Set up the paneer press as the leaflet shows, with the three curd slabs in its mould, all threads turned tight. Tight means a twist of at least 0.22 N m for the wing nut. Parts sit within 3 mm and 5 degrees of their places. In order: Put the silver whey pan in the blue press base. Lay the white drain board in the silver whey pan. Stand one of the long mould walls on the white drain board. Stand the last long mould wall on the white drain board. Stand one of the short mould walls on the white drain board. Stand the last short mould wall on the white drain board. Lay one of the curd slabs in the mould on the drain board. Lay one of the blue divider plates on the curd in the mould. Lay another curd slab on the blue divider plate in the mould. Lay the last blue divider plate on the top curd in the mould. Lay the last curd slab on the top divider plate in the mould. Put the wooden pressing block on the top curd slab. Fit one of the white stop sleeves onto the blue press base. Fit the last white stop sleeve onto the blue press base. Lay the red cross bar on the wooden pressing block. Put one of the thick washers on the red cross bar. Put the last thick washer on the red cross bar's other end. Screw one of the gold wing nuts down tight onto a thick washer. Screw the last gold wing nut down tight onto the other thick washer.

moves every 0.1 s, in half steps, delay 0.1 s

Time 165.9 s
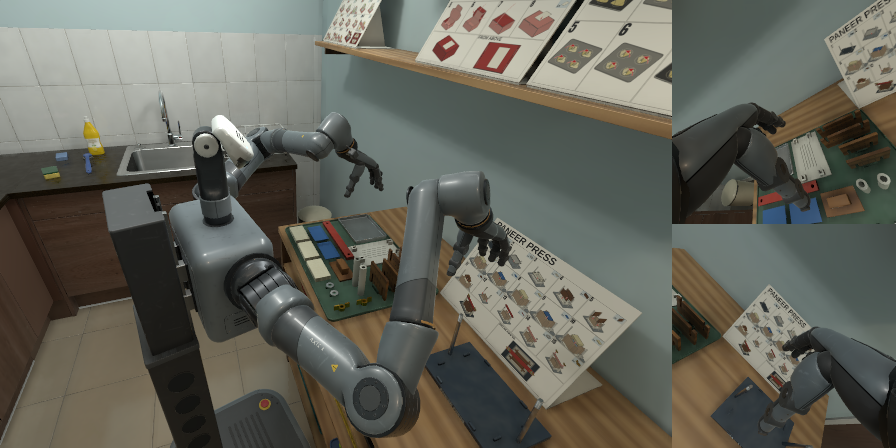C531 R576611400500600500584500554096t517487622i529606624m506607625r482607621e521621325 L525614492500600500416500446096t517513622i529394623m506393625r482393621e439596538

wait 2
Rr501490501
Rr504458495
Rr505437468
Rr503451449
Rr501479456
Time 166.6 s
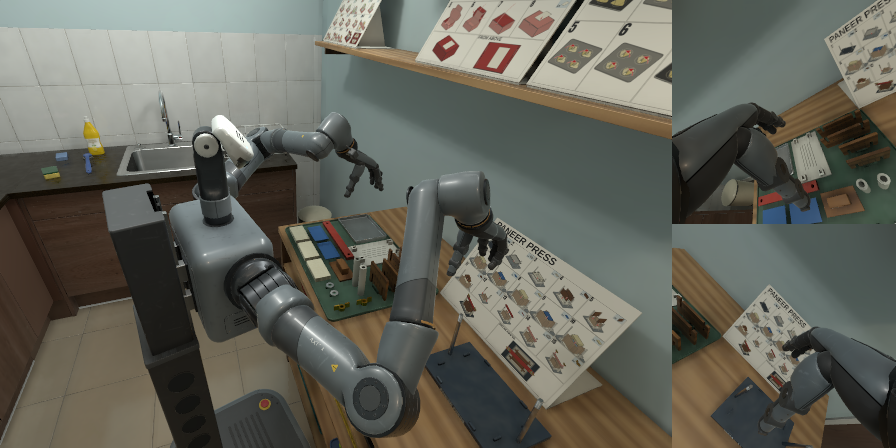C531 R576611400500600500584500554096t517487622i529606624m506607625r486561612e521621325 L525614492500600500416500446096t517513622i529394623m506393625r482393621e439596538

Rr500497478
Rr500500492
Rr500500497
R500496500 L500496500
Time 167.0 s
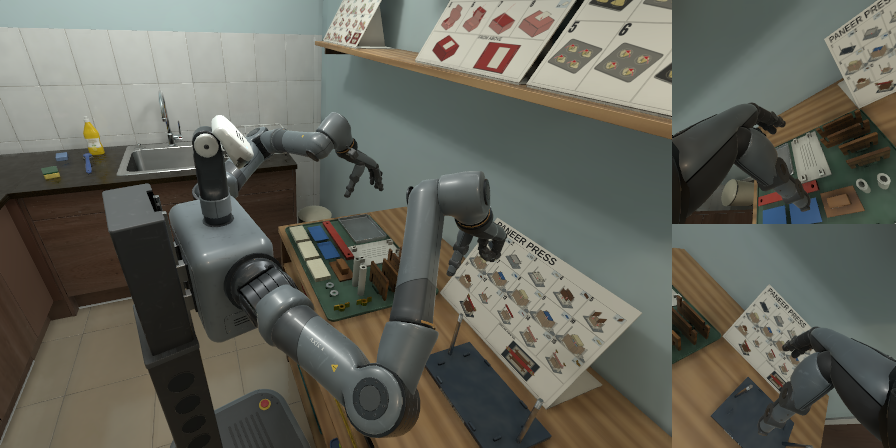C531 R576611400500600500584500554096t517487622i529606624m506607625r487540568e521621325 L525614492500600500416500446096t517513622i529394623m506393625r482393621e439596538

R500488500e500488500 L500488500e500488500
R500478500e500478500 L500478500e500476500
R498466501e500468500 L498466501e500466500
R498458501e500458500 L498458501e500460500
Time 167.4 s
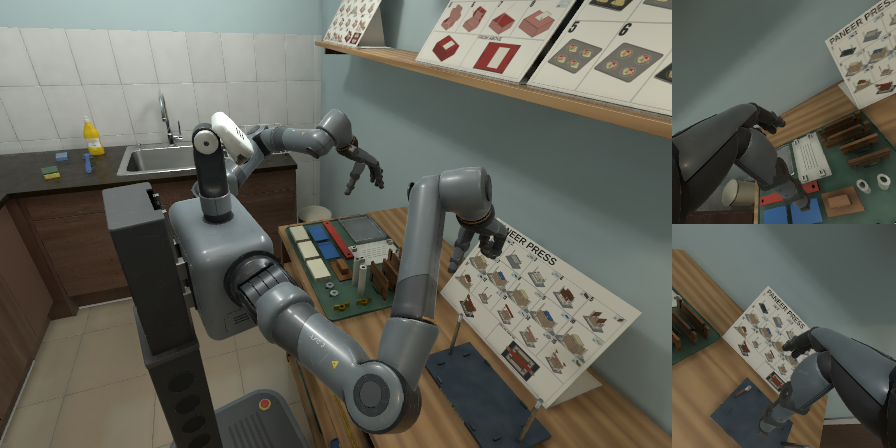C531 R576609400500600500584500554096t517487622i529606624m506607625r487540567e521618325 L525612492500600500416500446096t517513622i529394623m506393625r482393621e439594538

R500448500e500450500 L500450500e502454499
R500448500e500450500 L500448500e501452498
R500454500e500456500 L500454500e500456500
R500456500e500456500 L500454500e500458500
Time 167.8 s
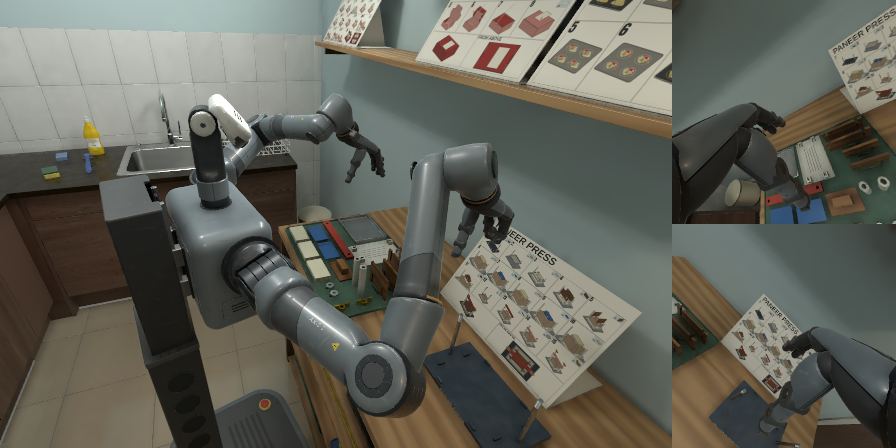C531 R576598400500600500584500555096t517487622i529606624m506607625r487540567e521608326 L525601492500600500416500446096t517513622i529394623m506393625r482393621e439584538

R500458500e500460500 L499458498e500460500
R500462500e500464500 L500462500e500462500
R500460500e500462500 L500462500e500462500
R500462500e500462500 L500462500e500462500
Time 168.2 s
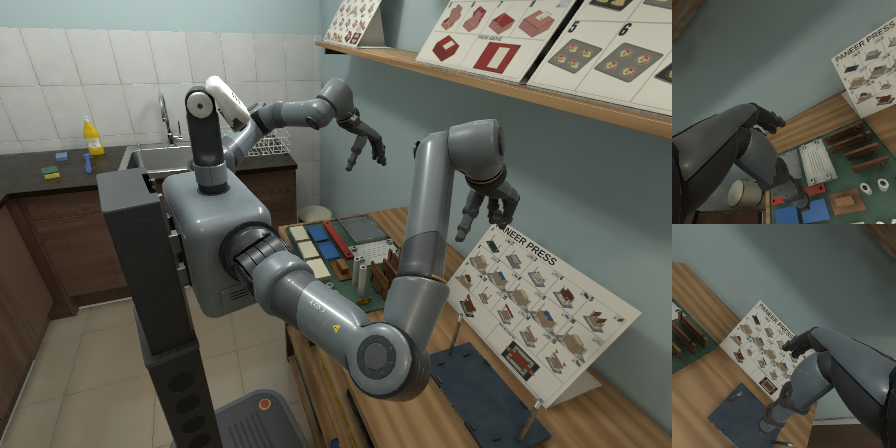C531 R576589400500600500584500555096t517487622i529606624m506607625r487540567e521599326 L525592492500600500416500446096t517513622i529394623m506393625r482393621e439575537

R500464500e500464500 L500462500e500462500
R500464500e499464498 L500464500e500462500
R498462501e500462500 L500462500e500462500
R498462501e500464500 L498464501e500462500
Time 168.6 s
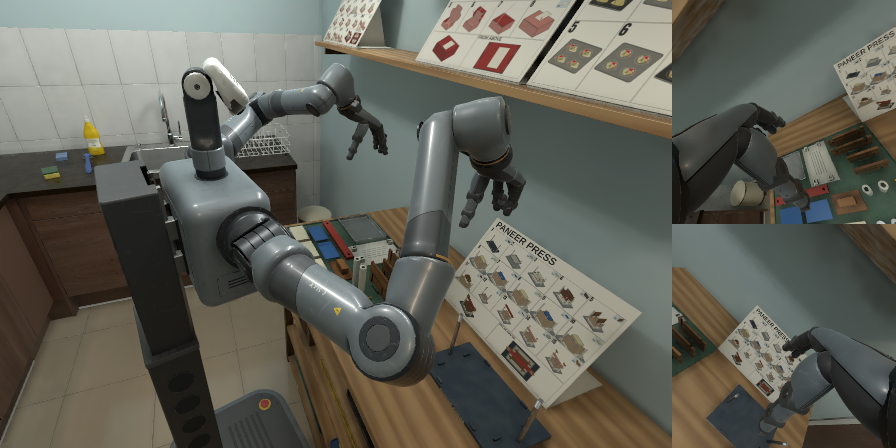C531 R576581400500600500584500554096t517487622i529606624m506607625r487540567e521590326 L525584492500600500416500446096t517513622i529394623m506393625r482393621e439567537

R500460500e500462500 L498460501e500460500
R500458500e500458500 L500458500e500458500
R500458500e500458500 L500458500e500458500
R499458498e500458500 L500458500e500458500
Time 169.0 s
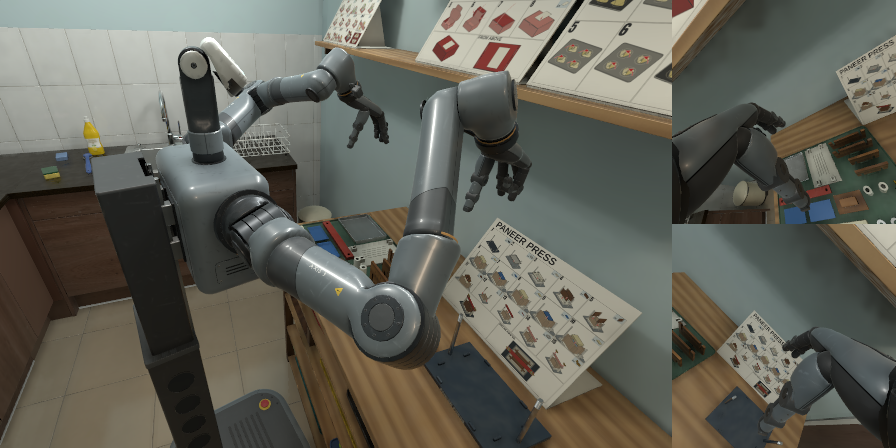C531 R576572400500600500584500554096t517487622i529606624m506607625r487540567e521582326 L525575492500600500416500446096t517513622i529394623m506393625r482393621e439558538

R499460498e499460498 L500460500e500460500
R500468500e499466498 L500466500e499464502
R500478500e499476498 L499478498e499470502
R498488501 L500490500
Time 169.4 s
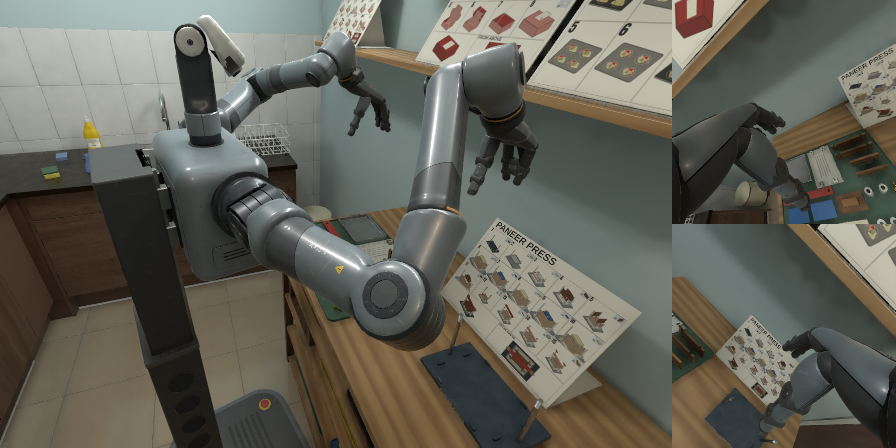C531 R576564400500600500584500554096t517487622i529606624m506607625r487540567e521573325 L525567492500600500416500446096t517513622i529394623m506393625r482393621e439550538

hold
hold
hold
hold
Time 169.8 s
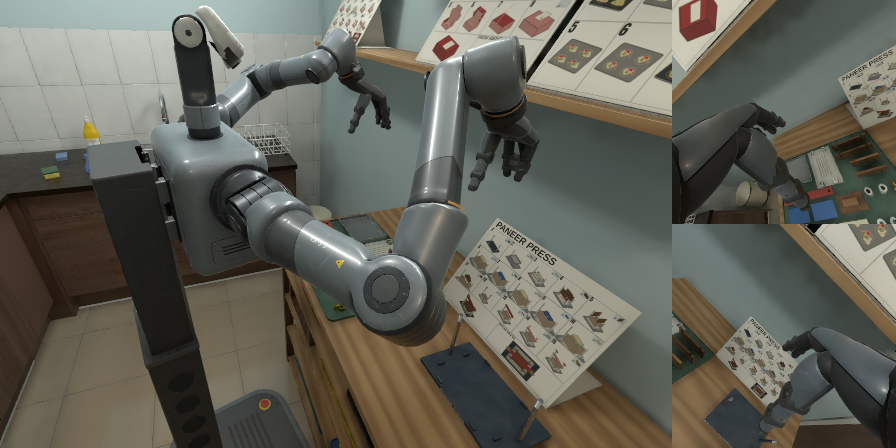C531 R576563400500600500584500554096t517487622i529606624m506607625r487540567e521572325 L525566492500600500416500446096t517513622i529394623m506393625r482393621e439548538

L498498499
B495500500
B485500500
B472500500
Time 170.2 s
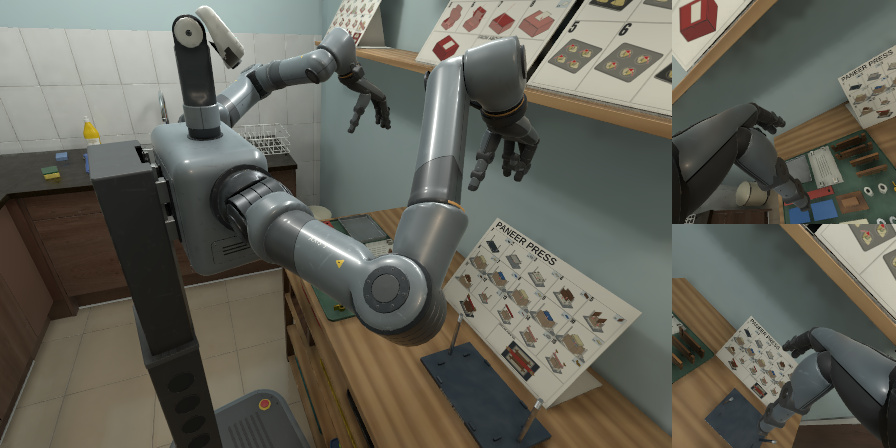C531 R576563400500600500584500554096t517487622i529606624m506607625r487540567e521572325 L525566492500600500416500446096t517513622i529394623m506393625r482393621e438548537

B459500500
B449500500
B442500500
B439500500
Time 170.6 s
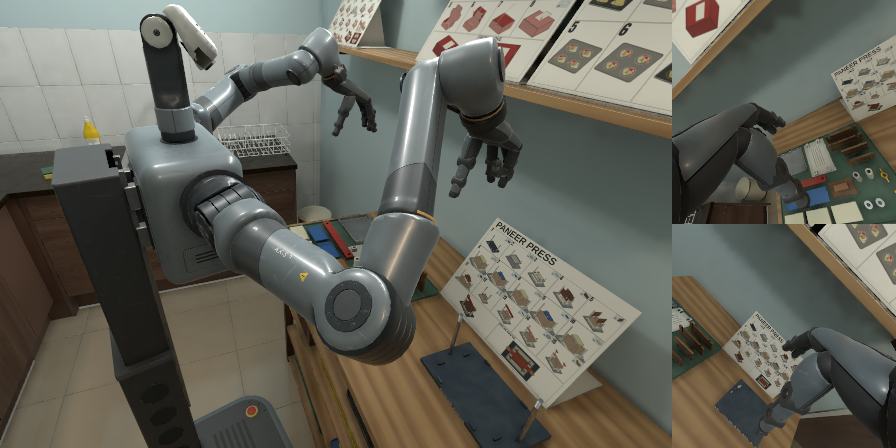C531 R563563392500600500584500555096t517487622i529606623m506607625r487540567e507572316 L511566484500600500416500446096t517513622i529394623m506393625r482393621e425548529

B439500500
R505502503 B442500500
B448500500
B457500500
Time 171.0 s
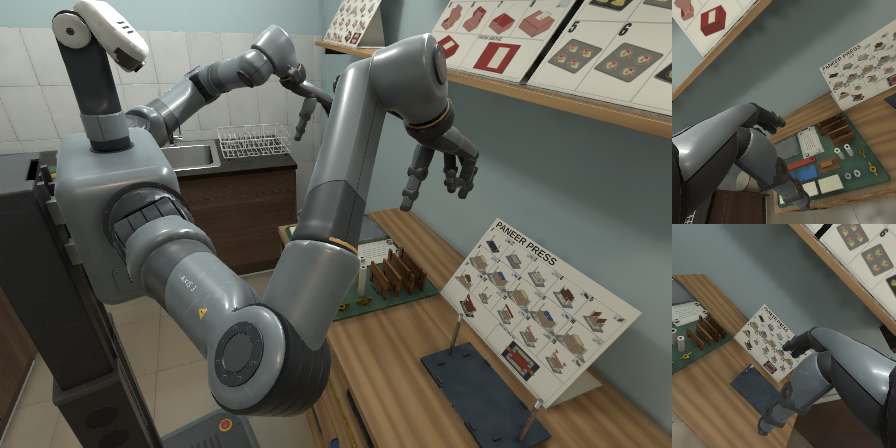C531 R540563377500600500584499554096t517487622i529606623m506607625r487540567e485572302 L488565469501600500416501446096t517513622i529394623m506393625r482393621e403548514

B468500500
B481500500
L510504507 B494500502
B504500511
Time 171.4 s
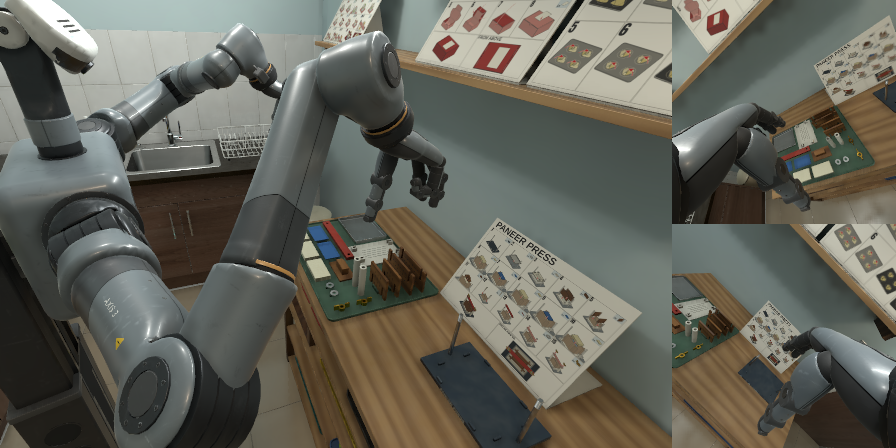C531 R526562368501600501584499554096t517487622i529606623m506607625r487540567e473572294 L475565460501600501416501446096t517513622i529394623m506393625r482393621e391548506

B511500524
R504502507 L504502507 B517501539
B521501551
R496498509 L496500507 B525501560
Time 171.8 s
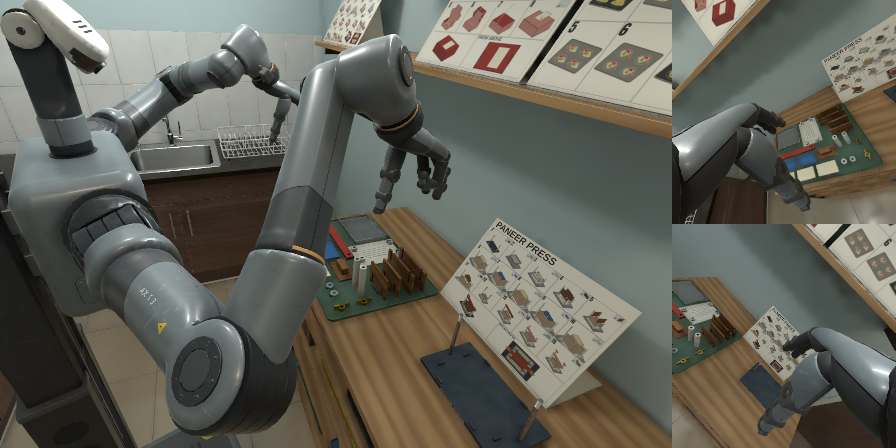C531 R532563380500600501580499560096t517487622i529606623m506607625r487540567e482572302 L475565469500600501419500441096t517513622i529394623m506393625r482393621e386548509

B529502567
B531502573
L501502504 B531502575
B532502574
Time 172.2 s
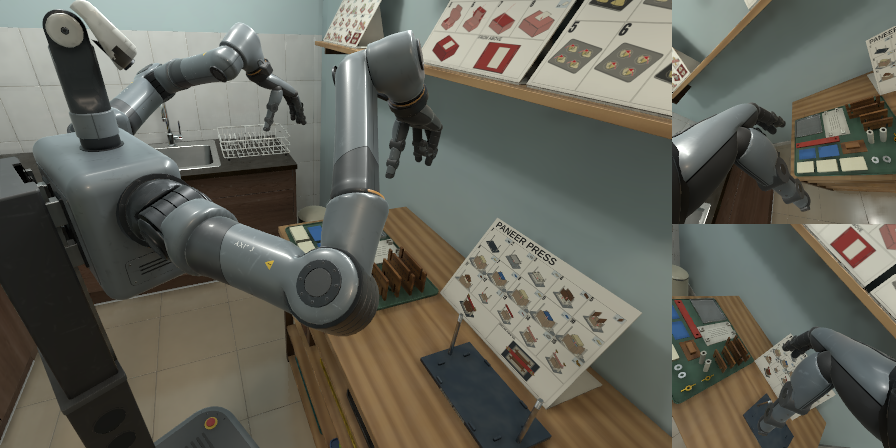C531 R538563419500600501567500574096t517487622i529606623m506607625r487540567e505571332 L465565494500600500432500426096t517513622i529394623m506393625r482393621e370548516

B531502571
B528502565
B524502556
B519501545
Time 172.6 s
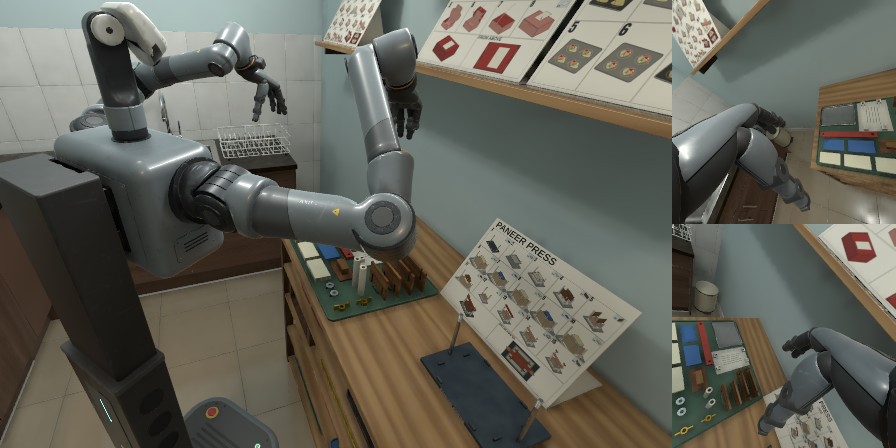C531 R538563462500600500549500587096t517487622i529606623m506607625r487540567e523571369 L449566520500600500450500414096t517513622i529394623m506393625r482393621e352548520

L500498494 B514501532
R502498491 B509501519
hold
R502498491 L503498495
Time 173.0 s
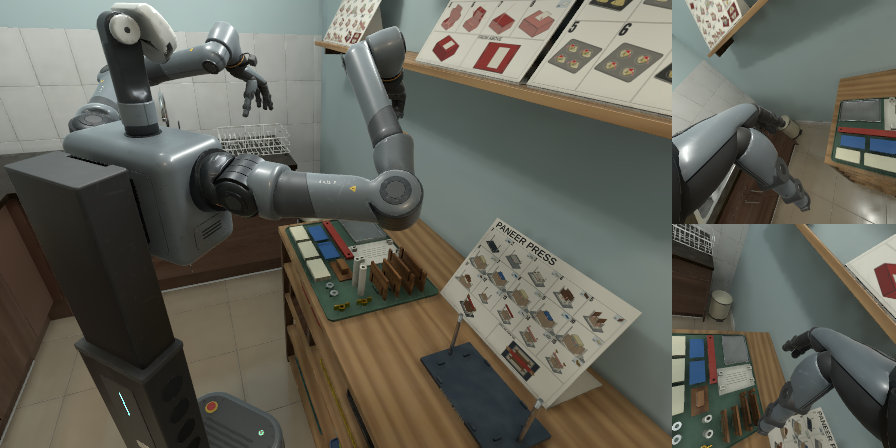C531 R533563483500600500540500592096t517487622i529606623m506607625r487540567e529571389 L439566531500600500459500409096t517513622i529394623m506393625r482393621e343548520

L503498495
hold
hold
hold
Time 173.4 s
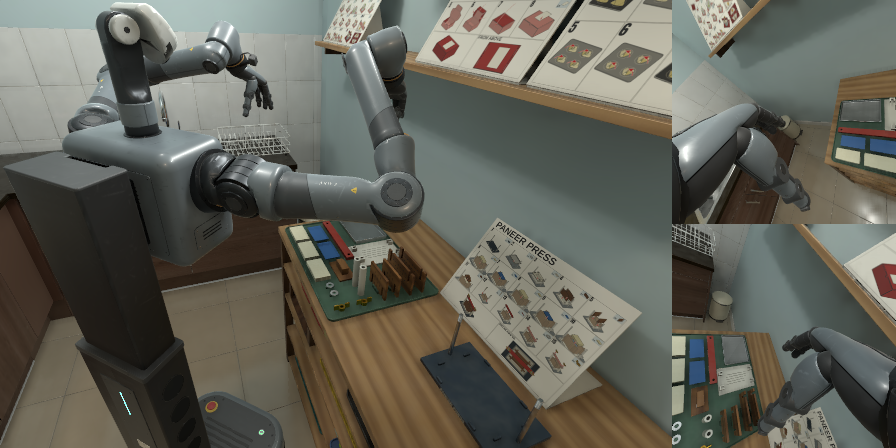C531 R534562481500600501540499592096t517487622i529606623m506607625r487540567e529572389 L440565529500600500459501409096t517513622i529394623m506393625r482393621e344548520

R497514511500502500500t500504501i500497501m500496500 L482500503
R495528520502506499500t500509502i499491501m500491500 L462500505
R490542532501508498500t500510501i499489501m500488500 L441498506
R487554543501510498500t500512501i499488500m500488500 L424498509
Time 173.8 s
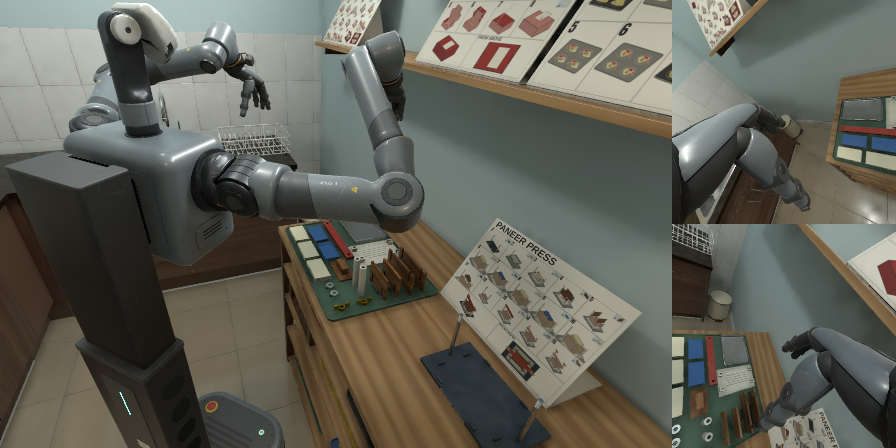C531 R534566484500600501542499591094t517492623i529601625m506602625r487540567e529572389 L437566531500600500459500409096t517513622i529394623m506393625r482393621e340548519

R486566554503514497500t500512500i499489500m500488500 L406500514
R485576563503516497500t500511500i499489500m500488500 L397500517
R483582565503518497500t500511500i499489500m500488500 L392498516
R487584564505520496500t500512500i499489500m500488500 L396498513
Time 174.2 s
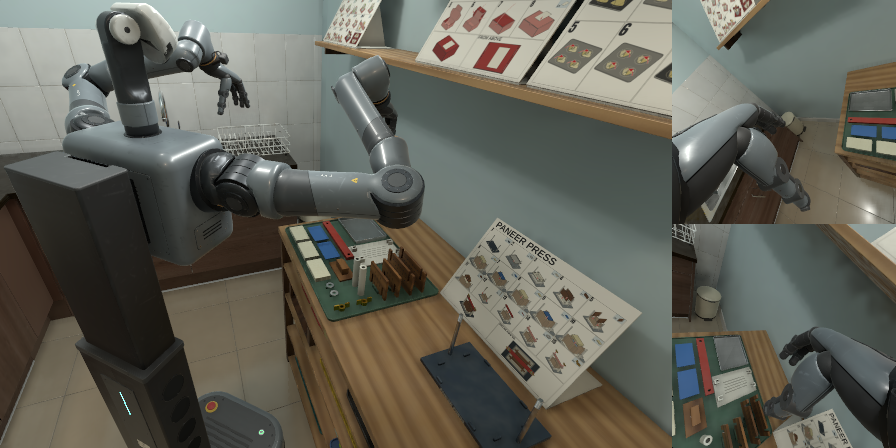C531 R531580495502600501550498586063t517506624i527586625m506586625r487540567e529569390 L417566534501600501459501409096t517513622i529394623m506393625r482393621e320550511

R488584566505520496500t500510500i499488500m500488500 L410500511
R486584568505522496500t500509500i499488500m500488500 L426500511
R484586569505522496500t500509500i499494500m500495500 L445500510
R484586569505520494500t500508500i500495500m500495500 L460498507
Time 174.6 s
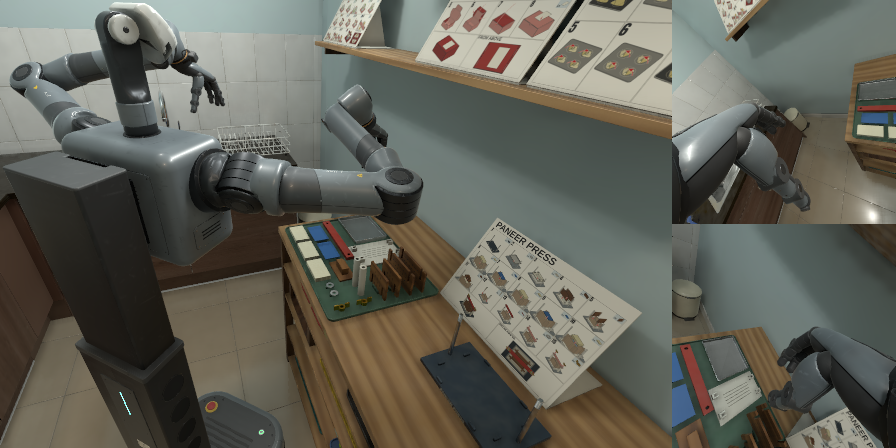C531 R529598509505600503563495577035t517519624i526571625m506571625r487540567e532576403 L397566536500600501459501409096t517513622i529394623m506393625r482393621e303547492

R483586570505522494500t500508498i499494498m500495498r500500499 L478498504
R482584568505522494500t500501500i500498500m500498500r500501500 L492500500
R484584567505522494500t500504499i500497500m500498500
R484584567505522496500t501515496i499493498m500494498r500500498 L500500500
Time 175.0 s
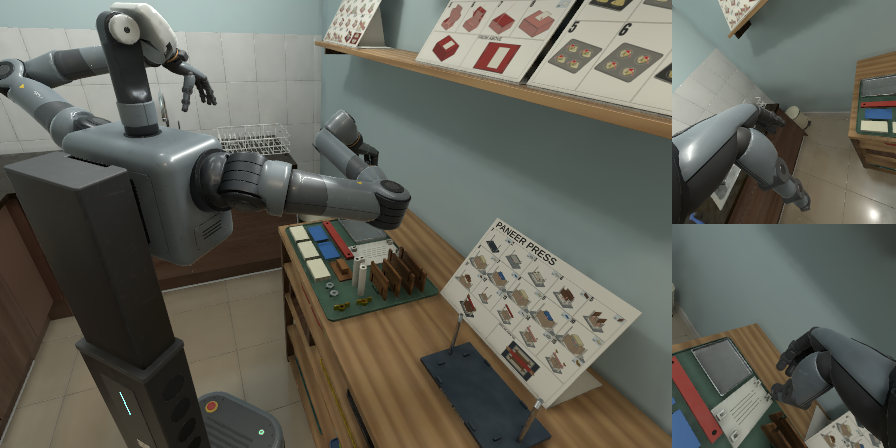C531 R526616524508600504575491566020t517528623i525564624m506565624r487540566e529590419 L392566537500600501459501409096t517513622i529394623m506393625r482393621e299545485

R484586567505520496500t500500501i500501500m500501500r500499500
R485588565505520494500m500503501e459538568
R486590560505520494500t499492502r500500501e456534565
R487592556505520496500e451536560
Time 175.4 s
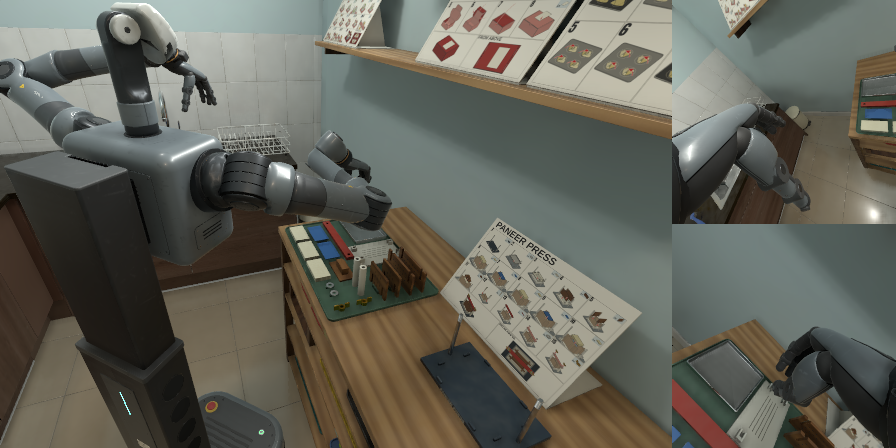C531 R523635538511599505584488553017t517531623i525564624m506565624r487540566e521599435 L392566537500600501459500409096t517513622i529394623m506393625r482393621e299545485

R489596549505520496500i500501500e448538552
R491598542505518496500e445536549
R493598533505516496500e445534541
R495598524503512497500e445530534
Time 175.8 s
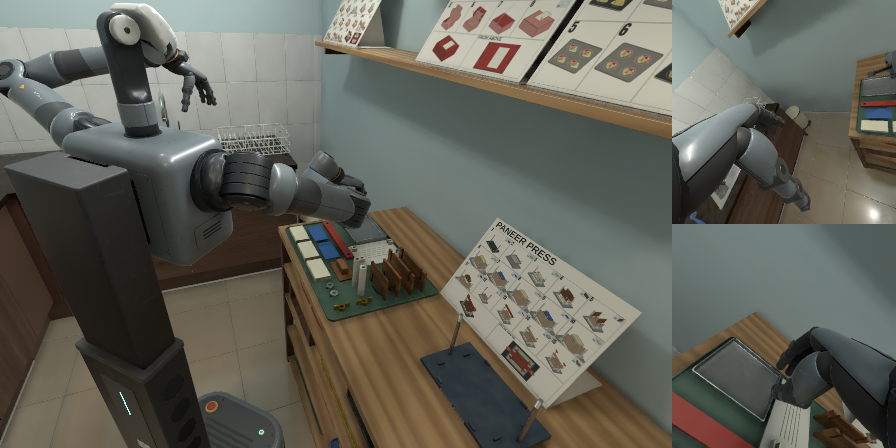C531 R521656549514599505590485540022t517528624i525566625m506566625r487540566e511607447 L392566538500600501459500409096t517513622i529394623m506393625r482393621e299545485

R496590516501506498500e453526526
R496574509e465520516
R499556504
R500538500
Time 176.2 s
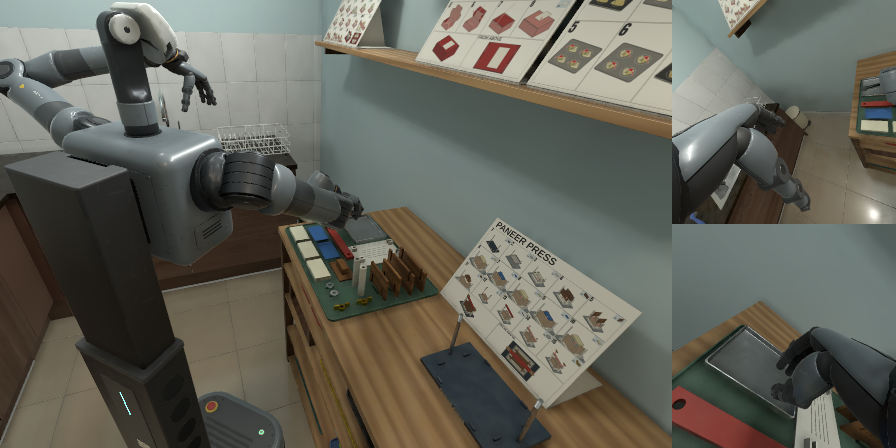C531 R520675553516599505592483535022t517528624i525566625m506566625r487540566e501612453 L392566538500600500459500409096t517513622i529394623m506393625r482393621e299545485

R499520498
R498508501
R500502500
hold
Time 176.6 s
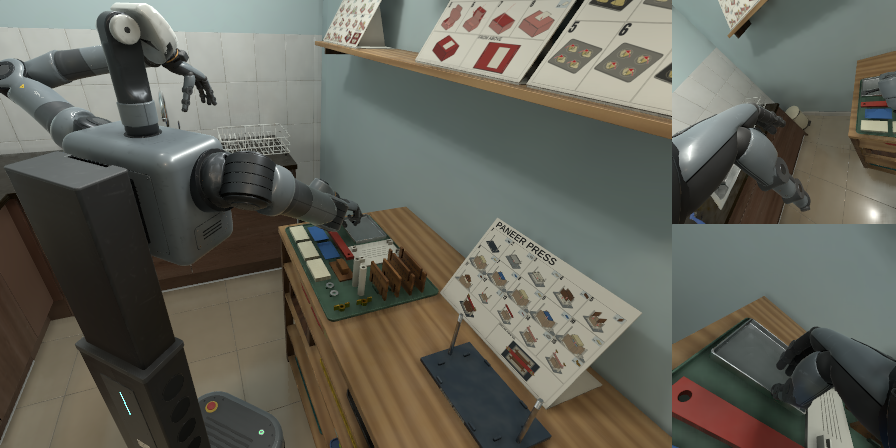C531 R520680553516599506592483535022t517528624i525566625m506566625r487540566e498614454 L392566537500600500459500409096t517513622i529394623m506393625r482393621e299545485

hold
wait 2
R494488508502502499500
R487482514
R487494512
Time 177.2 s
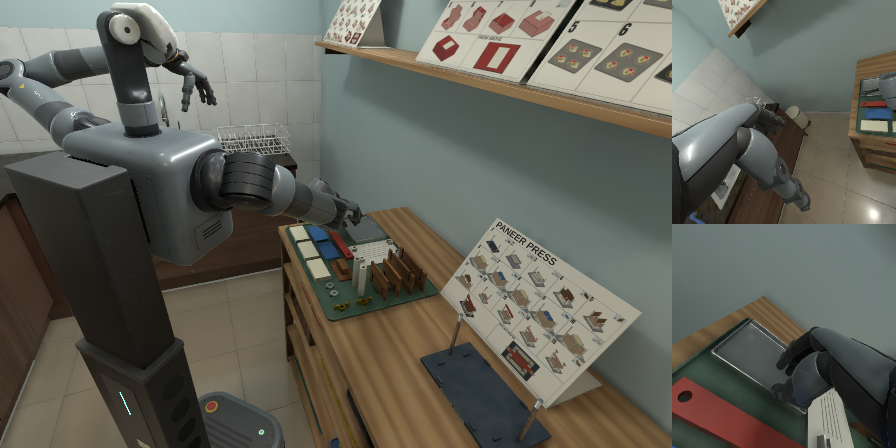C531 R520680553516598506592482534022t517528624i525566625m506566625r487540566e498614454 L392566537500600500459500409096t517513622i529394623m506393625r482393621e299545485

R491514507
R497514503
R499506502
R500502500
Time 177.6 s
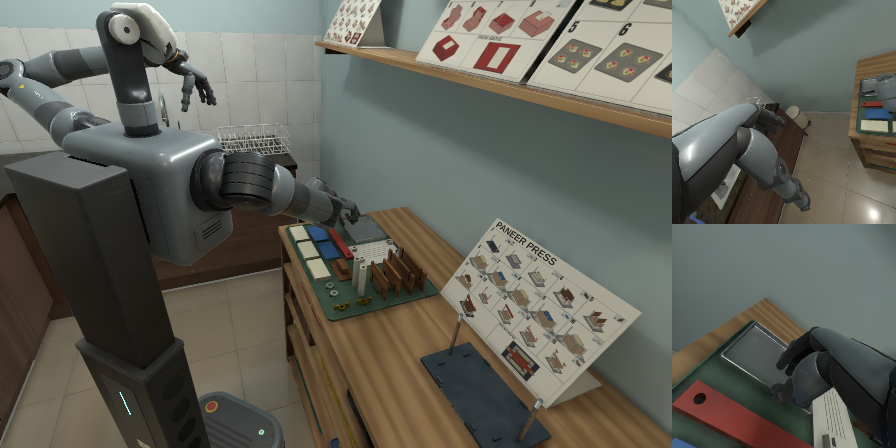C531 R518680555517598506592482534022t517528624i525566625m506566625r487540566e495614456 L392566538500600500459500409096t517513622i529394623m506393625r482393621e299545485

hold
hold
hold
hold
R498512501
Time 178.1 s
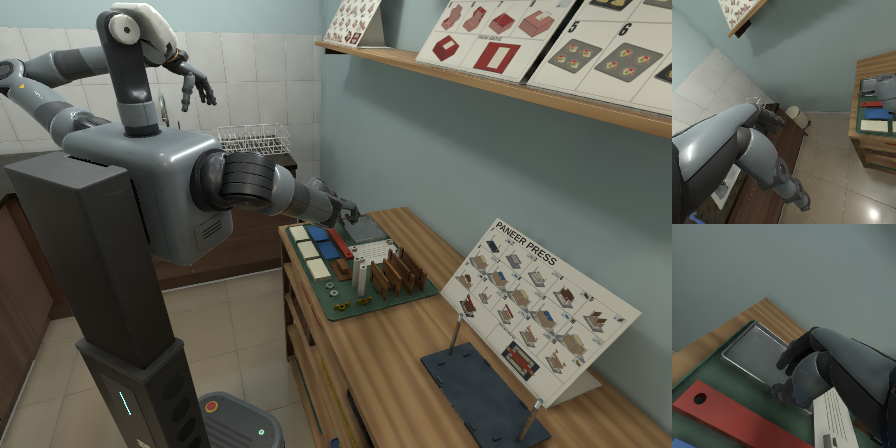C531 R518681555517598506592482534022t517528624i525566625m506566625r487540566e495614456 L392566538500600500459500409096t517513622i529394623m506393625r482393621e299545485

R498522501
R498526499
R499526498
R500526500
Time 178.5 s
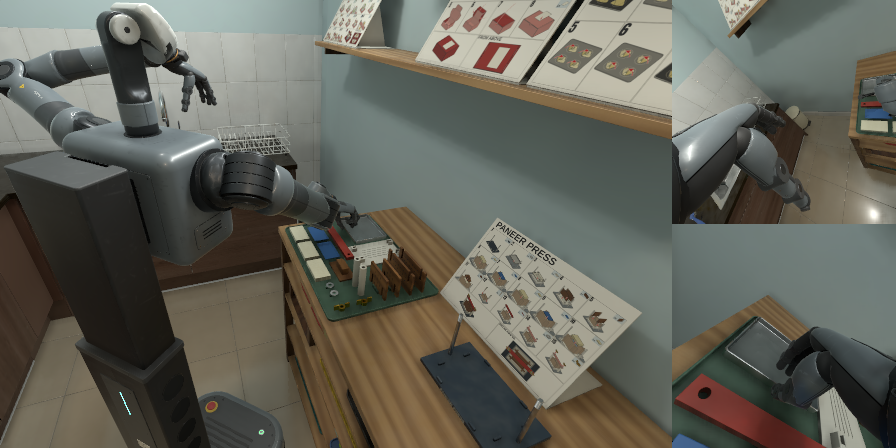C531 R517685555517598506592482534022t517528624i525566625m506566625r487540566e493615457 L392566538500600500459500409096t517513622i529394623m506393625r482393621e299545485

R502520499
R500512500
hold
hold
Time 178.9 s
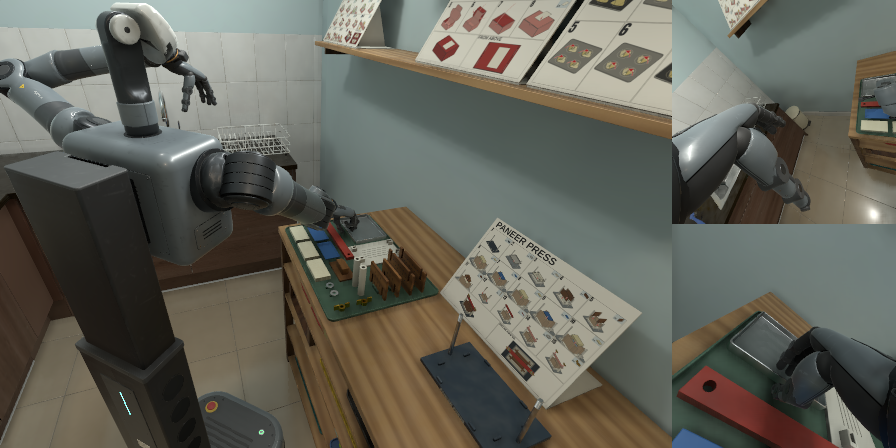C531 R517689555517598506592482534022t516528624i525566625m506566625r487540566e490616458 L392566537500600500459500409096t517513622i529394623m506393625r482393621e299545485

Rt500503500i500498500m500497500
Rt500505500i500496500m500495500
Ri500495500m500495500
Rt500505500i500495500m500495500
Rt500504500i500495500m500495500
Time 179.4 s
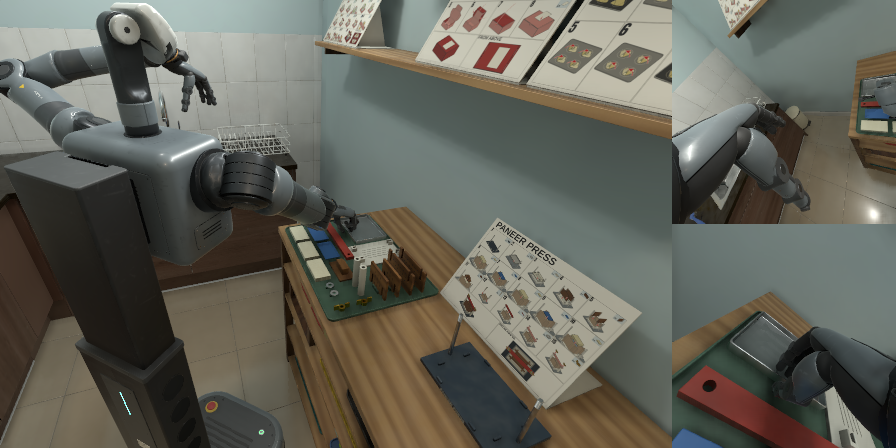C531 R518689555517598506592482534014t516532624i525563625m506562625r487540566e490616458 L392566538500600500459500409096t517513622i529394623m506393625r482393621e299545485

Rt500504500i500495500m500495500
Rt500505500i500495500m500495500
Rt500505500i500495500m500495500
Rt501500500i499495500m500495500
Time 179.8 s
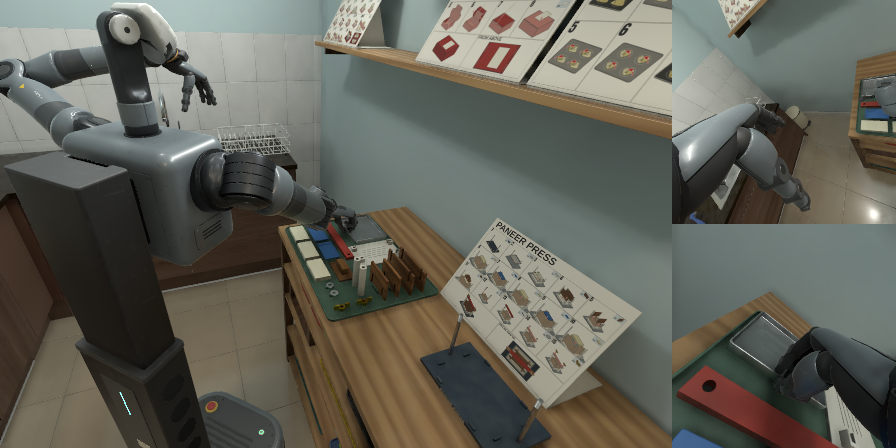C531 R518689555517598506592482534003t516536624i524557625m506556625r487540566e490616458 L392566537500600500459500409096t517513622i529394623m506393625r482393621e299545485

Rt502510496i500496498m500496497r500500499
Rt503524489i499490495m500490493r500500497
Rt505536481i499485492m500485490
Ri499484492m500484490r500500497
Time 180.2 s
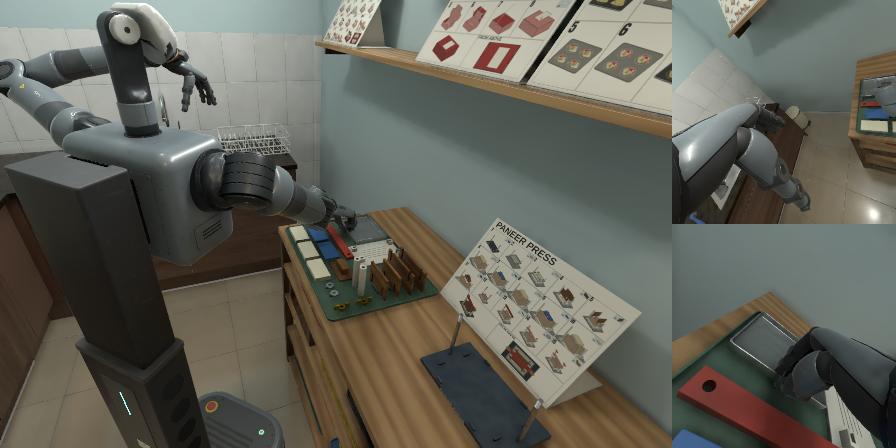C531 R518689555516598506592482534000t517539623i524554624m506554624r487540565e490616458 L392566538500600500459500409096t517513622i529394623m506393625r482393621e299545485

Ri499483492m500483490r500500497
R500498500r500500497e491508498
R498498501r500500497e480518495
Rr500500497e474522495
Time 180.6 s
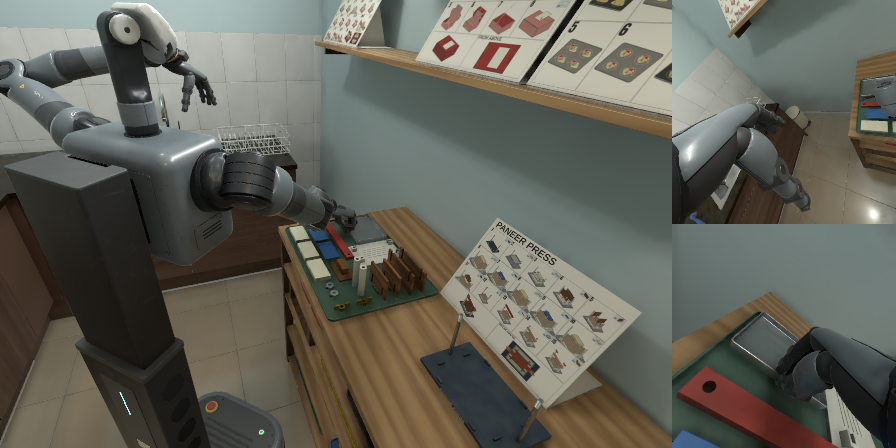C531 R518689555516598506592482534000t516541622i524554624m506554624r487540561e489617458 L392566538500600500459500409096t517513622i529394623m506393625r482393621e299545485

Re472522496
R500498500e472520496
Rr500501499e470516498
Re471514500
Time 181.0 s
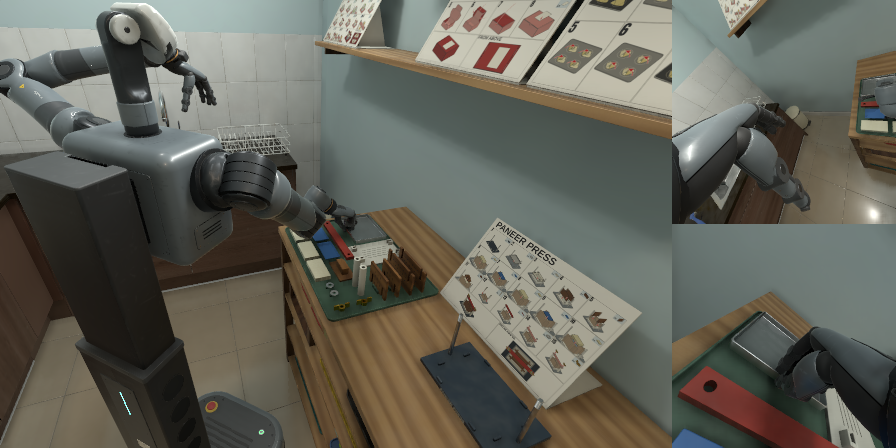C531 R518689555516598506592483534000t516541622i524554624m506554624r487540558e483621457 L392566538500600500459500409096t517513622i529394623m506393625r482393621e299545485

Re471512500
R498494501i499482491r500501499
R500486500500500500500
R500474500
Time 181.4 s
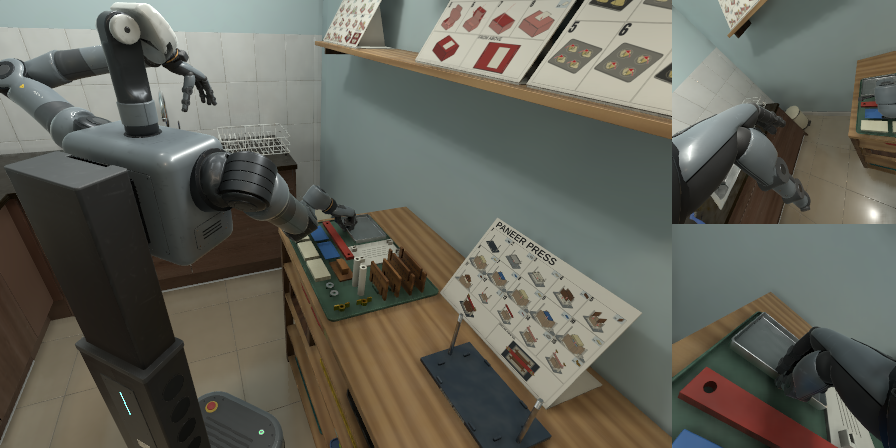C531 R517688555516598506592483534000t516541622i524554624m506554624r487542557e478624457 L392566538500600500459500409096t517513622i529394623m506393625r482393621e299545485

R499466498
R499456498
R501444496
R503432482
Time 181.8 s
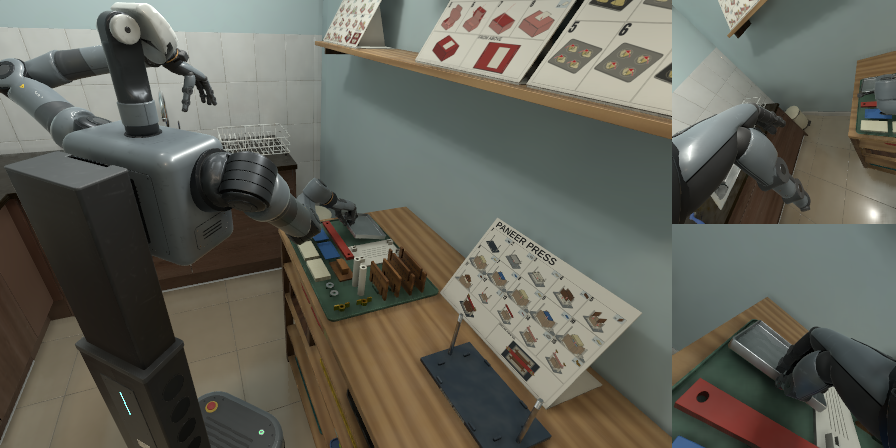C531 R518680555516599506592483534000t516541622i524554624m506554624r487542557e480625454 L392566538500600500459500409096t517513622i529394623m506393625r482393621e299545485

R510422468
R516422448
R523430427501500498500
R528446411
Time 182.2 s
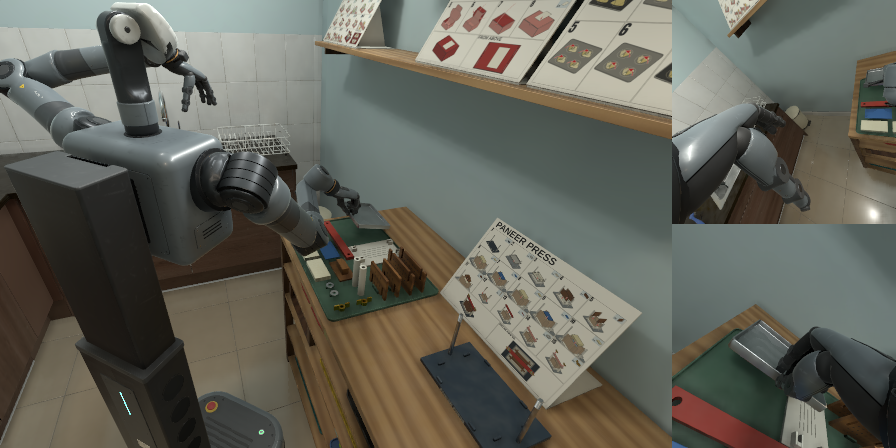C531 R520664547516598507592482534000t516541622i524554624m506554624r487542557e486629447 L392566538500600500459500409096t517513622i529394623m506393625r482393621e299545485

R533462403499500496500
R534474401499500496500
R533482399
R535486398501500498500
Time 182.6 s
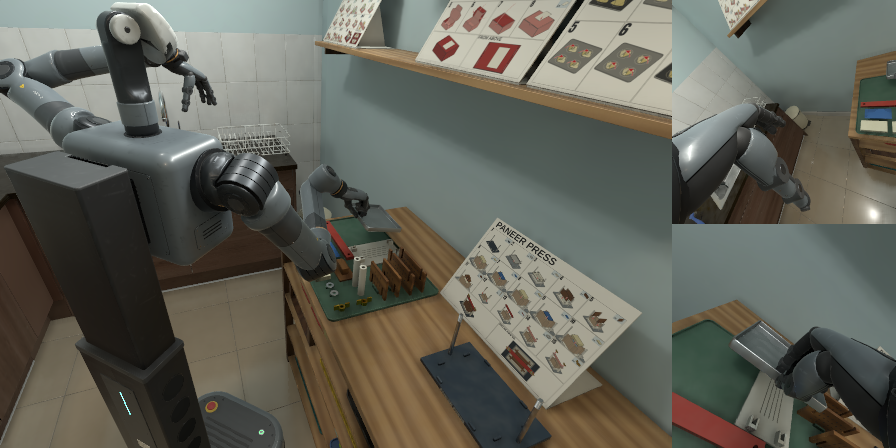C531 R527656526518598507592480534000t516541622i524554624m506554624r487542557e491635428 L392566538500600500459500409096t517513622i529394623m506393625r482393621e299545485

R539486397501500496500
R544486400t506531484m500482489r500501500
R550486405499500496500
R557486409501500496500
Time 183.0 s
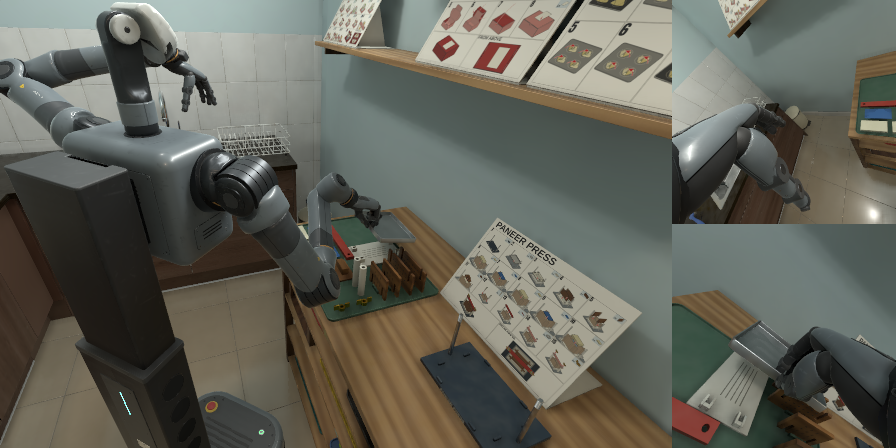C531 R535653504520598508591478535000t516541622i524555624m506554624r486543557e494638408 L392566537500600500459500409096t517513622i529394623m506393625r482393621e299545485

R565486415501500496500
R570486419
R575486422501500496500
R575488422e507476431
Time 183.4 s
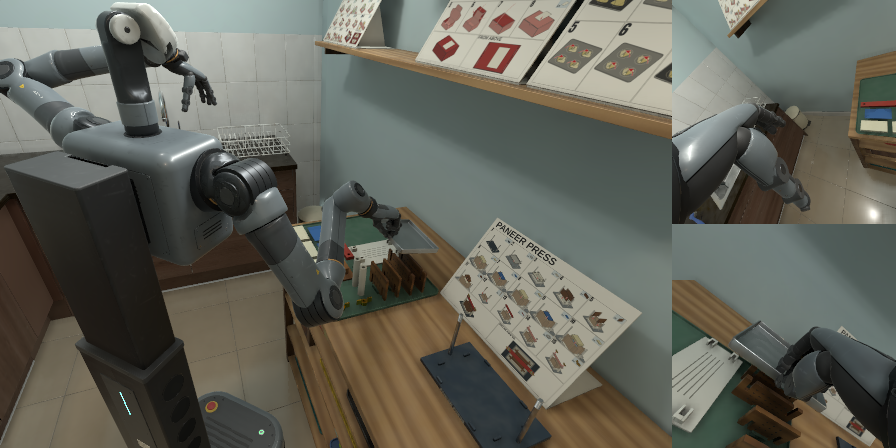C531 R550650486523597509591476535000t516541622i524555624m506554624r486543557e495636390 L392566538500600500459500409096t517513622i529394623m506393625r482393621e299545485

R574488423501500496500e506474436
R570488419e499474438
R567488414501500496500e491474438
R559488408e484474436
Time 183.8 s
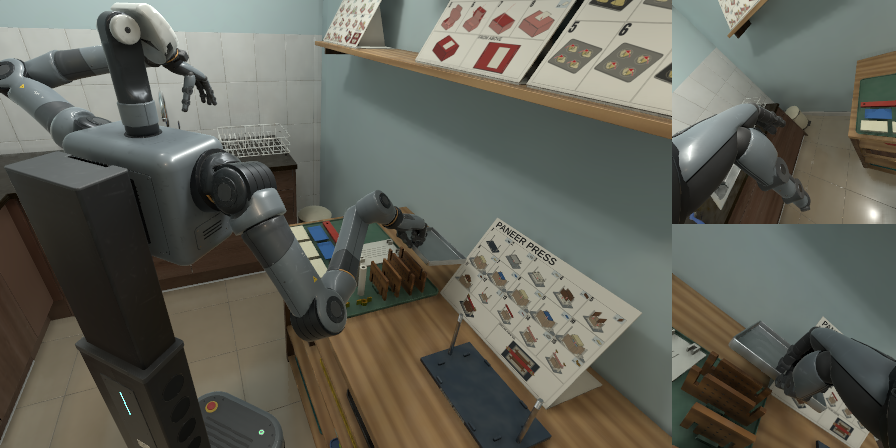C531 R565647468525596510590473535000t516541622i524555624m506554624r486543557e496630376 L392565538500600500459500409096t517513622i529394623m506393625r482393621e299545485

R551490404e480474437
R545490402501500496500e474474437
R540488399
R531488397
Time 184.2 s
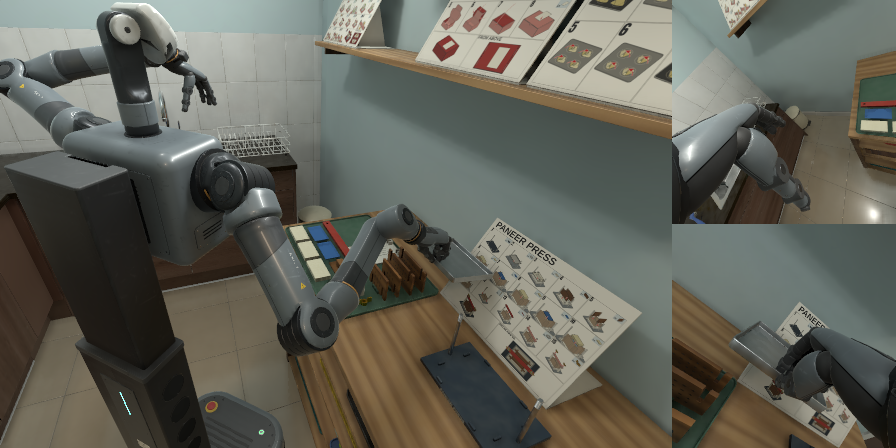C531 R576645447527596510589471536000t516541622i524555624m506554624r486543557e491624362 L392566537500600500459500409096t517513622i529394623m506393625r482393621e299545485

R524490395501500498500
R517490393501500496500
R510490391501502496500
R502488391
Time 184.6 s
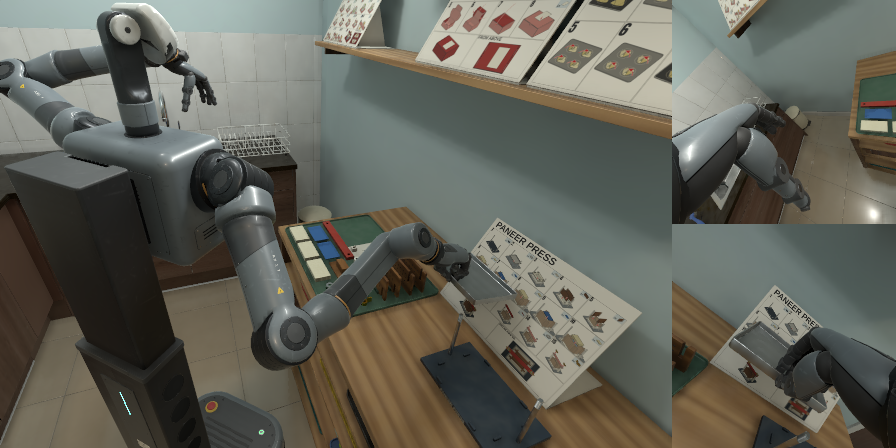C531 R581643424529595511588469536000t516541622i524555624m506554624r486543557e482618350 L392566537500600500459500409096t517513622i529394623m506393625r482393621e299545485

R496488391501500498500
R490488393t505530484i498480490m500481488e433474463
R482486395501500496500e425498484
R480490395501500496500e424512497
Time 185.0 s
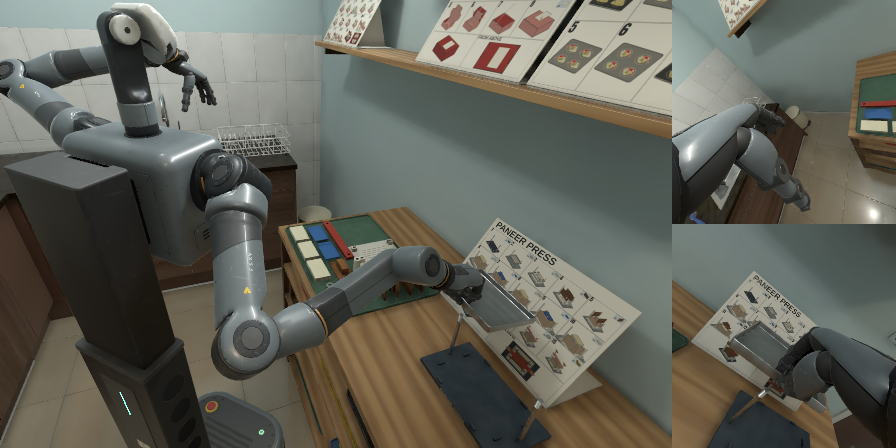C531 R579640401530595512588468535000t516541622i524555624m506554624r486543557e469610340 L392566537500600500459500409096t517513622i529394623m506393625r482393621e299545485

R482498395501500498500e433516505
R488518399501500498500e446524515
R494542408e460538526
R498570428501498498500e473548537
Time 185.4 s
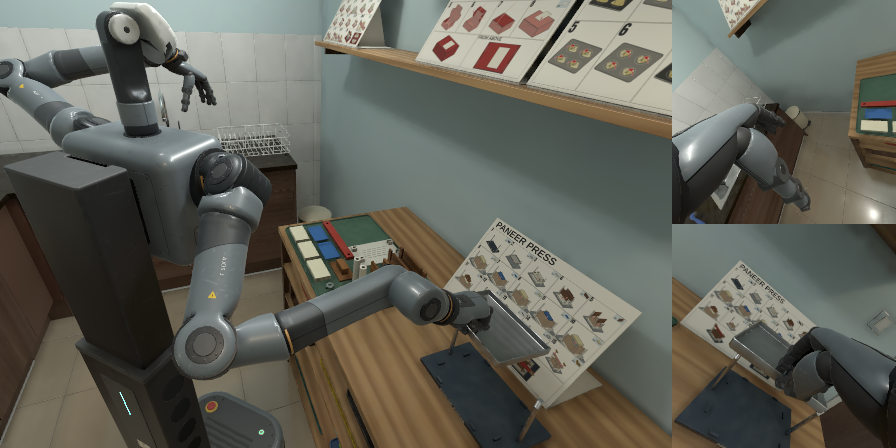C531 R576642378532594512587465535000t516541622i524555624m506554624r486543557e454614341 L392566537500600500459500409096t517513622i529394623m506393625r482393621e299545485

R499590452e483540534
R497600476499500498500
R495602491
R496594499499500498500
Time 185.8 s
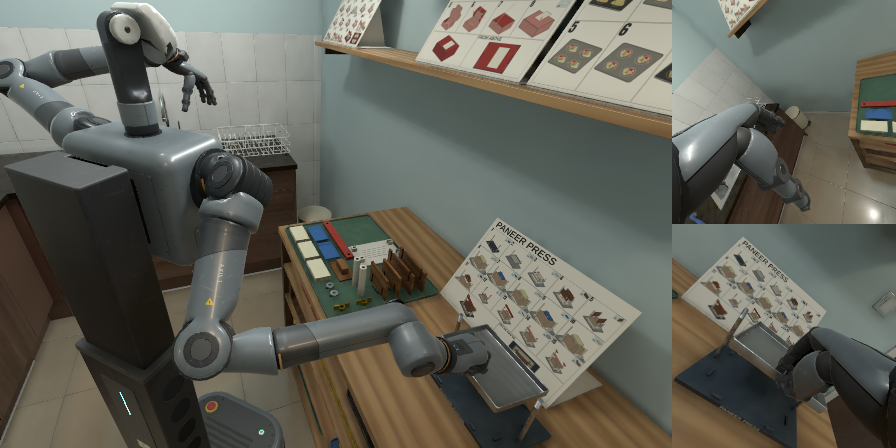C531 R575662369533593513586464535000t516541622i524555624m506554624r486543557e450622347 L392566537500600501459500409096t517513622i529394623m506393625r482393621e299545485

R496580501
R496560501
R498542501
R500524500
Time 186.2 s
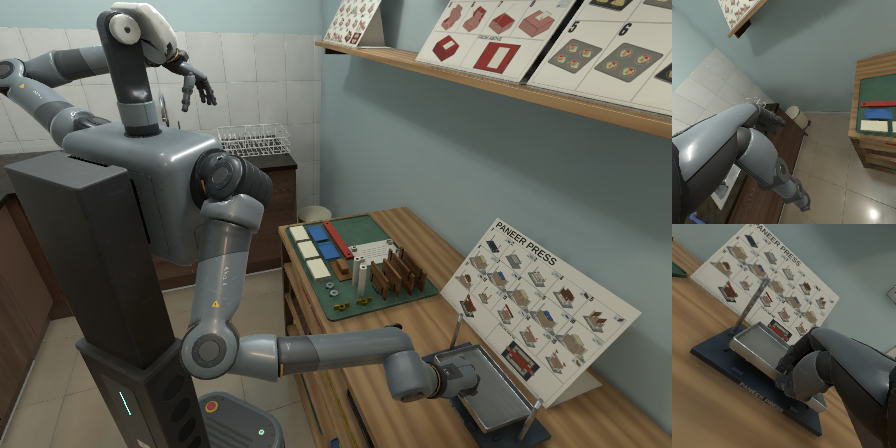C531 R575678369534593513586464535000t516541622i524555624m506554624r486543557e451625351 L392566537500600500459500409096t517513622i529394623m506393625r482393621e299545485

R500512500
hold
hold
hold
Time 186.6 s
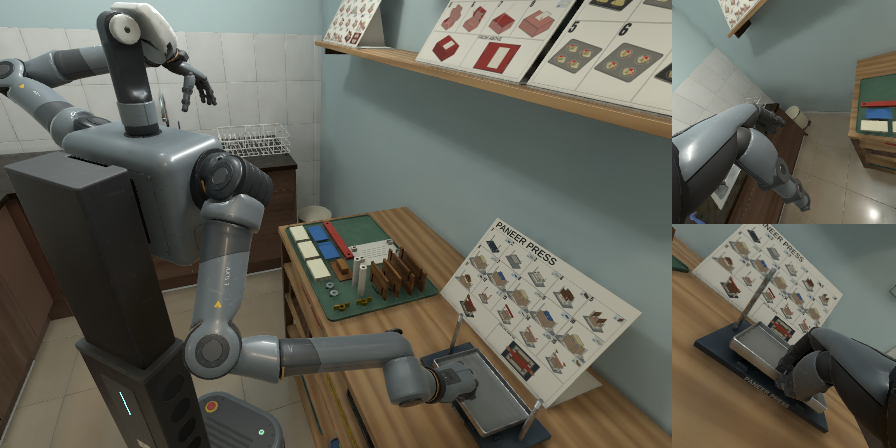C531 R575681369534593513586464535000t516541622i524555624m506554624r486543557e452626351 L392566537500600500459500409096t517513622i529394623m506393625r482393621e299545485

R498498501
hold
hold
hold
R502500499499498498500t505530485
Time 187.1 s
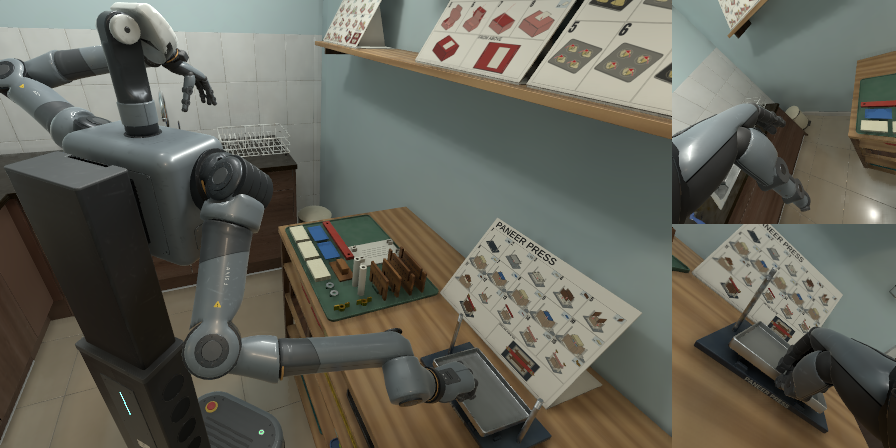C531 R575681369534593513586464535000t516541622i524555624m506554624r486543557e452626351 L392566537500600500459500409096t517513622i529394623m506393625r482393621e299545485

R504502501
R507504502501498496500
R507506502503498495500
R506506500501498496500
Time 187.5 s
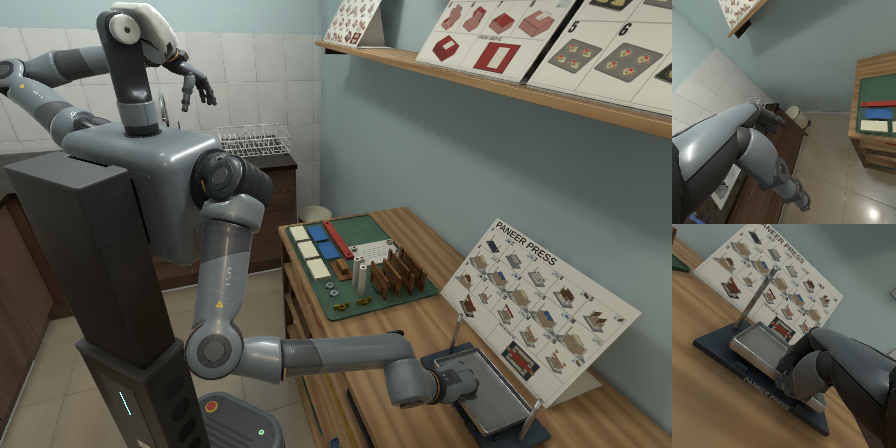C531 R576682369535593514585462537000t516541622i524554624m506554624r486543557e453625351 L392566537500600500459500409096t517513622i529394623m506393625r482393621e299545485

R505504503501498496500
R503504503501498496500
R502506499
R500508500
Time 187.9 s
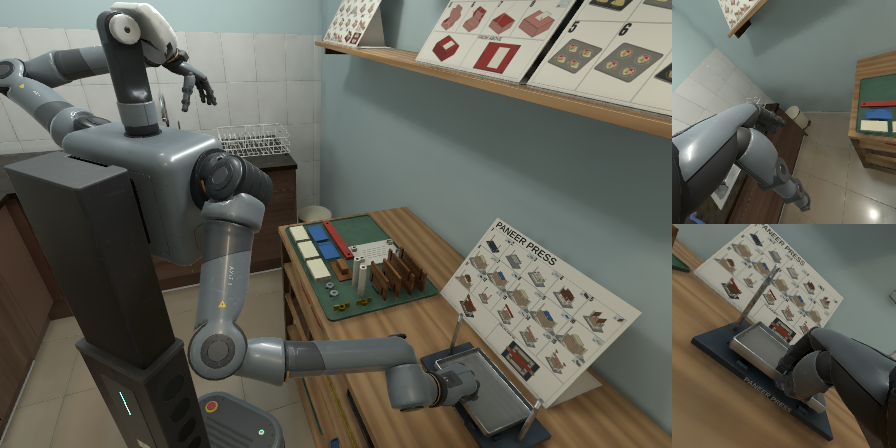C531 R577683370537592515584460538000t516541622i524554624m506554624r486543557e454625350 L392566537500600500459500409096t517513622i529394623m506393625r482393621e299545485

R498508501
R500508500
R500506500
R501506502
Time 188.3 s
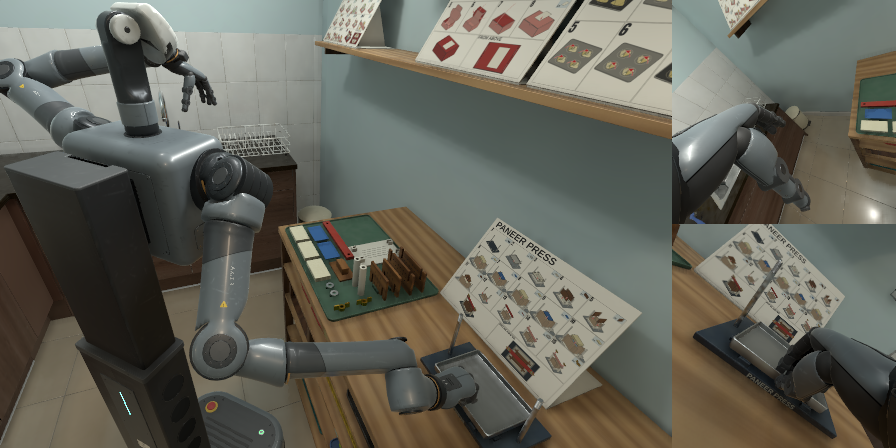C531 R577685369537592514584460538000t516541622i524554624m506554624r486543557e455625350 L392566537500600500459500409096t517513622i529394623m506393625r482393621e299545485

R500508500
R500506500
R500498500
Rt505529485i498479489
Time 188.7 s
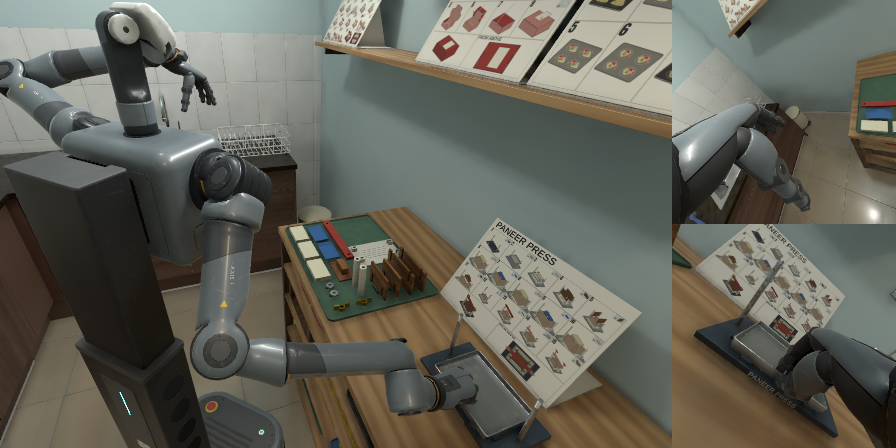C531 R577686369538591514583460537000t516541622i524555624m506554624r486543557e455625350 L392566538500600500459500409096t517513622i529394623m506393625r482393621e299545485

hold
hold
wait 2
R501500502500500500500t502515494i499489495m500490494
Rt500501500i500499500m500499500
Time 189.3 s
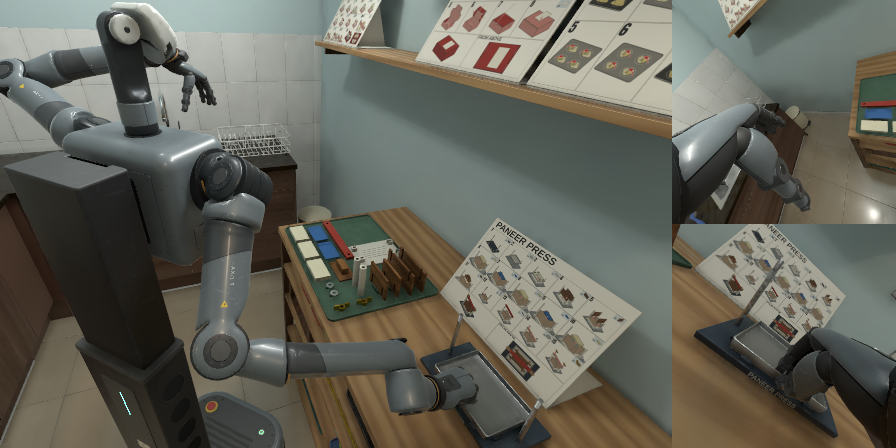C531 R577686369537592514584460538000t516541622i524554624m506554624r486543557e455625350 L392566537500600500459500409096t517513622i529394623m506393625r482393621e299545485

Rt500499500i500501500m500501500
Rt500499500i500501500m500501500
R500502500t500498499i500502499m500502499
Rt500498500i500502500m500502500
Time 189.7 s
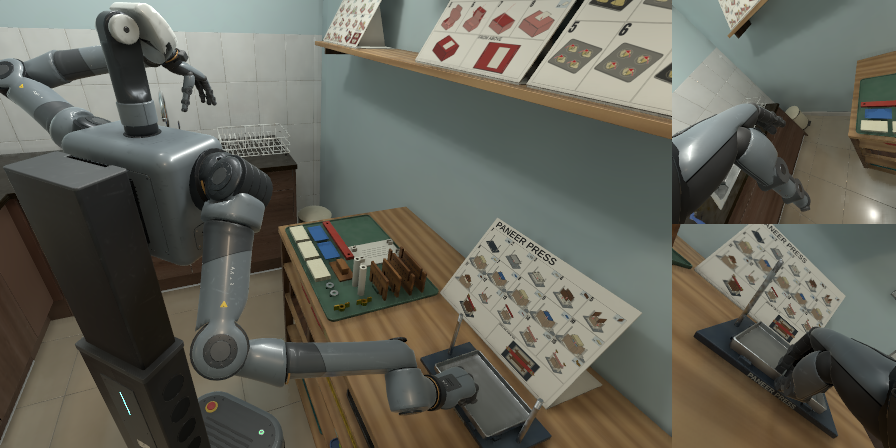C531 R577685370537592514584460538001t516539623i524556625m506556625r486543557e455625350 L392566537500600501459500409096t517513622i529394623m506393625r482393621e299545485

Rt500492501i501507500m500508500r500499504
Rt501490501m500507500r500499505
Rt501489501r500499505
Rt501489502i500501500r500499505
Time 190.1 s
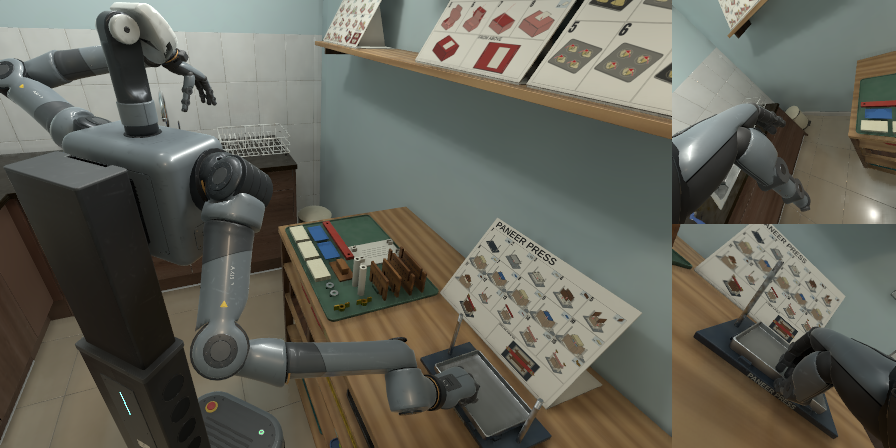C531 R577685370538592515584460538010t517536622i525562624m506562625r487542560e455625350 L392566537500600500459500409096t517513622i529394623m506393625r482393621e299545485

R500500500t500490502r500499504
R500494500t500490502r500499503
R499484498t499496501r500499502
R499474498t500503500
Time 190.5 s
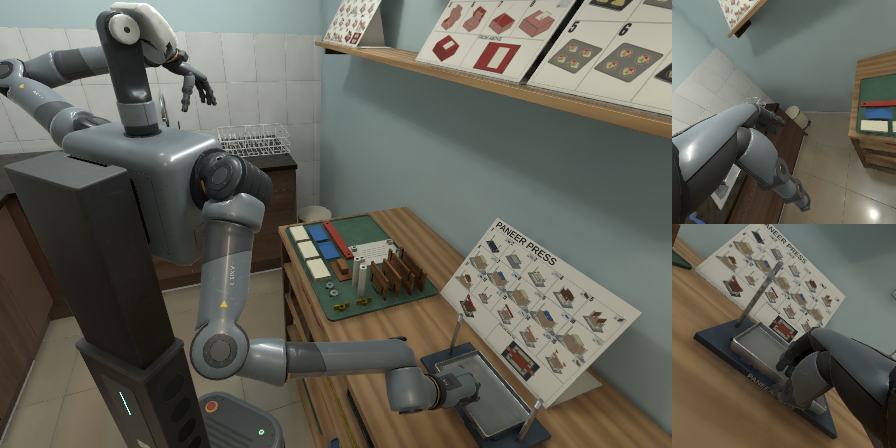C531 R577685370537592515584460538022t517525624i525563624m506564624r487541565e455625350 L392566537500600500459500409096t517513622i529394623m506393625r482393621e299545485

R500462500t500498499i501507500m500507500
R500448500i501508500
R501432502
R501414502i500502500m500502500
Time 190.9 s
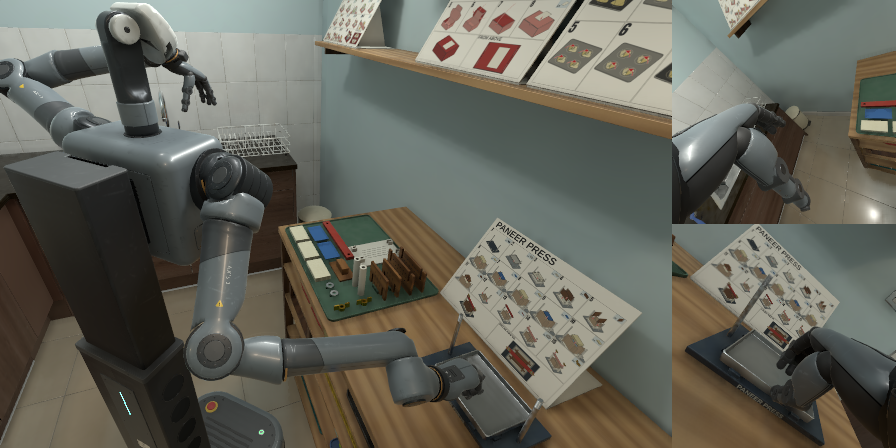C531 R577677370537592514584460538028t517524623i526569624m506569624r487540567e453624349 L392566537500600500459500409096t517513622i529394623m506393625r482393621e299545485

R499404513501500502500
R499400527499502504500
R499408548499504504500
R500426573499504504500
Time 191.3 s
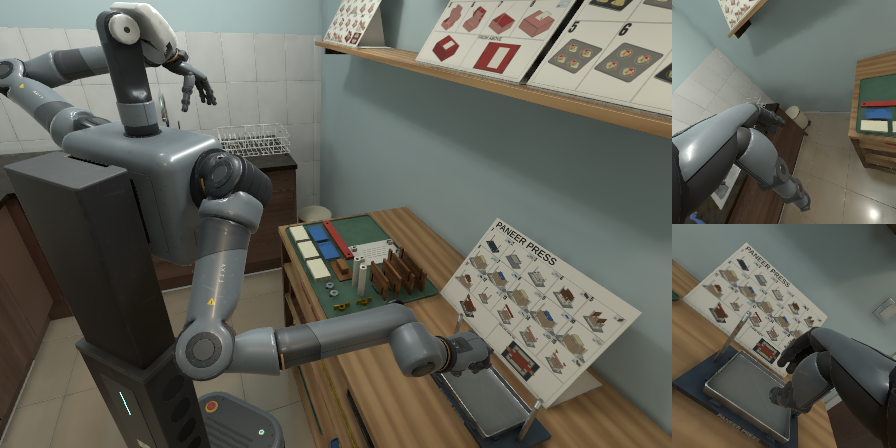C531 R577657373536592514584461537032t517522623i526571624m506571625r487540567e451621347 L392565537500600501459500409096t517513622i529394623m506393625r482393621e299545485

R501452591498504507500
R503476605498506509500
R507496610498506509500
R511510609498506507500
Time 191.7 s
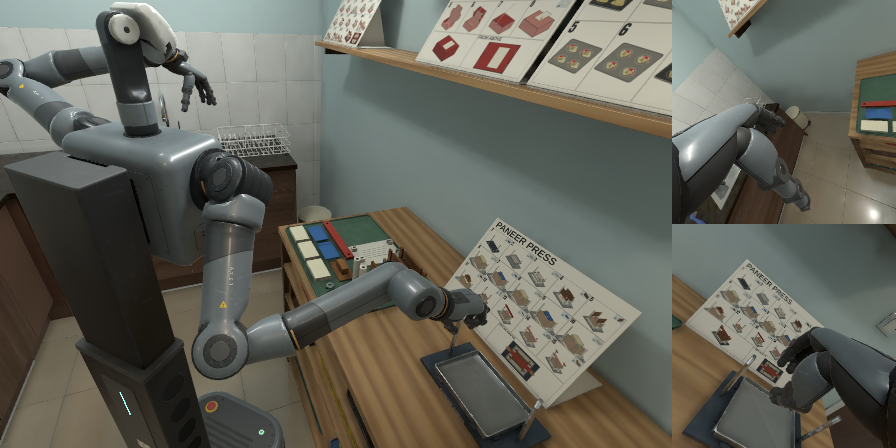C531 R577645391532594512588466534032t517522623i526571624m506571625r487540567e457627353 L392566537500600501459500409096t517513622i529394623m506393625r482393621e299545485

R508516608496504507500
R502516610496504507500
R494516610498506507500
R485516608498506509500
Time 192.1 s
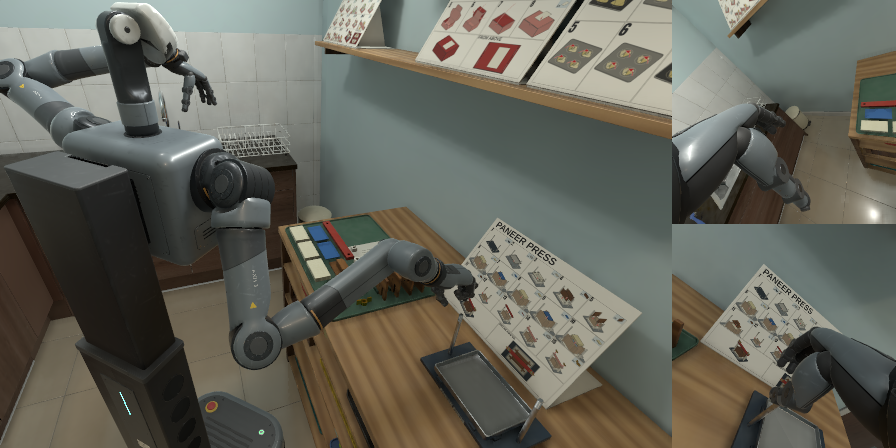C531 R579649415526596509591472531032t517522623i526571624m506571625r487540567e467636366 L392566537500600501459500409096t517513622i529394623m506393625r482393621e299545485

R478516606498506509500
R474516605498504507500
R472516606498504509500
R477518607498506509500
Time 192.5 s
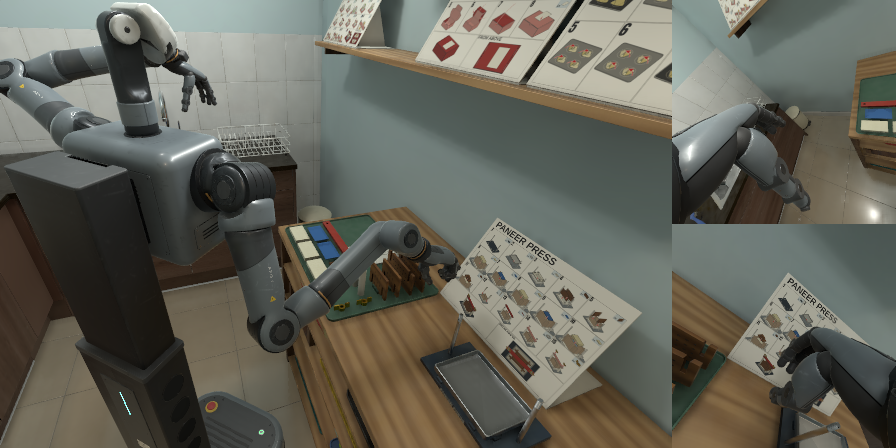C531 R575652438521598506594478527032t517522623i526571624m506571625r487540567e473642380 L392566538500600501459500409096t517513622i529394623m506393625r482393621e299545485

R481518607498506509500
R483518607496506509500
R485518606496506509500
R487518608498506507500
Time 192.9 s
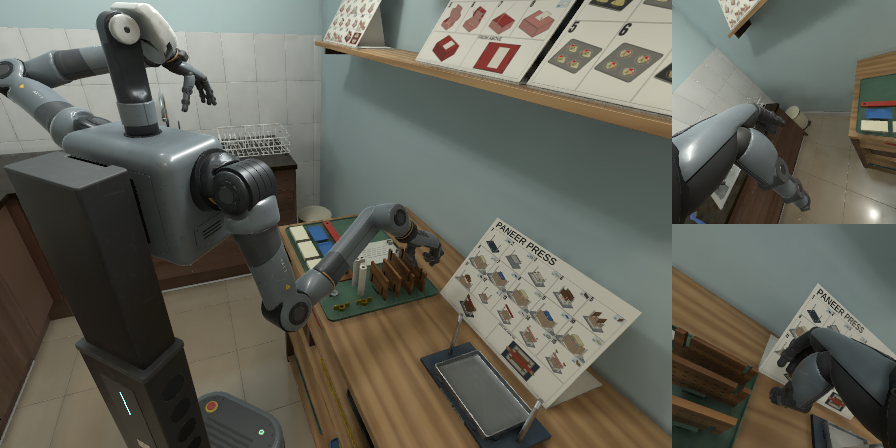C531 R570657461514599504596486523032t517522623i526571624m506571625r487540567e478644397 L392566537500600501459500409096t517513622i529394623m506393625r482393621e299545485

R489518607498506507500
R491518607498504509500
R491518607500504508500
R491520605500506506500
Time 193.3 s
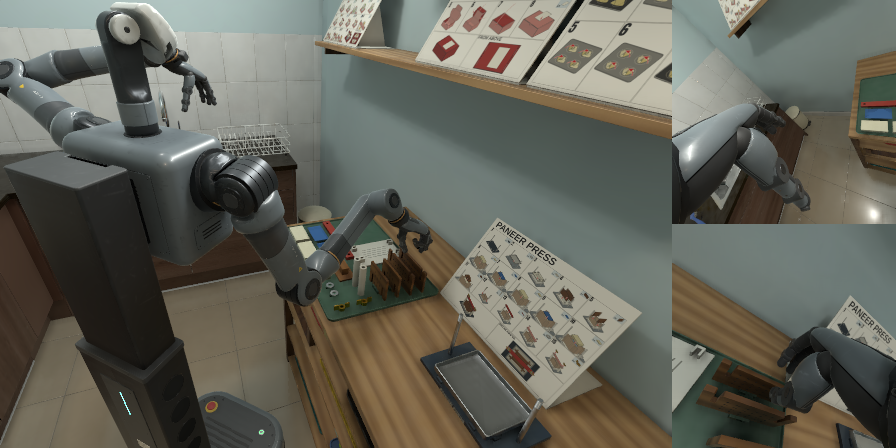C531 R568661484507600502598493519032t517522623i526571624m506571625r487540567e483642416 L392566537500600501459501409096t517513622i529394623m506393625r482393621e299545485

R490528603498504507500
R491536598497504505500
R493544585499504504500
R495548564
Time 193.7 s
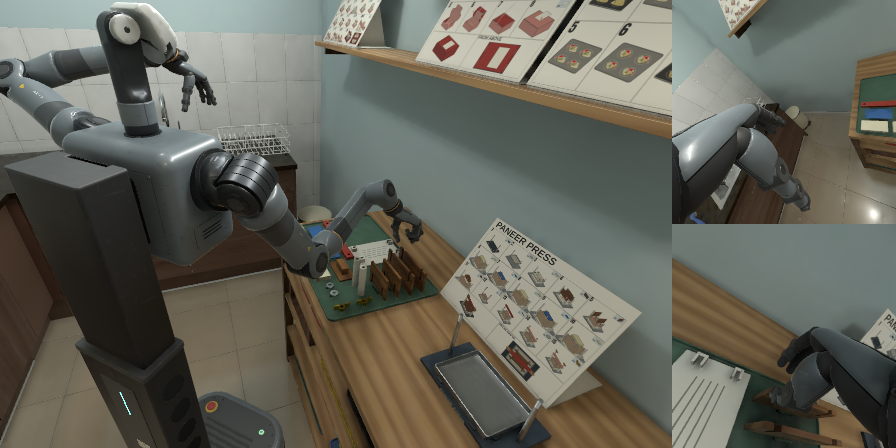C531 R566667507502600500599498515032t517522623i526571624m506571625r487540567e487636433 L392566538500600501459501409096t517513622i529394623m506393625r482393621e299545485

R497548540502500501500
R497540520502500501500
R500528506
R501514502
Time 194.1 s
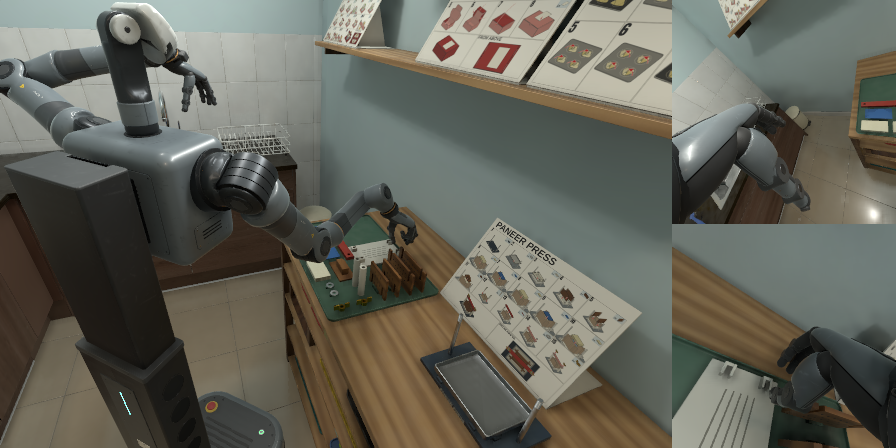C531 R566677517500600500599500514032t517522623i526571624m506571625r487540567e488631441 L392566538500600501459500409096t517513622i529394623m506393625r482393621e299545485

R500506500
hold
hold
hold
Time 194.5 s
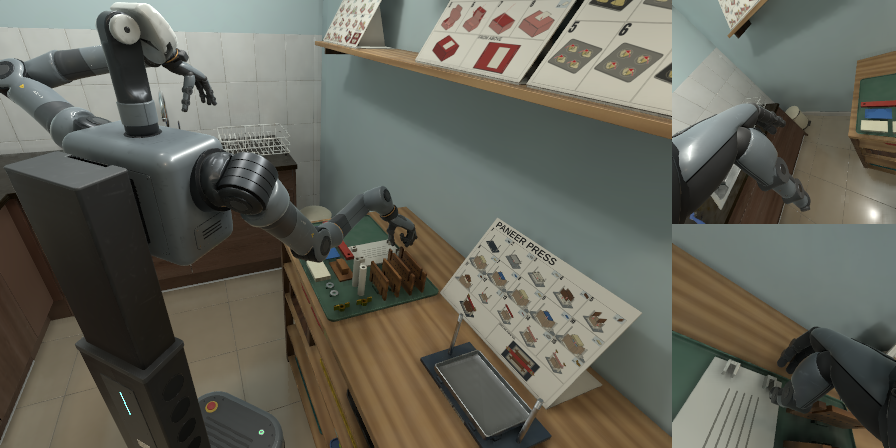C531 R566679517500600500599500514032t517522623i526571624m506571625r487540567e488631441 L392566538500600500459500409096t517513622i529394623m506393625r482393621e299545485

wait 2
R501510498
R503522497
R503528497
R502526499
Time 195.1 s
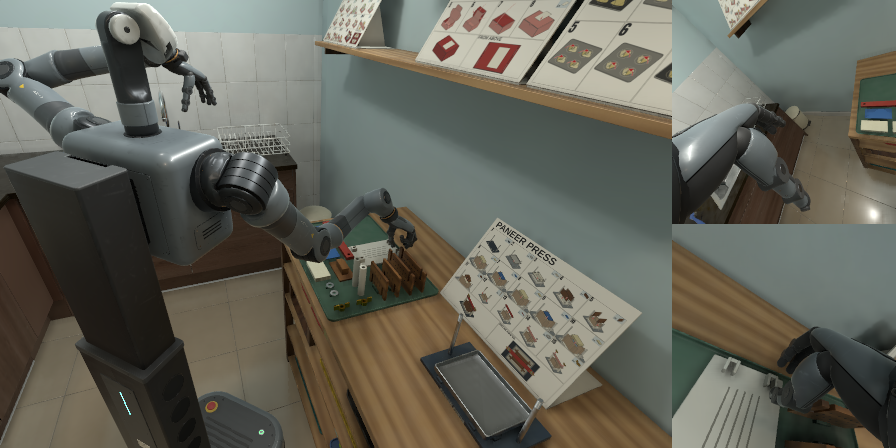C531 R566682517500600500599500514032t517522623i526571624m506571625r487540567e488631441 L392566537500600500459500409096t517513622i529394623m506393625r482393621e299545485

R502524499
R500520500
R500512500
R499504498
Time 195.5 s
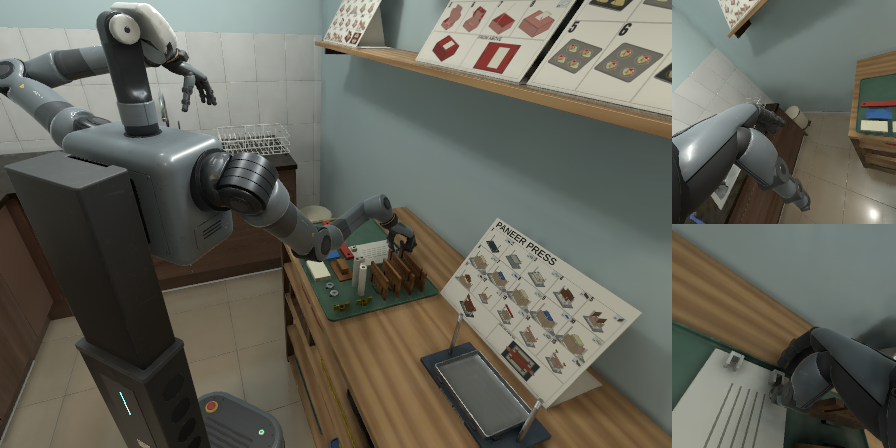C531 R566687517500600500599500514032t517522623i526571624m506571625r487540567e488631441 L392566538500600500459500409096t517513622i529394623m506393625r482393621e299545485

hold
Rt500502500i500498500m500497500
Rt500504500i500496500m500495500
Ri500496500m500495500
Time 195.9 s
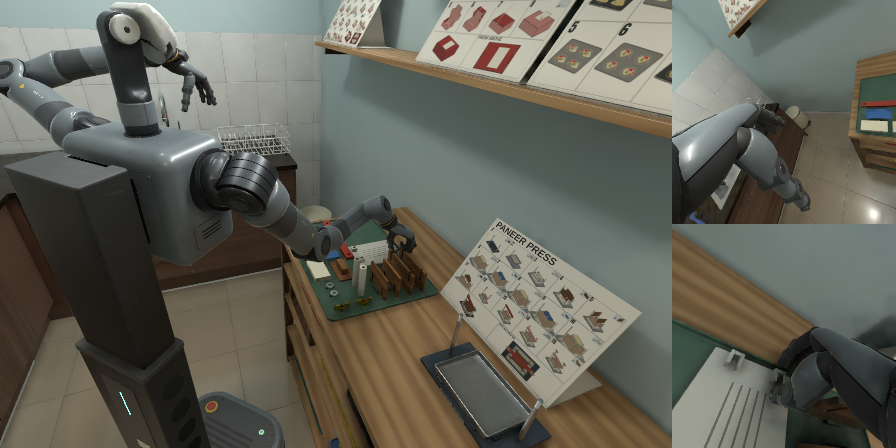C531 R566687517500600500599500514031t517523623i526570624m506570625r487540567e488631441 L392566537500600500459500409096t517513622i529394623m506393625r482393621e299545485

Rt500503500i500496500m500495500
Rt500503500i500496500m500495500
Ri500496500m500495500
Rt500503500i500496500m500495500
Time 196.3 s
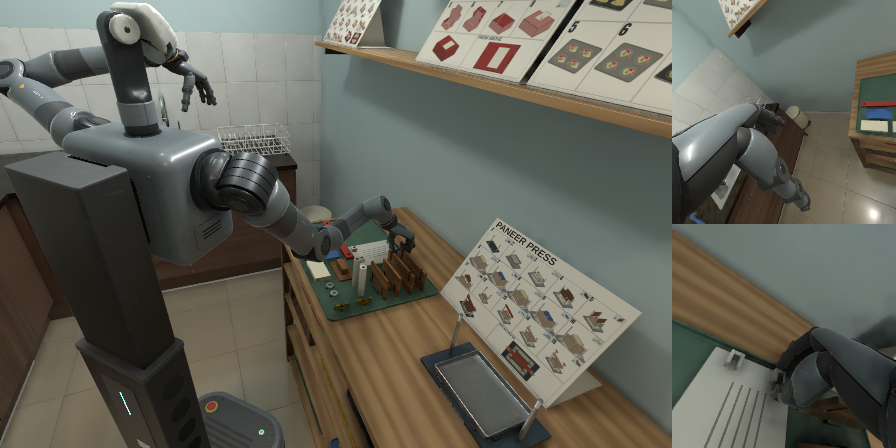C531 R566687517500600500599500514021t517527623i525565625m506564625r487540567e488631441 L392566538500600500459500409096t517513622i529394623m506393625r482393621e299545485

Rt500503501i500500501m500495500
Rt500503501i500501500m500495500
Rt500504501m500495500
Rt500506500m500494500
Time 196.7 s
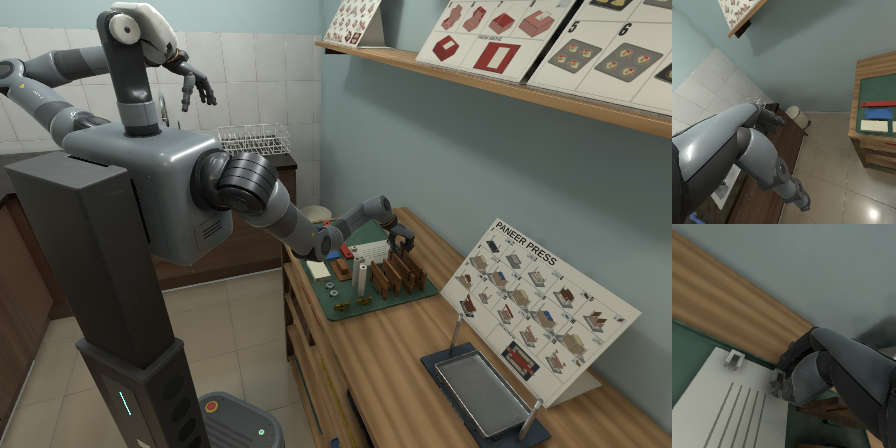C531 R566687517500600500599500514014t517530624i525564625m506558625r487540567e488631441 L392566537500600500459500409096t517513622i529394623m506393625r482393621e299545485

Rt500507500
Rt500506498i500497499m500497498
Rt501514495i499493498m500494496r500501498
Rt501518493i499491497m500493495r500500497
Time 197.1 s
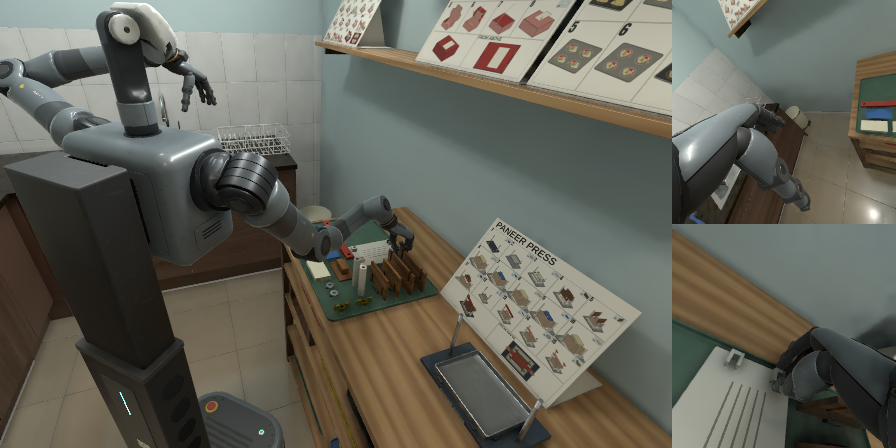C531 R566687517500600500599500514007t517535624i525564625m506553625r487540566e488631441 L392566537500600500459500409096t517513622i529394623m506393625r482393621e299545485

Rt502520492i499489497m500493496r500500497
Rt502521491i499487496m500493496r500500497
Rr500500497
Ri499486496r500500497
Ri499485495m500494497r500500497
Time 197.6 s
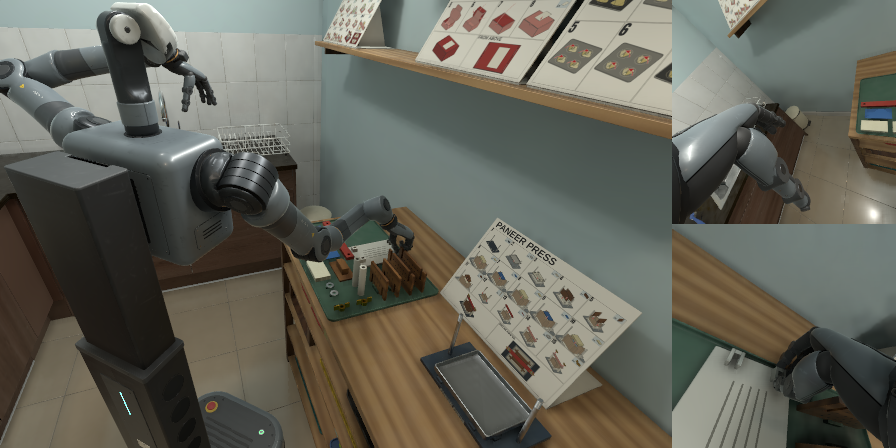C531 R566687517500600500599500514003t517538623i525565625m506550623r487540562e488631441 L392566538500600500459500409096t517513622i529394623m506393625r482393621e299545485

hold
R500494500r500501497
R500486500
R500476500
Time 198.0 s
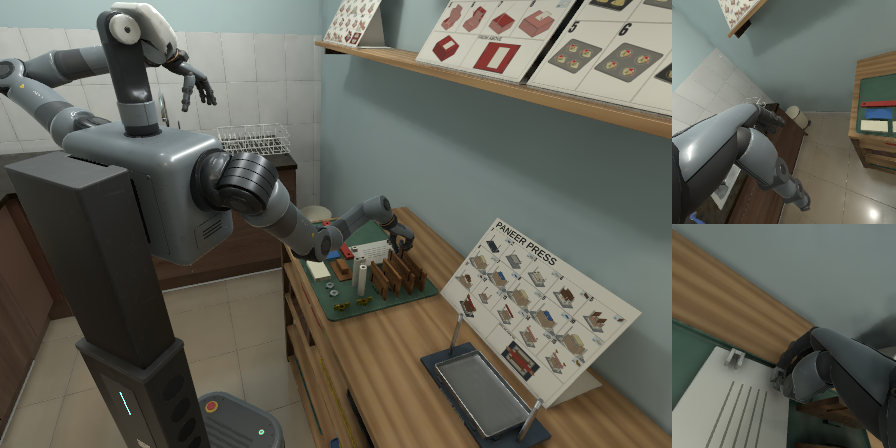C531 R566687517500600500599500514003t517538623i525564625m506550623r487541558e488631441 L392566538500600500459500409096t517513622i529394623m506393625r482393621e299545485

R500468500m500495498r500501499
R499456498t502522491i499484495m500494498
R499444496498500501500t502525489i499483495m500493497r500501499
R500430492498502501500t503529486i499482493m500491495r500501500
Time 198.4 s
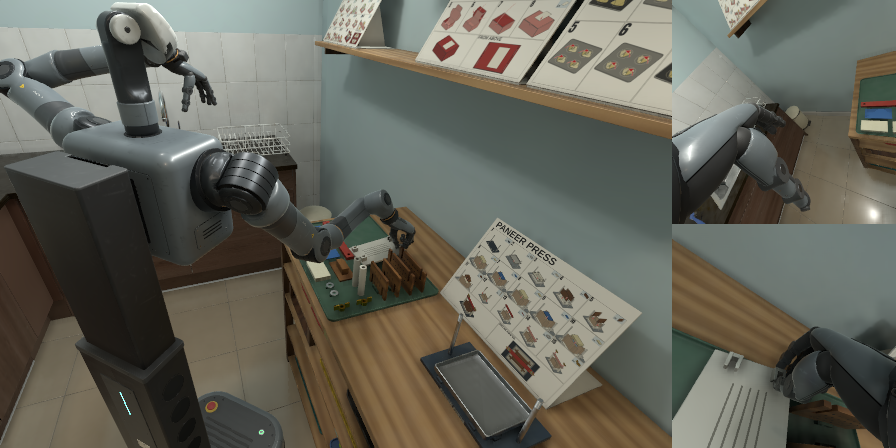C531 R566681517500600500599500514003t517537623i525564624m506550623r487542557e488631441 L392566538500600500459500409096t517513622i529394623m506393625r482393621e299545485

R501414483500504500500t503531485i498481493
R505408467501508502500m500490495e509502487
R508410448501516502500t504531485
R513422430501522502500
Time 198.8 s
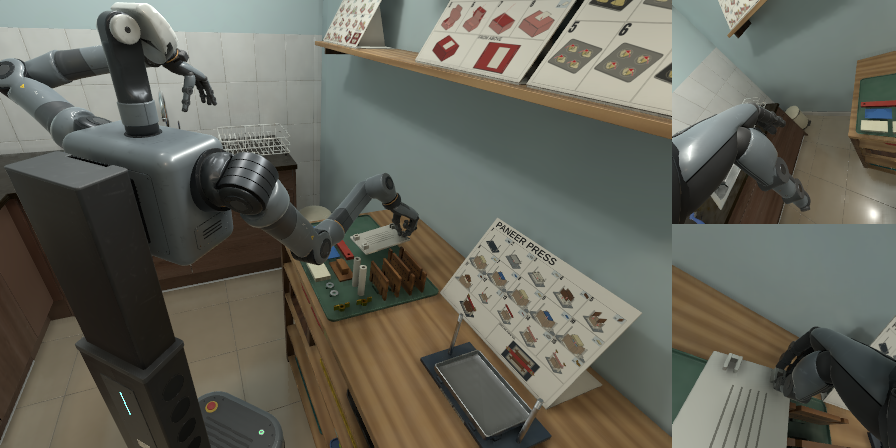C531 R567663513501600500599499511003t517537623i525563624m506550623r486543557e488632439 L392566538500600500459500409096t517513622i529394623m506393625r482393621e299545485

R515436415501526502500
R516452404502526501500
R516468396503528503500
R517480393501528504500
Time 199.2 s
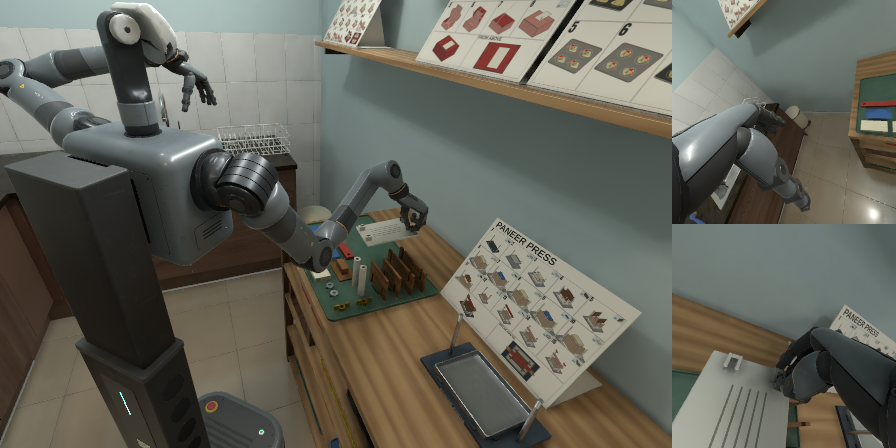C531 R569649495501600502600499493003t517537623i525563624m506549624r486543557e488635434 L392566538500600500459500409096t517513622i529394623m506393625r482393621e299545485

R519484393501530502500
R519486391501530502500
R517486391501530502500
R517486391501532502500
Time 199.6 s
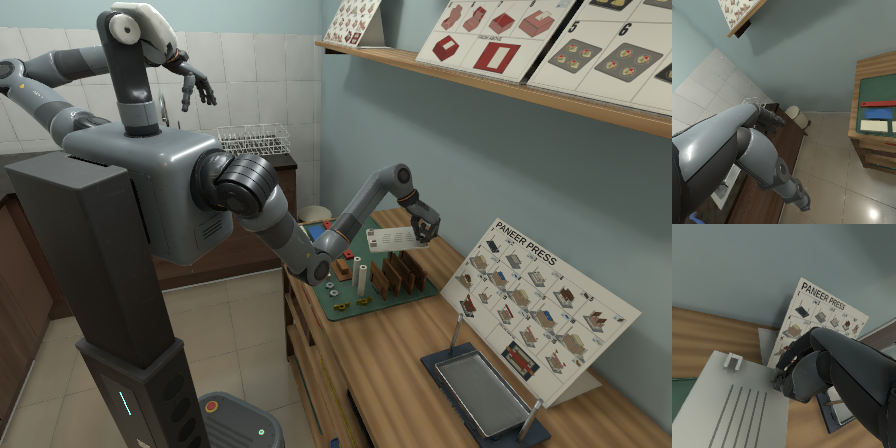C531 R573645472500600504596501472003t517537623i525563624m506549624r486543557e487638426 L392566538500600500459500409096t517513622i529394623m506393625r482393621e299545485

R517486393502532501500e505506465
R519488393502532501500
R519488391502532501500
R517486391502532501500
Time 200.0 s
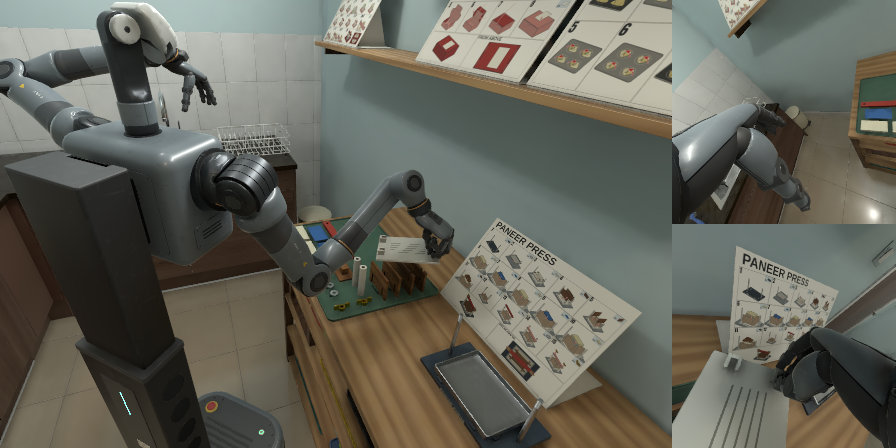C531 R576643449501600505587502451003t517537623i525563624m506549624r486543557e488640419 L392566538500600500459500409096t517513622i529394623m506393625r482393621e299545485

R517484393501532502500
R517486393501532502500
R516486396502532501500
R517484393502532501500i498480492m500491495e521494471
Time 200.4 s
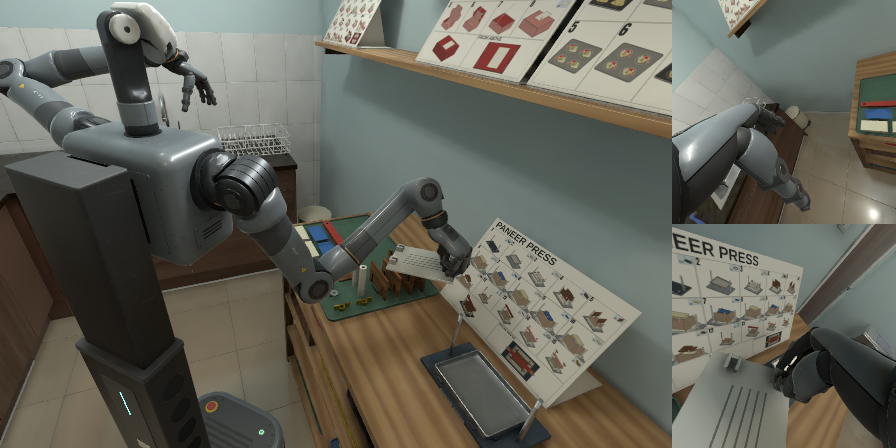C531 R579640425502600506573503431003t517537623i525563624m506549624r486543557e489640413 L392566538500600500459500409096t517513622i529394623m506393625r482393621e299545485

R517486391502532501500e524492468
R517486393502532501500e525488470
R515486394502530501500
R515486394502530501500
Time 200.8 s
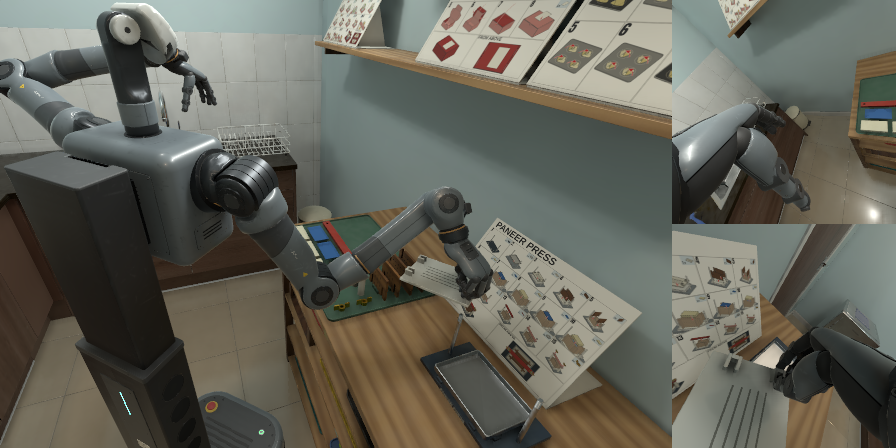C531 R583637402503600508554505416003t517537623i525563624m506549624r486543557e494638407 L392566537500600500459500409096t517513622i529394623m506393625r482393621e299545485

R515486394502530499500
R517490393500528500500
R517500393500528500500
R517518399502528499500
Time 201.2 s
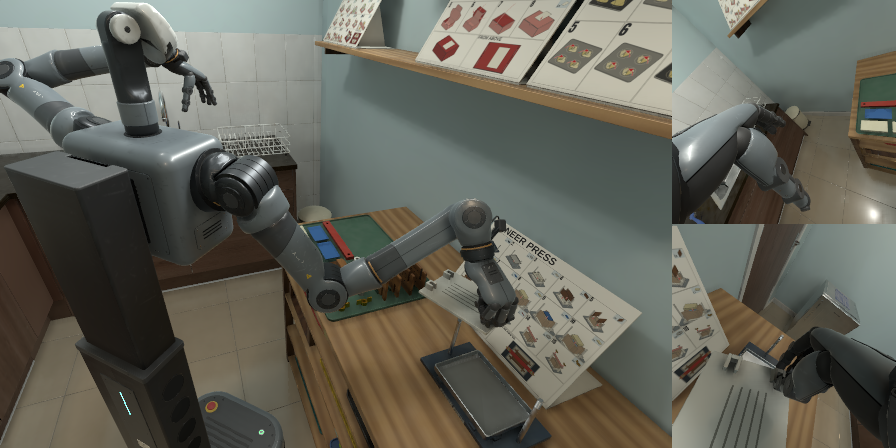C531 R586634379504600509534507406003t517537623i525563624m506549624r486543557e500634401 L392566538500600500459500409096t517513622i529394623m506393625r482393621e299545485

R515540406502526501500
R511564422502524501500
R509584443502524499500e491506482
R505598465499518498500m500492496e482512488
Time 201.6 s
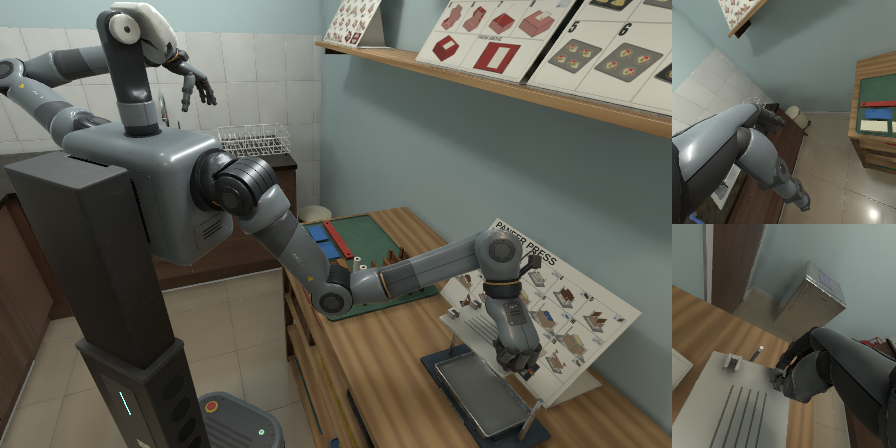C531 R589643359505599510515509402003t517537623i525563624m506549624r486543557e503631396 L392566537500600500459500409096t517513622i529394623m506393625r482393621e299545485

R501604483499508498500
R499596496
R498586501
R499566502
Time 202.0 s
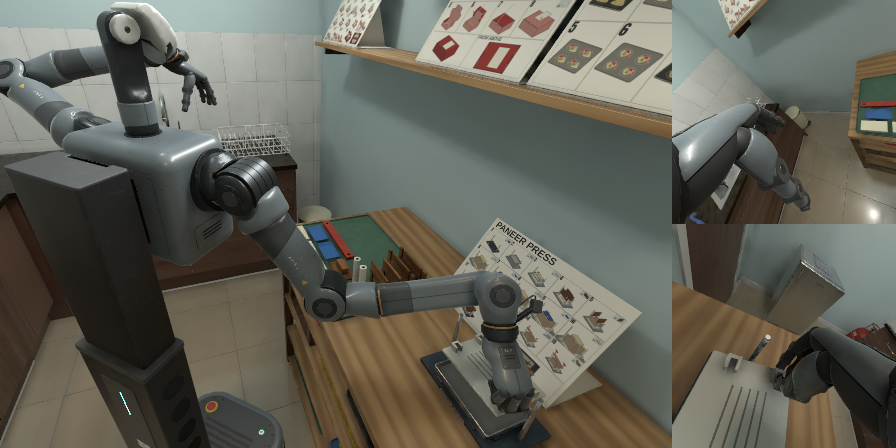C531 R590664353506599509507509401003t517537623i525563624m506549624r486543557e499634394 L392566537500600501459500409096t517513622i529394623m506393625r482393621e299545485

R499546502
R501526502
R500512500
R498504501
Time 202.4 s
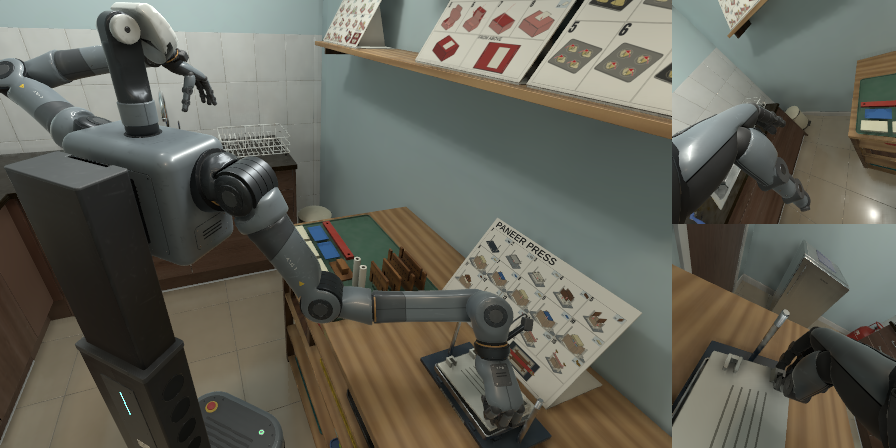C531 R590675354506599509507508401003t517537623i525563624m506549624r486543557e497635395 L392566537500600500459500409096t517513622i529394623m506393625r482393621e299545485

hold
hold
hold
hold
hold
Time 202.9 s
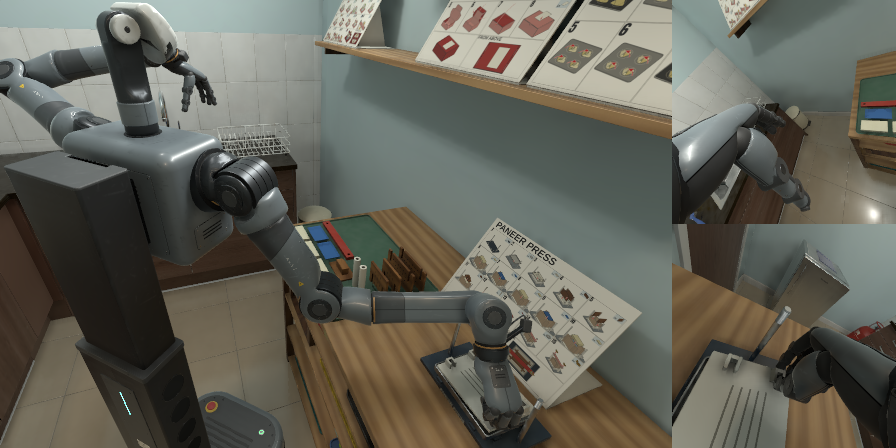C531 R590676354507599509507508401003t517537623i525563624m506549624r486543557e497635395 L392566537500600500459500409096t517513622i529394623m506393625r482393621e299545485

R501500502504500501500
R503504503505500503500
R503504503506500505500
R504504505506502505500
R503506503505502503500
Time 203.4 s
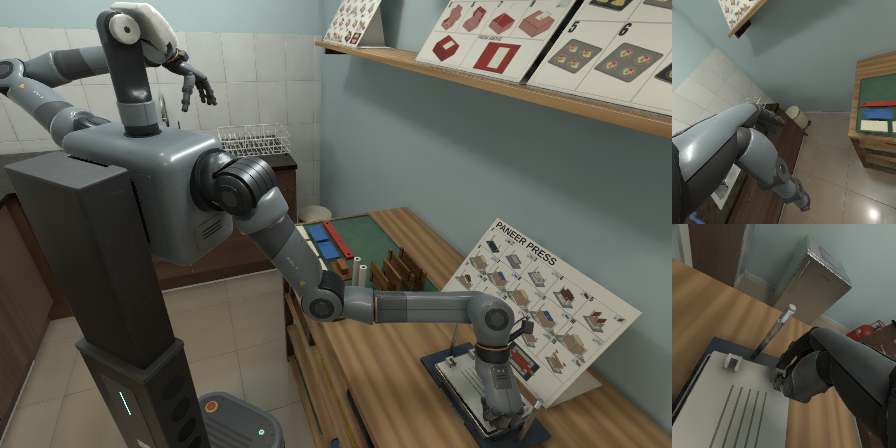C531 R590677354505599511507511401003t517537623i525563624m506549624r486543557e498634395 L392566537500600500459500409096t517513622i529394623m506393625r482393621e299545485

R502508501
R500508500
R500506500
R498508501
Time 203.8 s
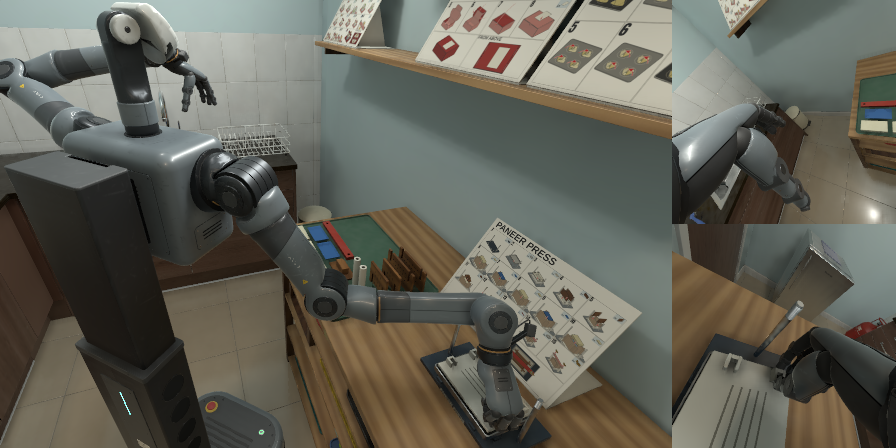C531 R591679355503599513506513401003t517537623i525563624m506549624r486543557e499634395 L392566537500600500459500409096t517513622i529394623m506393625r482393621e299545485

R500508500
R500508500
R500506500
R498506501
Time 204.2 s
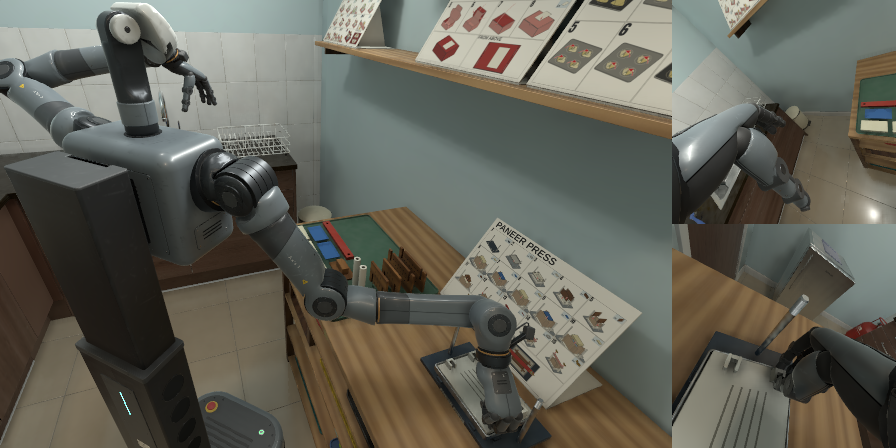C531 R591681355503599513506513401003t517537623i525563624m506549624r486543557e499634395 L392566537500600500459500409096t517513622i529394623m506393625r482393621e299545485

hold
hold
hold
Rt502516494i499489496m500496498
Rt500499500i500499500m500499500
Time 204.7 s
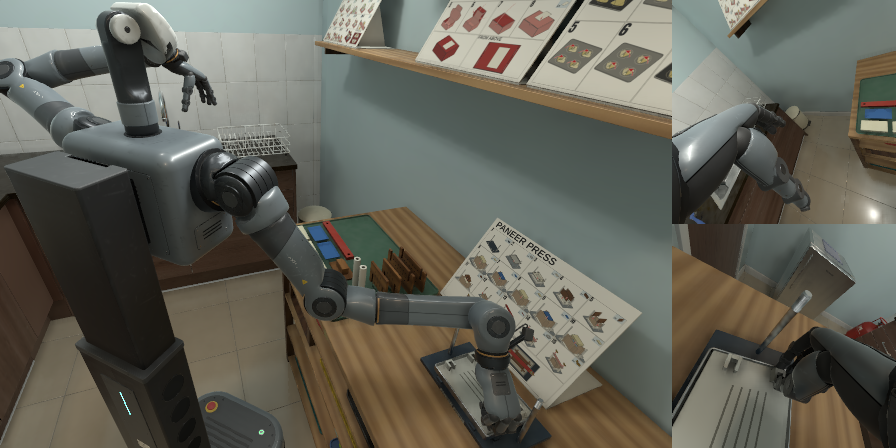C531 R590682355503599513506513401003t517537623i525563624m506549624r486543557e499634395 L392566537500600500459500409096t517513622i529394623m506393625r482393621e299545485

Ri500501500m500501500
Rt500499500i500502500m500502500
Rt500499500i500502500m500503500
Rt500498500i500502500m500503500
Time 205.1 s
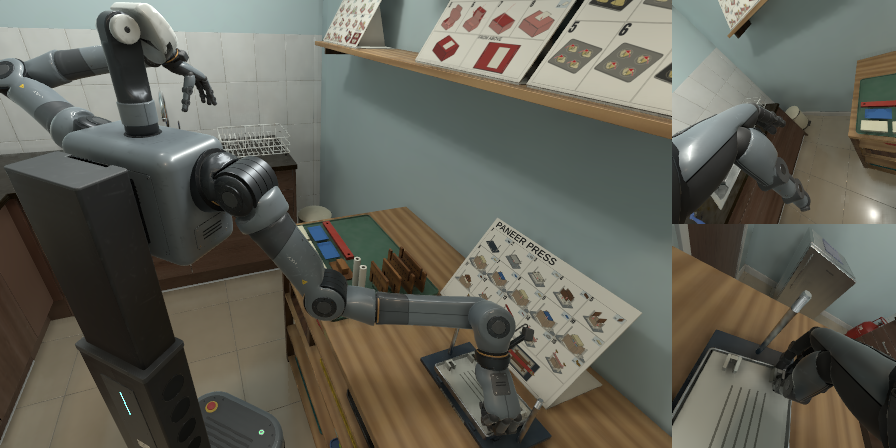C531 R590682355503599513506513401007t517534624i525565625m506551624r486543557e499634395 L392566537500600500459500409096t517513622i529394623m506393625r482393621e299545485

R500500500t500492500i501508500m500513500r500499504
Rt500490500i501509500m500517500r500499505
Ri501506500r500499505
Ri500501500r500499505
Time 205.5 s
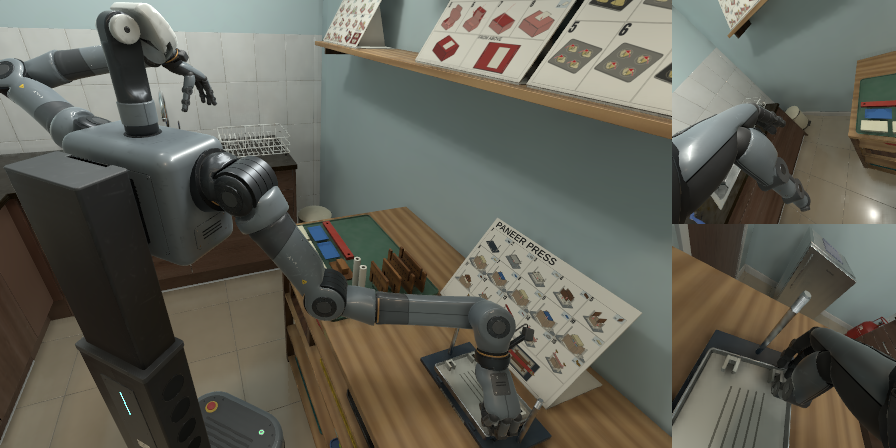C531 R590681355504599514506513401023t517528624i526572625m506563624r487542560e499634395 L392566537500600500459500409096t517513622i529394623m506393625r482393621e299545485

Rt500499500i500497500r500499504
Ri500496500r500499504
R500496500
R500490500i500498500
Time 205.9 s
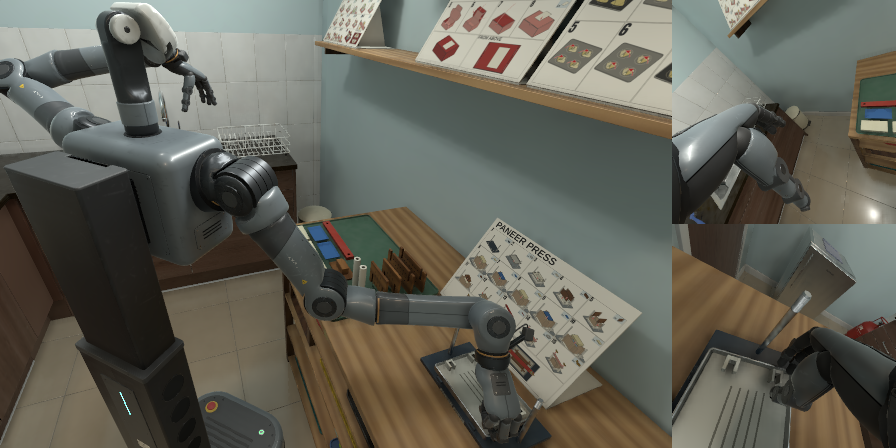C531 R590682355504599514506513401030t517524624i526571625m506569624r487541566e499634395 L392566537500600500459500409096t517513622i529394623m506393625r482393621e299545485

R500482500
R500476500
R499466504t500505500i500495500m500496500
R501450510t500508498i500497499m500497499r500500499
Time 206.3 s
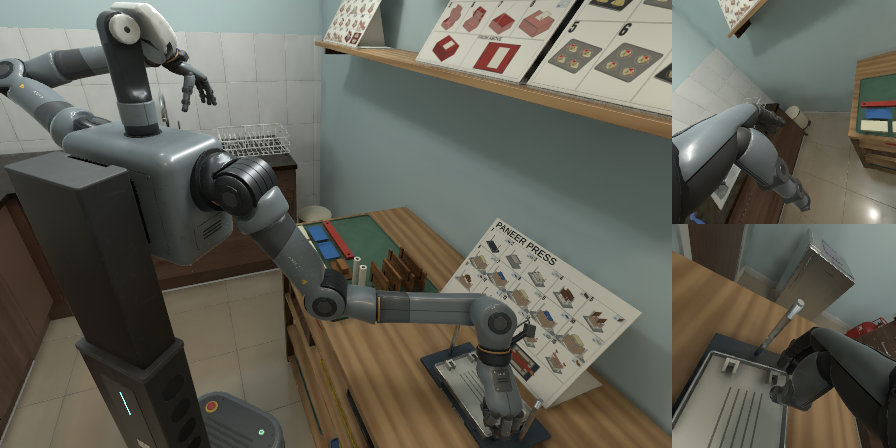C531 R590678355504599514506513401029t517524624i526570625m506569624r487540567e499634395 L392566537500600500459500409096t517513622i529394623m506393625r482393621e299545485

R502442529501492502500t500502500i500499500m500499500r500499500
R503440555498480501500t500503499i500498500m500499500r500499500
R504450578498472499500t501514496i499492498m500494498r500500498
R506464592498466499500t500500501i500499500m500500501r500501500
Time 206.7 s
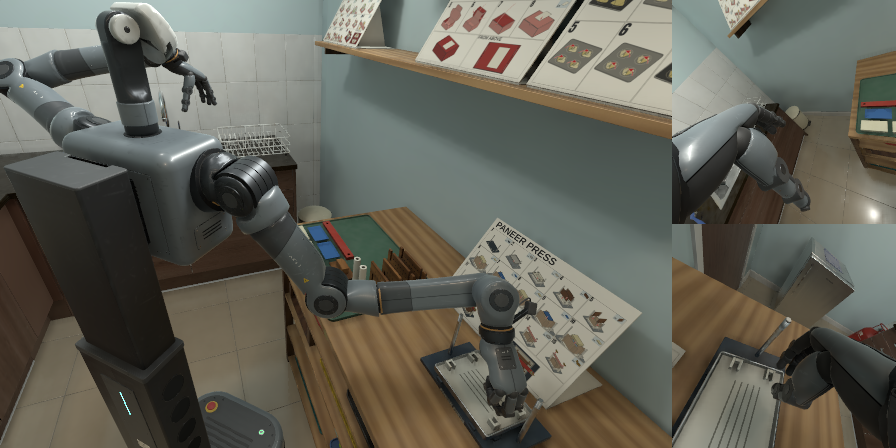C531 R591666361503599513513513402021t517529623i525567624m506567624r487540567e500634398 L392565537500600501459500409096t517513622i529394623m506393625r482393621e299545485

R507476596498464499500t501509498i500496499m500496499r500501499
R506486594499462498500t500492502i500503501m500502501r500500501e484512517
R506492592499462498500m500501501
R505494588498462499500
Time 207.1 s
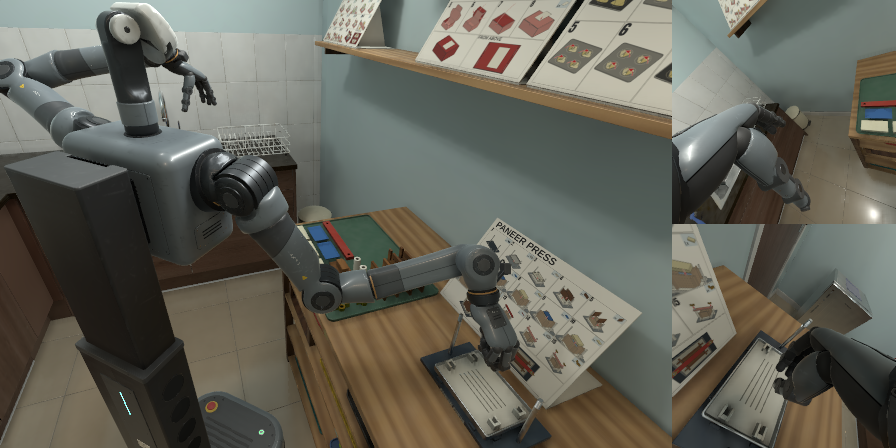C531 R593661382501599512538510408010t518536622i525562624m506563623r487541566e496637403 L392566538500600500459500409096t517513622i529394623m506393625r482393621e299545485

R503494589499462498500
R500496587499464498500
R500496585499464498500
R497496584499462498500
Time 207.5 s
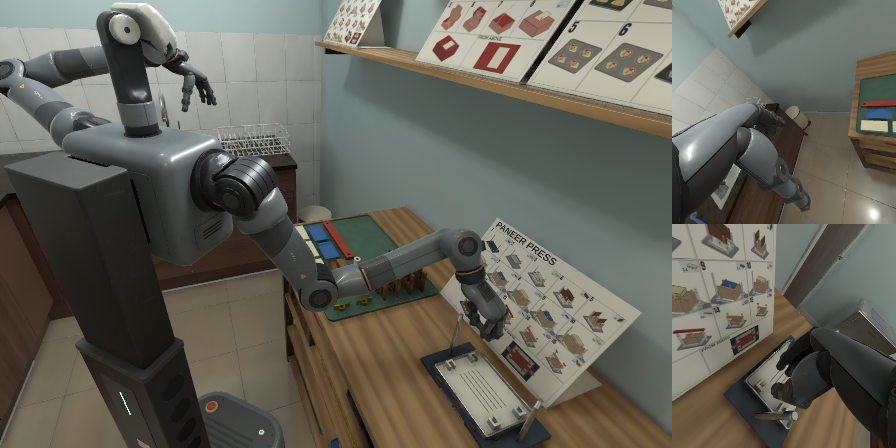C531 R593659401499600510563508422020t517529623i525565624m506565625r487540566e493638407 L392566537500600501459500409096t517513622i529394623m506393625r482393621e299545485

R494494581499462498500
R490496580498464499500
R486496581498462499500
R484496582499462498500e488504503
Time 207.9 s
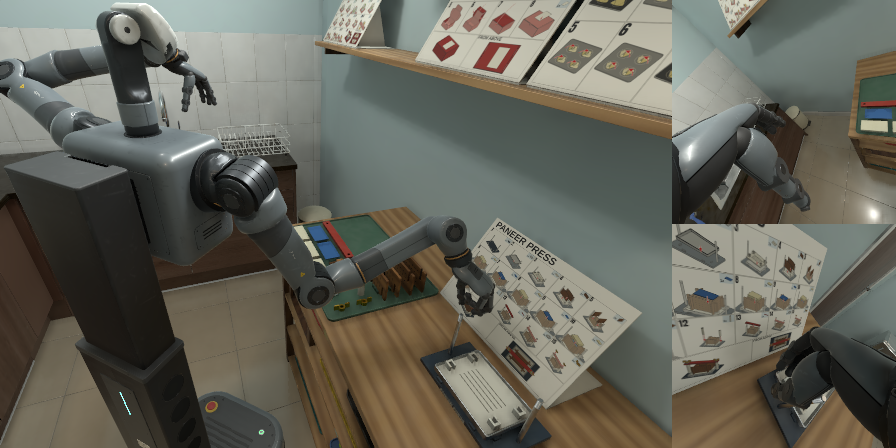C531 R592658419498600507582506443020t517529623i525565624m506565625r487540566e491640410 L392566537500600500459500409096t517513622i529394623m506393625r482393621e299545485

R482496582499464498500
R480496581499464498500
R475496580499462498500
R471496579498462499500
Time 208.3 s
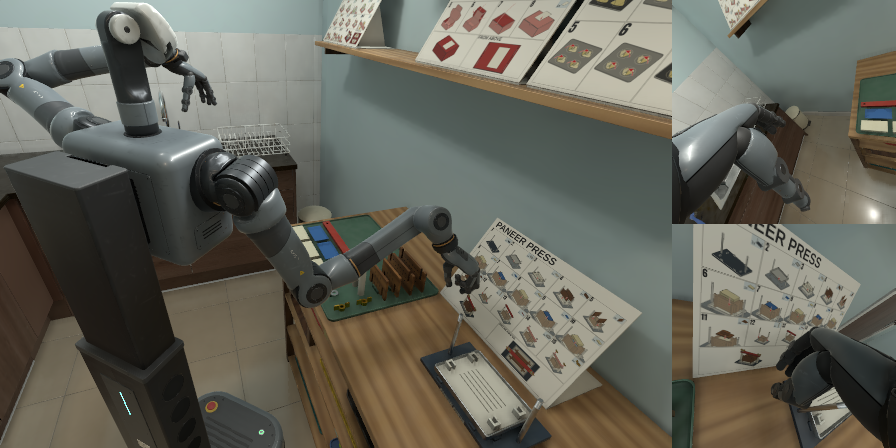C531 R589658437498600505595504468020t517529623i525565624m506565625r487540566e488640411 L392566537500600500459500409096t517513622i529394623m506393625r482393621e299545485

R469494582498462499500
R467494582499462498500
R464496585499462498500
R463498588499464498500
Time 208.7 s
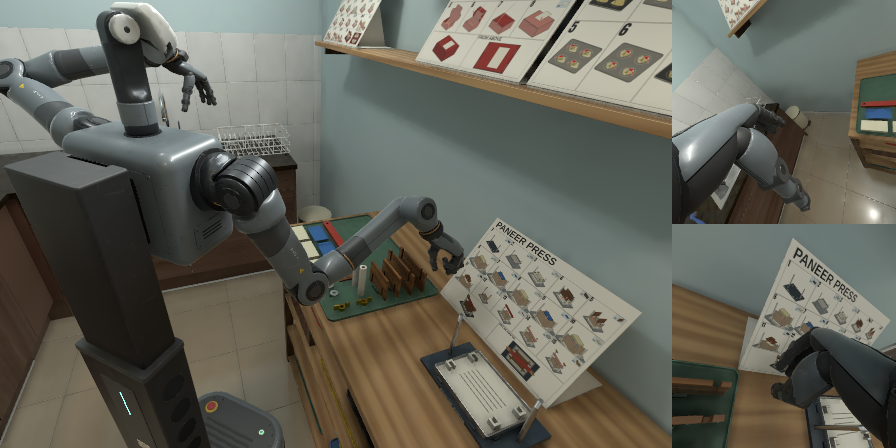C531 R583657454498600502600502496020t517529623i525565624m506565625r487540566e486641414 L392566538500600500459500409096t517513622i529394623m506393625r482393621e299545485

R463506590499464498500
R461514590498464499500
R465526581498468499500
R473536564499476498500
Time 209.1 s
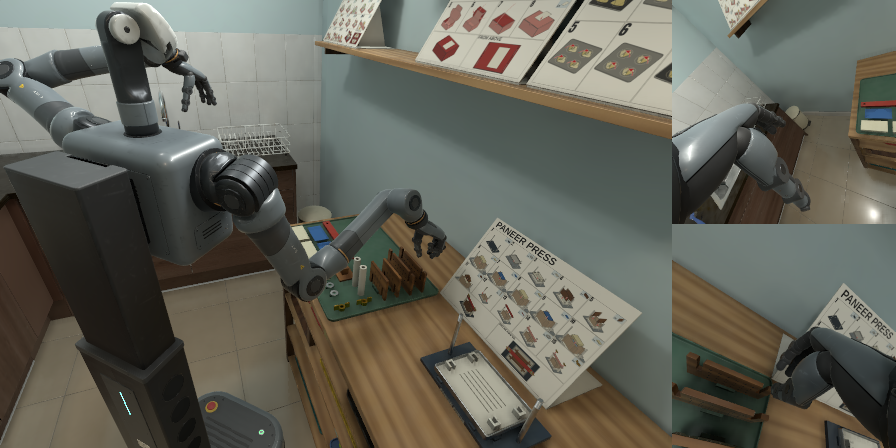C531 R575658474499600500597501523020t517529623i525565624m506565625r487540566e485641417 L392566537500600500459500409096t517513622i529394623m506393625r482393621e299545485

R481540543500486500500
R492534521
R498524507
R499514502502500499500
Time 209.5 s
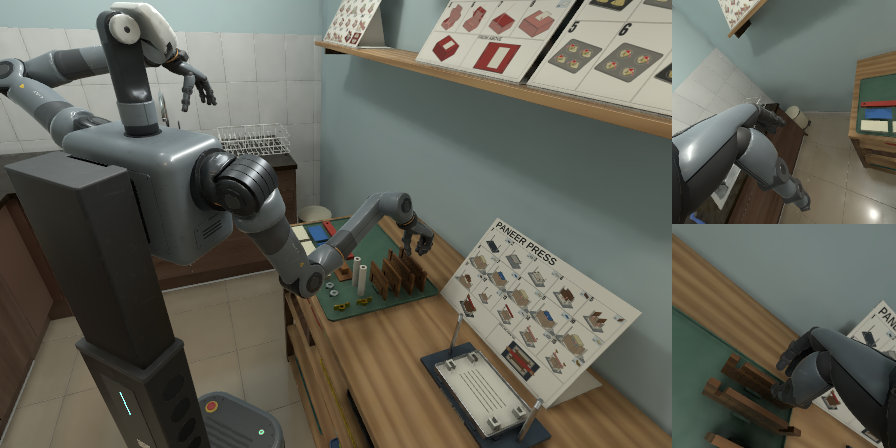C531 R571666484499600499594501535020t517529623i525565624m506565625r487540566e483641419 L392566538500600500459500409096t517513622i529394623m506393625r482393621e299545485

R498506501
hold
R500500500
hold
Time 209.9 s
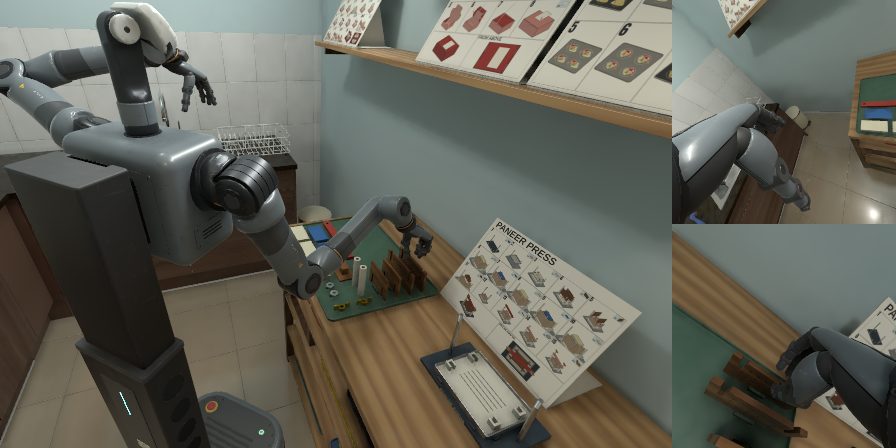C531 R571668484500600500594500535020t517529623i525565624m506565625r487540566e483642419 L392566537500600500459500409096t517513622i529394623m506393625r482393621e299545485

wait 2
R502508499
R504520501
R504526501
R502526499
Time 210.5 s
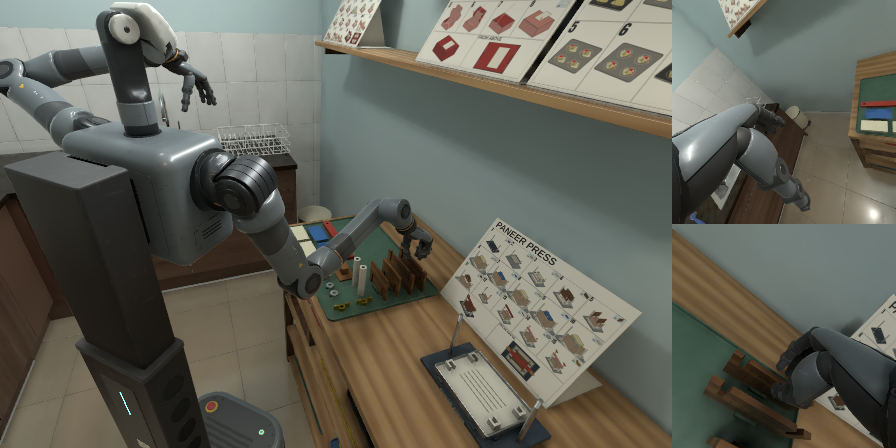C531 R571671484499600500594501535020t517529623i525565624m506565625r487540566e483642419 L392566537500600500459500409096t517513622i529394623m506393625r482393621e299545485

R500524500
R500520500
R500510500
R500504500
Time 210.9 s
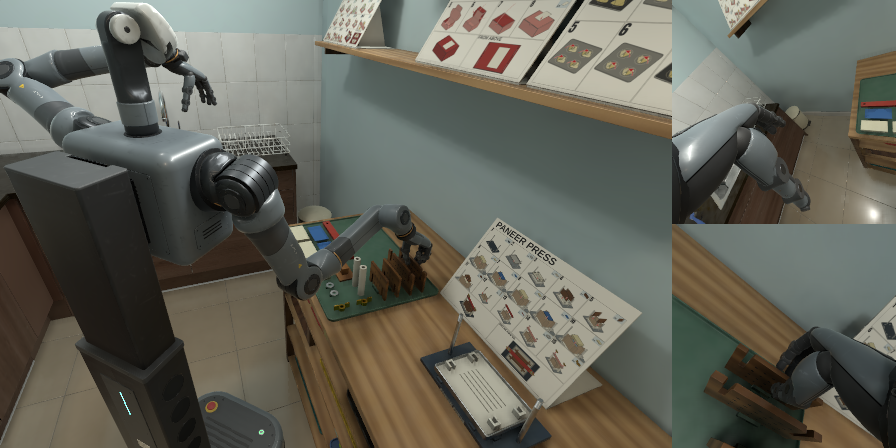C531 R571675484499600500594501534020t517529623i525565624m506565625r487540566e482642418 L392566537500600500459500409096t517513622i529394623m506393625r482393621e299545485

hold
Rt500502500i500499500m500497500
Rt500505500i500497500m500495500
Ri500496500m500495500
Rt500504500i500496500m500495500
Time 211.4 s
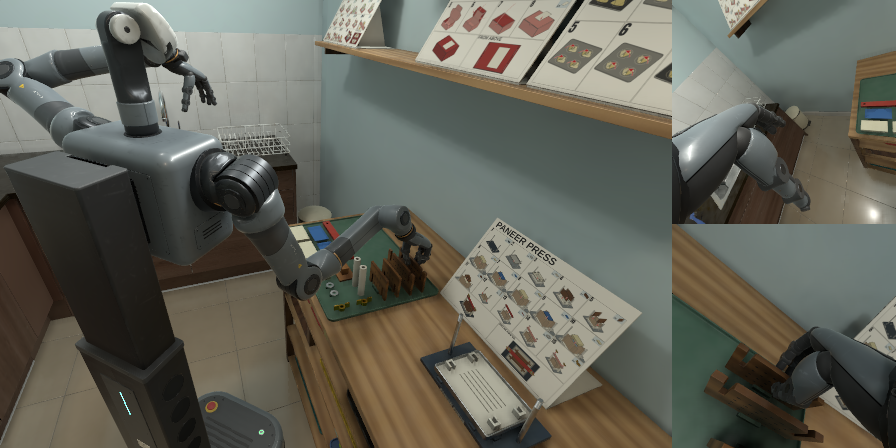C531 R571675485500600500594500534016t517530623i525564624m506562625r487540566e482642418 L392566537500600500459500409096t517513622i529394623m506393625r482393621e299545485

Rt500504500i500496500m500495500
Ri500496500m500494500
Rt499504500i500496500m500494499
Rt500499500i500496500m500500499
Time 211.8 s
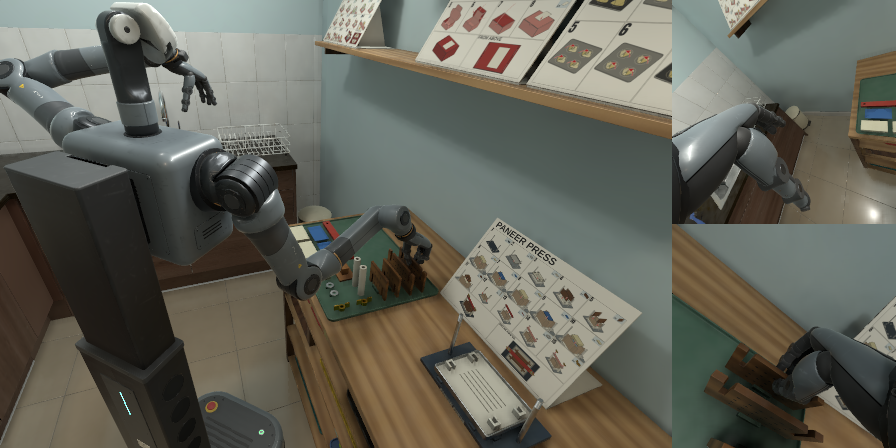C531 R571675485500600500594500534006t517535624i525558624m506557625r487540566e482642418 L392566537500600500459500409096t517513622i529394623m506393625r482393621e299545485

Ri500496500
Rt500502499i500499500m500498499
Rt501517495i500495498m500492497r500500499
Rt503530487i499488494m500486493r500500497
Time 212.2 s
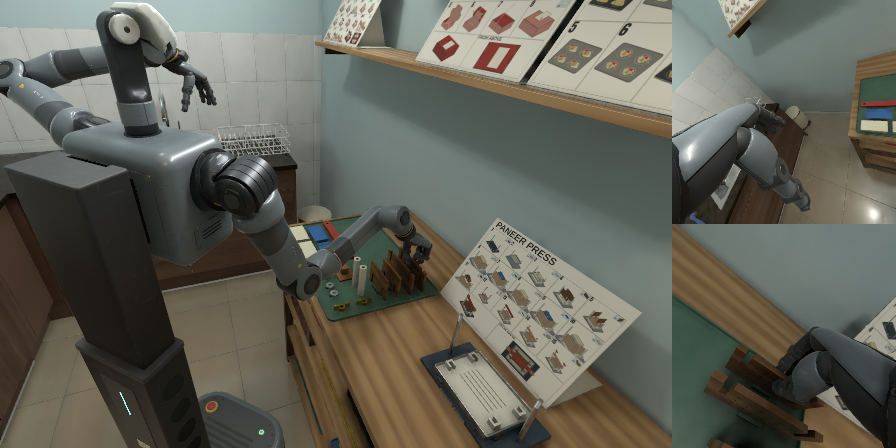C531 R571675485500600500594500534006t517533624i524555625m506556624r487540566e482642418 L392566537500600500459500409096t517513622i529394623m506393625r482393621e299545485

Rt505538481i499482492m500481490
Ri499482491r500500497
Rr500500497
Rm500481489r500500497
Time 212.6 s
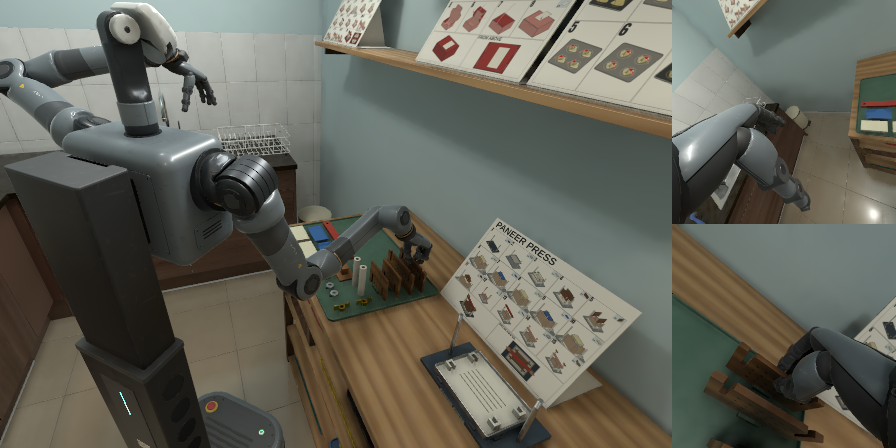C531 R571675485500600500594500534001t516537623i524555624m506555625r487540563e482642418 L392566538500600500459500409096t517513622i529394623m506393625r482393621e299545485

Rr500500497
hold
R499492498r500501497
R499484498
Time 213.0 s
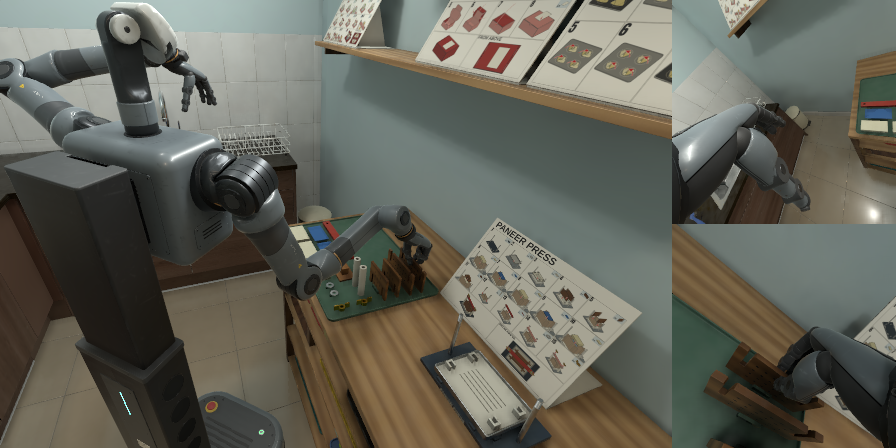C531 R571675485500600500594500534001t516537623i524555624m506555625r487540559e482642418 L392566538500600500459500409096t517513622i529394623m506393625r482393621e299545485

R500476500
R499470498r500501499
R504462486e511498488
R510458470e513500480
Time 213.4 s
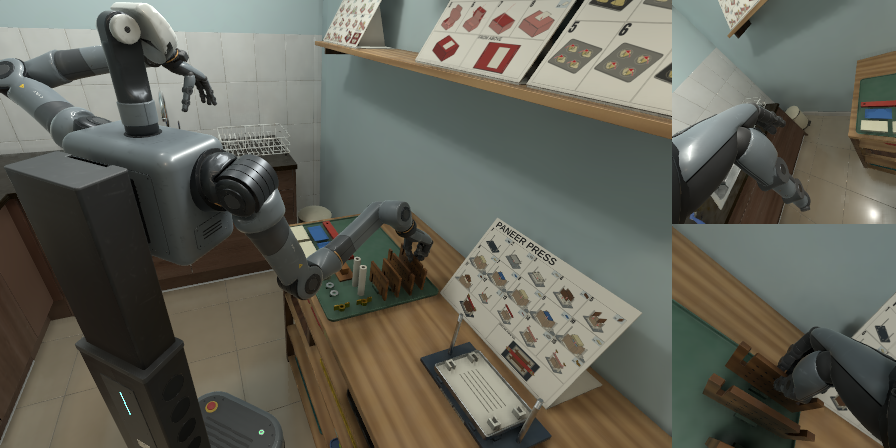C531 R571671484500600500594500535001t516537623i524555624m506555625r487541557e482642419 L392566538500600500459500409096t517513622i529394623m506393625r482393621e299545485

R516462446e507502473
R524468422
R528474409500498500500
R528480402
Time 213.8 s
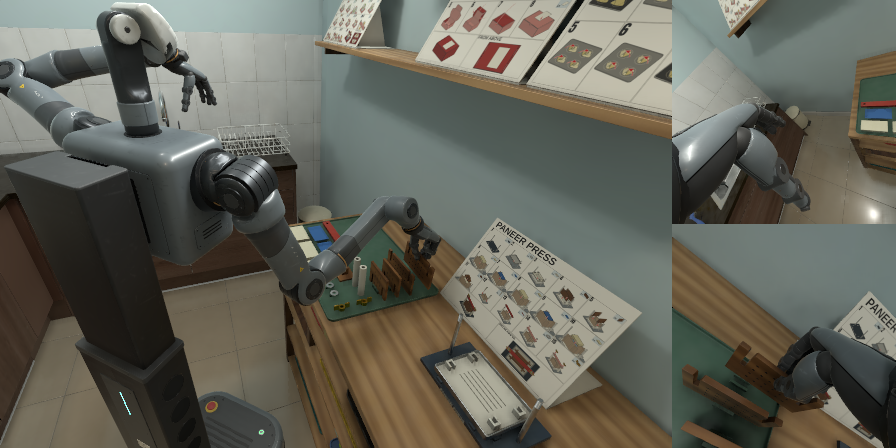C531 R575663473500600500594500535001t516537623i524555624m506555625r487542557e484642413 L392566538500600500459500409096t517513622i529394623m506393625r482393621e299545485

R530482400
R530486400
R529488398499502498500
R530488400
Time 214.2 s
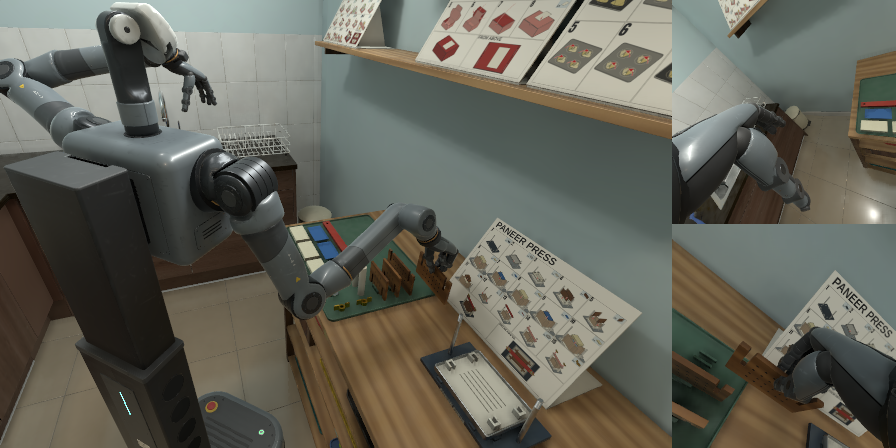C531 R581659452500600500593500536001t516537623i524555624m506555625r487542557e485642402 L392566537500600500459500409096t517513622i529394623m506393625r482393621e299545485

R530488400
R529488398500500500500t506535482m500481488r500501500
R530488400502500499500
R530488400
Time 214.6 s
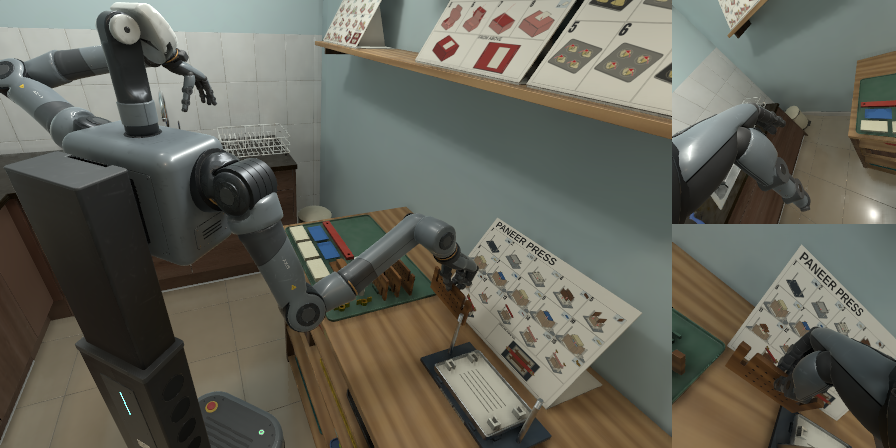C531 R587656430501600500594499535001t516537623i524555624m506555625r486542557e486641392 L392566537500600500459500409096t517513622i529394623m506393625r482393621e299545485

R530488400
R529488398499500498500
R530490400
R530496400
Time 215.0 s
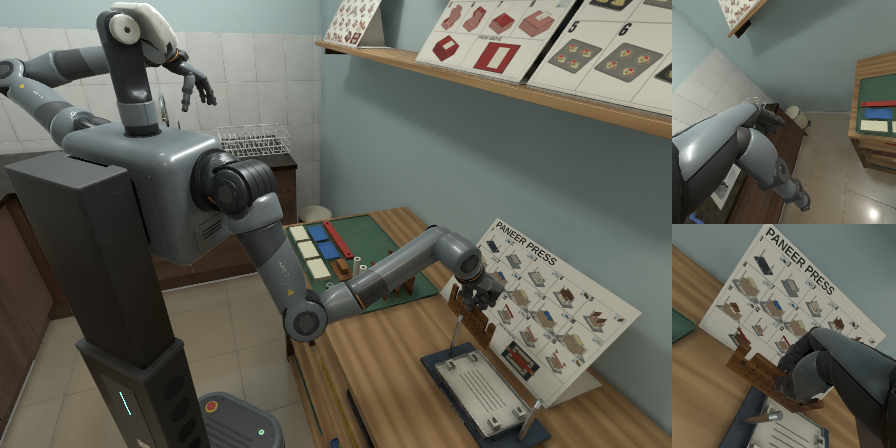C531 R593653408502600501594498535001t517537623i524555624m506555624r486543557e488637382 L392566537500600500459500409096t517513622i529394623m506393625r482393621e299545485

R528502402
R525512407
R522526423
R516534446
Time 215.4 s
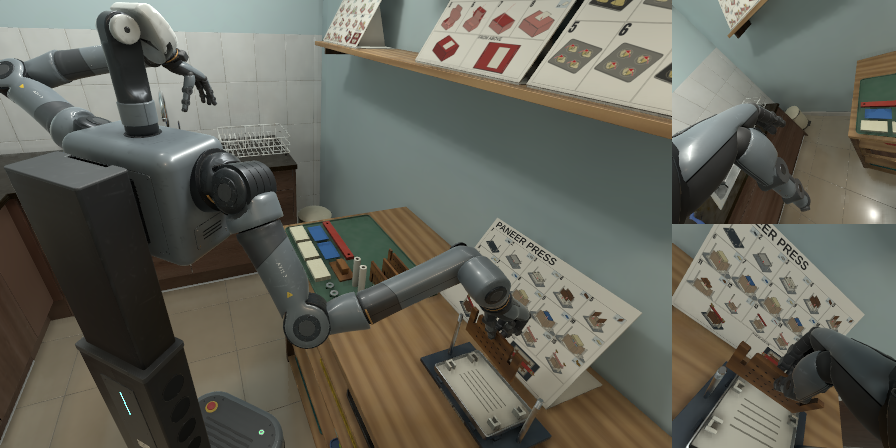C531 R599654387502600501594497535001t517537623i524555624m506555624r486543557e491633375 L392566537500600500459500409096t517513622i529394623m506393625r482393621e299545485

R510536468499500498500
R504528486
R499518496
R498508501
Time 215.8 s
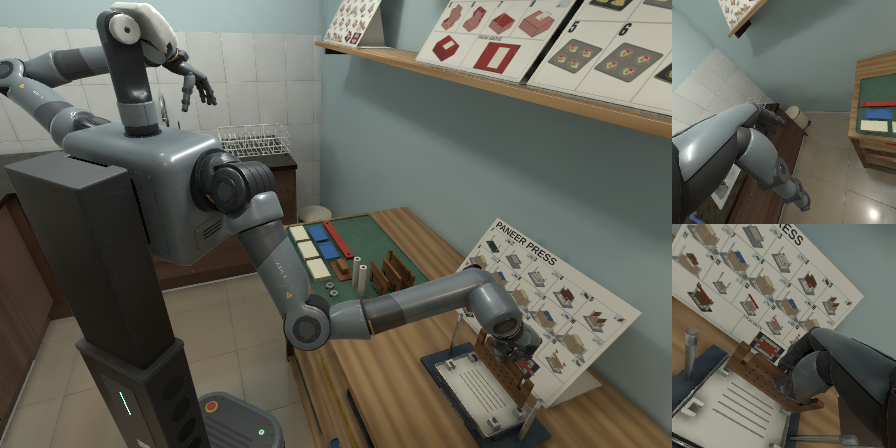C531 R601661379503600501593497535001t517537623i524555624m506555624r486543557e491632373 L392566537500600500459500409096t517513622i529394623m506393625r482393621e299545485

hold
R500500500
hold
R500500500
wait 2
R500500500
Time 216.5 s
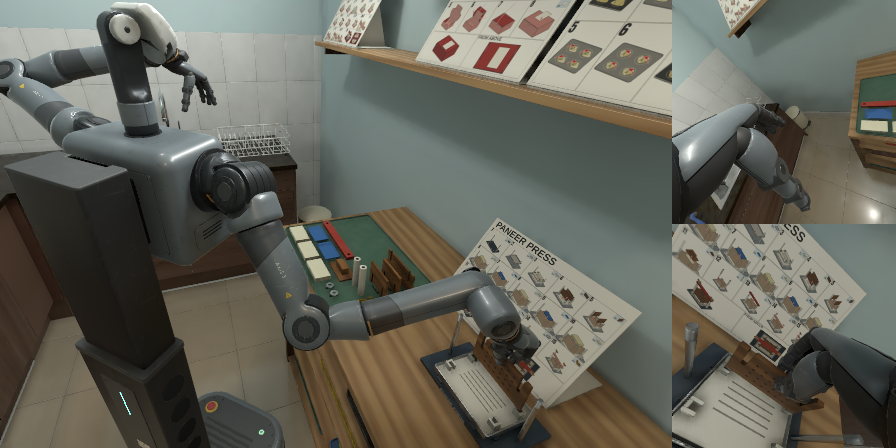C531 R601662379503600501593497535001t517537623i524555624m506555624r486543557e491632373 L392566537500600500459500409096t517513622i529394623m506393625r482393621e299545485

R502504501501498502500
R506504505499496502500
R506504505498496501500
R505506503498496501500
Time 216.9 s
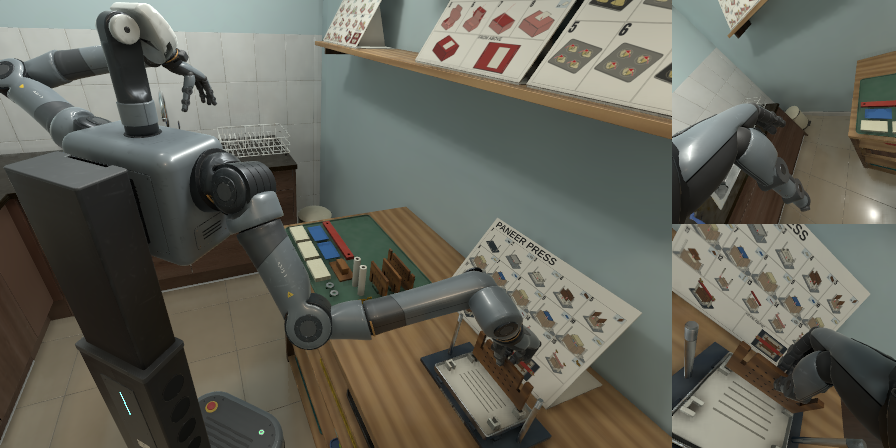C531 R602663379502600501593498537001t517537623i524555624m506555624r486543557e492631373 L392566537500600500459500409096t517513622i529394623m506393625r482393621e299545485

R502510501
R501510502
R498510501
R498510501
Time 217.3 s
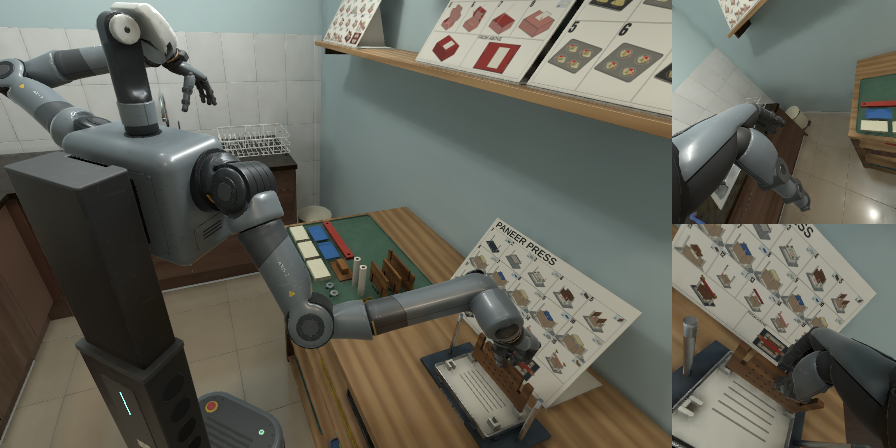C531 R602665380502600500592498538001t517537623i524555624m506555624r486543557e492631374 L392566537500600500459500409096t517513622i529394623m506393625r482393621e299545485

R500510500
R500512500
R500510500
R500510500
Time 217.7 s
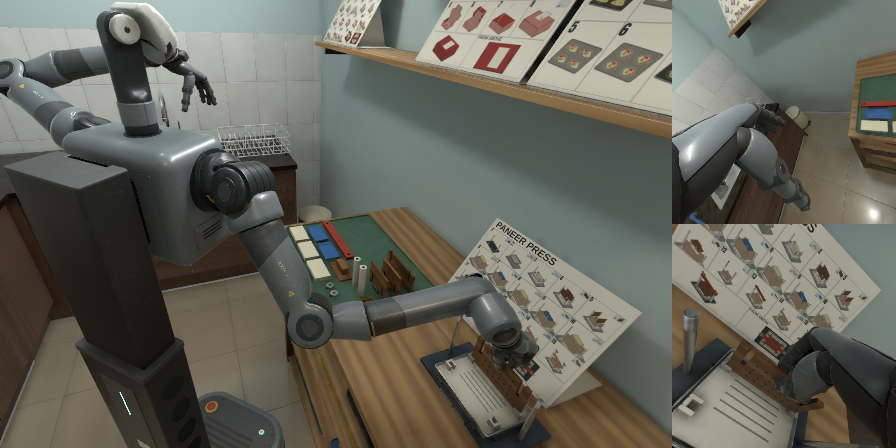C531 R602668379502600500592498538001t517537623i524555624m506555624r486543557e492631374 L392566537500600500459500409096t517513622i529394623m506393625r482393621e299545485

R500510500
R498508501
hold
hold
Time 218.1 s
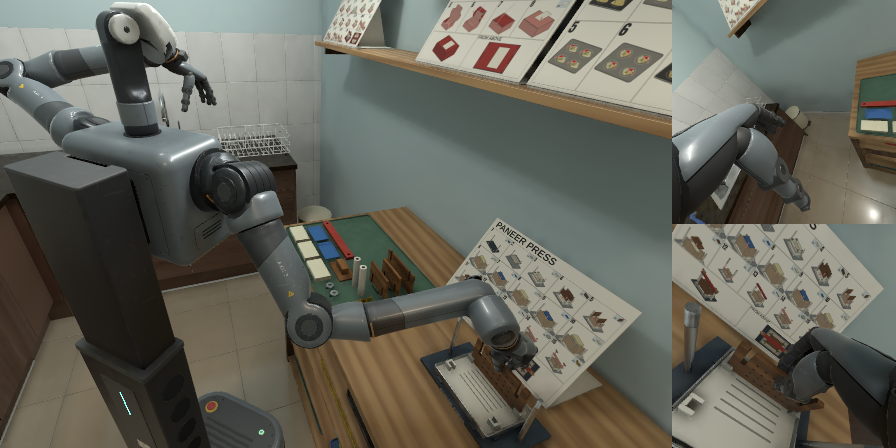C531 R602669380502600500592498538001t516537623i524555624m506554624r486543557e492632374 L392566537500600500459500409096t517513622i529394623m506393625r482393621e299545485

hold
R502500499500500500500
hold
R500502500
Rt507534483m500480488
R500500500
hold
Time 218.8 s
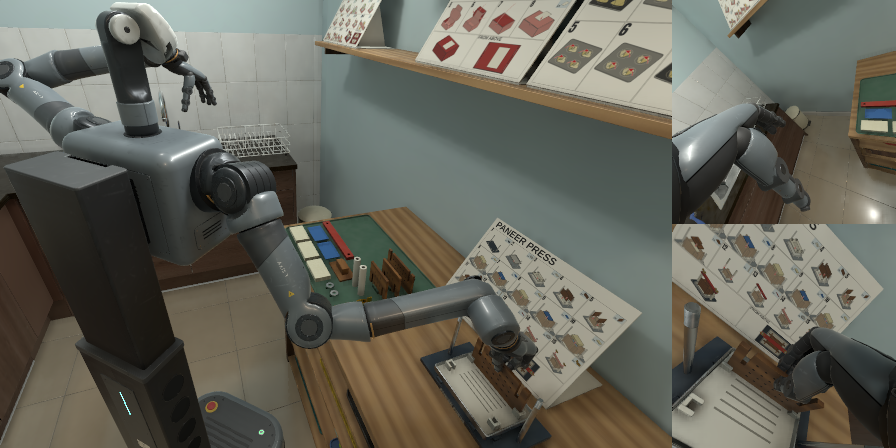C531 R602669380502600500592498538001t517537623i524555624m506554624r486543557e492632374 L392566537500600500459500409096t517513622i529394623m506393625r482393621e299545485

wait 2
Rt505533484i499483492m500481488
Rt502517494i499492497m500491495
Rt500499500i500501500m500499500
Rm500501500
Rt500499500i500501500m500501500
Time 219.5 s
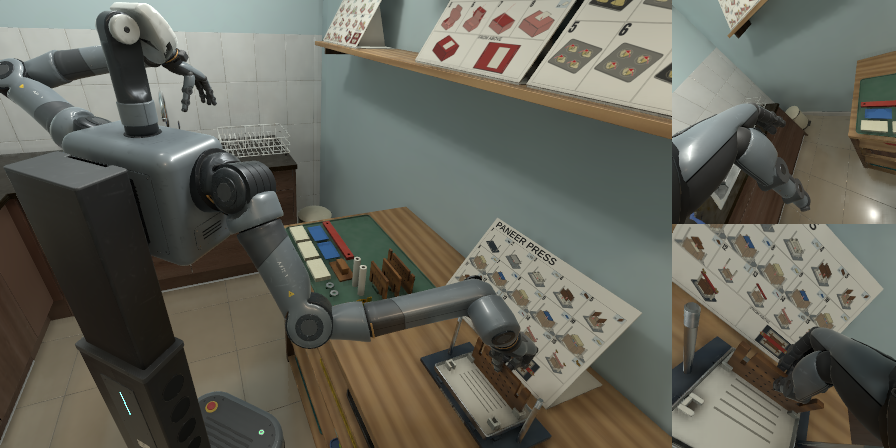C531 R602669380502600500592498538003t517536624i524556624m506555625r486543557e492632374 L392566537500600500459500409096t517513622i529394623m506393625r482393621e299545485

Rt500499500i500502500m500502500
Rt500498500i500503500m500503500
Rt500494500i501507500m500508500r500498504
Rt500496500i500505500r500498506
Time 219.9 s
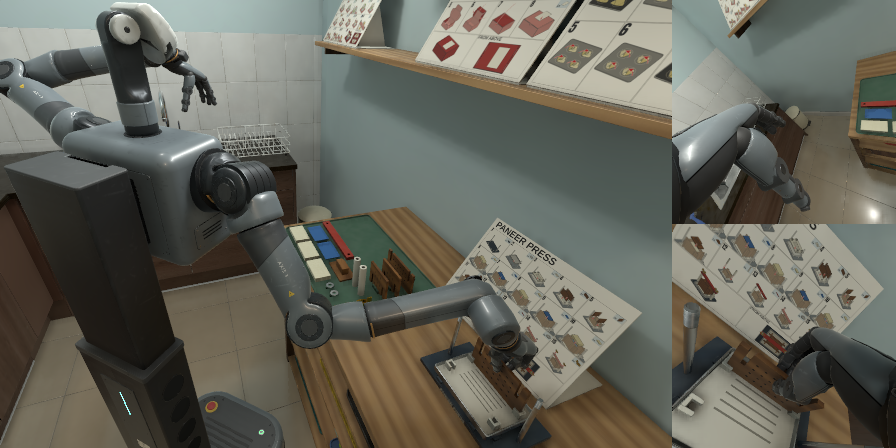C531 R602669380502600500592498538008t517533624i525558624m506558625r486543557e492632374 L392566537500600500459500409096t517513622i529394623m506393625r482393621e299545485

Rm500504500r500498507
Ri500501500r500499505
R500494500r500500504
R499488498r500500502
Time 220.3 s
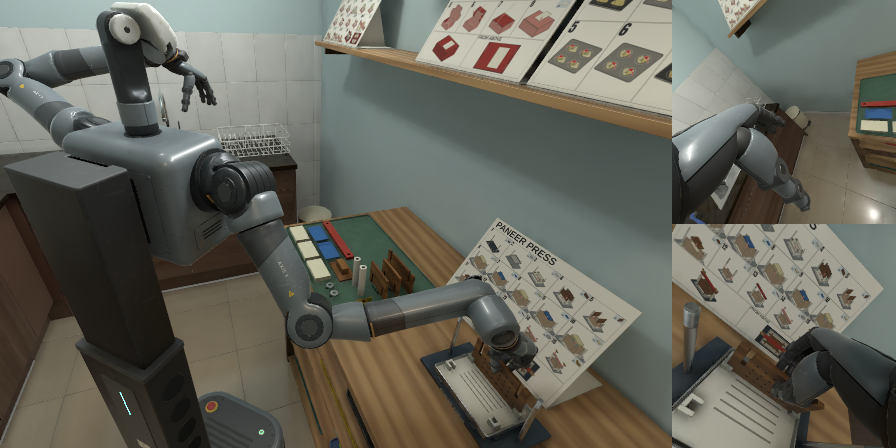C531 R602669380502600500592498538018t517529624i525563624m506564625r487540564e492632374 L392566537500600500459500409096t517513622i529394623m506393625r482393621e299545485

R499476498
R498466499i500501500m500501500
R496460509t500499500
R497460526
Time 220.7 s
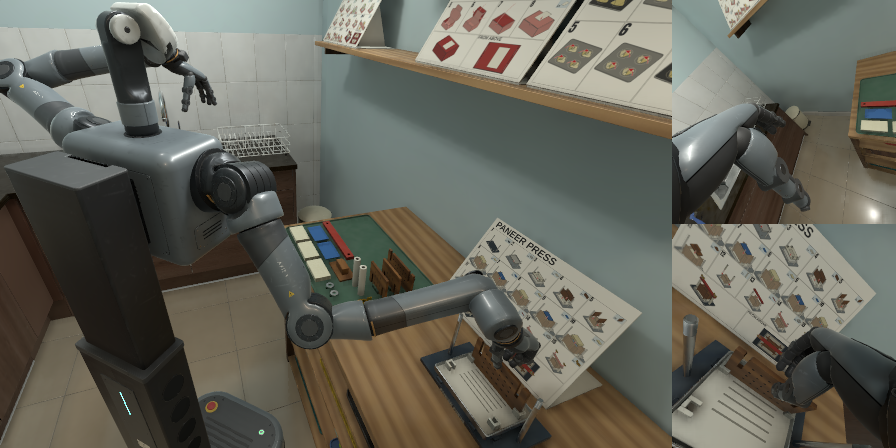C531 R602664379502600500592498538018t517529624i525564624m506564625r487540566e492631373 L392566537500600500459500409096t517513622i529394623m506393625r482393621e299545485

R493466550
R490476574
R489488591501502502500
R487494599
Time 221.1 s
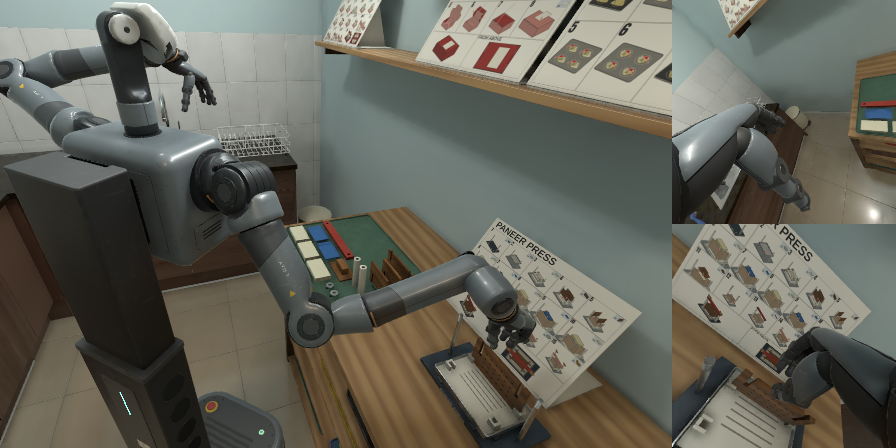C531 R601657389502600500592498538020t517528624i525565624m506565625r487540566e492632376 L392566537500600501459500409096t517513622i529394623m506393625r482393621e299545485

R486500602
R484502602
R479504602
R475506601
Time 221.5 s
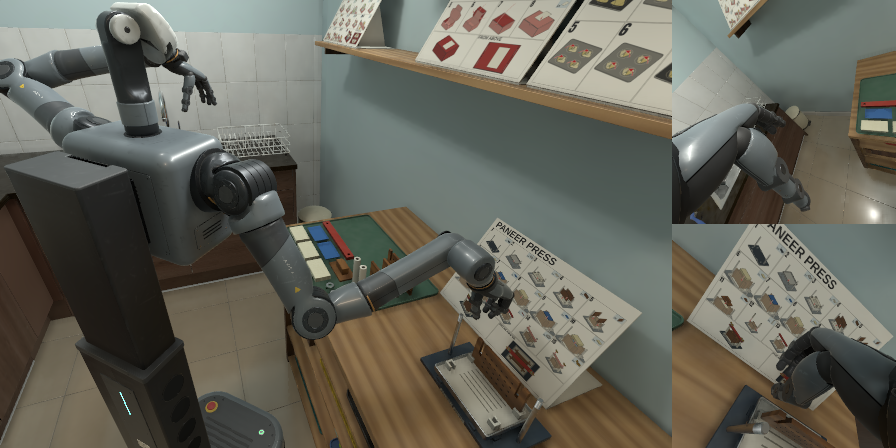C531 R598657411502600500593499537020t517528624i525565624m506565625r487540566e492635384 L392566537500600501459500409096t517513622i529394623m506393625r482393621e299545485

R470504600500502500500
R466504597501502502500
R459504597
R454504594
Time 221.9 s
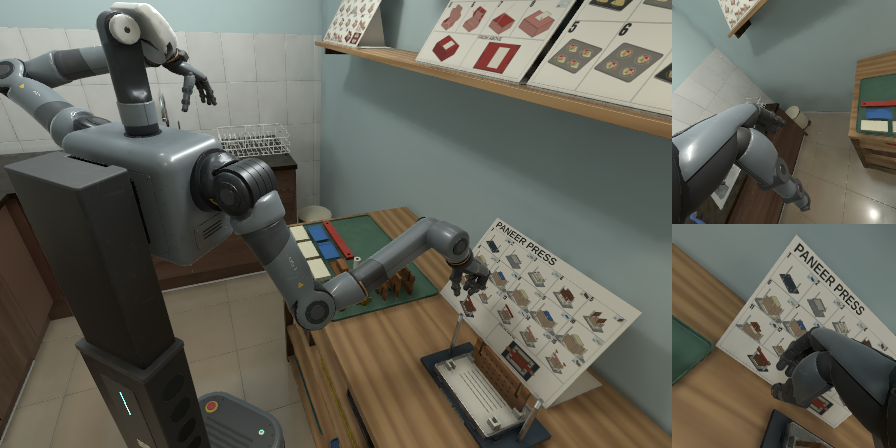C531 R592658433501600500593499536020t517528624i525565624m506565625r487540566e491639393 L392566537500600501459500409096t517513622i529394623m506393625r482393621e299545485

R448506588
R444504587500502500500
R439506584
R436506583
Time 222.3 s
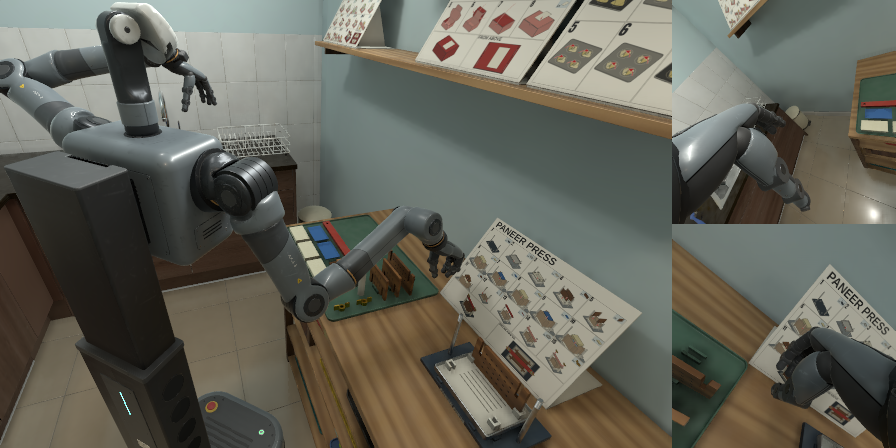C531 R581659453501600500593499536020t517528624i525565624m506565625r487540566e486642401 L392566537500600501459500409096t517513622i529394623m506393625r482393621e299545485

R437510578501500502500
R439510578
R447514569e491502511
R456520556e496502501
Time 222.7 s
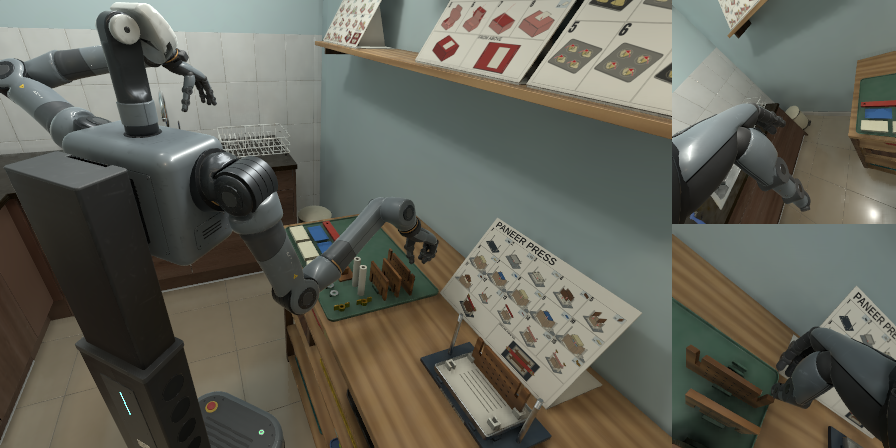C531 R568661471500600500594500535020t517528624i525565624m506565625r487540566e480644409 L392566538500600500459500409096t517513622i529394623m506393625r482393621e299545485

R467524539e492502502
R479524523
R491520511
hold
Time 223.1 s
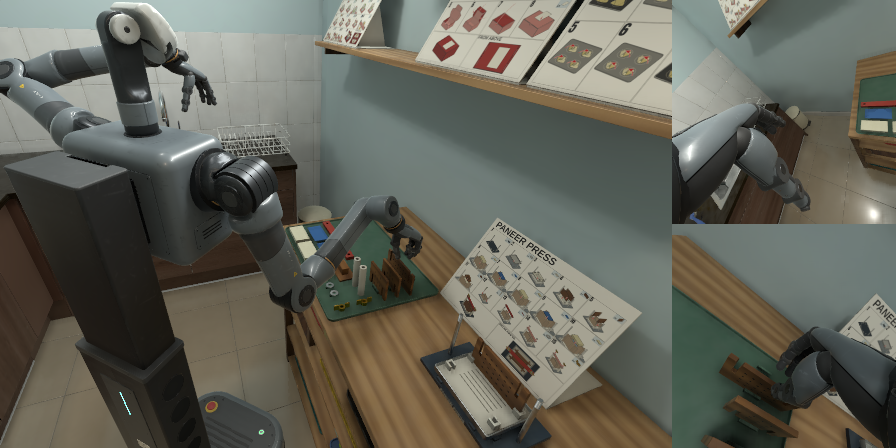C531 R561666480500600500594500535020t517528624i525565624m506565625r487540566e479644409 L392566537500600500459500409096t517513622i529394623m506393625r482393621e299545485

R499504502
hold
hold
hold
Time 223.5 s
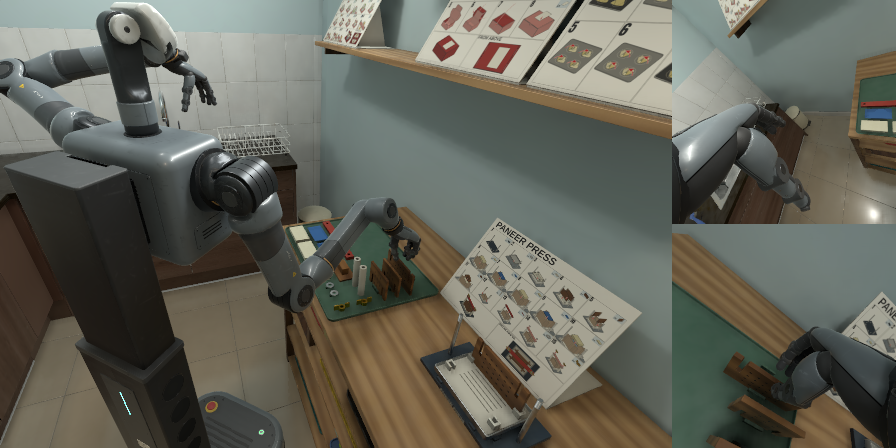C531 R560668481500600500594500535020t517528624i525565624m506565625r487540566e478644409 L392566537500600500459500409096t517513622i529394623m506393625r482393621e299545485

hold
R501510498
R503520497500502500500e506500486
R501526498
R502526499
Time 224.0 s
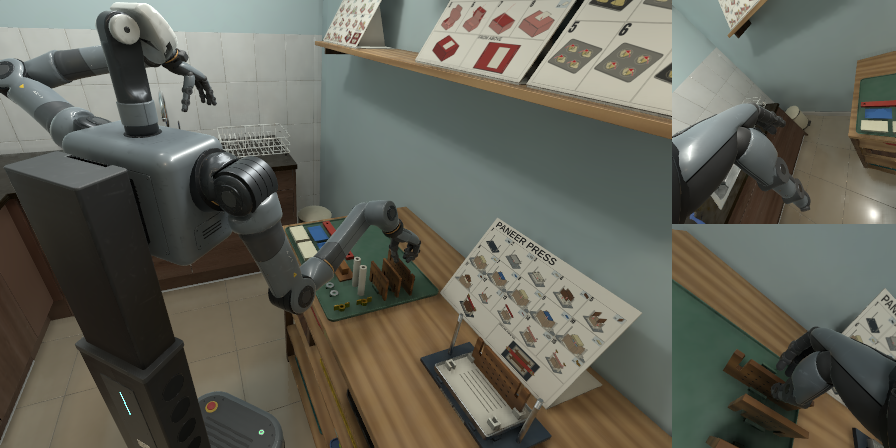C531 R561670480500600500594500535020t517528624i525565624m506565625r487540566e479644408 L392566538500600500459500409096t517513622i529394623m506393625r482393621e299545485

R500524500
R500520500
R500512500
hold
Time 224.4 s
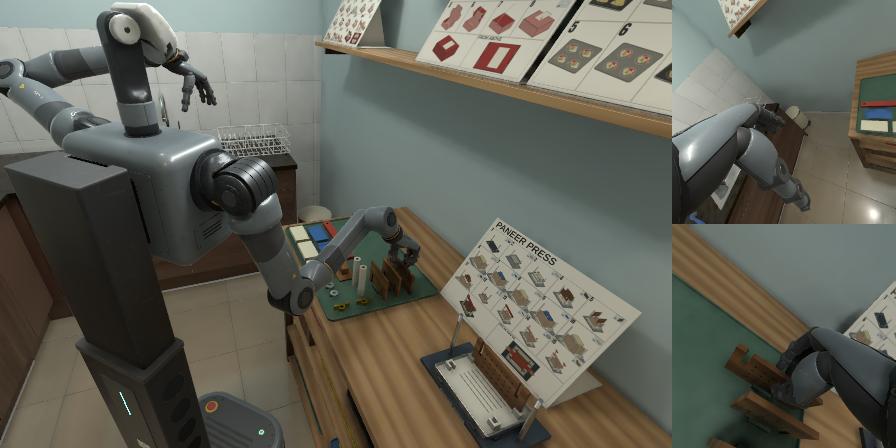C531 R561675480500600500594500535020t517528624i525565624m506565625r487540566e478644407 L392566538500600500459500409096t517513622i529394623m506393625r482393621e299545485

hold
Rt500503500i500498500m500497500
Rt500506500i500496500m500495500
Rm500495500
Rt500505500i500496500m500495500
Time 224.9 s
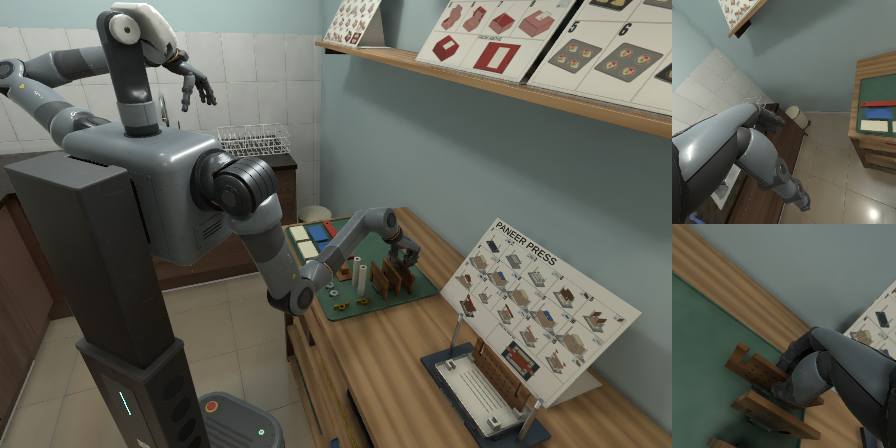C531 R561675480500600500594500535015t517531624i525563624m506562625r487540566e478644407 L392566537500600500459500409096t517513622i529394623m506393625r482393621e299545485

Rt500505500i500496500m500495500
Rt500505500i500496500m500494500
Rt500500499i500496500m500499499
Rt500500499i500495500m500500499
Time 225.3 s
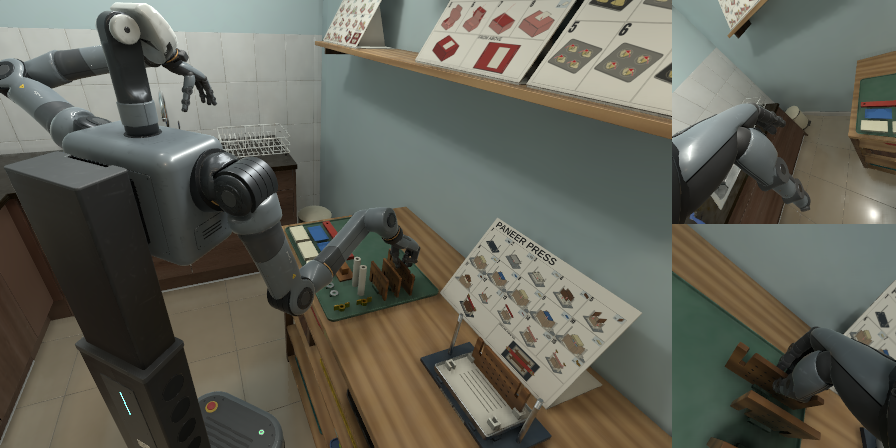C531 R561675480500600500594500535005t517536624i524558625m506557626r487540566e478644407 L392566537500600500459500409096t517513622i529394623m506393625r482393621e299545485

R500500500t501509498i500498499m500495498
Rt503524492i499492496m500488495r500500498
Rt505536483i499486493m500483491r500500497
Rt505538480i499482491m500481489r500500497
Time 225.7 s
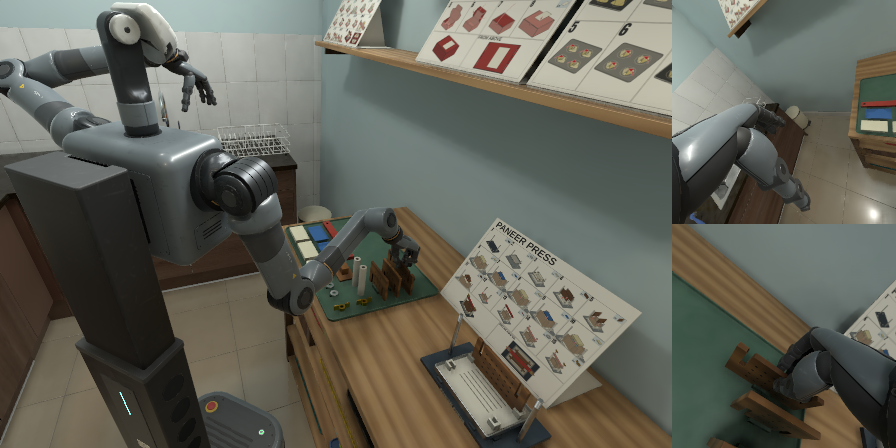C531 R561675480500600500594500535003t517537624i524557624m506556625r487540566e478644407 L392566538500600500459500409096t517513622i529394623m506393625r482393621e299545485

Rt506536481r500500497
Rr500500497
Rr500500497
Rm500480489r500500497
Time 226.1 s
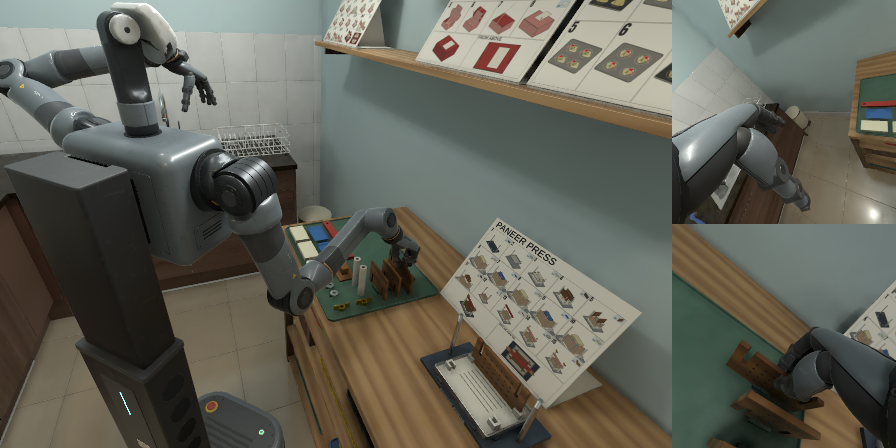C531 R561675480500600500594500535001t516538623i524557624m506556625r487540562e478644407 L392566538500600500459500409096t517513622i529394623m506393625r482393621e299545485

hold
Rr500501498
R500492500
R500484500
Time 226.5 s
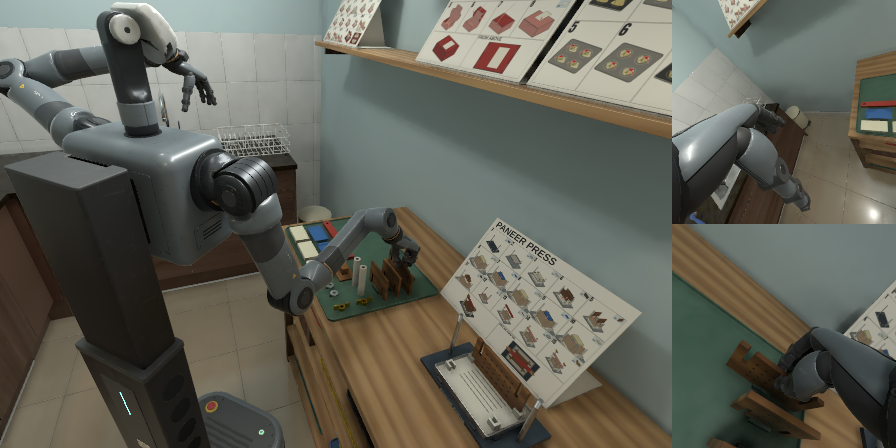C531 R561675480500600500594500535001t516538623i524557624m506556625r487541558e478644407 L392566537500600500459500409096t517513622i529394623m506393625r482393621e299545485

R500476500r500501499
R499470498
R499454496
R499440490
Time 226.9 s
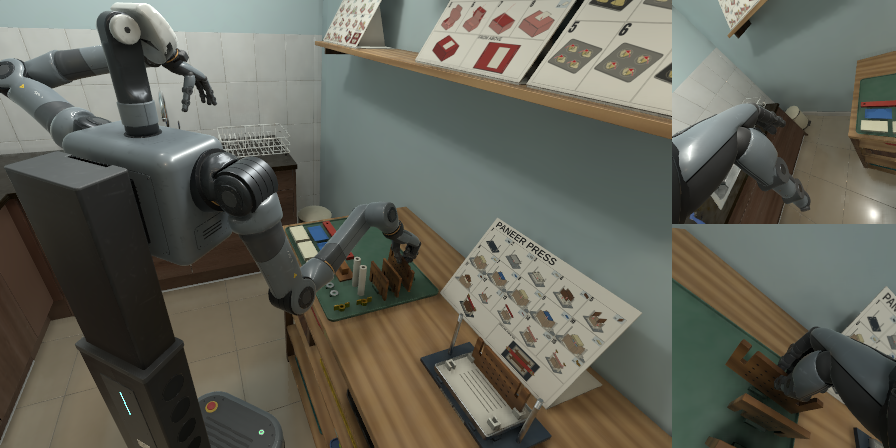C531 R561670480500600500594500535001t516538623i524556624m506555625r487542557e479644408 L392566538500600500459500409096t517513622i529394623m506393625r482393621e299545485

R499428473
R498424451
R501436425
R506454405500500500500
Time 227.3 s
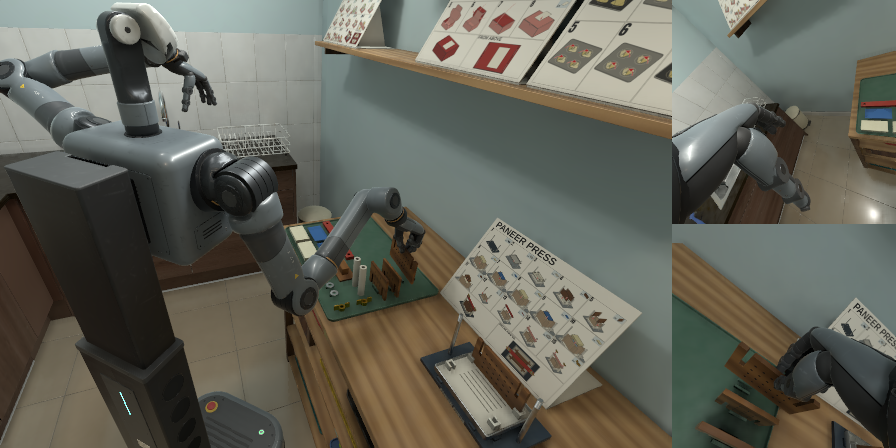C531 R560654473500600501594500535001t516538623i524556624m506555625r487542557e480644406 L392566538500600500459500409096t517513622i529394623m506393625r482393621e299545485

R515478394
R523494391499500498500
R532504393e488494435
R534508394
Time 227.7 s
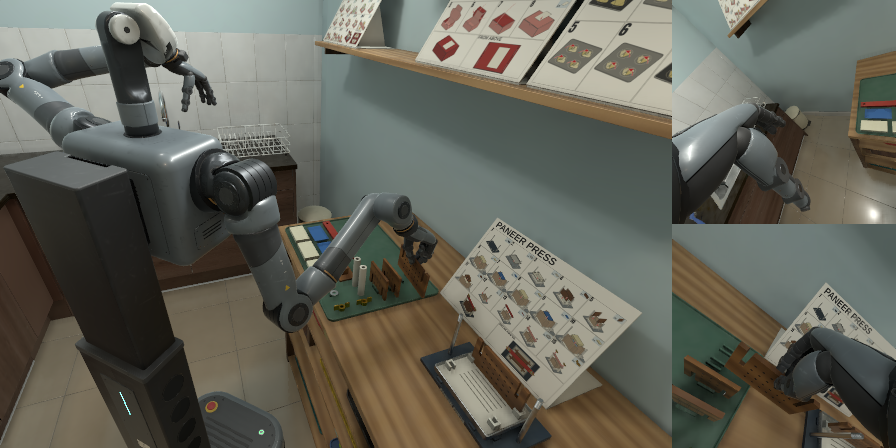C531 R564650450501600501594498535001t516538623i524556624m506555625r487542557e478644395 L392566537500600500459500409096t517513622i529394623m506393625r482393621e299545485

R529508392
R523508391
R514506390
R507506388499500498500
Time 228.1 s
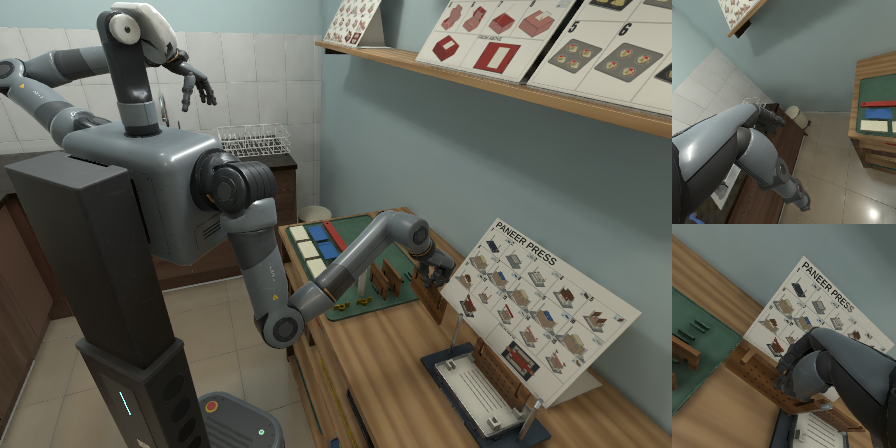C531 R569652426502600501594498535001t516538623i524556624m506555625r487542557e474642382 L392566537500600500459500409096t517513622i529394623m506393625r482393621e299545485

R503508389
R506510390501502498500
R519510393
R535510396
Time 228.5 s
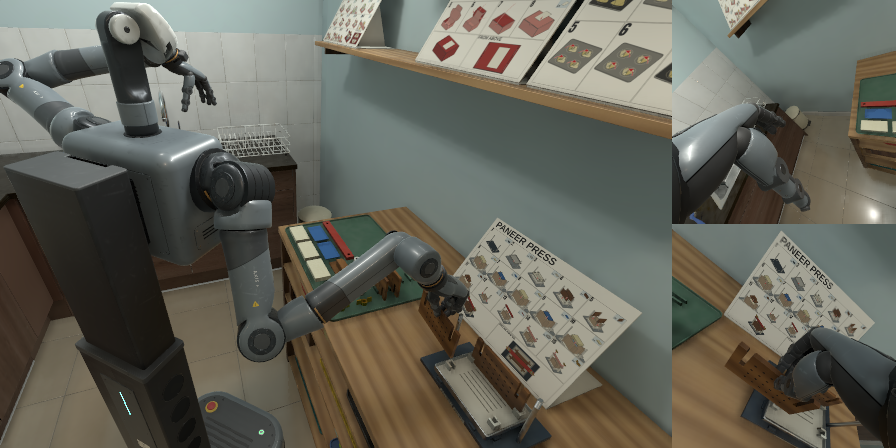C531 R570654402503600501594497534001t516538623i524556624m506555625r487542557e467639372 L392566537500600500459500409096t517513622i529394623m506393625r482393621e299545485

R547512401499500498500
R551518408
R546522420
R538522435
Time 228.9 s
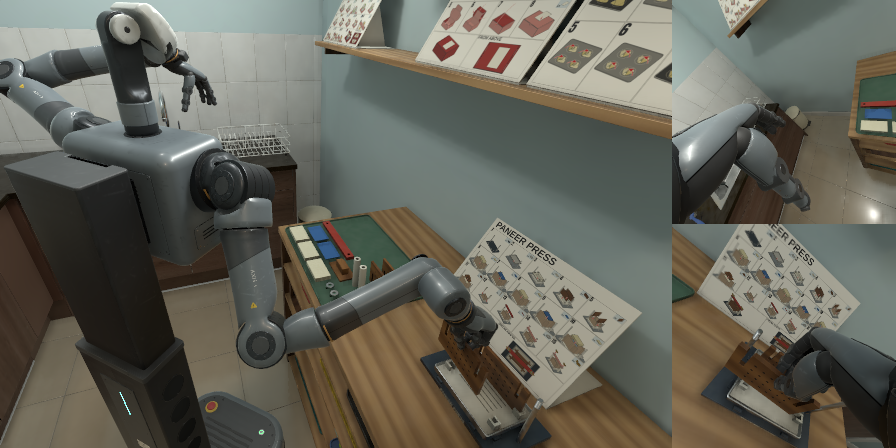C531 R580657381504600501594496535001t516538623i524556624m506555625r487542557e470635365 L392566537500600500459500409096t517513622i529394623m506393625r482393621e299545485

R525522457
R514522477i499483493m500480488r500501499
R505516490
R501508498
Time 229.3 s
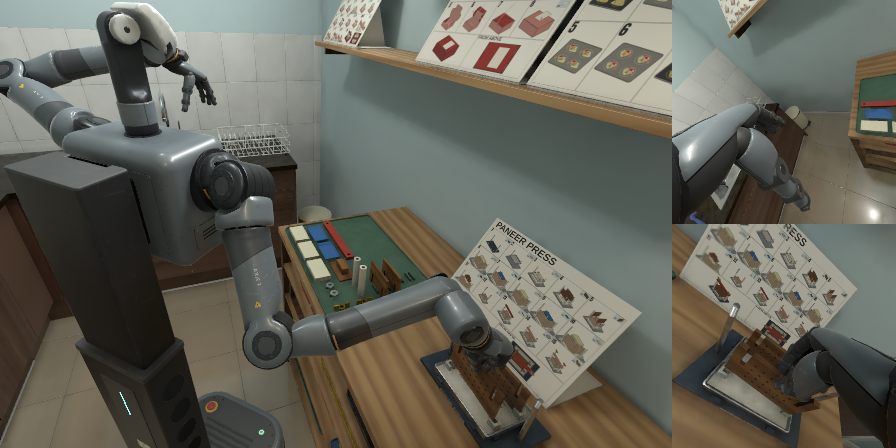C531 R585662373504600501594496534001t516538623i524557624m506555625r486543556e474633363 L392566537500600500459500409096t517513622i529394623m506393625r482393621e299545485

hold
hold
hold
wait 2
R500498500500494500500
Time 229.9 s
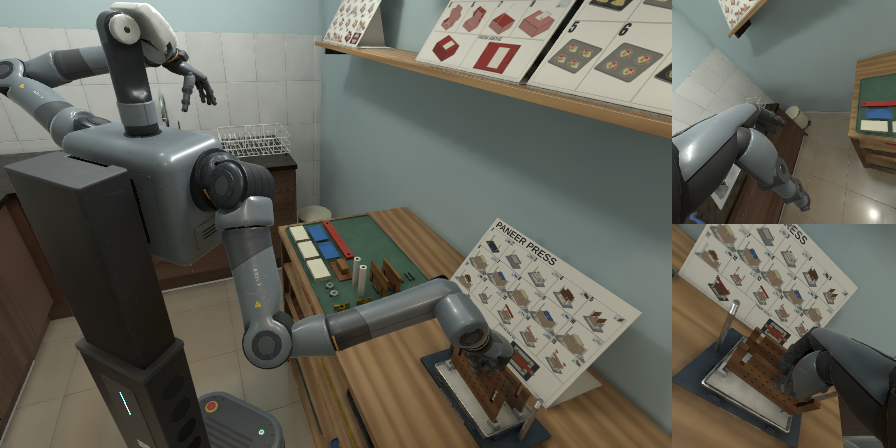C531 R585662373504600501594496534001t516538623i524557624m506555625r486543556e474633363 L392566537500600500459500409096t517513622i529394623m506393625r482393621e299545485

R502498499502486499500
R504500499502486499500
R502506499
R500510500
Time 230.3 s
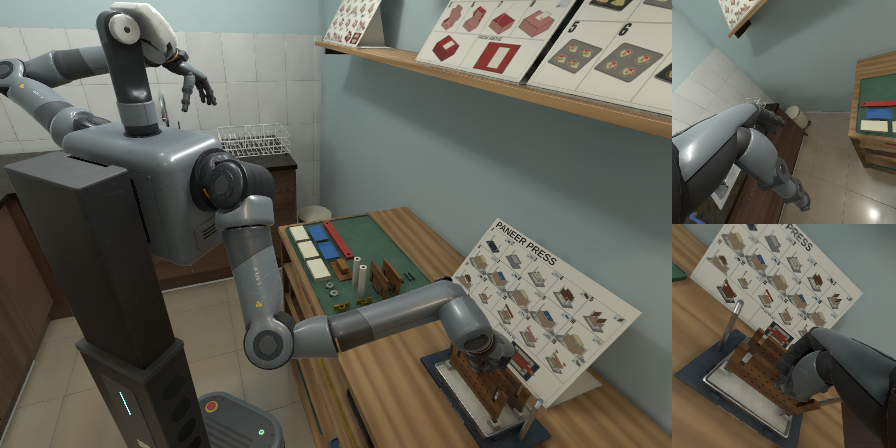C531 R586662373505600502591495542001t516538623i524557624m506555625r486543556e475632362 L392566537500600500459500409096t517513622i529394623m506393625r482393621e299545485

R500510500
R500510500
R500510500
R500510500
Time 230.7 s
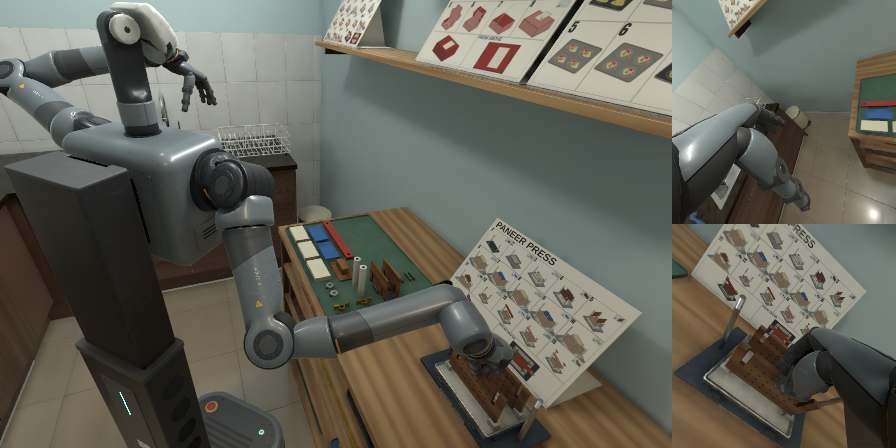C531 R586665373504600502591495542001t516538623i524557624m506555625r486543556e475632362 L392566538500600500459500409096t517513622i529394623m506393625r482393621e299545485

R500510500
R498512501
R498512501
R500508500
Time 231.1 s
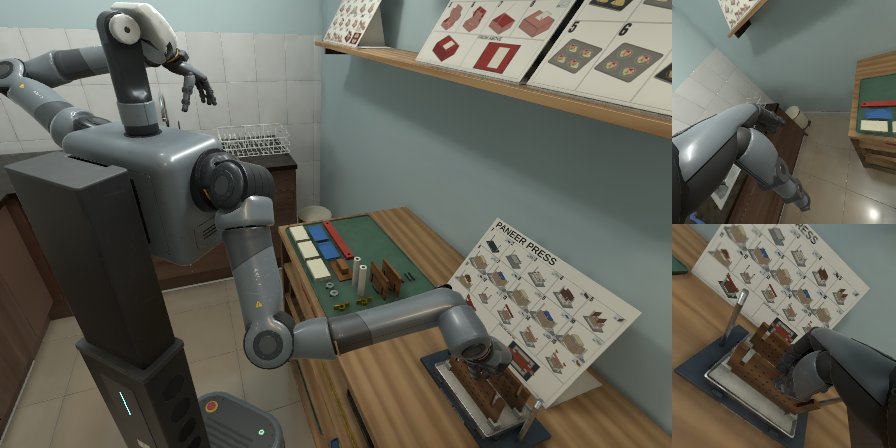C531 R586667373504600502591495541001t516538623i524557624m506555625r486543556e474632362 L392566537500600500459500409096t517513622i529394623m506393625r482393621e299545485

hold
R500500500
hold
hold
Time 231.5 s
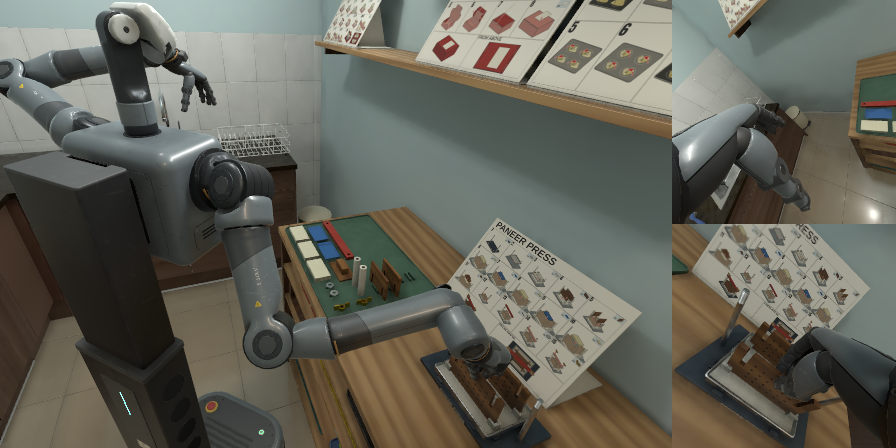C531 R585667373505600502591495541001t516538623i524557624m506555625r486543556e474632363 L392566537500600500459500409096t517513622i529394623m506393625r482393621e299545485

hold
hold
hold
Rt503521492i499490496m500488494
Rt500502500i500499500m500499500
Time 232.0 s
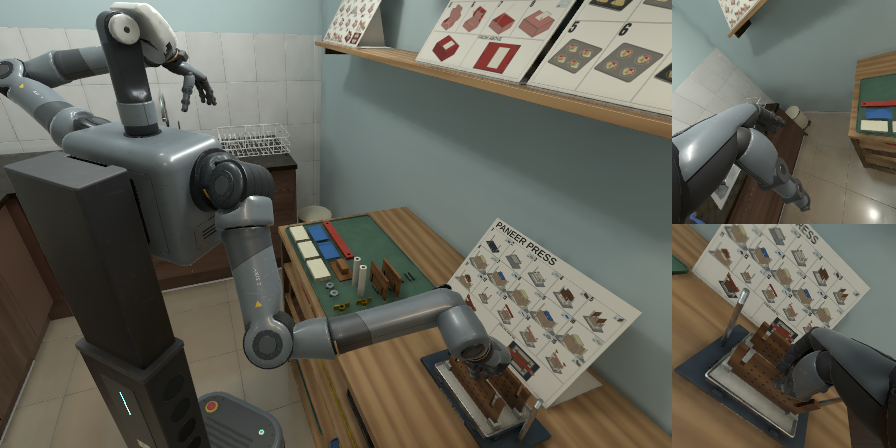C531 R586667373505600502591495541001t516538623i524557624m506555625r486543556e474632362 L392566537500600500459500409096t517513622i529394623m506393625r482393621e299545485

Rt500499500i500501500m500501500
Rt500499500i500502500m500502500
Rt500499499i500502499m500502499
Rt500498500i500502500m500502500
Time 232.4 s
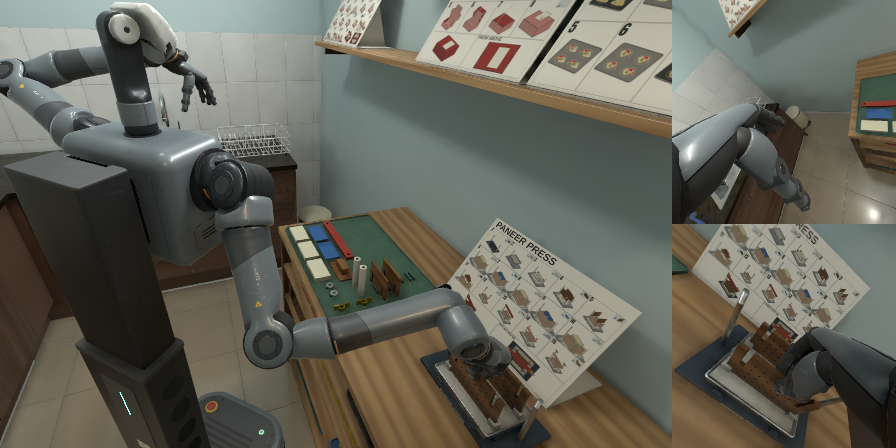C531 R586667373505600502591495541006t516535624i525559624m506557625r486543556e474632362 L392566537500600500459500409096t517513622i529394623m506393625r482393621e299545485

Rt500493499i501507500m500507500r500499503
Rt500494500m500506500r500499505
Rt500497500i500503500r500499505
Rr500499505
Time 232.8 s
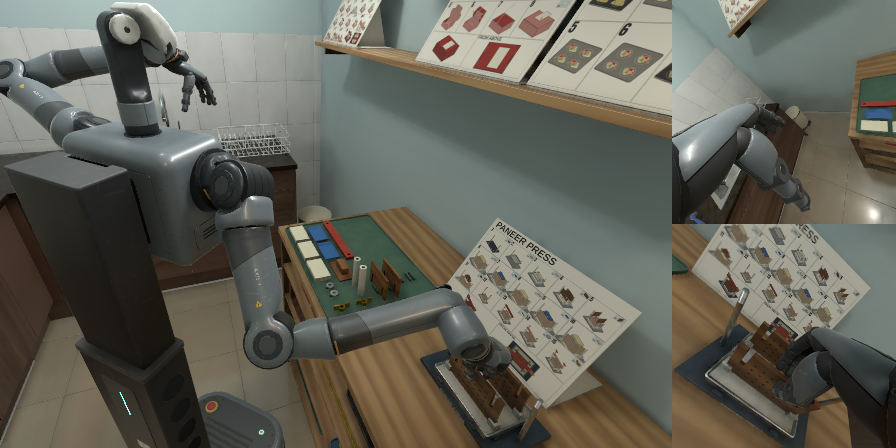C531 R586667373504600502591495541018t516529623i525565624m506564625r487542560e474632362 L392566537500600500459500409096t517513622i529394623m506393625r482393621e299545485

R500494500r500499505
R500486500r500499504
R500474500r500499503
R500466500
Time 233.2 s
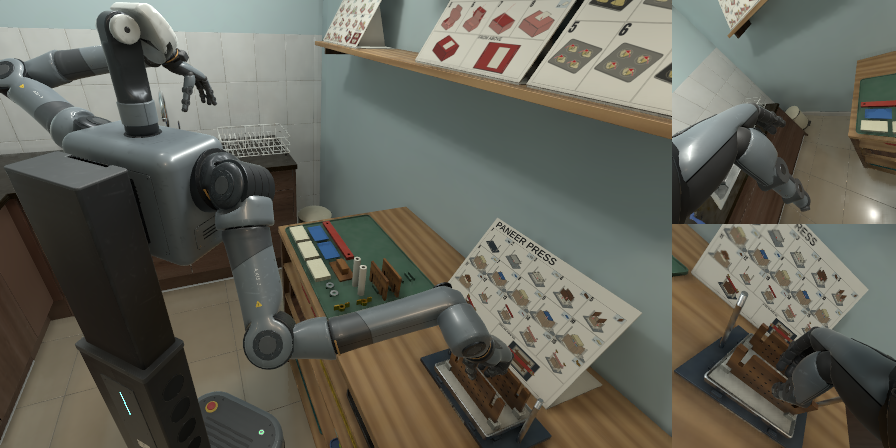C531 R586665373505600502591495541018t516529624i525564624m506564625r487541566e474632362 L392566537500600500459500409096t517513622i529394623m506393625r482393621e299545485

R500458500t501499500i500501500m500501500
R499448502
R496438514t500499500
R489430532
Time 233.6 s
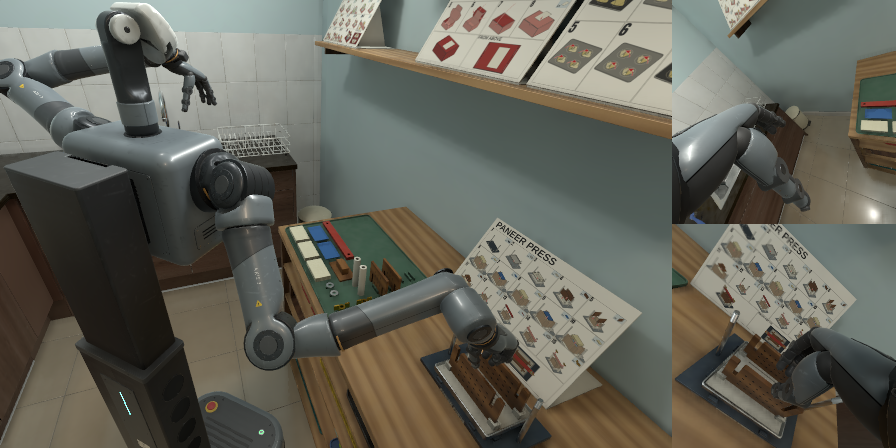C531 R585655374505600502591495541020t517529624i525565624m506565625r487540567e476630360 L392566537500600500459500409096t517513622i529394623m506393625r482393621e299545485

R481436556
R473454579500502500500
R466478593499502502500
R466498599499502502500
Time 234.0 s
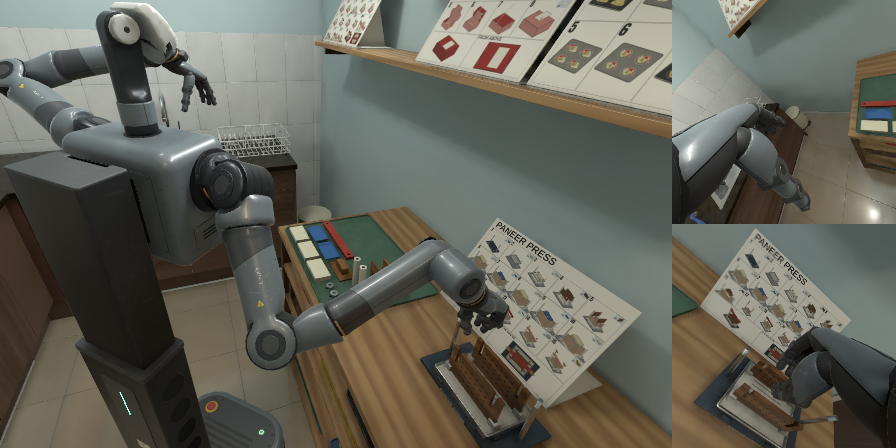C531 R581643387505600502591495541020t517529624i525565624m506565625r487540567e476630360 L392566537500600501459500409096t517513622i529394623m506393625r482393621e299545485

R467510601501502502500
R466518599501502502500
R468522599
R472524599501502502500
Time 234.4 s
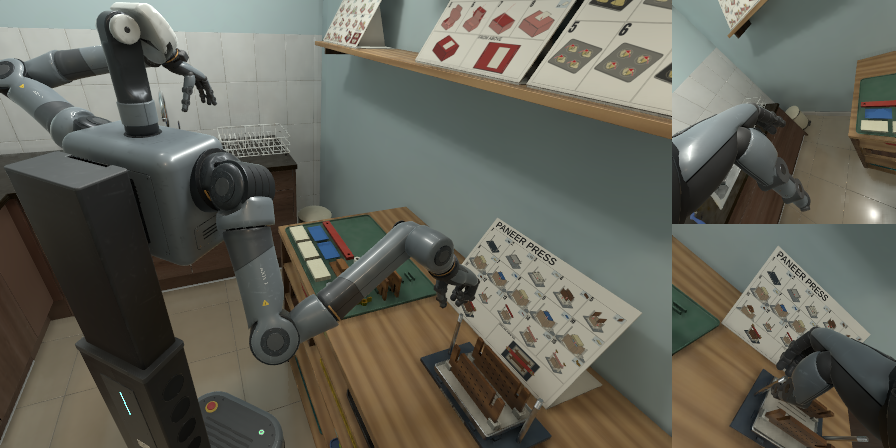C531 R574646409503600501592496539020t517529624i525565624m506565625r487540567e475635367 L392566537500600501459500409096t517513622i529394623m506393625r482393621e299545485

R475524603
R475522603499502502500
R475522601
R470522598
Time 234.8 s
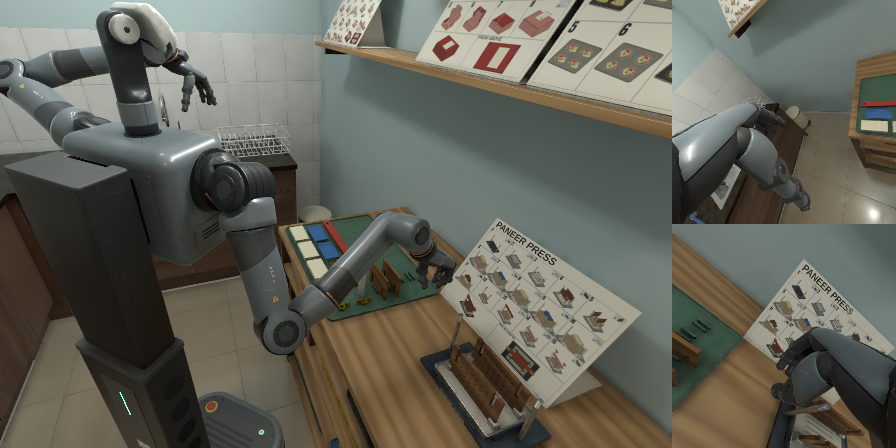C531 R568651431502600501593498538020t517529624i525565624m506565625r487540567e476639376 L392566537500600501459500409096t517513622i529394623m506393625r482393621e299545485

R463522596500502500500
R458522593
R454526592501502502500
R457528589499502502500
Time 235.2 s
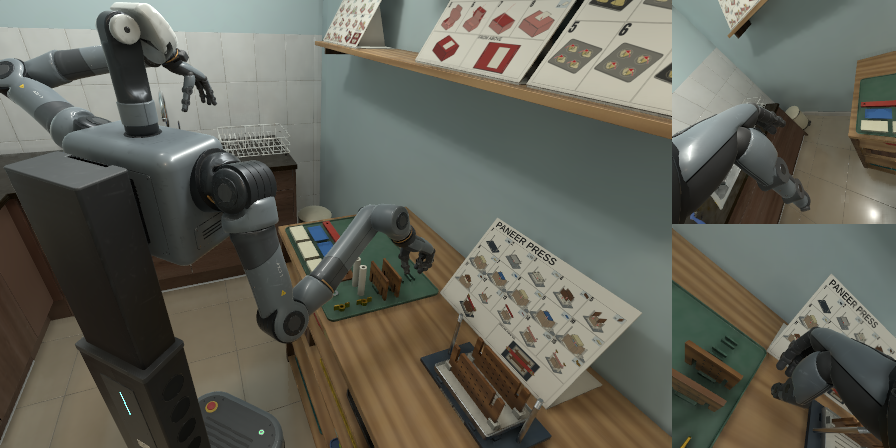C531 R561657452501600500593499536020t517529624i525565624m506565625r487540567e476643386 L392566537500600501459500409096t517513622i529394623m506393625r482393621e299545485

R462530584
R470532569
R477532550
R488528531
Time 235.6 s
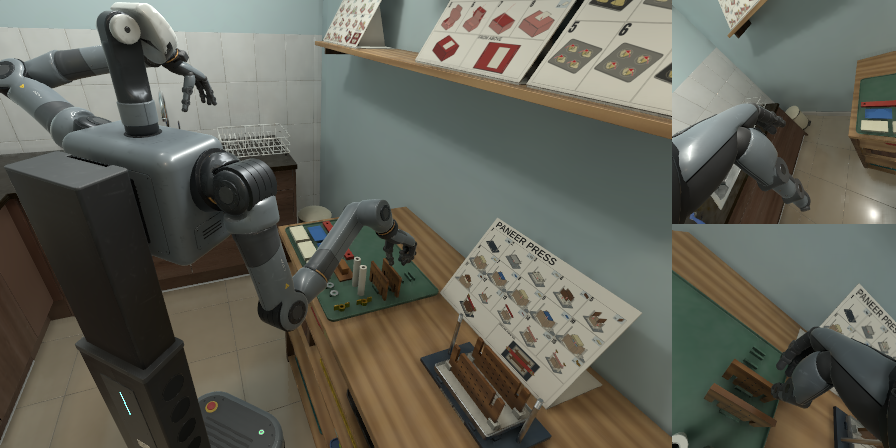C531 R553664469500600499593500535020t517529624i525565624m506565625r487540567e475645395 L392566538500600500459500409096t517513622i529394623m506393625r482393621e299545485

R494520516
R497512505
R498506501
R500502500
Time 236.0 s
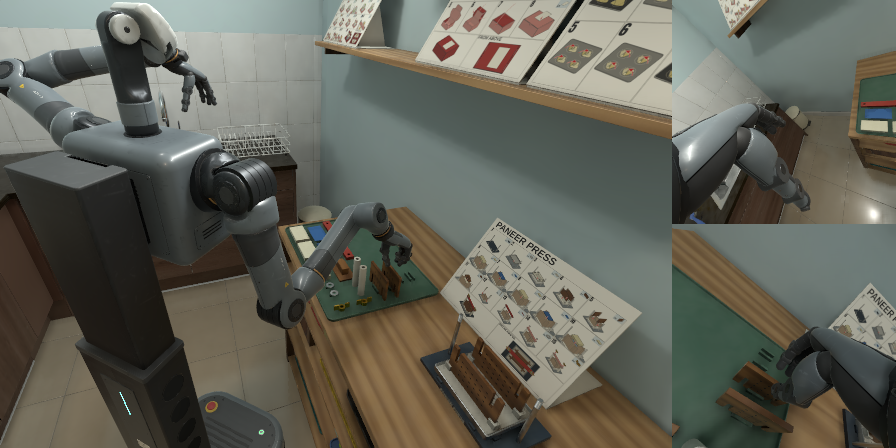C531 R552667472500600500593500536020t517529624i525565624m506565625r487540567e474645398 L392566537500600500459500409096t517513622i529394623m506393625r482393621e299545485

hold
R500500500
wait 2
R500510500500502500500
R500522500
R499526498
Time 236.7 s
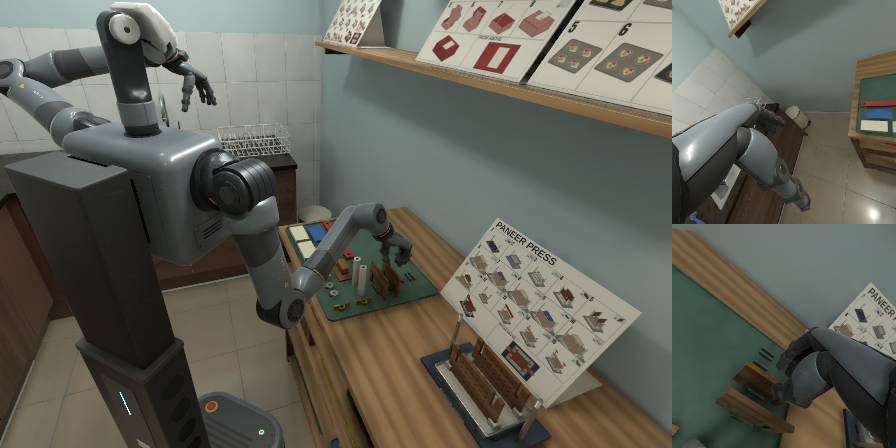C531 R552668472500600500594500535020t517529624i525565624m506565625r487540567e473645398 L392566537500600500459500409096t517513622i529394623m506393625r482393621e299545485

R501526498
R502524499e502498491
R500520500e507496488
R500512500e505498490
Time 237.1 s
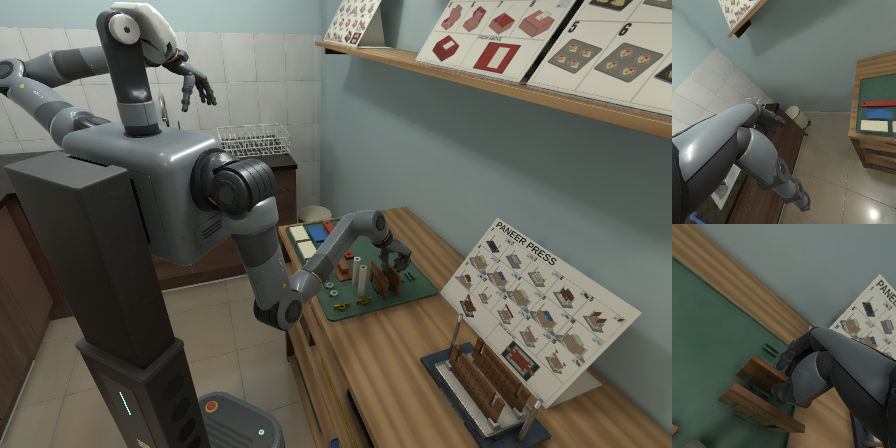C531 R552674472500600500594500535020t517529624i525565624m506565625r487540567e473645396 L392566537500600500459500409096t517513622i529394623m506393625r482393621e299545485

hold
R500500500
Rt500503500i500498500m500497500
Rt500506500i500496500m500495500
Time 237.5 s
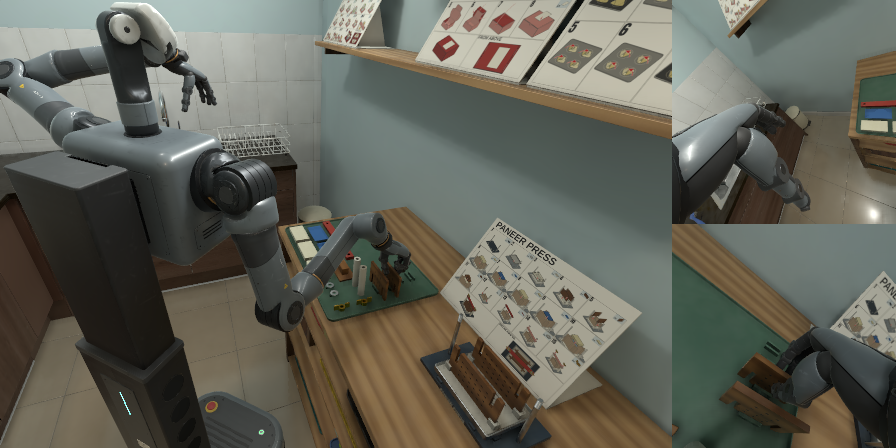C531 R552675472500600500594500535020t517529624i525565624m506565625r487540567e473645395 L392566538500600500459500409096t517513622i529394623m506393625r482393621e299545485

Rm500495500
Rt500505500i500496500m500495500
Rt500505500i500496500m500495500
Rt500505500i500496500m500495500
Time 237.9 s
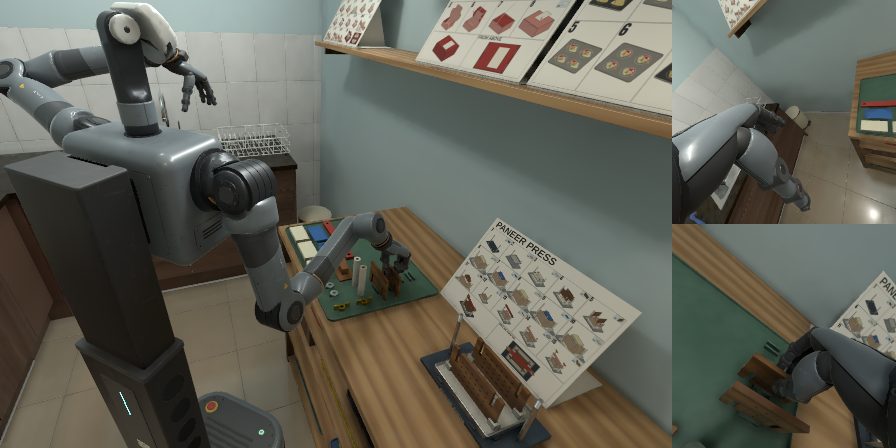C531 R552675472500600500594500535008t517535624i525561624m506559625r487540567e473645395 L392566537500600500459500409096t517513622i529394623m506393625r482393621e299545485

Rt500500499i500496500m500499499
Rt500500499i500496500m500500499
Rt500502499i500499500m500498499
Rt502517495i500495498m500492497r500500499
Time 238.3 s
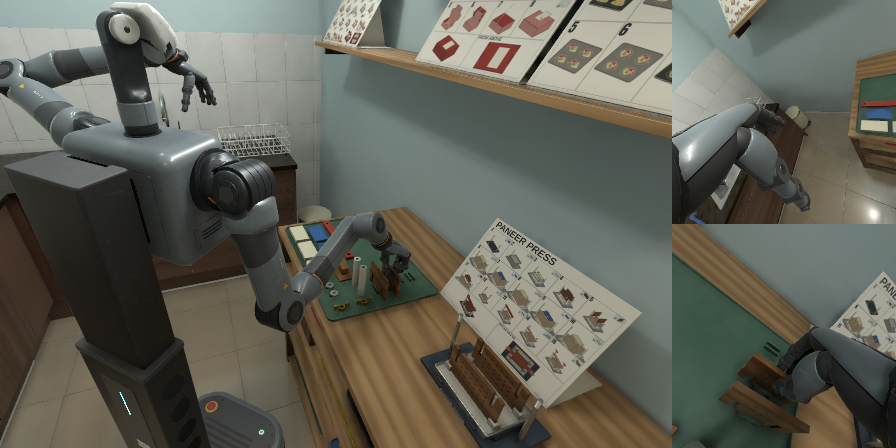C531 R552675472500600500594500535006t516534624i524557625m506558625r487540567e473645395 L392566537500600500459500409096t517513622i529394623m506393625r482393621e299545485

Rt504530488i499488495m500486494r500500497
Rt506538481i499482492m500482490
Ri499482491r500500497
Ri498481491m500481489r500500497
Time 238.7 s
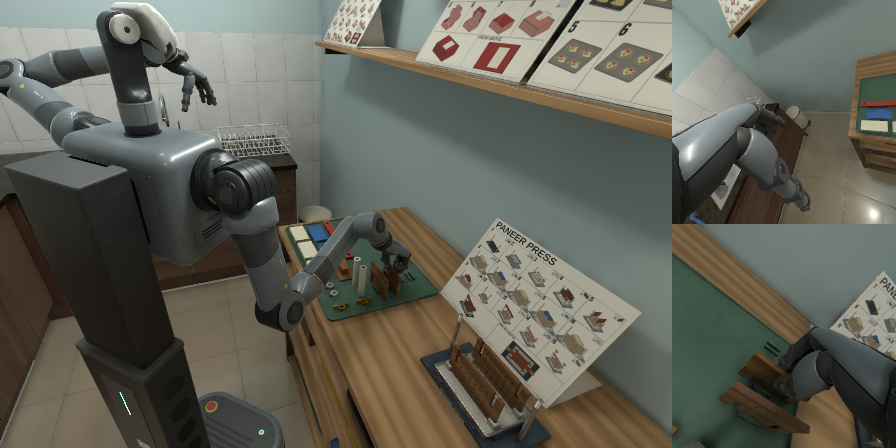C531 R552675472500600500594500535001t516539623i524557625m506556625r487540564e473645395 L392566537500600500459500409096t517513622i529394623m506393625r482393621e299545485

Rr500500497
Rr500500497
hold
Rr500501497
R500492500
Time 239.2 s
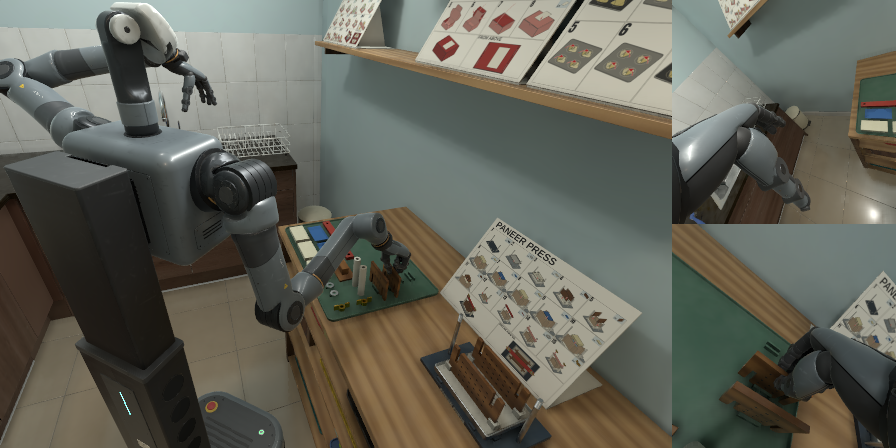C531 R552675472500600500594500535001t516539623i524557624m506556625r487540560e473645395 L392566537500600500459500409096t517513622i529394623m506393625r482393621e299545485

R500484500
R500478500r500501499
R499470498
R501456498
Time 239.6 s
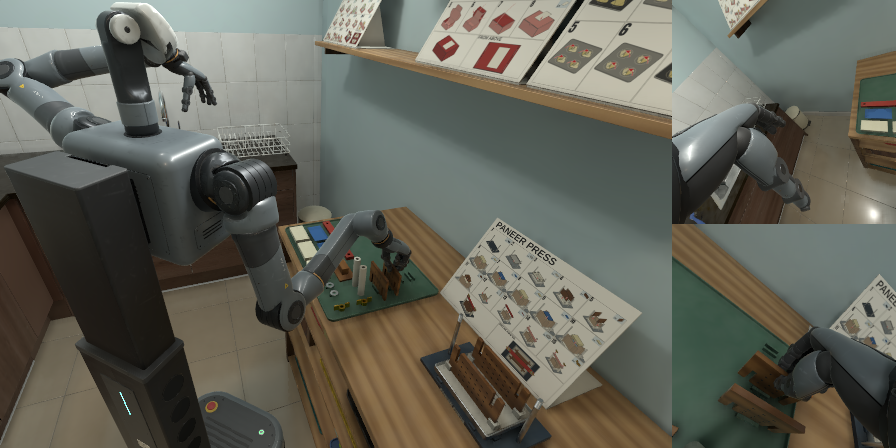C531 R552673472500600500594500535001t516539623i524557624m506556625r487541557e474645395 L392566538500600500459500409096t517513622i529394623m506393625r482393621e299545485

R503440497501502502500
R509424489501504502500
R515412479500508500500
R525410464500518500500
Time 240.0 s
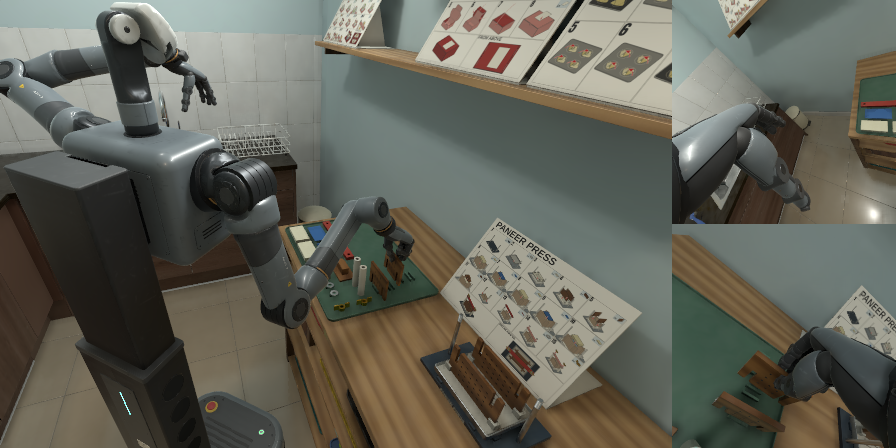C531 R553660471500600500594500533001t516539623i524557624m506556625r487542557e477644398 L392566538500600500459500409096t517513622i529394623m506393625r482393621e299545485

R536416450498528501500e538488516
R544430435498534501500e536488510
R549446424499536498500e530490504
R548464415499538498500
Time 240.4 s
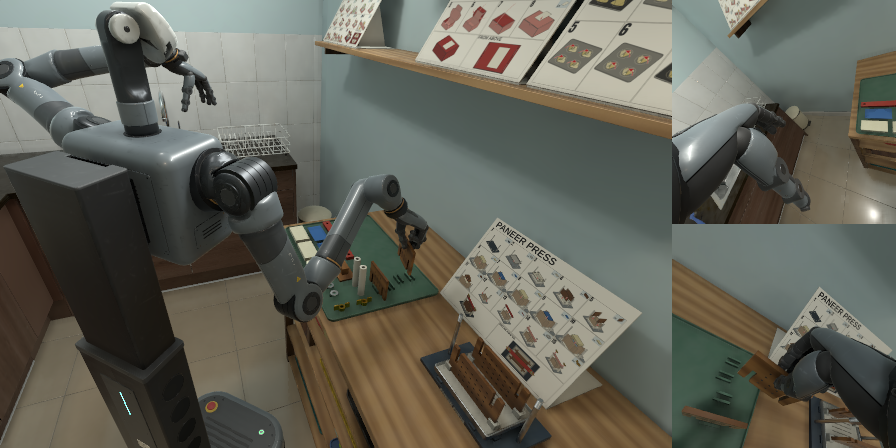C531 R560642460500600500599500515001t516539623i524557624m506556625r487542557e484642401 L392566538500600500459500409096t517513622i529394623m506393625r482393621e299545485

R543476411498538499500
R536484408498538501500
R531488406498538501500
R528490409498538499500
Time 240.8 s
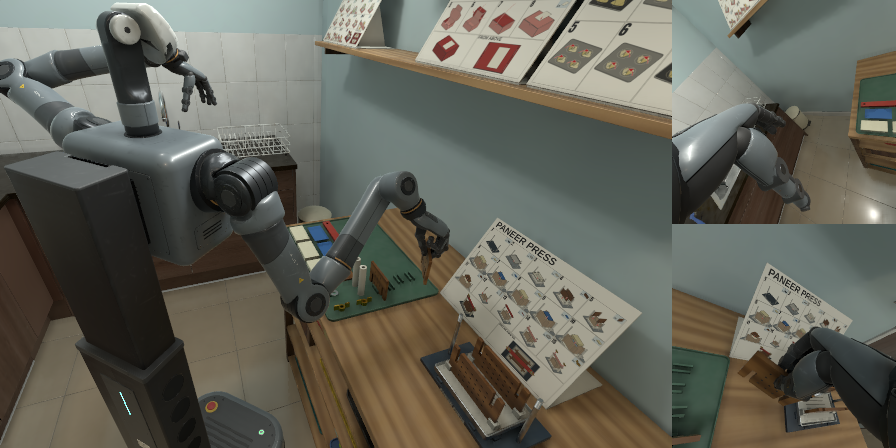C531 R569636441501600500599499487001t516539623i524557624m506556625r487542557e487641399 L392566537500600500459500409096t517513622i529394623m506393625r482393621e299545485

R526488409498538499500
R527488413499538498500
R529490413499538498500e514490483
R532490416498538499500e520488482
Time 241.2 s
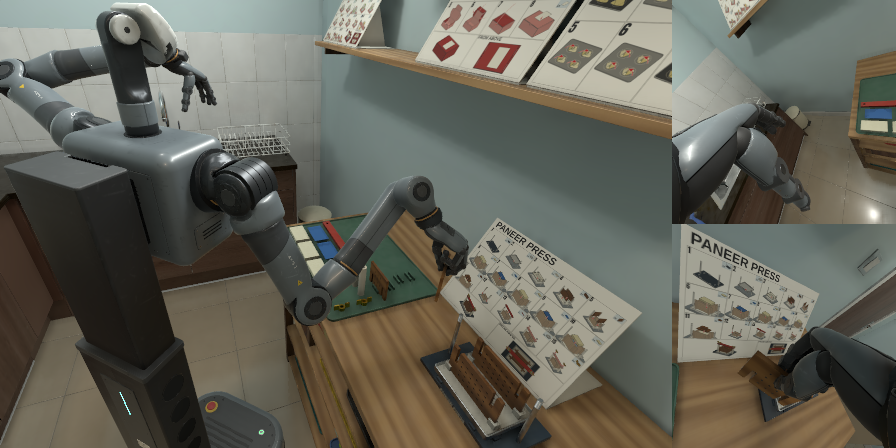C531 R575634421501600499591499460001t516539623i524557624m506556625r487542557e489640397 L392566537500600500459500409096t517513622i529394623m506393625r482393621e299545485

R534488415498538499500
R536488415498538499500
R538490414499536498500
R539490412499536498500
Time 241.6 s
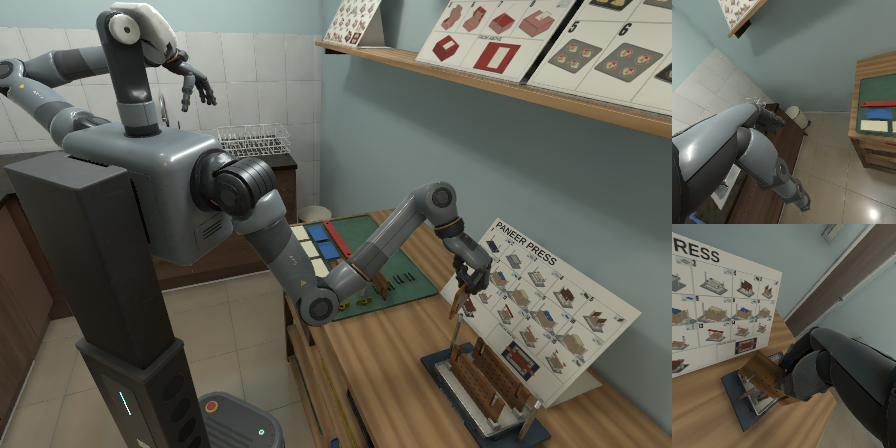C531 R582631402501600499576498435001t516539623i524557624m506556625r487542557e494637394 L392566537500600500459500409096t517513622i529394623m506393625r482393621e299545485

R538490408498538499500
R539496405498538499500
R541504405498536499500
R541522409499534498500e526474480
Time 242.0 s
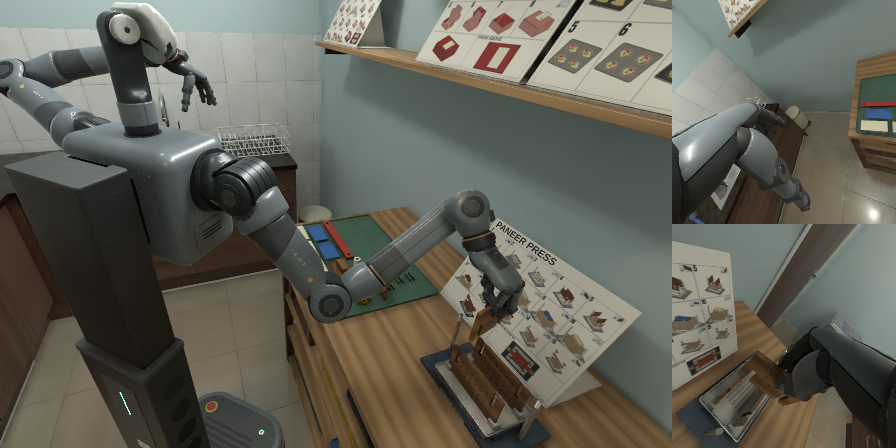C531 R590630382501600498555497417001t516539623i524557624m506556625r487542557e501632392 L392566537500600500459500409096t517513622i529394623m506393625r482393621e299545485

R537540419499530498500t506534481m500480488r500501499e517480480
R527556440498520499500
R517562464498510499500
R506552484
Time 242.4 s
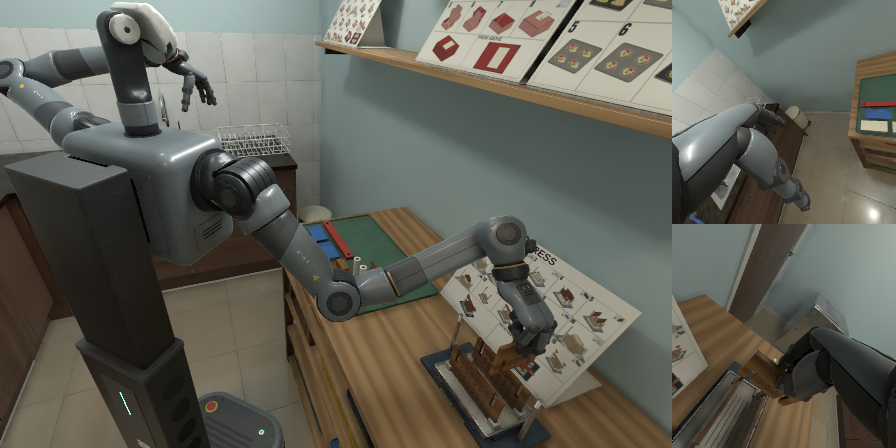C531 R597637365501600498536497407001t516539623i524557624m506556624r486543556e505628389 L392566537500600501459500409096t517513622i529394623m506393625r482393621e299545485

R500536494
R500520500
R500508500
R500502500
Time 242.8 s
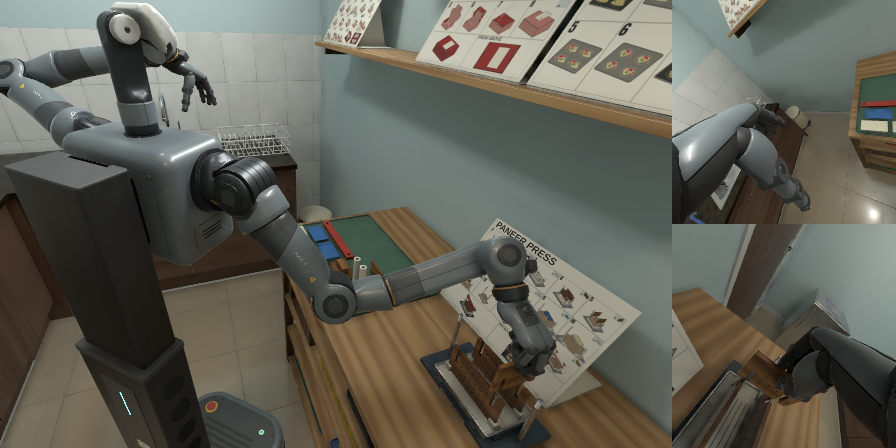C531 R598646363501600497535497406001t517539623i524557624m506556624r486543556e503629388 L392566538500600500459500409096t517513622i529394623m506393625r482393621e299545485

hold
Rt505534482
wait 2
R500502500
R502506499501498502500
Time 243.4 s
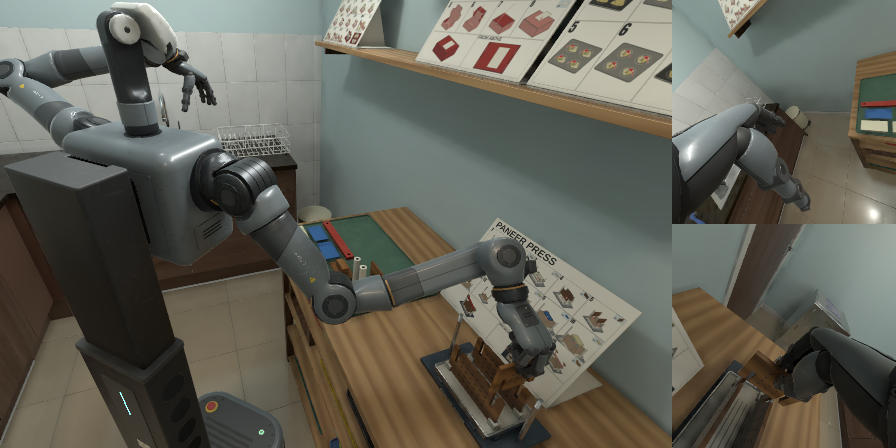C531 R598646363502600497535497406001t516539623i524557624m506556624r486543556e503629388 L392566537500600500459500409096t517513622i529394623m506393625r482393621e299545485

R502508499501494502500
R502508501501494502500
R501510502
R500510500500498500500
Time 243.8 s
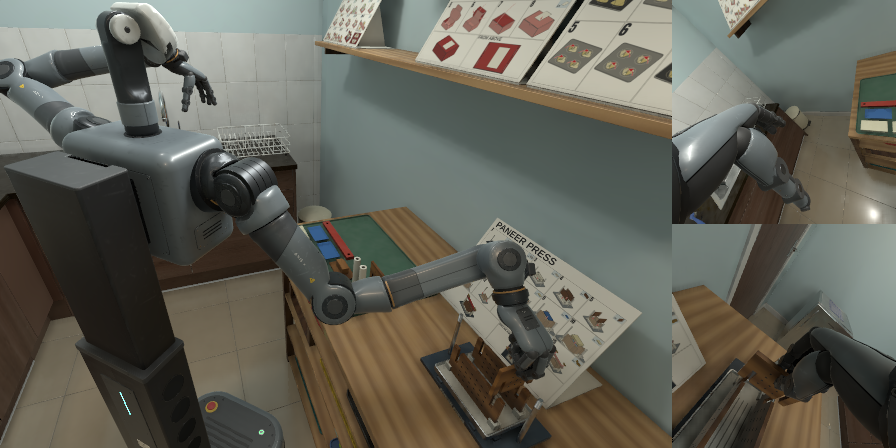C531 R599648363500600497538497407001t516539623i524557624m506556624r486543556e503629388 L392566537500600500459500409096t517513622i529394623m506393625r482393621e299545485

R500510500
R500510500
R500510500
R500510500
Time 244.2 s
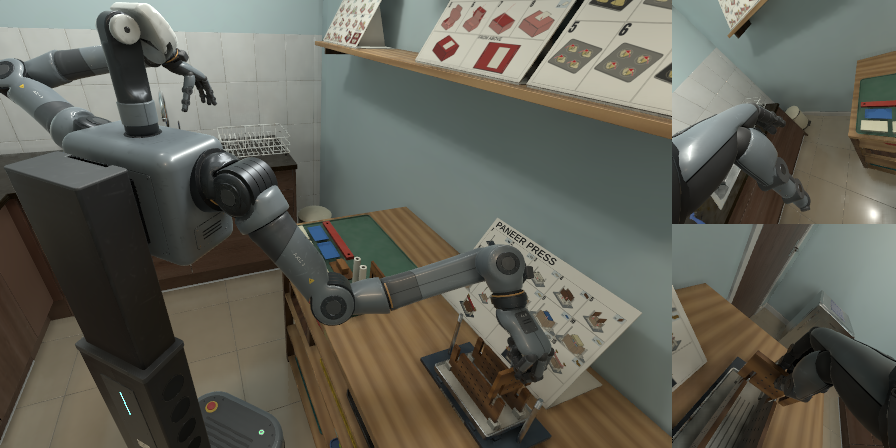C531 R599651363500600497538497408001t516539623i524557624m506556624r486543556e502630388 L392566537500600500459500409096t517513622i529394623m506393625r482393621e299545485

R500510500
R500510500
R498512501
R498512501
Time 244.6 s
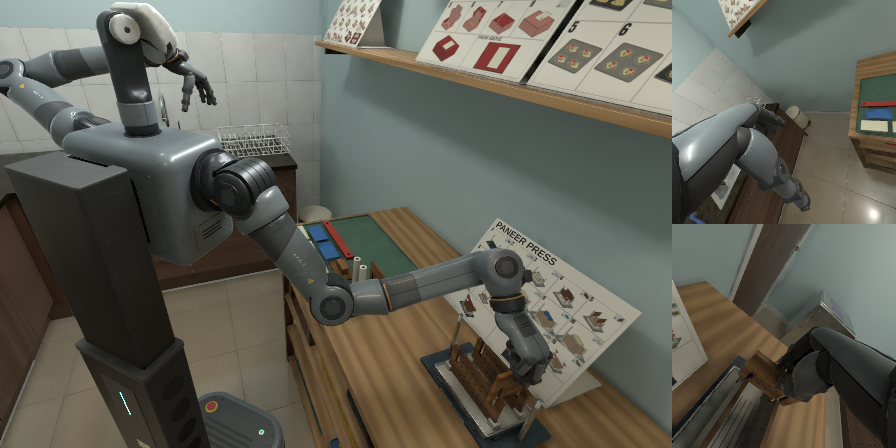C531 R599653363500600497538497408001t516539623i524557624m506556624r486543556e502630388 L392566537500600500459500409096t517513622i529394623m506393625r482393621e299545485

R500510500
R500510500t506533483
R500510500
R500510500
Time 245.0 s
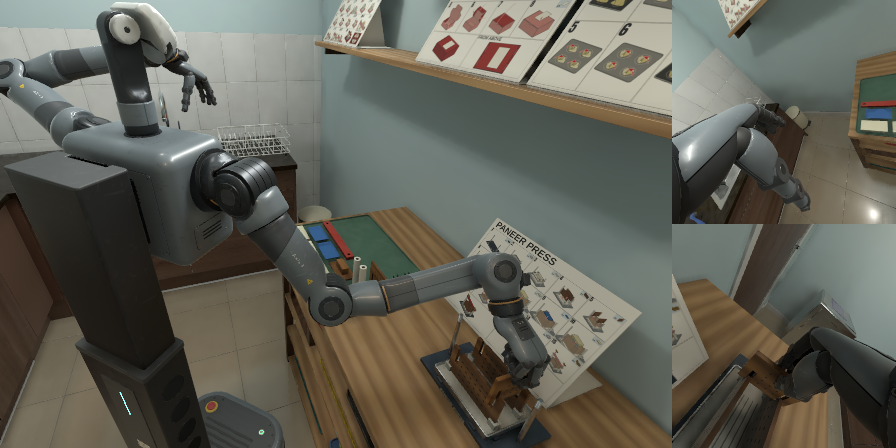C531 R599655363500600497538497408001t517539623i524557624m506556624r486543556e501631389 L392566537500600500459500409096t517513622i529394623m506393625r482393621e299545485

R500510500
R500512500
R499512498
R499510498
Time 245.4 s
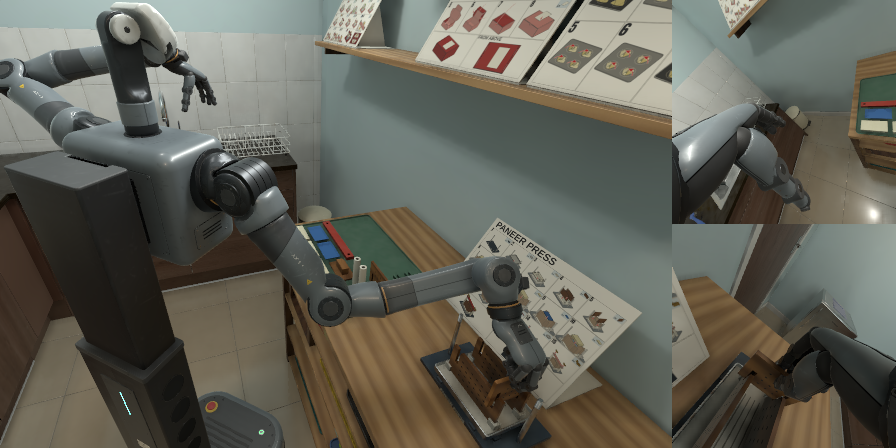C531 R599658363500600497538497408001t517539623i524557624m506556624r486543556e501631389 L392566537500600500459500409096t517513622i529394623m506393625r482393621e299545485

R500510500
R500510500
R498510501
R498510501
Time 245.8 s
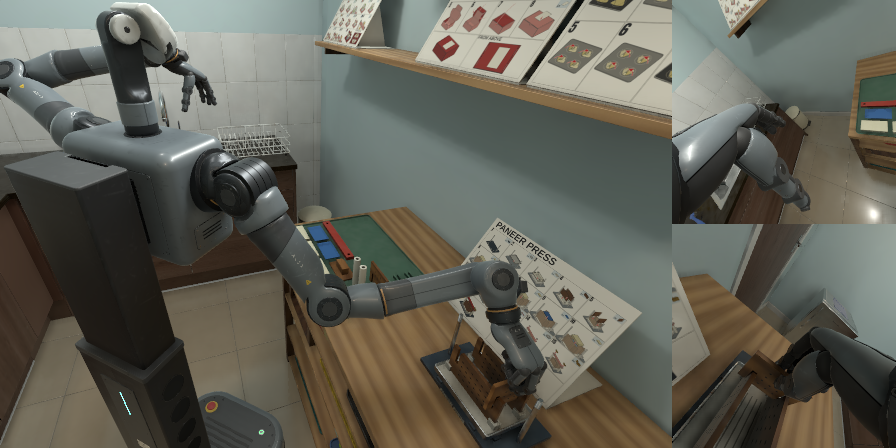C531 R599660363500600497538497408001t517539623i524557624m506556624r486543556e500632389 L392566537500600500459500409096t517513622i529394623m506393625r482393621e299545485

R500510500
R500512500
R500512500
R500510500
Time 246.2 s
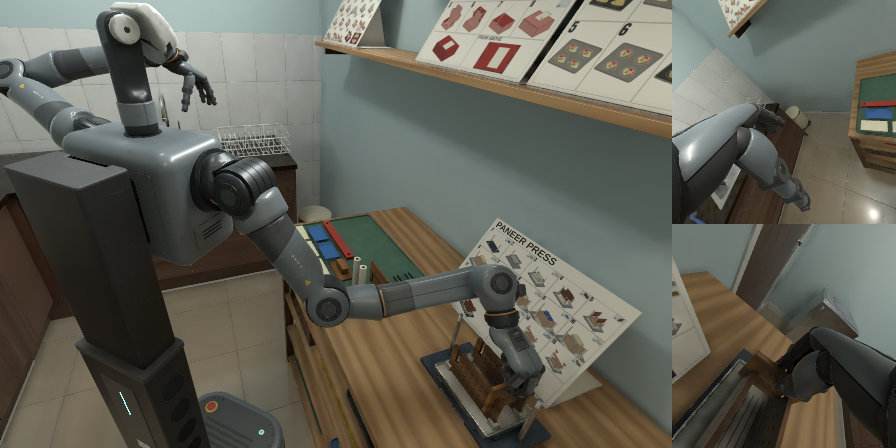C531 R599663363500600497538497408001t517539623i524557624m506556624r486543556e500632389 L392566537500600500459500409096t517513622i529394623m506393625r482393621e299545485

R500510500
R500510500
R500510500
R500512500
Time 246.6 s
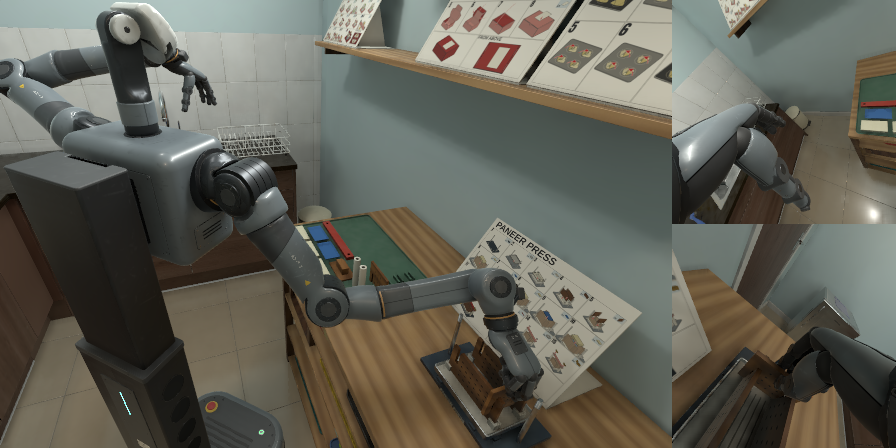C531 R599665363500600497538497408001t517539623i524557624m506556624r486543556e499632389 L392566537500600500459500409096t517513622i529394623m506393625r482393621e299545485

R498512501
R498510501
R500510500
R500512500
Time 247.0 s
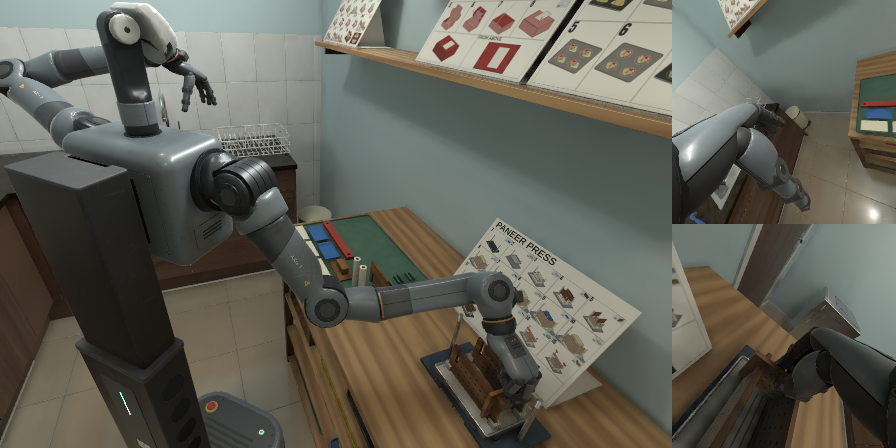C531 R599668363500600497538497408001t517539623i524557624m506556624r486543556e499633389 L392566537500600500459500409096t517513622i529394623m506393625r482393621e299545485

R501510502
R501510502
R500508500
hold
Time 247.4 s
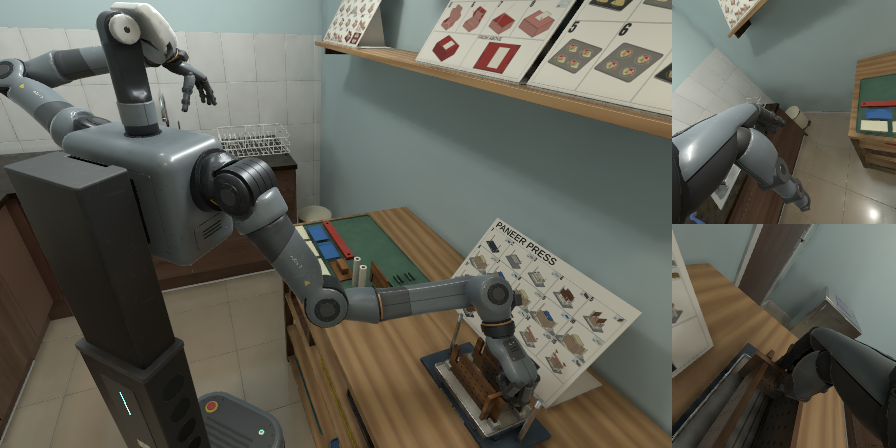C531 R599670363500600497538497408001t517539623i524557624m506556624r486543556e499633390 L392566537500600500459500409096t517513622i529394623m506393625r482393621e299545485

hold
Rt505533484i498480491m500479487
hold
Rt502518493i499490496m500489494
Rt500501500i500501500m500500501
Rt500499500m500501500
Ri500502500m500502500
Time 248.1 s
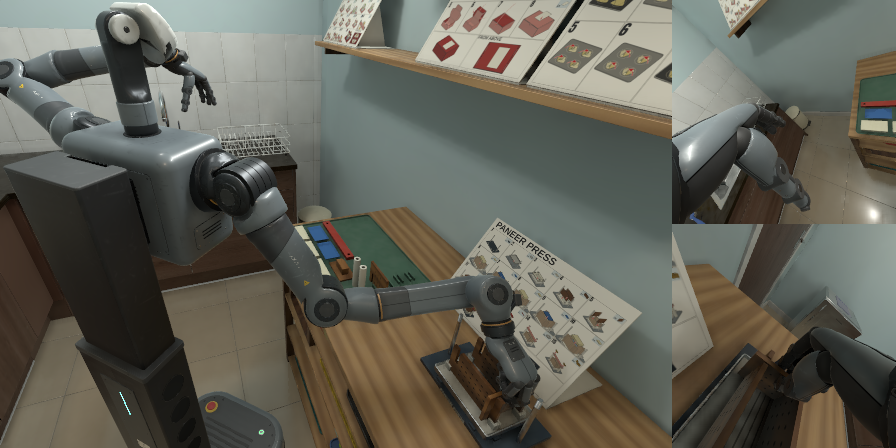C531 R599670363501600497538497408004t516537624i524558625m506557625r486543556e499633390 L392566537500600500459500409096t517513622i529394623m506393625r482393621e299545485

Rt500499499i500502500m500502499
Rt500498500i500503500m500502500
Rt500493500i501506500m500506500r500499504
Ri500504500m500505500r500497506
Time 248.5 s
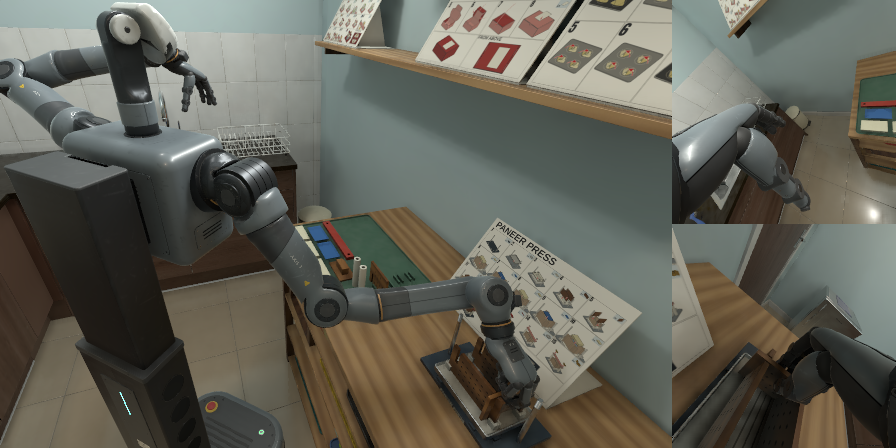C531 R599670363500600497538497408009t516535623i525561625m506560625r486543556e499633390 L392566537500600500459500409096t517513622i529394623m506393625r482393621e299545485

Ri500502500r500497507
Rt500499500r500499505
R500494500r500500504
R500484500
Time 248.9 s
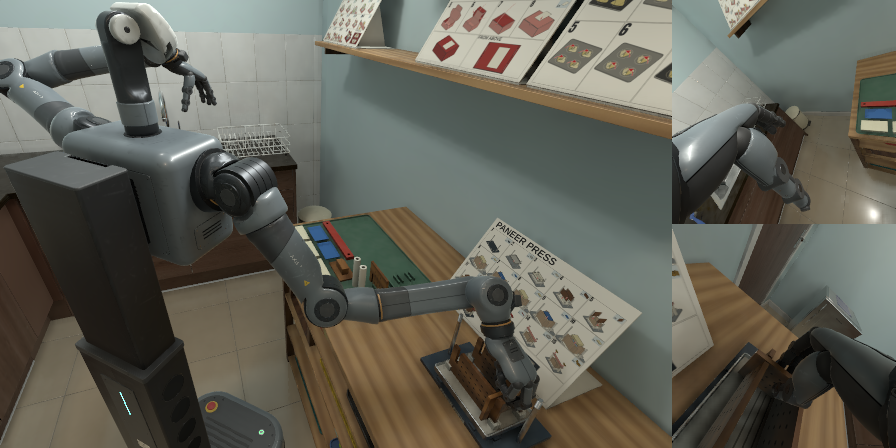C531 R599670363500600497538497408018t516529623i525564625m506564625r487540564e499633390 L392566537500600500459500409096t517513622i529394623m506393625r482393621e299545485

R500474500r500500502
R500466500
R497456503t501499500i500501500m500501500e506494492
R495446510
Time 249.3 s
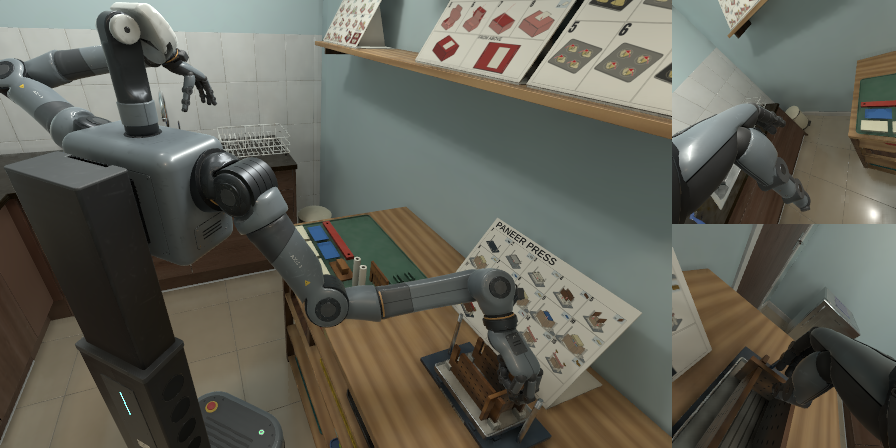C531 R598664363500600497538497408018t516529623i525564625m506564625r487540567e499633389 L392566537500600500459500409096t517513622i529394623m506393625r482393621e299545485

R485440527500494500500
R471442552501482502500
R457452575501470502500
R449466590501464502500
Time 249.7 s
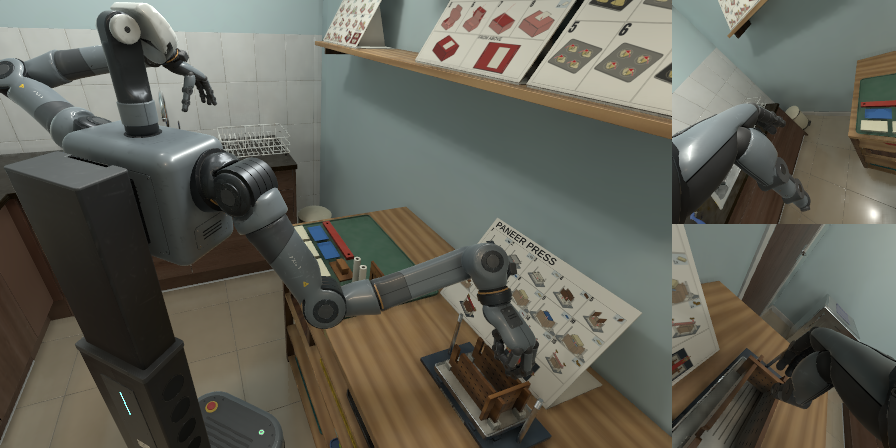C531 R594652371501600497546497411020t517528623i525565625m506565625r487540567e498633389 L392566537500600501459500409096t517513622i529394623m506393625r482393621e299545485

R445482593501462502500
R447492592501462502500e453524503
R449498592501462502500e456520500
R453502589502460501500
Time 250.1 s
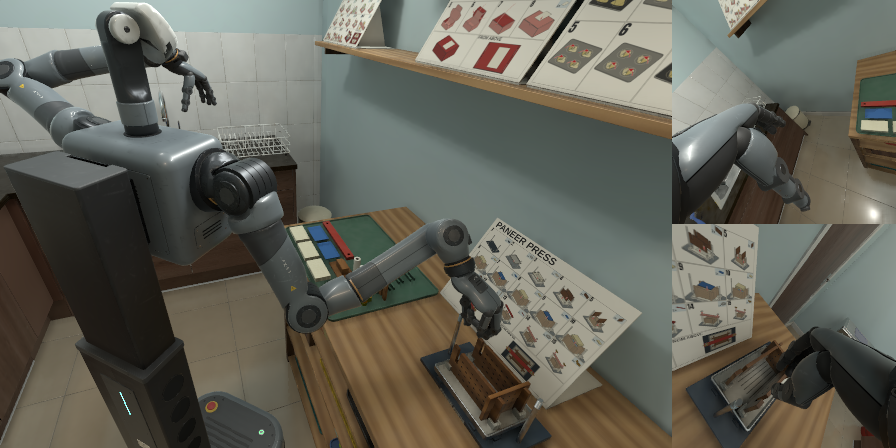C531 R583648391501600497569497428020t517528623i525565625m506565625r487540567e488639391 L392566538500600500459500409096t517513622i529394623m506393625r482393621e299545485

R456502587503460503500
R458500587503460503500
R463500588502460501500
R469500588501460502500
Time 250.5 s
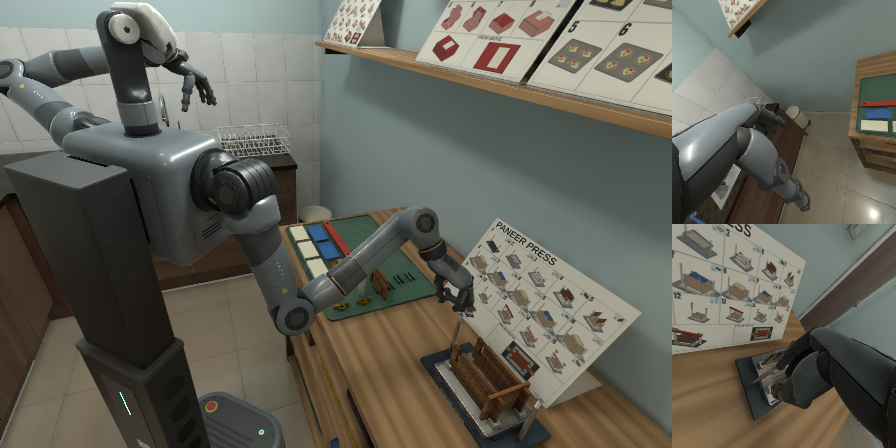C531 R574648410501600498587498451020t517528623i525565625m506565625r487540567e480643392 L392566537500600500459500409096t517513622i529394623m506393625r482393621e299545485

R476500590501462502500
R479500593502462501500e502500508
R478498596502460501500
R476498596502460501500
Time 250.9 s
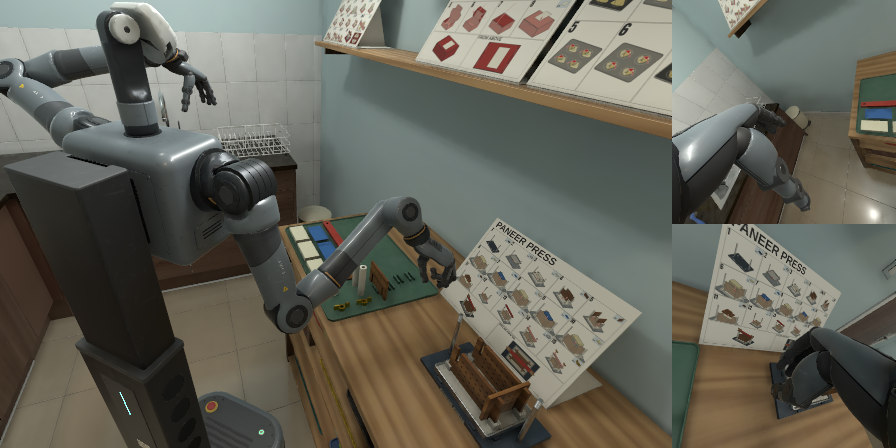C531 R569648430501600499598499478020t517528623i525565625m506565625r487540567e478644394 L392566538500600500459500409096t517513622i529394623m506393625r482393621e299545485

R470500600502462501500
R463502602502462499500
R454506601502462499500
R446514595501464502500
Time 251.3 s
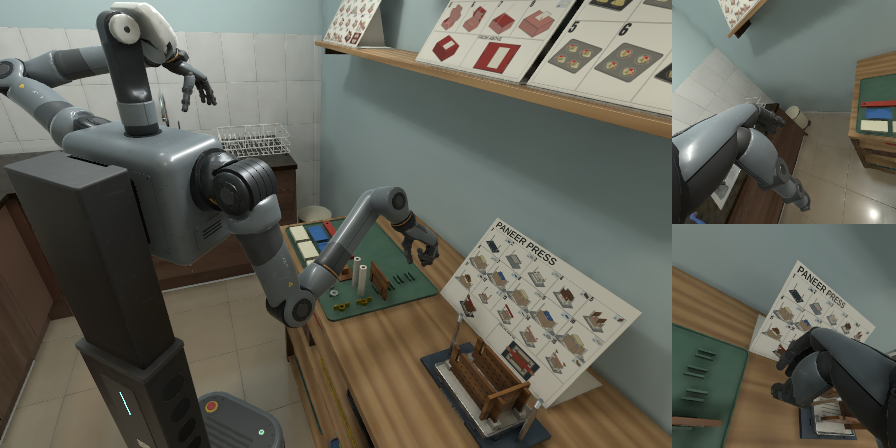C531 R562648452501600499600499508020t517528623i525565625m506565625r487540567e479644398 L392566538500600500459500409096t517513622i529394623m506393625r482393621e299545485

R439530584501466502500
R436550568502468501500e471506487
R441560540502476501500e472504462
R446560509502488501500e478500444
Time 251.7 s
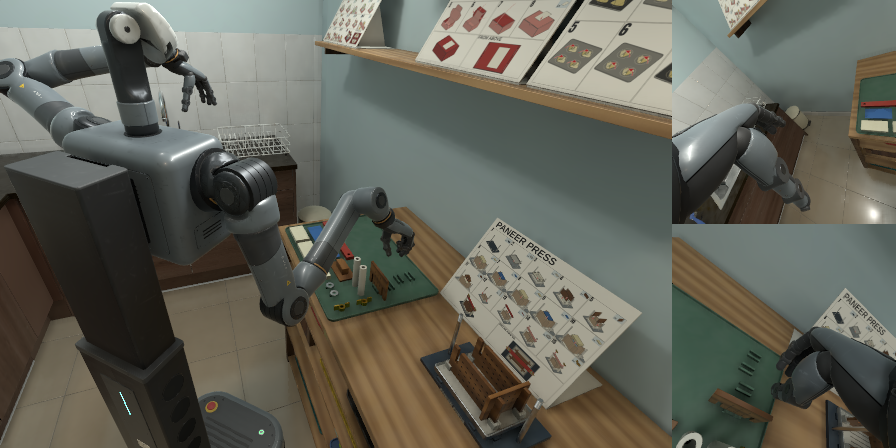C531 R549656469500600499595500532020t517528623i525565625m506565625r487540567e475645399 L392566538500600500459500409096t517513622i529394623m506393625r482393621e299545485

R458552491e475498449
R474540489
R487526491
R494514495
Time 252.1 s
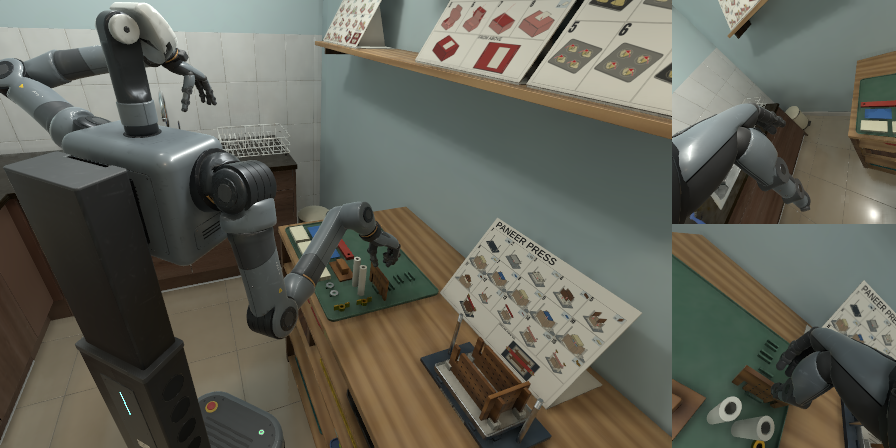C531 R542666468500600500594500535020t517528623i525565625m506565625r487540567e470645390 L392565537500600501459501409096t517513622i529394623m506393625r482393621e299545485

hold
R500502500
hold
hold
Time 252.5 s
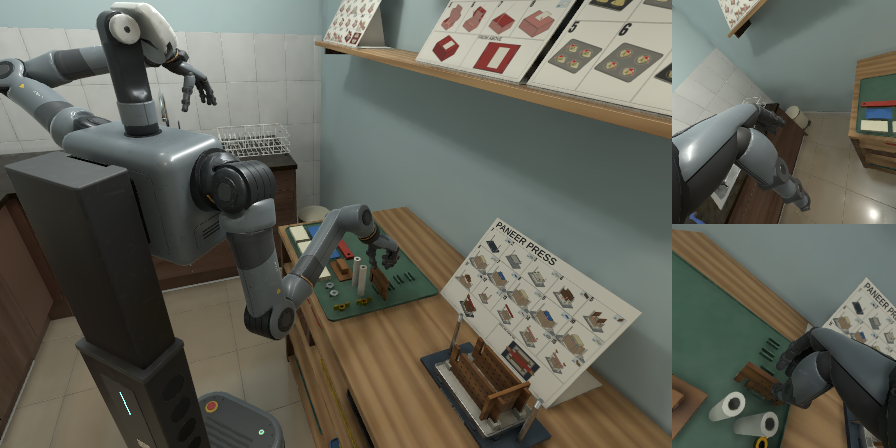C531 R541667468500600500594500535020t517528623i525565625m506565625r487540567e469645389 L392566538500600500459500409096t517513622i529394623m506393625r482393621e299545485

hold
hold
R502510499
R501522498
R501526498
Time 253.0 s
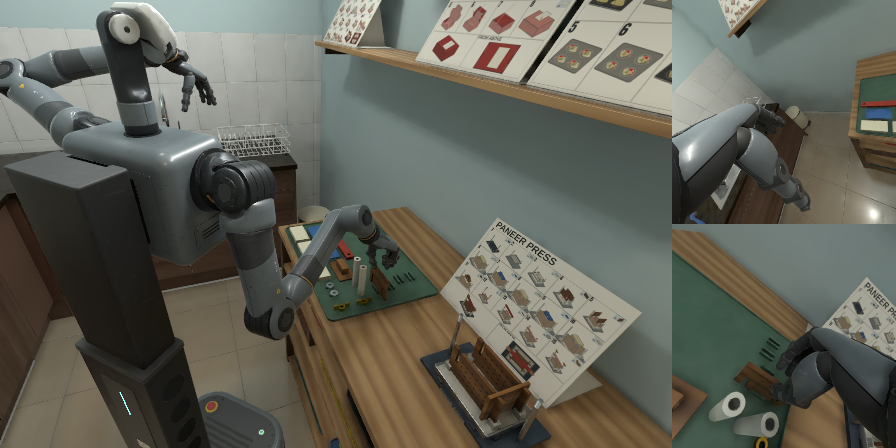C531 R542668468500600500594500535020t517528623i525565625m506565625r487540567e469645389 L392566538500600500459500409096t517513622i529394623m506393625r482393621e299545485

R500526500499500498500
R500524500e503498489
R500520500e510496485
R499512498
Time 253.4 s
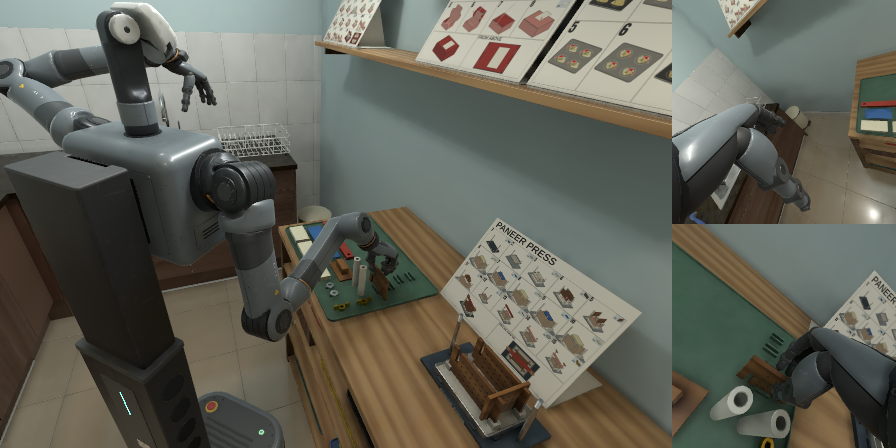C531 R542674468500600500594500535020t517528623i525565625m506565625r487540567e468645387 L392566537500600500459500409096t517513622i529394623m506393625r482393621e299545485

hold
R500500500
Rt500503500i500498500m500497500
Rt500505500i500495500m500495500
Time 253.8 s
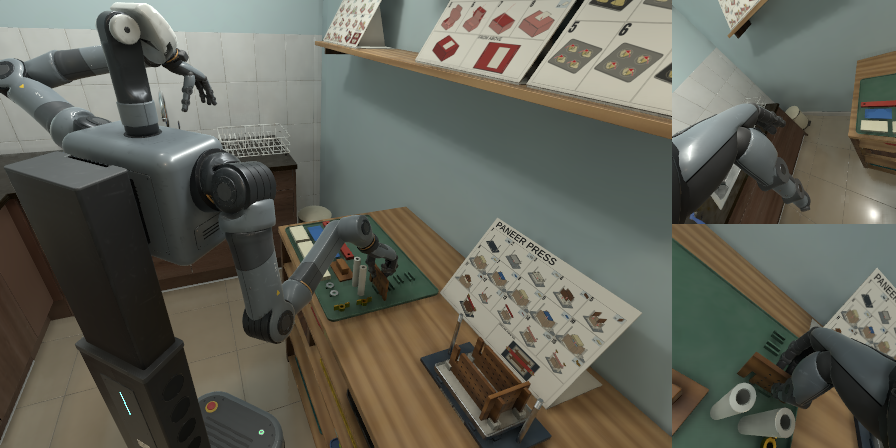C531 R542675468500600500594500535020t517529623i525565625m506565625r487540567e468644386 L392566537500600500459500409096t517513622i529394623m506393625r482393621e299545485

Rm500495500
Rt500504500i500495500m500495500
Rt500504500i500495500m500495500
Rt500504500i500495500m500495500
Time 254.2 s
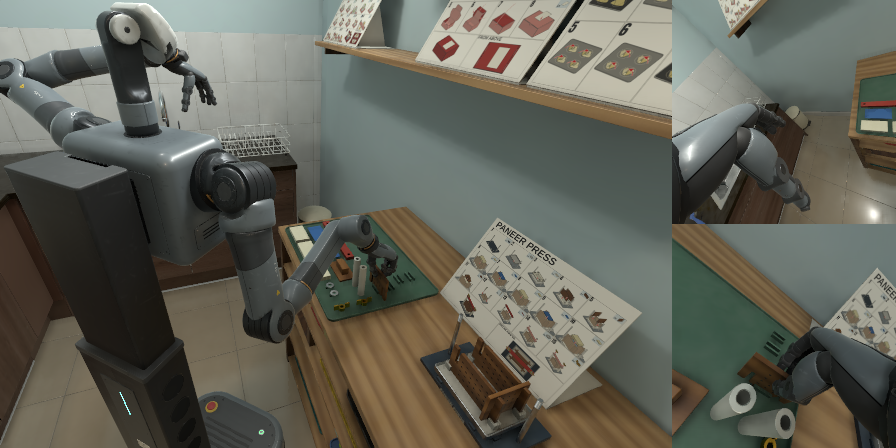C531 R542675468500600500594500535008t517534623i525559625m506559625r487540567e469644386 L392566537500600500459500409096t517513622i529394623m506393625r482393621e299545485

Rt500502500i499495500m500497500
Rt500501500i500499500
Rt501515495i499493497m500493496r500500499
Rt503529488i499487494m500487493r500500497
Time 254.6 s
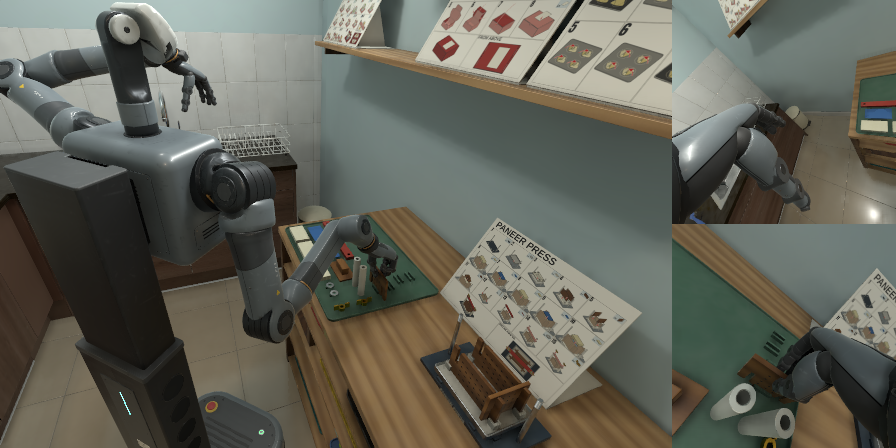C531 R542675468500600500594500535005t517534624i524556625m506556625r487540567e469644386 L392566537500600500459500409096t517513622i529394623m506393625r482393621e299545485

Rt505537480i499482491m500483489
Rt505536481m500483490r500500497
Ri498481491m500482490r500500497
Rr500500497
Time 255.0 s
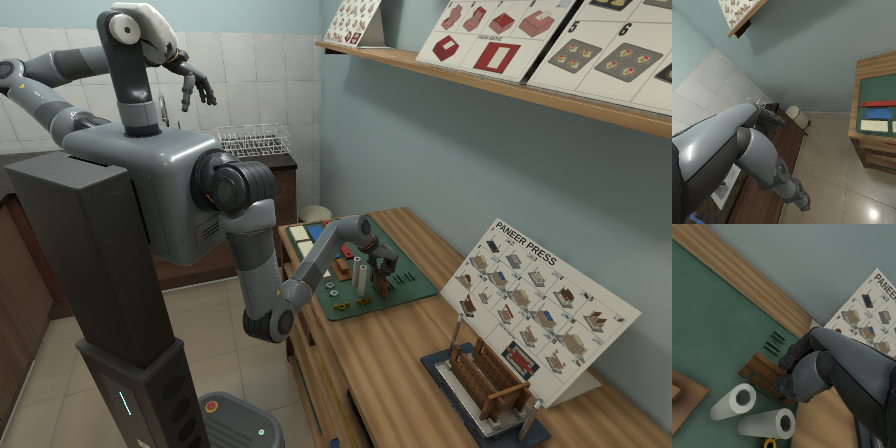C531 R542676468500600500594500535001t517538623i524556624m506555624r487540563e469644386 L392566538500600500459500409096t517513622i529394623m506393625r482393621e299545485

Rr500500497
hold
R500492500r500501497
R500484500
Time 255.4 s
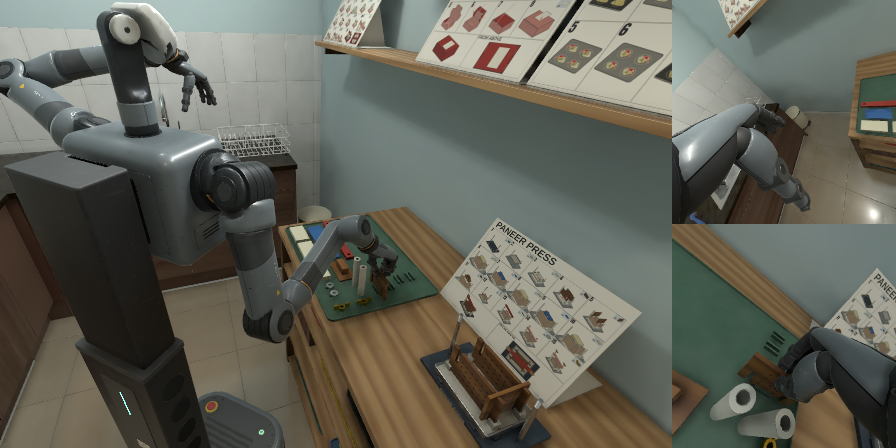C531 R542675468500600500594500535001t516538623i524556624m506556624r487540560e469644386 L392566538500600500459500409096t517513622i529394623m506393625r482393621e299545485

R500478500
R502472499t506535482r500501499
R512462507
R525452514
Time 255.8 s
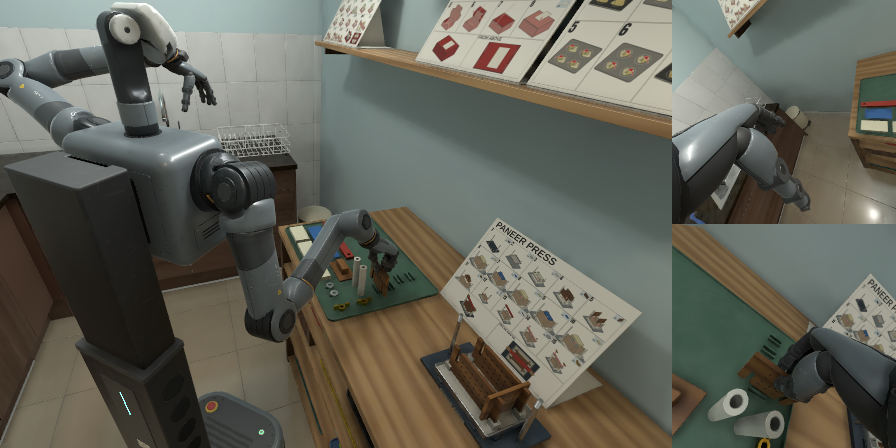C531 R542670468500600500594500535001t517538623i524556624m506555624r487542557e469644387 L392566537500600500459500409096t517513622i529394623m506393625r482393621e299545485

R536438510498504501500
R544428500498510501500
R547426482500522500500
R546432466500532500500
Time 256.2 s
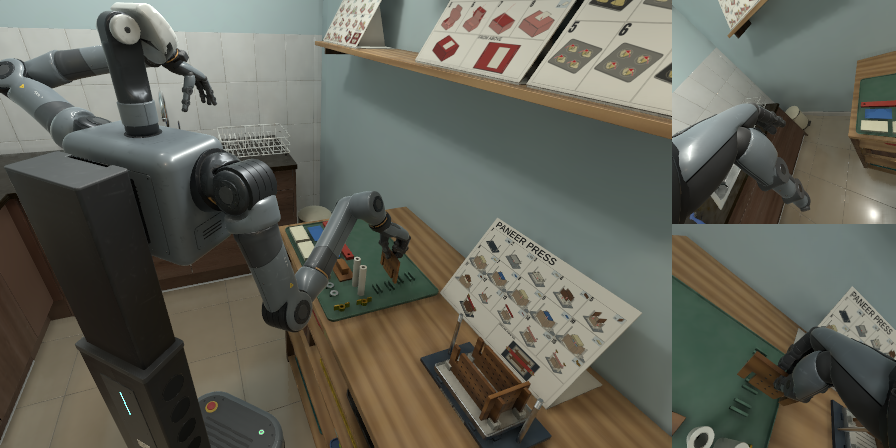C531 R550656469500600499596500529001t517538623i524556624m506555624r487542557e477644394 L392566538500600500459500409096t517513622i529394623m506393625r482393621e299545485

R546442451499536498500e530492518
R544454444499536498500e526490509
R539466439499536498500e518494505
R534472436498536499500e514496504
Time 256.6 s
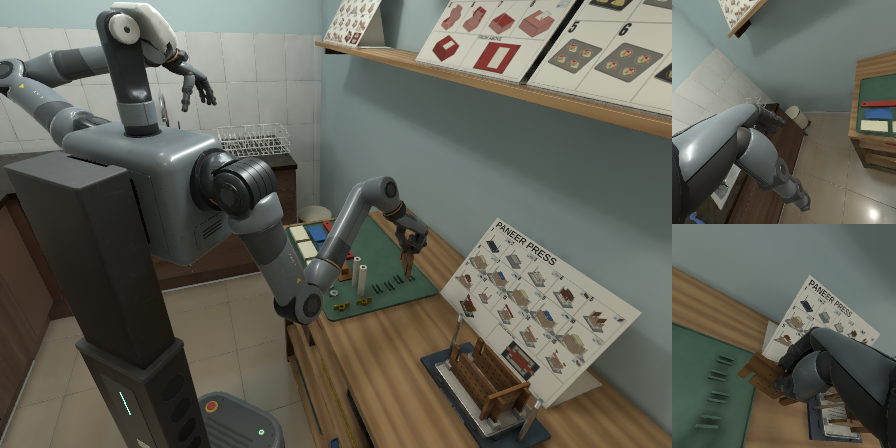C531 R560645458501600500600499503001t517538623i524556624m506555624r487542557e484642398 L392566537500600500459500409096t517513622i529394623m506393625r482393621e299545485

R529478433498538499500e511496501
R526480432500538500500
R522482431499536498500
R520484432498536499500
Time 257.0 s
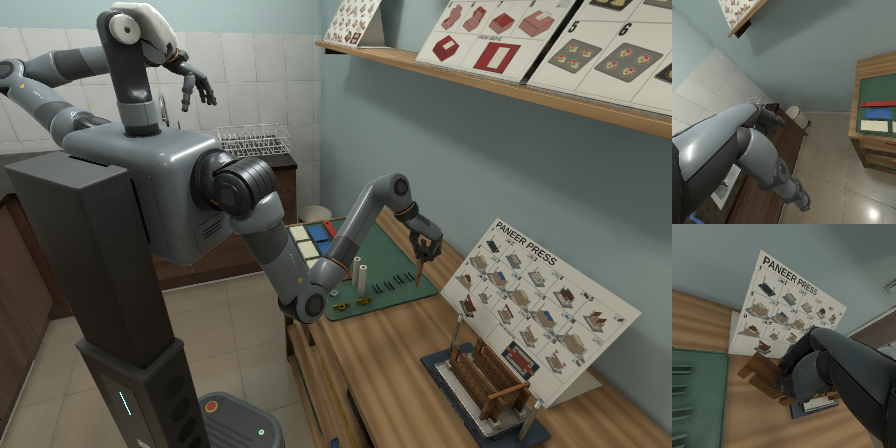C531 R566640443501600500597499475001t517538623i524556624m506555624r487542557e486642399 L392566538500600500459500409096t517513622i529394623m506393625r482393621e299545485

R517484430498536499500
R516484433500536500500
R517484435500536500500
R520484438498536499500
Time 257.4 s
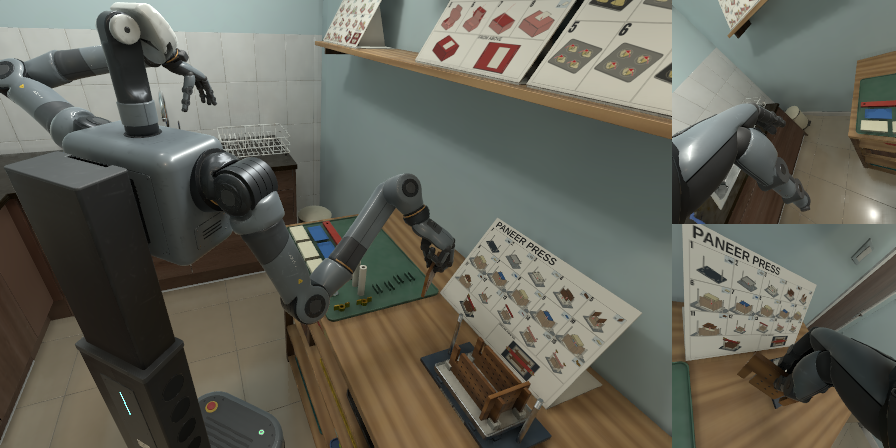C531 R569637428501600499587499450001t517538623i524556624m506555624r487542557e487641398 L392566537500600500459500409096t517513622i529394623m506393625r482393621e299545485

R524484437498536499500
R528484438498536499500
R532484439498536499500e524490524
R534486438498536501500e524490539
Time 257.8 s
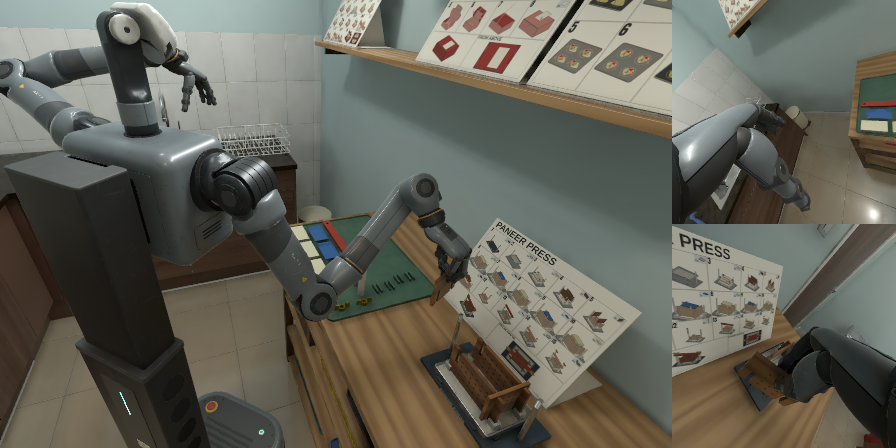C531 R574633414501600498570497429001t517538623i524556624m506555624r487542557e491639399 L392566537500600500459500409096t517513622i529394623m506393625r482393621e299545485

R538492437500536500500e523486543
R542500436499536498500e525484543
R543516433497536497500e520484546
R542532436498534499500e516486549
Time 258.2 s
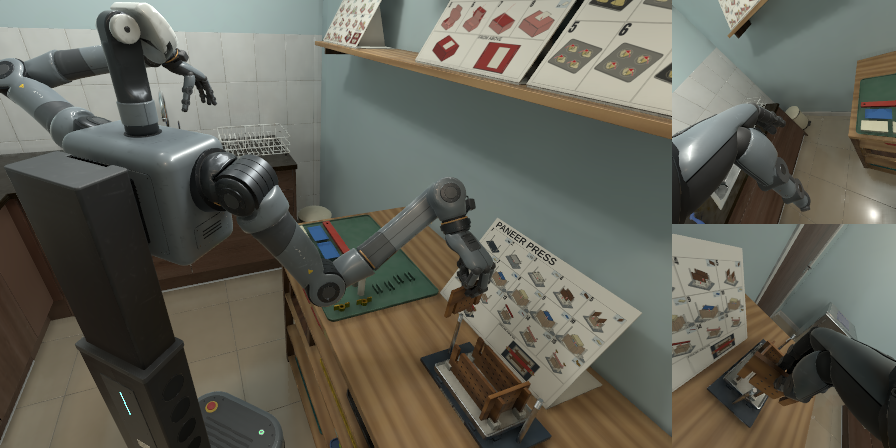C531 R583632400501600498548498412001t517538623i524556624m506555624r487542557e497636408 L392566538500600500459500409096t517513622i529394623m506393625r482393621e299545485

R532546451498522499500e505492538
R520554469498510499500
R509548487t507535482i498480491r500501499
R503536495
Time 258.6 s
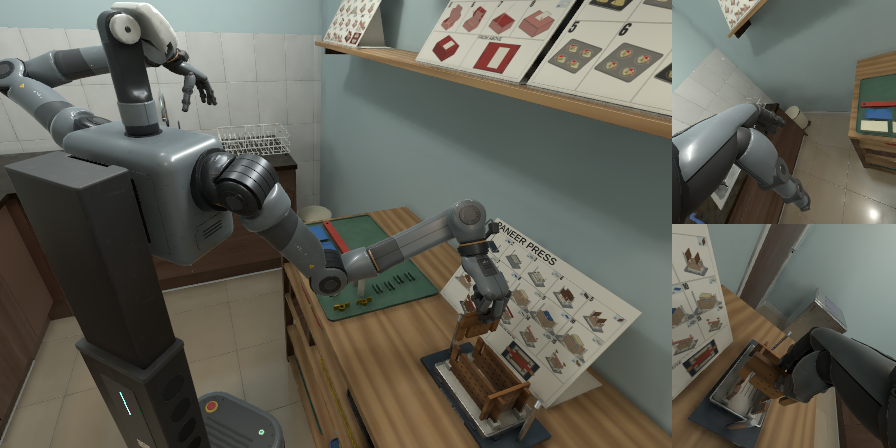C531 R588643391500600497535497406001t517538623i524556624m506555624r487542557e499634415 L392566538500600500459500409096t517513622i529394623m506393625r482393621e299545485

R499520498
R500508500
R500502500
hold
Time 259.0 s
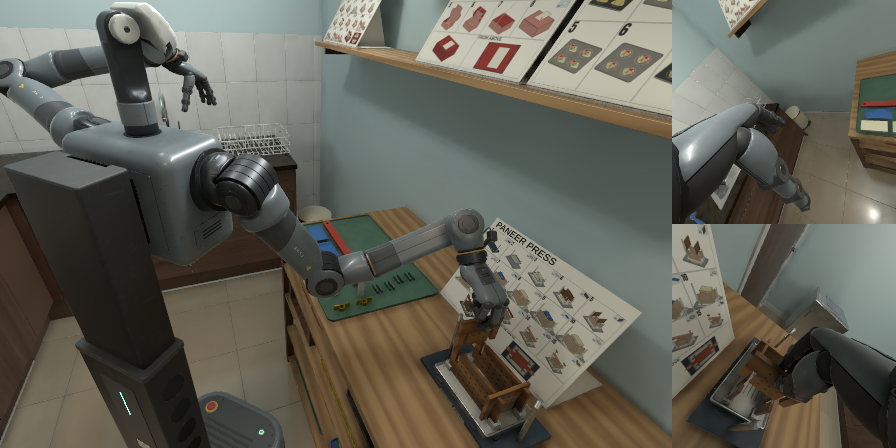C531 R589646391501600497535497406001t517538623i524556625m506555624r486543556e497635414 L392566537500600500459500409096t517513622i529394623m506393625r482393621e299545485

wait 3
R498502501500498500500
R498506499502496499500
R499508496502494499500
R499510496499492498500
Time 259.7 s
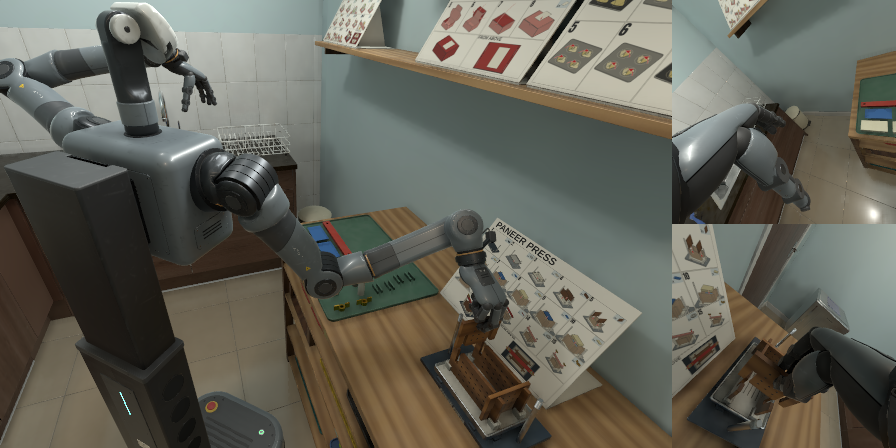C531 R588647390501600497536497407001t517538623i524556625m506555624r486543556e496636414 L392566538500600500459500409096t517513622i529394623m506393625r482393621e299545485

R499510496499494498500
R498510499
R500510500
R500512500
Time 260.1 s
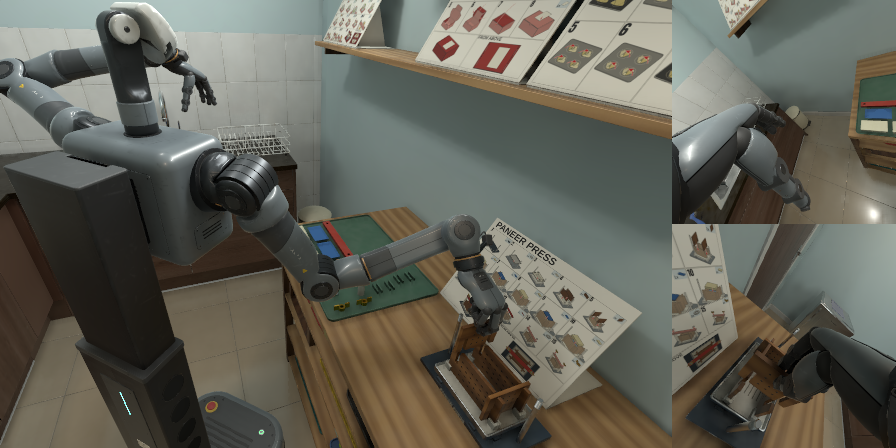C531 R588649390502600497540497408001t517538623i524556625m506555624r486543556e494637413 L392566537500600500459500409096t517513622i529394623m506393625r482393621e299545485

R500512500
R500510500
R500510500
R498510501
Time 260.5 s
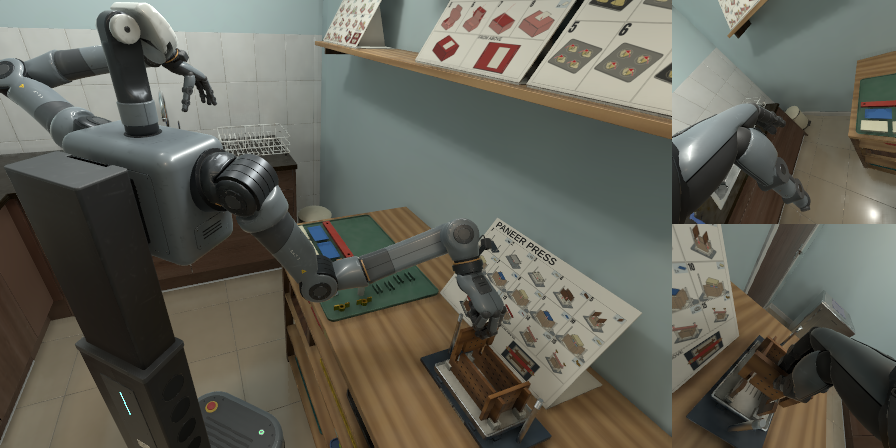C531 R588652390502600497540497408001t517538623i524556625m506555624r486543556e493638413 L392566537500600500459500409096t517513622i529394623m506393625r482393621e299545485

R500510500
R500510500
R500512500
R500512500
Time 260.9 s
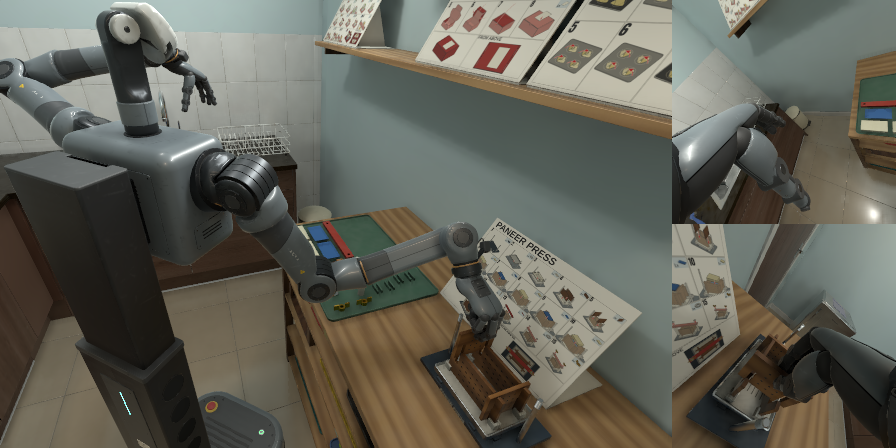C531 R588654390502600497540497408001t517538623i524556625m506555624r486543556e493638413 L392566537500600500459500409096t517513622i529394623m506393625r482393621e299545485

R500510500
R500510500
R500510500
R498510501
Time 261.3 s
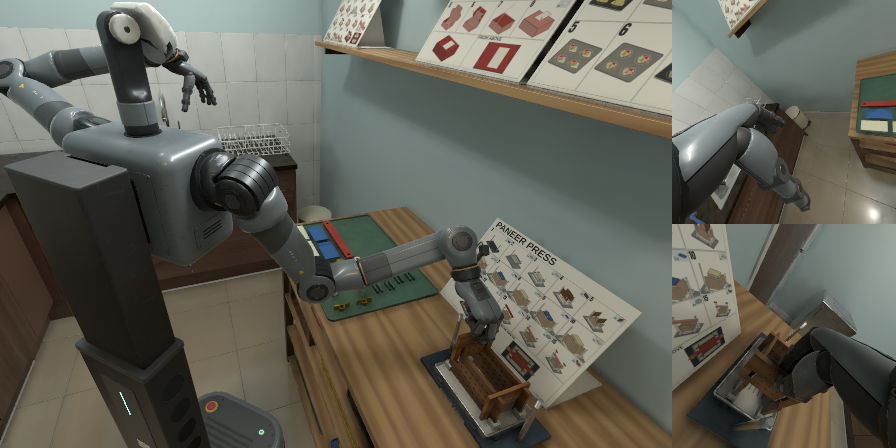C531 R588657390502600497540497408001t517538623i524556625m506555624r486543556e492638413 L392566537500600500459500409096t517513622i529394623m506393625r482393621e299545485

R498512501
R500512500t505535482i498479490m500483491
R499510498
R499510498
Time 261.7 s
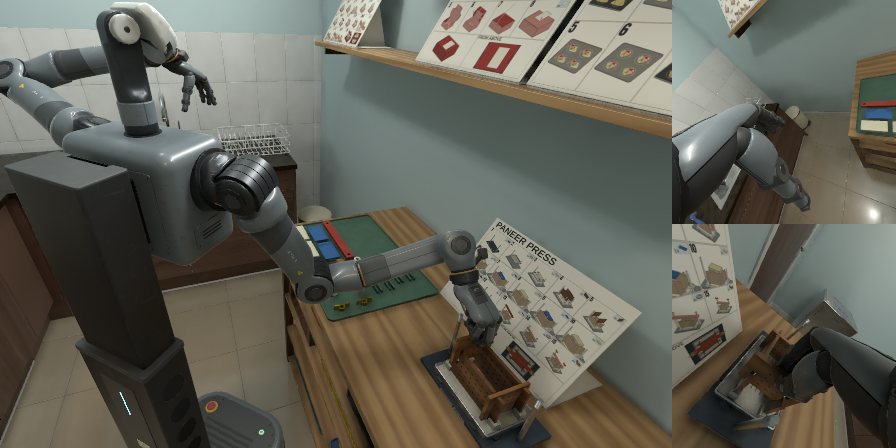C531 R588659390502600497540497408001t517538623i524556625m506555624r486543556e491639413 L392566537500600500459500409096t517513622i529394623m506393625r482393621e299545485

R500510500
R500510500
R500510500
R500512500
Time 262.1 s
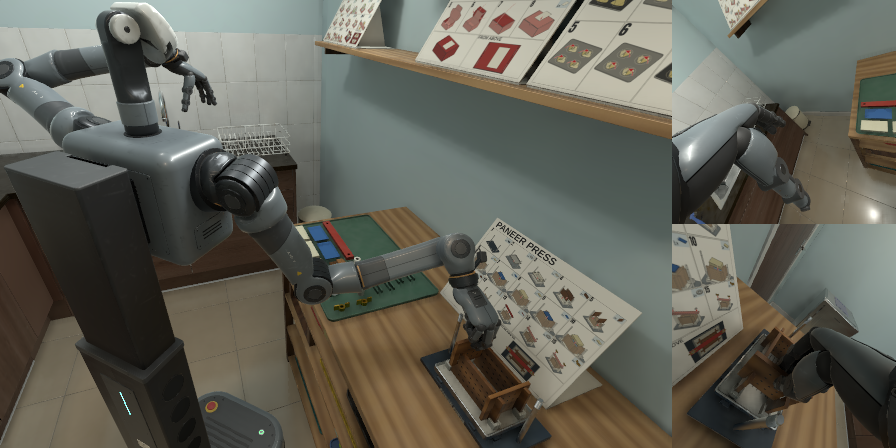C531 R588661390502600497540497408001t517538623i524556625m506555625r486543556e490639413 L392566537500600500459500409096t517513622i529394623m506393625r482393621e299545485

R500512500
R500510500
R500510500
R500510500
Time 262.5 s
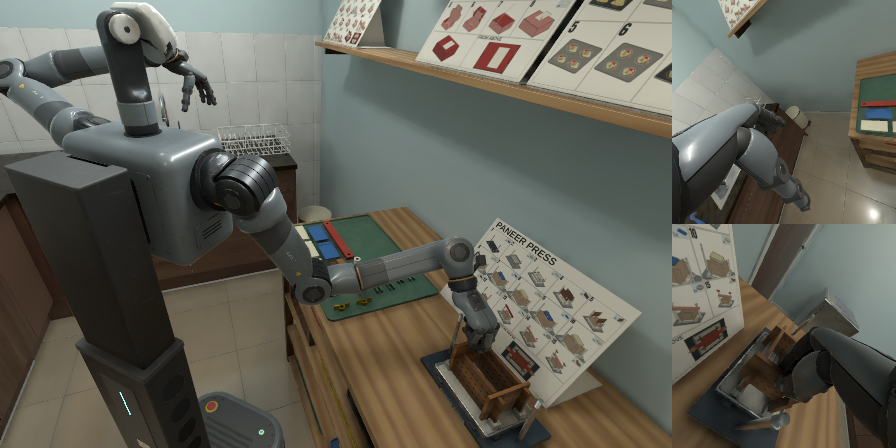C531 R588664390502600497540497408001t517538623i524556625m506555625r486543556e490640413 L392566537500600500459500409096t517513622i529394623m506393625r482393621e299545485

R500512500
R500512500
R498510501
R498510501
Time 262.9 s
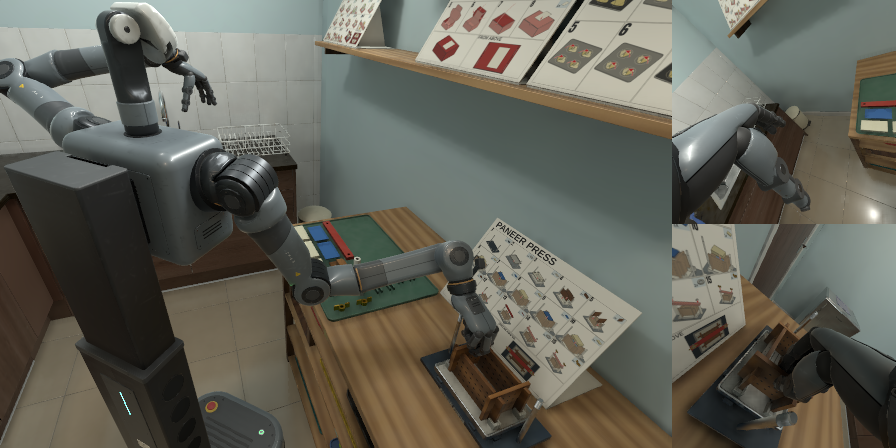C531 R588667390502600497540497408001t517538623i524556625m506555625r486543556e489640412 L392566537500600500459500409096t517513622i529394623m506393625r482393621e299545485

R500510500
R500510500
R500510500
R500510500
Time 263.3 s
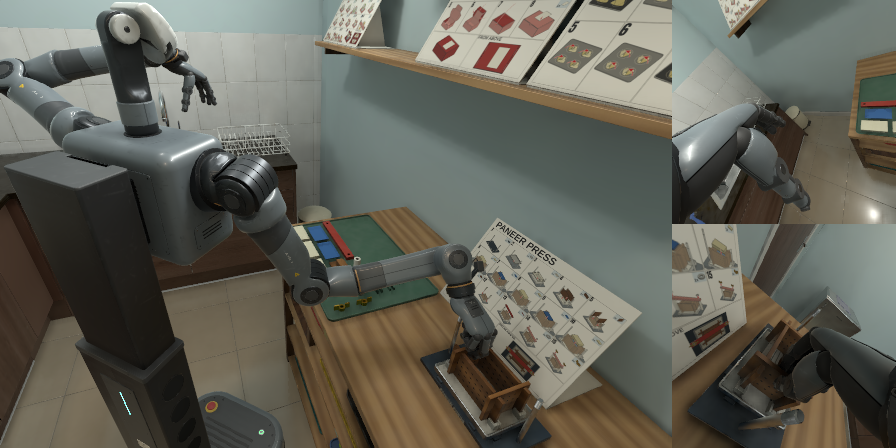C531 R588669390502600497540497408001t517538623i524556625m506555625r486543556e489640412 L392566537500600500459500409096t517513622i529394623m506393625r482393621e299545485

R500508500
hold
hold
hold
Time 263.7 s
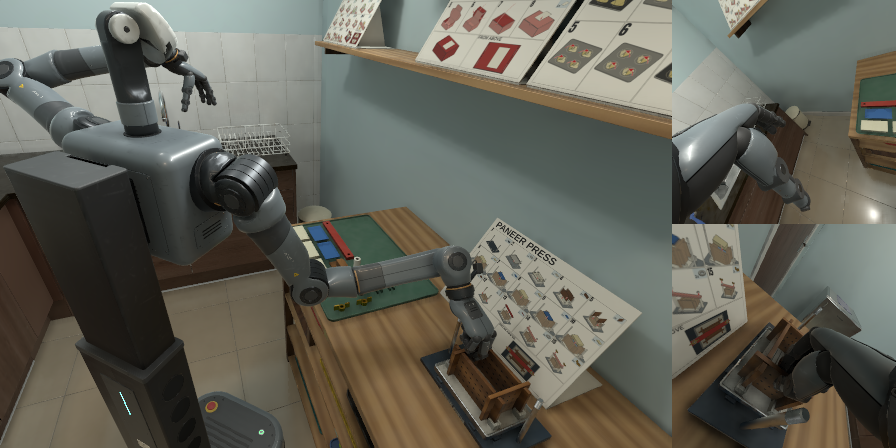C531 R588670390502600497540496408001t517538623i524556625m506555625r486543556e488640412 L392566538500600500459500409096t517513622i529394623m506393625r482393621e299545485

R499504496
R498504492
hold
hold
hold
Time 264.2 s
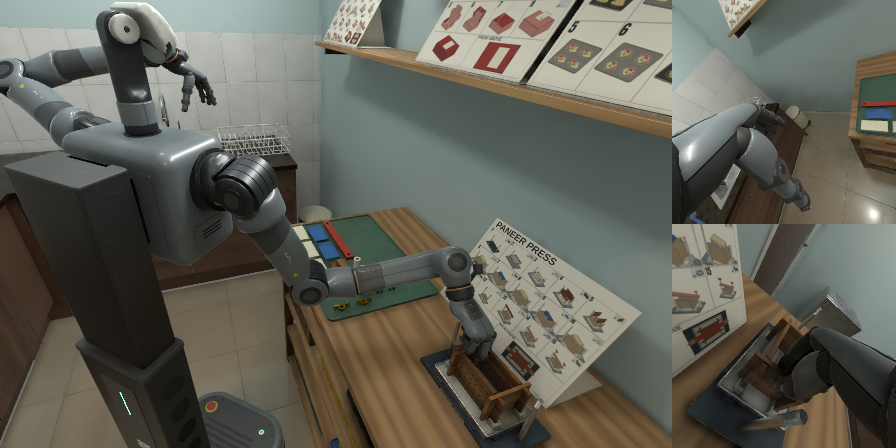C531 R588670389502600497540497408001t517538623i524556625m506555625r486543556e488640412 L392566538500600500459500409096t517513622i529394623m506393625r482393621e299545485

hold
hold
R500500500
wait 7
Rt504525489i499485493m500488493
Rt501508498i500495499m500496499
Rt500499500i500501500m500501500
Rt500499500i500501500m500501500
Rt500499499i500502499m500502499
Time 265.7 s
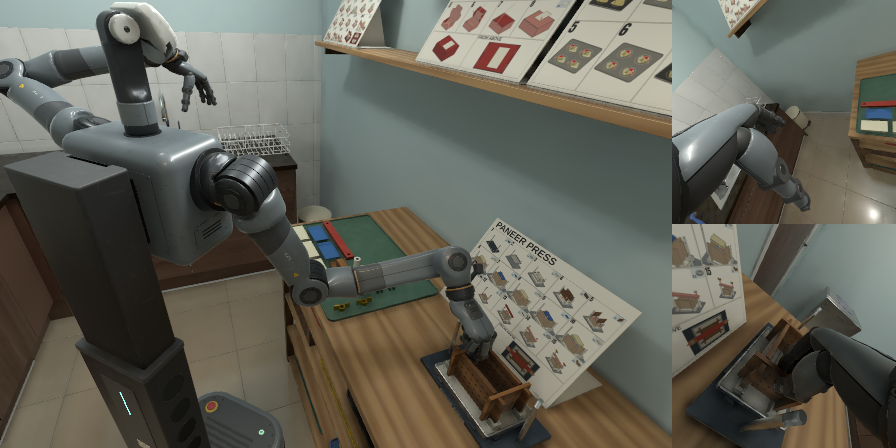C531 R588670389502600497540497408005t517535624i524557625m506556625r486543556e488640412 L392566538500600500459500409096t517513622i529394623m506393625r482393621e299545485

Rt500499500i500502500m500502500
Rt500495500i501506500m500507500r500499502
Rt500493500r500498506
Rt500496500r500497507
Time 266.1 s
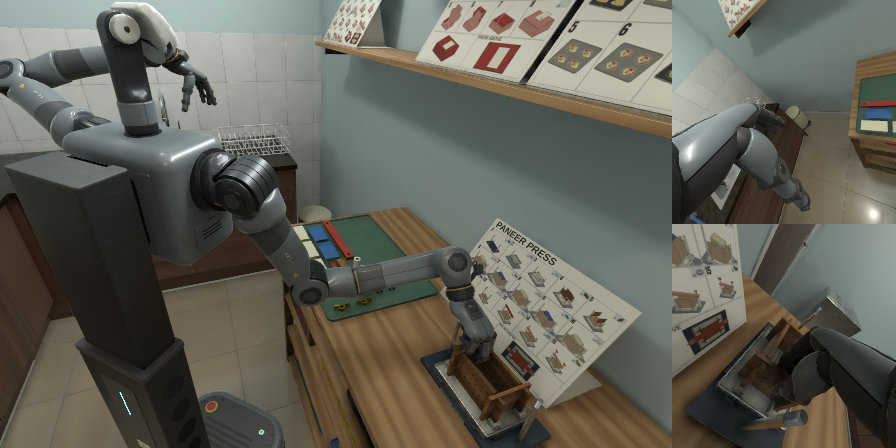C531 R588670389502600497540497408013t517532623i525562625m506561625r487542557e488640412 L392566537500600500459500409096t517513622i529394623m506393625r482393621e299545485

Rr500499506
R500498500r500500504
R499490498r500500503
R499480498
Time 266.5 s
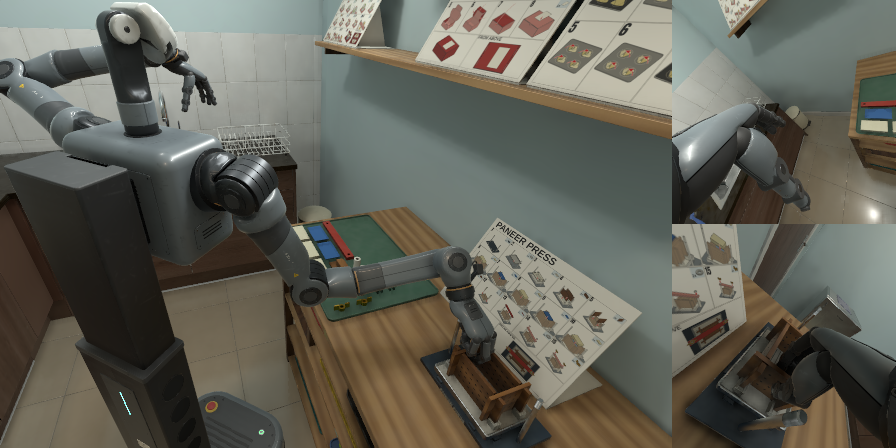C531 R588670389502600497540497408018t517529623i525564625m506564625r487540565e488640412 L392566537500600500459500409096t517513622i529394623m506393625r482393621e299545485

R499470498
R500460500t500497500i500503500m500503500
R499450502t500491500i501509500m500509500
R497440505t500486500i501514500m500514500
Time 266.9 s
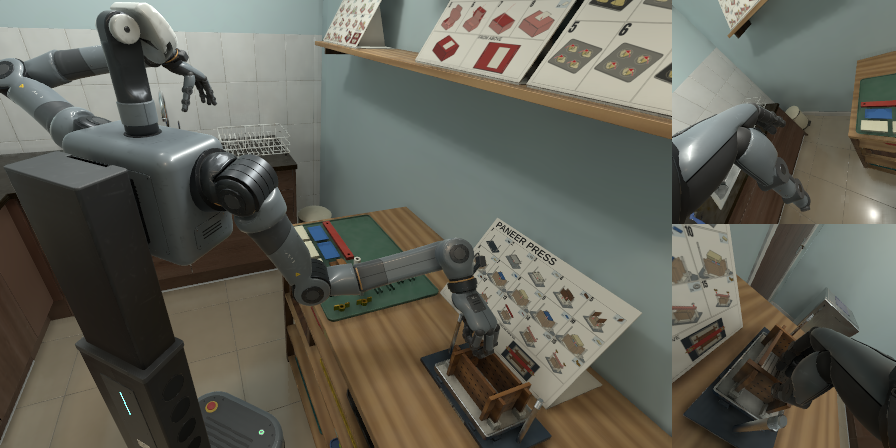C531 R588663389502600497540497408022t517527623i525566625m506566625r487540566e489640412 L392566537500600500459500409096t517513622i529394623m506393625r482393621e299545485

R491426511501498502500t500484500i502516500m500517500
R479418521501494502500t500488500i501512500
R461422538500486500500
R447438555500476500500
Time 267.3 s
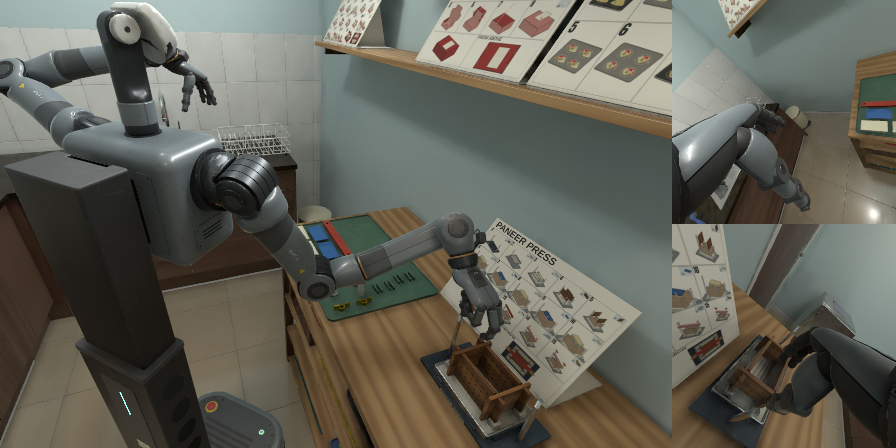C531 R585646392502600498543497410056t517511624i527583625m506584625r487540566e492638414 L392566537500600501459500409096t517513622i529394623m506393625r482393621e299545485

R439464570501472502500
R435490579501470502500e445520512
R441512586501468502500
R449524592501466502500
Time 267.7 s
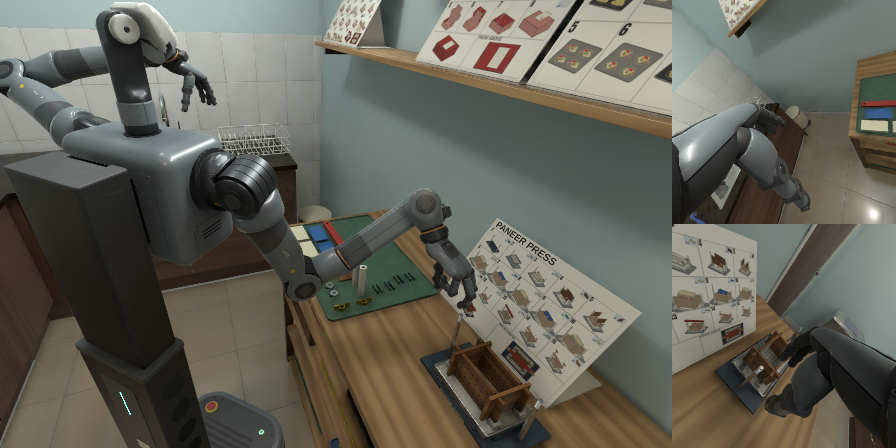C531 R572640408503600498561497421059t517509624i527585625m506585625r487540566e483642418 L392566538500600500459500409096t517513622i529394623m506393625r482393621e299545485

R458528593501464502500
R463528596501466502500
R466526597501468502500e464506504
R466524597501468502500e477506484
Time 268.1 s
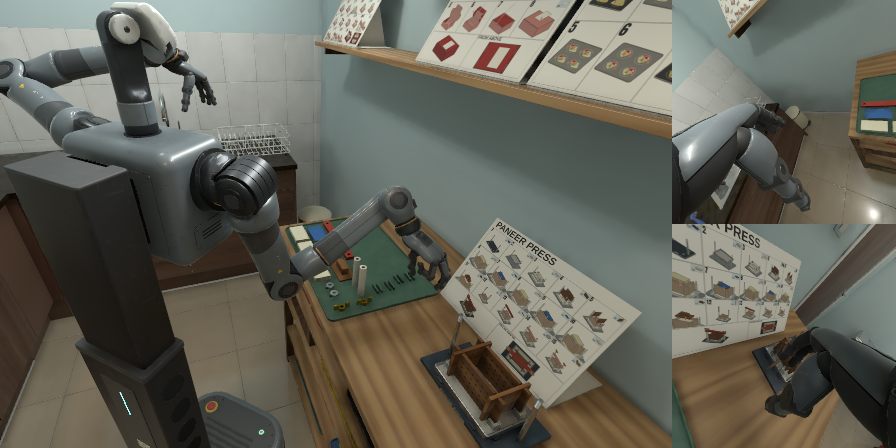C531 R563646429502600498579497439059t517509624i527585625m506585625r487540566e470644421 L392566537500600500459500409096t517513622i529394623m506393625r482393621e299545485

R461524596501468502500e482506480
R456524592501468502500e485506477
R449524590502468501500e486506479
R446522588502470501500e497504470
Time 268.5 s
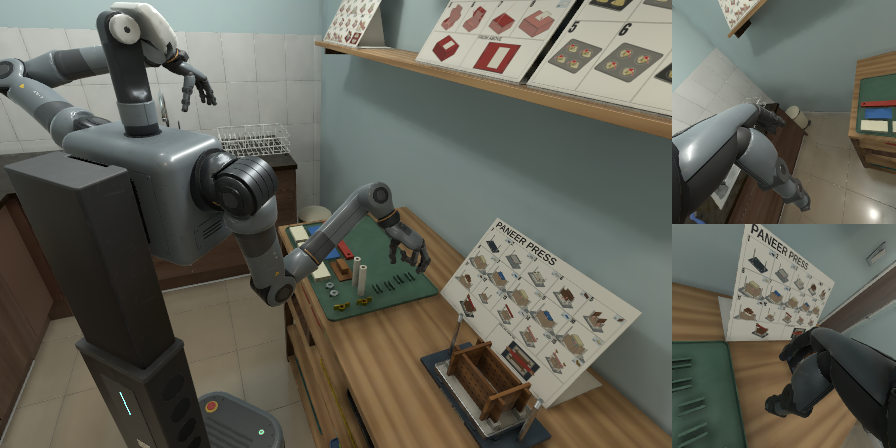C531 R554651450502600498592498460059t517509624i527585625m506585625r487540566e466646417 L392566537500600500459500409096t517513622i529394623m506393625r482393621e299545485

R441522584501472502500e513502459
R435522579501472502500e524500454
R430522574501472502500e531498456
R425522572502472501500e538496460
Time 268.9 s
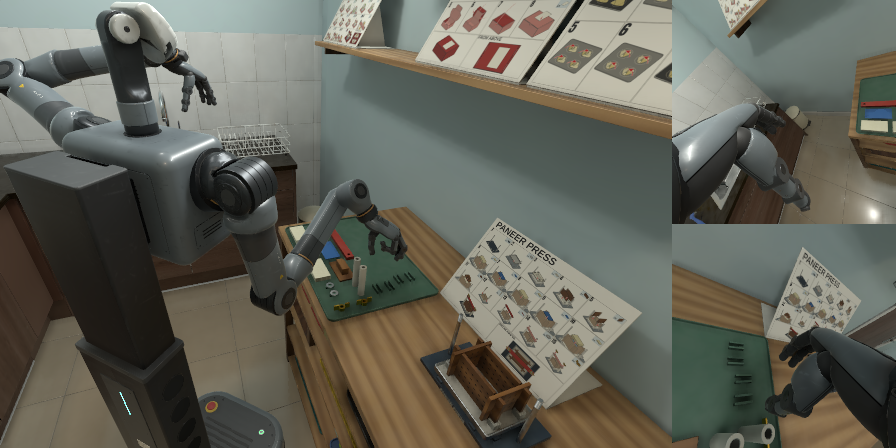C531 R541656468502600498598498480059t517509624i527585625m506585625r487540566e467646409 L392566538500600500459500409096t517513622i529394623m506393625r482393621e299545485

R421524566501472504500e537494469
R418522561501472504500e517498487
R415522558501472502500e493502498
R411524553501472502500e481504499
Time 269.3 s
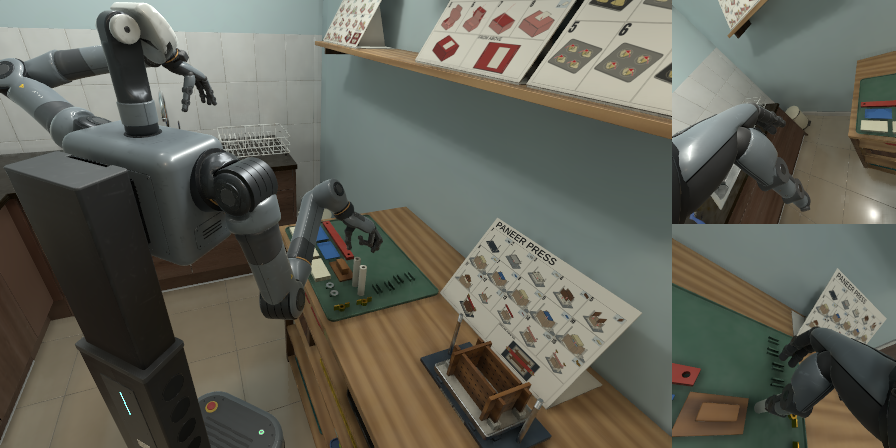C531 R524661483501600499600499502059t517509624i527585625m506585625r487540566e474645403 L392566537500600500459500409096t517513622i529394623m506393625r482393621e299545485

R409528545501472502500e489500491
R408534535502470501500e493500483
R412542521501472502500e486502475
R419548509501474502500e483502470
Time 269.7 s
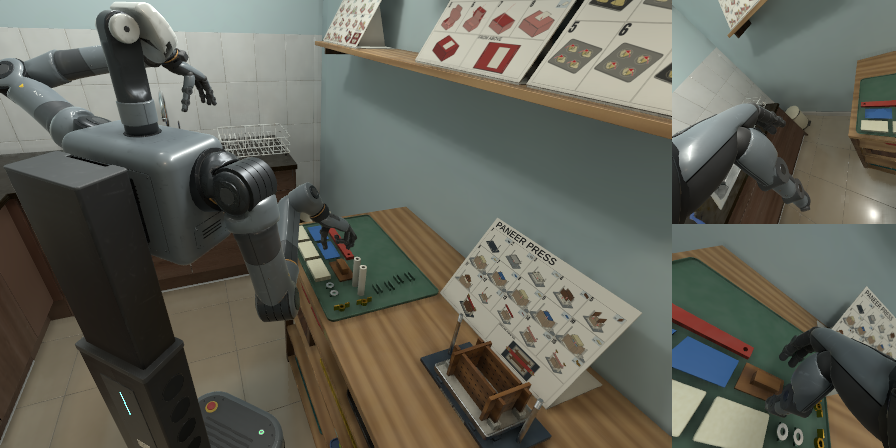C531 R504667492501600499597499523059t517509624i527585625m506585625r487540566e471646402 L392566538500600500459500409096t517513622i529394623m506393625r482393621e299545485

R438552493501482502500e485500461
R460550482501488502500
R479542483
R491532490
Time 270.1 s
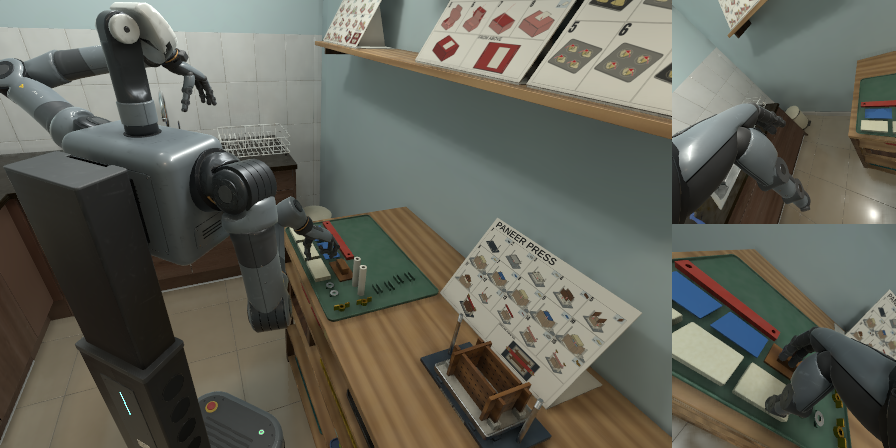C531 R492678491500600499594500535059t517509624i527585625m506585625r487540566e468646395 L392566538500600500459500409096t517513622i529394623m506393625r482393621e299545485

R498518494
R499506498
R500502500
hold
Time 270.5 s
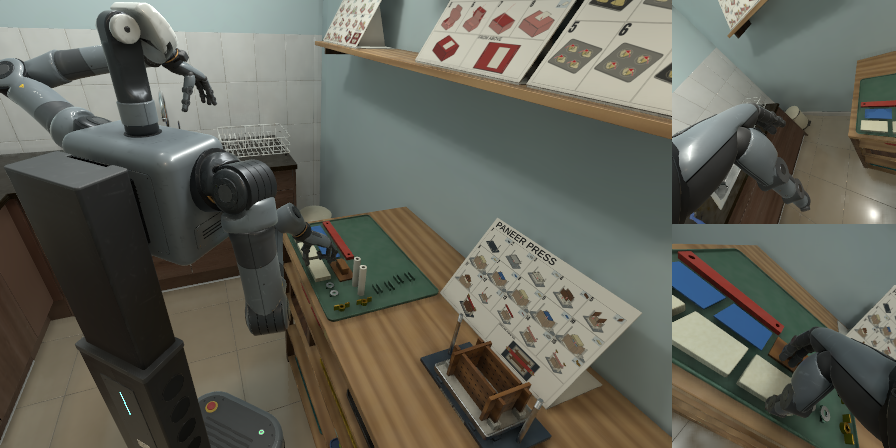C531 R492682490500600499594500535059t517509624i527585625m506585625r487540566e467646392 L392566538500600500459500409096t517513622i529394623m506393625r482393621e299545485

hold
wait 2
R502512499
R502526499502500499500
R501530498
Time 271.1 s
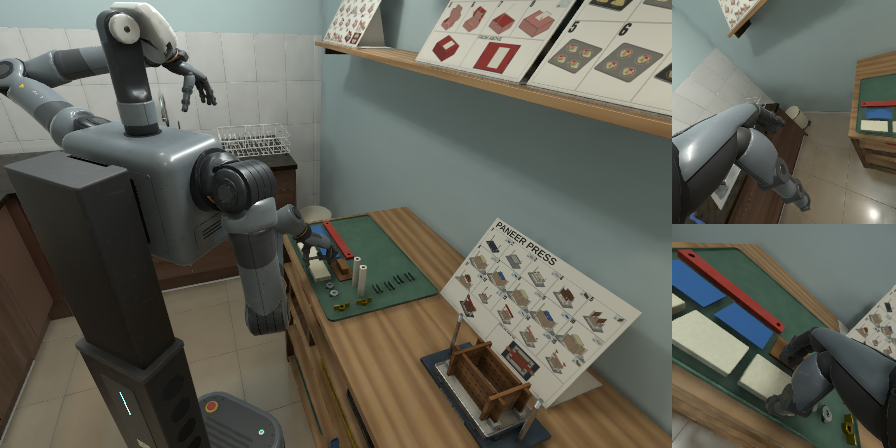C531 R492684490500600499594500535059t517509624i527585625m506585625r487540566e467646392 L392566538500600500459500409096t517513622i529394623m506393625r482393621e299545485

R501524498t500502500i500498500m500498500
R504516501
R505506503t500501500
R505504503
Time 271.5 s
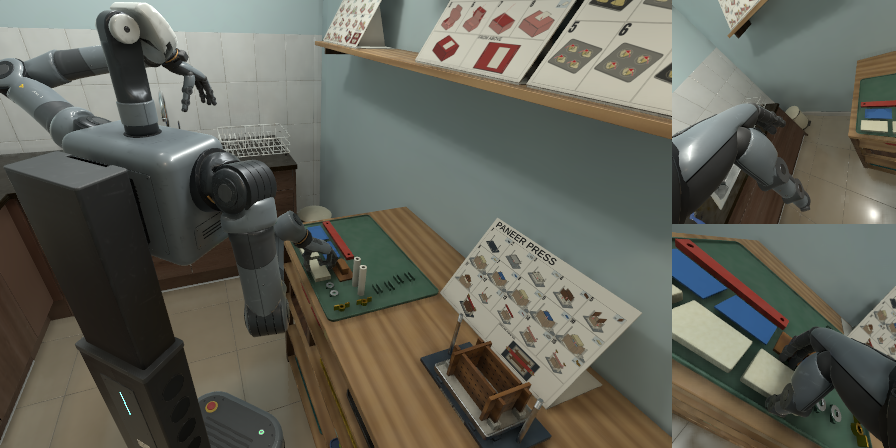C531 R493688490500600500594500535056t517510624i527583625m506583625r487540566e467645391 L392566537500600500459500409096t517513622i529394623m506393625r482393621e299545485

R502506501t500501500
R502506499
R502506499
Rt500503500
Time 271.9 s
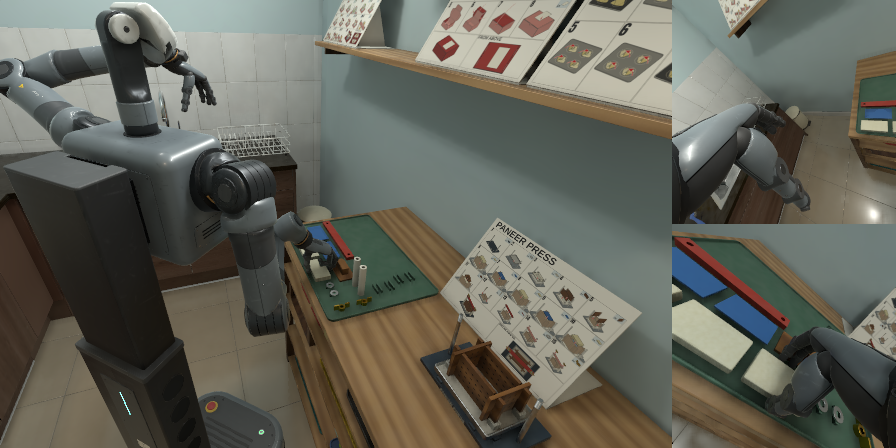C531 R493689490500600500594500535057t517509624i527583625m506583625r487540566e467645391 L392566537500600500459500409096t517513622i529394623m506393625r482393621e299545485

R500502500
Rt500501500i500498500m500497500
Ri500495500m500495500
Rm500495500
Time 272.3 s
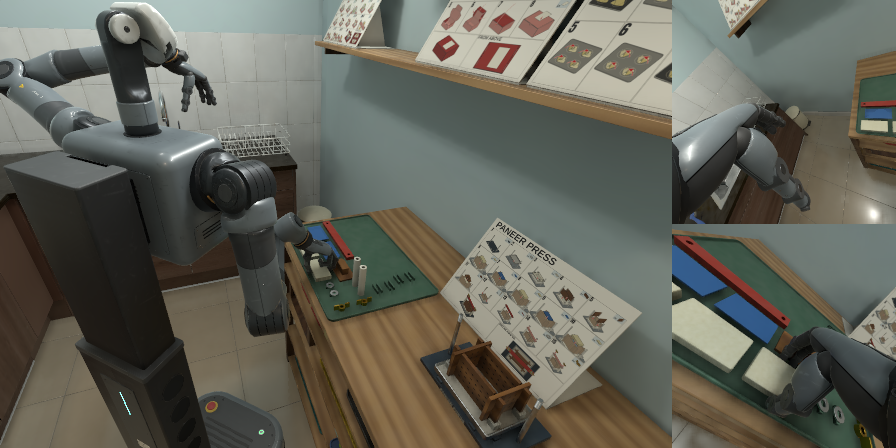C531 R493689490500600500594500535055t517510624i527582625m506581625r487540566e467645391 L392566537500600500459500409096t517513622i529394623m506393625r482393621e299545485

Ri500499500m500499500
Rt500505500i500499500m500499499
R500500500t500510500i500497500m500497499r500500498
Rt501510500m500496499r500500497
Rt501510499i500496499m500495499r500500497
Ri500495499r500500497
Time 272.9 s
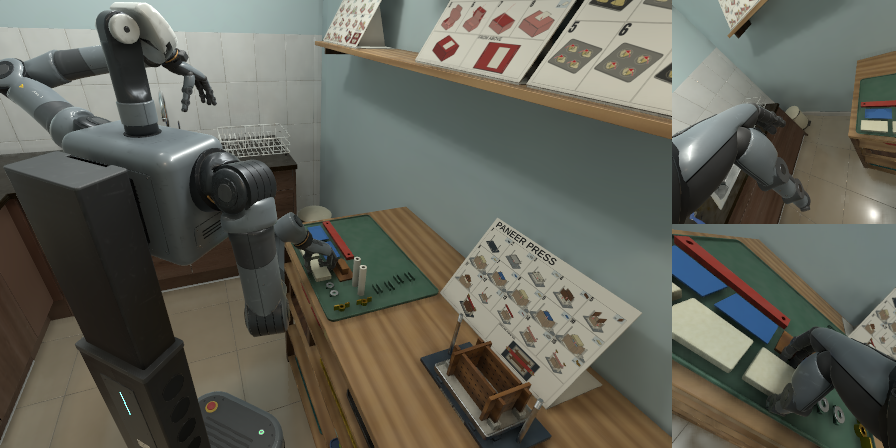C531 R493689490500600500594500535051t517512624i526579625m506579625r487540564e467645391 L392566537500600500459500409096t517513622i529394623m506393625r482393621e299545485

Rm500495499r500500497
Rr500500497
R500498500
R500490500r500501497
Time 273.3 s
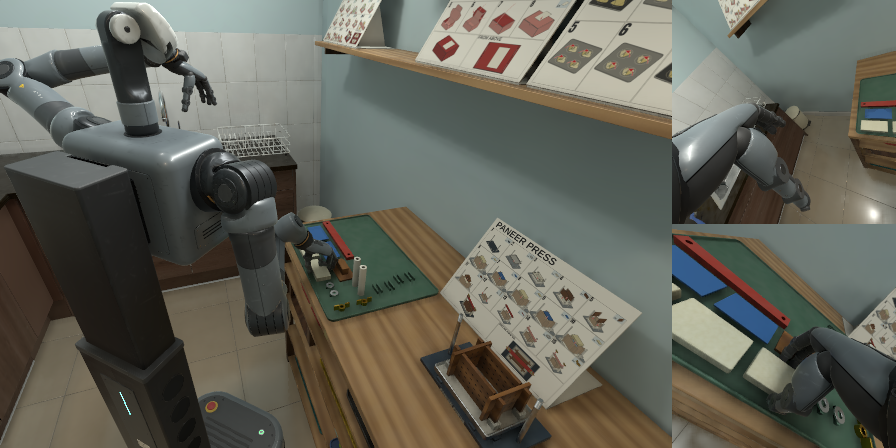C531 R493690490500600500594500535048t517514623i526578624m506578624r487540561e467645391 L392566538500600500459500409096t517513622i529394623m506393625r482393621e299545485

R500480500t500508500i500495500m500494500
R500472500
R501464502t500508499m500495499r500501499
R503454512e509502516
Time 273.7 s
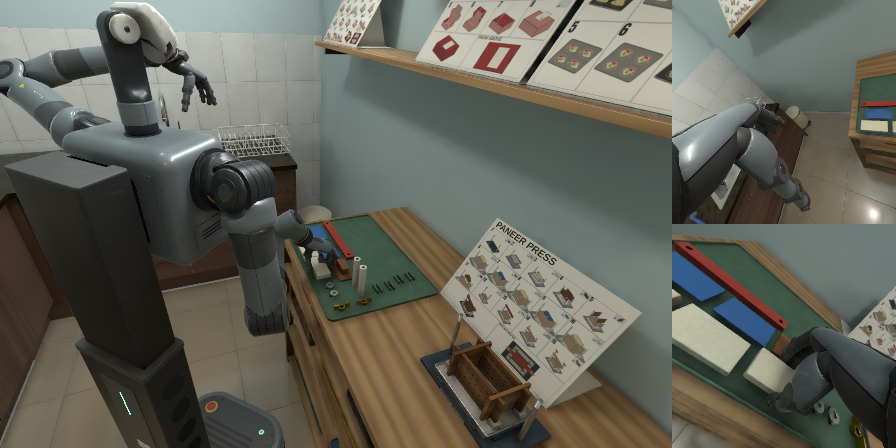C531 R493686490500600500594500535046t517514624i526577625m506577625r487541558e467645391 L392566538500600500459500409096t517513622i529394623m506393625r482393621e299545485

R506446521e513502530
R513434532e513504546
R523422537e516502556
R539414535e523498558
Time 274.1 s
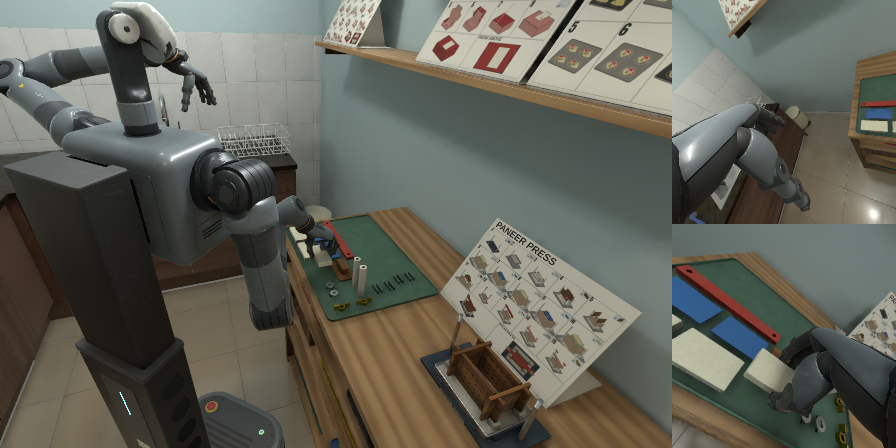C531 R495674494500600500594500535044t517515623i526576625m506576624r487542557e469646397 L392566537500600501459500409096t517513622i529394623m506393625r482393621e299545485

R555416524e530494554
R573430508
R590444493t500509499i500495499m500495499r500501499
R598460478
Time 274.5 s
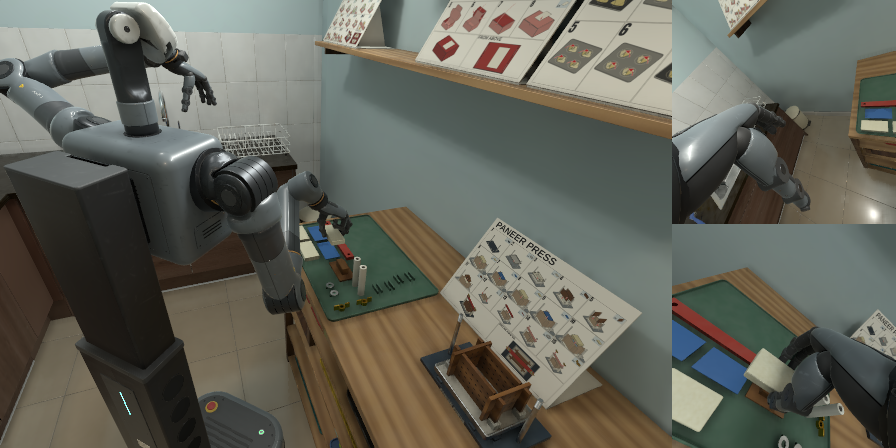C531 R506657499500600500594500535044t517516623i526576625m506576624r487542557e475645408 L392566538500600500459500409096t517513622i529394623m506393625r482393621e299545485

R598474466
R597484455e535490469
R593490446e531490462
R589492439e523490458
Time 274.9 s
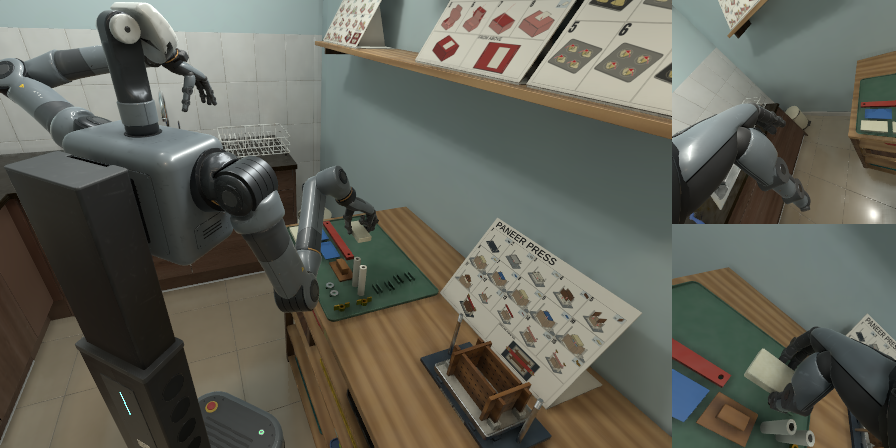C531 R527651492500600500594500535043t516516623i526575624m506575624r486543556e483643406 L392566538500600500459500409096t517513622i529394623m506393625r482393621e299545485

R585492434e518490455
R579492427
R575494422
R570494417
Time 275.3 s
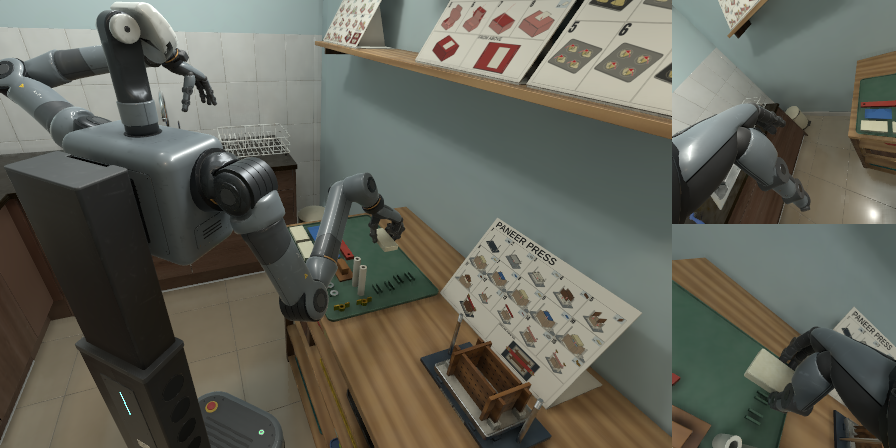C531 R546649478500600500594500535042t516516623i526575624m506575624r486543556e487641396 L392566538500600500459500409096t517513622i529394623m506393625r482393621e299545485

R564492413
R557494409
R552494406
R547492401
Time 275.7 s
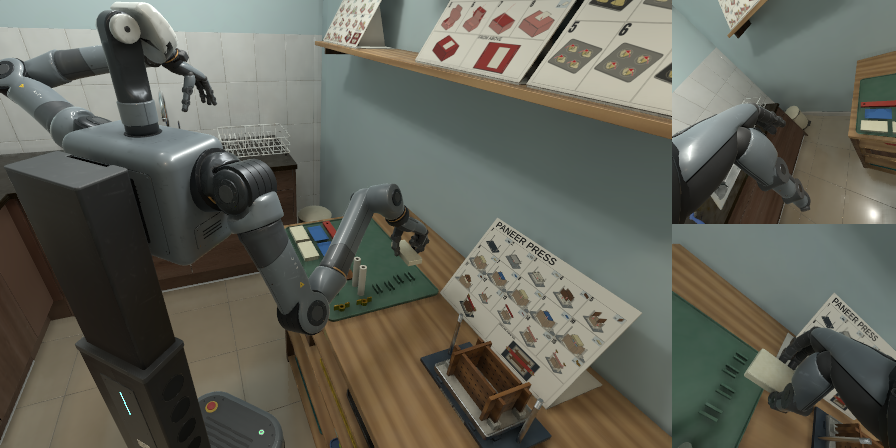C531 R560648459500600501594500535042t516516623i526575624m506575624r486543556e487639386 L392566538500600500459500409096t517513622i529394623m506393625r482393621e299545485

R540492399
R533492397
R526492397
R520490394498502501500
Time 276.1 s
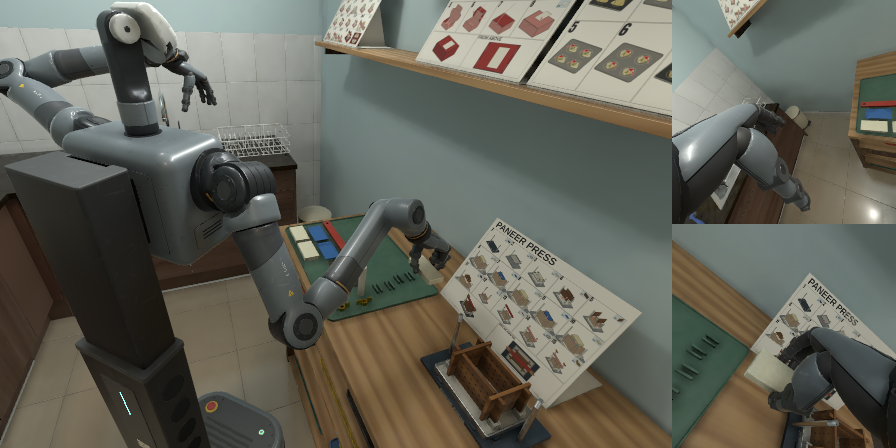C531 R568646437500600501594499535042t516516623i526575624m506575624r486543556e483636375 L392566538500600500459500409096t517513622i529394623m506393625r482393621e299545485

R515490392
R513490392
R517488393500500500500
R529488398
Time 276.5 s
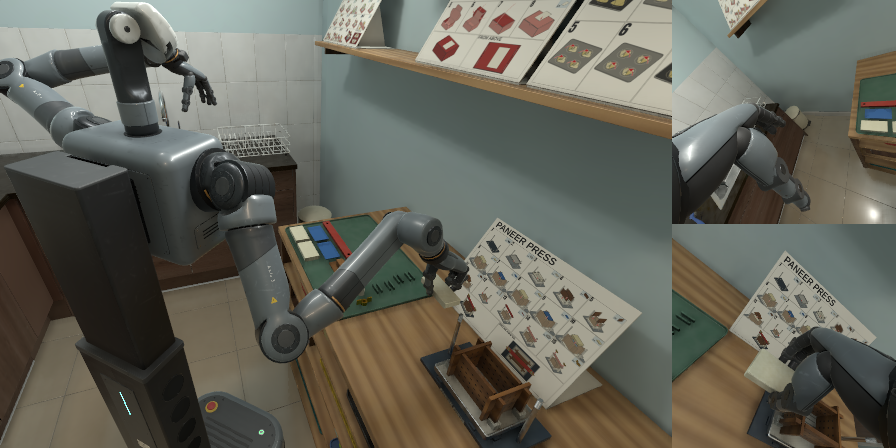C531 R572644414500600500594500535042t516516623i526575624m506575624r486543556e478633365 L392566537500600500459500409096t517513622i529394623m506393625r482393621e299545485

R541490403
R555498409
R563508415t502508500
R563526424
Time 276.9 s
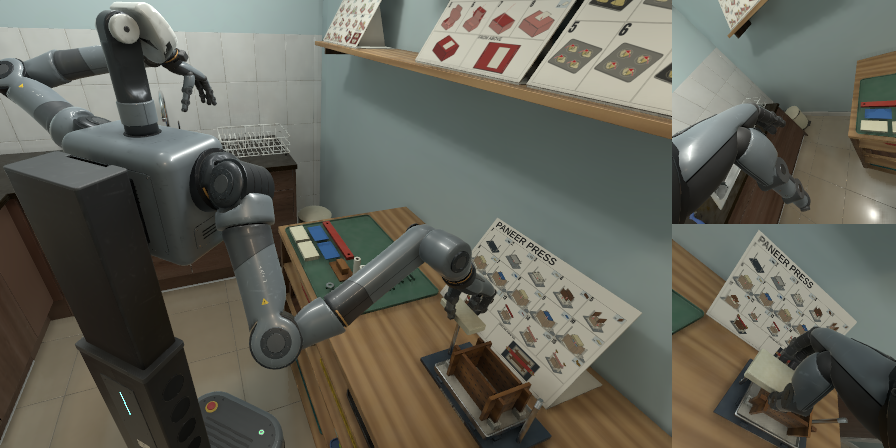C531 R580642392500600500594500535042t516516623i526575624m506575624r486543556e478628359 L392566537500600500459500409096t517513622i529394623m506393625r482393621e299545485

R556544434
R541556453
R523560472
R509552489498500501500
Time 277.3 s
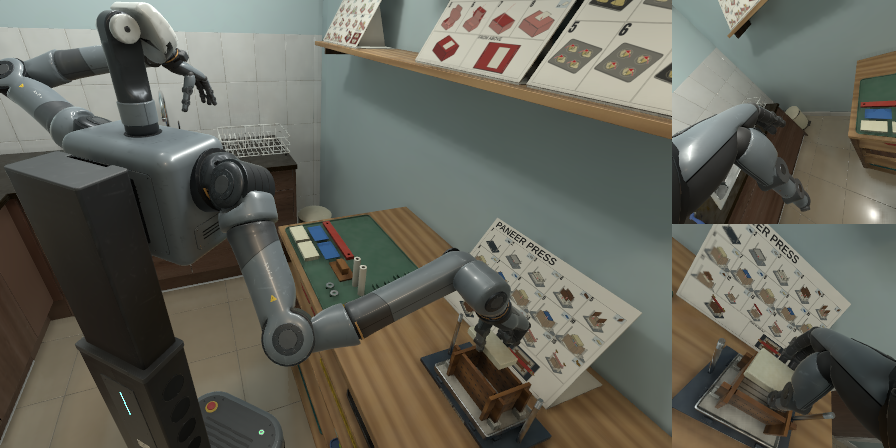C531 R592651378500600501594500535042t517516624i526575624m506575624r486543556e484625359 L392566537500600500459500409096t517513622i529394623m506393625r482393621e299545485

R503536497
R500520500
Rt500509499
R500502500
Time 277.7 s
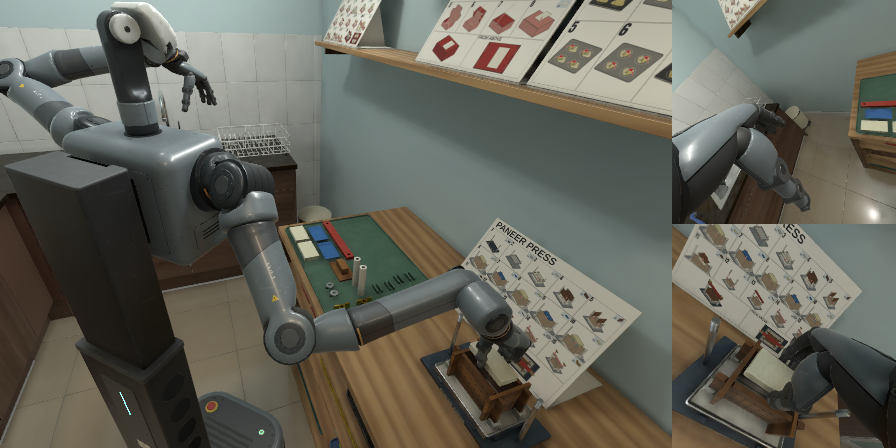C531 R593659376499600500594500535042t517516624i526575624m506575624r486543556e484627360 L392566538500600500459500409096t517513622i529394623m506393625r482393621e299545485

hold
hold
hold
hold
R501502502504498501500
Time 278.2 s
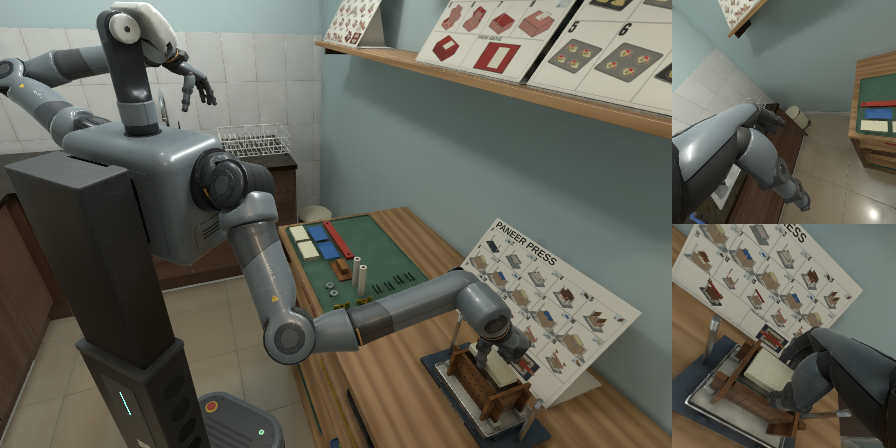C531 R593660376500600500594500535042t517516624i526575624m506575624r486543556e484627360 L392566537500600500459500409096t517513622i529394623m506393625r482393621e299545485

R503506503509498502500
R505508503509498504500
R504510501509500504500
R502510499509500502500
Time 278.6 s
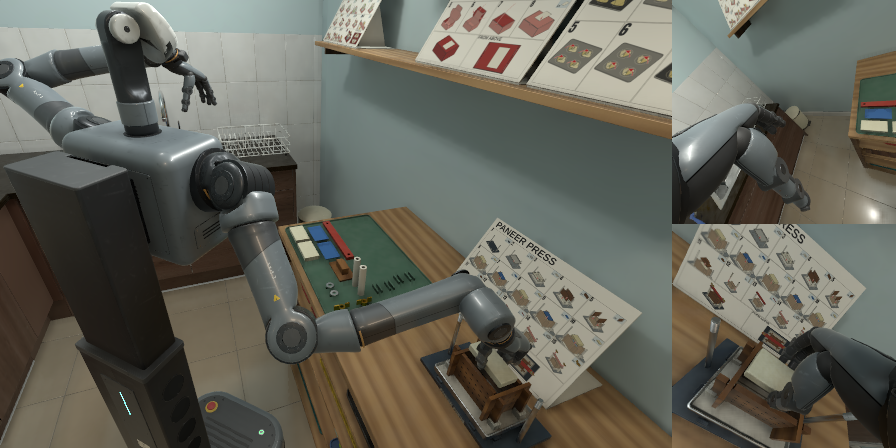C531 R594661377498600506593500536042t517516624i526575624m506575624r486543556e485627361 L392566537500600500459500409096t517513622i529394623m506393625r482393621e299545485

R499510498507498502500
hold
R500500500
hold
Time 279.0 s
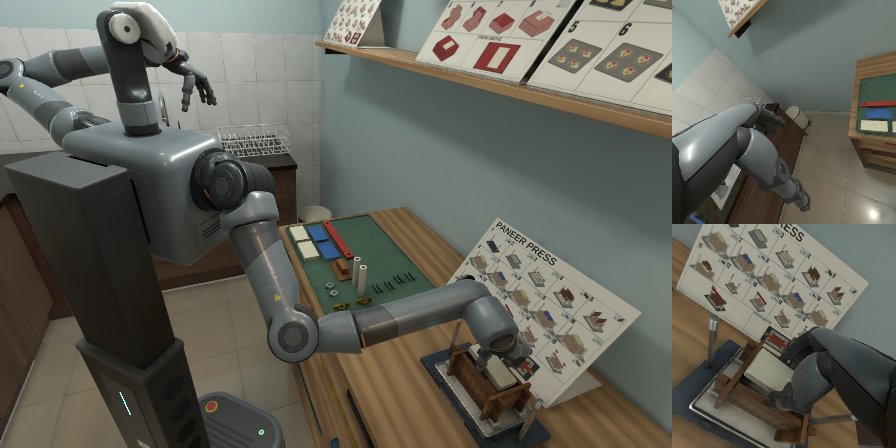C531 R594663377497599510593500537042t517516624i526575624m506575624r486543556e486627361 L392566537500600500459500409096t517513622i529394623m506393625r482393621e299545485

hold
Rt500506499i500497500m500497500
Rt500502500i500499500m500499500
Rt500499500i500501500m500501500
Rt500499500i500501500
Rt500498500i500502500m500502500
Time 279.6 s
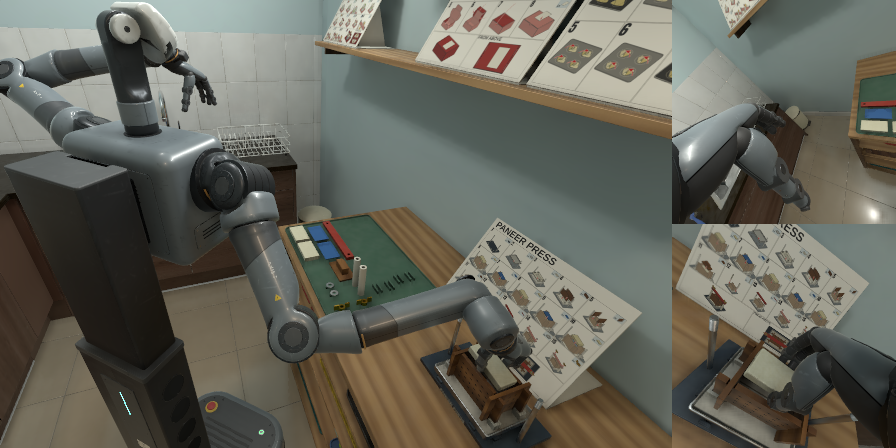C531 R594663377497599509593500537044t517515624i526576625m506576625r486543556e486627361 L392566537500600500459500409096t517513622i529394623m506393625r482393621e299545485

Rt500498500i500502500m500502500
Rt500495500i501505500m500506500r500499502
Rt500494500i501508500m500508500r500499505
Rr500497506
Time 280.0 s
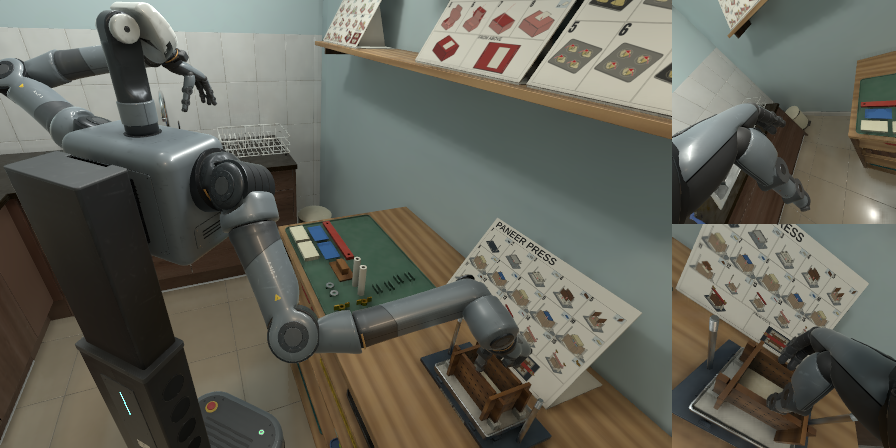C531 R594663377497599510593499537050t517512624i526579625m506579625r486543557e486627361 L392566537500600500459500409096t517513622i529394623m506393625r482393621e299545485

Rr500498506
Rr500499505
Rm500501500
R500498500r500500502
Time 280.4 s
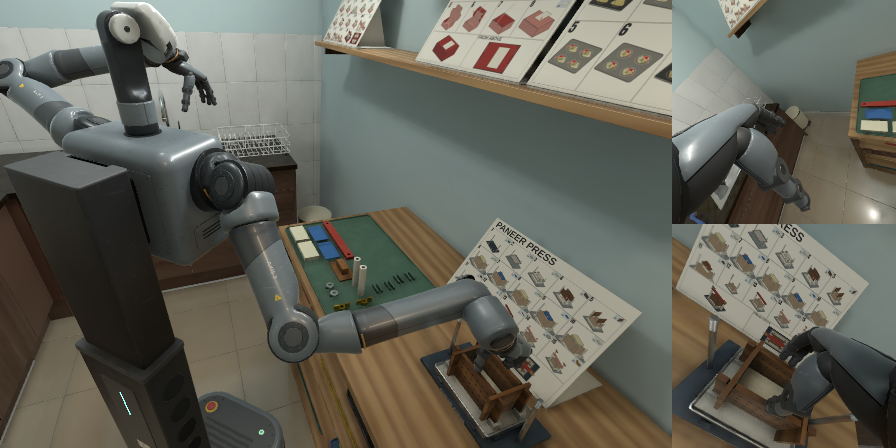C531 R594663377497599509593500537061t516508624i527585625m506585625r487540564e486627361 L392566537500600500459500409096t517513622i529394623m506393625r482393621e299545485

R500486500
R500470500t500499500i500502500m500502500
R499454502
R494440508
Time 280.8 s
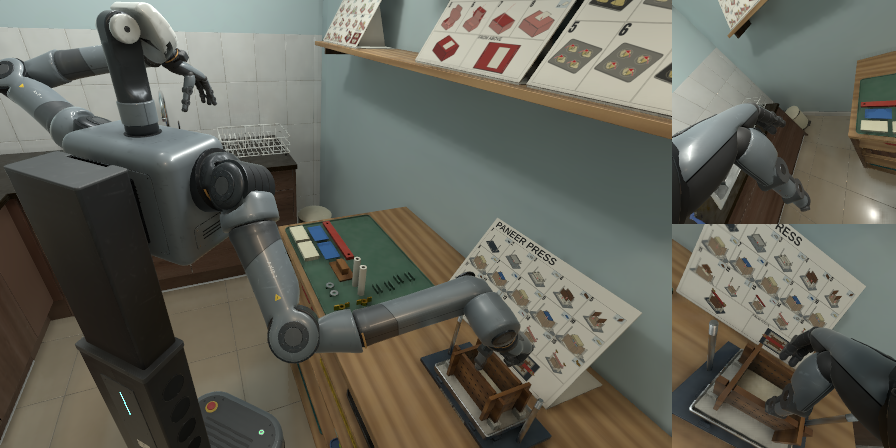C531 R594660377497599509593499537062t516507624i527586625m506586625r487540566e486626361 L392566537500600500459500409096t517513622i529394623m506393625r482393621e299545485

R487428527
R476428548
R463446573
R453472590
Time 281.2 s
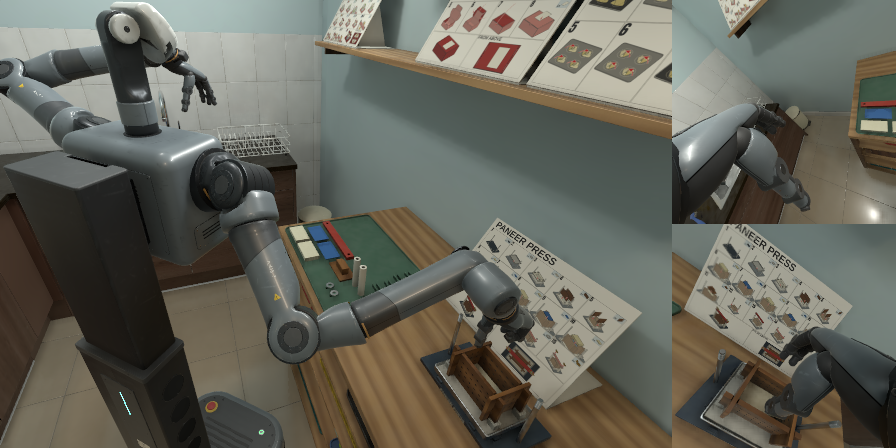C531 R591645383497600509593499537064t516507624i527587625m506588625r487540566e486624359 L392565537500600501459500409096t517513622i529394623m506393625r482393621e299545485

R451494597500500500500
R451510597498500501500
R450518600498500501500
R452522599
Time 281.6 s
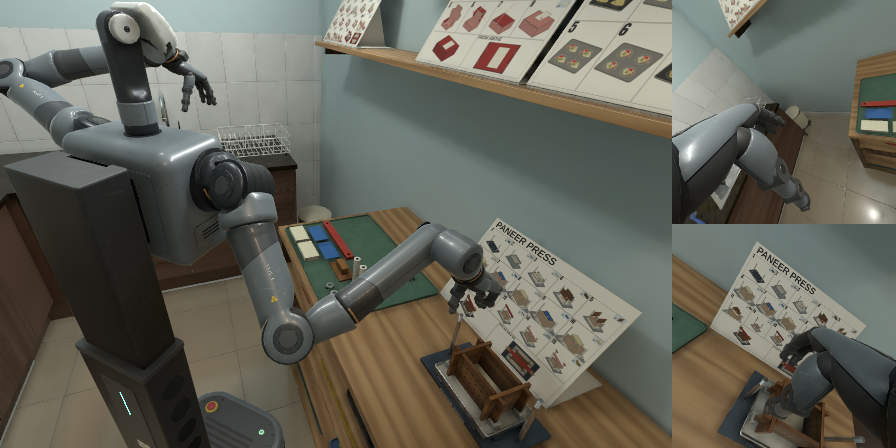C531 R581643403497600508593500536064t516507624i527587625m506588625r487540566e482629362 L392566538500600500459500409096t517513622i529394623m506393625r482393621e299545485

R453522599500500500500
R454522601499500498500
R456522602
R458524601498500501500
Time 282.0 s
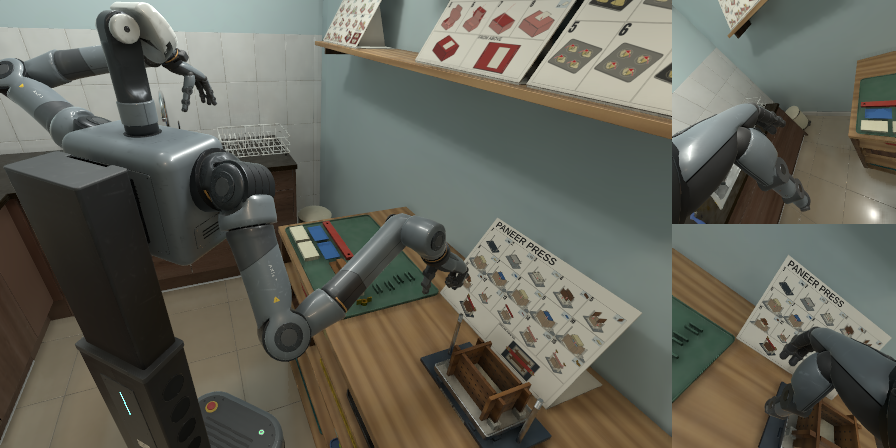C531 R571648425498600507593499536064t516507624i527587625m506588625r487540566e479634368 L392566537500600501459500409096t517513622i529394623m506393625r482393621e299545485

R460522601498500501500
R460522601
R456524600498500499500
R449522598
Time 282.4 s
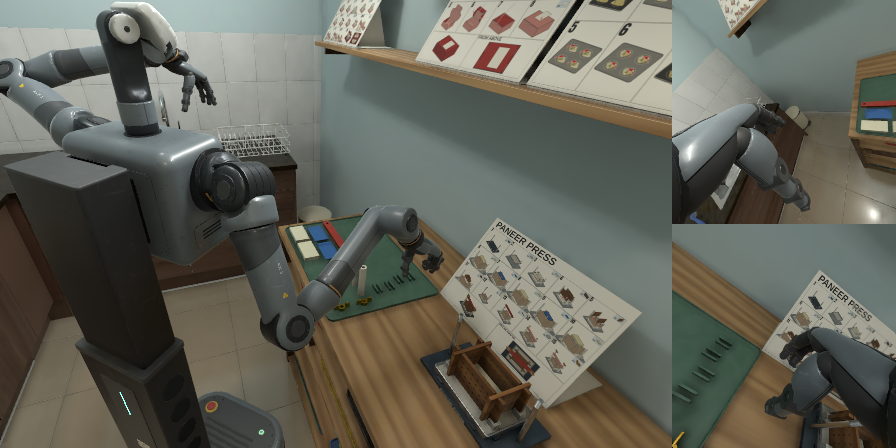C531 R563653447498600506593500536064t516507624i527587625m506588625r487540566e480639378 L392566537500600501459500409096t517513622i529394623m506393625r482393621e299545485

R442520596e500514544
R439522592
R439522590498500499500
R441522592
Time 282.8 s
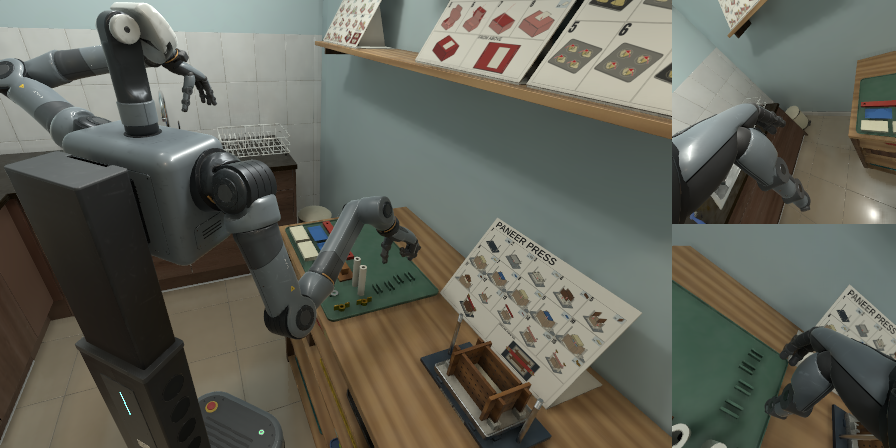C531 R551658468499600505594500535064t516507624i527587625m506588625r487540566e480642388 L392566538500600500459500409096t517513622i529394623m506393625r482393621e299545485

R444522593
R446522595
R446522595500500500500
R449522596498500499500
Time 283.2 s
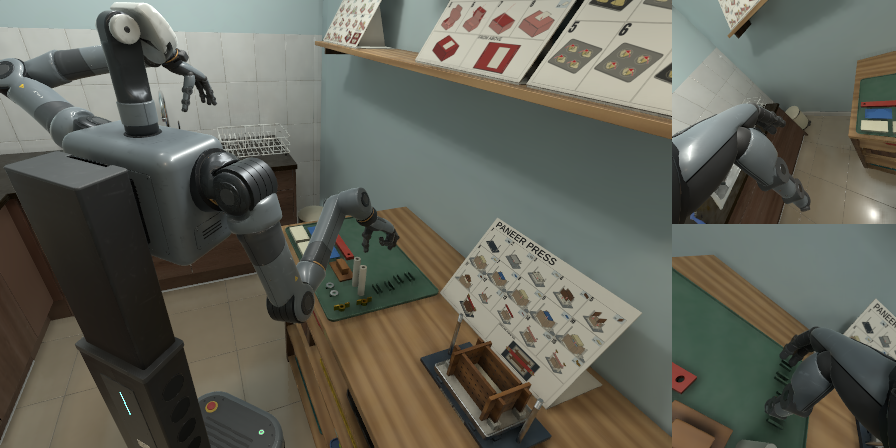C531 R539663488499600503594500535064t516507624i527587625m506588625r487540566e479644401 L392566537500600501459500409096t517513622i529394623m506393625r482393621e299545485

R449522596e499496569
R449522596e503490568
R449524596e516484564
R450524595499500498500e514480569
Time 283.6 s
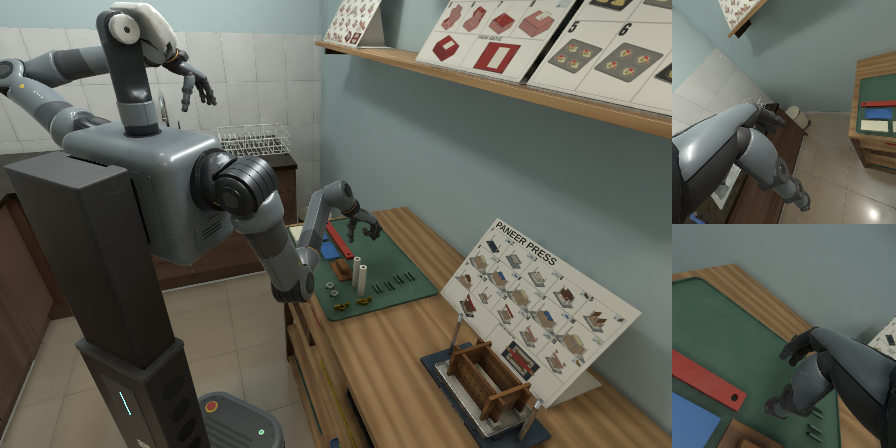C531 R528668509500600502594500535064t516507624i527587625m506588625r487540566e479643417 L392566538500600501459500409096t517513622i529394623m506393625r482393621e299545485

R452526595e512476571
R453528590e512472569
R460532578500500500500e515470560
R468534561e509472552
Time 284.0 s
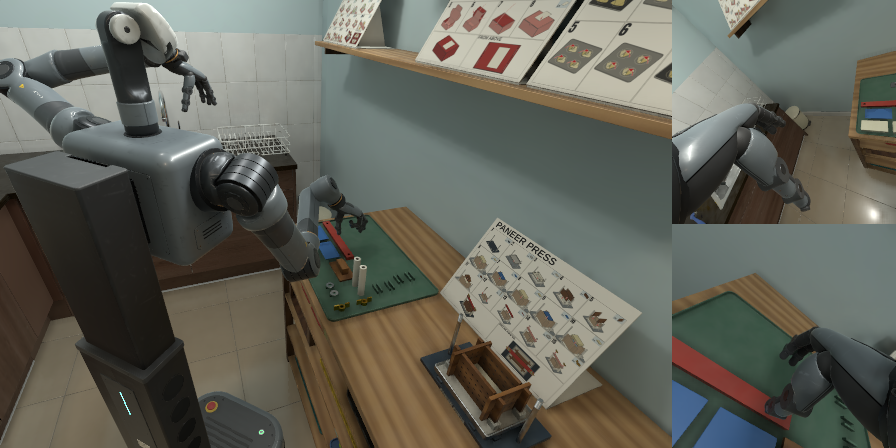C531 R518674530500600501594499535064t516507624i527587625m506588625r487540566e482638432 L392566538500600501459501409096t517513622i529394623m506393625r482393621e299545485

R480530539
R489526520
R494518508
R499508502e509496502
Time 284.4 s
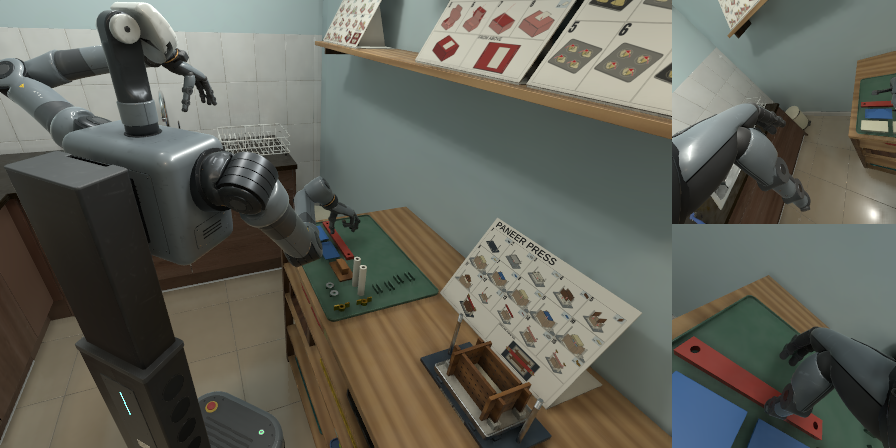C531 R513681540500600500594500535064t516507624i527587625m506588625r487540566e482634441 L392566538500600500459500409096t517513622i529394623m506393625r482393621e299545485

hold
hold
hold
hold
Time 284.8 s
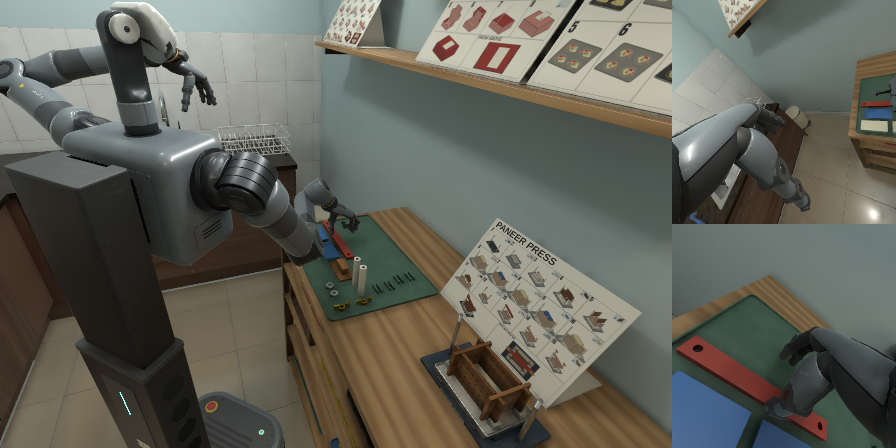C531 R513682540500600501594500535064t516507624i527587625m506588625r487540566e483633441 L392566538500600500459500409096t517513622i529394623m506393625r482393621e299545485

hold
R498510499
R498518499
R498522499
R499522498
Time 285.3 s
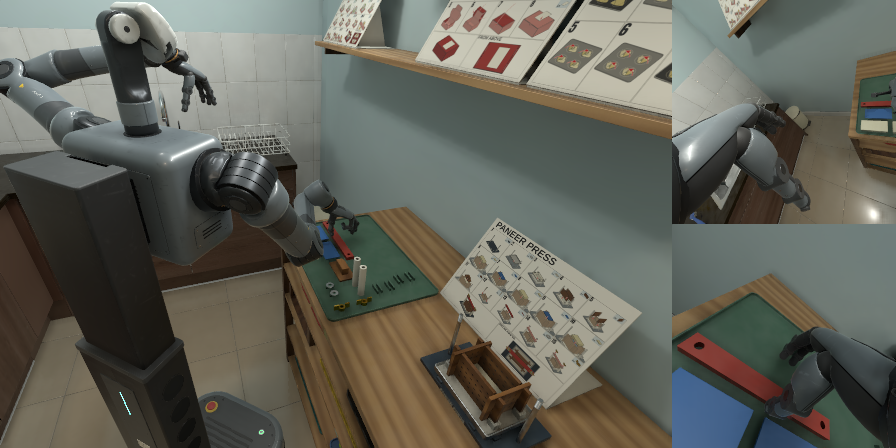C531 R512684540500600501594500535064t516507624i527587625m506588625r487540566e483633441 L392566537500600500459500409096t517513622i529394623m506393625r482393621e299545485

R499522498498500501500
R500518500
R507510502
R514502504
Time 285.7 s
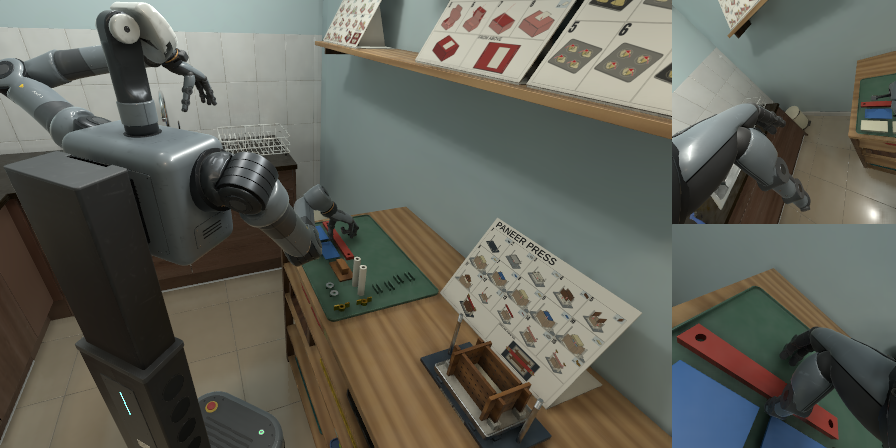C531 R512688540500600500594500535064t516507624i527587625m506588625r487540566e482633441 L392566537500600500459500409096t517513622i529394623m506393625r482393621e299545485

R517500508
R517498508
R509494504t501502500
R501488498t501503500
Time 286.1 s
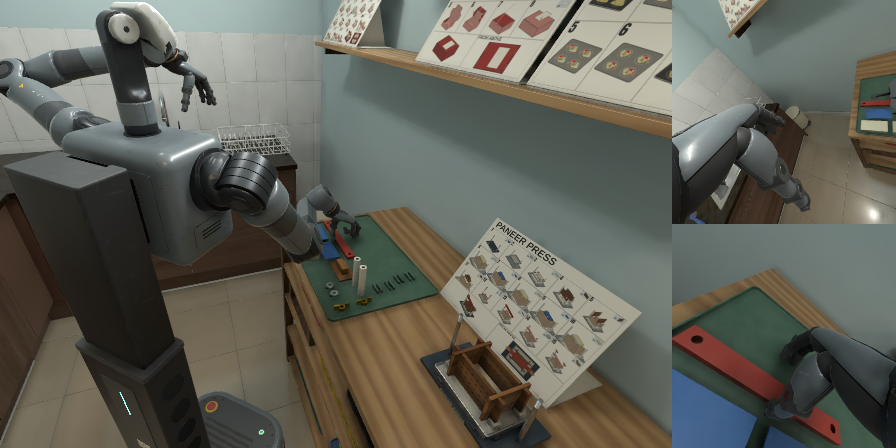C531 R515689541500600500594500535067t516504624i527587625m506588625r487540566e483632443 L392566537500600501459500409096t517513622i529394623m506393625r482393621e299545485

R492482488
R485482477
R479488469t500499500
R475496464t500499500
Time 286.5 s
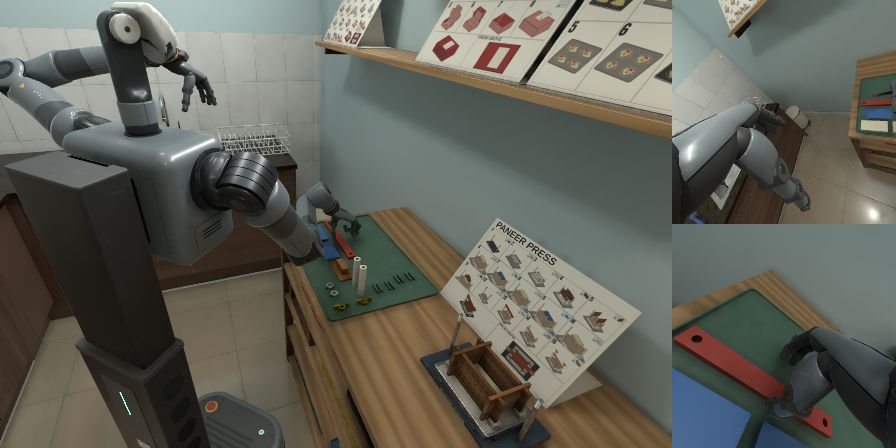C531 R514685539500600500594500535064t517506624i527587625m506588625r487540566e483634440 L392566538500600500459500409096t517513622i529394623m506393625r482393621e299545485

R474500460
R474500460
R474500460
R474500460e499514461
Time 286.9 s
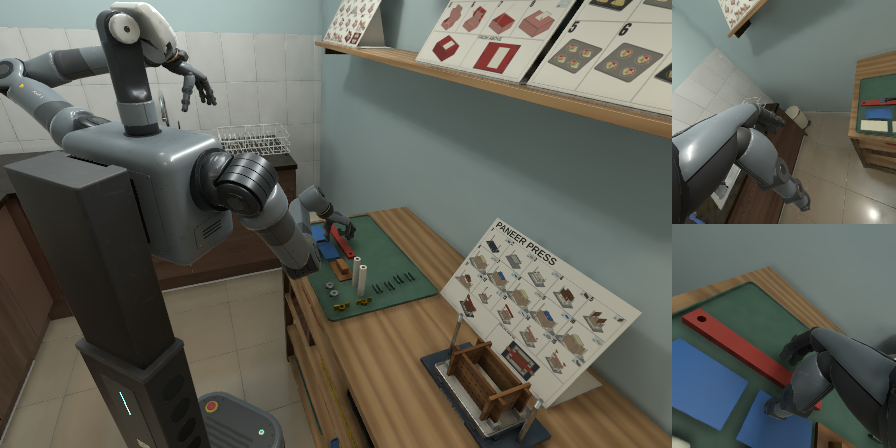C531 R508685531500600500594500535065t517506624i527587625m506588625r487540566e481638431 L392566538500600500459500409096t517513622i529394623m506393625r482393621e299545485

R474500460
R476502461
R481508470
R486514481
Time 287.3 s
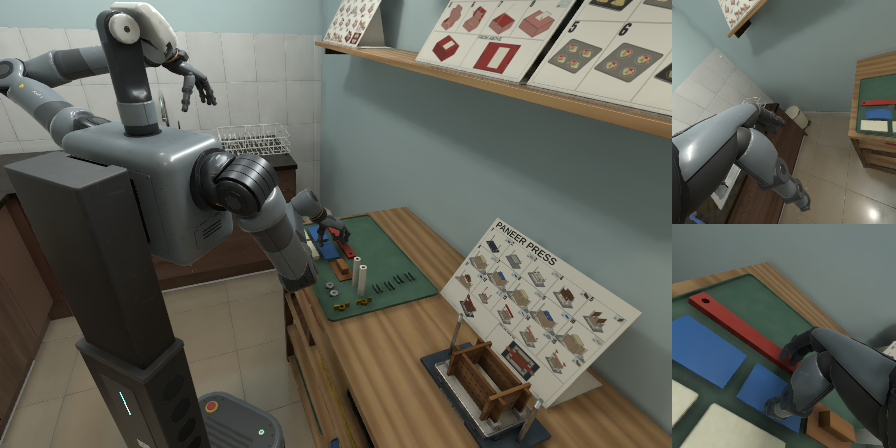C531 R503685522500600500594500535065t517506624i527587625m506588625r487540566e480641423 L392566537500600500459500409096t517513622i529394623m506393625r482393621e299545485

R491512490
R493506496
R493502498
R493502498
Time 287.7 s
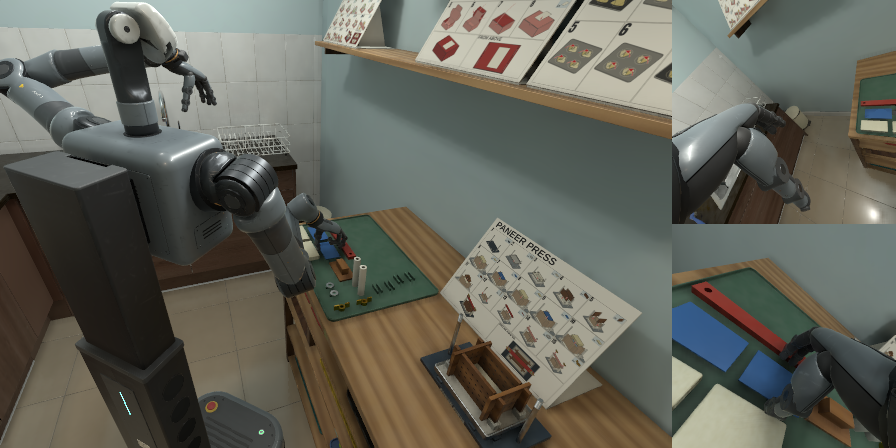C531 R500687519500600500594500535064t517506624i527587625m506588625r487540566e479642420 L392566538500600500459500409096t517513622i529394623m506393625r482393621e299545485

R496506499
R500512500
R502514499
R500512500t500501500i500498500m500497500
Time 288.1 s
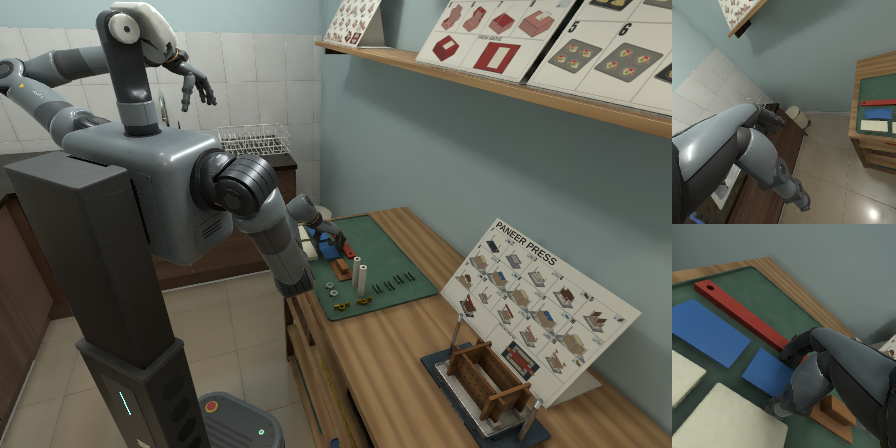C531 R500688519500600500594500535064t517507624i527587625m506588625r487540566e479642420 L392566537500600500459500409096t517513622i529394623m506393625r482393621e299545485

R500510500t500503500m500498500
R498506499t500508500i500495500m500496499r500501498
R498504499t500501500i500499500m500499500r500500501
R500504500t500498500r500500501
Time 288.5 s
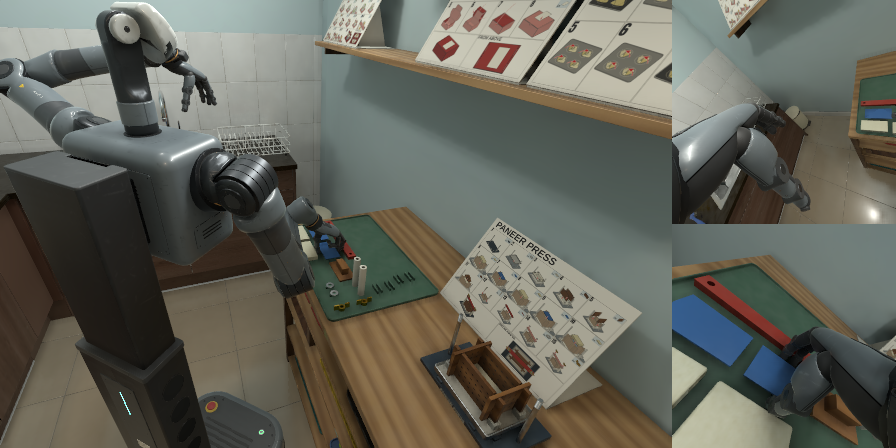C531 R500690519500600500594500535058t517510624i527585625m506585624r487540566e478643420 L392566537500600500459500409096t517513622i529394623m506393625r482393621e299545485

Rt500499500i500497500m500497500
R502506499i499495500m500495500
Ri499495500m500495500
Ri500501500m500495500
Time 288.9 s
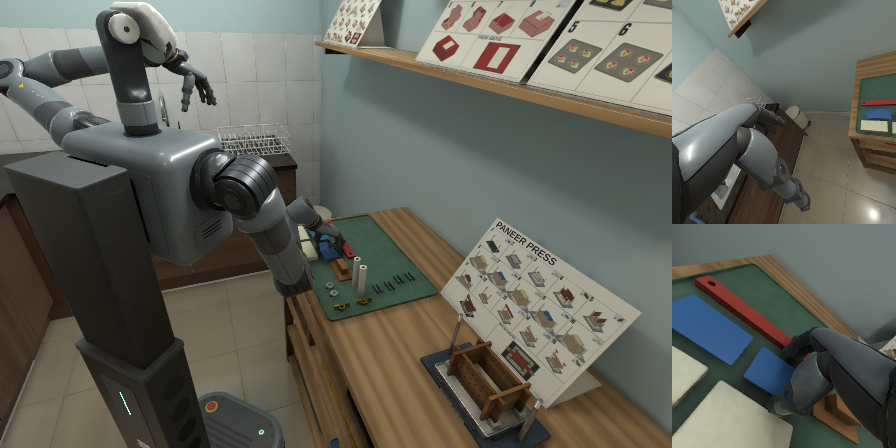C531 R500690519500600500594500535056t517510624i527582625m506583624r487540567e478643420 L392566537500600501459500409096t517513622i529394623m506393625r482393621e299545485

Ri500501500m500495500
Rt500501500i500499500m500499500
Rt500507500i500496500m500497500r500500499
Rt501512500i499494500m500495499r500500497
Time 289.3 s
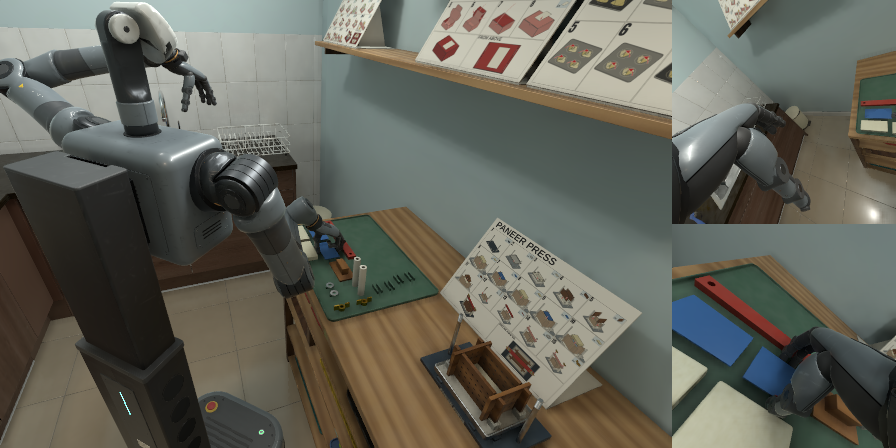C531 R500690519500600500594500535056t517509624i527582625m506582625r487540567e478643420 L392566537500600501459500409096t517513622i529394623m506393625r482393621e299545485

Rt501514499i499493500m500493499
Rt501514499r500500497
Rt501514499i499492499m500493499r500500497
Rr500500497
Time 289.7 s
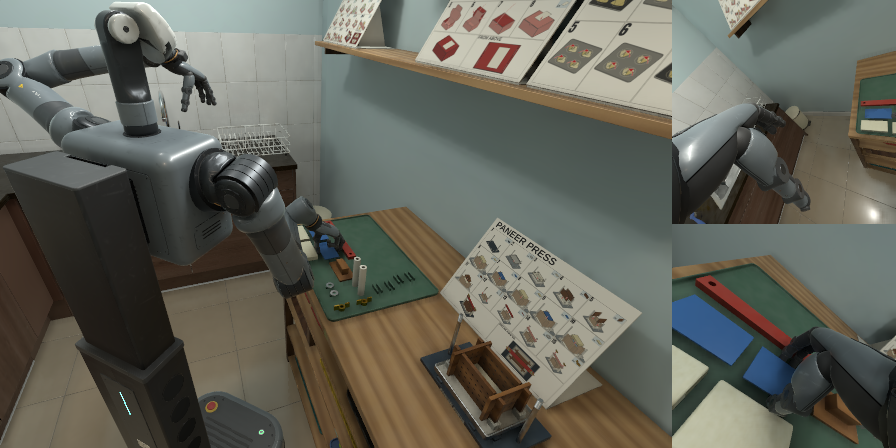C531 R499690519500600500594500535053t516511624i527581625m506581625r487540563e478643420 L392566537500600501459501409096t517513622i529394623m506393625r482393621e299545485

hold
R502504499r500500497
R502496499
R502486499
R502474499t501515499r500501498
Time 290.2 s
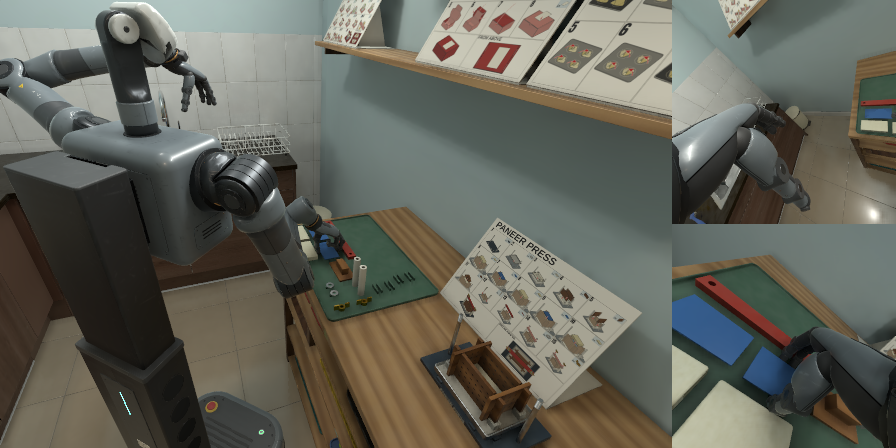C531 R499690519500600500594500535053t516510624i527580625m506581625r487540559e478643420 L392566537500600500459500409096t517513622i529394623m506393625r482393621e299545485

R501464498
R501450496
R504438493r500501499
R515426481e518496491
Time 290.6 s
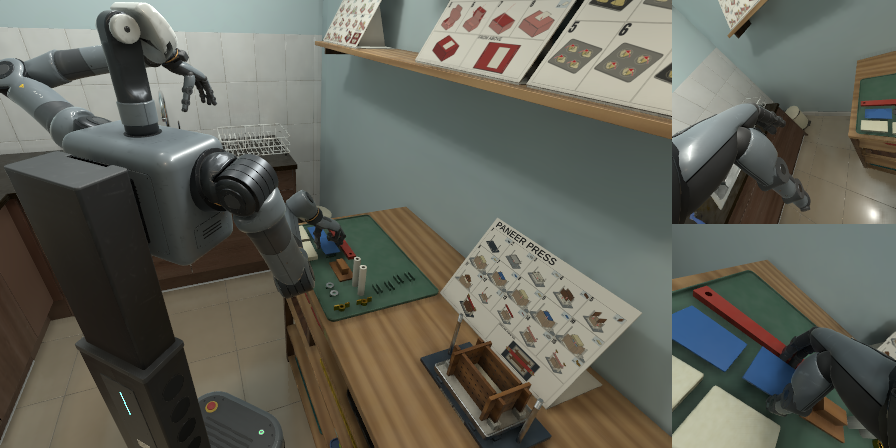C531 R500682519500600500594500535053t516511624i527580625m506581625r487541557e479643420 L392566537500600500459500409096t517513622i529394623m506393625r482393621e299545485

R527418465e526496480
R541424447
R553436431
R563454424
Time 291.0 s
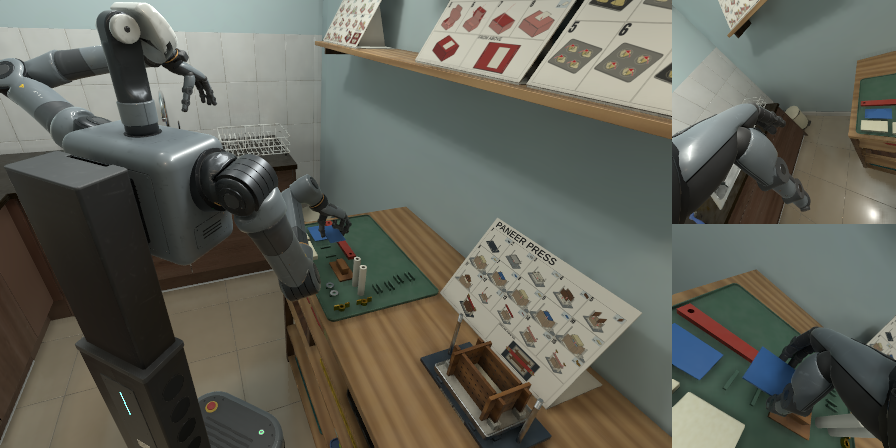C531 R505666512500600500594500535053t516511624i527580625m506581625r487542556e483642416 L392566538500600500459500409096t517513622i529394623m506393625r482393621e299545485

R574468425
R581478429
R587484433e527486440
R590486437e528482444
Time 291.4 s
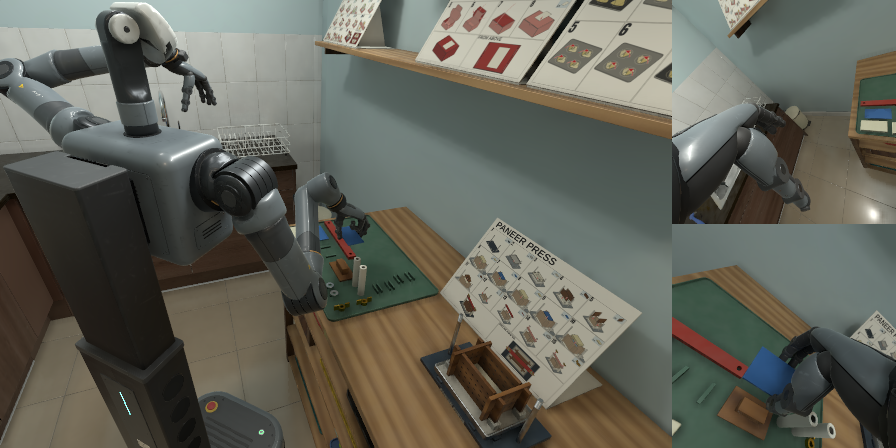C531 R520658495500600500594500535053t516511624i527580625m506581625r487542556e487641402 L392566537500600500459500409096t517513622i529394623m506393625r482393621e299545485

R592486436
R588488431
R583488428
R580488423
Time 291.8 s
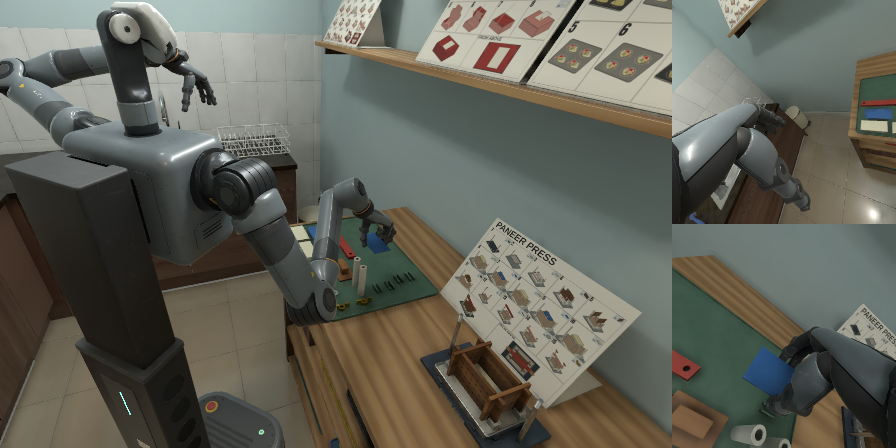C531 R540655481500600500594500535053t516511624i527580625m506581625r487542556e492637390 L392566538500600500459500409096t517513622i529394623m506393625r482393621e299545485

R574488416
R566488412
R561488408
R555488403
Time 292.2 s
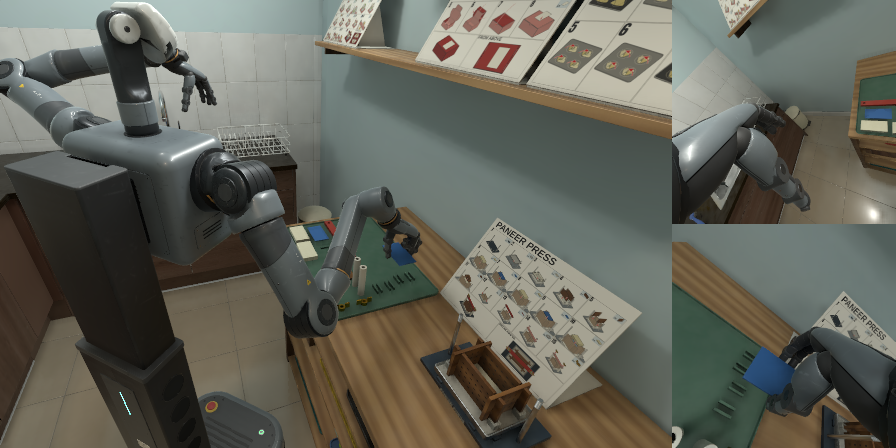C531 R555652463500600500594500535053t516511624i527580625m506581625r487542556e491634379 L392566538500600500459500409096t517513622i529394623m506393625r482393621e299545485

R548488401e485478442
R541488397
R534488394
R527488392498502501500
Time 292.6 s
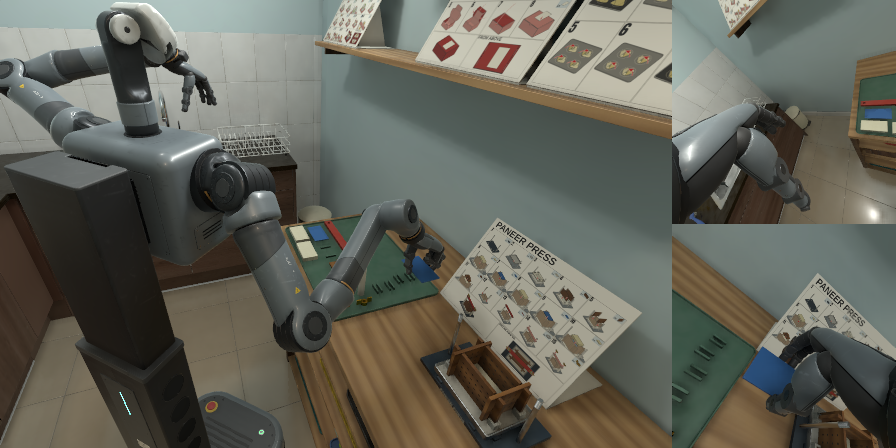C531 R566649441501600500594499535053t516511624i527580625m506581625r487542556e488629366 L392566537500600500459500409096t517513622i529394623m506393625r482393621e299545485

R525486391
R527484392
R532486395
R541486397
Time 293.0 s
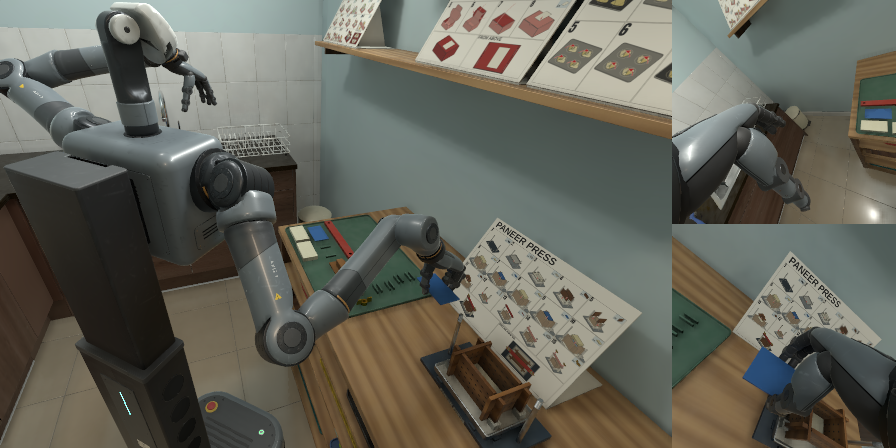C531 R572646417500600500594500535053t516511624i527580625m506581625r487542556e481625356 L392566537500600500459500409096t517513622i529394623m506393625r482393621e299545485

R548488399
R553492403
R558502406
R558520413500500500500
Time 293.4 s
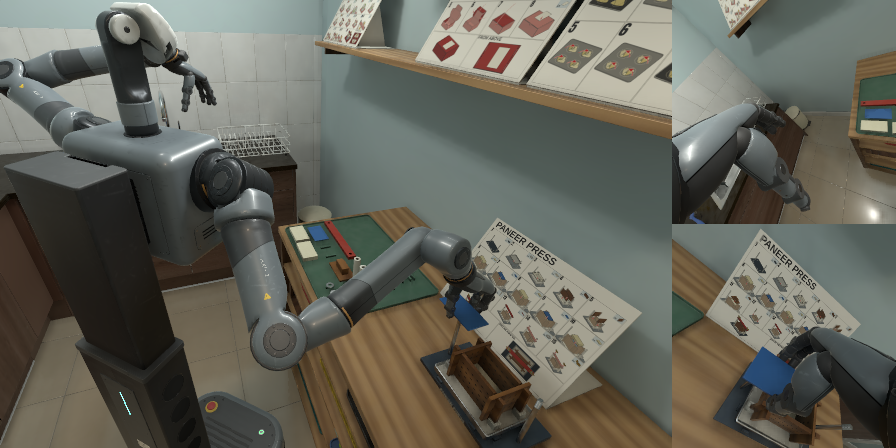C531 R581643395500600500594500535053t516511624i527580625m506581625r487542556e480620351 L392566537500600500459500409096t517513622i529394623m506393625r482393621e299545485

R552538421
R537554441
R523560464
R510552485
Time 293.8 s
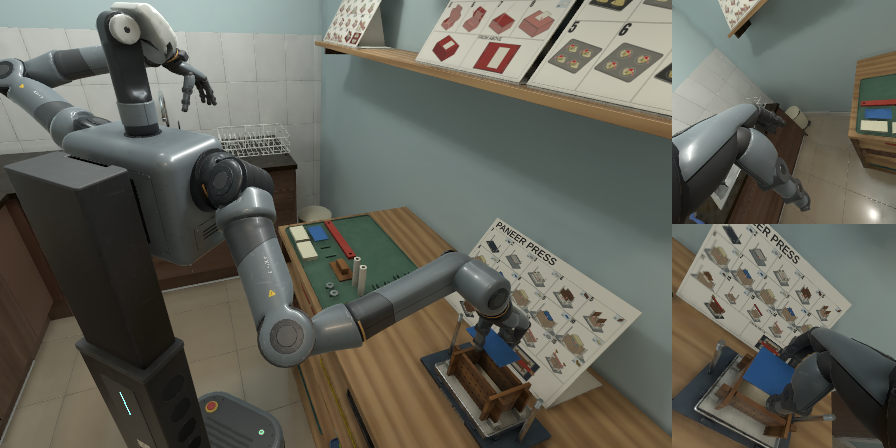C531 R592651378500600500594500535053t516511624i527580625m506581625r487542556e484618351 L392566537500600500459500409096t517513622i529394623m506393625r482393621e299545485

R503538495
R500522500
hold
R500502500
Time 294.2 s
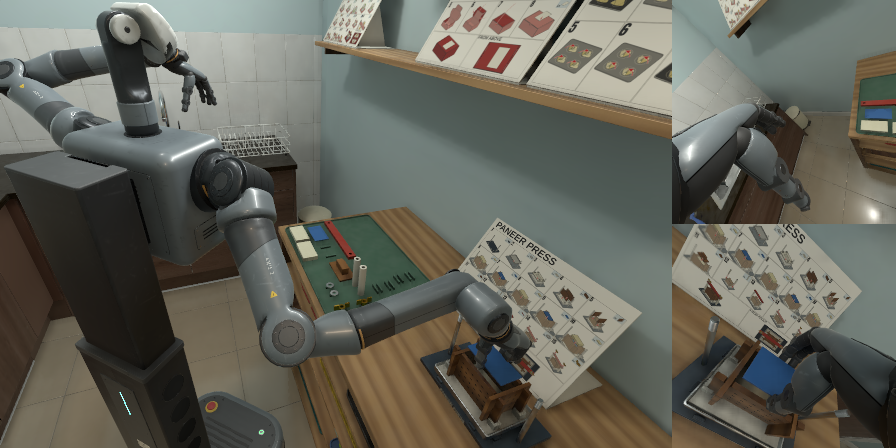C531 R594659376500600500594500535053t516511624i527580625m506581625r487542556e484620352 L392566538500600500459500409096t517513622i529394623m506393625r482393621e299545485

hold
Rt502515499r500501500
hold
hold
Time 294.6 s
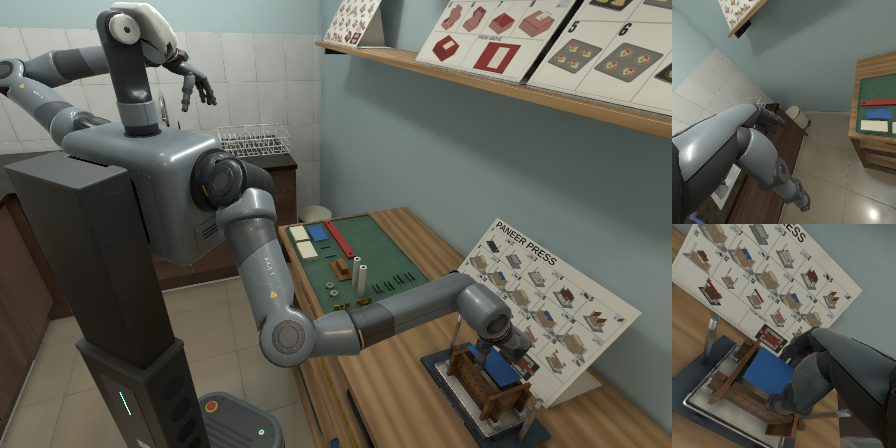C531 R594660376500600500594500535053t516511624i527580625m506581625r486542556e483620353 L392566537500600500459500409096t517513622i529394623m506393625r482393621e299545485

R501504504
R502508506
R501508504
R501510504
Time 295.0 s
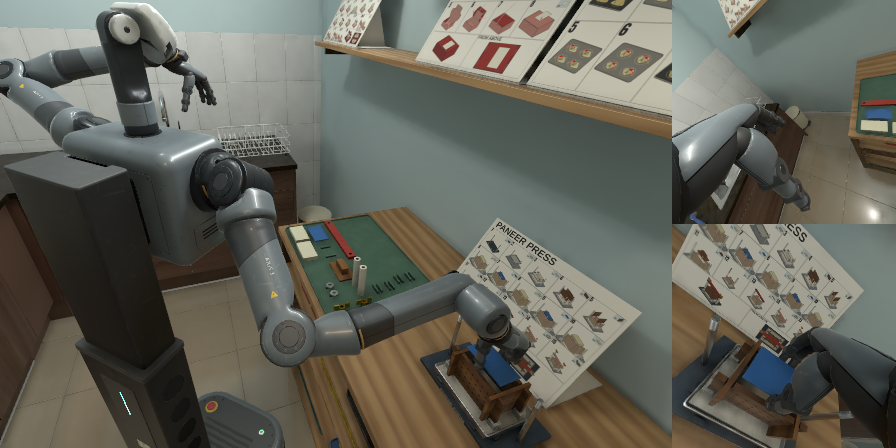C531 R594661377500600500594500535053t517511624i527580625m506580625r486543556e484620353 L392566537500600500459500409096t517513622i529394623m506393625r482393621e299545485

R501510502501502502500
R500508500
hold
R500502500
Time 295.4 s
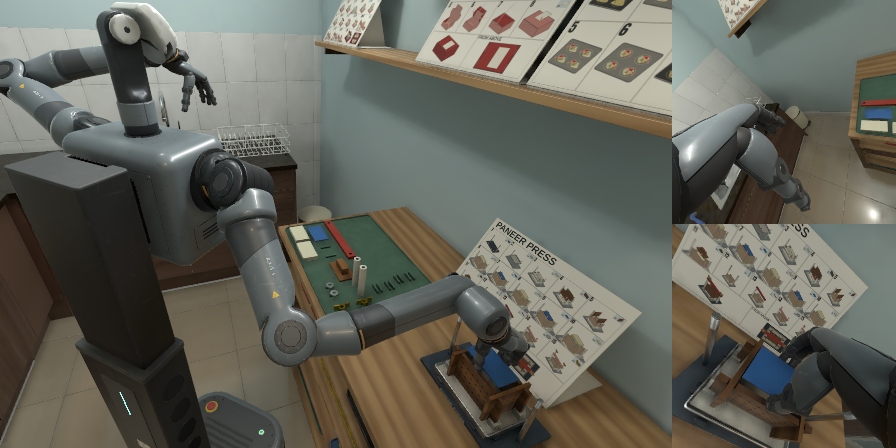C531 R594663377500600500594500534053t517511624i527580625m506580625r486543556e484621354 L392566537500600500459500409096t517513622i529394623m506393625r482393621e299545485

hold
hold
Rt501511499i500495500m500495499
Rt500504500i500498500m500498500
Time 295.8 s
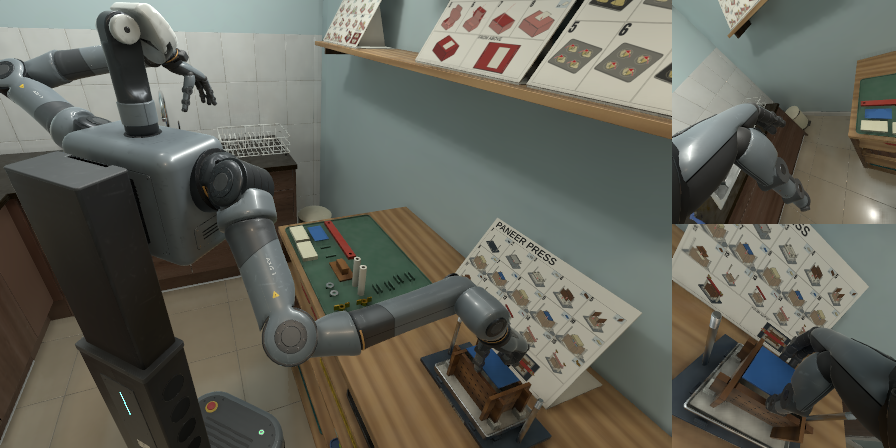C531 R594663377500600500594500534053t517511624i527580625m506580625r486543556e484621354 L392566537500600500459500409096t517513622i529394623m506393625r482393621e299545485

Rt500499500i500501500m500501500
Rt500499500i500501500m500501500
Rt500498500i500502500m500502500
Rt500498500i500502500m500502500
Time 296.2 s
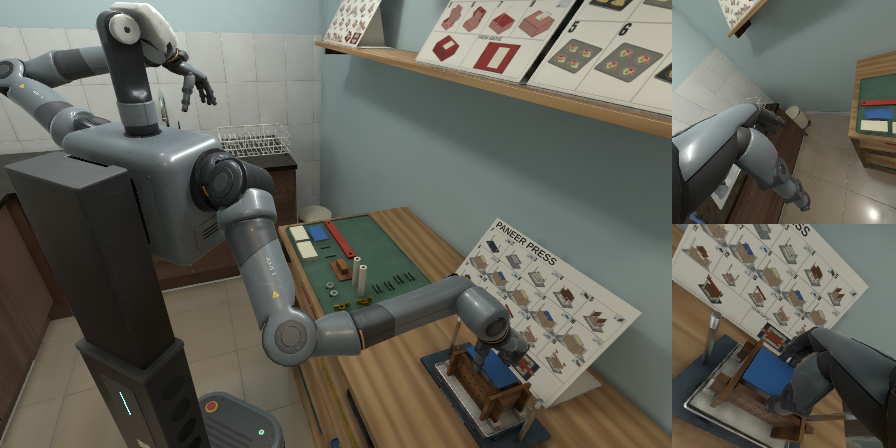C531 R594663377500600500594500534056t517509624i527581625m506582625r486543556e484621354 L392566537500600500459500409096t517513622i529394623m506393625r482393621e299545485

Rt500495500i501506500m500506500r500499502
Rt500497500r500499505
Rt500499500r500498506
Rr500498506
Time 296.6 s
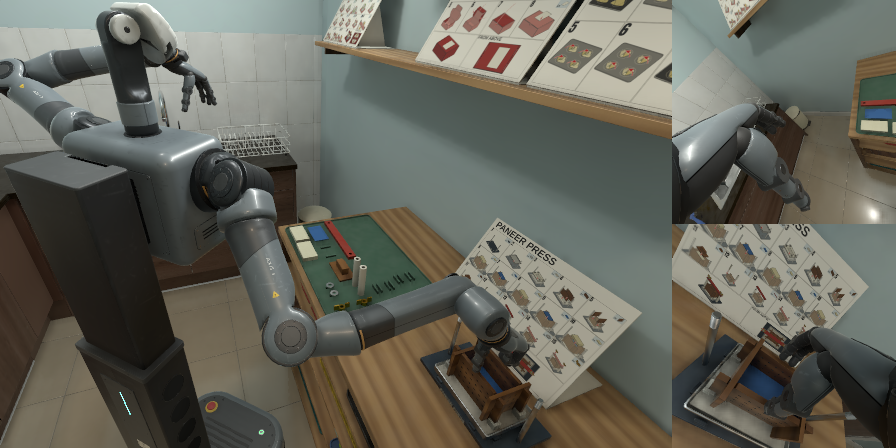C531 R594663377500600500594500534065t516505624i527587625m506587625r487542559e484621354 L392566537500600500459500409096t517513622i529394623m506393625r482393621e299545485

R500496500r500499505
R500484500
R500470500t500502500i500498500m500497500r500500502
R495456506t500501500i500499500m500499500
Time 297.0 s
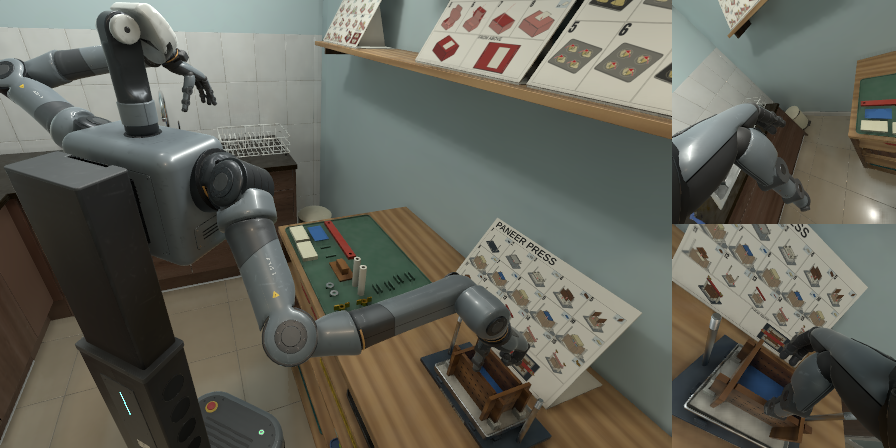C531 R594661377500600500594500534066t517505624i527588625m506588625r487540566e484621353 L392566537500600500459500409096t517513622i529394623m506393625r482393621e299545485

R487446514t500506500i500497500m500497500r500500499
R471444535t500499500i500501500m500499500r500500501
R452452557t500504500i500498500m500497500r500500499
R441470575t500500499i500499500m500499500r500500501
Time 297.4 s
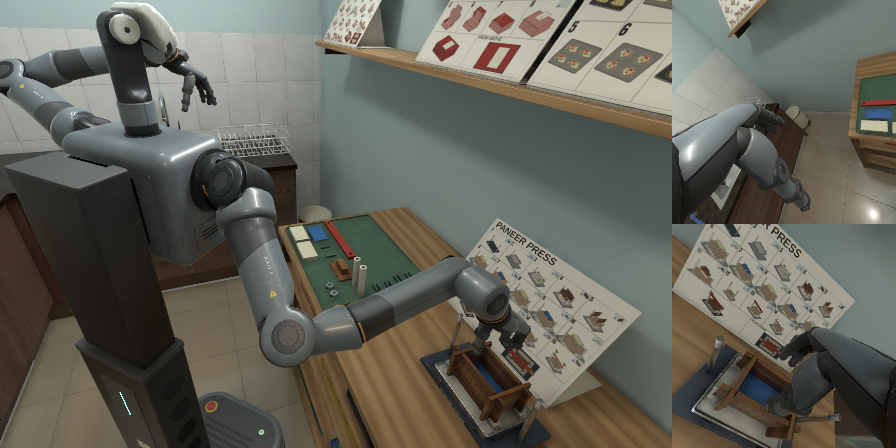C531 R591651381500600500594500534060t517508624i527586625m506585625r487540566e483619351 L392566537500600501459500409096t517513622i529394623m506393625r482393621e299545485

R437486585t500504500i500498500m500498500r500500499
R437498593t500499500m500501500r500500501
R444506595m500501500
R456510600
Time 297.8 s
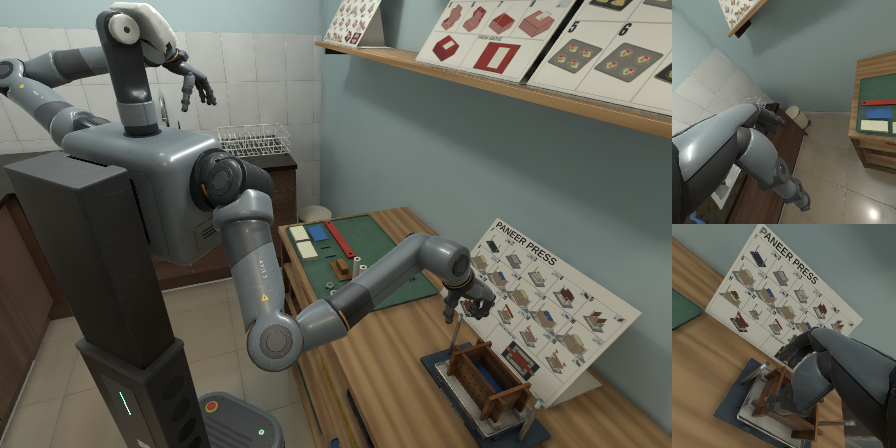C531 R578647399500600500594500534057t517510624i527584625m506584625r487540566e478623352 L392566537500600500459500409096t517513622i529394623m506393625r482393621e299545485

R463512604e514518527
R473512608500500500500e526516534
R479512608
R479510608
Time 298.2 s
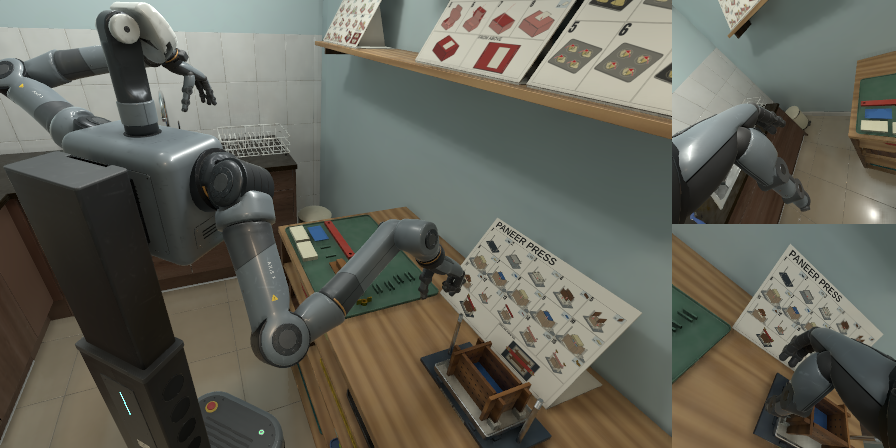C531 R570649421500600500594500534059t517509624i527584625m506585625r487540567e480627358 L392565537500600501459500409096t517513622i529394623m506393625r482393621e299545485

R475508607
R465508604
R458508601
R452506599
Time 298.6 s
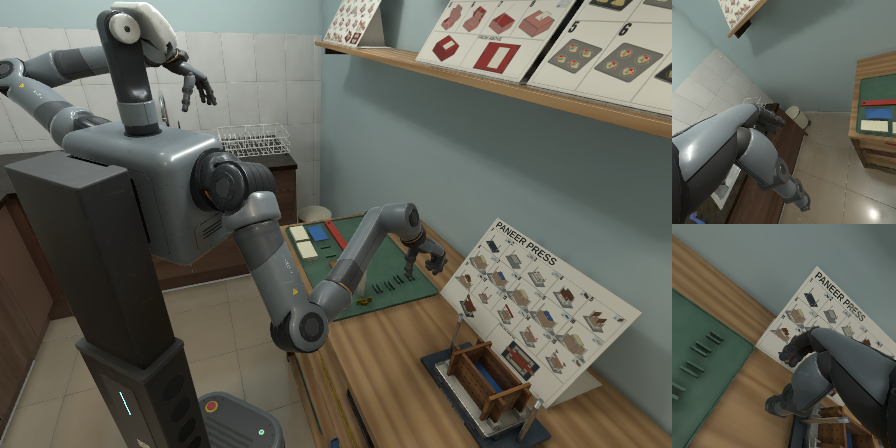C531 R565652445499600500594501533059t517509624i527584625m506585625r487540567e487631370 L392566538500600501459500409096t517513622i529394623m506393625r482393621e299545485

R447506597
R441506592
R434508588e509514552
R428506583
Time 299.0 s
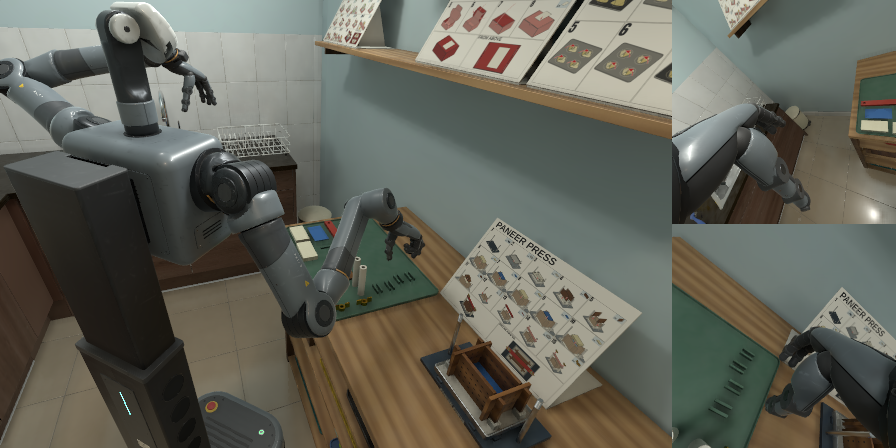C531 R553653466499600500594501533059t517509624i527584625m506585625r487540567e491636382 L392566537500600501459500409096t517513622i529394623m506393625r482393621e299545485

R423506578502500499500
R417506572
R411508565500500500500
R407508560e484514546
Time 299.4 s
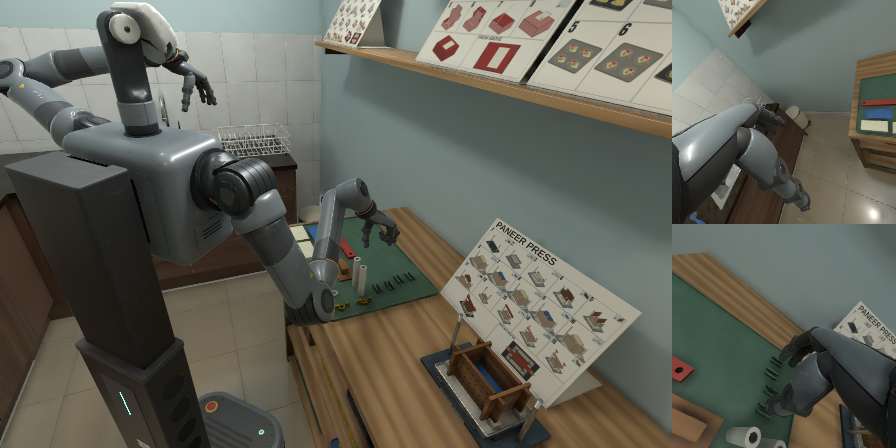C531 R537655483500600500594500533059t517509624i527584625m506585625r487540567e490639394 L392566537500600501459500409096t517513622i529394623m506393625r482393621e299545485

R405508554e481512543
R403508545e474512539
R397508540e469512538
R396510538e467512539
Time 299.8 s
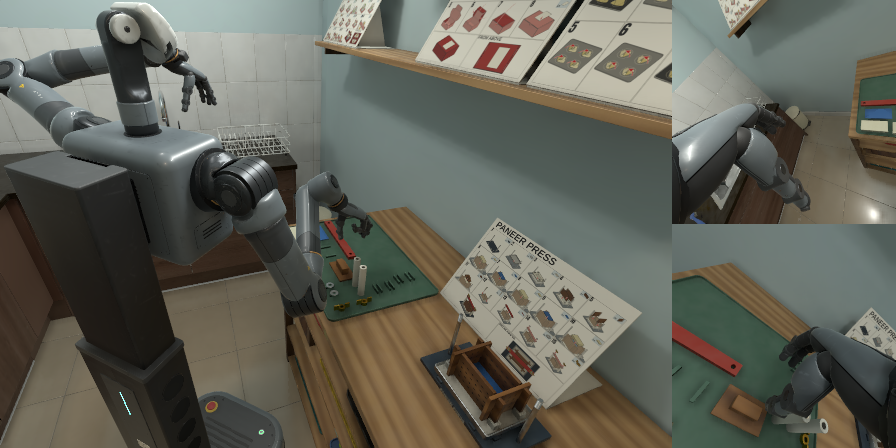C531 R516657495500600500594500533059t517509624i527584625m506585625r487540567e486642403 L392566538500600500459500409096t517513622i529394623m506393625r482393621e299545485

R400512541e467510543
R406520548e466508547
R412530555500500500500e464504550
R425546557e467502545
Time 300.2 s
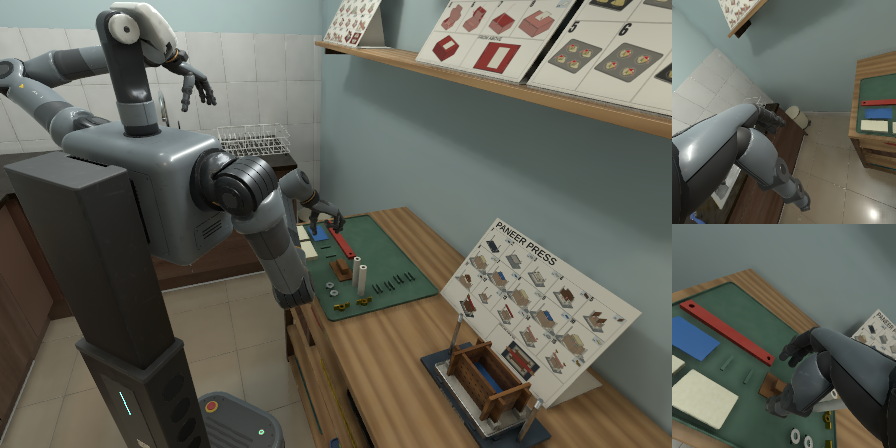C531 R495660505500600500594500533059t517509624i527584625m506585625r487540567e478644413 L392566537500600501459500409096t517513622i529394623m506393625r482393621e299545485

R439560555e471500537
R459568539e488498522
R476568524e512494511
R491554511e518496503
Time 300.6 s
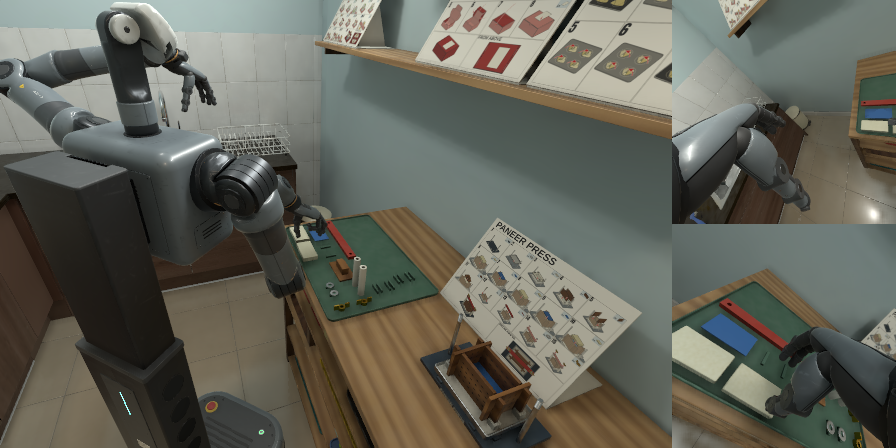C531 R481672516500600499595500533059t517509624i527584625m506585625r487540567e473644422 L392566538500600500459500409096t517513622i529394623m506393625r482393621e299545485

R497538503e518496499
R500520500
R502508499
hold
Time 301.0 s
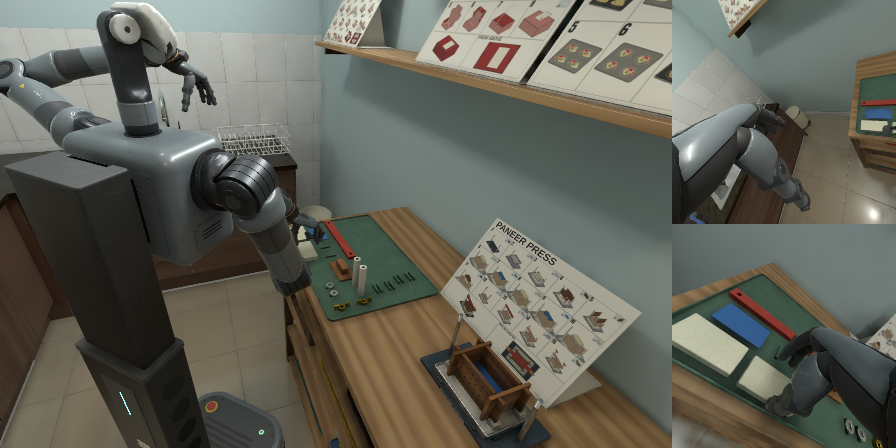C531 R480681518500600500595500533059t517509624i527584625m506585625r487540567e476643422 L392566537500600501459500409096t517513622i529394623m506393625r482393621e299545485

hold
R500500500
hold
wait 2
R499510498
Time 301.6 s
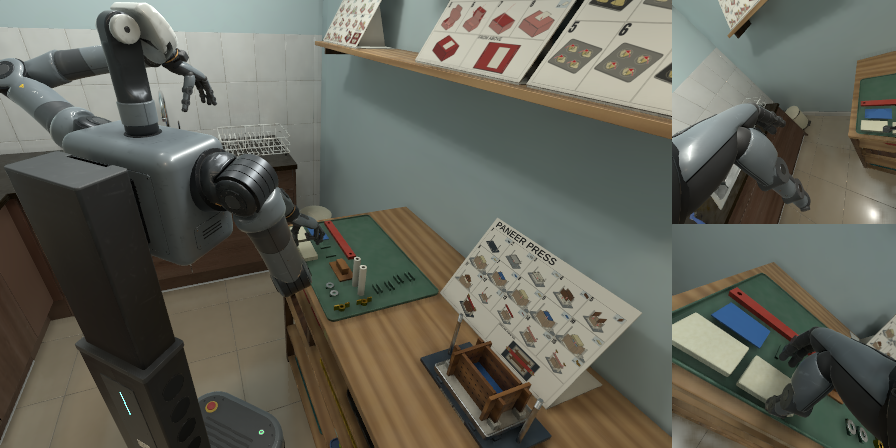C531 R480681518500600500595500533059t517509624i527584625m506585625r487540567e476643422 L392566538500600500459500409096t517513622i529394623m506393625r482393621e299545485

R499518498
R501522498
R502522499502500499500
R500522500
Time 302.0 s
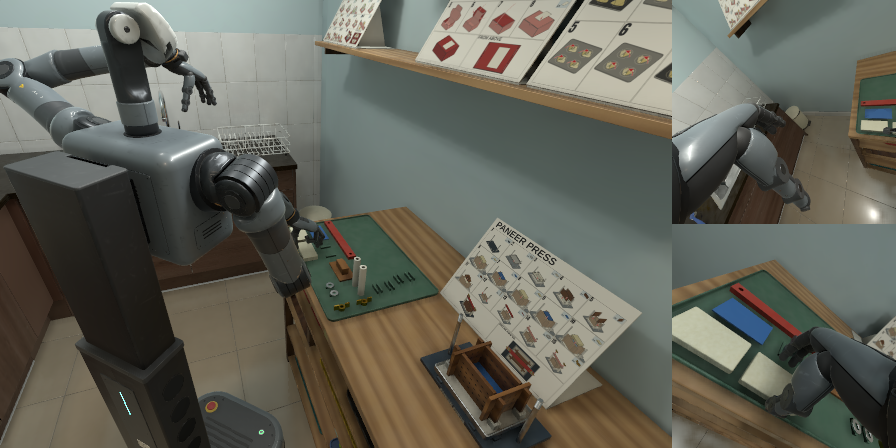C531 R480685518500600500595500533059t517509624i527584625m506585625r487540567e476643422 L392566538500600500459500409096t517513622i529394623m506393625r482393621e299545485

R500518500t500502500i500498500m500498500
R502510499t500504500r500500499
R504504501t500502500i500499500r500500499
R507500502r500500501
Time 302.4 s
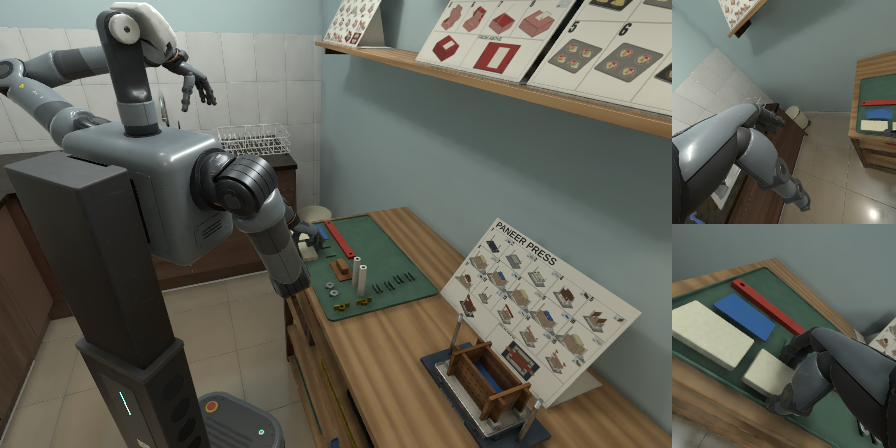C531 R480688518500600500595500533056t517510624i527583625m506583625r487540566e476643421 L392566538500600500459500409096t517513622i529394623m506393625r482393621e299545485

R509500502r500500501
R509502502
R507502502
R505504503t501503500
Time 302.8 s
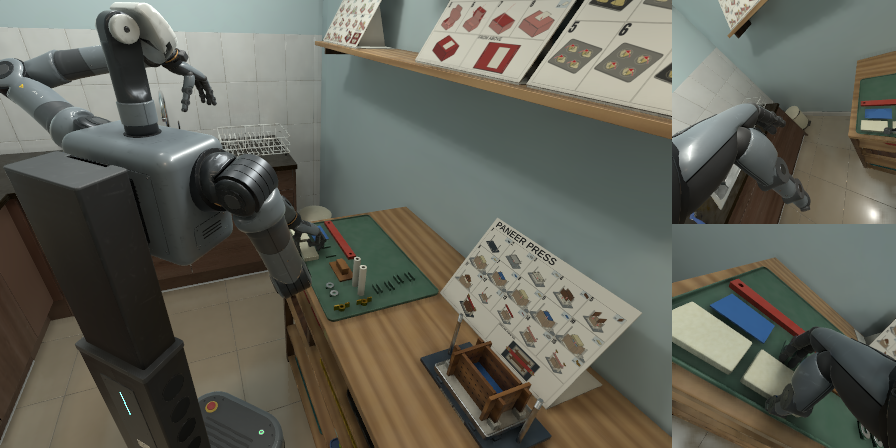C531 R482688518500600500595500533058t516509624i527583625m506583625r487540567e476643421 L392566537500600500459500409096t517513622i529394623m506393625r482393621e299545485

R502506501
R502506499
R500506500t500503500
R500504500t500503500
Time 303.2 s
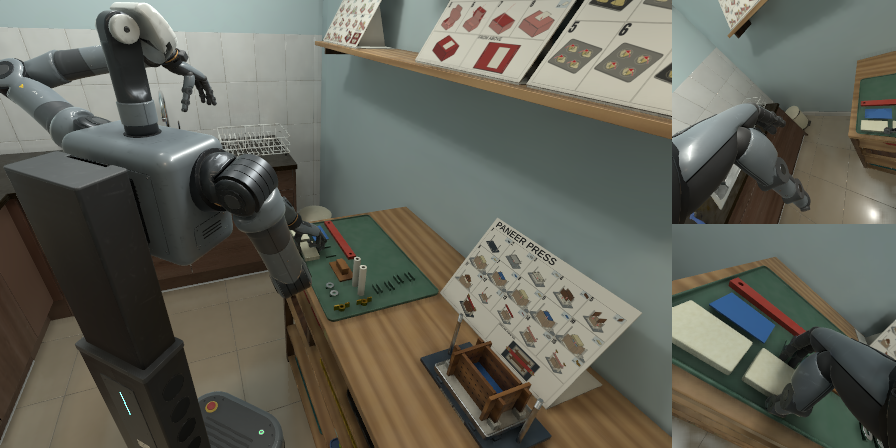C531 R482689518500600500595500533056t517510624i527583625m506583625r487540567e476643421 L392566537500600500459500409096t517513622i529394623m506393625r482393621e299545485

R500502500
Rt500501500i500498500m500497500
Rt500499500i500495500m500495500
Rm500495500
Rt500502500i500500499m500499500
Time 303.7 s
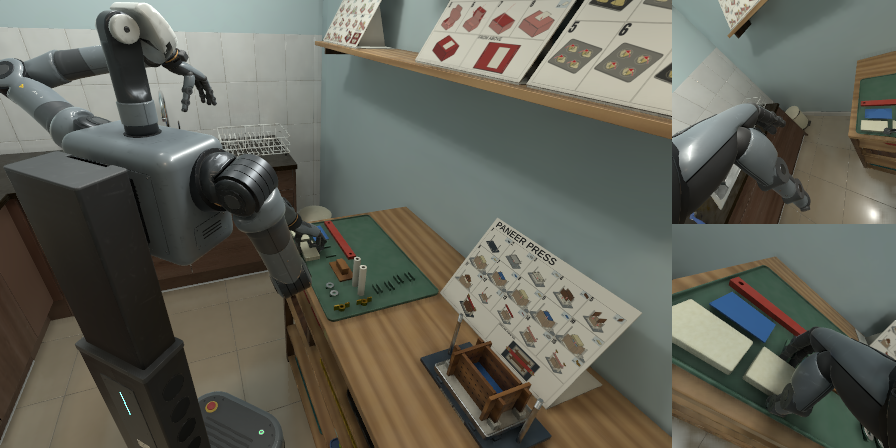C531 R482690518500600500595500533054t517510624i527580625m506580625r487540567e476643421 L392566537500600500459500409096t517513622i529394623m506393625r482393621e299545485

Rt500507500i500500499m500499500r500500498
Rt501511499i500498500m500498499r500500497
R500500500i500497500m500497499r500500497
Rt500509499i500495500m500495499r500500497
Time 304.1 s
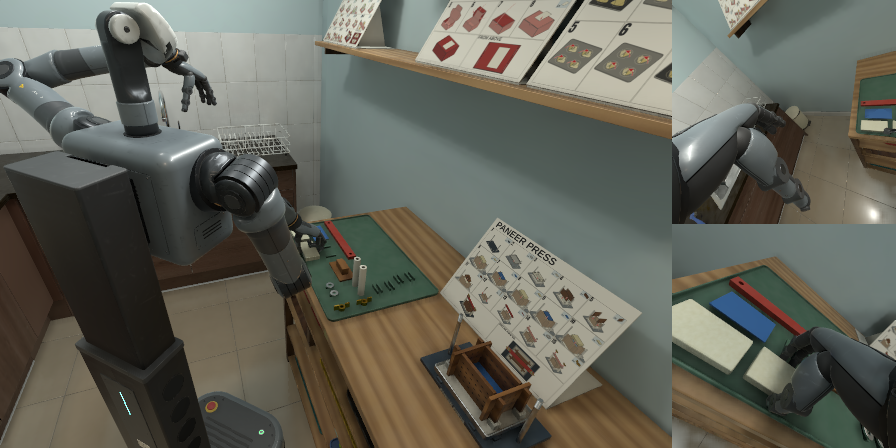C531 R482690518500600500595500533051t517513623i527581624m506580625r487540565e476643421 L392566537500600500459500409096t517513622i529394623m506393625r482393621e299545485

Ri500494500r500500497
Rm500495499r500500497
Ri500496500r500500497
R500498500
R500490500t501509500i500495500m500495500r500501497
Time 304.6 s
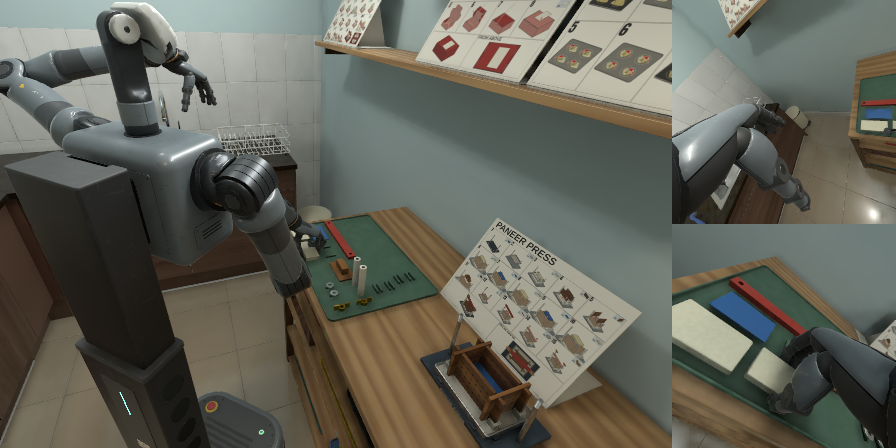C531 R482690518500600500595500532048t517514623i526578625m506579624r487540561e476643421 L392566538500600500459500409096t517513622i529394623m506393625r482393621e299545485

R500482500
R500472500
R500462500r500501499
R501452498e510496505
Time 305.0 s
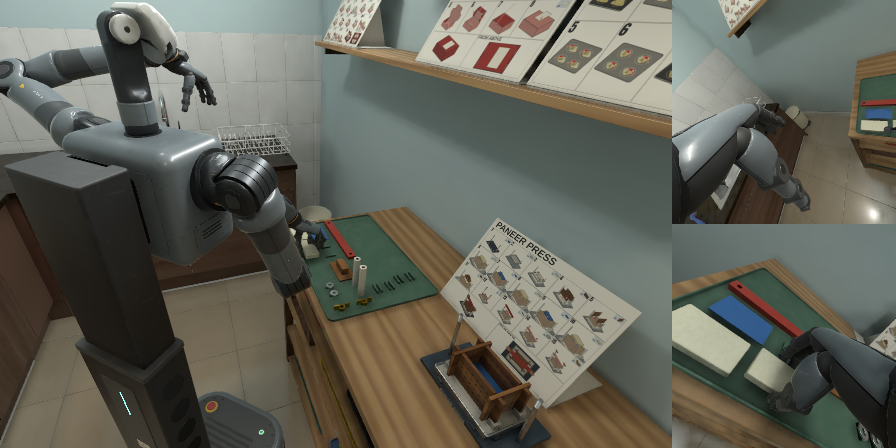C531 R482686518500600500595500533046t517515624i526577625m506577625r487541558e476643421 L392566538500600500459500409096t517513622i529394623m506393625r482393621e299545485

R505442494
R516428485
R528420473t500509499i500494499m500494499r500501499
R542424457
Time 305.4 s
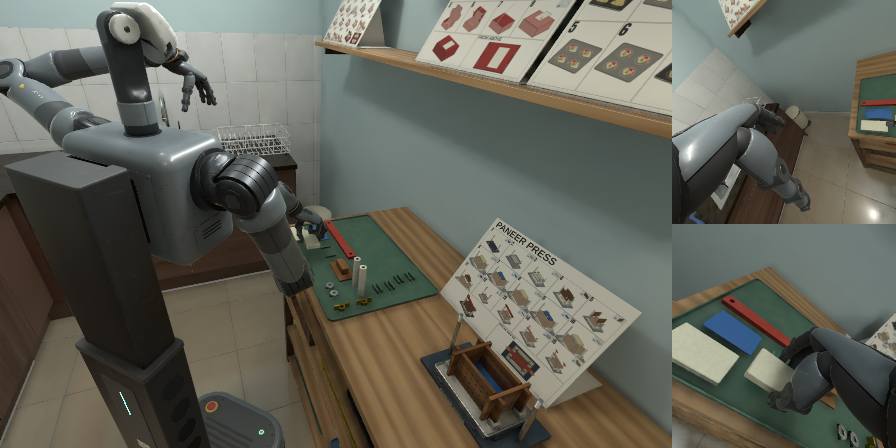C531 R484674517500600501595500533044t517516624i526577625m506577625r487542557e479642421 L392566538500600500459500409096t517513622i529394623m506393625r482393621e299545485

R557436446e533496463
R573452444498500501500e539494454
R586466446e538490450
R592478451e535488448
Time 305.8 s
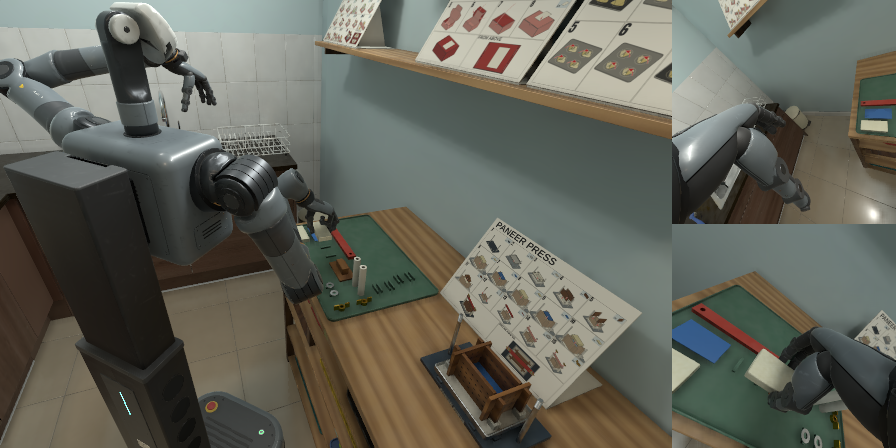C531 R495660506500600501594500533043t516516624i526576625m506576625r486543556e485642413 L392566537500600500459500409096t517513622i529394623m506393625r482393621e299545485

R596484458e534486451
R599486459e531486456
R599488459e529484456
R597488453
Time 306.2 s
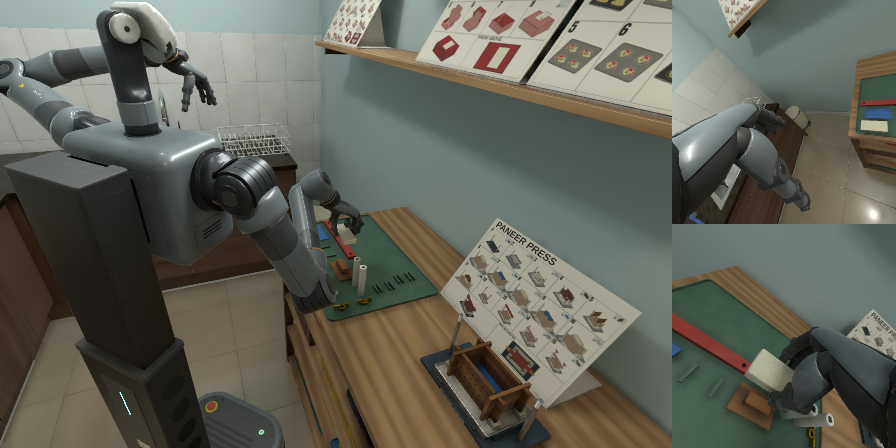C531 R516656496500600500594500533042t516516624i526575624m506575625r486543556e492639403 L392566538500600500459500409096t517513622i529394623m506393625r482393621e299545485

R593488448
R589490441
R584490436
R580490429
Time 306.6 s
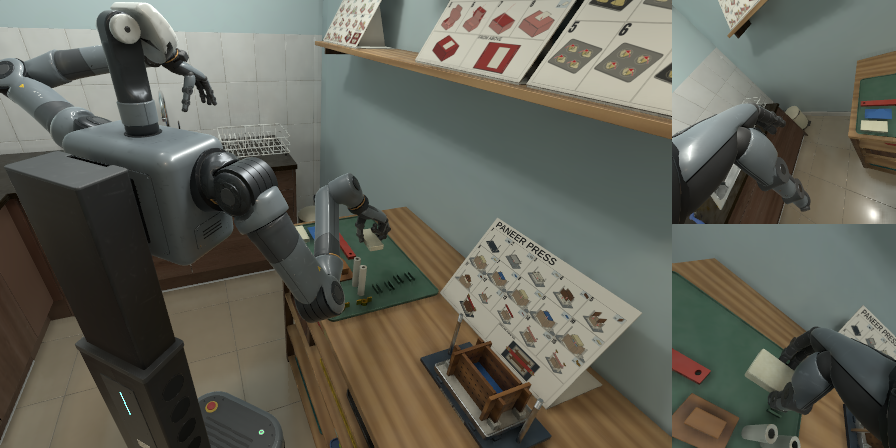C531 R536653485500600500594500533042t516516624i526575624m506575625r486543556e496635392 L392566538500600500459500409096t517513622i529394623m506393625r482393621e299545485

R576490424e506478440
R570490419500498500500
R565490415
R558490411
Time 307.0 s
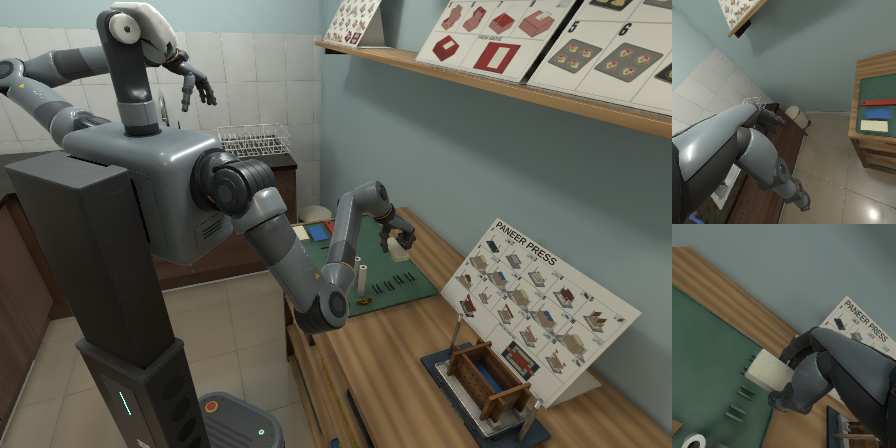C531 R553651468500600501594500534042t516516624i526575624m506575625r486543556e497631380 L392566538500600500459500409096t517513622i529394623m506393625r482393621e299545485

R553490408
R545490404
R540490401
R533490399
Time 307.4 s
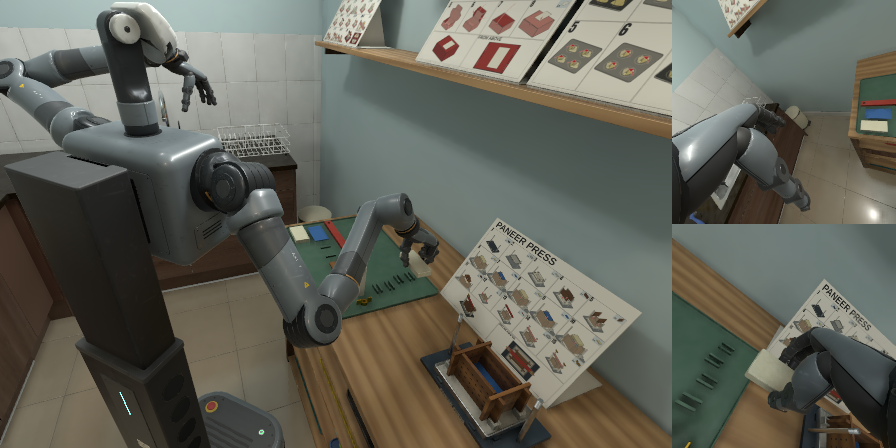C531 R564649448500600501594500534042t516516624i526575624m506575625r486543556e492627367 L392566538500600500459500409096t517513622i529394623m506393625r482393621e299545485

R526488397
R522488396
R518486395
R520486396
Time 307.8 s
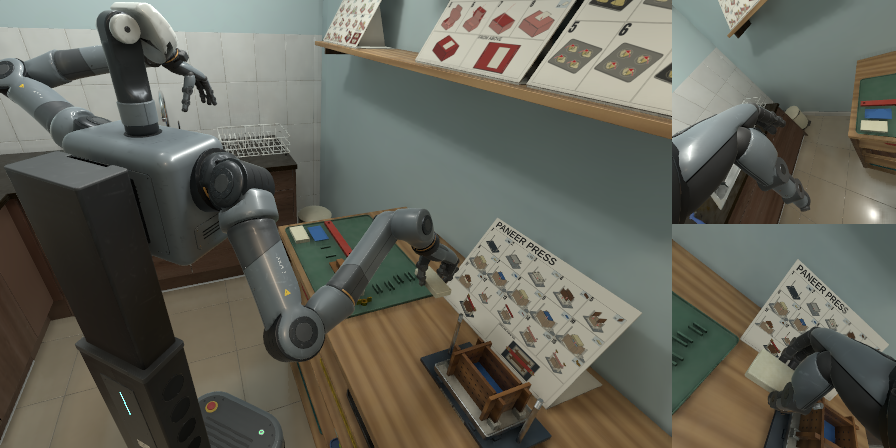C531 R570647426500600501594500534042t516516624i526575624m506575625r486543556e484623357 L392566537500600500459500409096t517513622i529394623m506393625r482393621e299545485

R527486399498500501500t501509499m500496499
R536486402
R545488404e499472475
R555494407
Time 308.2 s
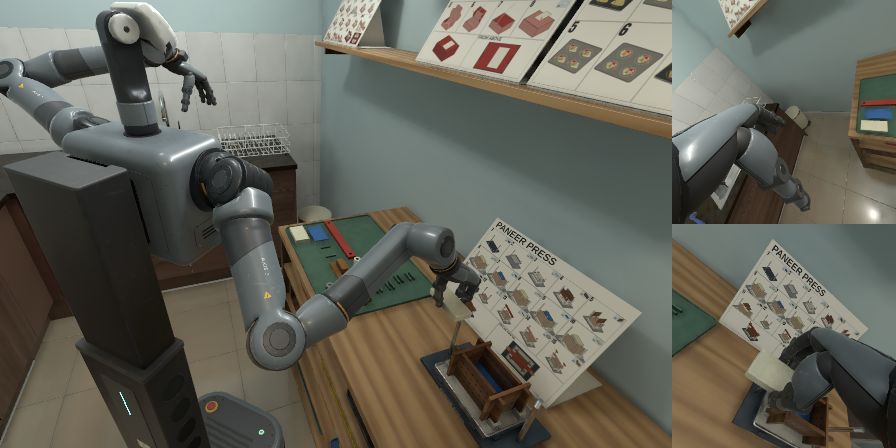C531 R576644404500600500594500535042t516516624i526575624m506575625r486543556e479619349 L392566537500600500459500409096t517513622i529394623m506393625r482393621e299545485

R558506413
R556524421
R551540431
R538554452
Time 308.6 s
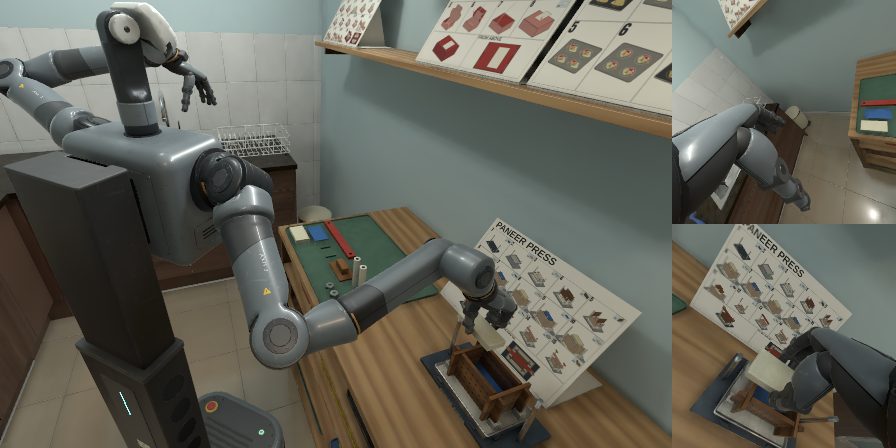C531 R587645384500600501594500535042t517517624i526575624m506575625r486543556e482615347 L392566537500600500459500409096t517513622i529394623m506393625r482393621e299545485

R523560471
R511550488
R503534497
R498518501499498498500
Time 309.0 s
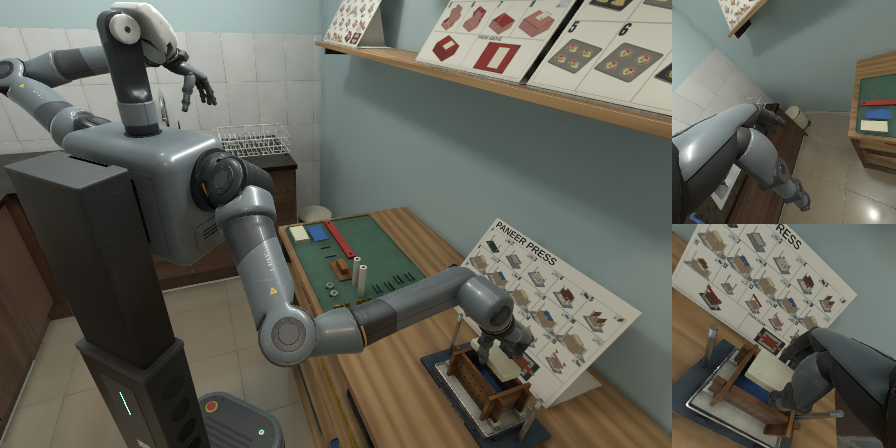C531 R594657377500600501594500534042t517517624i526575624m506575625r486543556e484616349 L392566537500600501459500409096t517513622i529394623m506393625r482393621e299545485

R498508499
hold
R500500500
hold
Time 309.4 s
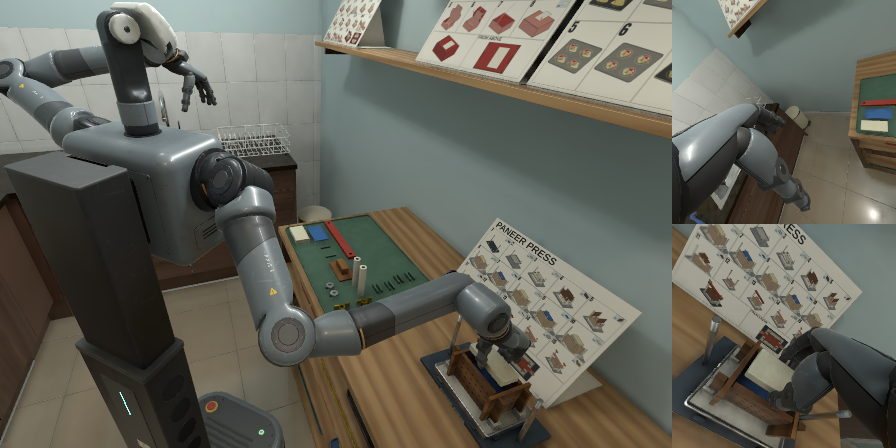C531 R593659376500600500594499535042t517517624i526575624m506575625r486543556e483617350 L392566537500600501459500409096t517513622i529394623m506393625r482393621e299545485

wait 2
R501504502501500502500
R501508504502500501500
R503510503502500501500
R501510502502500501500
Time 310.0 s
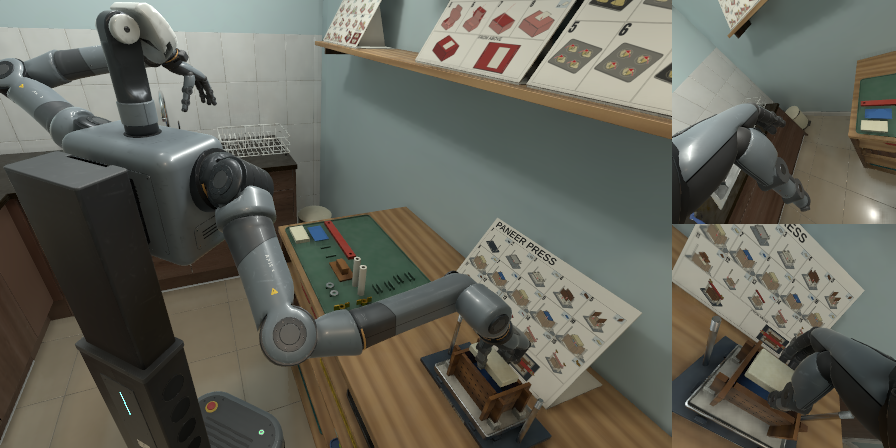C531 R594660377500600501594500535042t517517624i526575624m506575625r486543556e484617350 L392566537500600500459500409096t517513622i529394623m506393625r482393621e299545485

R501508502502498501500
R500508500
R500504500
hold
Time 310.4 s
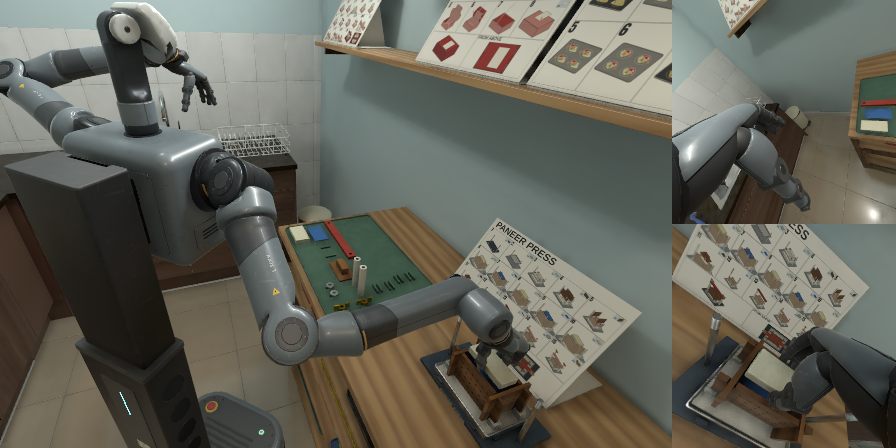C531 R594662377499600503593500536042t517517624i526575624m506575625r486543556e485618351 L392566537500600500459500409096t517513622i529394623m506393625r482393621e299545485

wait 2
R500500500t501505500i500498500m500498500
Rt500499500i500499500m500499500
Ri500501500m500501500
Rt500499500i500502500m500502500
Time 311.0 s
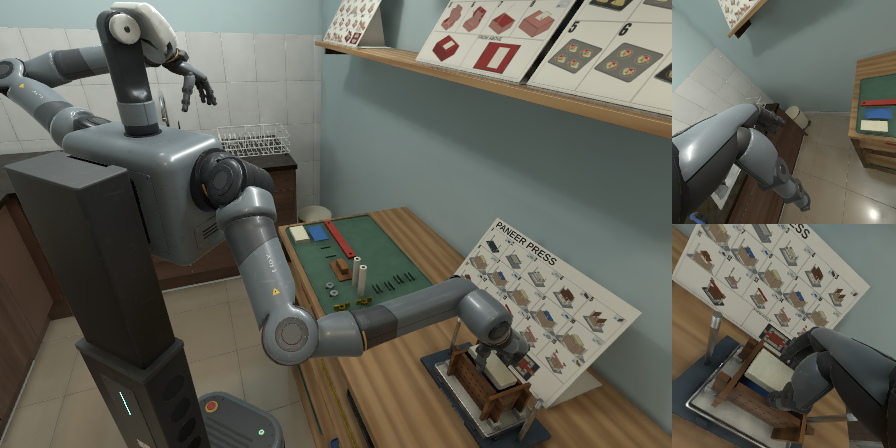C531 R594663377499600503593500536043t517516624i526576625m506576625r486543556e485618351 L392566537500600500459500409096t517513622i529394623m506393625r482393621e299545485

Rt500499500i500503500m500503500
Rt500498500i500503500m500503500
Rt500493500i501508500m500509500r500498504
Rm500508499r500497506
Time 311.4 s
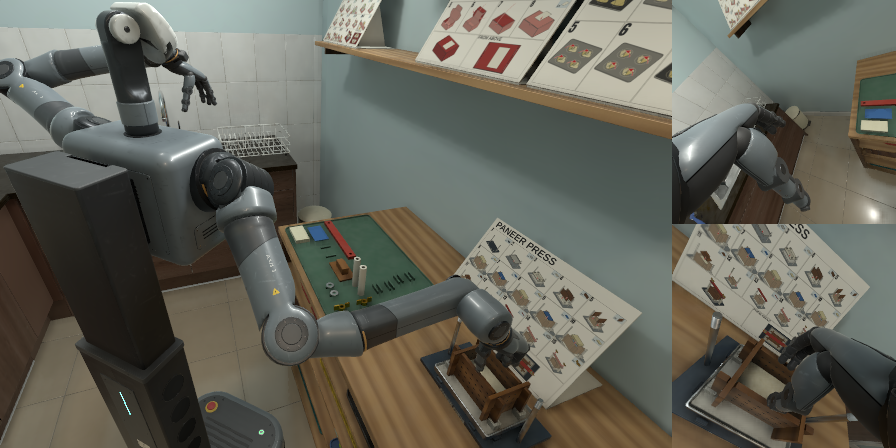C531 R594663377499600503593500536048t516514624i526579625m506579625r486543556e485618351 L392566537500600500459500409096t517513622i529394623m506393625r482393621e299545485

Rr500498507
Rr500499506
R500492500r500500504
R500478500
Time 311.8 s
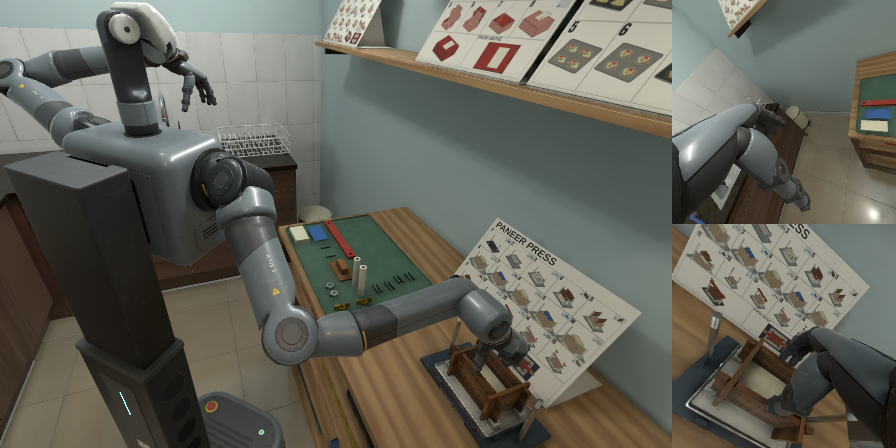C531 R594663377499600503593500536062t516508624i527586625m506586624r487540564e485618351 L392566537500600500459500409096t517513622i529394623m506393625r482393621e299545485

R497462503t500499500i500502500m500501500r500500501
R492450509
R484444525
R469448551
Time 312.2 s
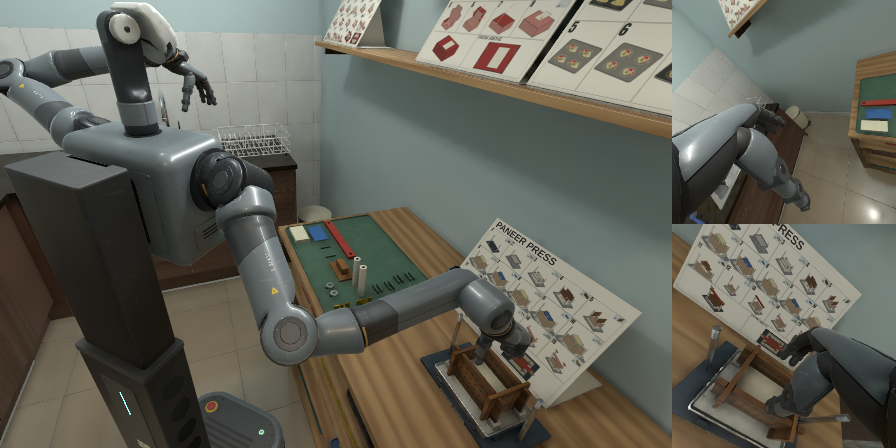C531 R593655378499600503593500536064t516507624i527587625m506587624r487540566e484616349 L392566537500600500459500409096t517513622i529394623m506393625r482393621e299545485

R456462573
R448480586
R444496593
R446506595
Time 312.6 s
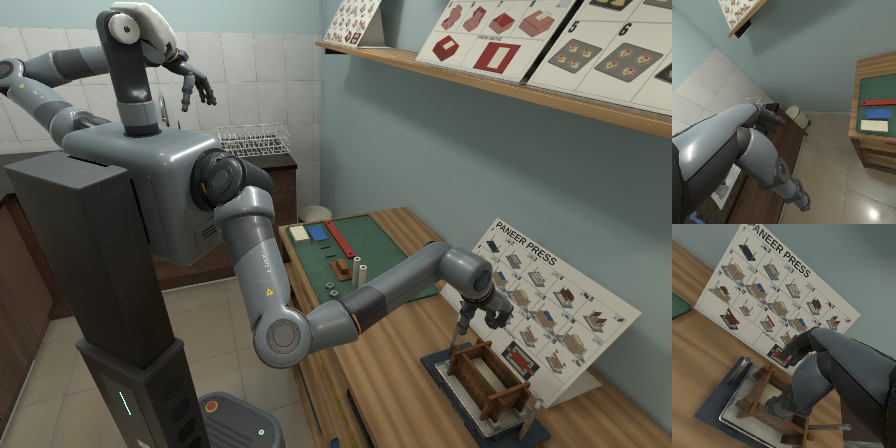C531 R585647392499600502593500536064t516507624i527587625m506587624r487540566e481617349 L392566537500600501459500409096t517513622i529394623m506393625r482393621e299545485

R448512594
R453512597
R458514600
R463514602500500500500e519518530
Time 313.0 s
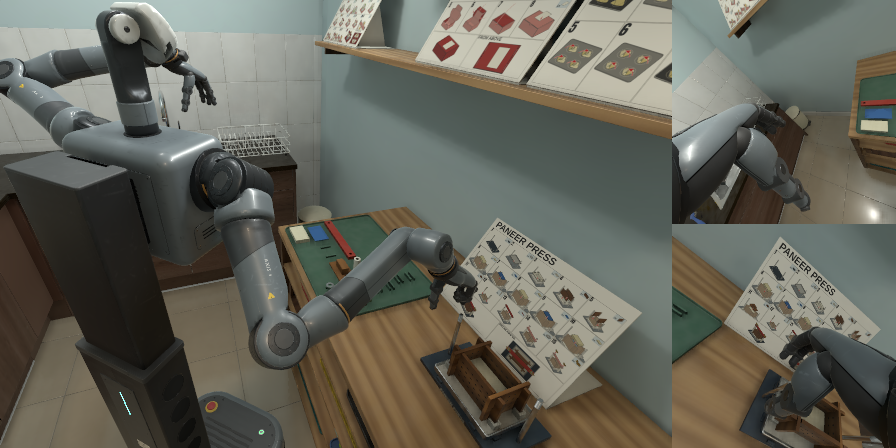C531 R574649413499600502593500536064t516507624i527587625m506587624r487540566e480622353 L392566537500600501459500409096t517513622i529394623m506393625r482393621e299545485

R465514602
R469512603
R469512603500500500500
R465512602
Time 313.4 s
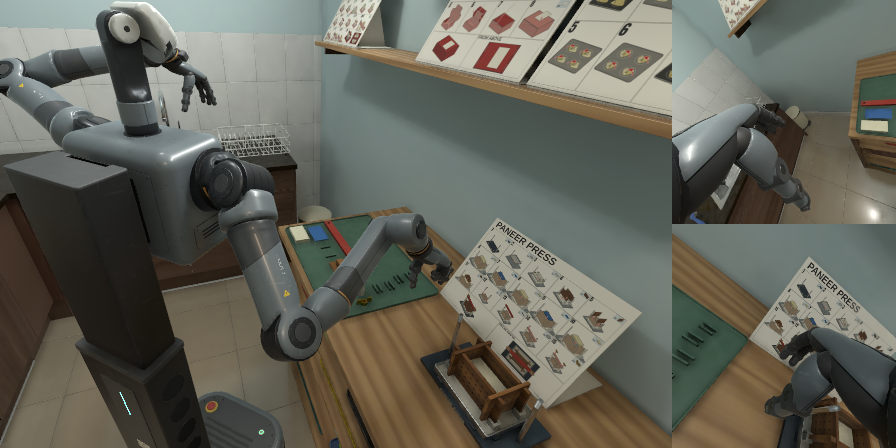C531 R566652435499600502593500535064t516507624i527587625m506587624r487540566e485627361 L392566537500600501459500409096t517513622i529394623m506393625r482393621e299545485

R458512600
R450510595
R445510591
R438512589500500500500e513518552
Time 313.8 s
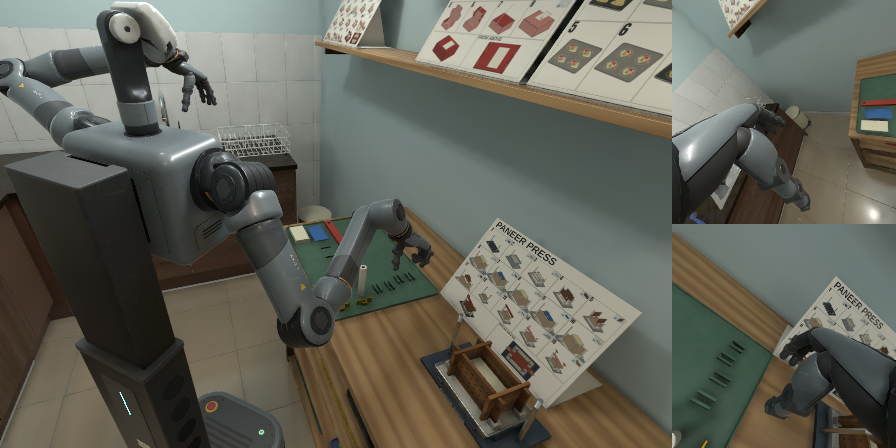C531 R558655457499600502594500535064t516507624i527587625m506587624r487540566e490632373 L392566538500600501459500409096t517513622i529394623m506393625r482393621e299545485

R433512584e509516552
R427510579e502518551
R424512576500500500500
R421512573
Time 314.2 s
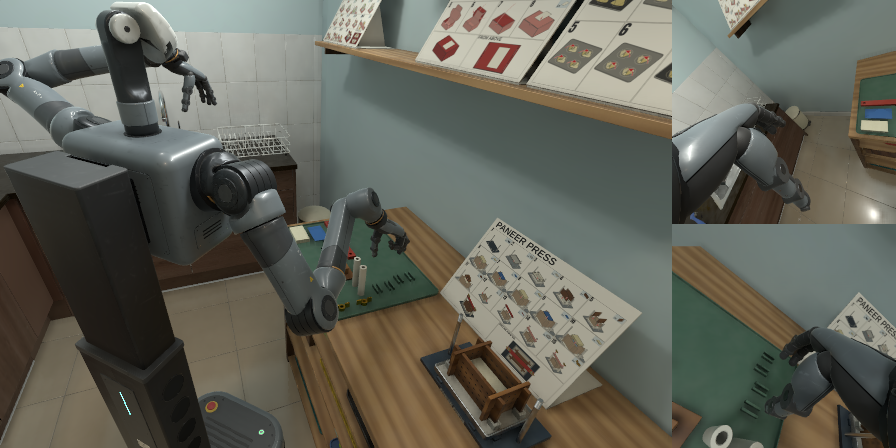C531 R544658476499600501594500535064t516507624i527587625m506587624r487540566e492636385 L392566537500600501459500409096t517513622i529394623m506393625r482393621e299545485

R419512573
R422512575
R426514577
R432514582e490506574
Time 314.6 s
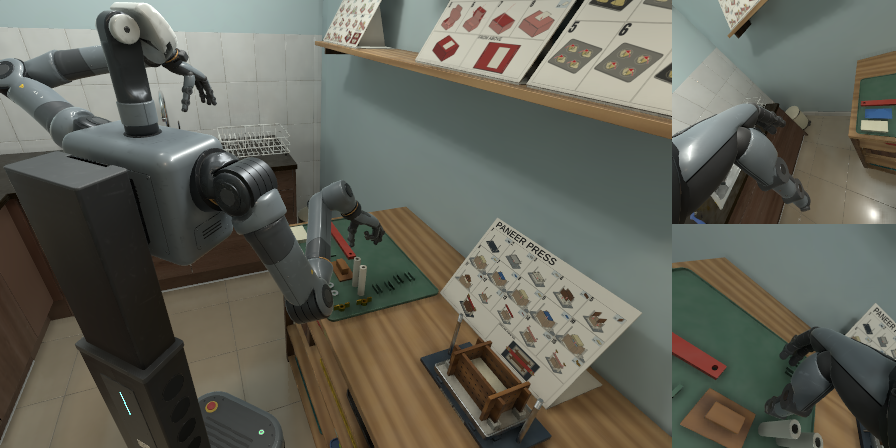C531 R527661492499600501594500535064t516507624i527587625m506587624r487540566e489640398 L392566537500600501459500409096t517513622i529394623m506393625r482393621e299545485

R435514585500500500500
R438512587
R438512589
R441512590499498498500
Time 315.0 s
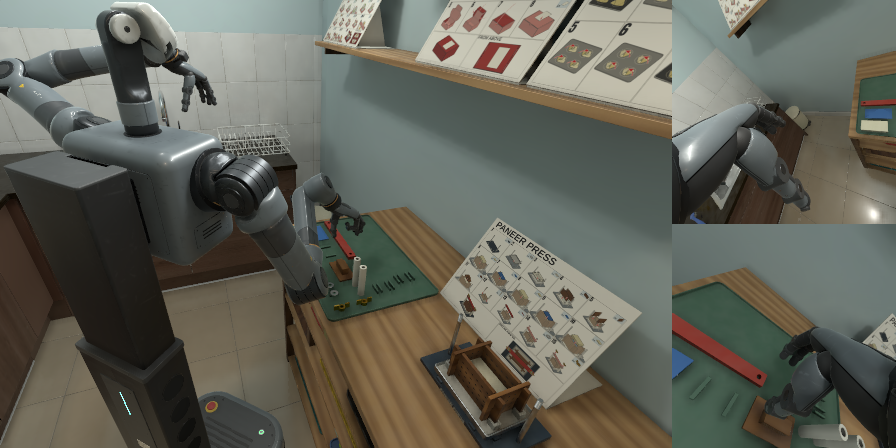C531 R513664511499600501594501534064t516507624i527587625m506587624r487540566e486641415 L392566537500600501459500409096t517513622i529394623m506393625r482393621e299545485

R442514589
R442518589e481478580
R444524587e495468576
R448532581e501462575
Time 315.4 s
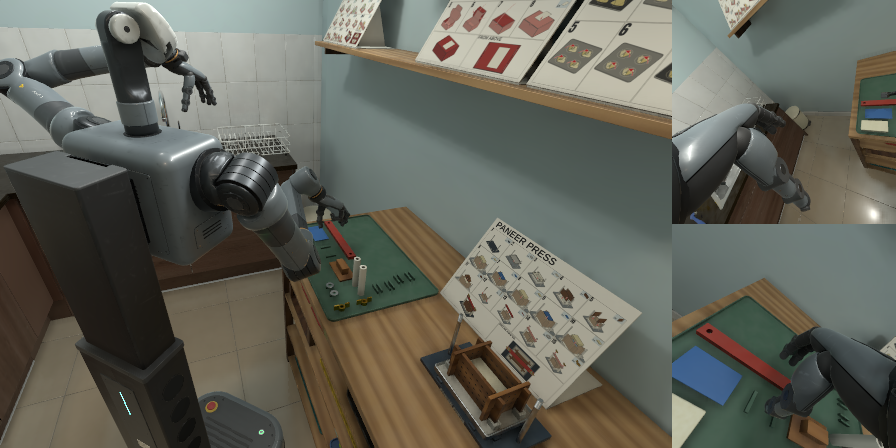C531 R500668531500600500594500535064t516507624i527587625m506587624r487540566e482637433 L392566538500600501459500409096t517513622i529394623m506393625r482393621e299545485

R454540572e502460566
R467546553e500466552
R481546535e493480533
R490540517e490494515
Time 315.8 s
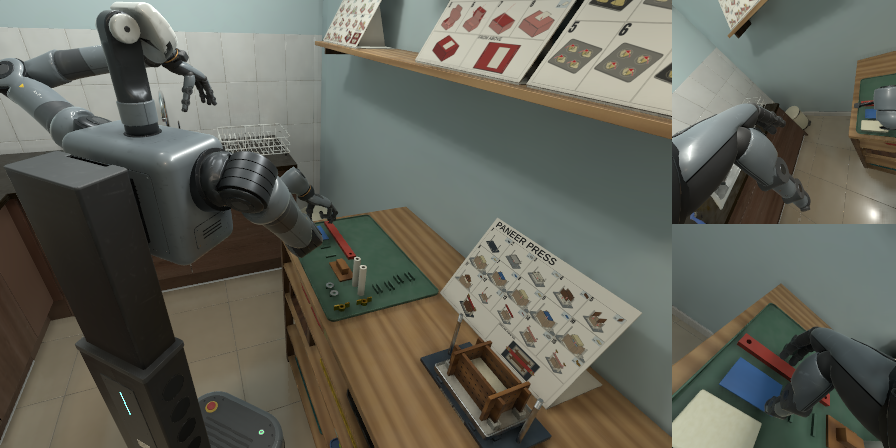C531 R490676546500600499594500535064t516507624i527587625m506587624r487540566e481629448 L392566538500600501459500409096t517513622i529394623m506393625r482393621e299545485

R495526506
R500514500
hold
hold
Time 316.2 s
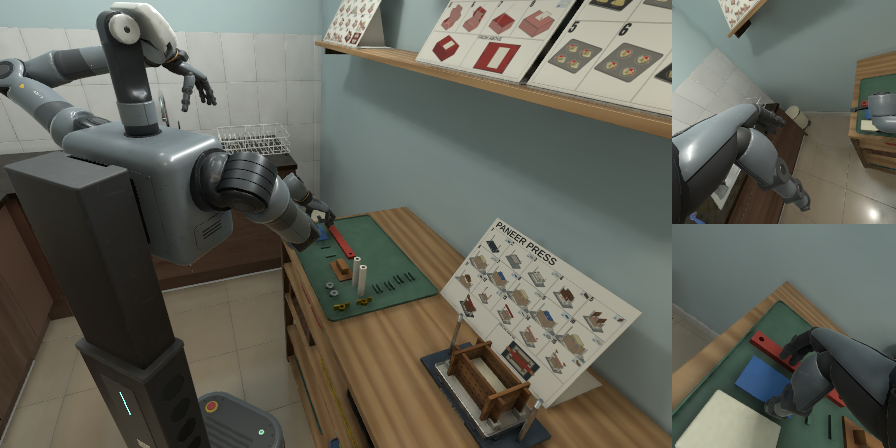C531 R489682549500600500594500535064t516507624i527587625m506587624r487540566e480628450 L392566538500600500459500409096t517513622i529394623m506393625r482393621e299545485

hold
hold
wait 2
R502512501
R504522501499502498500
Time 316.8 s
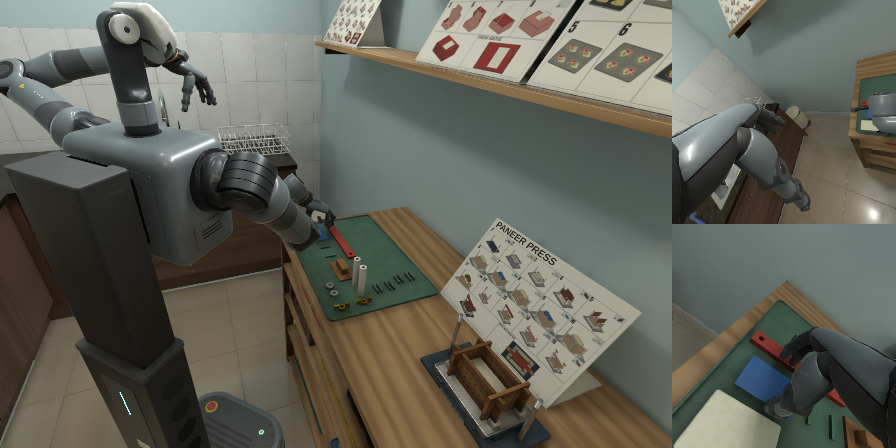C531 R489682549500600500594500535064t516507624i527587625m506587624r487540566e480628450 L392566537500600500459500409096t517513622i529394623m506393625r482393621e299545485

R504524501
R502518501
R498510501
R493504498
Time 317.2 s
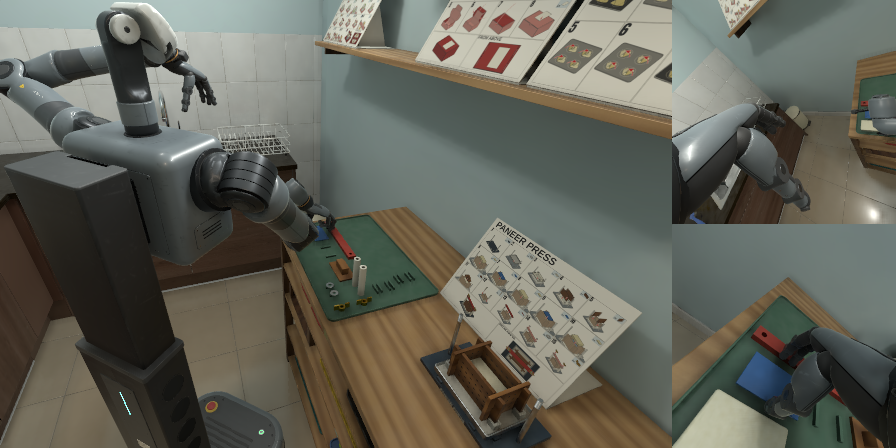C531 R490687549500600500594500534064t516507624i527587625m506587624r487540566e478628451 L392566538500600500459500409096t517513622i529394623m506393625r482393621e299545485

R493502496
R495502497
R498506499
R500510500t500498499
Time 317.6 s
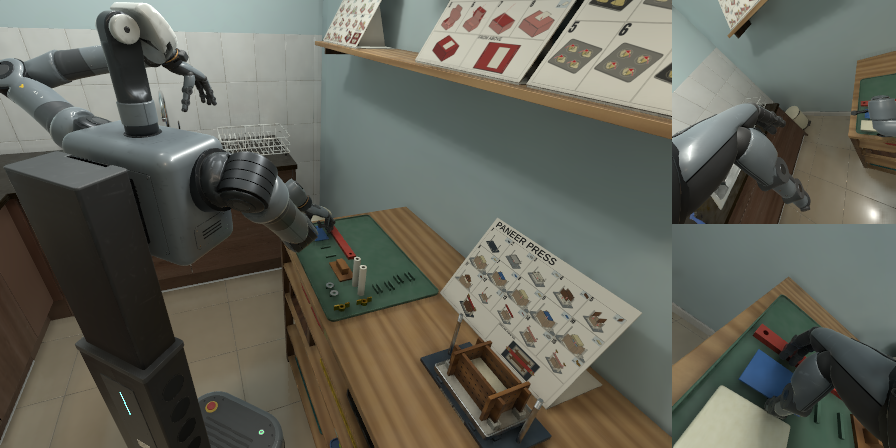C531 R489687549500600500594500534063t516508624i527587625m506587624r487540566e478629451 L392566537500600500459500409096t517513622i529394623m506393625r482393621e299545485

R502512499
R500512500t501500500i500498500m500498500
R498510501t500504500i500497500m500497500
R498508501t501510500i500495500m500496500r500501498
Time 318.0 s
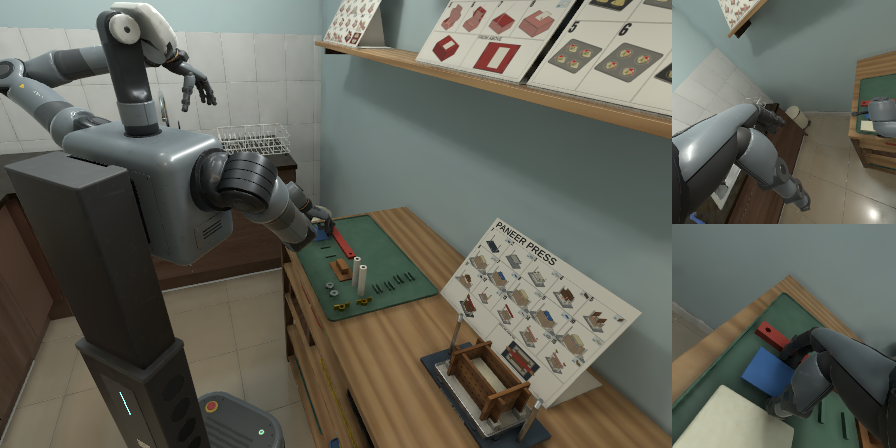C531 R489690549500600500594500534061t517508623i527586625m506586624r487540566e477629451 L392566538500600500459500409096t517513622i529394623m506393625r482393621e299545485

R499506498t500500501i500499500m500499500r500500501
Rt500497500r500500501
R502508499t500496500i500501500
Rt500495500
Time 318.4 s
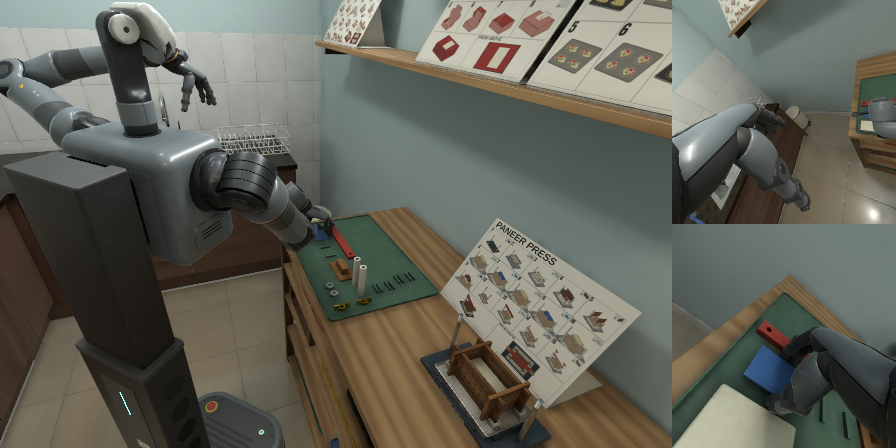C531 R489690549500600500594500534057t517511624i527585625m506584624r487540567e477629451 L392566537500600501459500409096t517513622i529394623m506393625r482393621e299545485

Rt500499500i500495500
hold
Ri500499500
Rt500505500i500499500m500498500r500500499
Rt500510500i500497500m500495500r500500497
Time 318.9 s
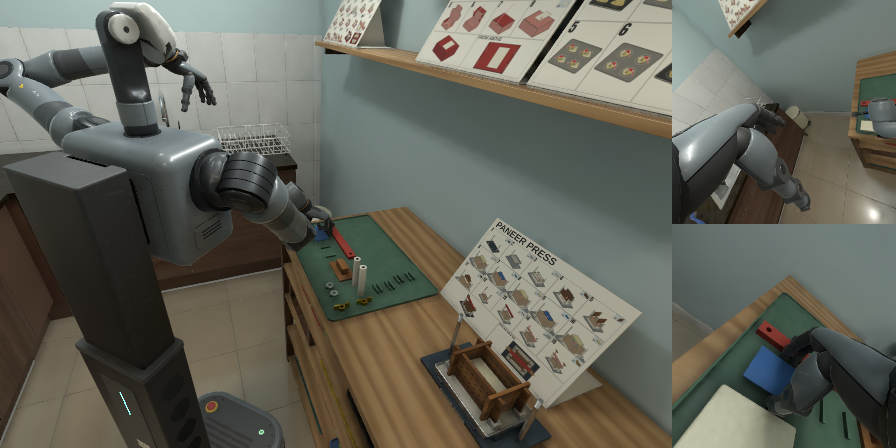C531 R489690549500600500594499534056t517511624i527583625m506584624r487540567e477628451 L392566537500600501459501409096t517513622i529394623m506393625r482393621e299545485

Rt501514499i500494500m500493500
Rr500500497
Rt502514499i499493500m500493499r500500497
Rr500500497
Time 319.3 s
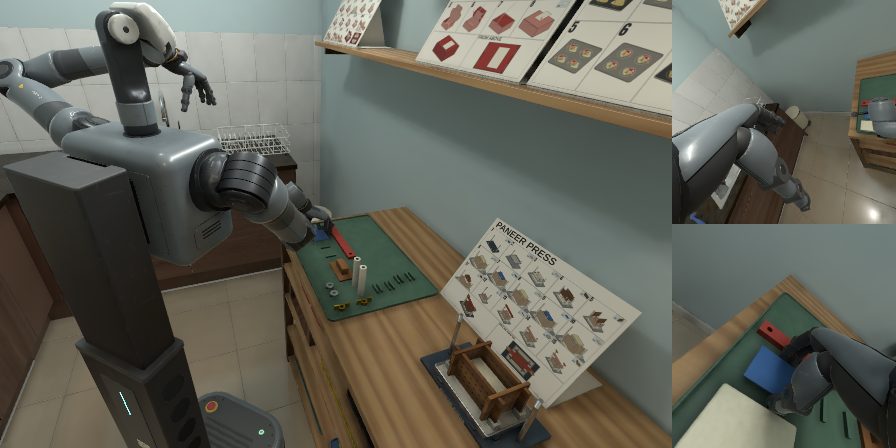C531 R488690549500600500594500534053t516513624i527583625m506583625r487540563e477628451 L392565537500600501459501409096t517513622i529394623m506393625r482393621e299545485

Rr500500497
Rr500500497
R501502498
R501494498r500501498
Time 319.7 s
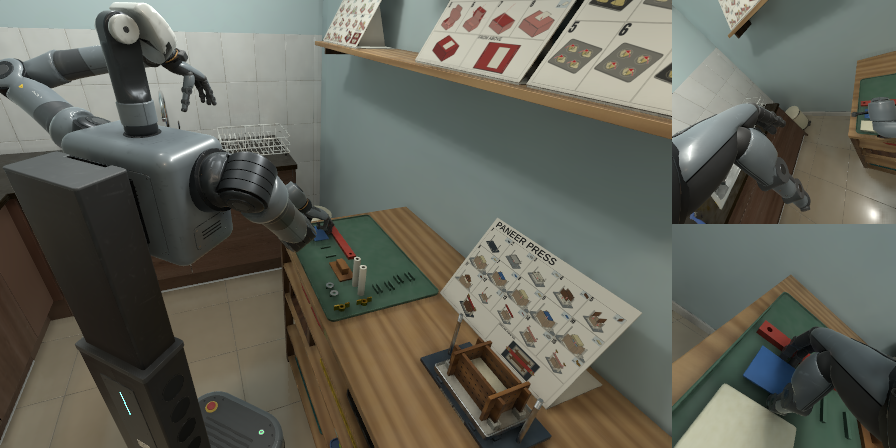C531 R488690549500600500594500534053t517513624i527582625m506582624r487540559e477628451 L392565537500600501459501409096t517513622i529394623m506393625r482393621e299545485

R502482499
R502468499
R503456495r500501499
R505446490e529494492
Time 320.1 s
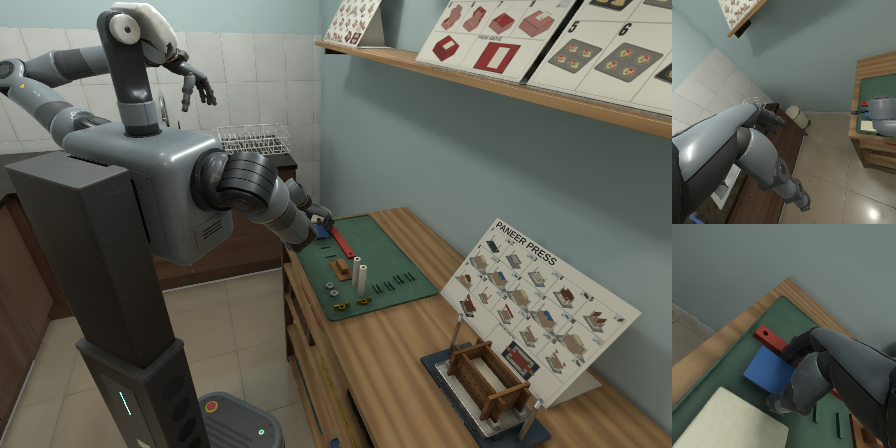C531 R489685548500600500594500534053t517513624i527582625m506582624r487541558e478629450 L392566538500600500459500409096t517513622i529394623m506393625r482393621e299545485

R516440475e542498480
R530438454
R541444434
R550452419
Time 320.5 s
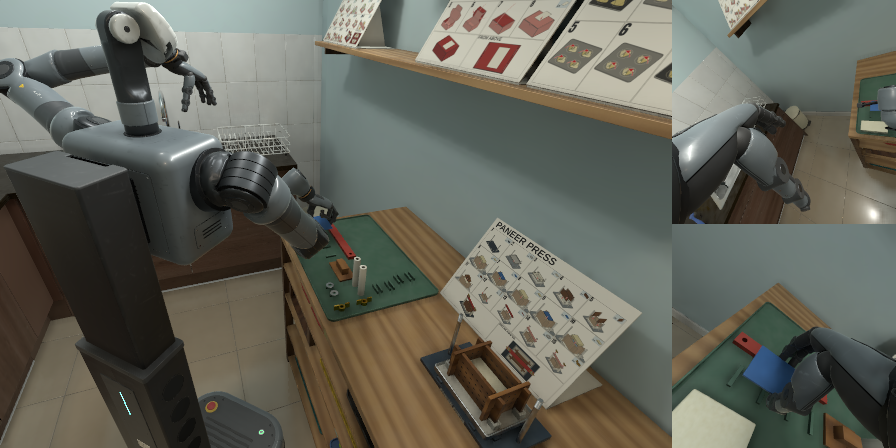C531 R493672541501600500594499534053t517513624i527582625m506582624r487542557e486629445 L392566538500600500459500409096t517513622i529394623m506393625r482393621e299545485

R558464411
R559476408e546510414
R560482406e543506411
R561484408e537502410
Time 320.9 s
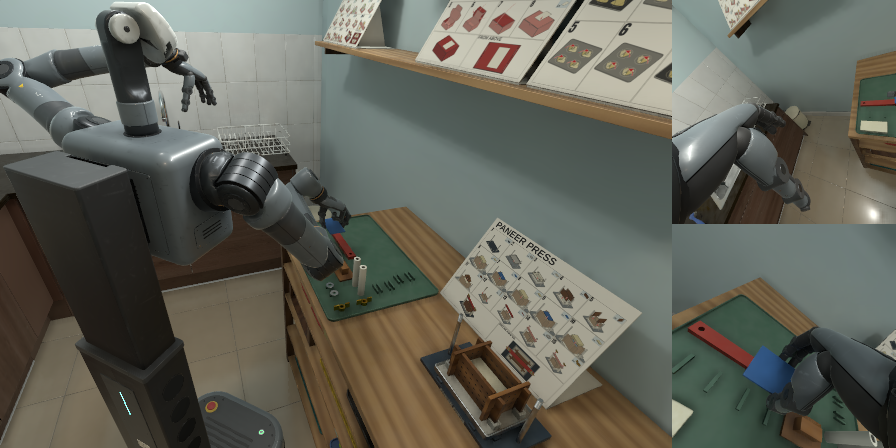C531 R505665522501600501594499535053t517513624i527582625m506582624r487542557e495633428 L392566537500600500459500409096t517513622i529394623m506393625r482393621e299545485

R563484407499500502500e532496408
R565484408e528490409
R568484412e525484412
R571484415e519478413
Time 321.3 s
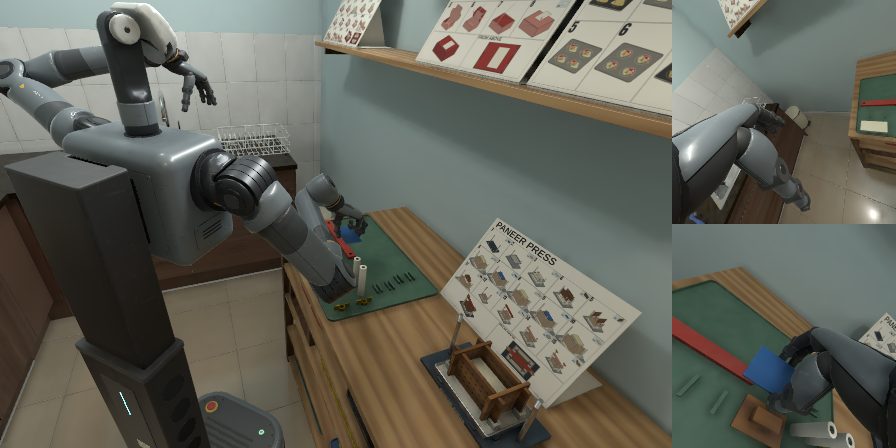C531 R518661502500600501594500535053t517513624i527582625m506582624r487542557e502632407 L392566537500600500459500409096t517513622i529394623m506393625r482393621e299545485

R575484420e516474418
R578484424e513470423
R582484424498502499500e509470429
R583484426e505468432
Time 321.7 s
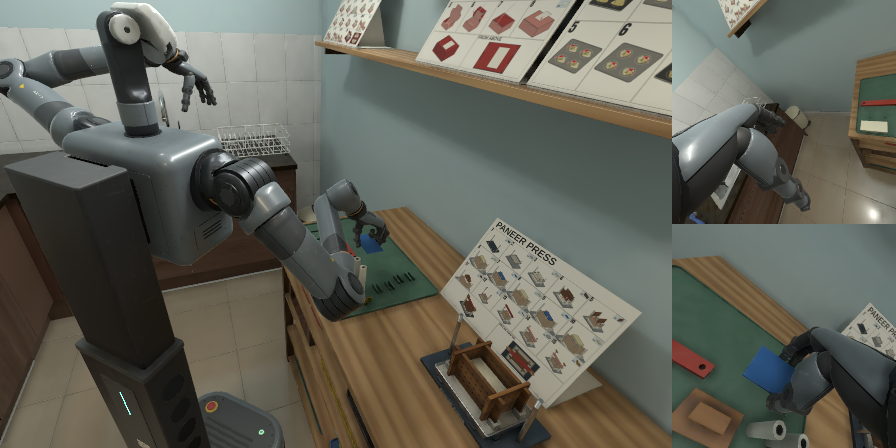C531 R535658484500600500594500535053t517513624i527582625m506582624r487542557e506627388 L392566537500600500459500409096t517513622i529394623m506393625r482393621e299545485

R580486425
R577486422
R571486415
R566486410
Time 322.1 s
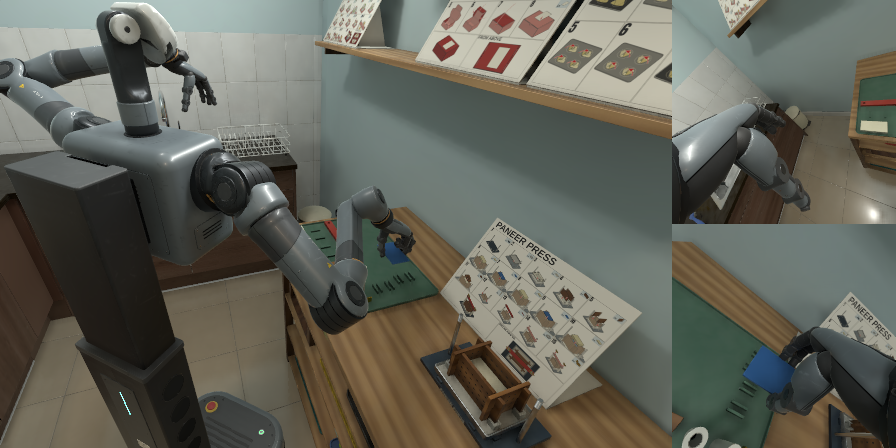C531 R552654467500600500594500534053t517513624i527582625m506582624r487542557e505620374 L392566538500600500459500409096t517513622i529394623m506393625r482393621e299545485

R558486406
R551486402
R544486400
R539486397
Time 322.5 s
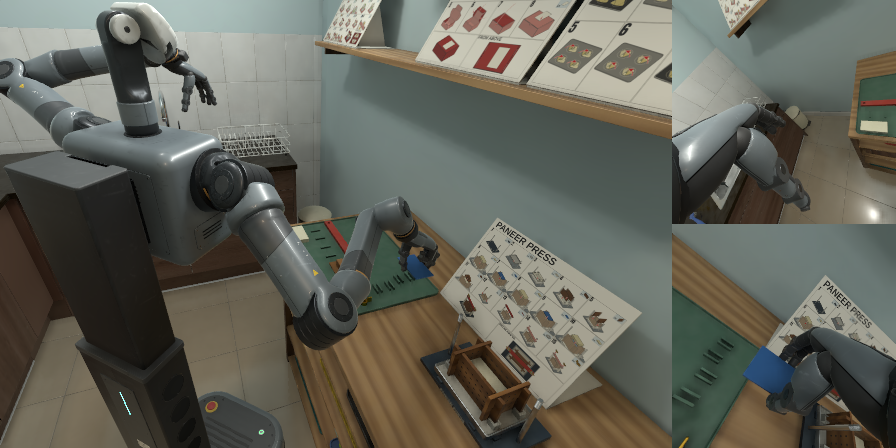C531 R564651447501600500594500535053t517513624i527582625m506582624r487542557e499615360 L392566537500600500459500409096t517513622i529394623m506393625r482393621e299545485

R534486394
R530484394e456470448
R530484394
R534484394
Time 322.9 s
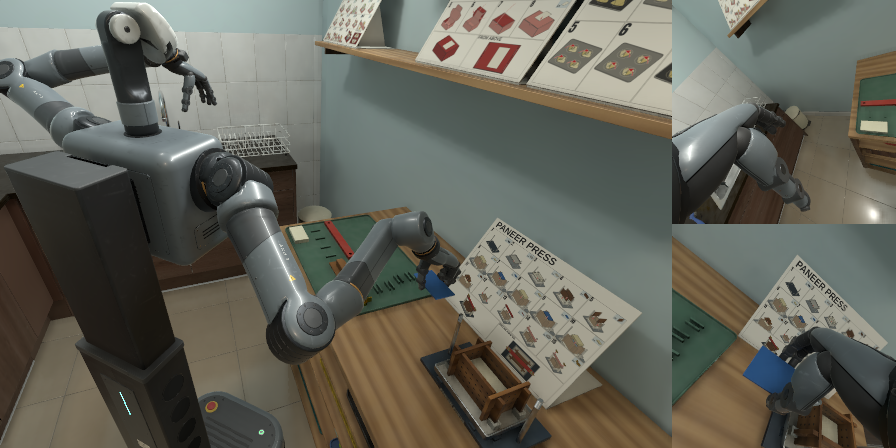C531 R571648424501600500594499535053t517513624i527582625m506582624r487542557e490610348 L392566537500600500459500409096t517513622i529394623m506393625r482393621e299545485

R539484397
R546484399499502502500
R551486402e491492492
R554494405
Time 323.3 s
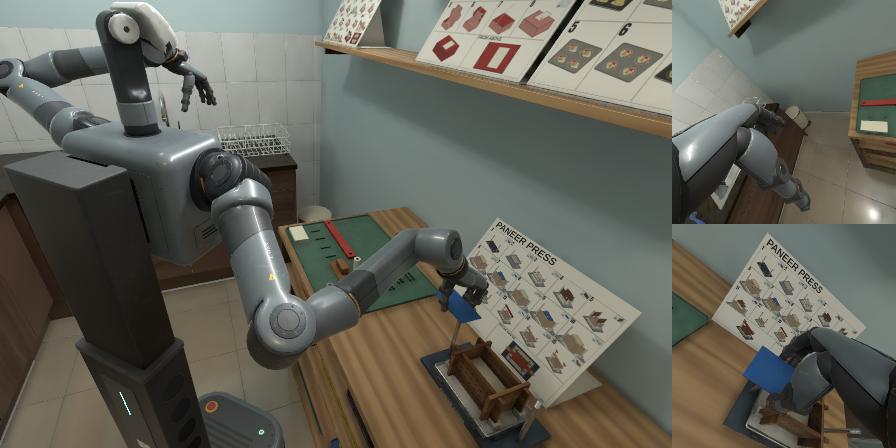C531 R579644401500600500594500534053t517513624i527582625m506582624r487542557e483604341 L392566537500600500459500409096t517513622i529394623m506393625r482393621e299545485

R553510408
R552526412
R542544430
R530558454t500514498r500501499
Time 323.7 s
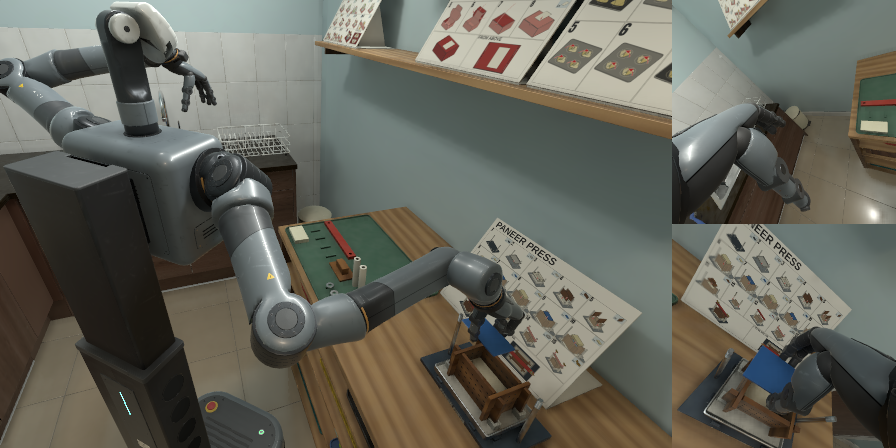C531 R590647382500600500594500534053t517513624i527582625m506582624r487542557e484603341 L392566537500600500459500409096t517513622i529394623m506393625r482393621e299545485

R516558475
R505546490
R501528498
R500514500
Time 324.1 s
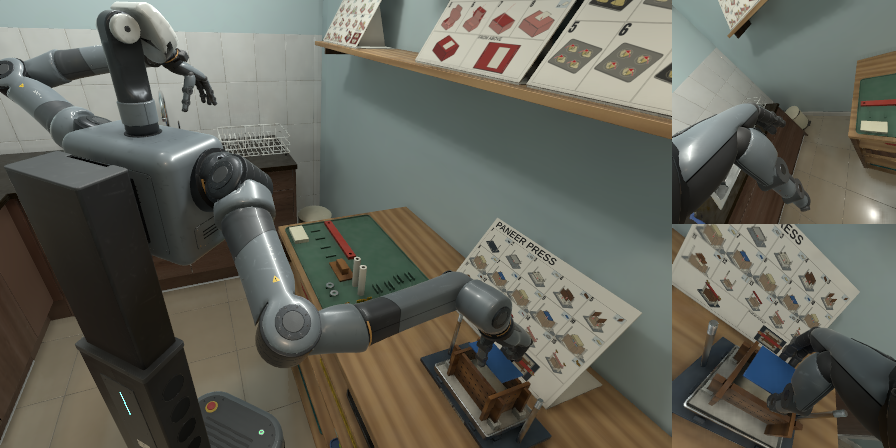C531 R594658377500600500594500534053t516513624i527582625m506583625r486543556e485606343 L392566537500600500459500409096t517513622i529394623m506393625r482393621e299545485

hold
hold
R500500500
R500500500500498500500
hold
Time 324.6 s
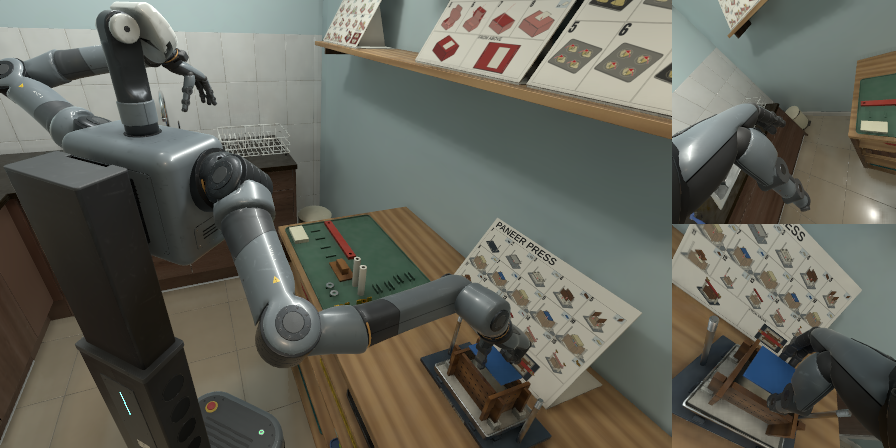C531 R594660376500600499594500534053t516513624i527582625m506583625r486543556e485607344 L392566537500600500459500409096t517513622i529394623m506393625r482393621e299545485

hold
R498506501
R497512503
R499514502502500499500
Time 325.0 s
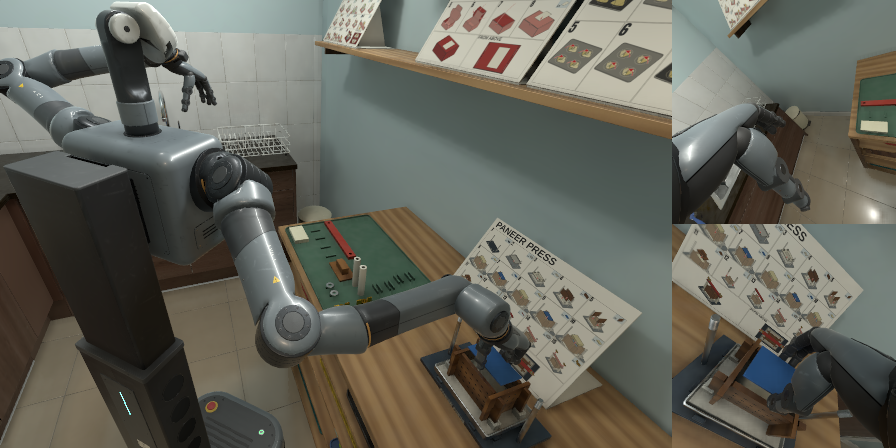C531 R594660377500600499594500535053t516513624i527582625m506583625r486543556e485607344 L392566537500600500459500409096t517513622i529394623m506393625r482393621e299545485

R501512502t502513499
R500508500
hold
hold
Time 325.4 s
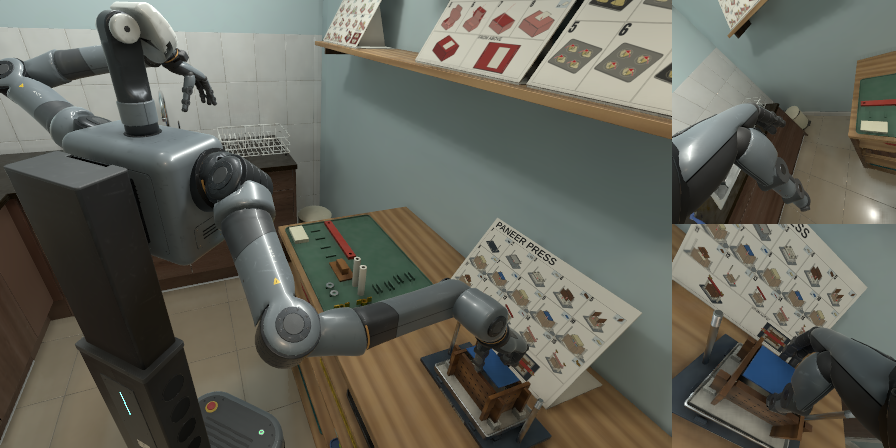C531 R594663377500600500594499535053t517513624i527582625m506582625r486543556e485608344 L392566537500600500459500409096t517513622i529394623m506393625r482393621e299545485

hold
Rt501507500i500496500m500497500
Rt499500500i500499500m500499500
Rt500499500i500501500m500501500
Rt500499500i500502500m500502500
Rt500499500i500503500m500503500
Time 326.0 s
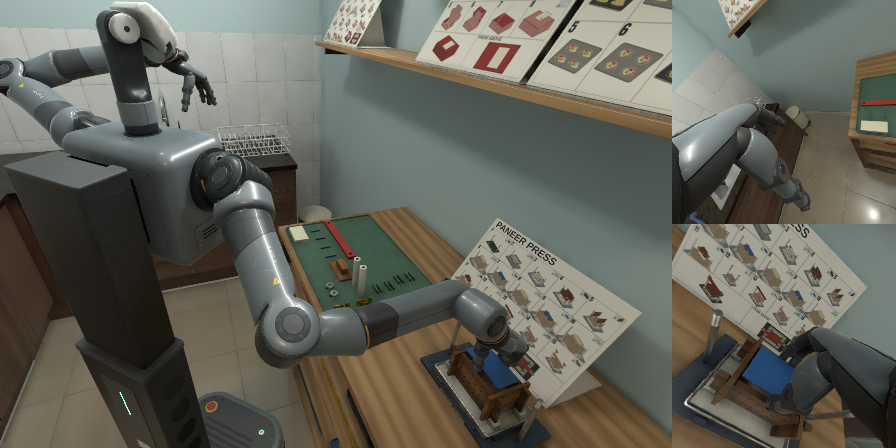C531 R594663377500600500594499535056t517511624i527583625m506583625r486543556e485608344 L392566537500600500459500409096t517513622i529394623m506393625r482393621e299545485

Rt500498500i500503500m500503500
Rt500495500i500504500m500504500r500498504
Ri500502500m500502500r500497506
Rr500498507
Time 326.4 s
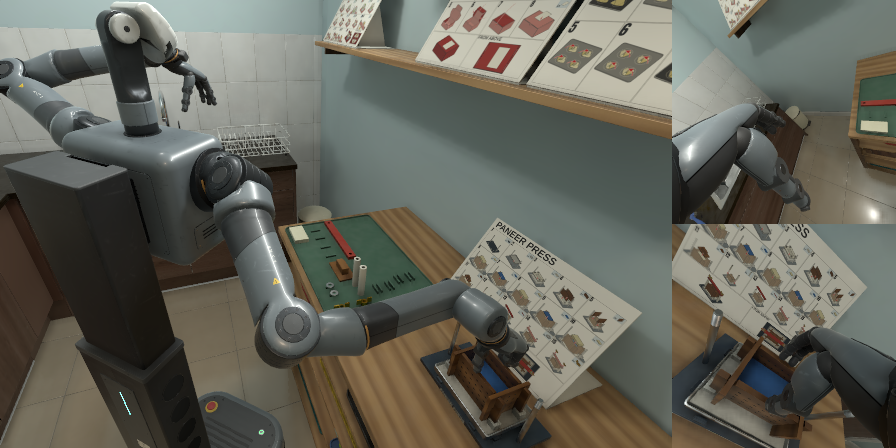C531 R594663377500600500594499535062t517508624i527587625m506587625r486542557e485608344 L392566537500600500459500409096t517513622i529394623m506393625r482393621e299545485

Rr500499506
R500492500r500500504
R500478500r500500503
R497462503t500503500i500497500m500497500
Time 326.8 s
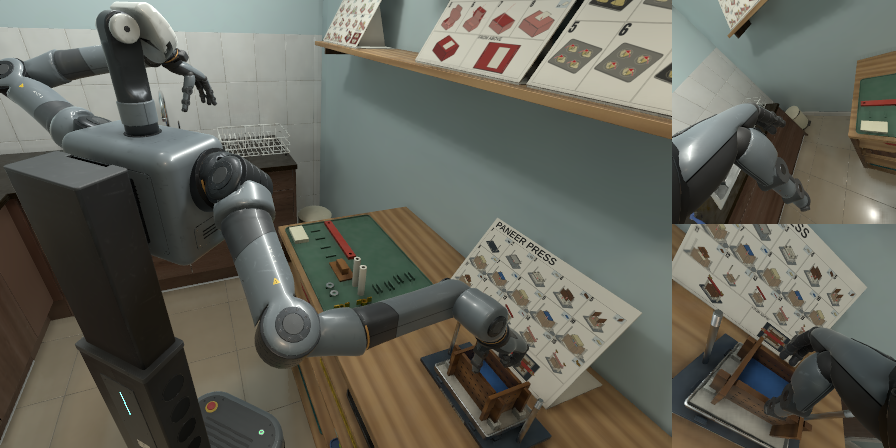C531 R594662377500600500594499535066t517505624i527588625m506588625r487540565e485608344 L392566537500600500459500409096t517513622i529394623m506393625r482393621e299545485

R493450510i500500499m500498500
R481446526t500501500m500498500
R464448548t500501500i500499500m500498500
R451460568t500507500i500496501m500496500r500500498
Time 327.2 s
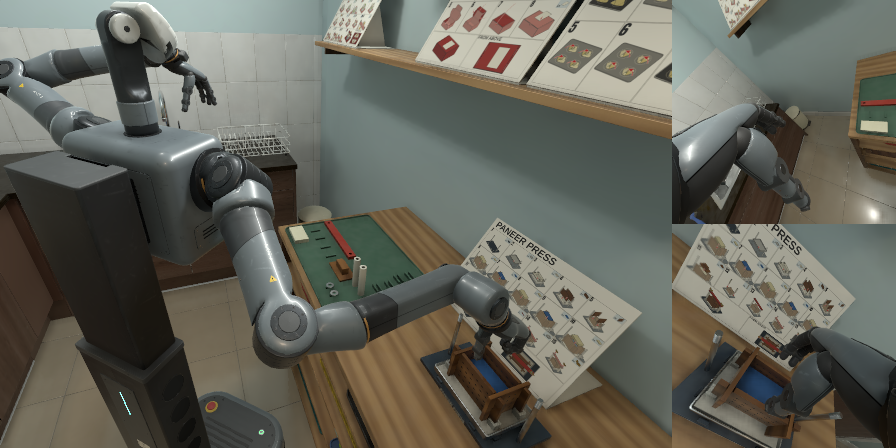C531 R592652380501600500594499535062t517508624i527587624m506586625r487540567e484605342 L392566537500600501459500409096t517513622i529394623m506393625r482393621e299545485

R444480581t500501500i500498501m500499500r500501500e486502494
R442496589501500502500i500499500m500501500r500500501
R444506593r500500501
R450510595
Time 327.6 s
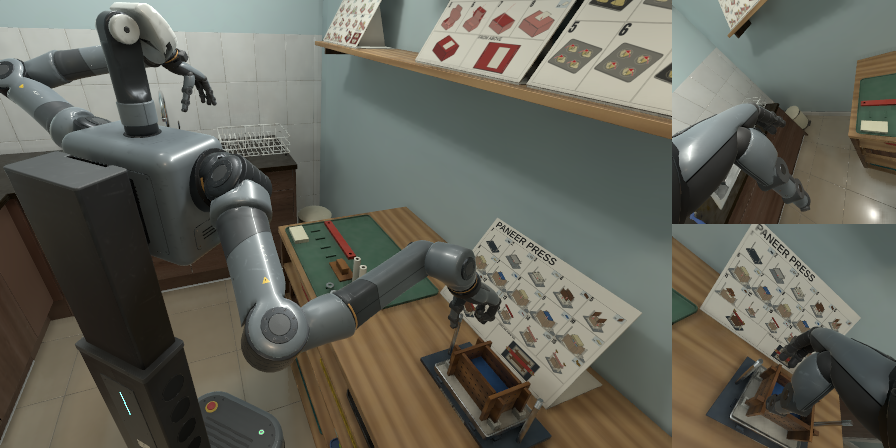C531 R580647396500600500594500534058t517510624i527584625m506584625r487541566e480606341 L392566537500600500459500409096t517513622i529394623m506393625r482393621e299545485

R458514600
R463514602
R470514604
R474514605
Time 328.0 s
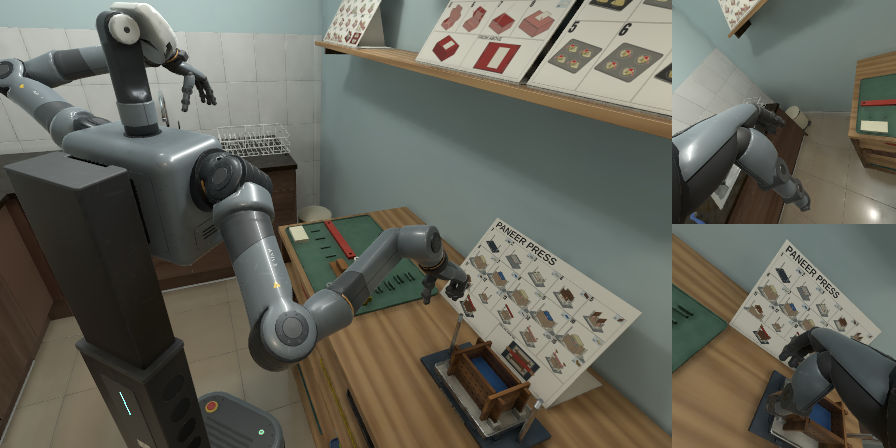C531 R571650418500600500594500534059t517509624i527584625m506585625r487540567e484612346 L392565537500600501459500409096t517513622i529394623m506393625r482393621e299545485

R474512605
R471510602e543520550
R465510602e542518552
R458510600e537522556
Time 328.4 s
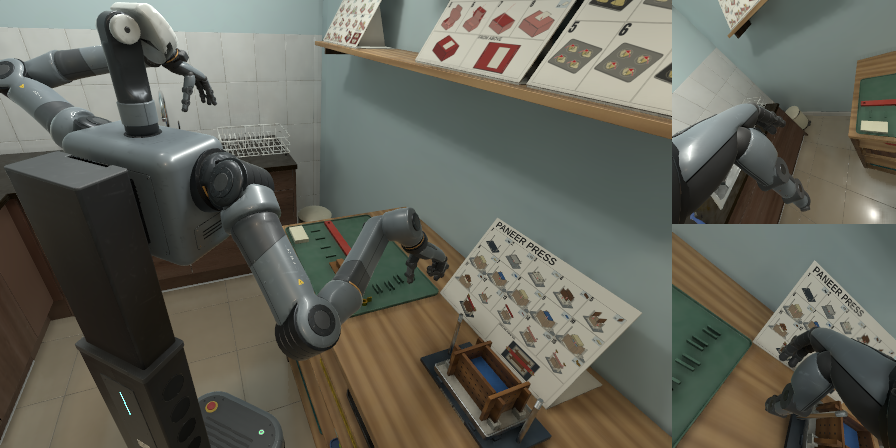C531 R565653441500600500594500534059t517509624i527584625m506585625r487540567e493617356 L392566538500600501459500409096t517513622i529394623m506393625r482393621e299545485

R451510597e532524560
R445510593e525524559
R438508589e520524561
R433508584502500499500e514526563
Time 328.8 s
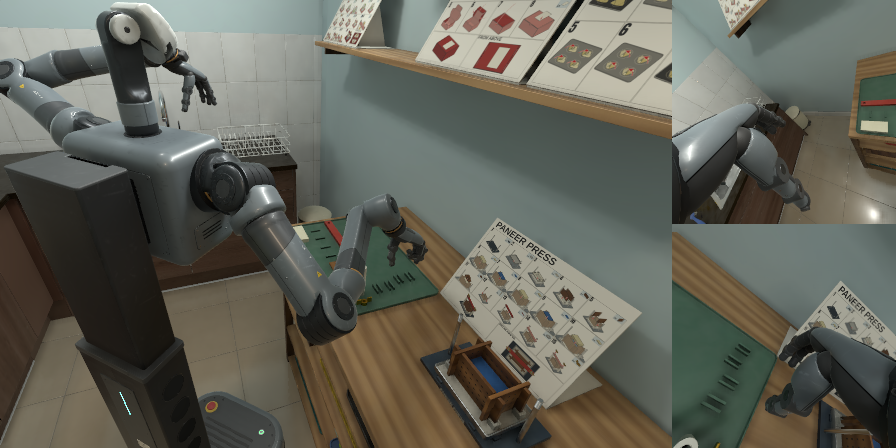C531 R555655462500600500594500534059t517509624i527584625m506585625r487540567e501622369 L392566537500600501459500409096t517513622i529394623m506393625r482393621e299545485

R427508579e508526562
R422510575500500500500e501526562
R415510568e497526563
R412510563e490526559
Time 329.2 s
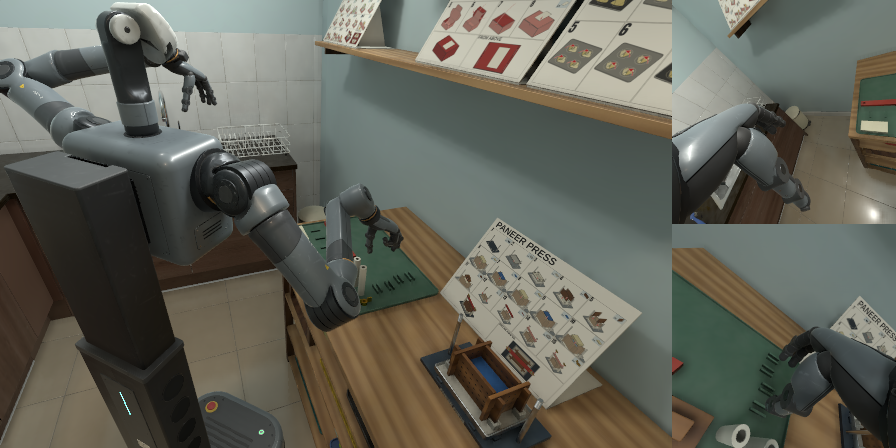C531 R540657479500600500594500534059t517509624i527584625m506585625r487540567e503628383 L392565537500600501459500409096t517513622i529394623m506393625r482393621e299545485

R408510558e485526556
R405512554e481524557
R407512552e477524559
R410512555e475522564
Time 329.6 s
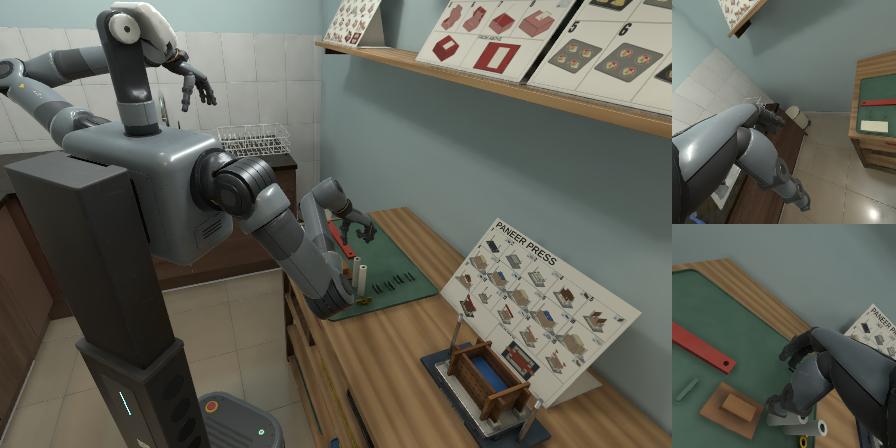C531 R520660493500600500594500533059t517509624i527584625m506585625r487540567e500633396 L392566537500600500459500409096t517513622i529394623m506393625r482393621e299545485

R411514561e472520570
R415514568
R421512573
R426512577502500499500
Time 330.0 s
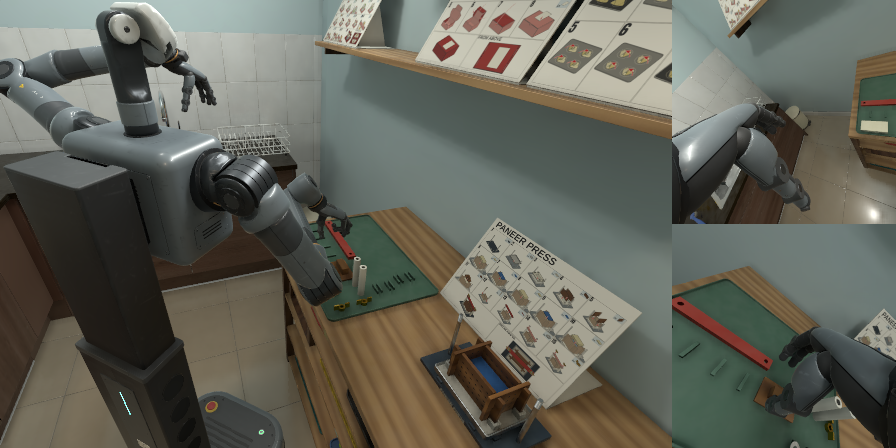C531 R501663506500600500594500533059t517509624i527584625m506585625r487540567e494637412 L392566537500600501459500409096t517513622i529394623m506393625r482393621e299545485

R431512580
R432514582e464490583
R434516583e462484584
R438522582e456480579
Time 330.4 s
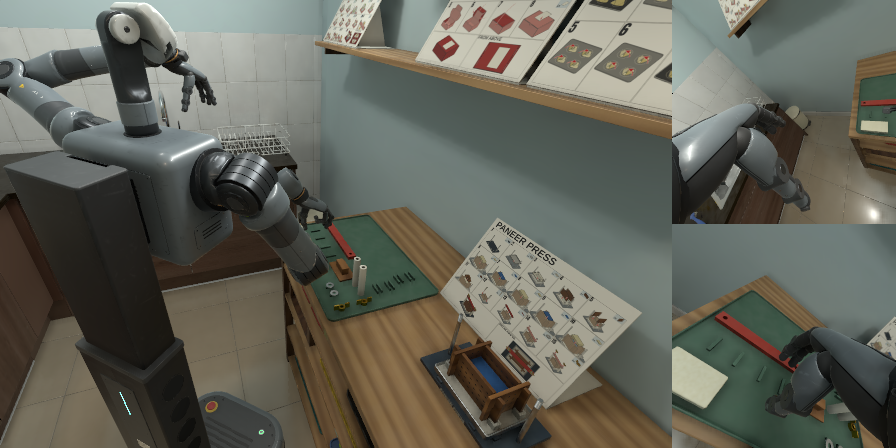C531 R486666524500600500594500533059t517509624i527584625m506585625r487540567e486637430 L392566537500600501459500409096t517513622i529394623m506393625r482393621e299545485

R440530580e452478572
R449540569e455478561
R459546551
R476546532
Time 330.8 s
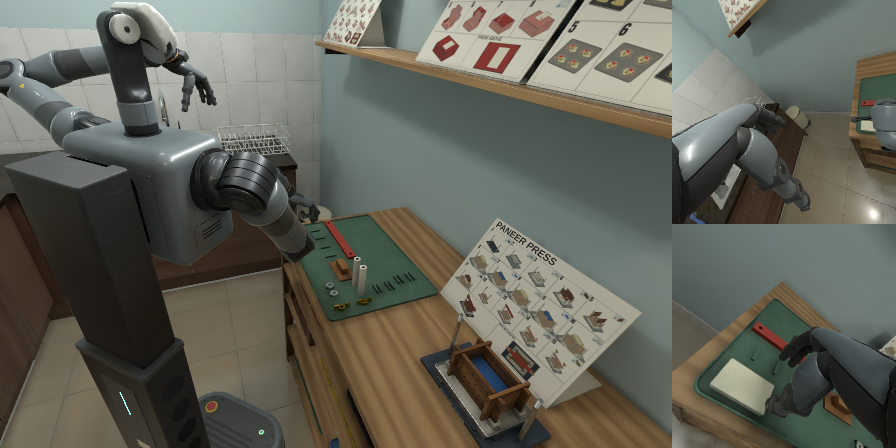C531 R473673541500600500594500533059t517509624i527584625m506585625r487540567e476632446 L392566538500600501459500409096t517513622i529394623m506393625r482393621e299545485

R490538515
R497526505
R498514501
R500506500
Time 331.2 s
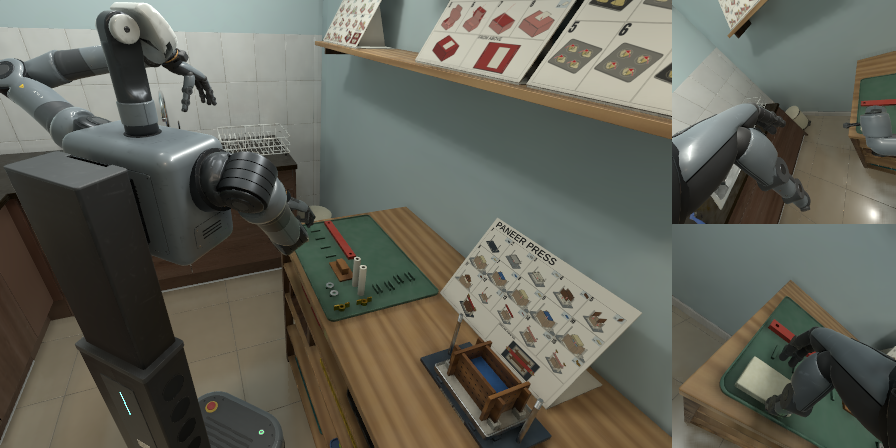C531 R469681546500600500594500533059t517509624i527584625m506585625r487540567e471631450 L392566538500600501459500409096t517513622i529394623m506393625r482393621e299545485

hold
hold
hold
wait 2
R501510498
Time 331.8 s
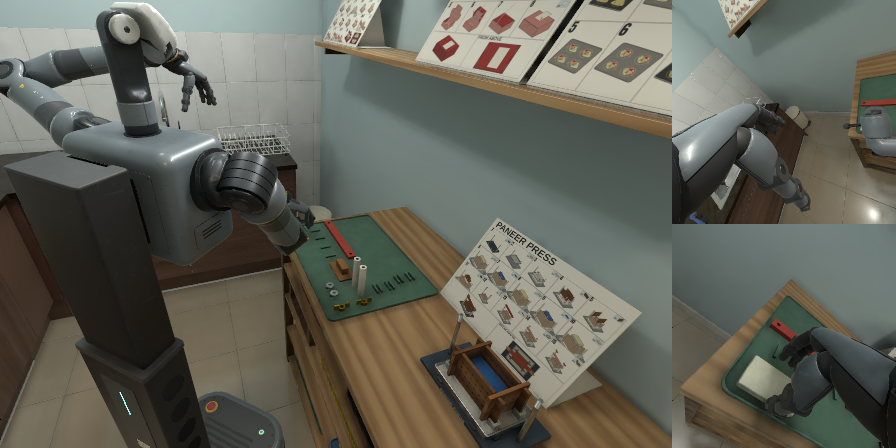C531 R469682546500600500594500533059t517509624i527584625m506585625r487540567e471631450 L392566538500600500459500409096t517513622i529394623m506393625r482393621e299545485

R501518498
R501522498
R501522498
R502520499
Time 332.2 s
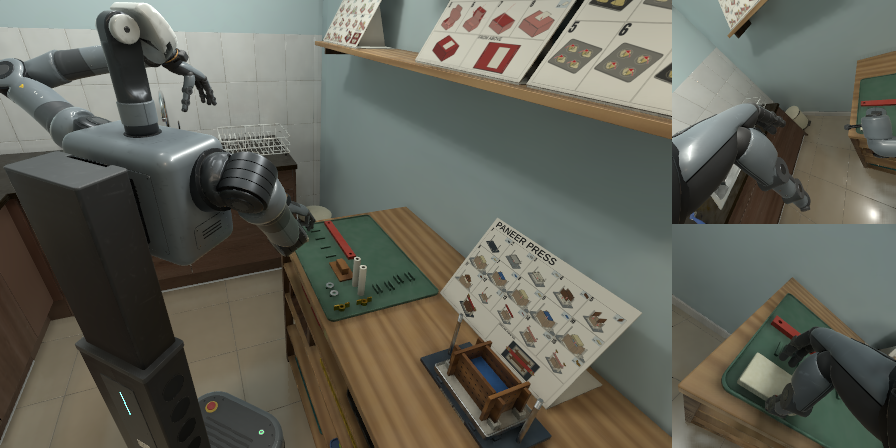C531 R470685545500600500594500533059t517509624i527584625m506585625r487540567e471631450 L392566538500600500459500409096t517513622i529394623m506393625r482393621e299545485

R502516499499500498500t500502500i500498500m500498500
R502510501t500503500
R505504503t500501500i500499500
R509502504t501503500i500499500m500499500
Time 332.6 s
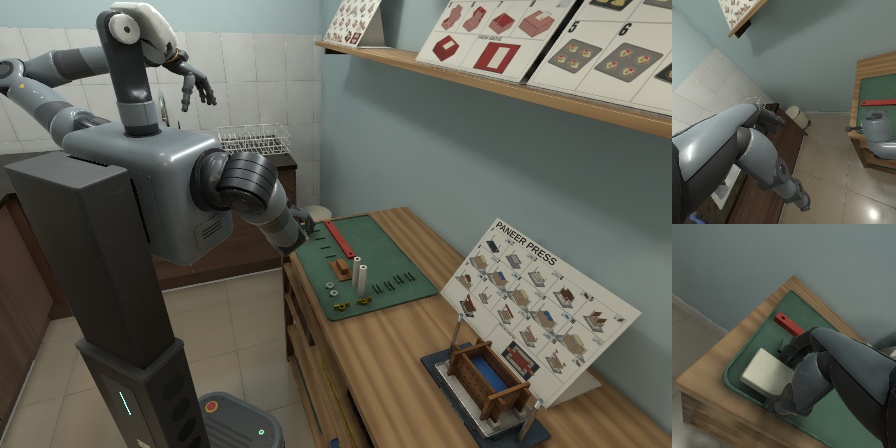C531 R470688545501600500594499533057t516509624i527583625m506583625r487540567e470631450 L392566537500600500459500409096t517513622i529394623m506393625r482393621e299545485

R511502503t501502500i500500499
R509504502500500500500i500500499
R502506501i500501500
R500508500
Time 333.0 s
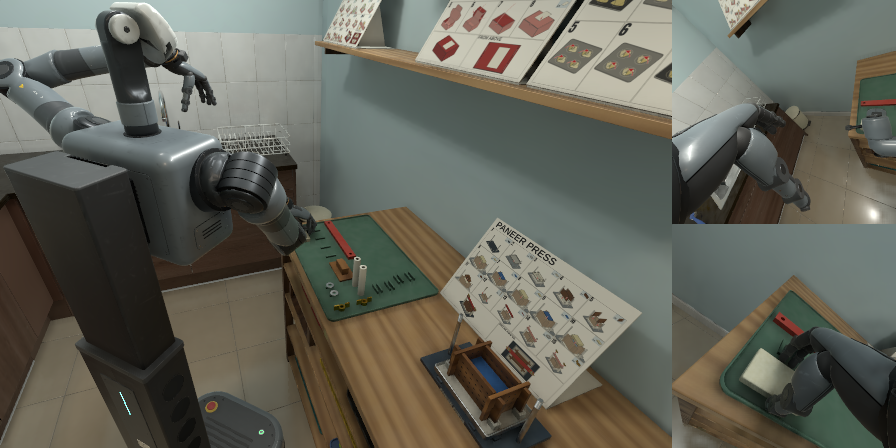C531 R471689546500600500594500533056t517510624i527582624m506583625r487540567e470631450 L392566538500600500459500409096t517513622i529394623m506393625r482393621e299545485

R500506500
Rt500502500
hold
Rt500501500i500497500m500497500
Rt500499500i500495500m500495500
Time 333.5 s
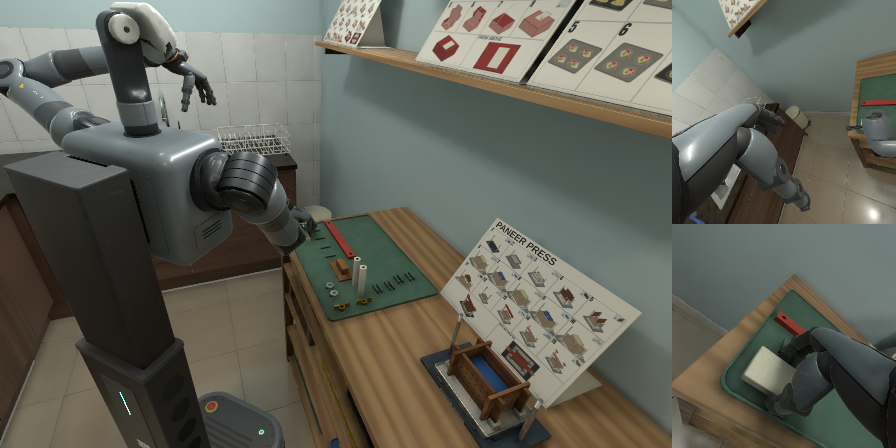C531 R472690546500600500594500533056t517510624i527583625m506582625r487540567e470631450 L392566537500600500459500409096t517513622i529394623m506393625r482393621e299545485

Ri500495500m500495500
Ri500499500m500500499
Rt500505500m500499499
Rt500510499i500498500m500497499r500500497
Ri500497500m500496500
Rt500509500i500495500m500495500r500500497
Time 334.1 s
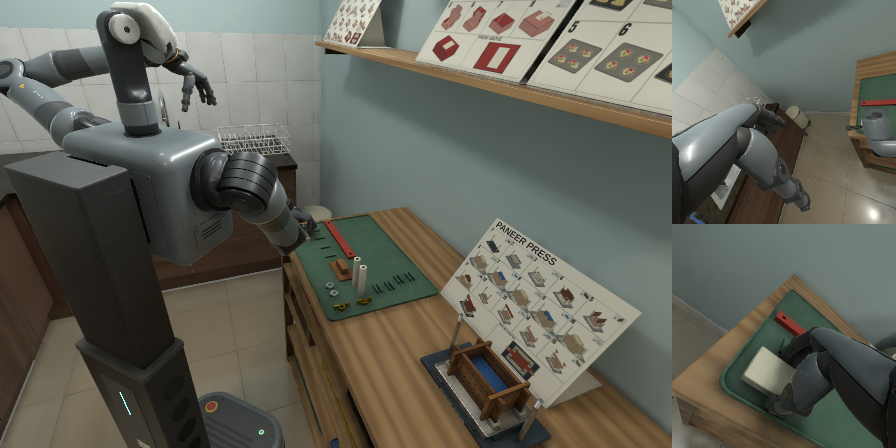C531 R472690546500600500594500533052t517511624i527580625m506580624r487540566e470631450 L392566538500600500459500409096t517513622i529394623m506393625r482393621e299545485

Ri500494499m500494499r500500497
Rt501509500m500494499r500500497
Rr500500497
hold
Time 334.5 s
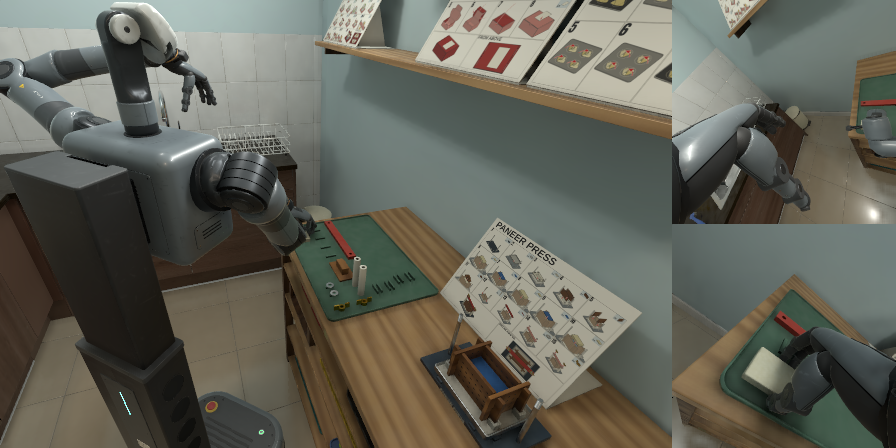C531 R472690546500600500594500533048t517513624i526578624m506578624r487540562e470631450 L392566538500600500459500409096t517513622i529394623m506393625r482393621e299545485

R499492498i500497500r500501497
R499482498
R500470500t500509499i500495500m500495499r500501498
R500462500
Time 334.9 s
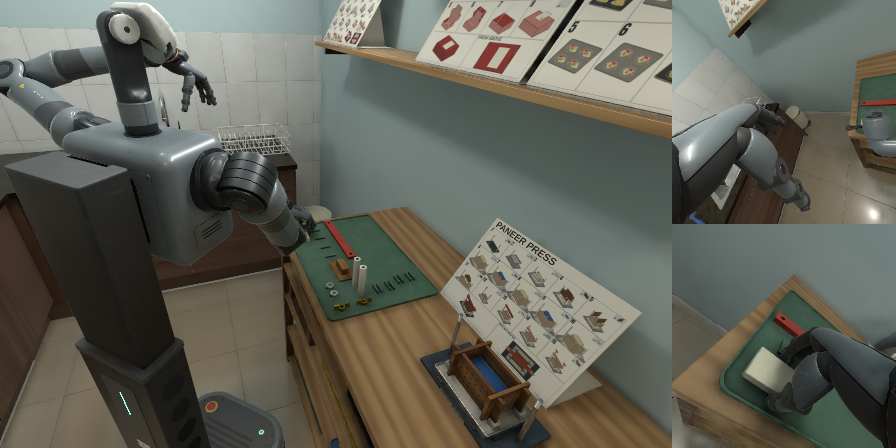C531 R472688546500600500594500533046t517514624i526577624m506577624r487541558e471631450 L392566538500600500459500409096t517513622i529394623m506393625r482393621e299545485

R501452498m500494499r500501499
R504442493e520496498
R513428482
R525420466
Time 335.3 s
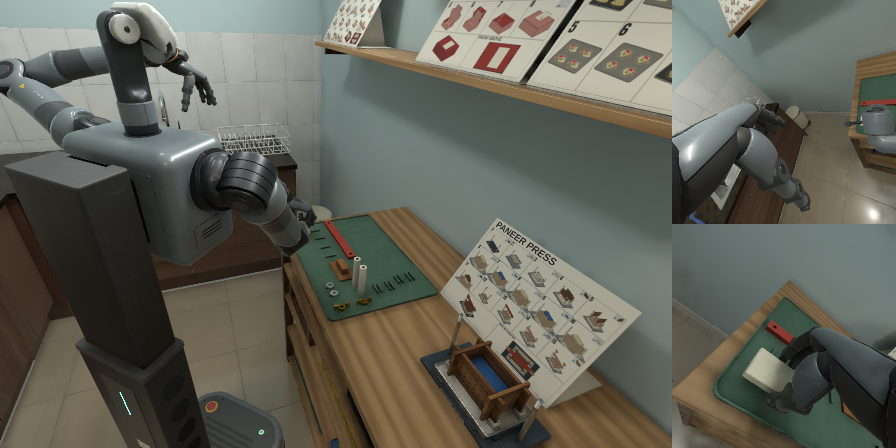C531 R472678545500600500594500533044t517515624i526576625m506576624r486542557e473631449 L392566538500600500459500409096t517513622i529394623m506393625r482393621e299545485

R539426447498500501500
R549438432
R557456423
R564470417e549516430
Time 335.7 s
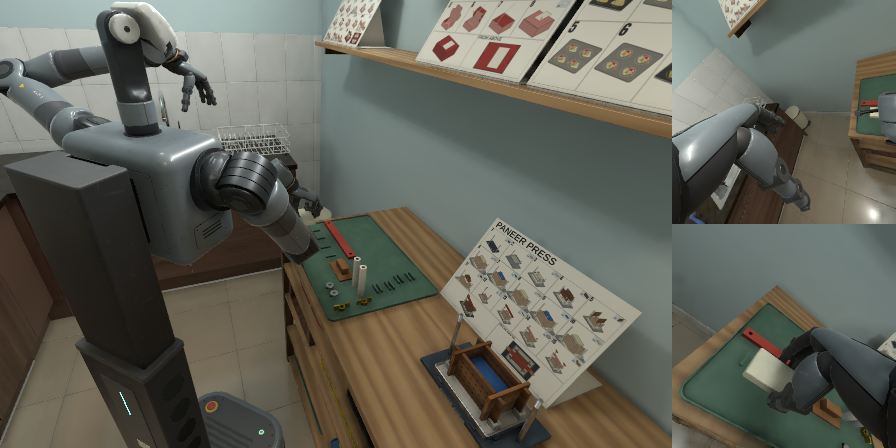C531 R479662535500600500594500534043t517515624i526575625m506575624r486543557e481634441 L392566538500600500459500409096t517513622i529394623m506393625r482393621e299545485

R567480416
R570486417498500501500
R572490419
R575488422
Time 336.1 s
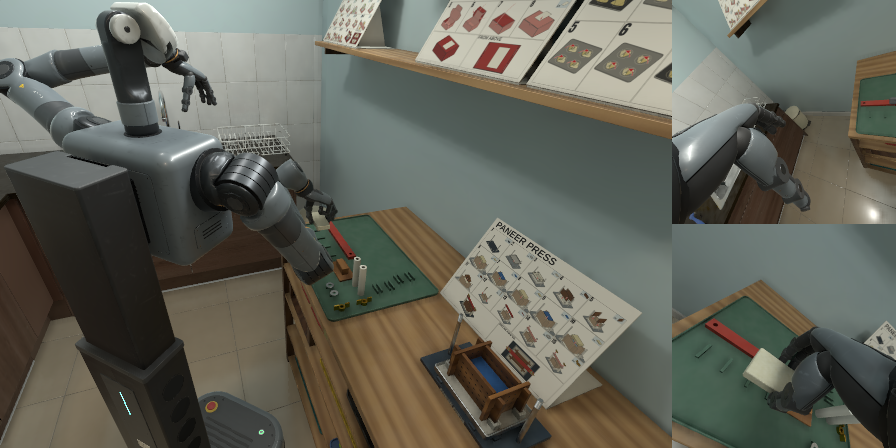C531 R493657517500600500594500534043t517515624i526575625m506575624r486543557e490637425 L392566538500600500459500409096t517513622i529394623m506393625r482393621e299545485

R580488431e537492425
R586488438e536486429
R592488442e531482433
R593490446e526480438
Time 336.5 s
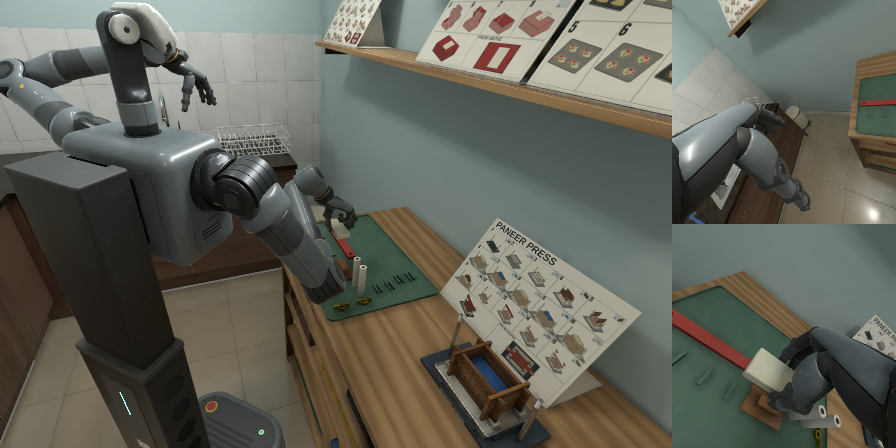C531 R511654501500600500594500534043t517515624i526575625m506575624r486543557e498636408 L392566537500600500459500409096t517513622i529394623m506393625r482393621e299545485

R593490448e523480441
R593488446e519480443
R591490441e514478442
R588492435
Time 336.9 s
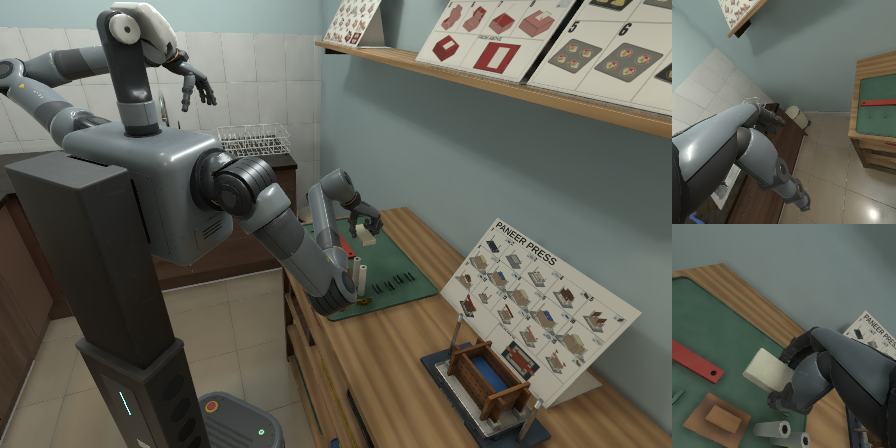C531 R531652490500600500594500534043t517515624i526575625m506575624r486543557e502631394 L392566538500600500459500409096t517513622i529394623m506393625r482393621e299545485

R582490431
R577490426
R570490419
R565490415
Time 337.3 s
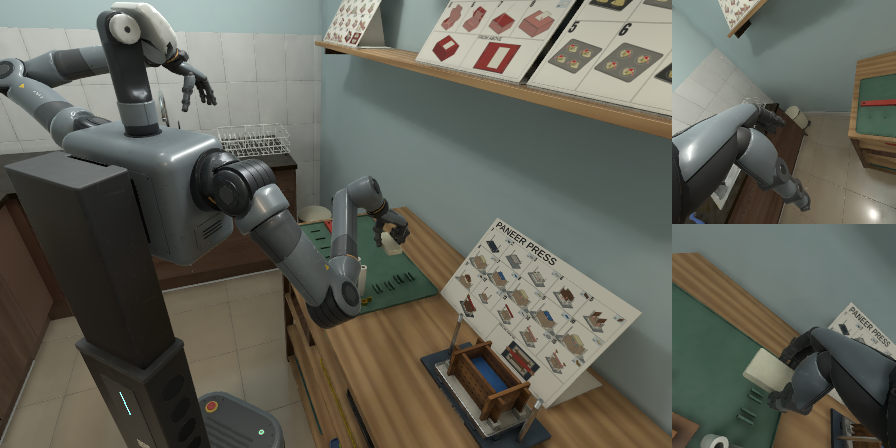C531 R549650474500600500594500534043t517515624i526575625m506575624r486543557e503627381 L392566538500600500459500409096t517513622i529394623m506393625r482393621e299545485

R559492410498500501500
R555492407
R548490405
R540490401e468478439
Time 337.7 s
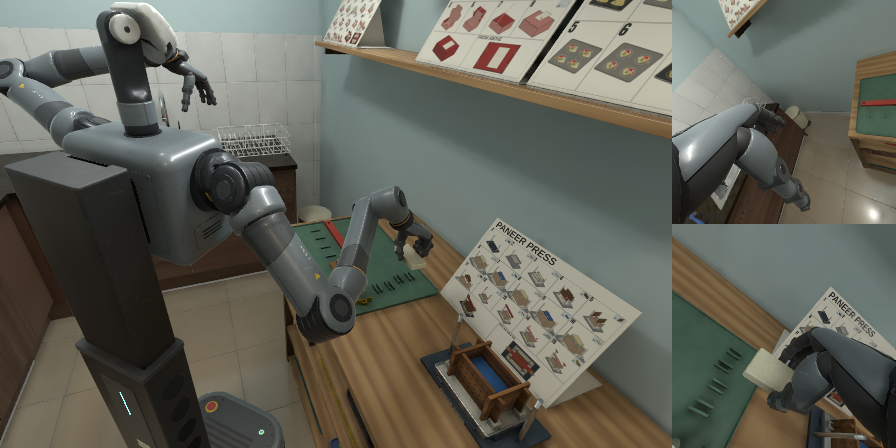C531 R562648455500600500594500535043t517515624i526575625m506575624r486543557e499623368 L392566537500600500459500409096t517513622i529394623m506393625r482393621e299545485

R533490399
R528490396
R524490395
R522488396
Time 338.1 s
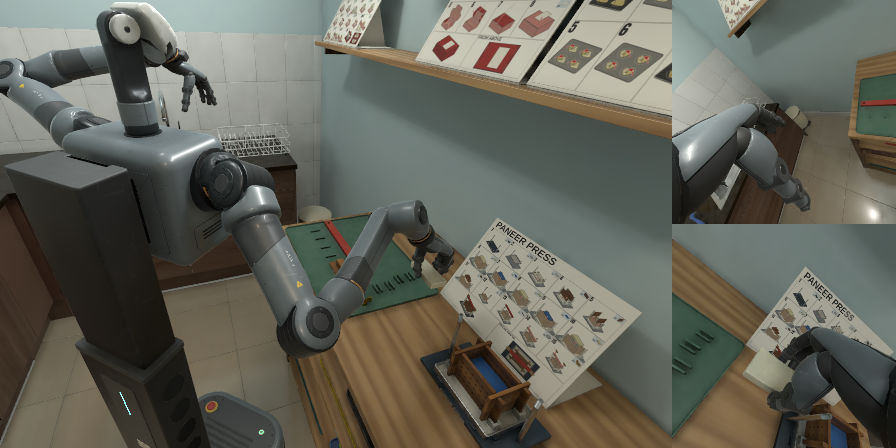C531 R569646433500600500594500535043t517515624i526575625m506575624r486543557e491619356 L392566537500600500459500409096t517513622i529394623m506393625r482393621e299545485

R525488397
R529488398
R538488400
R545490402
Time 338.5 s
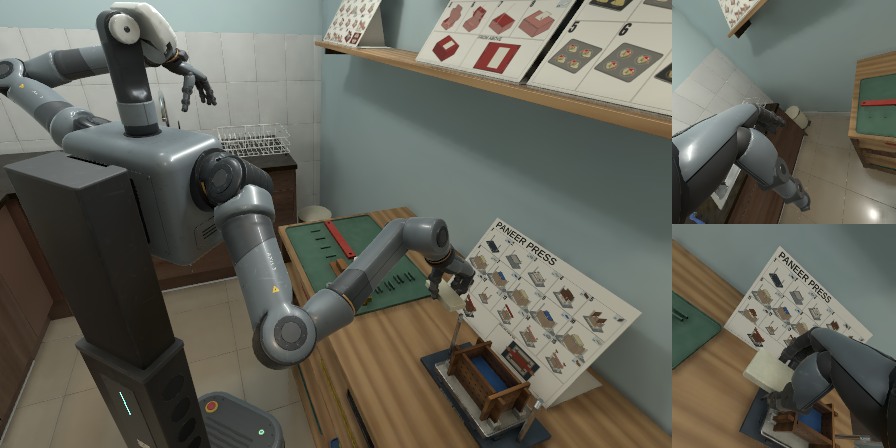C531 R574644410500600500594500535043t517515624i526575625m506575624r486543557e482615347 L392566537500600500459500409096t517513622i529394623m506393625r482393621e299545485

R552498406
R556508411500500500500
R553524418
R548542428
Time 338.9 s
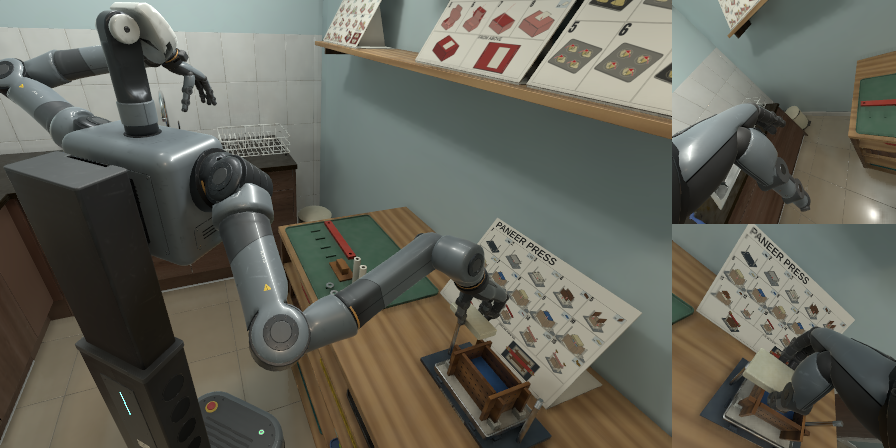C531 R585643390500600500594500535043t517515624i526575625m506575624r486543557e482611345 L392566537500600500459500409096t517513622i529394623m506393625r482393621e299545485

R536554450e512500505
R523558471
R511550487
R501536496
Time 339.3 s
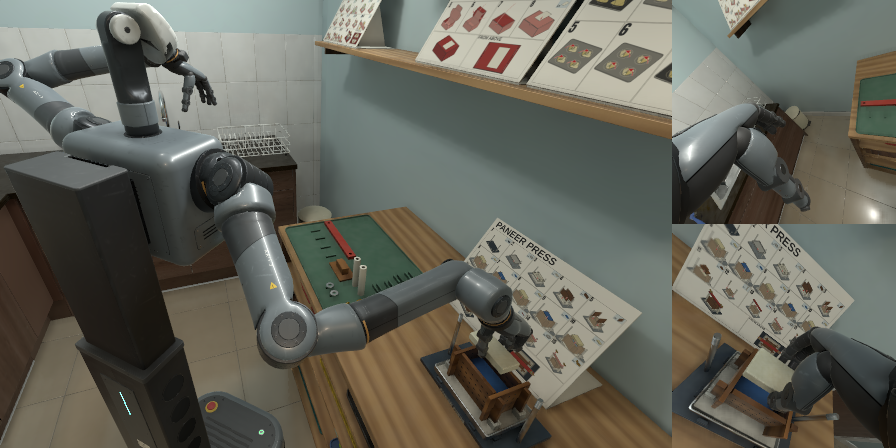C531 R593654378500600500594500535043t517515624i526575625m506575624r486543557e484611346 L392566537500600501459500409096t517513622i529394623m506393625r482393621e299545485

R498518501
R498508501
R500502500
hold
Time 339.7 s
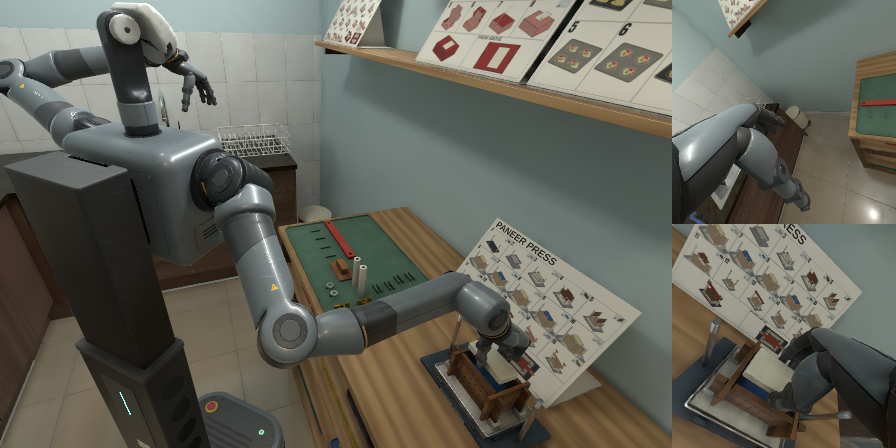C531 R594659377500600500594500535043t517515624i526575625m506575624r486543557e484613347 L392566537500600500459500409096t517513622i529394623m506393625r482393621e299545485

hold
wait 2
R500502500502498501500
R502508499507498504500
R504510499509500504500
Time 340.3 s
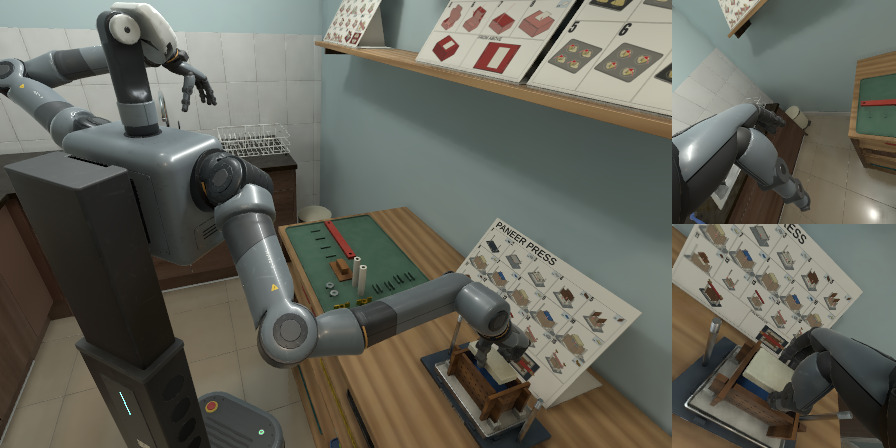C531 R594660377500600500594500535043t517515624i526575625m506575624r486543557e484613347 L392566537500600500459500409096t517513622i529394623m506393625r482393621e299545485

R503510497509500504500
R501510498509500504500
R500506500507500504500
R500504500
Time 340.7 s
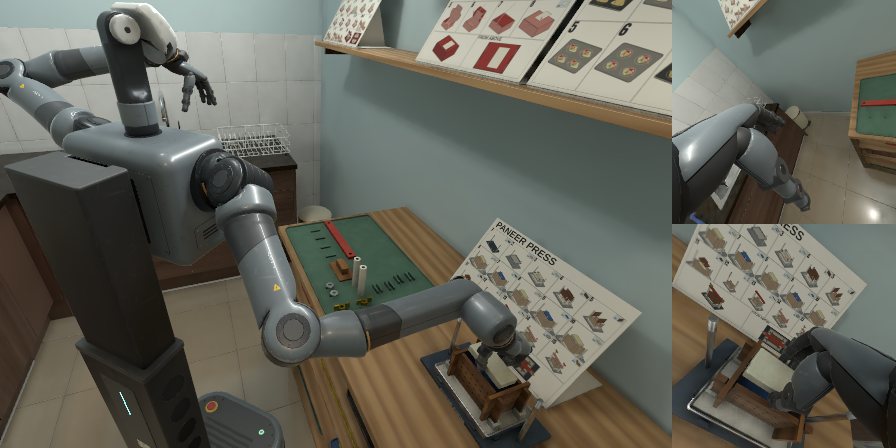C531 R594662377497600508594500535043t517515624i526575625m506575624r486543557e485614348 L392566537500600500459500409096t517513622i529394623m506393625r482393621e299545485

hold
hold
hold
Rt501504500i500498500m500498500
Rt501500500i500499500m500499500
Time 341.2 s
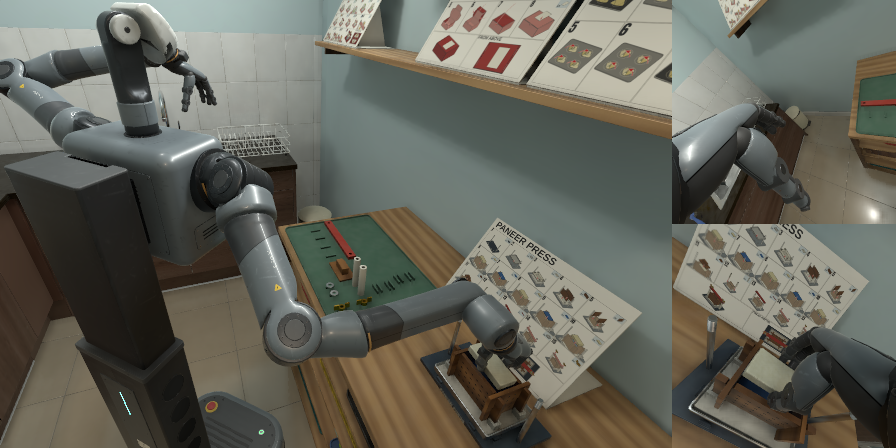C531 R594663377496600509594501535043t517515624i526575625m506575624r486543557e486614348 L392566537500600500459500409096t517513622i529394623m506393625r482393621e299545485

Rt500499500i500501500m500501500
Rt499499500i500502500m500502500
Rt499498500i500503500m500503500
Rt500498500i500503500m500503500
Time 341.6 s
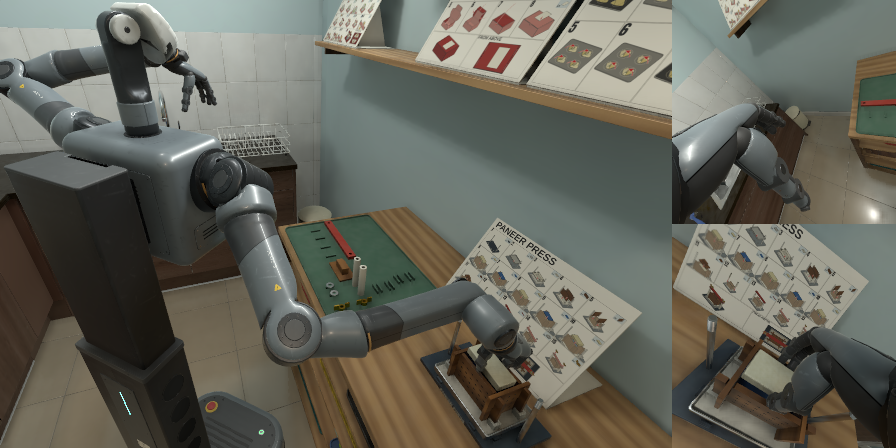C531 R594663377496600509594500535047t517513624i526577625m506577625r486543557e486614348 L392566537500600500459500409096t517513622i529394623m506393625r482393621e299545485

Rt500493500i501508500m500508500r500499504
Rt500495500r500498506
Rm500505500r500498507
Ri500502500r500499505
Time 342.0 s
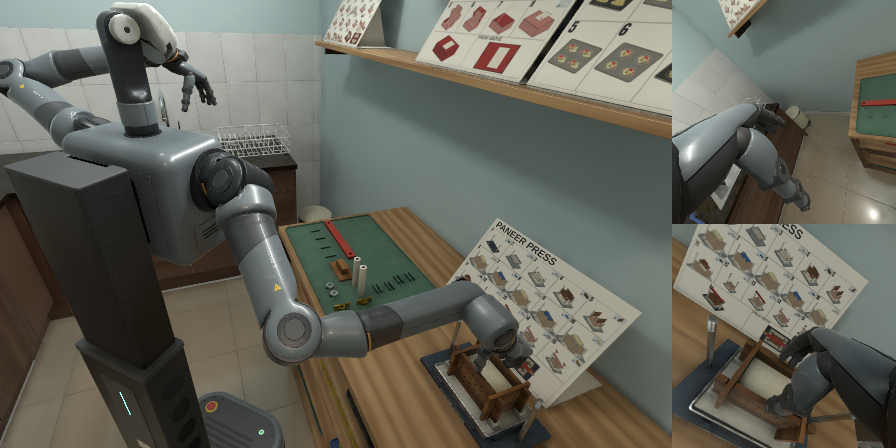C531 R594663377496600509594500535060t516508624i527585625m506585625r487541562e486614348 L392566537500600500459500409096t517513622i529394623m506393625r482393621e299545485

R500498500t500496500i500505500m500505500r500500503
R498494499t500490500i501510500m500510500r500500502
R498492499498498499500t500486500i501513500m500515500
R498494499495498497500t501488499i501511500m500512500
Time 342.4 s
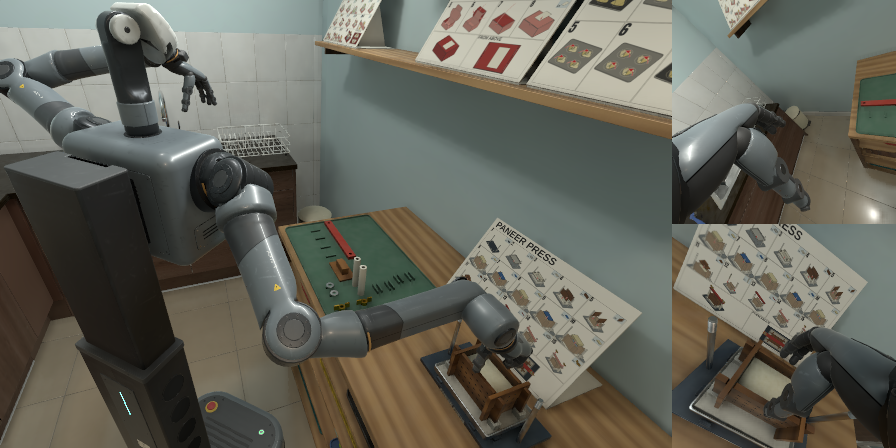C531 R594662377496600509594500535076t516501624i528593625m506593625r487540566e486613348 L392566537500600500459500409096t517513622i529394623m506393625r482393621e299545485

R500494500494500495500
R500496500494500495500
R498498501493500498500t500499500
R499500502493500498500
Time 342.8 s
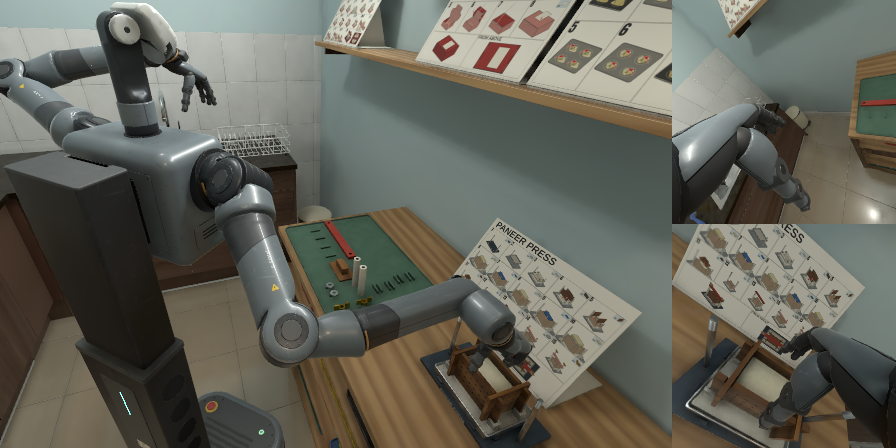C531 R594661376499600504593499536094t517492623i529602625m506602625r487540566e485613347 L392566537500600500459500409096t517513622i529394623m506393625r482393621e299545485

R501500502495498497500
R500502500496498499500
R500506500498500499500
R498516501
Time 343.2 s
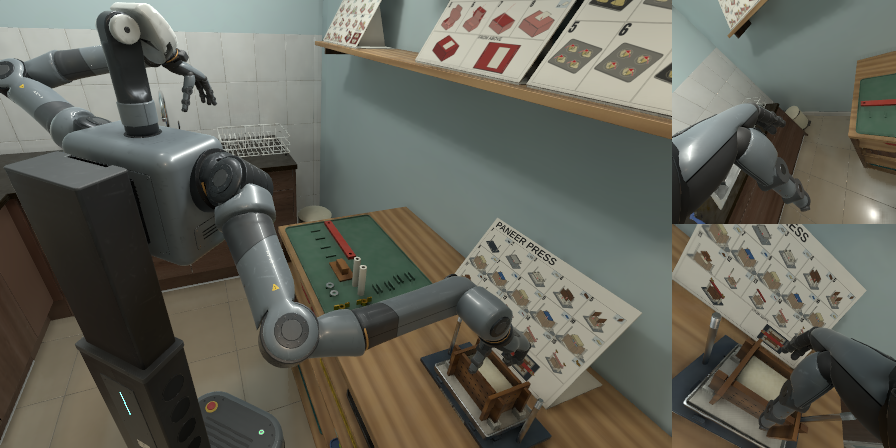C531 R594661377500600501593500537094t517491623i529602625m506602625r487540566e485613347 L392566537500600500459500409096t517513622i529394623m506393625r482393621e299545485

R498524501
R500528500
R500528500
R500526500
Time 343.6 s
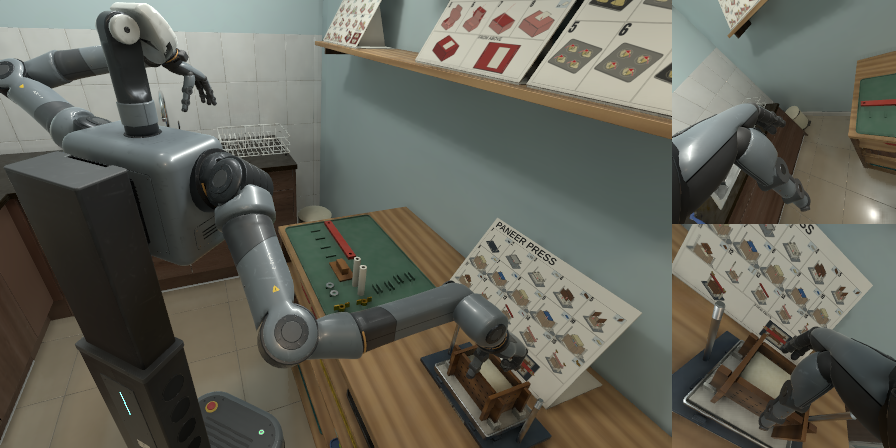C531 R594666377501600501593499536094t517491623i529602625m506602625r487540566e484615348 L392566537500600500459500409096t517513622i529394623m506393625r482393621e299545485

R500520500
hold
hold
hold
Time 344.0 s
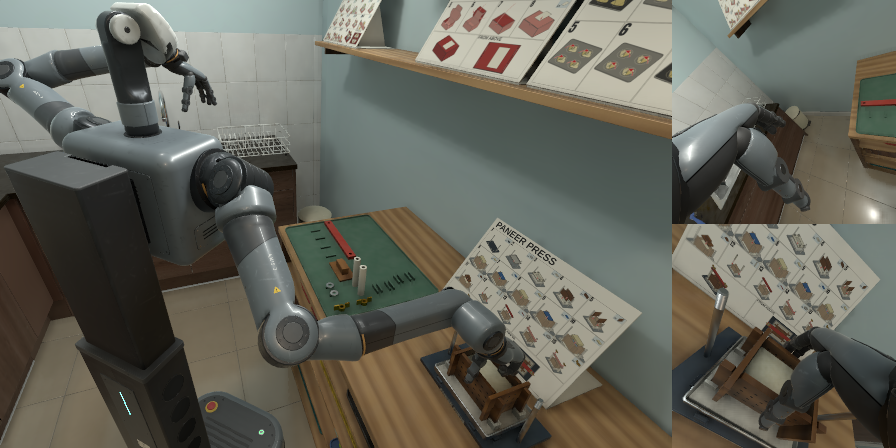C531 R594670377501600501593499536094t517491623i529602625m506602625r487540566e484616349 L392566537500600500459500409096t517513622i529394623m506393625r482393621e299545485

Rt500504501i500495500m500496500
hold
Rt500505500m500495500
Rt500504500i500496500m500495500
Ri500496500m500495500
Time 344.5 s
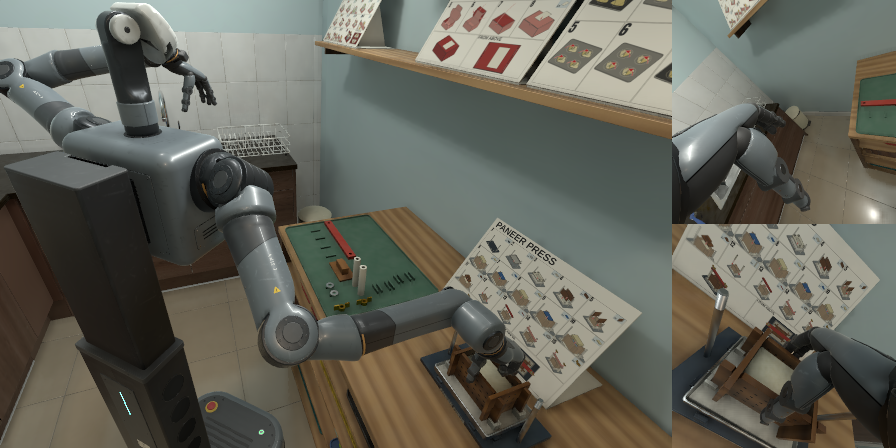C531 R594670377501600501593499536083t517497624i528596625m506597625r487540566e484616349 L392566537500600500459500409096t517513622i529394623m506393625r482393621e299545485

Rt500503500i500496500m500495500
Rt500503500i500496500m500495500
Rt499503500i500496500m500495500
Rt499503500i500496500m500495500
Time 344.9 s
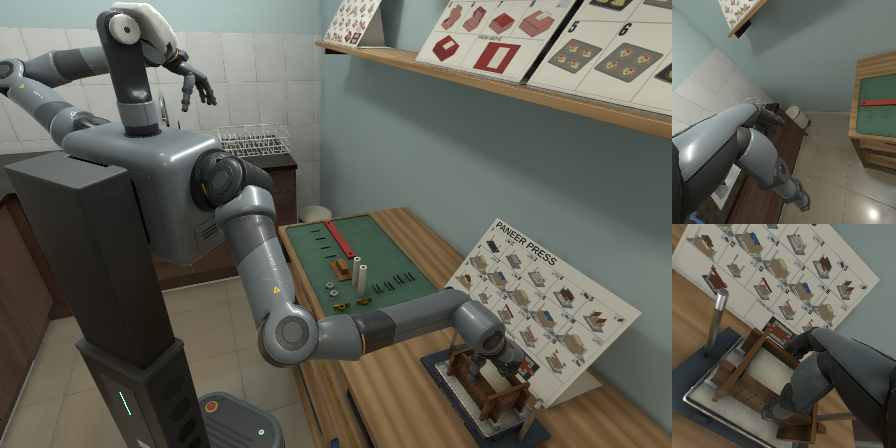C531 R594670377501600501593499536074t517500624i528591625m506591625r487540566e484616349 L392566537500600500459500409096t517513622i529394623m506393625r482393621e299545485

Rt500501500i500499500m500499500
Rt500506501i500498501m500498500r500500498
Rt501511501i500496501m500496500r500500497
Rr500500497
Ri500495500m500495499r500500497
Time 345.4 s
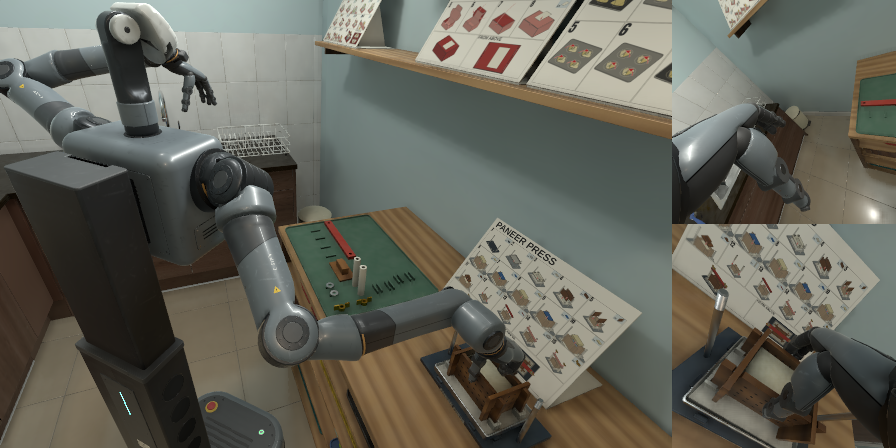C531 R594670377501600501593499536072t517502624i528591625m506590625r487540564e484616349 L392566537500600500459500409096t517513622i529394623m506393625r482393621e299545485

Rm500494499r500500497
Rr500500497
Rr500500497
Rm500495500r500501497
hold
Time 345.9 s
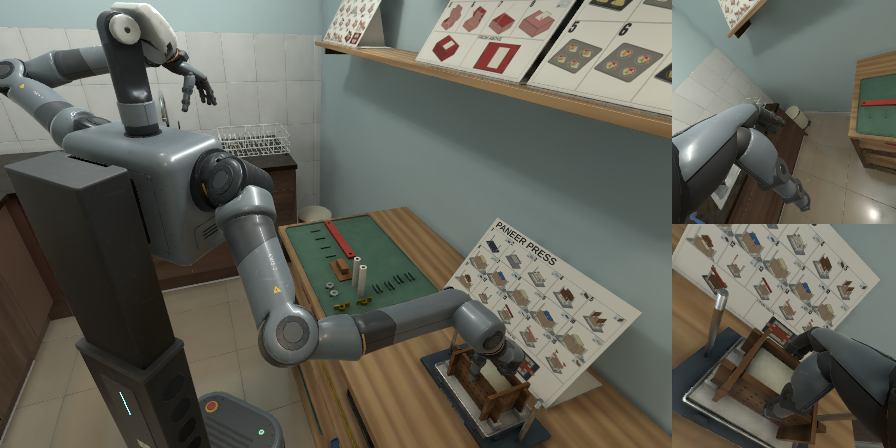C531 R594670377501600501593499536071t517502624i528590625m506590625r487540560e484616349 L392566537500600500459500409096t517513622i529394623m506393625r482393621e299545485

Rr500501498
Rr500501499
Rr500501499
Rr500501499
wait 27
R498500499
R497500497
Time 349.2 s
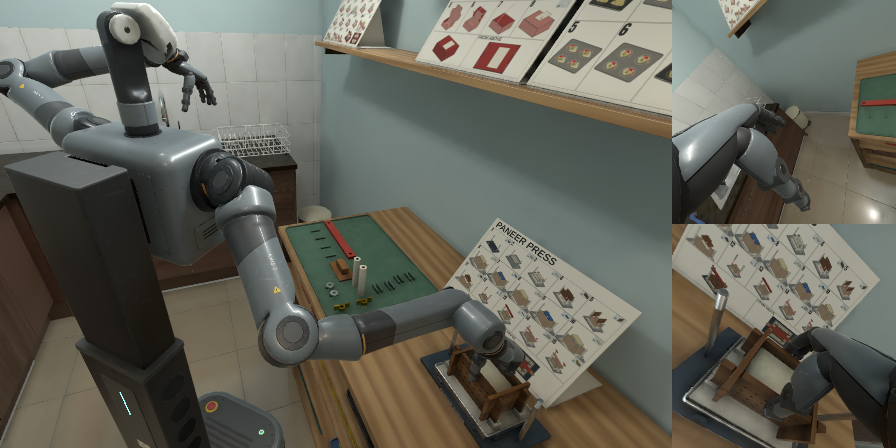C531 R594670377501600501593499536071t517502624i528590625m506590625r486543556e484616349 L392566537500600500459500409096t517513622i529394623m506393625r482393621e299545485

hold
R498500494t501508500
hold
hold
hold
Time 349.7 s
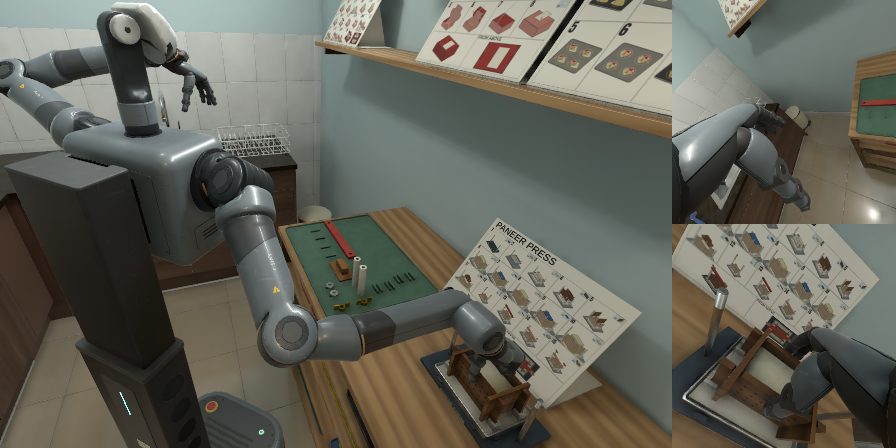C531 R594670376501600501593499536071t518503624i528591625m506590625r486543556e484616349 L392566538500600500459500409096t517513622i529394623m506393625r482393621e299545485

hold
Rt500508500
hold
Rt499508501
hold
hold
hold
hold
hold
hold
hold
hold
hold
hold
hold
hold
hold
hold
hold
hold
hold
hold
hold
hold
hold
hold
Rt499508500
hold
hold
Ri500495500
Ri500495500
Ri500495500
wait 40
Rt499505501i500496501m500496500
Rt500502500i500499500m500499500
Rt500499500i500501500m500501500
Rt500499500i500501500m500501500
Rt500498500i500502500m500502500
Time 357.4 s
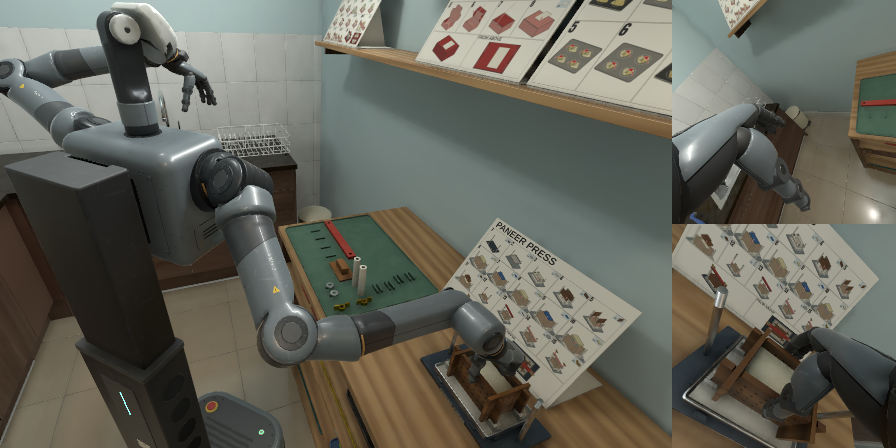C531 R594670376501600501593499536074t517501624i528592625m506592625r486543556e484616349 L392566538500600500459500409096t517513622i529394623m506393625r482393621e299545485

Rt500498500i500502500m500502500
Rt500494500i501506500m500507500r500499502
Rt500495500r500499505
Rr500500506
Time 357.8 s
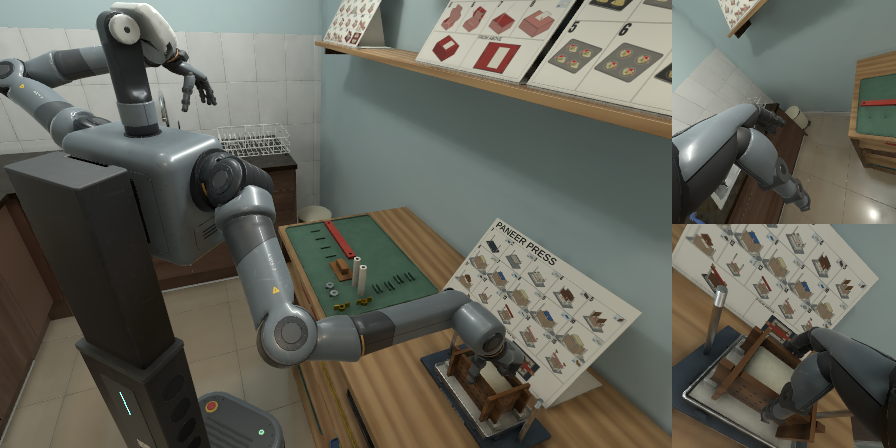C531 R594670376501600501593499536084t517496624i528597625m506597625r487542557e484616349 L392566537500600500459500409096t517513622i529394623m506393625r482393621e299545485

Ri500501500r500499506
R500496500r500499505
R500482500t500499500r500499504
R500466500
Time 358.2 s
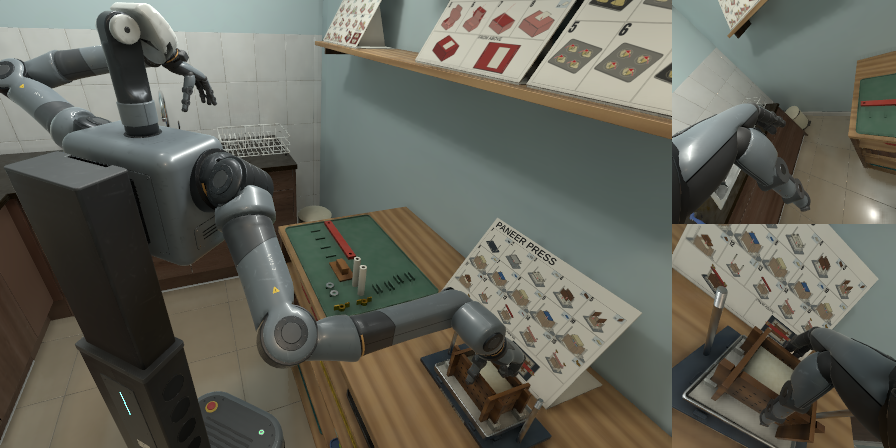C531 R594669376501600501593499536088t517495624i528599625m506599625r487541565e484616349 L392566537500600500459500409096t517513622i529394623m506393625r482393621e299545485

R500452500
R498444501t500502500i500497500m500497500
R493440506t500508500i499491500m500492500
R488442516t500511500i499489500m500489500
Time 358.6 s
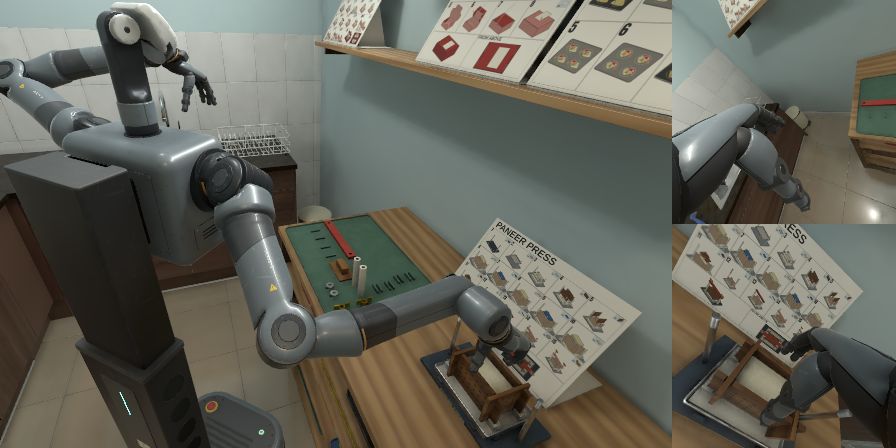C531 R593658376501600501593499536085t517495624i528597625m506597625r487541567e484613347 L392566537500600500459500409096t517513622i529394623m506393625r482393621e299545485

R474446539t500509500i499489500m500488500
R457454560t500509500i499489500m500488500
R447470576t500509500i499489500m500488500
R441486584t500509500i499490500m500493500
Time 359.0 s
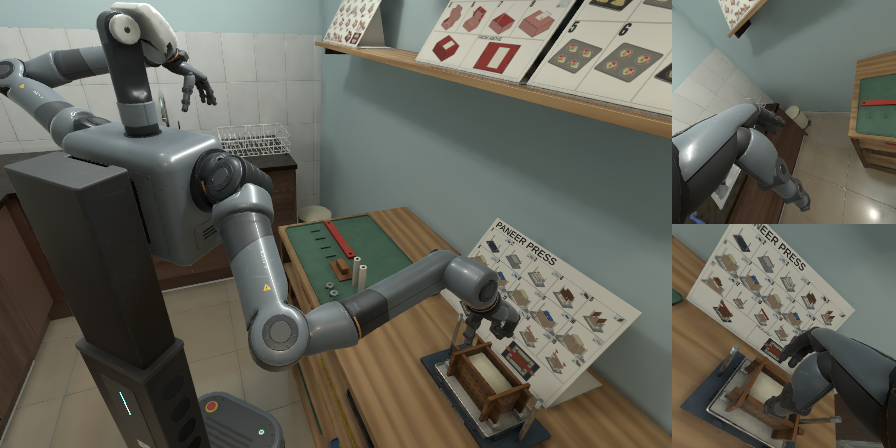C531 R586648386501600500593499536057t517508624i527582625m506582625r487541567e481611344 L392566537500600501459500409096t517513622i529394623m506393625r482393621e299545485

R441498590t500508500i500495500m500495500
R445506593t500498500
R455510596t500502499i500496499m500495499r500500499
R462510600i500499500m500498500r500499500e521518523
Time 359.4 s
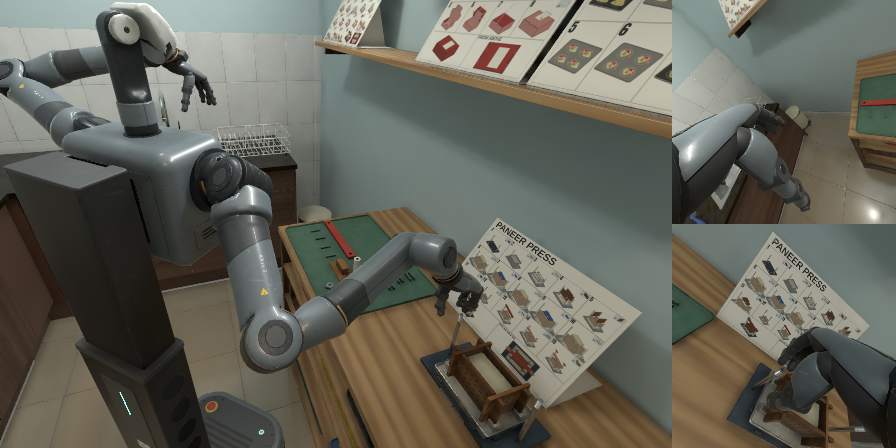C531 R574648405501600500593499536045t517514624i526575625m506575625r487541567e478615346 L392566537500600501459500409096t517513622i529394623m506393625r482393621e299545485

R472510604t500505500e534516532
R478512606t500502500i500499500e543520542
R480510606500500500500t500506499i500497499m500497499r500501499
R476508605t499502500i500501500m500501500r500501500
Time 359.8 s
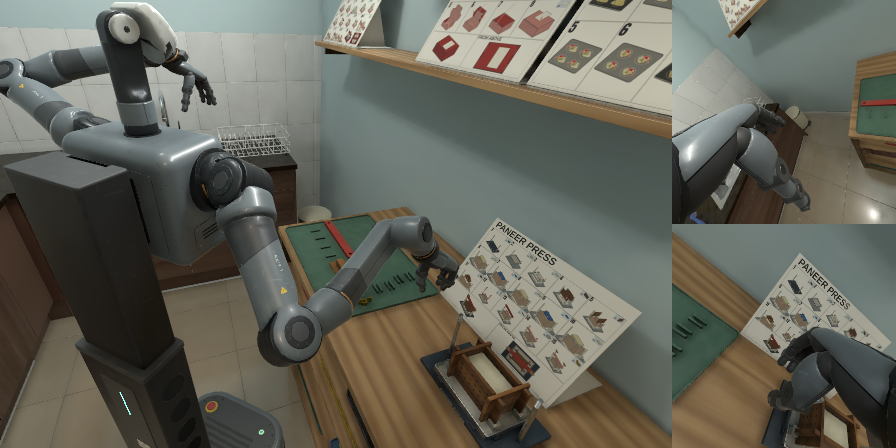C531 R569650428500600500593500536038t517518624i526573625m506573625r487540567e484619353 L392566537500600501459500409096t517513622i529394623m506393625r482393621e299545485

R470508604i500502500m500501500
R465508602r500500501
R457506598
R450506595e529516556
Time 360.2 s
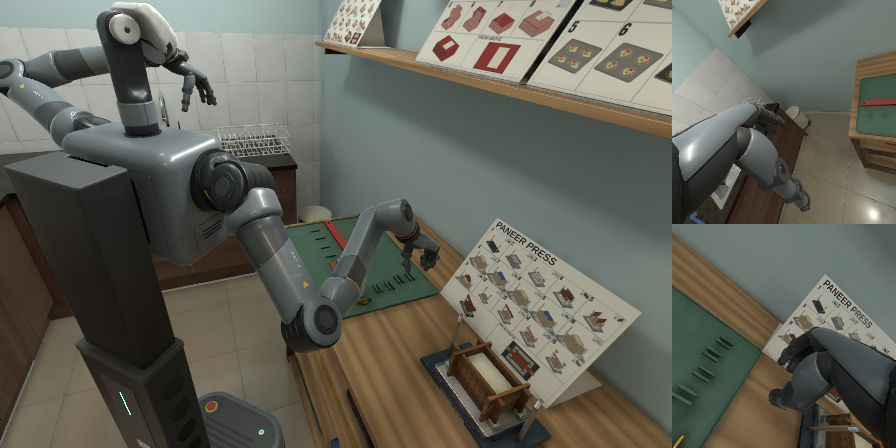C531 R562652451500600500593500536038t516520624i526574624m506574625r487541567e493625364 L392566537500600501459500409096t517513622i529394623m506393625r482393621e299545485

R445508593e525516557
R440508588e517518560
R433508584e511520561
R427508579e505520561
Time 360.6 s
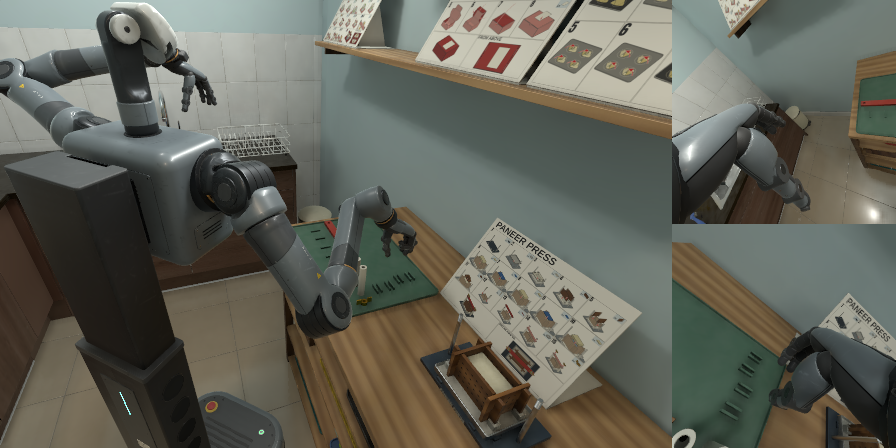C531 R550654470500600500593500536038t516520624i526574624m506574625r487540567e498628377 L392566537500600501459500409096t517513622i529394623m506393625r482393621e299545485

R421508573e498522559
R417512566e493522554
R412522555e487522548
R409532545e478522538
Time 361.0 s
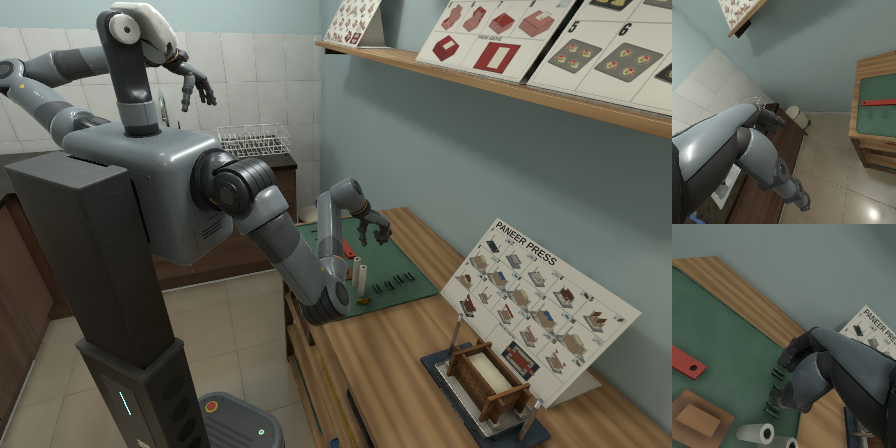C531 R533656486500600500593500536038t516520624i526574624m506574625r487540567e498633389 L392566538500600500459500409096t517513622i529394623m506393625r482393621e299545485

R416546533e472520525
R426560519e472518510
R447566503e475514493
R467562493e479508483
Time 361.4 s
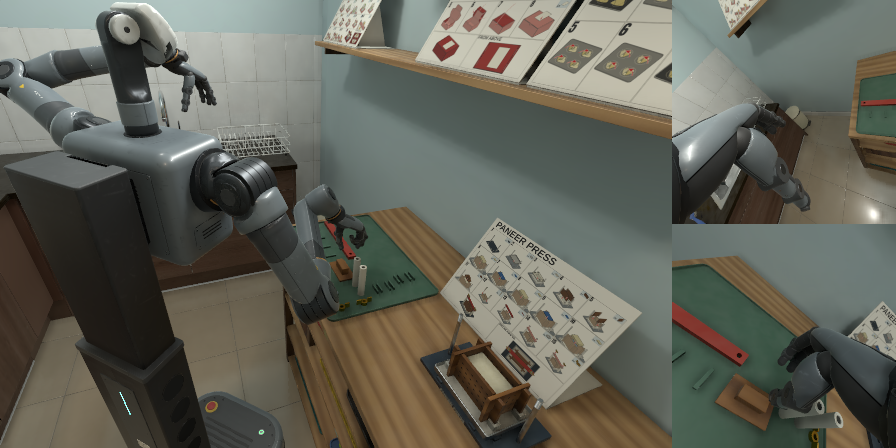C531 R516668492500600500593500536038t516520624i526574624m506574625r487540567e493638395 L392566538500600500459500409096t517513622i529394623m506393625r482393621e299545485

R483548490e485502484
R493532491e492502488
R496518495e496502493
R499508498e499500498
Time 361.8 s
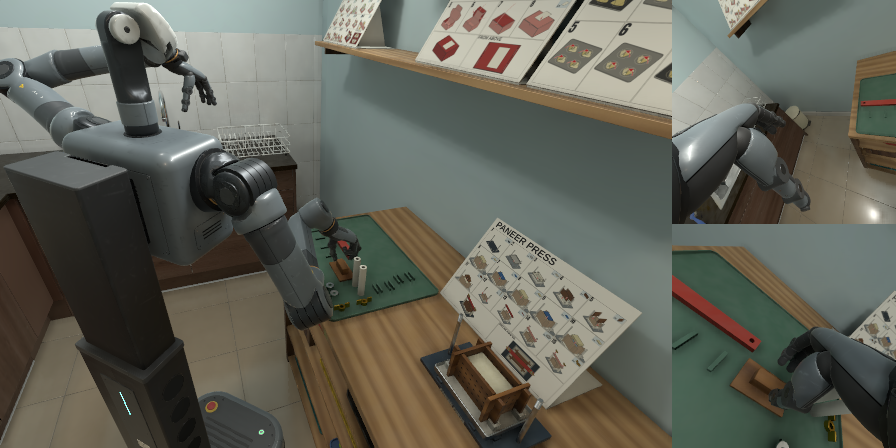C531 R512677491500600500593500536038t516520624i526574624m506574625r487540567e490639392 L392566537500600500459500409096t517513622i529394623m506393625r482393621e299545485

hold
R500500500500502500500
hold
hold
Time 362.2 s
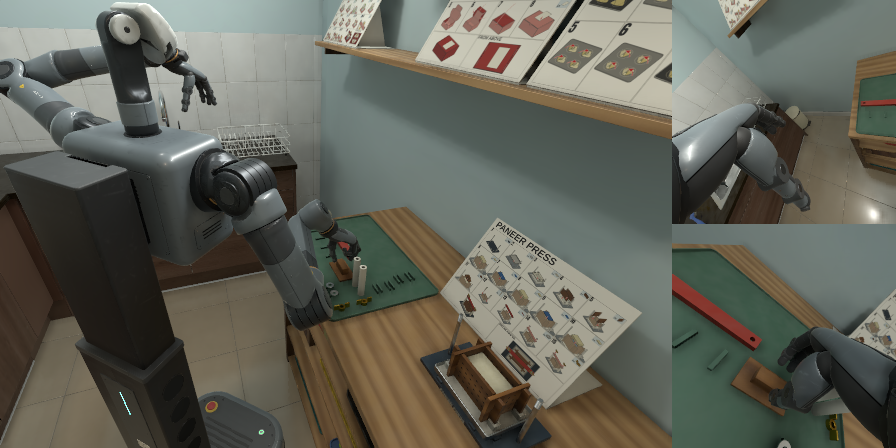C531 R512677491500600500594500535038t516520624i526574624m506574625r487540567e490639392 L392566537500600500459500409096t517513622i529394623m506393625r482393621e299545485

hold
R502510501
R502520501
R502526501
R501526502
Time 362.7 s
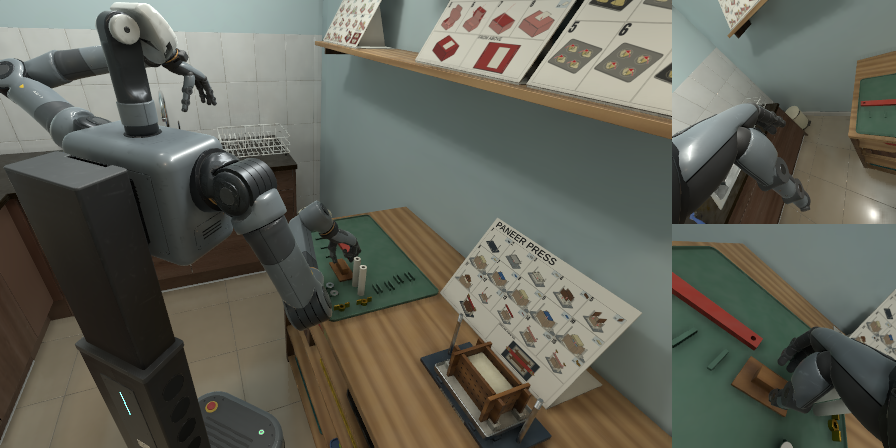C531 R513680491500600500594500535038t516520624i526574624m506574625r487540567e489639392 L392566537500600500459500409096t517513622i529394623m506393625r482393621e299545485

R500524500
R500520500
hold
hold
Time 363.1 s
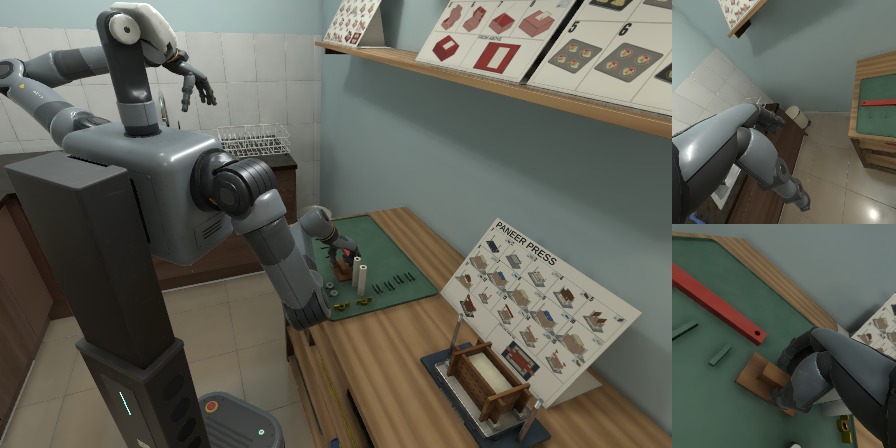C531 R513685491500600500594500535038t516520624i526574624m506574625r487540567e488639392 L392566538500600500459500409096t517513622i529394623m506393625r482393621e299545485

R500500500
Rt500506500i500496500m500495500
hold
Rt500505500i500496500m500495500
Rt500505500i500496500m500495500
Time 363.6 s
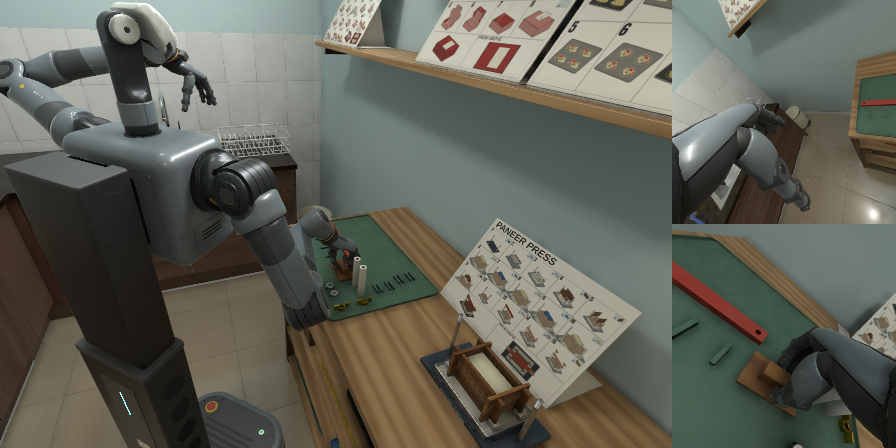C531 R513685491500600500594500535030t516524624i526571624m506570625r487540567e488639392 L392566537500600500459500409096t517513622i529394623m506393625r482393621e299545485

Rt500504500i500496500m500495500
Rt500504500i500496500m500495500
Rt500499500i500496500m500499500
Ri500496500
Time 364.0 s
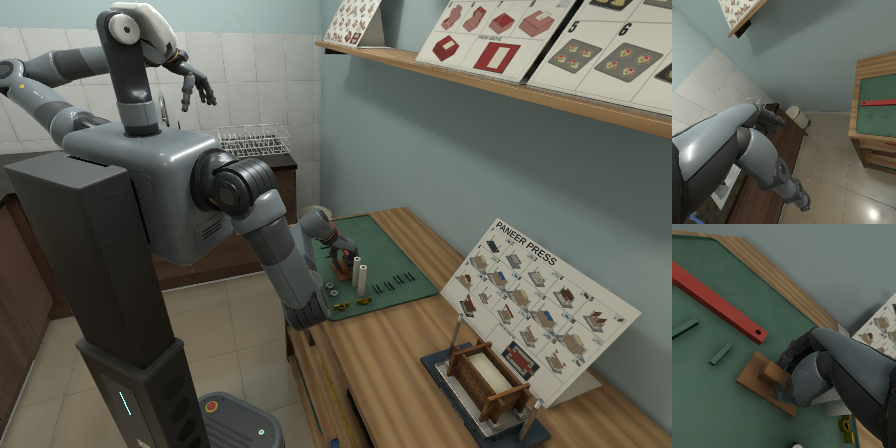C531 R513685491500600500594500535022t516527624i525566624m506565625r487540567e488639392 L392566537500600500459500409096t517513622i529394623m506393625r482393621e299545485

Rt501503499i500501500m500498499
Rt501512497i500498499m500495498r500500499
Rt502519495i500495498m500492497r500500497
Rt502521494i499491497m500490496
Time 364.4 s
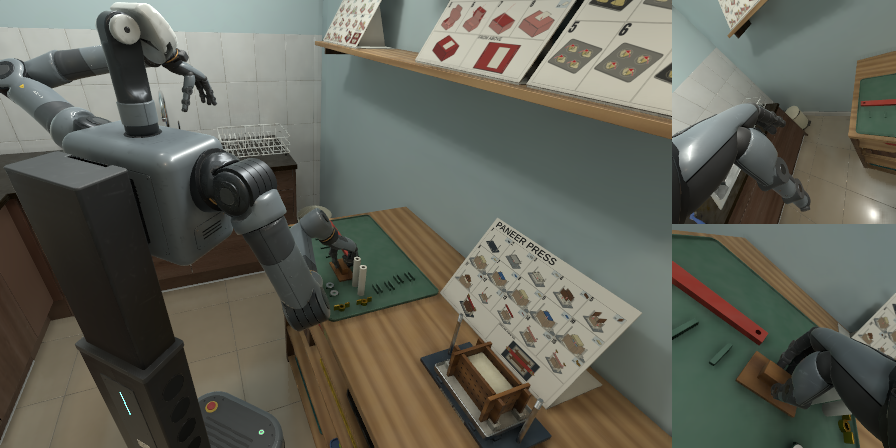C531 R513685491500600500594500535020t517529623i525565624m506565625r487540566e488639392 L392566538500600500459500409096t517513622i529394623m506393625r482393621e299545485

Rm500489496r500500497
Rr500500497
Rr500500497
Rr500500497
hold
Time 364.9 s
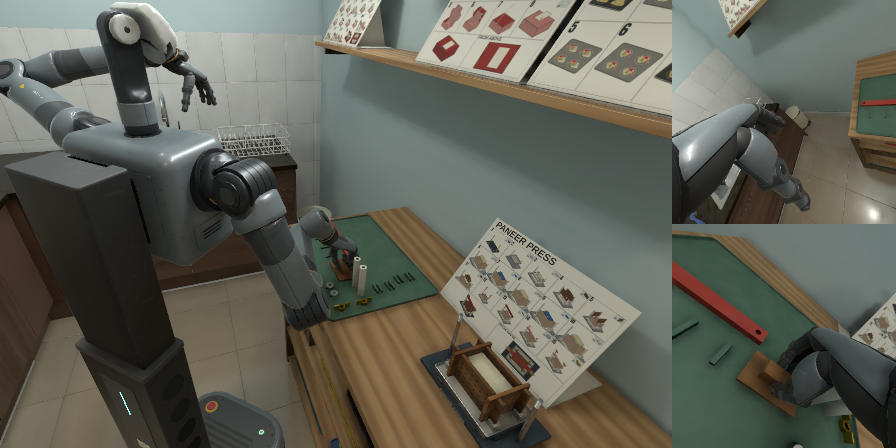C531 R513685491500600500594500535018t517530623i525565624m506565625r487541562e488639392 L392566538500600500459500409096t517513622i529394623m506393625r482393621e299545485

R500496500r500501497
R500488500
R500480500
R500474500t501519494r500501498
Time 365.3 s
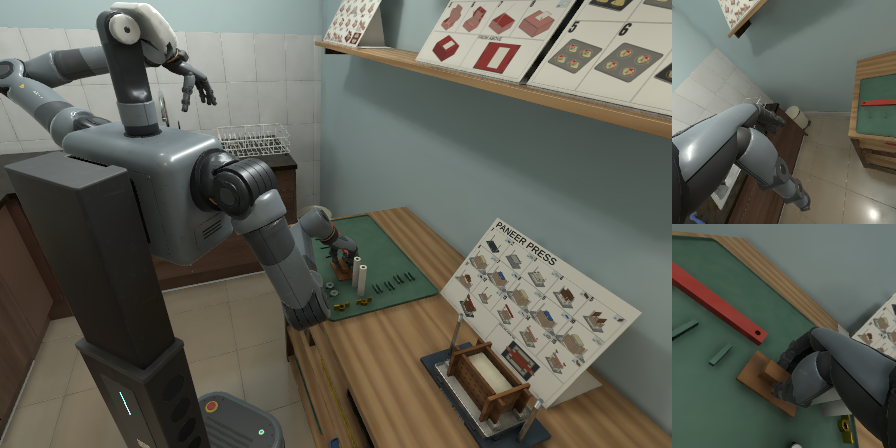C531 R513684491500600500594500535018t517530623i525565624m506565625r487541558e488639392 L392566538500600500459500409096t517513622i529394623m506393625r482393621e299545485

R501464502
R504450507e513494511
R508434514
R512420519
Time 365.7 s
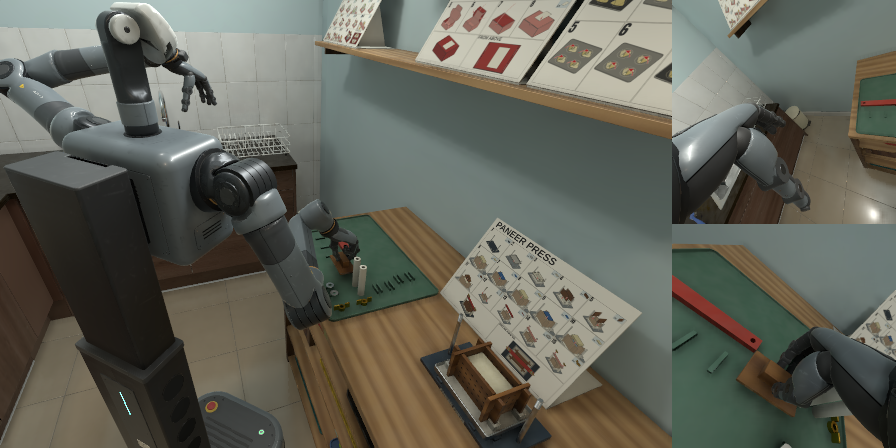C531 R513676492500600500594500535018t516530623i525565624m506565625r486542556e490639393 L392566537500600500459500409096t517513622i529394623m506393625r482393621e299545485

R519408522
R528402519
R544406508e533484534
R560414493e539478520
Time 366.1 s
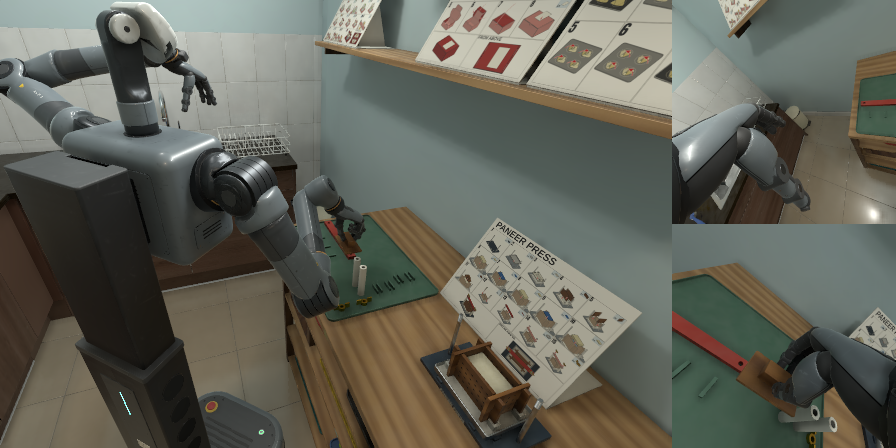C531 R517657496500600500594500535018t516530623i525565624m506565625r486542556e494638401 L392566538500600500459500409096t517513622i529394623m506393625r482393621e299545485

R574430477
R583450462
R587466448
R584480438
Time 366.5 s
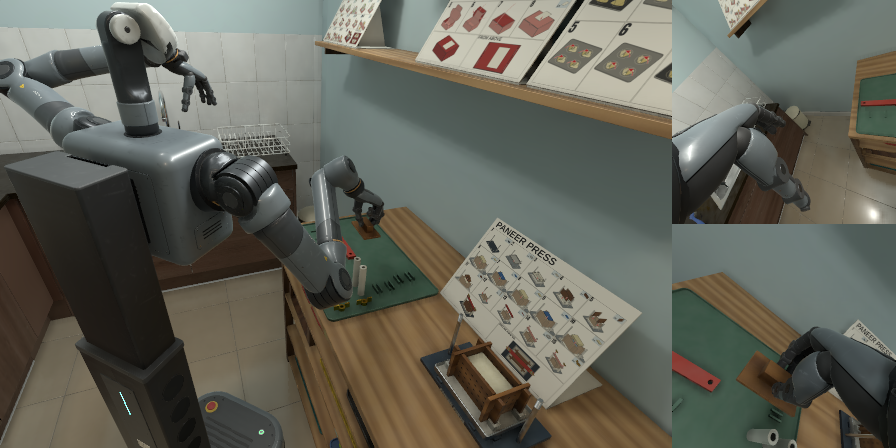C531 R532642492500600500594500535018t516530623i525565624m506565625r486542556e501633402 L392566538500600500459500409096t517513622i529394623m506393625r482393621e299545485

R580490431
R576494424
R570496419e497486438
R567498414e492486438
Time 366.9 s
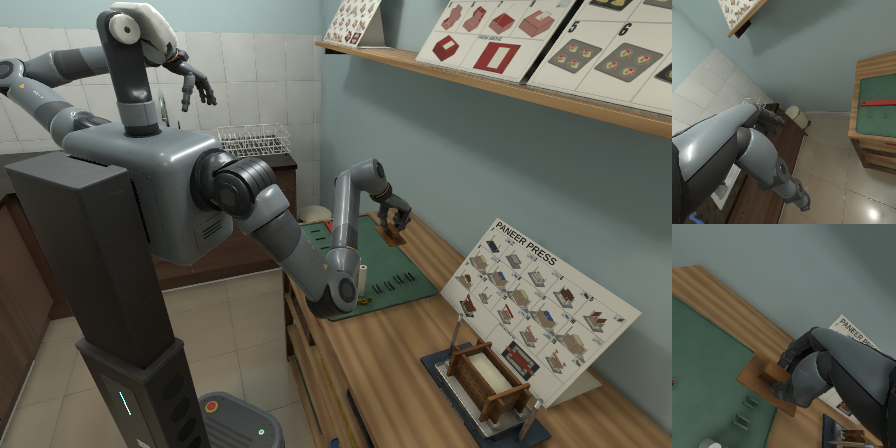C531 R550639477500600500594500535018t516530623i525565624m506565625r486542556e502631390 L392566538500600500459500409096t517513622i529394623m506393625r482393621e299545485

R559498410e485488442
R554498405498502501500e480490443
R547498403e476492445
R542498400e472492446
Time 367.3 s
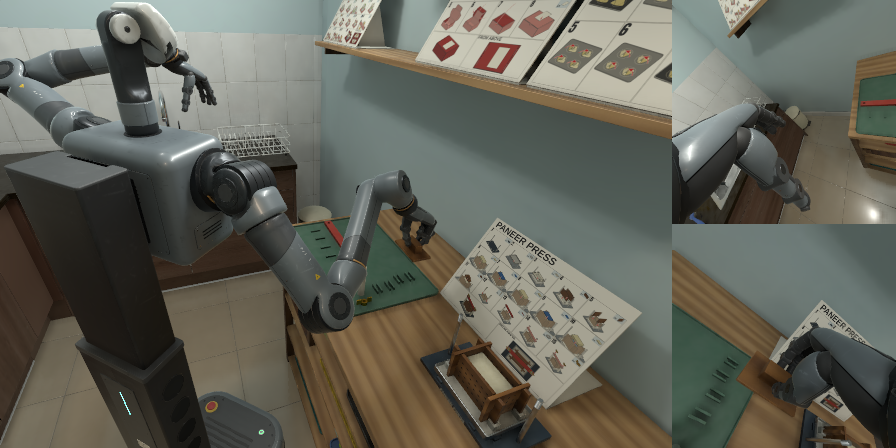C531 R563638457499600500594501535018t516530623i525565624m506565625r486542556e499628377 L392566537500600500459500409096t517513622i529394623m506393625r482393621e299545485

R535496398
R529496398
R522496396
R515496394
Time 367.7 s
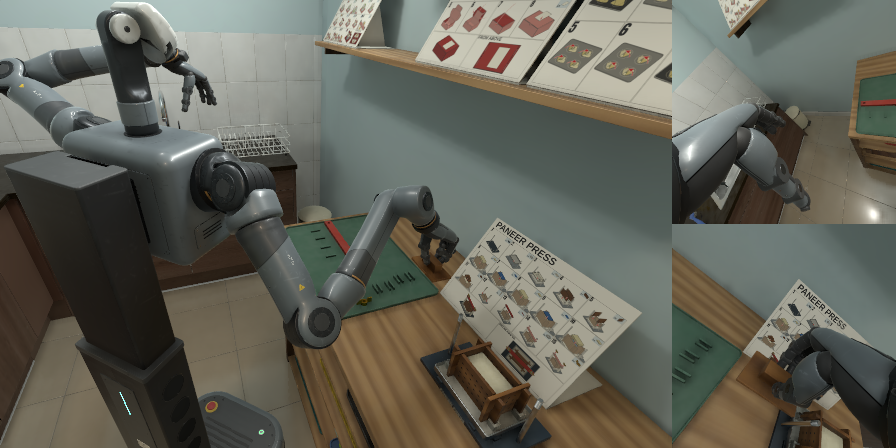C531 R571638435500600500594500535018t516530623i525565624m506565625r486542556e492627366 L392566537500600500459500409096t517513622i529394623m506393625r482393621e299545485

R515496394
R520498394500502500500
R528498396
R540498401
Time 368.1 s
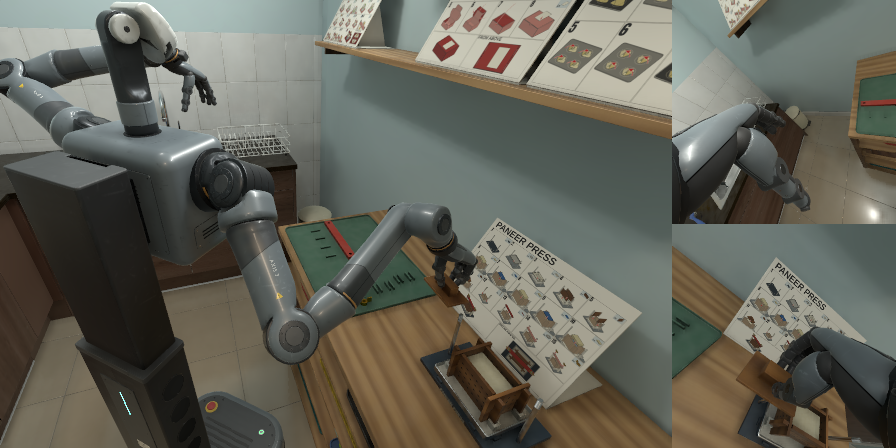C531 R574637412500600500594500535018t516530623i525565624m506565625r486542556e483625357 L392566537500600500459500409096t517513622i529394623m506393625r482393621e299545485

R548502405
R555510407
R557524415
R553542424
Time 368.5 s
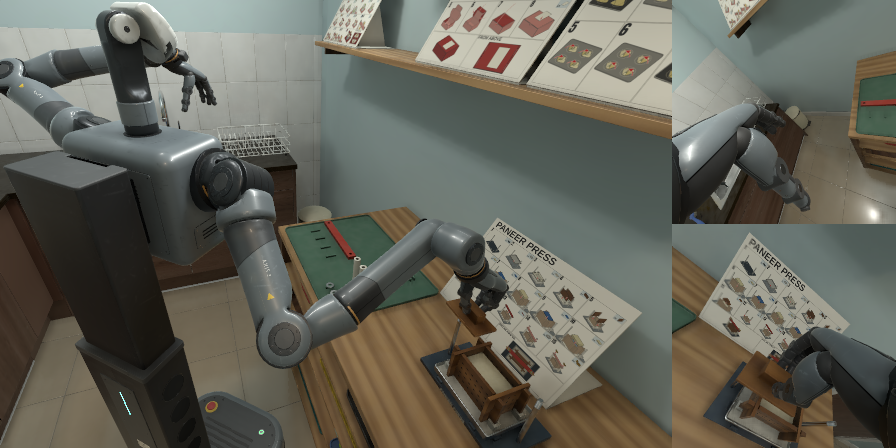C531 R584637391500600500594500534018t516530623i525565624m506565625r486542556e483621354 L392566537500600500459500409096t517513622i529394623m506393625r482393621e299545485

R541554440
R526562461
R513558482
R505544494
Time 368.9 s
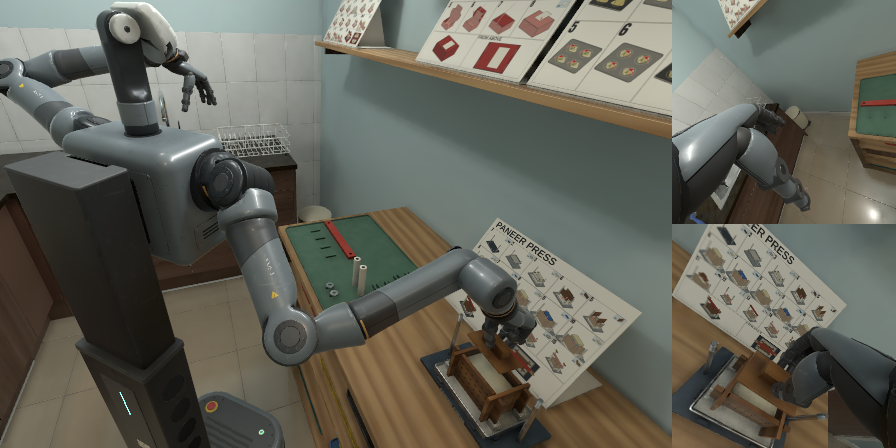C531 R593648377500600500594500534018t516530623i525565624m506565625r486542556e485621354 L392566537500600501459500409096t517513622i529394623m506393625r482393621e299545485

R502526499
R500512500
R500506500
hold
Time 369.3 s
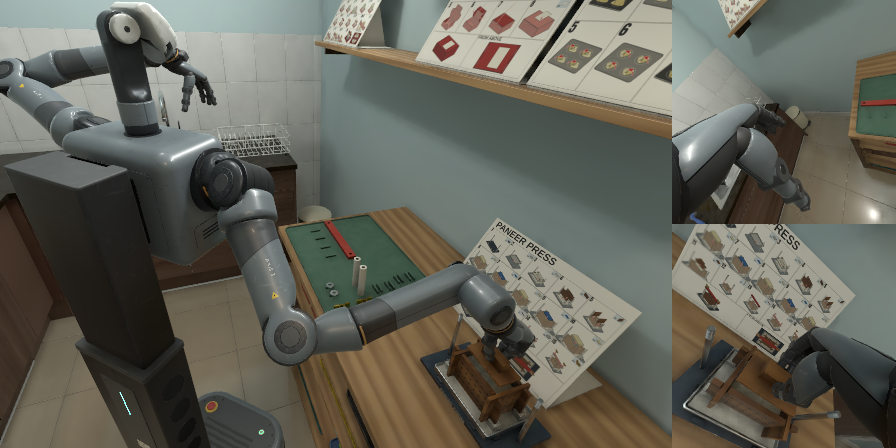C531 R594655376500600500594500534018t516530623i525565624m506565625r486542556e484622355 L392566538500600500459500409096t517513622i529394623m506393625r482393621e299545485

hold
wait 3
R498500501
R498504499500498500500
R498506499
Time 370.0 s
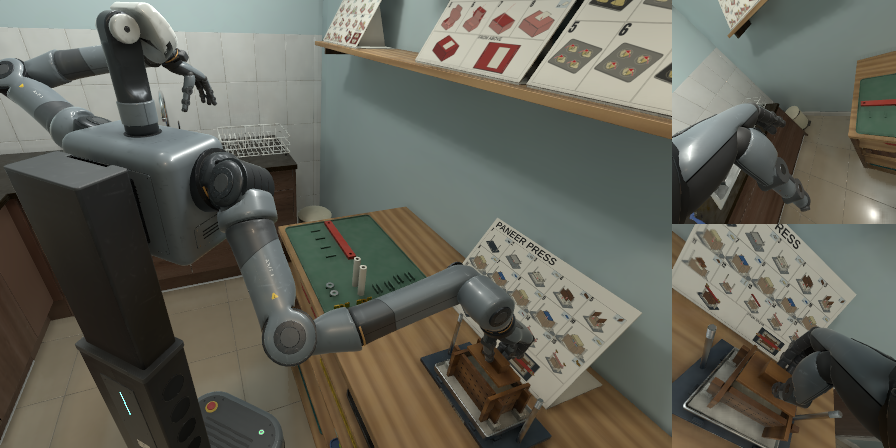C531 R594656376500600500594500534018t516530623i525565624m506565625r486542556e484622355 L392566537500600500459500409096t517513622i529394623m506393625r482393621e299545485

R496506499500498500500
R496508499
R498508499
R499510498
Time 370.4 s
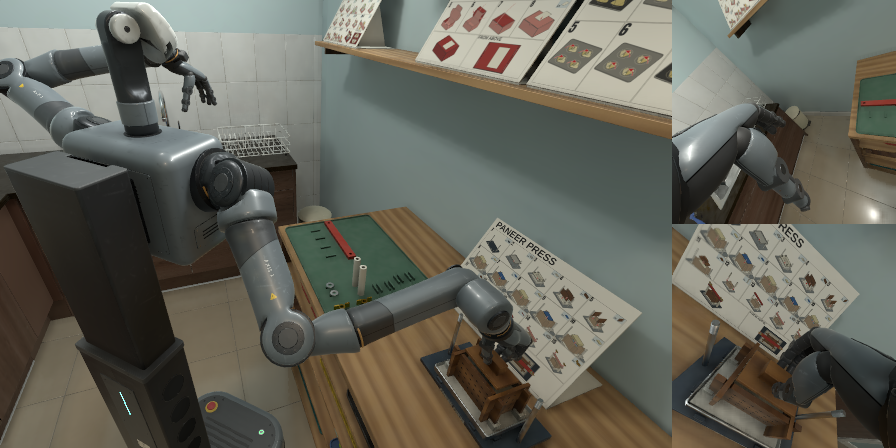C531 R593657376500600500594500535018t516530623i525565624m506565625r486542556e484623355 L392566537500600500459500409096t517513622i529394623m506393625r482393621e299545485

R500510500
R500510500
R500508500
R500508500
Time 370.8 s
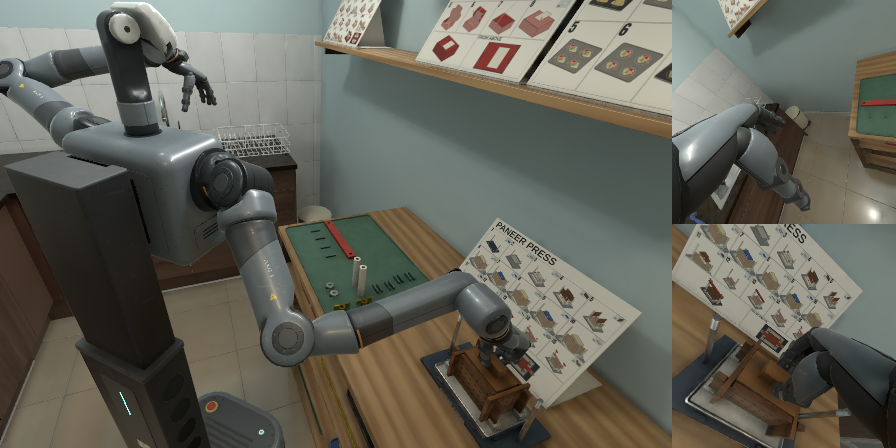C531 R593660376500600500594500535018t516530623i525565624m506565625r486542556e483623356 L392566537500600500459500409096t517513622i529394623m506393625r482393621e299545485

R501508502
R500508500
R500510500
R500510500
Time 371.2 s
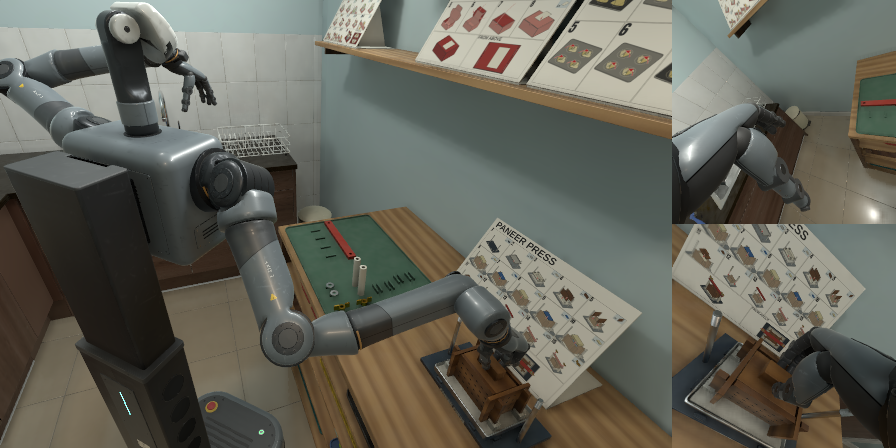C531 R593662376500600500594500535018t516530623i525565624m506565625r486542556e483624356 L392566537500600500459500409096t517513622i529394623m506393625r482393621e299545485

R498510501
R498506501
R500502500
hold
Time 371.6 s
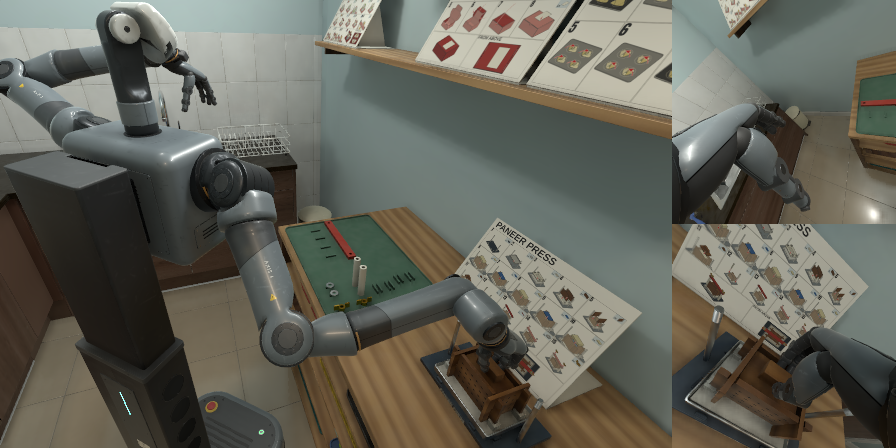C531 R593663376500600500594500535018t516530623i525565624m506565625r486542556e483624356 L392566537500600500459500409096t517513622i529394623m506393625r482393621e299545485

hold
R500502500t502514496i499493498m500492497
Rt501505499i500498500m500497499
Rt500499500i500501500m500501500
Rt500499500i500501500
Rt500499500i500502500m500502500
R500500500t500498500i500502500m500502500
Rt500494500i501506500m500506500r500499502
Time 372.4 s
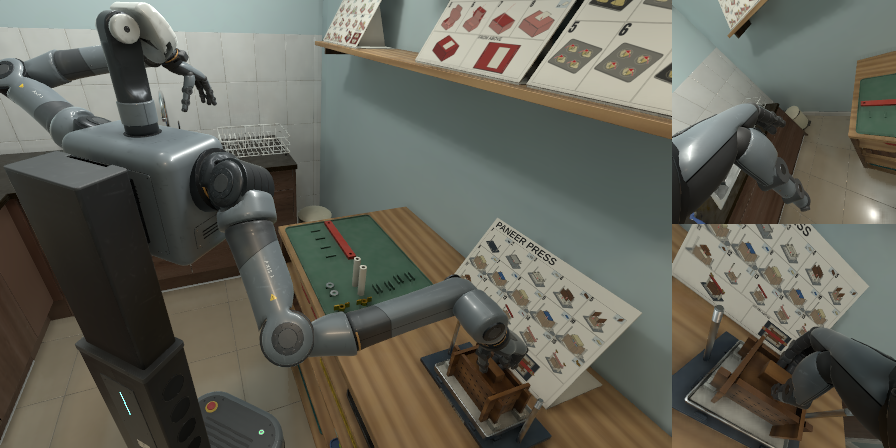C531 R593664376500600500594500535023t516527624i525567624m506567625r486542556e483624357 L392566537500600500459500409096t517513622i529394623m506393625r482393621e299545485

Rr500499505
Ri500502500r500500506
Rr500499506
R500498500r500499505
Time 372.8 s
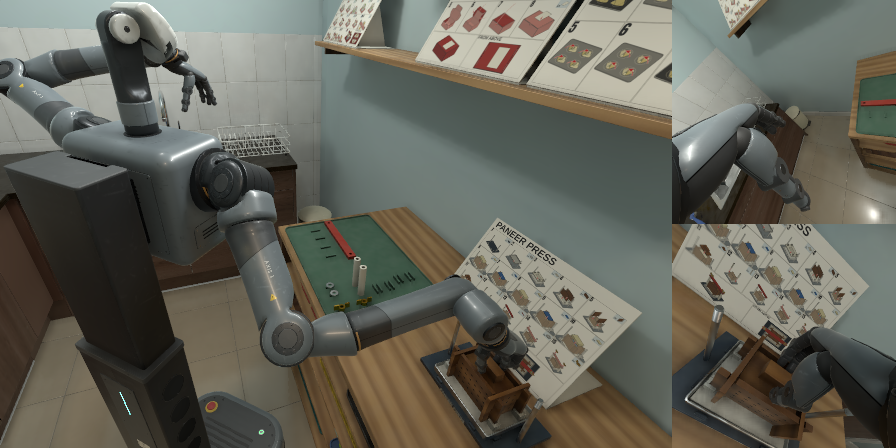C531 R593664376500600500594500535033t516522624i526572624m506572625r487542562e483624357 L392566537500600500459500409096t517513622i529394623m506393625r482393621e299545485

R500492500i500500501r500499504
R500484500
R500476500
R500470500m500499500
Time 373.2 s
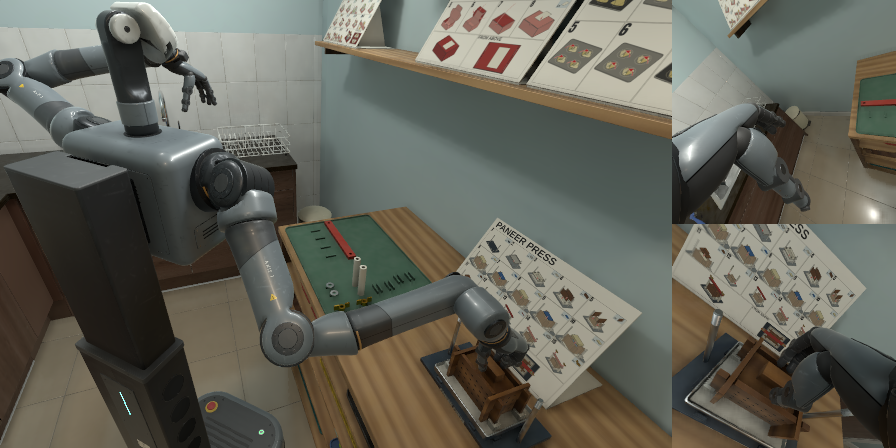C531 R593661376500600500594500535034t516522624i526572625m506572625r487540566e483624356 L392566537500600500459500409096t517513622i529394623m506393625r482393621e299545485

R495458506
R489448513
R474448532500504500500
R459452551500510500500
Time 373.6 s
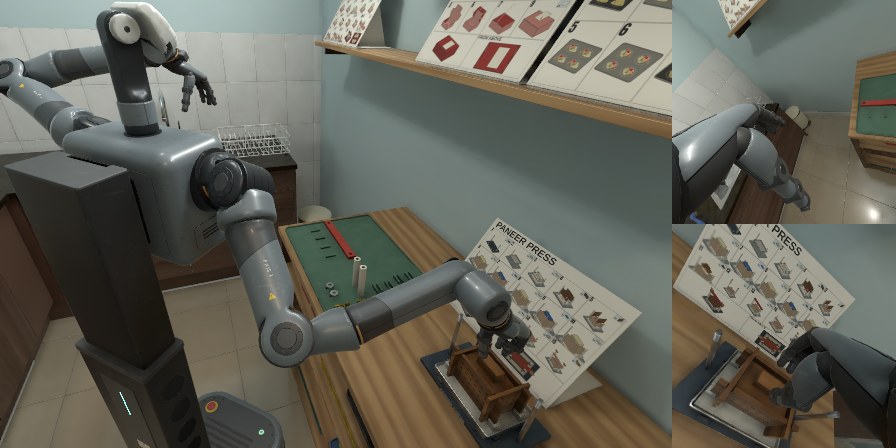C531 R591652378500600500594500535033t516522624i526572625m506572625r487540567e483622355 L392566537500600501459500409096t517513622i529394623m506393625r482393621e299545485

R447466569501516502500
R442482579501518502500
R442494587500520500500
R447504592500522500500
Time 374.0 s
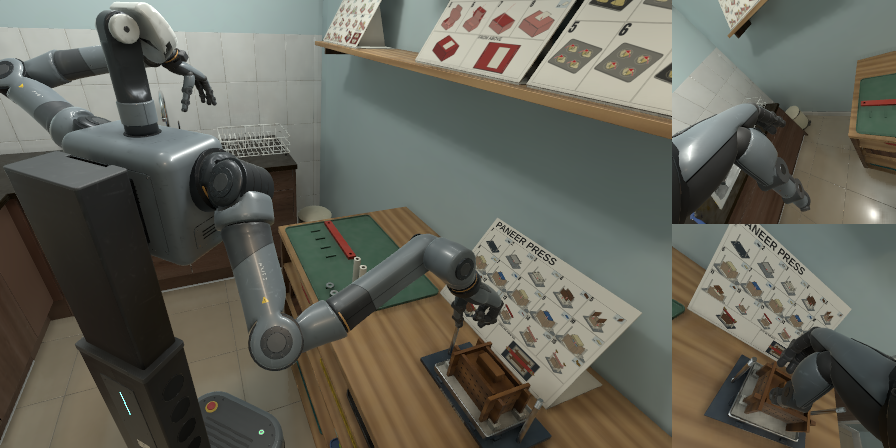C531 R580646393500600500597500524033t516522624i526572625m506571625r487540567e478626356 L392566537500600501459500409096t517513622i529394623m506393625r482393621e299545485

R461508596501524502500
R475510601501524502500e523524543
R482510603500522500500
R484508602500520500500
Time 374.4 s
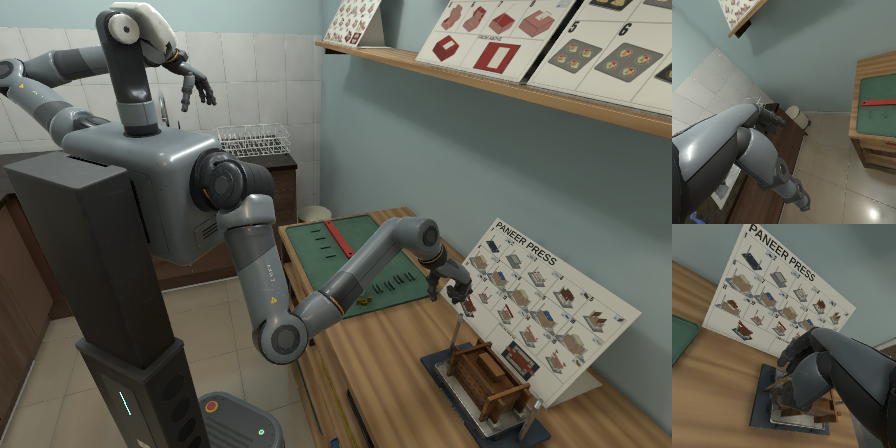C531 R572648415500600500600500506033t516522624i526572625m506571625r487540567e478632364 L392566537500600501459500409096t517513622i529394623m506393625r482393621e299545485

R477508600500520500500
R468508599500520500500
R459506595500518500500
R451506591500516500500
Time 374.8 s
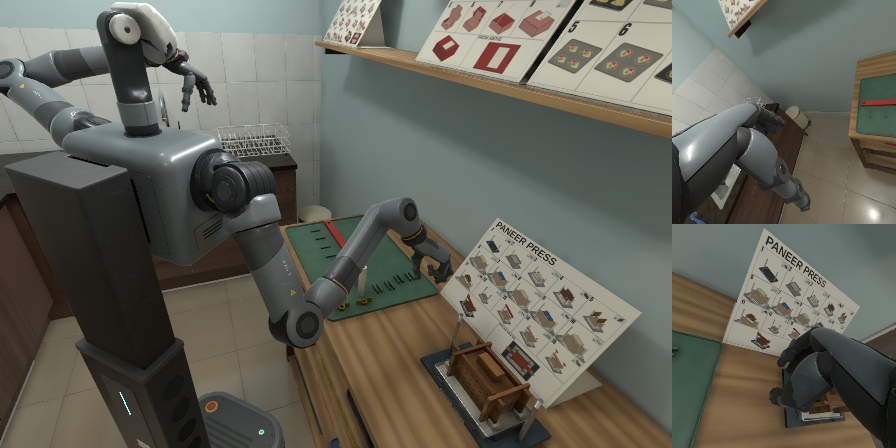C531 R567649436500600500599500490033t516522624i526572625m506571625r487540567e484637377 L392566537500600501459500409096t517513622i529394623m506393625r482393621e299545485

R442506587500516500500e508514558
R436508583501516502500e501512556
R430510576501514502500e493514556
R424512568500514500500e483514551
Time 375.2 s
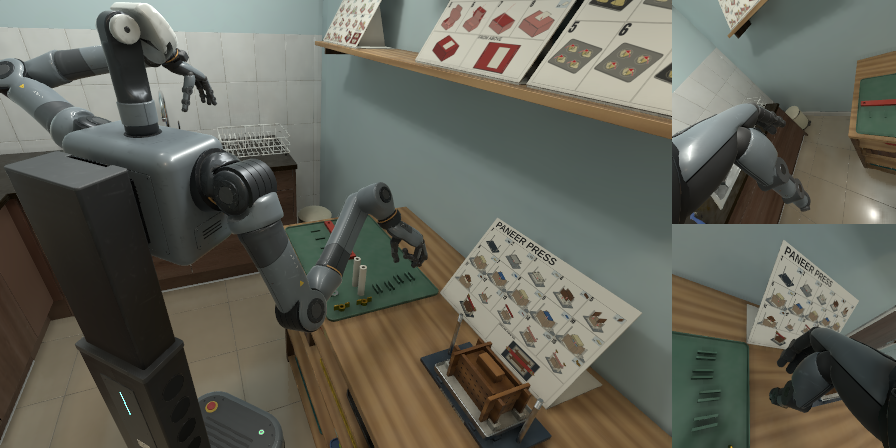C531 R555651455500600500597500478033t516522624i526572625m506571625r487540567e486640390 L392565538500600501459500409096t517513622i529394623m506393625r482393621e299545485

R413514546500512500500
R410514522501512502500
R420518502501510502500
R434520494501506502500
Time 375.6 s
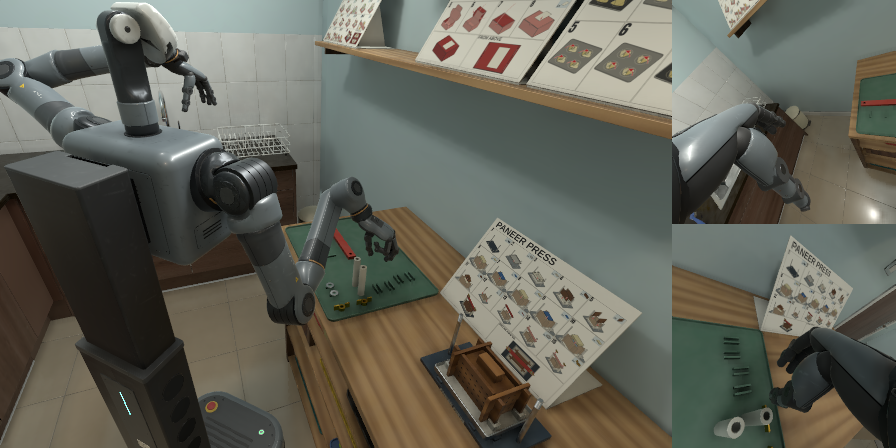C531 R536654464500600500595500468033t516522624i526572625m506571625r487540567e479644397 L392566538500600500459500409096t517513622i529394623m506393625r482393621e299545485

R457522494500504500500
R476520495
R489514497499500502500
R498508499
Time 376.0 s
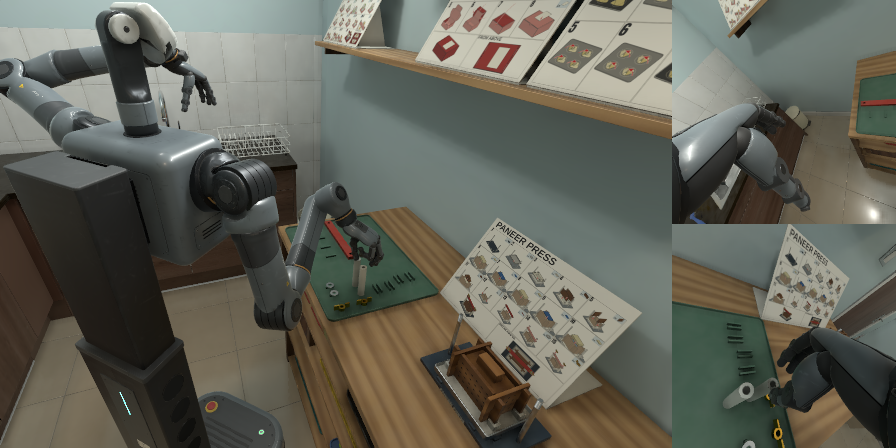C531 R528659463501600500594500466033t516522624i526572625m506571625r487540567e472645395 L392566537500600500459500409096t517513622i529394623m506393625r482393621e299545485

hold
R499500498
hold
hold
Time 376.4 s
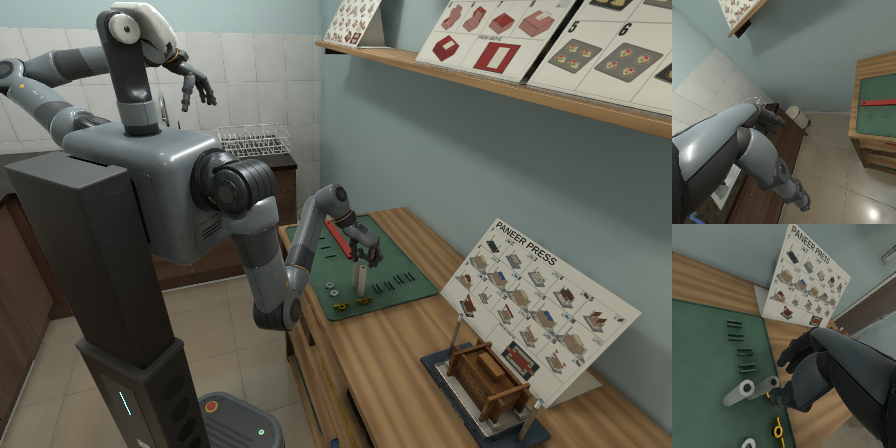C531 R527659463500600500594500466033t516522624i526572625m506571625r487540567e472645394 L392566537500600500459500409096t517513622i529394623m506393625r482393621e299545485

hold
R500510500
R500522500e501498489
R500528500
R499528498
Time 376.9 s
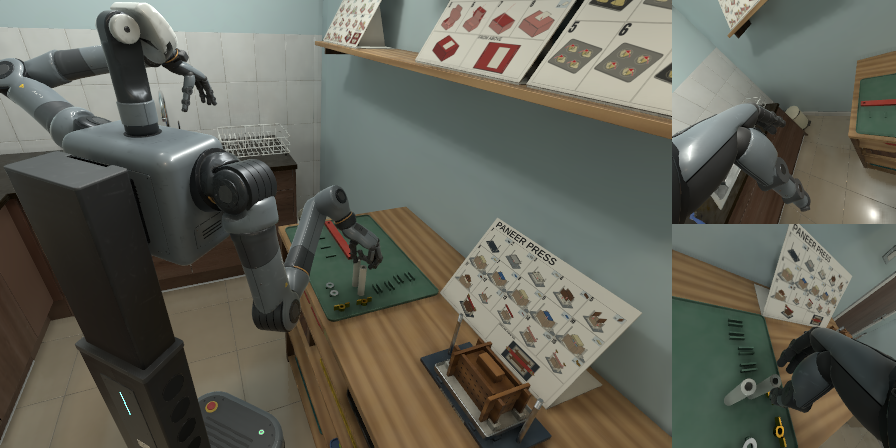C531 R527661463500600500594500466033t516522624i526572625m506571625r487540567e472645393 L392566538500600500459500409096t517513622i529394623m506393625r482393621e299545485

R500524500
R500520500
R500512500
hold
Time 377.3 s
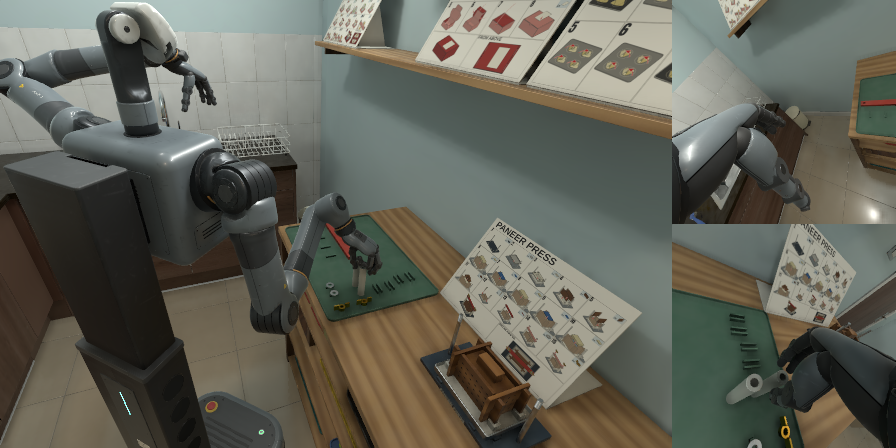C531 R528667463500600500594500466033t516522624i526572625m506571625r487540567e471645392 L392566537500600500459500409096t517513622i529394623m506393625r482393621e299545485

hold
Rt500503500i500495500m500496500
Rt500505500i499493500m500494500
Rt500505500i499492499m500494500
Rt500505500i499492499m500494500
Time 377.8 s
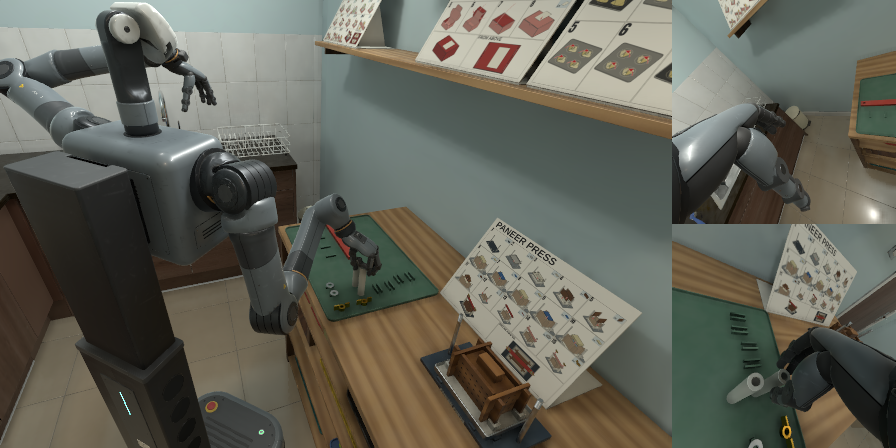C531 R527667462500600500594500466027t516524624i525567625m506568625r487540567e470645391 L392566537500600500459500409096t517513622i529394623m506393625r482393621e299545485

Rt500504500i499493500m500494500
Rt500504500m500494500
Rt501500500i500501500m500494500
Rm500494500
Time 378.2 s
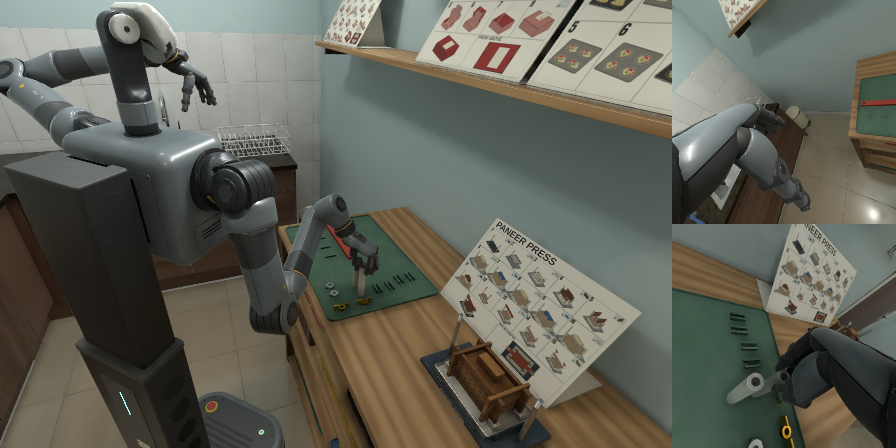C531 R527667462500600500594500466016t516528624i525561626m506560625r487540567e470645391 L392566537500600500459500409096t517513622i529394623m506393625r482393621e299545485

R500502500t501505499i500495499m500498499
Rt500512497i499491498m500497497r500500498
Rt500513497r500500497
Rt501513497m500496498r500500497
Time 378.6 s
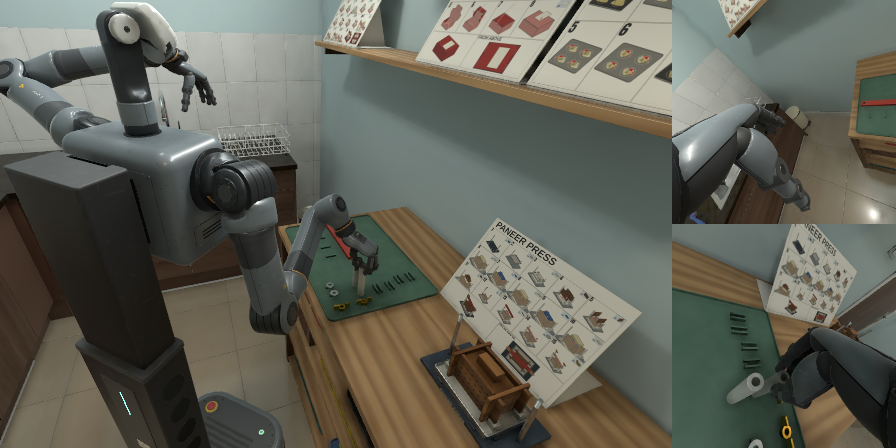C531 R528667462500600500594500466014t517528624i525559625m506558625r487540566e470645391 L392566537500600500459500409096t517513622i529394623m506393625r482393621e299545485

Rt502514497i499493498m500495498r500500497
Rr500500497
Ri499492498r500500497
R500498500i499491497r500500497
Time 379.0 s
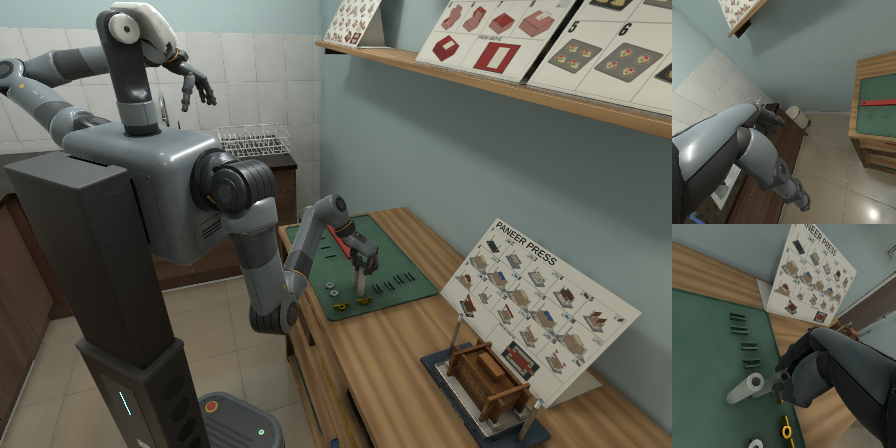C531 R527667462500600500594500466013t516529624i525560625m506558625r487540562e470645391 L392566537500600500459500409096t517513622i529394623m506393625r482393621e299545485

R500492500t502514496
R500482500r500501497
R500472500t502515496m500494498
R502466501i499491497
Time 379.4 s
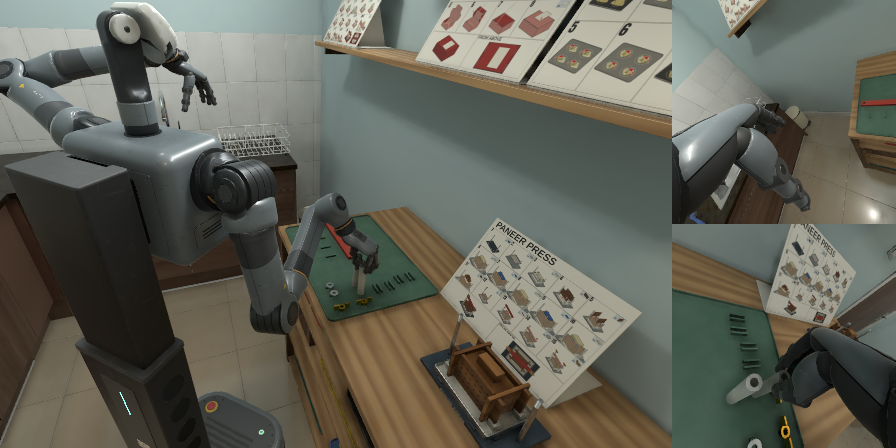C531 R527666462500600500594500466013t516529624i525560625m506558625r487541558e471645392 L392566538500600500459500409096t517513622i529394623m506393625r482393621e299545485

R517460508i499490497m500494497r500501499
R535458513
R560458506t502516496m500493497r500501499
R579460494e552488521
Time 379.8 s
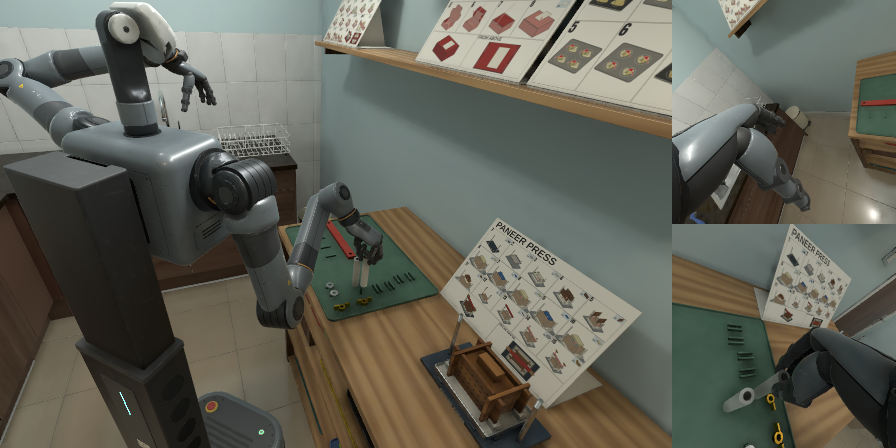C531 R531657464500600500594500466013t516529624i525559626m506558625r487542557e475645397 L392566537500600501459500409096t517513622i529394623m506393625r482393621e299545485

R588464475500502500500e551484502
R589468454
R581472433499502498500t502517495
R573476421499502498500
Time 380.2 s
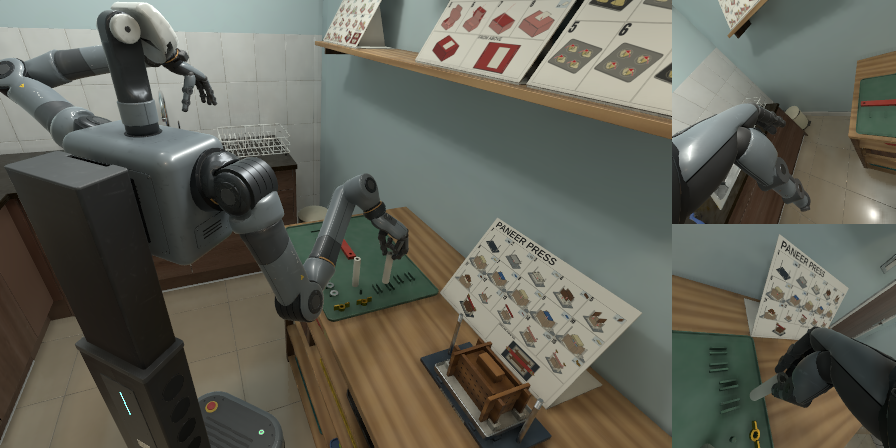C531 R549649459499600500594501465013t516529624i525559625m506559625r486543556e485642398 L392566538500600500459500409096t517513622i529394623m506393625r482393621e299545485

R565478415
R559480410499502498500e511488451
R552480406e506486448
R547480403500502500500e501486452
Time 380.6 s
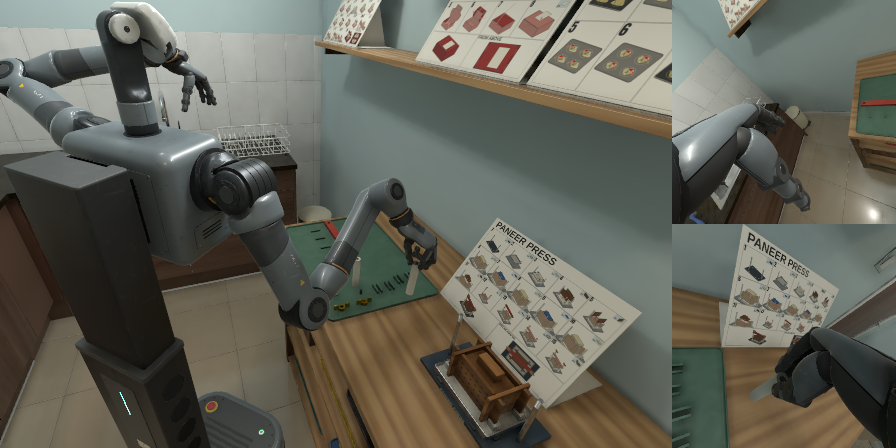C531 R564645440500600500593500464013t516529624i525559625m506559625r486543556e488639389 L392566538500600500459500409096t517513622i529394623m506393625r482393621e299545485

R542480400
R535482396499502498500
R526480395499502498500
R520480394
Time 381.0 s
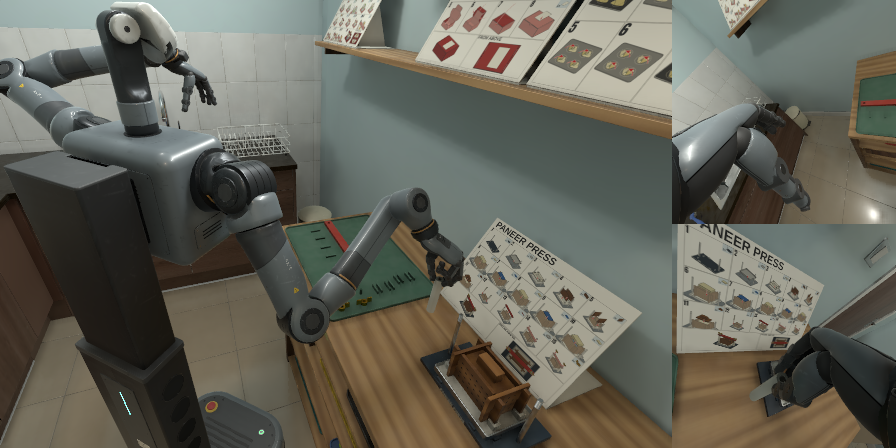C531 R573640418500600500593500463013t516529624i525559625m506559625r486543556e487636379 L392566537500600500459500409096t517513622i529394623m506393625r482393621e299545485

R513478394500502500500
R507476394500504500500e481486456
R503472393
R503468395498504499500
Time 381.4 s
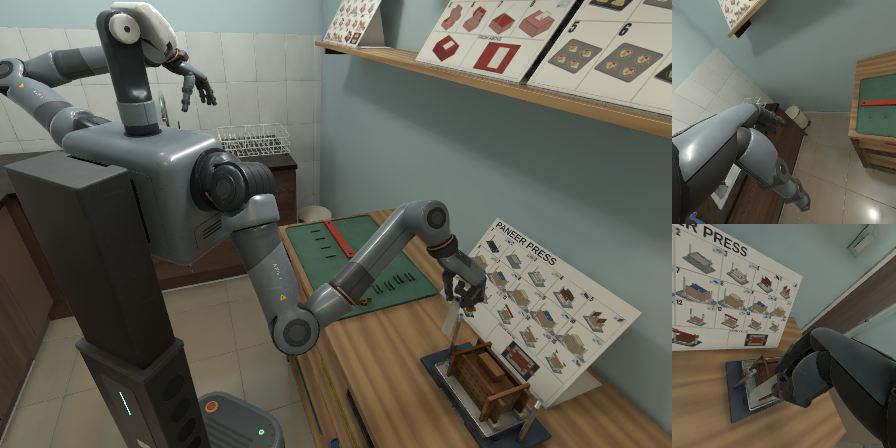C531 R575635395500600501592500462013t516529624i525559625m506559625r486543556e483634370 L392566538500600500459500409096t517513622i529394623m506393625r482393621e299545485

R517464401
R536464407498504501500
R555468416
R572470423
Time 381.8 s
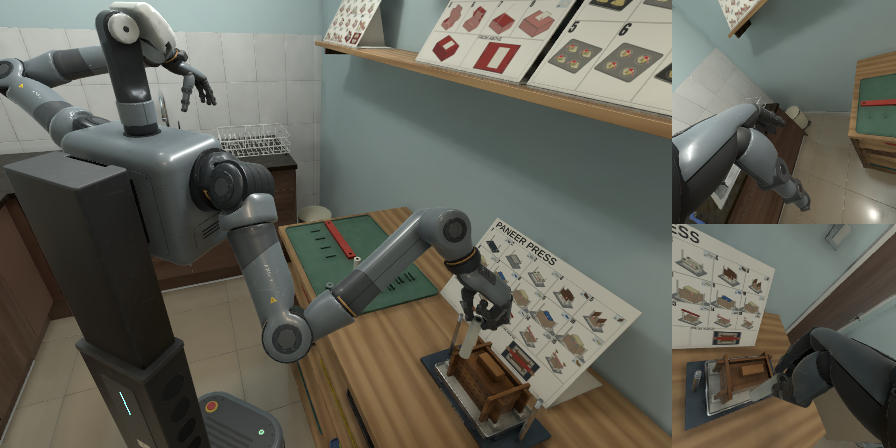C531 R579628374500600500592500460013t516529624i525559625m506559625r486543556e483630364 L392566537500600500459500409096t517513622i529394623m506393625r482393621e299545485

R579474427499502498500e551454483
R576480432499504498500
R568490439
R557498450
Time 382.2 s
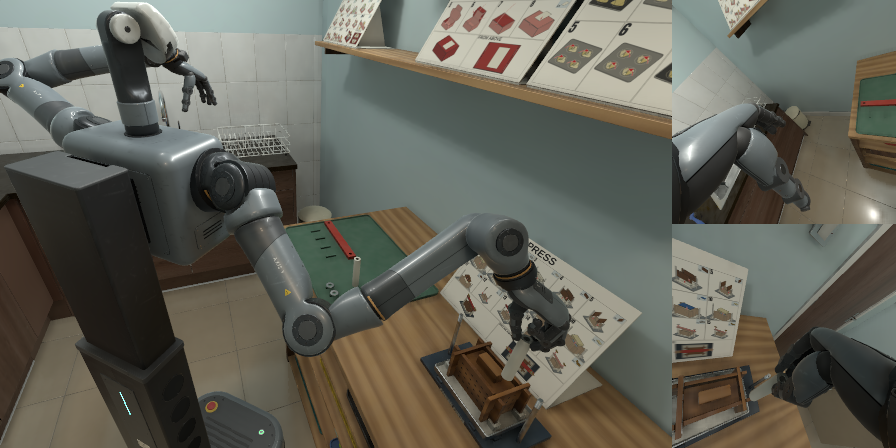C531 R594622357500600500591500458013t516529624i525559625m506559625r486543556e495620361 L392566537500600500459500409096t517513622i529394623m506393625r482393621e299545485

R539508468
R524514481
R512514492i499490496
R503508497t501514496i499491497m500494498
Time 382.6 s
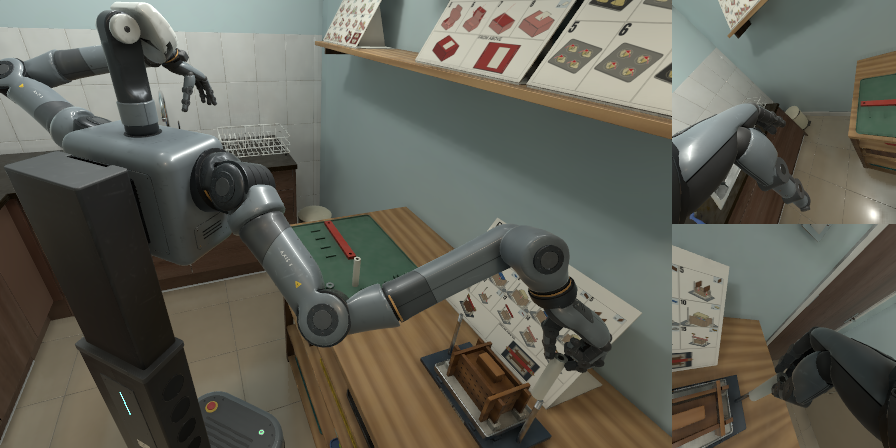C531 R603623349500600500591500458013t516529624i525559625m506559625r486543556e500615361 L392566537500600500459500409096t517513622i529394623m506393625r482393621e299545485

R500502500t501512497i499492497m500495498
hold
hold
Ri499493497
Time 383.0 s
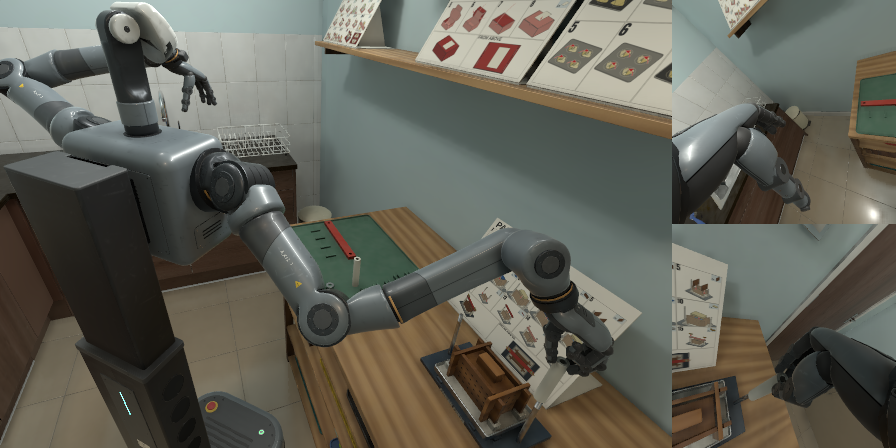C531 R604624349500600500591500458013t516529624i525558625m506559625r486543556e500615361 L392566537500600500459500409096t517513622i529394623m506393625r482393621e299545485

hold
hold
R500500500
R501504502497500497500
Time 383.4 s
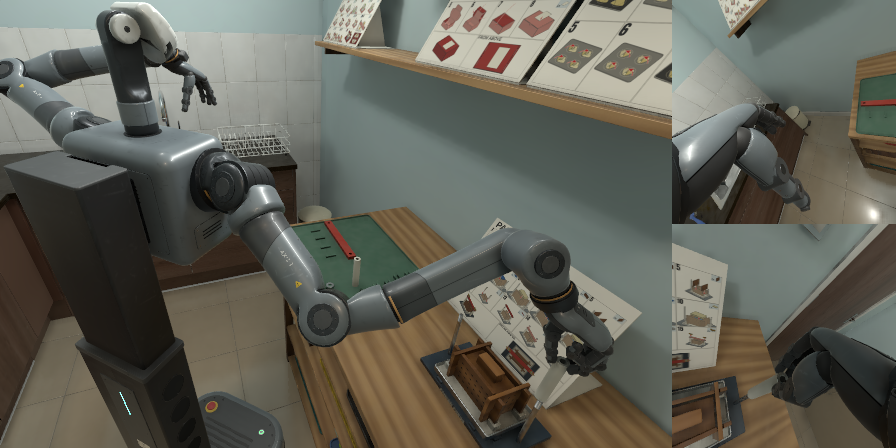C531 R604625349501600500591499458013t516529624i525559625m506559625r486543556e500615361 L392566537500600500459500409096t517513622i529394623m506393625r482393621e299545485

R501508504495500497500
R499508504495500497500
R501508502497500497500
R500510500
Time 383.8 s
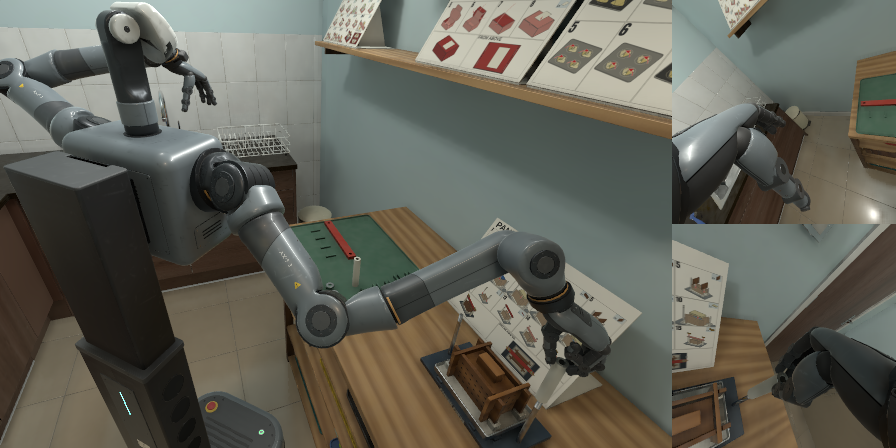C531 R604626349502600497591497458013t516529624i525559625m506559625r486543556e499616361 L392566537500600500459500409096t517513622i529394623m506393625r482393621e299545485

R500512500t502513496
R500500500t502516495i499491497m500493497
hold
hold
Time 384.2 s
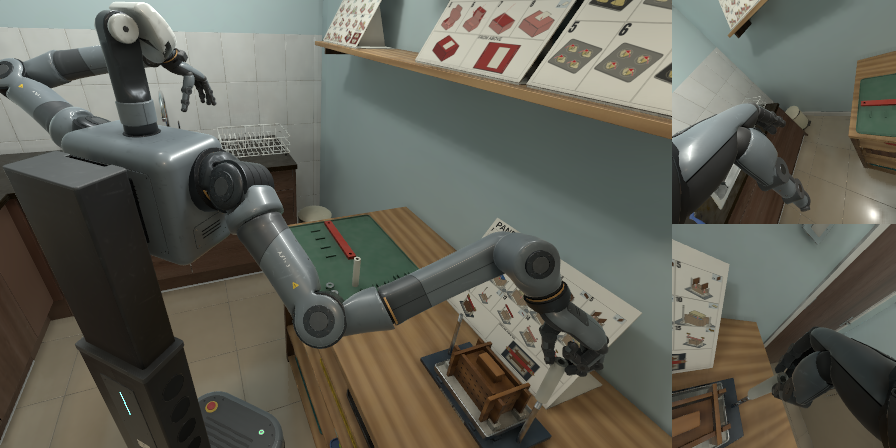C531 R604626350503600496591495458013t516529624i525558625m506559625r486543556e499617361 L391566538500600500459500409096t517513622i529394623m506393625r482393621e299545485

hold
hold
hold
R500492500498502501500t502513497i499492498m500495498
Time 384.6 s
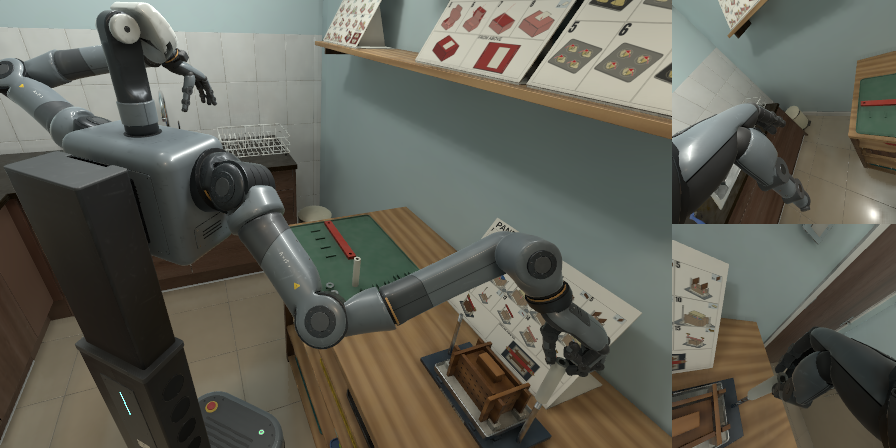C531 R604626349503600497591496458013t516529624i525559625m506559625r486543556e499617361 L392566537500600500459500409096t517513622i529394623m506393625r482393621e299545485

R499486498496502501500t502512497
R500488500496500501500
R500494500
R500496500
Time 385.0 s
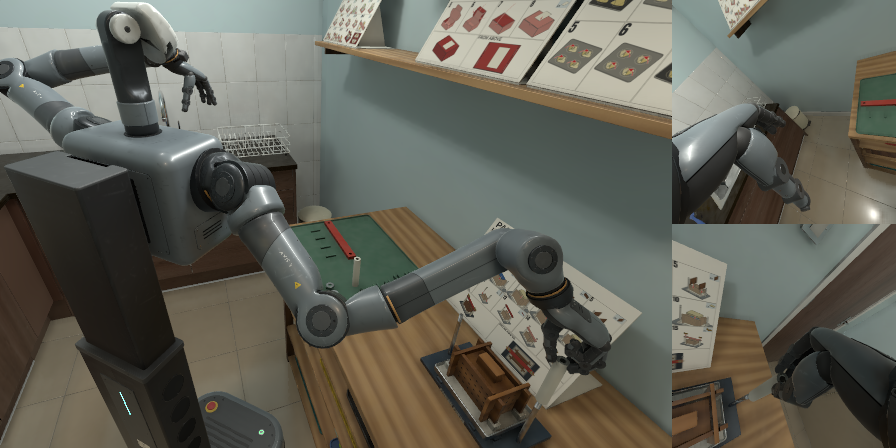C531 R604624349502600495590496457013t516529624i525559625m506559625r486543556e499616361 L392566537500600500459500409096t517513622i529394623m506393625r482393621e299545485

hold
hold
hold
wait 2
R500502500501500498500
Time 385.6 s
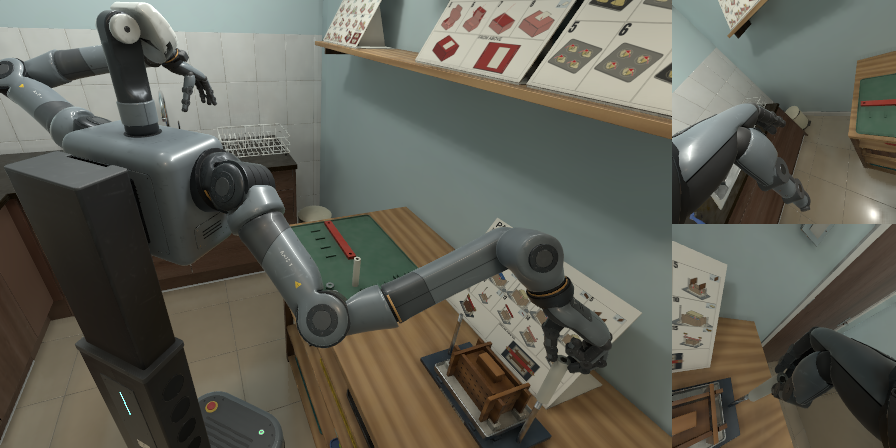C531 R604624349502600494590495457013t516529624i525559625m506559625r486543556e499616361 L392566537500600500459500409096t517513622i529394623m506393625r482393621e299545485

R500506500503500497500
R500506500505500496500
R500508500
R498510501
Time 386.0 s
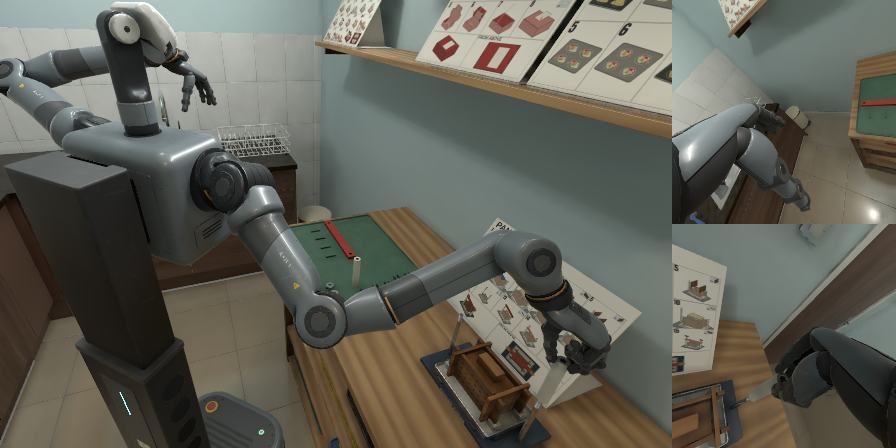C531 R605625349505600497590494457013t516529624i525559625m506559625r486543556e499617361 L392566537500600500459500409096t517513622i529394623m506393625r482393621e299545485

R498510501
R500508500
R500510500
R500510500
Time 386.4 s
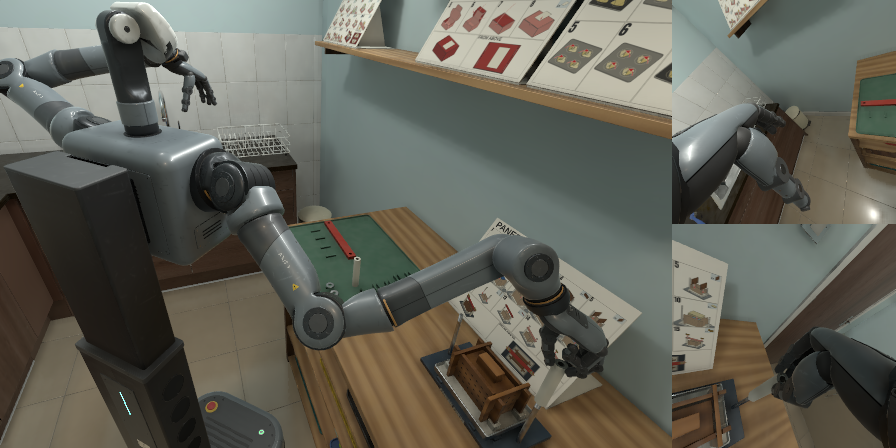C531 R604627349505600497590494457013t516529624i525559625m506559625r486543556e498618361 L392566537500600500459500409096t517513622i529394623m506393625r482393621e299545485

R500510500
R500510500
R500508500
hold
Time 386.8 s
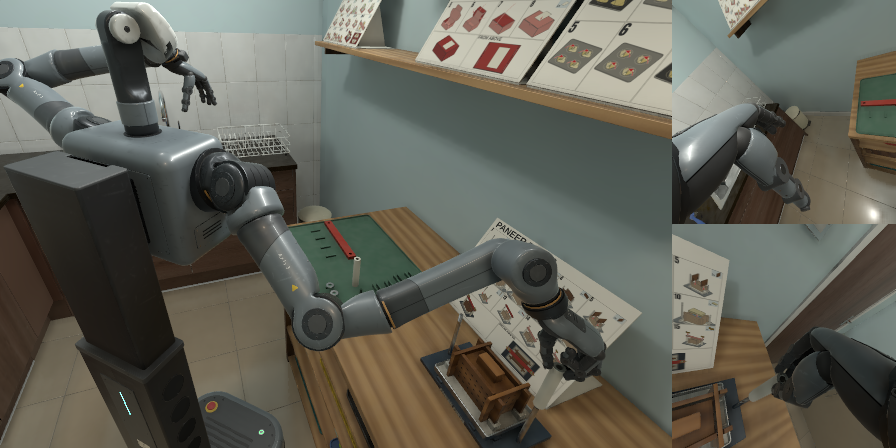C531 R605629349505600497590495457013t516529624i525559625m506559625r486543556e497619361 L392566537500600500459500409096t517513622i529394623m506393625r482393621e299545485

hold
hold
R498514501
R498530501
R500544500
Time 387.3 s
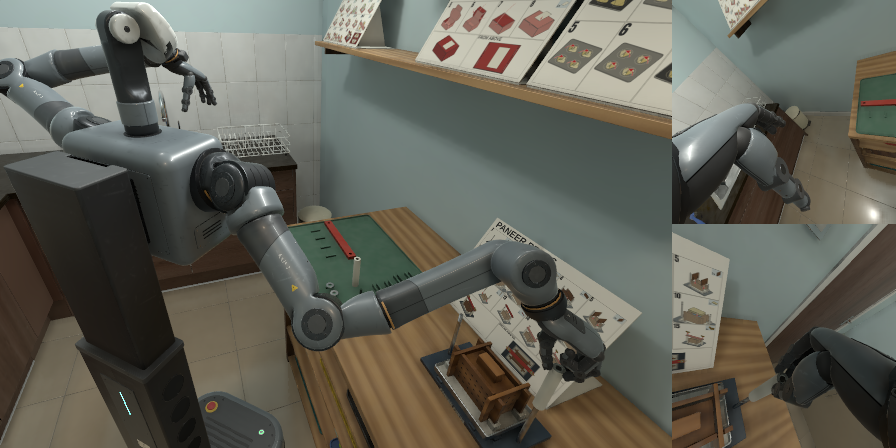C531 R604631349505600497590494457013t516529624i525559625m506559625r486543556e497619362 L392566537500600500459500409096t517513622i529394623m506393625r482393621e299545485

R500554500
R500564500
R500568500
R498572501
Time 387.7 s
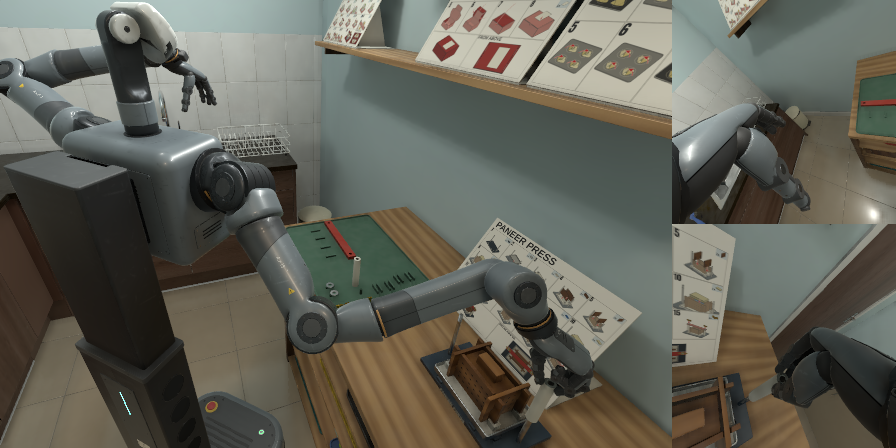C531 R605642349504600497590495457013t516529624i525559625m506559625r486543556e494623363 L392566537500600500459500409096t517513622i529394623m506393625r482393621e299545485

R499568502
R501560502
R501550502t502513497
R499538502t502512497
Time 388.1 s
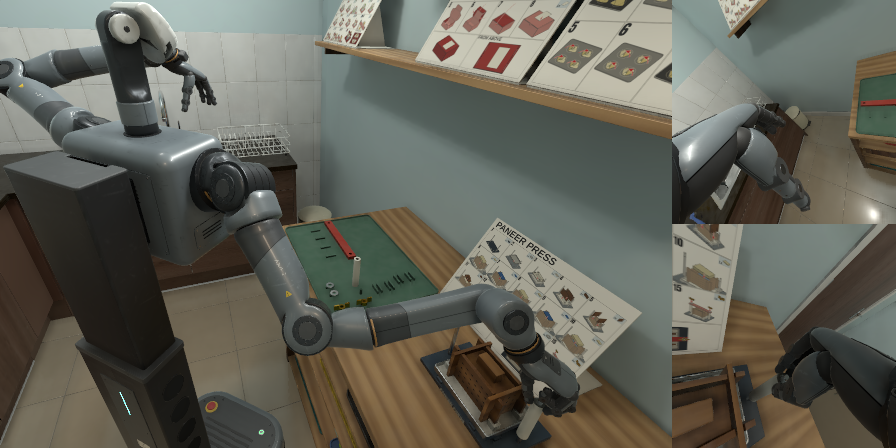C531 R604657349504600497590495457013t516529624i525559625m506559625r486543556e492626366 L392565537500600501459500409096t517513622i529394623m506393625r482393621e299545485

R501524502
R501512502t502514496m500494497
Rt502516496i499491496m500493497
Rt503517495i499490496
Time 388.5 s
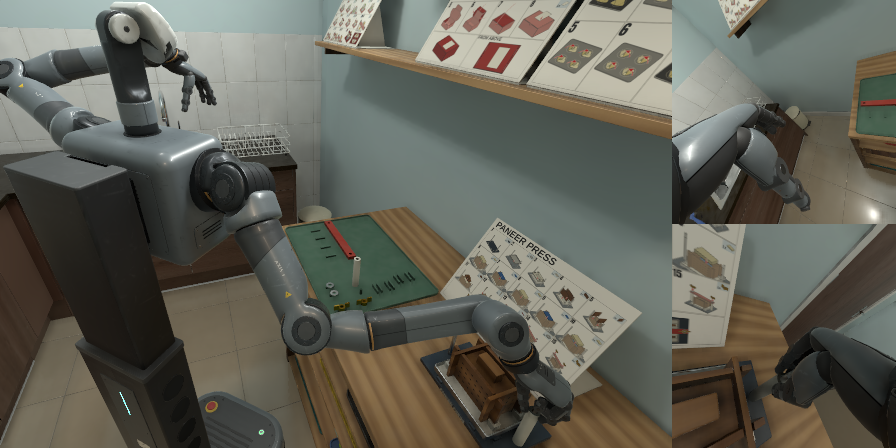C531 R604662349505600497590494457013t516529624i524558625m506559625r486543556e491628367 L392566537500600501459500409096t517513622i529394623m506393625r482393621e299545485

hold
R502500499
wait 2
R501502502
Rt503514496i499492497m500494497
Rt501506499i500496499m500497499
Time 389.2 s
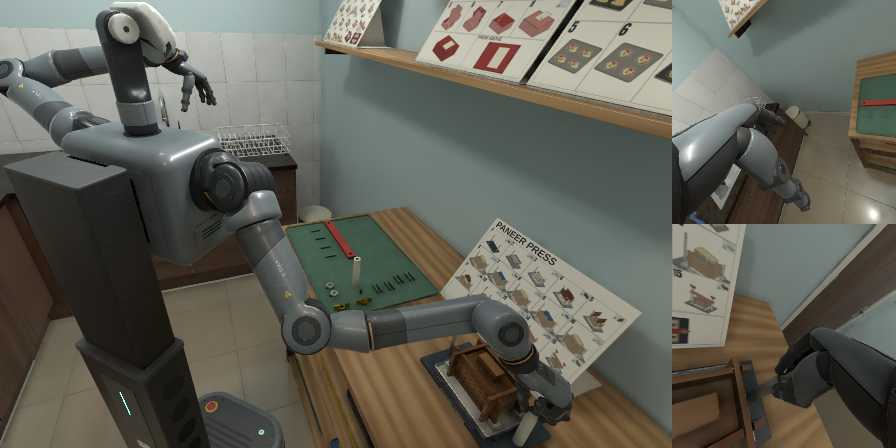C531 R604662349505600497590494457013t516529624i524558625m506559625r486543556e491628367 L392566537500600501459500409096t517513622i529394623m506393625r482393621e299545485

Rt500499500i500501500m500501500
Rt500499500i500501500
Rt500499500i500502500m500502500
Rt500498500i500502500m500502500
Rt500496500i500505500m500505500r500500501
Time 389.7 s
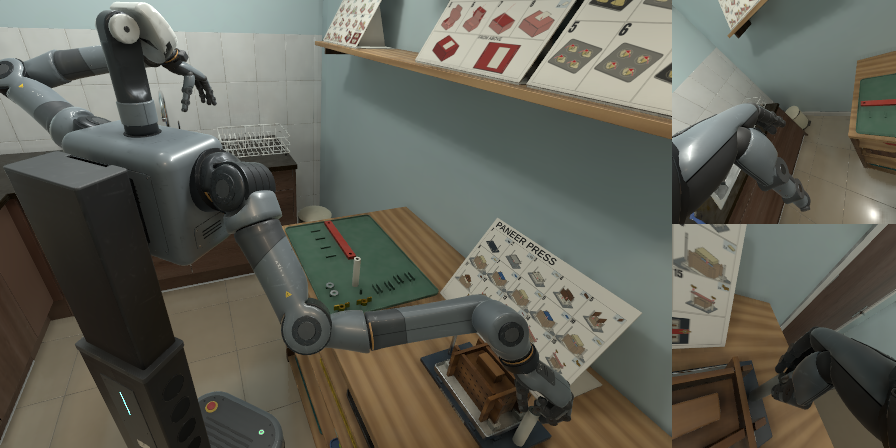C531 R605663349505600497590495457017t515527624i525560625m506561625r486543556e491628367 L392566537500600500459500409096t517513622i529394623m506393625r482393621e299545485

Rt501493500i501510500m500511500r500499505
Rt501496500m500508500r500497506
Rt501500500r500498507
R499498498i500501500m500500499r500499505
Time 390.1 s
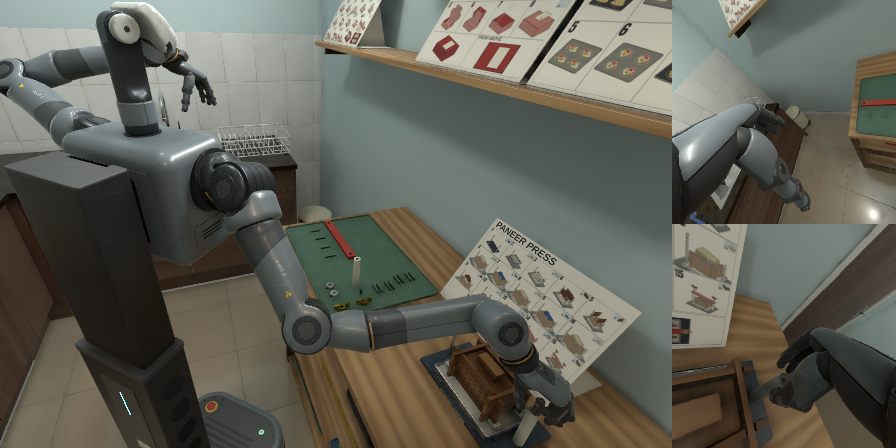C531 R605663349505600497590495457032t516521624i526570625m506571625r487540561e491628367 L392566537500600500459500409096t517513622i529394623m506393625r482393621e299545485

Rr500500504
hold
R500494500t500501500
R499486502
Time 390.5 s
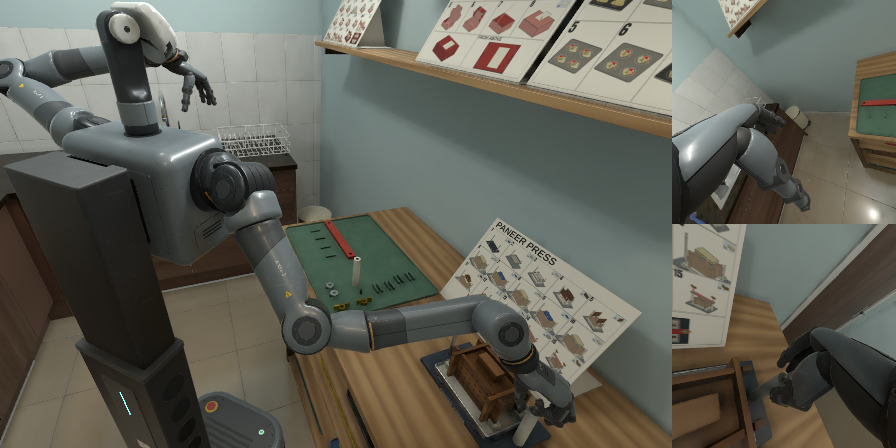C531 R605662349505600497590495457031t516523624i526570625m506570624r487540566e491628367 L392566537500600500459500409096t517513622i529394623m506393625r482393621e299545485

R499476502500498500500
R501468502t500499500i500501500m500501501
R497456505i500502500
R491444513m500501500
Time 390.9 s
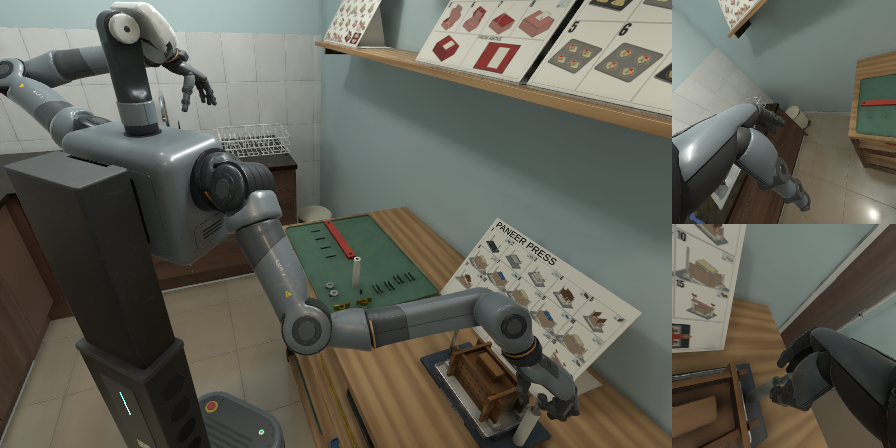C531 R604657350505600497590495458031t516523624i526570625m506571625r487540566e491627366 L392566537500600500459500409096t517513622i529394623m506393625r482393621e299545485

R476442534500492500500
R460448557501480502500
R447464576501470502500
R440482588501464502500
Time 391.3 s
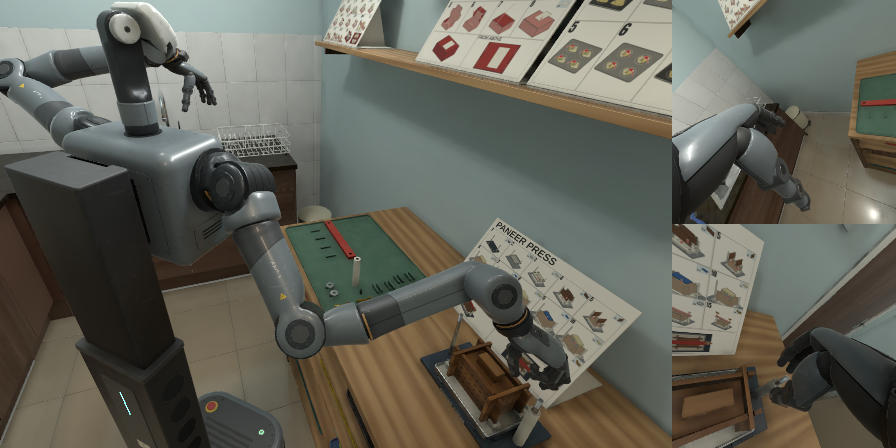C531 R598645359505600497594494467033t516522624i526572625m506571624r487540566e489627364 L392566537500600500459500409096t517513622i529394623m506393625r482393621e299545485

R437496593501462502500
R439504592501460502500e454514492
R441508590501460504500e460508491
R442510587501460504500
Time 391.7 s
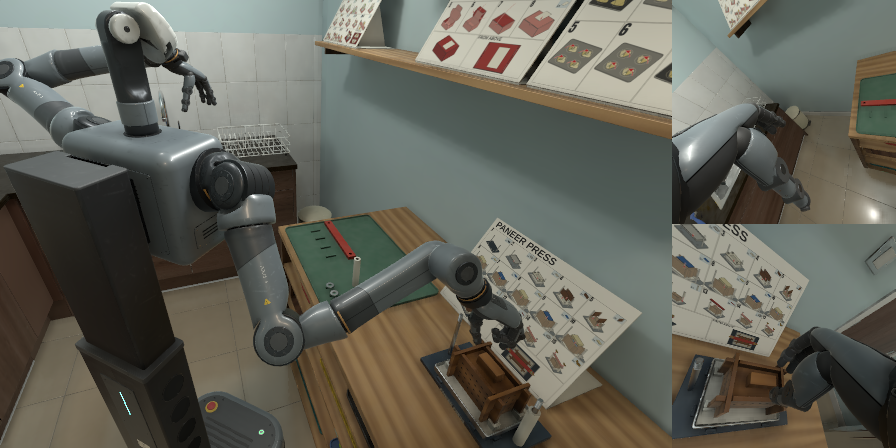C531 R585644379505600498600495495033t516522624i526572625m506572624r487540566e478631363 L392566538500600500459500409096t517513622i529394623m506393625r482393621e299545485

R447510584501460504500
R450510581501460504500
R456508579501460502500
R462508579501460502500
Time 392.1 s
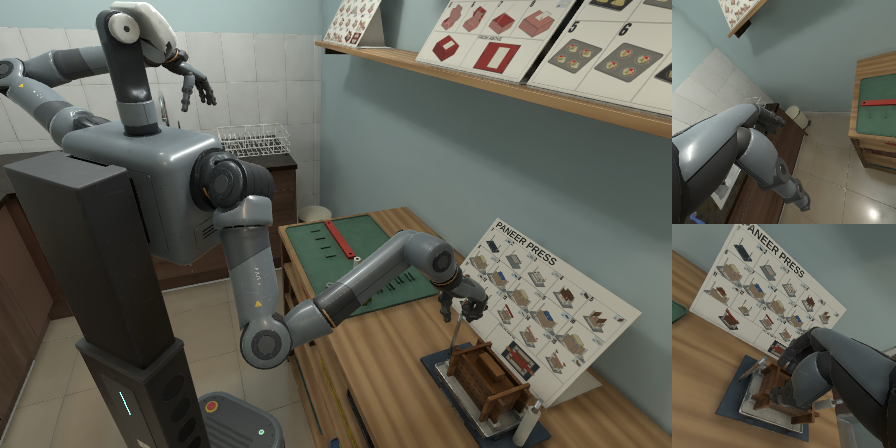C531 R574646397504600499597496524033t516522624i526572625m506572624r487540566e472633362 L392566537500600500459500409096t517513622i529394623m506393625r482393621e299545485

R469508580501462502500
R473508579501462502500
R473508581501460504500
R474508582501460502500
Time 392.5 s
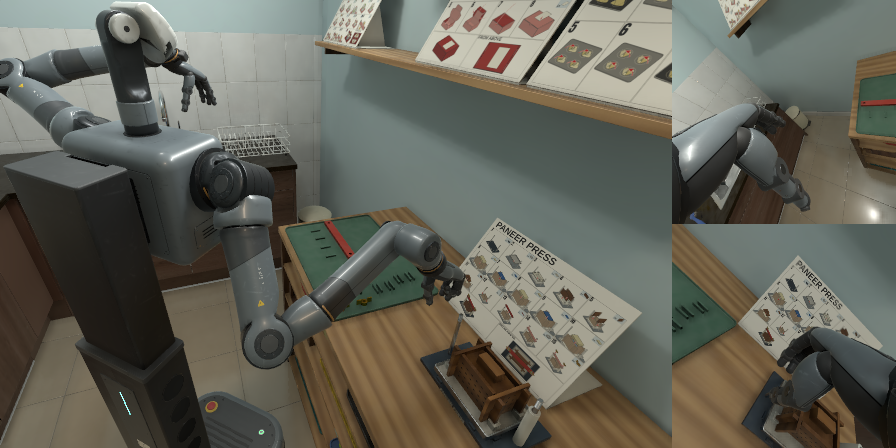C531 R568648414503600499586498551033t516522624i526572625m506572624r487540566e472633362 L392566537500600500459500409096t517513622i529394623m506393625r482393621e299545485

R470506585501462502500
R467506587501462502500
R461506590502462501500
R456508594502462501500
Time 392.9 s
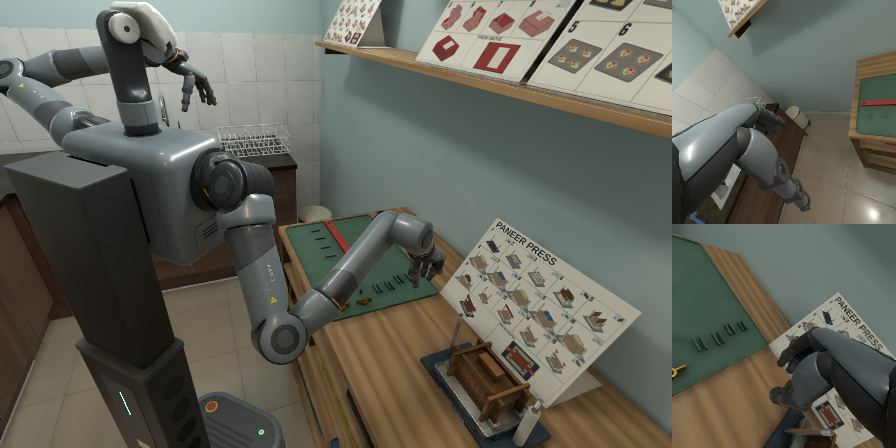C531 R561649433502600500568499574033t516522624i526572625m506572624r487540566e477632364 L392566537500600501459500409096t517513622i529394623m506393625r482393621e299545485

R450508595501462502500
R446508595501462502500
R439508592501464502500
R434508588501466502500
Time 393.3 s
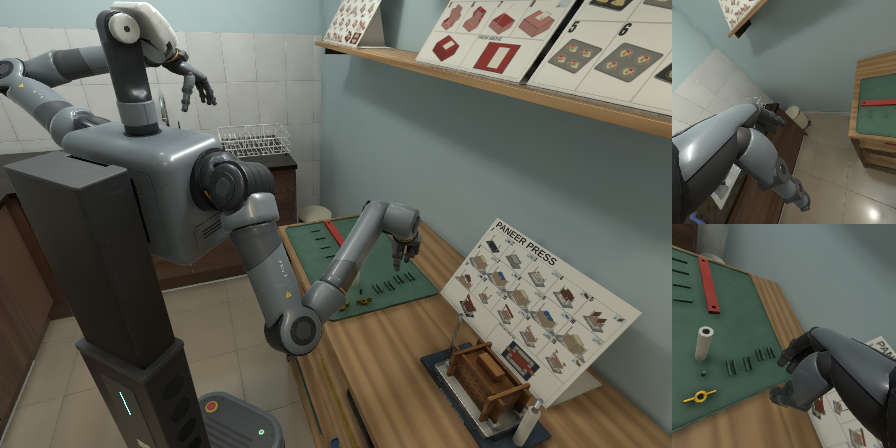C531 R551651454501600500544499590033t516522624i526572625m506572624r487540566e484633369 L392566537500600501459500409096t517513622i529394623m506393625r482393621e299545485

R424510576500470500500
R413514560500474500500
R417516543502478501500
R425518528502482501500
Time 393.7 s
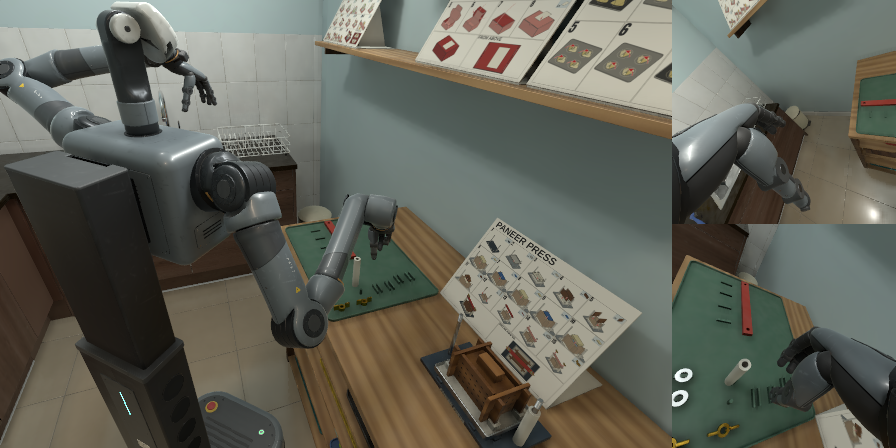C531 R534654469501600500524500597033t516522624i526572625m506572624r487540566e486634373 L392566538500600500459500409096t517513622i529394623m506393625r482393621e299545485

R446522515501488502500
R467524509
R485518504
R494508502
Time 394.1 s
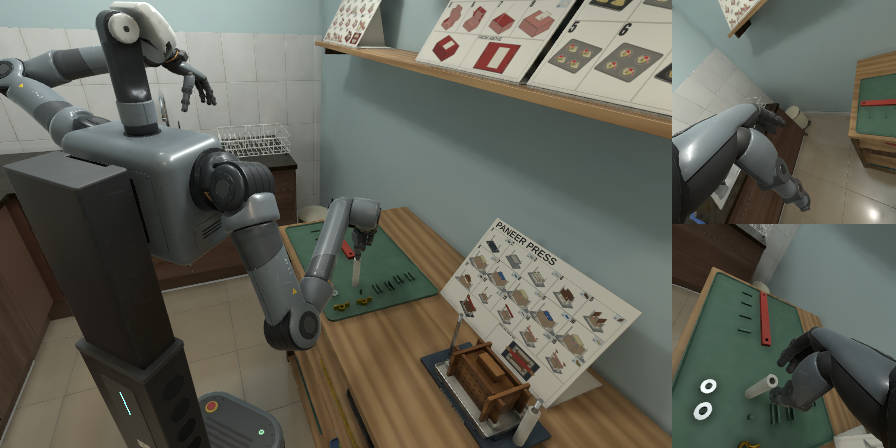C531 R523659473500600500517500599033t516522624i526572625m506572624r487540566e483635373 L392566537500600500459500409096t517513622i529394623m506393625r482393621e299545485

hold
R500500500
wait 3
R502510501
R502522501
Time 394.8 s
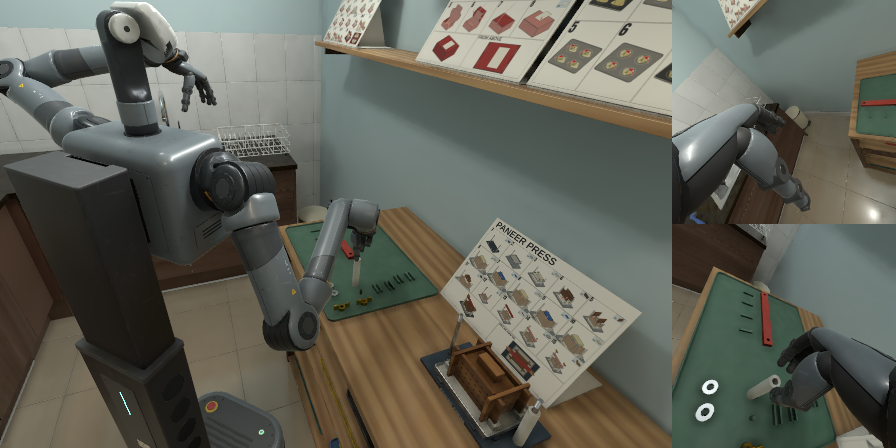C531 R523659473500600500517500599033t516522624i526572625m506572624r487540566e482635373 L392566537500600500459500409096t517513622i529394623m506393625r482393621e299545485

R501526502500498500500
R500526500
R500524500
R500520500499500498500
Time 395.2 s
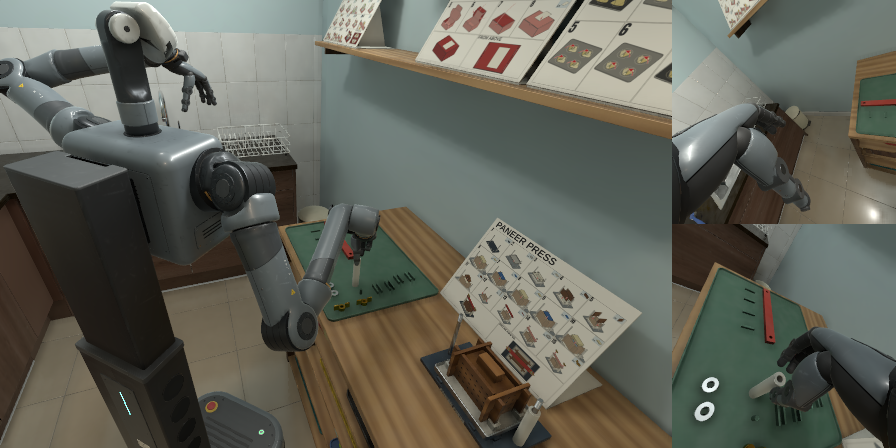C531 R524664473500600500516500599033t516522624i526572625m506572624r487540566e481636373 L392566538500600500459500409096t517513622i529394623m506393625r482393621e299545485

R500512500
hold
hold
Rt500504500i500496500m500497500
R500500500t500506500i499494500m500495500
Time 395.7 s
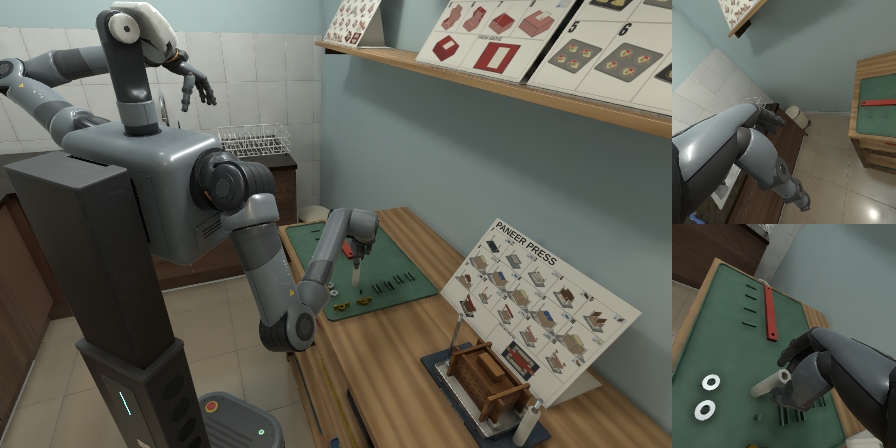C531 R524667473500600500516500599033t516522624i526572625m506572624r487540566e481636372 L392566538500600500459500409096t517513622i529394623m506393625r482393621e299545485

Rt500506500i499494500m500495500
Rt500505500i499493500m500495500
Rt500505500i499493500m500495500
Rt500505500i499493500m500495500
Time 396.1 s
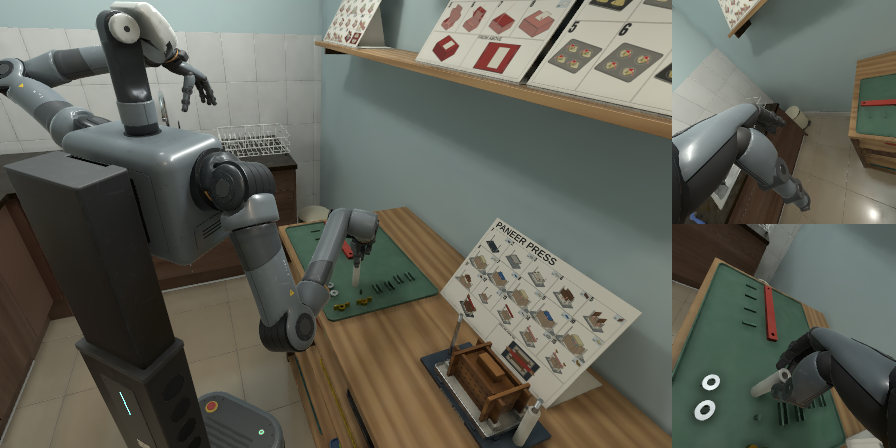C531 R524667473500600500516500599020t517529624i525565625m506566624r487540566e481636372 L392566537500600500459500409096t517513622i529394623m506393625r482393621e299545485

Rt500500499i500499499m500495500
Rt501500499m500495500
Rt501504499i500495499m500500499
Rt501511498i499492499m500499499r500500499
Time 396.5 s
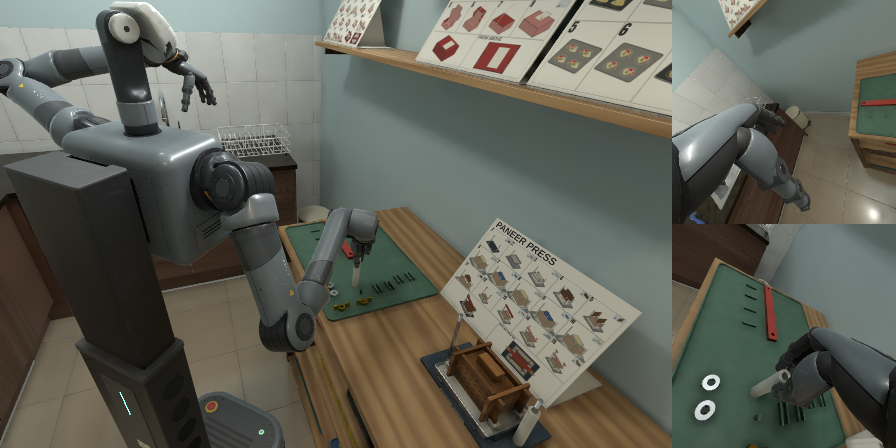C531 R524667473500600500516500599017t516528624i525562625m506560625r487540566e481636372 L392566537500600500459500409096t517513622i529394623m506393625r482393621e299545485

Rt501516496i499491498m500497498r500500497
Rm500495498
Ri499491497r500500497
Rt503513497r500500497
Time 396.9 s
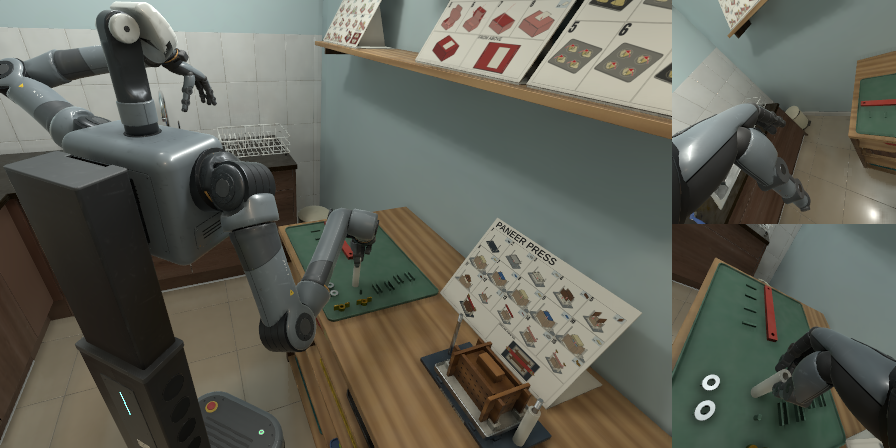C531 R524667473500600500516500599014t515531624i525561626m506561624r487540564e481636372 L392566537500600500459500409096t517513622i529394623m506393625r482393621e299545485

Rr500500497
hold
Rr500500497
R500498500
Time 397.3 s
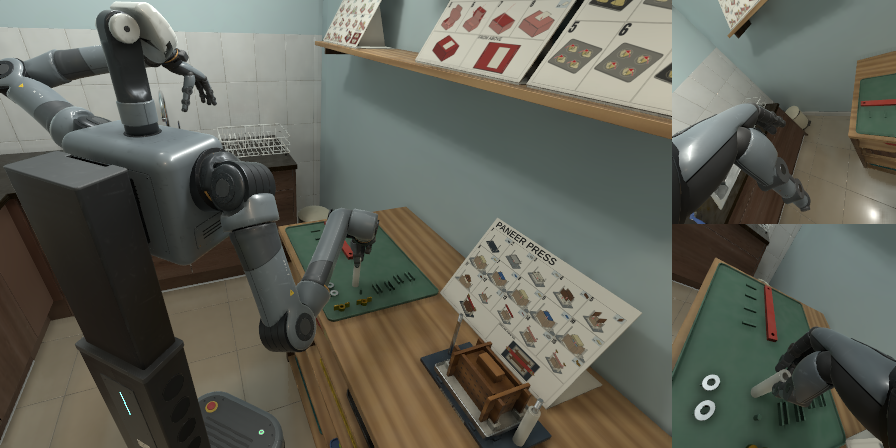C531 R524667473500600500516500599014t516530624i525561625m506560624r487540560e481636372 L392566537500600500459500409096t517513622i529394623m506393625r482393621e299545485

R500490500
R502482499r500501499
R502472499
R502466501
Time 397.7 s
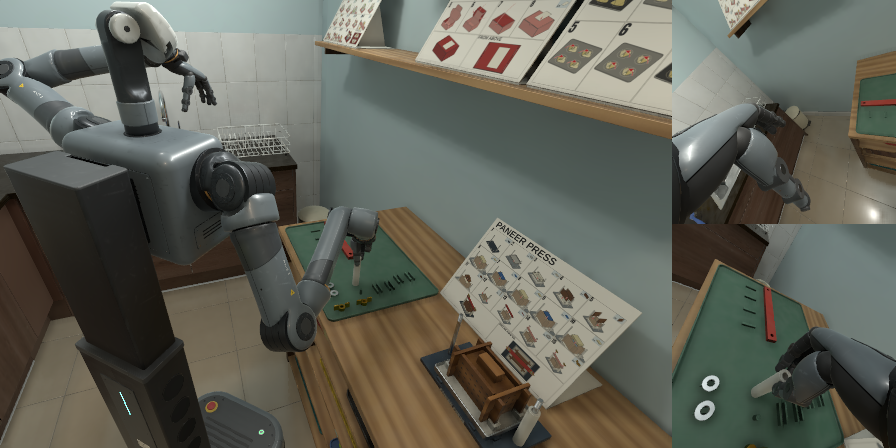C531 R524665473500600500516500599014t516530624i525561625m506560624r487540558e481636372 L392566538500600500459500409096t517513622i529394623m506393625r482393621e299545485

R516462504r500501499
R536462502
R558462492500502500500e532494518
R571458480500504500500
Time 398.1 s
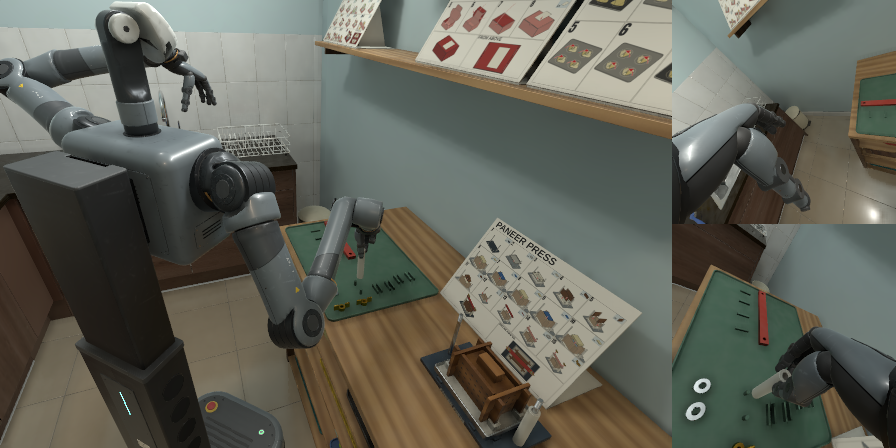C531 R527657474501600500516500599014t516530624i525561625m506560624r487542557e486634374 L392566537500600500459500409096t517513622i529394623m506393625r482393621e299545485

R569456457500506500500
R560456435500506500500r500501500
R552458419500506500500
R547458416500508500500
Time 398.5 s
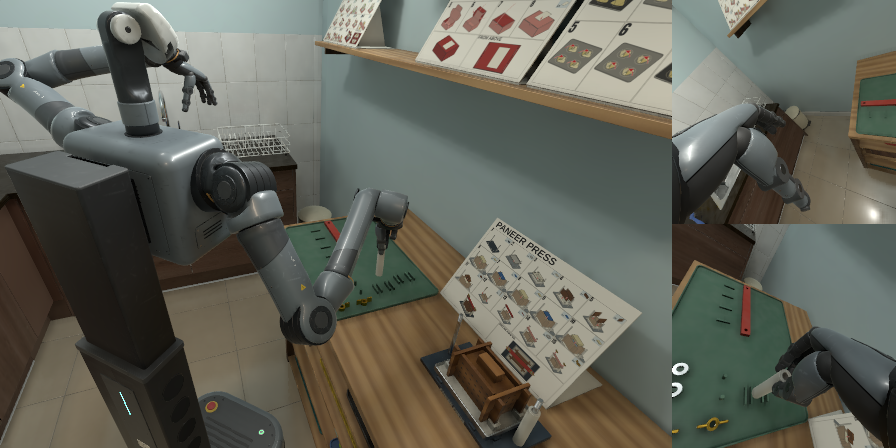C531 R542648465500600500520500598013t516530624i525561625m506560624r487542557e491632373 L392566538500600500459500409096t517513622i529394623m506393625r482393621e299545485

R542460415500510500500
R542462413498510501500t502515496i499491497m500495498
R544464414498508501500t502516495i499490497m500494498
R547462416500508500500t502518494i499489496m500493497
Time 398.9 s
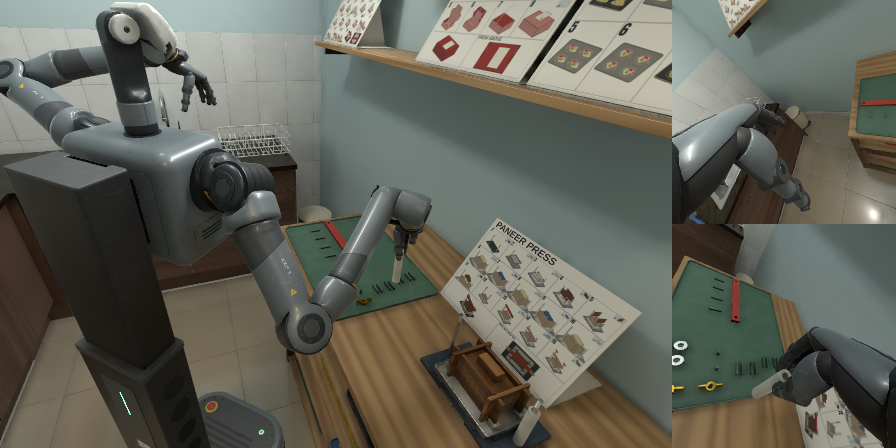C531 R551639446501600500526499597013t516530624i525561625m506560624r486543557e489628366 L392566537500600500459500409096t517513622i529394623m506393625r482393621e299545485

R554460420500508500500t502515496i499491497m500494498
R559462425498510501500t502512497m500495498
R564464425498510501500t502513496
R564466427500508500500t503515496
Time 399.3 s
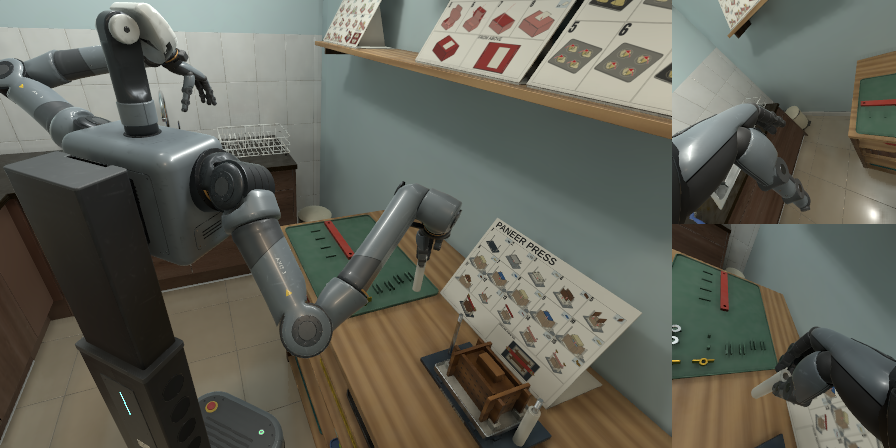C531 R562631428501600501532499595013t516531624i525560625m506561624r486543557e491624362 L392566537500600500459500409096t517513622i529394623m506393625r482393621e299545485

R564468427500506500500m500494497
R561472430498506501500t503517495i499490497m500493497
R553480439499506498500t503518495
R543490448499506498500
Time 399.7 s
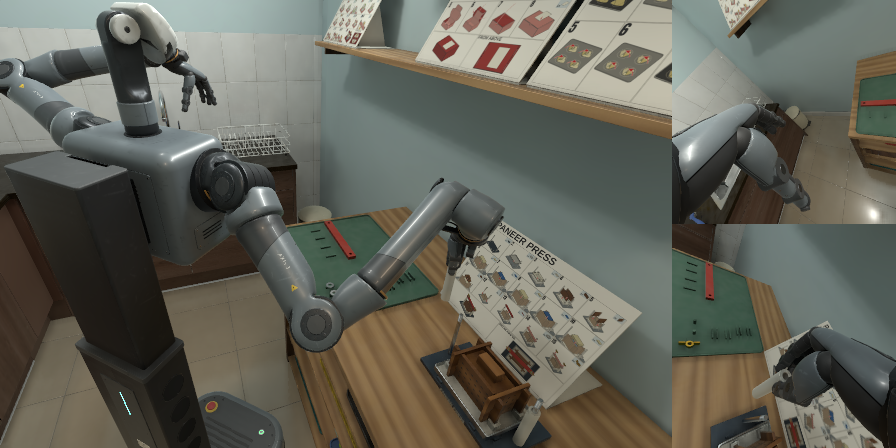C531 R576624413500600501537499593013t516531624i525561625m506560624r486543557e497618360 L392566537500600500459500409096t517513622i529394623m506393625r482393621e299545485

R529504465i499489496
R517512480
R508510491
R505504494
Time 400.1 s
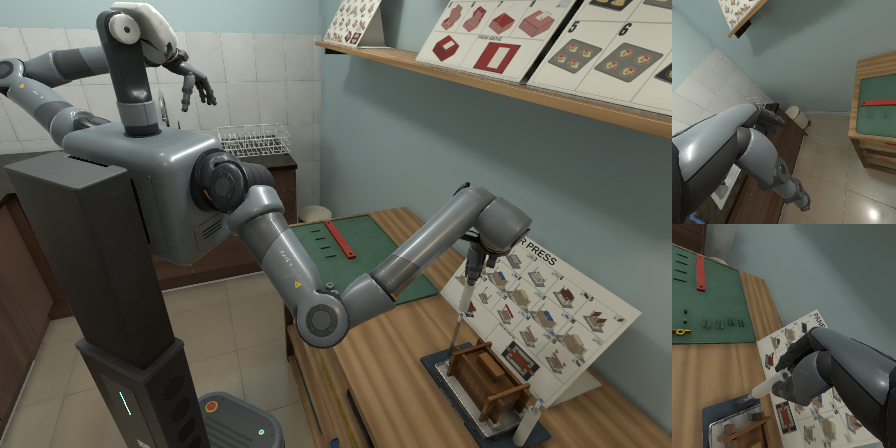C531 R582624404501600501539499592013t516531624i525560625m506560624r486543557e499616360 L392566537500600500459500409096t517513622i529394623m506393625r482393621e299545485

R501502498t502513496i499492497m500496498
hold
hold
Rm500495498
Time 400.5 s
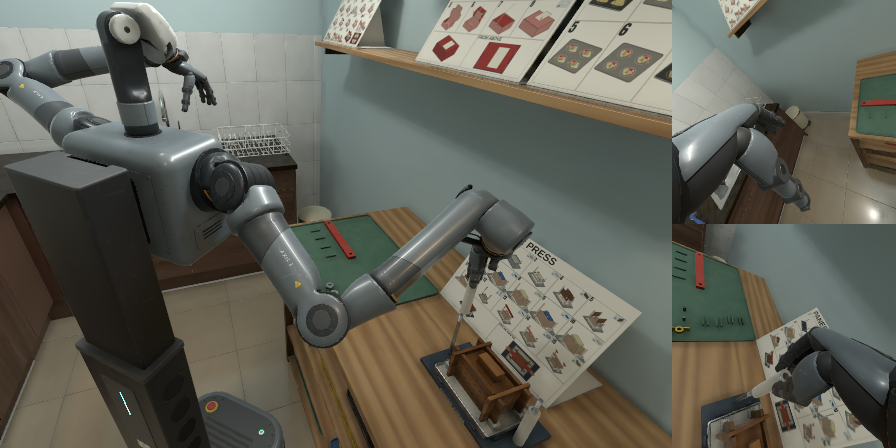C531 R583625404501600500539499592013t516531624i525561625m506561624r486543557e499616360 L392566537500600500459500409096t517513622i529394623m506393625r482393621e299545485

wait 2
R498500501
R496504501
R496506501501500502500
R496506501502500501500
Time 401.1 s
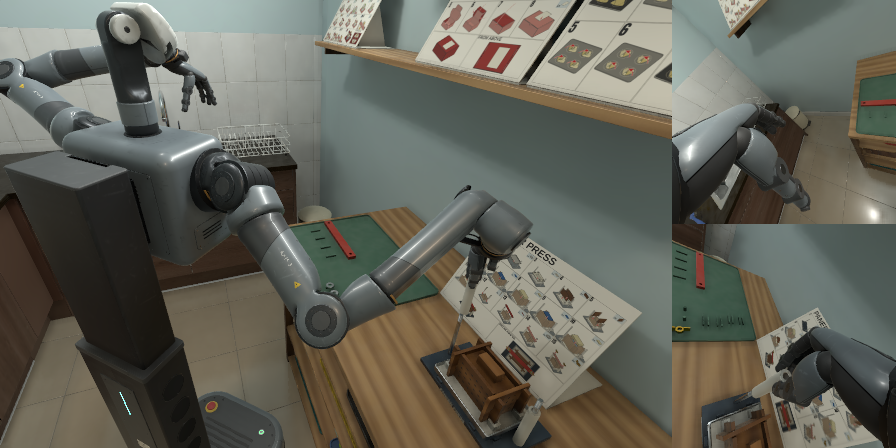C531 R583625404501600500539499592013t516531624i525561625m506561624r486543557e499616360 L392566537500600500459500409096t517513622i529394623m506393625r482393621e299545485

R498506501
R498508501
R498510501
R500510500
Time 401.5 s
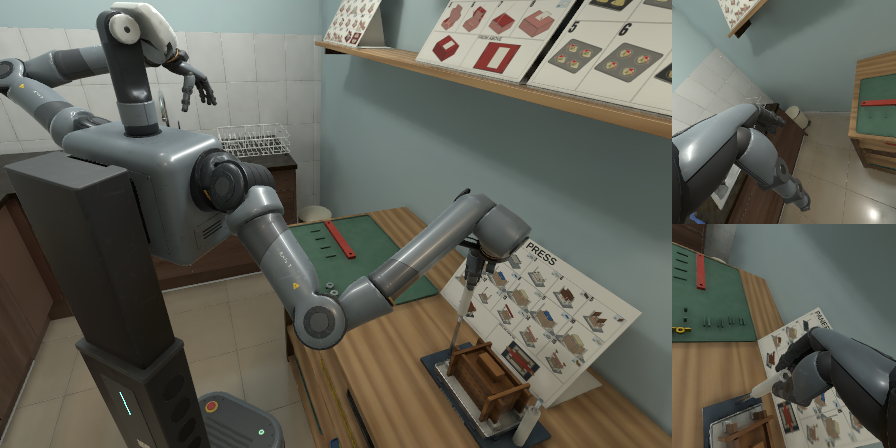C531 R582627404500600501539499592013t516531624i525561625m506561624r486543557e498617360 L392566537500600500459500409096t517513622i529394623m506393625r482393621e299545485

R500510500
R500510500
R500510500
R500510500
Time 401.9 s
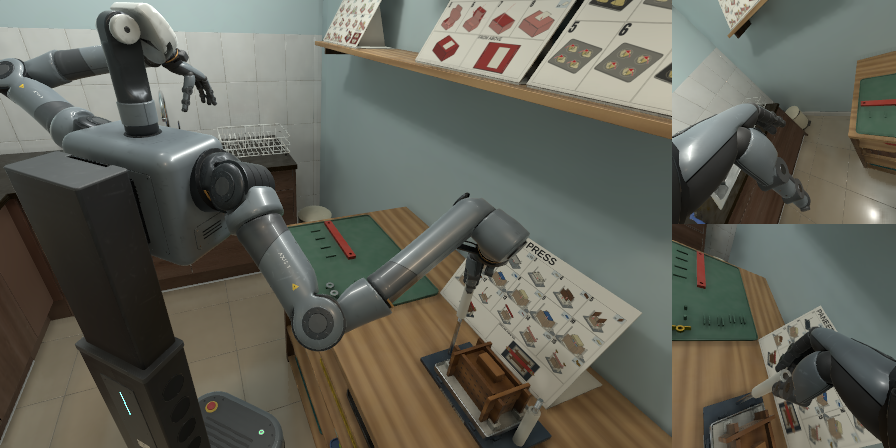C531 R582629404500600501539499592013t516531624i525561625m506561624r486543557e497618360 L392566537500600500459500409096t517513622i529394623m506393625r482393621e299545485

R498508501
hold
R500500500
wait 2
R500512500
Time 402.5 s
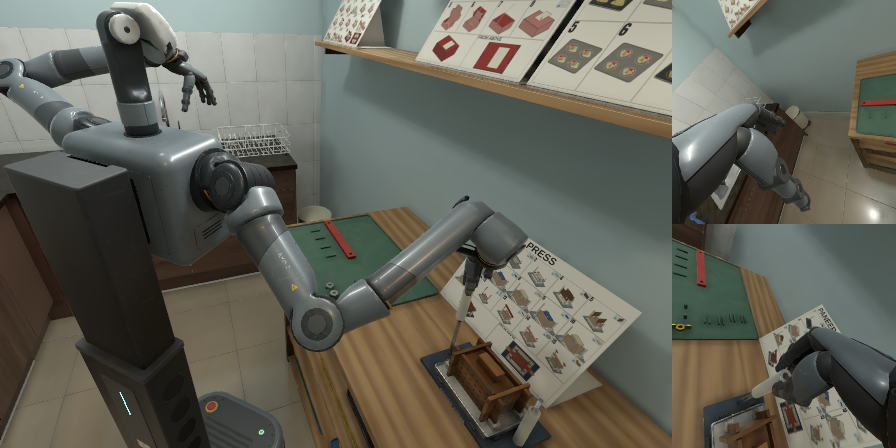C531 R582631404500600501539499592013t516531624i525561625m506561624r486543557e497618360 L392566537500600500459500409096t517513622i529394623m506393625r482393621e299545485

R500528500
R498544501
R498554501
R500564500
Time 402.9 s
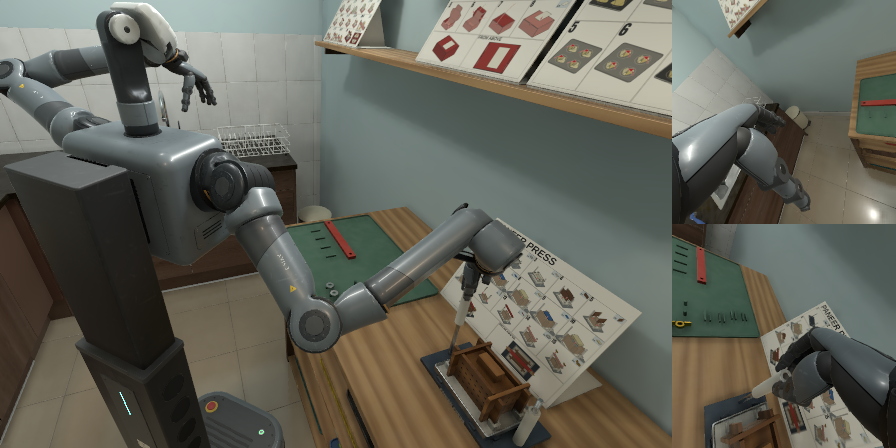C531 R582636404500600501539499592013t516531624i525561625m506561624r486543557e495620361 L392566537500600500459500409096t517513622i529394623m506393625r482393621e299545485

R500570500
R500572500
R498568501
R498560501t502514496m500494498
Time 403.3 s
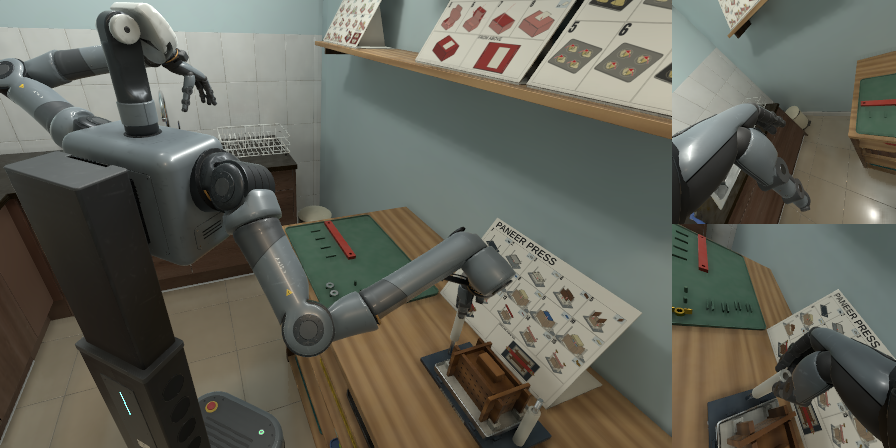C531 R582651404500600501540499592013t516531624i525561625m506561624r486543557e491624362 L392566537500600500459500409096t517513622i529394623m506393625r482393621e299545485

R498548501t502516495i499490497
R499536502t502517495m500493497
R498524501t503517495
R498512501
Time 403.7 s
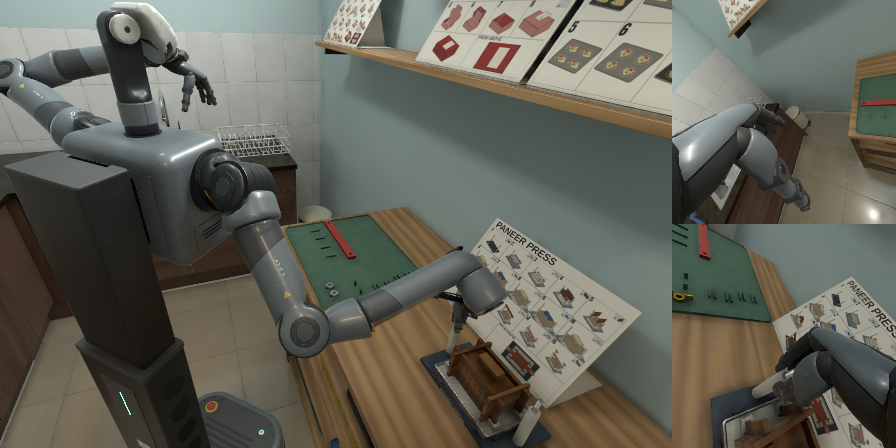C531 R582662404500600501540499592013t515531624i525560625m506561624r486543557e489626364 L392566537500600501459500409096t517513622i529394623m506393625r482393621e299545485

hold
hold
hold
Rt502509498i500495499m500496499
Rt499500500i500499500m500499500
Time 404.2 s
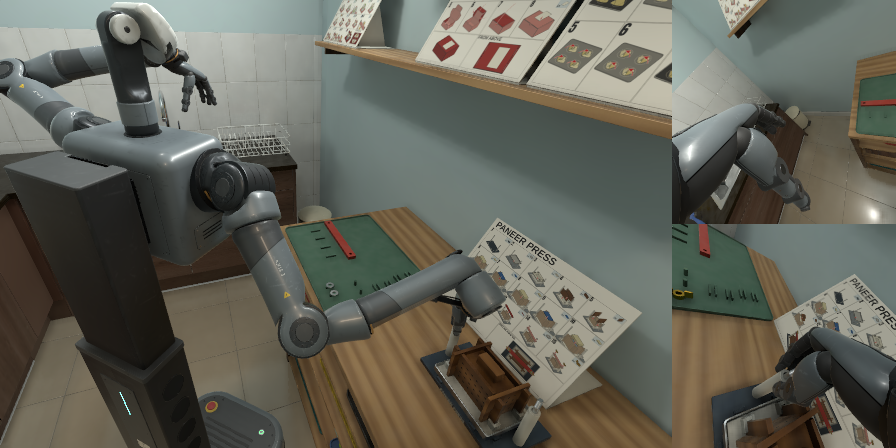C531 R582664404500600501540499592013t515531624i525560625m506561624r486543557e489627364 L392566537500600501459500409096t517513622i529394623m506393625r482393621e299545485

Rt500499500i500501500m500501500
Rt500499500i500502500m500502500
Rt501499500i500503500m500502500
Rt501498500i500503500m500503500
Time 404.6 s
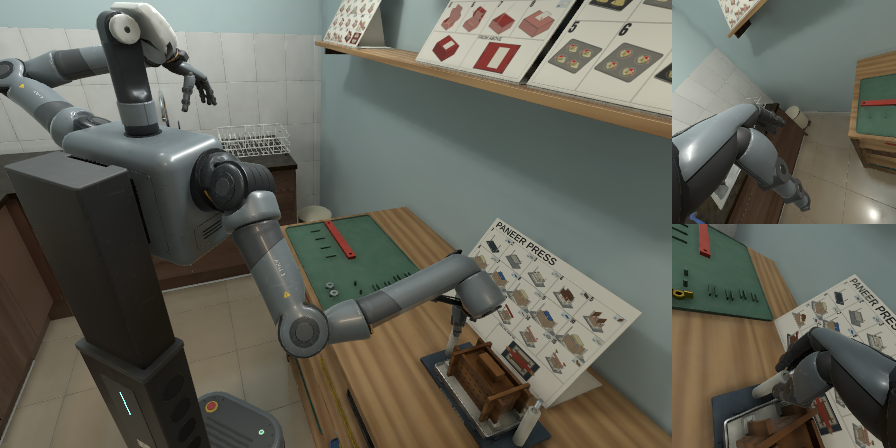C531 R582664404500600501540499592018t515528624i525562625m506563625r486543557e489627364 L392566537500600500459500409096t517513622i529394623m506393625r482393621e299545485

Rt501493499i501508499m500508499r500499504
Rt501495500m500506500r500498506
Rr500498507
Rt501500500r500499505
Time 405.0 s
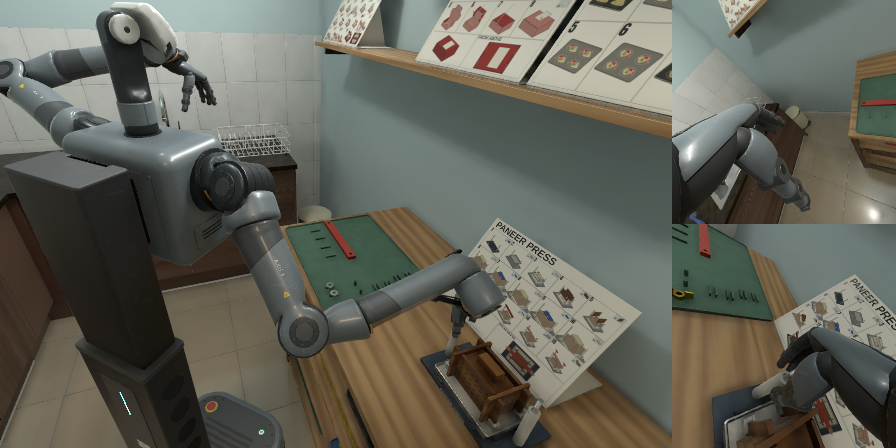C531 R582664404500600501540499592030t516523624i526570625m506570624r487541562e489627364 L392566537500600500459500409096t517513622i529394623m506393625r482393621e299545485

R500496500r500500504
R500486500r500500502
R500476500
R500468500
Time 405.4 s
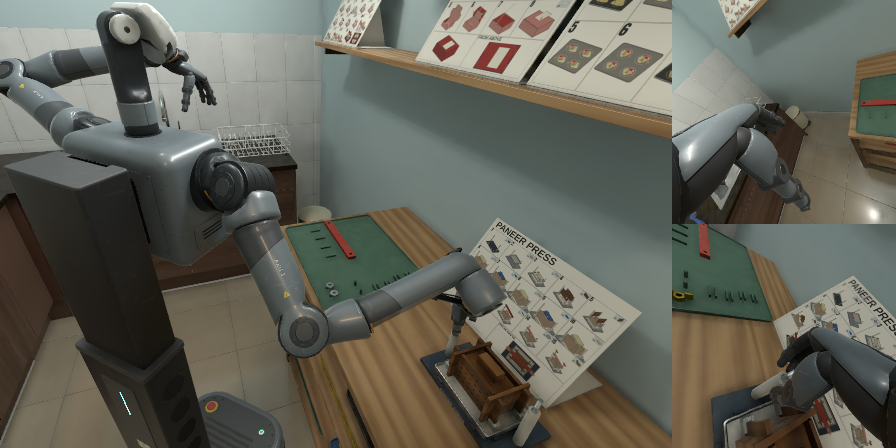C531 R582662404500600501540499592030t517523624i526571624m506570625r487540566e489627364 L392566537500600500459500409096t517513622i529394623m506393625r482393621e299545485

R499460502t500494500i500505500m500506500
R496450509t500493500i501506500m500507500e509494502
R485450527
R471454552500506500500
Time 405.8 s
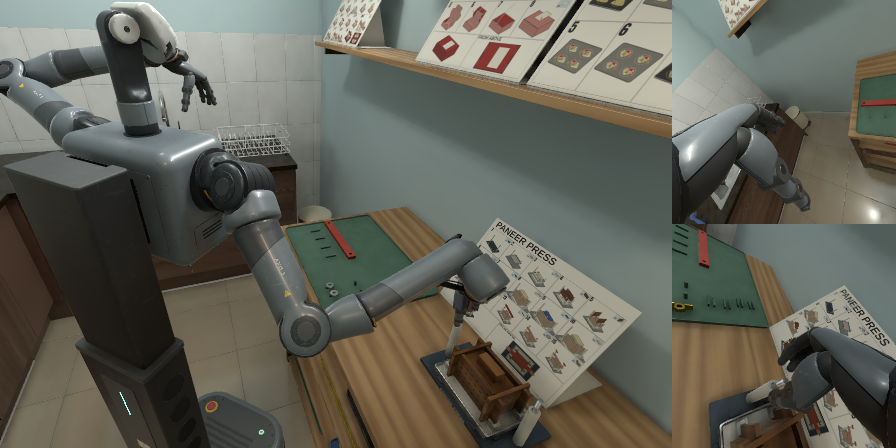C531 R581653406501600501540499592041t517518624i526575625m506576625r487540566e490625363 L392565537500600501459500409096t517513622i529394623m506393625r482393621e299545485

R461470574500510500500i500501500
R454486586500512500500
R449502592501514502500
R450514593501516502500
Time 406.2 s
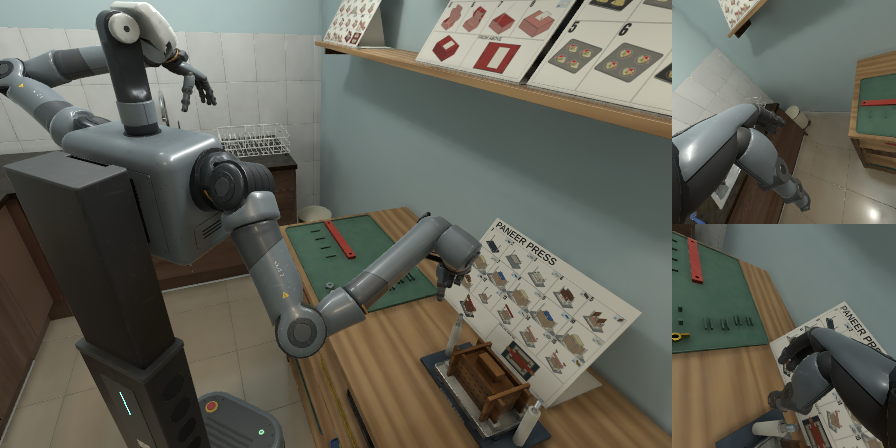C531 R573647422501600501547499589044t517517624i526577624m506577625r487540566e488628365 L392566537500600500459500409096t517513622i529394623m506393625r482393621e299545485

R452520593500516500500
R449520592500514500500
R449520592500516500500
R449522592502516499500
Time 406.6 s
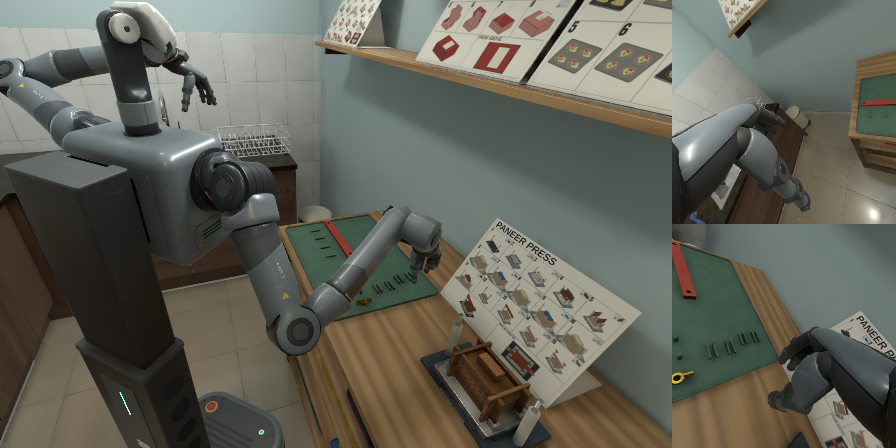C531 R562652442500600501557500582044t517516624i526577624m506577625r487540566e483634371 L392566537500600501459500409096t517513622i529394623m506393625r482393621e299545485

R449522592502516499500
R449520592500516500500
R451520591500518500500
R451522591500518500500
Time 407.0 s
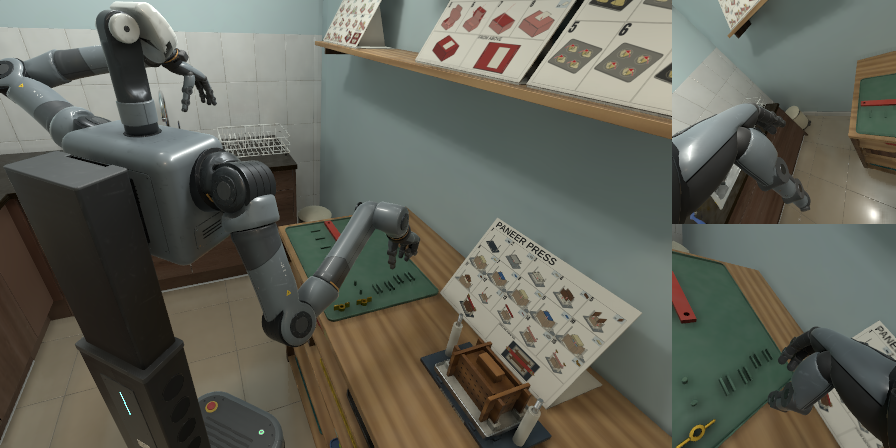C531 R552657462500600501567499574044t517516624i526577624m506577625r487540566e480639380 L392566537500600501459500409096t517513622i529394623m506393625r482393621e299545485

R449522592500516500500
R449520592500516500500
R451520589499518498500
R451522591499518498500
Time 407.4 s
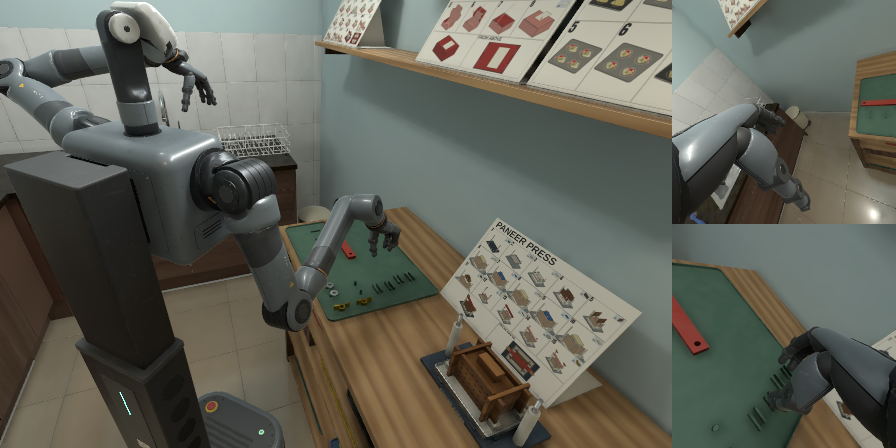C531 R541661482500600501576500565044t517516624i526577624m506577625r487540566e478643394 L392566537500600501459500409096t517513622i529394623m506393625r482393621e299545485

R449522592500516500500e494506564
R449522592500516500500e507498560
R451522589500516500500e517492558
R451522589500516500500e518490562
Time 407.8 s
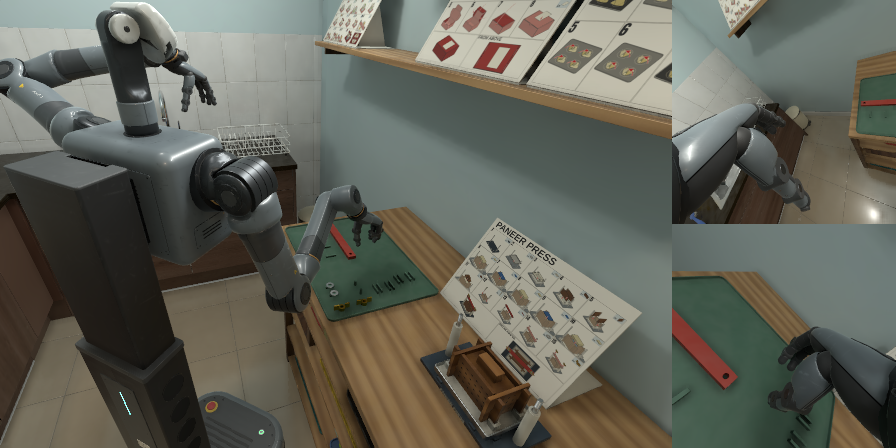C531 R531666502500600500584500554044t517516624i526577624m506577625r487540566e477645408 L392566538500600501459500409096t517513622i529394623m506393625r482393621e299545485

R451522589502516499500e507488569
R451522589502514499500e510482570
R451524589500514500500e519476572
R454528586500514500500e517472574
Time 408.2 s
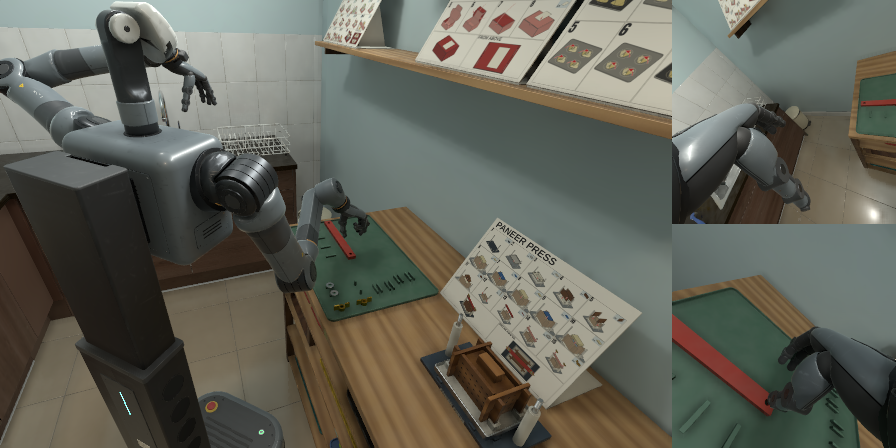C531 R520672522500600500590500544044t517516624i526577624m506577625r487540566e479642422 L392566538500600501459501409096t517513622i529394623m506393625r482393621e299545485

R458530577502512499500e513470567
R466530562502508501500e508472556
R475528545501506502500e508476541
R485526527e507484525
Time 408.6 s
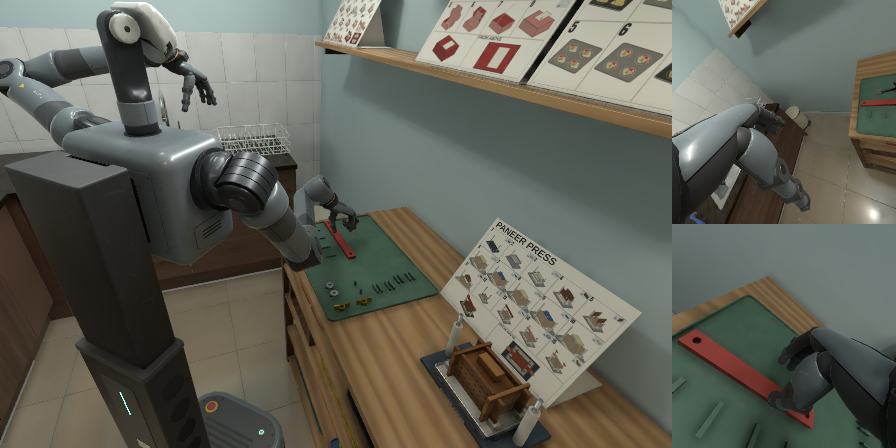C531 R512678538500600500593500536044t517516624i526577624m506577625r487540566e483635437 L392566538500600501459500409096t517513622i529394623m506393625r482393621e299545485

R493520512
R497512503
R499504502502500499500
hold
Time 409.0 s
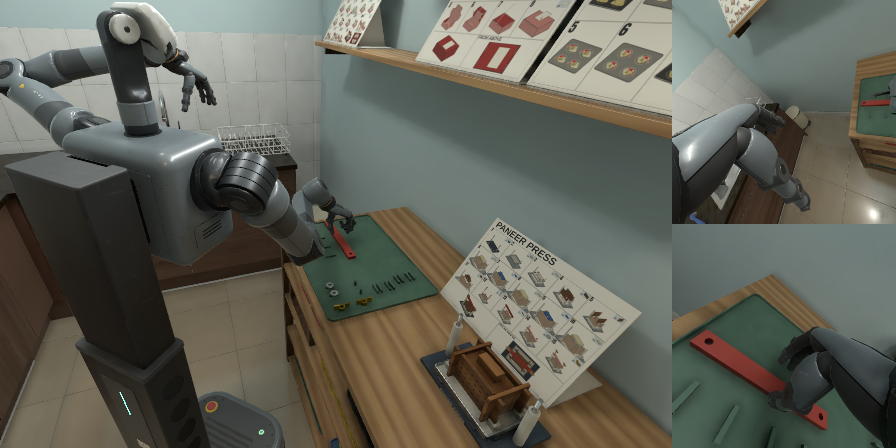C531 R511682540500600500594500535044t517516624i526577624m506577625r487540566e483633441 L392566538500600500459500409096t517513622i529394623m506393625r482393621e299545485

hold
hold
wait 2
R499510498
R498520499
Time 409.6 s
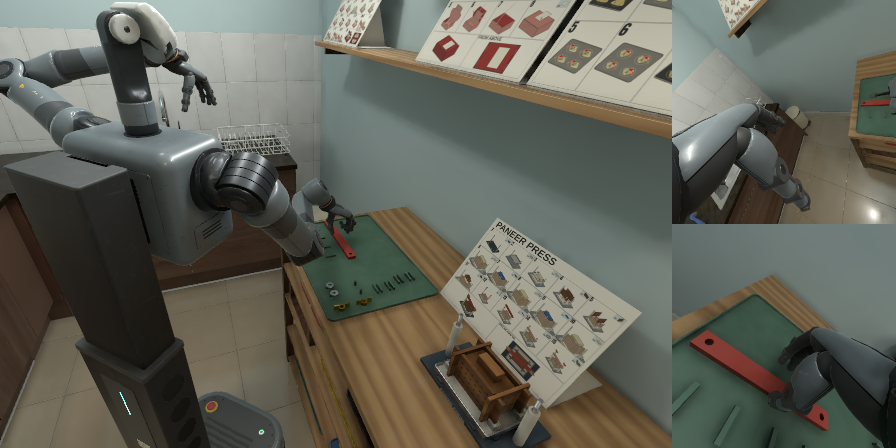C531 R511682541500600500594500535044t517516624i526577624m506577625r487540566e483633441 L392566538500600500459500409096t517513622i529394623m506393625r482393621e299545485

R498524499
R498524501
R500524500
R500520500
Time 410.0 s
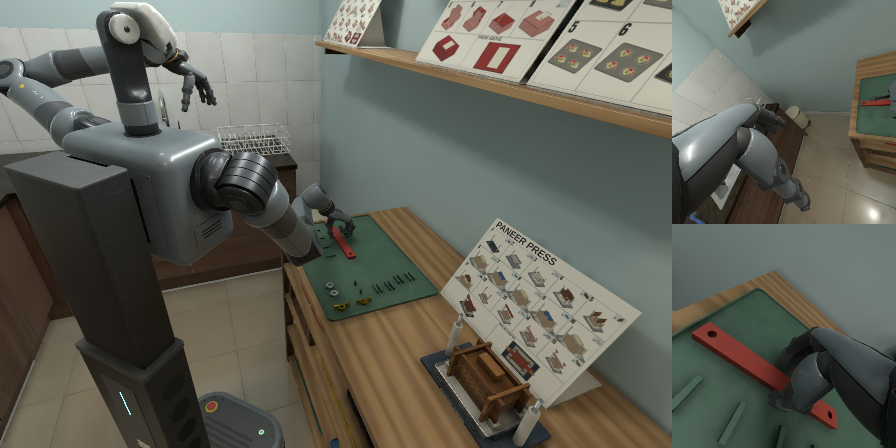C531 R510688540500600500594500535044t517516624i526577624m506577625r487540566e482633441 L392566538500600500459500409096t517513622i529394623m506393625r482393621e299545485

R500510500
hold
R500500500
Rt500506500i500495500m500495500
hold
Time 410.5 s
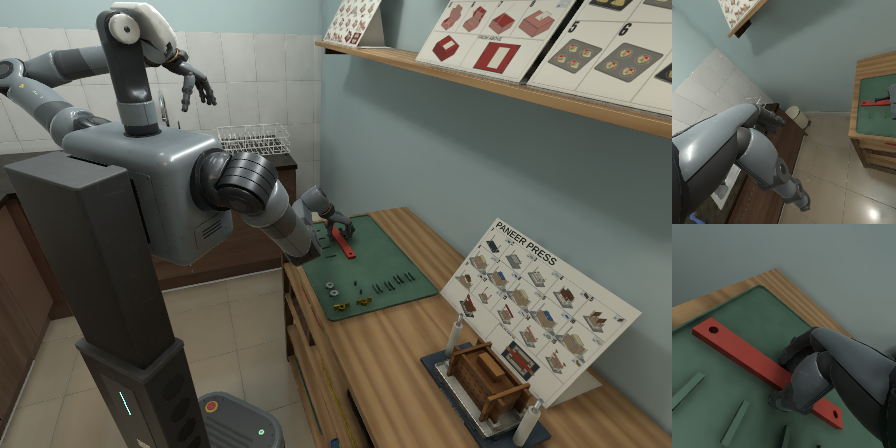C531 R510690540500600500594500535043t517517624i526577625m506577625r487540566e482633441 L392566538500600500459500409096t517513622i529394623m506393625r482393621e299545485

Rt500505500i500495500m500495500
Rt500504500i500496500m500495500
Rt500504500i500496500m500495500
Rt500504500i500496500m500495500
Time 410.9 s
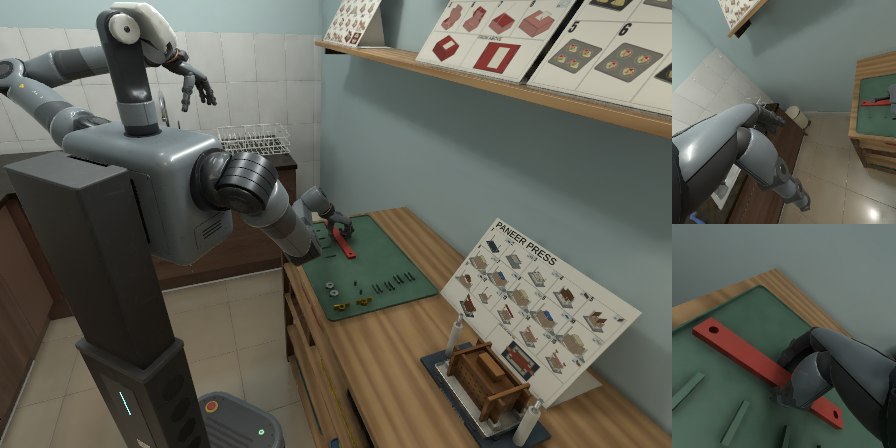C531 R510690541500600500594500535030t517523624i526570625m506570625r487540566e482633441 L392566538500600500459500409096t517513622i529394623m506393625r482393621e299545485

Rt500505500i500495500m500500499
Rt501507498i500497499m500496498
Rt502521494i499491497m500489496r500500498
Rt504533487i499484495m500483494r500500497
Rt504536484i499482494m500481492r500500497
Ri498481494m500481492r500500497
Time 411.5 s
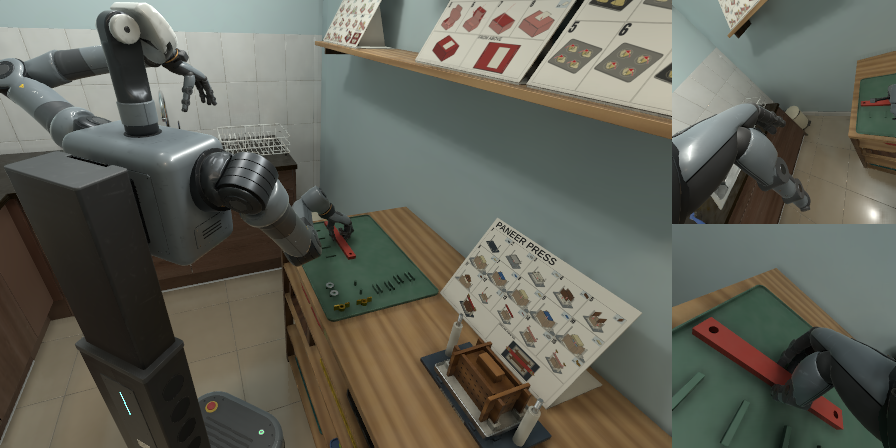C531 R510690541500600500594500535024t517527623i525568624m506568624r487540564e482633441 L392566538500600500459500409096t517513622i529394623m506393625r482393621e299545485

Rr500500497
Rt505535485r500500497
Rr500500497
hold
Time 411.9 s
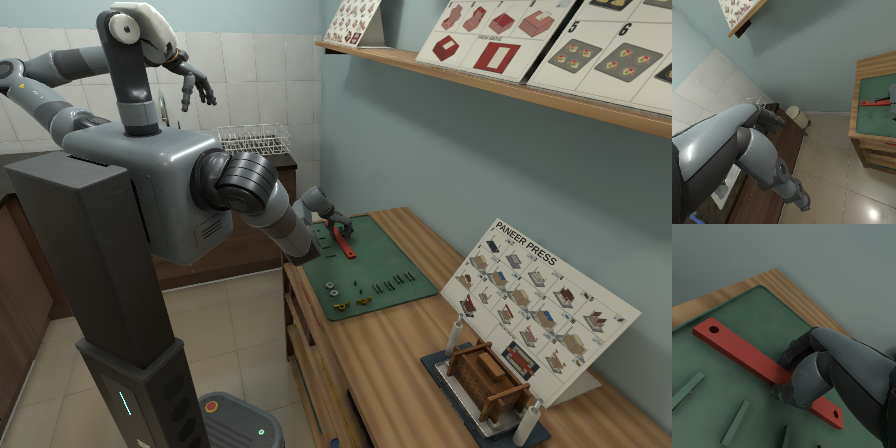C531 R510690541500600500594500535023t516528623i525568624m506568624r487541561e482633441 L392566538500600500459500409096t517513622i529394623m506393625r482393621e299545485

Rr500501498
R500492500
R500484500
R502476499r500501499
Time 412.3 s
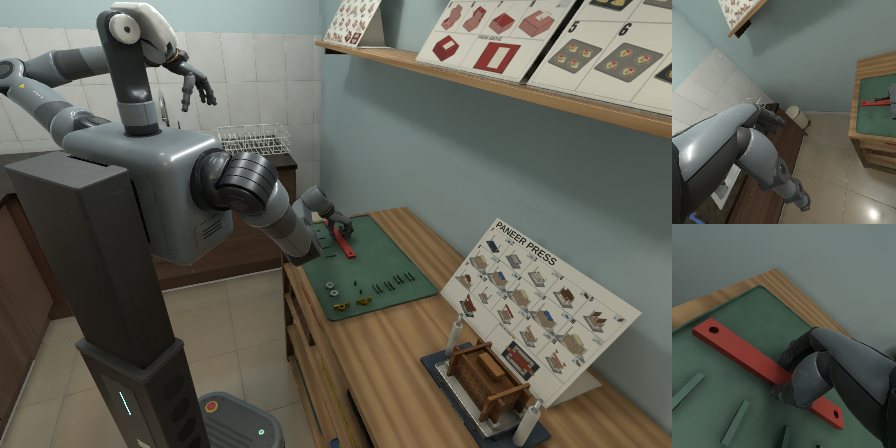C531 R510689541500600500594500535023t516527623i525568624m506568624r487541558e482633441 L392566538500600500459500409096t517513622i529394623m506393625r482393621e299545485

R501468498
R499452498
R501436496
R505422488
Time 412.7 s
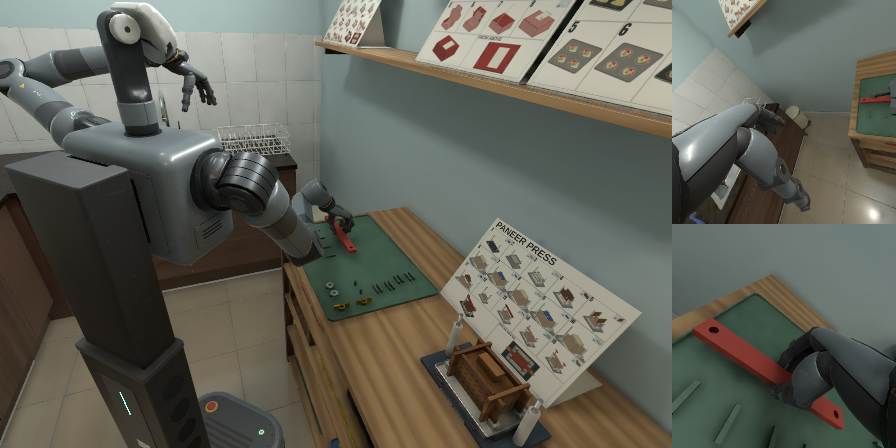C531 R510681540500600500594500535023t516527623i525567624m506568624r487542557e483634441 L392566538500600500459500409096t517513622i529394623m506393625r482393621e299545485

R512412476e521496488
R521410458e528500475
R529416442e529504465
R537432427498502501500
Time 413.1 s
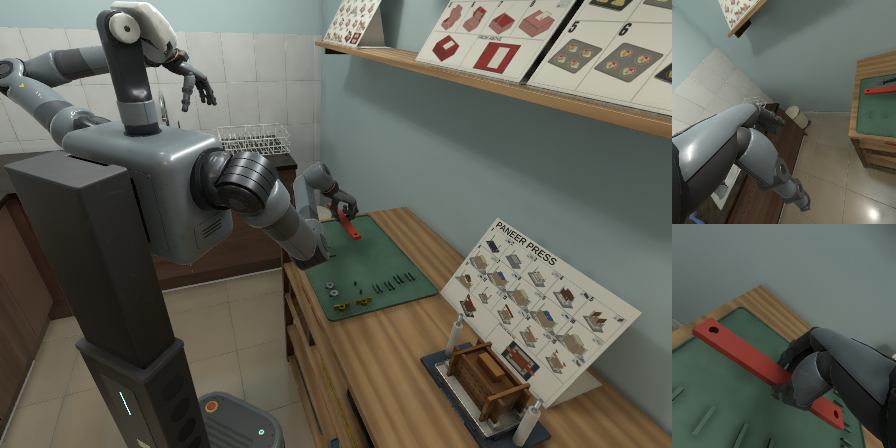C531 R514662534500600501594500535023t516527623i525567624m506568624r487542557e487633437 L392566538500600500459500409096t517513622i529394623m506393625r482393621e299545485

R545448416
R549466409
R551478404
R553486402
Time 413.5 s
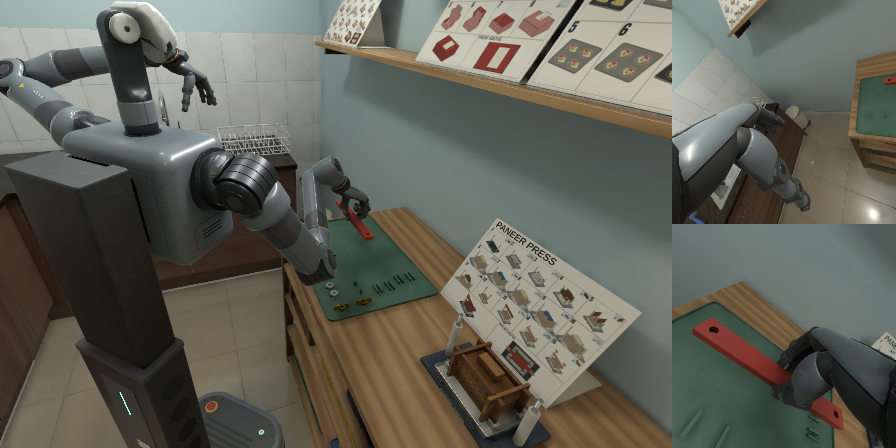C531 R523653516500600500594500535023t516527623i525567624m506568624r487542557e492636425 L392566538500600500459500409096t517513622i529394623m506393625r482393621e299545485

R553490403
R556490407e514500417
R559490408e514496419
R561490410e507492423
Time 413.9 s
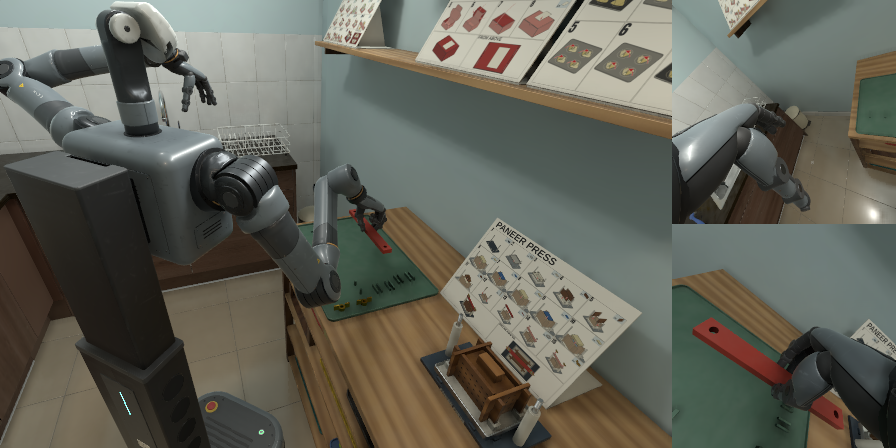C531 R535650495500600500594500535023t516527623i525567624m506568624r487542557e494637406 L392566538500600500459500409096t517513622i529394623m506393625r482393621e299545485

R564490413e502490429
R567490414498500501500e502488435
R569492416e501488439
R567490414
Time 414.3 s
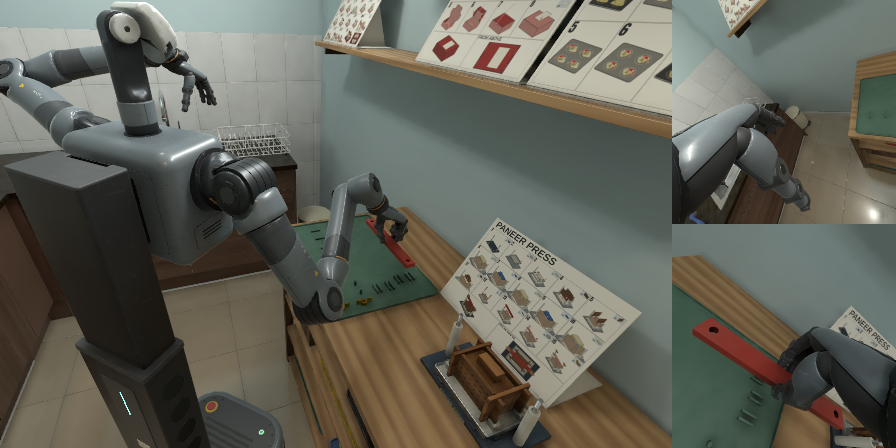C531 R549649475500600500594500535023t516527623i525567624m506568624r487542557e495635391 L392566538500600500459500409096t517513622i529394623m506393625r482393621e299545485

R564490411
R557490409
R552490406
R545490402
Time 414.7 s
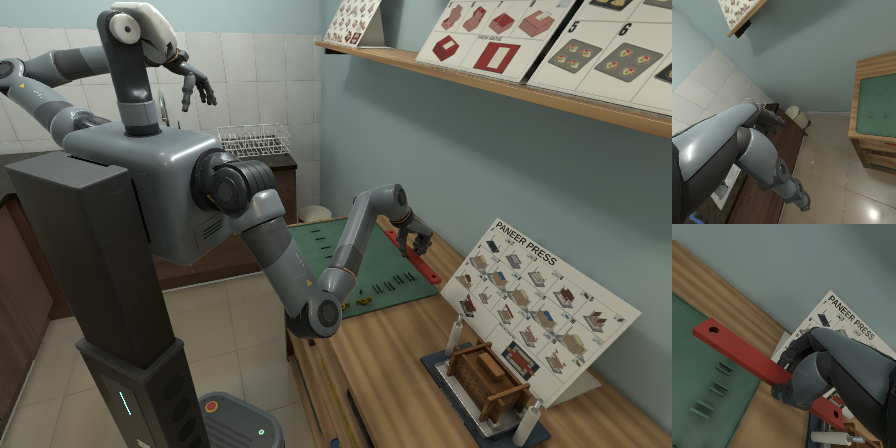C531 R562647456500600500594500535023t516527623i525567624m506568624r487542557e493633378 L392566538500600500459500409096t517513622i529394623m506393625r482393621e299545485

R539490397
R533490397
R530490396
R530490396500500500500
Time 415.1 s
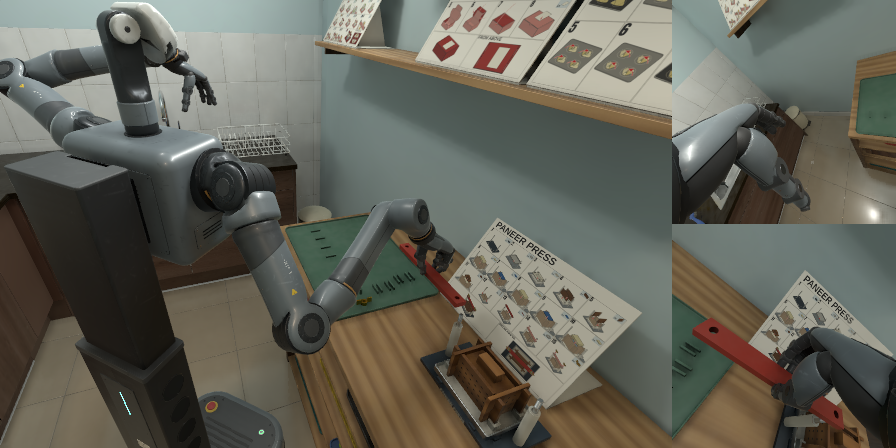C531 R570645434500600500594500535023t516527623i525567624m506568624r487542557e488630367 L392566537500600500459500409096t517513622i529394623m506393625r482393621e299545485

R533490397e477478457
R535490398
R539490397
R544490400
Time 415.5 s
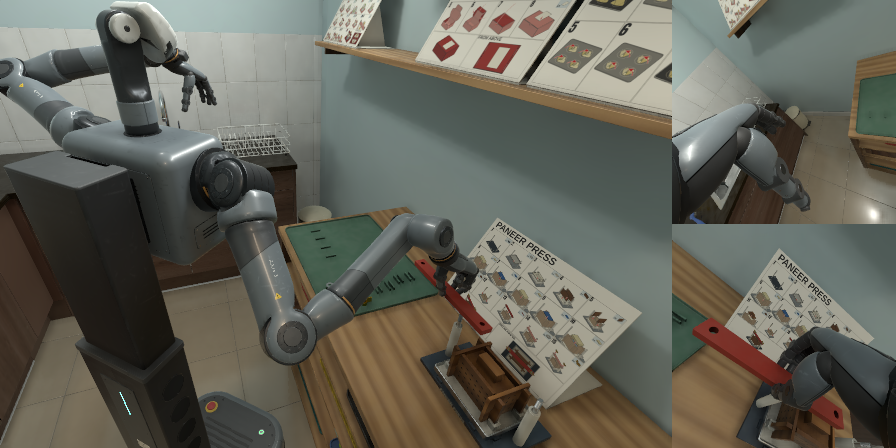C531 R577643411500600500593500536023t516527623i525567624m506568624r487542557e483625358 L392566537500600500459500409096t517513622i529394623m506393625r482393621e299545485

R547492401
R548494405
R546498408
R541504419
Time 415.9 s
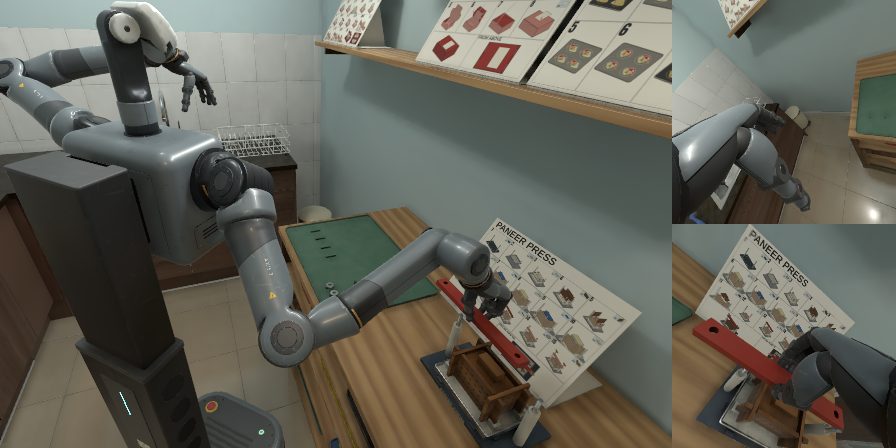C531 R587642390500600500593500536023t516527623i525567624m506568624r487542557e483621353 L392566537500600500459500409096t517513622i529394623m506393625r482393621e299545485

R533508434
R521514457
R512516476
R505512490
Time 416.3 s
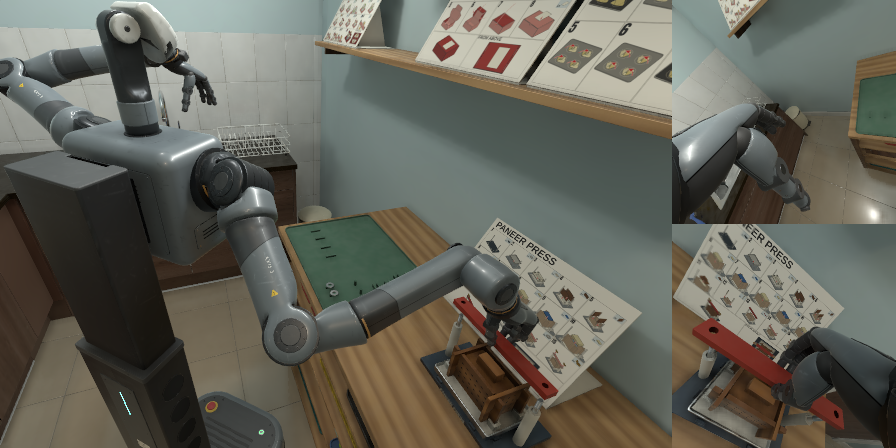C531 R593645377500600500593500536023t516527623i525567624m506568624r487542557e485618352 L392565537500600501459500409096t517513622i529394623m506393625r482393621e299545485

R501504498
hold
hold
R498498501
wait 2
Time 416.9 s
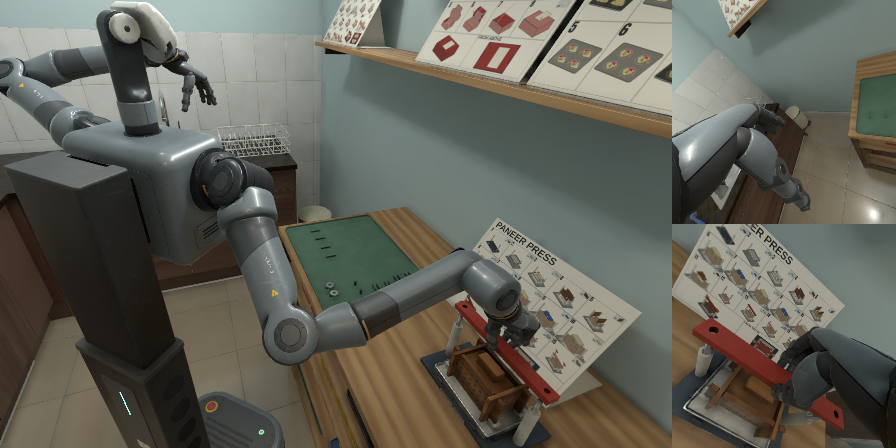C531 R594646376501600500594499535023t516527623i525567624m506568624r487542557e485618352 L392566537500600501459500409096t517513622i529394623m506393625r482393621e299545485

hold
hold
hold
R498496499
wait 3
R500500500
R498504501
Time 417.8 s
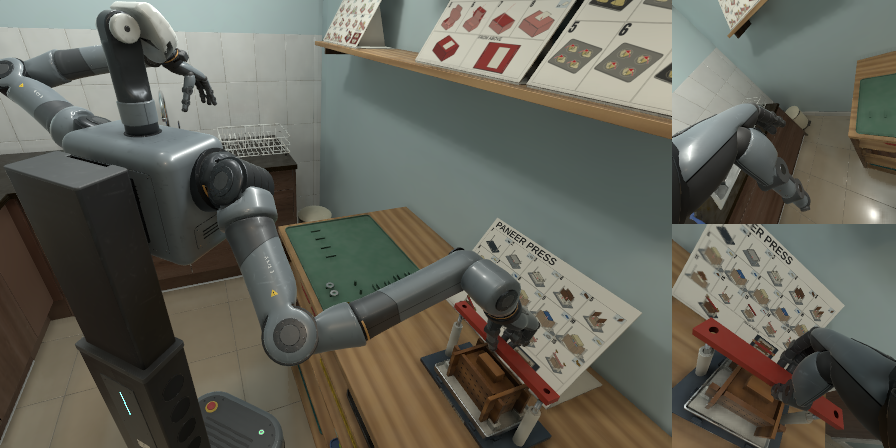C531 R593646376501600500594499535023t516527623i525567624m506568624r487542557e485618352 L392566537500600500459500409096t517513622i529394623m506393625r482393621e299545485

R498506501
R498506501502498501500
R498506501
R498506501
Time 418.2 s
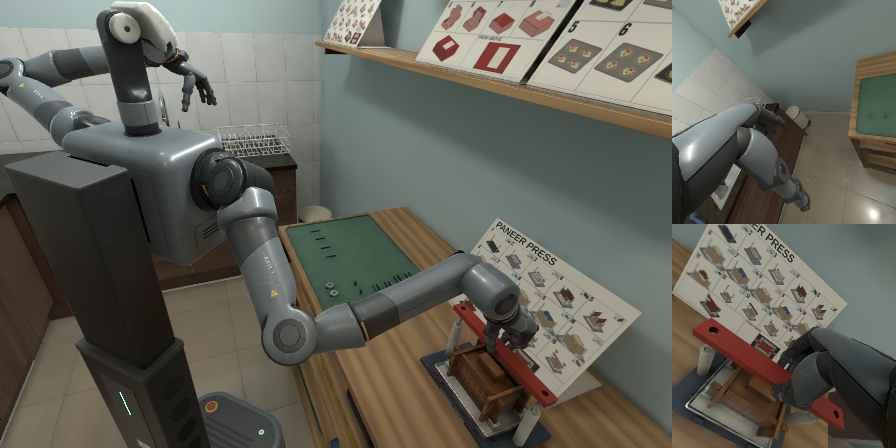C531 R593648376500600501593500536023t516527623i525567624m506568624r487542557e485619352 L392566537500600500459500409096t517513622i529394623m506393625r482393621e299545485

R498508501
R500510500
R500510500
R498508501
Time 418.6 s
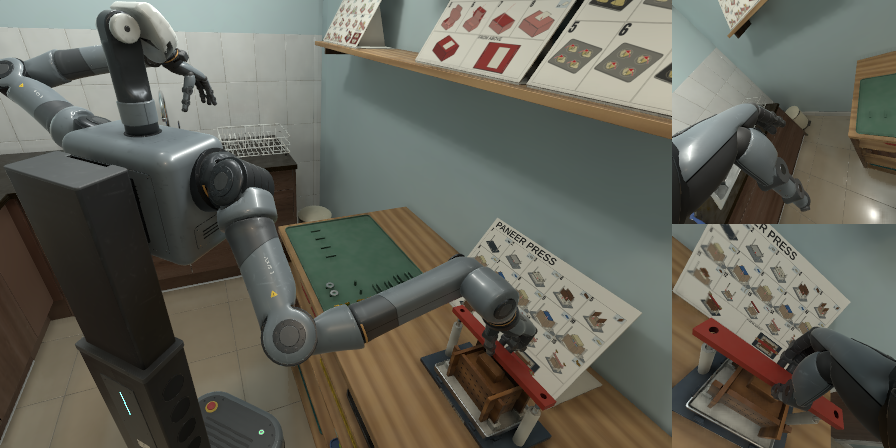C531 R593650376500600501593500536023t516527623i525567624m506568624r487542557e485619353 L392566537500600500459500409096t517513622i529394623m506393625r482393621e299545485

R498508501
R498508501
R500508500
R500508500
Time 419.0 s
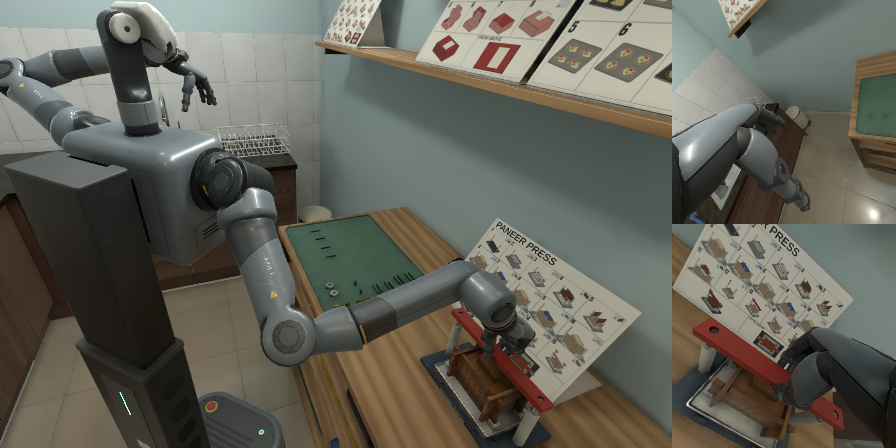C531 R593653376500600501593500536023t516527623i525567624m506568624r487542557e484620353 L392566537500600500459500409096t517513622i529394623m506393625r482393621e299545485

R500510500
R498510501
R498508501
R498508501
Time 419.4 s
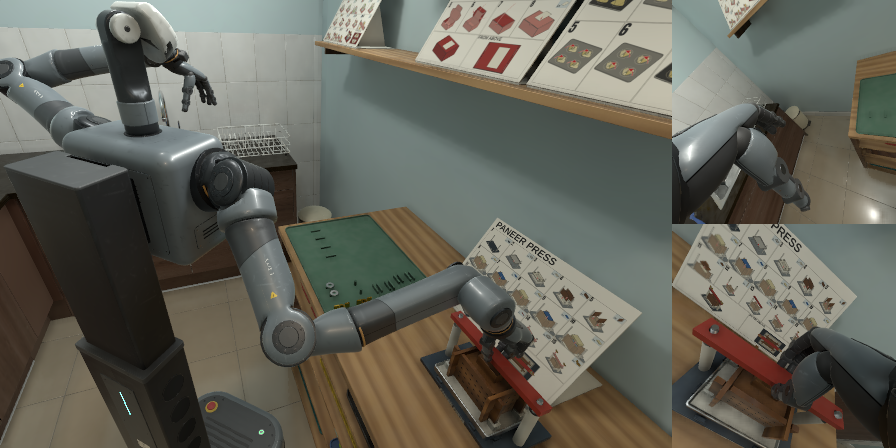C531 R593655376500600501593500536023t516527623i525567624m506568624r487542557e484621354 L392566537500600500459500409096t517513622i529394623m506393625r482393621e299545485

R500508500
R500510500
R498510501
R500496500
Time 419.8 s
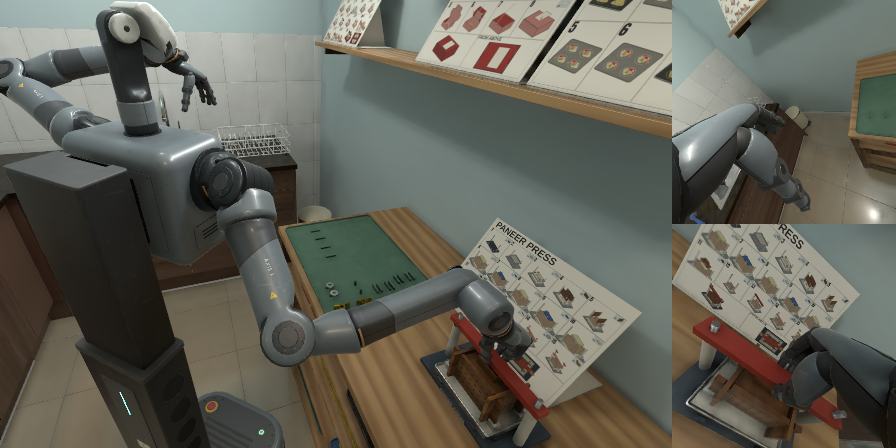C531 R593658376500600501593500536023t516527623i525568624m506568624r487542557e484621354 L392566537500600501459500409096t517513622i529394623m506393625r482393621e299545485

R500488500
hold
hold
hold
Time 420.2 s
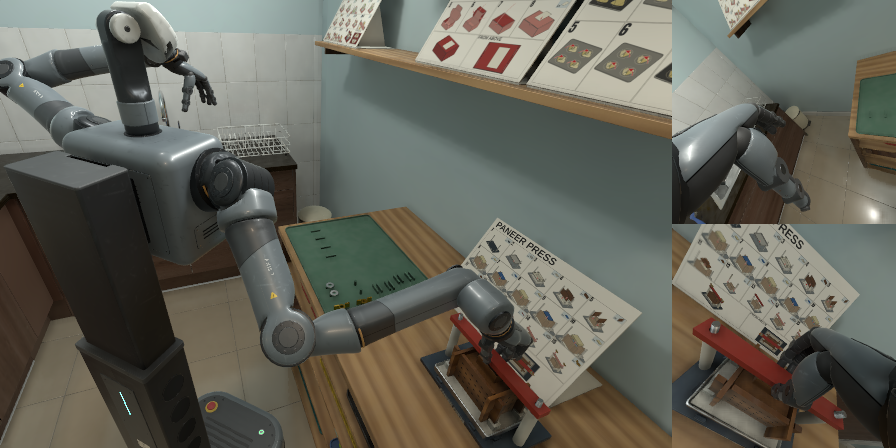C531 R593657376500600501593500536023t516527623i525568624m506568624r487542557e484621354 L392566537500600500459500409096t517513622i529394623m506393625r482393621e299545485

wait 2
R500494500499500498500
R500492500499500496500
R500496500t506535485i498480493m500482493r500501499
R498504501
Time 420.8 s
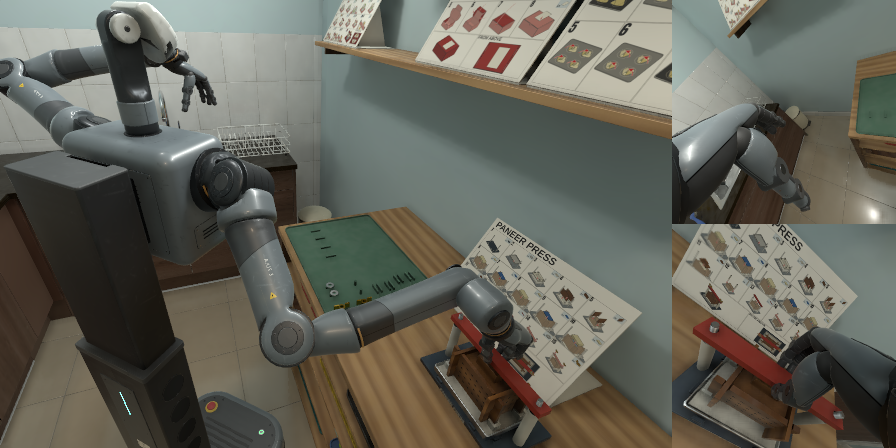C531 R593656376502600500593498536023t517527623i525568624m506568624r486542557e483621354 L392566537500600500459500409096t517513622i529394623m506393625r482393621e299545485

R499508502
R500508500
R500508500
R498506501
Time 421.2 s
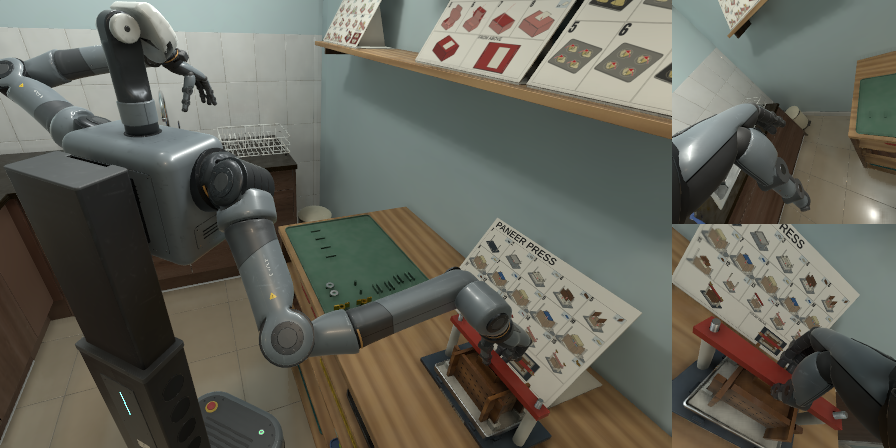C531 R594658376501600500593498536023t517527623i525567624m506567625r486543556e483622354 L392566537500600500459500409096t517513622i529394623m506393625r482393621e299545485

R498502501
hold
R500502500
hold
R500498500
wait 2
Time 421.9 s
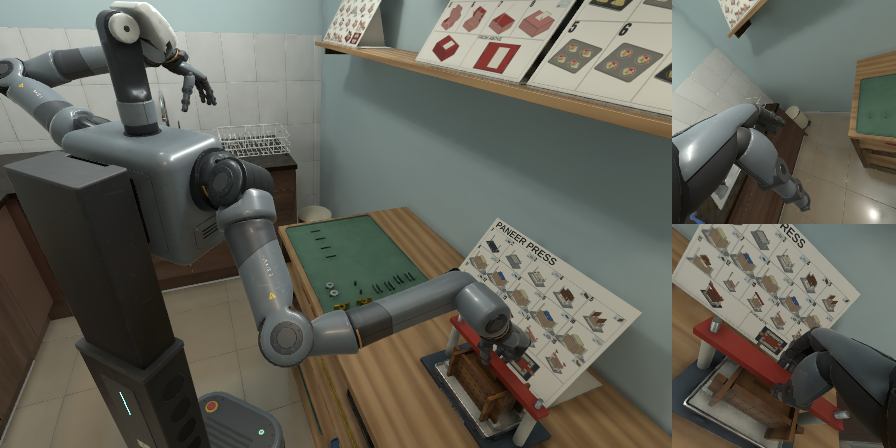C531 R593658376502600500593498536023t517527623i525567624m506567625r486543556e483622355 L392566537500600500459500409096t517513622i529394623m506393625r482393621e299545485

hold
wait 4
Rt504532488i499482494m500484494
Rt502515496i499492498m500492498
Rt500499500i500501500m500500501
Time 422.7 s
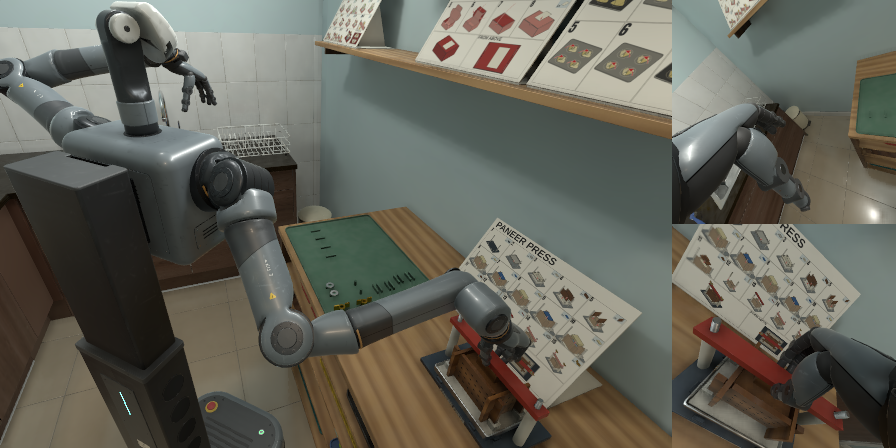C531 R593658376502600500593498536024t517527623i525567624m506567625r486543556e483622355 L392566537500600500459500409096t517513622i529394623m506393625r482393621e299545485

Rm500501500
Rt500499500i500502500m500502500
Rt500499500i500502500m500502499
Rt500497500i500504500m500504500
Rt500493500i501506500m500506500r500498504
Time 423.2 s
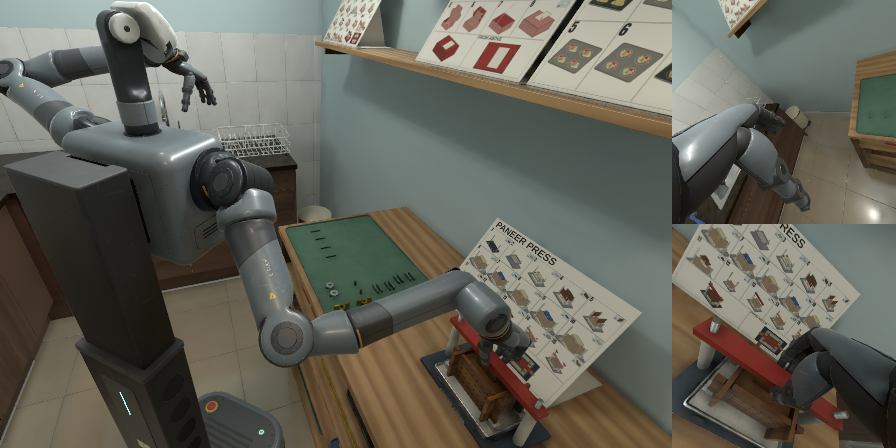C531 R593658376502600500593498536029t517524624i526570625m506570625r486543556e483622355 L392566537500600500459500409096t517513622i529394623m506393625r482393621e299545485

Rt500494500i500504500m500504500r500497506
Rt500497500r500498507
Rr500499506
R500498500r500500504
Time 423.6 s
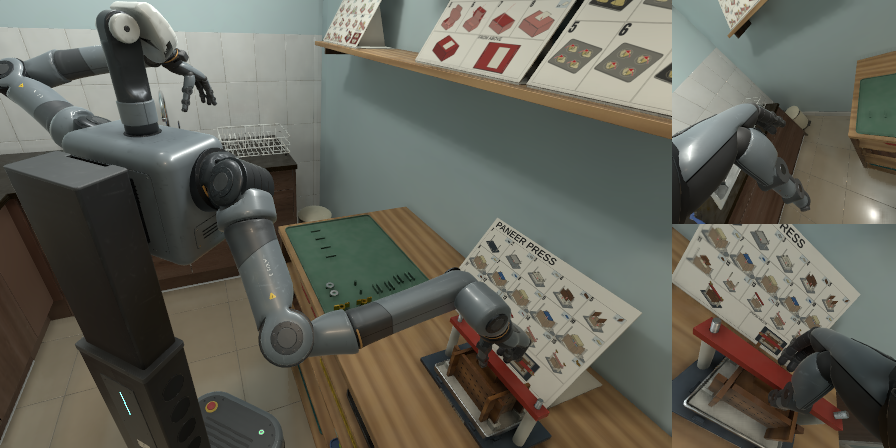C531 R593658376502600500593498536040t517518624i526575625m506575625r487540562e483622355 L392566537500600500459500409096t517513622i529394623m506393625r482393621e299545485

R500492500
R500484500r500500501
R500478500r500500501
R500474500
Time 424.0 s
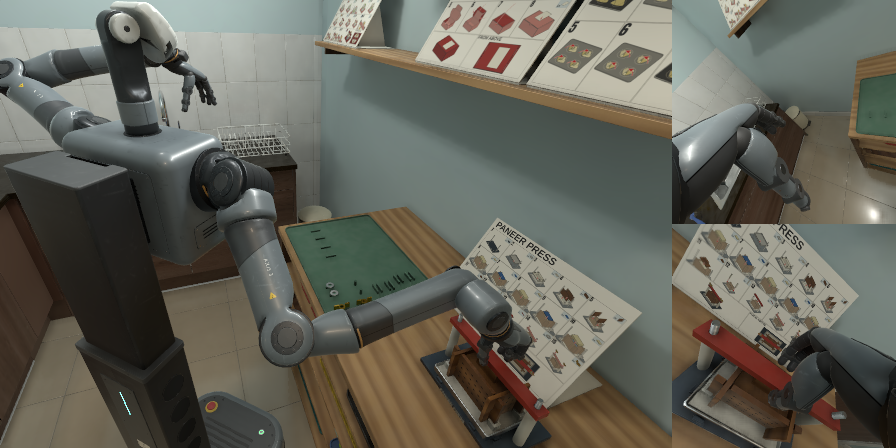C531 R593657376502600500593498536040t517518624i526575625m506575625r487540566e483622354 L392566537500600500459500409096t517513622i529394623m506393625r482393621e299545485

R500472500
R500480500
hold
hold
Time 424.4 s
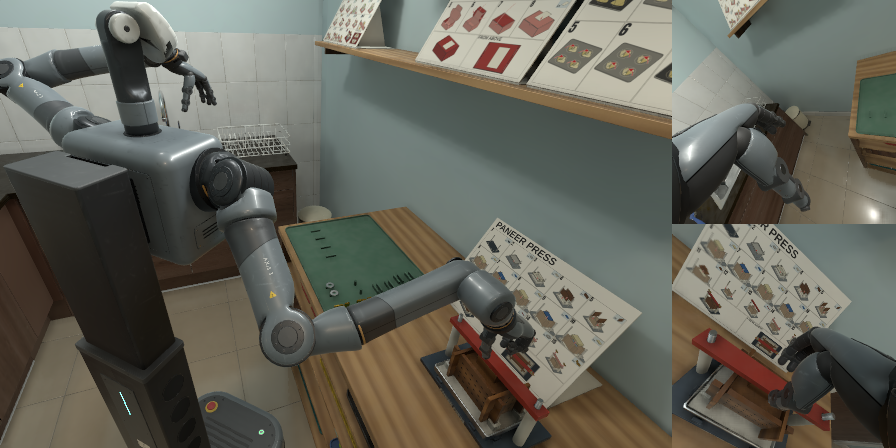C531 R593652376502600500593498536040t517518624i526575625m506575625r487540567e484620353 L392566537500600500459500409096t517513622i529394623m506393625r482393621e299545485

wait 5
R502500499
Rt500495501i501506502m500494497
R500500500t500485501i502517502m500482485
Rt500476500i502521501m500472467
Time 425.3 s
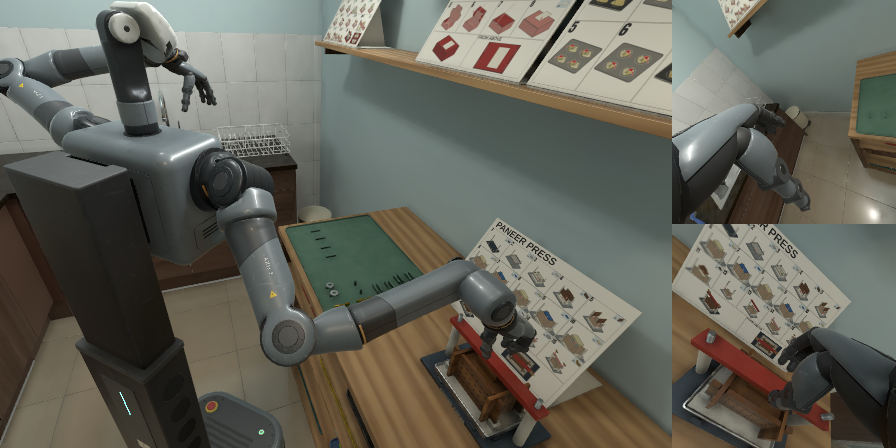C531 R594651376502600500593498536042t517517624i526577625m506573624r487540567e484620353 L392566537500600500459500409096t517513622i529394623m506393625r482393621e299545485

Rt500475497i502522497m500477461
Rm500489469
Rm500497487
Rm500499494
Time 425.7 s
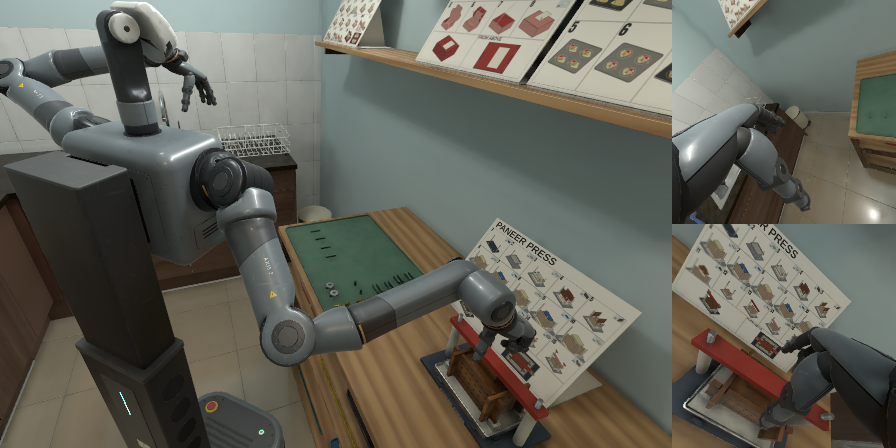C531 R594651376502600500593498536067t517490623i529603624m506544581r487540567e484620353 L392566537500600500459500409096t517513622i529394623m506393625r482393621e299545485

Rm500500497
hold
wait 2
R500498500
R500484500
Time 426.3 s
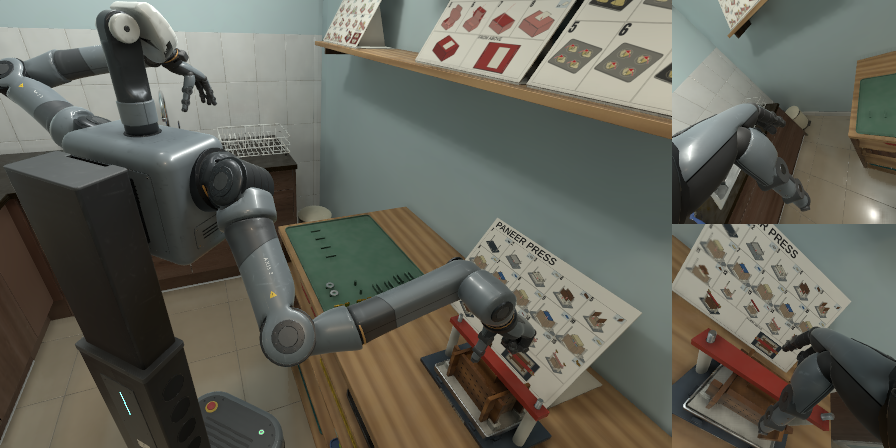C531 R594651376502600500593498536070t517487622i529605624m506543575r487540567e484620353 L392566537500600500459500409096t517513622i529394623m506393625r482393621e299545485

R500468500
R500464500
R500468500
R500480500
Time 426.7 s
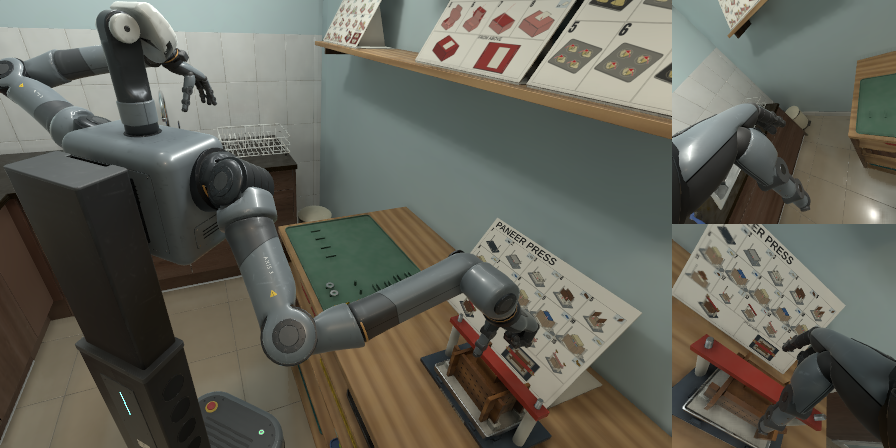C531 R594646376502600500593498536070t517487622i529605624m506543575r487540567e485619352 L392566537500600500459500409096t517513622i529394623m506393625r482393621e299545485

R500492500
hold
hold
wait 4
B495500500
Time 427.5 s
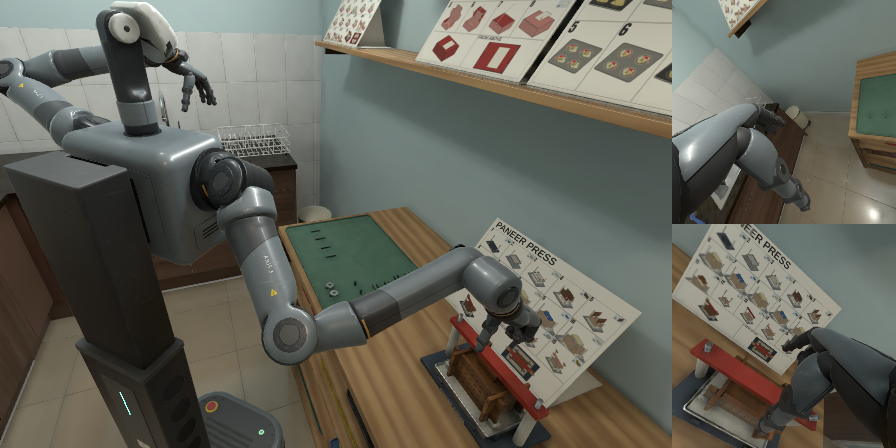C531 R594644376502600500593498536070t517487622i529605624m506543575r487540567e485618352 L392566537500600500459500409096t517513622i529394623m506393625r482393621e299545485

B481500500
R498500494500502500500 B466500503
B456499511
B456498514
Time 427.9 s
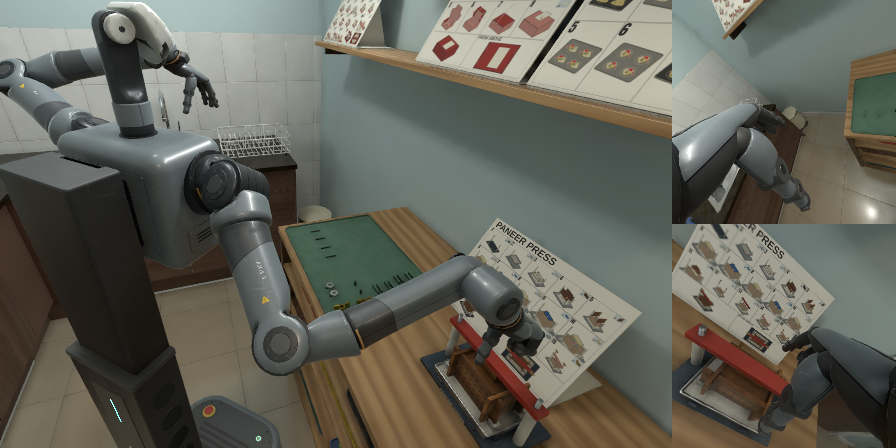C531 R590644366501600499594499533070t517487622i529605624m506543575r487540567e481618343 L393567533500600499457499410096t517513622i529394623m506393625r482393621e298545481

B464498512
B479498509
R507502517
hold
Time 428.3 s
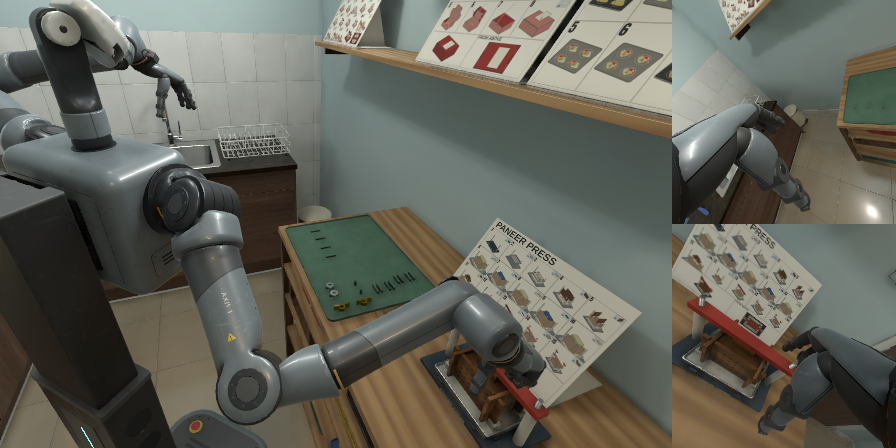C531 R583643352502600501594498535070t517487622i529605624m506543575r487540567e475618331 L382564514500600502459502409096t517513622i529394623m506393625r482393621e290545465

hold
hold
hold
hold
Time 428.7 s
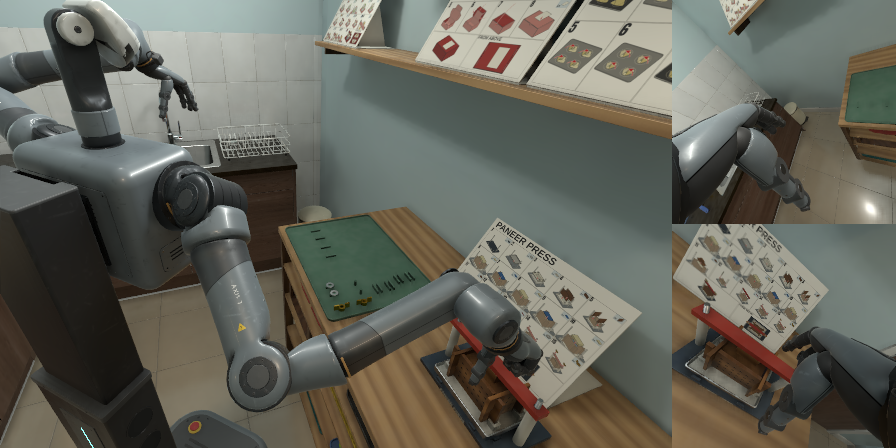C531 R585644357501600500593499536070t517487622i529605624m506543575r487540567e476618332 L383566518500600500460500409096t517513622i529394623m506393625r482393621e289545464

hold
hold
hold
B500500500
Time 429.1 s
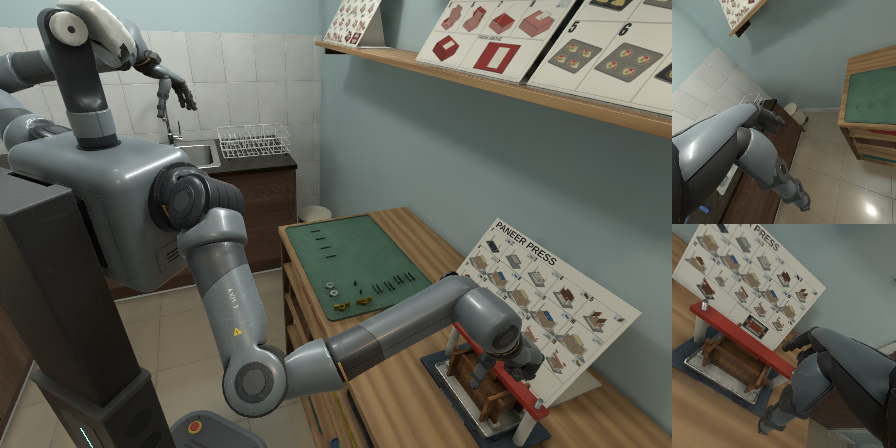C531 R584644355501600500594499535070t517487622i529605624m506543575r487540567e476618331 L383566517500600501459500409096t517513622i529394623m506393625r482393621e290545465

hold
hold
hold
hold
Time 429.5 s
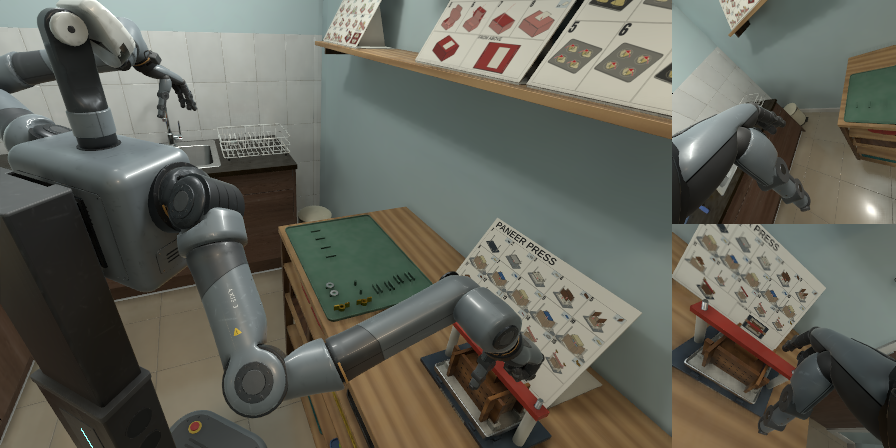C531 R584644355502600500594498535070t517487622i529605624m506543575r487540567e476618331 L383565517500600501459501409096t517513622i529394623m506393625r482393621e290545465

hold
hold
R489504512500498500500t500505502i499496501
R479508527500496500500t500514502i499489501
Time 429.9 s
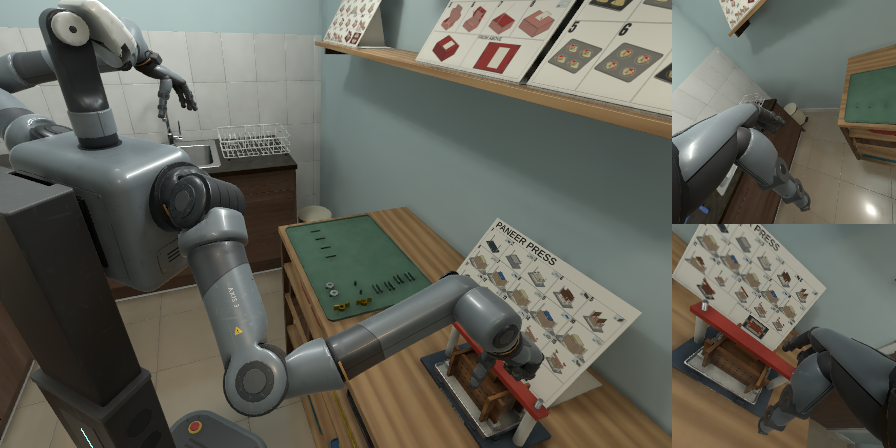C531 R584644355501600500594499535070t517487622i529605624m506543575r487540567e476618331 L383566517500600500459500409096t517513622i529394623m506393625r482393621e290545465

R467512543500492500500t500518502i498485501
R458516556500490500500t500513500i499488500
R449520569500486500500t500509500i499489500
R443522577500484500500t500511500i499488500
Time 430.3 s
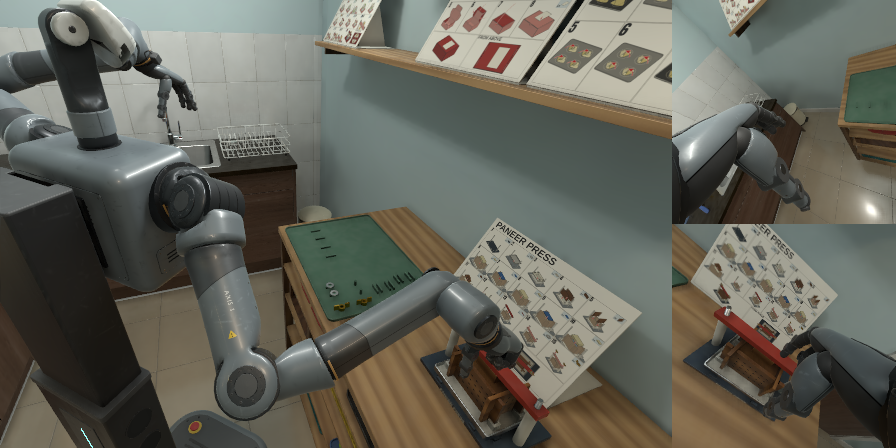C531 R578646364502600500592498540045t517504624i527590625m506543575r487540567e471621332 L383566517500600500459500409096t517513622i529394623m506393625r482393621e290545465

R438524580501482502500t500513500i499488500
R436524583501482502500i499490500
R439524584501480502500t500506500i499495500
R441524584500480500500t500499499i499496499
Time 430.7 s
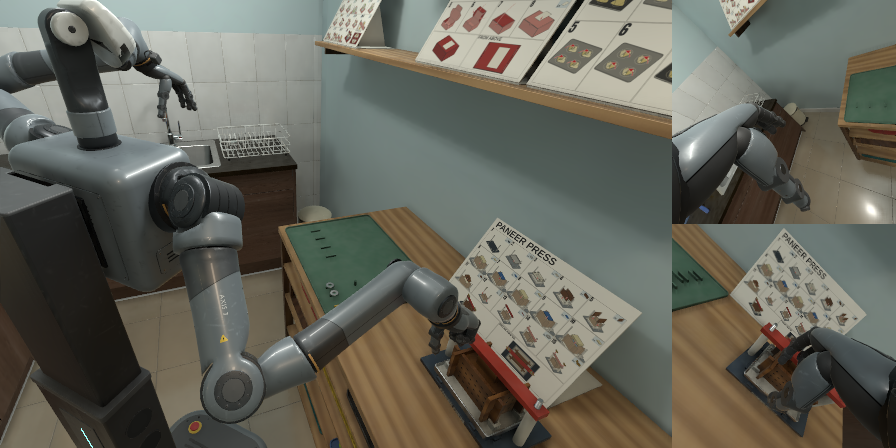C531 R565652381501600500586499551025t517517624i526575625m506543575r487540567e465625333 L383566517500600501459500409096t517513622i529394623m506393625r482393621e290545465

R444526587500480500500t501512497i499483496m500500498r500500498
R449526590502478501500t500502500i500499500m500501500r500499500
R456526594502476501500t501510499i500492499m500500499r500500499
R461528595501476502500t500496501i501508502m500500501r500500501
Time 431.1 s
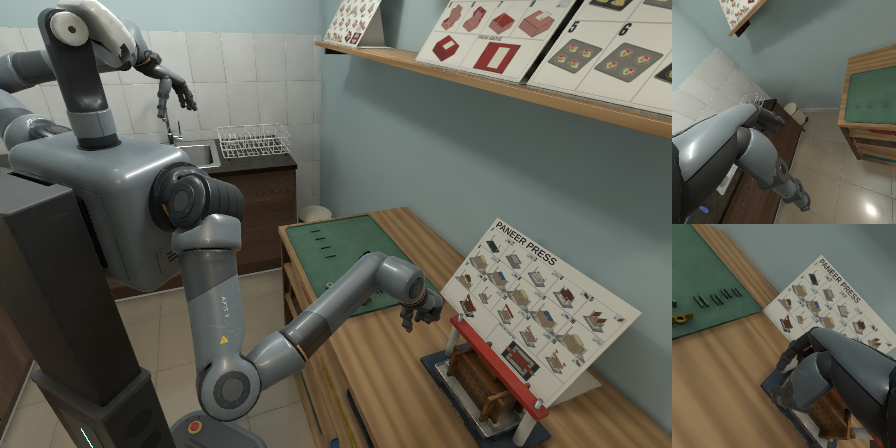C531 R553657400501600500577499564012t517525622i525564623m506544574r487540566e462628336 L383566517500600501459500409096t517513622i529394623m506393625r482393621e290545465

R461526595500478500500
R457524596500480500500t499494501
R452524593500480500500
R449524590500480500500
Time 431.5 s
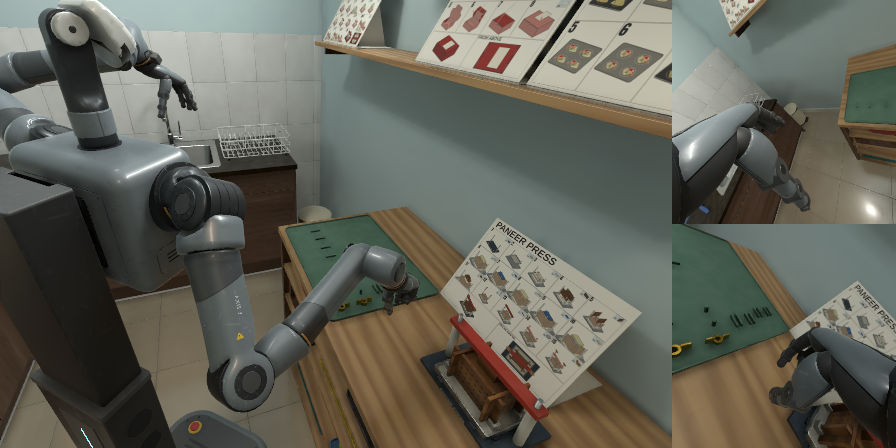C531 R544663421501600500565499576019t517522623i526571625m506544575r487540567e465632342 L383566517500600501459500409096t517513622i529394623m506393625r482393621e290545465

R444522587501482502500
R439522584501484502500
R436522581502484499500
R430524576502484499500
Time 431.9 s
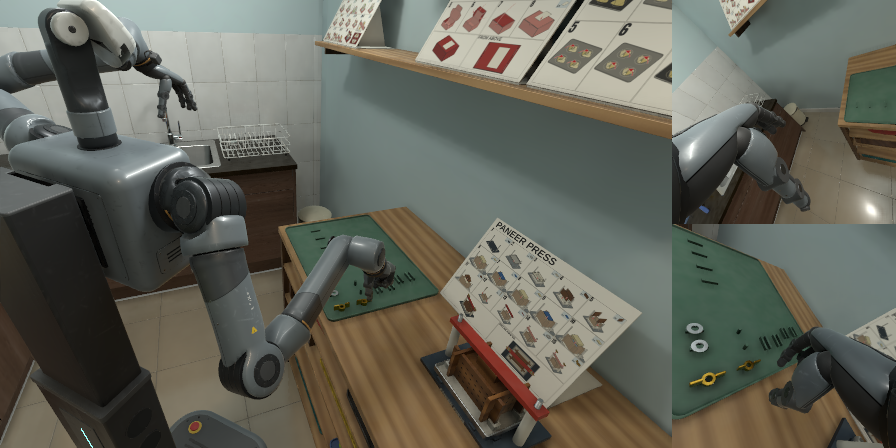C531 R532668441500600500554500584021t517520624i526572625m506544575r487540567e468636350 L383566517500600501459500409096t517513622i529394623m506393625r482393621e290545465

R424526568500484500500
R423528558500486500500
R431530541502488501500
R441530525501492502500
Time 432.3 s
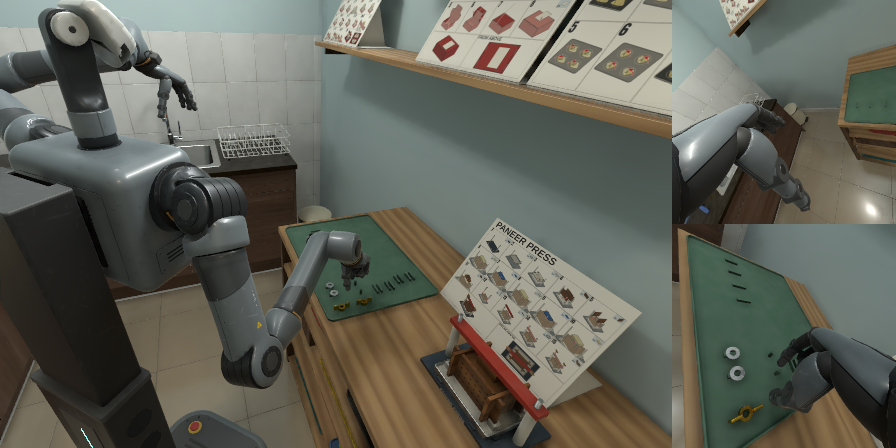C531 R517674456500600500544500590021t517520624i526572625m506544575r487540567e466639356 L383566517500600500459500409096t517513622i529394623m506393625r482393621e290545465

R458528512500496500500
R476524505
R490516501
R496508501
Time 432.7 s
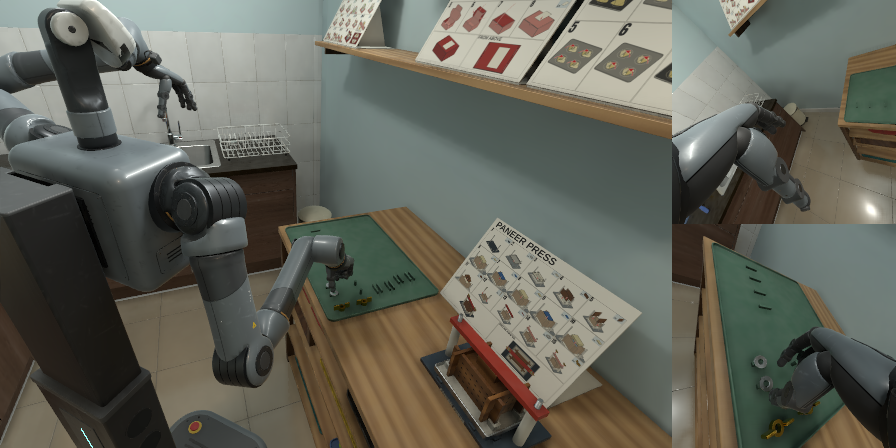C531 R507680460500600500541500591021t517520624i526572625m506544575r487540567e462641357 L383566517500600500459500409096t517513622i529394623m506393625r482393621e290545465

hold
hold
R500500500
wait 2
R501510498
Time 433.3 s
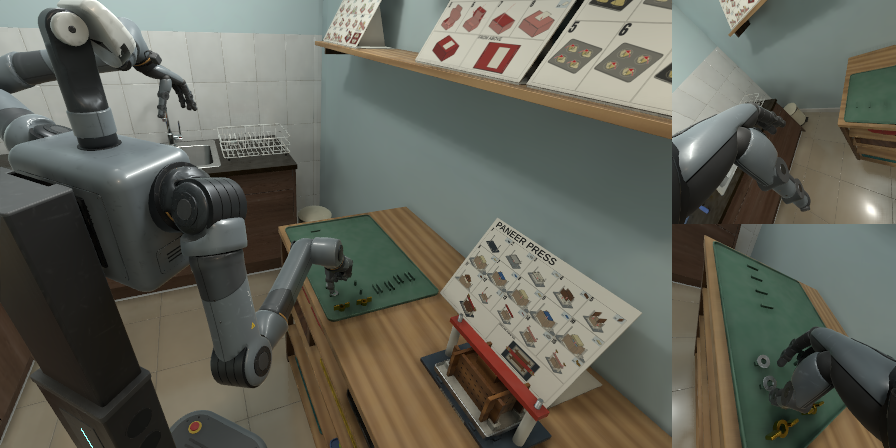C531 R507681460500600500541500591021t517520624i526572625m506544575r487540567e461641357 L383566517500600500459500409096t517513622i529394623m506393625r482393621e290545465

R501520498
R501526498500498500500
R501526498
R501524498
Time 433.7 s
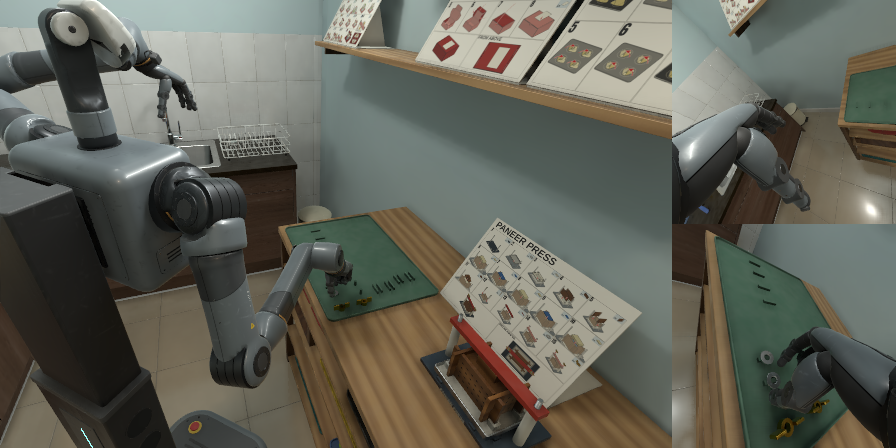C531 R507686459500600500540500592021t517520624i526572625m506544575r487540567e461641357 L383566517500600500459500409096t517513622i529394623m506393625r482393621e290545465

R500522500
R500514500
hold
hold
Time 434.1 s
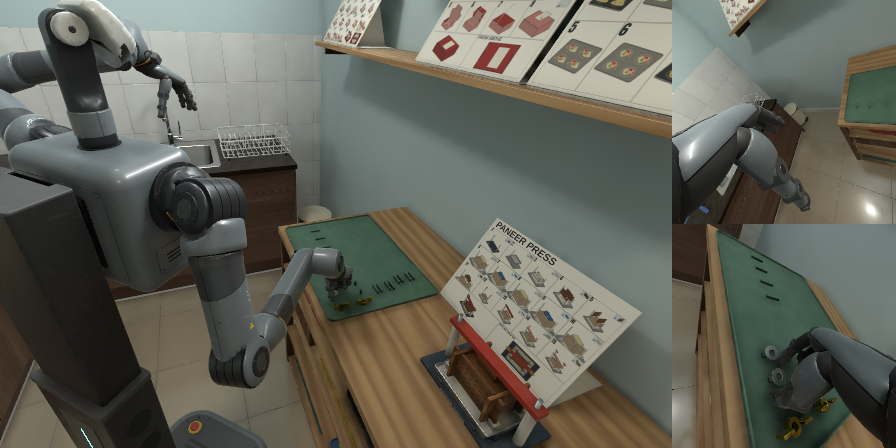C531 R507690459500600500540500592021t517520624i526572625m506544575r487540567e460641357 L383566517500600500459500409096t517513622i529394623m506393625r482393621e290545465

Rt500504500i500496500
Rt500507500i499494500
Ri499494500
Rt500505500i499494500
Rt500504500i499494500
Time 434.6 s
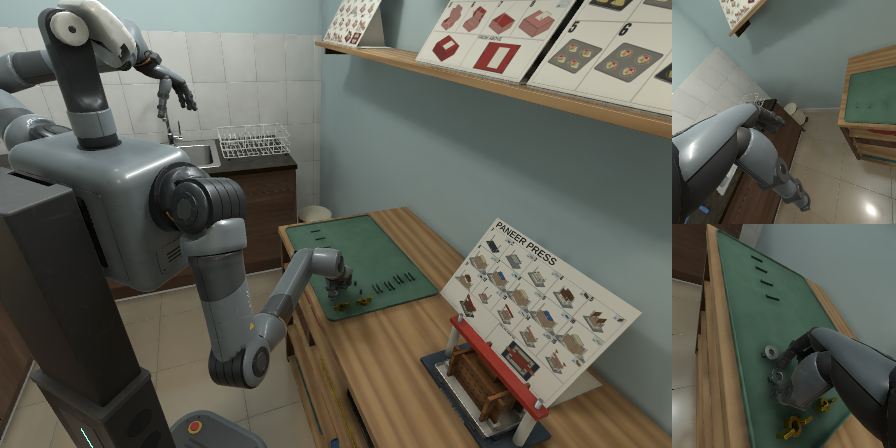C531 R507690459500600500540500592013t517526624i525567625m506544575r487540567e460641357 L383566517500600500459500409096t517513622i529394623m506393625r482393621e290545465

Rt501502499i500496499
Rt501507498i499492497m500500498r500500498
Rt502512496i499488495m500500497r500500497
Rt502513497i499488496m500500497r500500497
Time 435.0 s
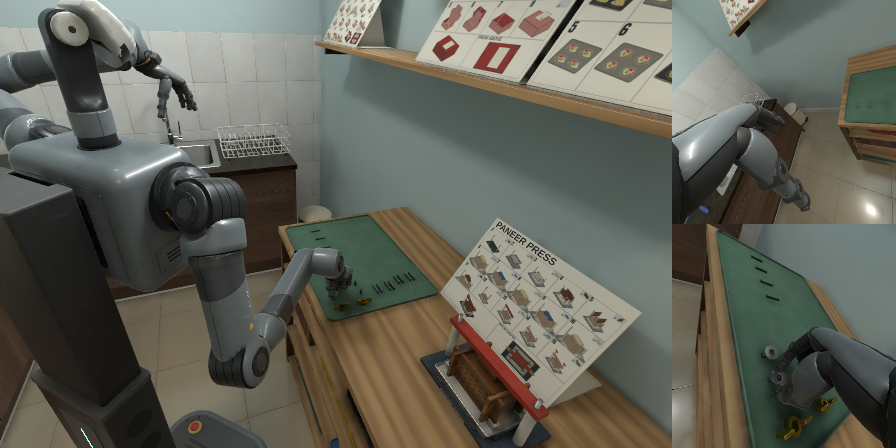C531 R507690459500600500540500592011t516527624i525564625m506544575r487540566e460641357 L383566517500600500459500409096t517513622i529394623m506393625r482393621e290545465

Rt502513497i499488496m500500497r500500497
Rm500500497r500500497
Rt503513497m500500497r500500497
Rm500500497r500500497
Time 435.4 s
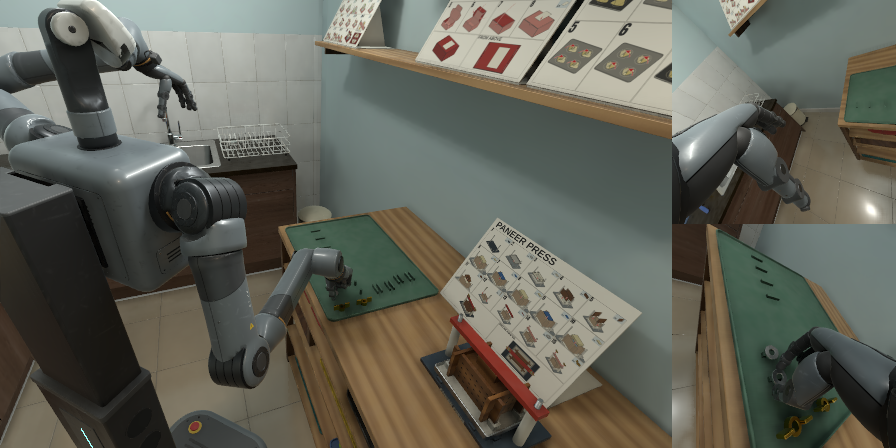C531 R507690459500600500540500592009t515528623i525563625m506544570r487540562e460641357 L383566517500600500459500409096t517513622i529394623m506393625r482393621e290545465

R500498500
R500492500m500500497r500501498
R500484500
R500478500m500500497r500501498
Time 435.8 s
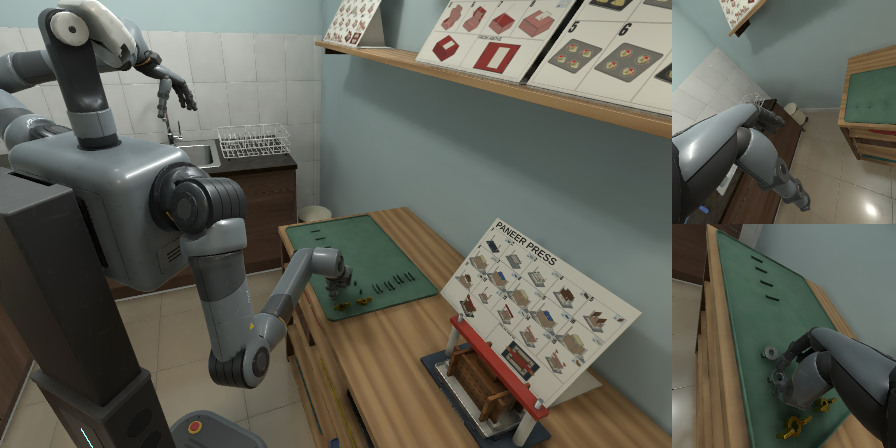C531 R507689459500600500540500592009t515528623i525563625m506544567r487541559e460641357 L383566517500600500459500409096t517513622i529394623m506393625r482393621e290545465

R502472499
R515464494500502500500
R532456487t504513497m500501499r500501499
R552456472501506502500
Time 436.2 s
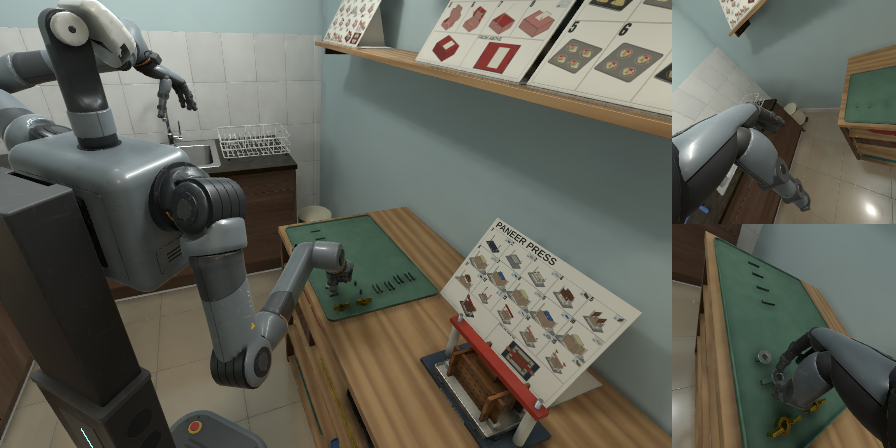C531 R508683459500600500541500591009t515528623i525563625m506544564r487541557e462640356 L383566517500600500459500409096t517513622i529394623m506393625r482393621e290545465

R567460458501510502500
R575466443500512500500
R576470432500514500500
R572474423498516501500e504484470
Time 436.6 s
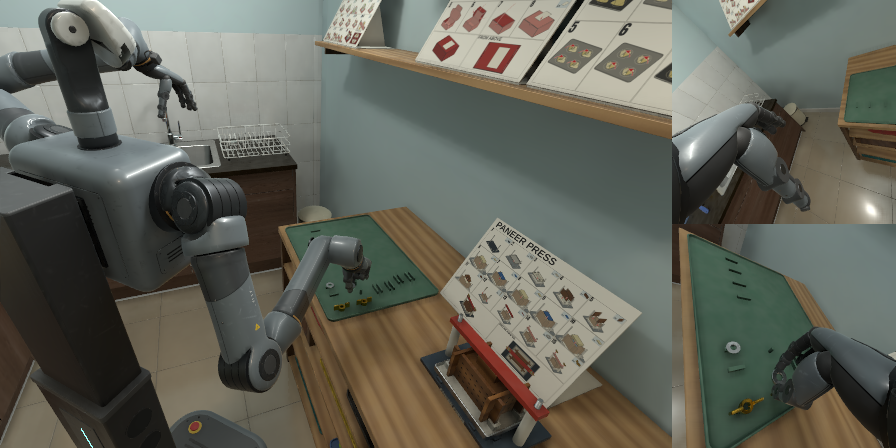C531 R522674450500600501546500589009t516528623i525563625m506545563r486542556e467637352 L383566517500600500459500409096t517513622i529394623m506393625r482393621e290545465

R566474419498516501500
R561476416500516500500
R558476413499518498500
R558476411499518498500
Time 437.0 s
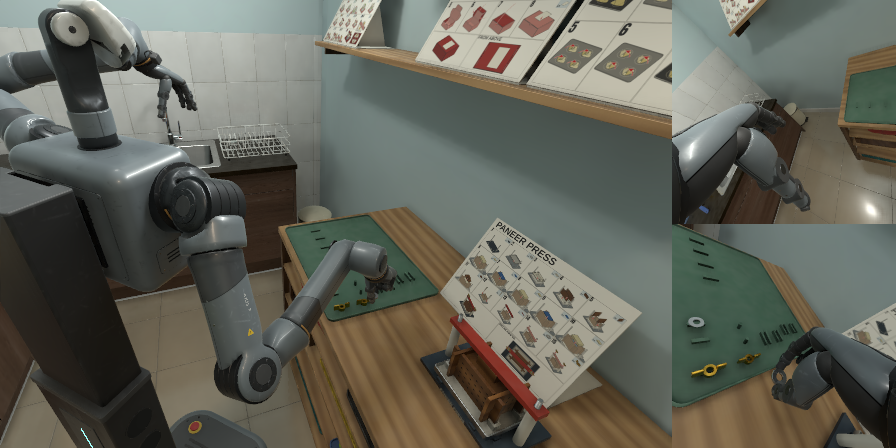C531 R536668433499600500556500583009t516528623i525563625m506545563r486542556e467633344 L383566517500600500459500409096t517513622i529394623m506393625r482393621e290545465

R558476411500518500500
R560476412498520501500
R563474415498520501500
R566476419500520500500
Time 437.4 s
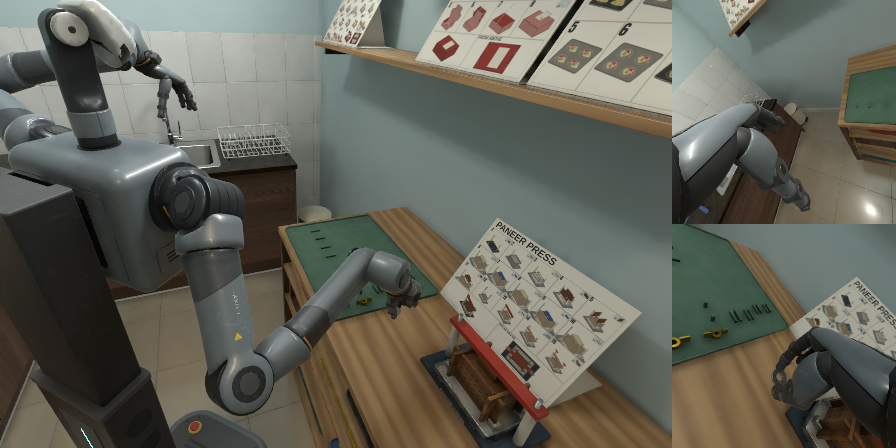C531 R548663413500600500567500574009t516528623i525563625m506545563r486542556e466629338 L383566517500600500459500409096t517513622i529394623m506393625r482393621e290545465

R569476420500518500500
R569476422498518501500
R571476421498520499500
R571476421499518498500
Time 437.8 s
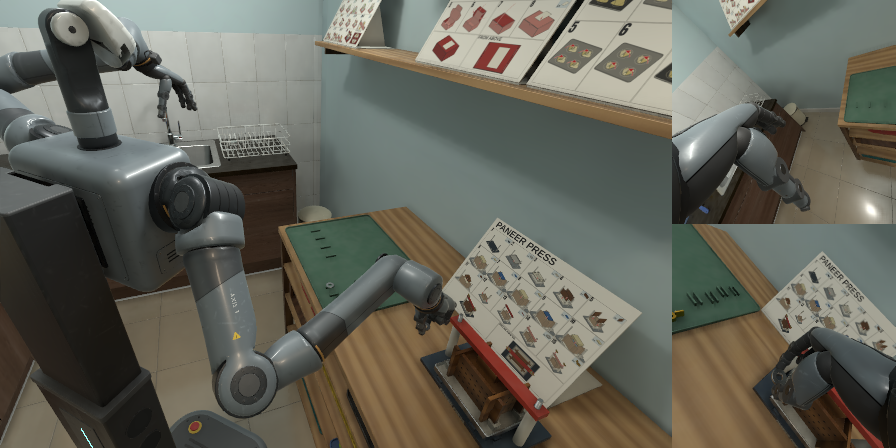C531 R563657395499600500577500564009t516528623i525563625m506545563r486542556e469625335 L383566517500600500459500409096t517513622i529394623m506393625r482393621e290545465

R571474421500518500500
R571474421500518500500
R569476422498518499500
R569478420498516499500
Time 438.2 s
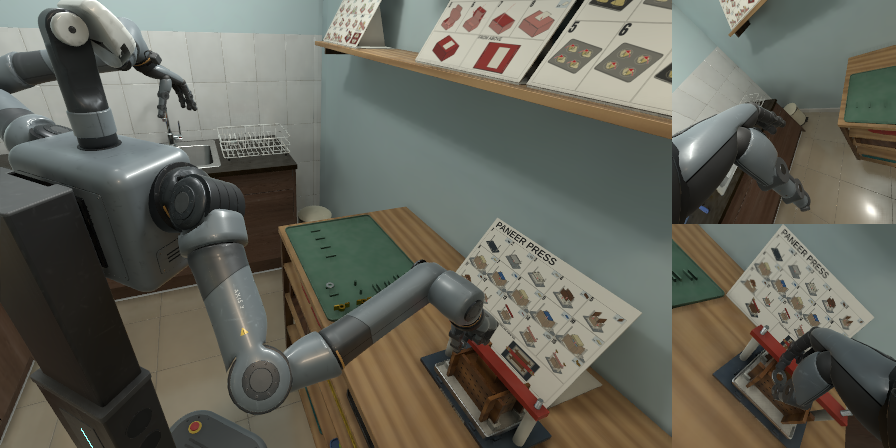C531 R578652378499600501585500553009t516528623i525563625m506545563r486542556e476621334 L383566517500600500459500409096t517513622i529394623m506393625r482393621e290545465

R569478422499516498500
R569480422499516498500
R568484424498514499500
R560492433498512501500
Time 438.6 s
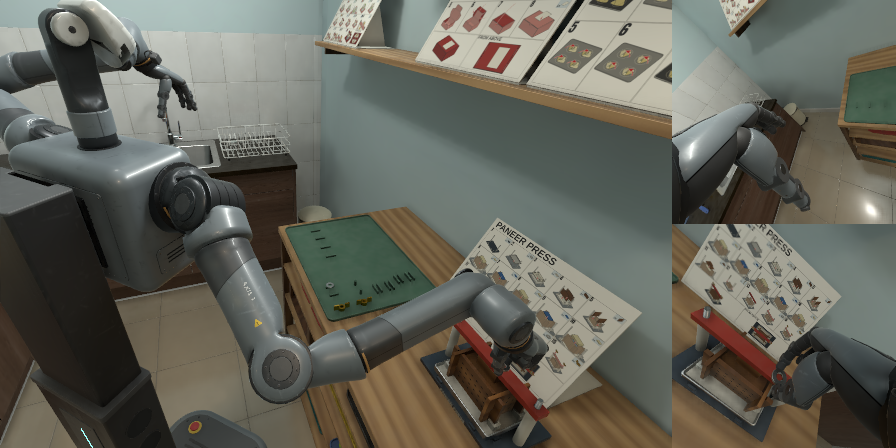C531 R593647361500600501591500542009t516528623i525563625m506545563r486542556e485615335 L383566517500600500459500409096t517513622i529394623m506393625r482393621e290545465

R549498446499510498500
R533508461499506498500
R519516478
R507512490
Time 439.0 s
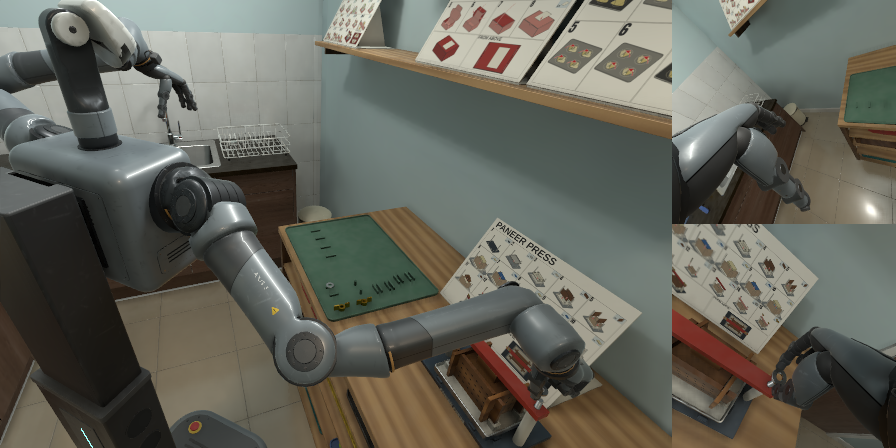C531 R603647349500600501593500536009t516528623i525563625m506545563r486542556e493610338 L383566517500600500459500409096t517513622i529394623m506393625r482393621e290545465

R503506497
hold
hold
hold
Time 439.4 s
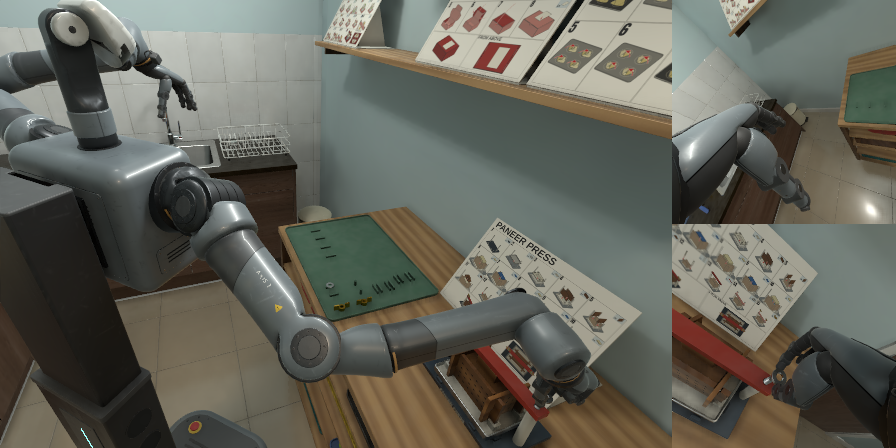C531 R605648347500600500593500536009t516528623i525563625m506545563r486542556e494609339 L383566517500600500459500409096t517513622i529394623m506393625r482393621e290545465

hold
Rt505513497
hold
hold
R500502500
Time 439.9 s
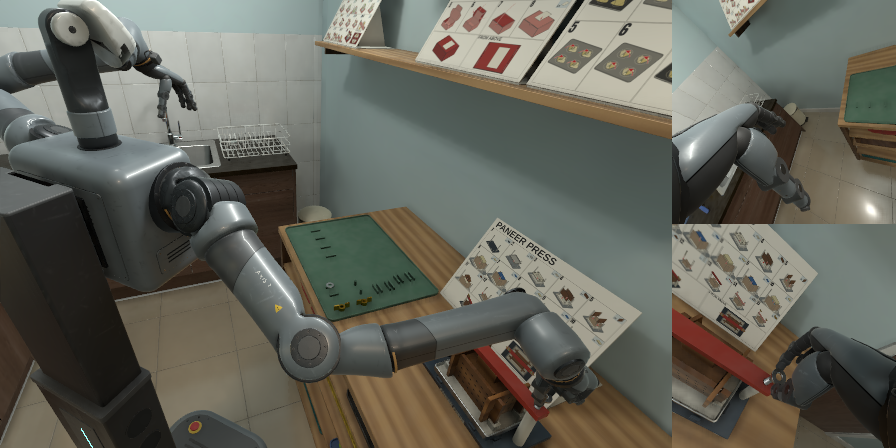C531 R605648347500600500593500536010t518528623i525563625m506545563r486542556e494609339 L383566517500600500459500409096t517513622i529394623m506393625r482393621e290545465

R499506502
R499508504
R500508506500502500500
R499508504t502514496
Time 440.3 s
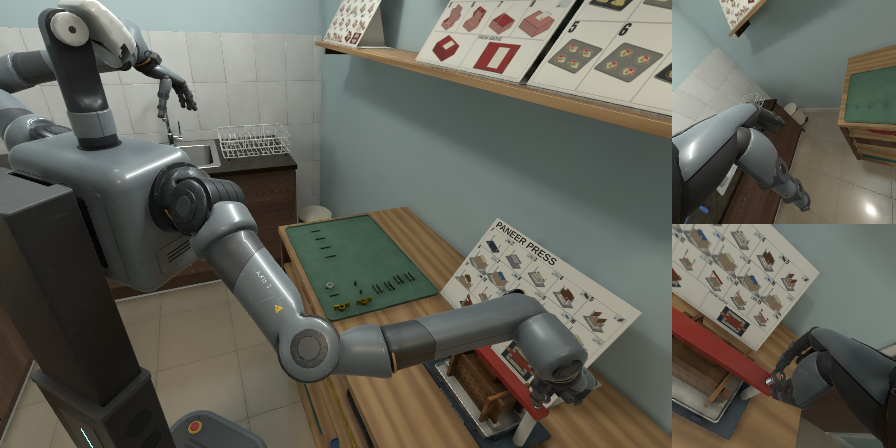C531 R605650348500600500594500535010t518527623i525563625m506545563r486542556e494610339 L383566517500600500459500409096t517513622i529394623m506393625r482393621e290545465

R501510502
R500510500
R500510500
R500510500
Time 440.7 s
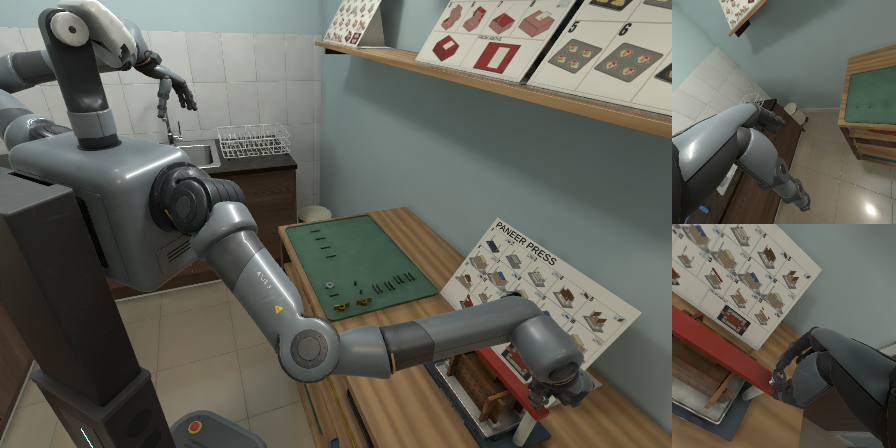C531 R605652348500600500594500535009t517528623i525563625m506545563r486542556e494611340 L383566517500600500459500409096t517513622i529394623m506393625r482393621e290545465

R500510500
R500512500
R500512500
R500512500
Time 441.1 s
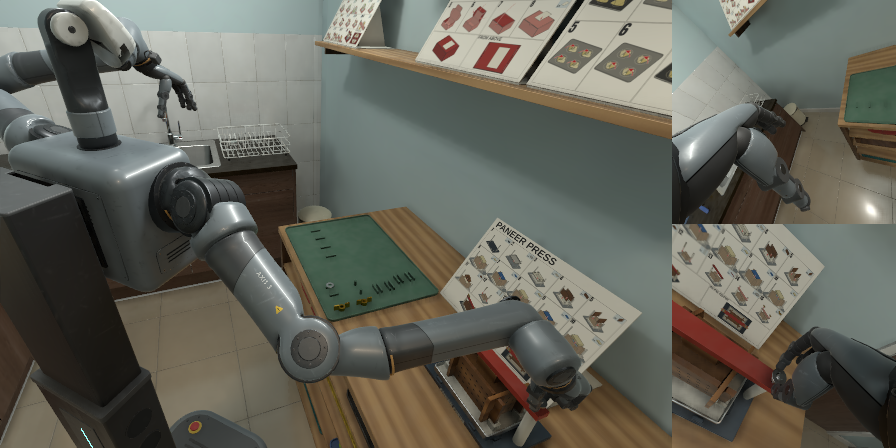C531 R605654348500600500594500535009t517528623i525563625m506545563r486542556e494611340 L383566517500600500459500409096t517513622i529394623m506393625r482393621e290545465

R500510500
R498508501
hold
hold
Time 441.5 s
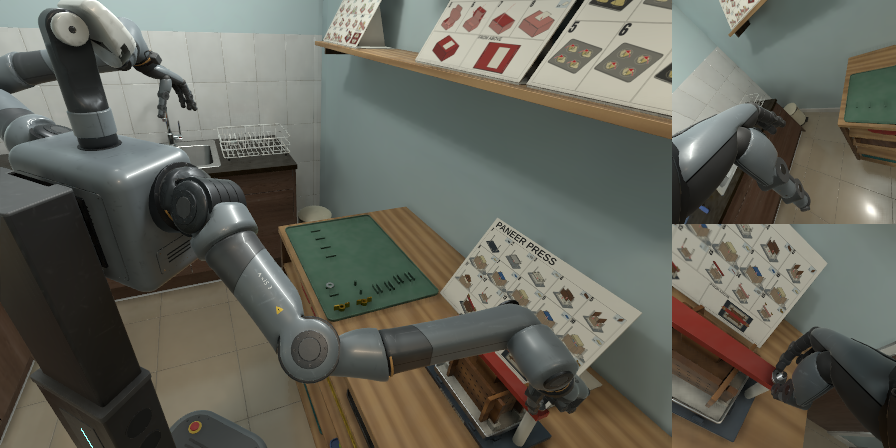C531 R605656348500600500594500535009t517528623i525563625m506545563r486542556e494612340 L383566517500600500459500409096t517513622i529394623m506393625r482393621e290545465

hold
hold
R500500500t502510498i499491498
Rt501503499i500497499
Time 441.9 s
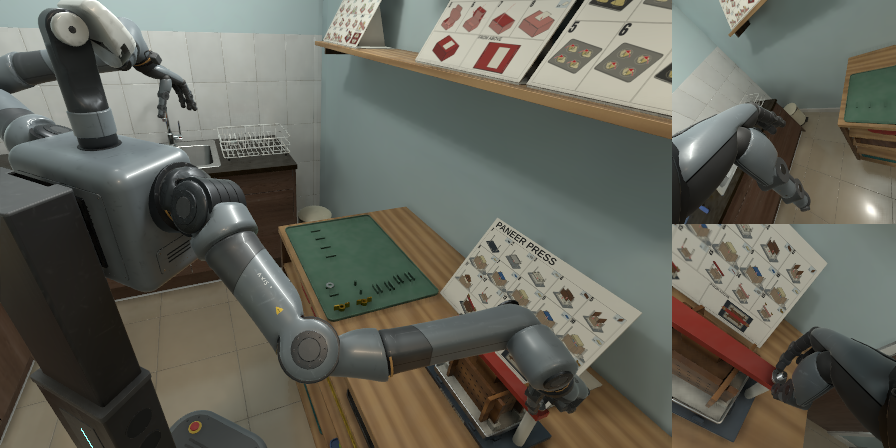C531 R605656348500600500594500535009t516528623i525563625m506545563r486542556e494612340 L383566517500600500459500409096t517513622i529394623m506393625r482393621e290545465

Rt500499500i500501500
Rt500499500
Rt500498500i500501500
Rt500498500i500502500
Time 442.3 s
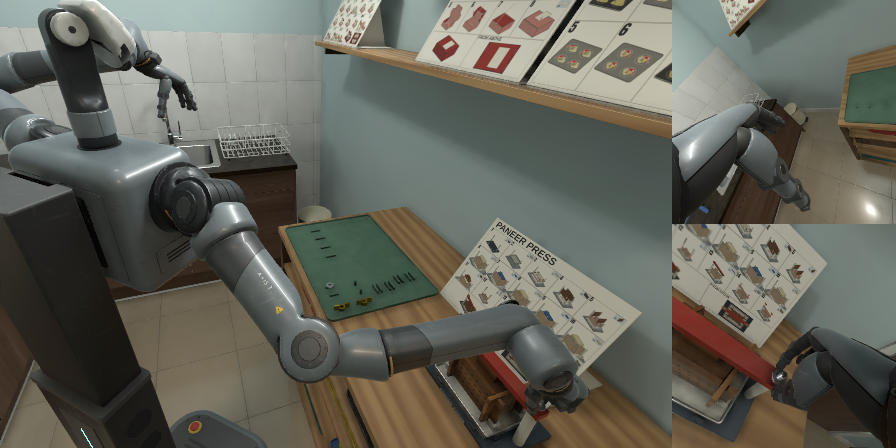C531 R605656348500600500594500535012t516526623i525565625m506545563r486542556e494612340 L383566517500600500459500409096t517513622i529394623m506393625r482393621e290545465

Rt501495500i501505500m500500502r500499502
Rt501497500i501506500m500499506r500499505
Ri500504500m500498507r500499505
Rt500499500i500501500m500499507r500499506
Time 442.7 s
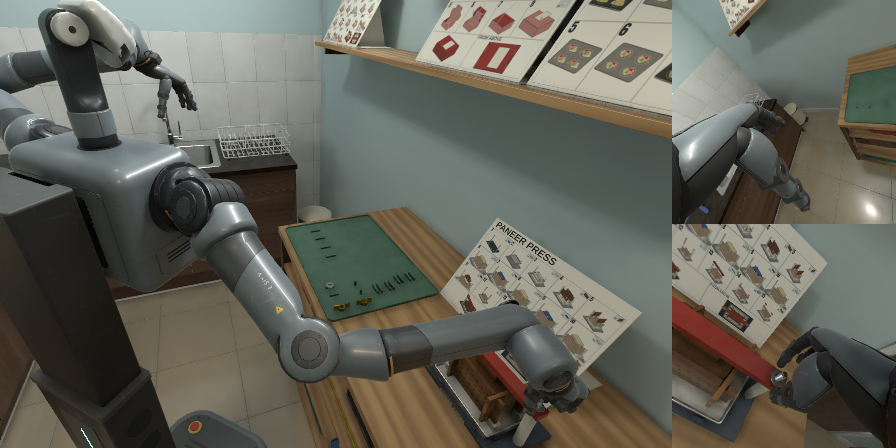C531 R605656348500600500594500535018t517522623i526571625m506544568r487541560e494612341 L383566517500600500459500409096t517513622i529394623m506393625r482393621e290545465

Rm500500505r500499505
R500494500m500501504r500499504
R500486500
R500480500r500500501
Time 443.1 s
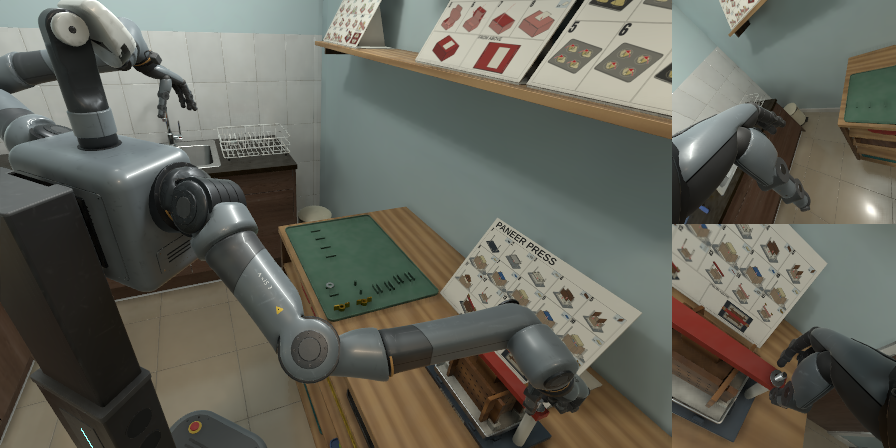C531 R605655348500600500594500535019t517522623i526571625m506544574r487540566e494612340 L383566517500600500459500409096t517513622i529394623m506393625r482393621e290545465

R499476502t500499500i500501500
R487470514500498500500
R471468531500496500500
R453480553500492500500
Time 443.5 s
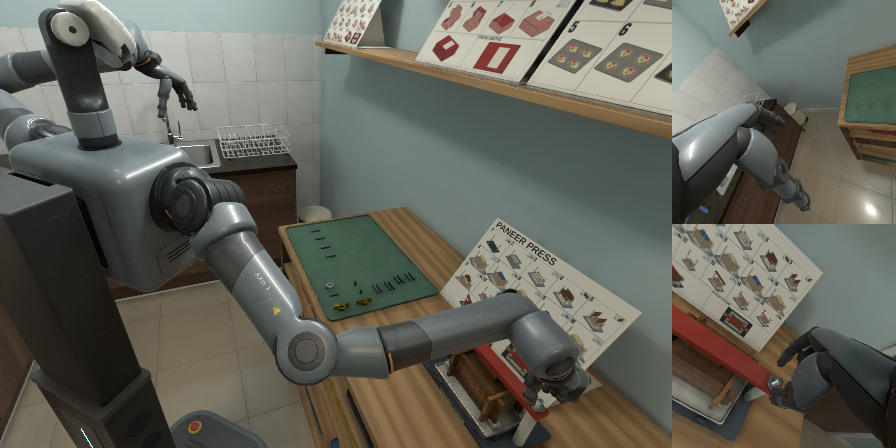C531 R603650350500600500593500536020t517521623i526572625m506544575r487540566e493611339 L383566517500600500459500409096t517513622i529394623m506393625r482393621e290545465

R439494570500490500500
R431508580501488502500
R429516585501484502500
R427520587501482502500
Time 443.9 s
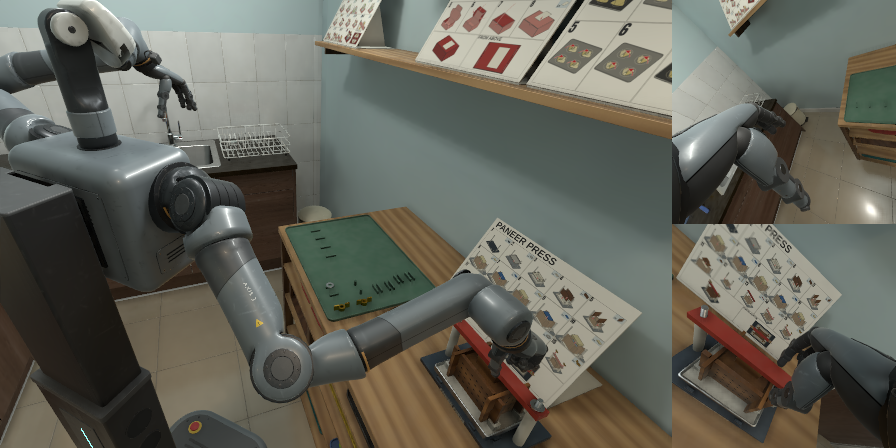C531 R590649366500600500590500543020t517521623i526572625m506544575r487540566e484617336 L383566517500600500459500409096t517513622i529394623m506393625r482393621e290545465

R427522586501484502500
R426522584500484500500
R426522584502482499500
R426522584502482501500
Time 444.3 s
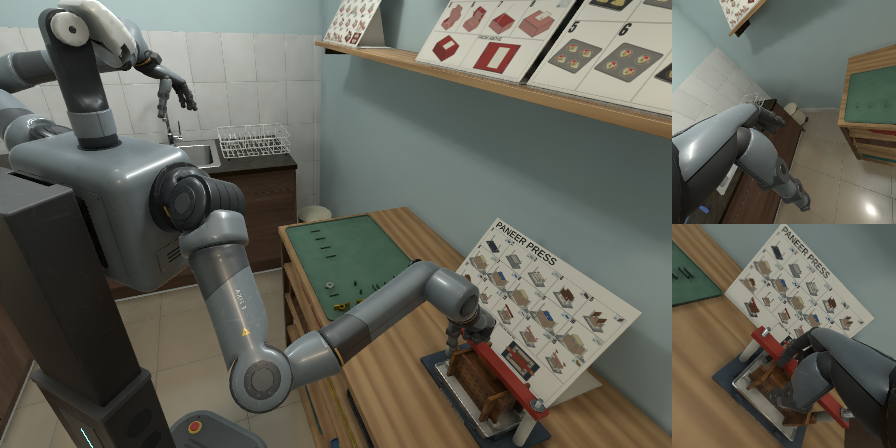C531 R574654384501600499584500554020t517521623i526572625m506544575r487540566e475623336 L383566517500600500459500409096t517513622i529394623m506393625r482393621e290545465

R428522583501482502500
R429522585501480502500
R431520584501480502500
R431520586501482502500
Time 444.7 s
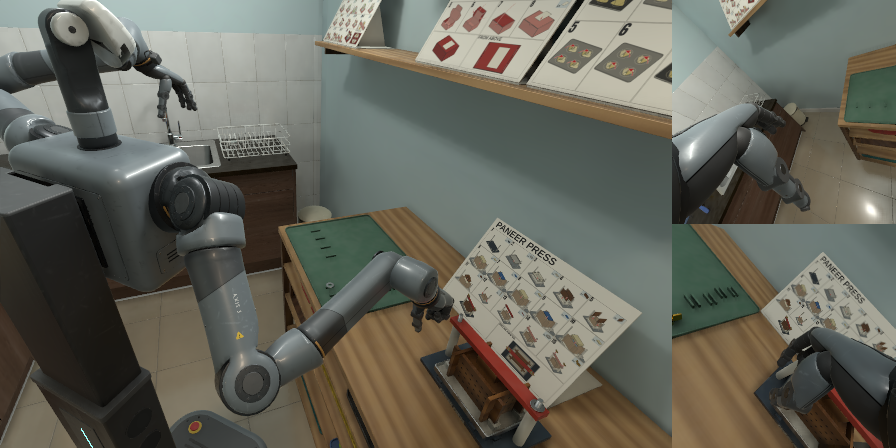C531 R559659403500600500576500565020t517521623i526572625m506544575r487540566e469627337 L383566517500600500459500409096t517513622i529394623m506393625r482393621e290545465

R431522586500482500500
R434522590502480499500
R439522592502480499500
R442520594501482502500
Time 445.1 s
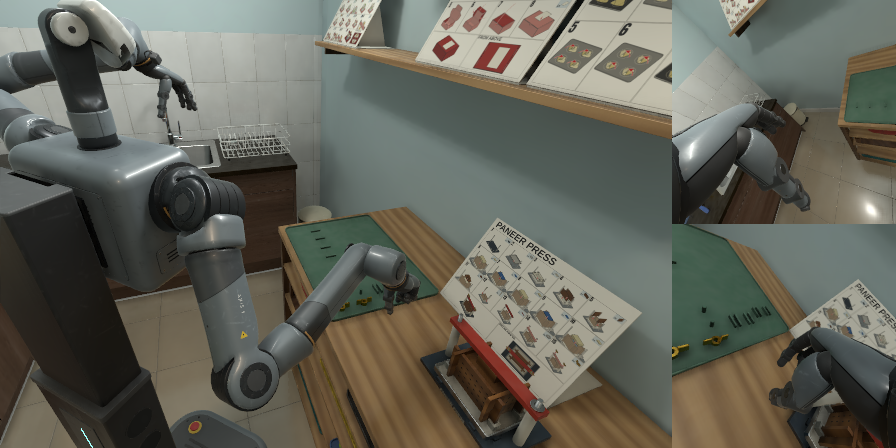C531 R545663422501600500566500575020t517521623i526572625m506544575r487540566e467631341 L383566517500600501459500409096t517513622i529394623m506393625r482393621e290545465

R442520594501482502500
R439520590500482500500
R434520588500484500500
R428520583502484499500
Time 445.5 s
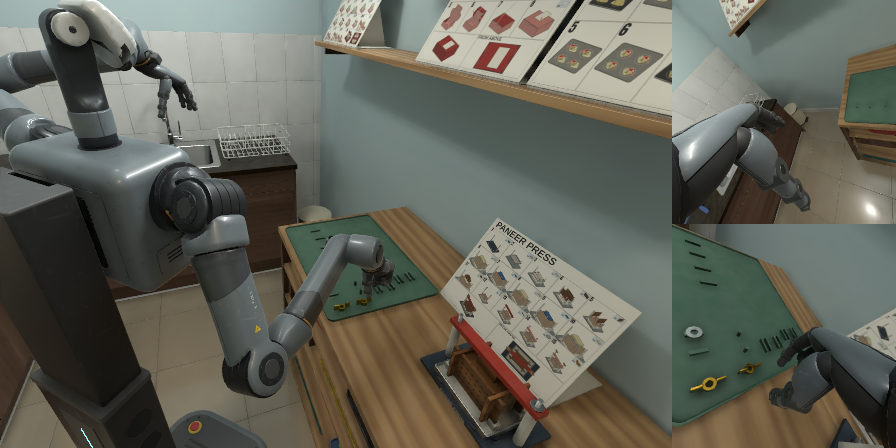C531 R532668443500600499555501583020t517521623i526572625m506544575r487540566e469635349 L383566517500600501459500409096t517513622i529394623m506393625r482393621e290545465

R425520578502484499500
R421524573500486500500
R419528567500488500500
R428530554502488501500
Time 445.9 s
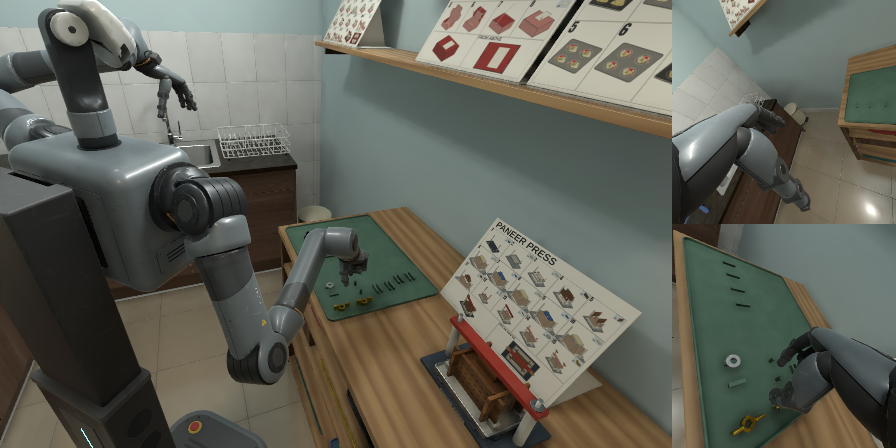C531 R515673459500600499546501589020t517521623i526572625m506544575r487540566e469639357 L383566517500600501459500409096t517513622i529394623m506393625r482393621e290545465

R441530542502490501500
R462530528500494500500
R478524517
R490516507
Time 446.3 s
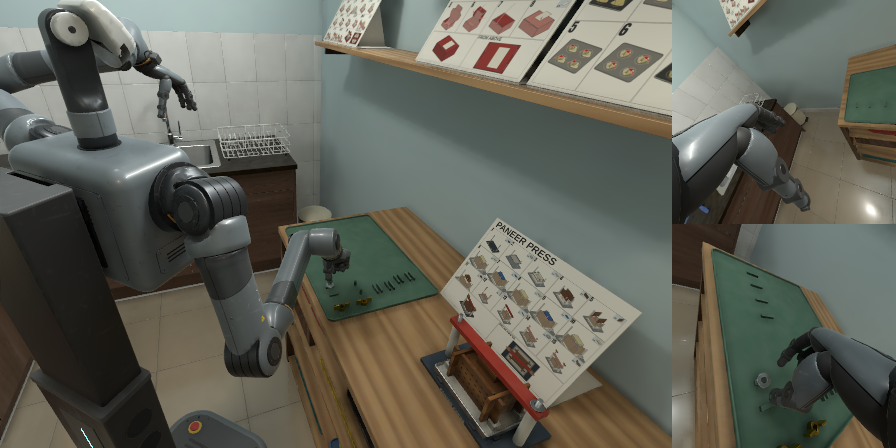C531 R504680468500600499541500591020t517521623i526572625m506544575r487540566e465642362 L383566517500600500459500409096t517513622i529394623m506393625r482393621e290545465

R496508501
hold
hold
hold
hold
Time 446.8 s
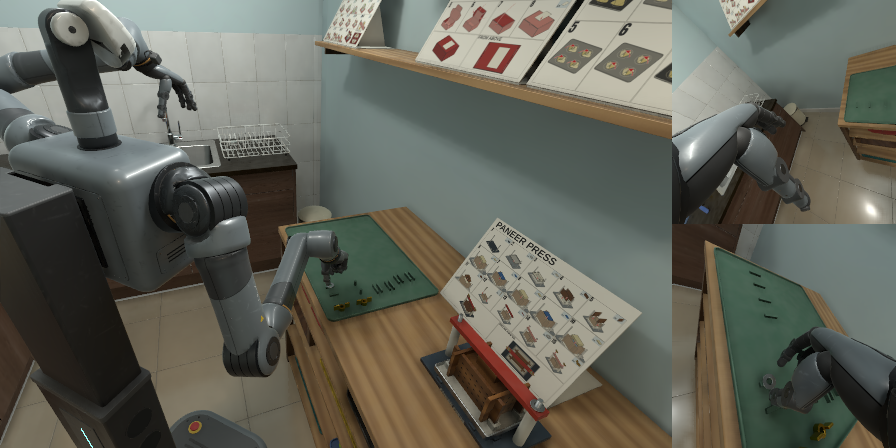C531 R504681468500600500541500591020t517521623i526572625m506544575r487540566e464642363 L383566517500600500459500409096t517513622i529394623m506393625r482393621e290545465

hold
R502510499
R502522499
R500528500
R500526500500498500500
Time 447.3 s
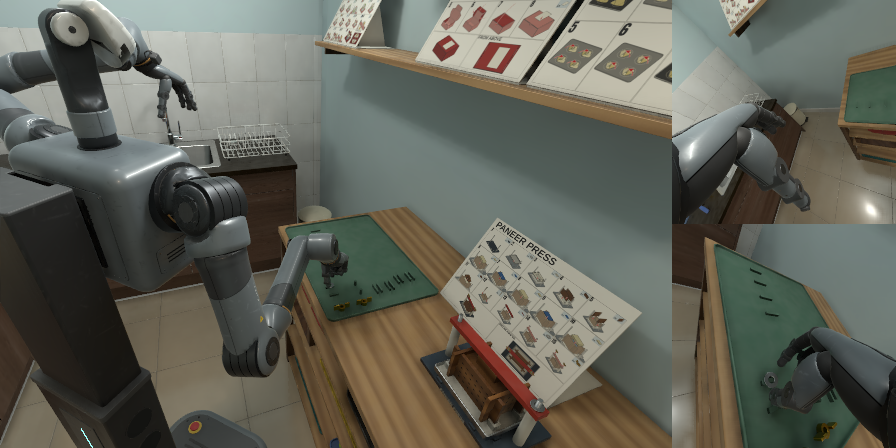C531 R504684468500600500541500591020t517521623i526572625m506544575r487540566e464642363 L383566517500600500459500409096t517513622i529394623m506393625r482393621e290545465

R500524500
R500520500
R498512501
hold
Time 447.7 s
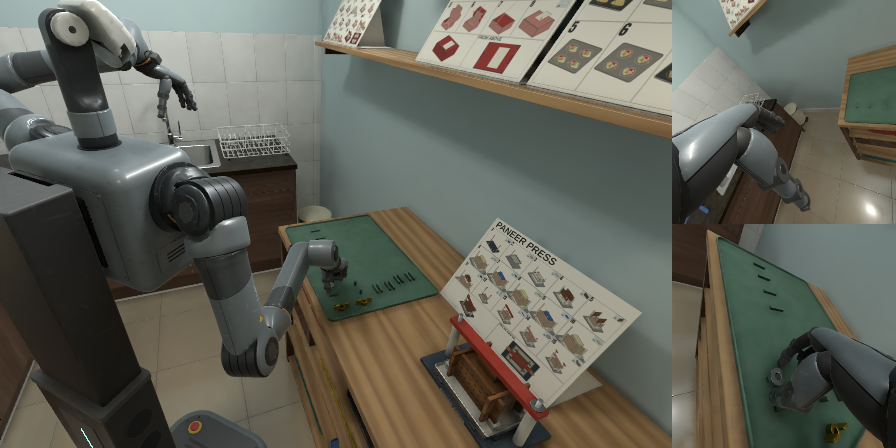C531 R504689468500600500540500592020t517521623i526572625m506544575r487540566e464642363 L383566517500600500459500409096t517513622i529394623m506393625r482393621e290545465

hold
Rt500502500i500497500
Rt500505500i500495500
Ri500495500
Rt500504500i500495500
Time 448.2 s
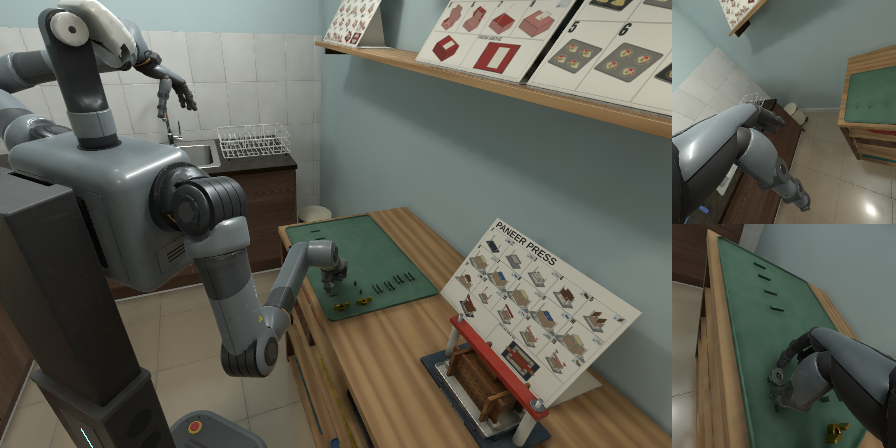C531 R504689468500600500540500592016t517524623i525568625m506544575r487540566e463642363 L383566517500600500459500409096t517513622i529394623m506393625r482393621e290545465

Rt500503500i500495500
Rt500503500i500495500
Rt500501500i500497499
Rt501506499i500493498m500500498r500500499
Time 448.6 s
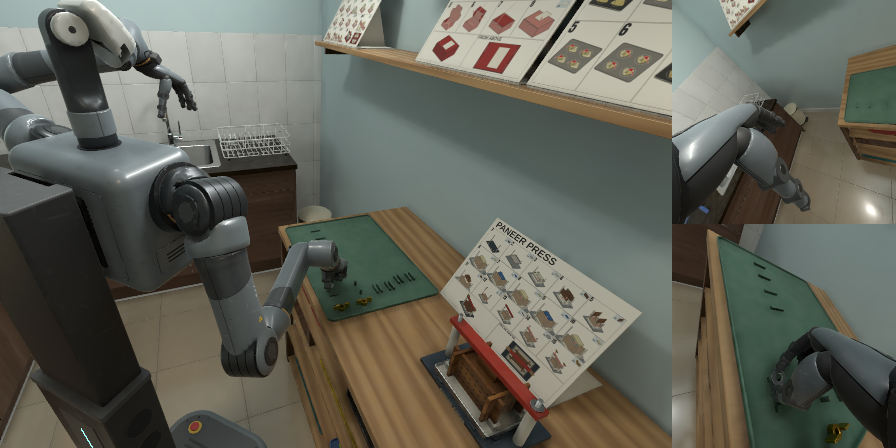C531 R504689468500600500540500592012t517526624i525564625m506544575r487540566e463642363 L383566517500600500459500409096t517513622i529394623m506393625r482393621e290545465

Rt501512497i499489496m500500497r500500497
Rt501513497i499489496m500500497
Rt502514497i499488496m500500497r500500497
Rm500500497r500500497
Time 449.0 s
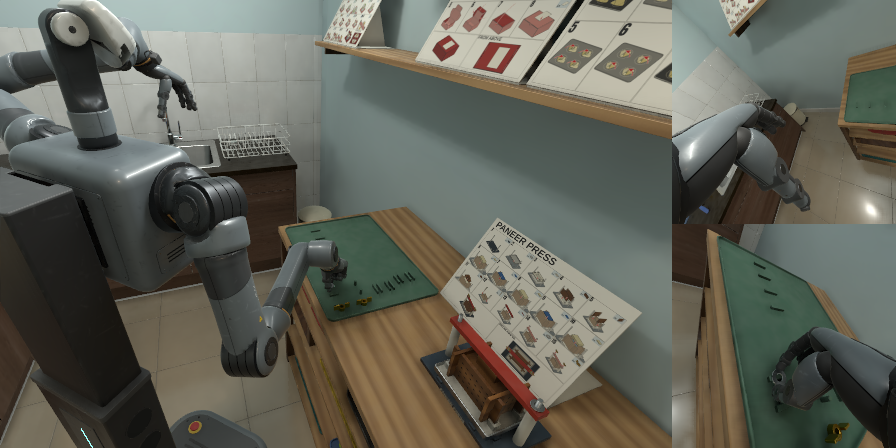C531 R504689468500600500540500592009t515527623i525563624m506544572r487540563e463642363 L383566517500600500459500409096t517513622i529394623m506393625r482393621e290545465

Rt504513497m500500497r500500497
Rm500500497r500500497
hold
Rm500500497r500501497
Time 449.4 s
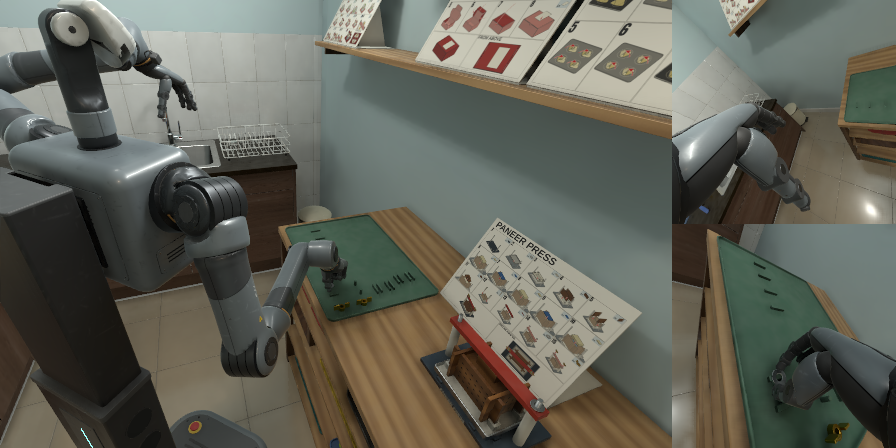C531 R504689468500600500540500592009t515528623i525563624m506544568r487540560e463642363 L383566517500600500459500409096t517513622i529394623m506393625r482393621e290545465

R500494500
R500486500m500500497
R502476499m500501498r500501499
R504470499
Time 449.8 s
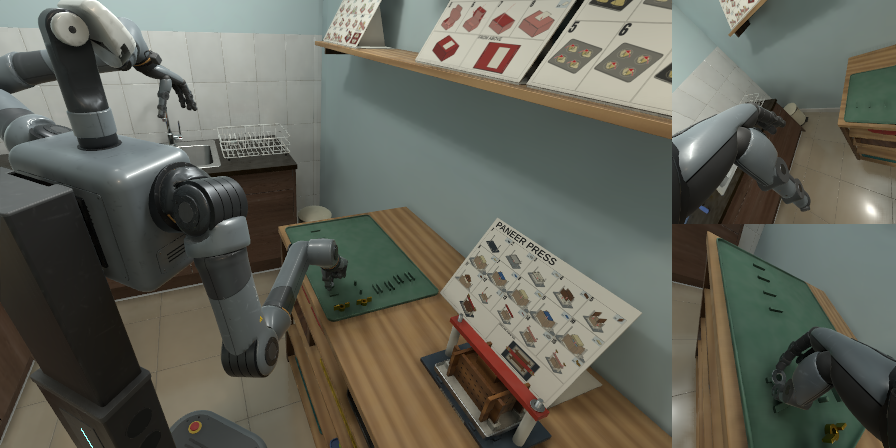C531 R504688468500600500540500592009t515528623i525563625m506544564r487541557e464642363 L383566517500600500459500409096t517513622i529394623m506393625r482393621e290545465

R512462492
R524452481
R544450464
R563450451
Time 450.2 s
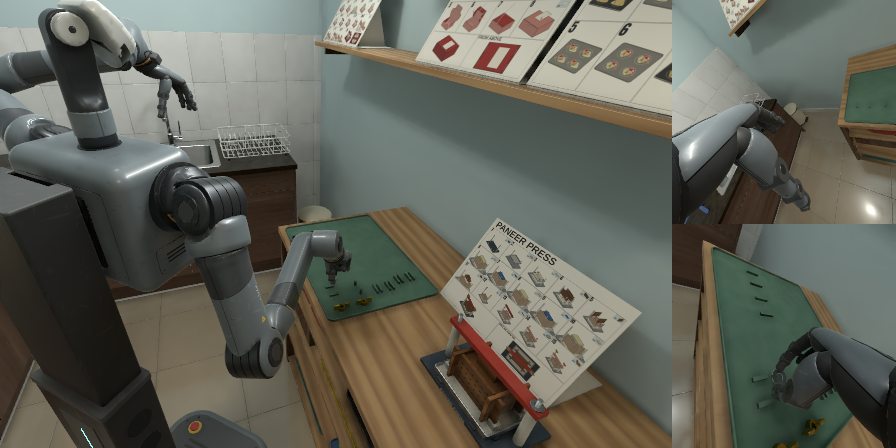C531 R507678466500600500540500592010t516528623i525563625m506545564r487542557e466641361 L383566517500600500459500409096t517513622i529394623m506393625r482393621e290545465

R575454441
R580460438
R581464435
R581464435
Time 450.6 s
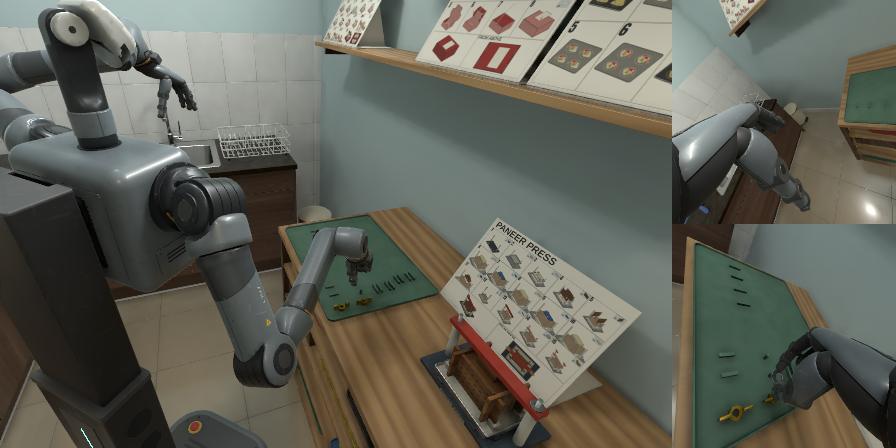C531 R524669453500600500540500592010t516528623i525563625m506545564r487542557e473636354 L383566517500600500459500409096t517513622i529394623m506393625r482393621e290545465

R583464434
R583466434
R583466434
R583466434
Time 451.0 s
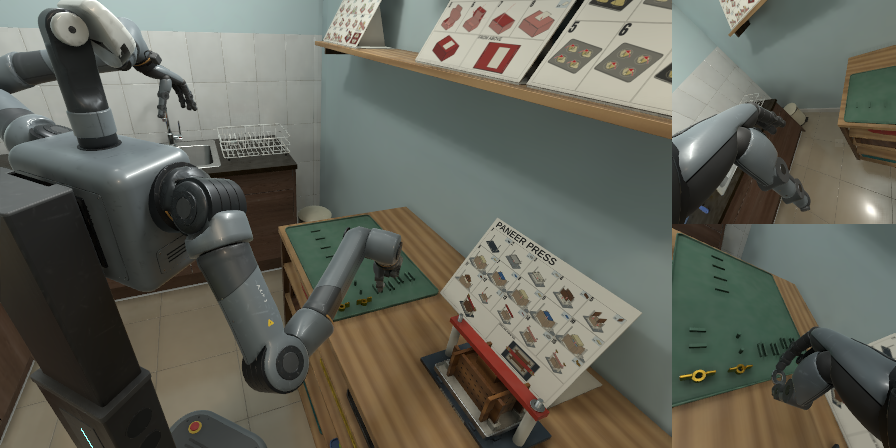C531 R541661438500600500540500592010t516528623i525563625m506545564r487542557e479629347 L383566517500600500459500409096t517513622i529394623m506393625r482393621e290545465

R583466434t505513496r500501500
R583466434
R583466434e529476500
R583466434
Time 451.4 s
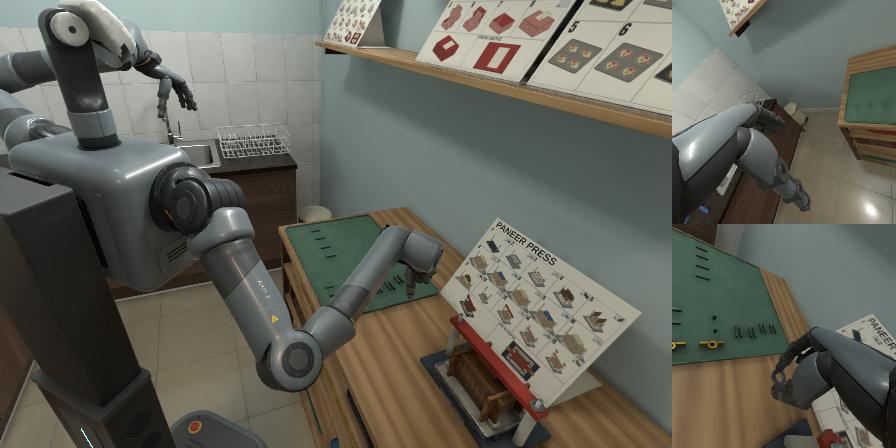C531 R559653424500600500540500592010t517528623i525563625m506545564r486543557e485623343 L383566517500600500459500409096t517513622i529394623m506393625r482393621e290545465

R583470434
R580474438498502501500
R571482444
R559492452
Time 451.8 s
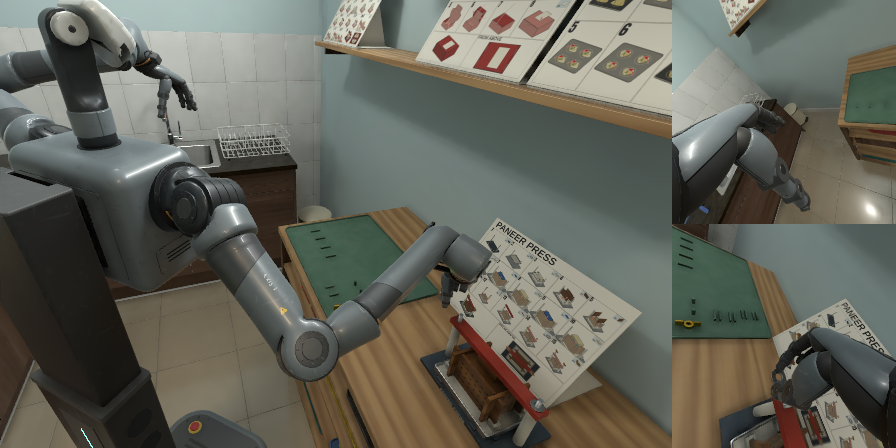C531 R576647410500600500540500592010t517528623i525563625m506545564r486543557e492617344 L383566517500600500459500409096t517513622i529394623m506393625r482393621e290545465

R543504467t502513497
R524510481
R510510491
R505506496
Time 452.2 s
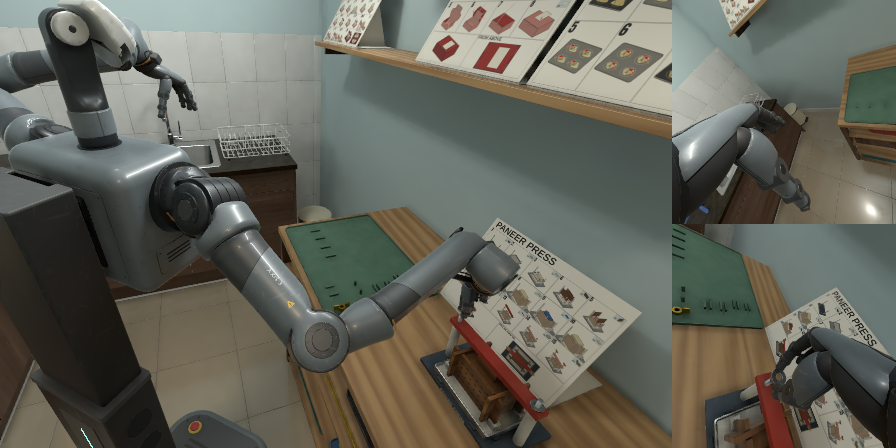C531 R584648403500600500540500592010t517528623i525563625m506545564r486543557e496614346 L383566517500600500459500409096t517513622i529394623m506393625r482393621e290545465

hold
hold
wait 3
R498502501
R499504502500498500500
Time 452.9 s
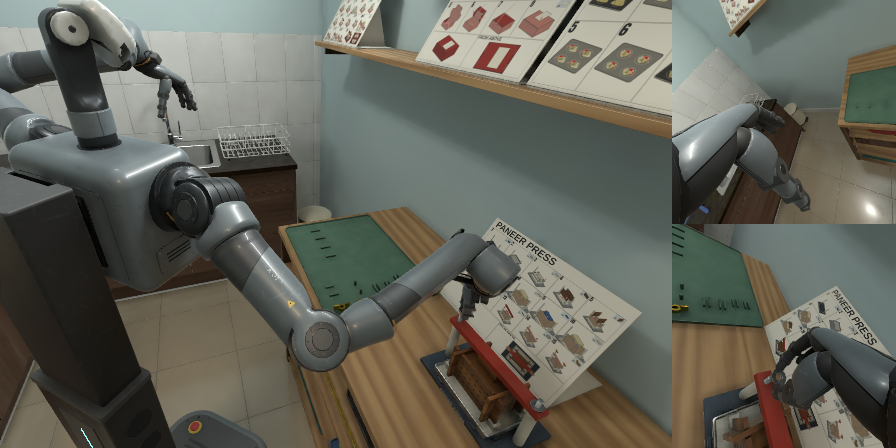C531 R585649403500600500540500591010t517528623i525563625m506545564r486543557e497614346 L383566517500600500459500409096t517513622i529394623m506393625r482393621e290545465

R497506503
R497506503
R497508503
R499510502
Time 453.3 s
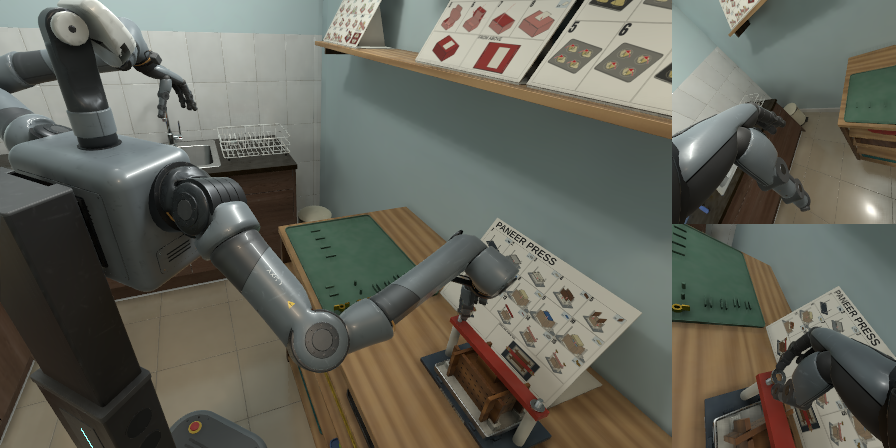C531 R584650404500600500540500592010t517528623i525563625m506545564r486543557e496615346 L383566517500600500459500409096t517513622i529394623m506393625r482393621e290545465

R498512501
R500512500
R500510500
R500510500
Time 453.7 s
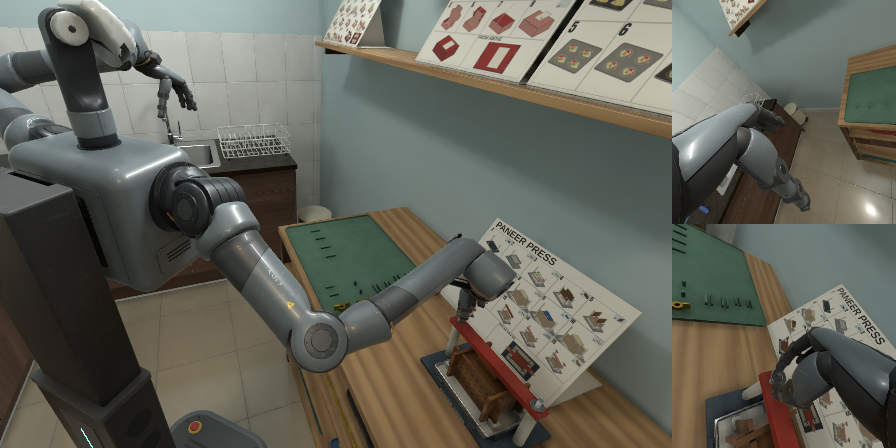C531 R584652404500600500540500592010t517528623i525563625m506545564r486543557e496615347 L383566517500600500459500409096t517513622i529394623m506393625r482393621e290545465

R500510500
R500510500
R500510500
R500510500
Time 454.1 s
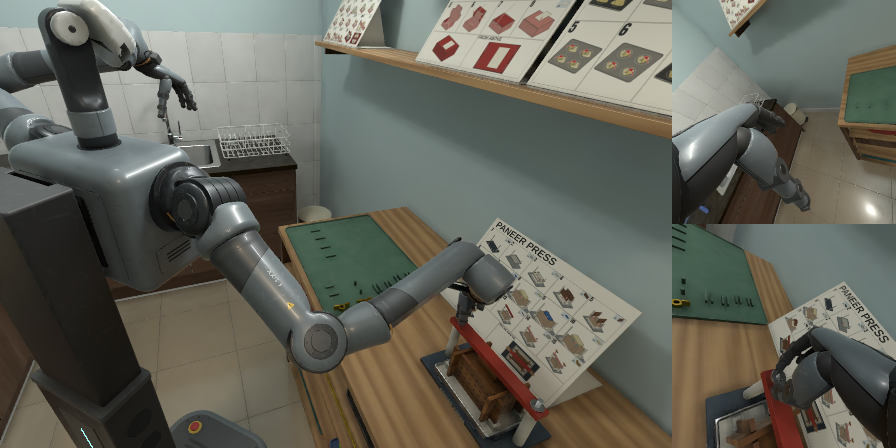C531 R584655404500600500540500592010t517528623i525563625m506545564r486543557e496616347 L383566517500600500459500409096t517513622i529394623m506393625r482393621e290545465

R498508501
hold
hold
hold
Rt502510498i499491498
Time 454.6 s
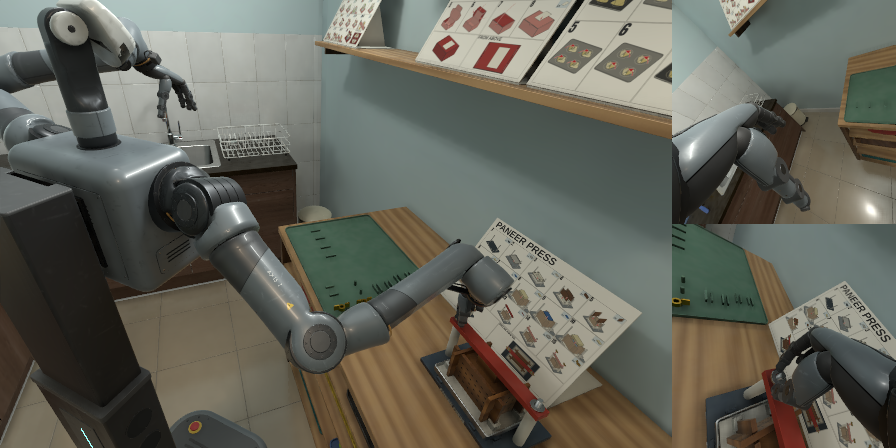C531 R584656404500600500540500592010t517528623i525563625m506545564r486543557e495617347 L383566517500600500459500409096t517513622i529394623m506393625r482393621e290545465

Rt501503499i500497499
Rt500499500i500501500
Rt500499500i500502500
R500504500t500499500i500502500
Rt500499500i500503500
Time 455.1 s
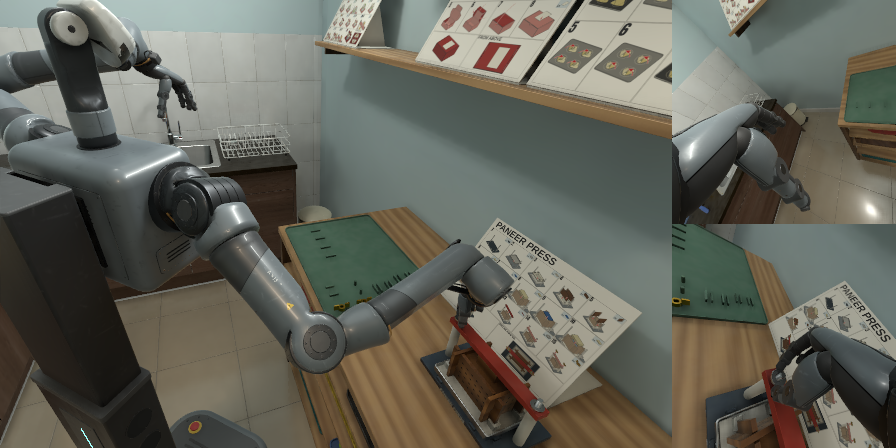C531 R584656404500600500540500592013t516525623i525564624m506545564r486543557e495617347 L383566517500600500459500409096t517513622i529394623m506393625r482393621e290545465

Rt501496500i501507500m500500502r500499502
Rt501495500i501508501m500499505r500499505
Rt501495500i501508501m500498507r500498506
Ri500503500m500499507r500498506
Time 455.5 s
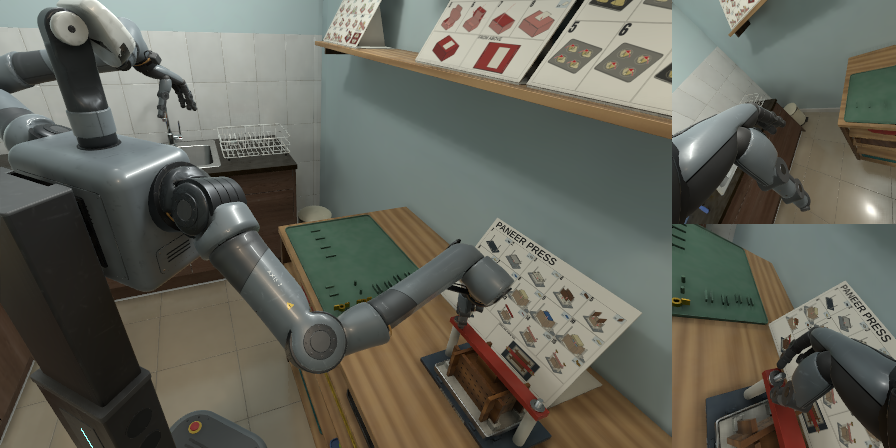C531 R584656404500600500540500592018t517522623i526570625m506545566r487542559e495617347 L383566517500600500459500409096t517513622i529394623m506393625r482393621e290545465

Rt501497501i500499500m500500505r500499505
R499496498t501497501m500501503
R499490498m500500502
R500482500t500501500r500500501
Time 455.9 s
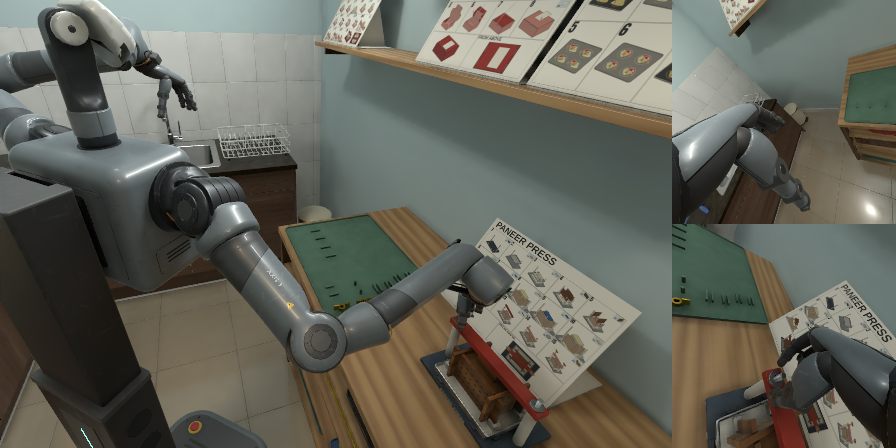C531 R584656404500600500540500592022t517519624i526572625m506544573r487540566e495616347 L383566517500600500459500409096t517513622i529394623m506393625r482393621e290545465

R499476502t499503500m500500501
R487472512t500505499i500496499
R472476525t500502500i500499500
R453492539500498500500
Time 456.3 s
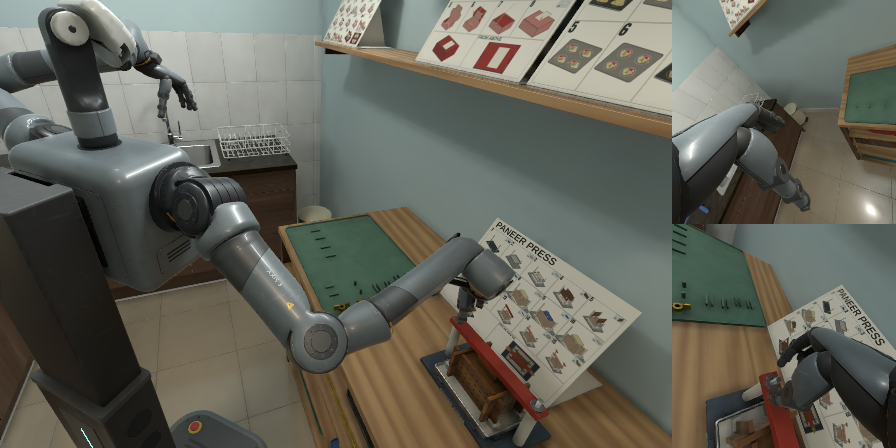C531 R583651405500600500540500592019t517521624i526570625m506544575r487540567e495616346 L383566517500600500459500409096t517513622i529394623m506393625r482393621e290545465

R440512551500496500500
R432526559501496502500i500501500
R428532562502496501500
R426536561502494499500
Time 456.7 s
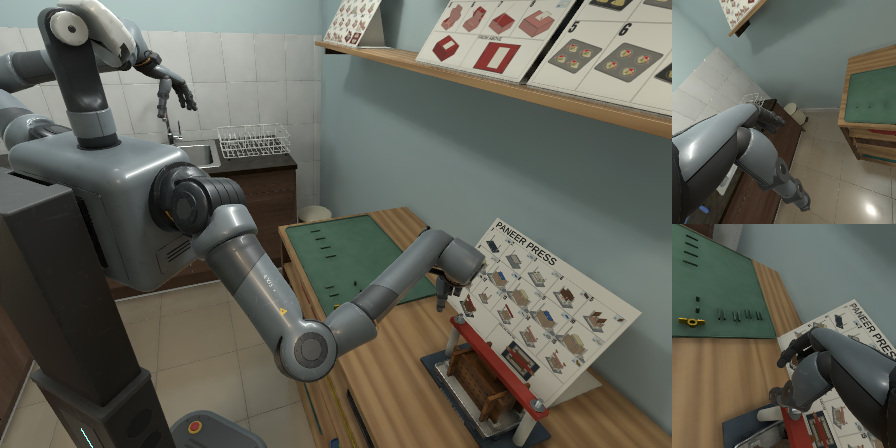C531 R571652415500600500538500593019t517522624i526570625m506544575r487540567e491619345 L383566517500600500459500409096t517513622i529394623m506393625r482393621e290545465

R428538560500494500500
R428540560500494500500
R428540562500494500500
R428542562500494500500
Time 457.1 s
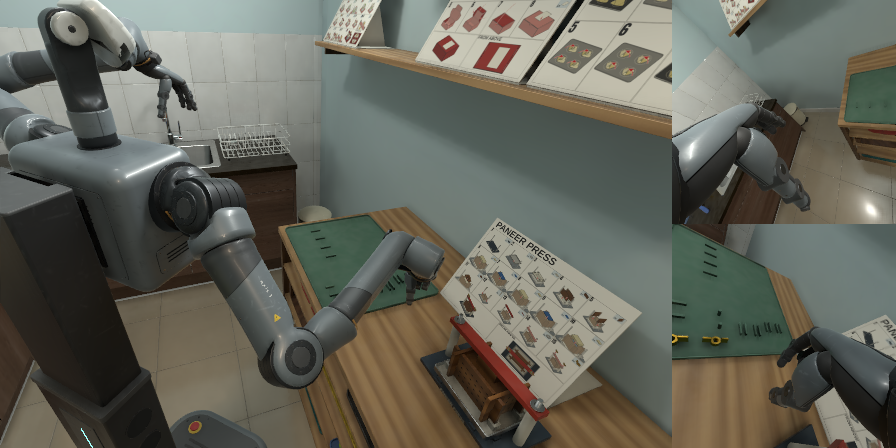C531 R555661429500600500534500594019t517522624i526571625m506544575r487540567e485625346 L383566517500600500459500409096t517513622i529394623m506393625r482393621e290545465

R430542560
R431544557502496501500
R436544554502494499500
R446542545
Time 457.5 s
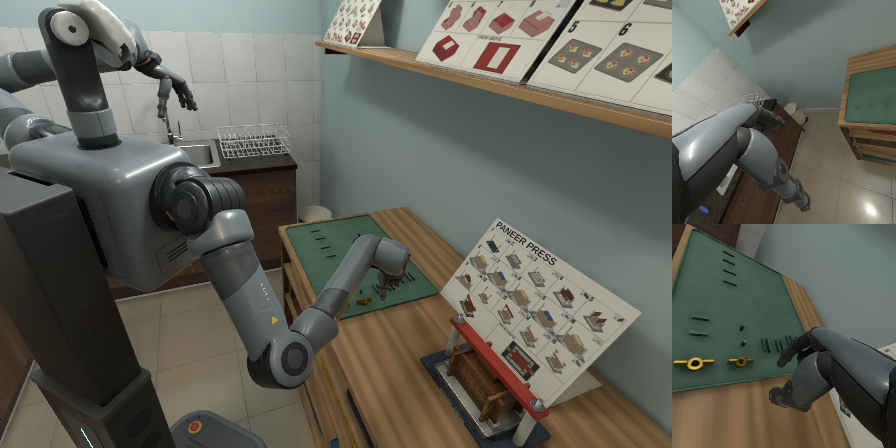C531 R540670442500600500531500595019t517522624i526571625m506544575r487540567e480630349 L383566517500600500459500409096t517513622i529394623m506393625r482393621e290545465

R458540535500496500500
R475534522
R487526512
R495516504
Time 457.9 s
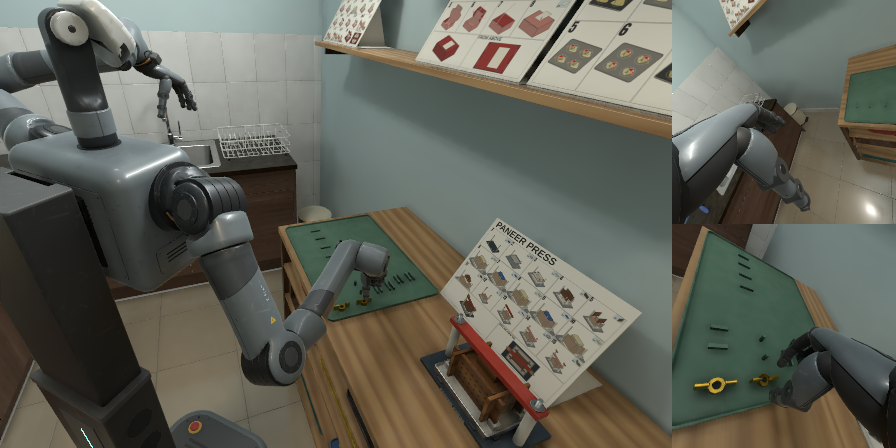C531 R531679450500600500528500596019t517522624i526571625m506544575r487540567e477634353 L383566517500600500459500409096t517513622i529394623m506393625r482393621e290545465

R498508501
hold
hold
hold
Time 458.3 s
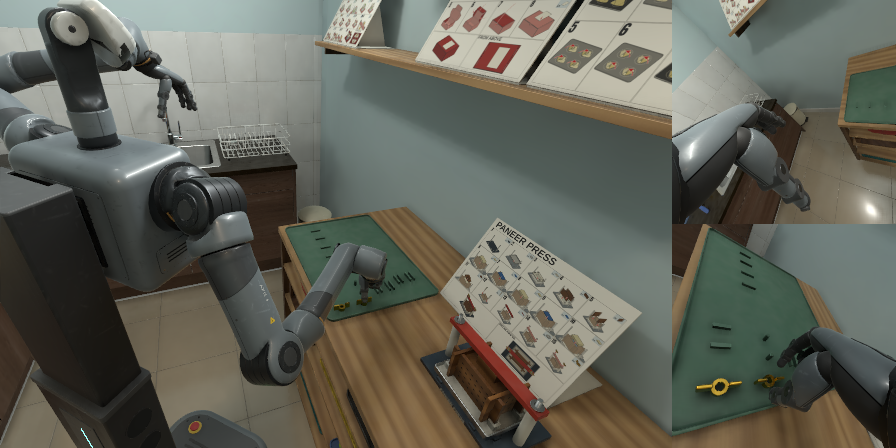C531 R531681451500600500528500596019t517522624i526571625m506544575r487540567e476634353 L383566517500600500459500409096t517513622i529394623m506393625r482393621e290545465

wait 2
R501510502
R499522502500502500500
R499526502
R501526502
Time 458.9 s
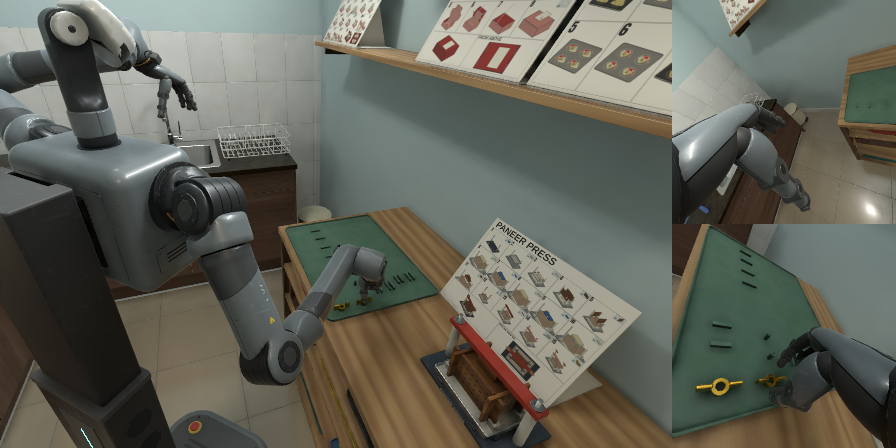C531 R531684451500600500528500596019t517522624i526571625m506544575r487540567e475635354 L383566517500600500459500409096t517513622i529394623m506393625r482393621e290545465

R500524500
R499520498
R500512500
hold
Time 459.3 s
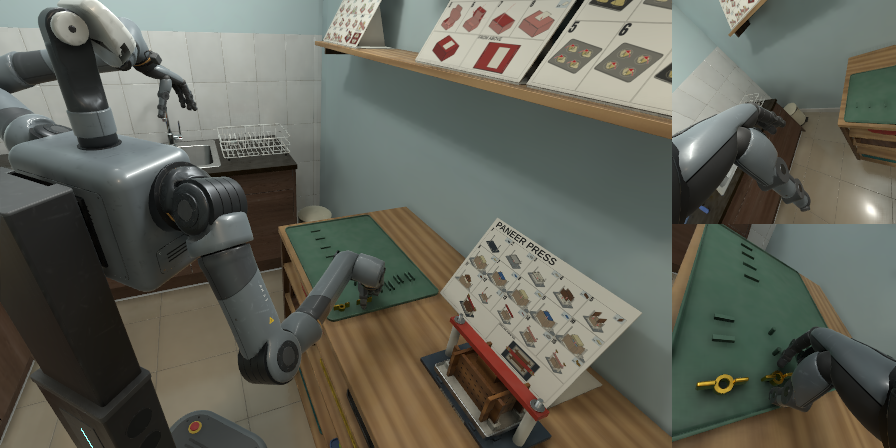C531 R531689451500600500529500596019t517522624i526571625m506544575r487540567e475636355 L383566517500600500459500409096t517513622i529394623m506393625r482393621e290545465

R500500500
Rt500504500i500497500
Rt500506500i500495500
Rt500506500
Rt500505500i500495500
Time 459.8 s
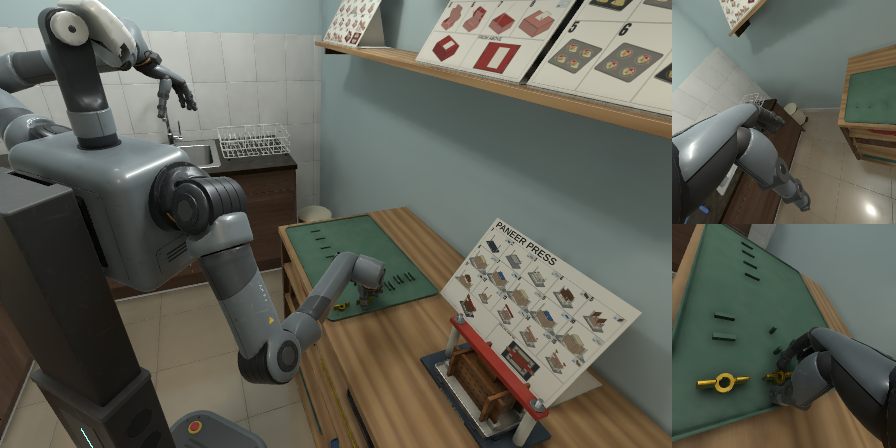C531 R531689451500600500529500596015t517525624i525568625m506544575r487540567e475636355 L383566517500600500459500409096t517513622i529394623m506393625r482393621e290545465

Rt500505500i500495500
Rt500505500i500495500
Rt500505500i500499500
Rt500506498i499494498m500500499r500500499
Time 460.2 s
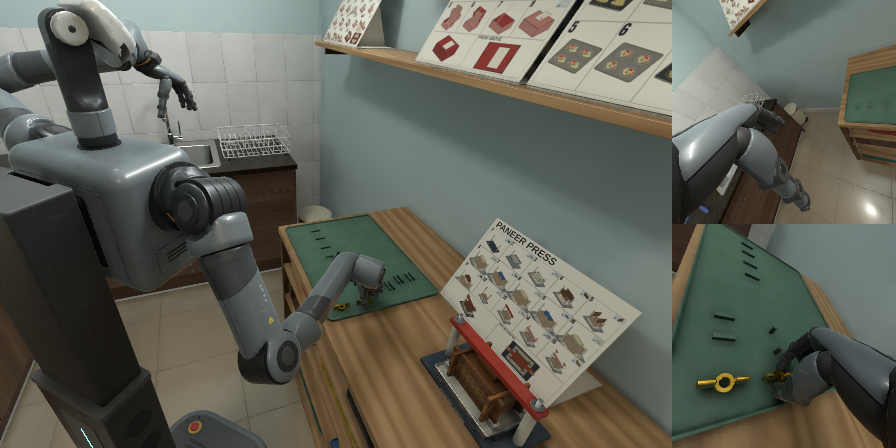C531 R531689451500600500529500596007t517530624i525563625m506544575r487540567e475636355 L383566517500600500459500409096t517513622i529394623m506393625r482393621e290545465

Rt501511496i499488496m500500497r500500497
Rt502515495i499484494
Rm500500497r500500497
Rt503515495i499484494m500500497r500500497
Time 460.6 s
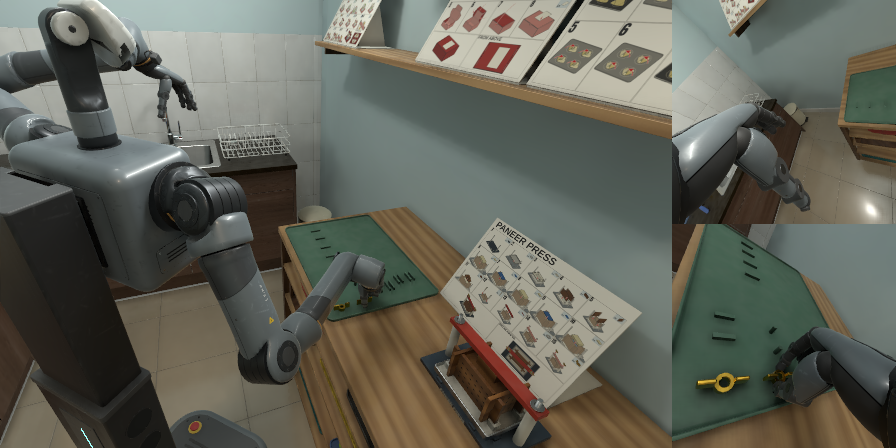C531 R531689451500600500529500596005t516532623i525562625m506544572r487540564e475636355 L383566517500600500459500409096t517513622i529394623m506393625r482393621e290545465

Rm500500497r500500497
Rm500500497r500500497
hold
R500498500m500500497r500501497
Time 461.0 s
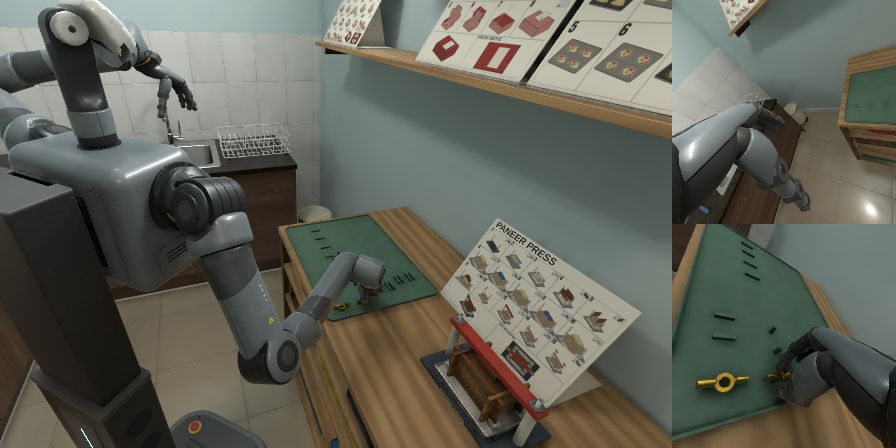C531 R531689451500600500529500596004t516532623i525562625m506544568r487540560e475636355 L383566517500600500459500409096t517513622i529394623m506393625r482393621e290545465

R500492500
R500486500t504515496m500500497r500501498
R500478500
R501472498500502500500
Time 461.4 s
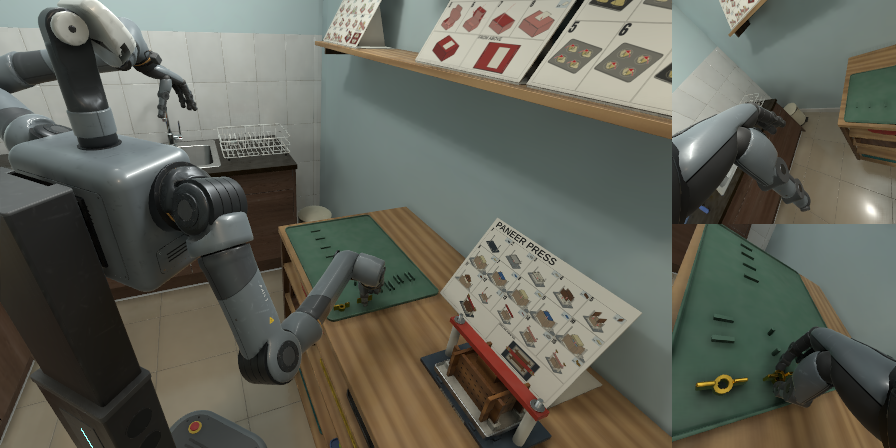C531 R531687451500600500529500596005t516532623i525562625m506544565r487541557e475636355 L383566517500600500459500409096t517513622i529394623m506393625r482393621e290545465

R509460487m500501499r500501499
R519454474500502500500
R535452455501506502500e505486476
R548454436501508502500
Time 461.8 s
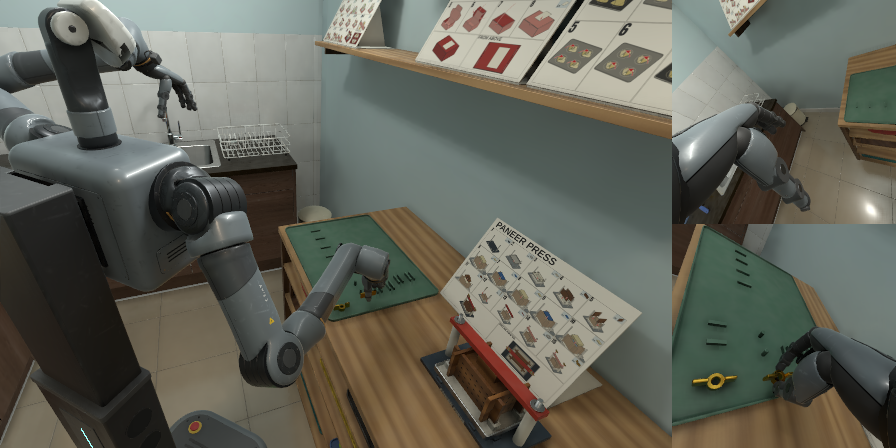C531 R533678447500600500530500595005t516532623i525562625m506545564r486542556e476634352 L383566517500600500459500409096t517513622i529394623m506393625r482393621e290545465

R555458424500510500500
R560462418498512501500
R563466415498512501500
R563468415500512500500
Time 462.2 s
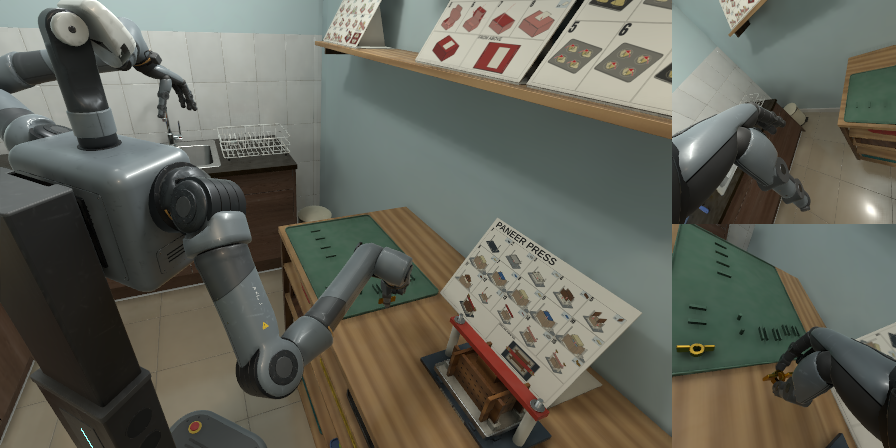C531 R545669430500600500538500592005t516532623i525562625m506545564r486543556e477629344 L383566517500600500459500409096t517513622i529394623m506393625r482393621e290545465

R563470415500514500500
R563472415500514500500
R563472415498514501500
R563470415498514501500
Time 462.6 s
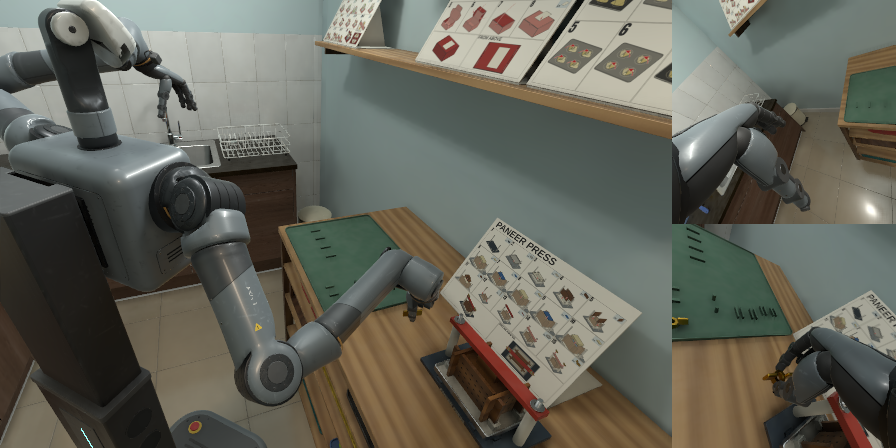C531 R559663412500600501547500588005t516532623i525562625m506545564r486543556e477624338 L383566517500600500459500409096t517513622i529394623m506393625r482393621e290545465

R563470415500514500500
R563470415500516500500t505515495
R563470415498514499500
R563470415498514499500
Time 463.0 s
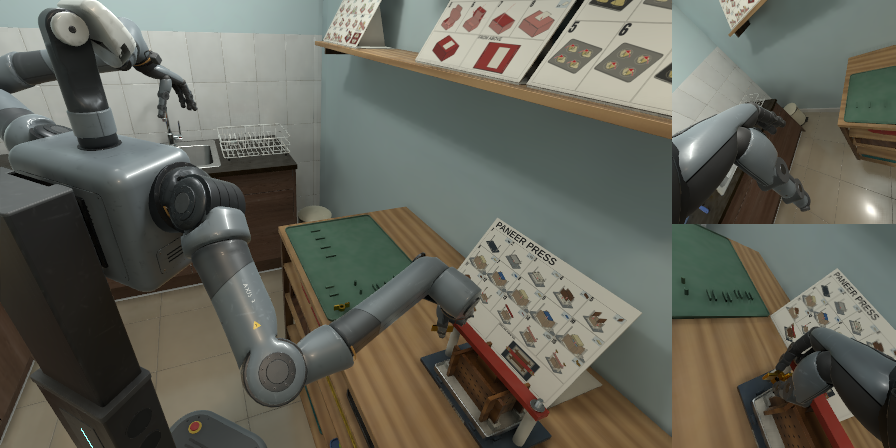C531 R572656393499600500557500582005t516532623i525562625m506545564r486543556e480619335 L383566517500600500459500409096t517513622i529394623m506393625r482393621e290545465

R563470415500514500500
R563470415500514500500
R563470415498514501500
R563470415498512499500
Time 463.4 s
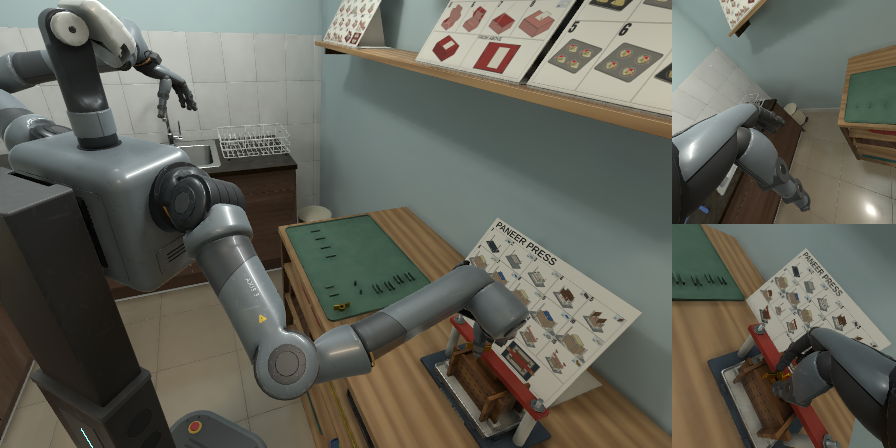C531 R586650374499600500565500576005t517532623i525562625m506545564r486543556e486614334 L383566517500600500459500409096t517513622i529394623m506393625r482393621e290545465

R561472416499512498500
R559478416499512498500
R554486426498510499500
R545494439498508501500
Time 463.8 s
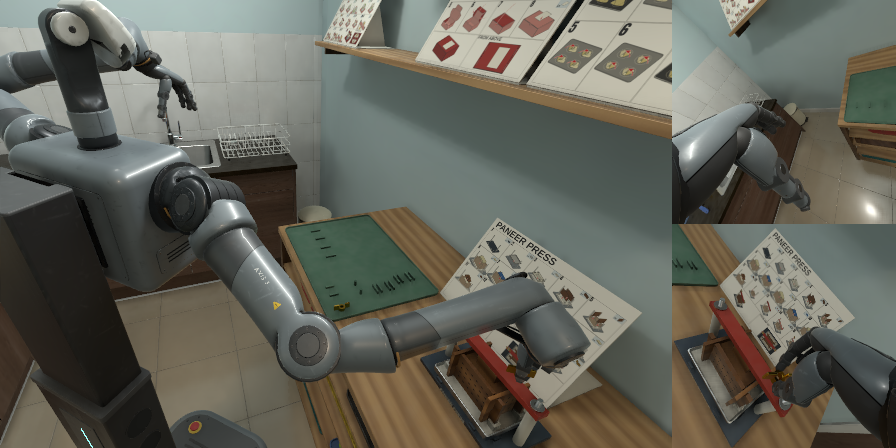C531 R599645356500600501571500571005t517531623i525562625m506545564r486543556e494606336 L383566517500600500459500409096t517513622i529394623m506393625r482393621e290545465

R532506458
R518514476
R507512490
R503506495
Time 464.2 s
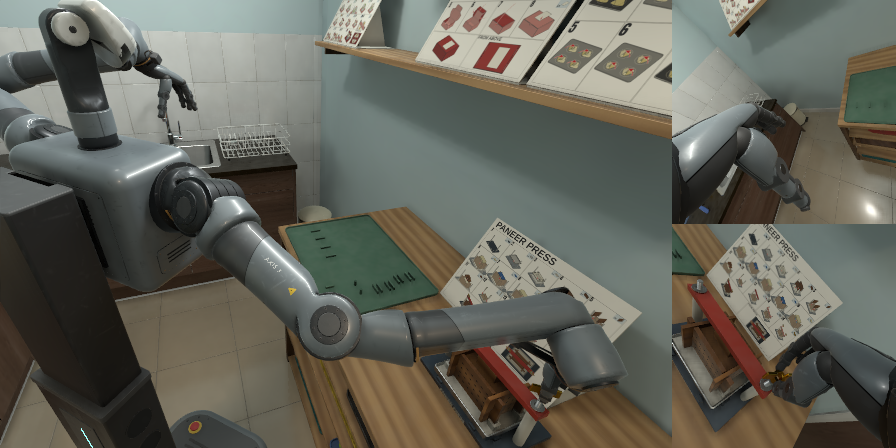C531 R605646348499600500573500569005t517531623i525562625m506545564r486543556e501601341 L383566517500600500459500409096t517513622i529394623m506393625r482393621e290545465

hold
hold
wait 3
R501500502
R499504502
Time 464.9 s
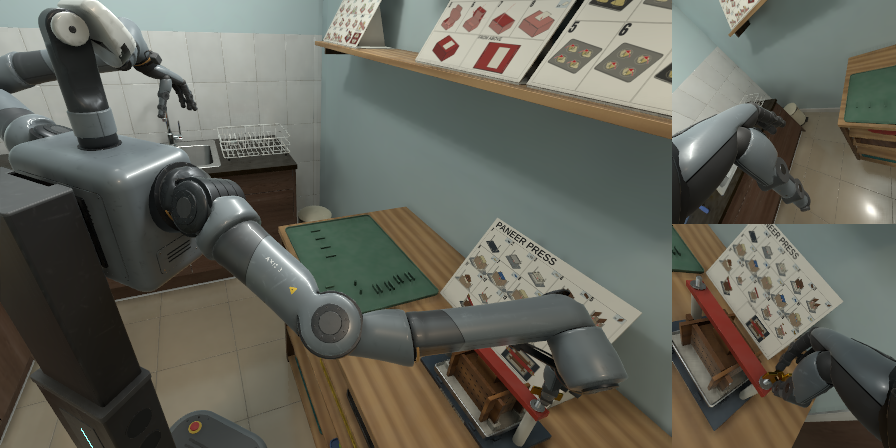C531 R605647348500600500573500569005t517531623i525562625m506545564r486543556e502601341 L383566517500600500459500409096t517513622i529394623m506393625r482393621e290545465

R499506504499500498500
R501508504
R501508504
R501508502
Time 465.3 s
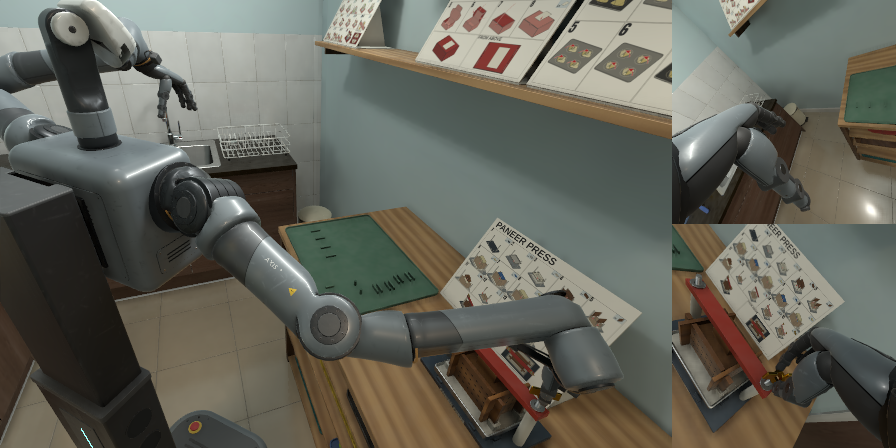C531 R605648349500600500573500569005t517531623i525562625m506545564r486543556e502601342 L383566517500600500459500409096t517513622i529394623m506393625r482393621e290545465

R498508501
R498508501
R500508500
R500508500
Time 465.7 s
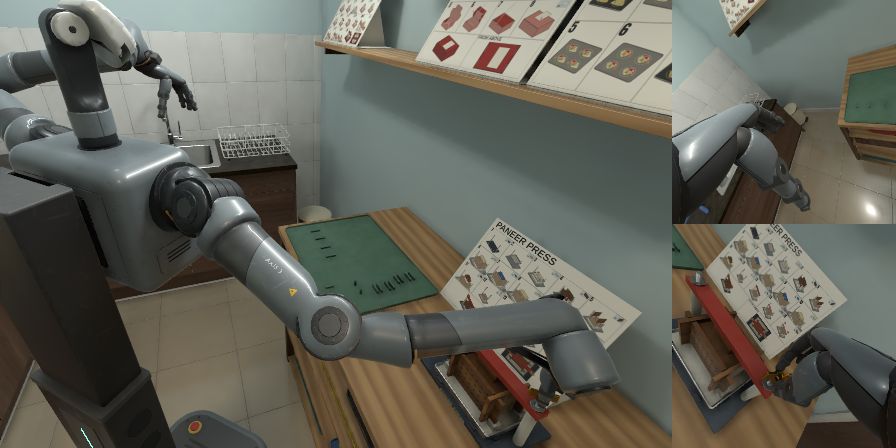C531 R605650349500600500573500569005t517531623i525562625m506545564r486543556e502602342 L383566517500600500459500409096t517513622i529394623m506393625r482393621e290545465

R500510500
R500514500
R502510501
R501508502
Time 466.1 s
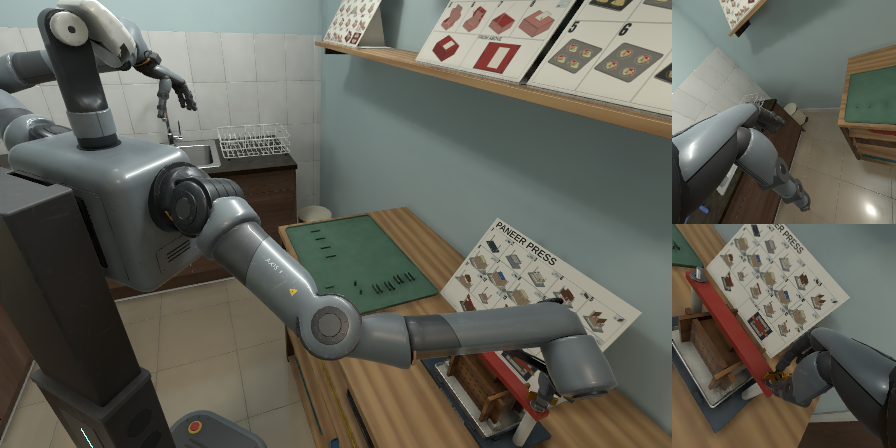C531 R605652349500600500573500568005t517531623i525561624m506545564r486543556e502603343 L383566517500600500459500409096t517513622i529394623m506393625r482393621e290545465

R501506502
hold
hold
hold
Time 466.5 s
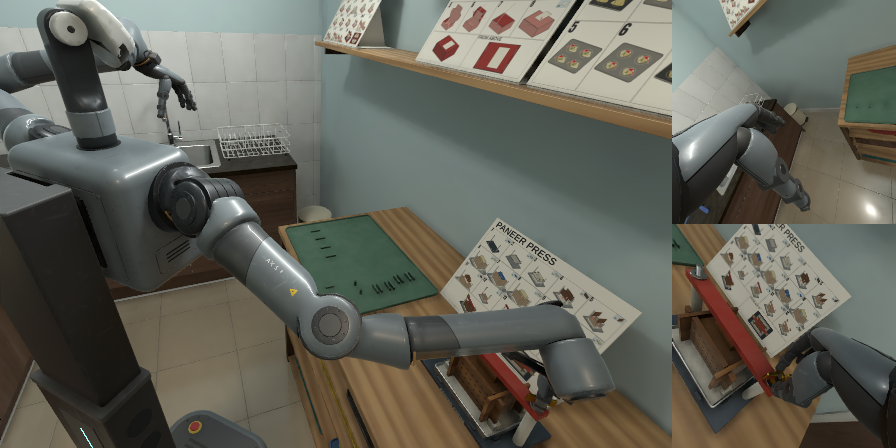C531 R605653349501600500573500569006t517530623i525560624m506545564r486543556e502603343 L383566517500600500459500409096t517513622i529394623m506393625r482393621e290545465

R500500500t502508498i500493498
R500498500t500501500i500501500
R500498500t500499500
R500496500t500499500i500502500
R504496499t500499500i500502500
R509494493t500498500i500503500
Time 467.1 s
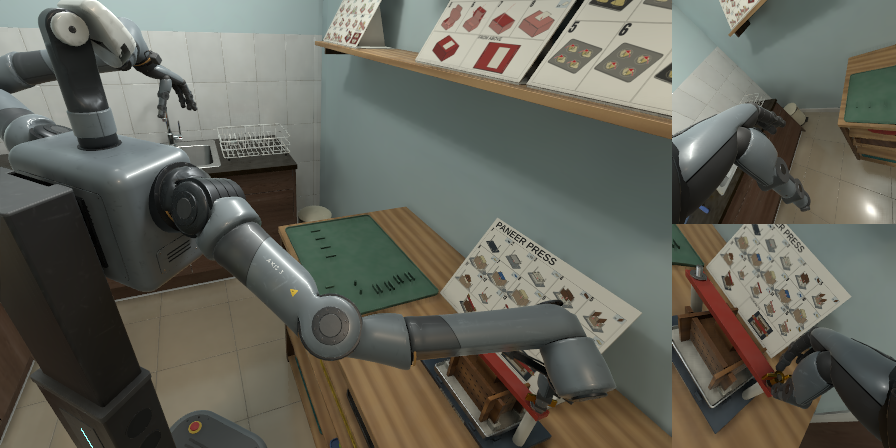C531 R605653349500600500573500569009t516528624i525562624m506545564r486543556e502603343 L383566517500600500459500409096t517513622i529394623m506393625r482393621e290545465

R510494483t501491499i501508500m500499504r500499504
R508498471t500488500i501511501m500500506r500498506
R501498460500504500500t500491500i501509501m500500506r500498507
R487500456500508500500t500496500m500500506r500499505
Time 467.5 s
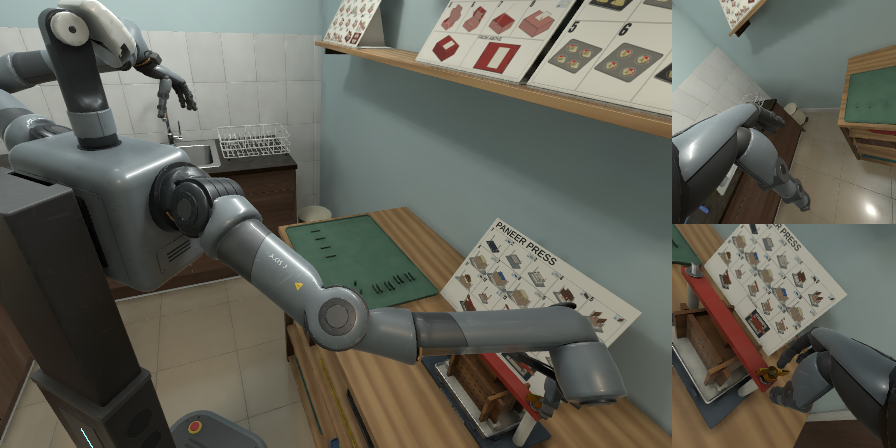C531 R607652345500600500573500569020t517520623i526570625m506544567r487541560e505600345 L383566517500600500459500409096t517513622i529394623m506393625r482393621e290545465

R468502461500508500500i500502500m500499505r500500504
R454502472500508500500
R450502493500510500500i500498499m500500502
R454502513500510500500i500496499r500500501
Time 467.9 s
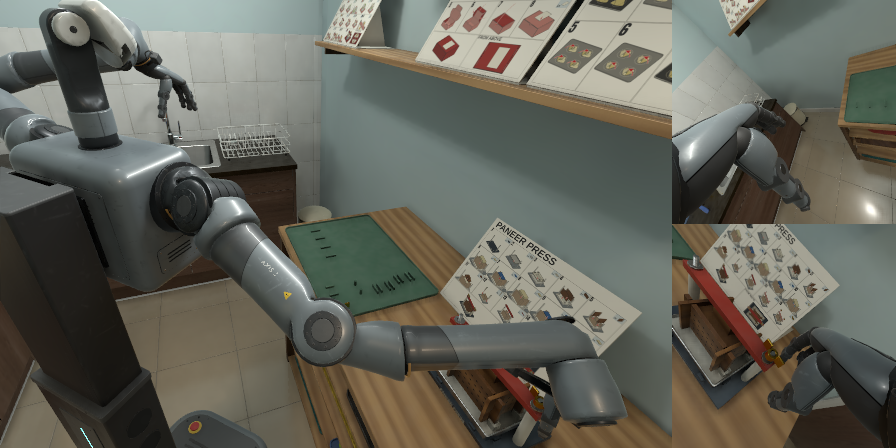C531 R601652338501600500576500564028t517516623i526579625m506544574r487540566e498603338 L383566517500600500459500409096t517513622i529394623m506393625r482393621e290545465

R466500535500508500500
R480500547501506502500i500497500
R502502551501506502500
R523504545501508502500
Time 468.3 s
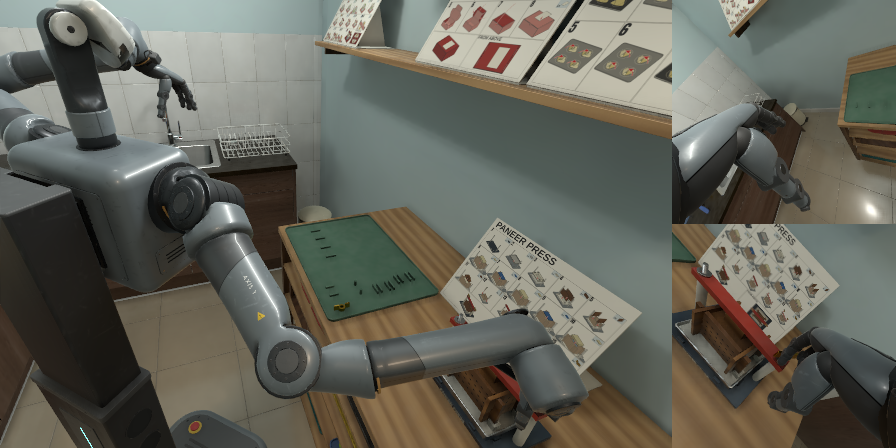C531 R594651342501600500581499558026t517516623i526574624m506544575r487540567e488609332 L383565517500600501459501409096t517513622i529394623m506393625r482393621e290545465

R539504528500508500500i500503500 L502500501
R545504510500508500500
R540502486500508500500i501505500
R528500467500508500500i500504501 L502500499
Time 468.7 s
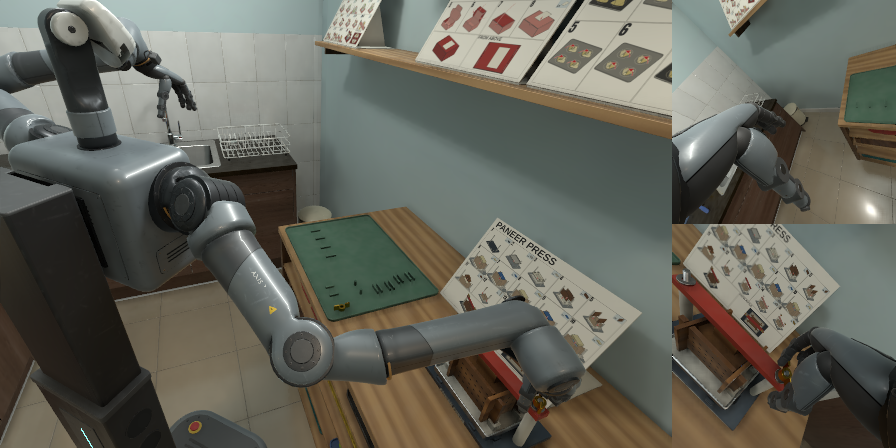C531 R601652349500600500584500554026t517516623i526573624m506544575r487540567e493609337 L382566517500600500459500409096t517513622i529394623m506393625r482393621e290545464

R509500458500510500500i500504501
R492500457499510498500
R474502466499510498500
R460502476500510500500i500498500
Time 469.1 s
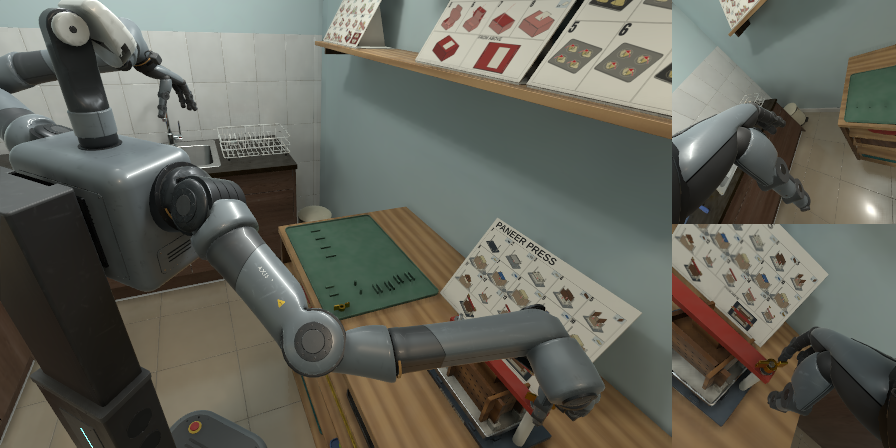C531 R604652342500600500588499548029t517516623i526579625m506544575r487540567e495607338 L383566517500600500459500409096t517513622i529394623m506393625r482393621e290545465

R455502496498508501500i500496500
R456500515498508501500i500494499e453518474
R467500539501508502500i499494499e466516485
R483500551502508501500i500495499e483514499
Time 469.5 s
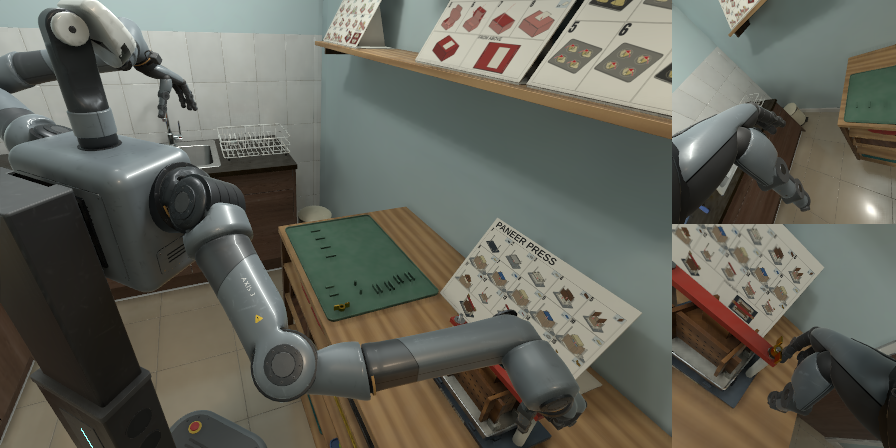C531 R595652339501600499591500541029t517516623i526579625m506544575r487540567e485611331 L383565517500600501459500409096t517513622i529394623m506393625r482393621e290545465

R506500550500508500500i500497500
R525504545500506500500 L501500502
R540504530501506502500i500502501
R545504510501508502500i500504501
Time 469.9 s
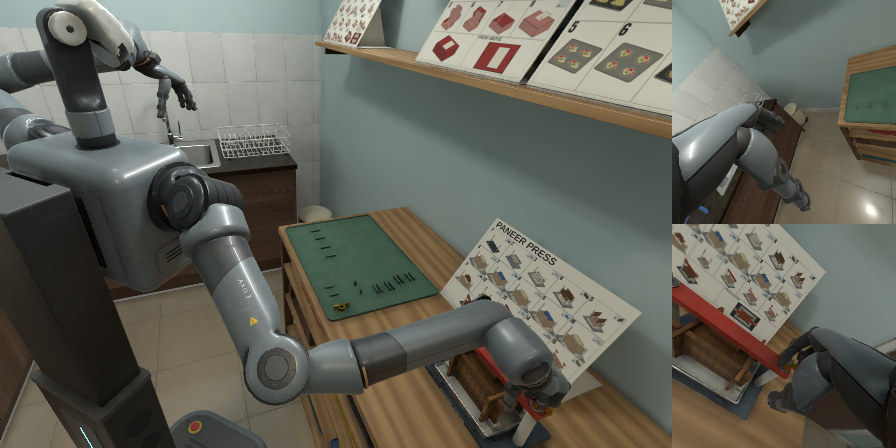C531 R595652348501600500594499535025t517516623i526571624m506544575r487540567e484613333 L382566517500600500459500409096t517513622i529394623m506393625r482393621e290545465

R540504486500508500500i500505501
R530500466499508498500 L502500499
R511498457499510498500i500504500
R490498457498510501500
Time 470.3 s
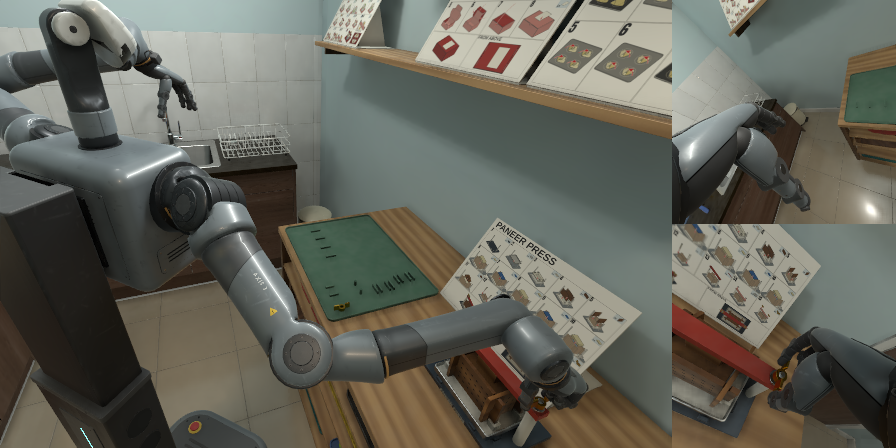C531 R603653347500600500595500530026t517516623i526575625m506544575r487540567e491611337 L383566517500600500459500409096t517513622i529394623m506393625r482393621e290545464

R471502465498508501500
R460502476500510500500
R455500496500510500500i500497499
R457500517500508500500
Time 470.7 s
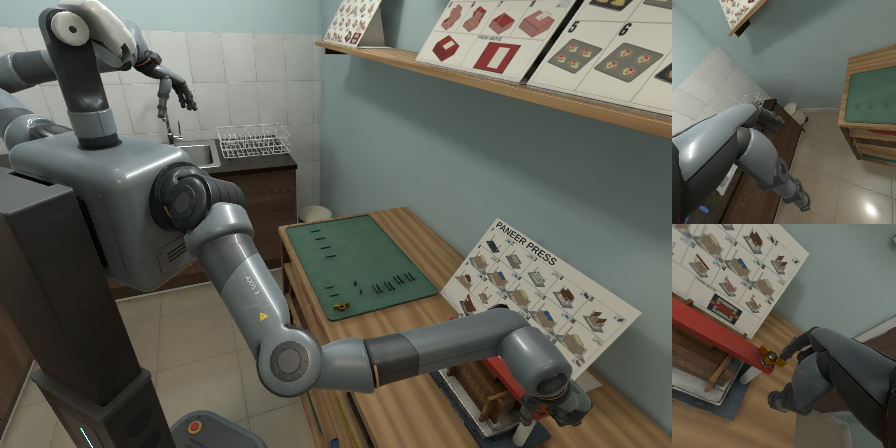C531 R598652340501600500597500523029t517516623i527581625m506544575r487540567e486612333 L383566517500600500459500409096t517513622i529394623m506393625r482393621e290545465

R469500538500508500500i500494499
R486500552500508500500i500495500
R507500552501508502500i500495500
R526502547501506502500
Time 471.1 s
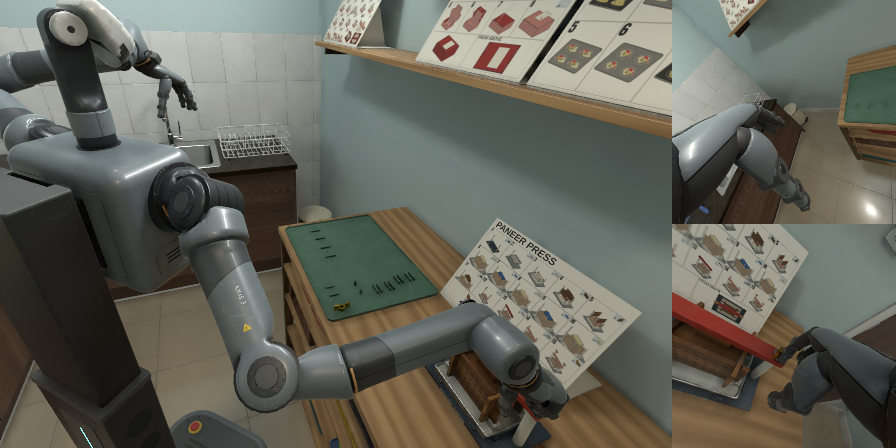C531 R592652345501600499599499516027t517516623i526576624m506544575r487540567e479616332 L383565516500600501459501409096t517513622i529394623m506393625r482393621e290545465

R542504530500506500500i500500501 L501500502
R548504509500508500500i500503501
R542504486500508500500i500504501
R528502467500508500500i501505500 L504500499
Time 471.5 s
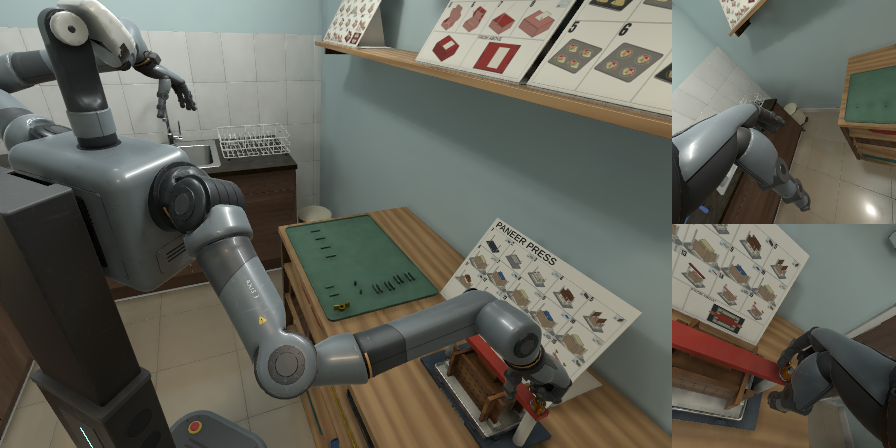C531 R599652352501600500600499510025t517516623i526572625m506544575r487540567e487616337 L382566517500600500459500409096t517513622i529394623m506393625r482393621e290545464

R509500458500508500500
R490498457500510500500i500504500
R472498467500510500500
R460500478500510500500 L499498498
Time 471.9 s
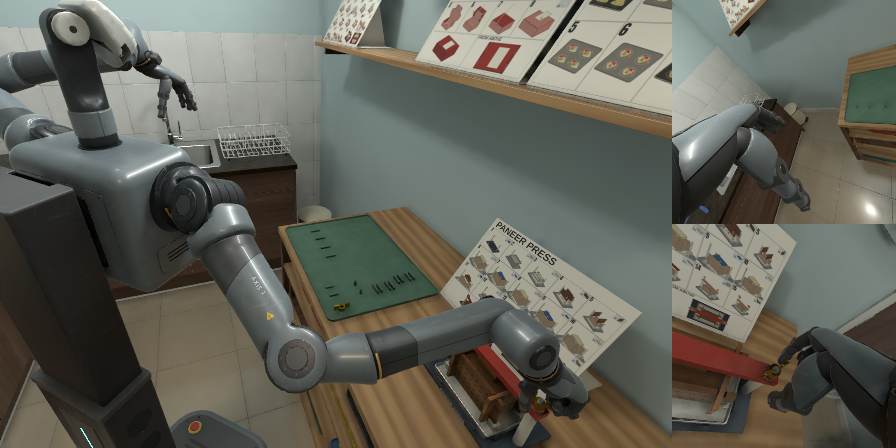C531 R602653344500600500600500504028t517516623i526577625m506544575r487540567e488615337 L383566517500600500459500409096t517513622i529394623m506393625r482393621e290545464

R456500498500510500500
R457500518500508500500i500496500
R472500539500508500500
R490500551500508500500i500494500
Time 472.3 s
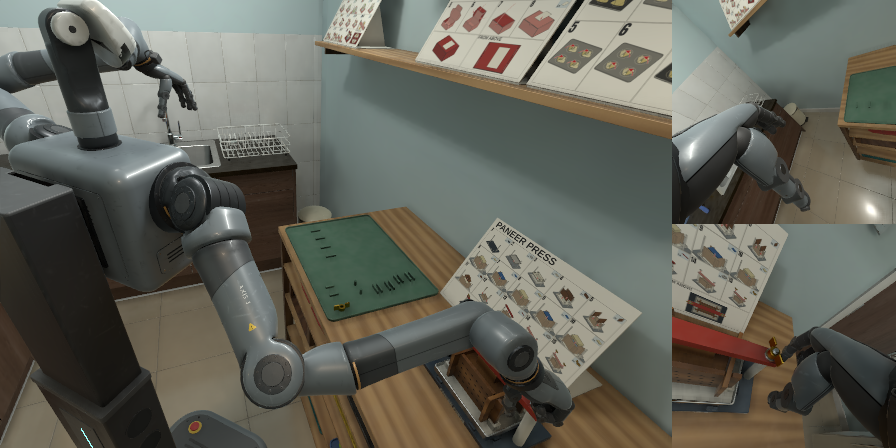C531 R593653343501600500600499496030t517516623i527581625m506544575r487540567e480618334 L383565517500600501459500409096t517513622i529394623m506393625r482393621e290545465

R509500552500506500500i500495500 L499502502
R528500546500506500500i500497500
R542502530501508502500 L501502502
R546502510499508502500
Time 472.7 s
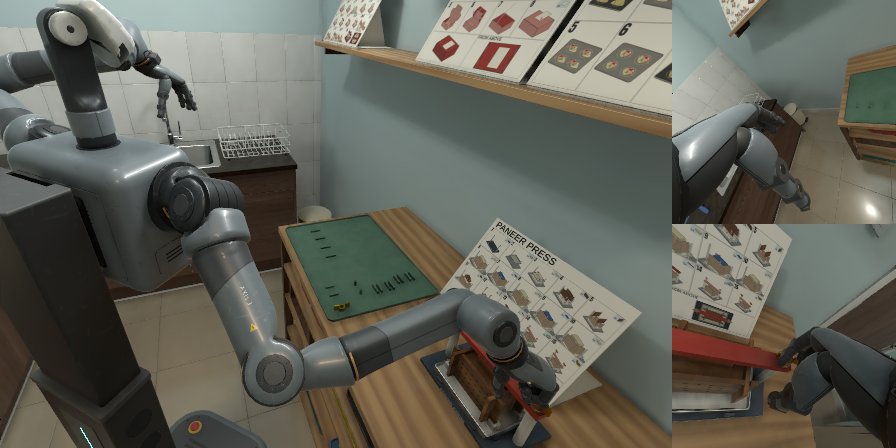C531 R594653352501600500599499490026t517516623i526573625m506544575r487540567e482621338 L382566517500600501459501409096t517513622i529394623m506393625r482393621e290545465

R539502491500508500500i500503500
R527502478500508500500i500504500 L504498499
R514500475i500504500
R507498479i500504500
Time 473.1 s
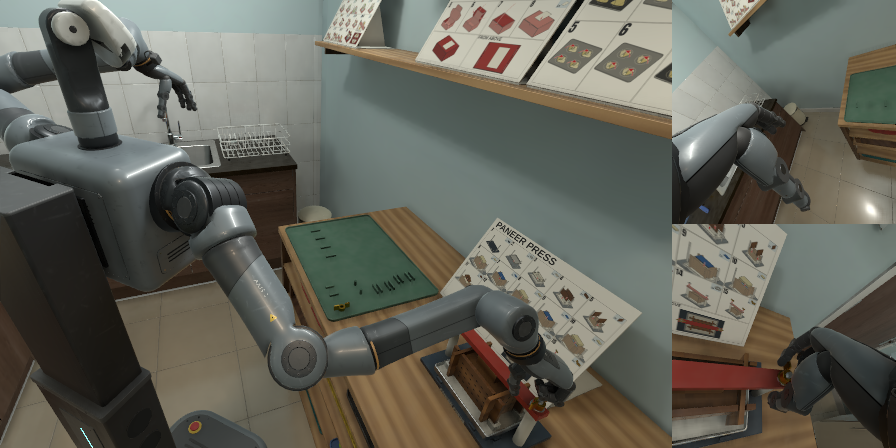C531 R602653352500600500599500484026t517516623i526573625m506544575r487540567e489619342 L383566517500600500459500409096t517513622i529394623m506393625r482393621e290545464

R501500487e500494492
R500500494i500503500
hold
hold
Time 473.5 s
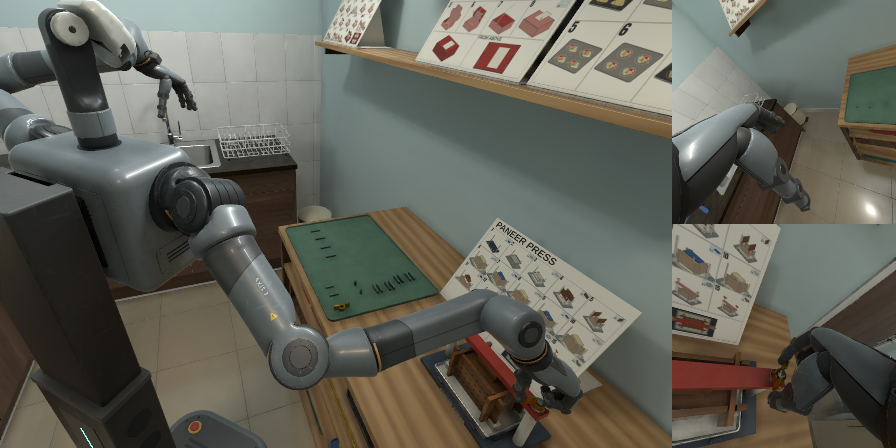C531 R602653349500600500599500484027t517516623i526576625m506544575r487540567e490617341 L383566517500600500459500409096t517513622i529394623m506393625r482393621e290545465

R502500499t500503500i500498500
R503500497t500505500i500496500
R505500494i500495500
R505498494t500499500i500495500
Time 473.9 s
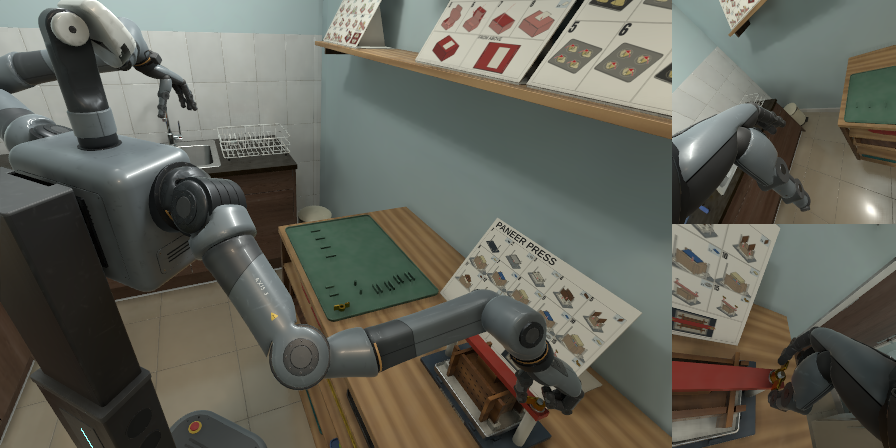C531 R603653349500600500599500484024t517518623i526575625m506544575r487540567e490617341 L383566517500600500459500409096t517513622i529394623m506393625r482393621e290545465

R507498494i500495500
R507500494500502500500t500506499i500495499m500500499r500500499
R503500495499512498500t500514498i499491497m500500497r500500497
R501498496499524498500t501520497i499487496
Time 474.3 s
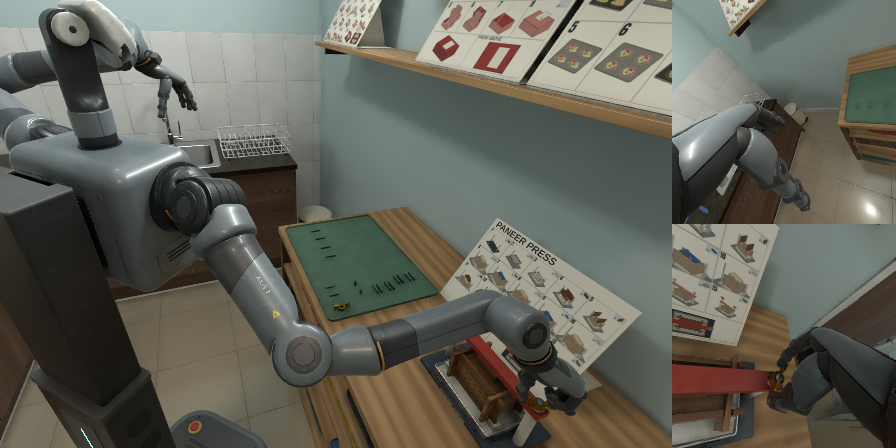C531 R604653348500600500599500483025t517515624i526570625m506544575r487540566e491617342 L383566517500600500459500409096t517513622i529394623m506393625r482393621e290545465

R501498496500532500500m500500497r500500497
R503500495500536500500t501519497m500500497r500500497
R503500495498538499500m500500497r500500497
R503498495498538499500m500500497r500500497
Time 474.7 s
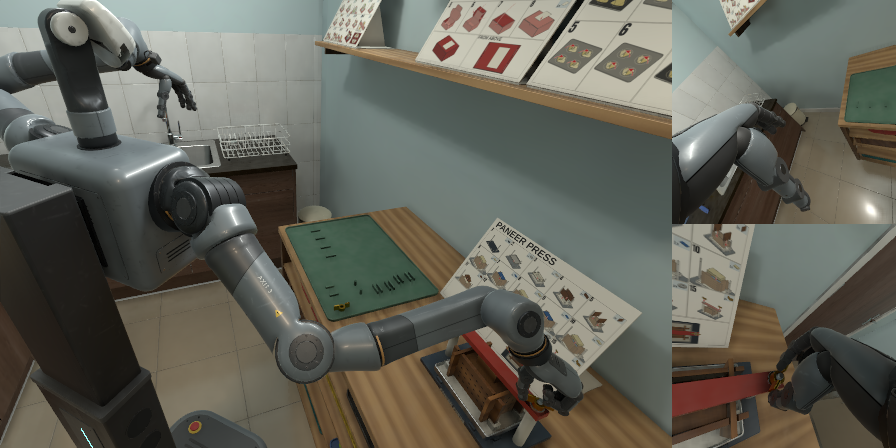C531 R603653348500600500593500463019t517518624i525563623m506544571r487540562e492618345 L382566517500600500459500409096t517513622i529394623m506393625r482393621e290545465

R502498493500538500500m500500497r500500497
R502498493500538500500m500500497
R502498493498538501500m500500497r500501498
R502498493498540499500m500500497
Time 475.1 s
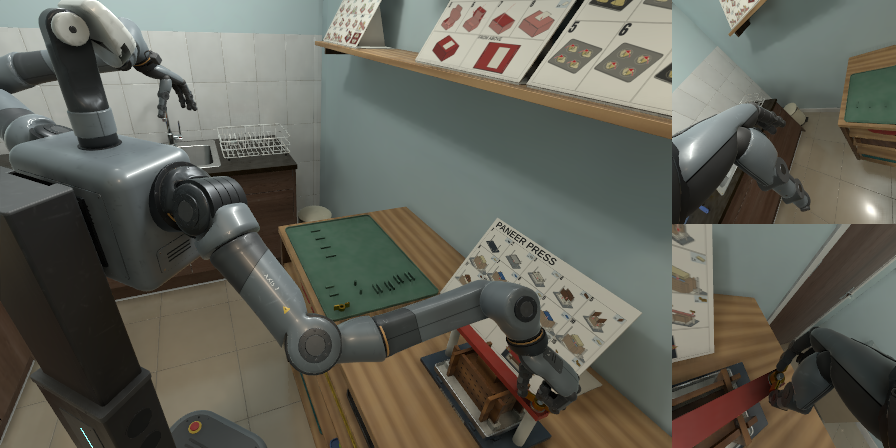C531 R603653349500600500580500439019t516518624i525563623m506544567r487540559e495620350 L383566517500600500459500409096t517513622i529394623m506393625r482393621e290545465

R500498494499540498500m500501498r500501499
R500498494500538500500r500501499
R500498492498534501500r500501499
R500496492498530501500r500501499e520488517
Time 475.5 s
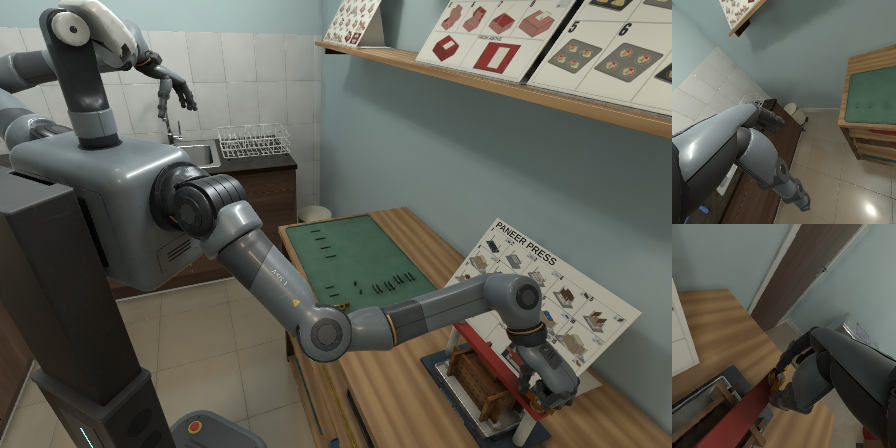C531 R603653349500600500560500420019t515518624i525563623m506545564r487542557e499619356 L383566517500600500459500409096t517513622i529394623m506393625r482393621e290545465

R500496492498526501500e517486514
R498496492500522500500
R497496490499522498500
R497496490498520499500
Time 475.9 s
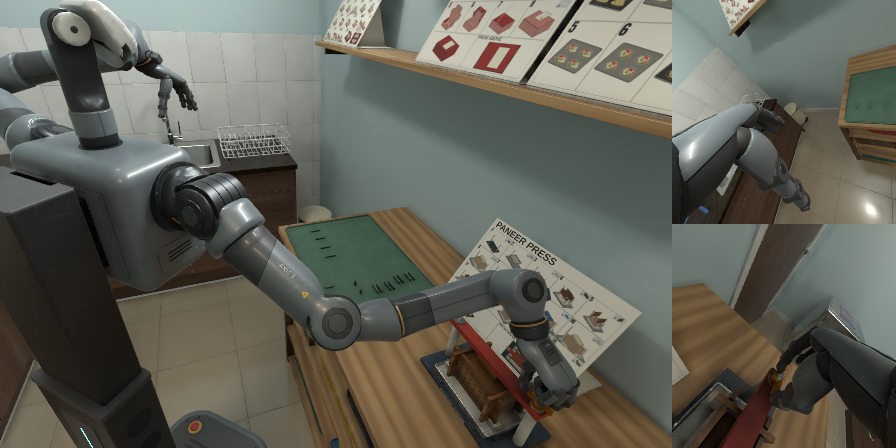C531 R603653349500600500544500410019t514519624i525563623m506545564r486543556e502617360 L383566517500600500459500409096t517513622i529394623m506393625r482393621e290545465

R497496490498516501500
R497496490500512500500
R497496490500510500500
R497496490498508501500 L496498495
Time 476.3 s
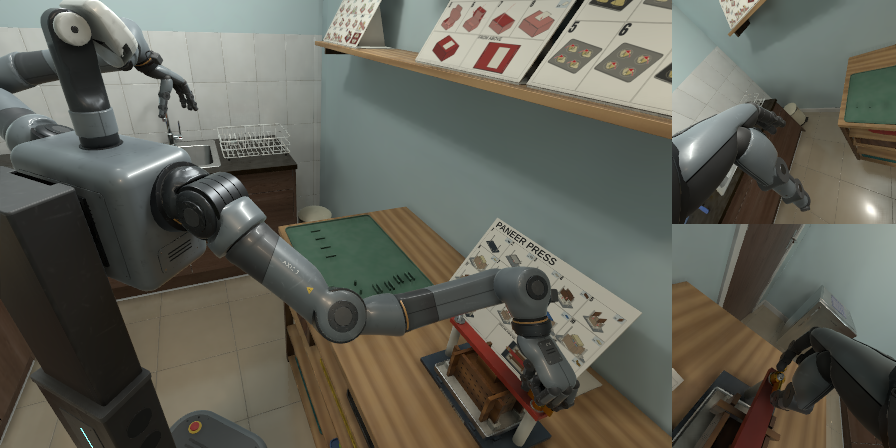C531 R603653349500600500535500406019t514519624i525563623m506545564r486543556e504616363 L383566518500600500459500409096t517513622i529394623m506393625r482393621e290545465

R497496490498508501500
R495496491499508498500
R495496491499508498500
R497496490500508500500
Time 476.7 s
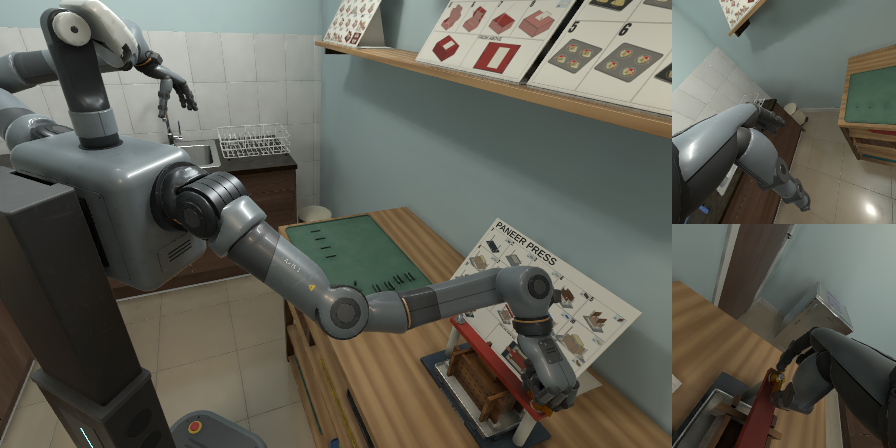C531 R603653350500600500530500405019t513519623i525563623m506545564r486543556e505615364 L383566518500600500459500409096t517513622i529394623m506393625r482393621e290545465

R497496490498510501500
R495496491498510501500
R495496491500508500500
R495496491500510500500
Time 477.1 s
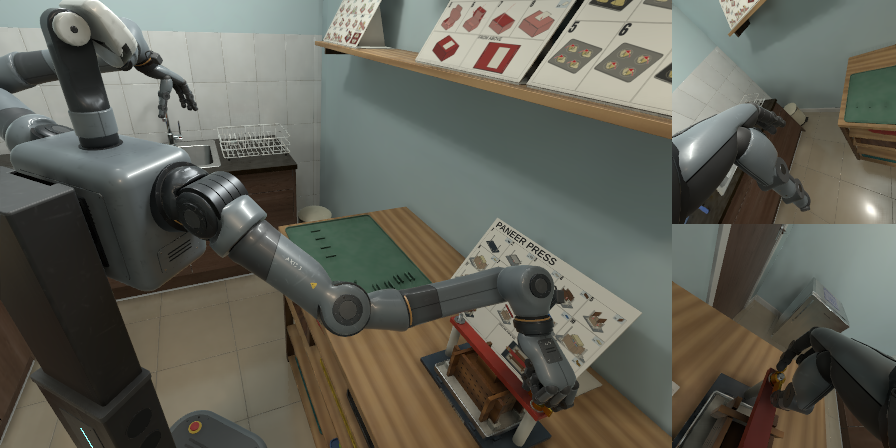C531 R604653350500600500526500403018t513519623i525563623m506545564r486543556e506615366 L383566517500600500459500409096t517513622i529394623m506393625r482393621e290545465

R495496491500514500500
R495496491498518501500
R495496491498522501500
R495496491498522499500
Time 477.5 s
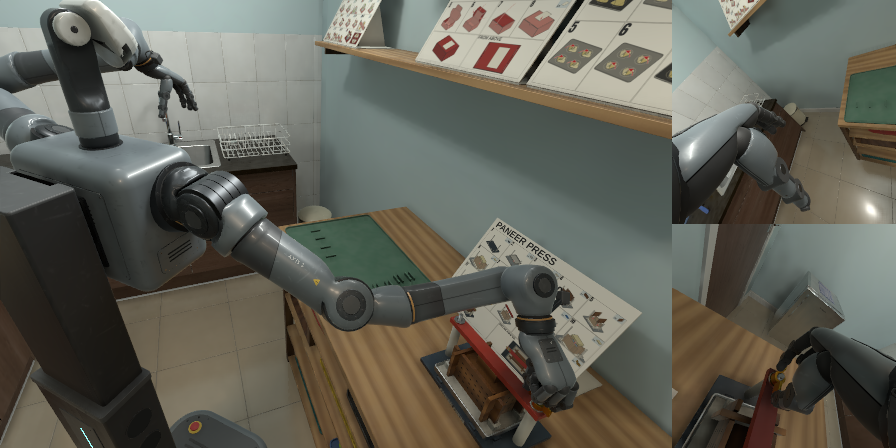C531 R604653350500600500518500402018t513519623i525563623m506545564r486543556e508613368 L383566517500600500459500409096t517513622i529394623m506393625r482393621e290545465

R495496491499516498500
R493494491500512500500
R493494491500510500500
R493496490498510501500
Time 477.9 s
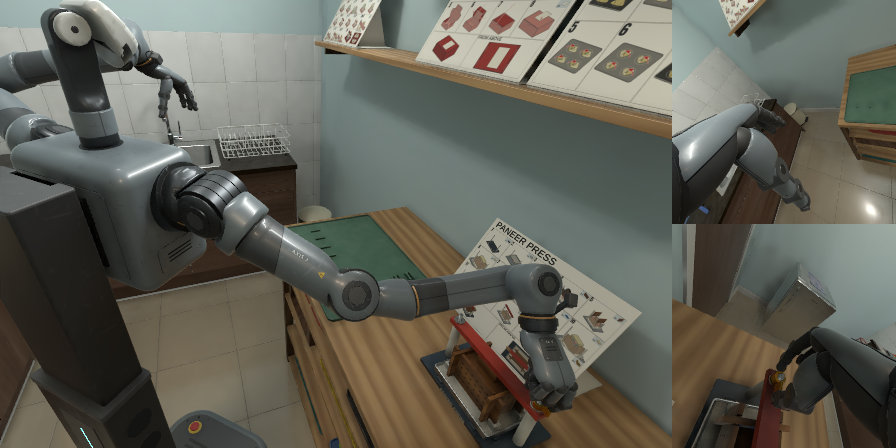C531 R604653350500600500508500400018t512519623i525563623m506545564r486543556e510611371 L383566517500600500459500409096t517513622i529394623m506393625r482393621e290545465

R497498497500498500500
hold
hold
hold
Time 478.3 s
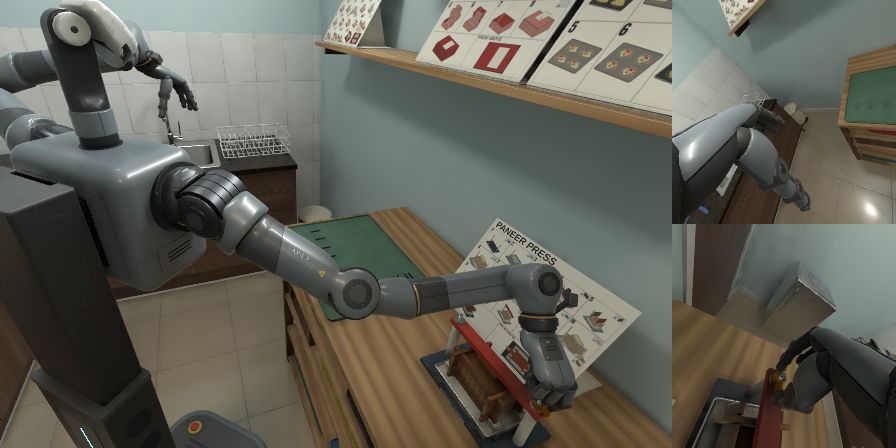C531 R604653350500600501508501400016t513520623i525562622m506545564r486543556e511610371 L383566517500600500459500409096t517513622i529394623m506393625r482393621e290545465

hold
R496498493498486501500t505514497i500497499
R494498493498470501500
R493498491500464500500t504513498
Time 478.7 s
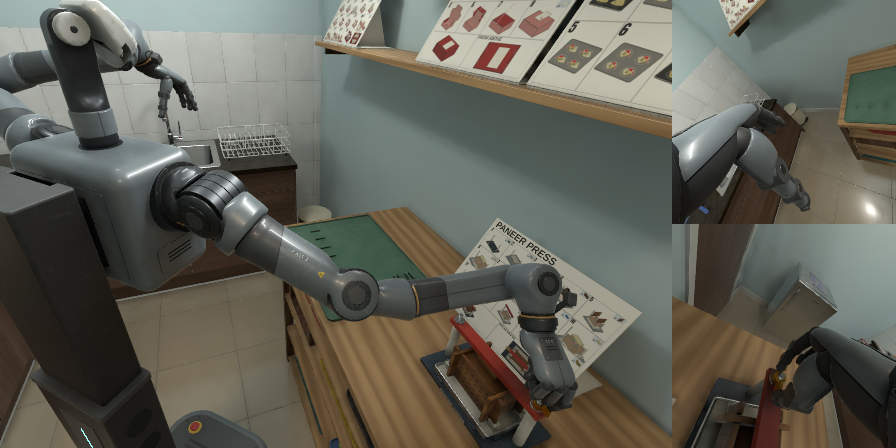C531 R604654350500600500513500401016t513520623i525562622m506545564r486543556e509612370 L383566517500600500459500409096t517513622i529394623m506393625r482393621e290545465

R494500487500464500500t503514497i500495499
R494500485500464500500t502515497
R494498487500466500500
R495500489500478500500t502517497i500492498
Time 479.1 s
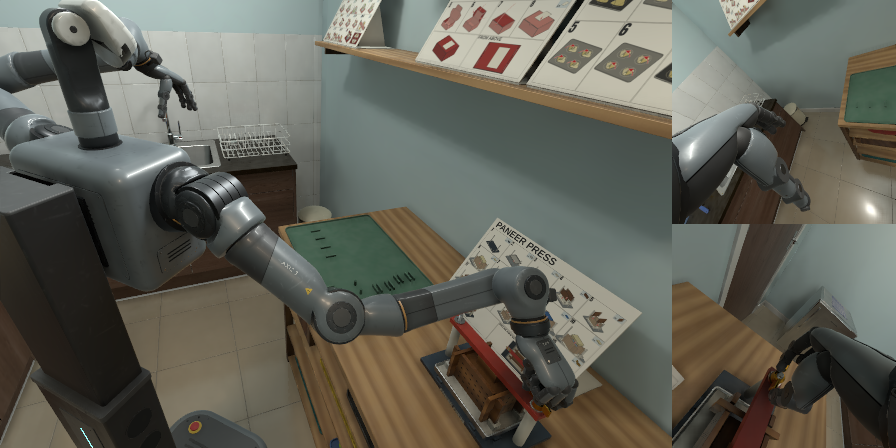C531 R603653349500600500539500408015t516522623i525561623m506545564r486543556e503617362 L383566517500600500459500409096t517513622i529394623m506393625r482393621e290545465

R496500493t502508499i500497500
Rt501503500i500501501
Rt501500500i500504501
Rt501499501i500504501r500500501
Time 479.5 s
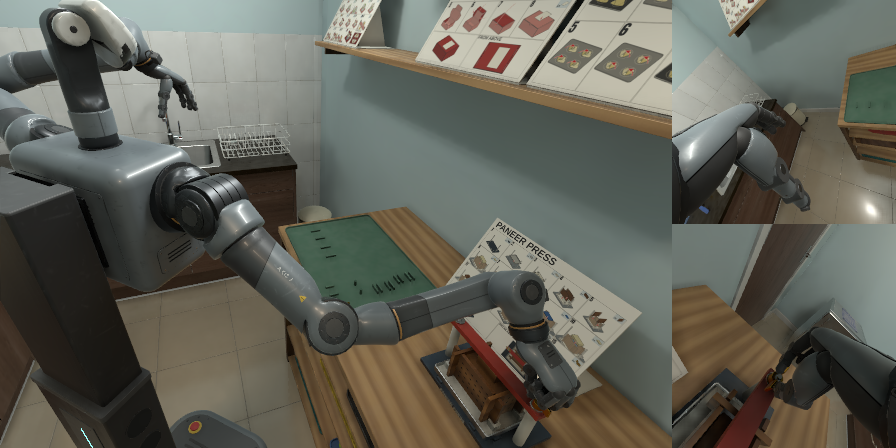C531 R603653348501600500548499412004t516531622i525559623m506545564r486543556e501618359 L383566517500600500459500409096t517513622i529394623m506393625r482393621e290545465

Rt501498501i500504501m500499503r500499503
Rt501496501i500505502m500498507r500498506
R497502497500510500500t501495501i500506502m500500508r500499507
R498502499500518500500m500500506r500499506
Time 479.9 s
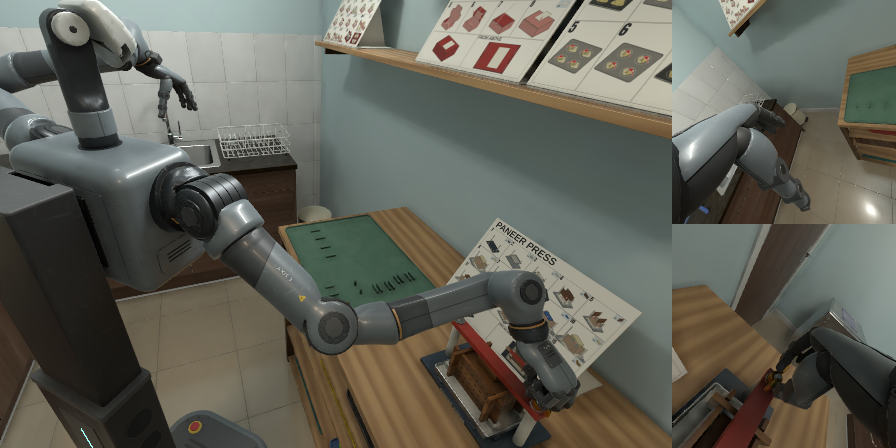C531 R603653348501600500548499412007t516529623i525563624m506544567r487541560e501618359 L383566517500600500459500409096t517513622i529394623m506393625r482393621e290545465

R496500499500520500500i500504501m500500505r500499505
R496500499500520500500m500500503
R498500499501520502500t501499500i500503500r500500501
R497500497501518502500
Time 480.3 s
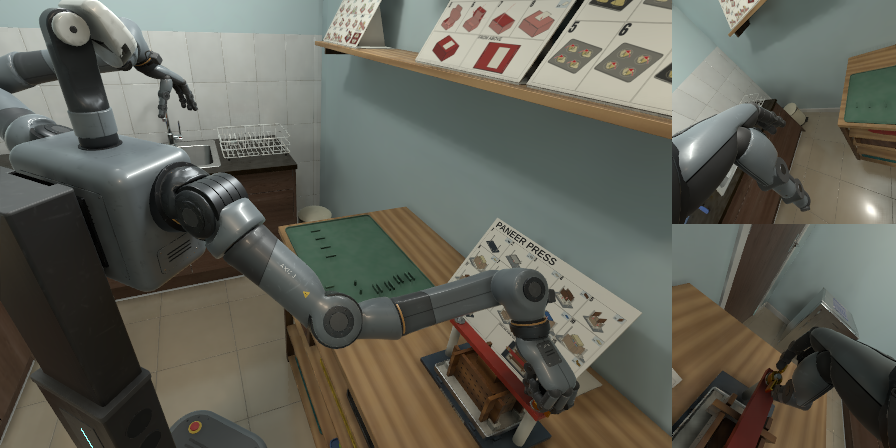C531 R603653348501600500536499407012t515526623i525566625m506544575r487540567e503617362 L383566517500600500459500409096t517513622i529394623m506393625r482393621e290545465

R495500497498518501500t503499500i500503500
R495500497498516501500
R495500497500512500500t505499501
R495500497500510500500
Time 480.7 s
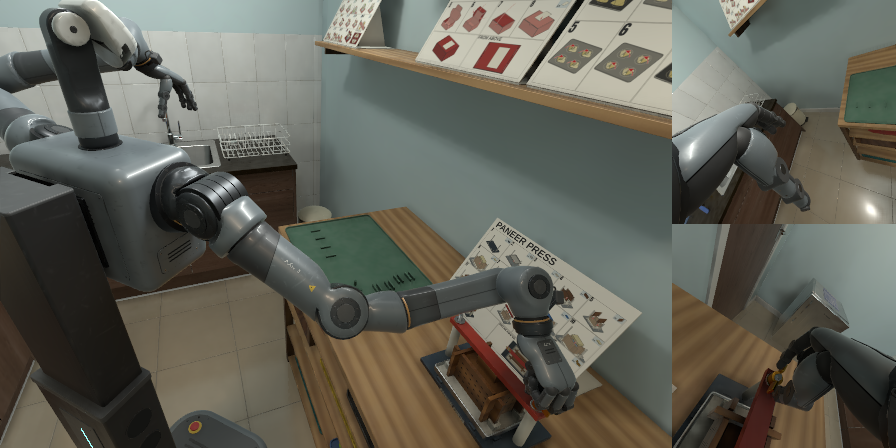C531 R603653349500600500526499403013t514526623i525567625m506544575r487540567e506615366 L383566517500600500459500409096t517513622i529394623m506393625r482393621e290545465

R498498499500500500500t506498501i500503501
Rt506498501
Rt507498501
hold
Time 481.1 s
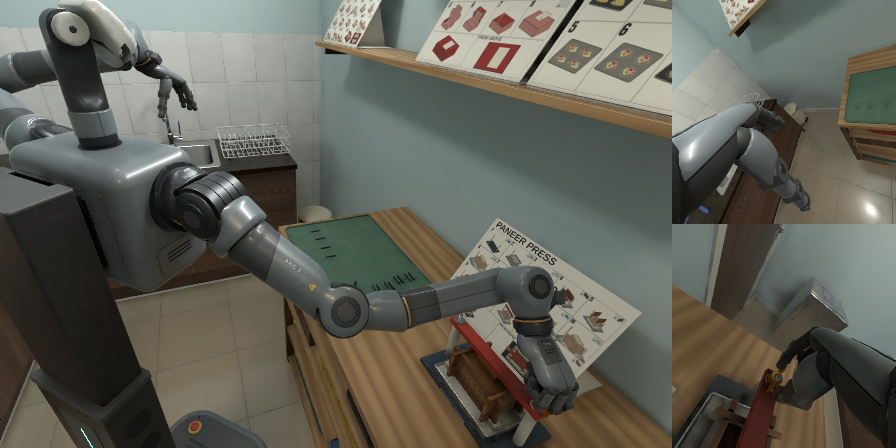C531 R603653349501600500525500403013t515526624i525567625m506544575r487540567e506615366 L383566517500600500459500409096t517513622i529394623m506393625r482393621e290545465

Rt507499500
hold
R499500498500492500500t508495500i501507500
R499500498500478500500t508494500i501508500
R499494498500478500500i501508500
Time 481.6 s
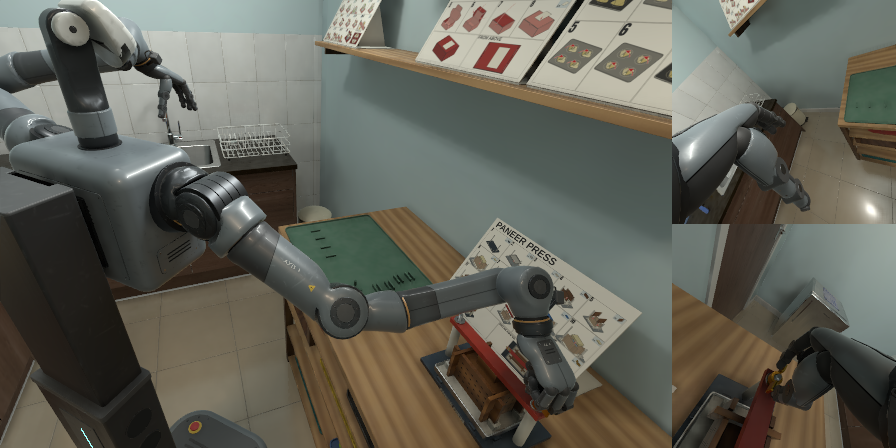C531 R603653348500600500528500404014t516525624i525568625m506544575r487540567e505616365 L383566517500600500459500409096t517513622i529394623m506393625r482393621e290545465

R501486502t505495500
R504476505t500501500i500500499 L501500502
R504468505t497510499i499491499m500500498r500500499
R491468513500498500500t497516497i499486497m500500497r500500497
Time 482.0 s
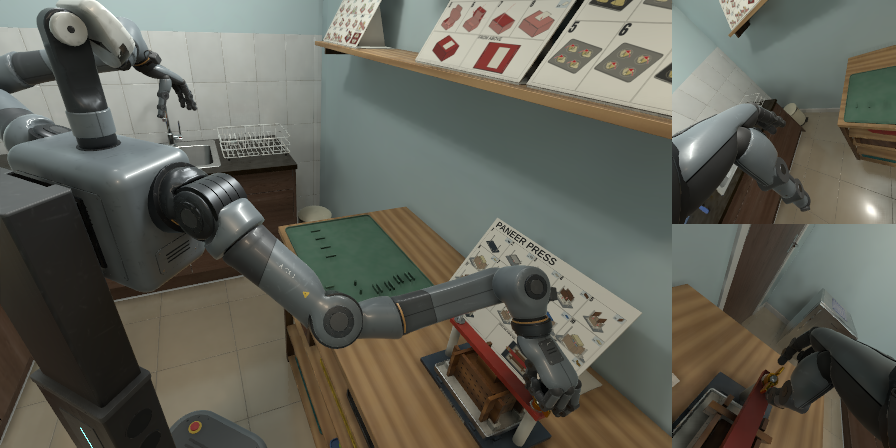C531 R603650348501600500538499407023t521519624i526575625m506544575r487540567e503617362 L383565517500600501459501409096t517513622i529394623m506393625r482393621e290545465

R478468523500492500500t498516496i499485497m500500497
R460478536500482500500t498494501i500504501m500500502r500500501
R448492550501470502500i501509503
R441506556501464502500 L500500500
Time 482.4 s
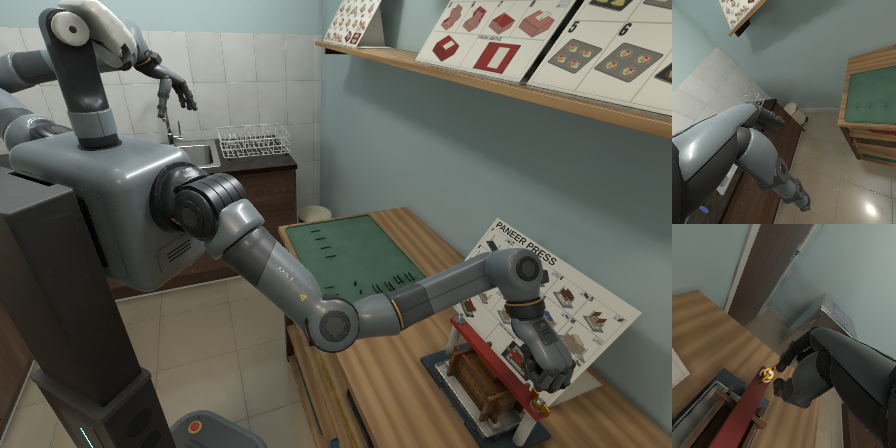C531 R598644353501600499544499410003t518533621i525562623m506544573r487540565e500620360 L383565517500600500459500409096t517513622i529394623m506393625r482393621e290545465

R442514558502462501500r500500501e444536472
R445518555502462501500t500498500e448528471
R448520552501462502500
R450520552501462502500
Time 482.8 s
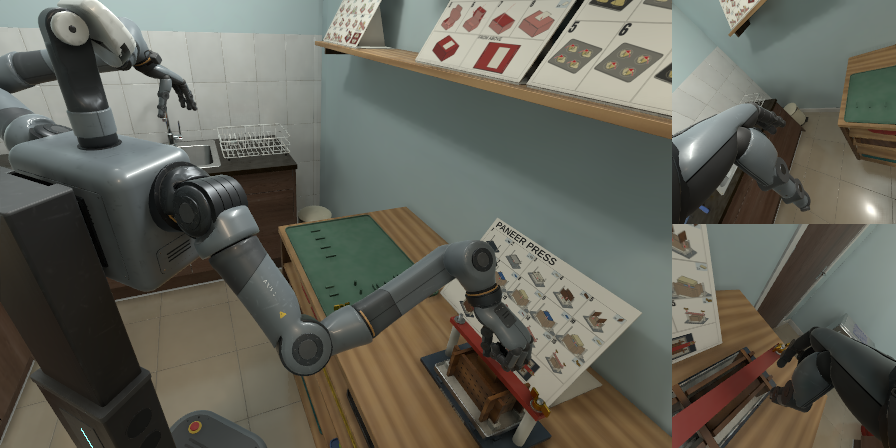C531 R586646366501600500567499426018t517523624i526570625m506544575r487540567e488628354 L383565517500600500459500409096t517513622i529394623m506393625r482393621e290545465

R452520551501460502500
R454520549501460502500
R456518548502462499500
R456518548502462499500
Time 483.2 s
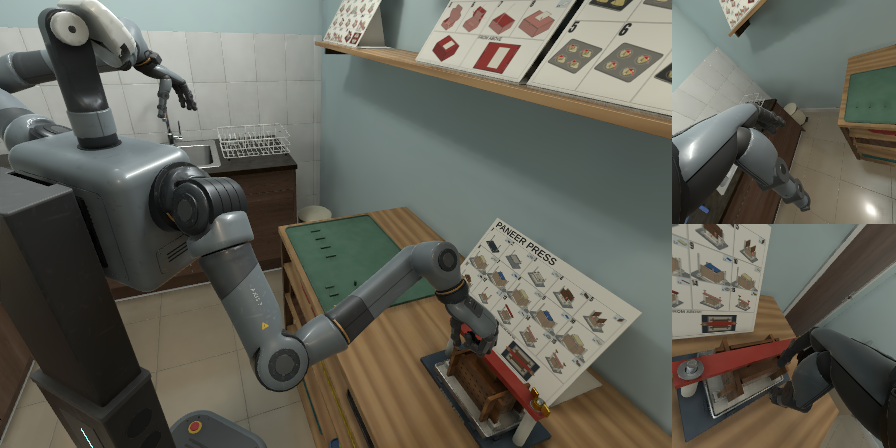C531 R576650377500600499586499449018t517522623i526570625m506544575r487540567e478632350 L383566517500600500459500409096t517513622i529394623m506393625r482393621e290545465

R457518546501462502500e466500475
R461518545501462502500
R463516546502462501500
R466516547502462501500
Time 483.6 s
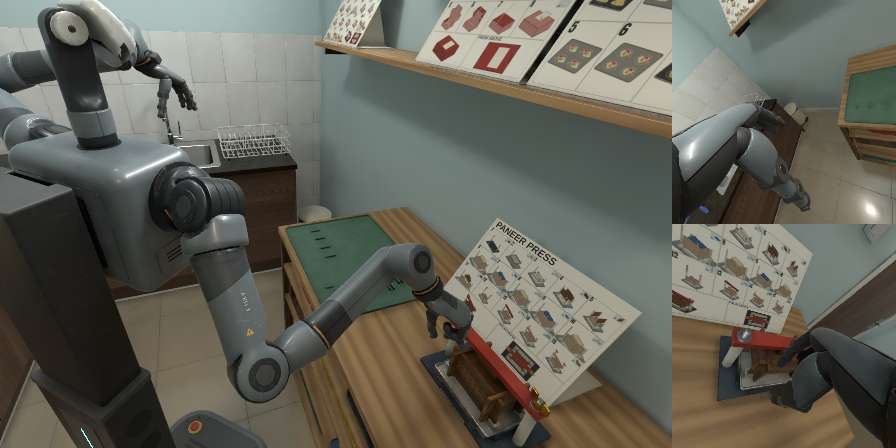C531 R567654387501600499597499475018t517522623i526570625m506544575r487540567e470632345 L383565517500600500459500409096t517513622i529394623m506393625r482393621e290545465

R470518546500462500500
R472518546500462500500
R474516547502460501500
R476516546502460499500
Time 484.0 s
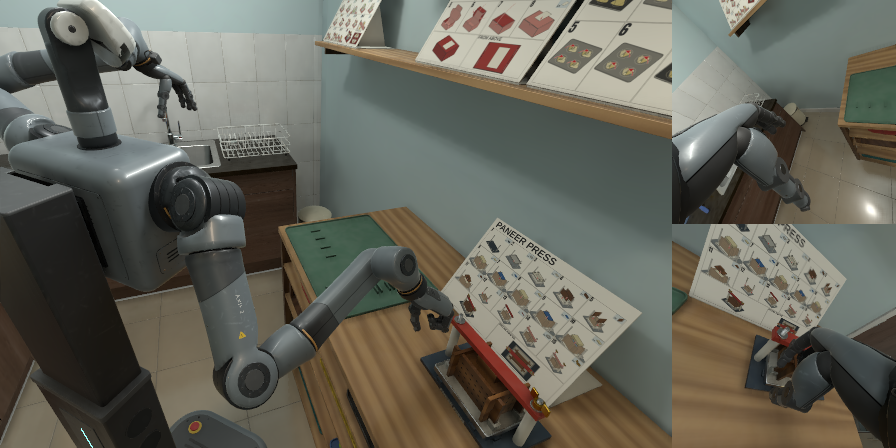C531 R560658397501600500600499504018t517522623i526570625m506544575r487540567e466632342 L383566517500600500459500409096t517513622i529394623m506393625r482393621e290545465

R476516546500462500500
R473516549500462500500
R471518550501462502500
R468518549501462502500e509488487
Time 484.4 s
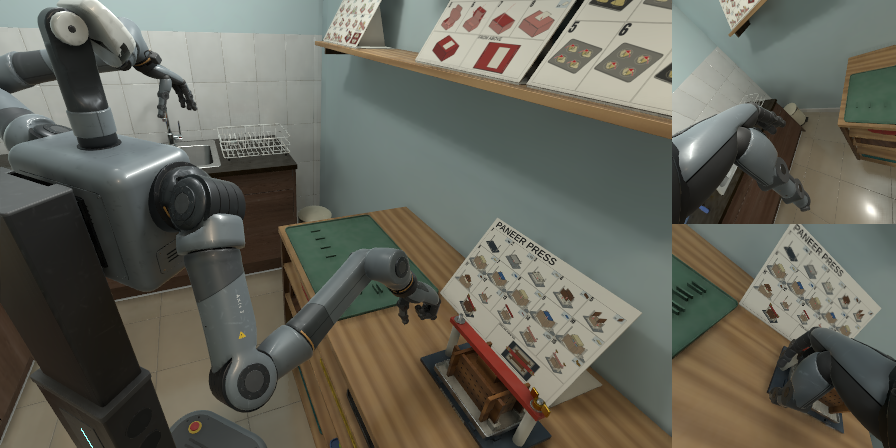C531 R555661408501600500594499533018t517522623i526570625m506544575r487540567e466630340 L383565517500600500459500409096t517513622i529394623m506393625r482393621e290545465

R464516550502462499500e511488488
R461516551502462499500
R457518552501462502500
R455518553501462502500
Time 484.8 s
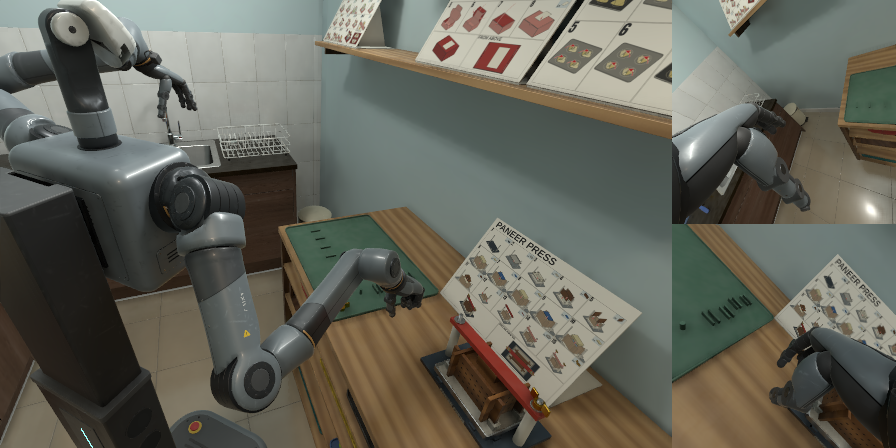C531 R547665419501600500581500558018t517522623i526570625m506544575r487540567e469628338 L383566517500600500459500409096t517513622i529394623m506393625r482393621e290545465

R451518554502462499500
R445520555502462499500
R439522555501462502500
R434524554500462500500
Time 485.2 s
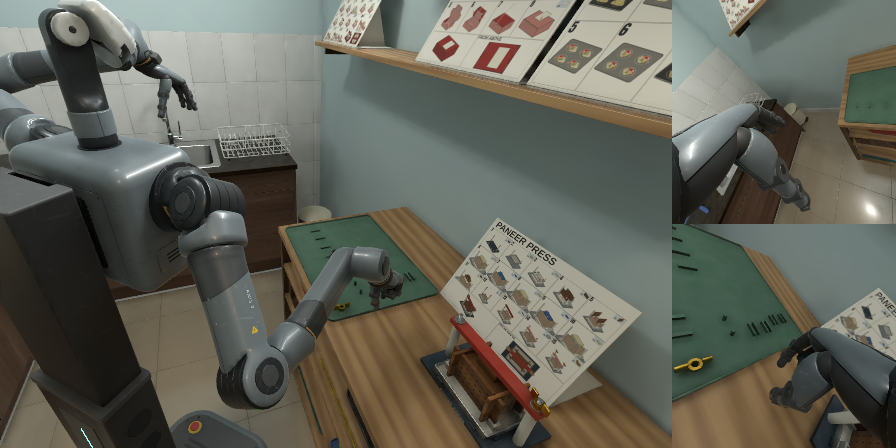C531 R537670431500600500561500579018t517522623i526570625m506544575r487540567e472627338 L383565517500600500459500409096t517513622i529394623m506393625r482393621e290545465

R428530552500462500500
R428530539501466502500
R432530524501472502500
R445528512502482501500
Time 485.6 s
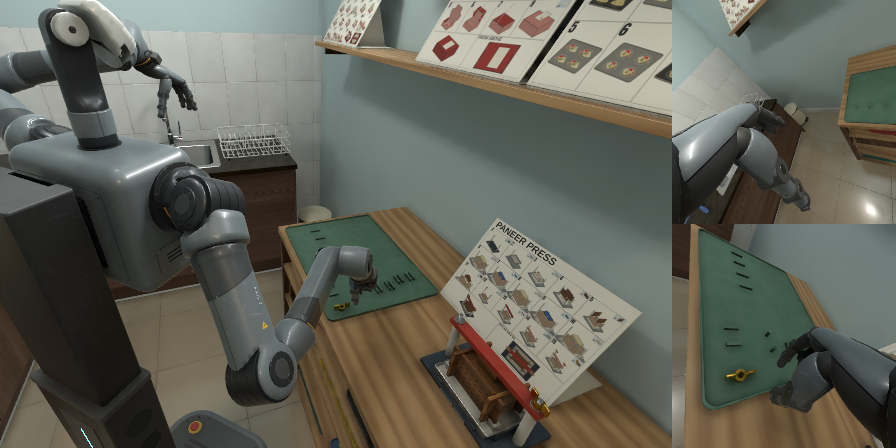C531 R522676442500600499537500593018t517522623i526570625m506544575r487540567e475627340 L383566517500600500459500409096t517513622i529394623m506393625r482393621e290545465

R462524505
R480518502
R492510500500500500500
R498504499
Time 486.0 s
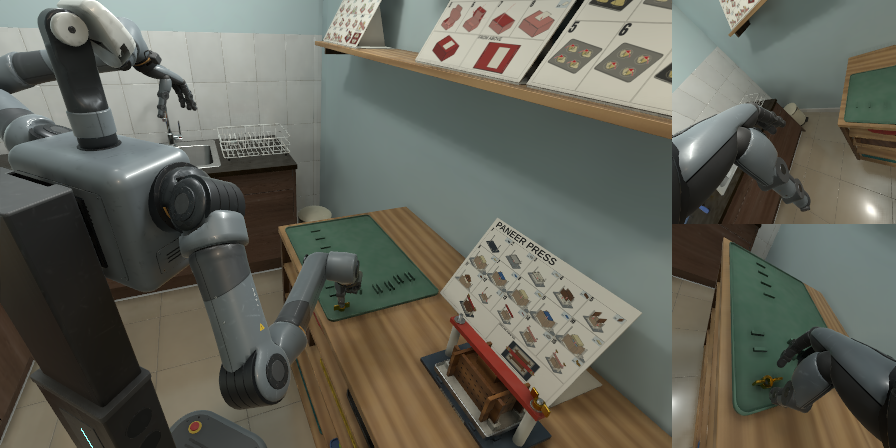C531 R513681444500600500530500596018t517522623i526570625m506544575r487540567e472628339 L383565517500600500459500409096t517513622i529394623m506393625r482393621e290545465

hold
hold
hold
hold
R501510502
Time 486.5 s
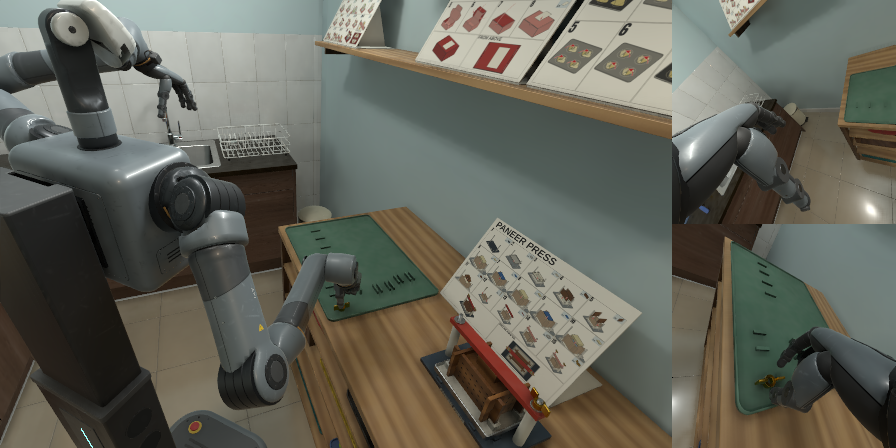C531 R513681444500600500530500596018t517522623i526570625m506544575r487540567e471628339 L383565517500600500459500409096t517513622i529394623m506393625r482393621e290545465

R503520503
R503526503
R501526502498498501500
R498524501
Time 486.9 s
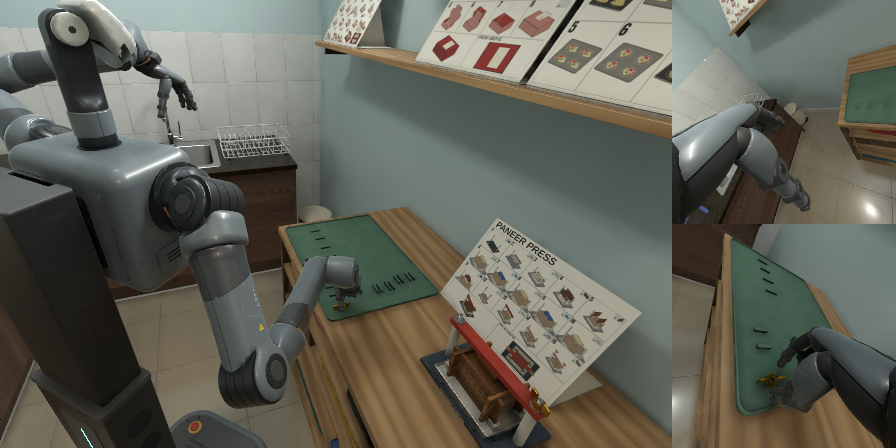C531 R513685444500600500530500596018t517522623i526570625m506544575r487540567e471629340 L383565517500600500459500409096t517513622i529394623m506393625r482393621e290545465

R500520500
R500512500
hold
hold
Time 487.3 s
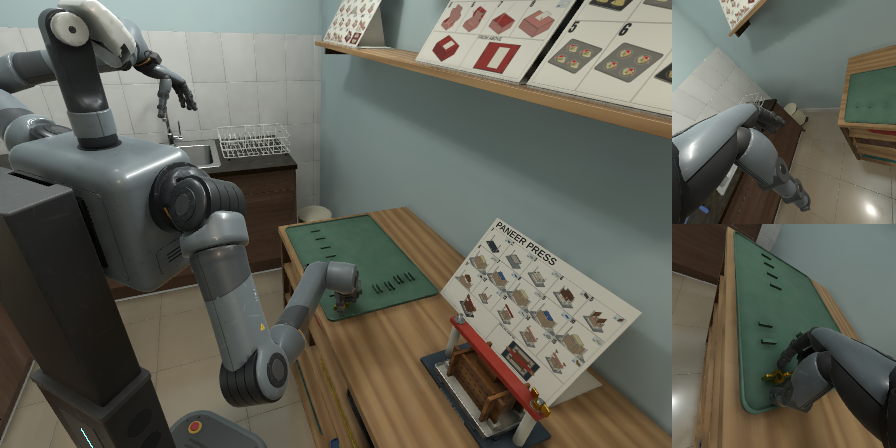C531 R513689444500600499529501596018t517522623i526570625m506544575r487540567e471629341 L383565517500600500459500409096t517513622i529394623m506393625r482393621e290545465

Rt500503500i500497500
Rt500505500i499494500
Rt500505500
Rt500504500i499494500
Rt500503500i499494500
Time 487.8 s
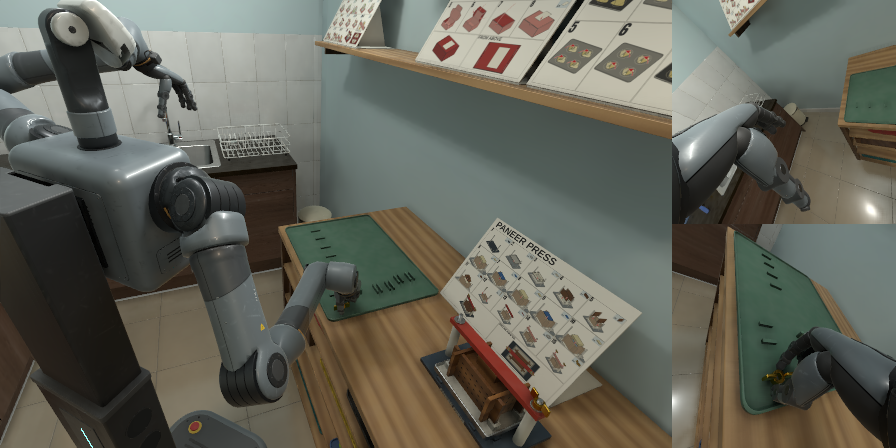C531 R513689444500600499529501596011t517527623i525565625m506544575r487540567e471629341 L383565517500600500459500409096t517513622i529394623m506393625r482393621e290545465

Rt500503500i499494500
Rt500501500i500500499
Rt500505499i499493498m500500499r500500499
Rt501511497i499487495m500500497r500500497
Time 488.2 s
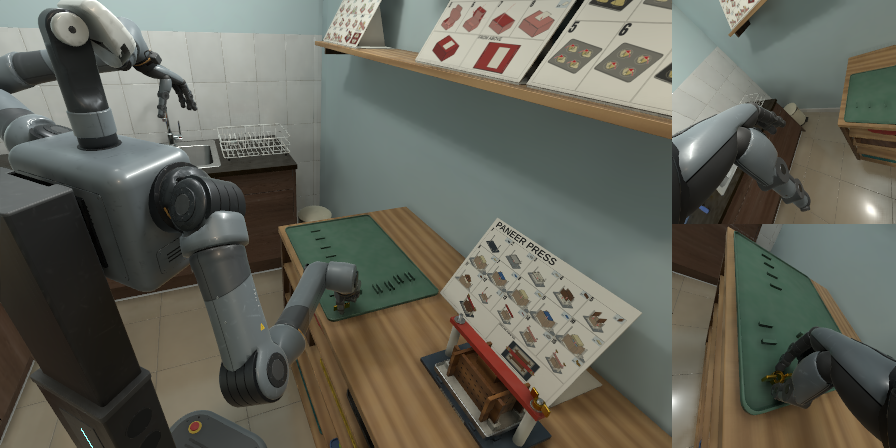C531 R513689444500600499529501596008t517528624i525562625m506544575r487540567e471629341 L383566517500600500459500409096t517513622i529394623m506393625r482393621e290545465

Rt502515496i499483494
Ri499485494m500500497r500500497
Rt503516495i499485494m500500497r500500497
Rm500500497r500500497
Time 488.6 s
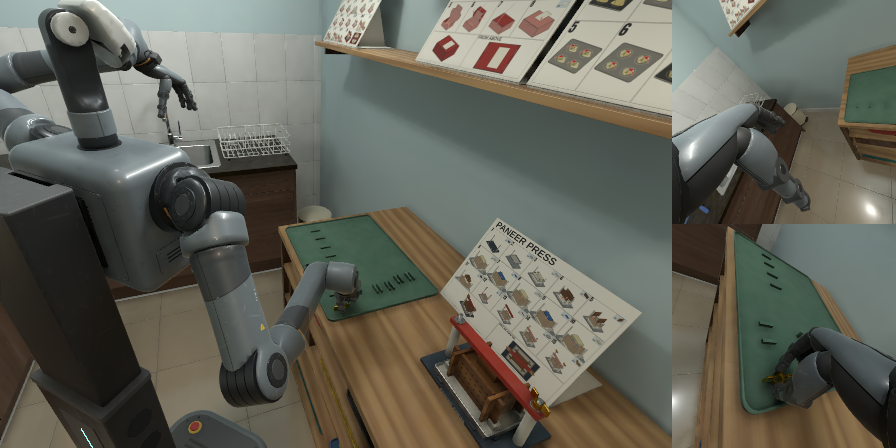C531 R513689444500600499529501596006t515529623i525559625m506544571r487540563e471629341 L383565517500600500459500409096t517513622i529394623m506393625r482393621e290545465

Rm500500497r500500497
hold
R500498500t504515496m500500497r500501497
R500492500
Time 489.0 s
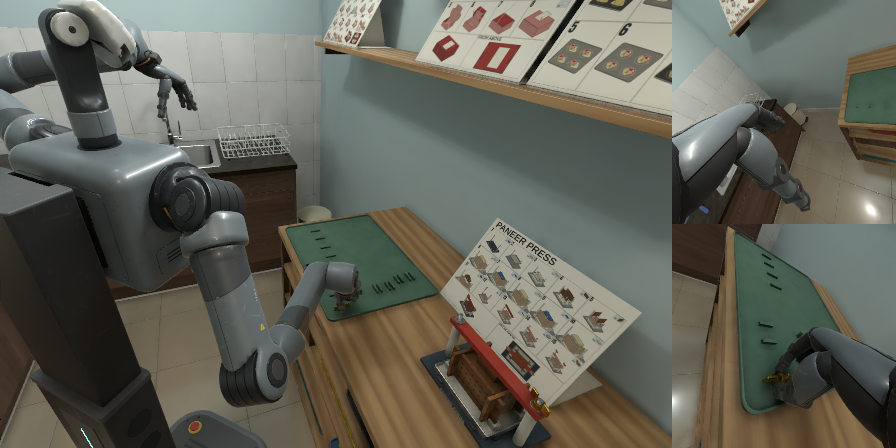C531 R513689444500600499529501596005t515530623i525560625m506544568r487540560e471629341 L383565517500600500459500409096t517513622i529394623m506393625r482393621e290545465

R500484500m500500497r500501498
R500478500
R502472499
R514464498m500501499r500501499
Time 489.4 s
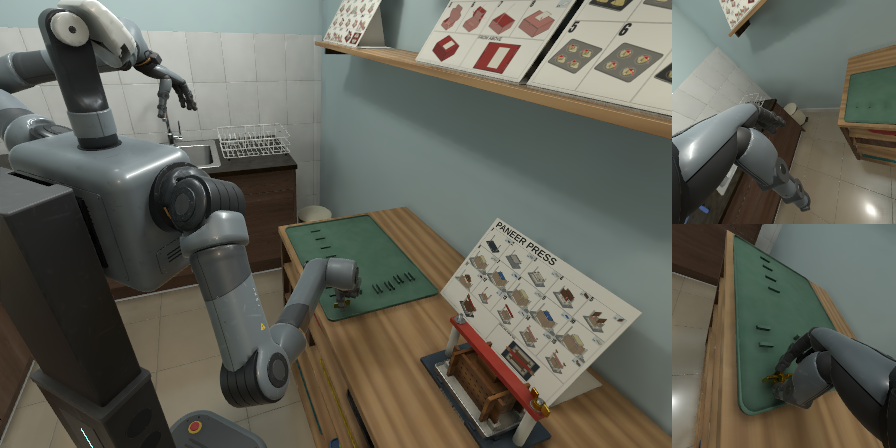C531 R513686444500600499529501596006t515530623i525560625m506544565r487542557e472629340 L383565517500600500459500409096t517513622i529394623m506393625r482393621e290545465

R529456494
R546450480500498500500
R557448467
R568448455500498500500
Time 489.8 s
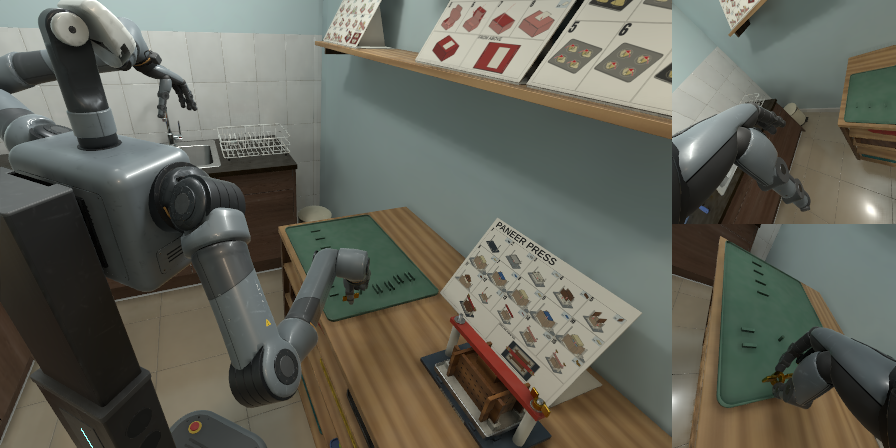C531 R521676442500600500528500596006t515530623i525560625m506545564r486543556e476625338 L383566517500600500459500409096t517513622i529394623m506393625r482393621e290545465

R574448452500498500500
R577452451500498500500
R580456452500496500500
R582458453
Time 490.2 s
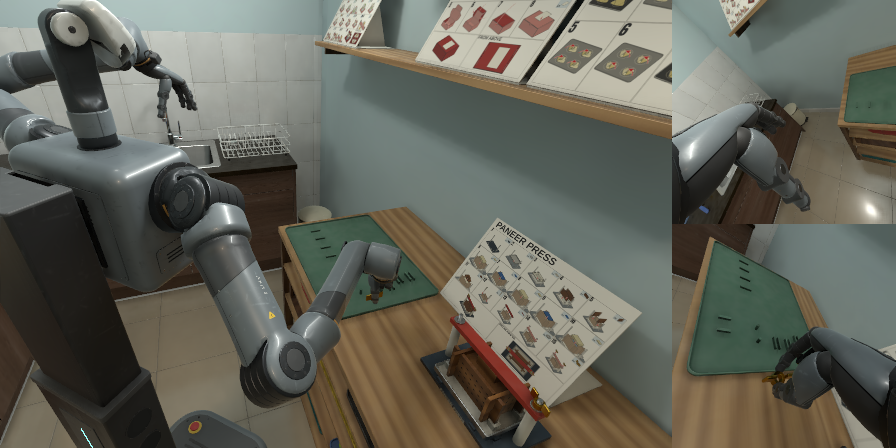C531 R536665431500600500526500596006t515530623i525560625m506545564r486543556e483615333 L383565517500600500459500409096t517513622i529394623m506393625r482393621e290545465

R584458453498498501500e523476502
R584460453498498501500t505516496
R582460453
R582458453500498500500
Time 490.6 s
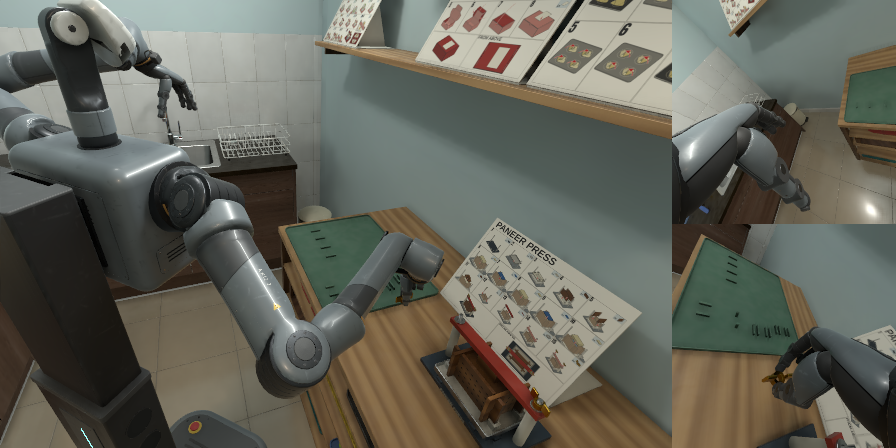C531 R554656421500600500524500597006t516530623i525560625m506545564r486543556e488609333 L383565517500600500459500409096t517513622i529394623m506393625r482393621e290545465

R582458453500496500500
R582462453
R579468456498498499500
R570478461
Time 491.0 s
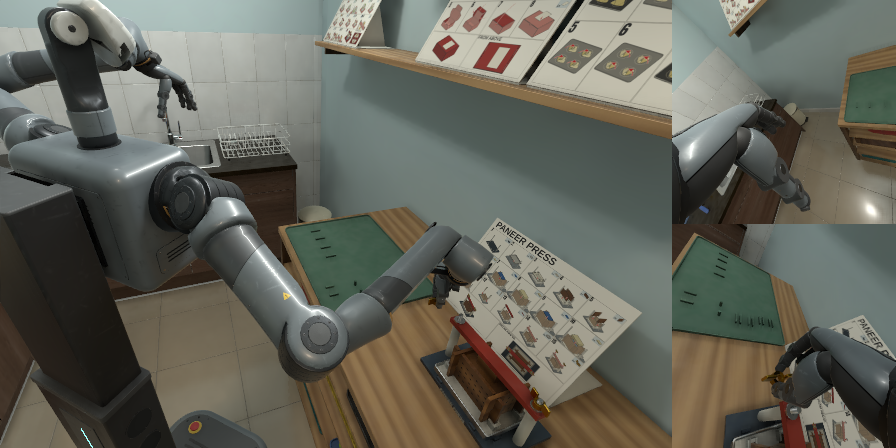C531 R572647410500600500522500598006t517529623i525560625m506545564r486543556e495605336 L383566517500600500459500409096t517513622i529394623m506393625r482393621e290545465

R559486466
R539500476500500500500
R523510487
R511510495
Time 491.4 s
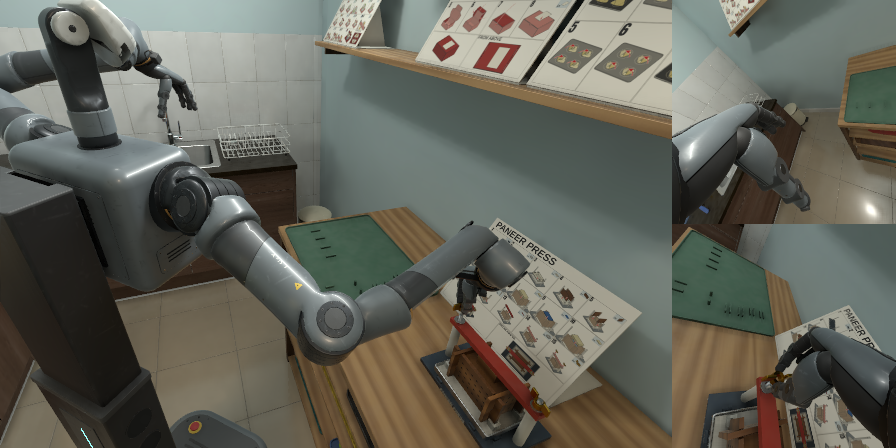C531 R583646404500600500521500598006t517529623i525560625m506545564r486543556e501602341 L383565517500600501459500409096t517513622i529394623m506393625r482393621e290545465

R505504496
hold
hold
hold
hold
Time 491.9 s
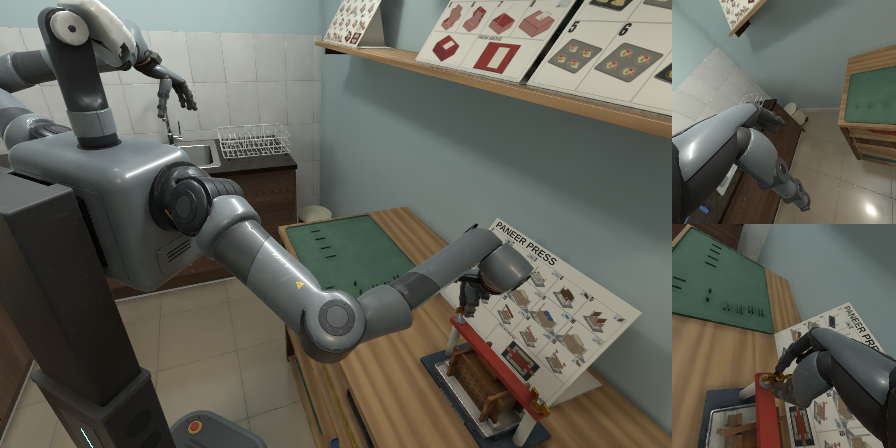C531 R584647404500600500522500598006t517529623i525560625m506545564r486543556e502602342 L383565517500600500459500409096t517513622i529394623m506393625r482393621e290545465

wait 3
R499500502
hold
hold
R500498500
hold
hold
R501502502
R499506502
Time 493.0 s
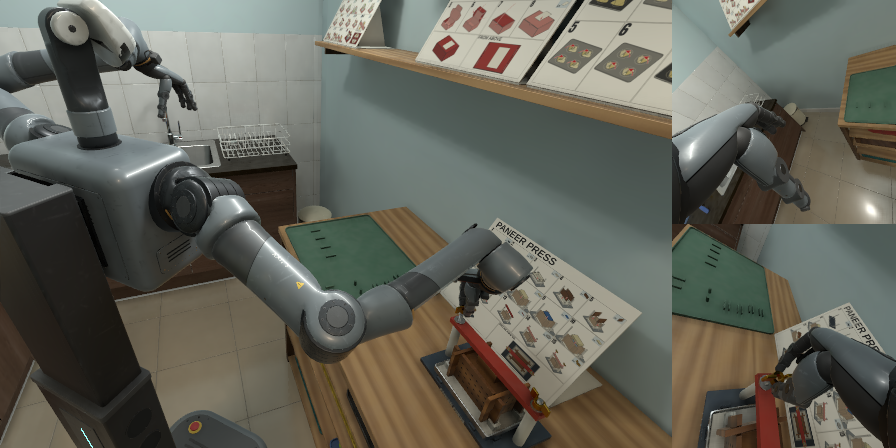C531 R584647404500600500522500598006t517529623i525560625m506545564r486543556e502602342 L383565517500600500459500409096t517513622i529394623m506393625r482393621e290545465

R499506504502498499500
R499506504
R501508502
R500508500
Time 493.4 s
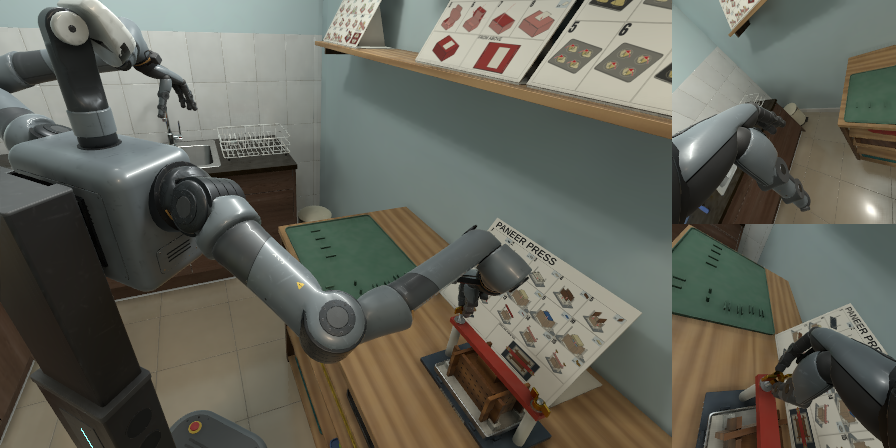C531 R584648405500600500521500598006t517529623i525560625m506545564r486543556e502603343 L383565517500600500459500409096t517513622i529394623m506393625r482393621e290545465

R500508500
R498508501
R498510499
R499510498
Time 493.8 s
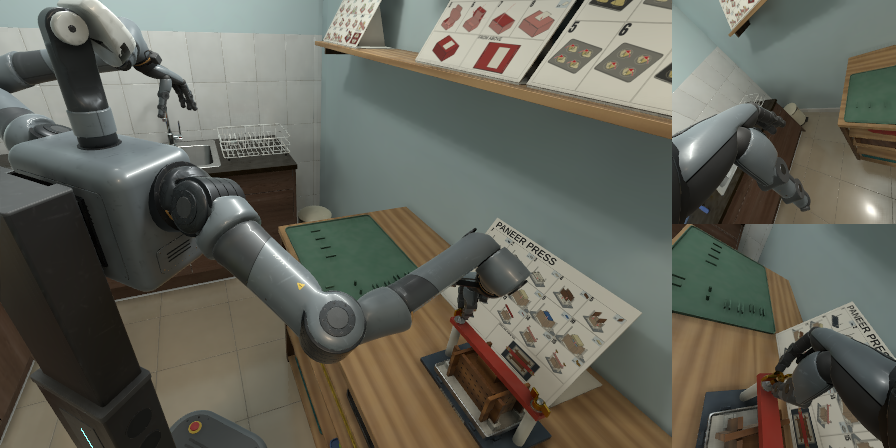C531 R584650405500600500521499598006t517529623i525560625m506545564r486543556e502603343 L383565517500600500459500409096t517513622i529394623m506393625r482393621e290545465

R500510500
R501508502
R500508500
R500506500
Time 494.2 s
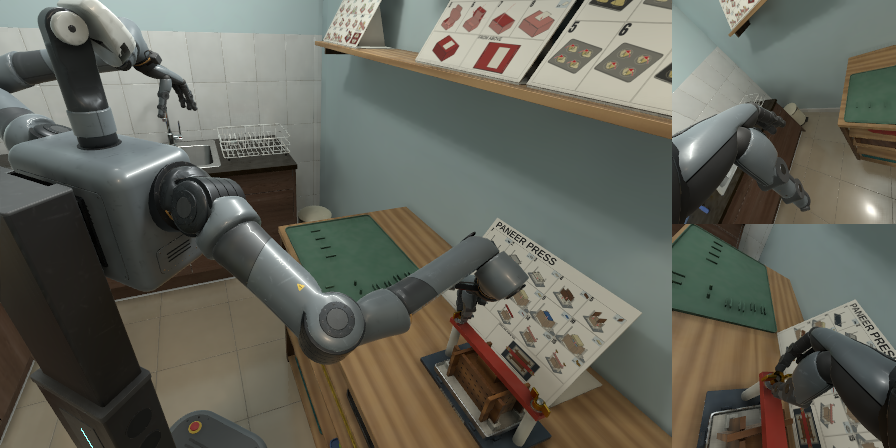C531 R584652405500600500521500598006t517529623i525560625m506545564r486543556e501604344 L383565517500600500459500409096t517513622i529394623m506393625r482393621e290545465

R500504500
Rt503516495i499486495
hold
hold
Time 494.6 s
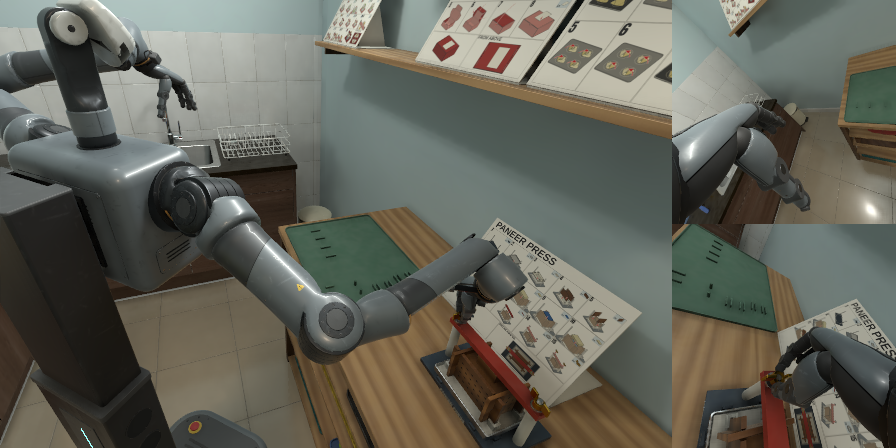C531 R584653405500600500521500598006t517530623i525560625m506545564r486543556e501605344 L383565517500600500459500409096t517513622i529394623m506393625r482393621e290545465

R500500500t501508498i499493498
R500498500t500499500i500499500
R498498501i500501500
R500496500t500498500
R504496499t500498500i500502499
R512494497t500498500i500502500
R520496490t501493500i501510500m500499504r500499504
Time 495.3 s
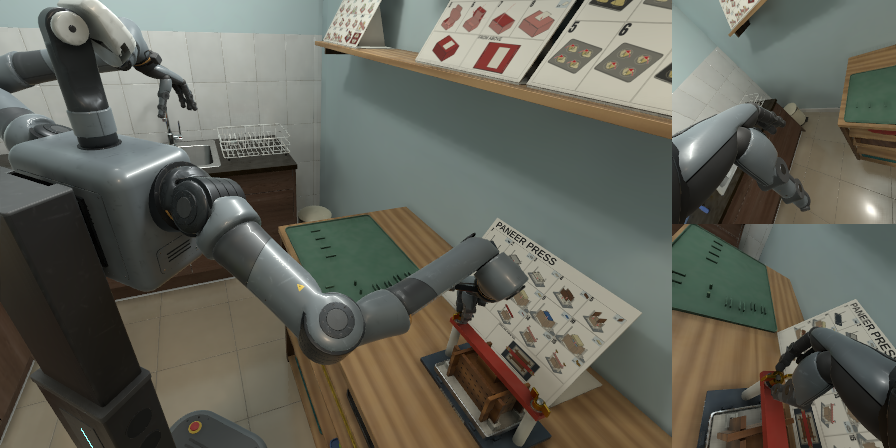C531 R584652405500600500521500598010t516527623i525562625m506545564r486543556e501604344 L383565517500600500459500409096t517513622i529394623m506393625r482393621e290545465

R524496481t500489500i501513500m500500506r500498506
R520498467500504500500t500492500m500500506r500498507
R513498457500508500500t500496500m500500506r500499505
R496502449500508500500m500499505r500500504
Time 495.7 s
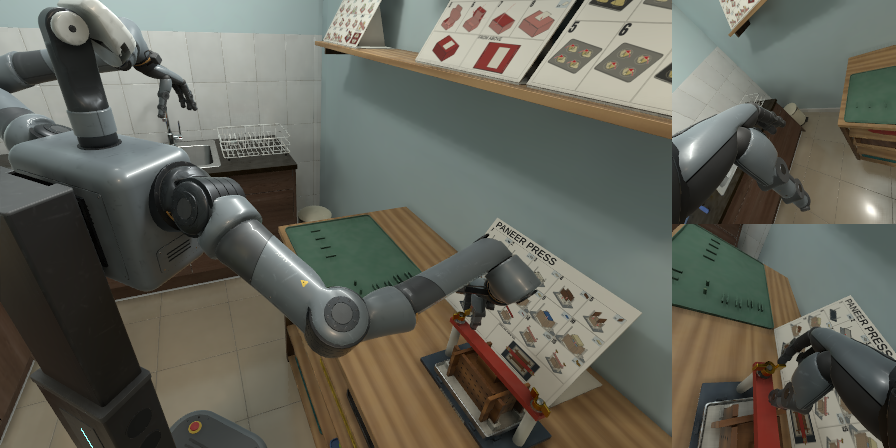C531 R589651401500600501522499598026t516518624i526576625m506545569r487540562e503603345 L383566517500600500459500409096t517513622i529394623m506393625r482393621e290545465

R478502452500508500500e471498458
R463502467498508501500
R454500484498508501500i499496500m500500501r500500501
R454500507500508500500
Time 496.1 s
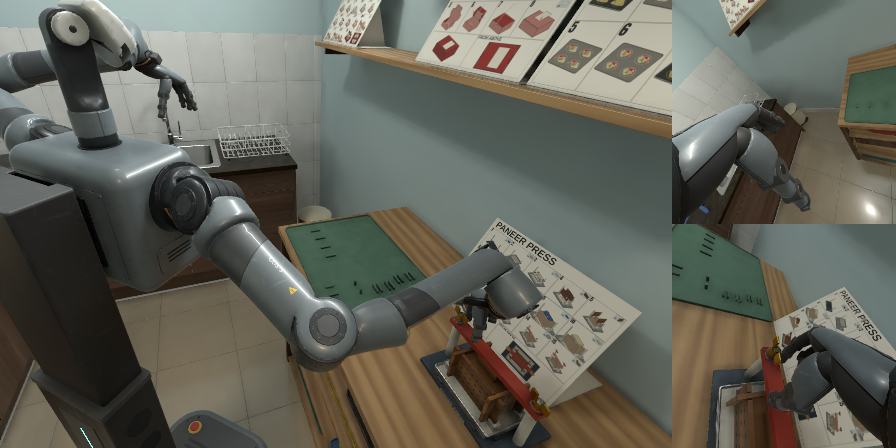C531 R585652392500600500528500596028t517517624i526579625m506544574r487540566e498603338 L383566517500600500459500409096t517513622i529394623m506393625r482393621e290545465

R460500528501508502500i499496500
R477500542501506502500
R495502547500506500500i500501500
R517502545500506500500i500503500 L501502502
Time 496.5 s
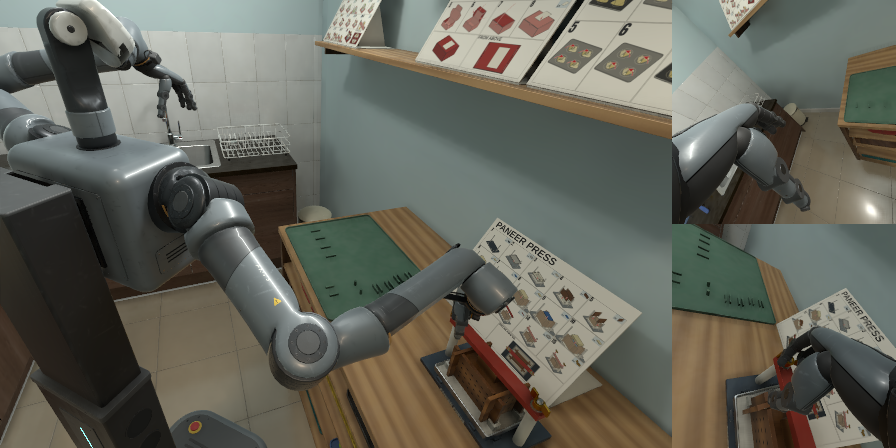C531 R577651395500600500534500594025t517516624i526572625m506544575r487540567e492605333 L383565517500600501459501409096t517513622i529394623m506393625r482393621e290545465

R532502532500506500500i500504500
R541502511500508500500i500505500
R541500490500508500500i500505500
R532500472499508498500 L502498499
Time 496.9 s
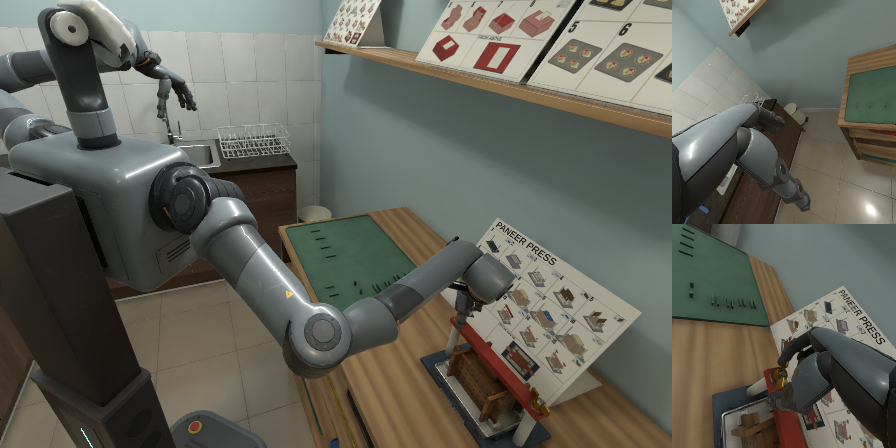C531 R583652402500600500539500592025t517517624i526574624m506544575r487540567e497605338 L382566517500600500459500409096t517513622i529394623m506393625r482393621e290545464

R519500459499508498500
R499500454500510500500
R480500458500510500500
R463502471500508500500i500497500
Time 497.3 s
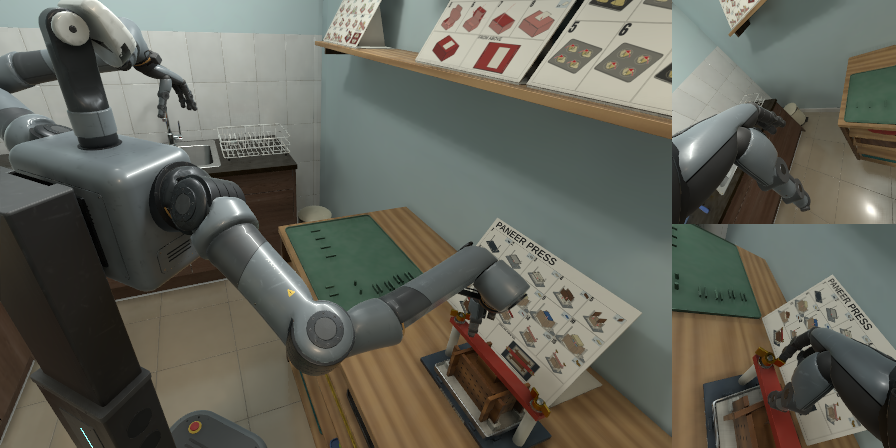C531 R587652395500600500544500590029t517517624i527580625m506544575r487540567e497604338 L383566517500600500459500409096t517513622i529394623m506393625r482393621e290545465

R455500488500508500500i499495500
R455500511500508500500i499494500
R460500528500506500500i499494500e480500483
R477502542500506500500
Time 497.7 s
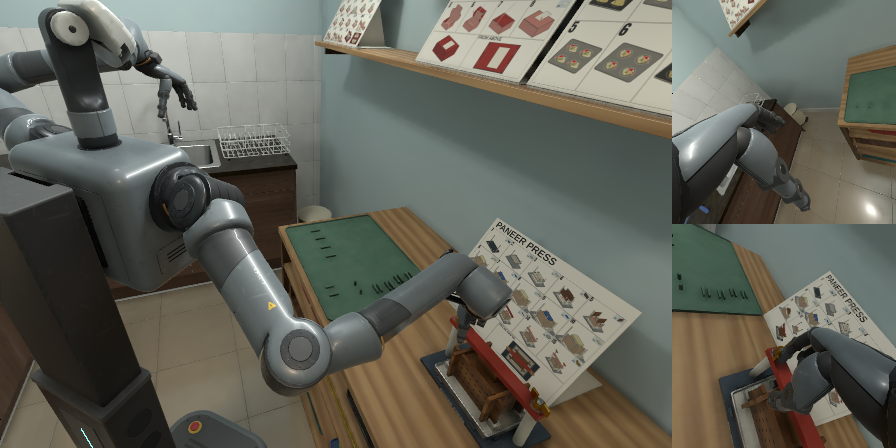C531 R579652392501600500550499586027t517516624i526577625m506544575r487540567e488606331 L383565517500600501459500409096t517513622i529394623m506393625r482393621e290545465

R495502547500506500500
R515502546501506502500i500502501
R533502534499508502500i500504501 L501502502
R541502513500508500500i500505501
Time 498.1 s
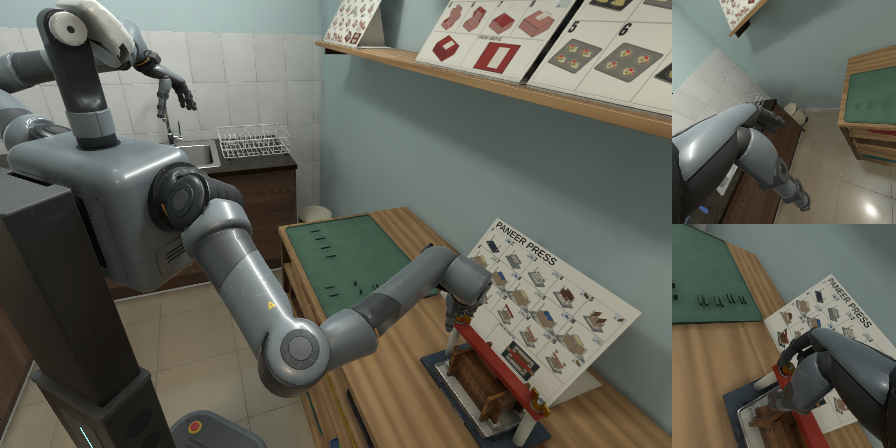C531 R577652400500600501555499584024t517516624i526571625m506544575r487540567e490606332 L382565517500600501459501409096t517513622i529394623m506393625r482393621e290545465

R541502492499508498500i500505500
R532500472499508498500 L502498499
R519500459500508500500i500503500
R499500454500508500500
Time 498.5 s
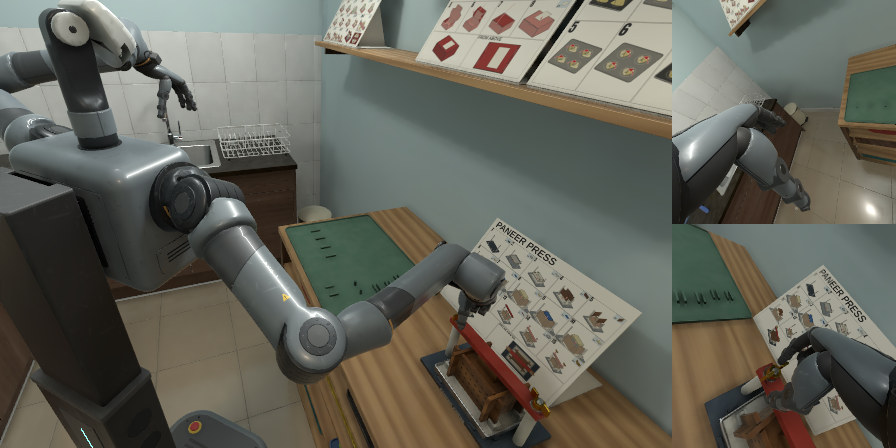C531 R585652400500600500559500580027t517517624i526577625m506544575r487540567e494606336 L382566517500600500459500409096t517513622i529394623m506393625r482393621e290545464

R480500458500508500500i500499499
R463500473500508500500
R455500490500508500500i499496499
R455500511500508500500i499494500
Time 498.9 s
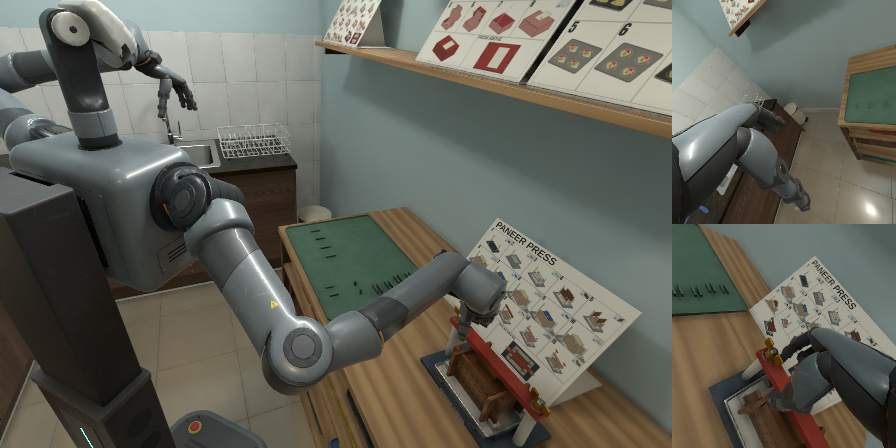C531 R582652392500600500564500577029t517517624i527581625m506544575r487540567e488606331 L383565517500600500459500409096t517513622i529394623m506393625r482393621e290545465

R460500528500508500500
R477500542500506500500i499495500
R495500549500506500500
R516502548500506500500i500501500e529500523 L501502502
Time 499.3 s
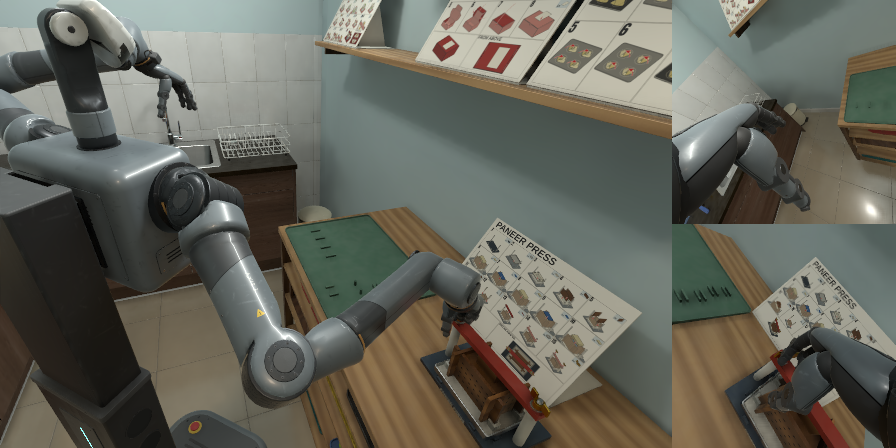C531 R574652396501600500569499572025t517517624i526573625m506544575r487540567e484608329 L383565517500600501459501409096t517513622i529394623m506393625r482393621e290545465

R533502534500506500500i500503500
R541502513500508500500i500505500
R541502492500508500500
R532500472500508500500i500505501
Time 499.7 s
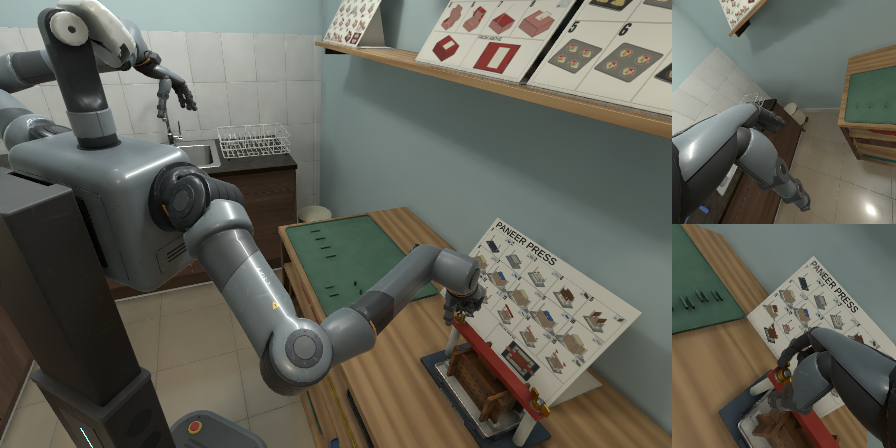C531 R580652403500600500573500569025t517517624i526573624m506544575r487540567e490608334 L382566517500600500459500409096t517513622i529394623m506393625r482393621e290545465

R519500459500508500500
R500500456500510500500
R480500460500508500500
R465500473500508500500
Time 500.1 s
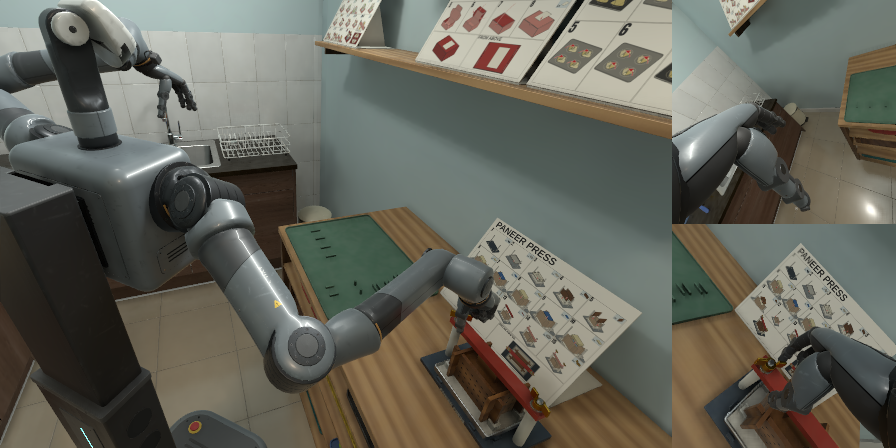C531 R584653396500600501577500564028t517517624i526579625m506544575r487540567e490608333 L382566517500600500459500409096t517513622i529394623m506393625r482393621e290545464

R455500488500508500500i500496500
R455500511500508500500
R460500528500508500500i499494499
R477500542500508500500i499494499
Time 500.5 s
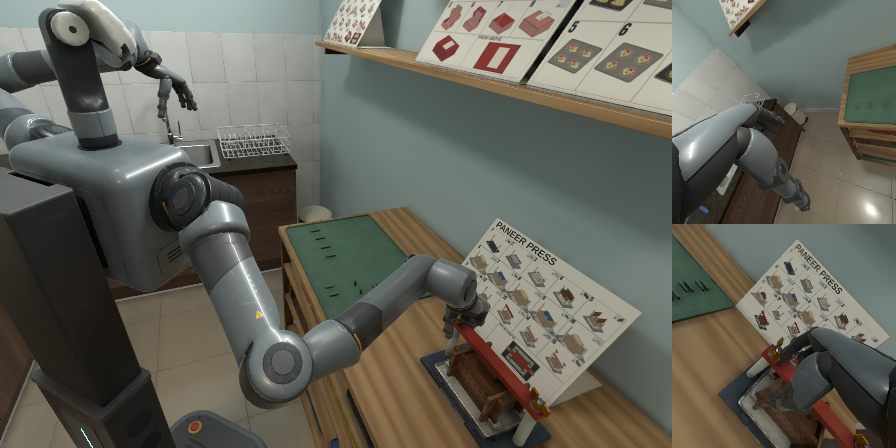C531 R576653393501600501581499559029t517517624i527580626m506544575r487540567e482610328 L383566517500600500459500409096t517513622i529394623m506393625r482393621e290545465

R495500549500506500500
R516500549498506501500
R532502539499506502500i500502500
R537502519501506502500i500504500
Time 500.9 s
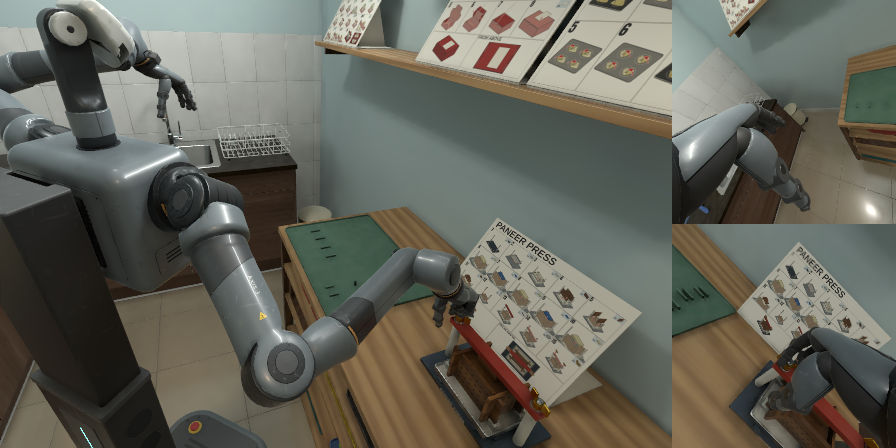C531 R574652402501600500584499554024t517517624i526571624m506544575r487540567e484612332 L382565517500600501459501409096t517513622i529394623m506393625r482393621e290545465

R534502503500506500500i500505500
R526502490499506498500i500505501
R516500485i500504501
R507498490
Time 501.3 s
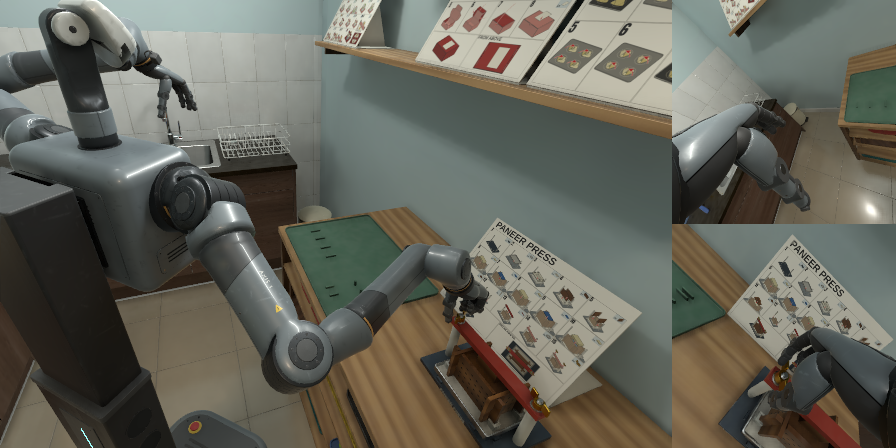C531 R581653404500600500586500550026t517517624i526575624m506544575r487540567e489612336 L383566517500600500459500409096t517513622i529394623m506393625r482393621e290545464

Ri500502500
Ri500502500
hold
Rt500503500i500498500
R504500499t500505500i499495500
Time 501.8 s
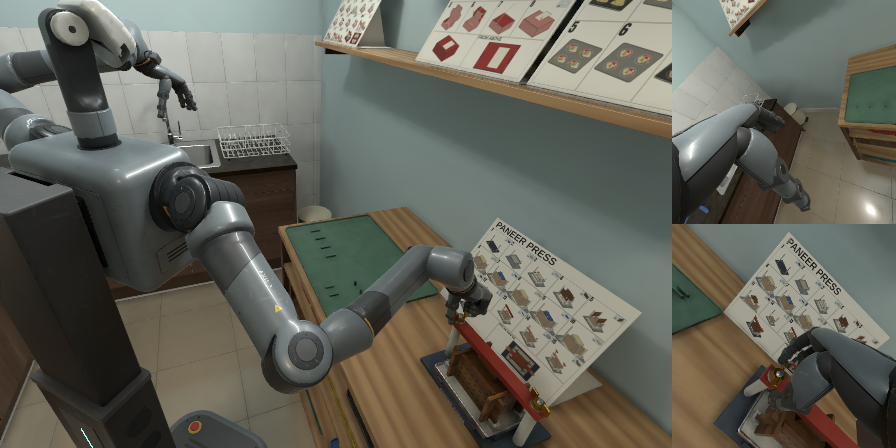C531 R582653403500600500587500550027t517517624i526577625m506544575r487540567e489612336 L382566517500600500459500409096t517513622i529394623m506393625r482393621e290545465

R506502500t500505500
R506502500t500504500i499495500
R504500501t500501500i499495500
R504500501t501501500i500497500
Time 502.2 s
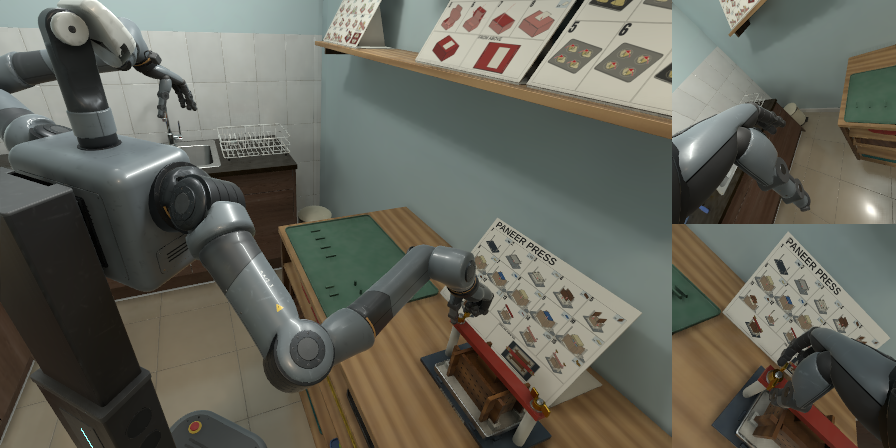C531 R583653403500600500587500550020t517521624i526572625m506544575r487540567e490612336 L383566517500600500459500409096t517513622i529394623m506393625r482393621e290545465

R504502501500502500500t501508499i499491498m500500498r500500498
R504502499500510500500t501515497i499486496m500500497r500500497
R502500499500522500500t501516496i499485495m500500497r500500497
R498498499500532500500t501512497i499487496m500500497r500500497e498510507
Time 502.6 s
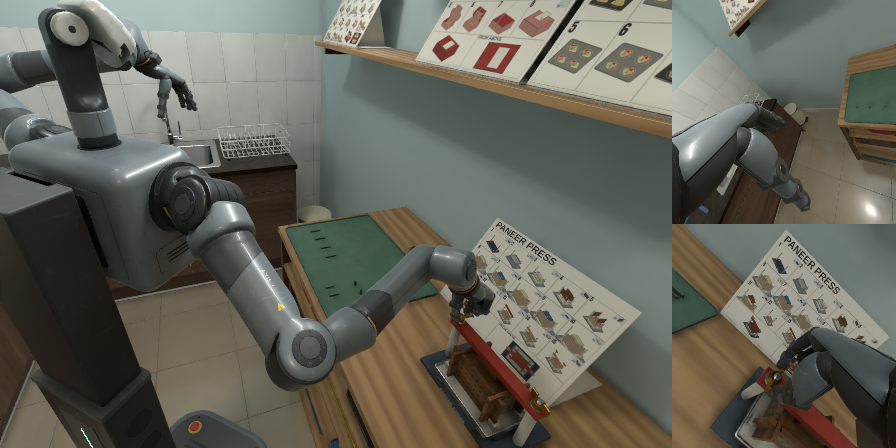C531 R584653403500600500588500547009t517529623i525565624m506544573r487540565e490612337 L383566517500600500459500409096t517513622i529394623m506393625r482393621e290545465

R498498499500536500500t501504499i500495499m500500497r500500497
R498498499500536500500t501498501i500500501m500500497r500500497
R498498499500536500500t501496501i500502501m500500497r500500497
R499500498499538498500t501498501i500500501r500501499
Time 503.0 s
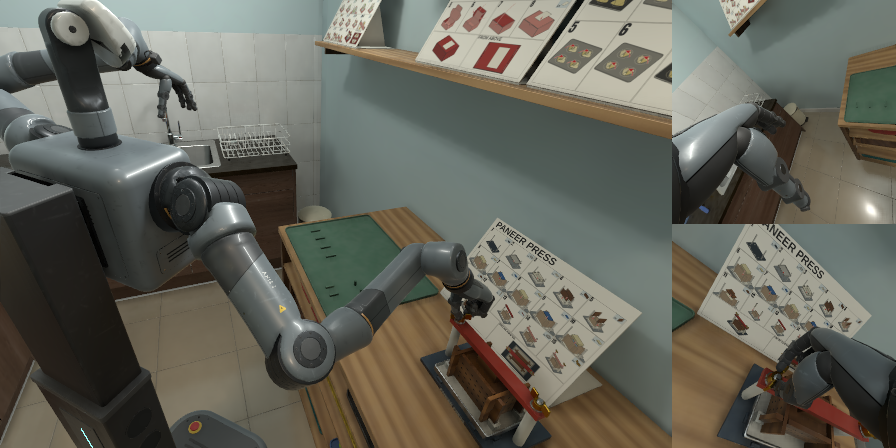C531 R583653403500600500597500524003t516533622i525562623m506544569r487540561e490615340 L383566517500600500459500409096t517513622i529394623m506393625r482393621e290545465

R499500498499538498500t501497501i500501500
R498500499500538500500m500500501
R498500501500536500500i500502500r500500501
R500500500498536501500t502497501i500502501m500500502r500500502
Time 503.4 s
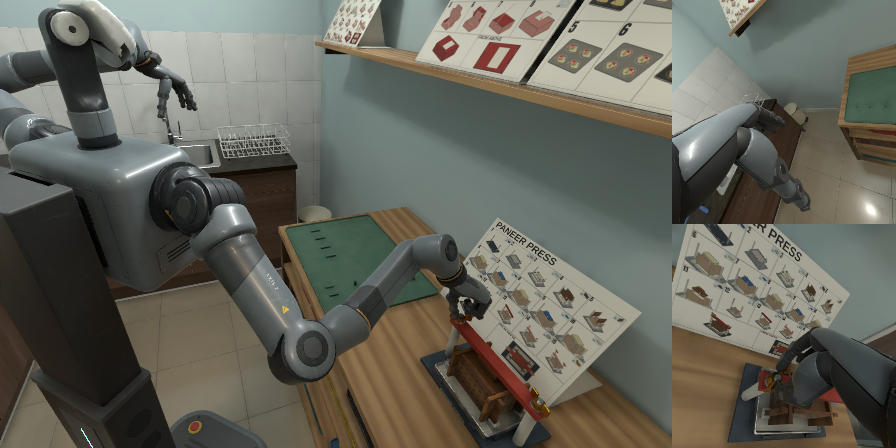C531 R583653403501600500600499496006t515530623i525563624m506544568r487541560e490619344 L383566517500600500459500409096t517513622i529394623m506393625r482393621e290545465

R499500498498536501500i500502501m500500502r500499503e514506525
R498500499500534500500i500503501m500500503
R500500500500530500500r500500502
R500500500500524500500t502497500m500500502
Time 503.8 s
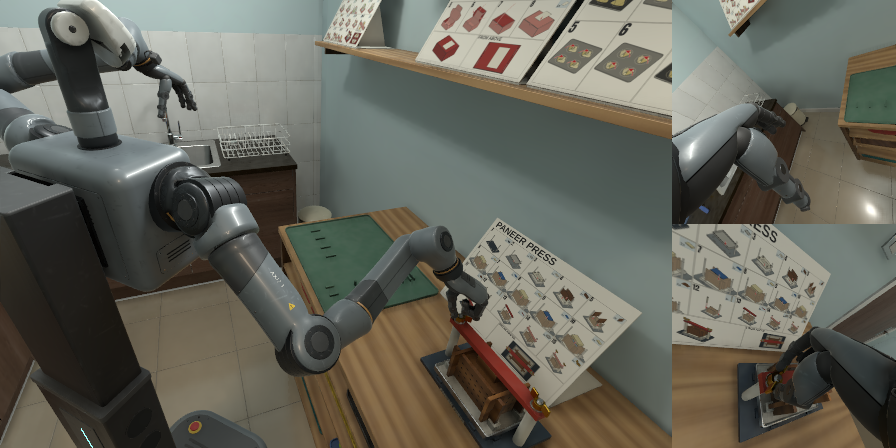C531 R583653403500600500595500470008t515529623i525563624m506544570r487540563e492621350 L383566517500600500459500409096t517513622i529394623m506393625r482393621e290545465

R498500499500520500500r500500501
R499500498498520501500m500500501
R499500498498518501500r500500501
R498498499500514500500m500500501
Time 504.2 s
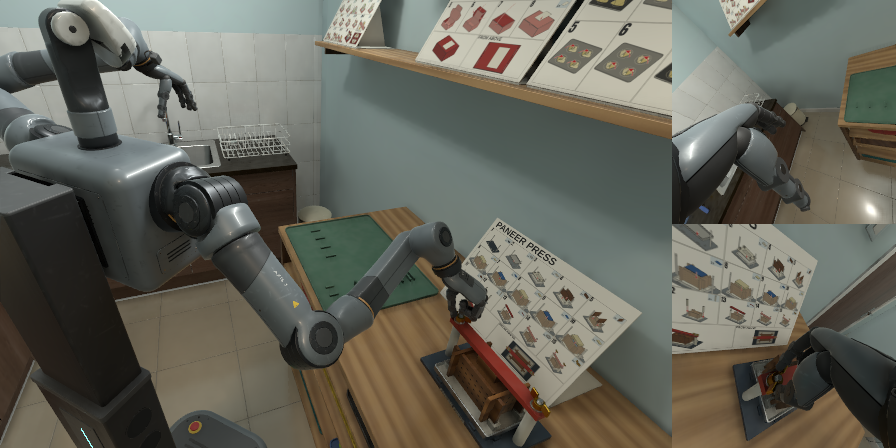C531 R583653403500600500589500455009t513528623i525563624m506544572r487541564e494623354 L383566517500600500459500409096t517513622i529394623m506393625r482393621e290545465

R498498499500510500500
R499500498500508500500
R499500498500508500500i500503500
R498498499500508500500
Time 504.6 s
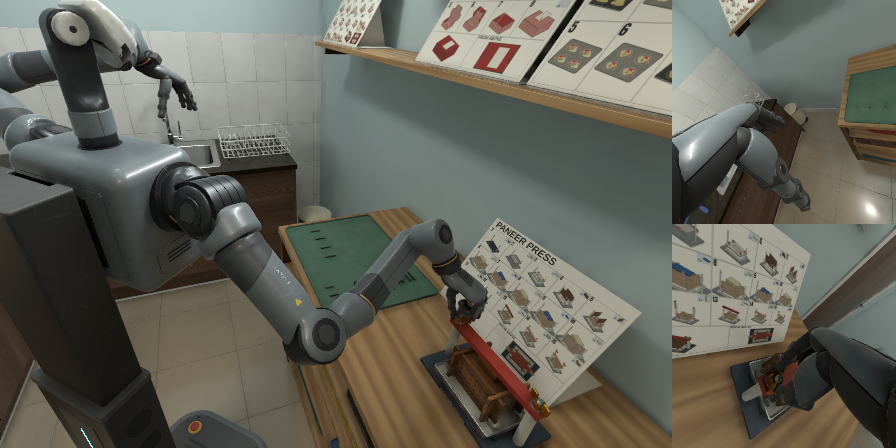C531 R583653403500600500586500449009t513528623i525563624m506544573r487541565e495623356 L383566517500600500459500409096t517513622i529394623m506393625r482393621e290545465

R498498499500508500500
R499498498500508500500
R499498498500508500500
R498498499500508500500
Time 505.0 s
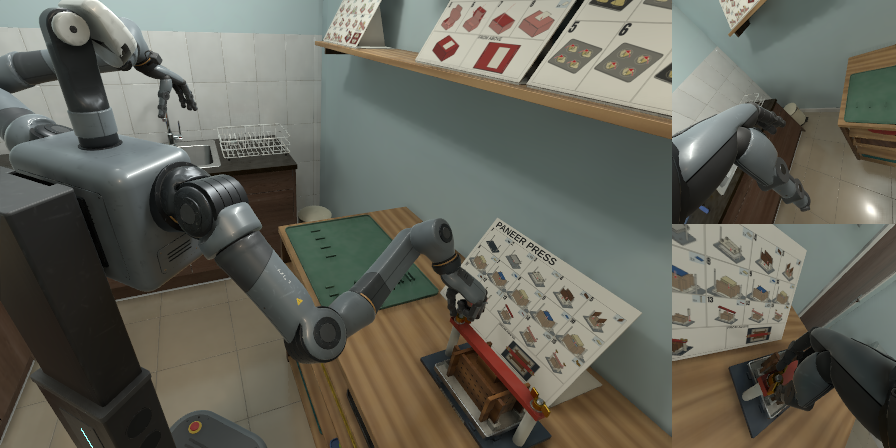C531 R583653403500600500583500445009t512528622i525564624m506544573r487541565e495624357 L383566517500600500459500409096t517513622i529394623m506393625r482393621e290545465

R498498499500508500500
R499498498498508501500
R499498498498508501500
R499498498499508498500
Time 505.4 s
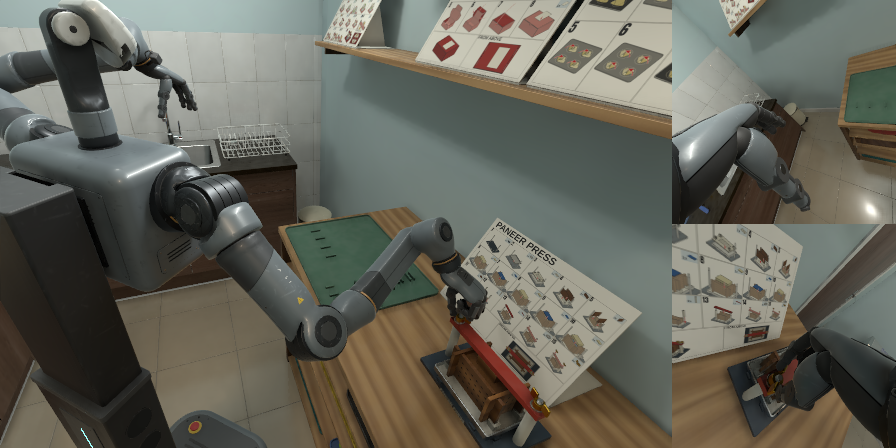C531 R583653403500600500581500441009t512528622i525564624m506544573r487541565e495624359 L383566517500600500459500409096t517513622i529394623m506393625r482393621e290545465

R499498498500500500500
hold
hold
hold
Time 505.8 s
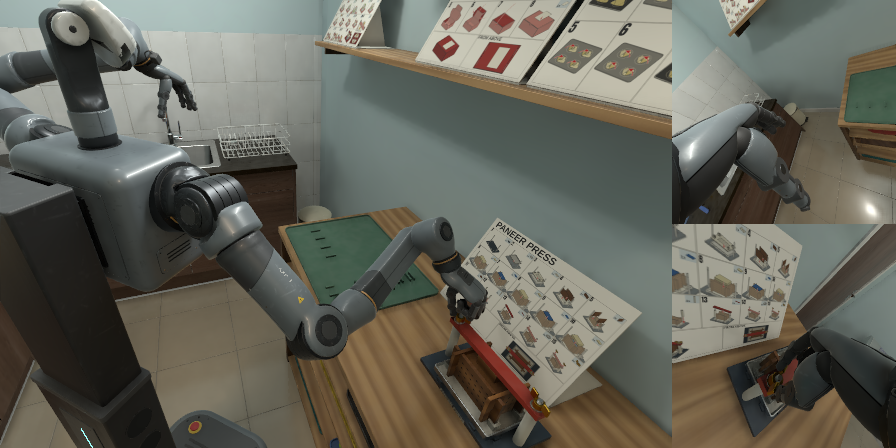C531 R583653403500600500581500441009t512528622i525564624m506544573r487541565e495624359 L383566517500600500459500409096t517513622i529394623m506393625r482393621e290545465

hold
R499500498500486500500
R499498498500472500500t504497501i500504501m500500501r500499501
R499490498500480500500t504496501i500505501
R500482500t503495501i501505501m500500501r500500502
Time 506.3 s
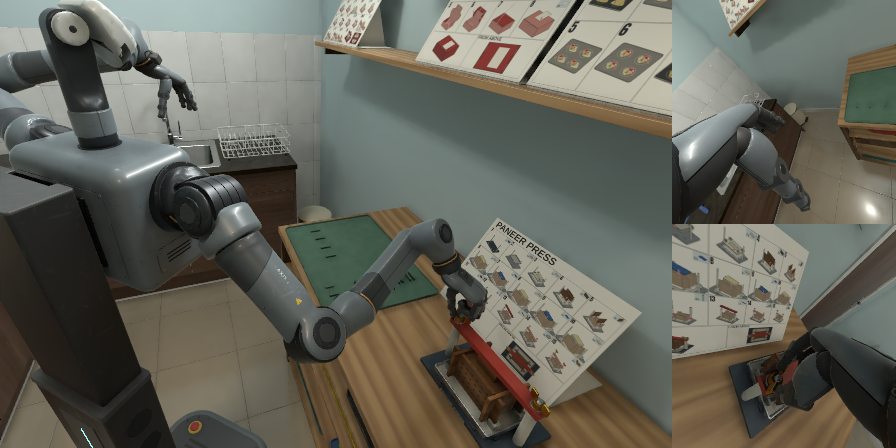C531 R583653403500600500586500450010t514527623i525565624m506544573r487541565e494623356 L383566517500600500459500409096t517513622i529394623m506393625r482393621e290545465

R501474502i500504500m500500501r500500501
R501466502t501497500
R498456501500498500500t500493500i501507500
R493446498500496500500t500488500i501511500
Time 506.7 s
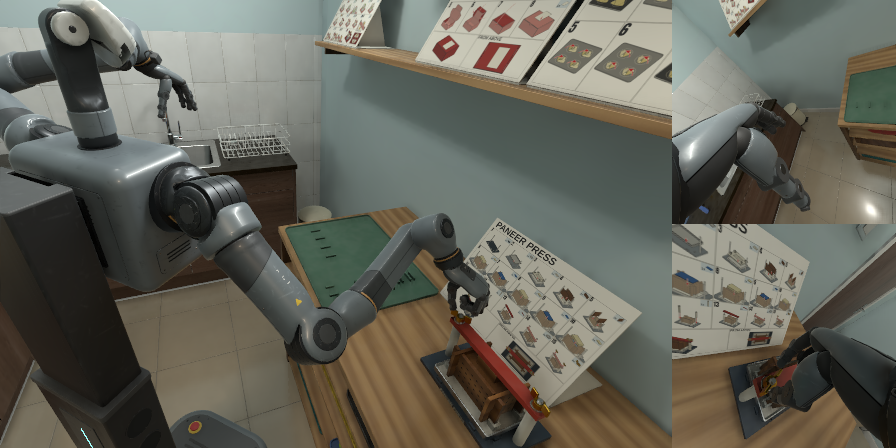C531 R583648403500600499588500452018t517522624i526571625m506544575r487540567e495622356 L383566517500600500459500409096t517513622i529394623m506393625r482393621e290545465

R482434495500486500500t500485500i502515500e505484480
R469426494500476500500t500483500i502516500e497482468
R454430492500470500500t500482500i502517500
R441442490501468502500t500483499i501515500
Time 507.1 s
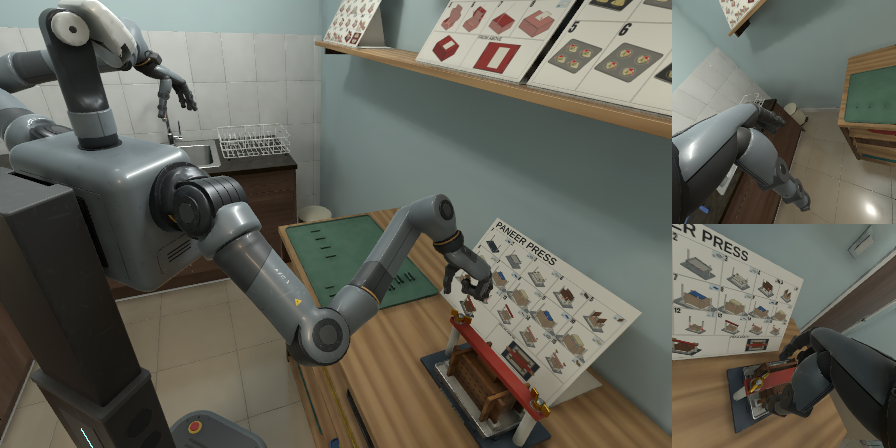C531 R579634402500600500592499462043t517506624i527587625m506544575r487540567e496619352 L383566517500600500459500409096t517513622i529394623m506393625r482393621e290545465

R439456490501466502500t500487498i501512499
R441466490501466502500
R432476488501468502500
R421482487501470502500
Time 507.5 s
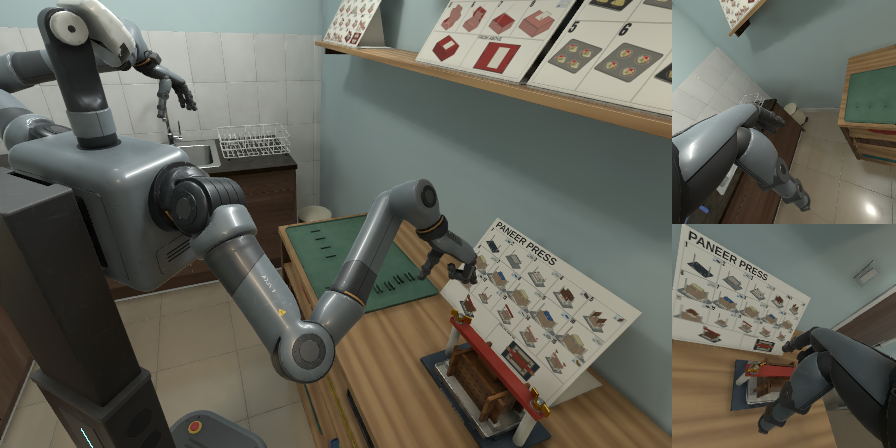C531 R566624401501600500599499486069t517488622i529604624m506544575r487540567e489620344 L382566517500600500459500409096t517513622i529394623m506393625r482393621e290545465

R423486487501474502500
R434488488500480500500e456504469
R450492492500486500500
R465496495501490502500
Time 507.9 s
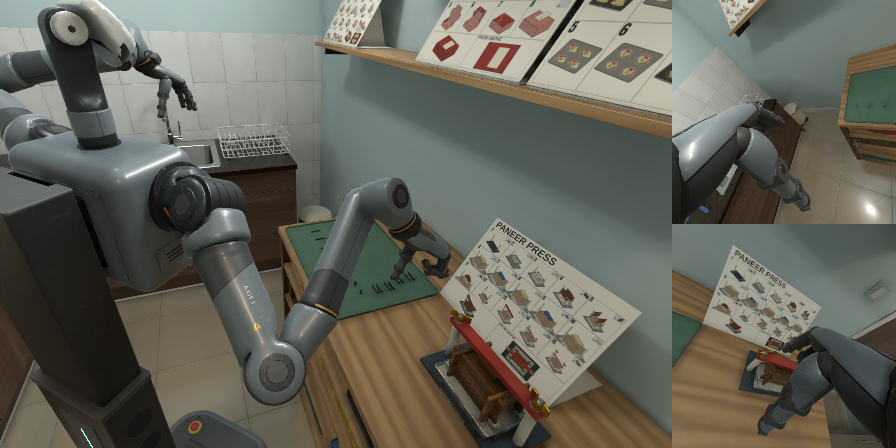C531 R550620398501600500600499505070t517487622i529603624m506544575r487540567e479622337 L382566517500600500459500409096t517513622i529394623m506393625r482393621e290545465

R483498499
R496500499499498502500
hold
hold
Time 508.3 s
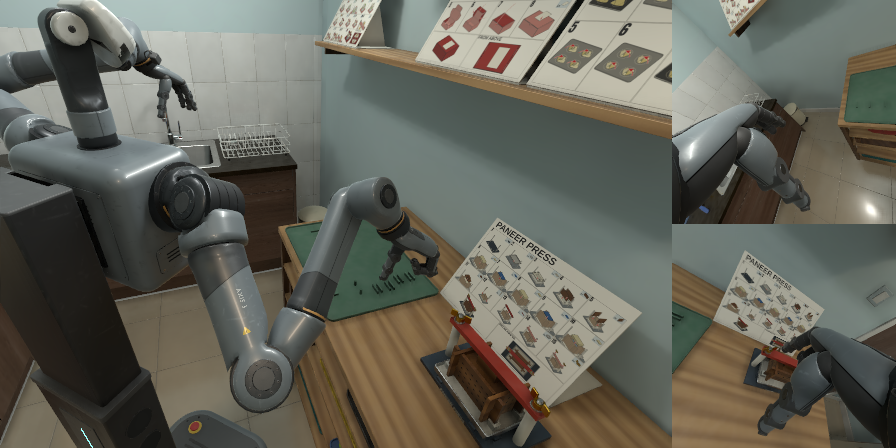C531 R545619398500600500599500510070t517487622i529603624m506544575r487540567e475622335 L383566517500600500459500409096t517513622i529394623m506393625r482393621e290545465

R500500500
hold
hold
hold
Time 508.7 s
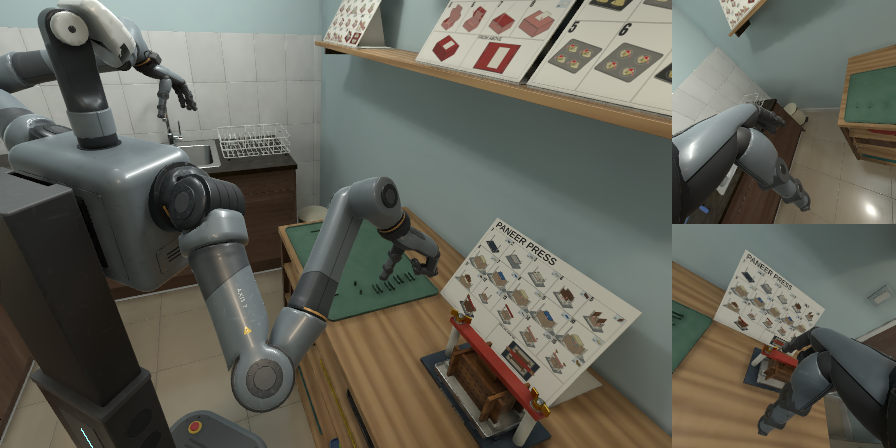C531 R545619397500600499599500510070t517487622i529603624m506544575r487540567e476622335 L383566517500600500459500409096t517513622i529394623m506393625r482393621e290545465

hold
hold
hold
hold
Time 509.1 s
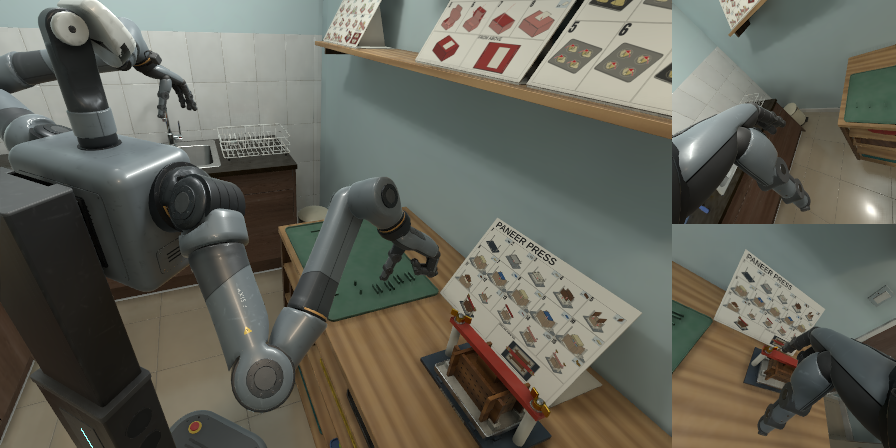C531 R546620398500600499599500510070t517487622i529603624m506544575r487540567e476622335 L383566517500600500459500409096t517513622i529394623m506393625r482393621e290545465

done
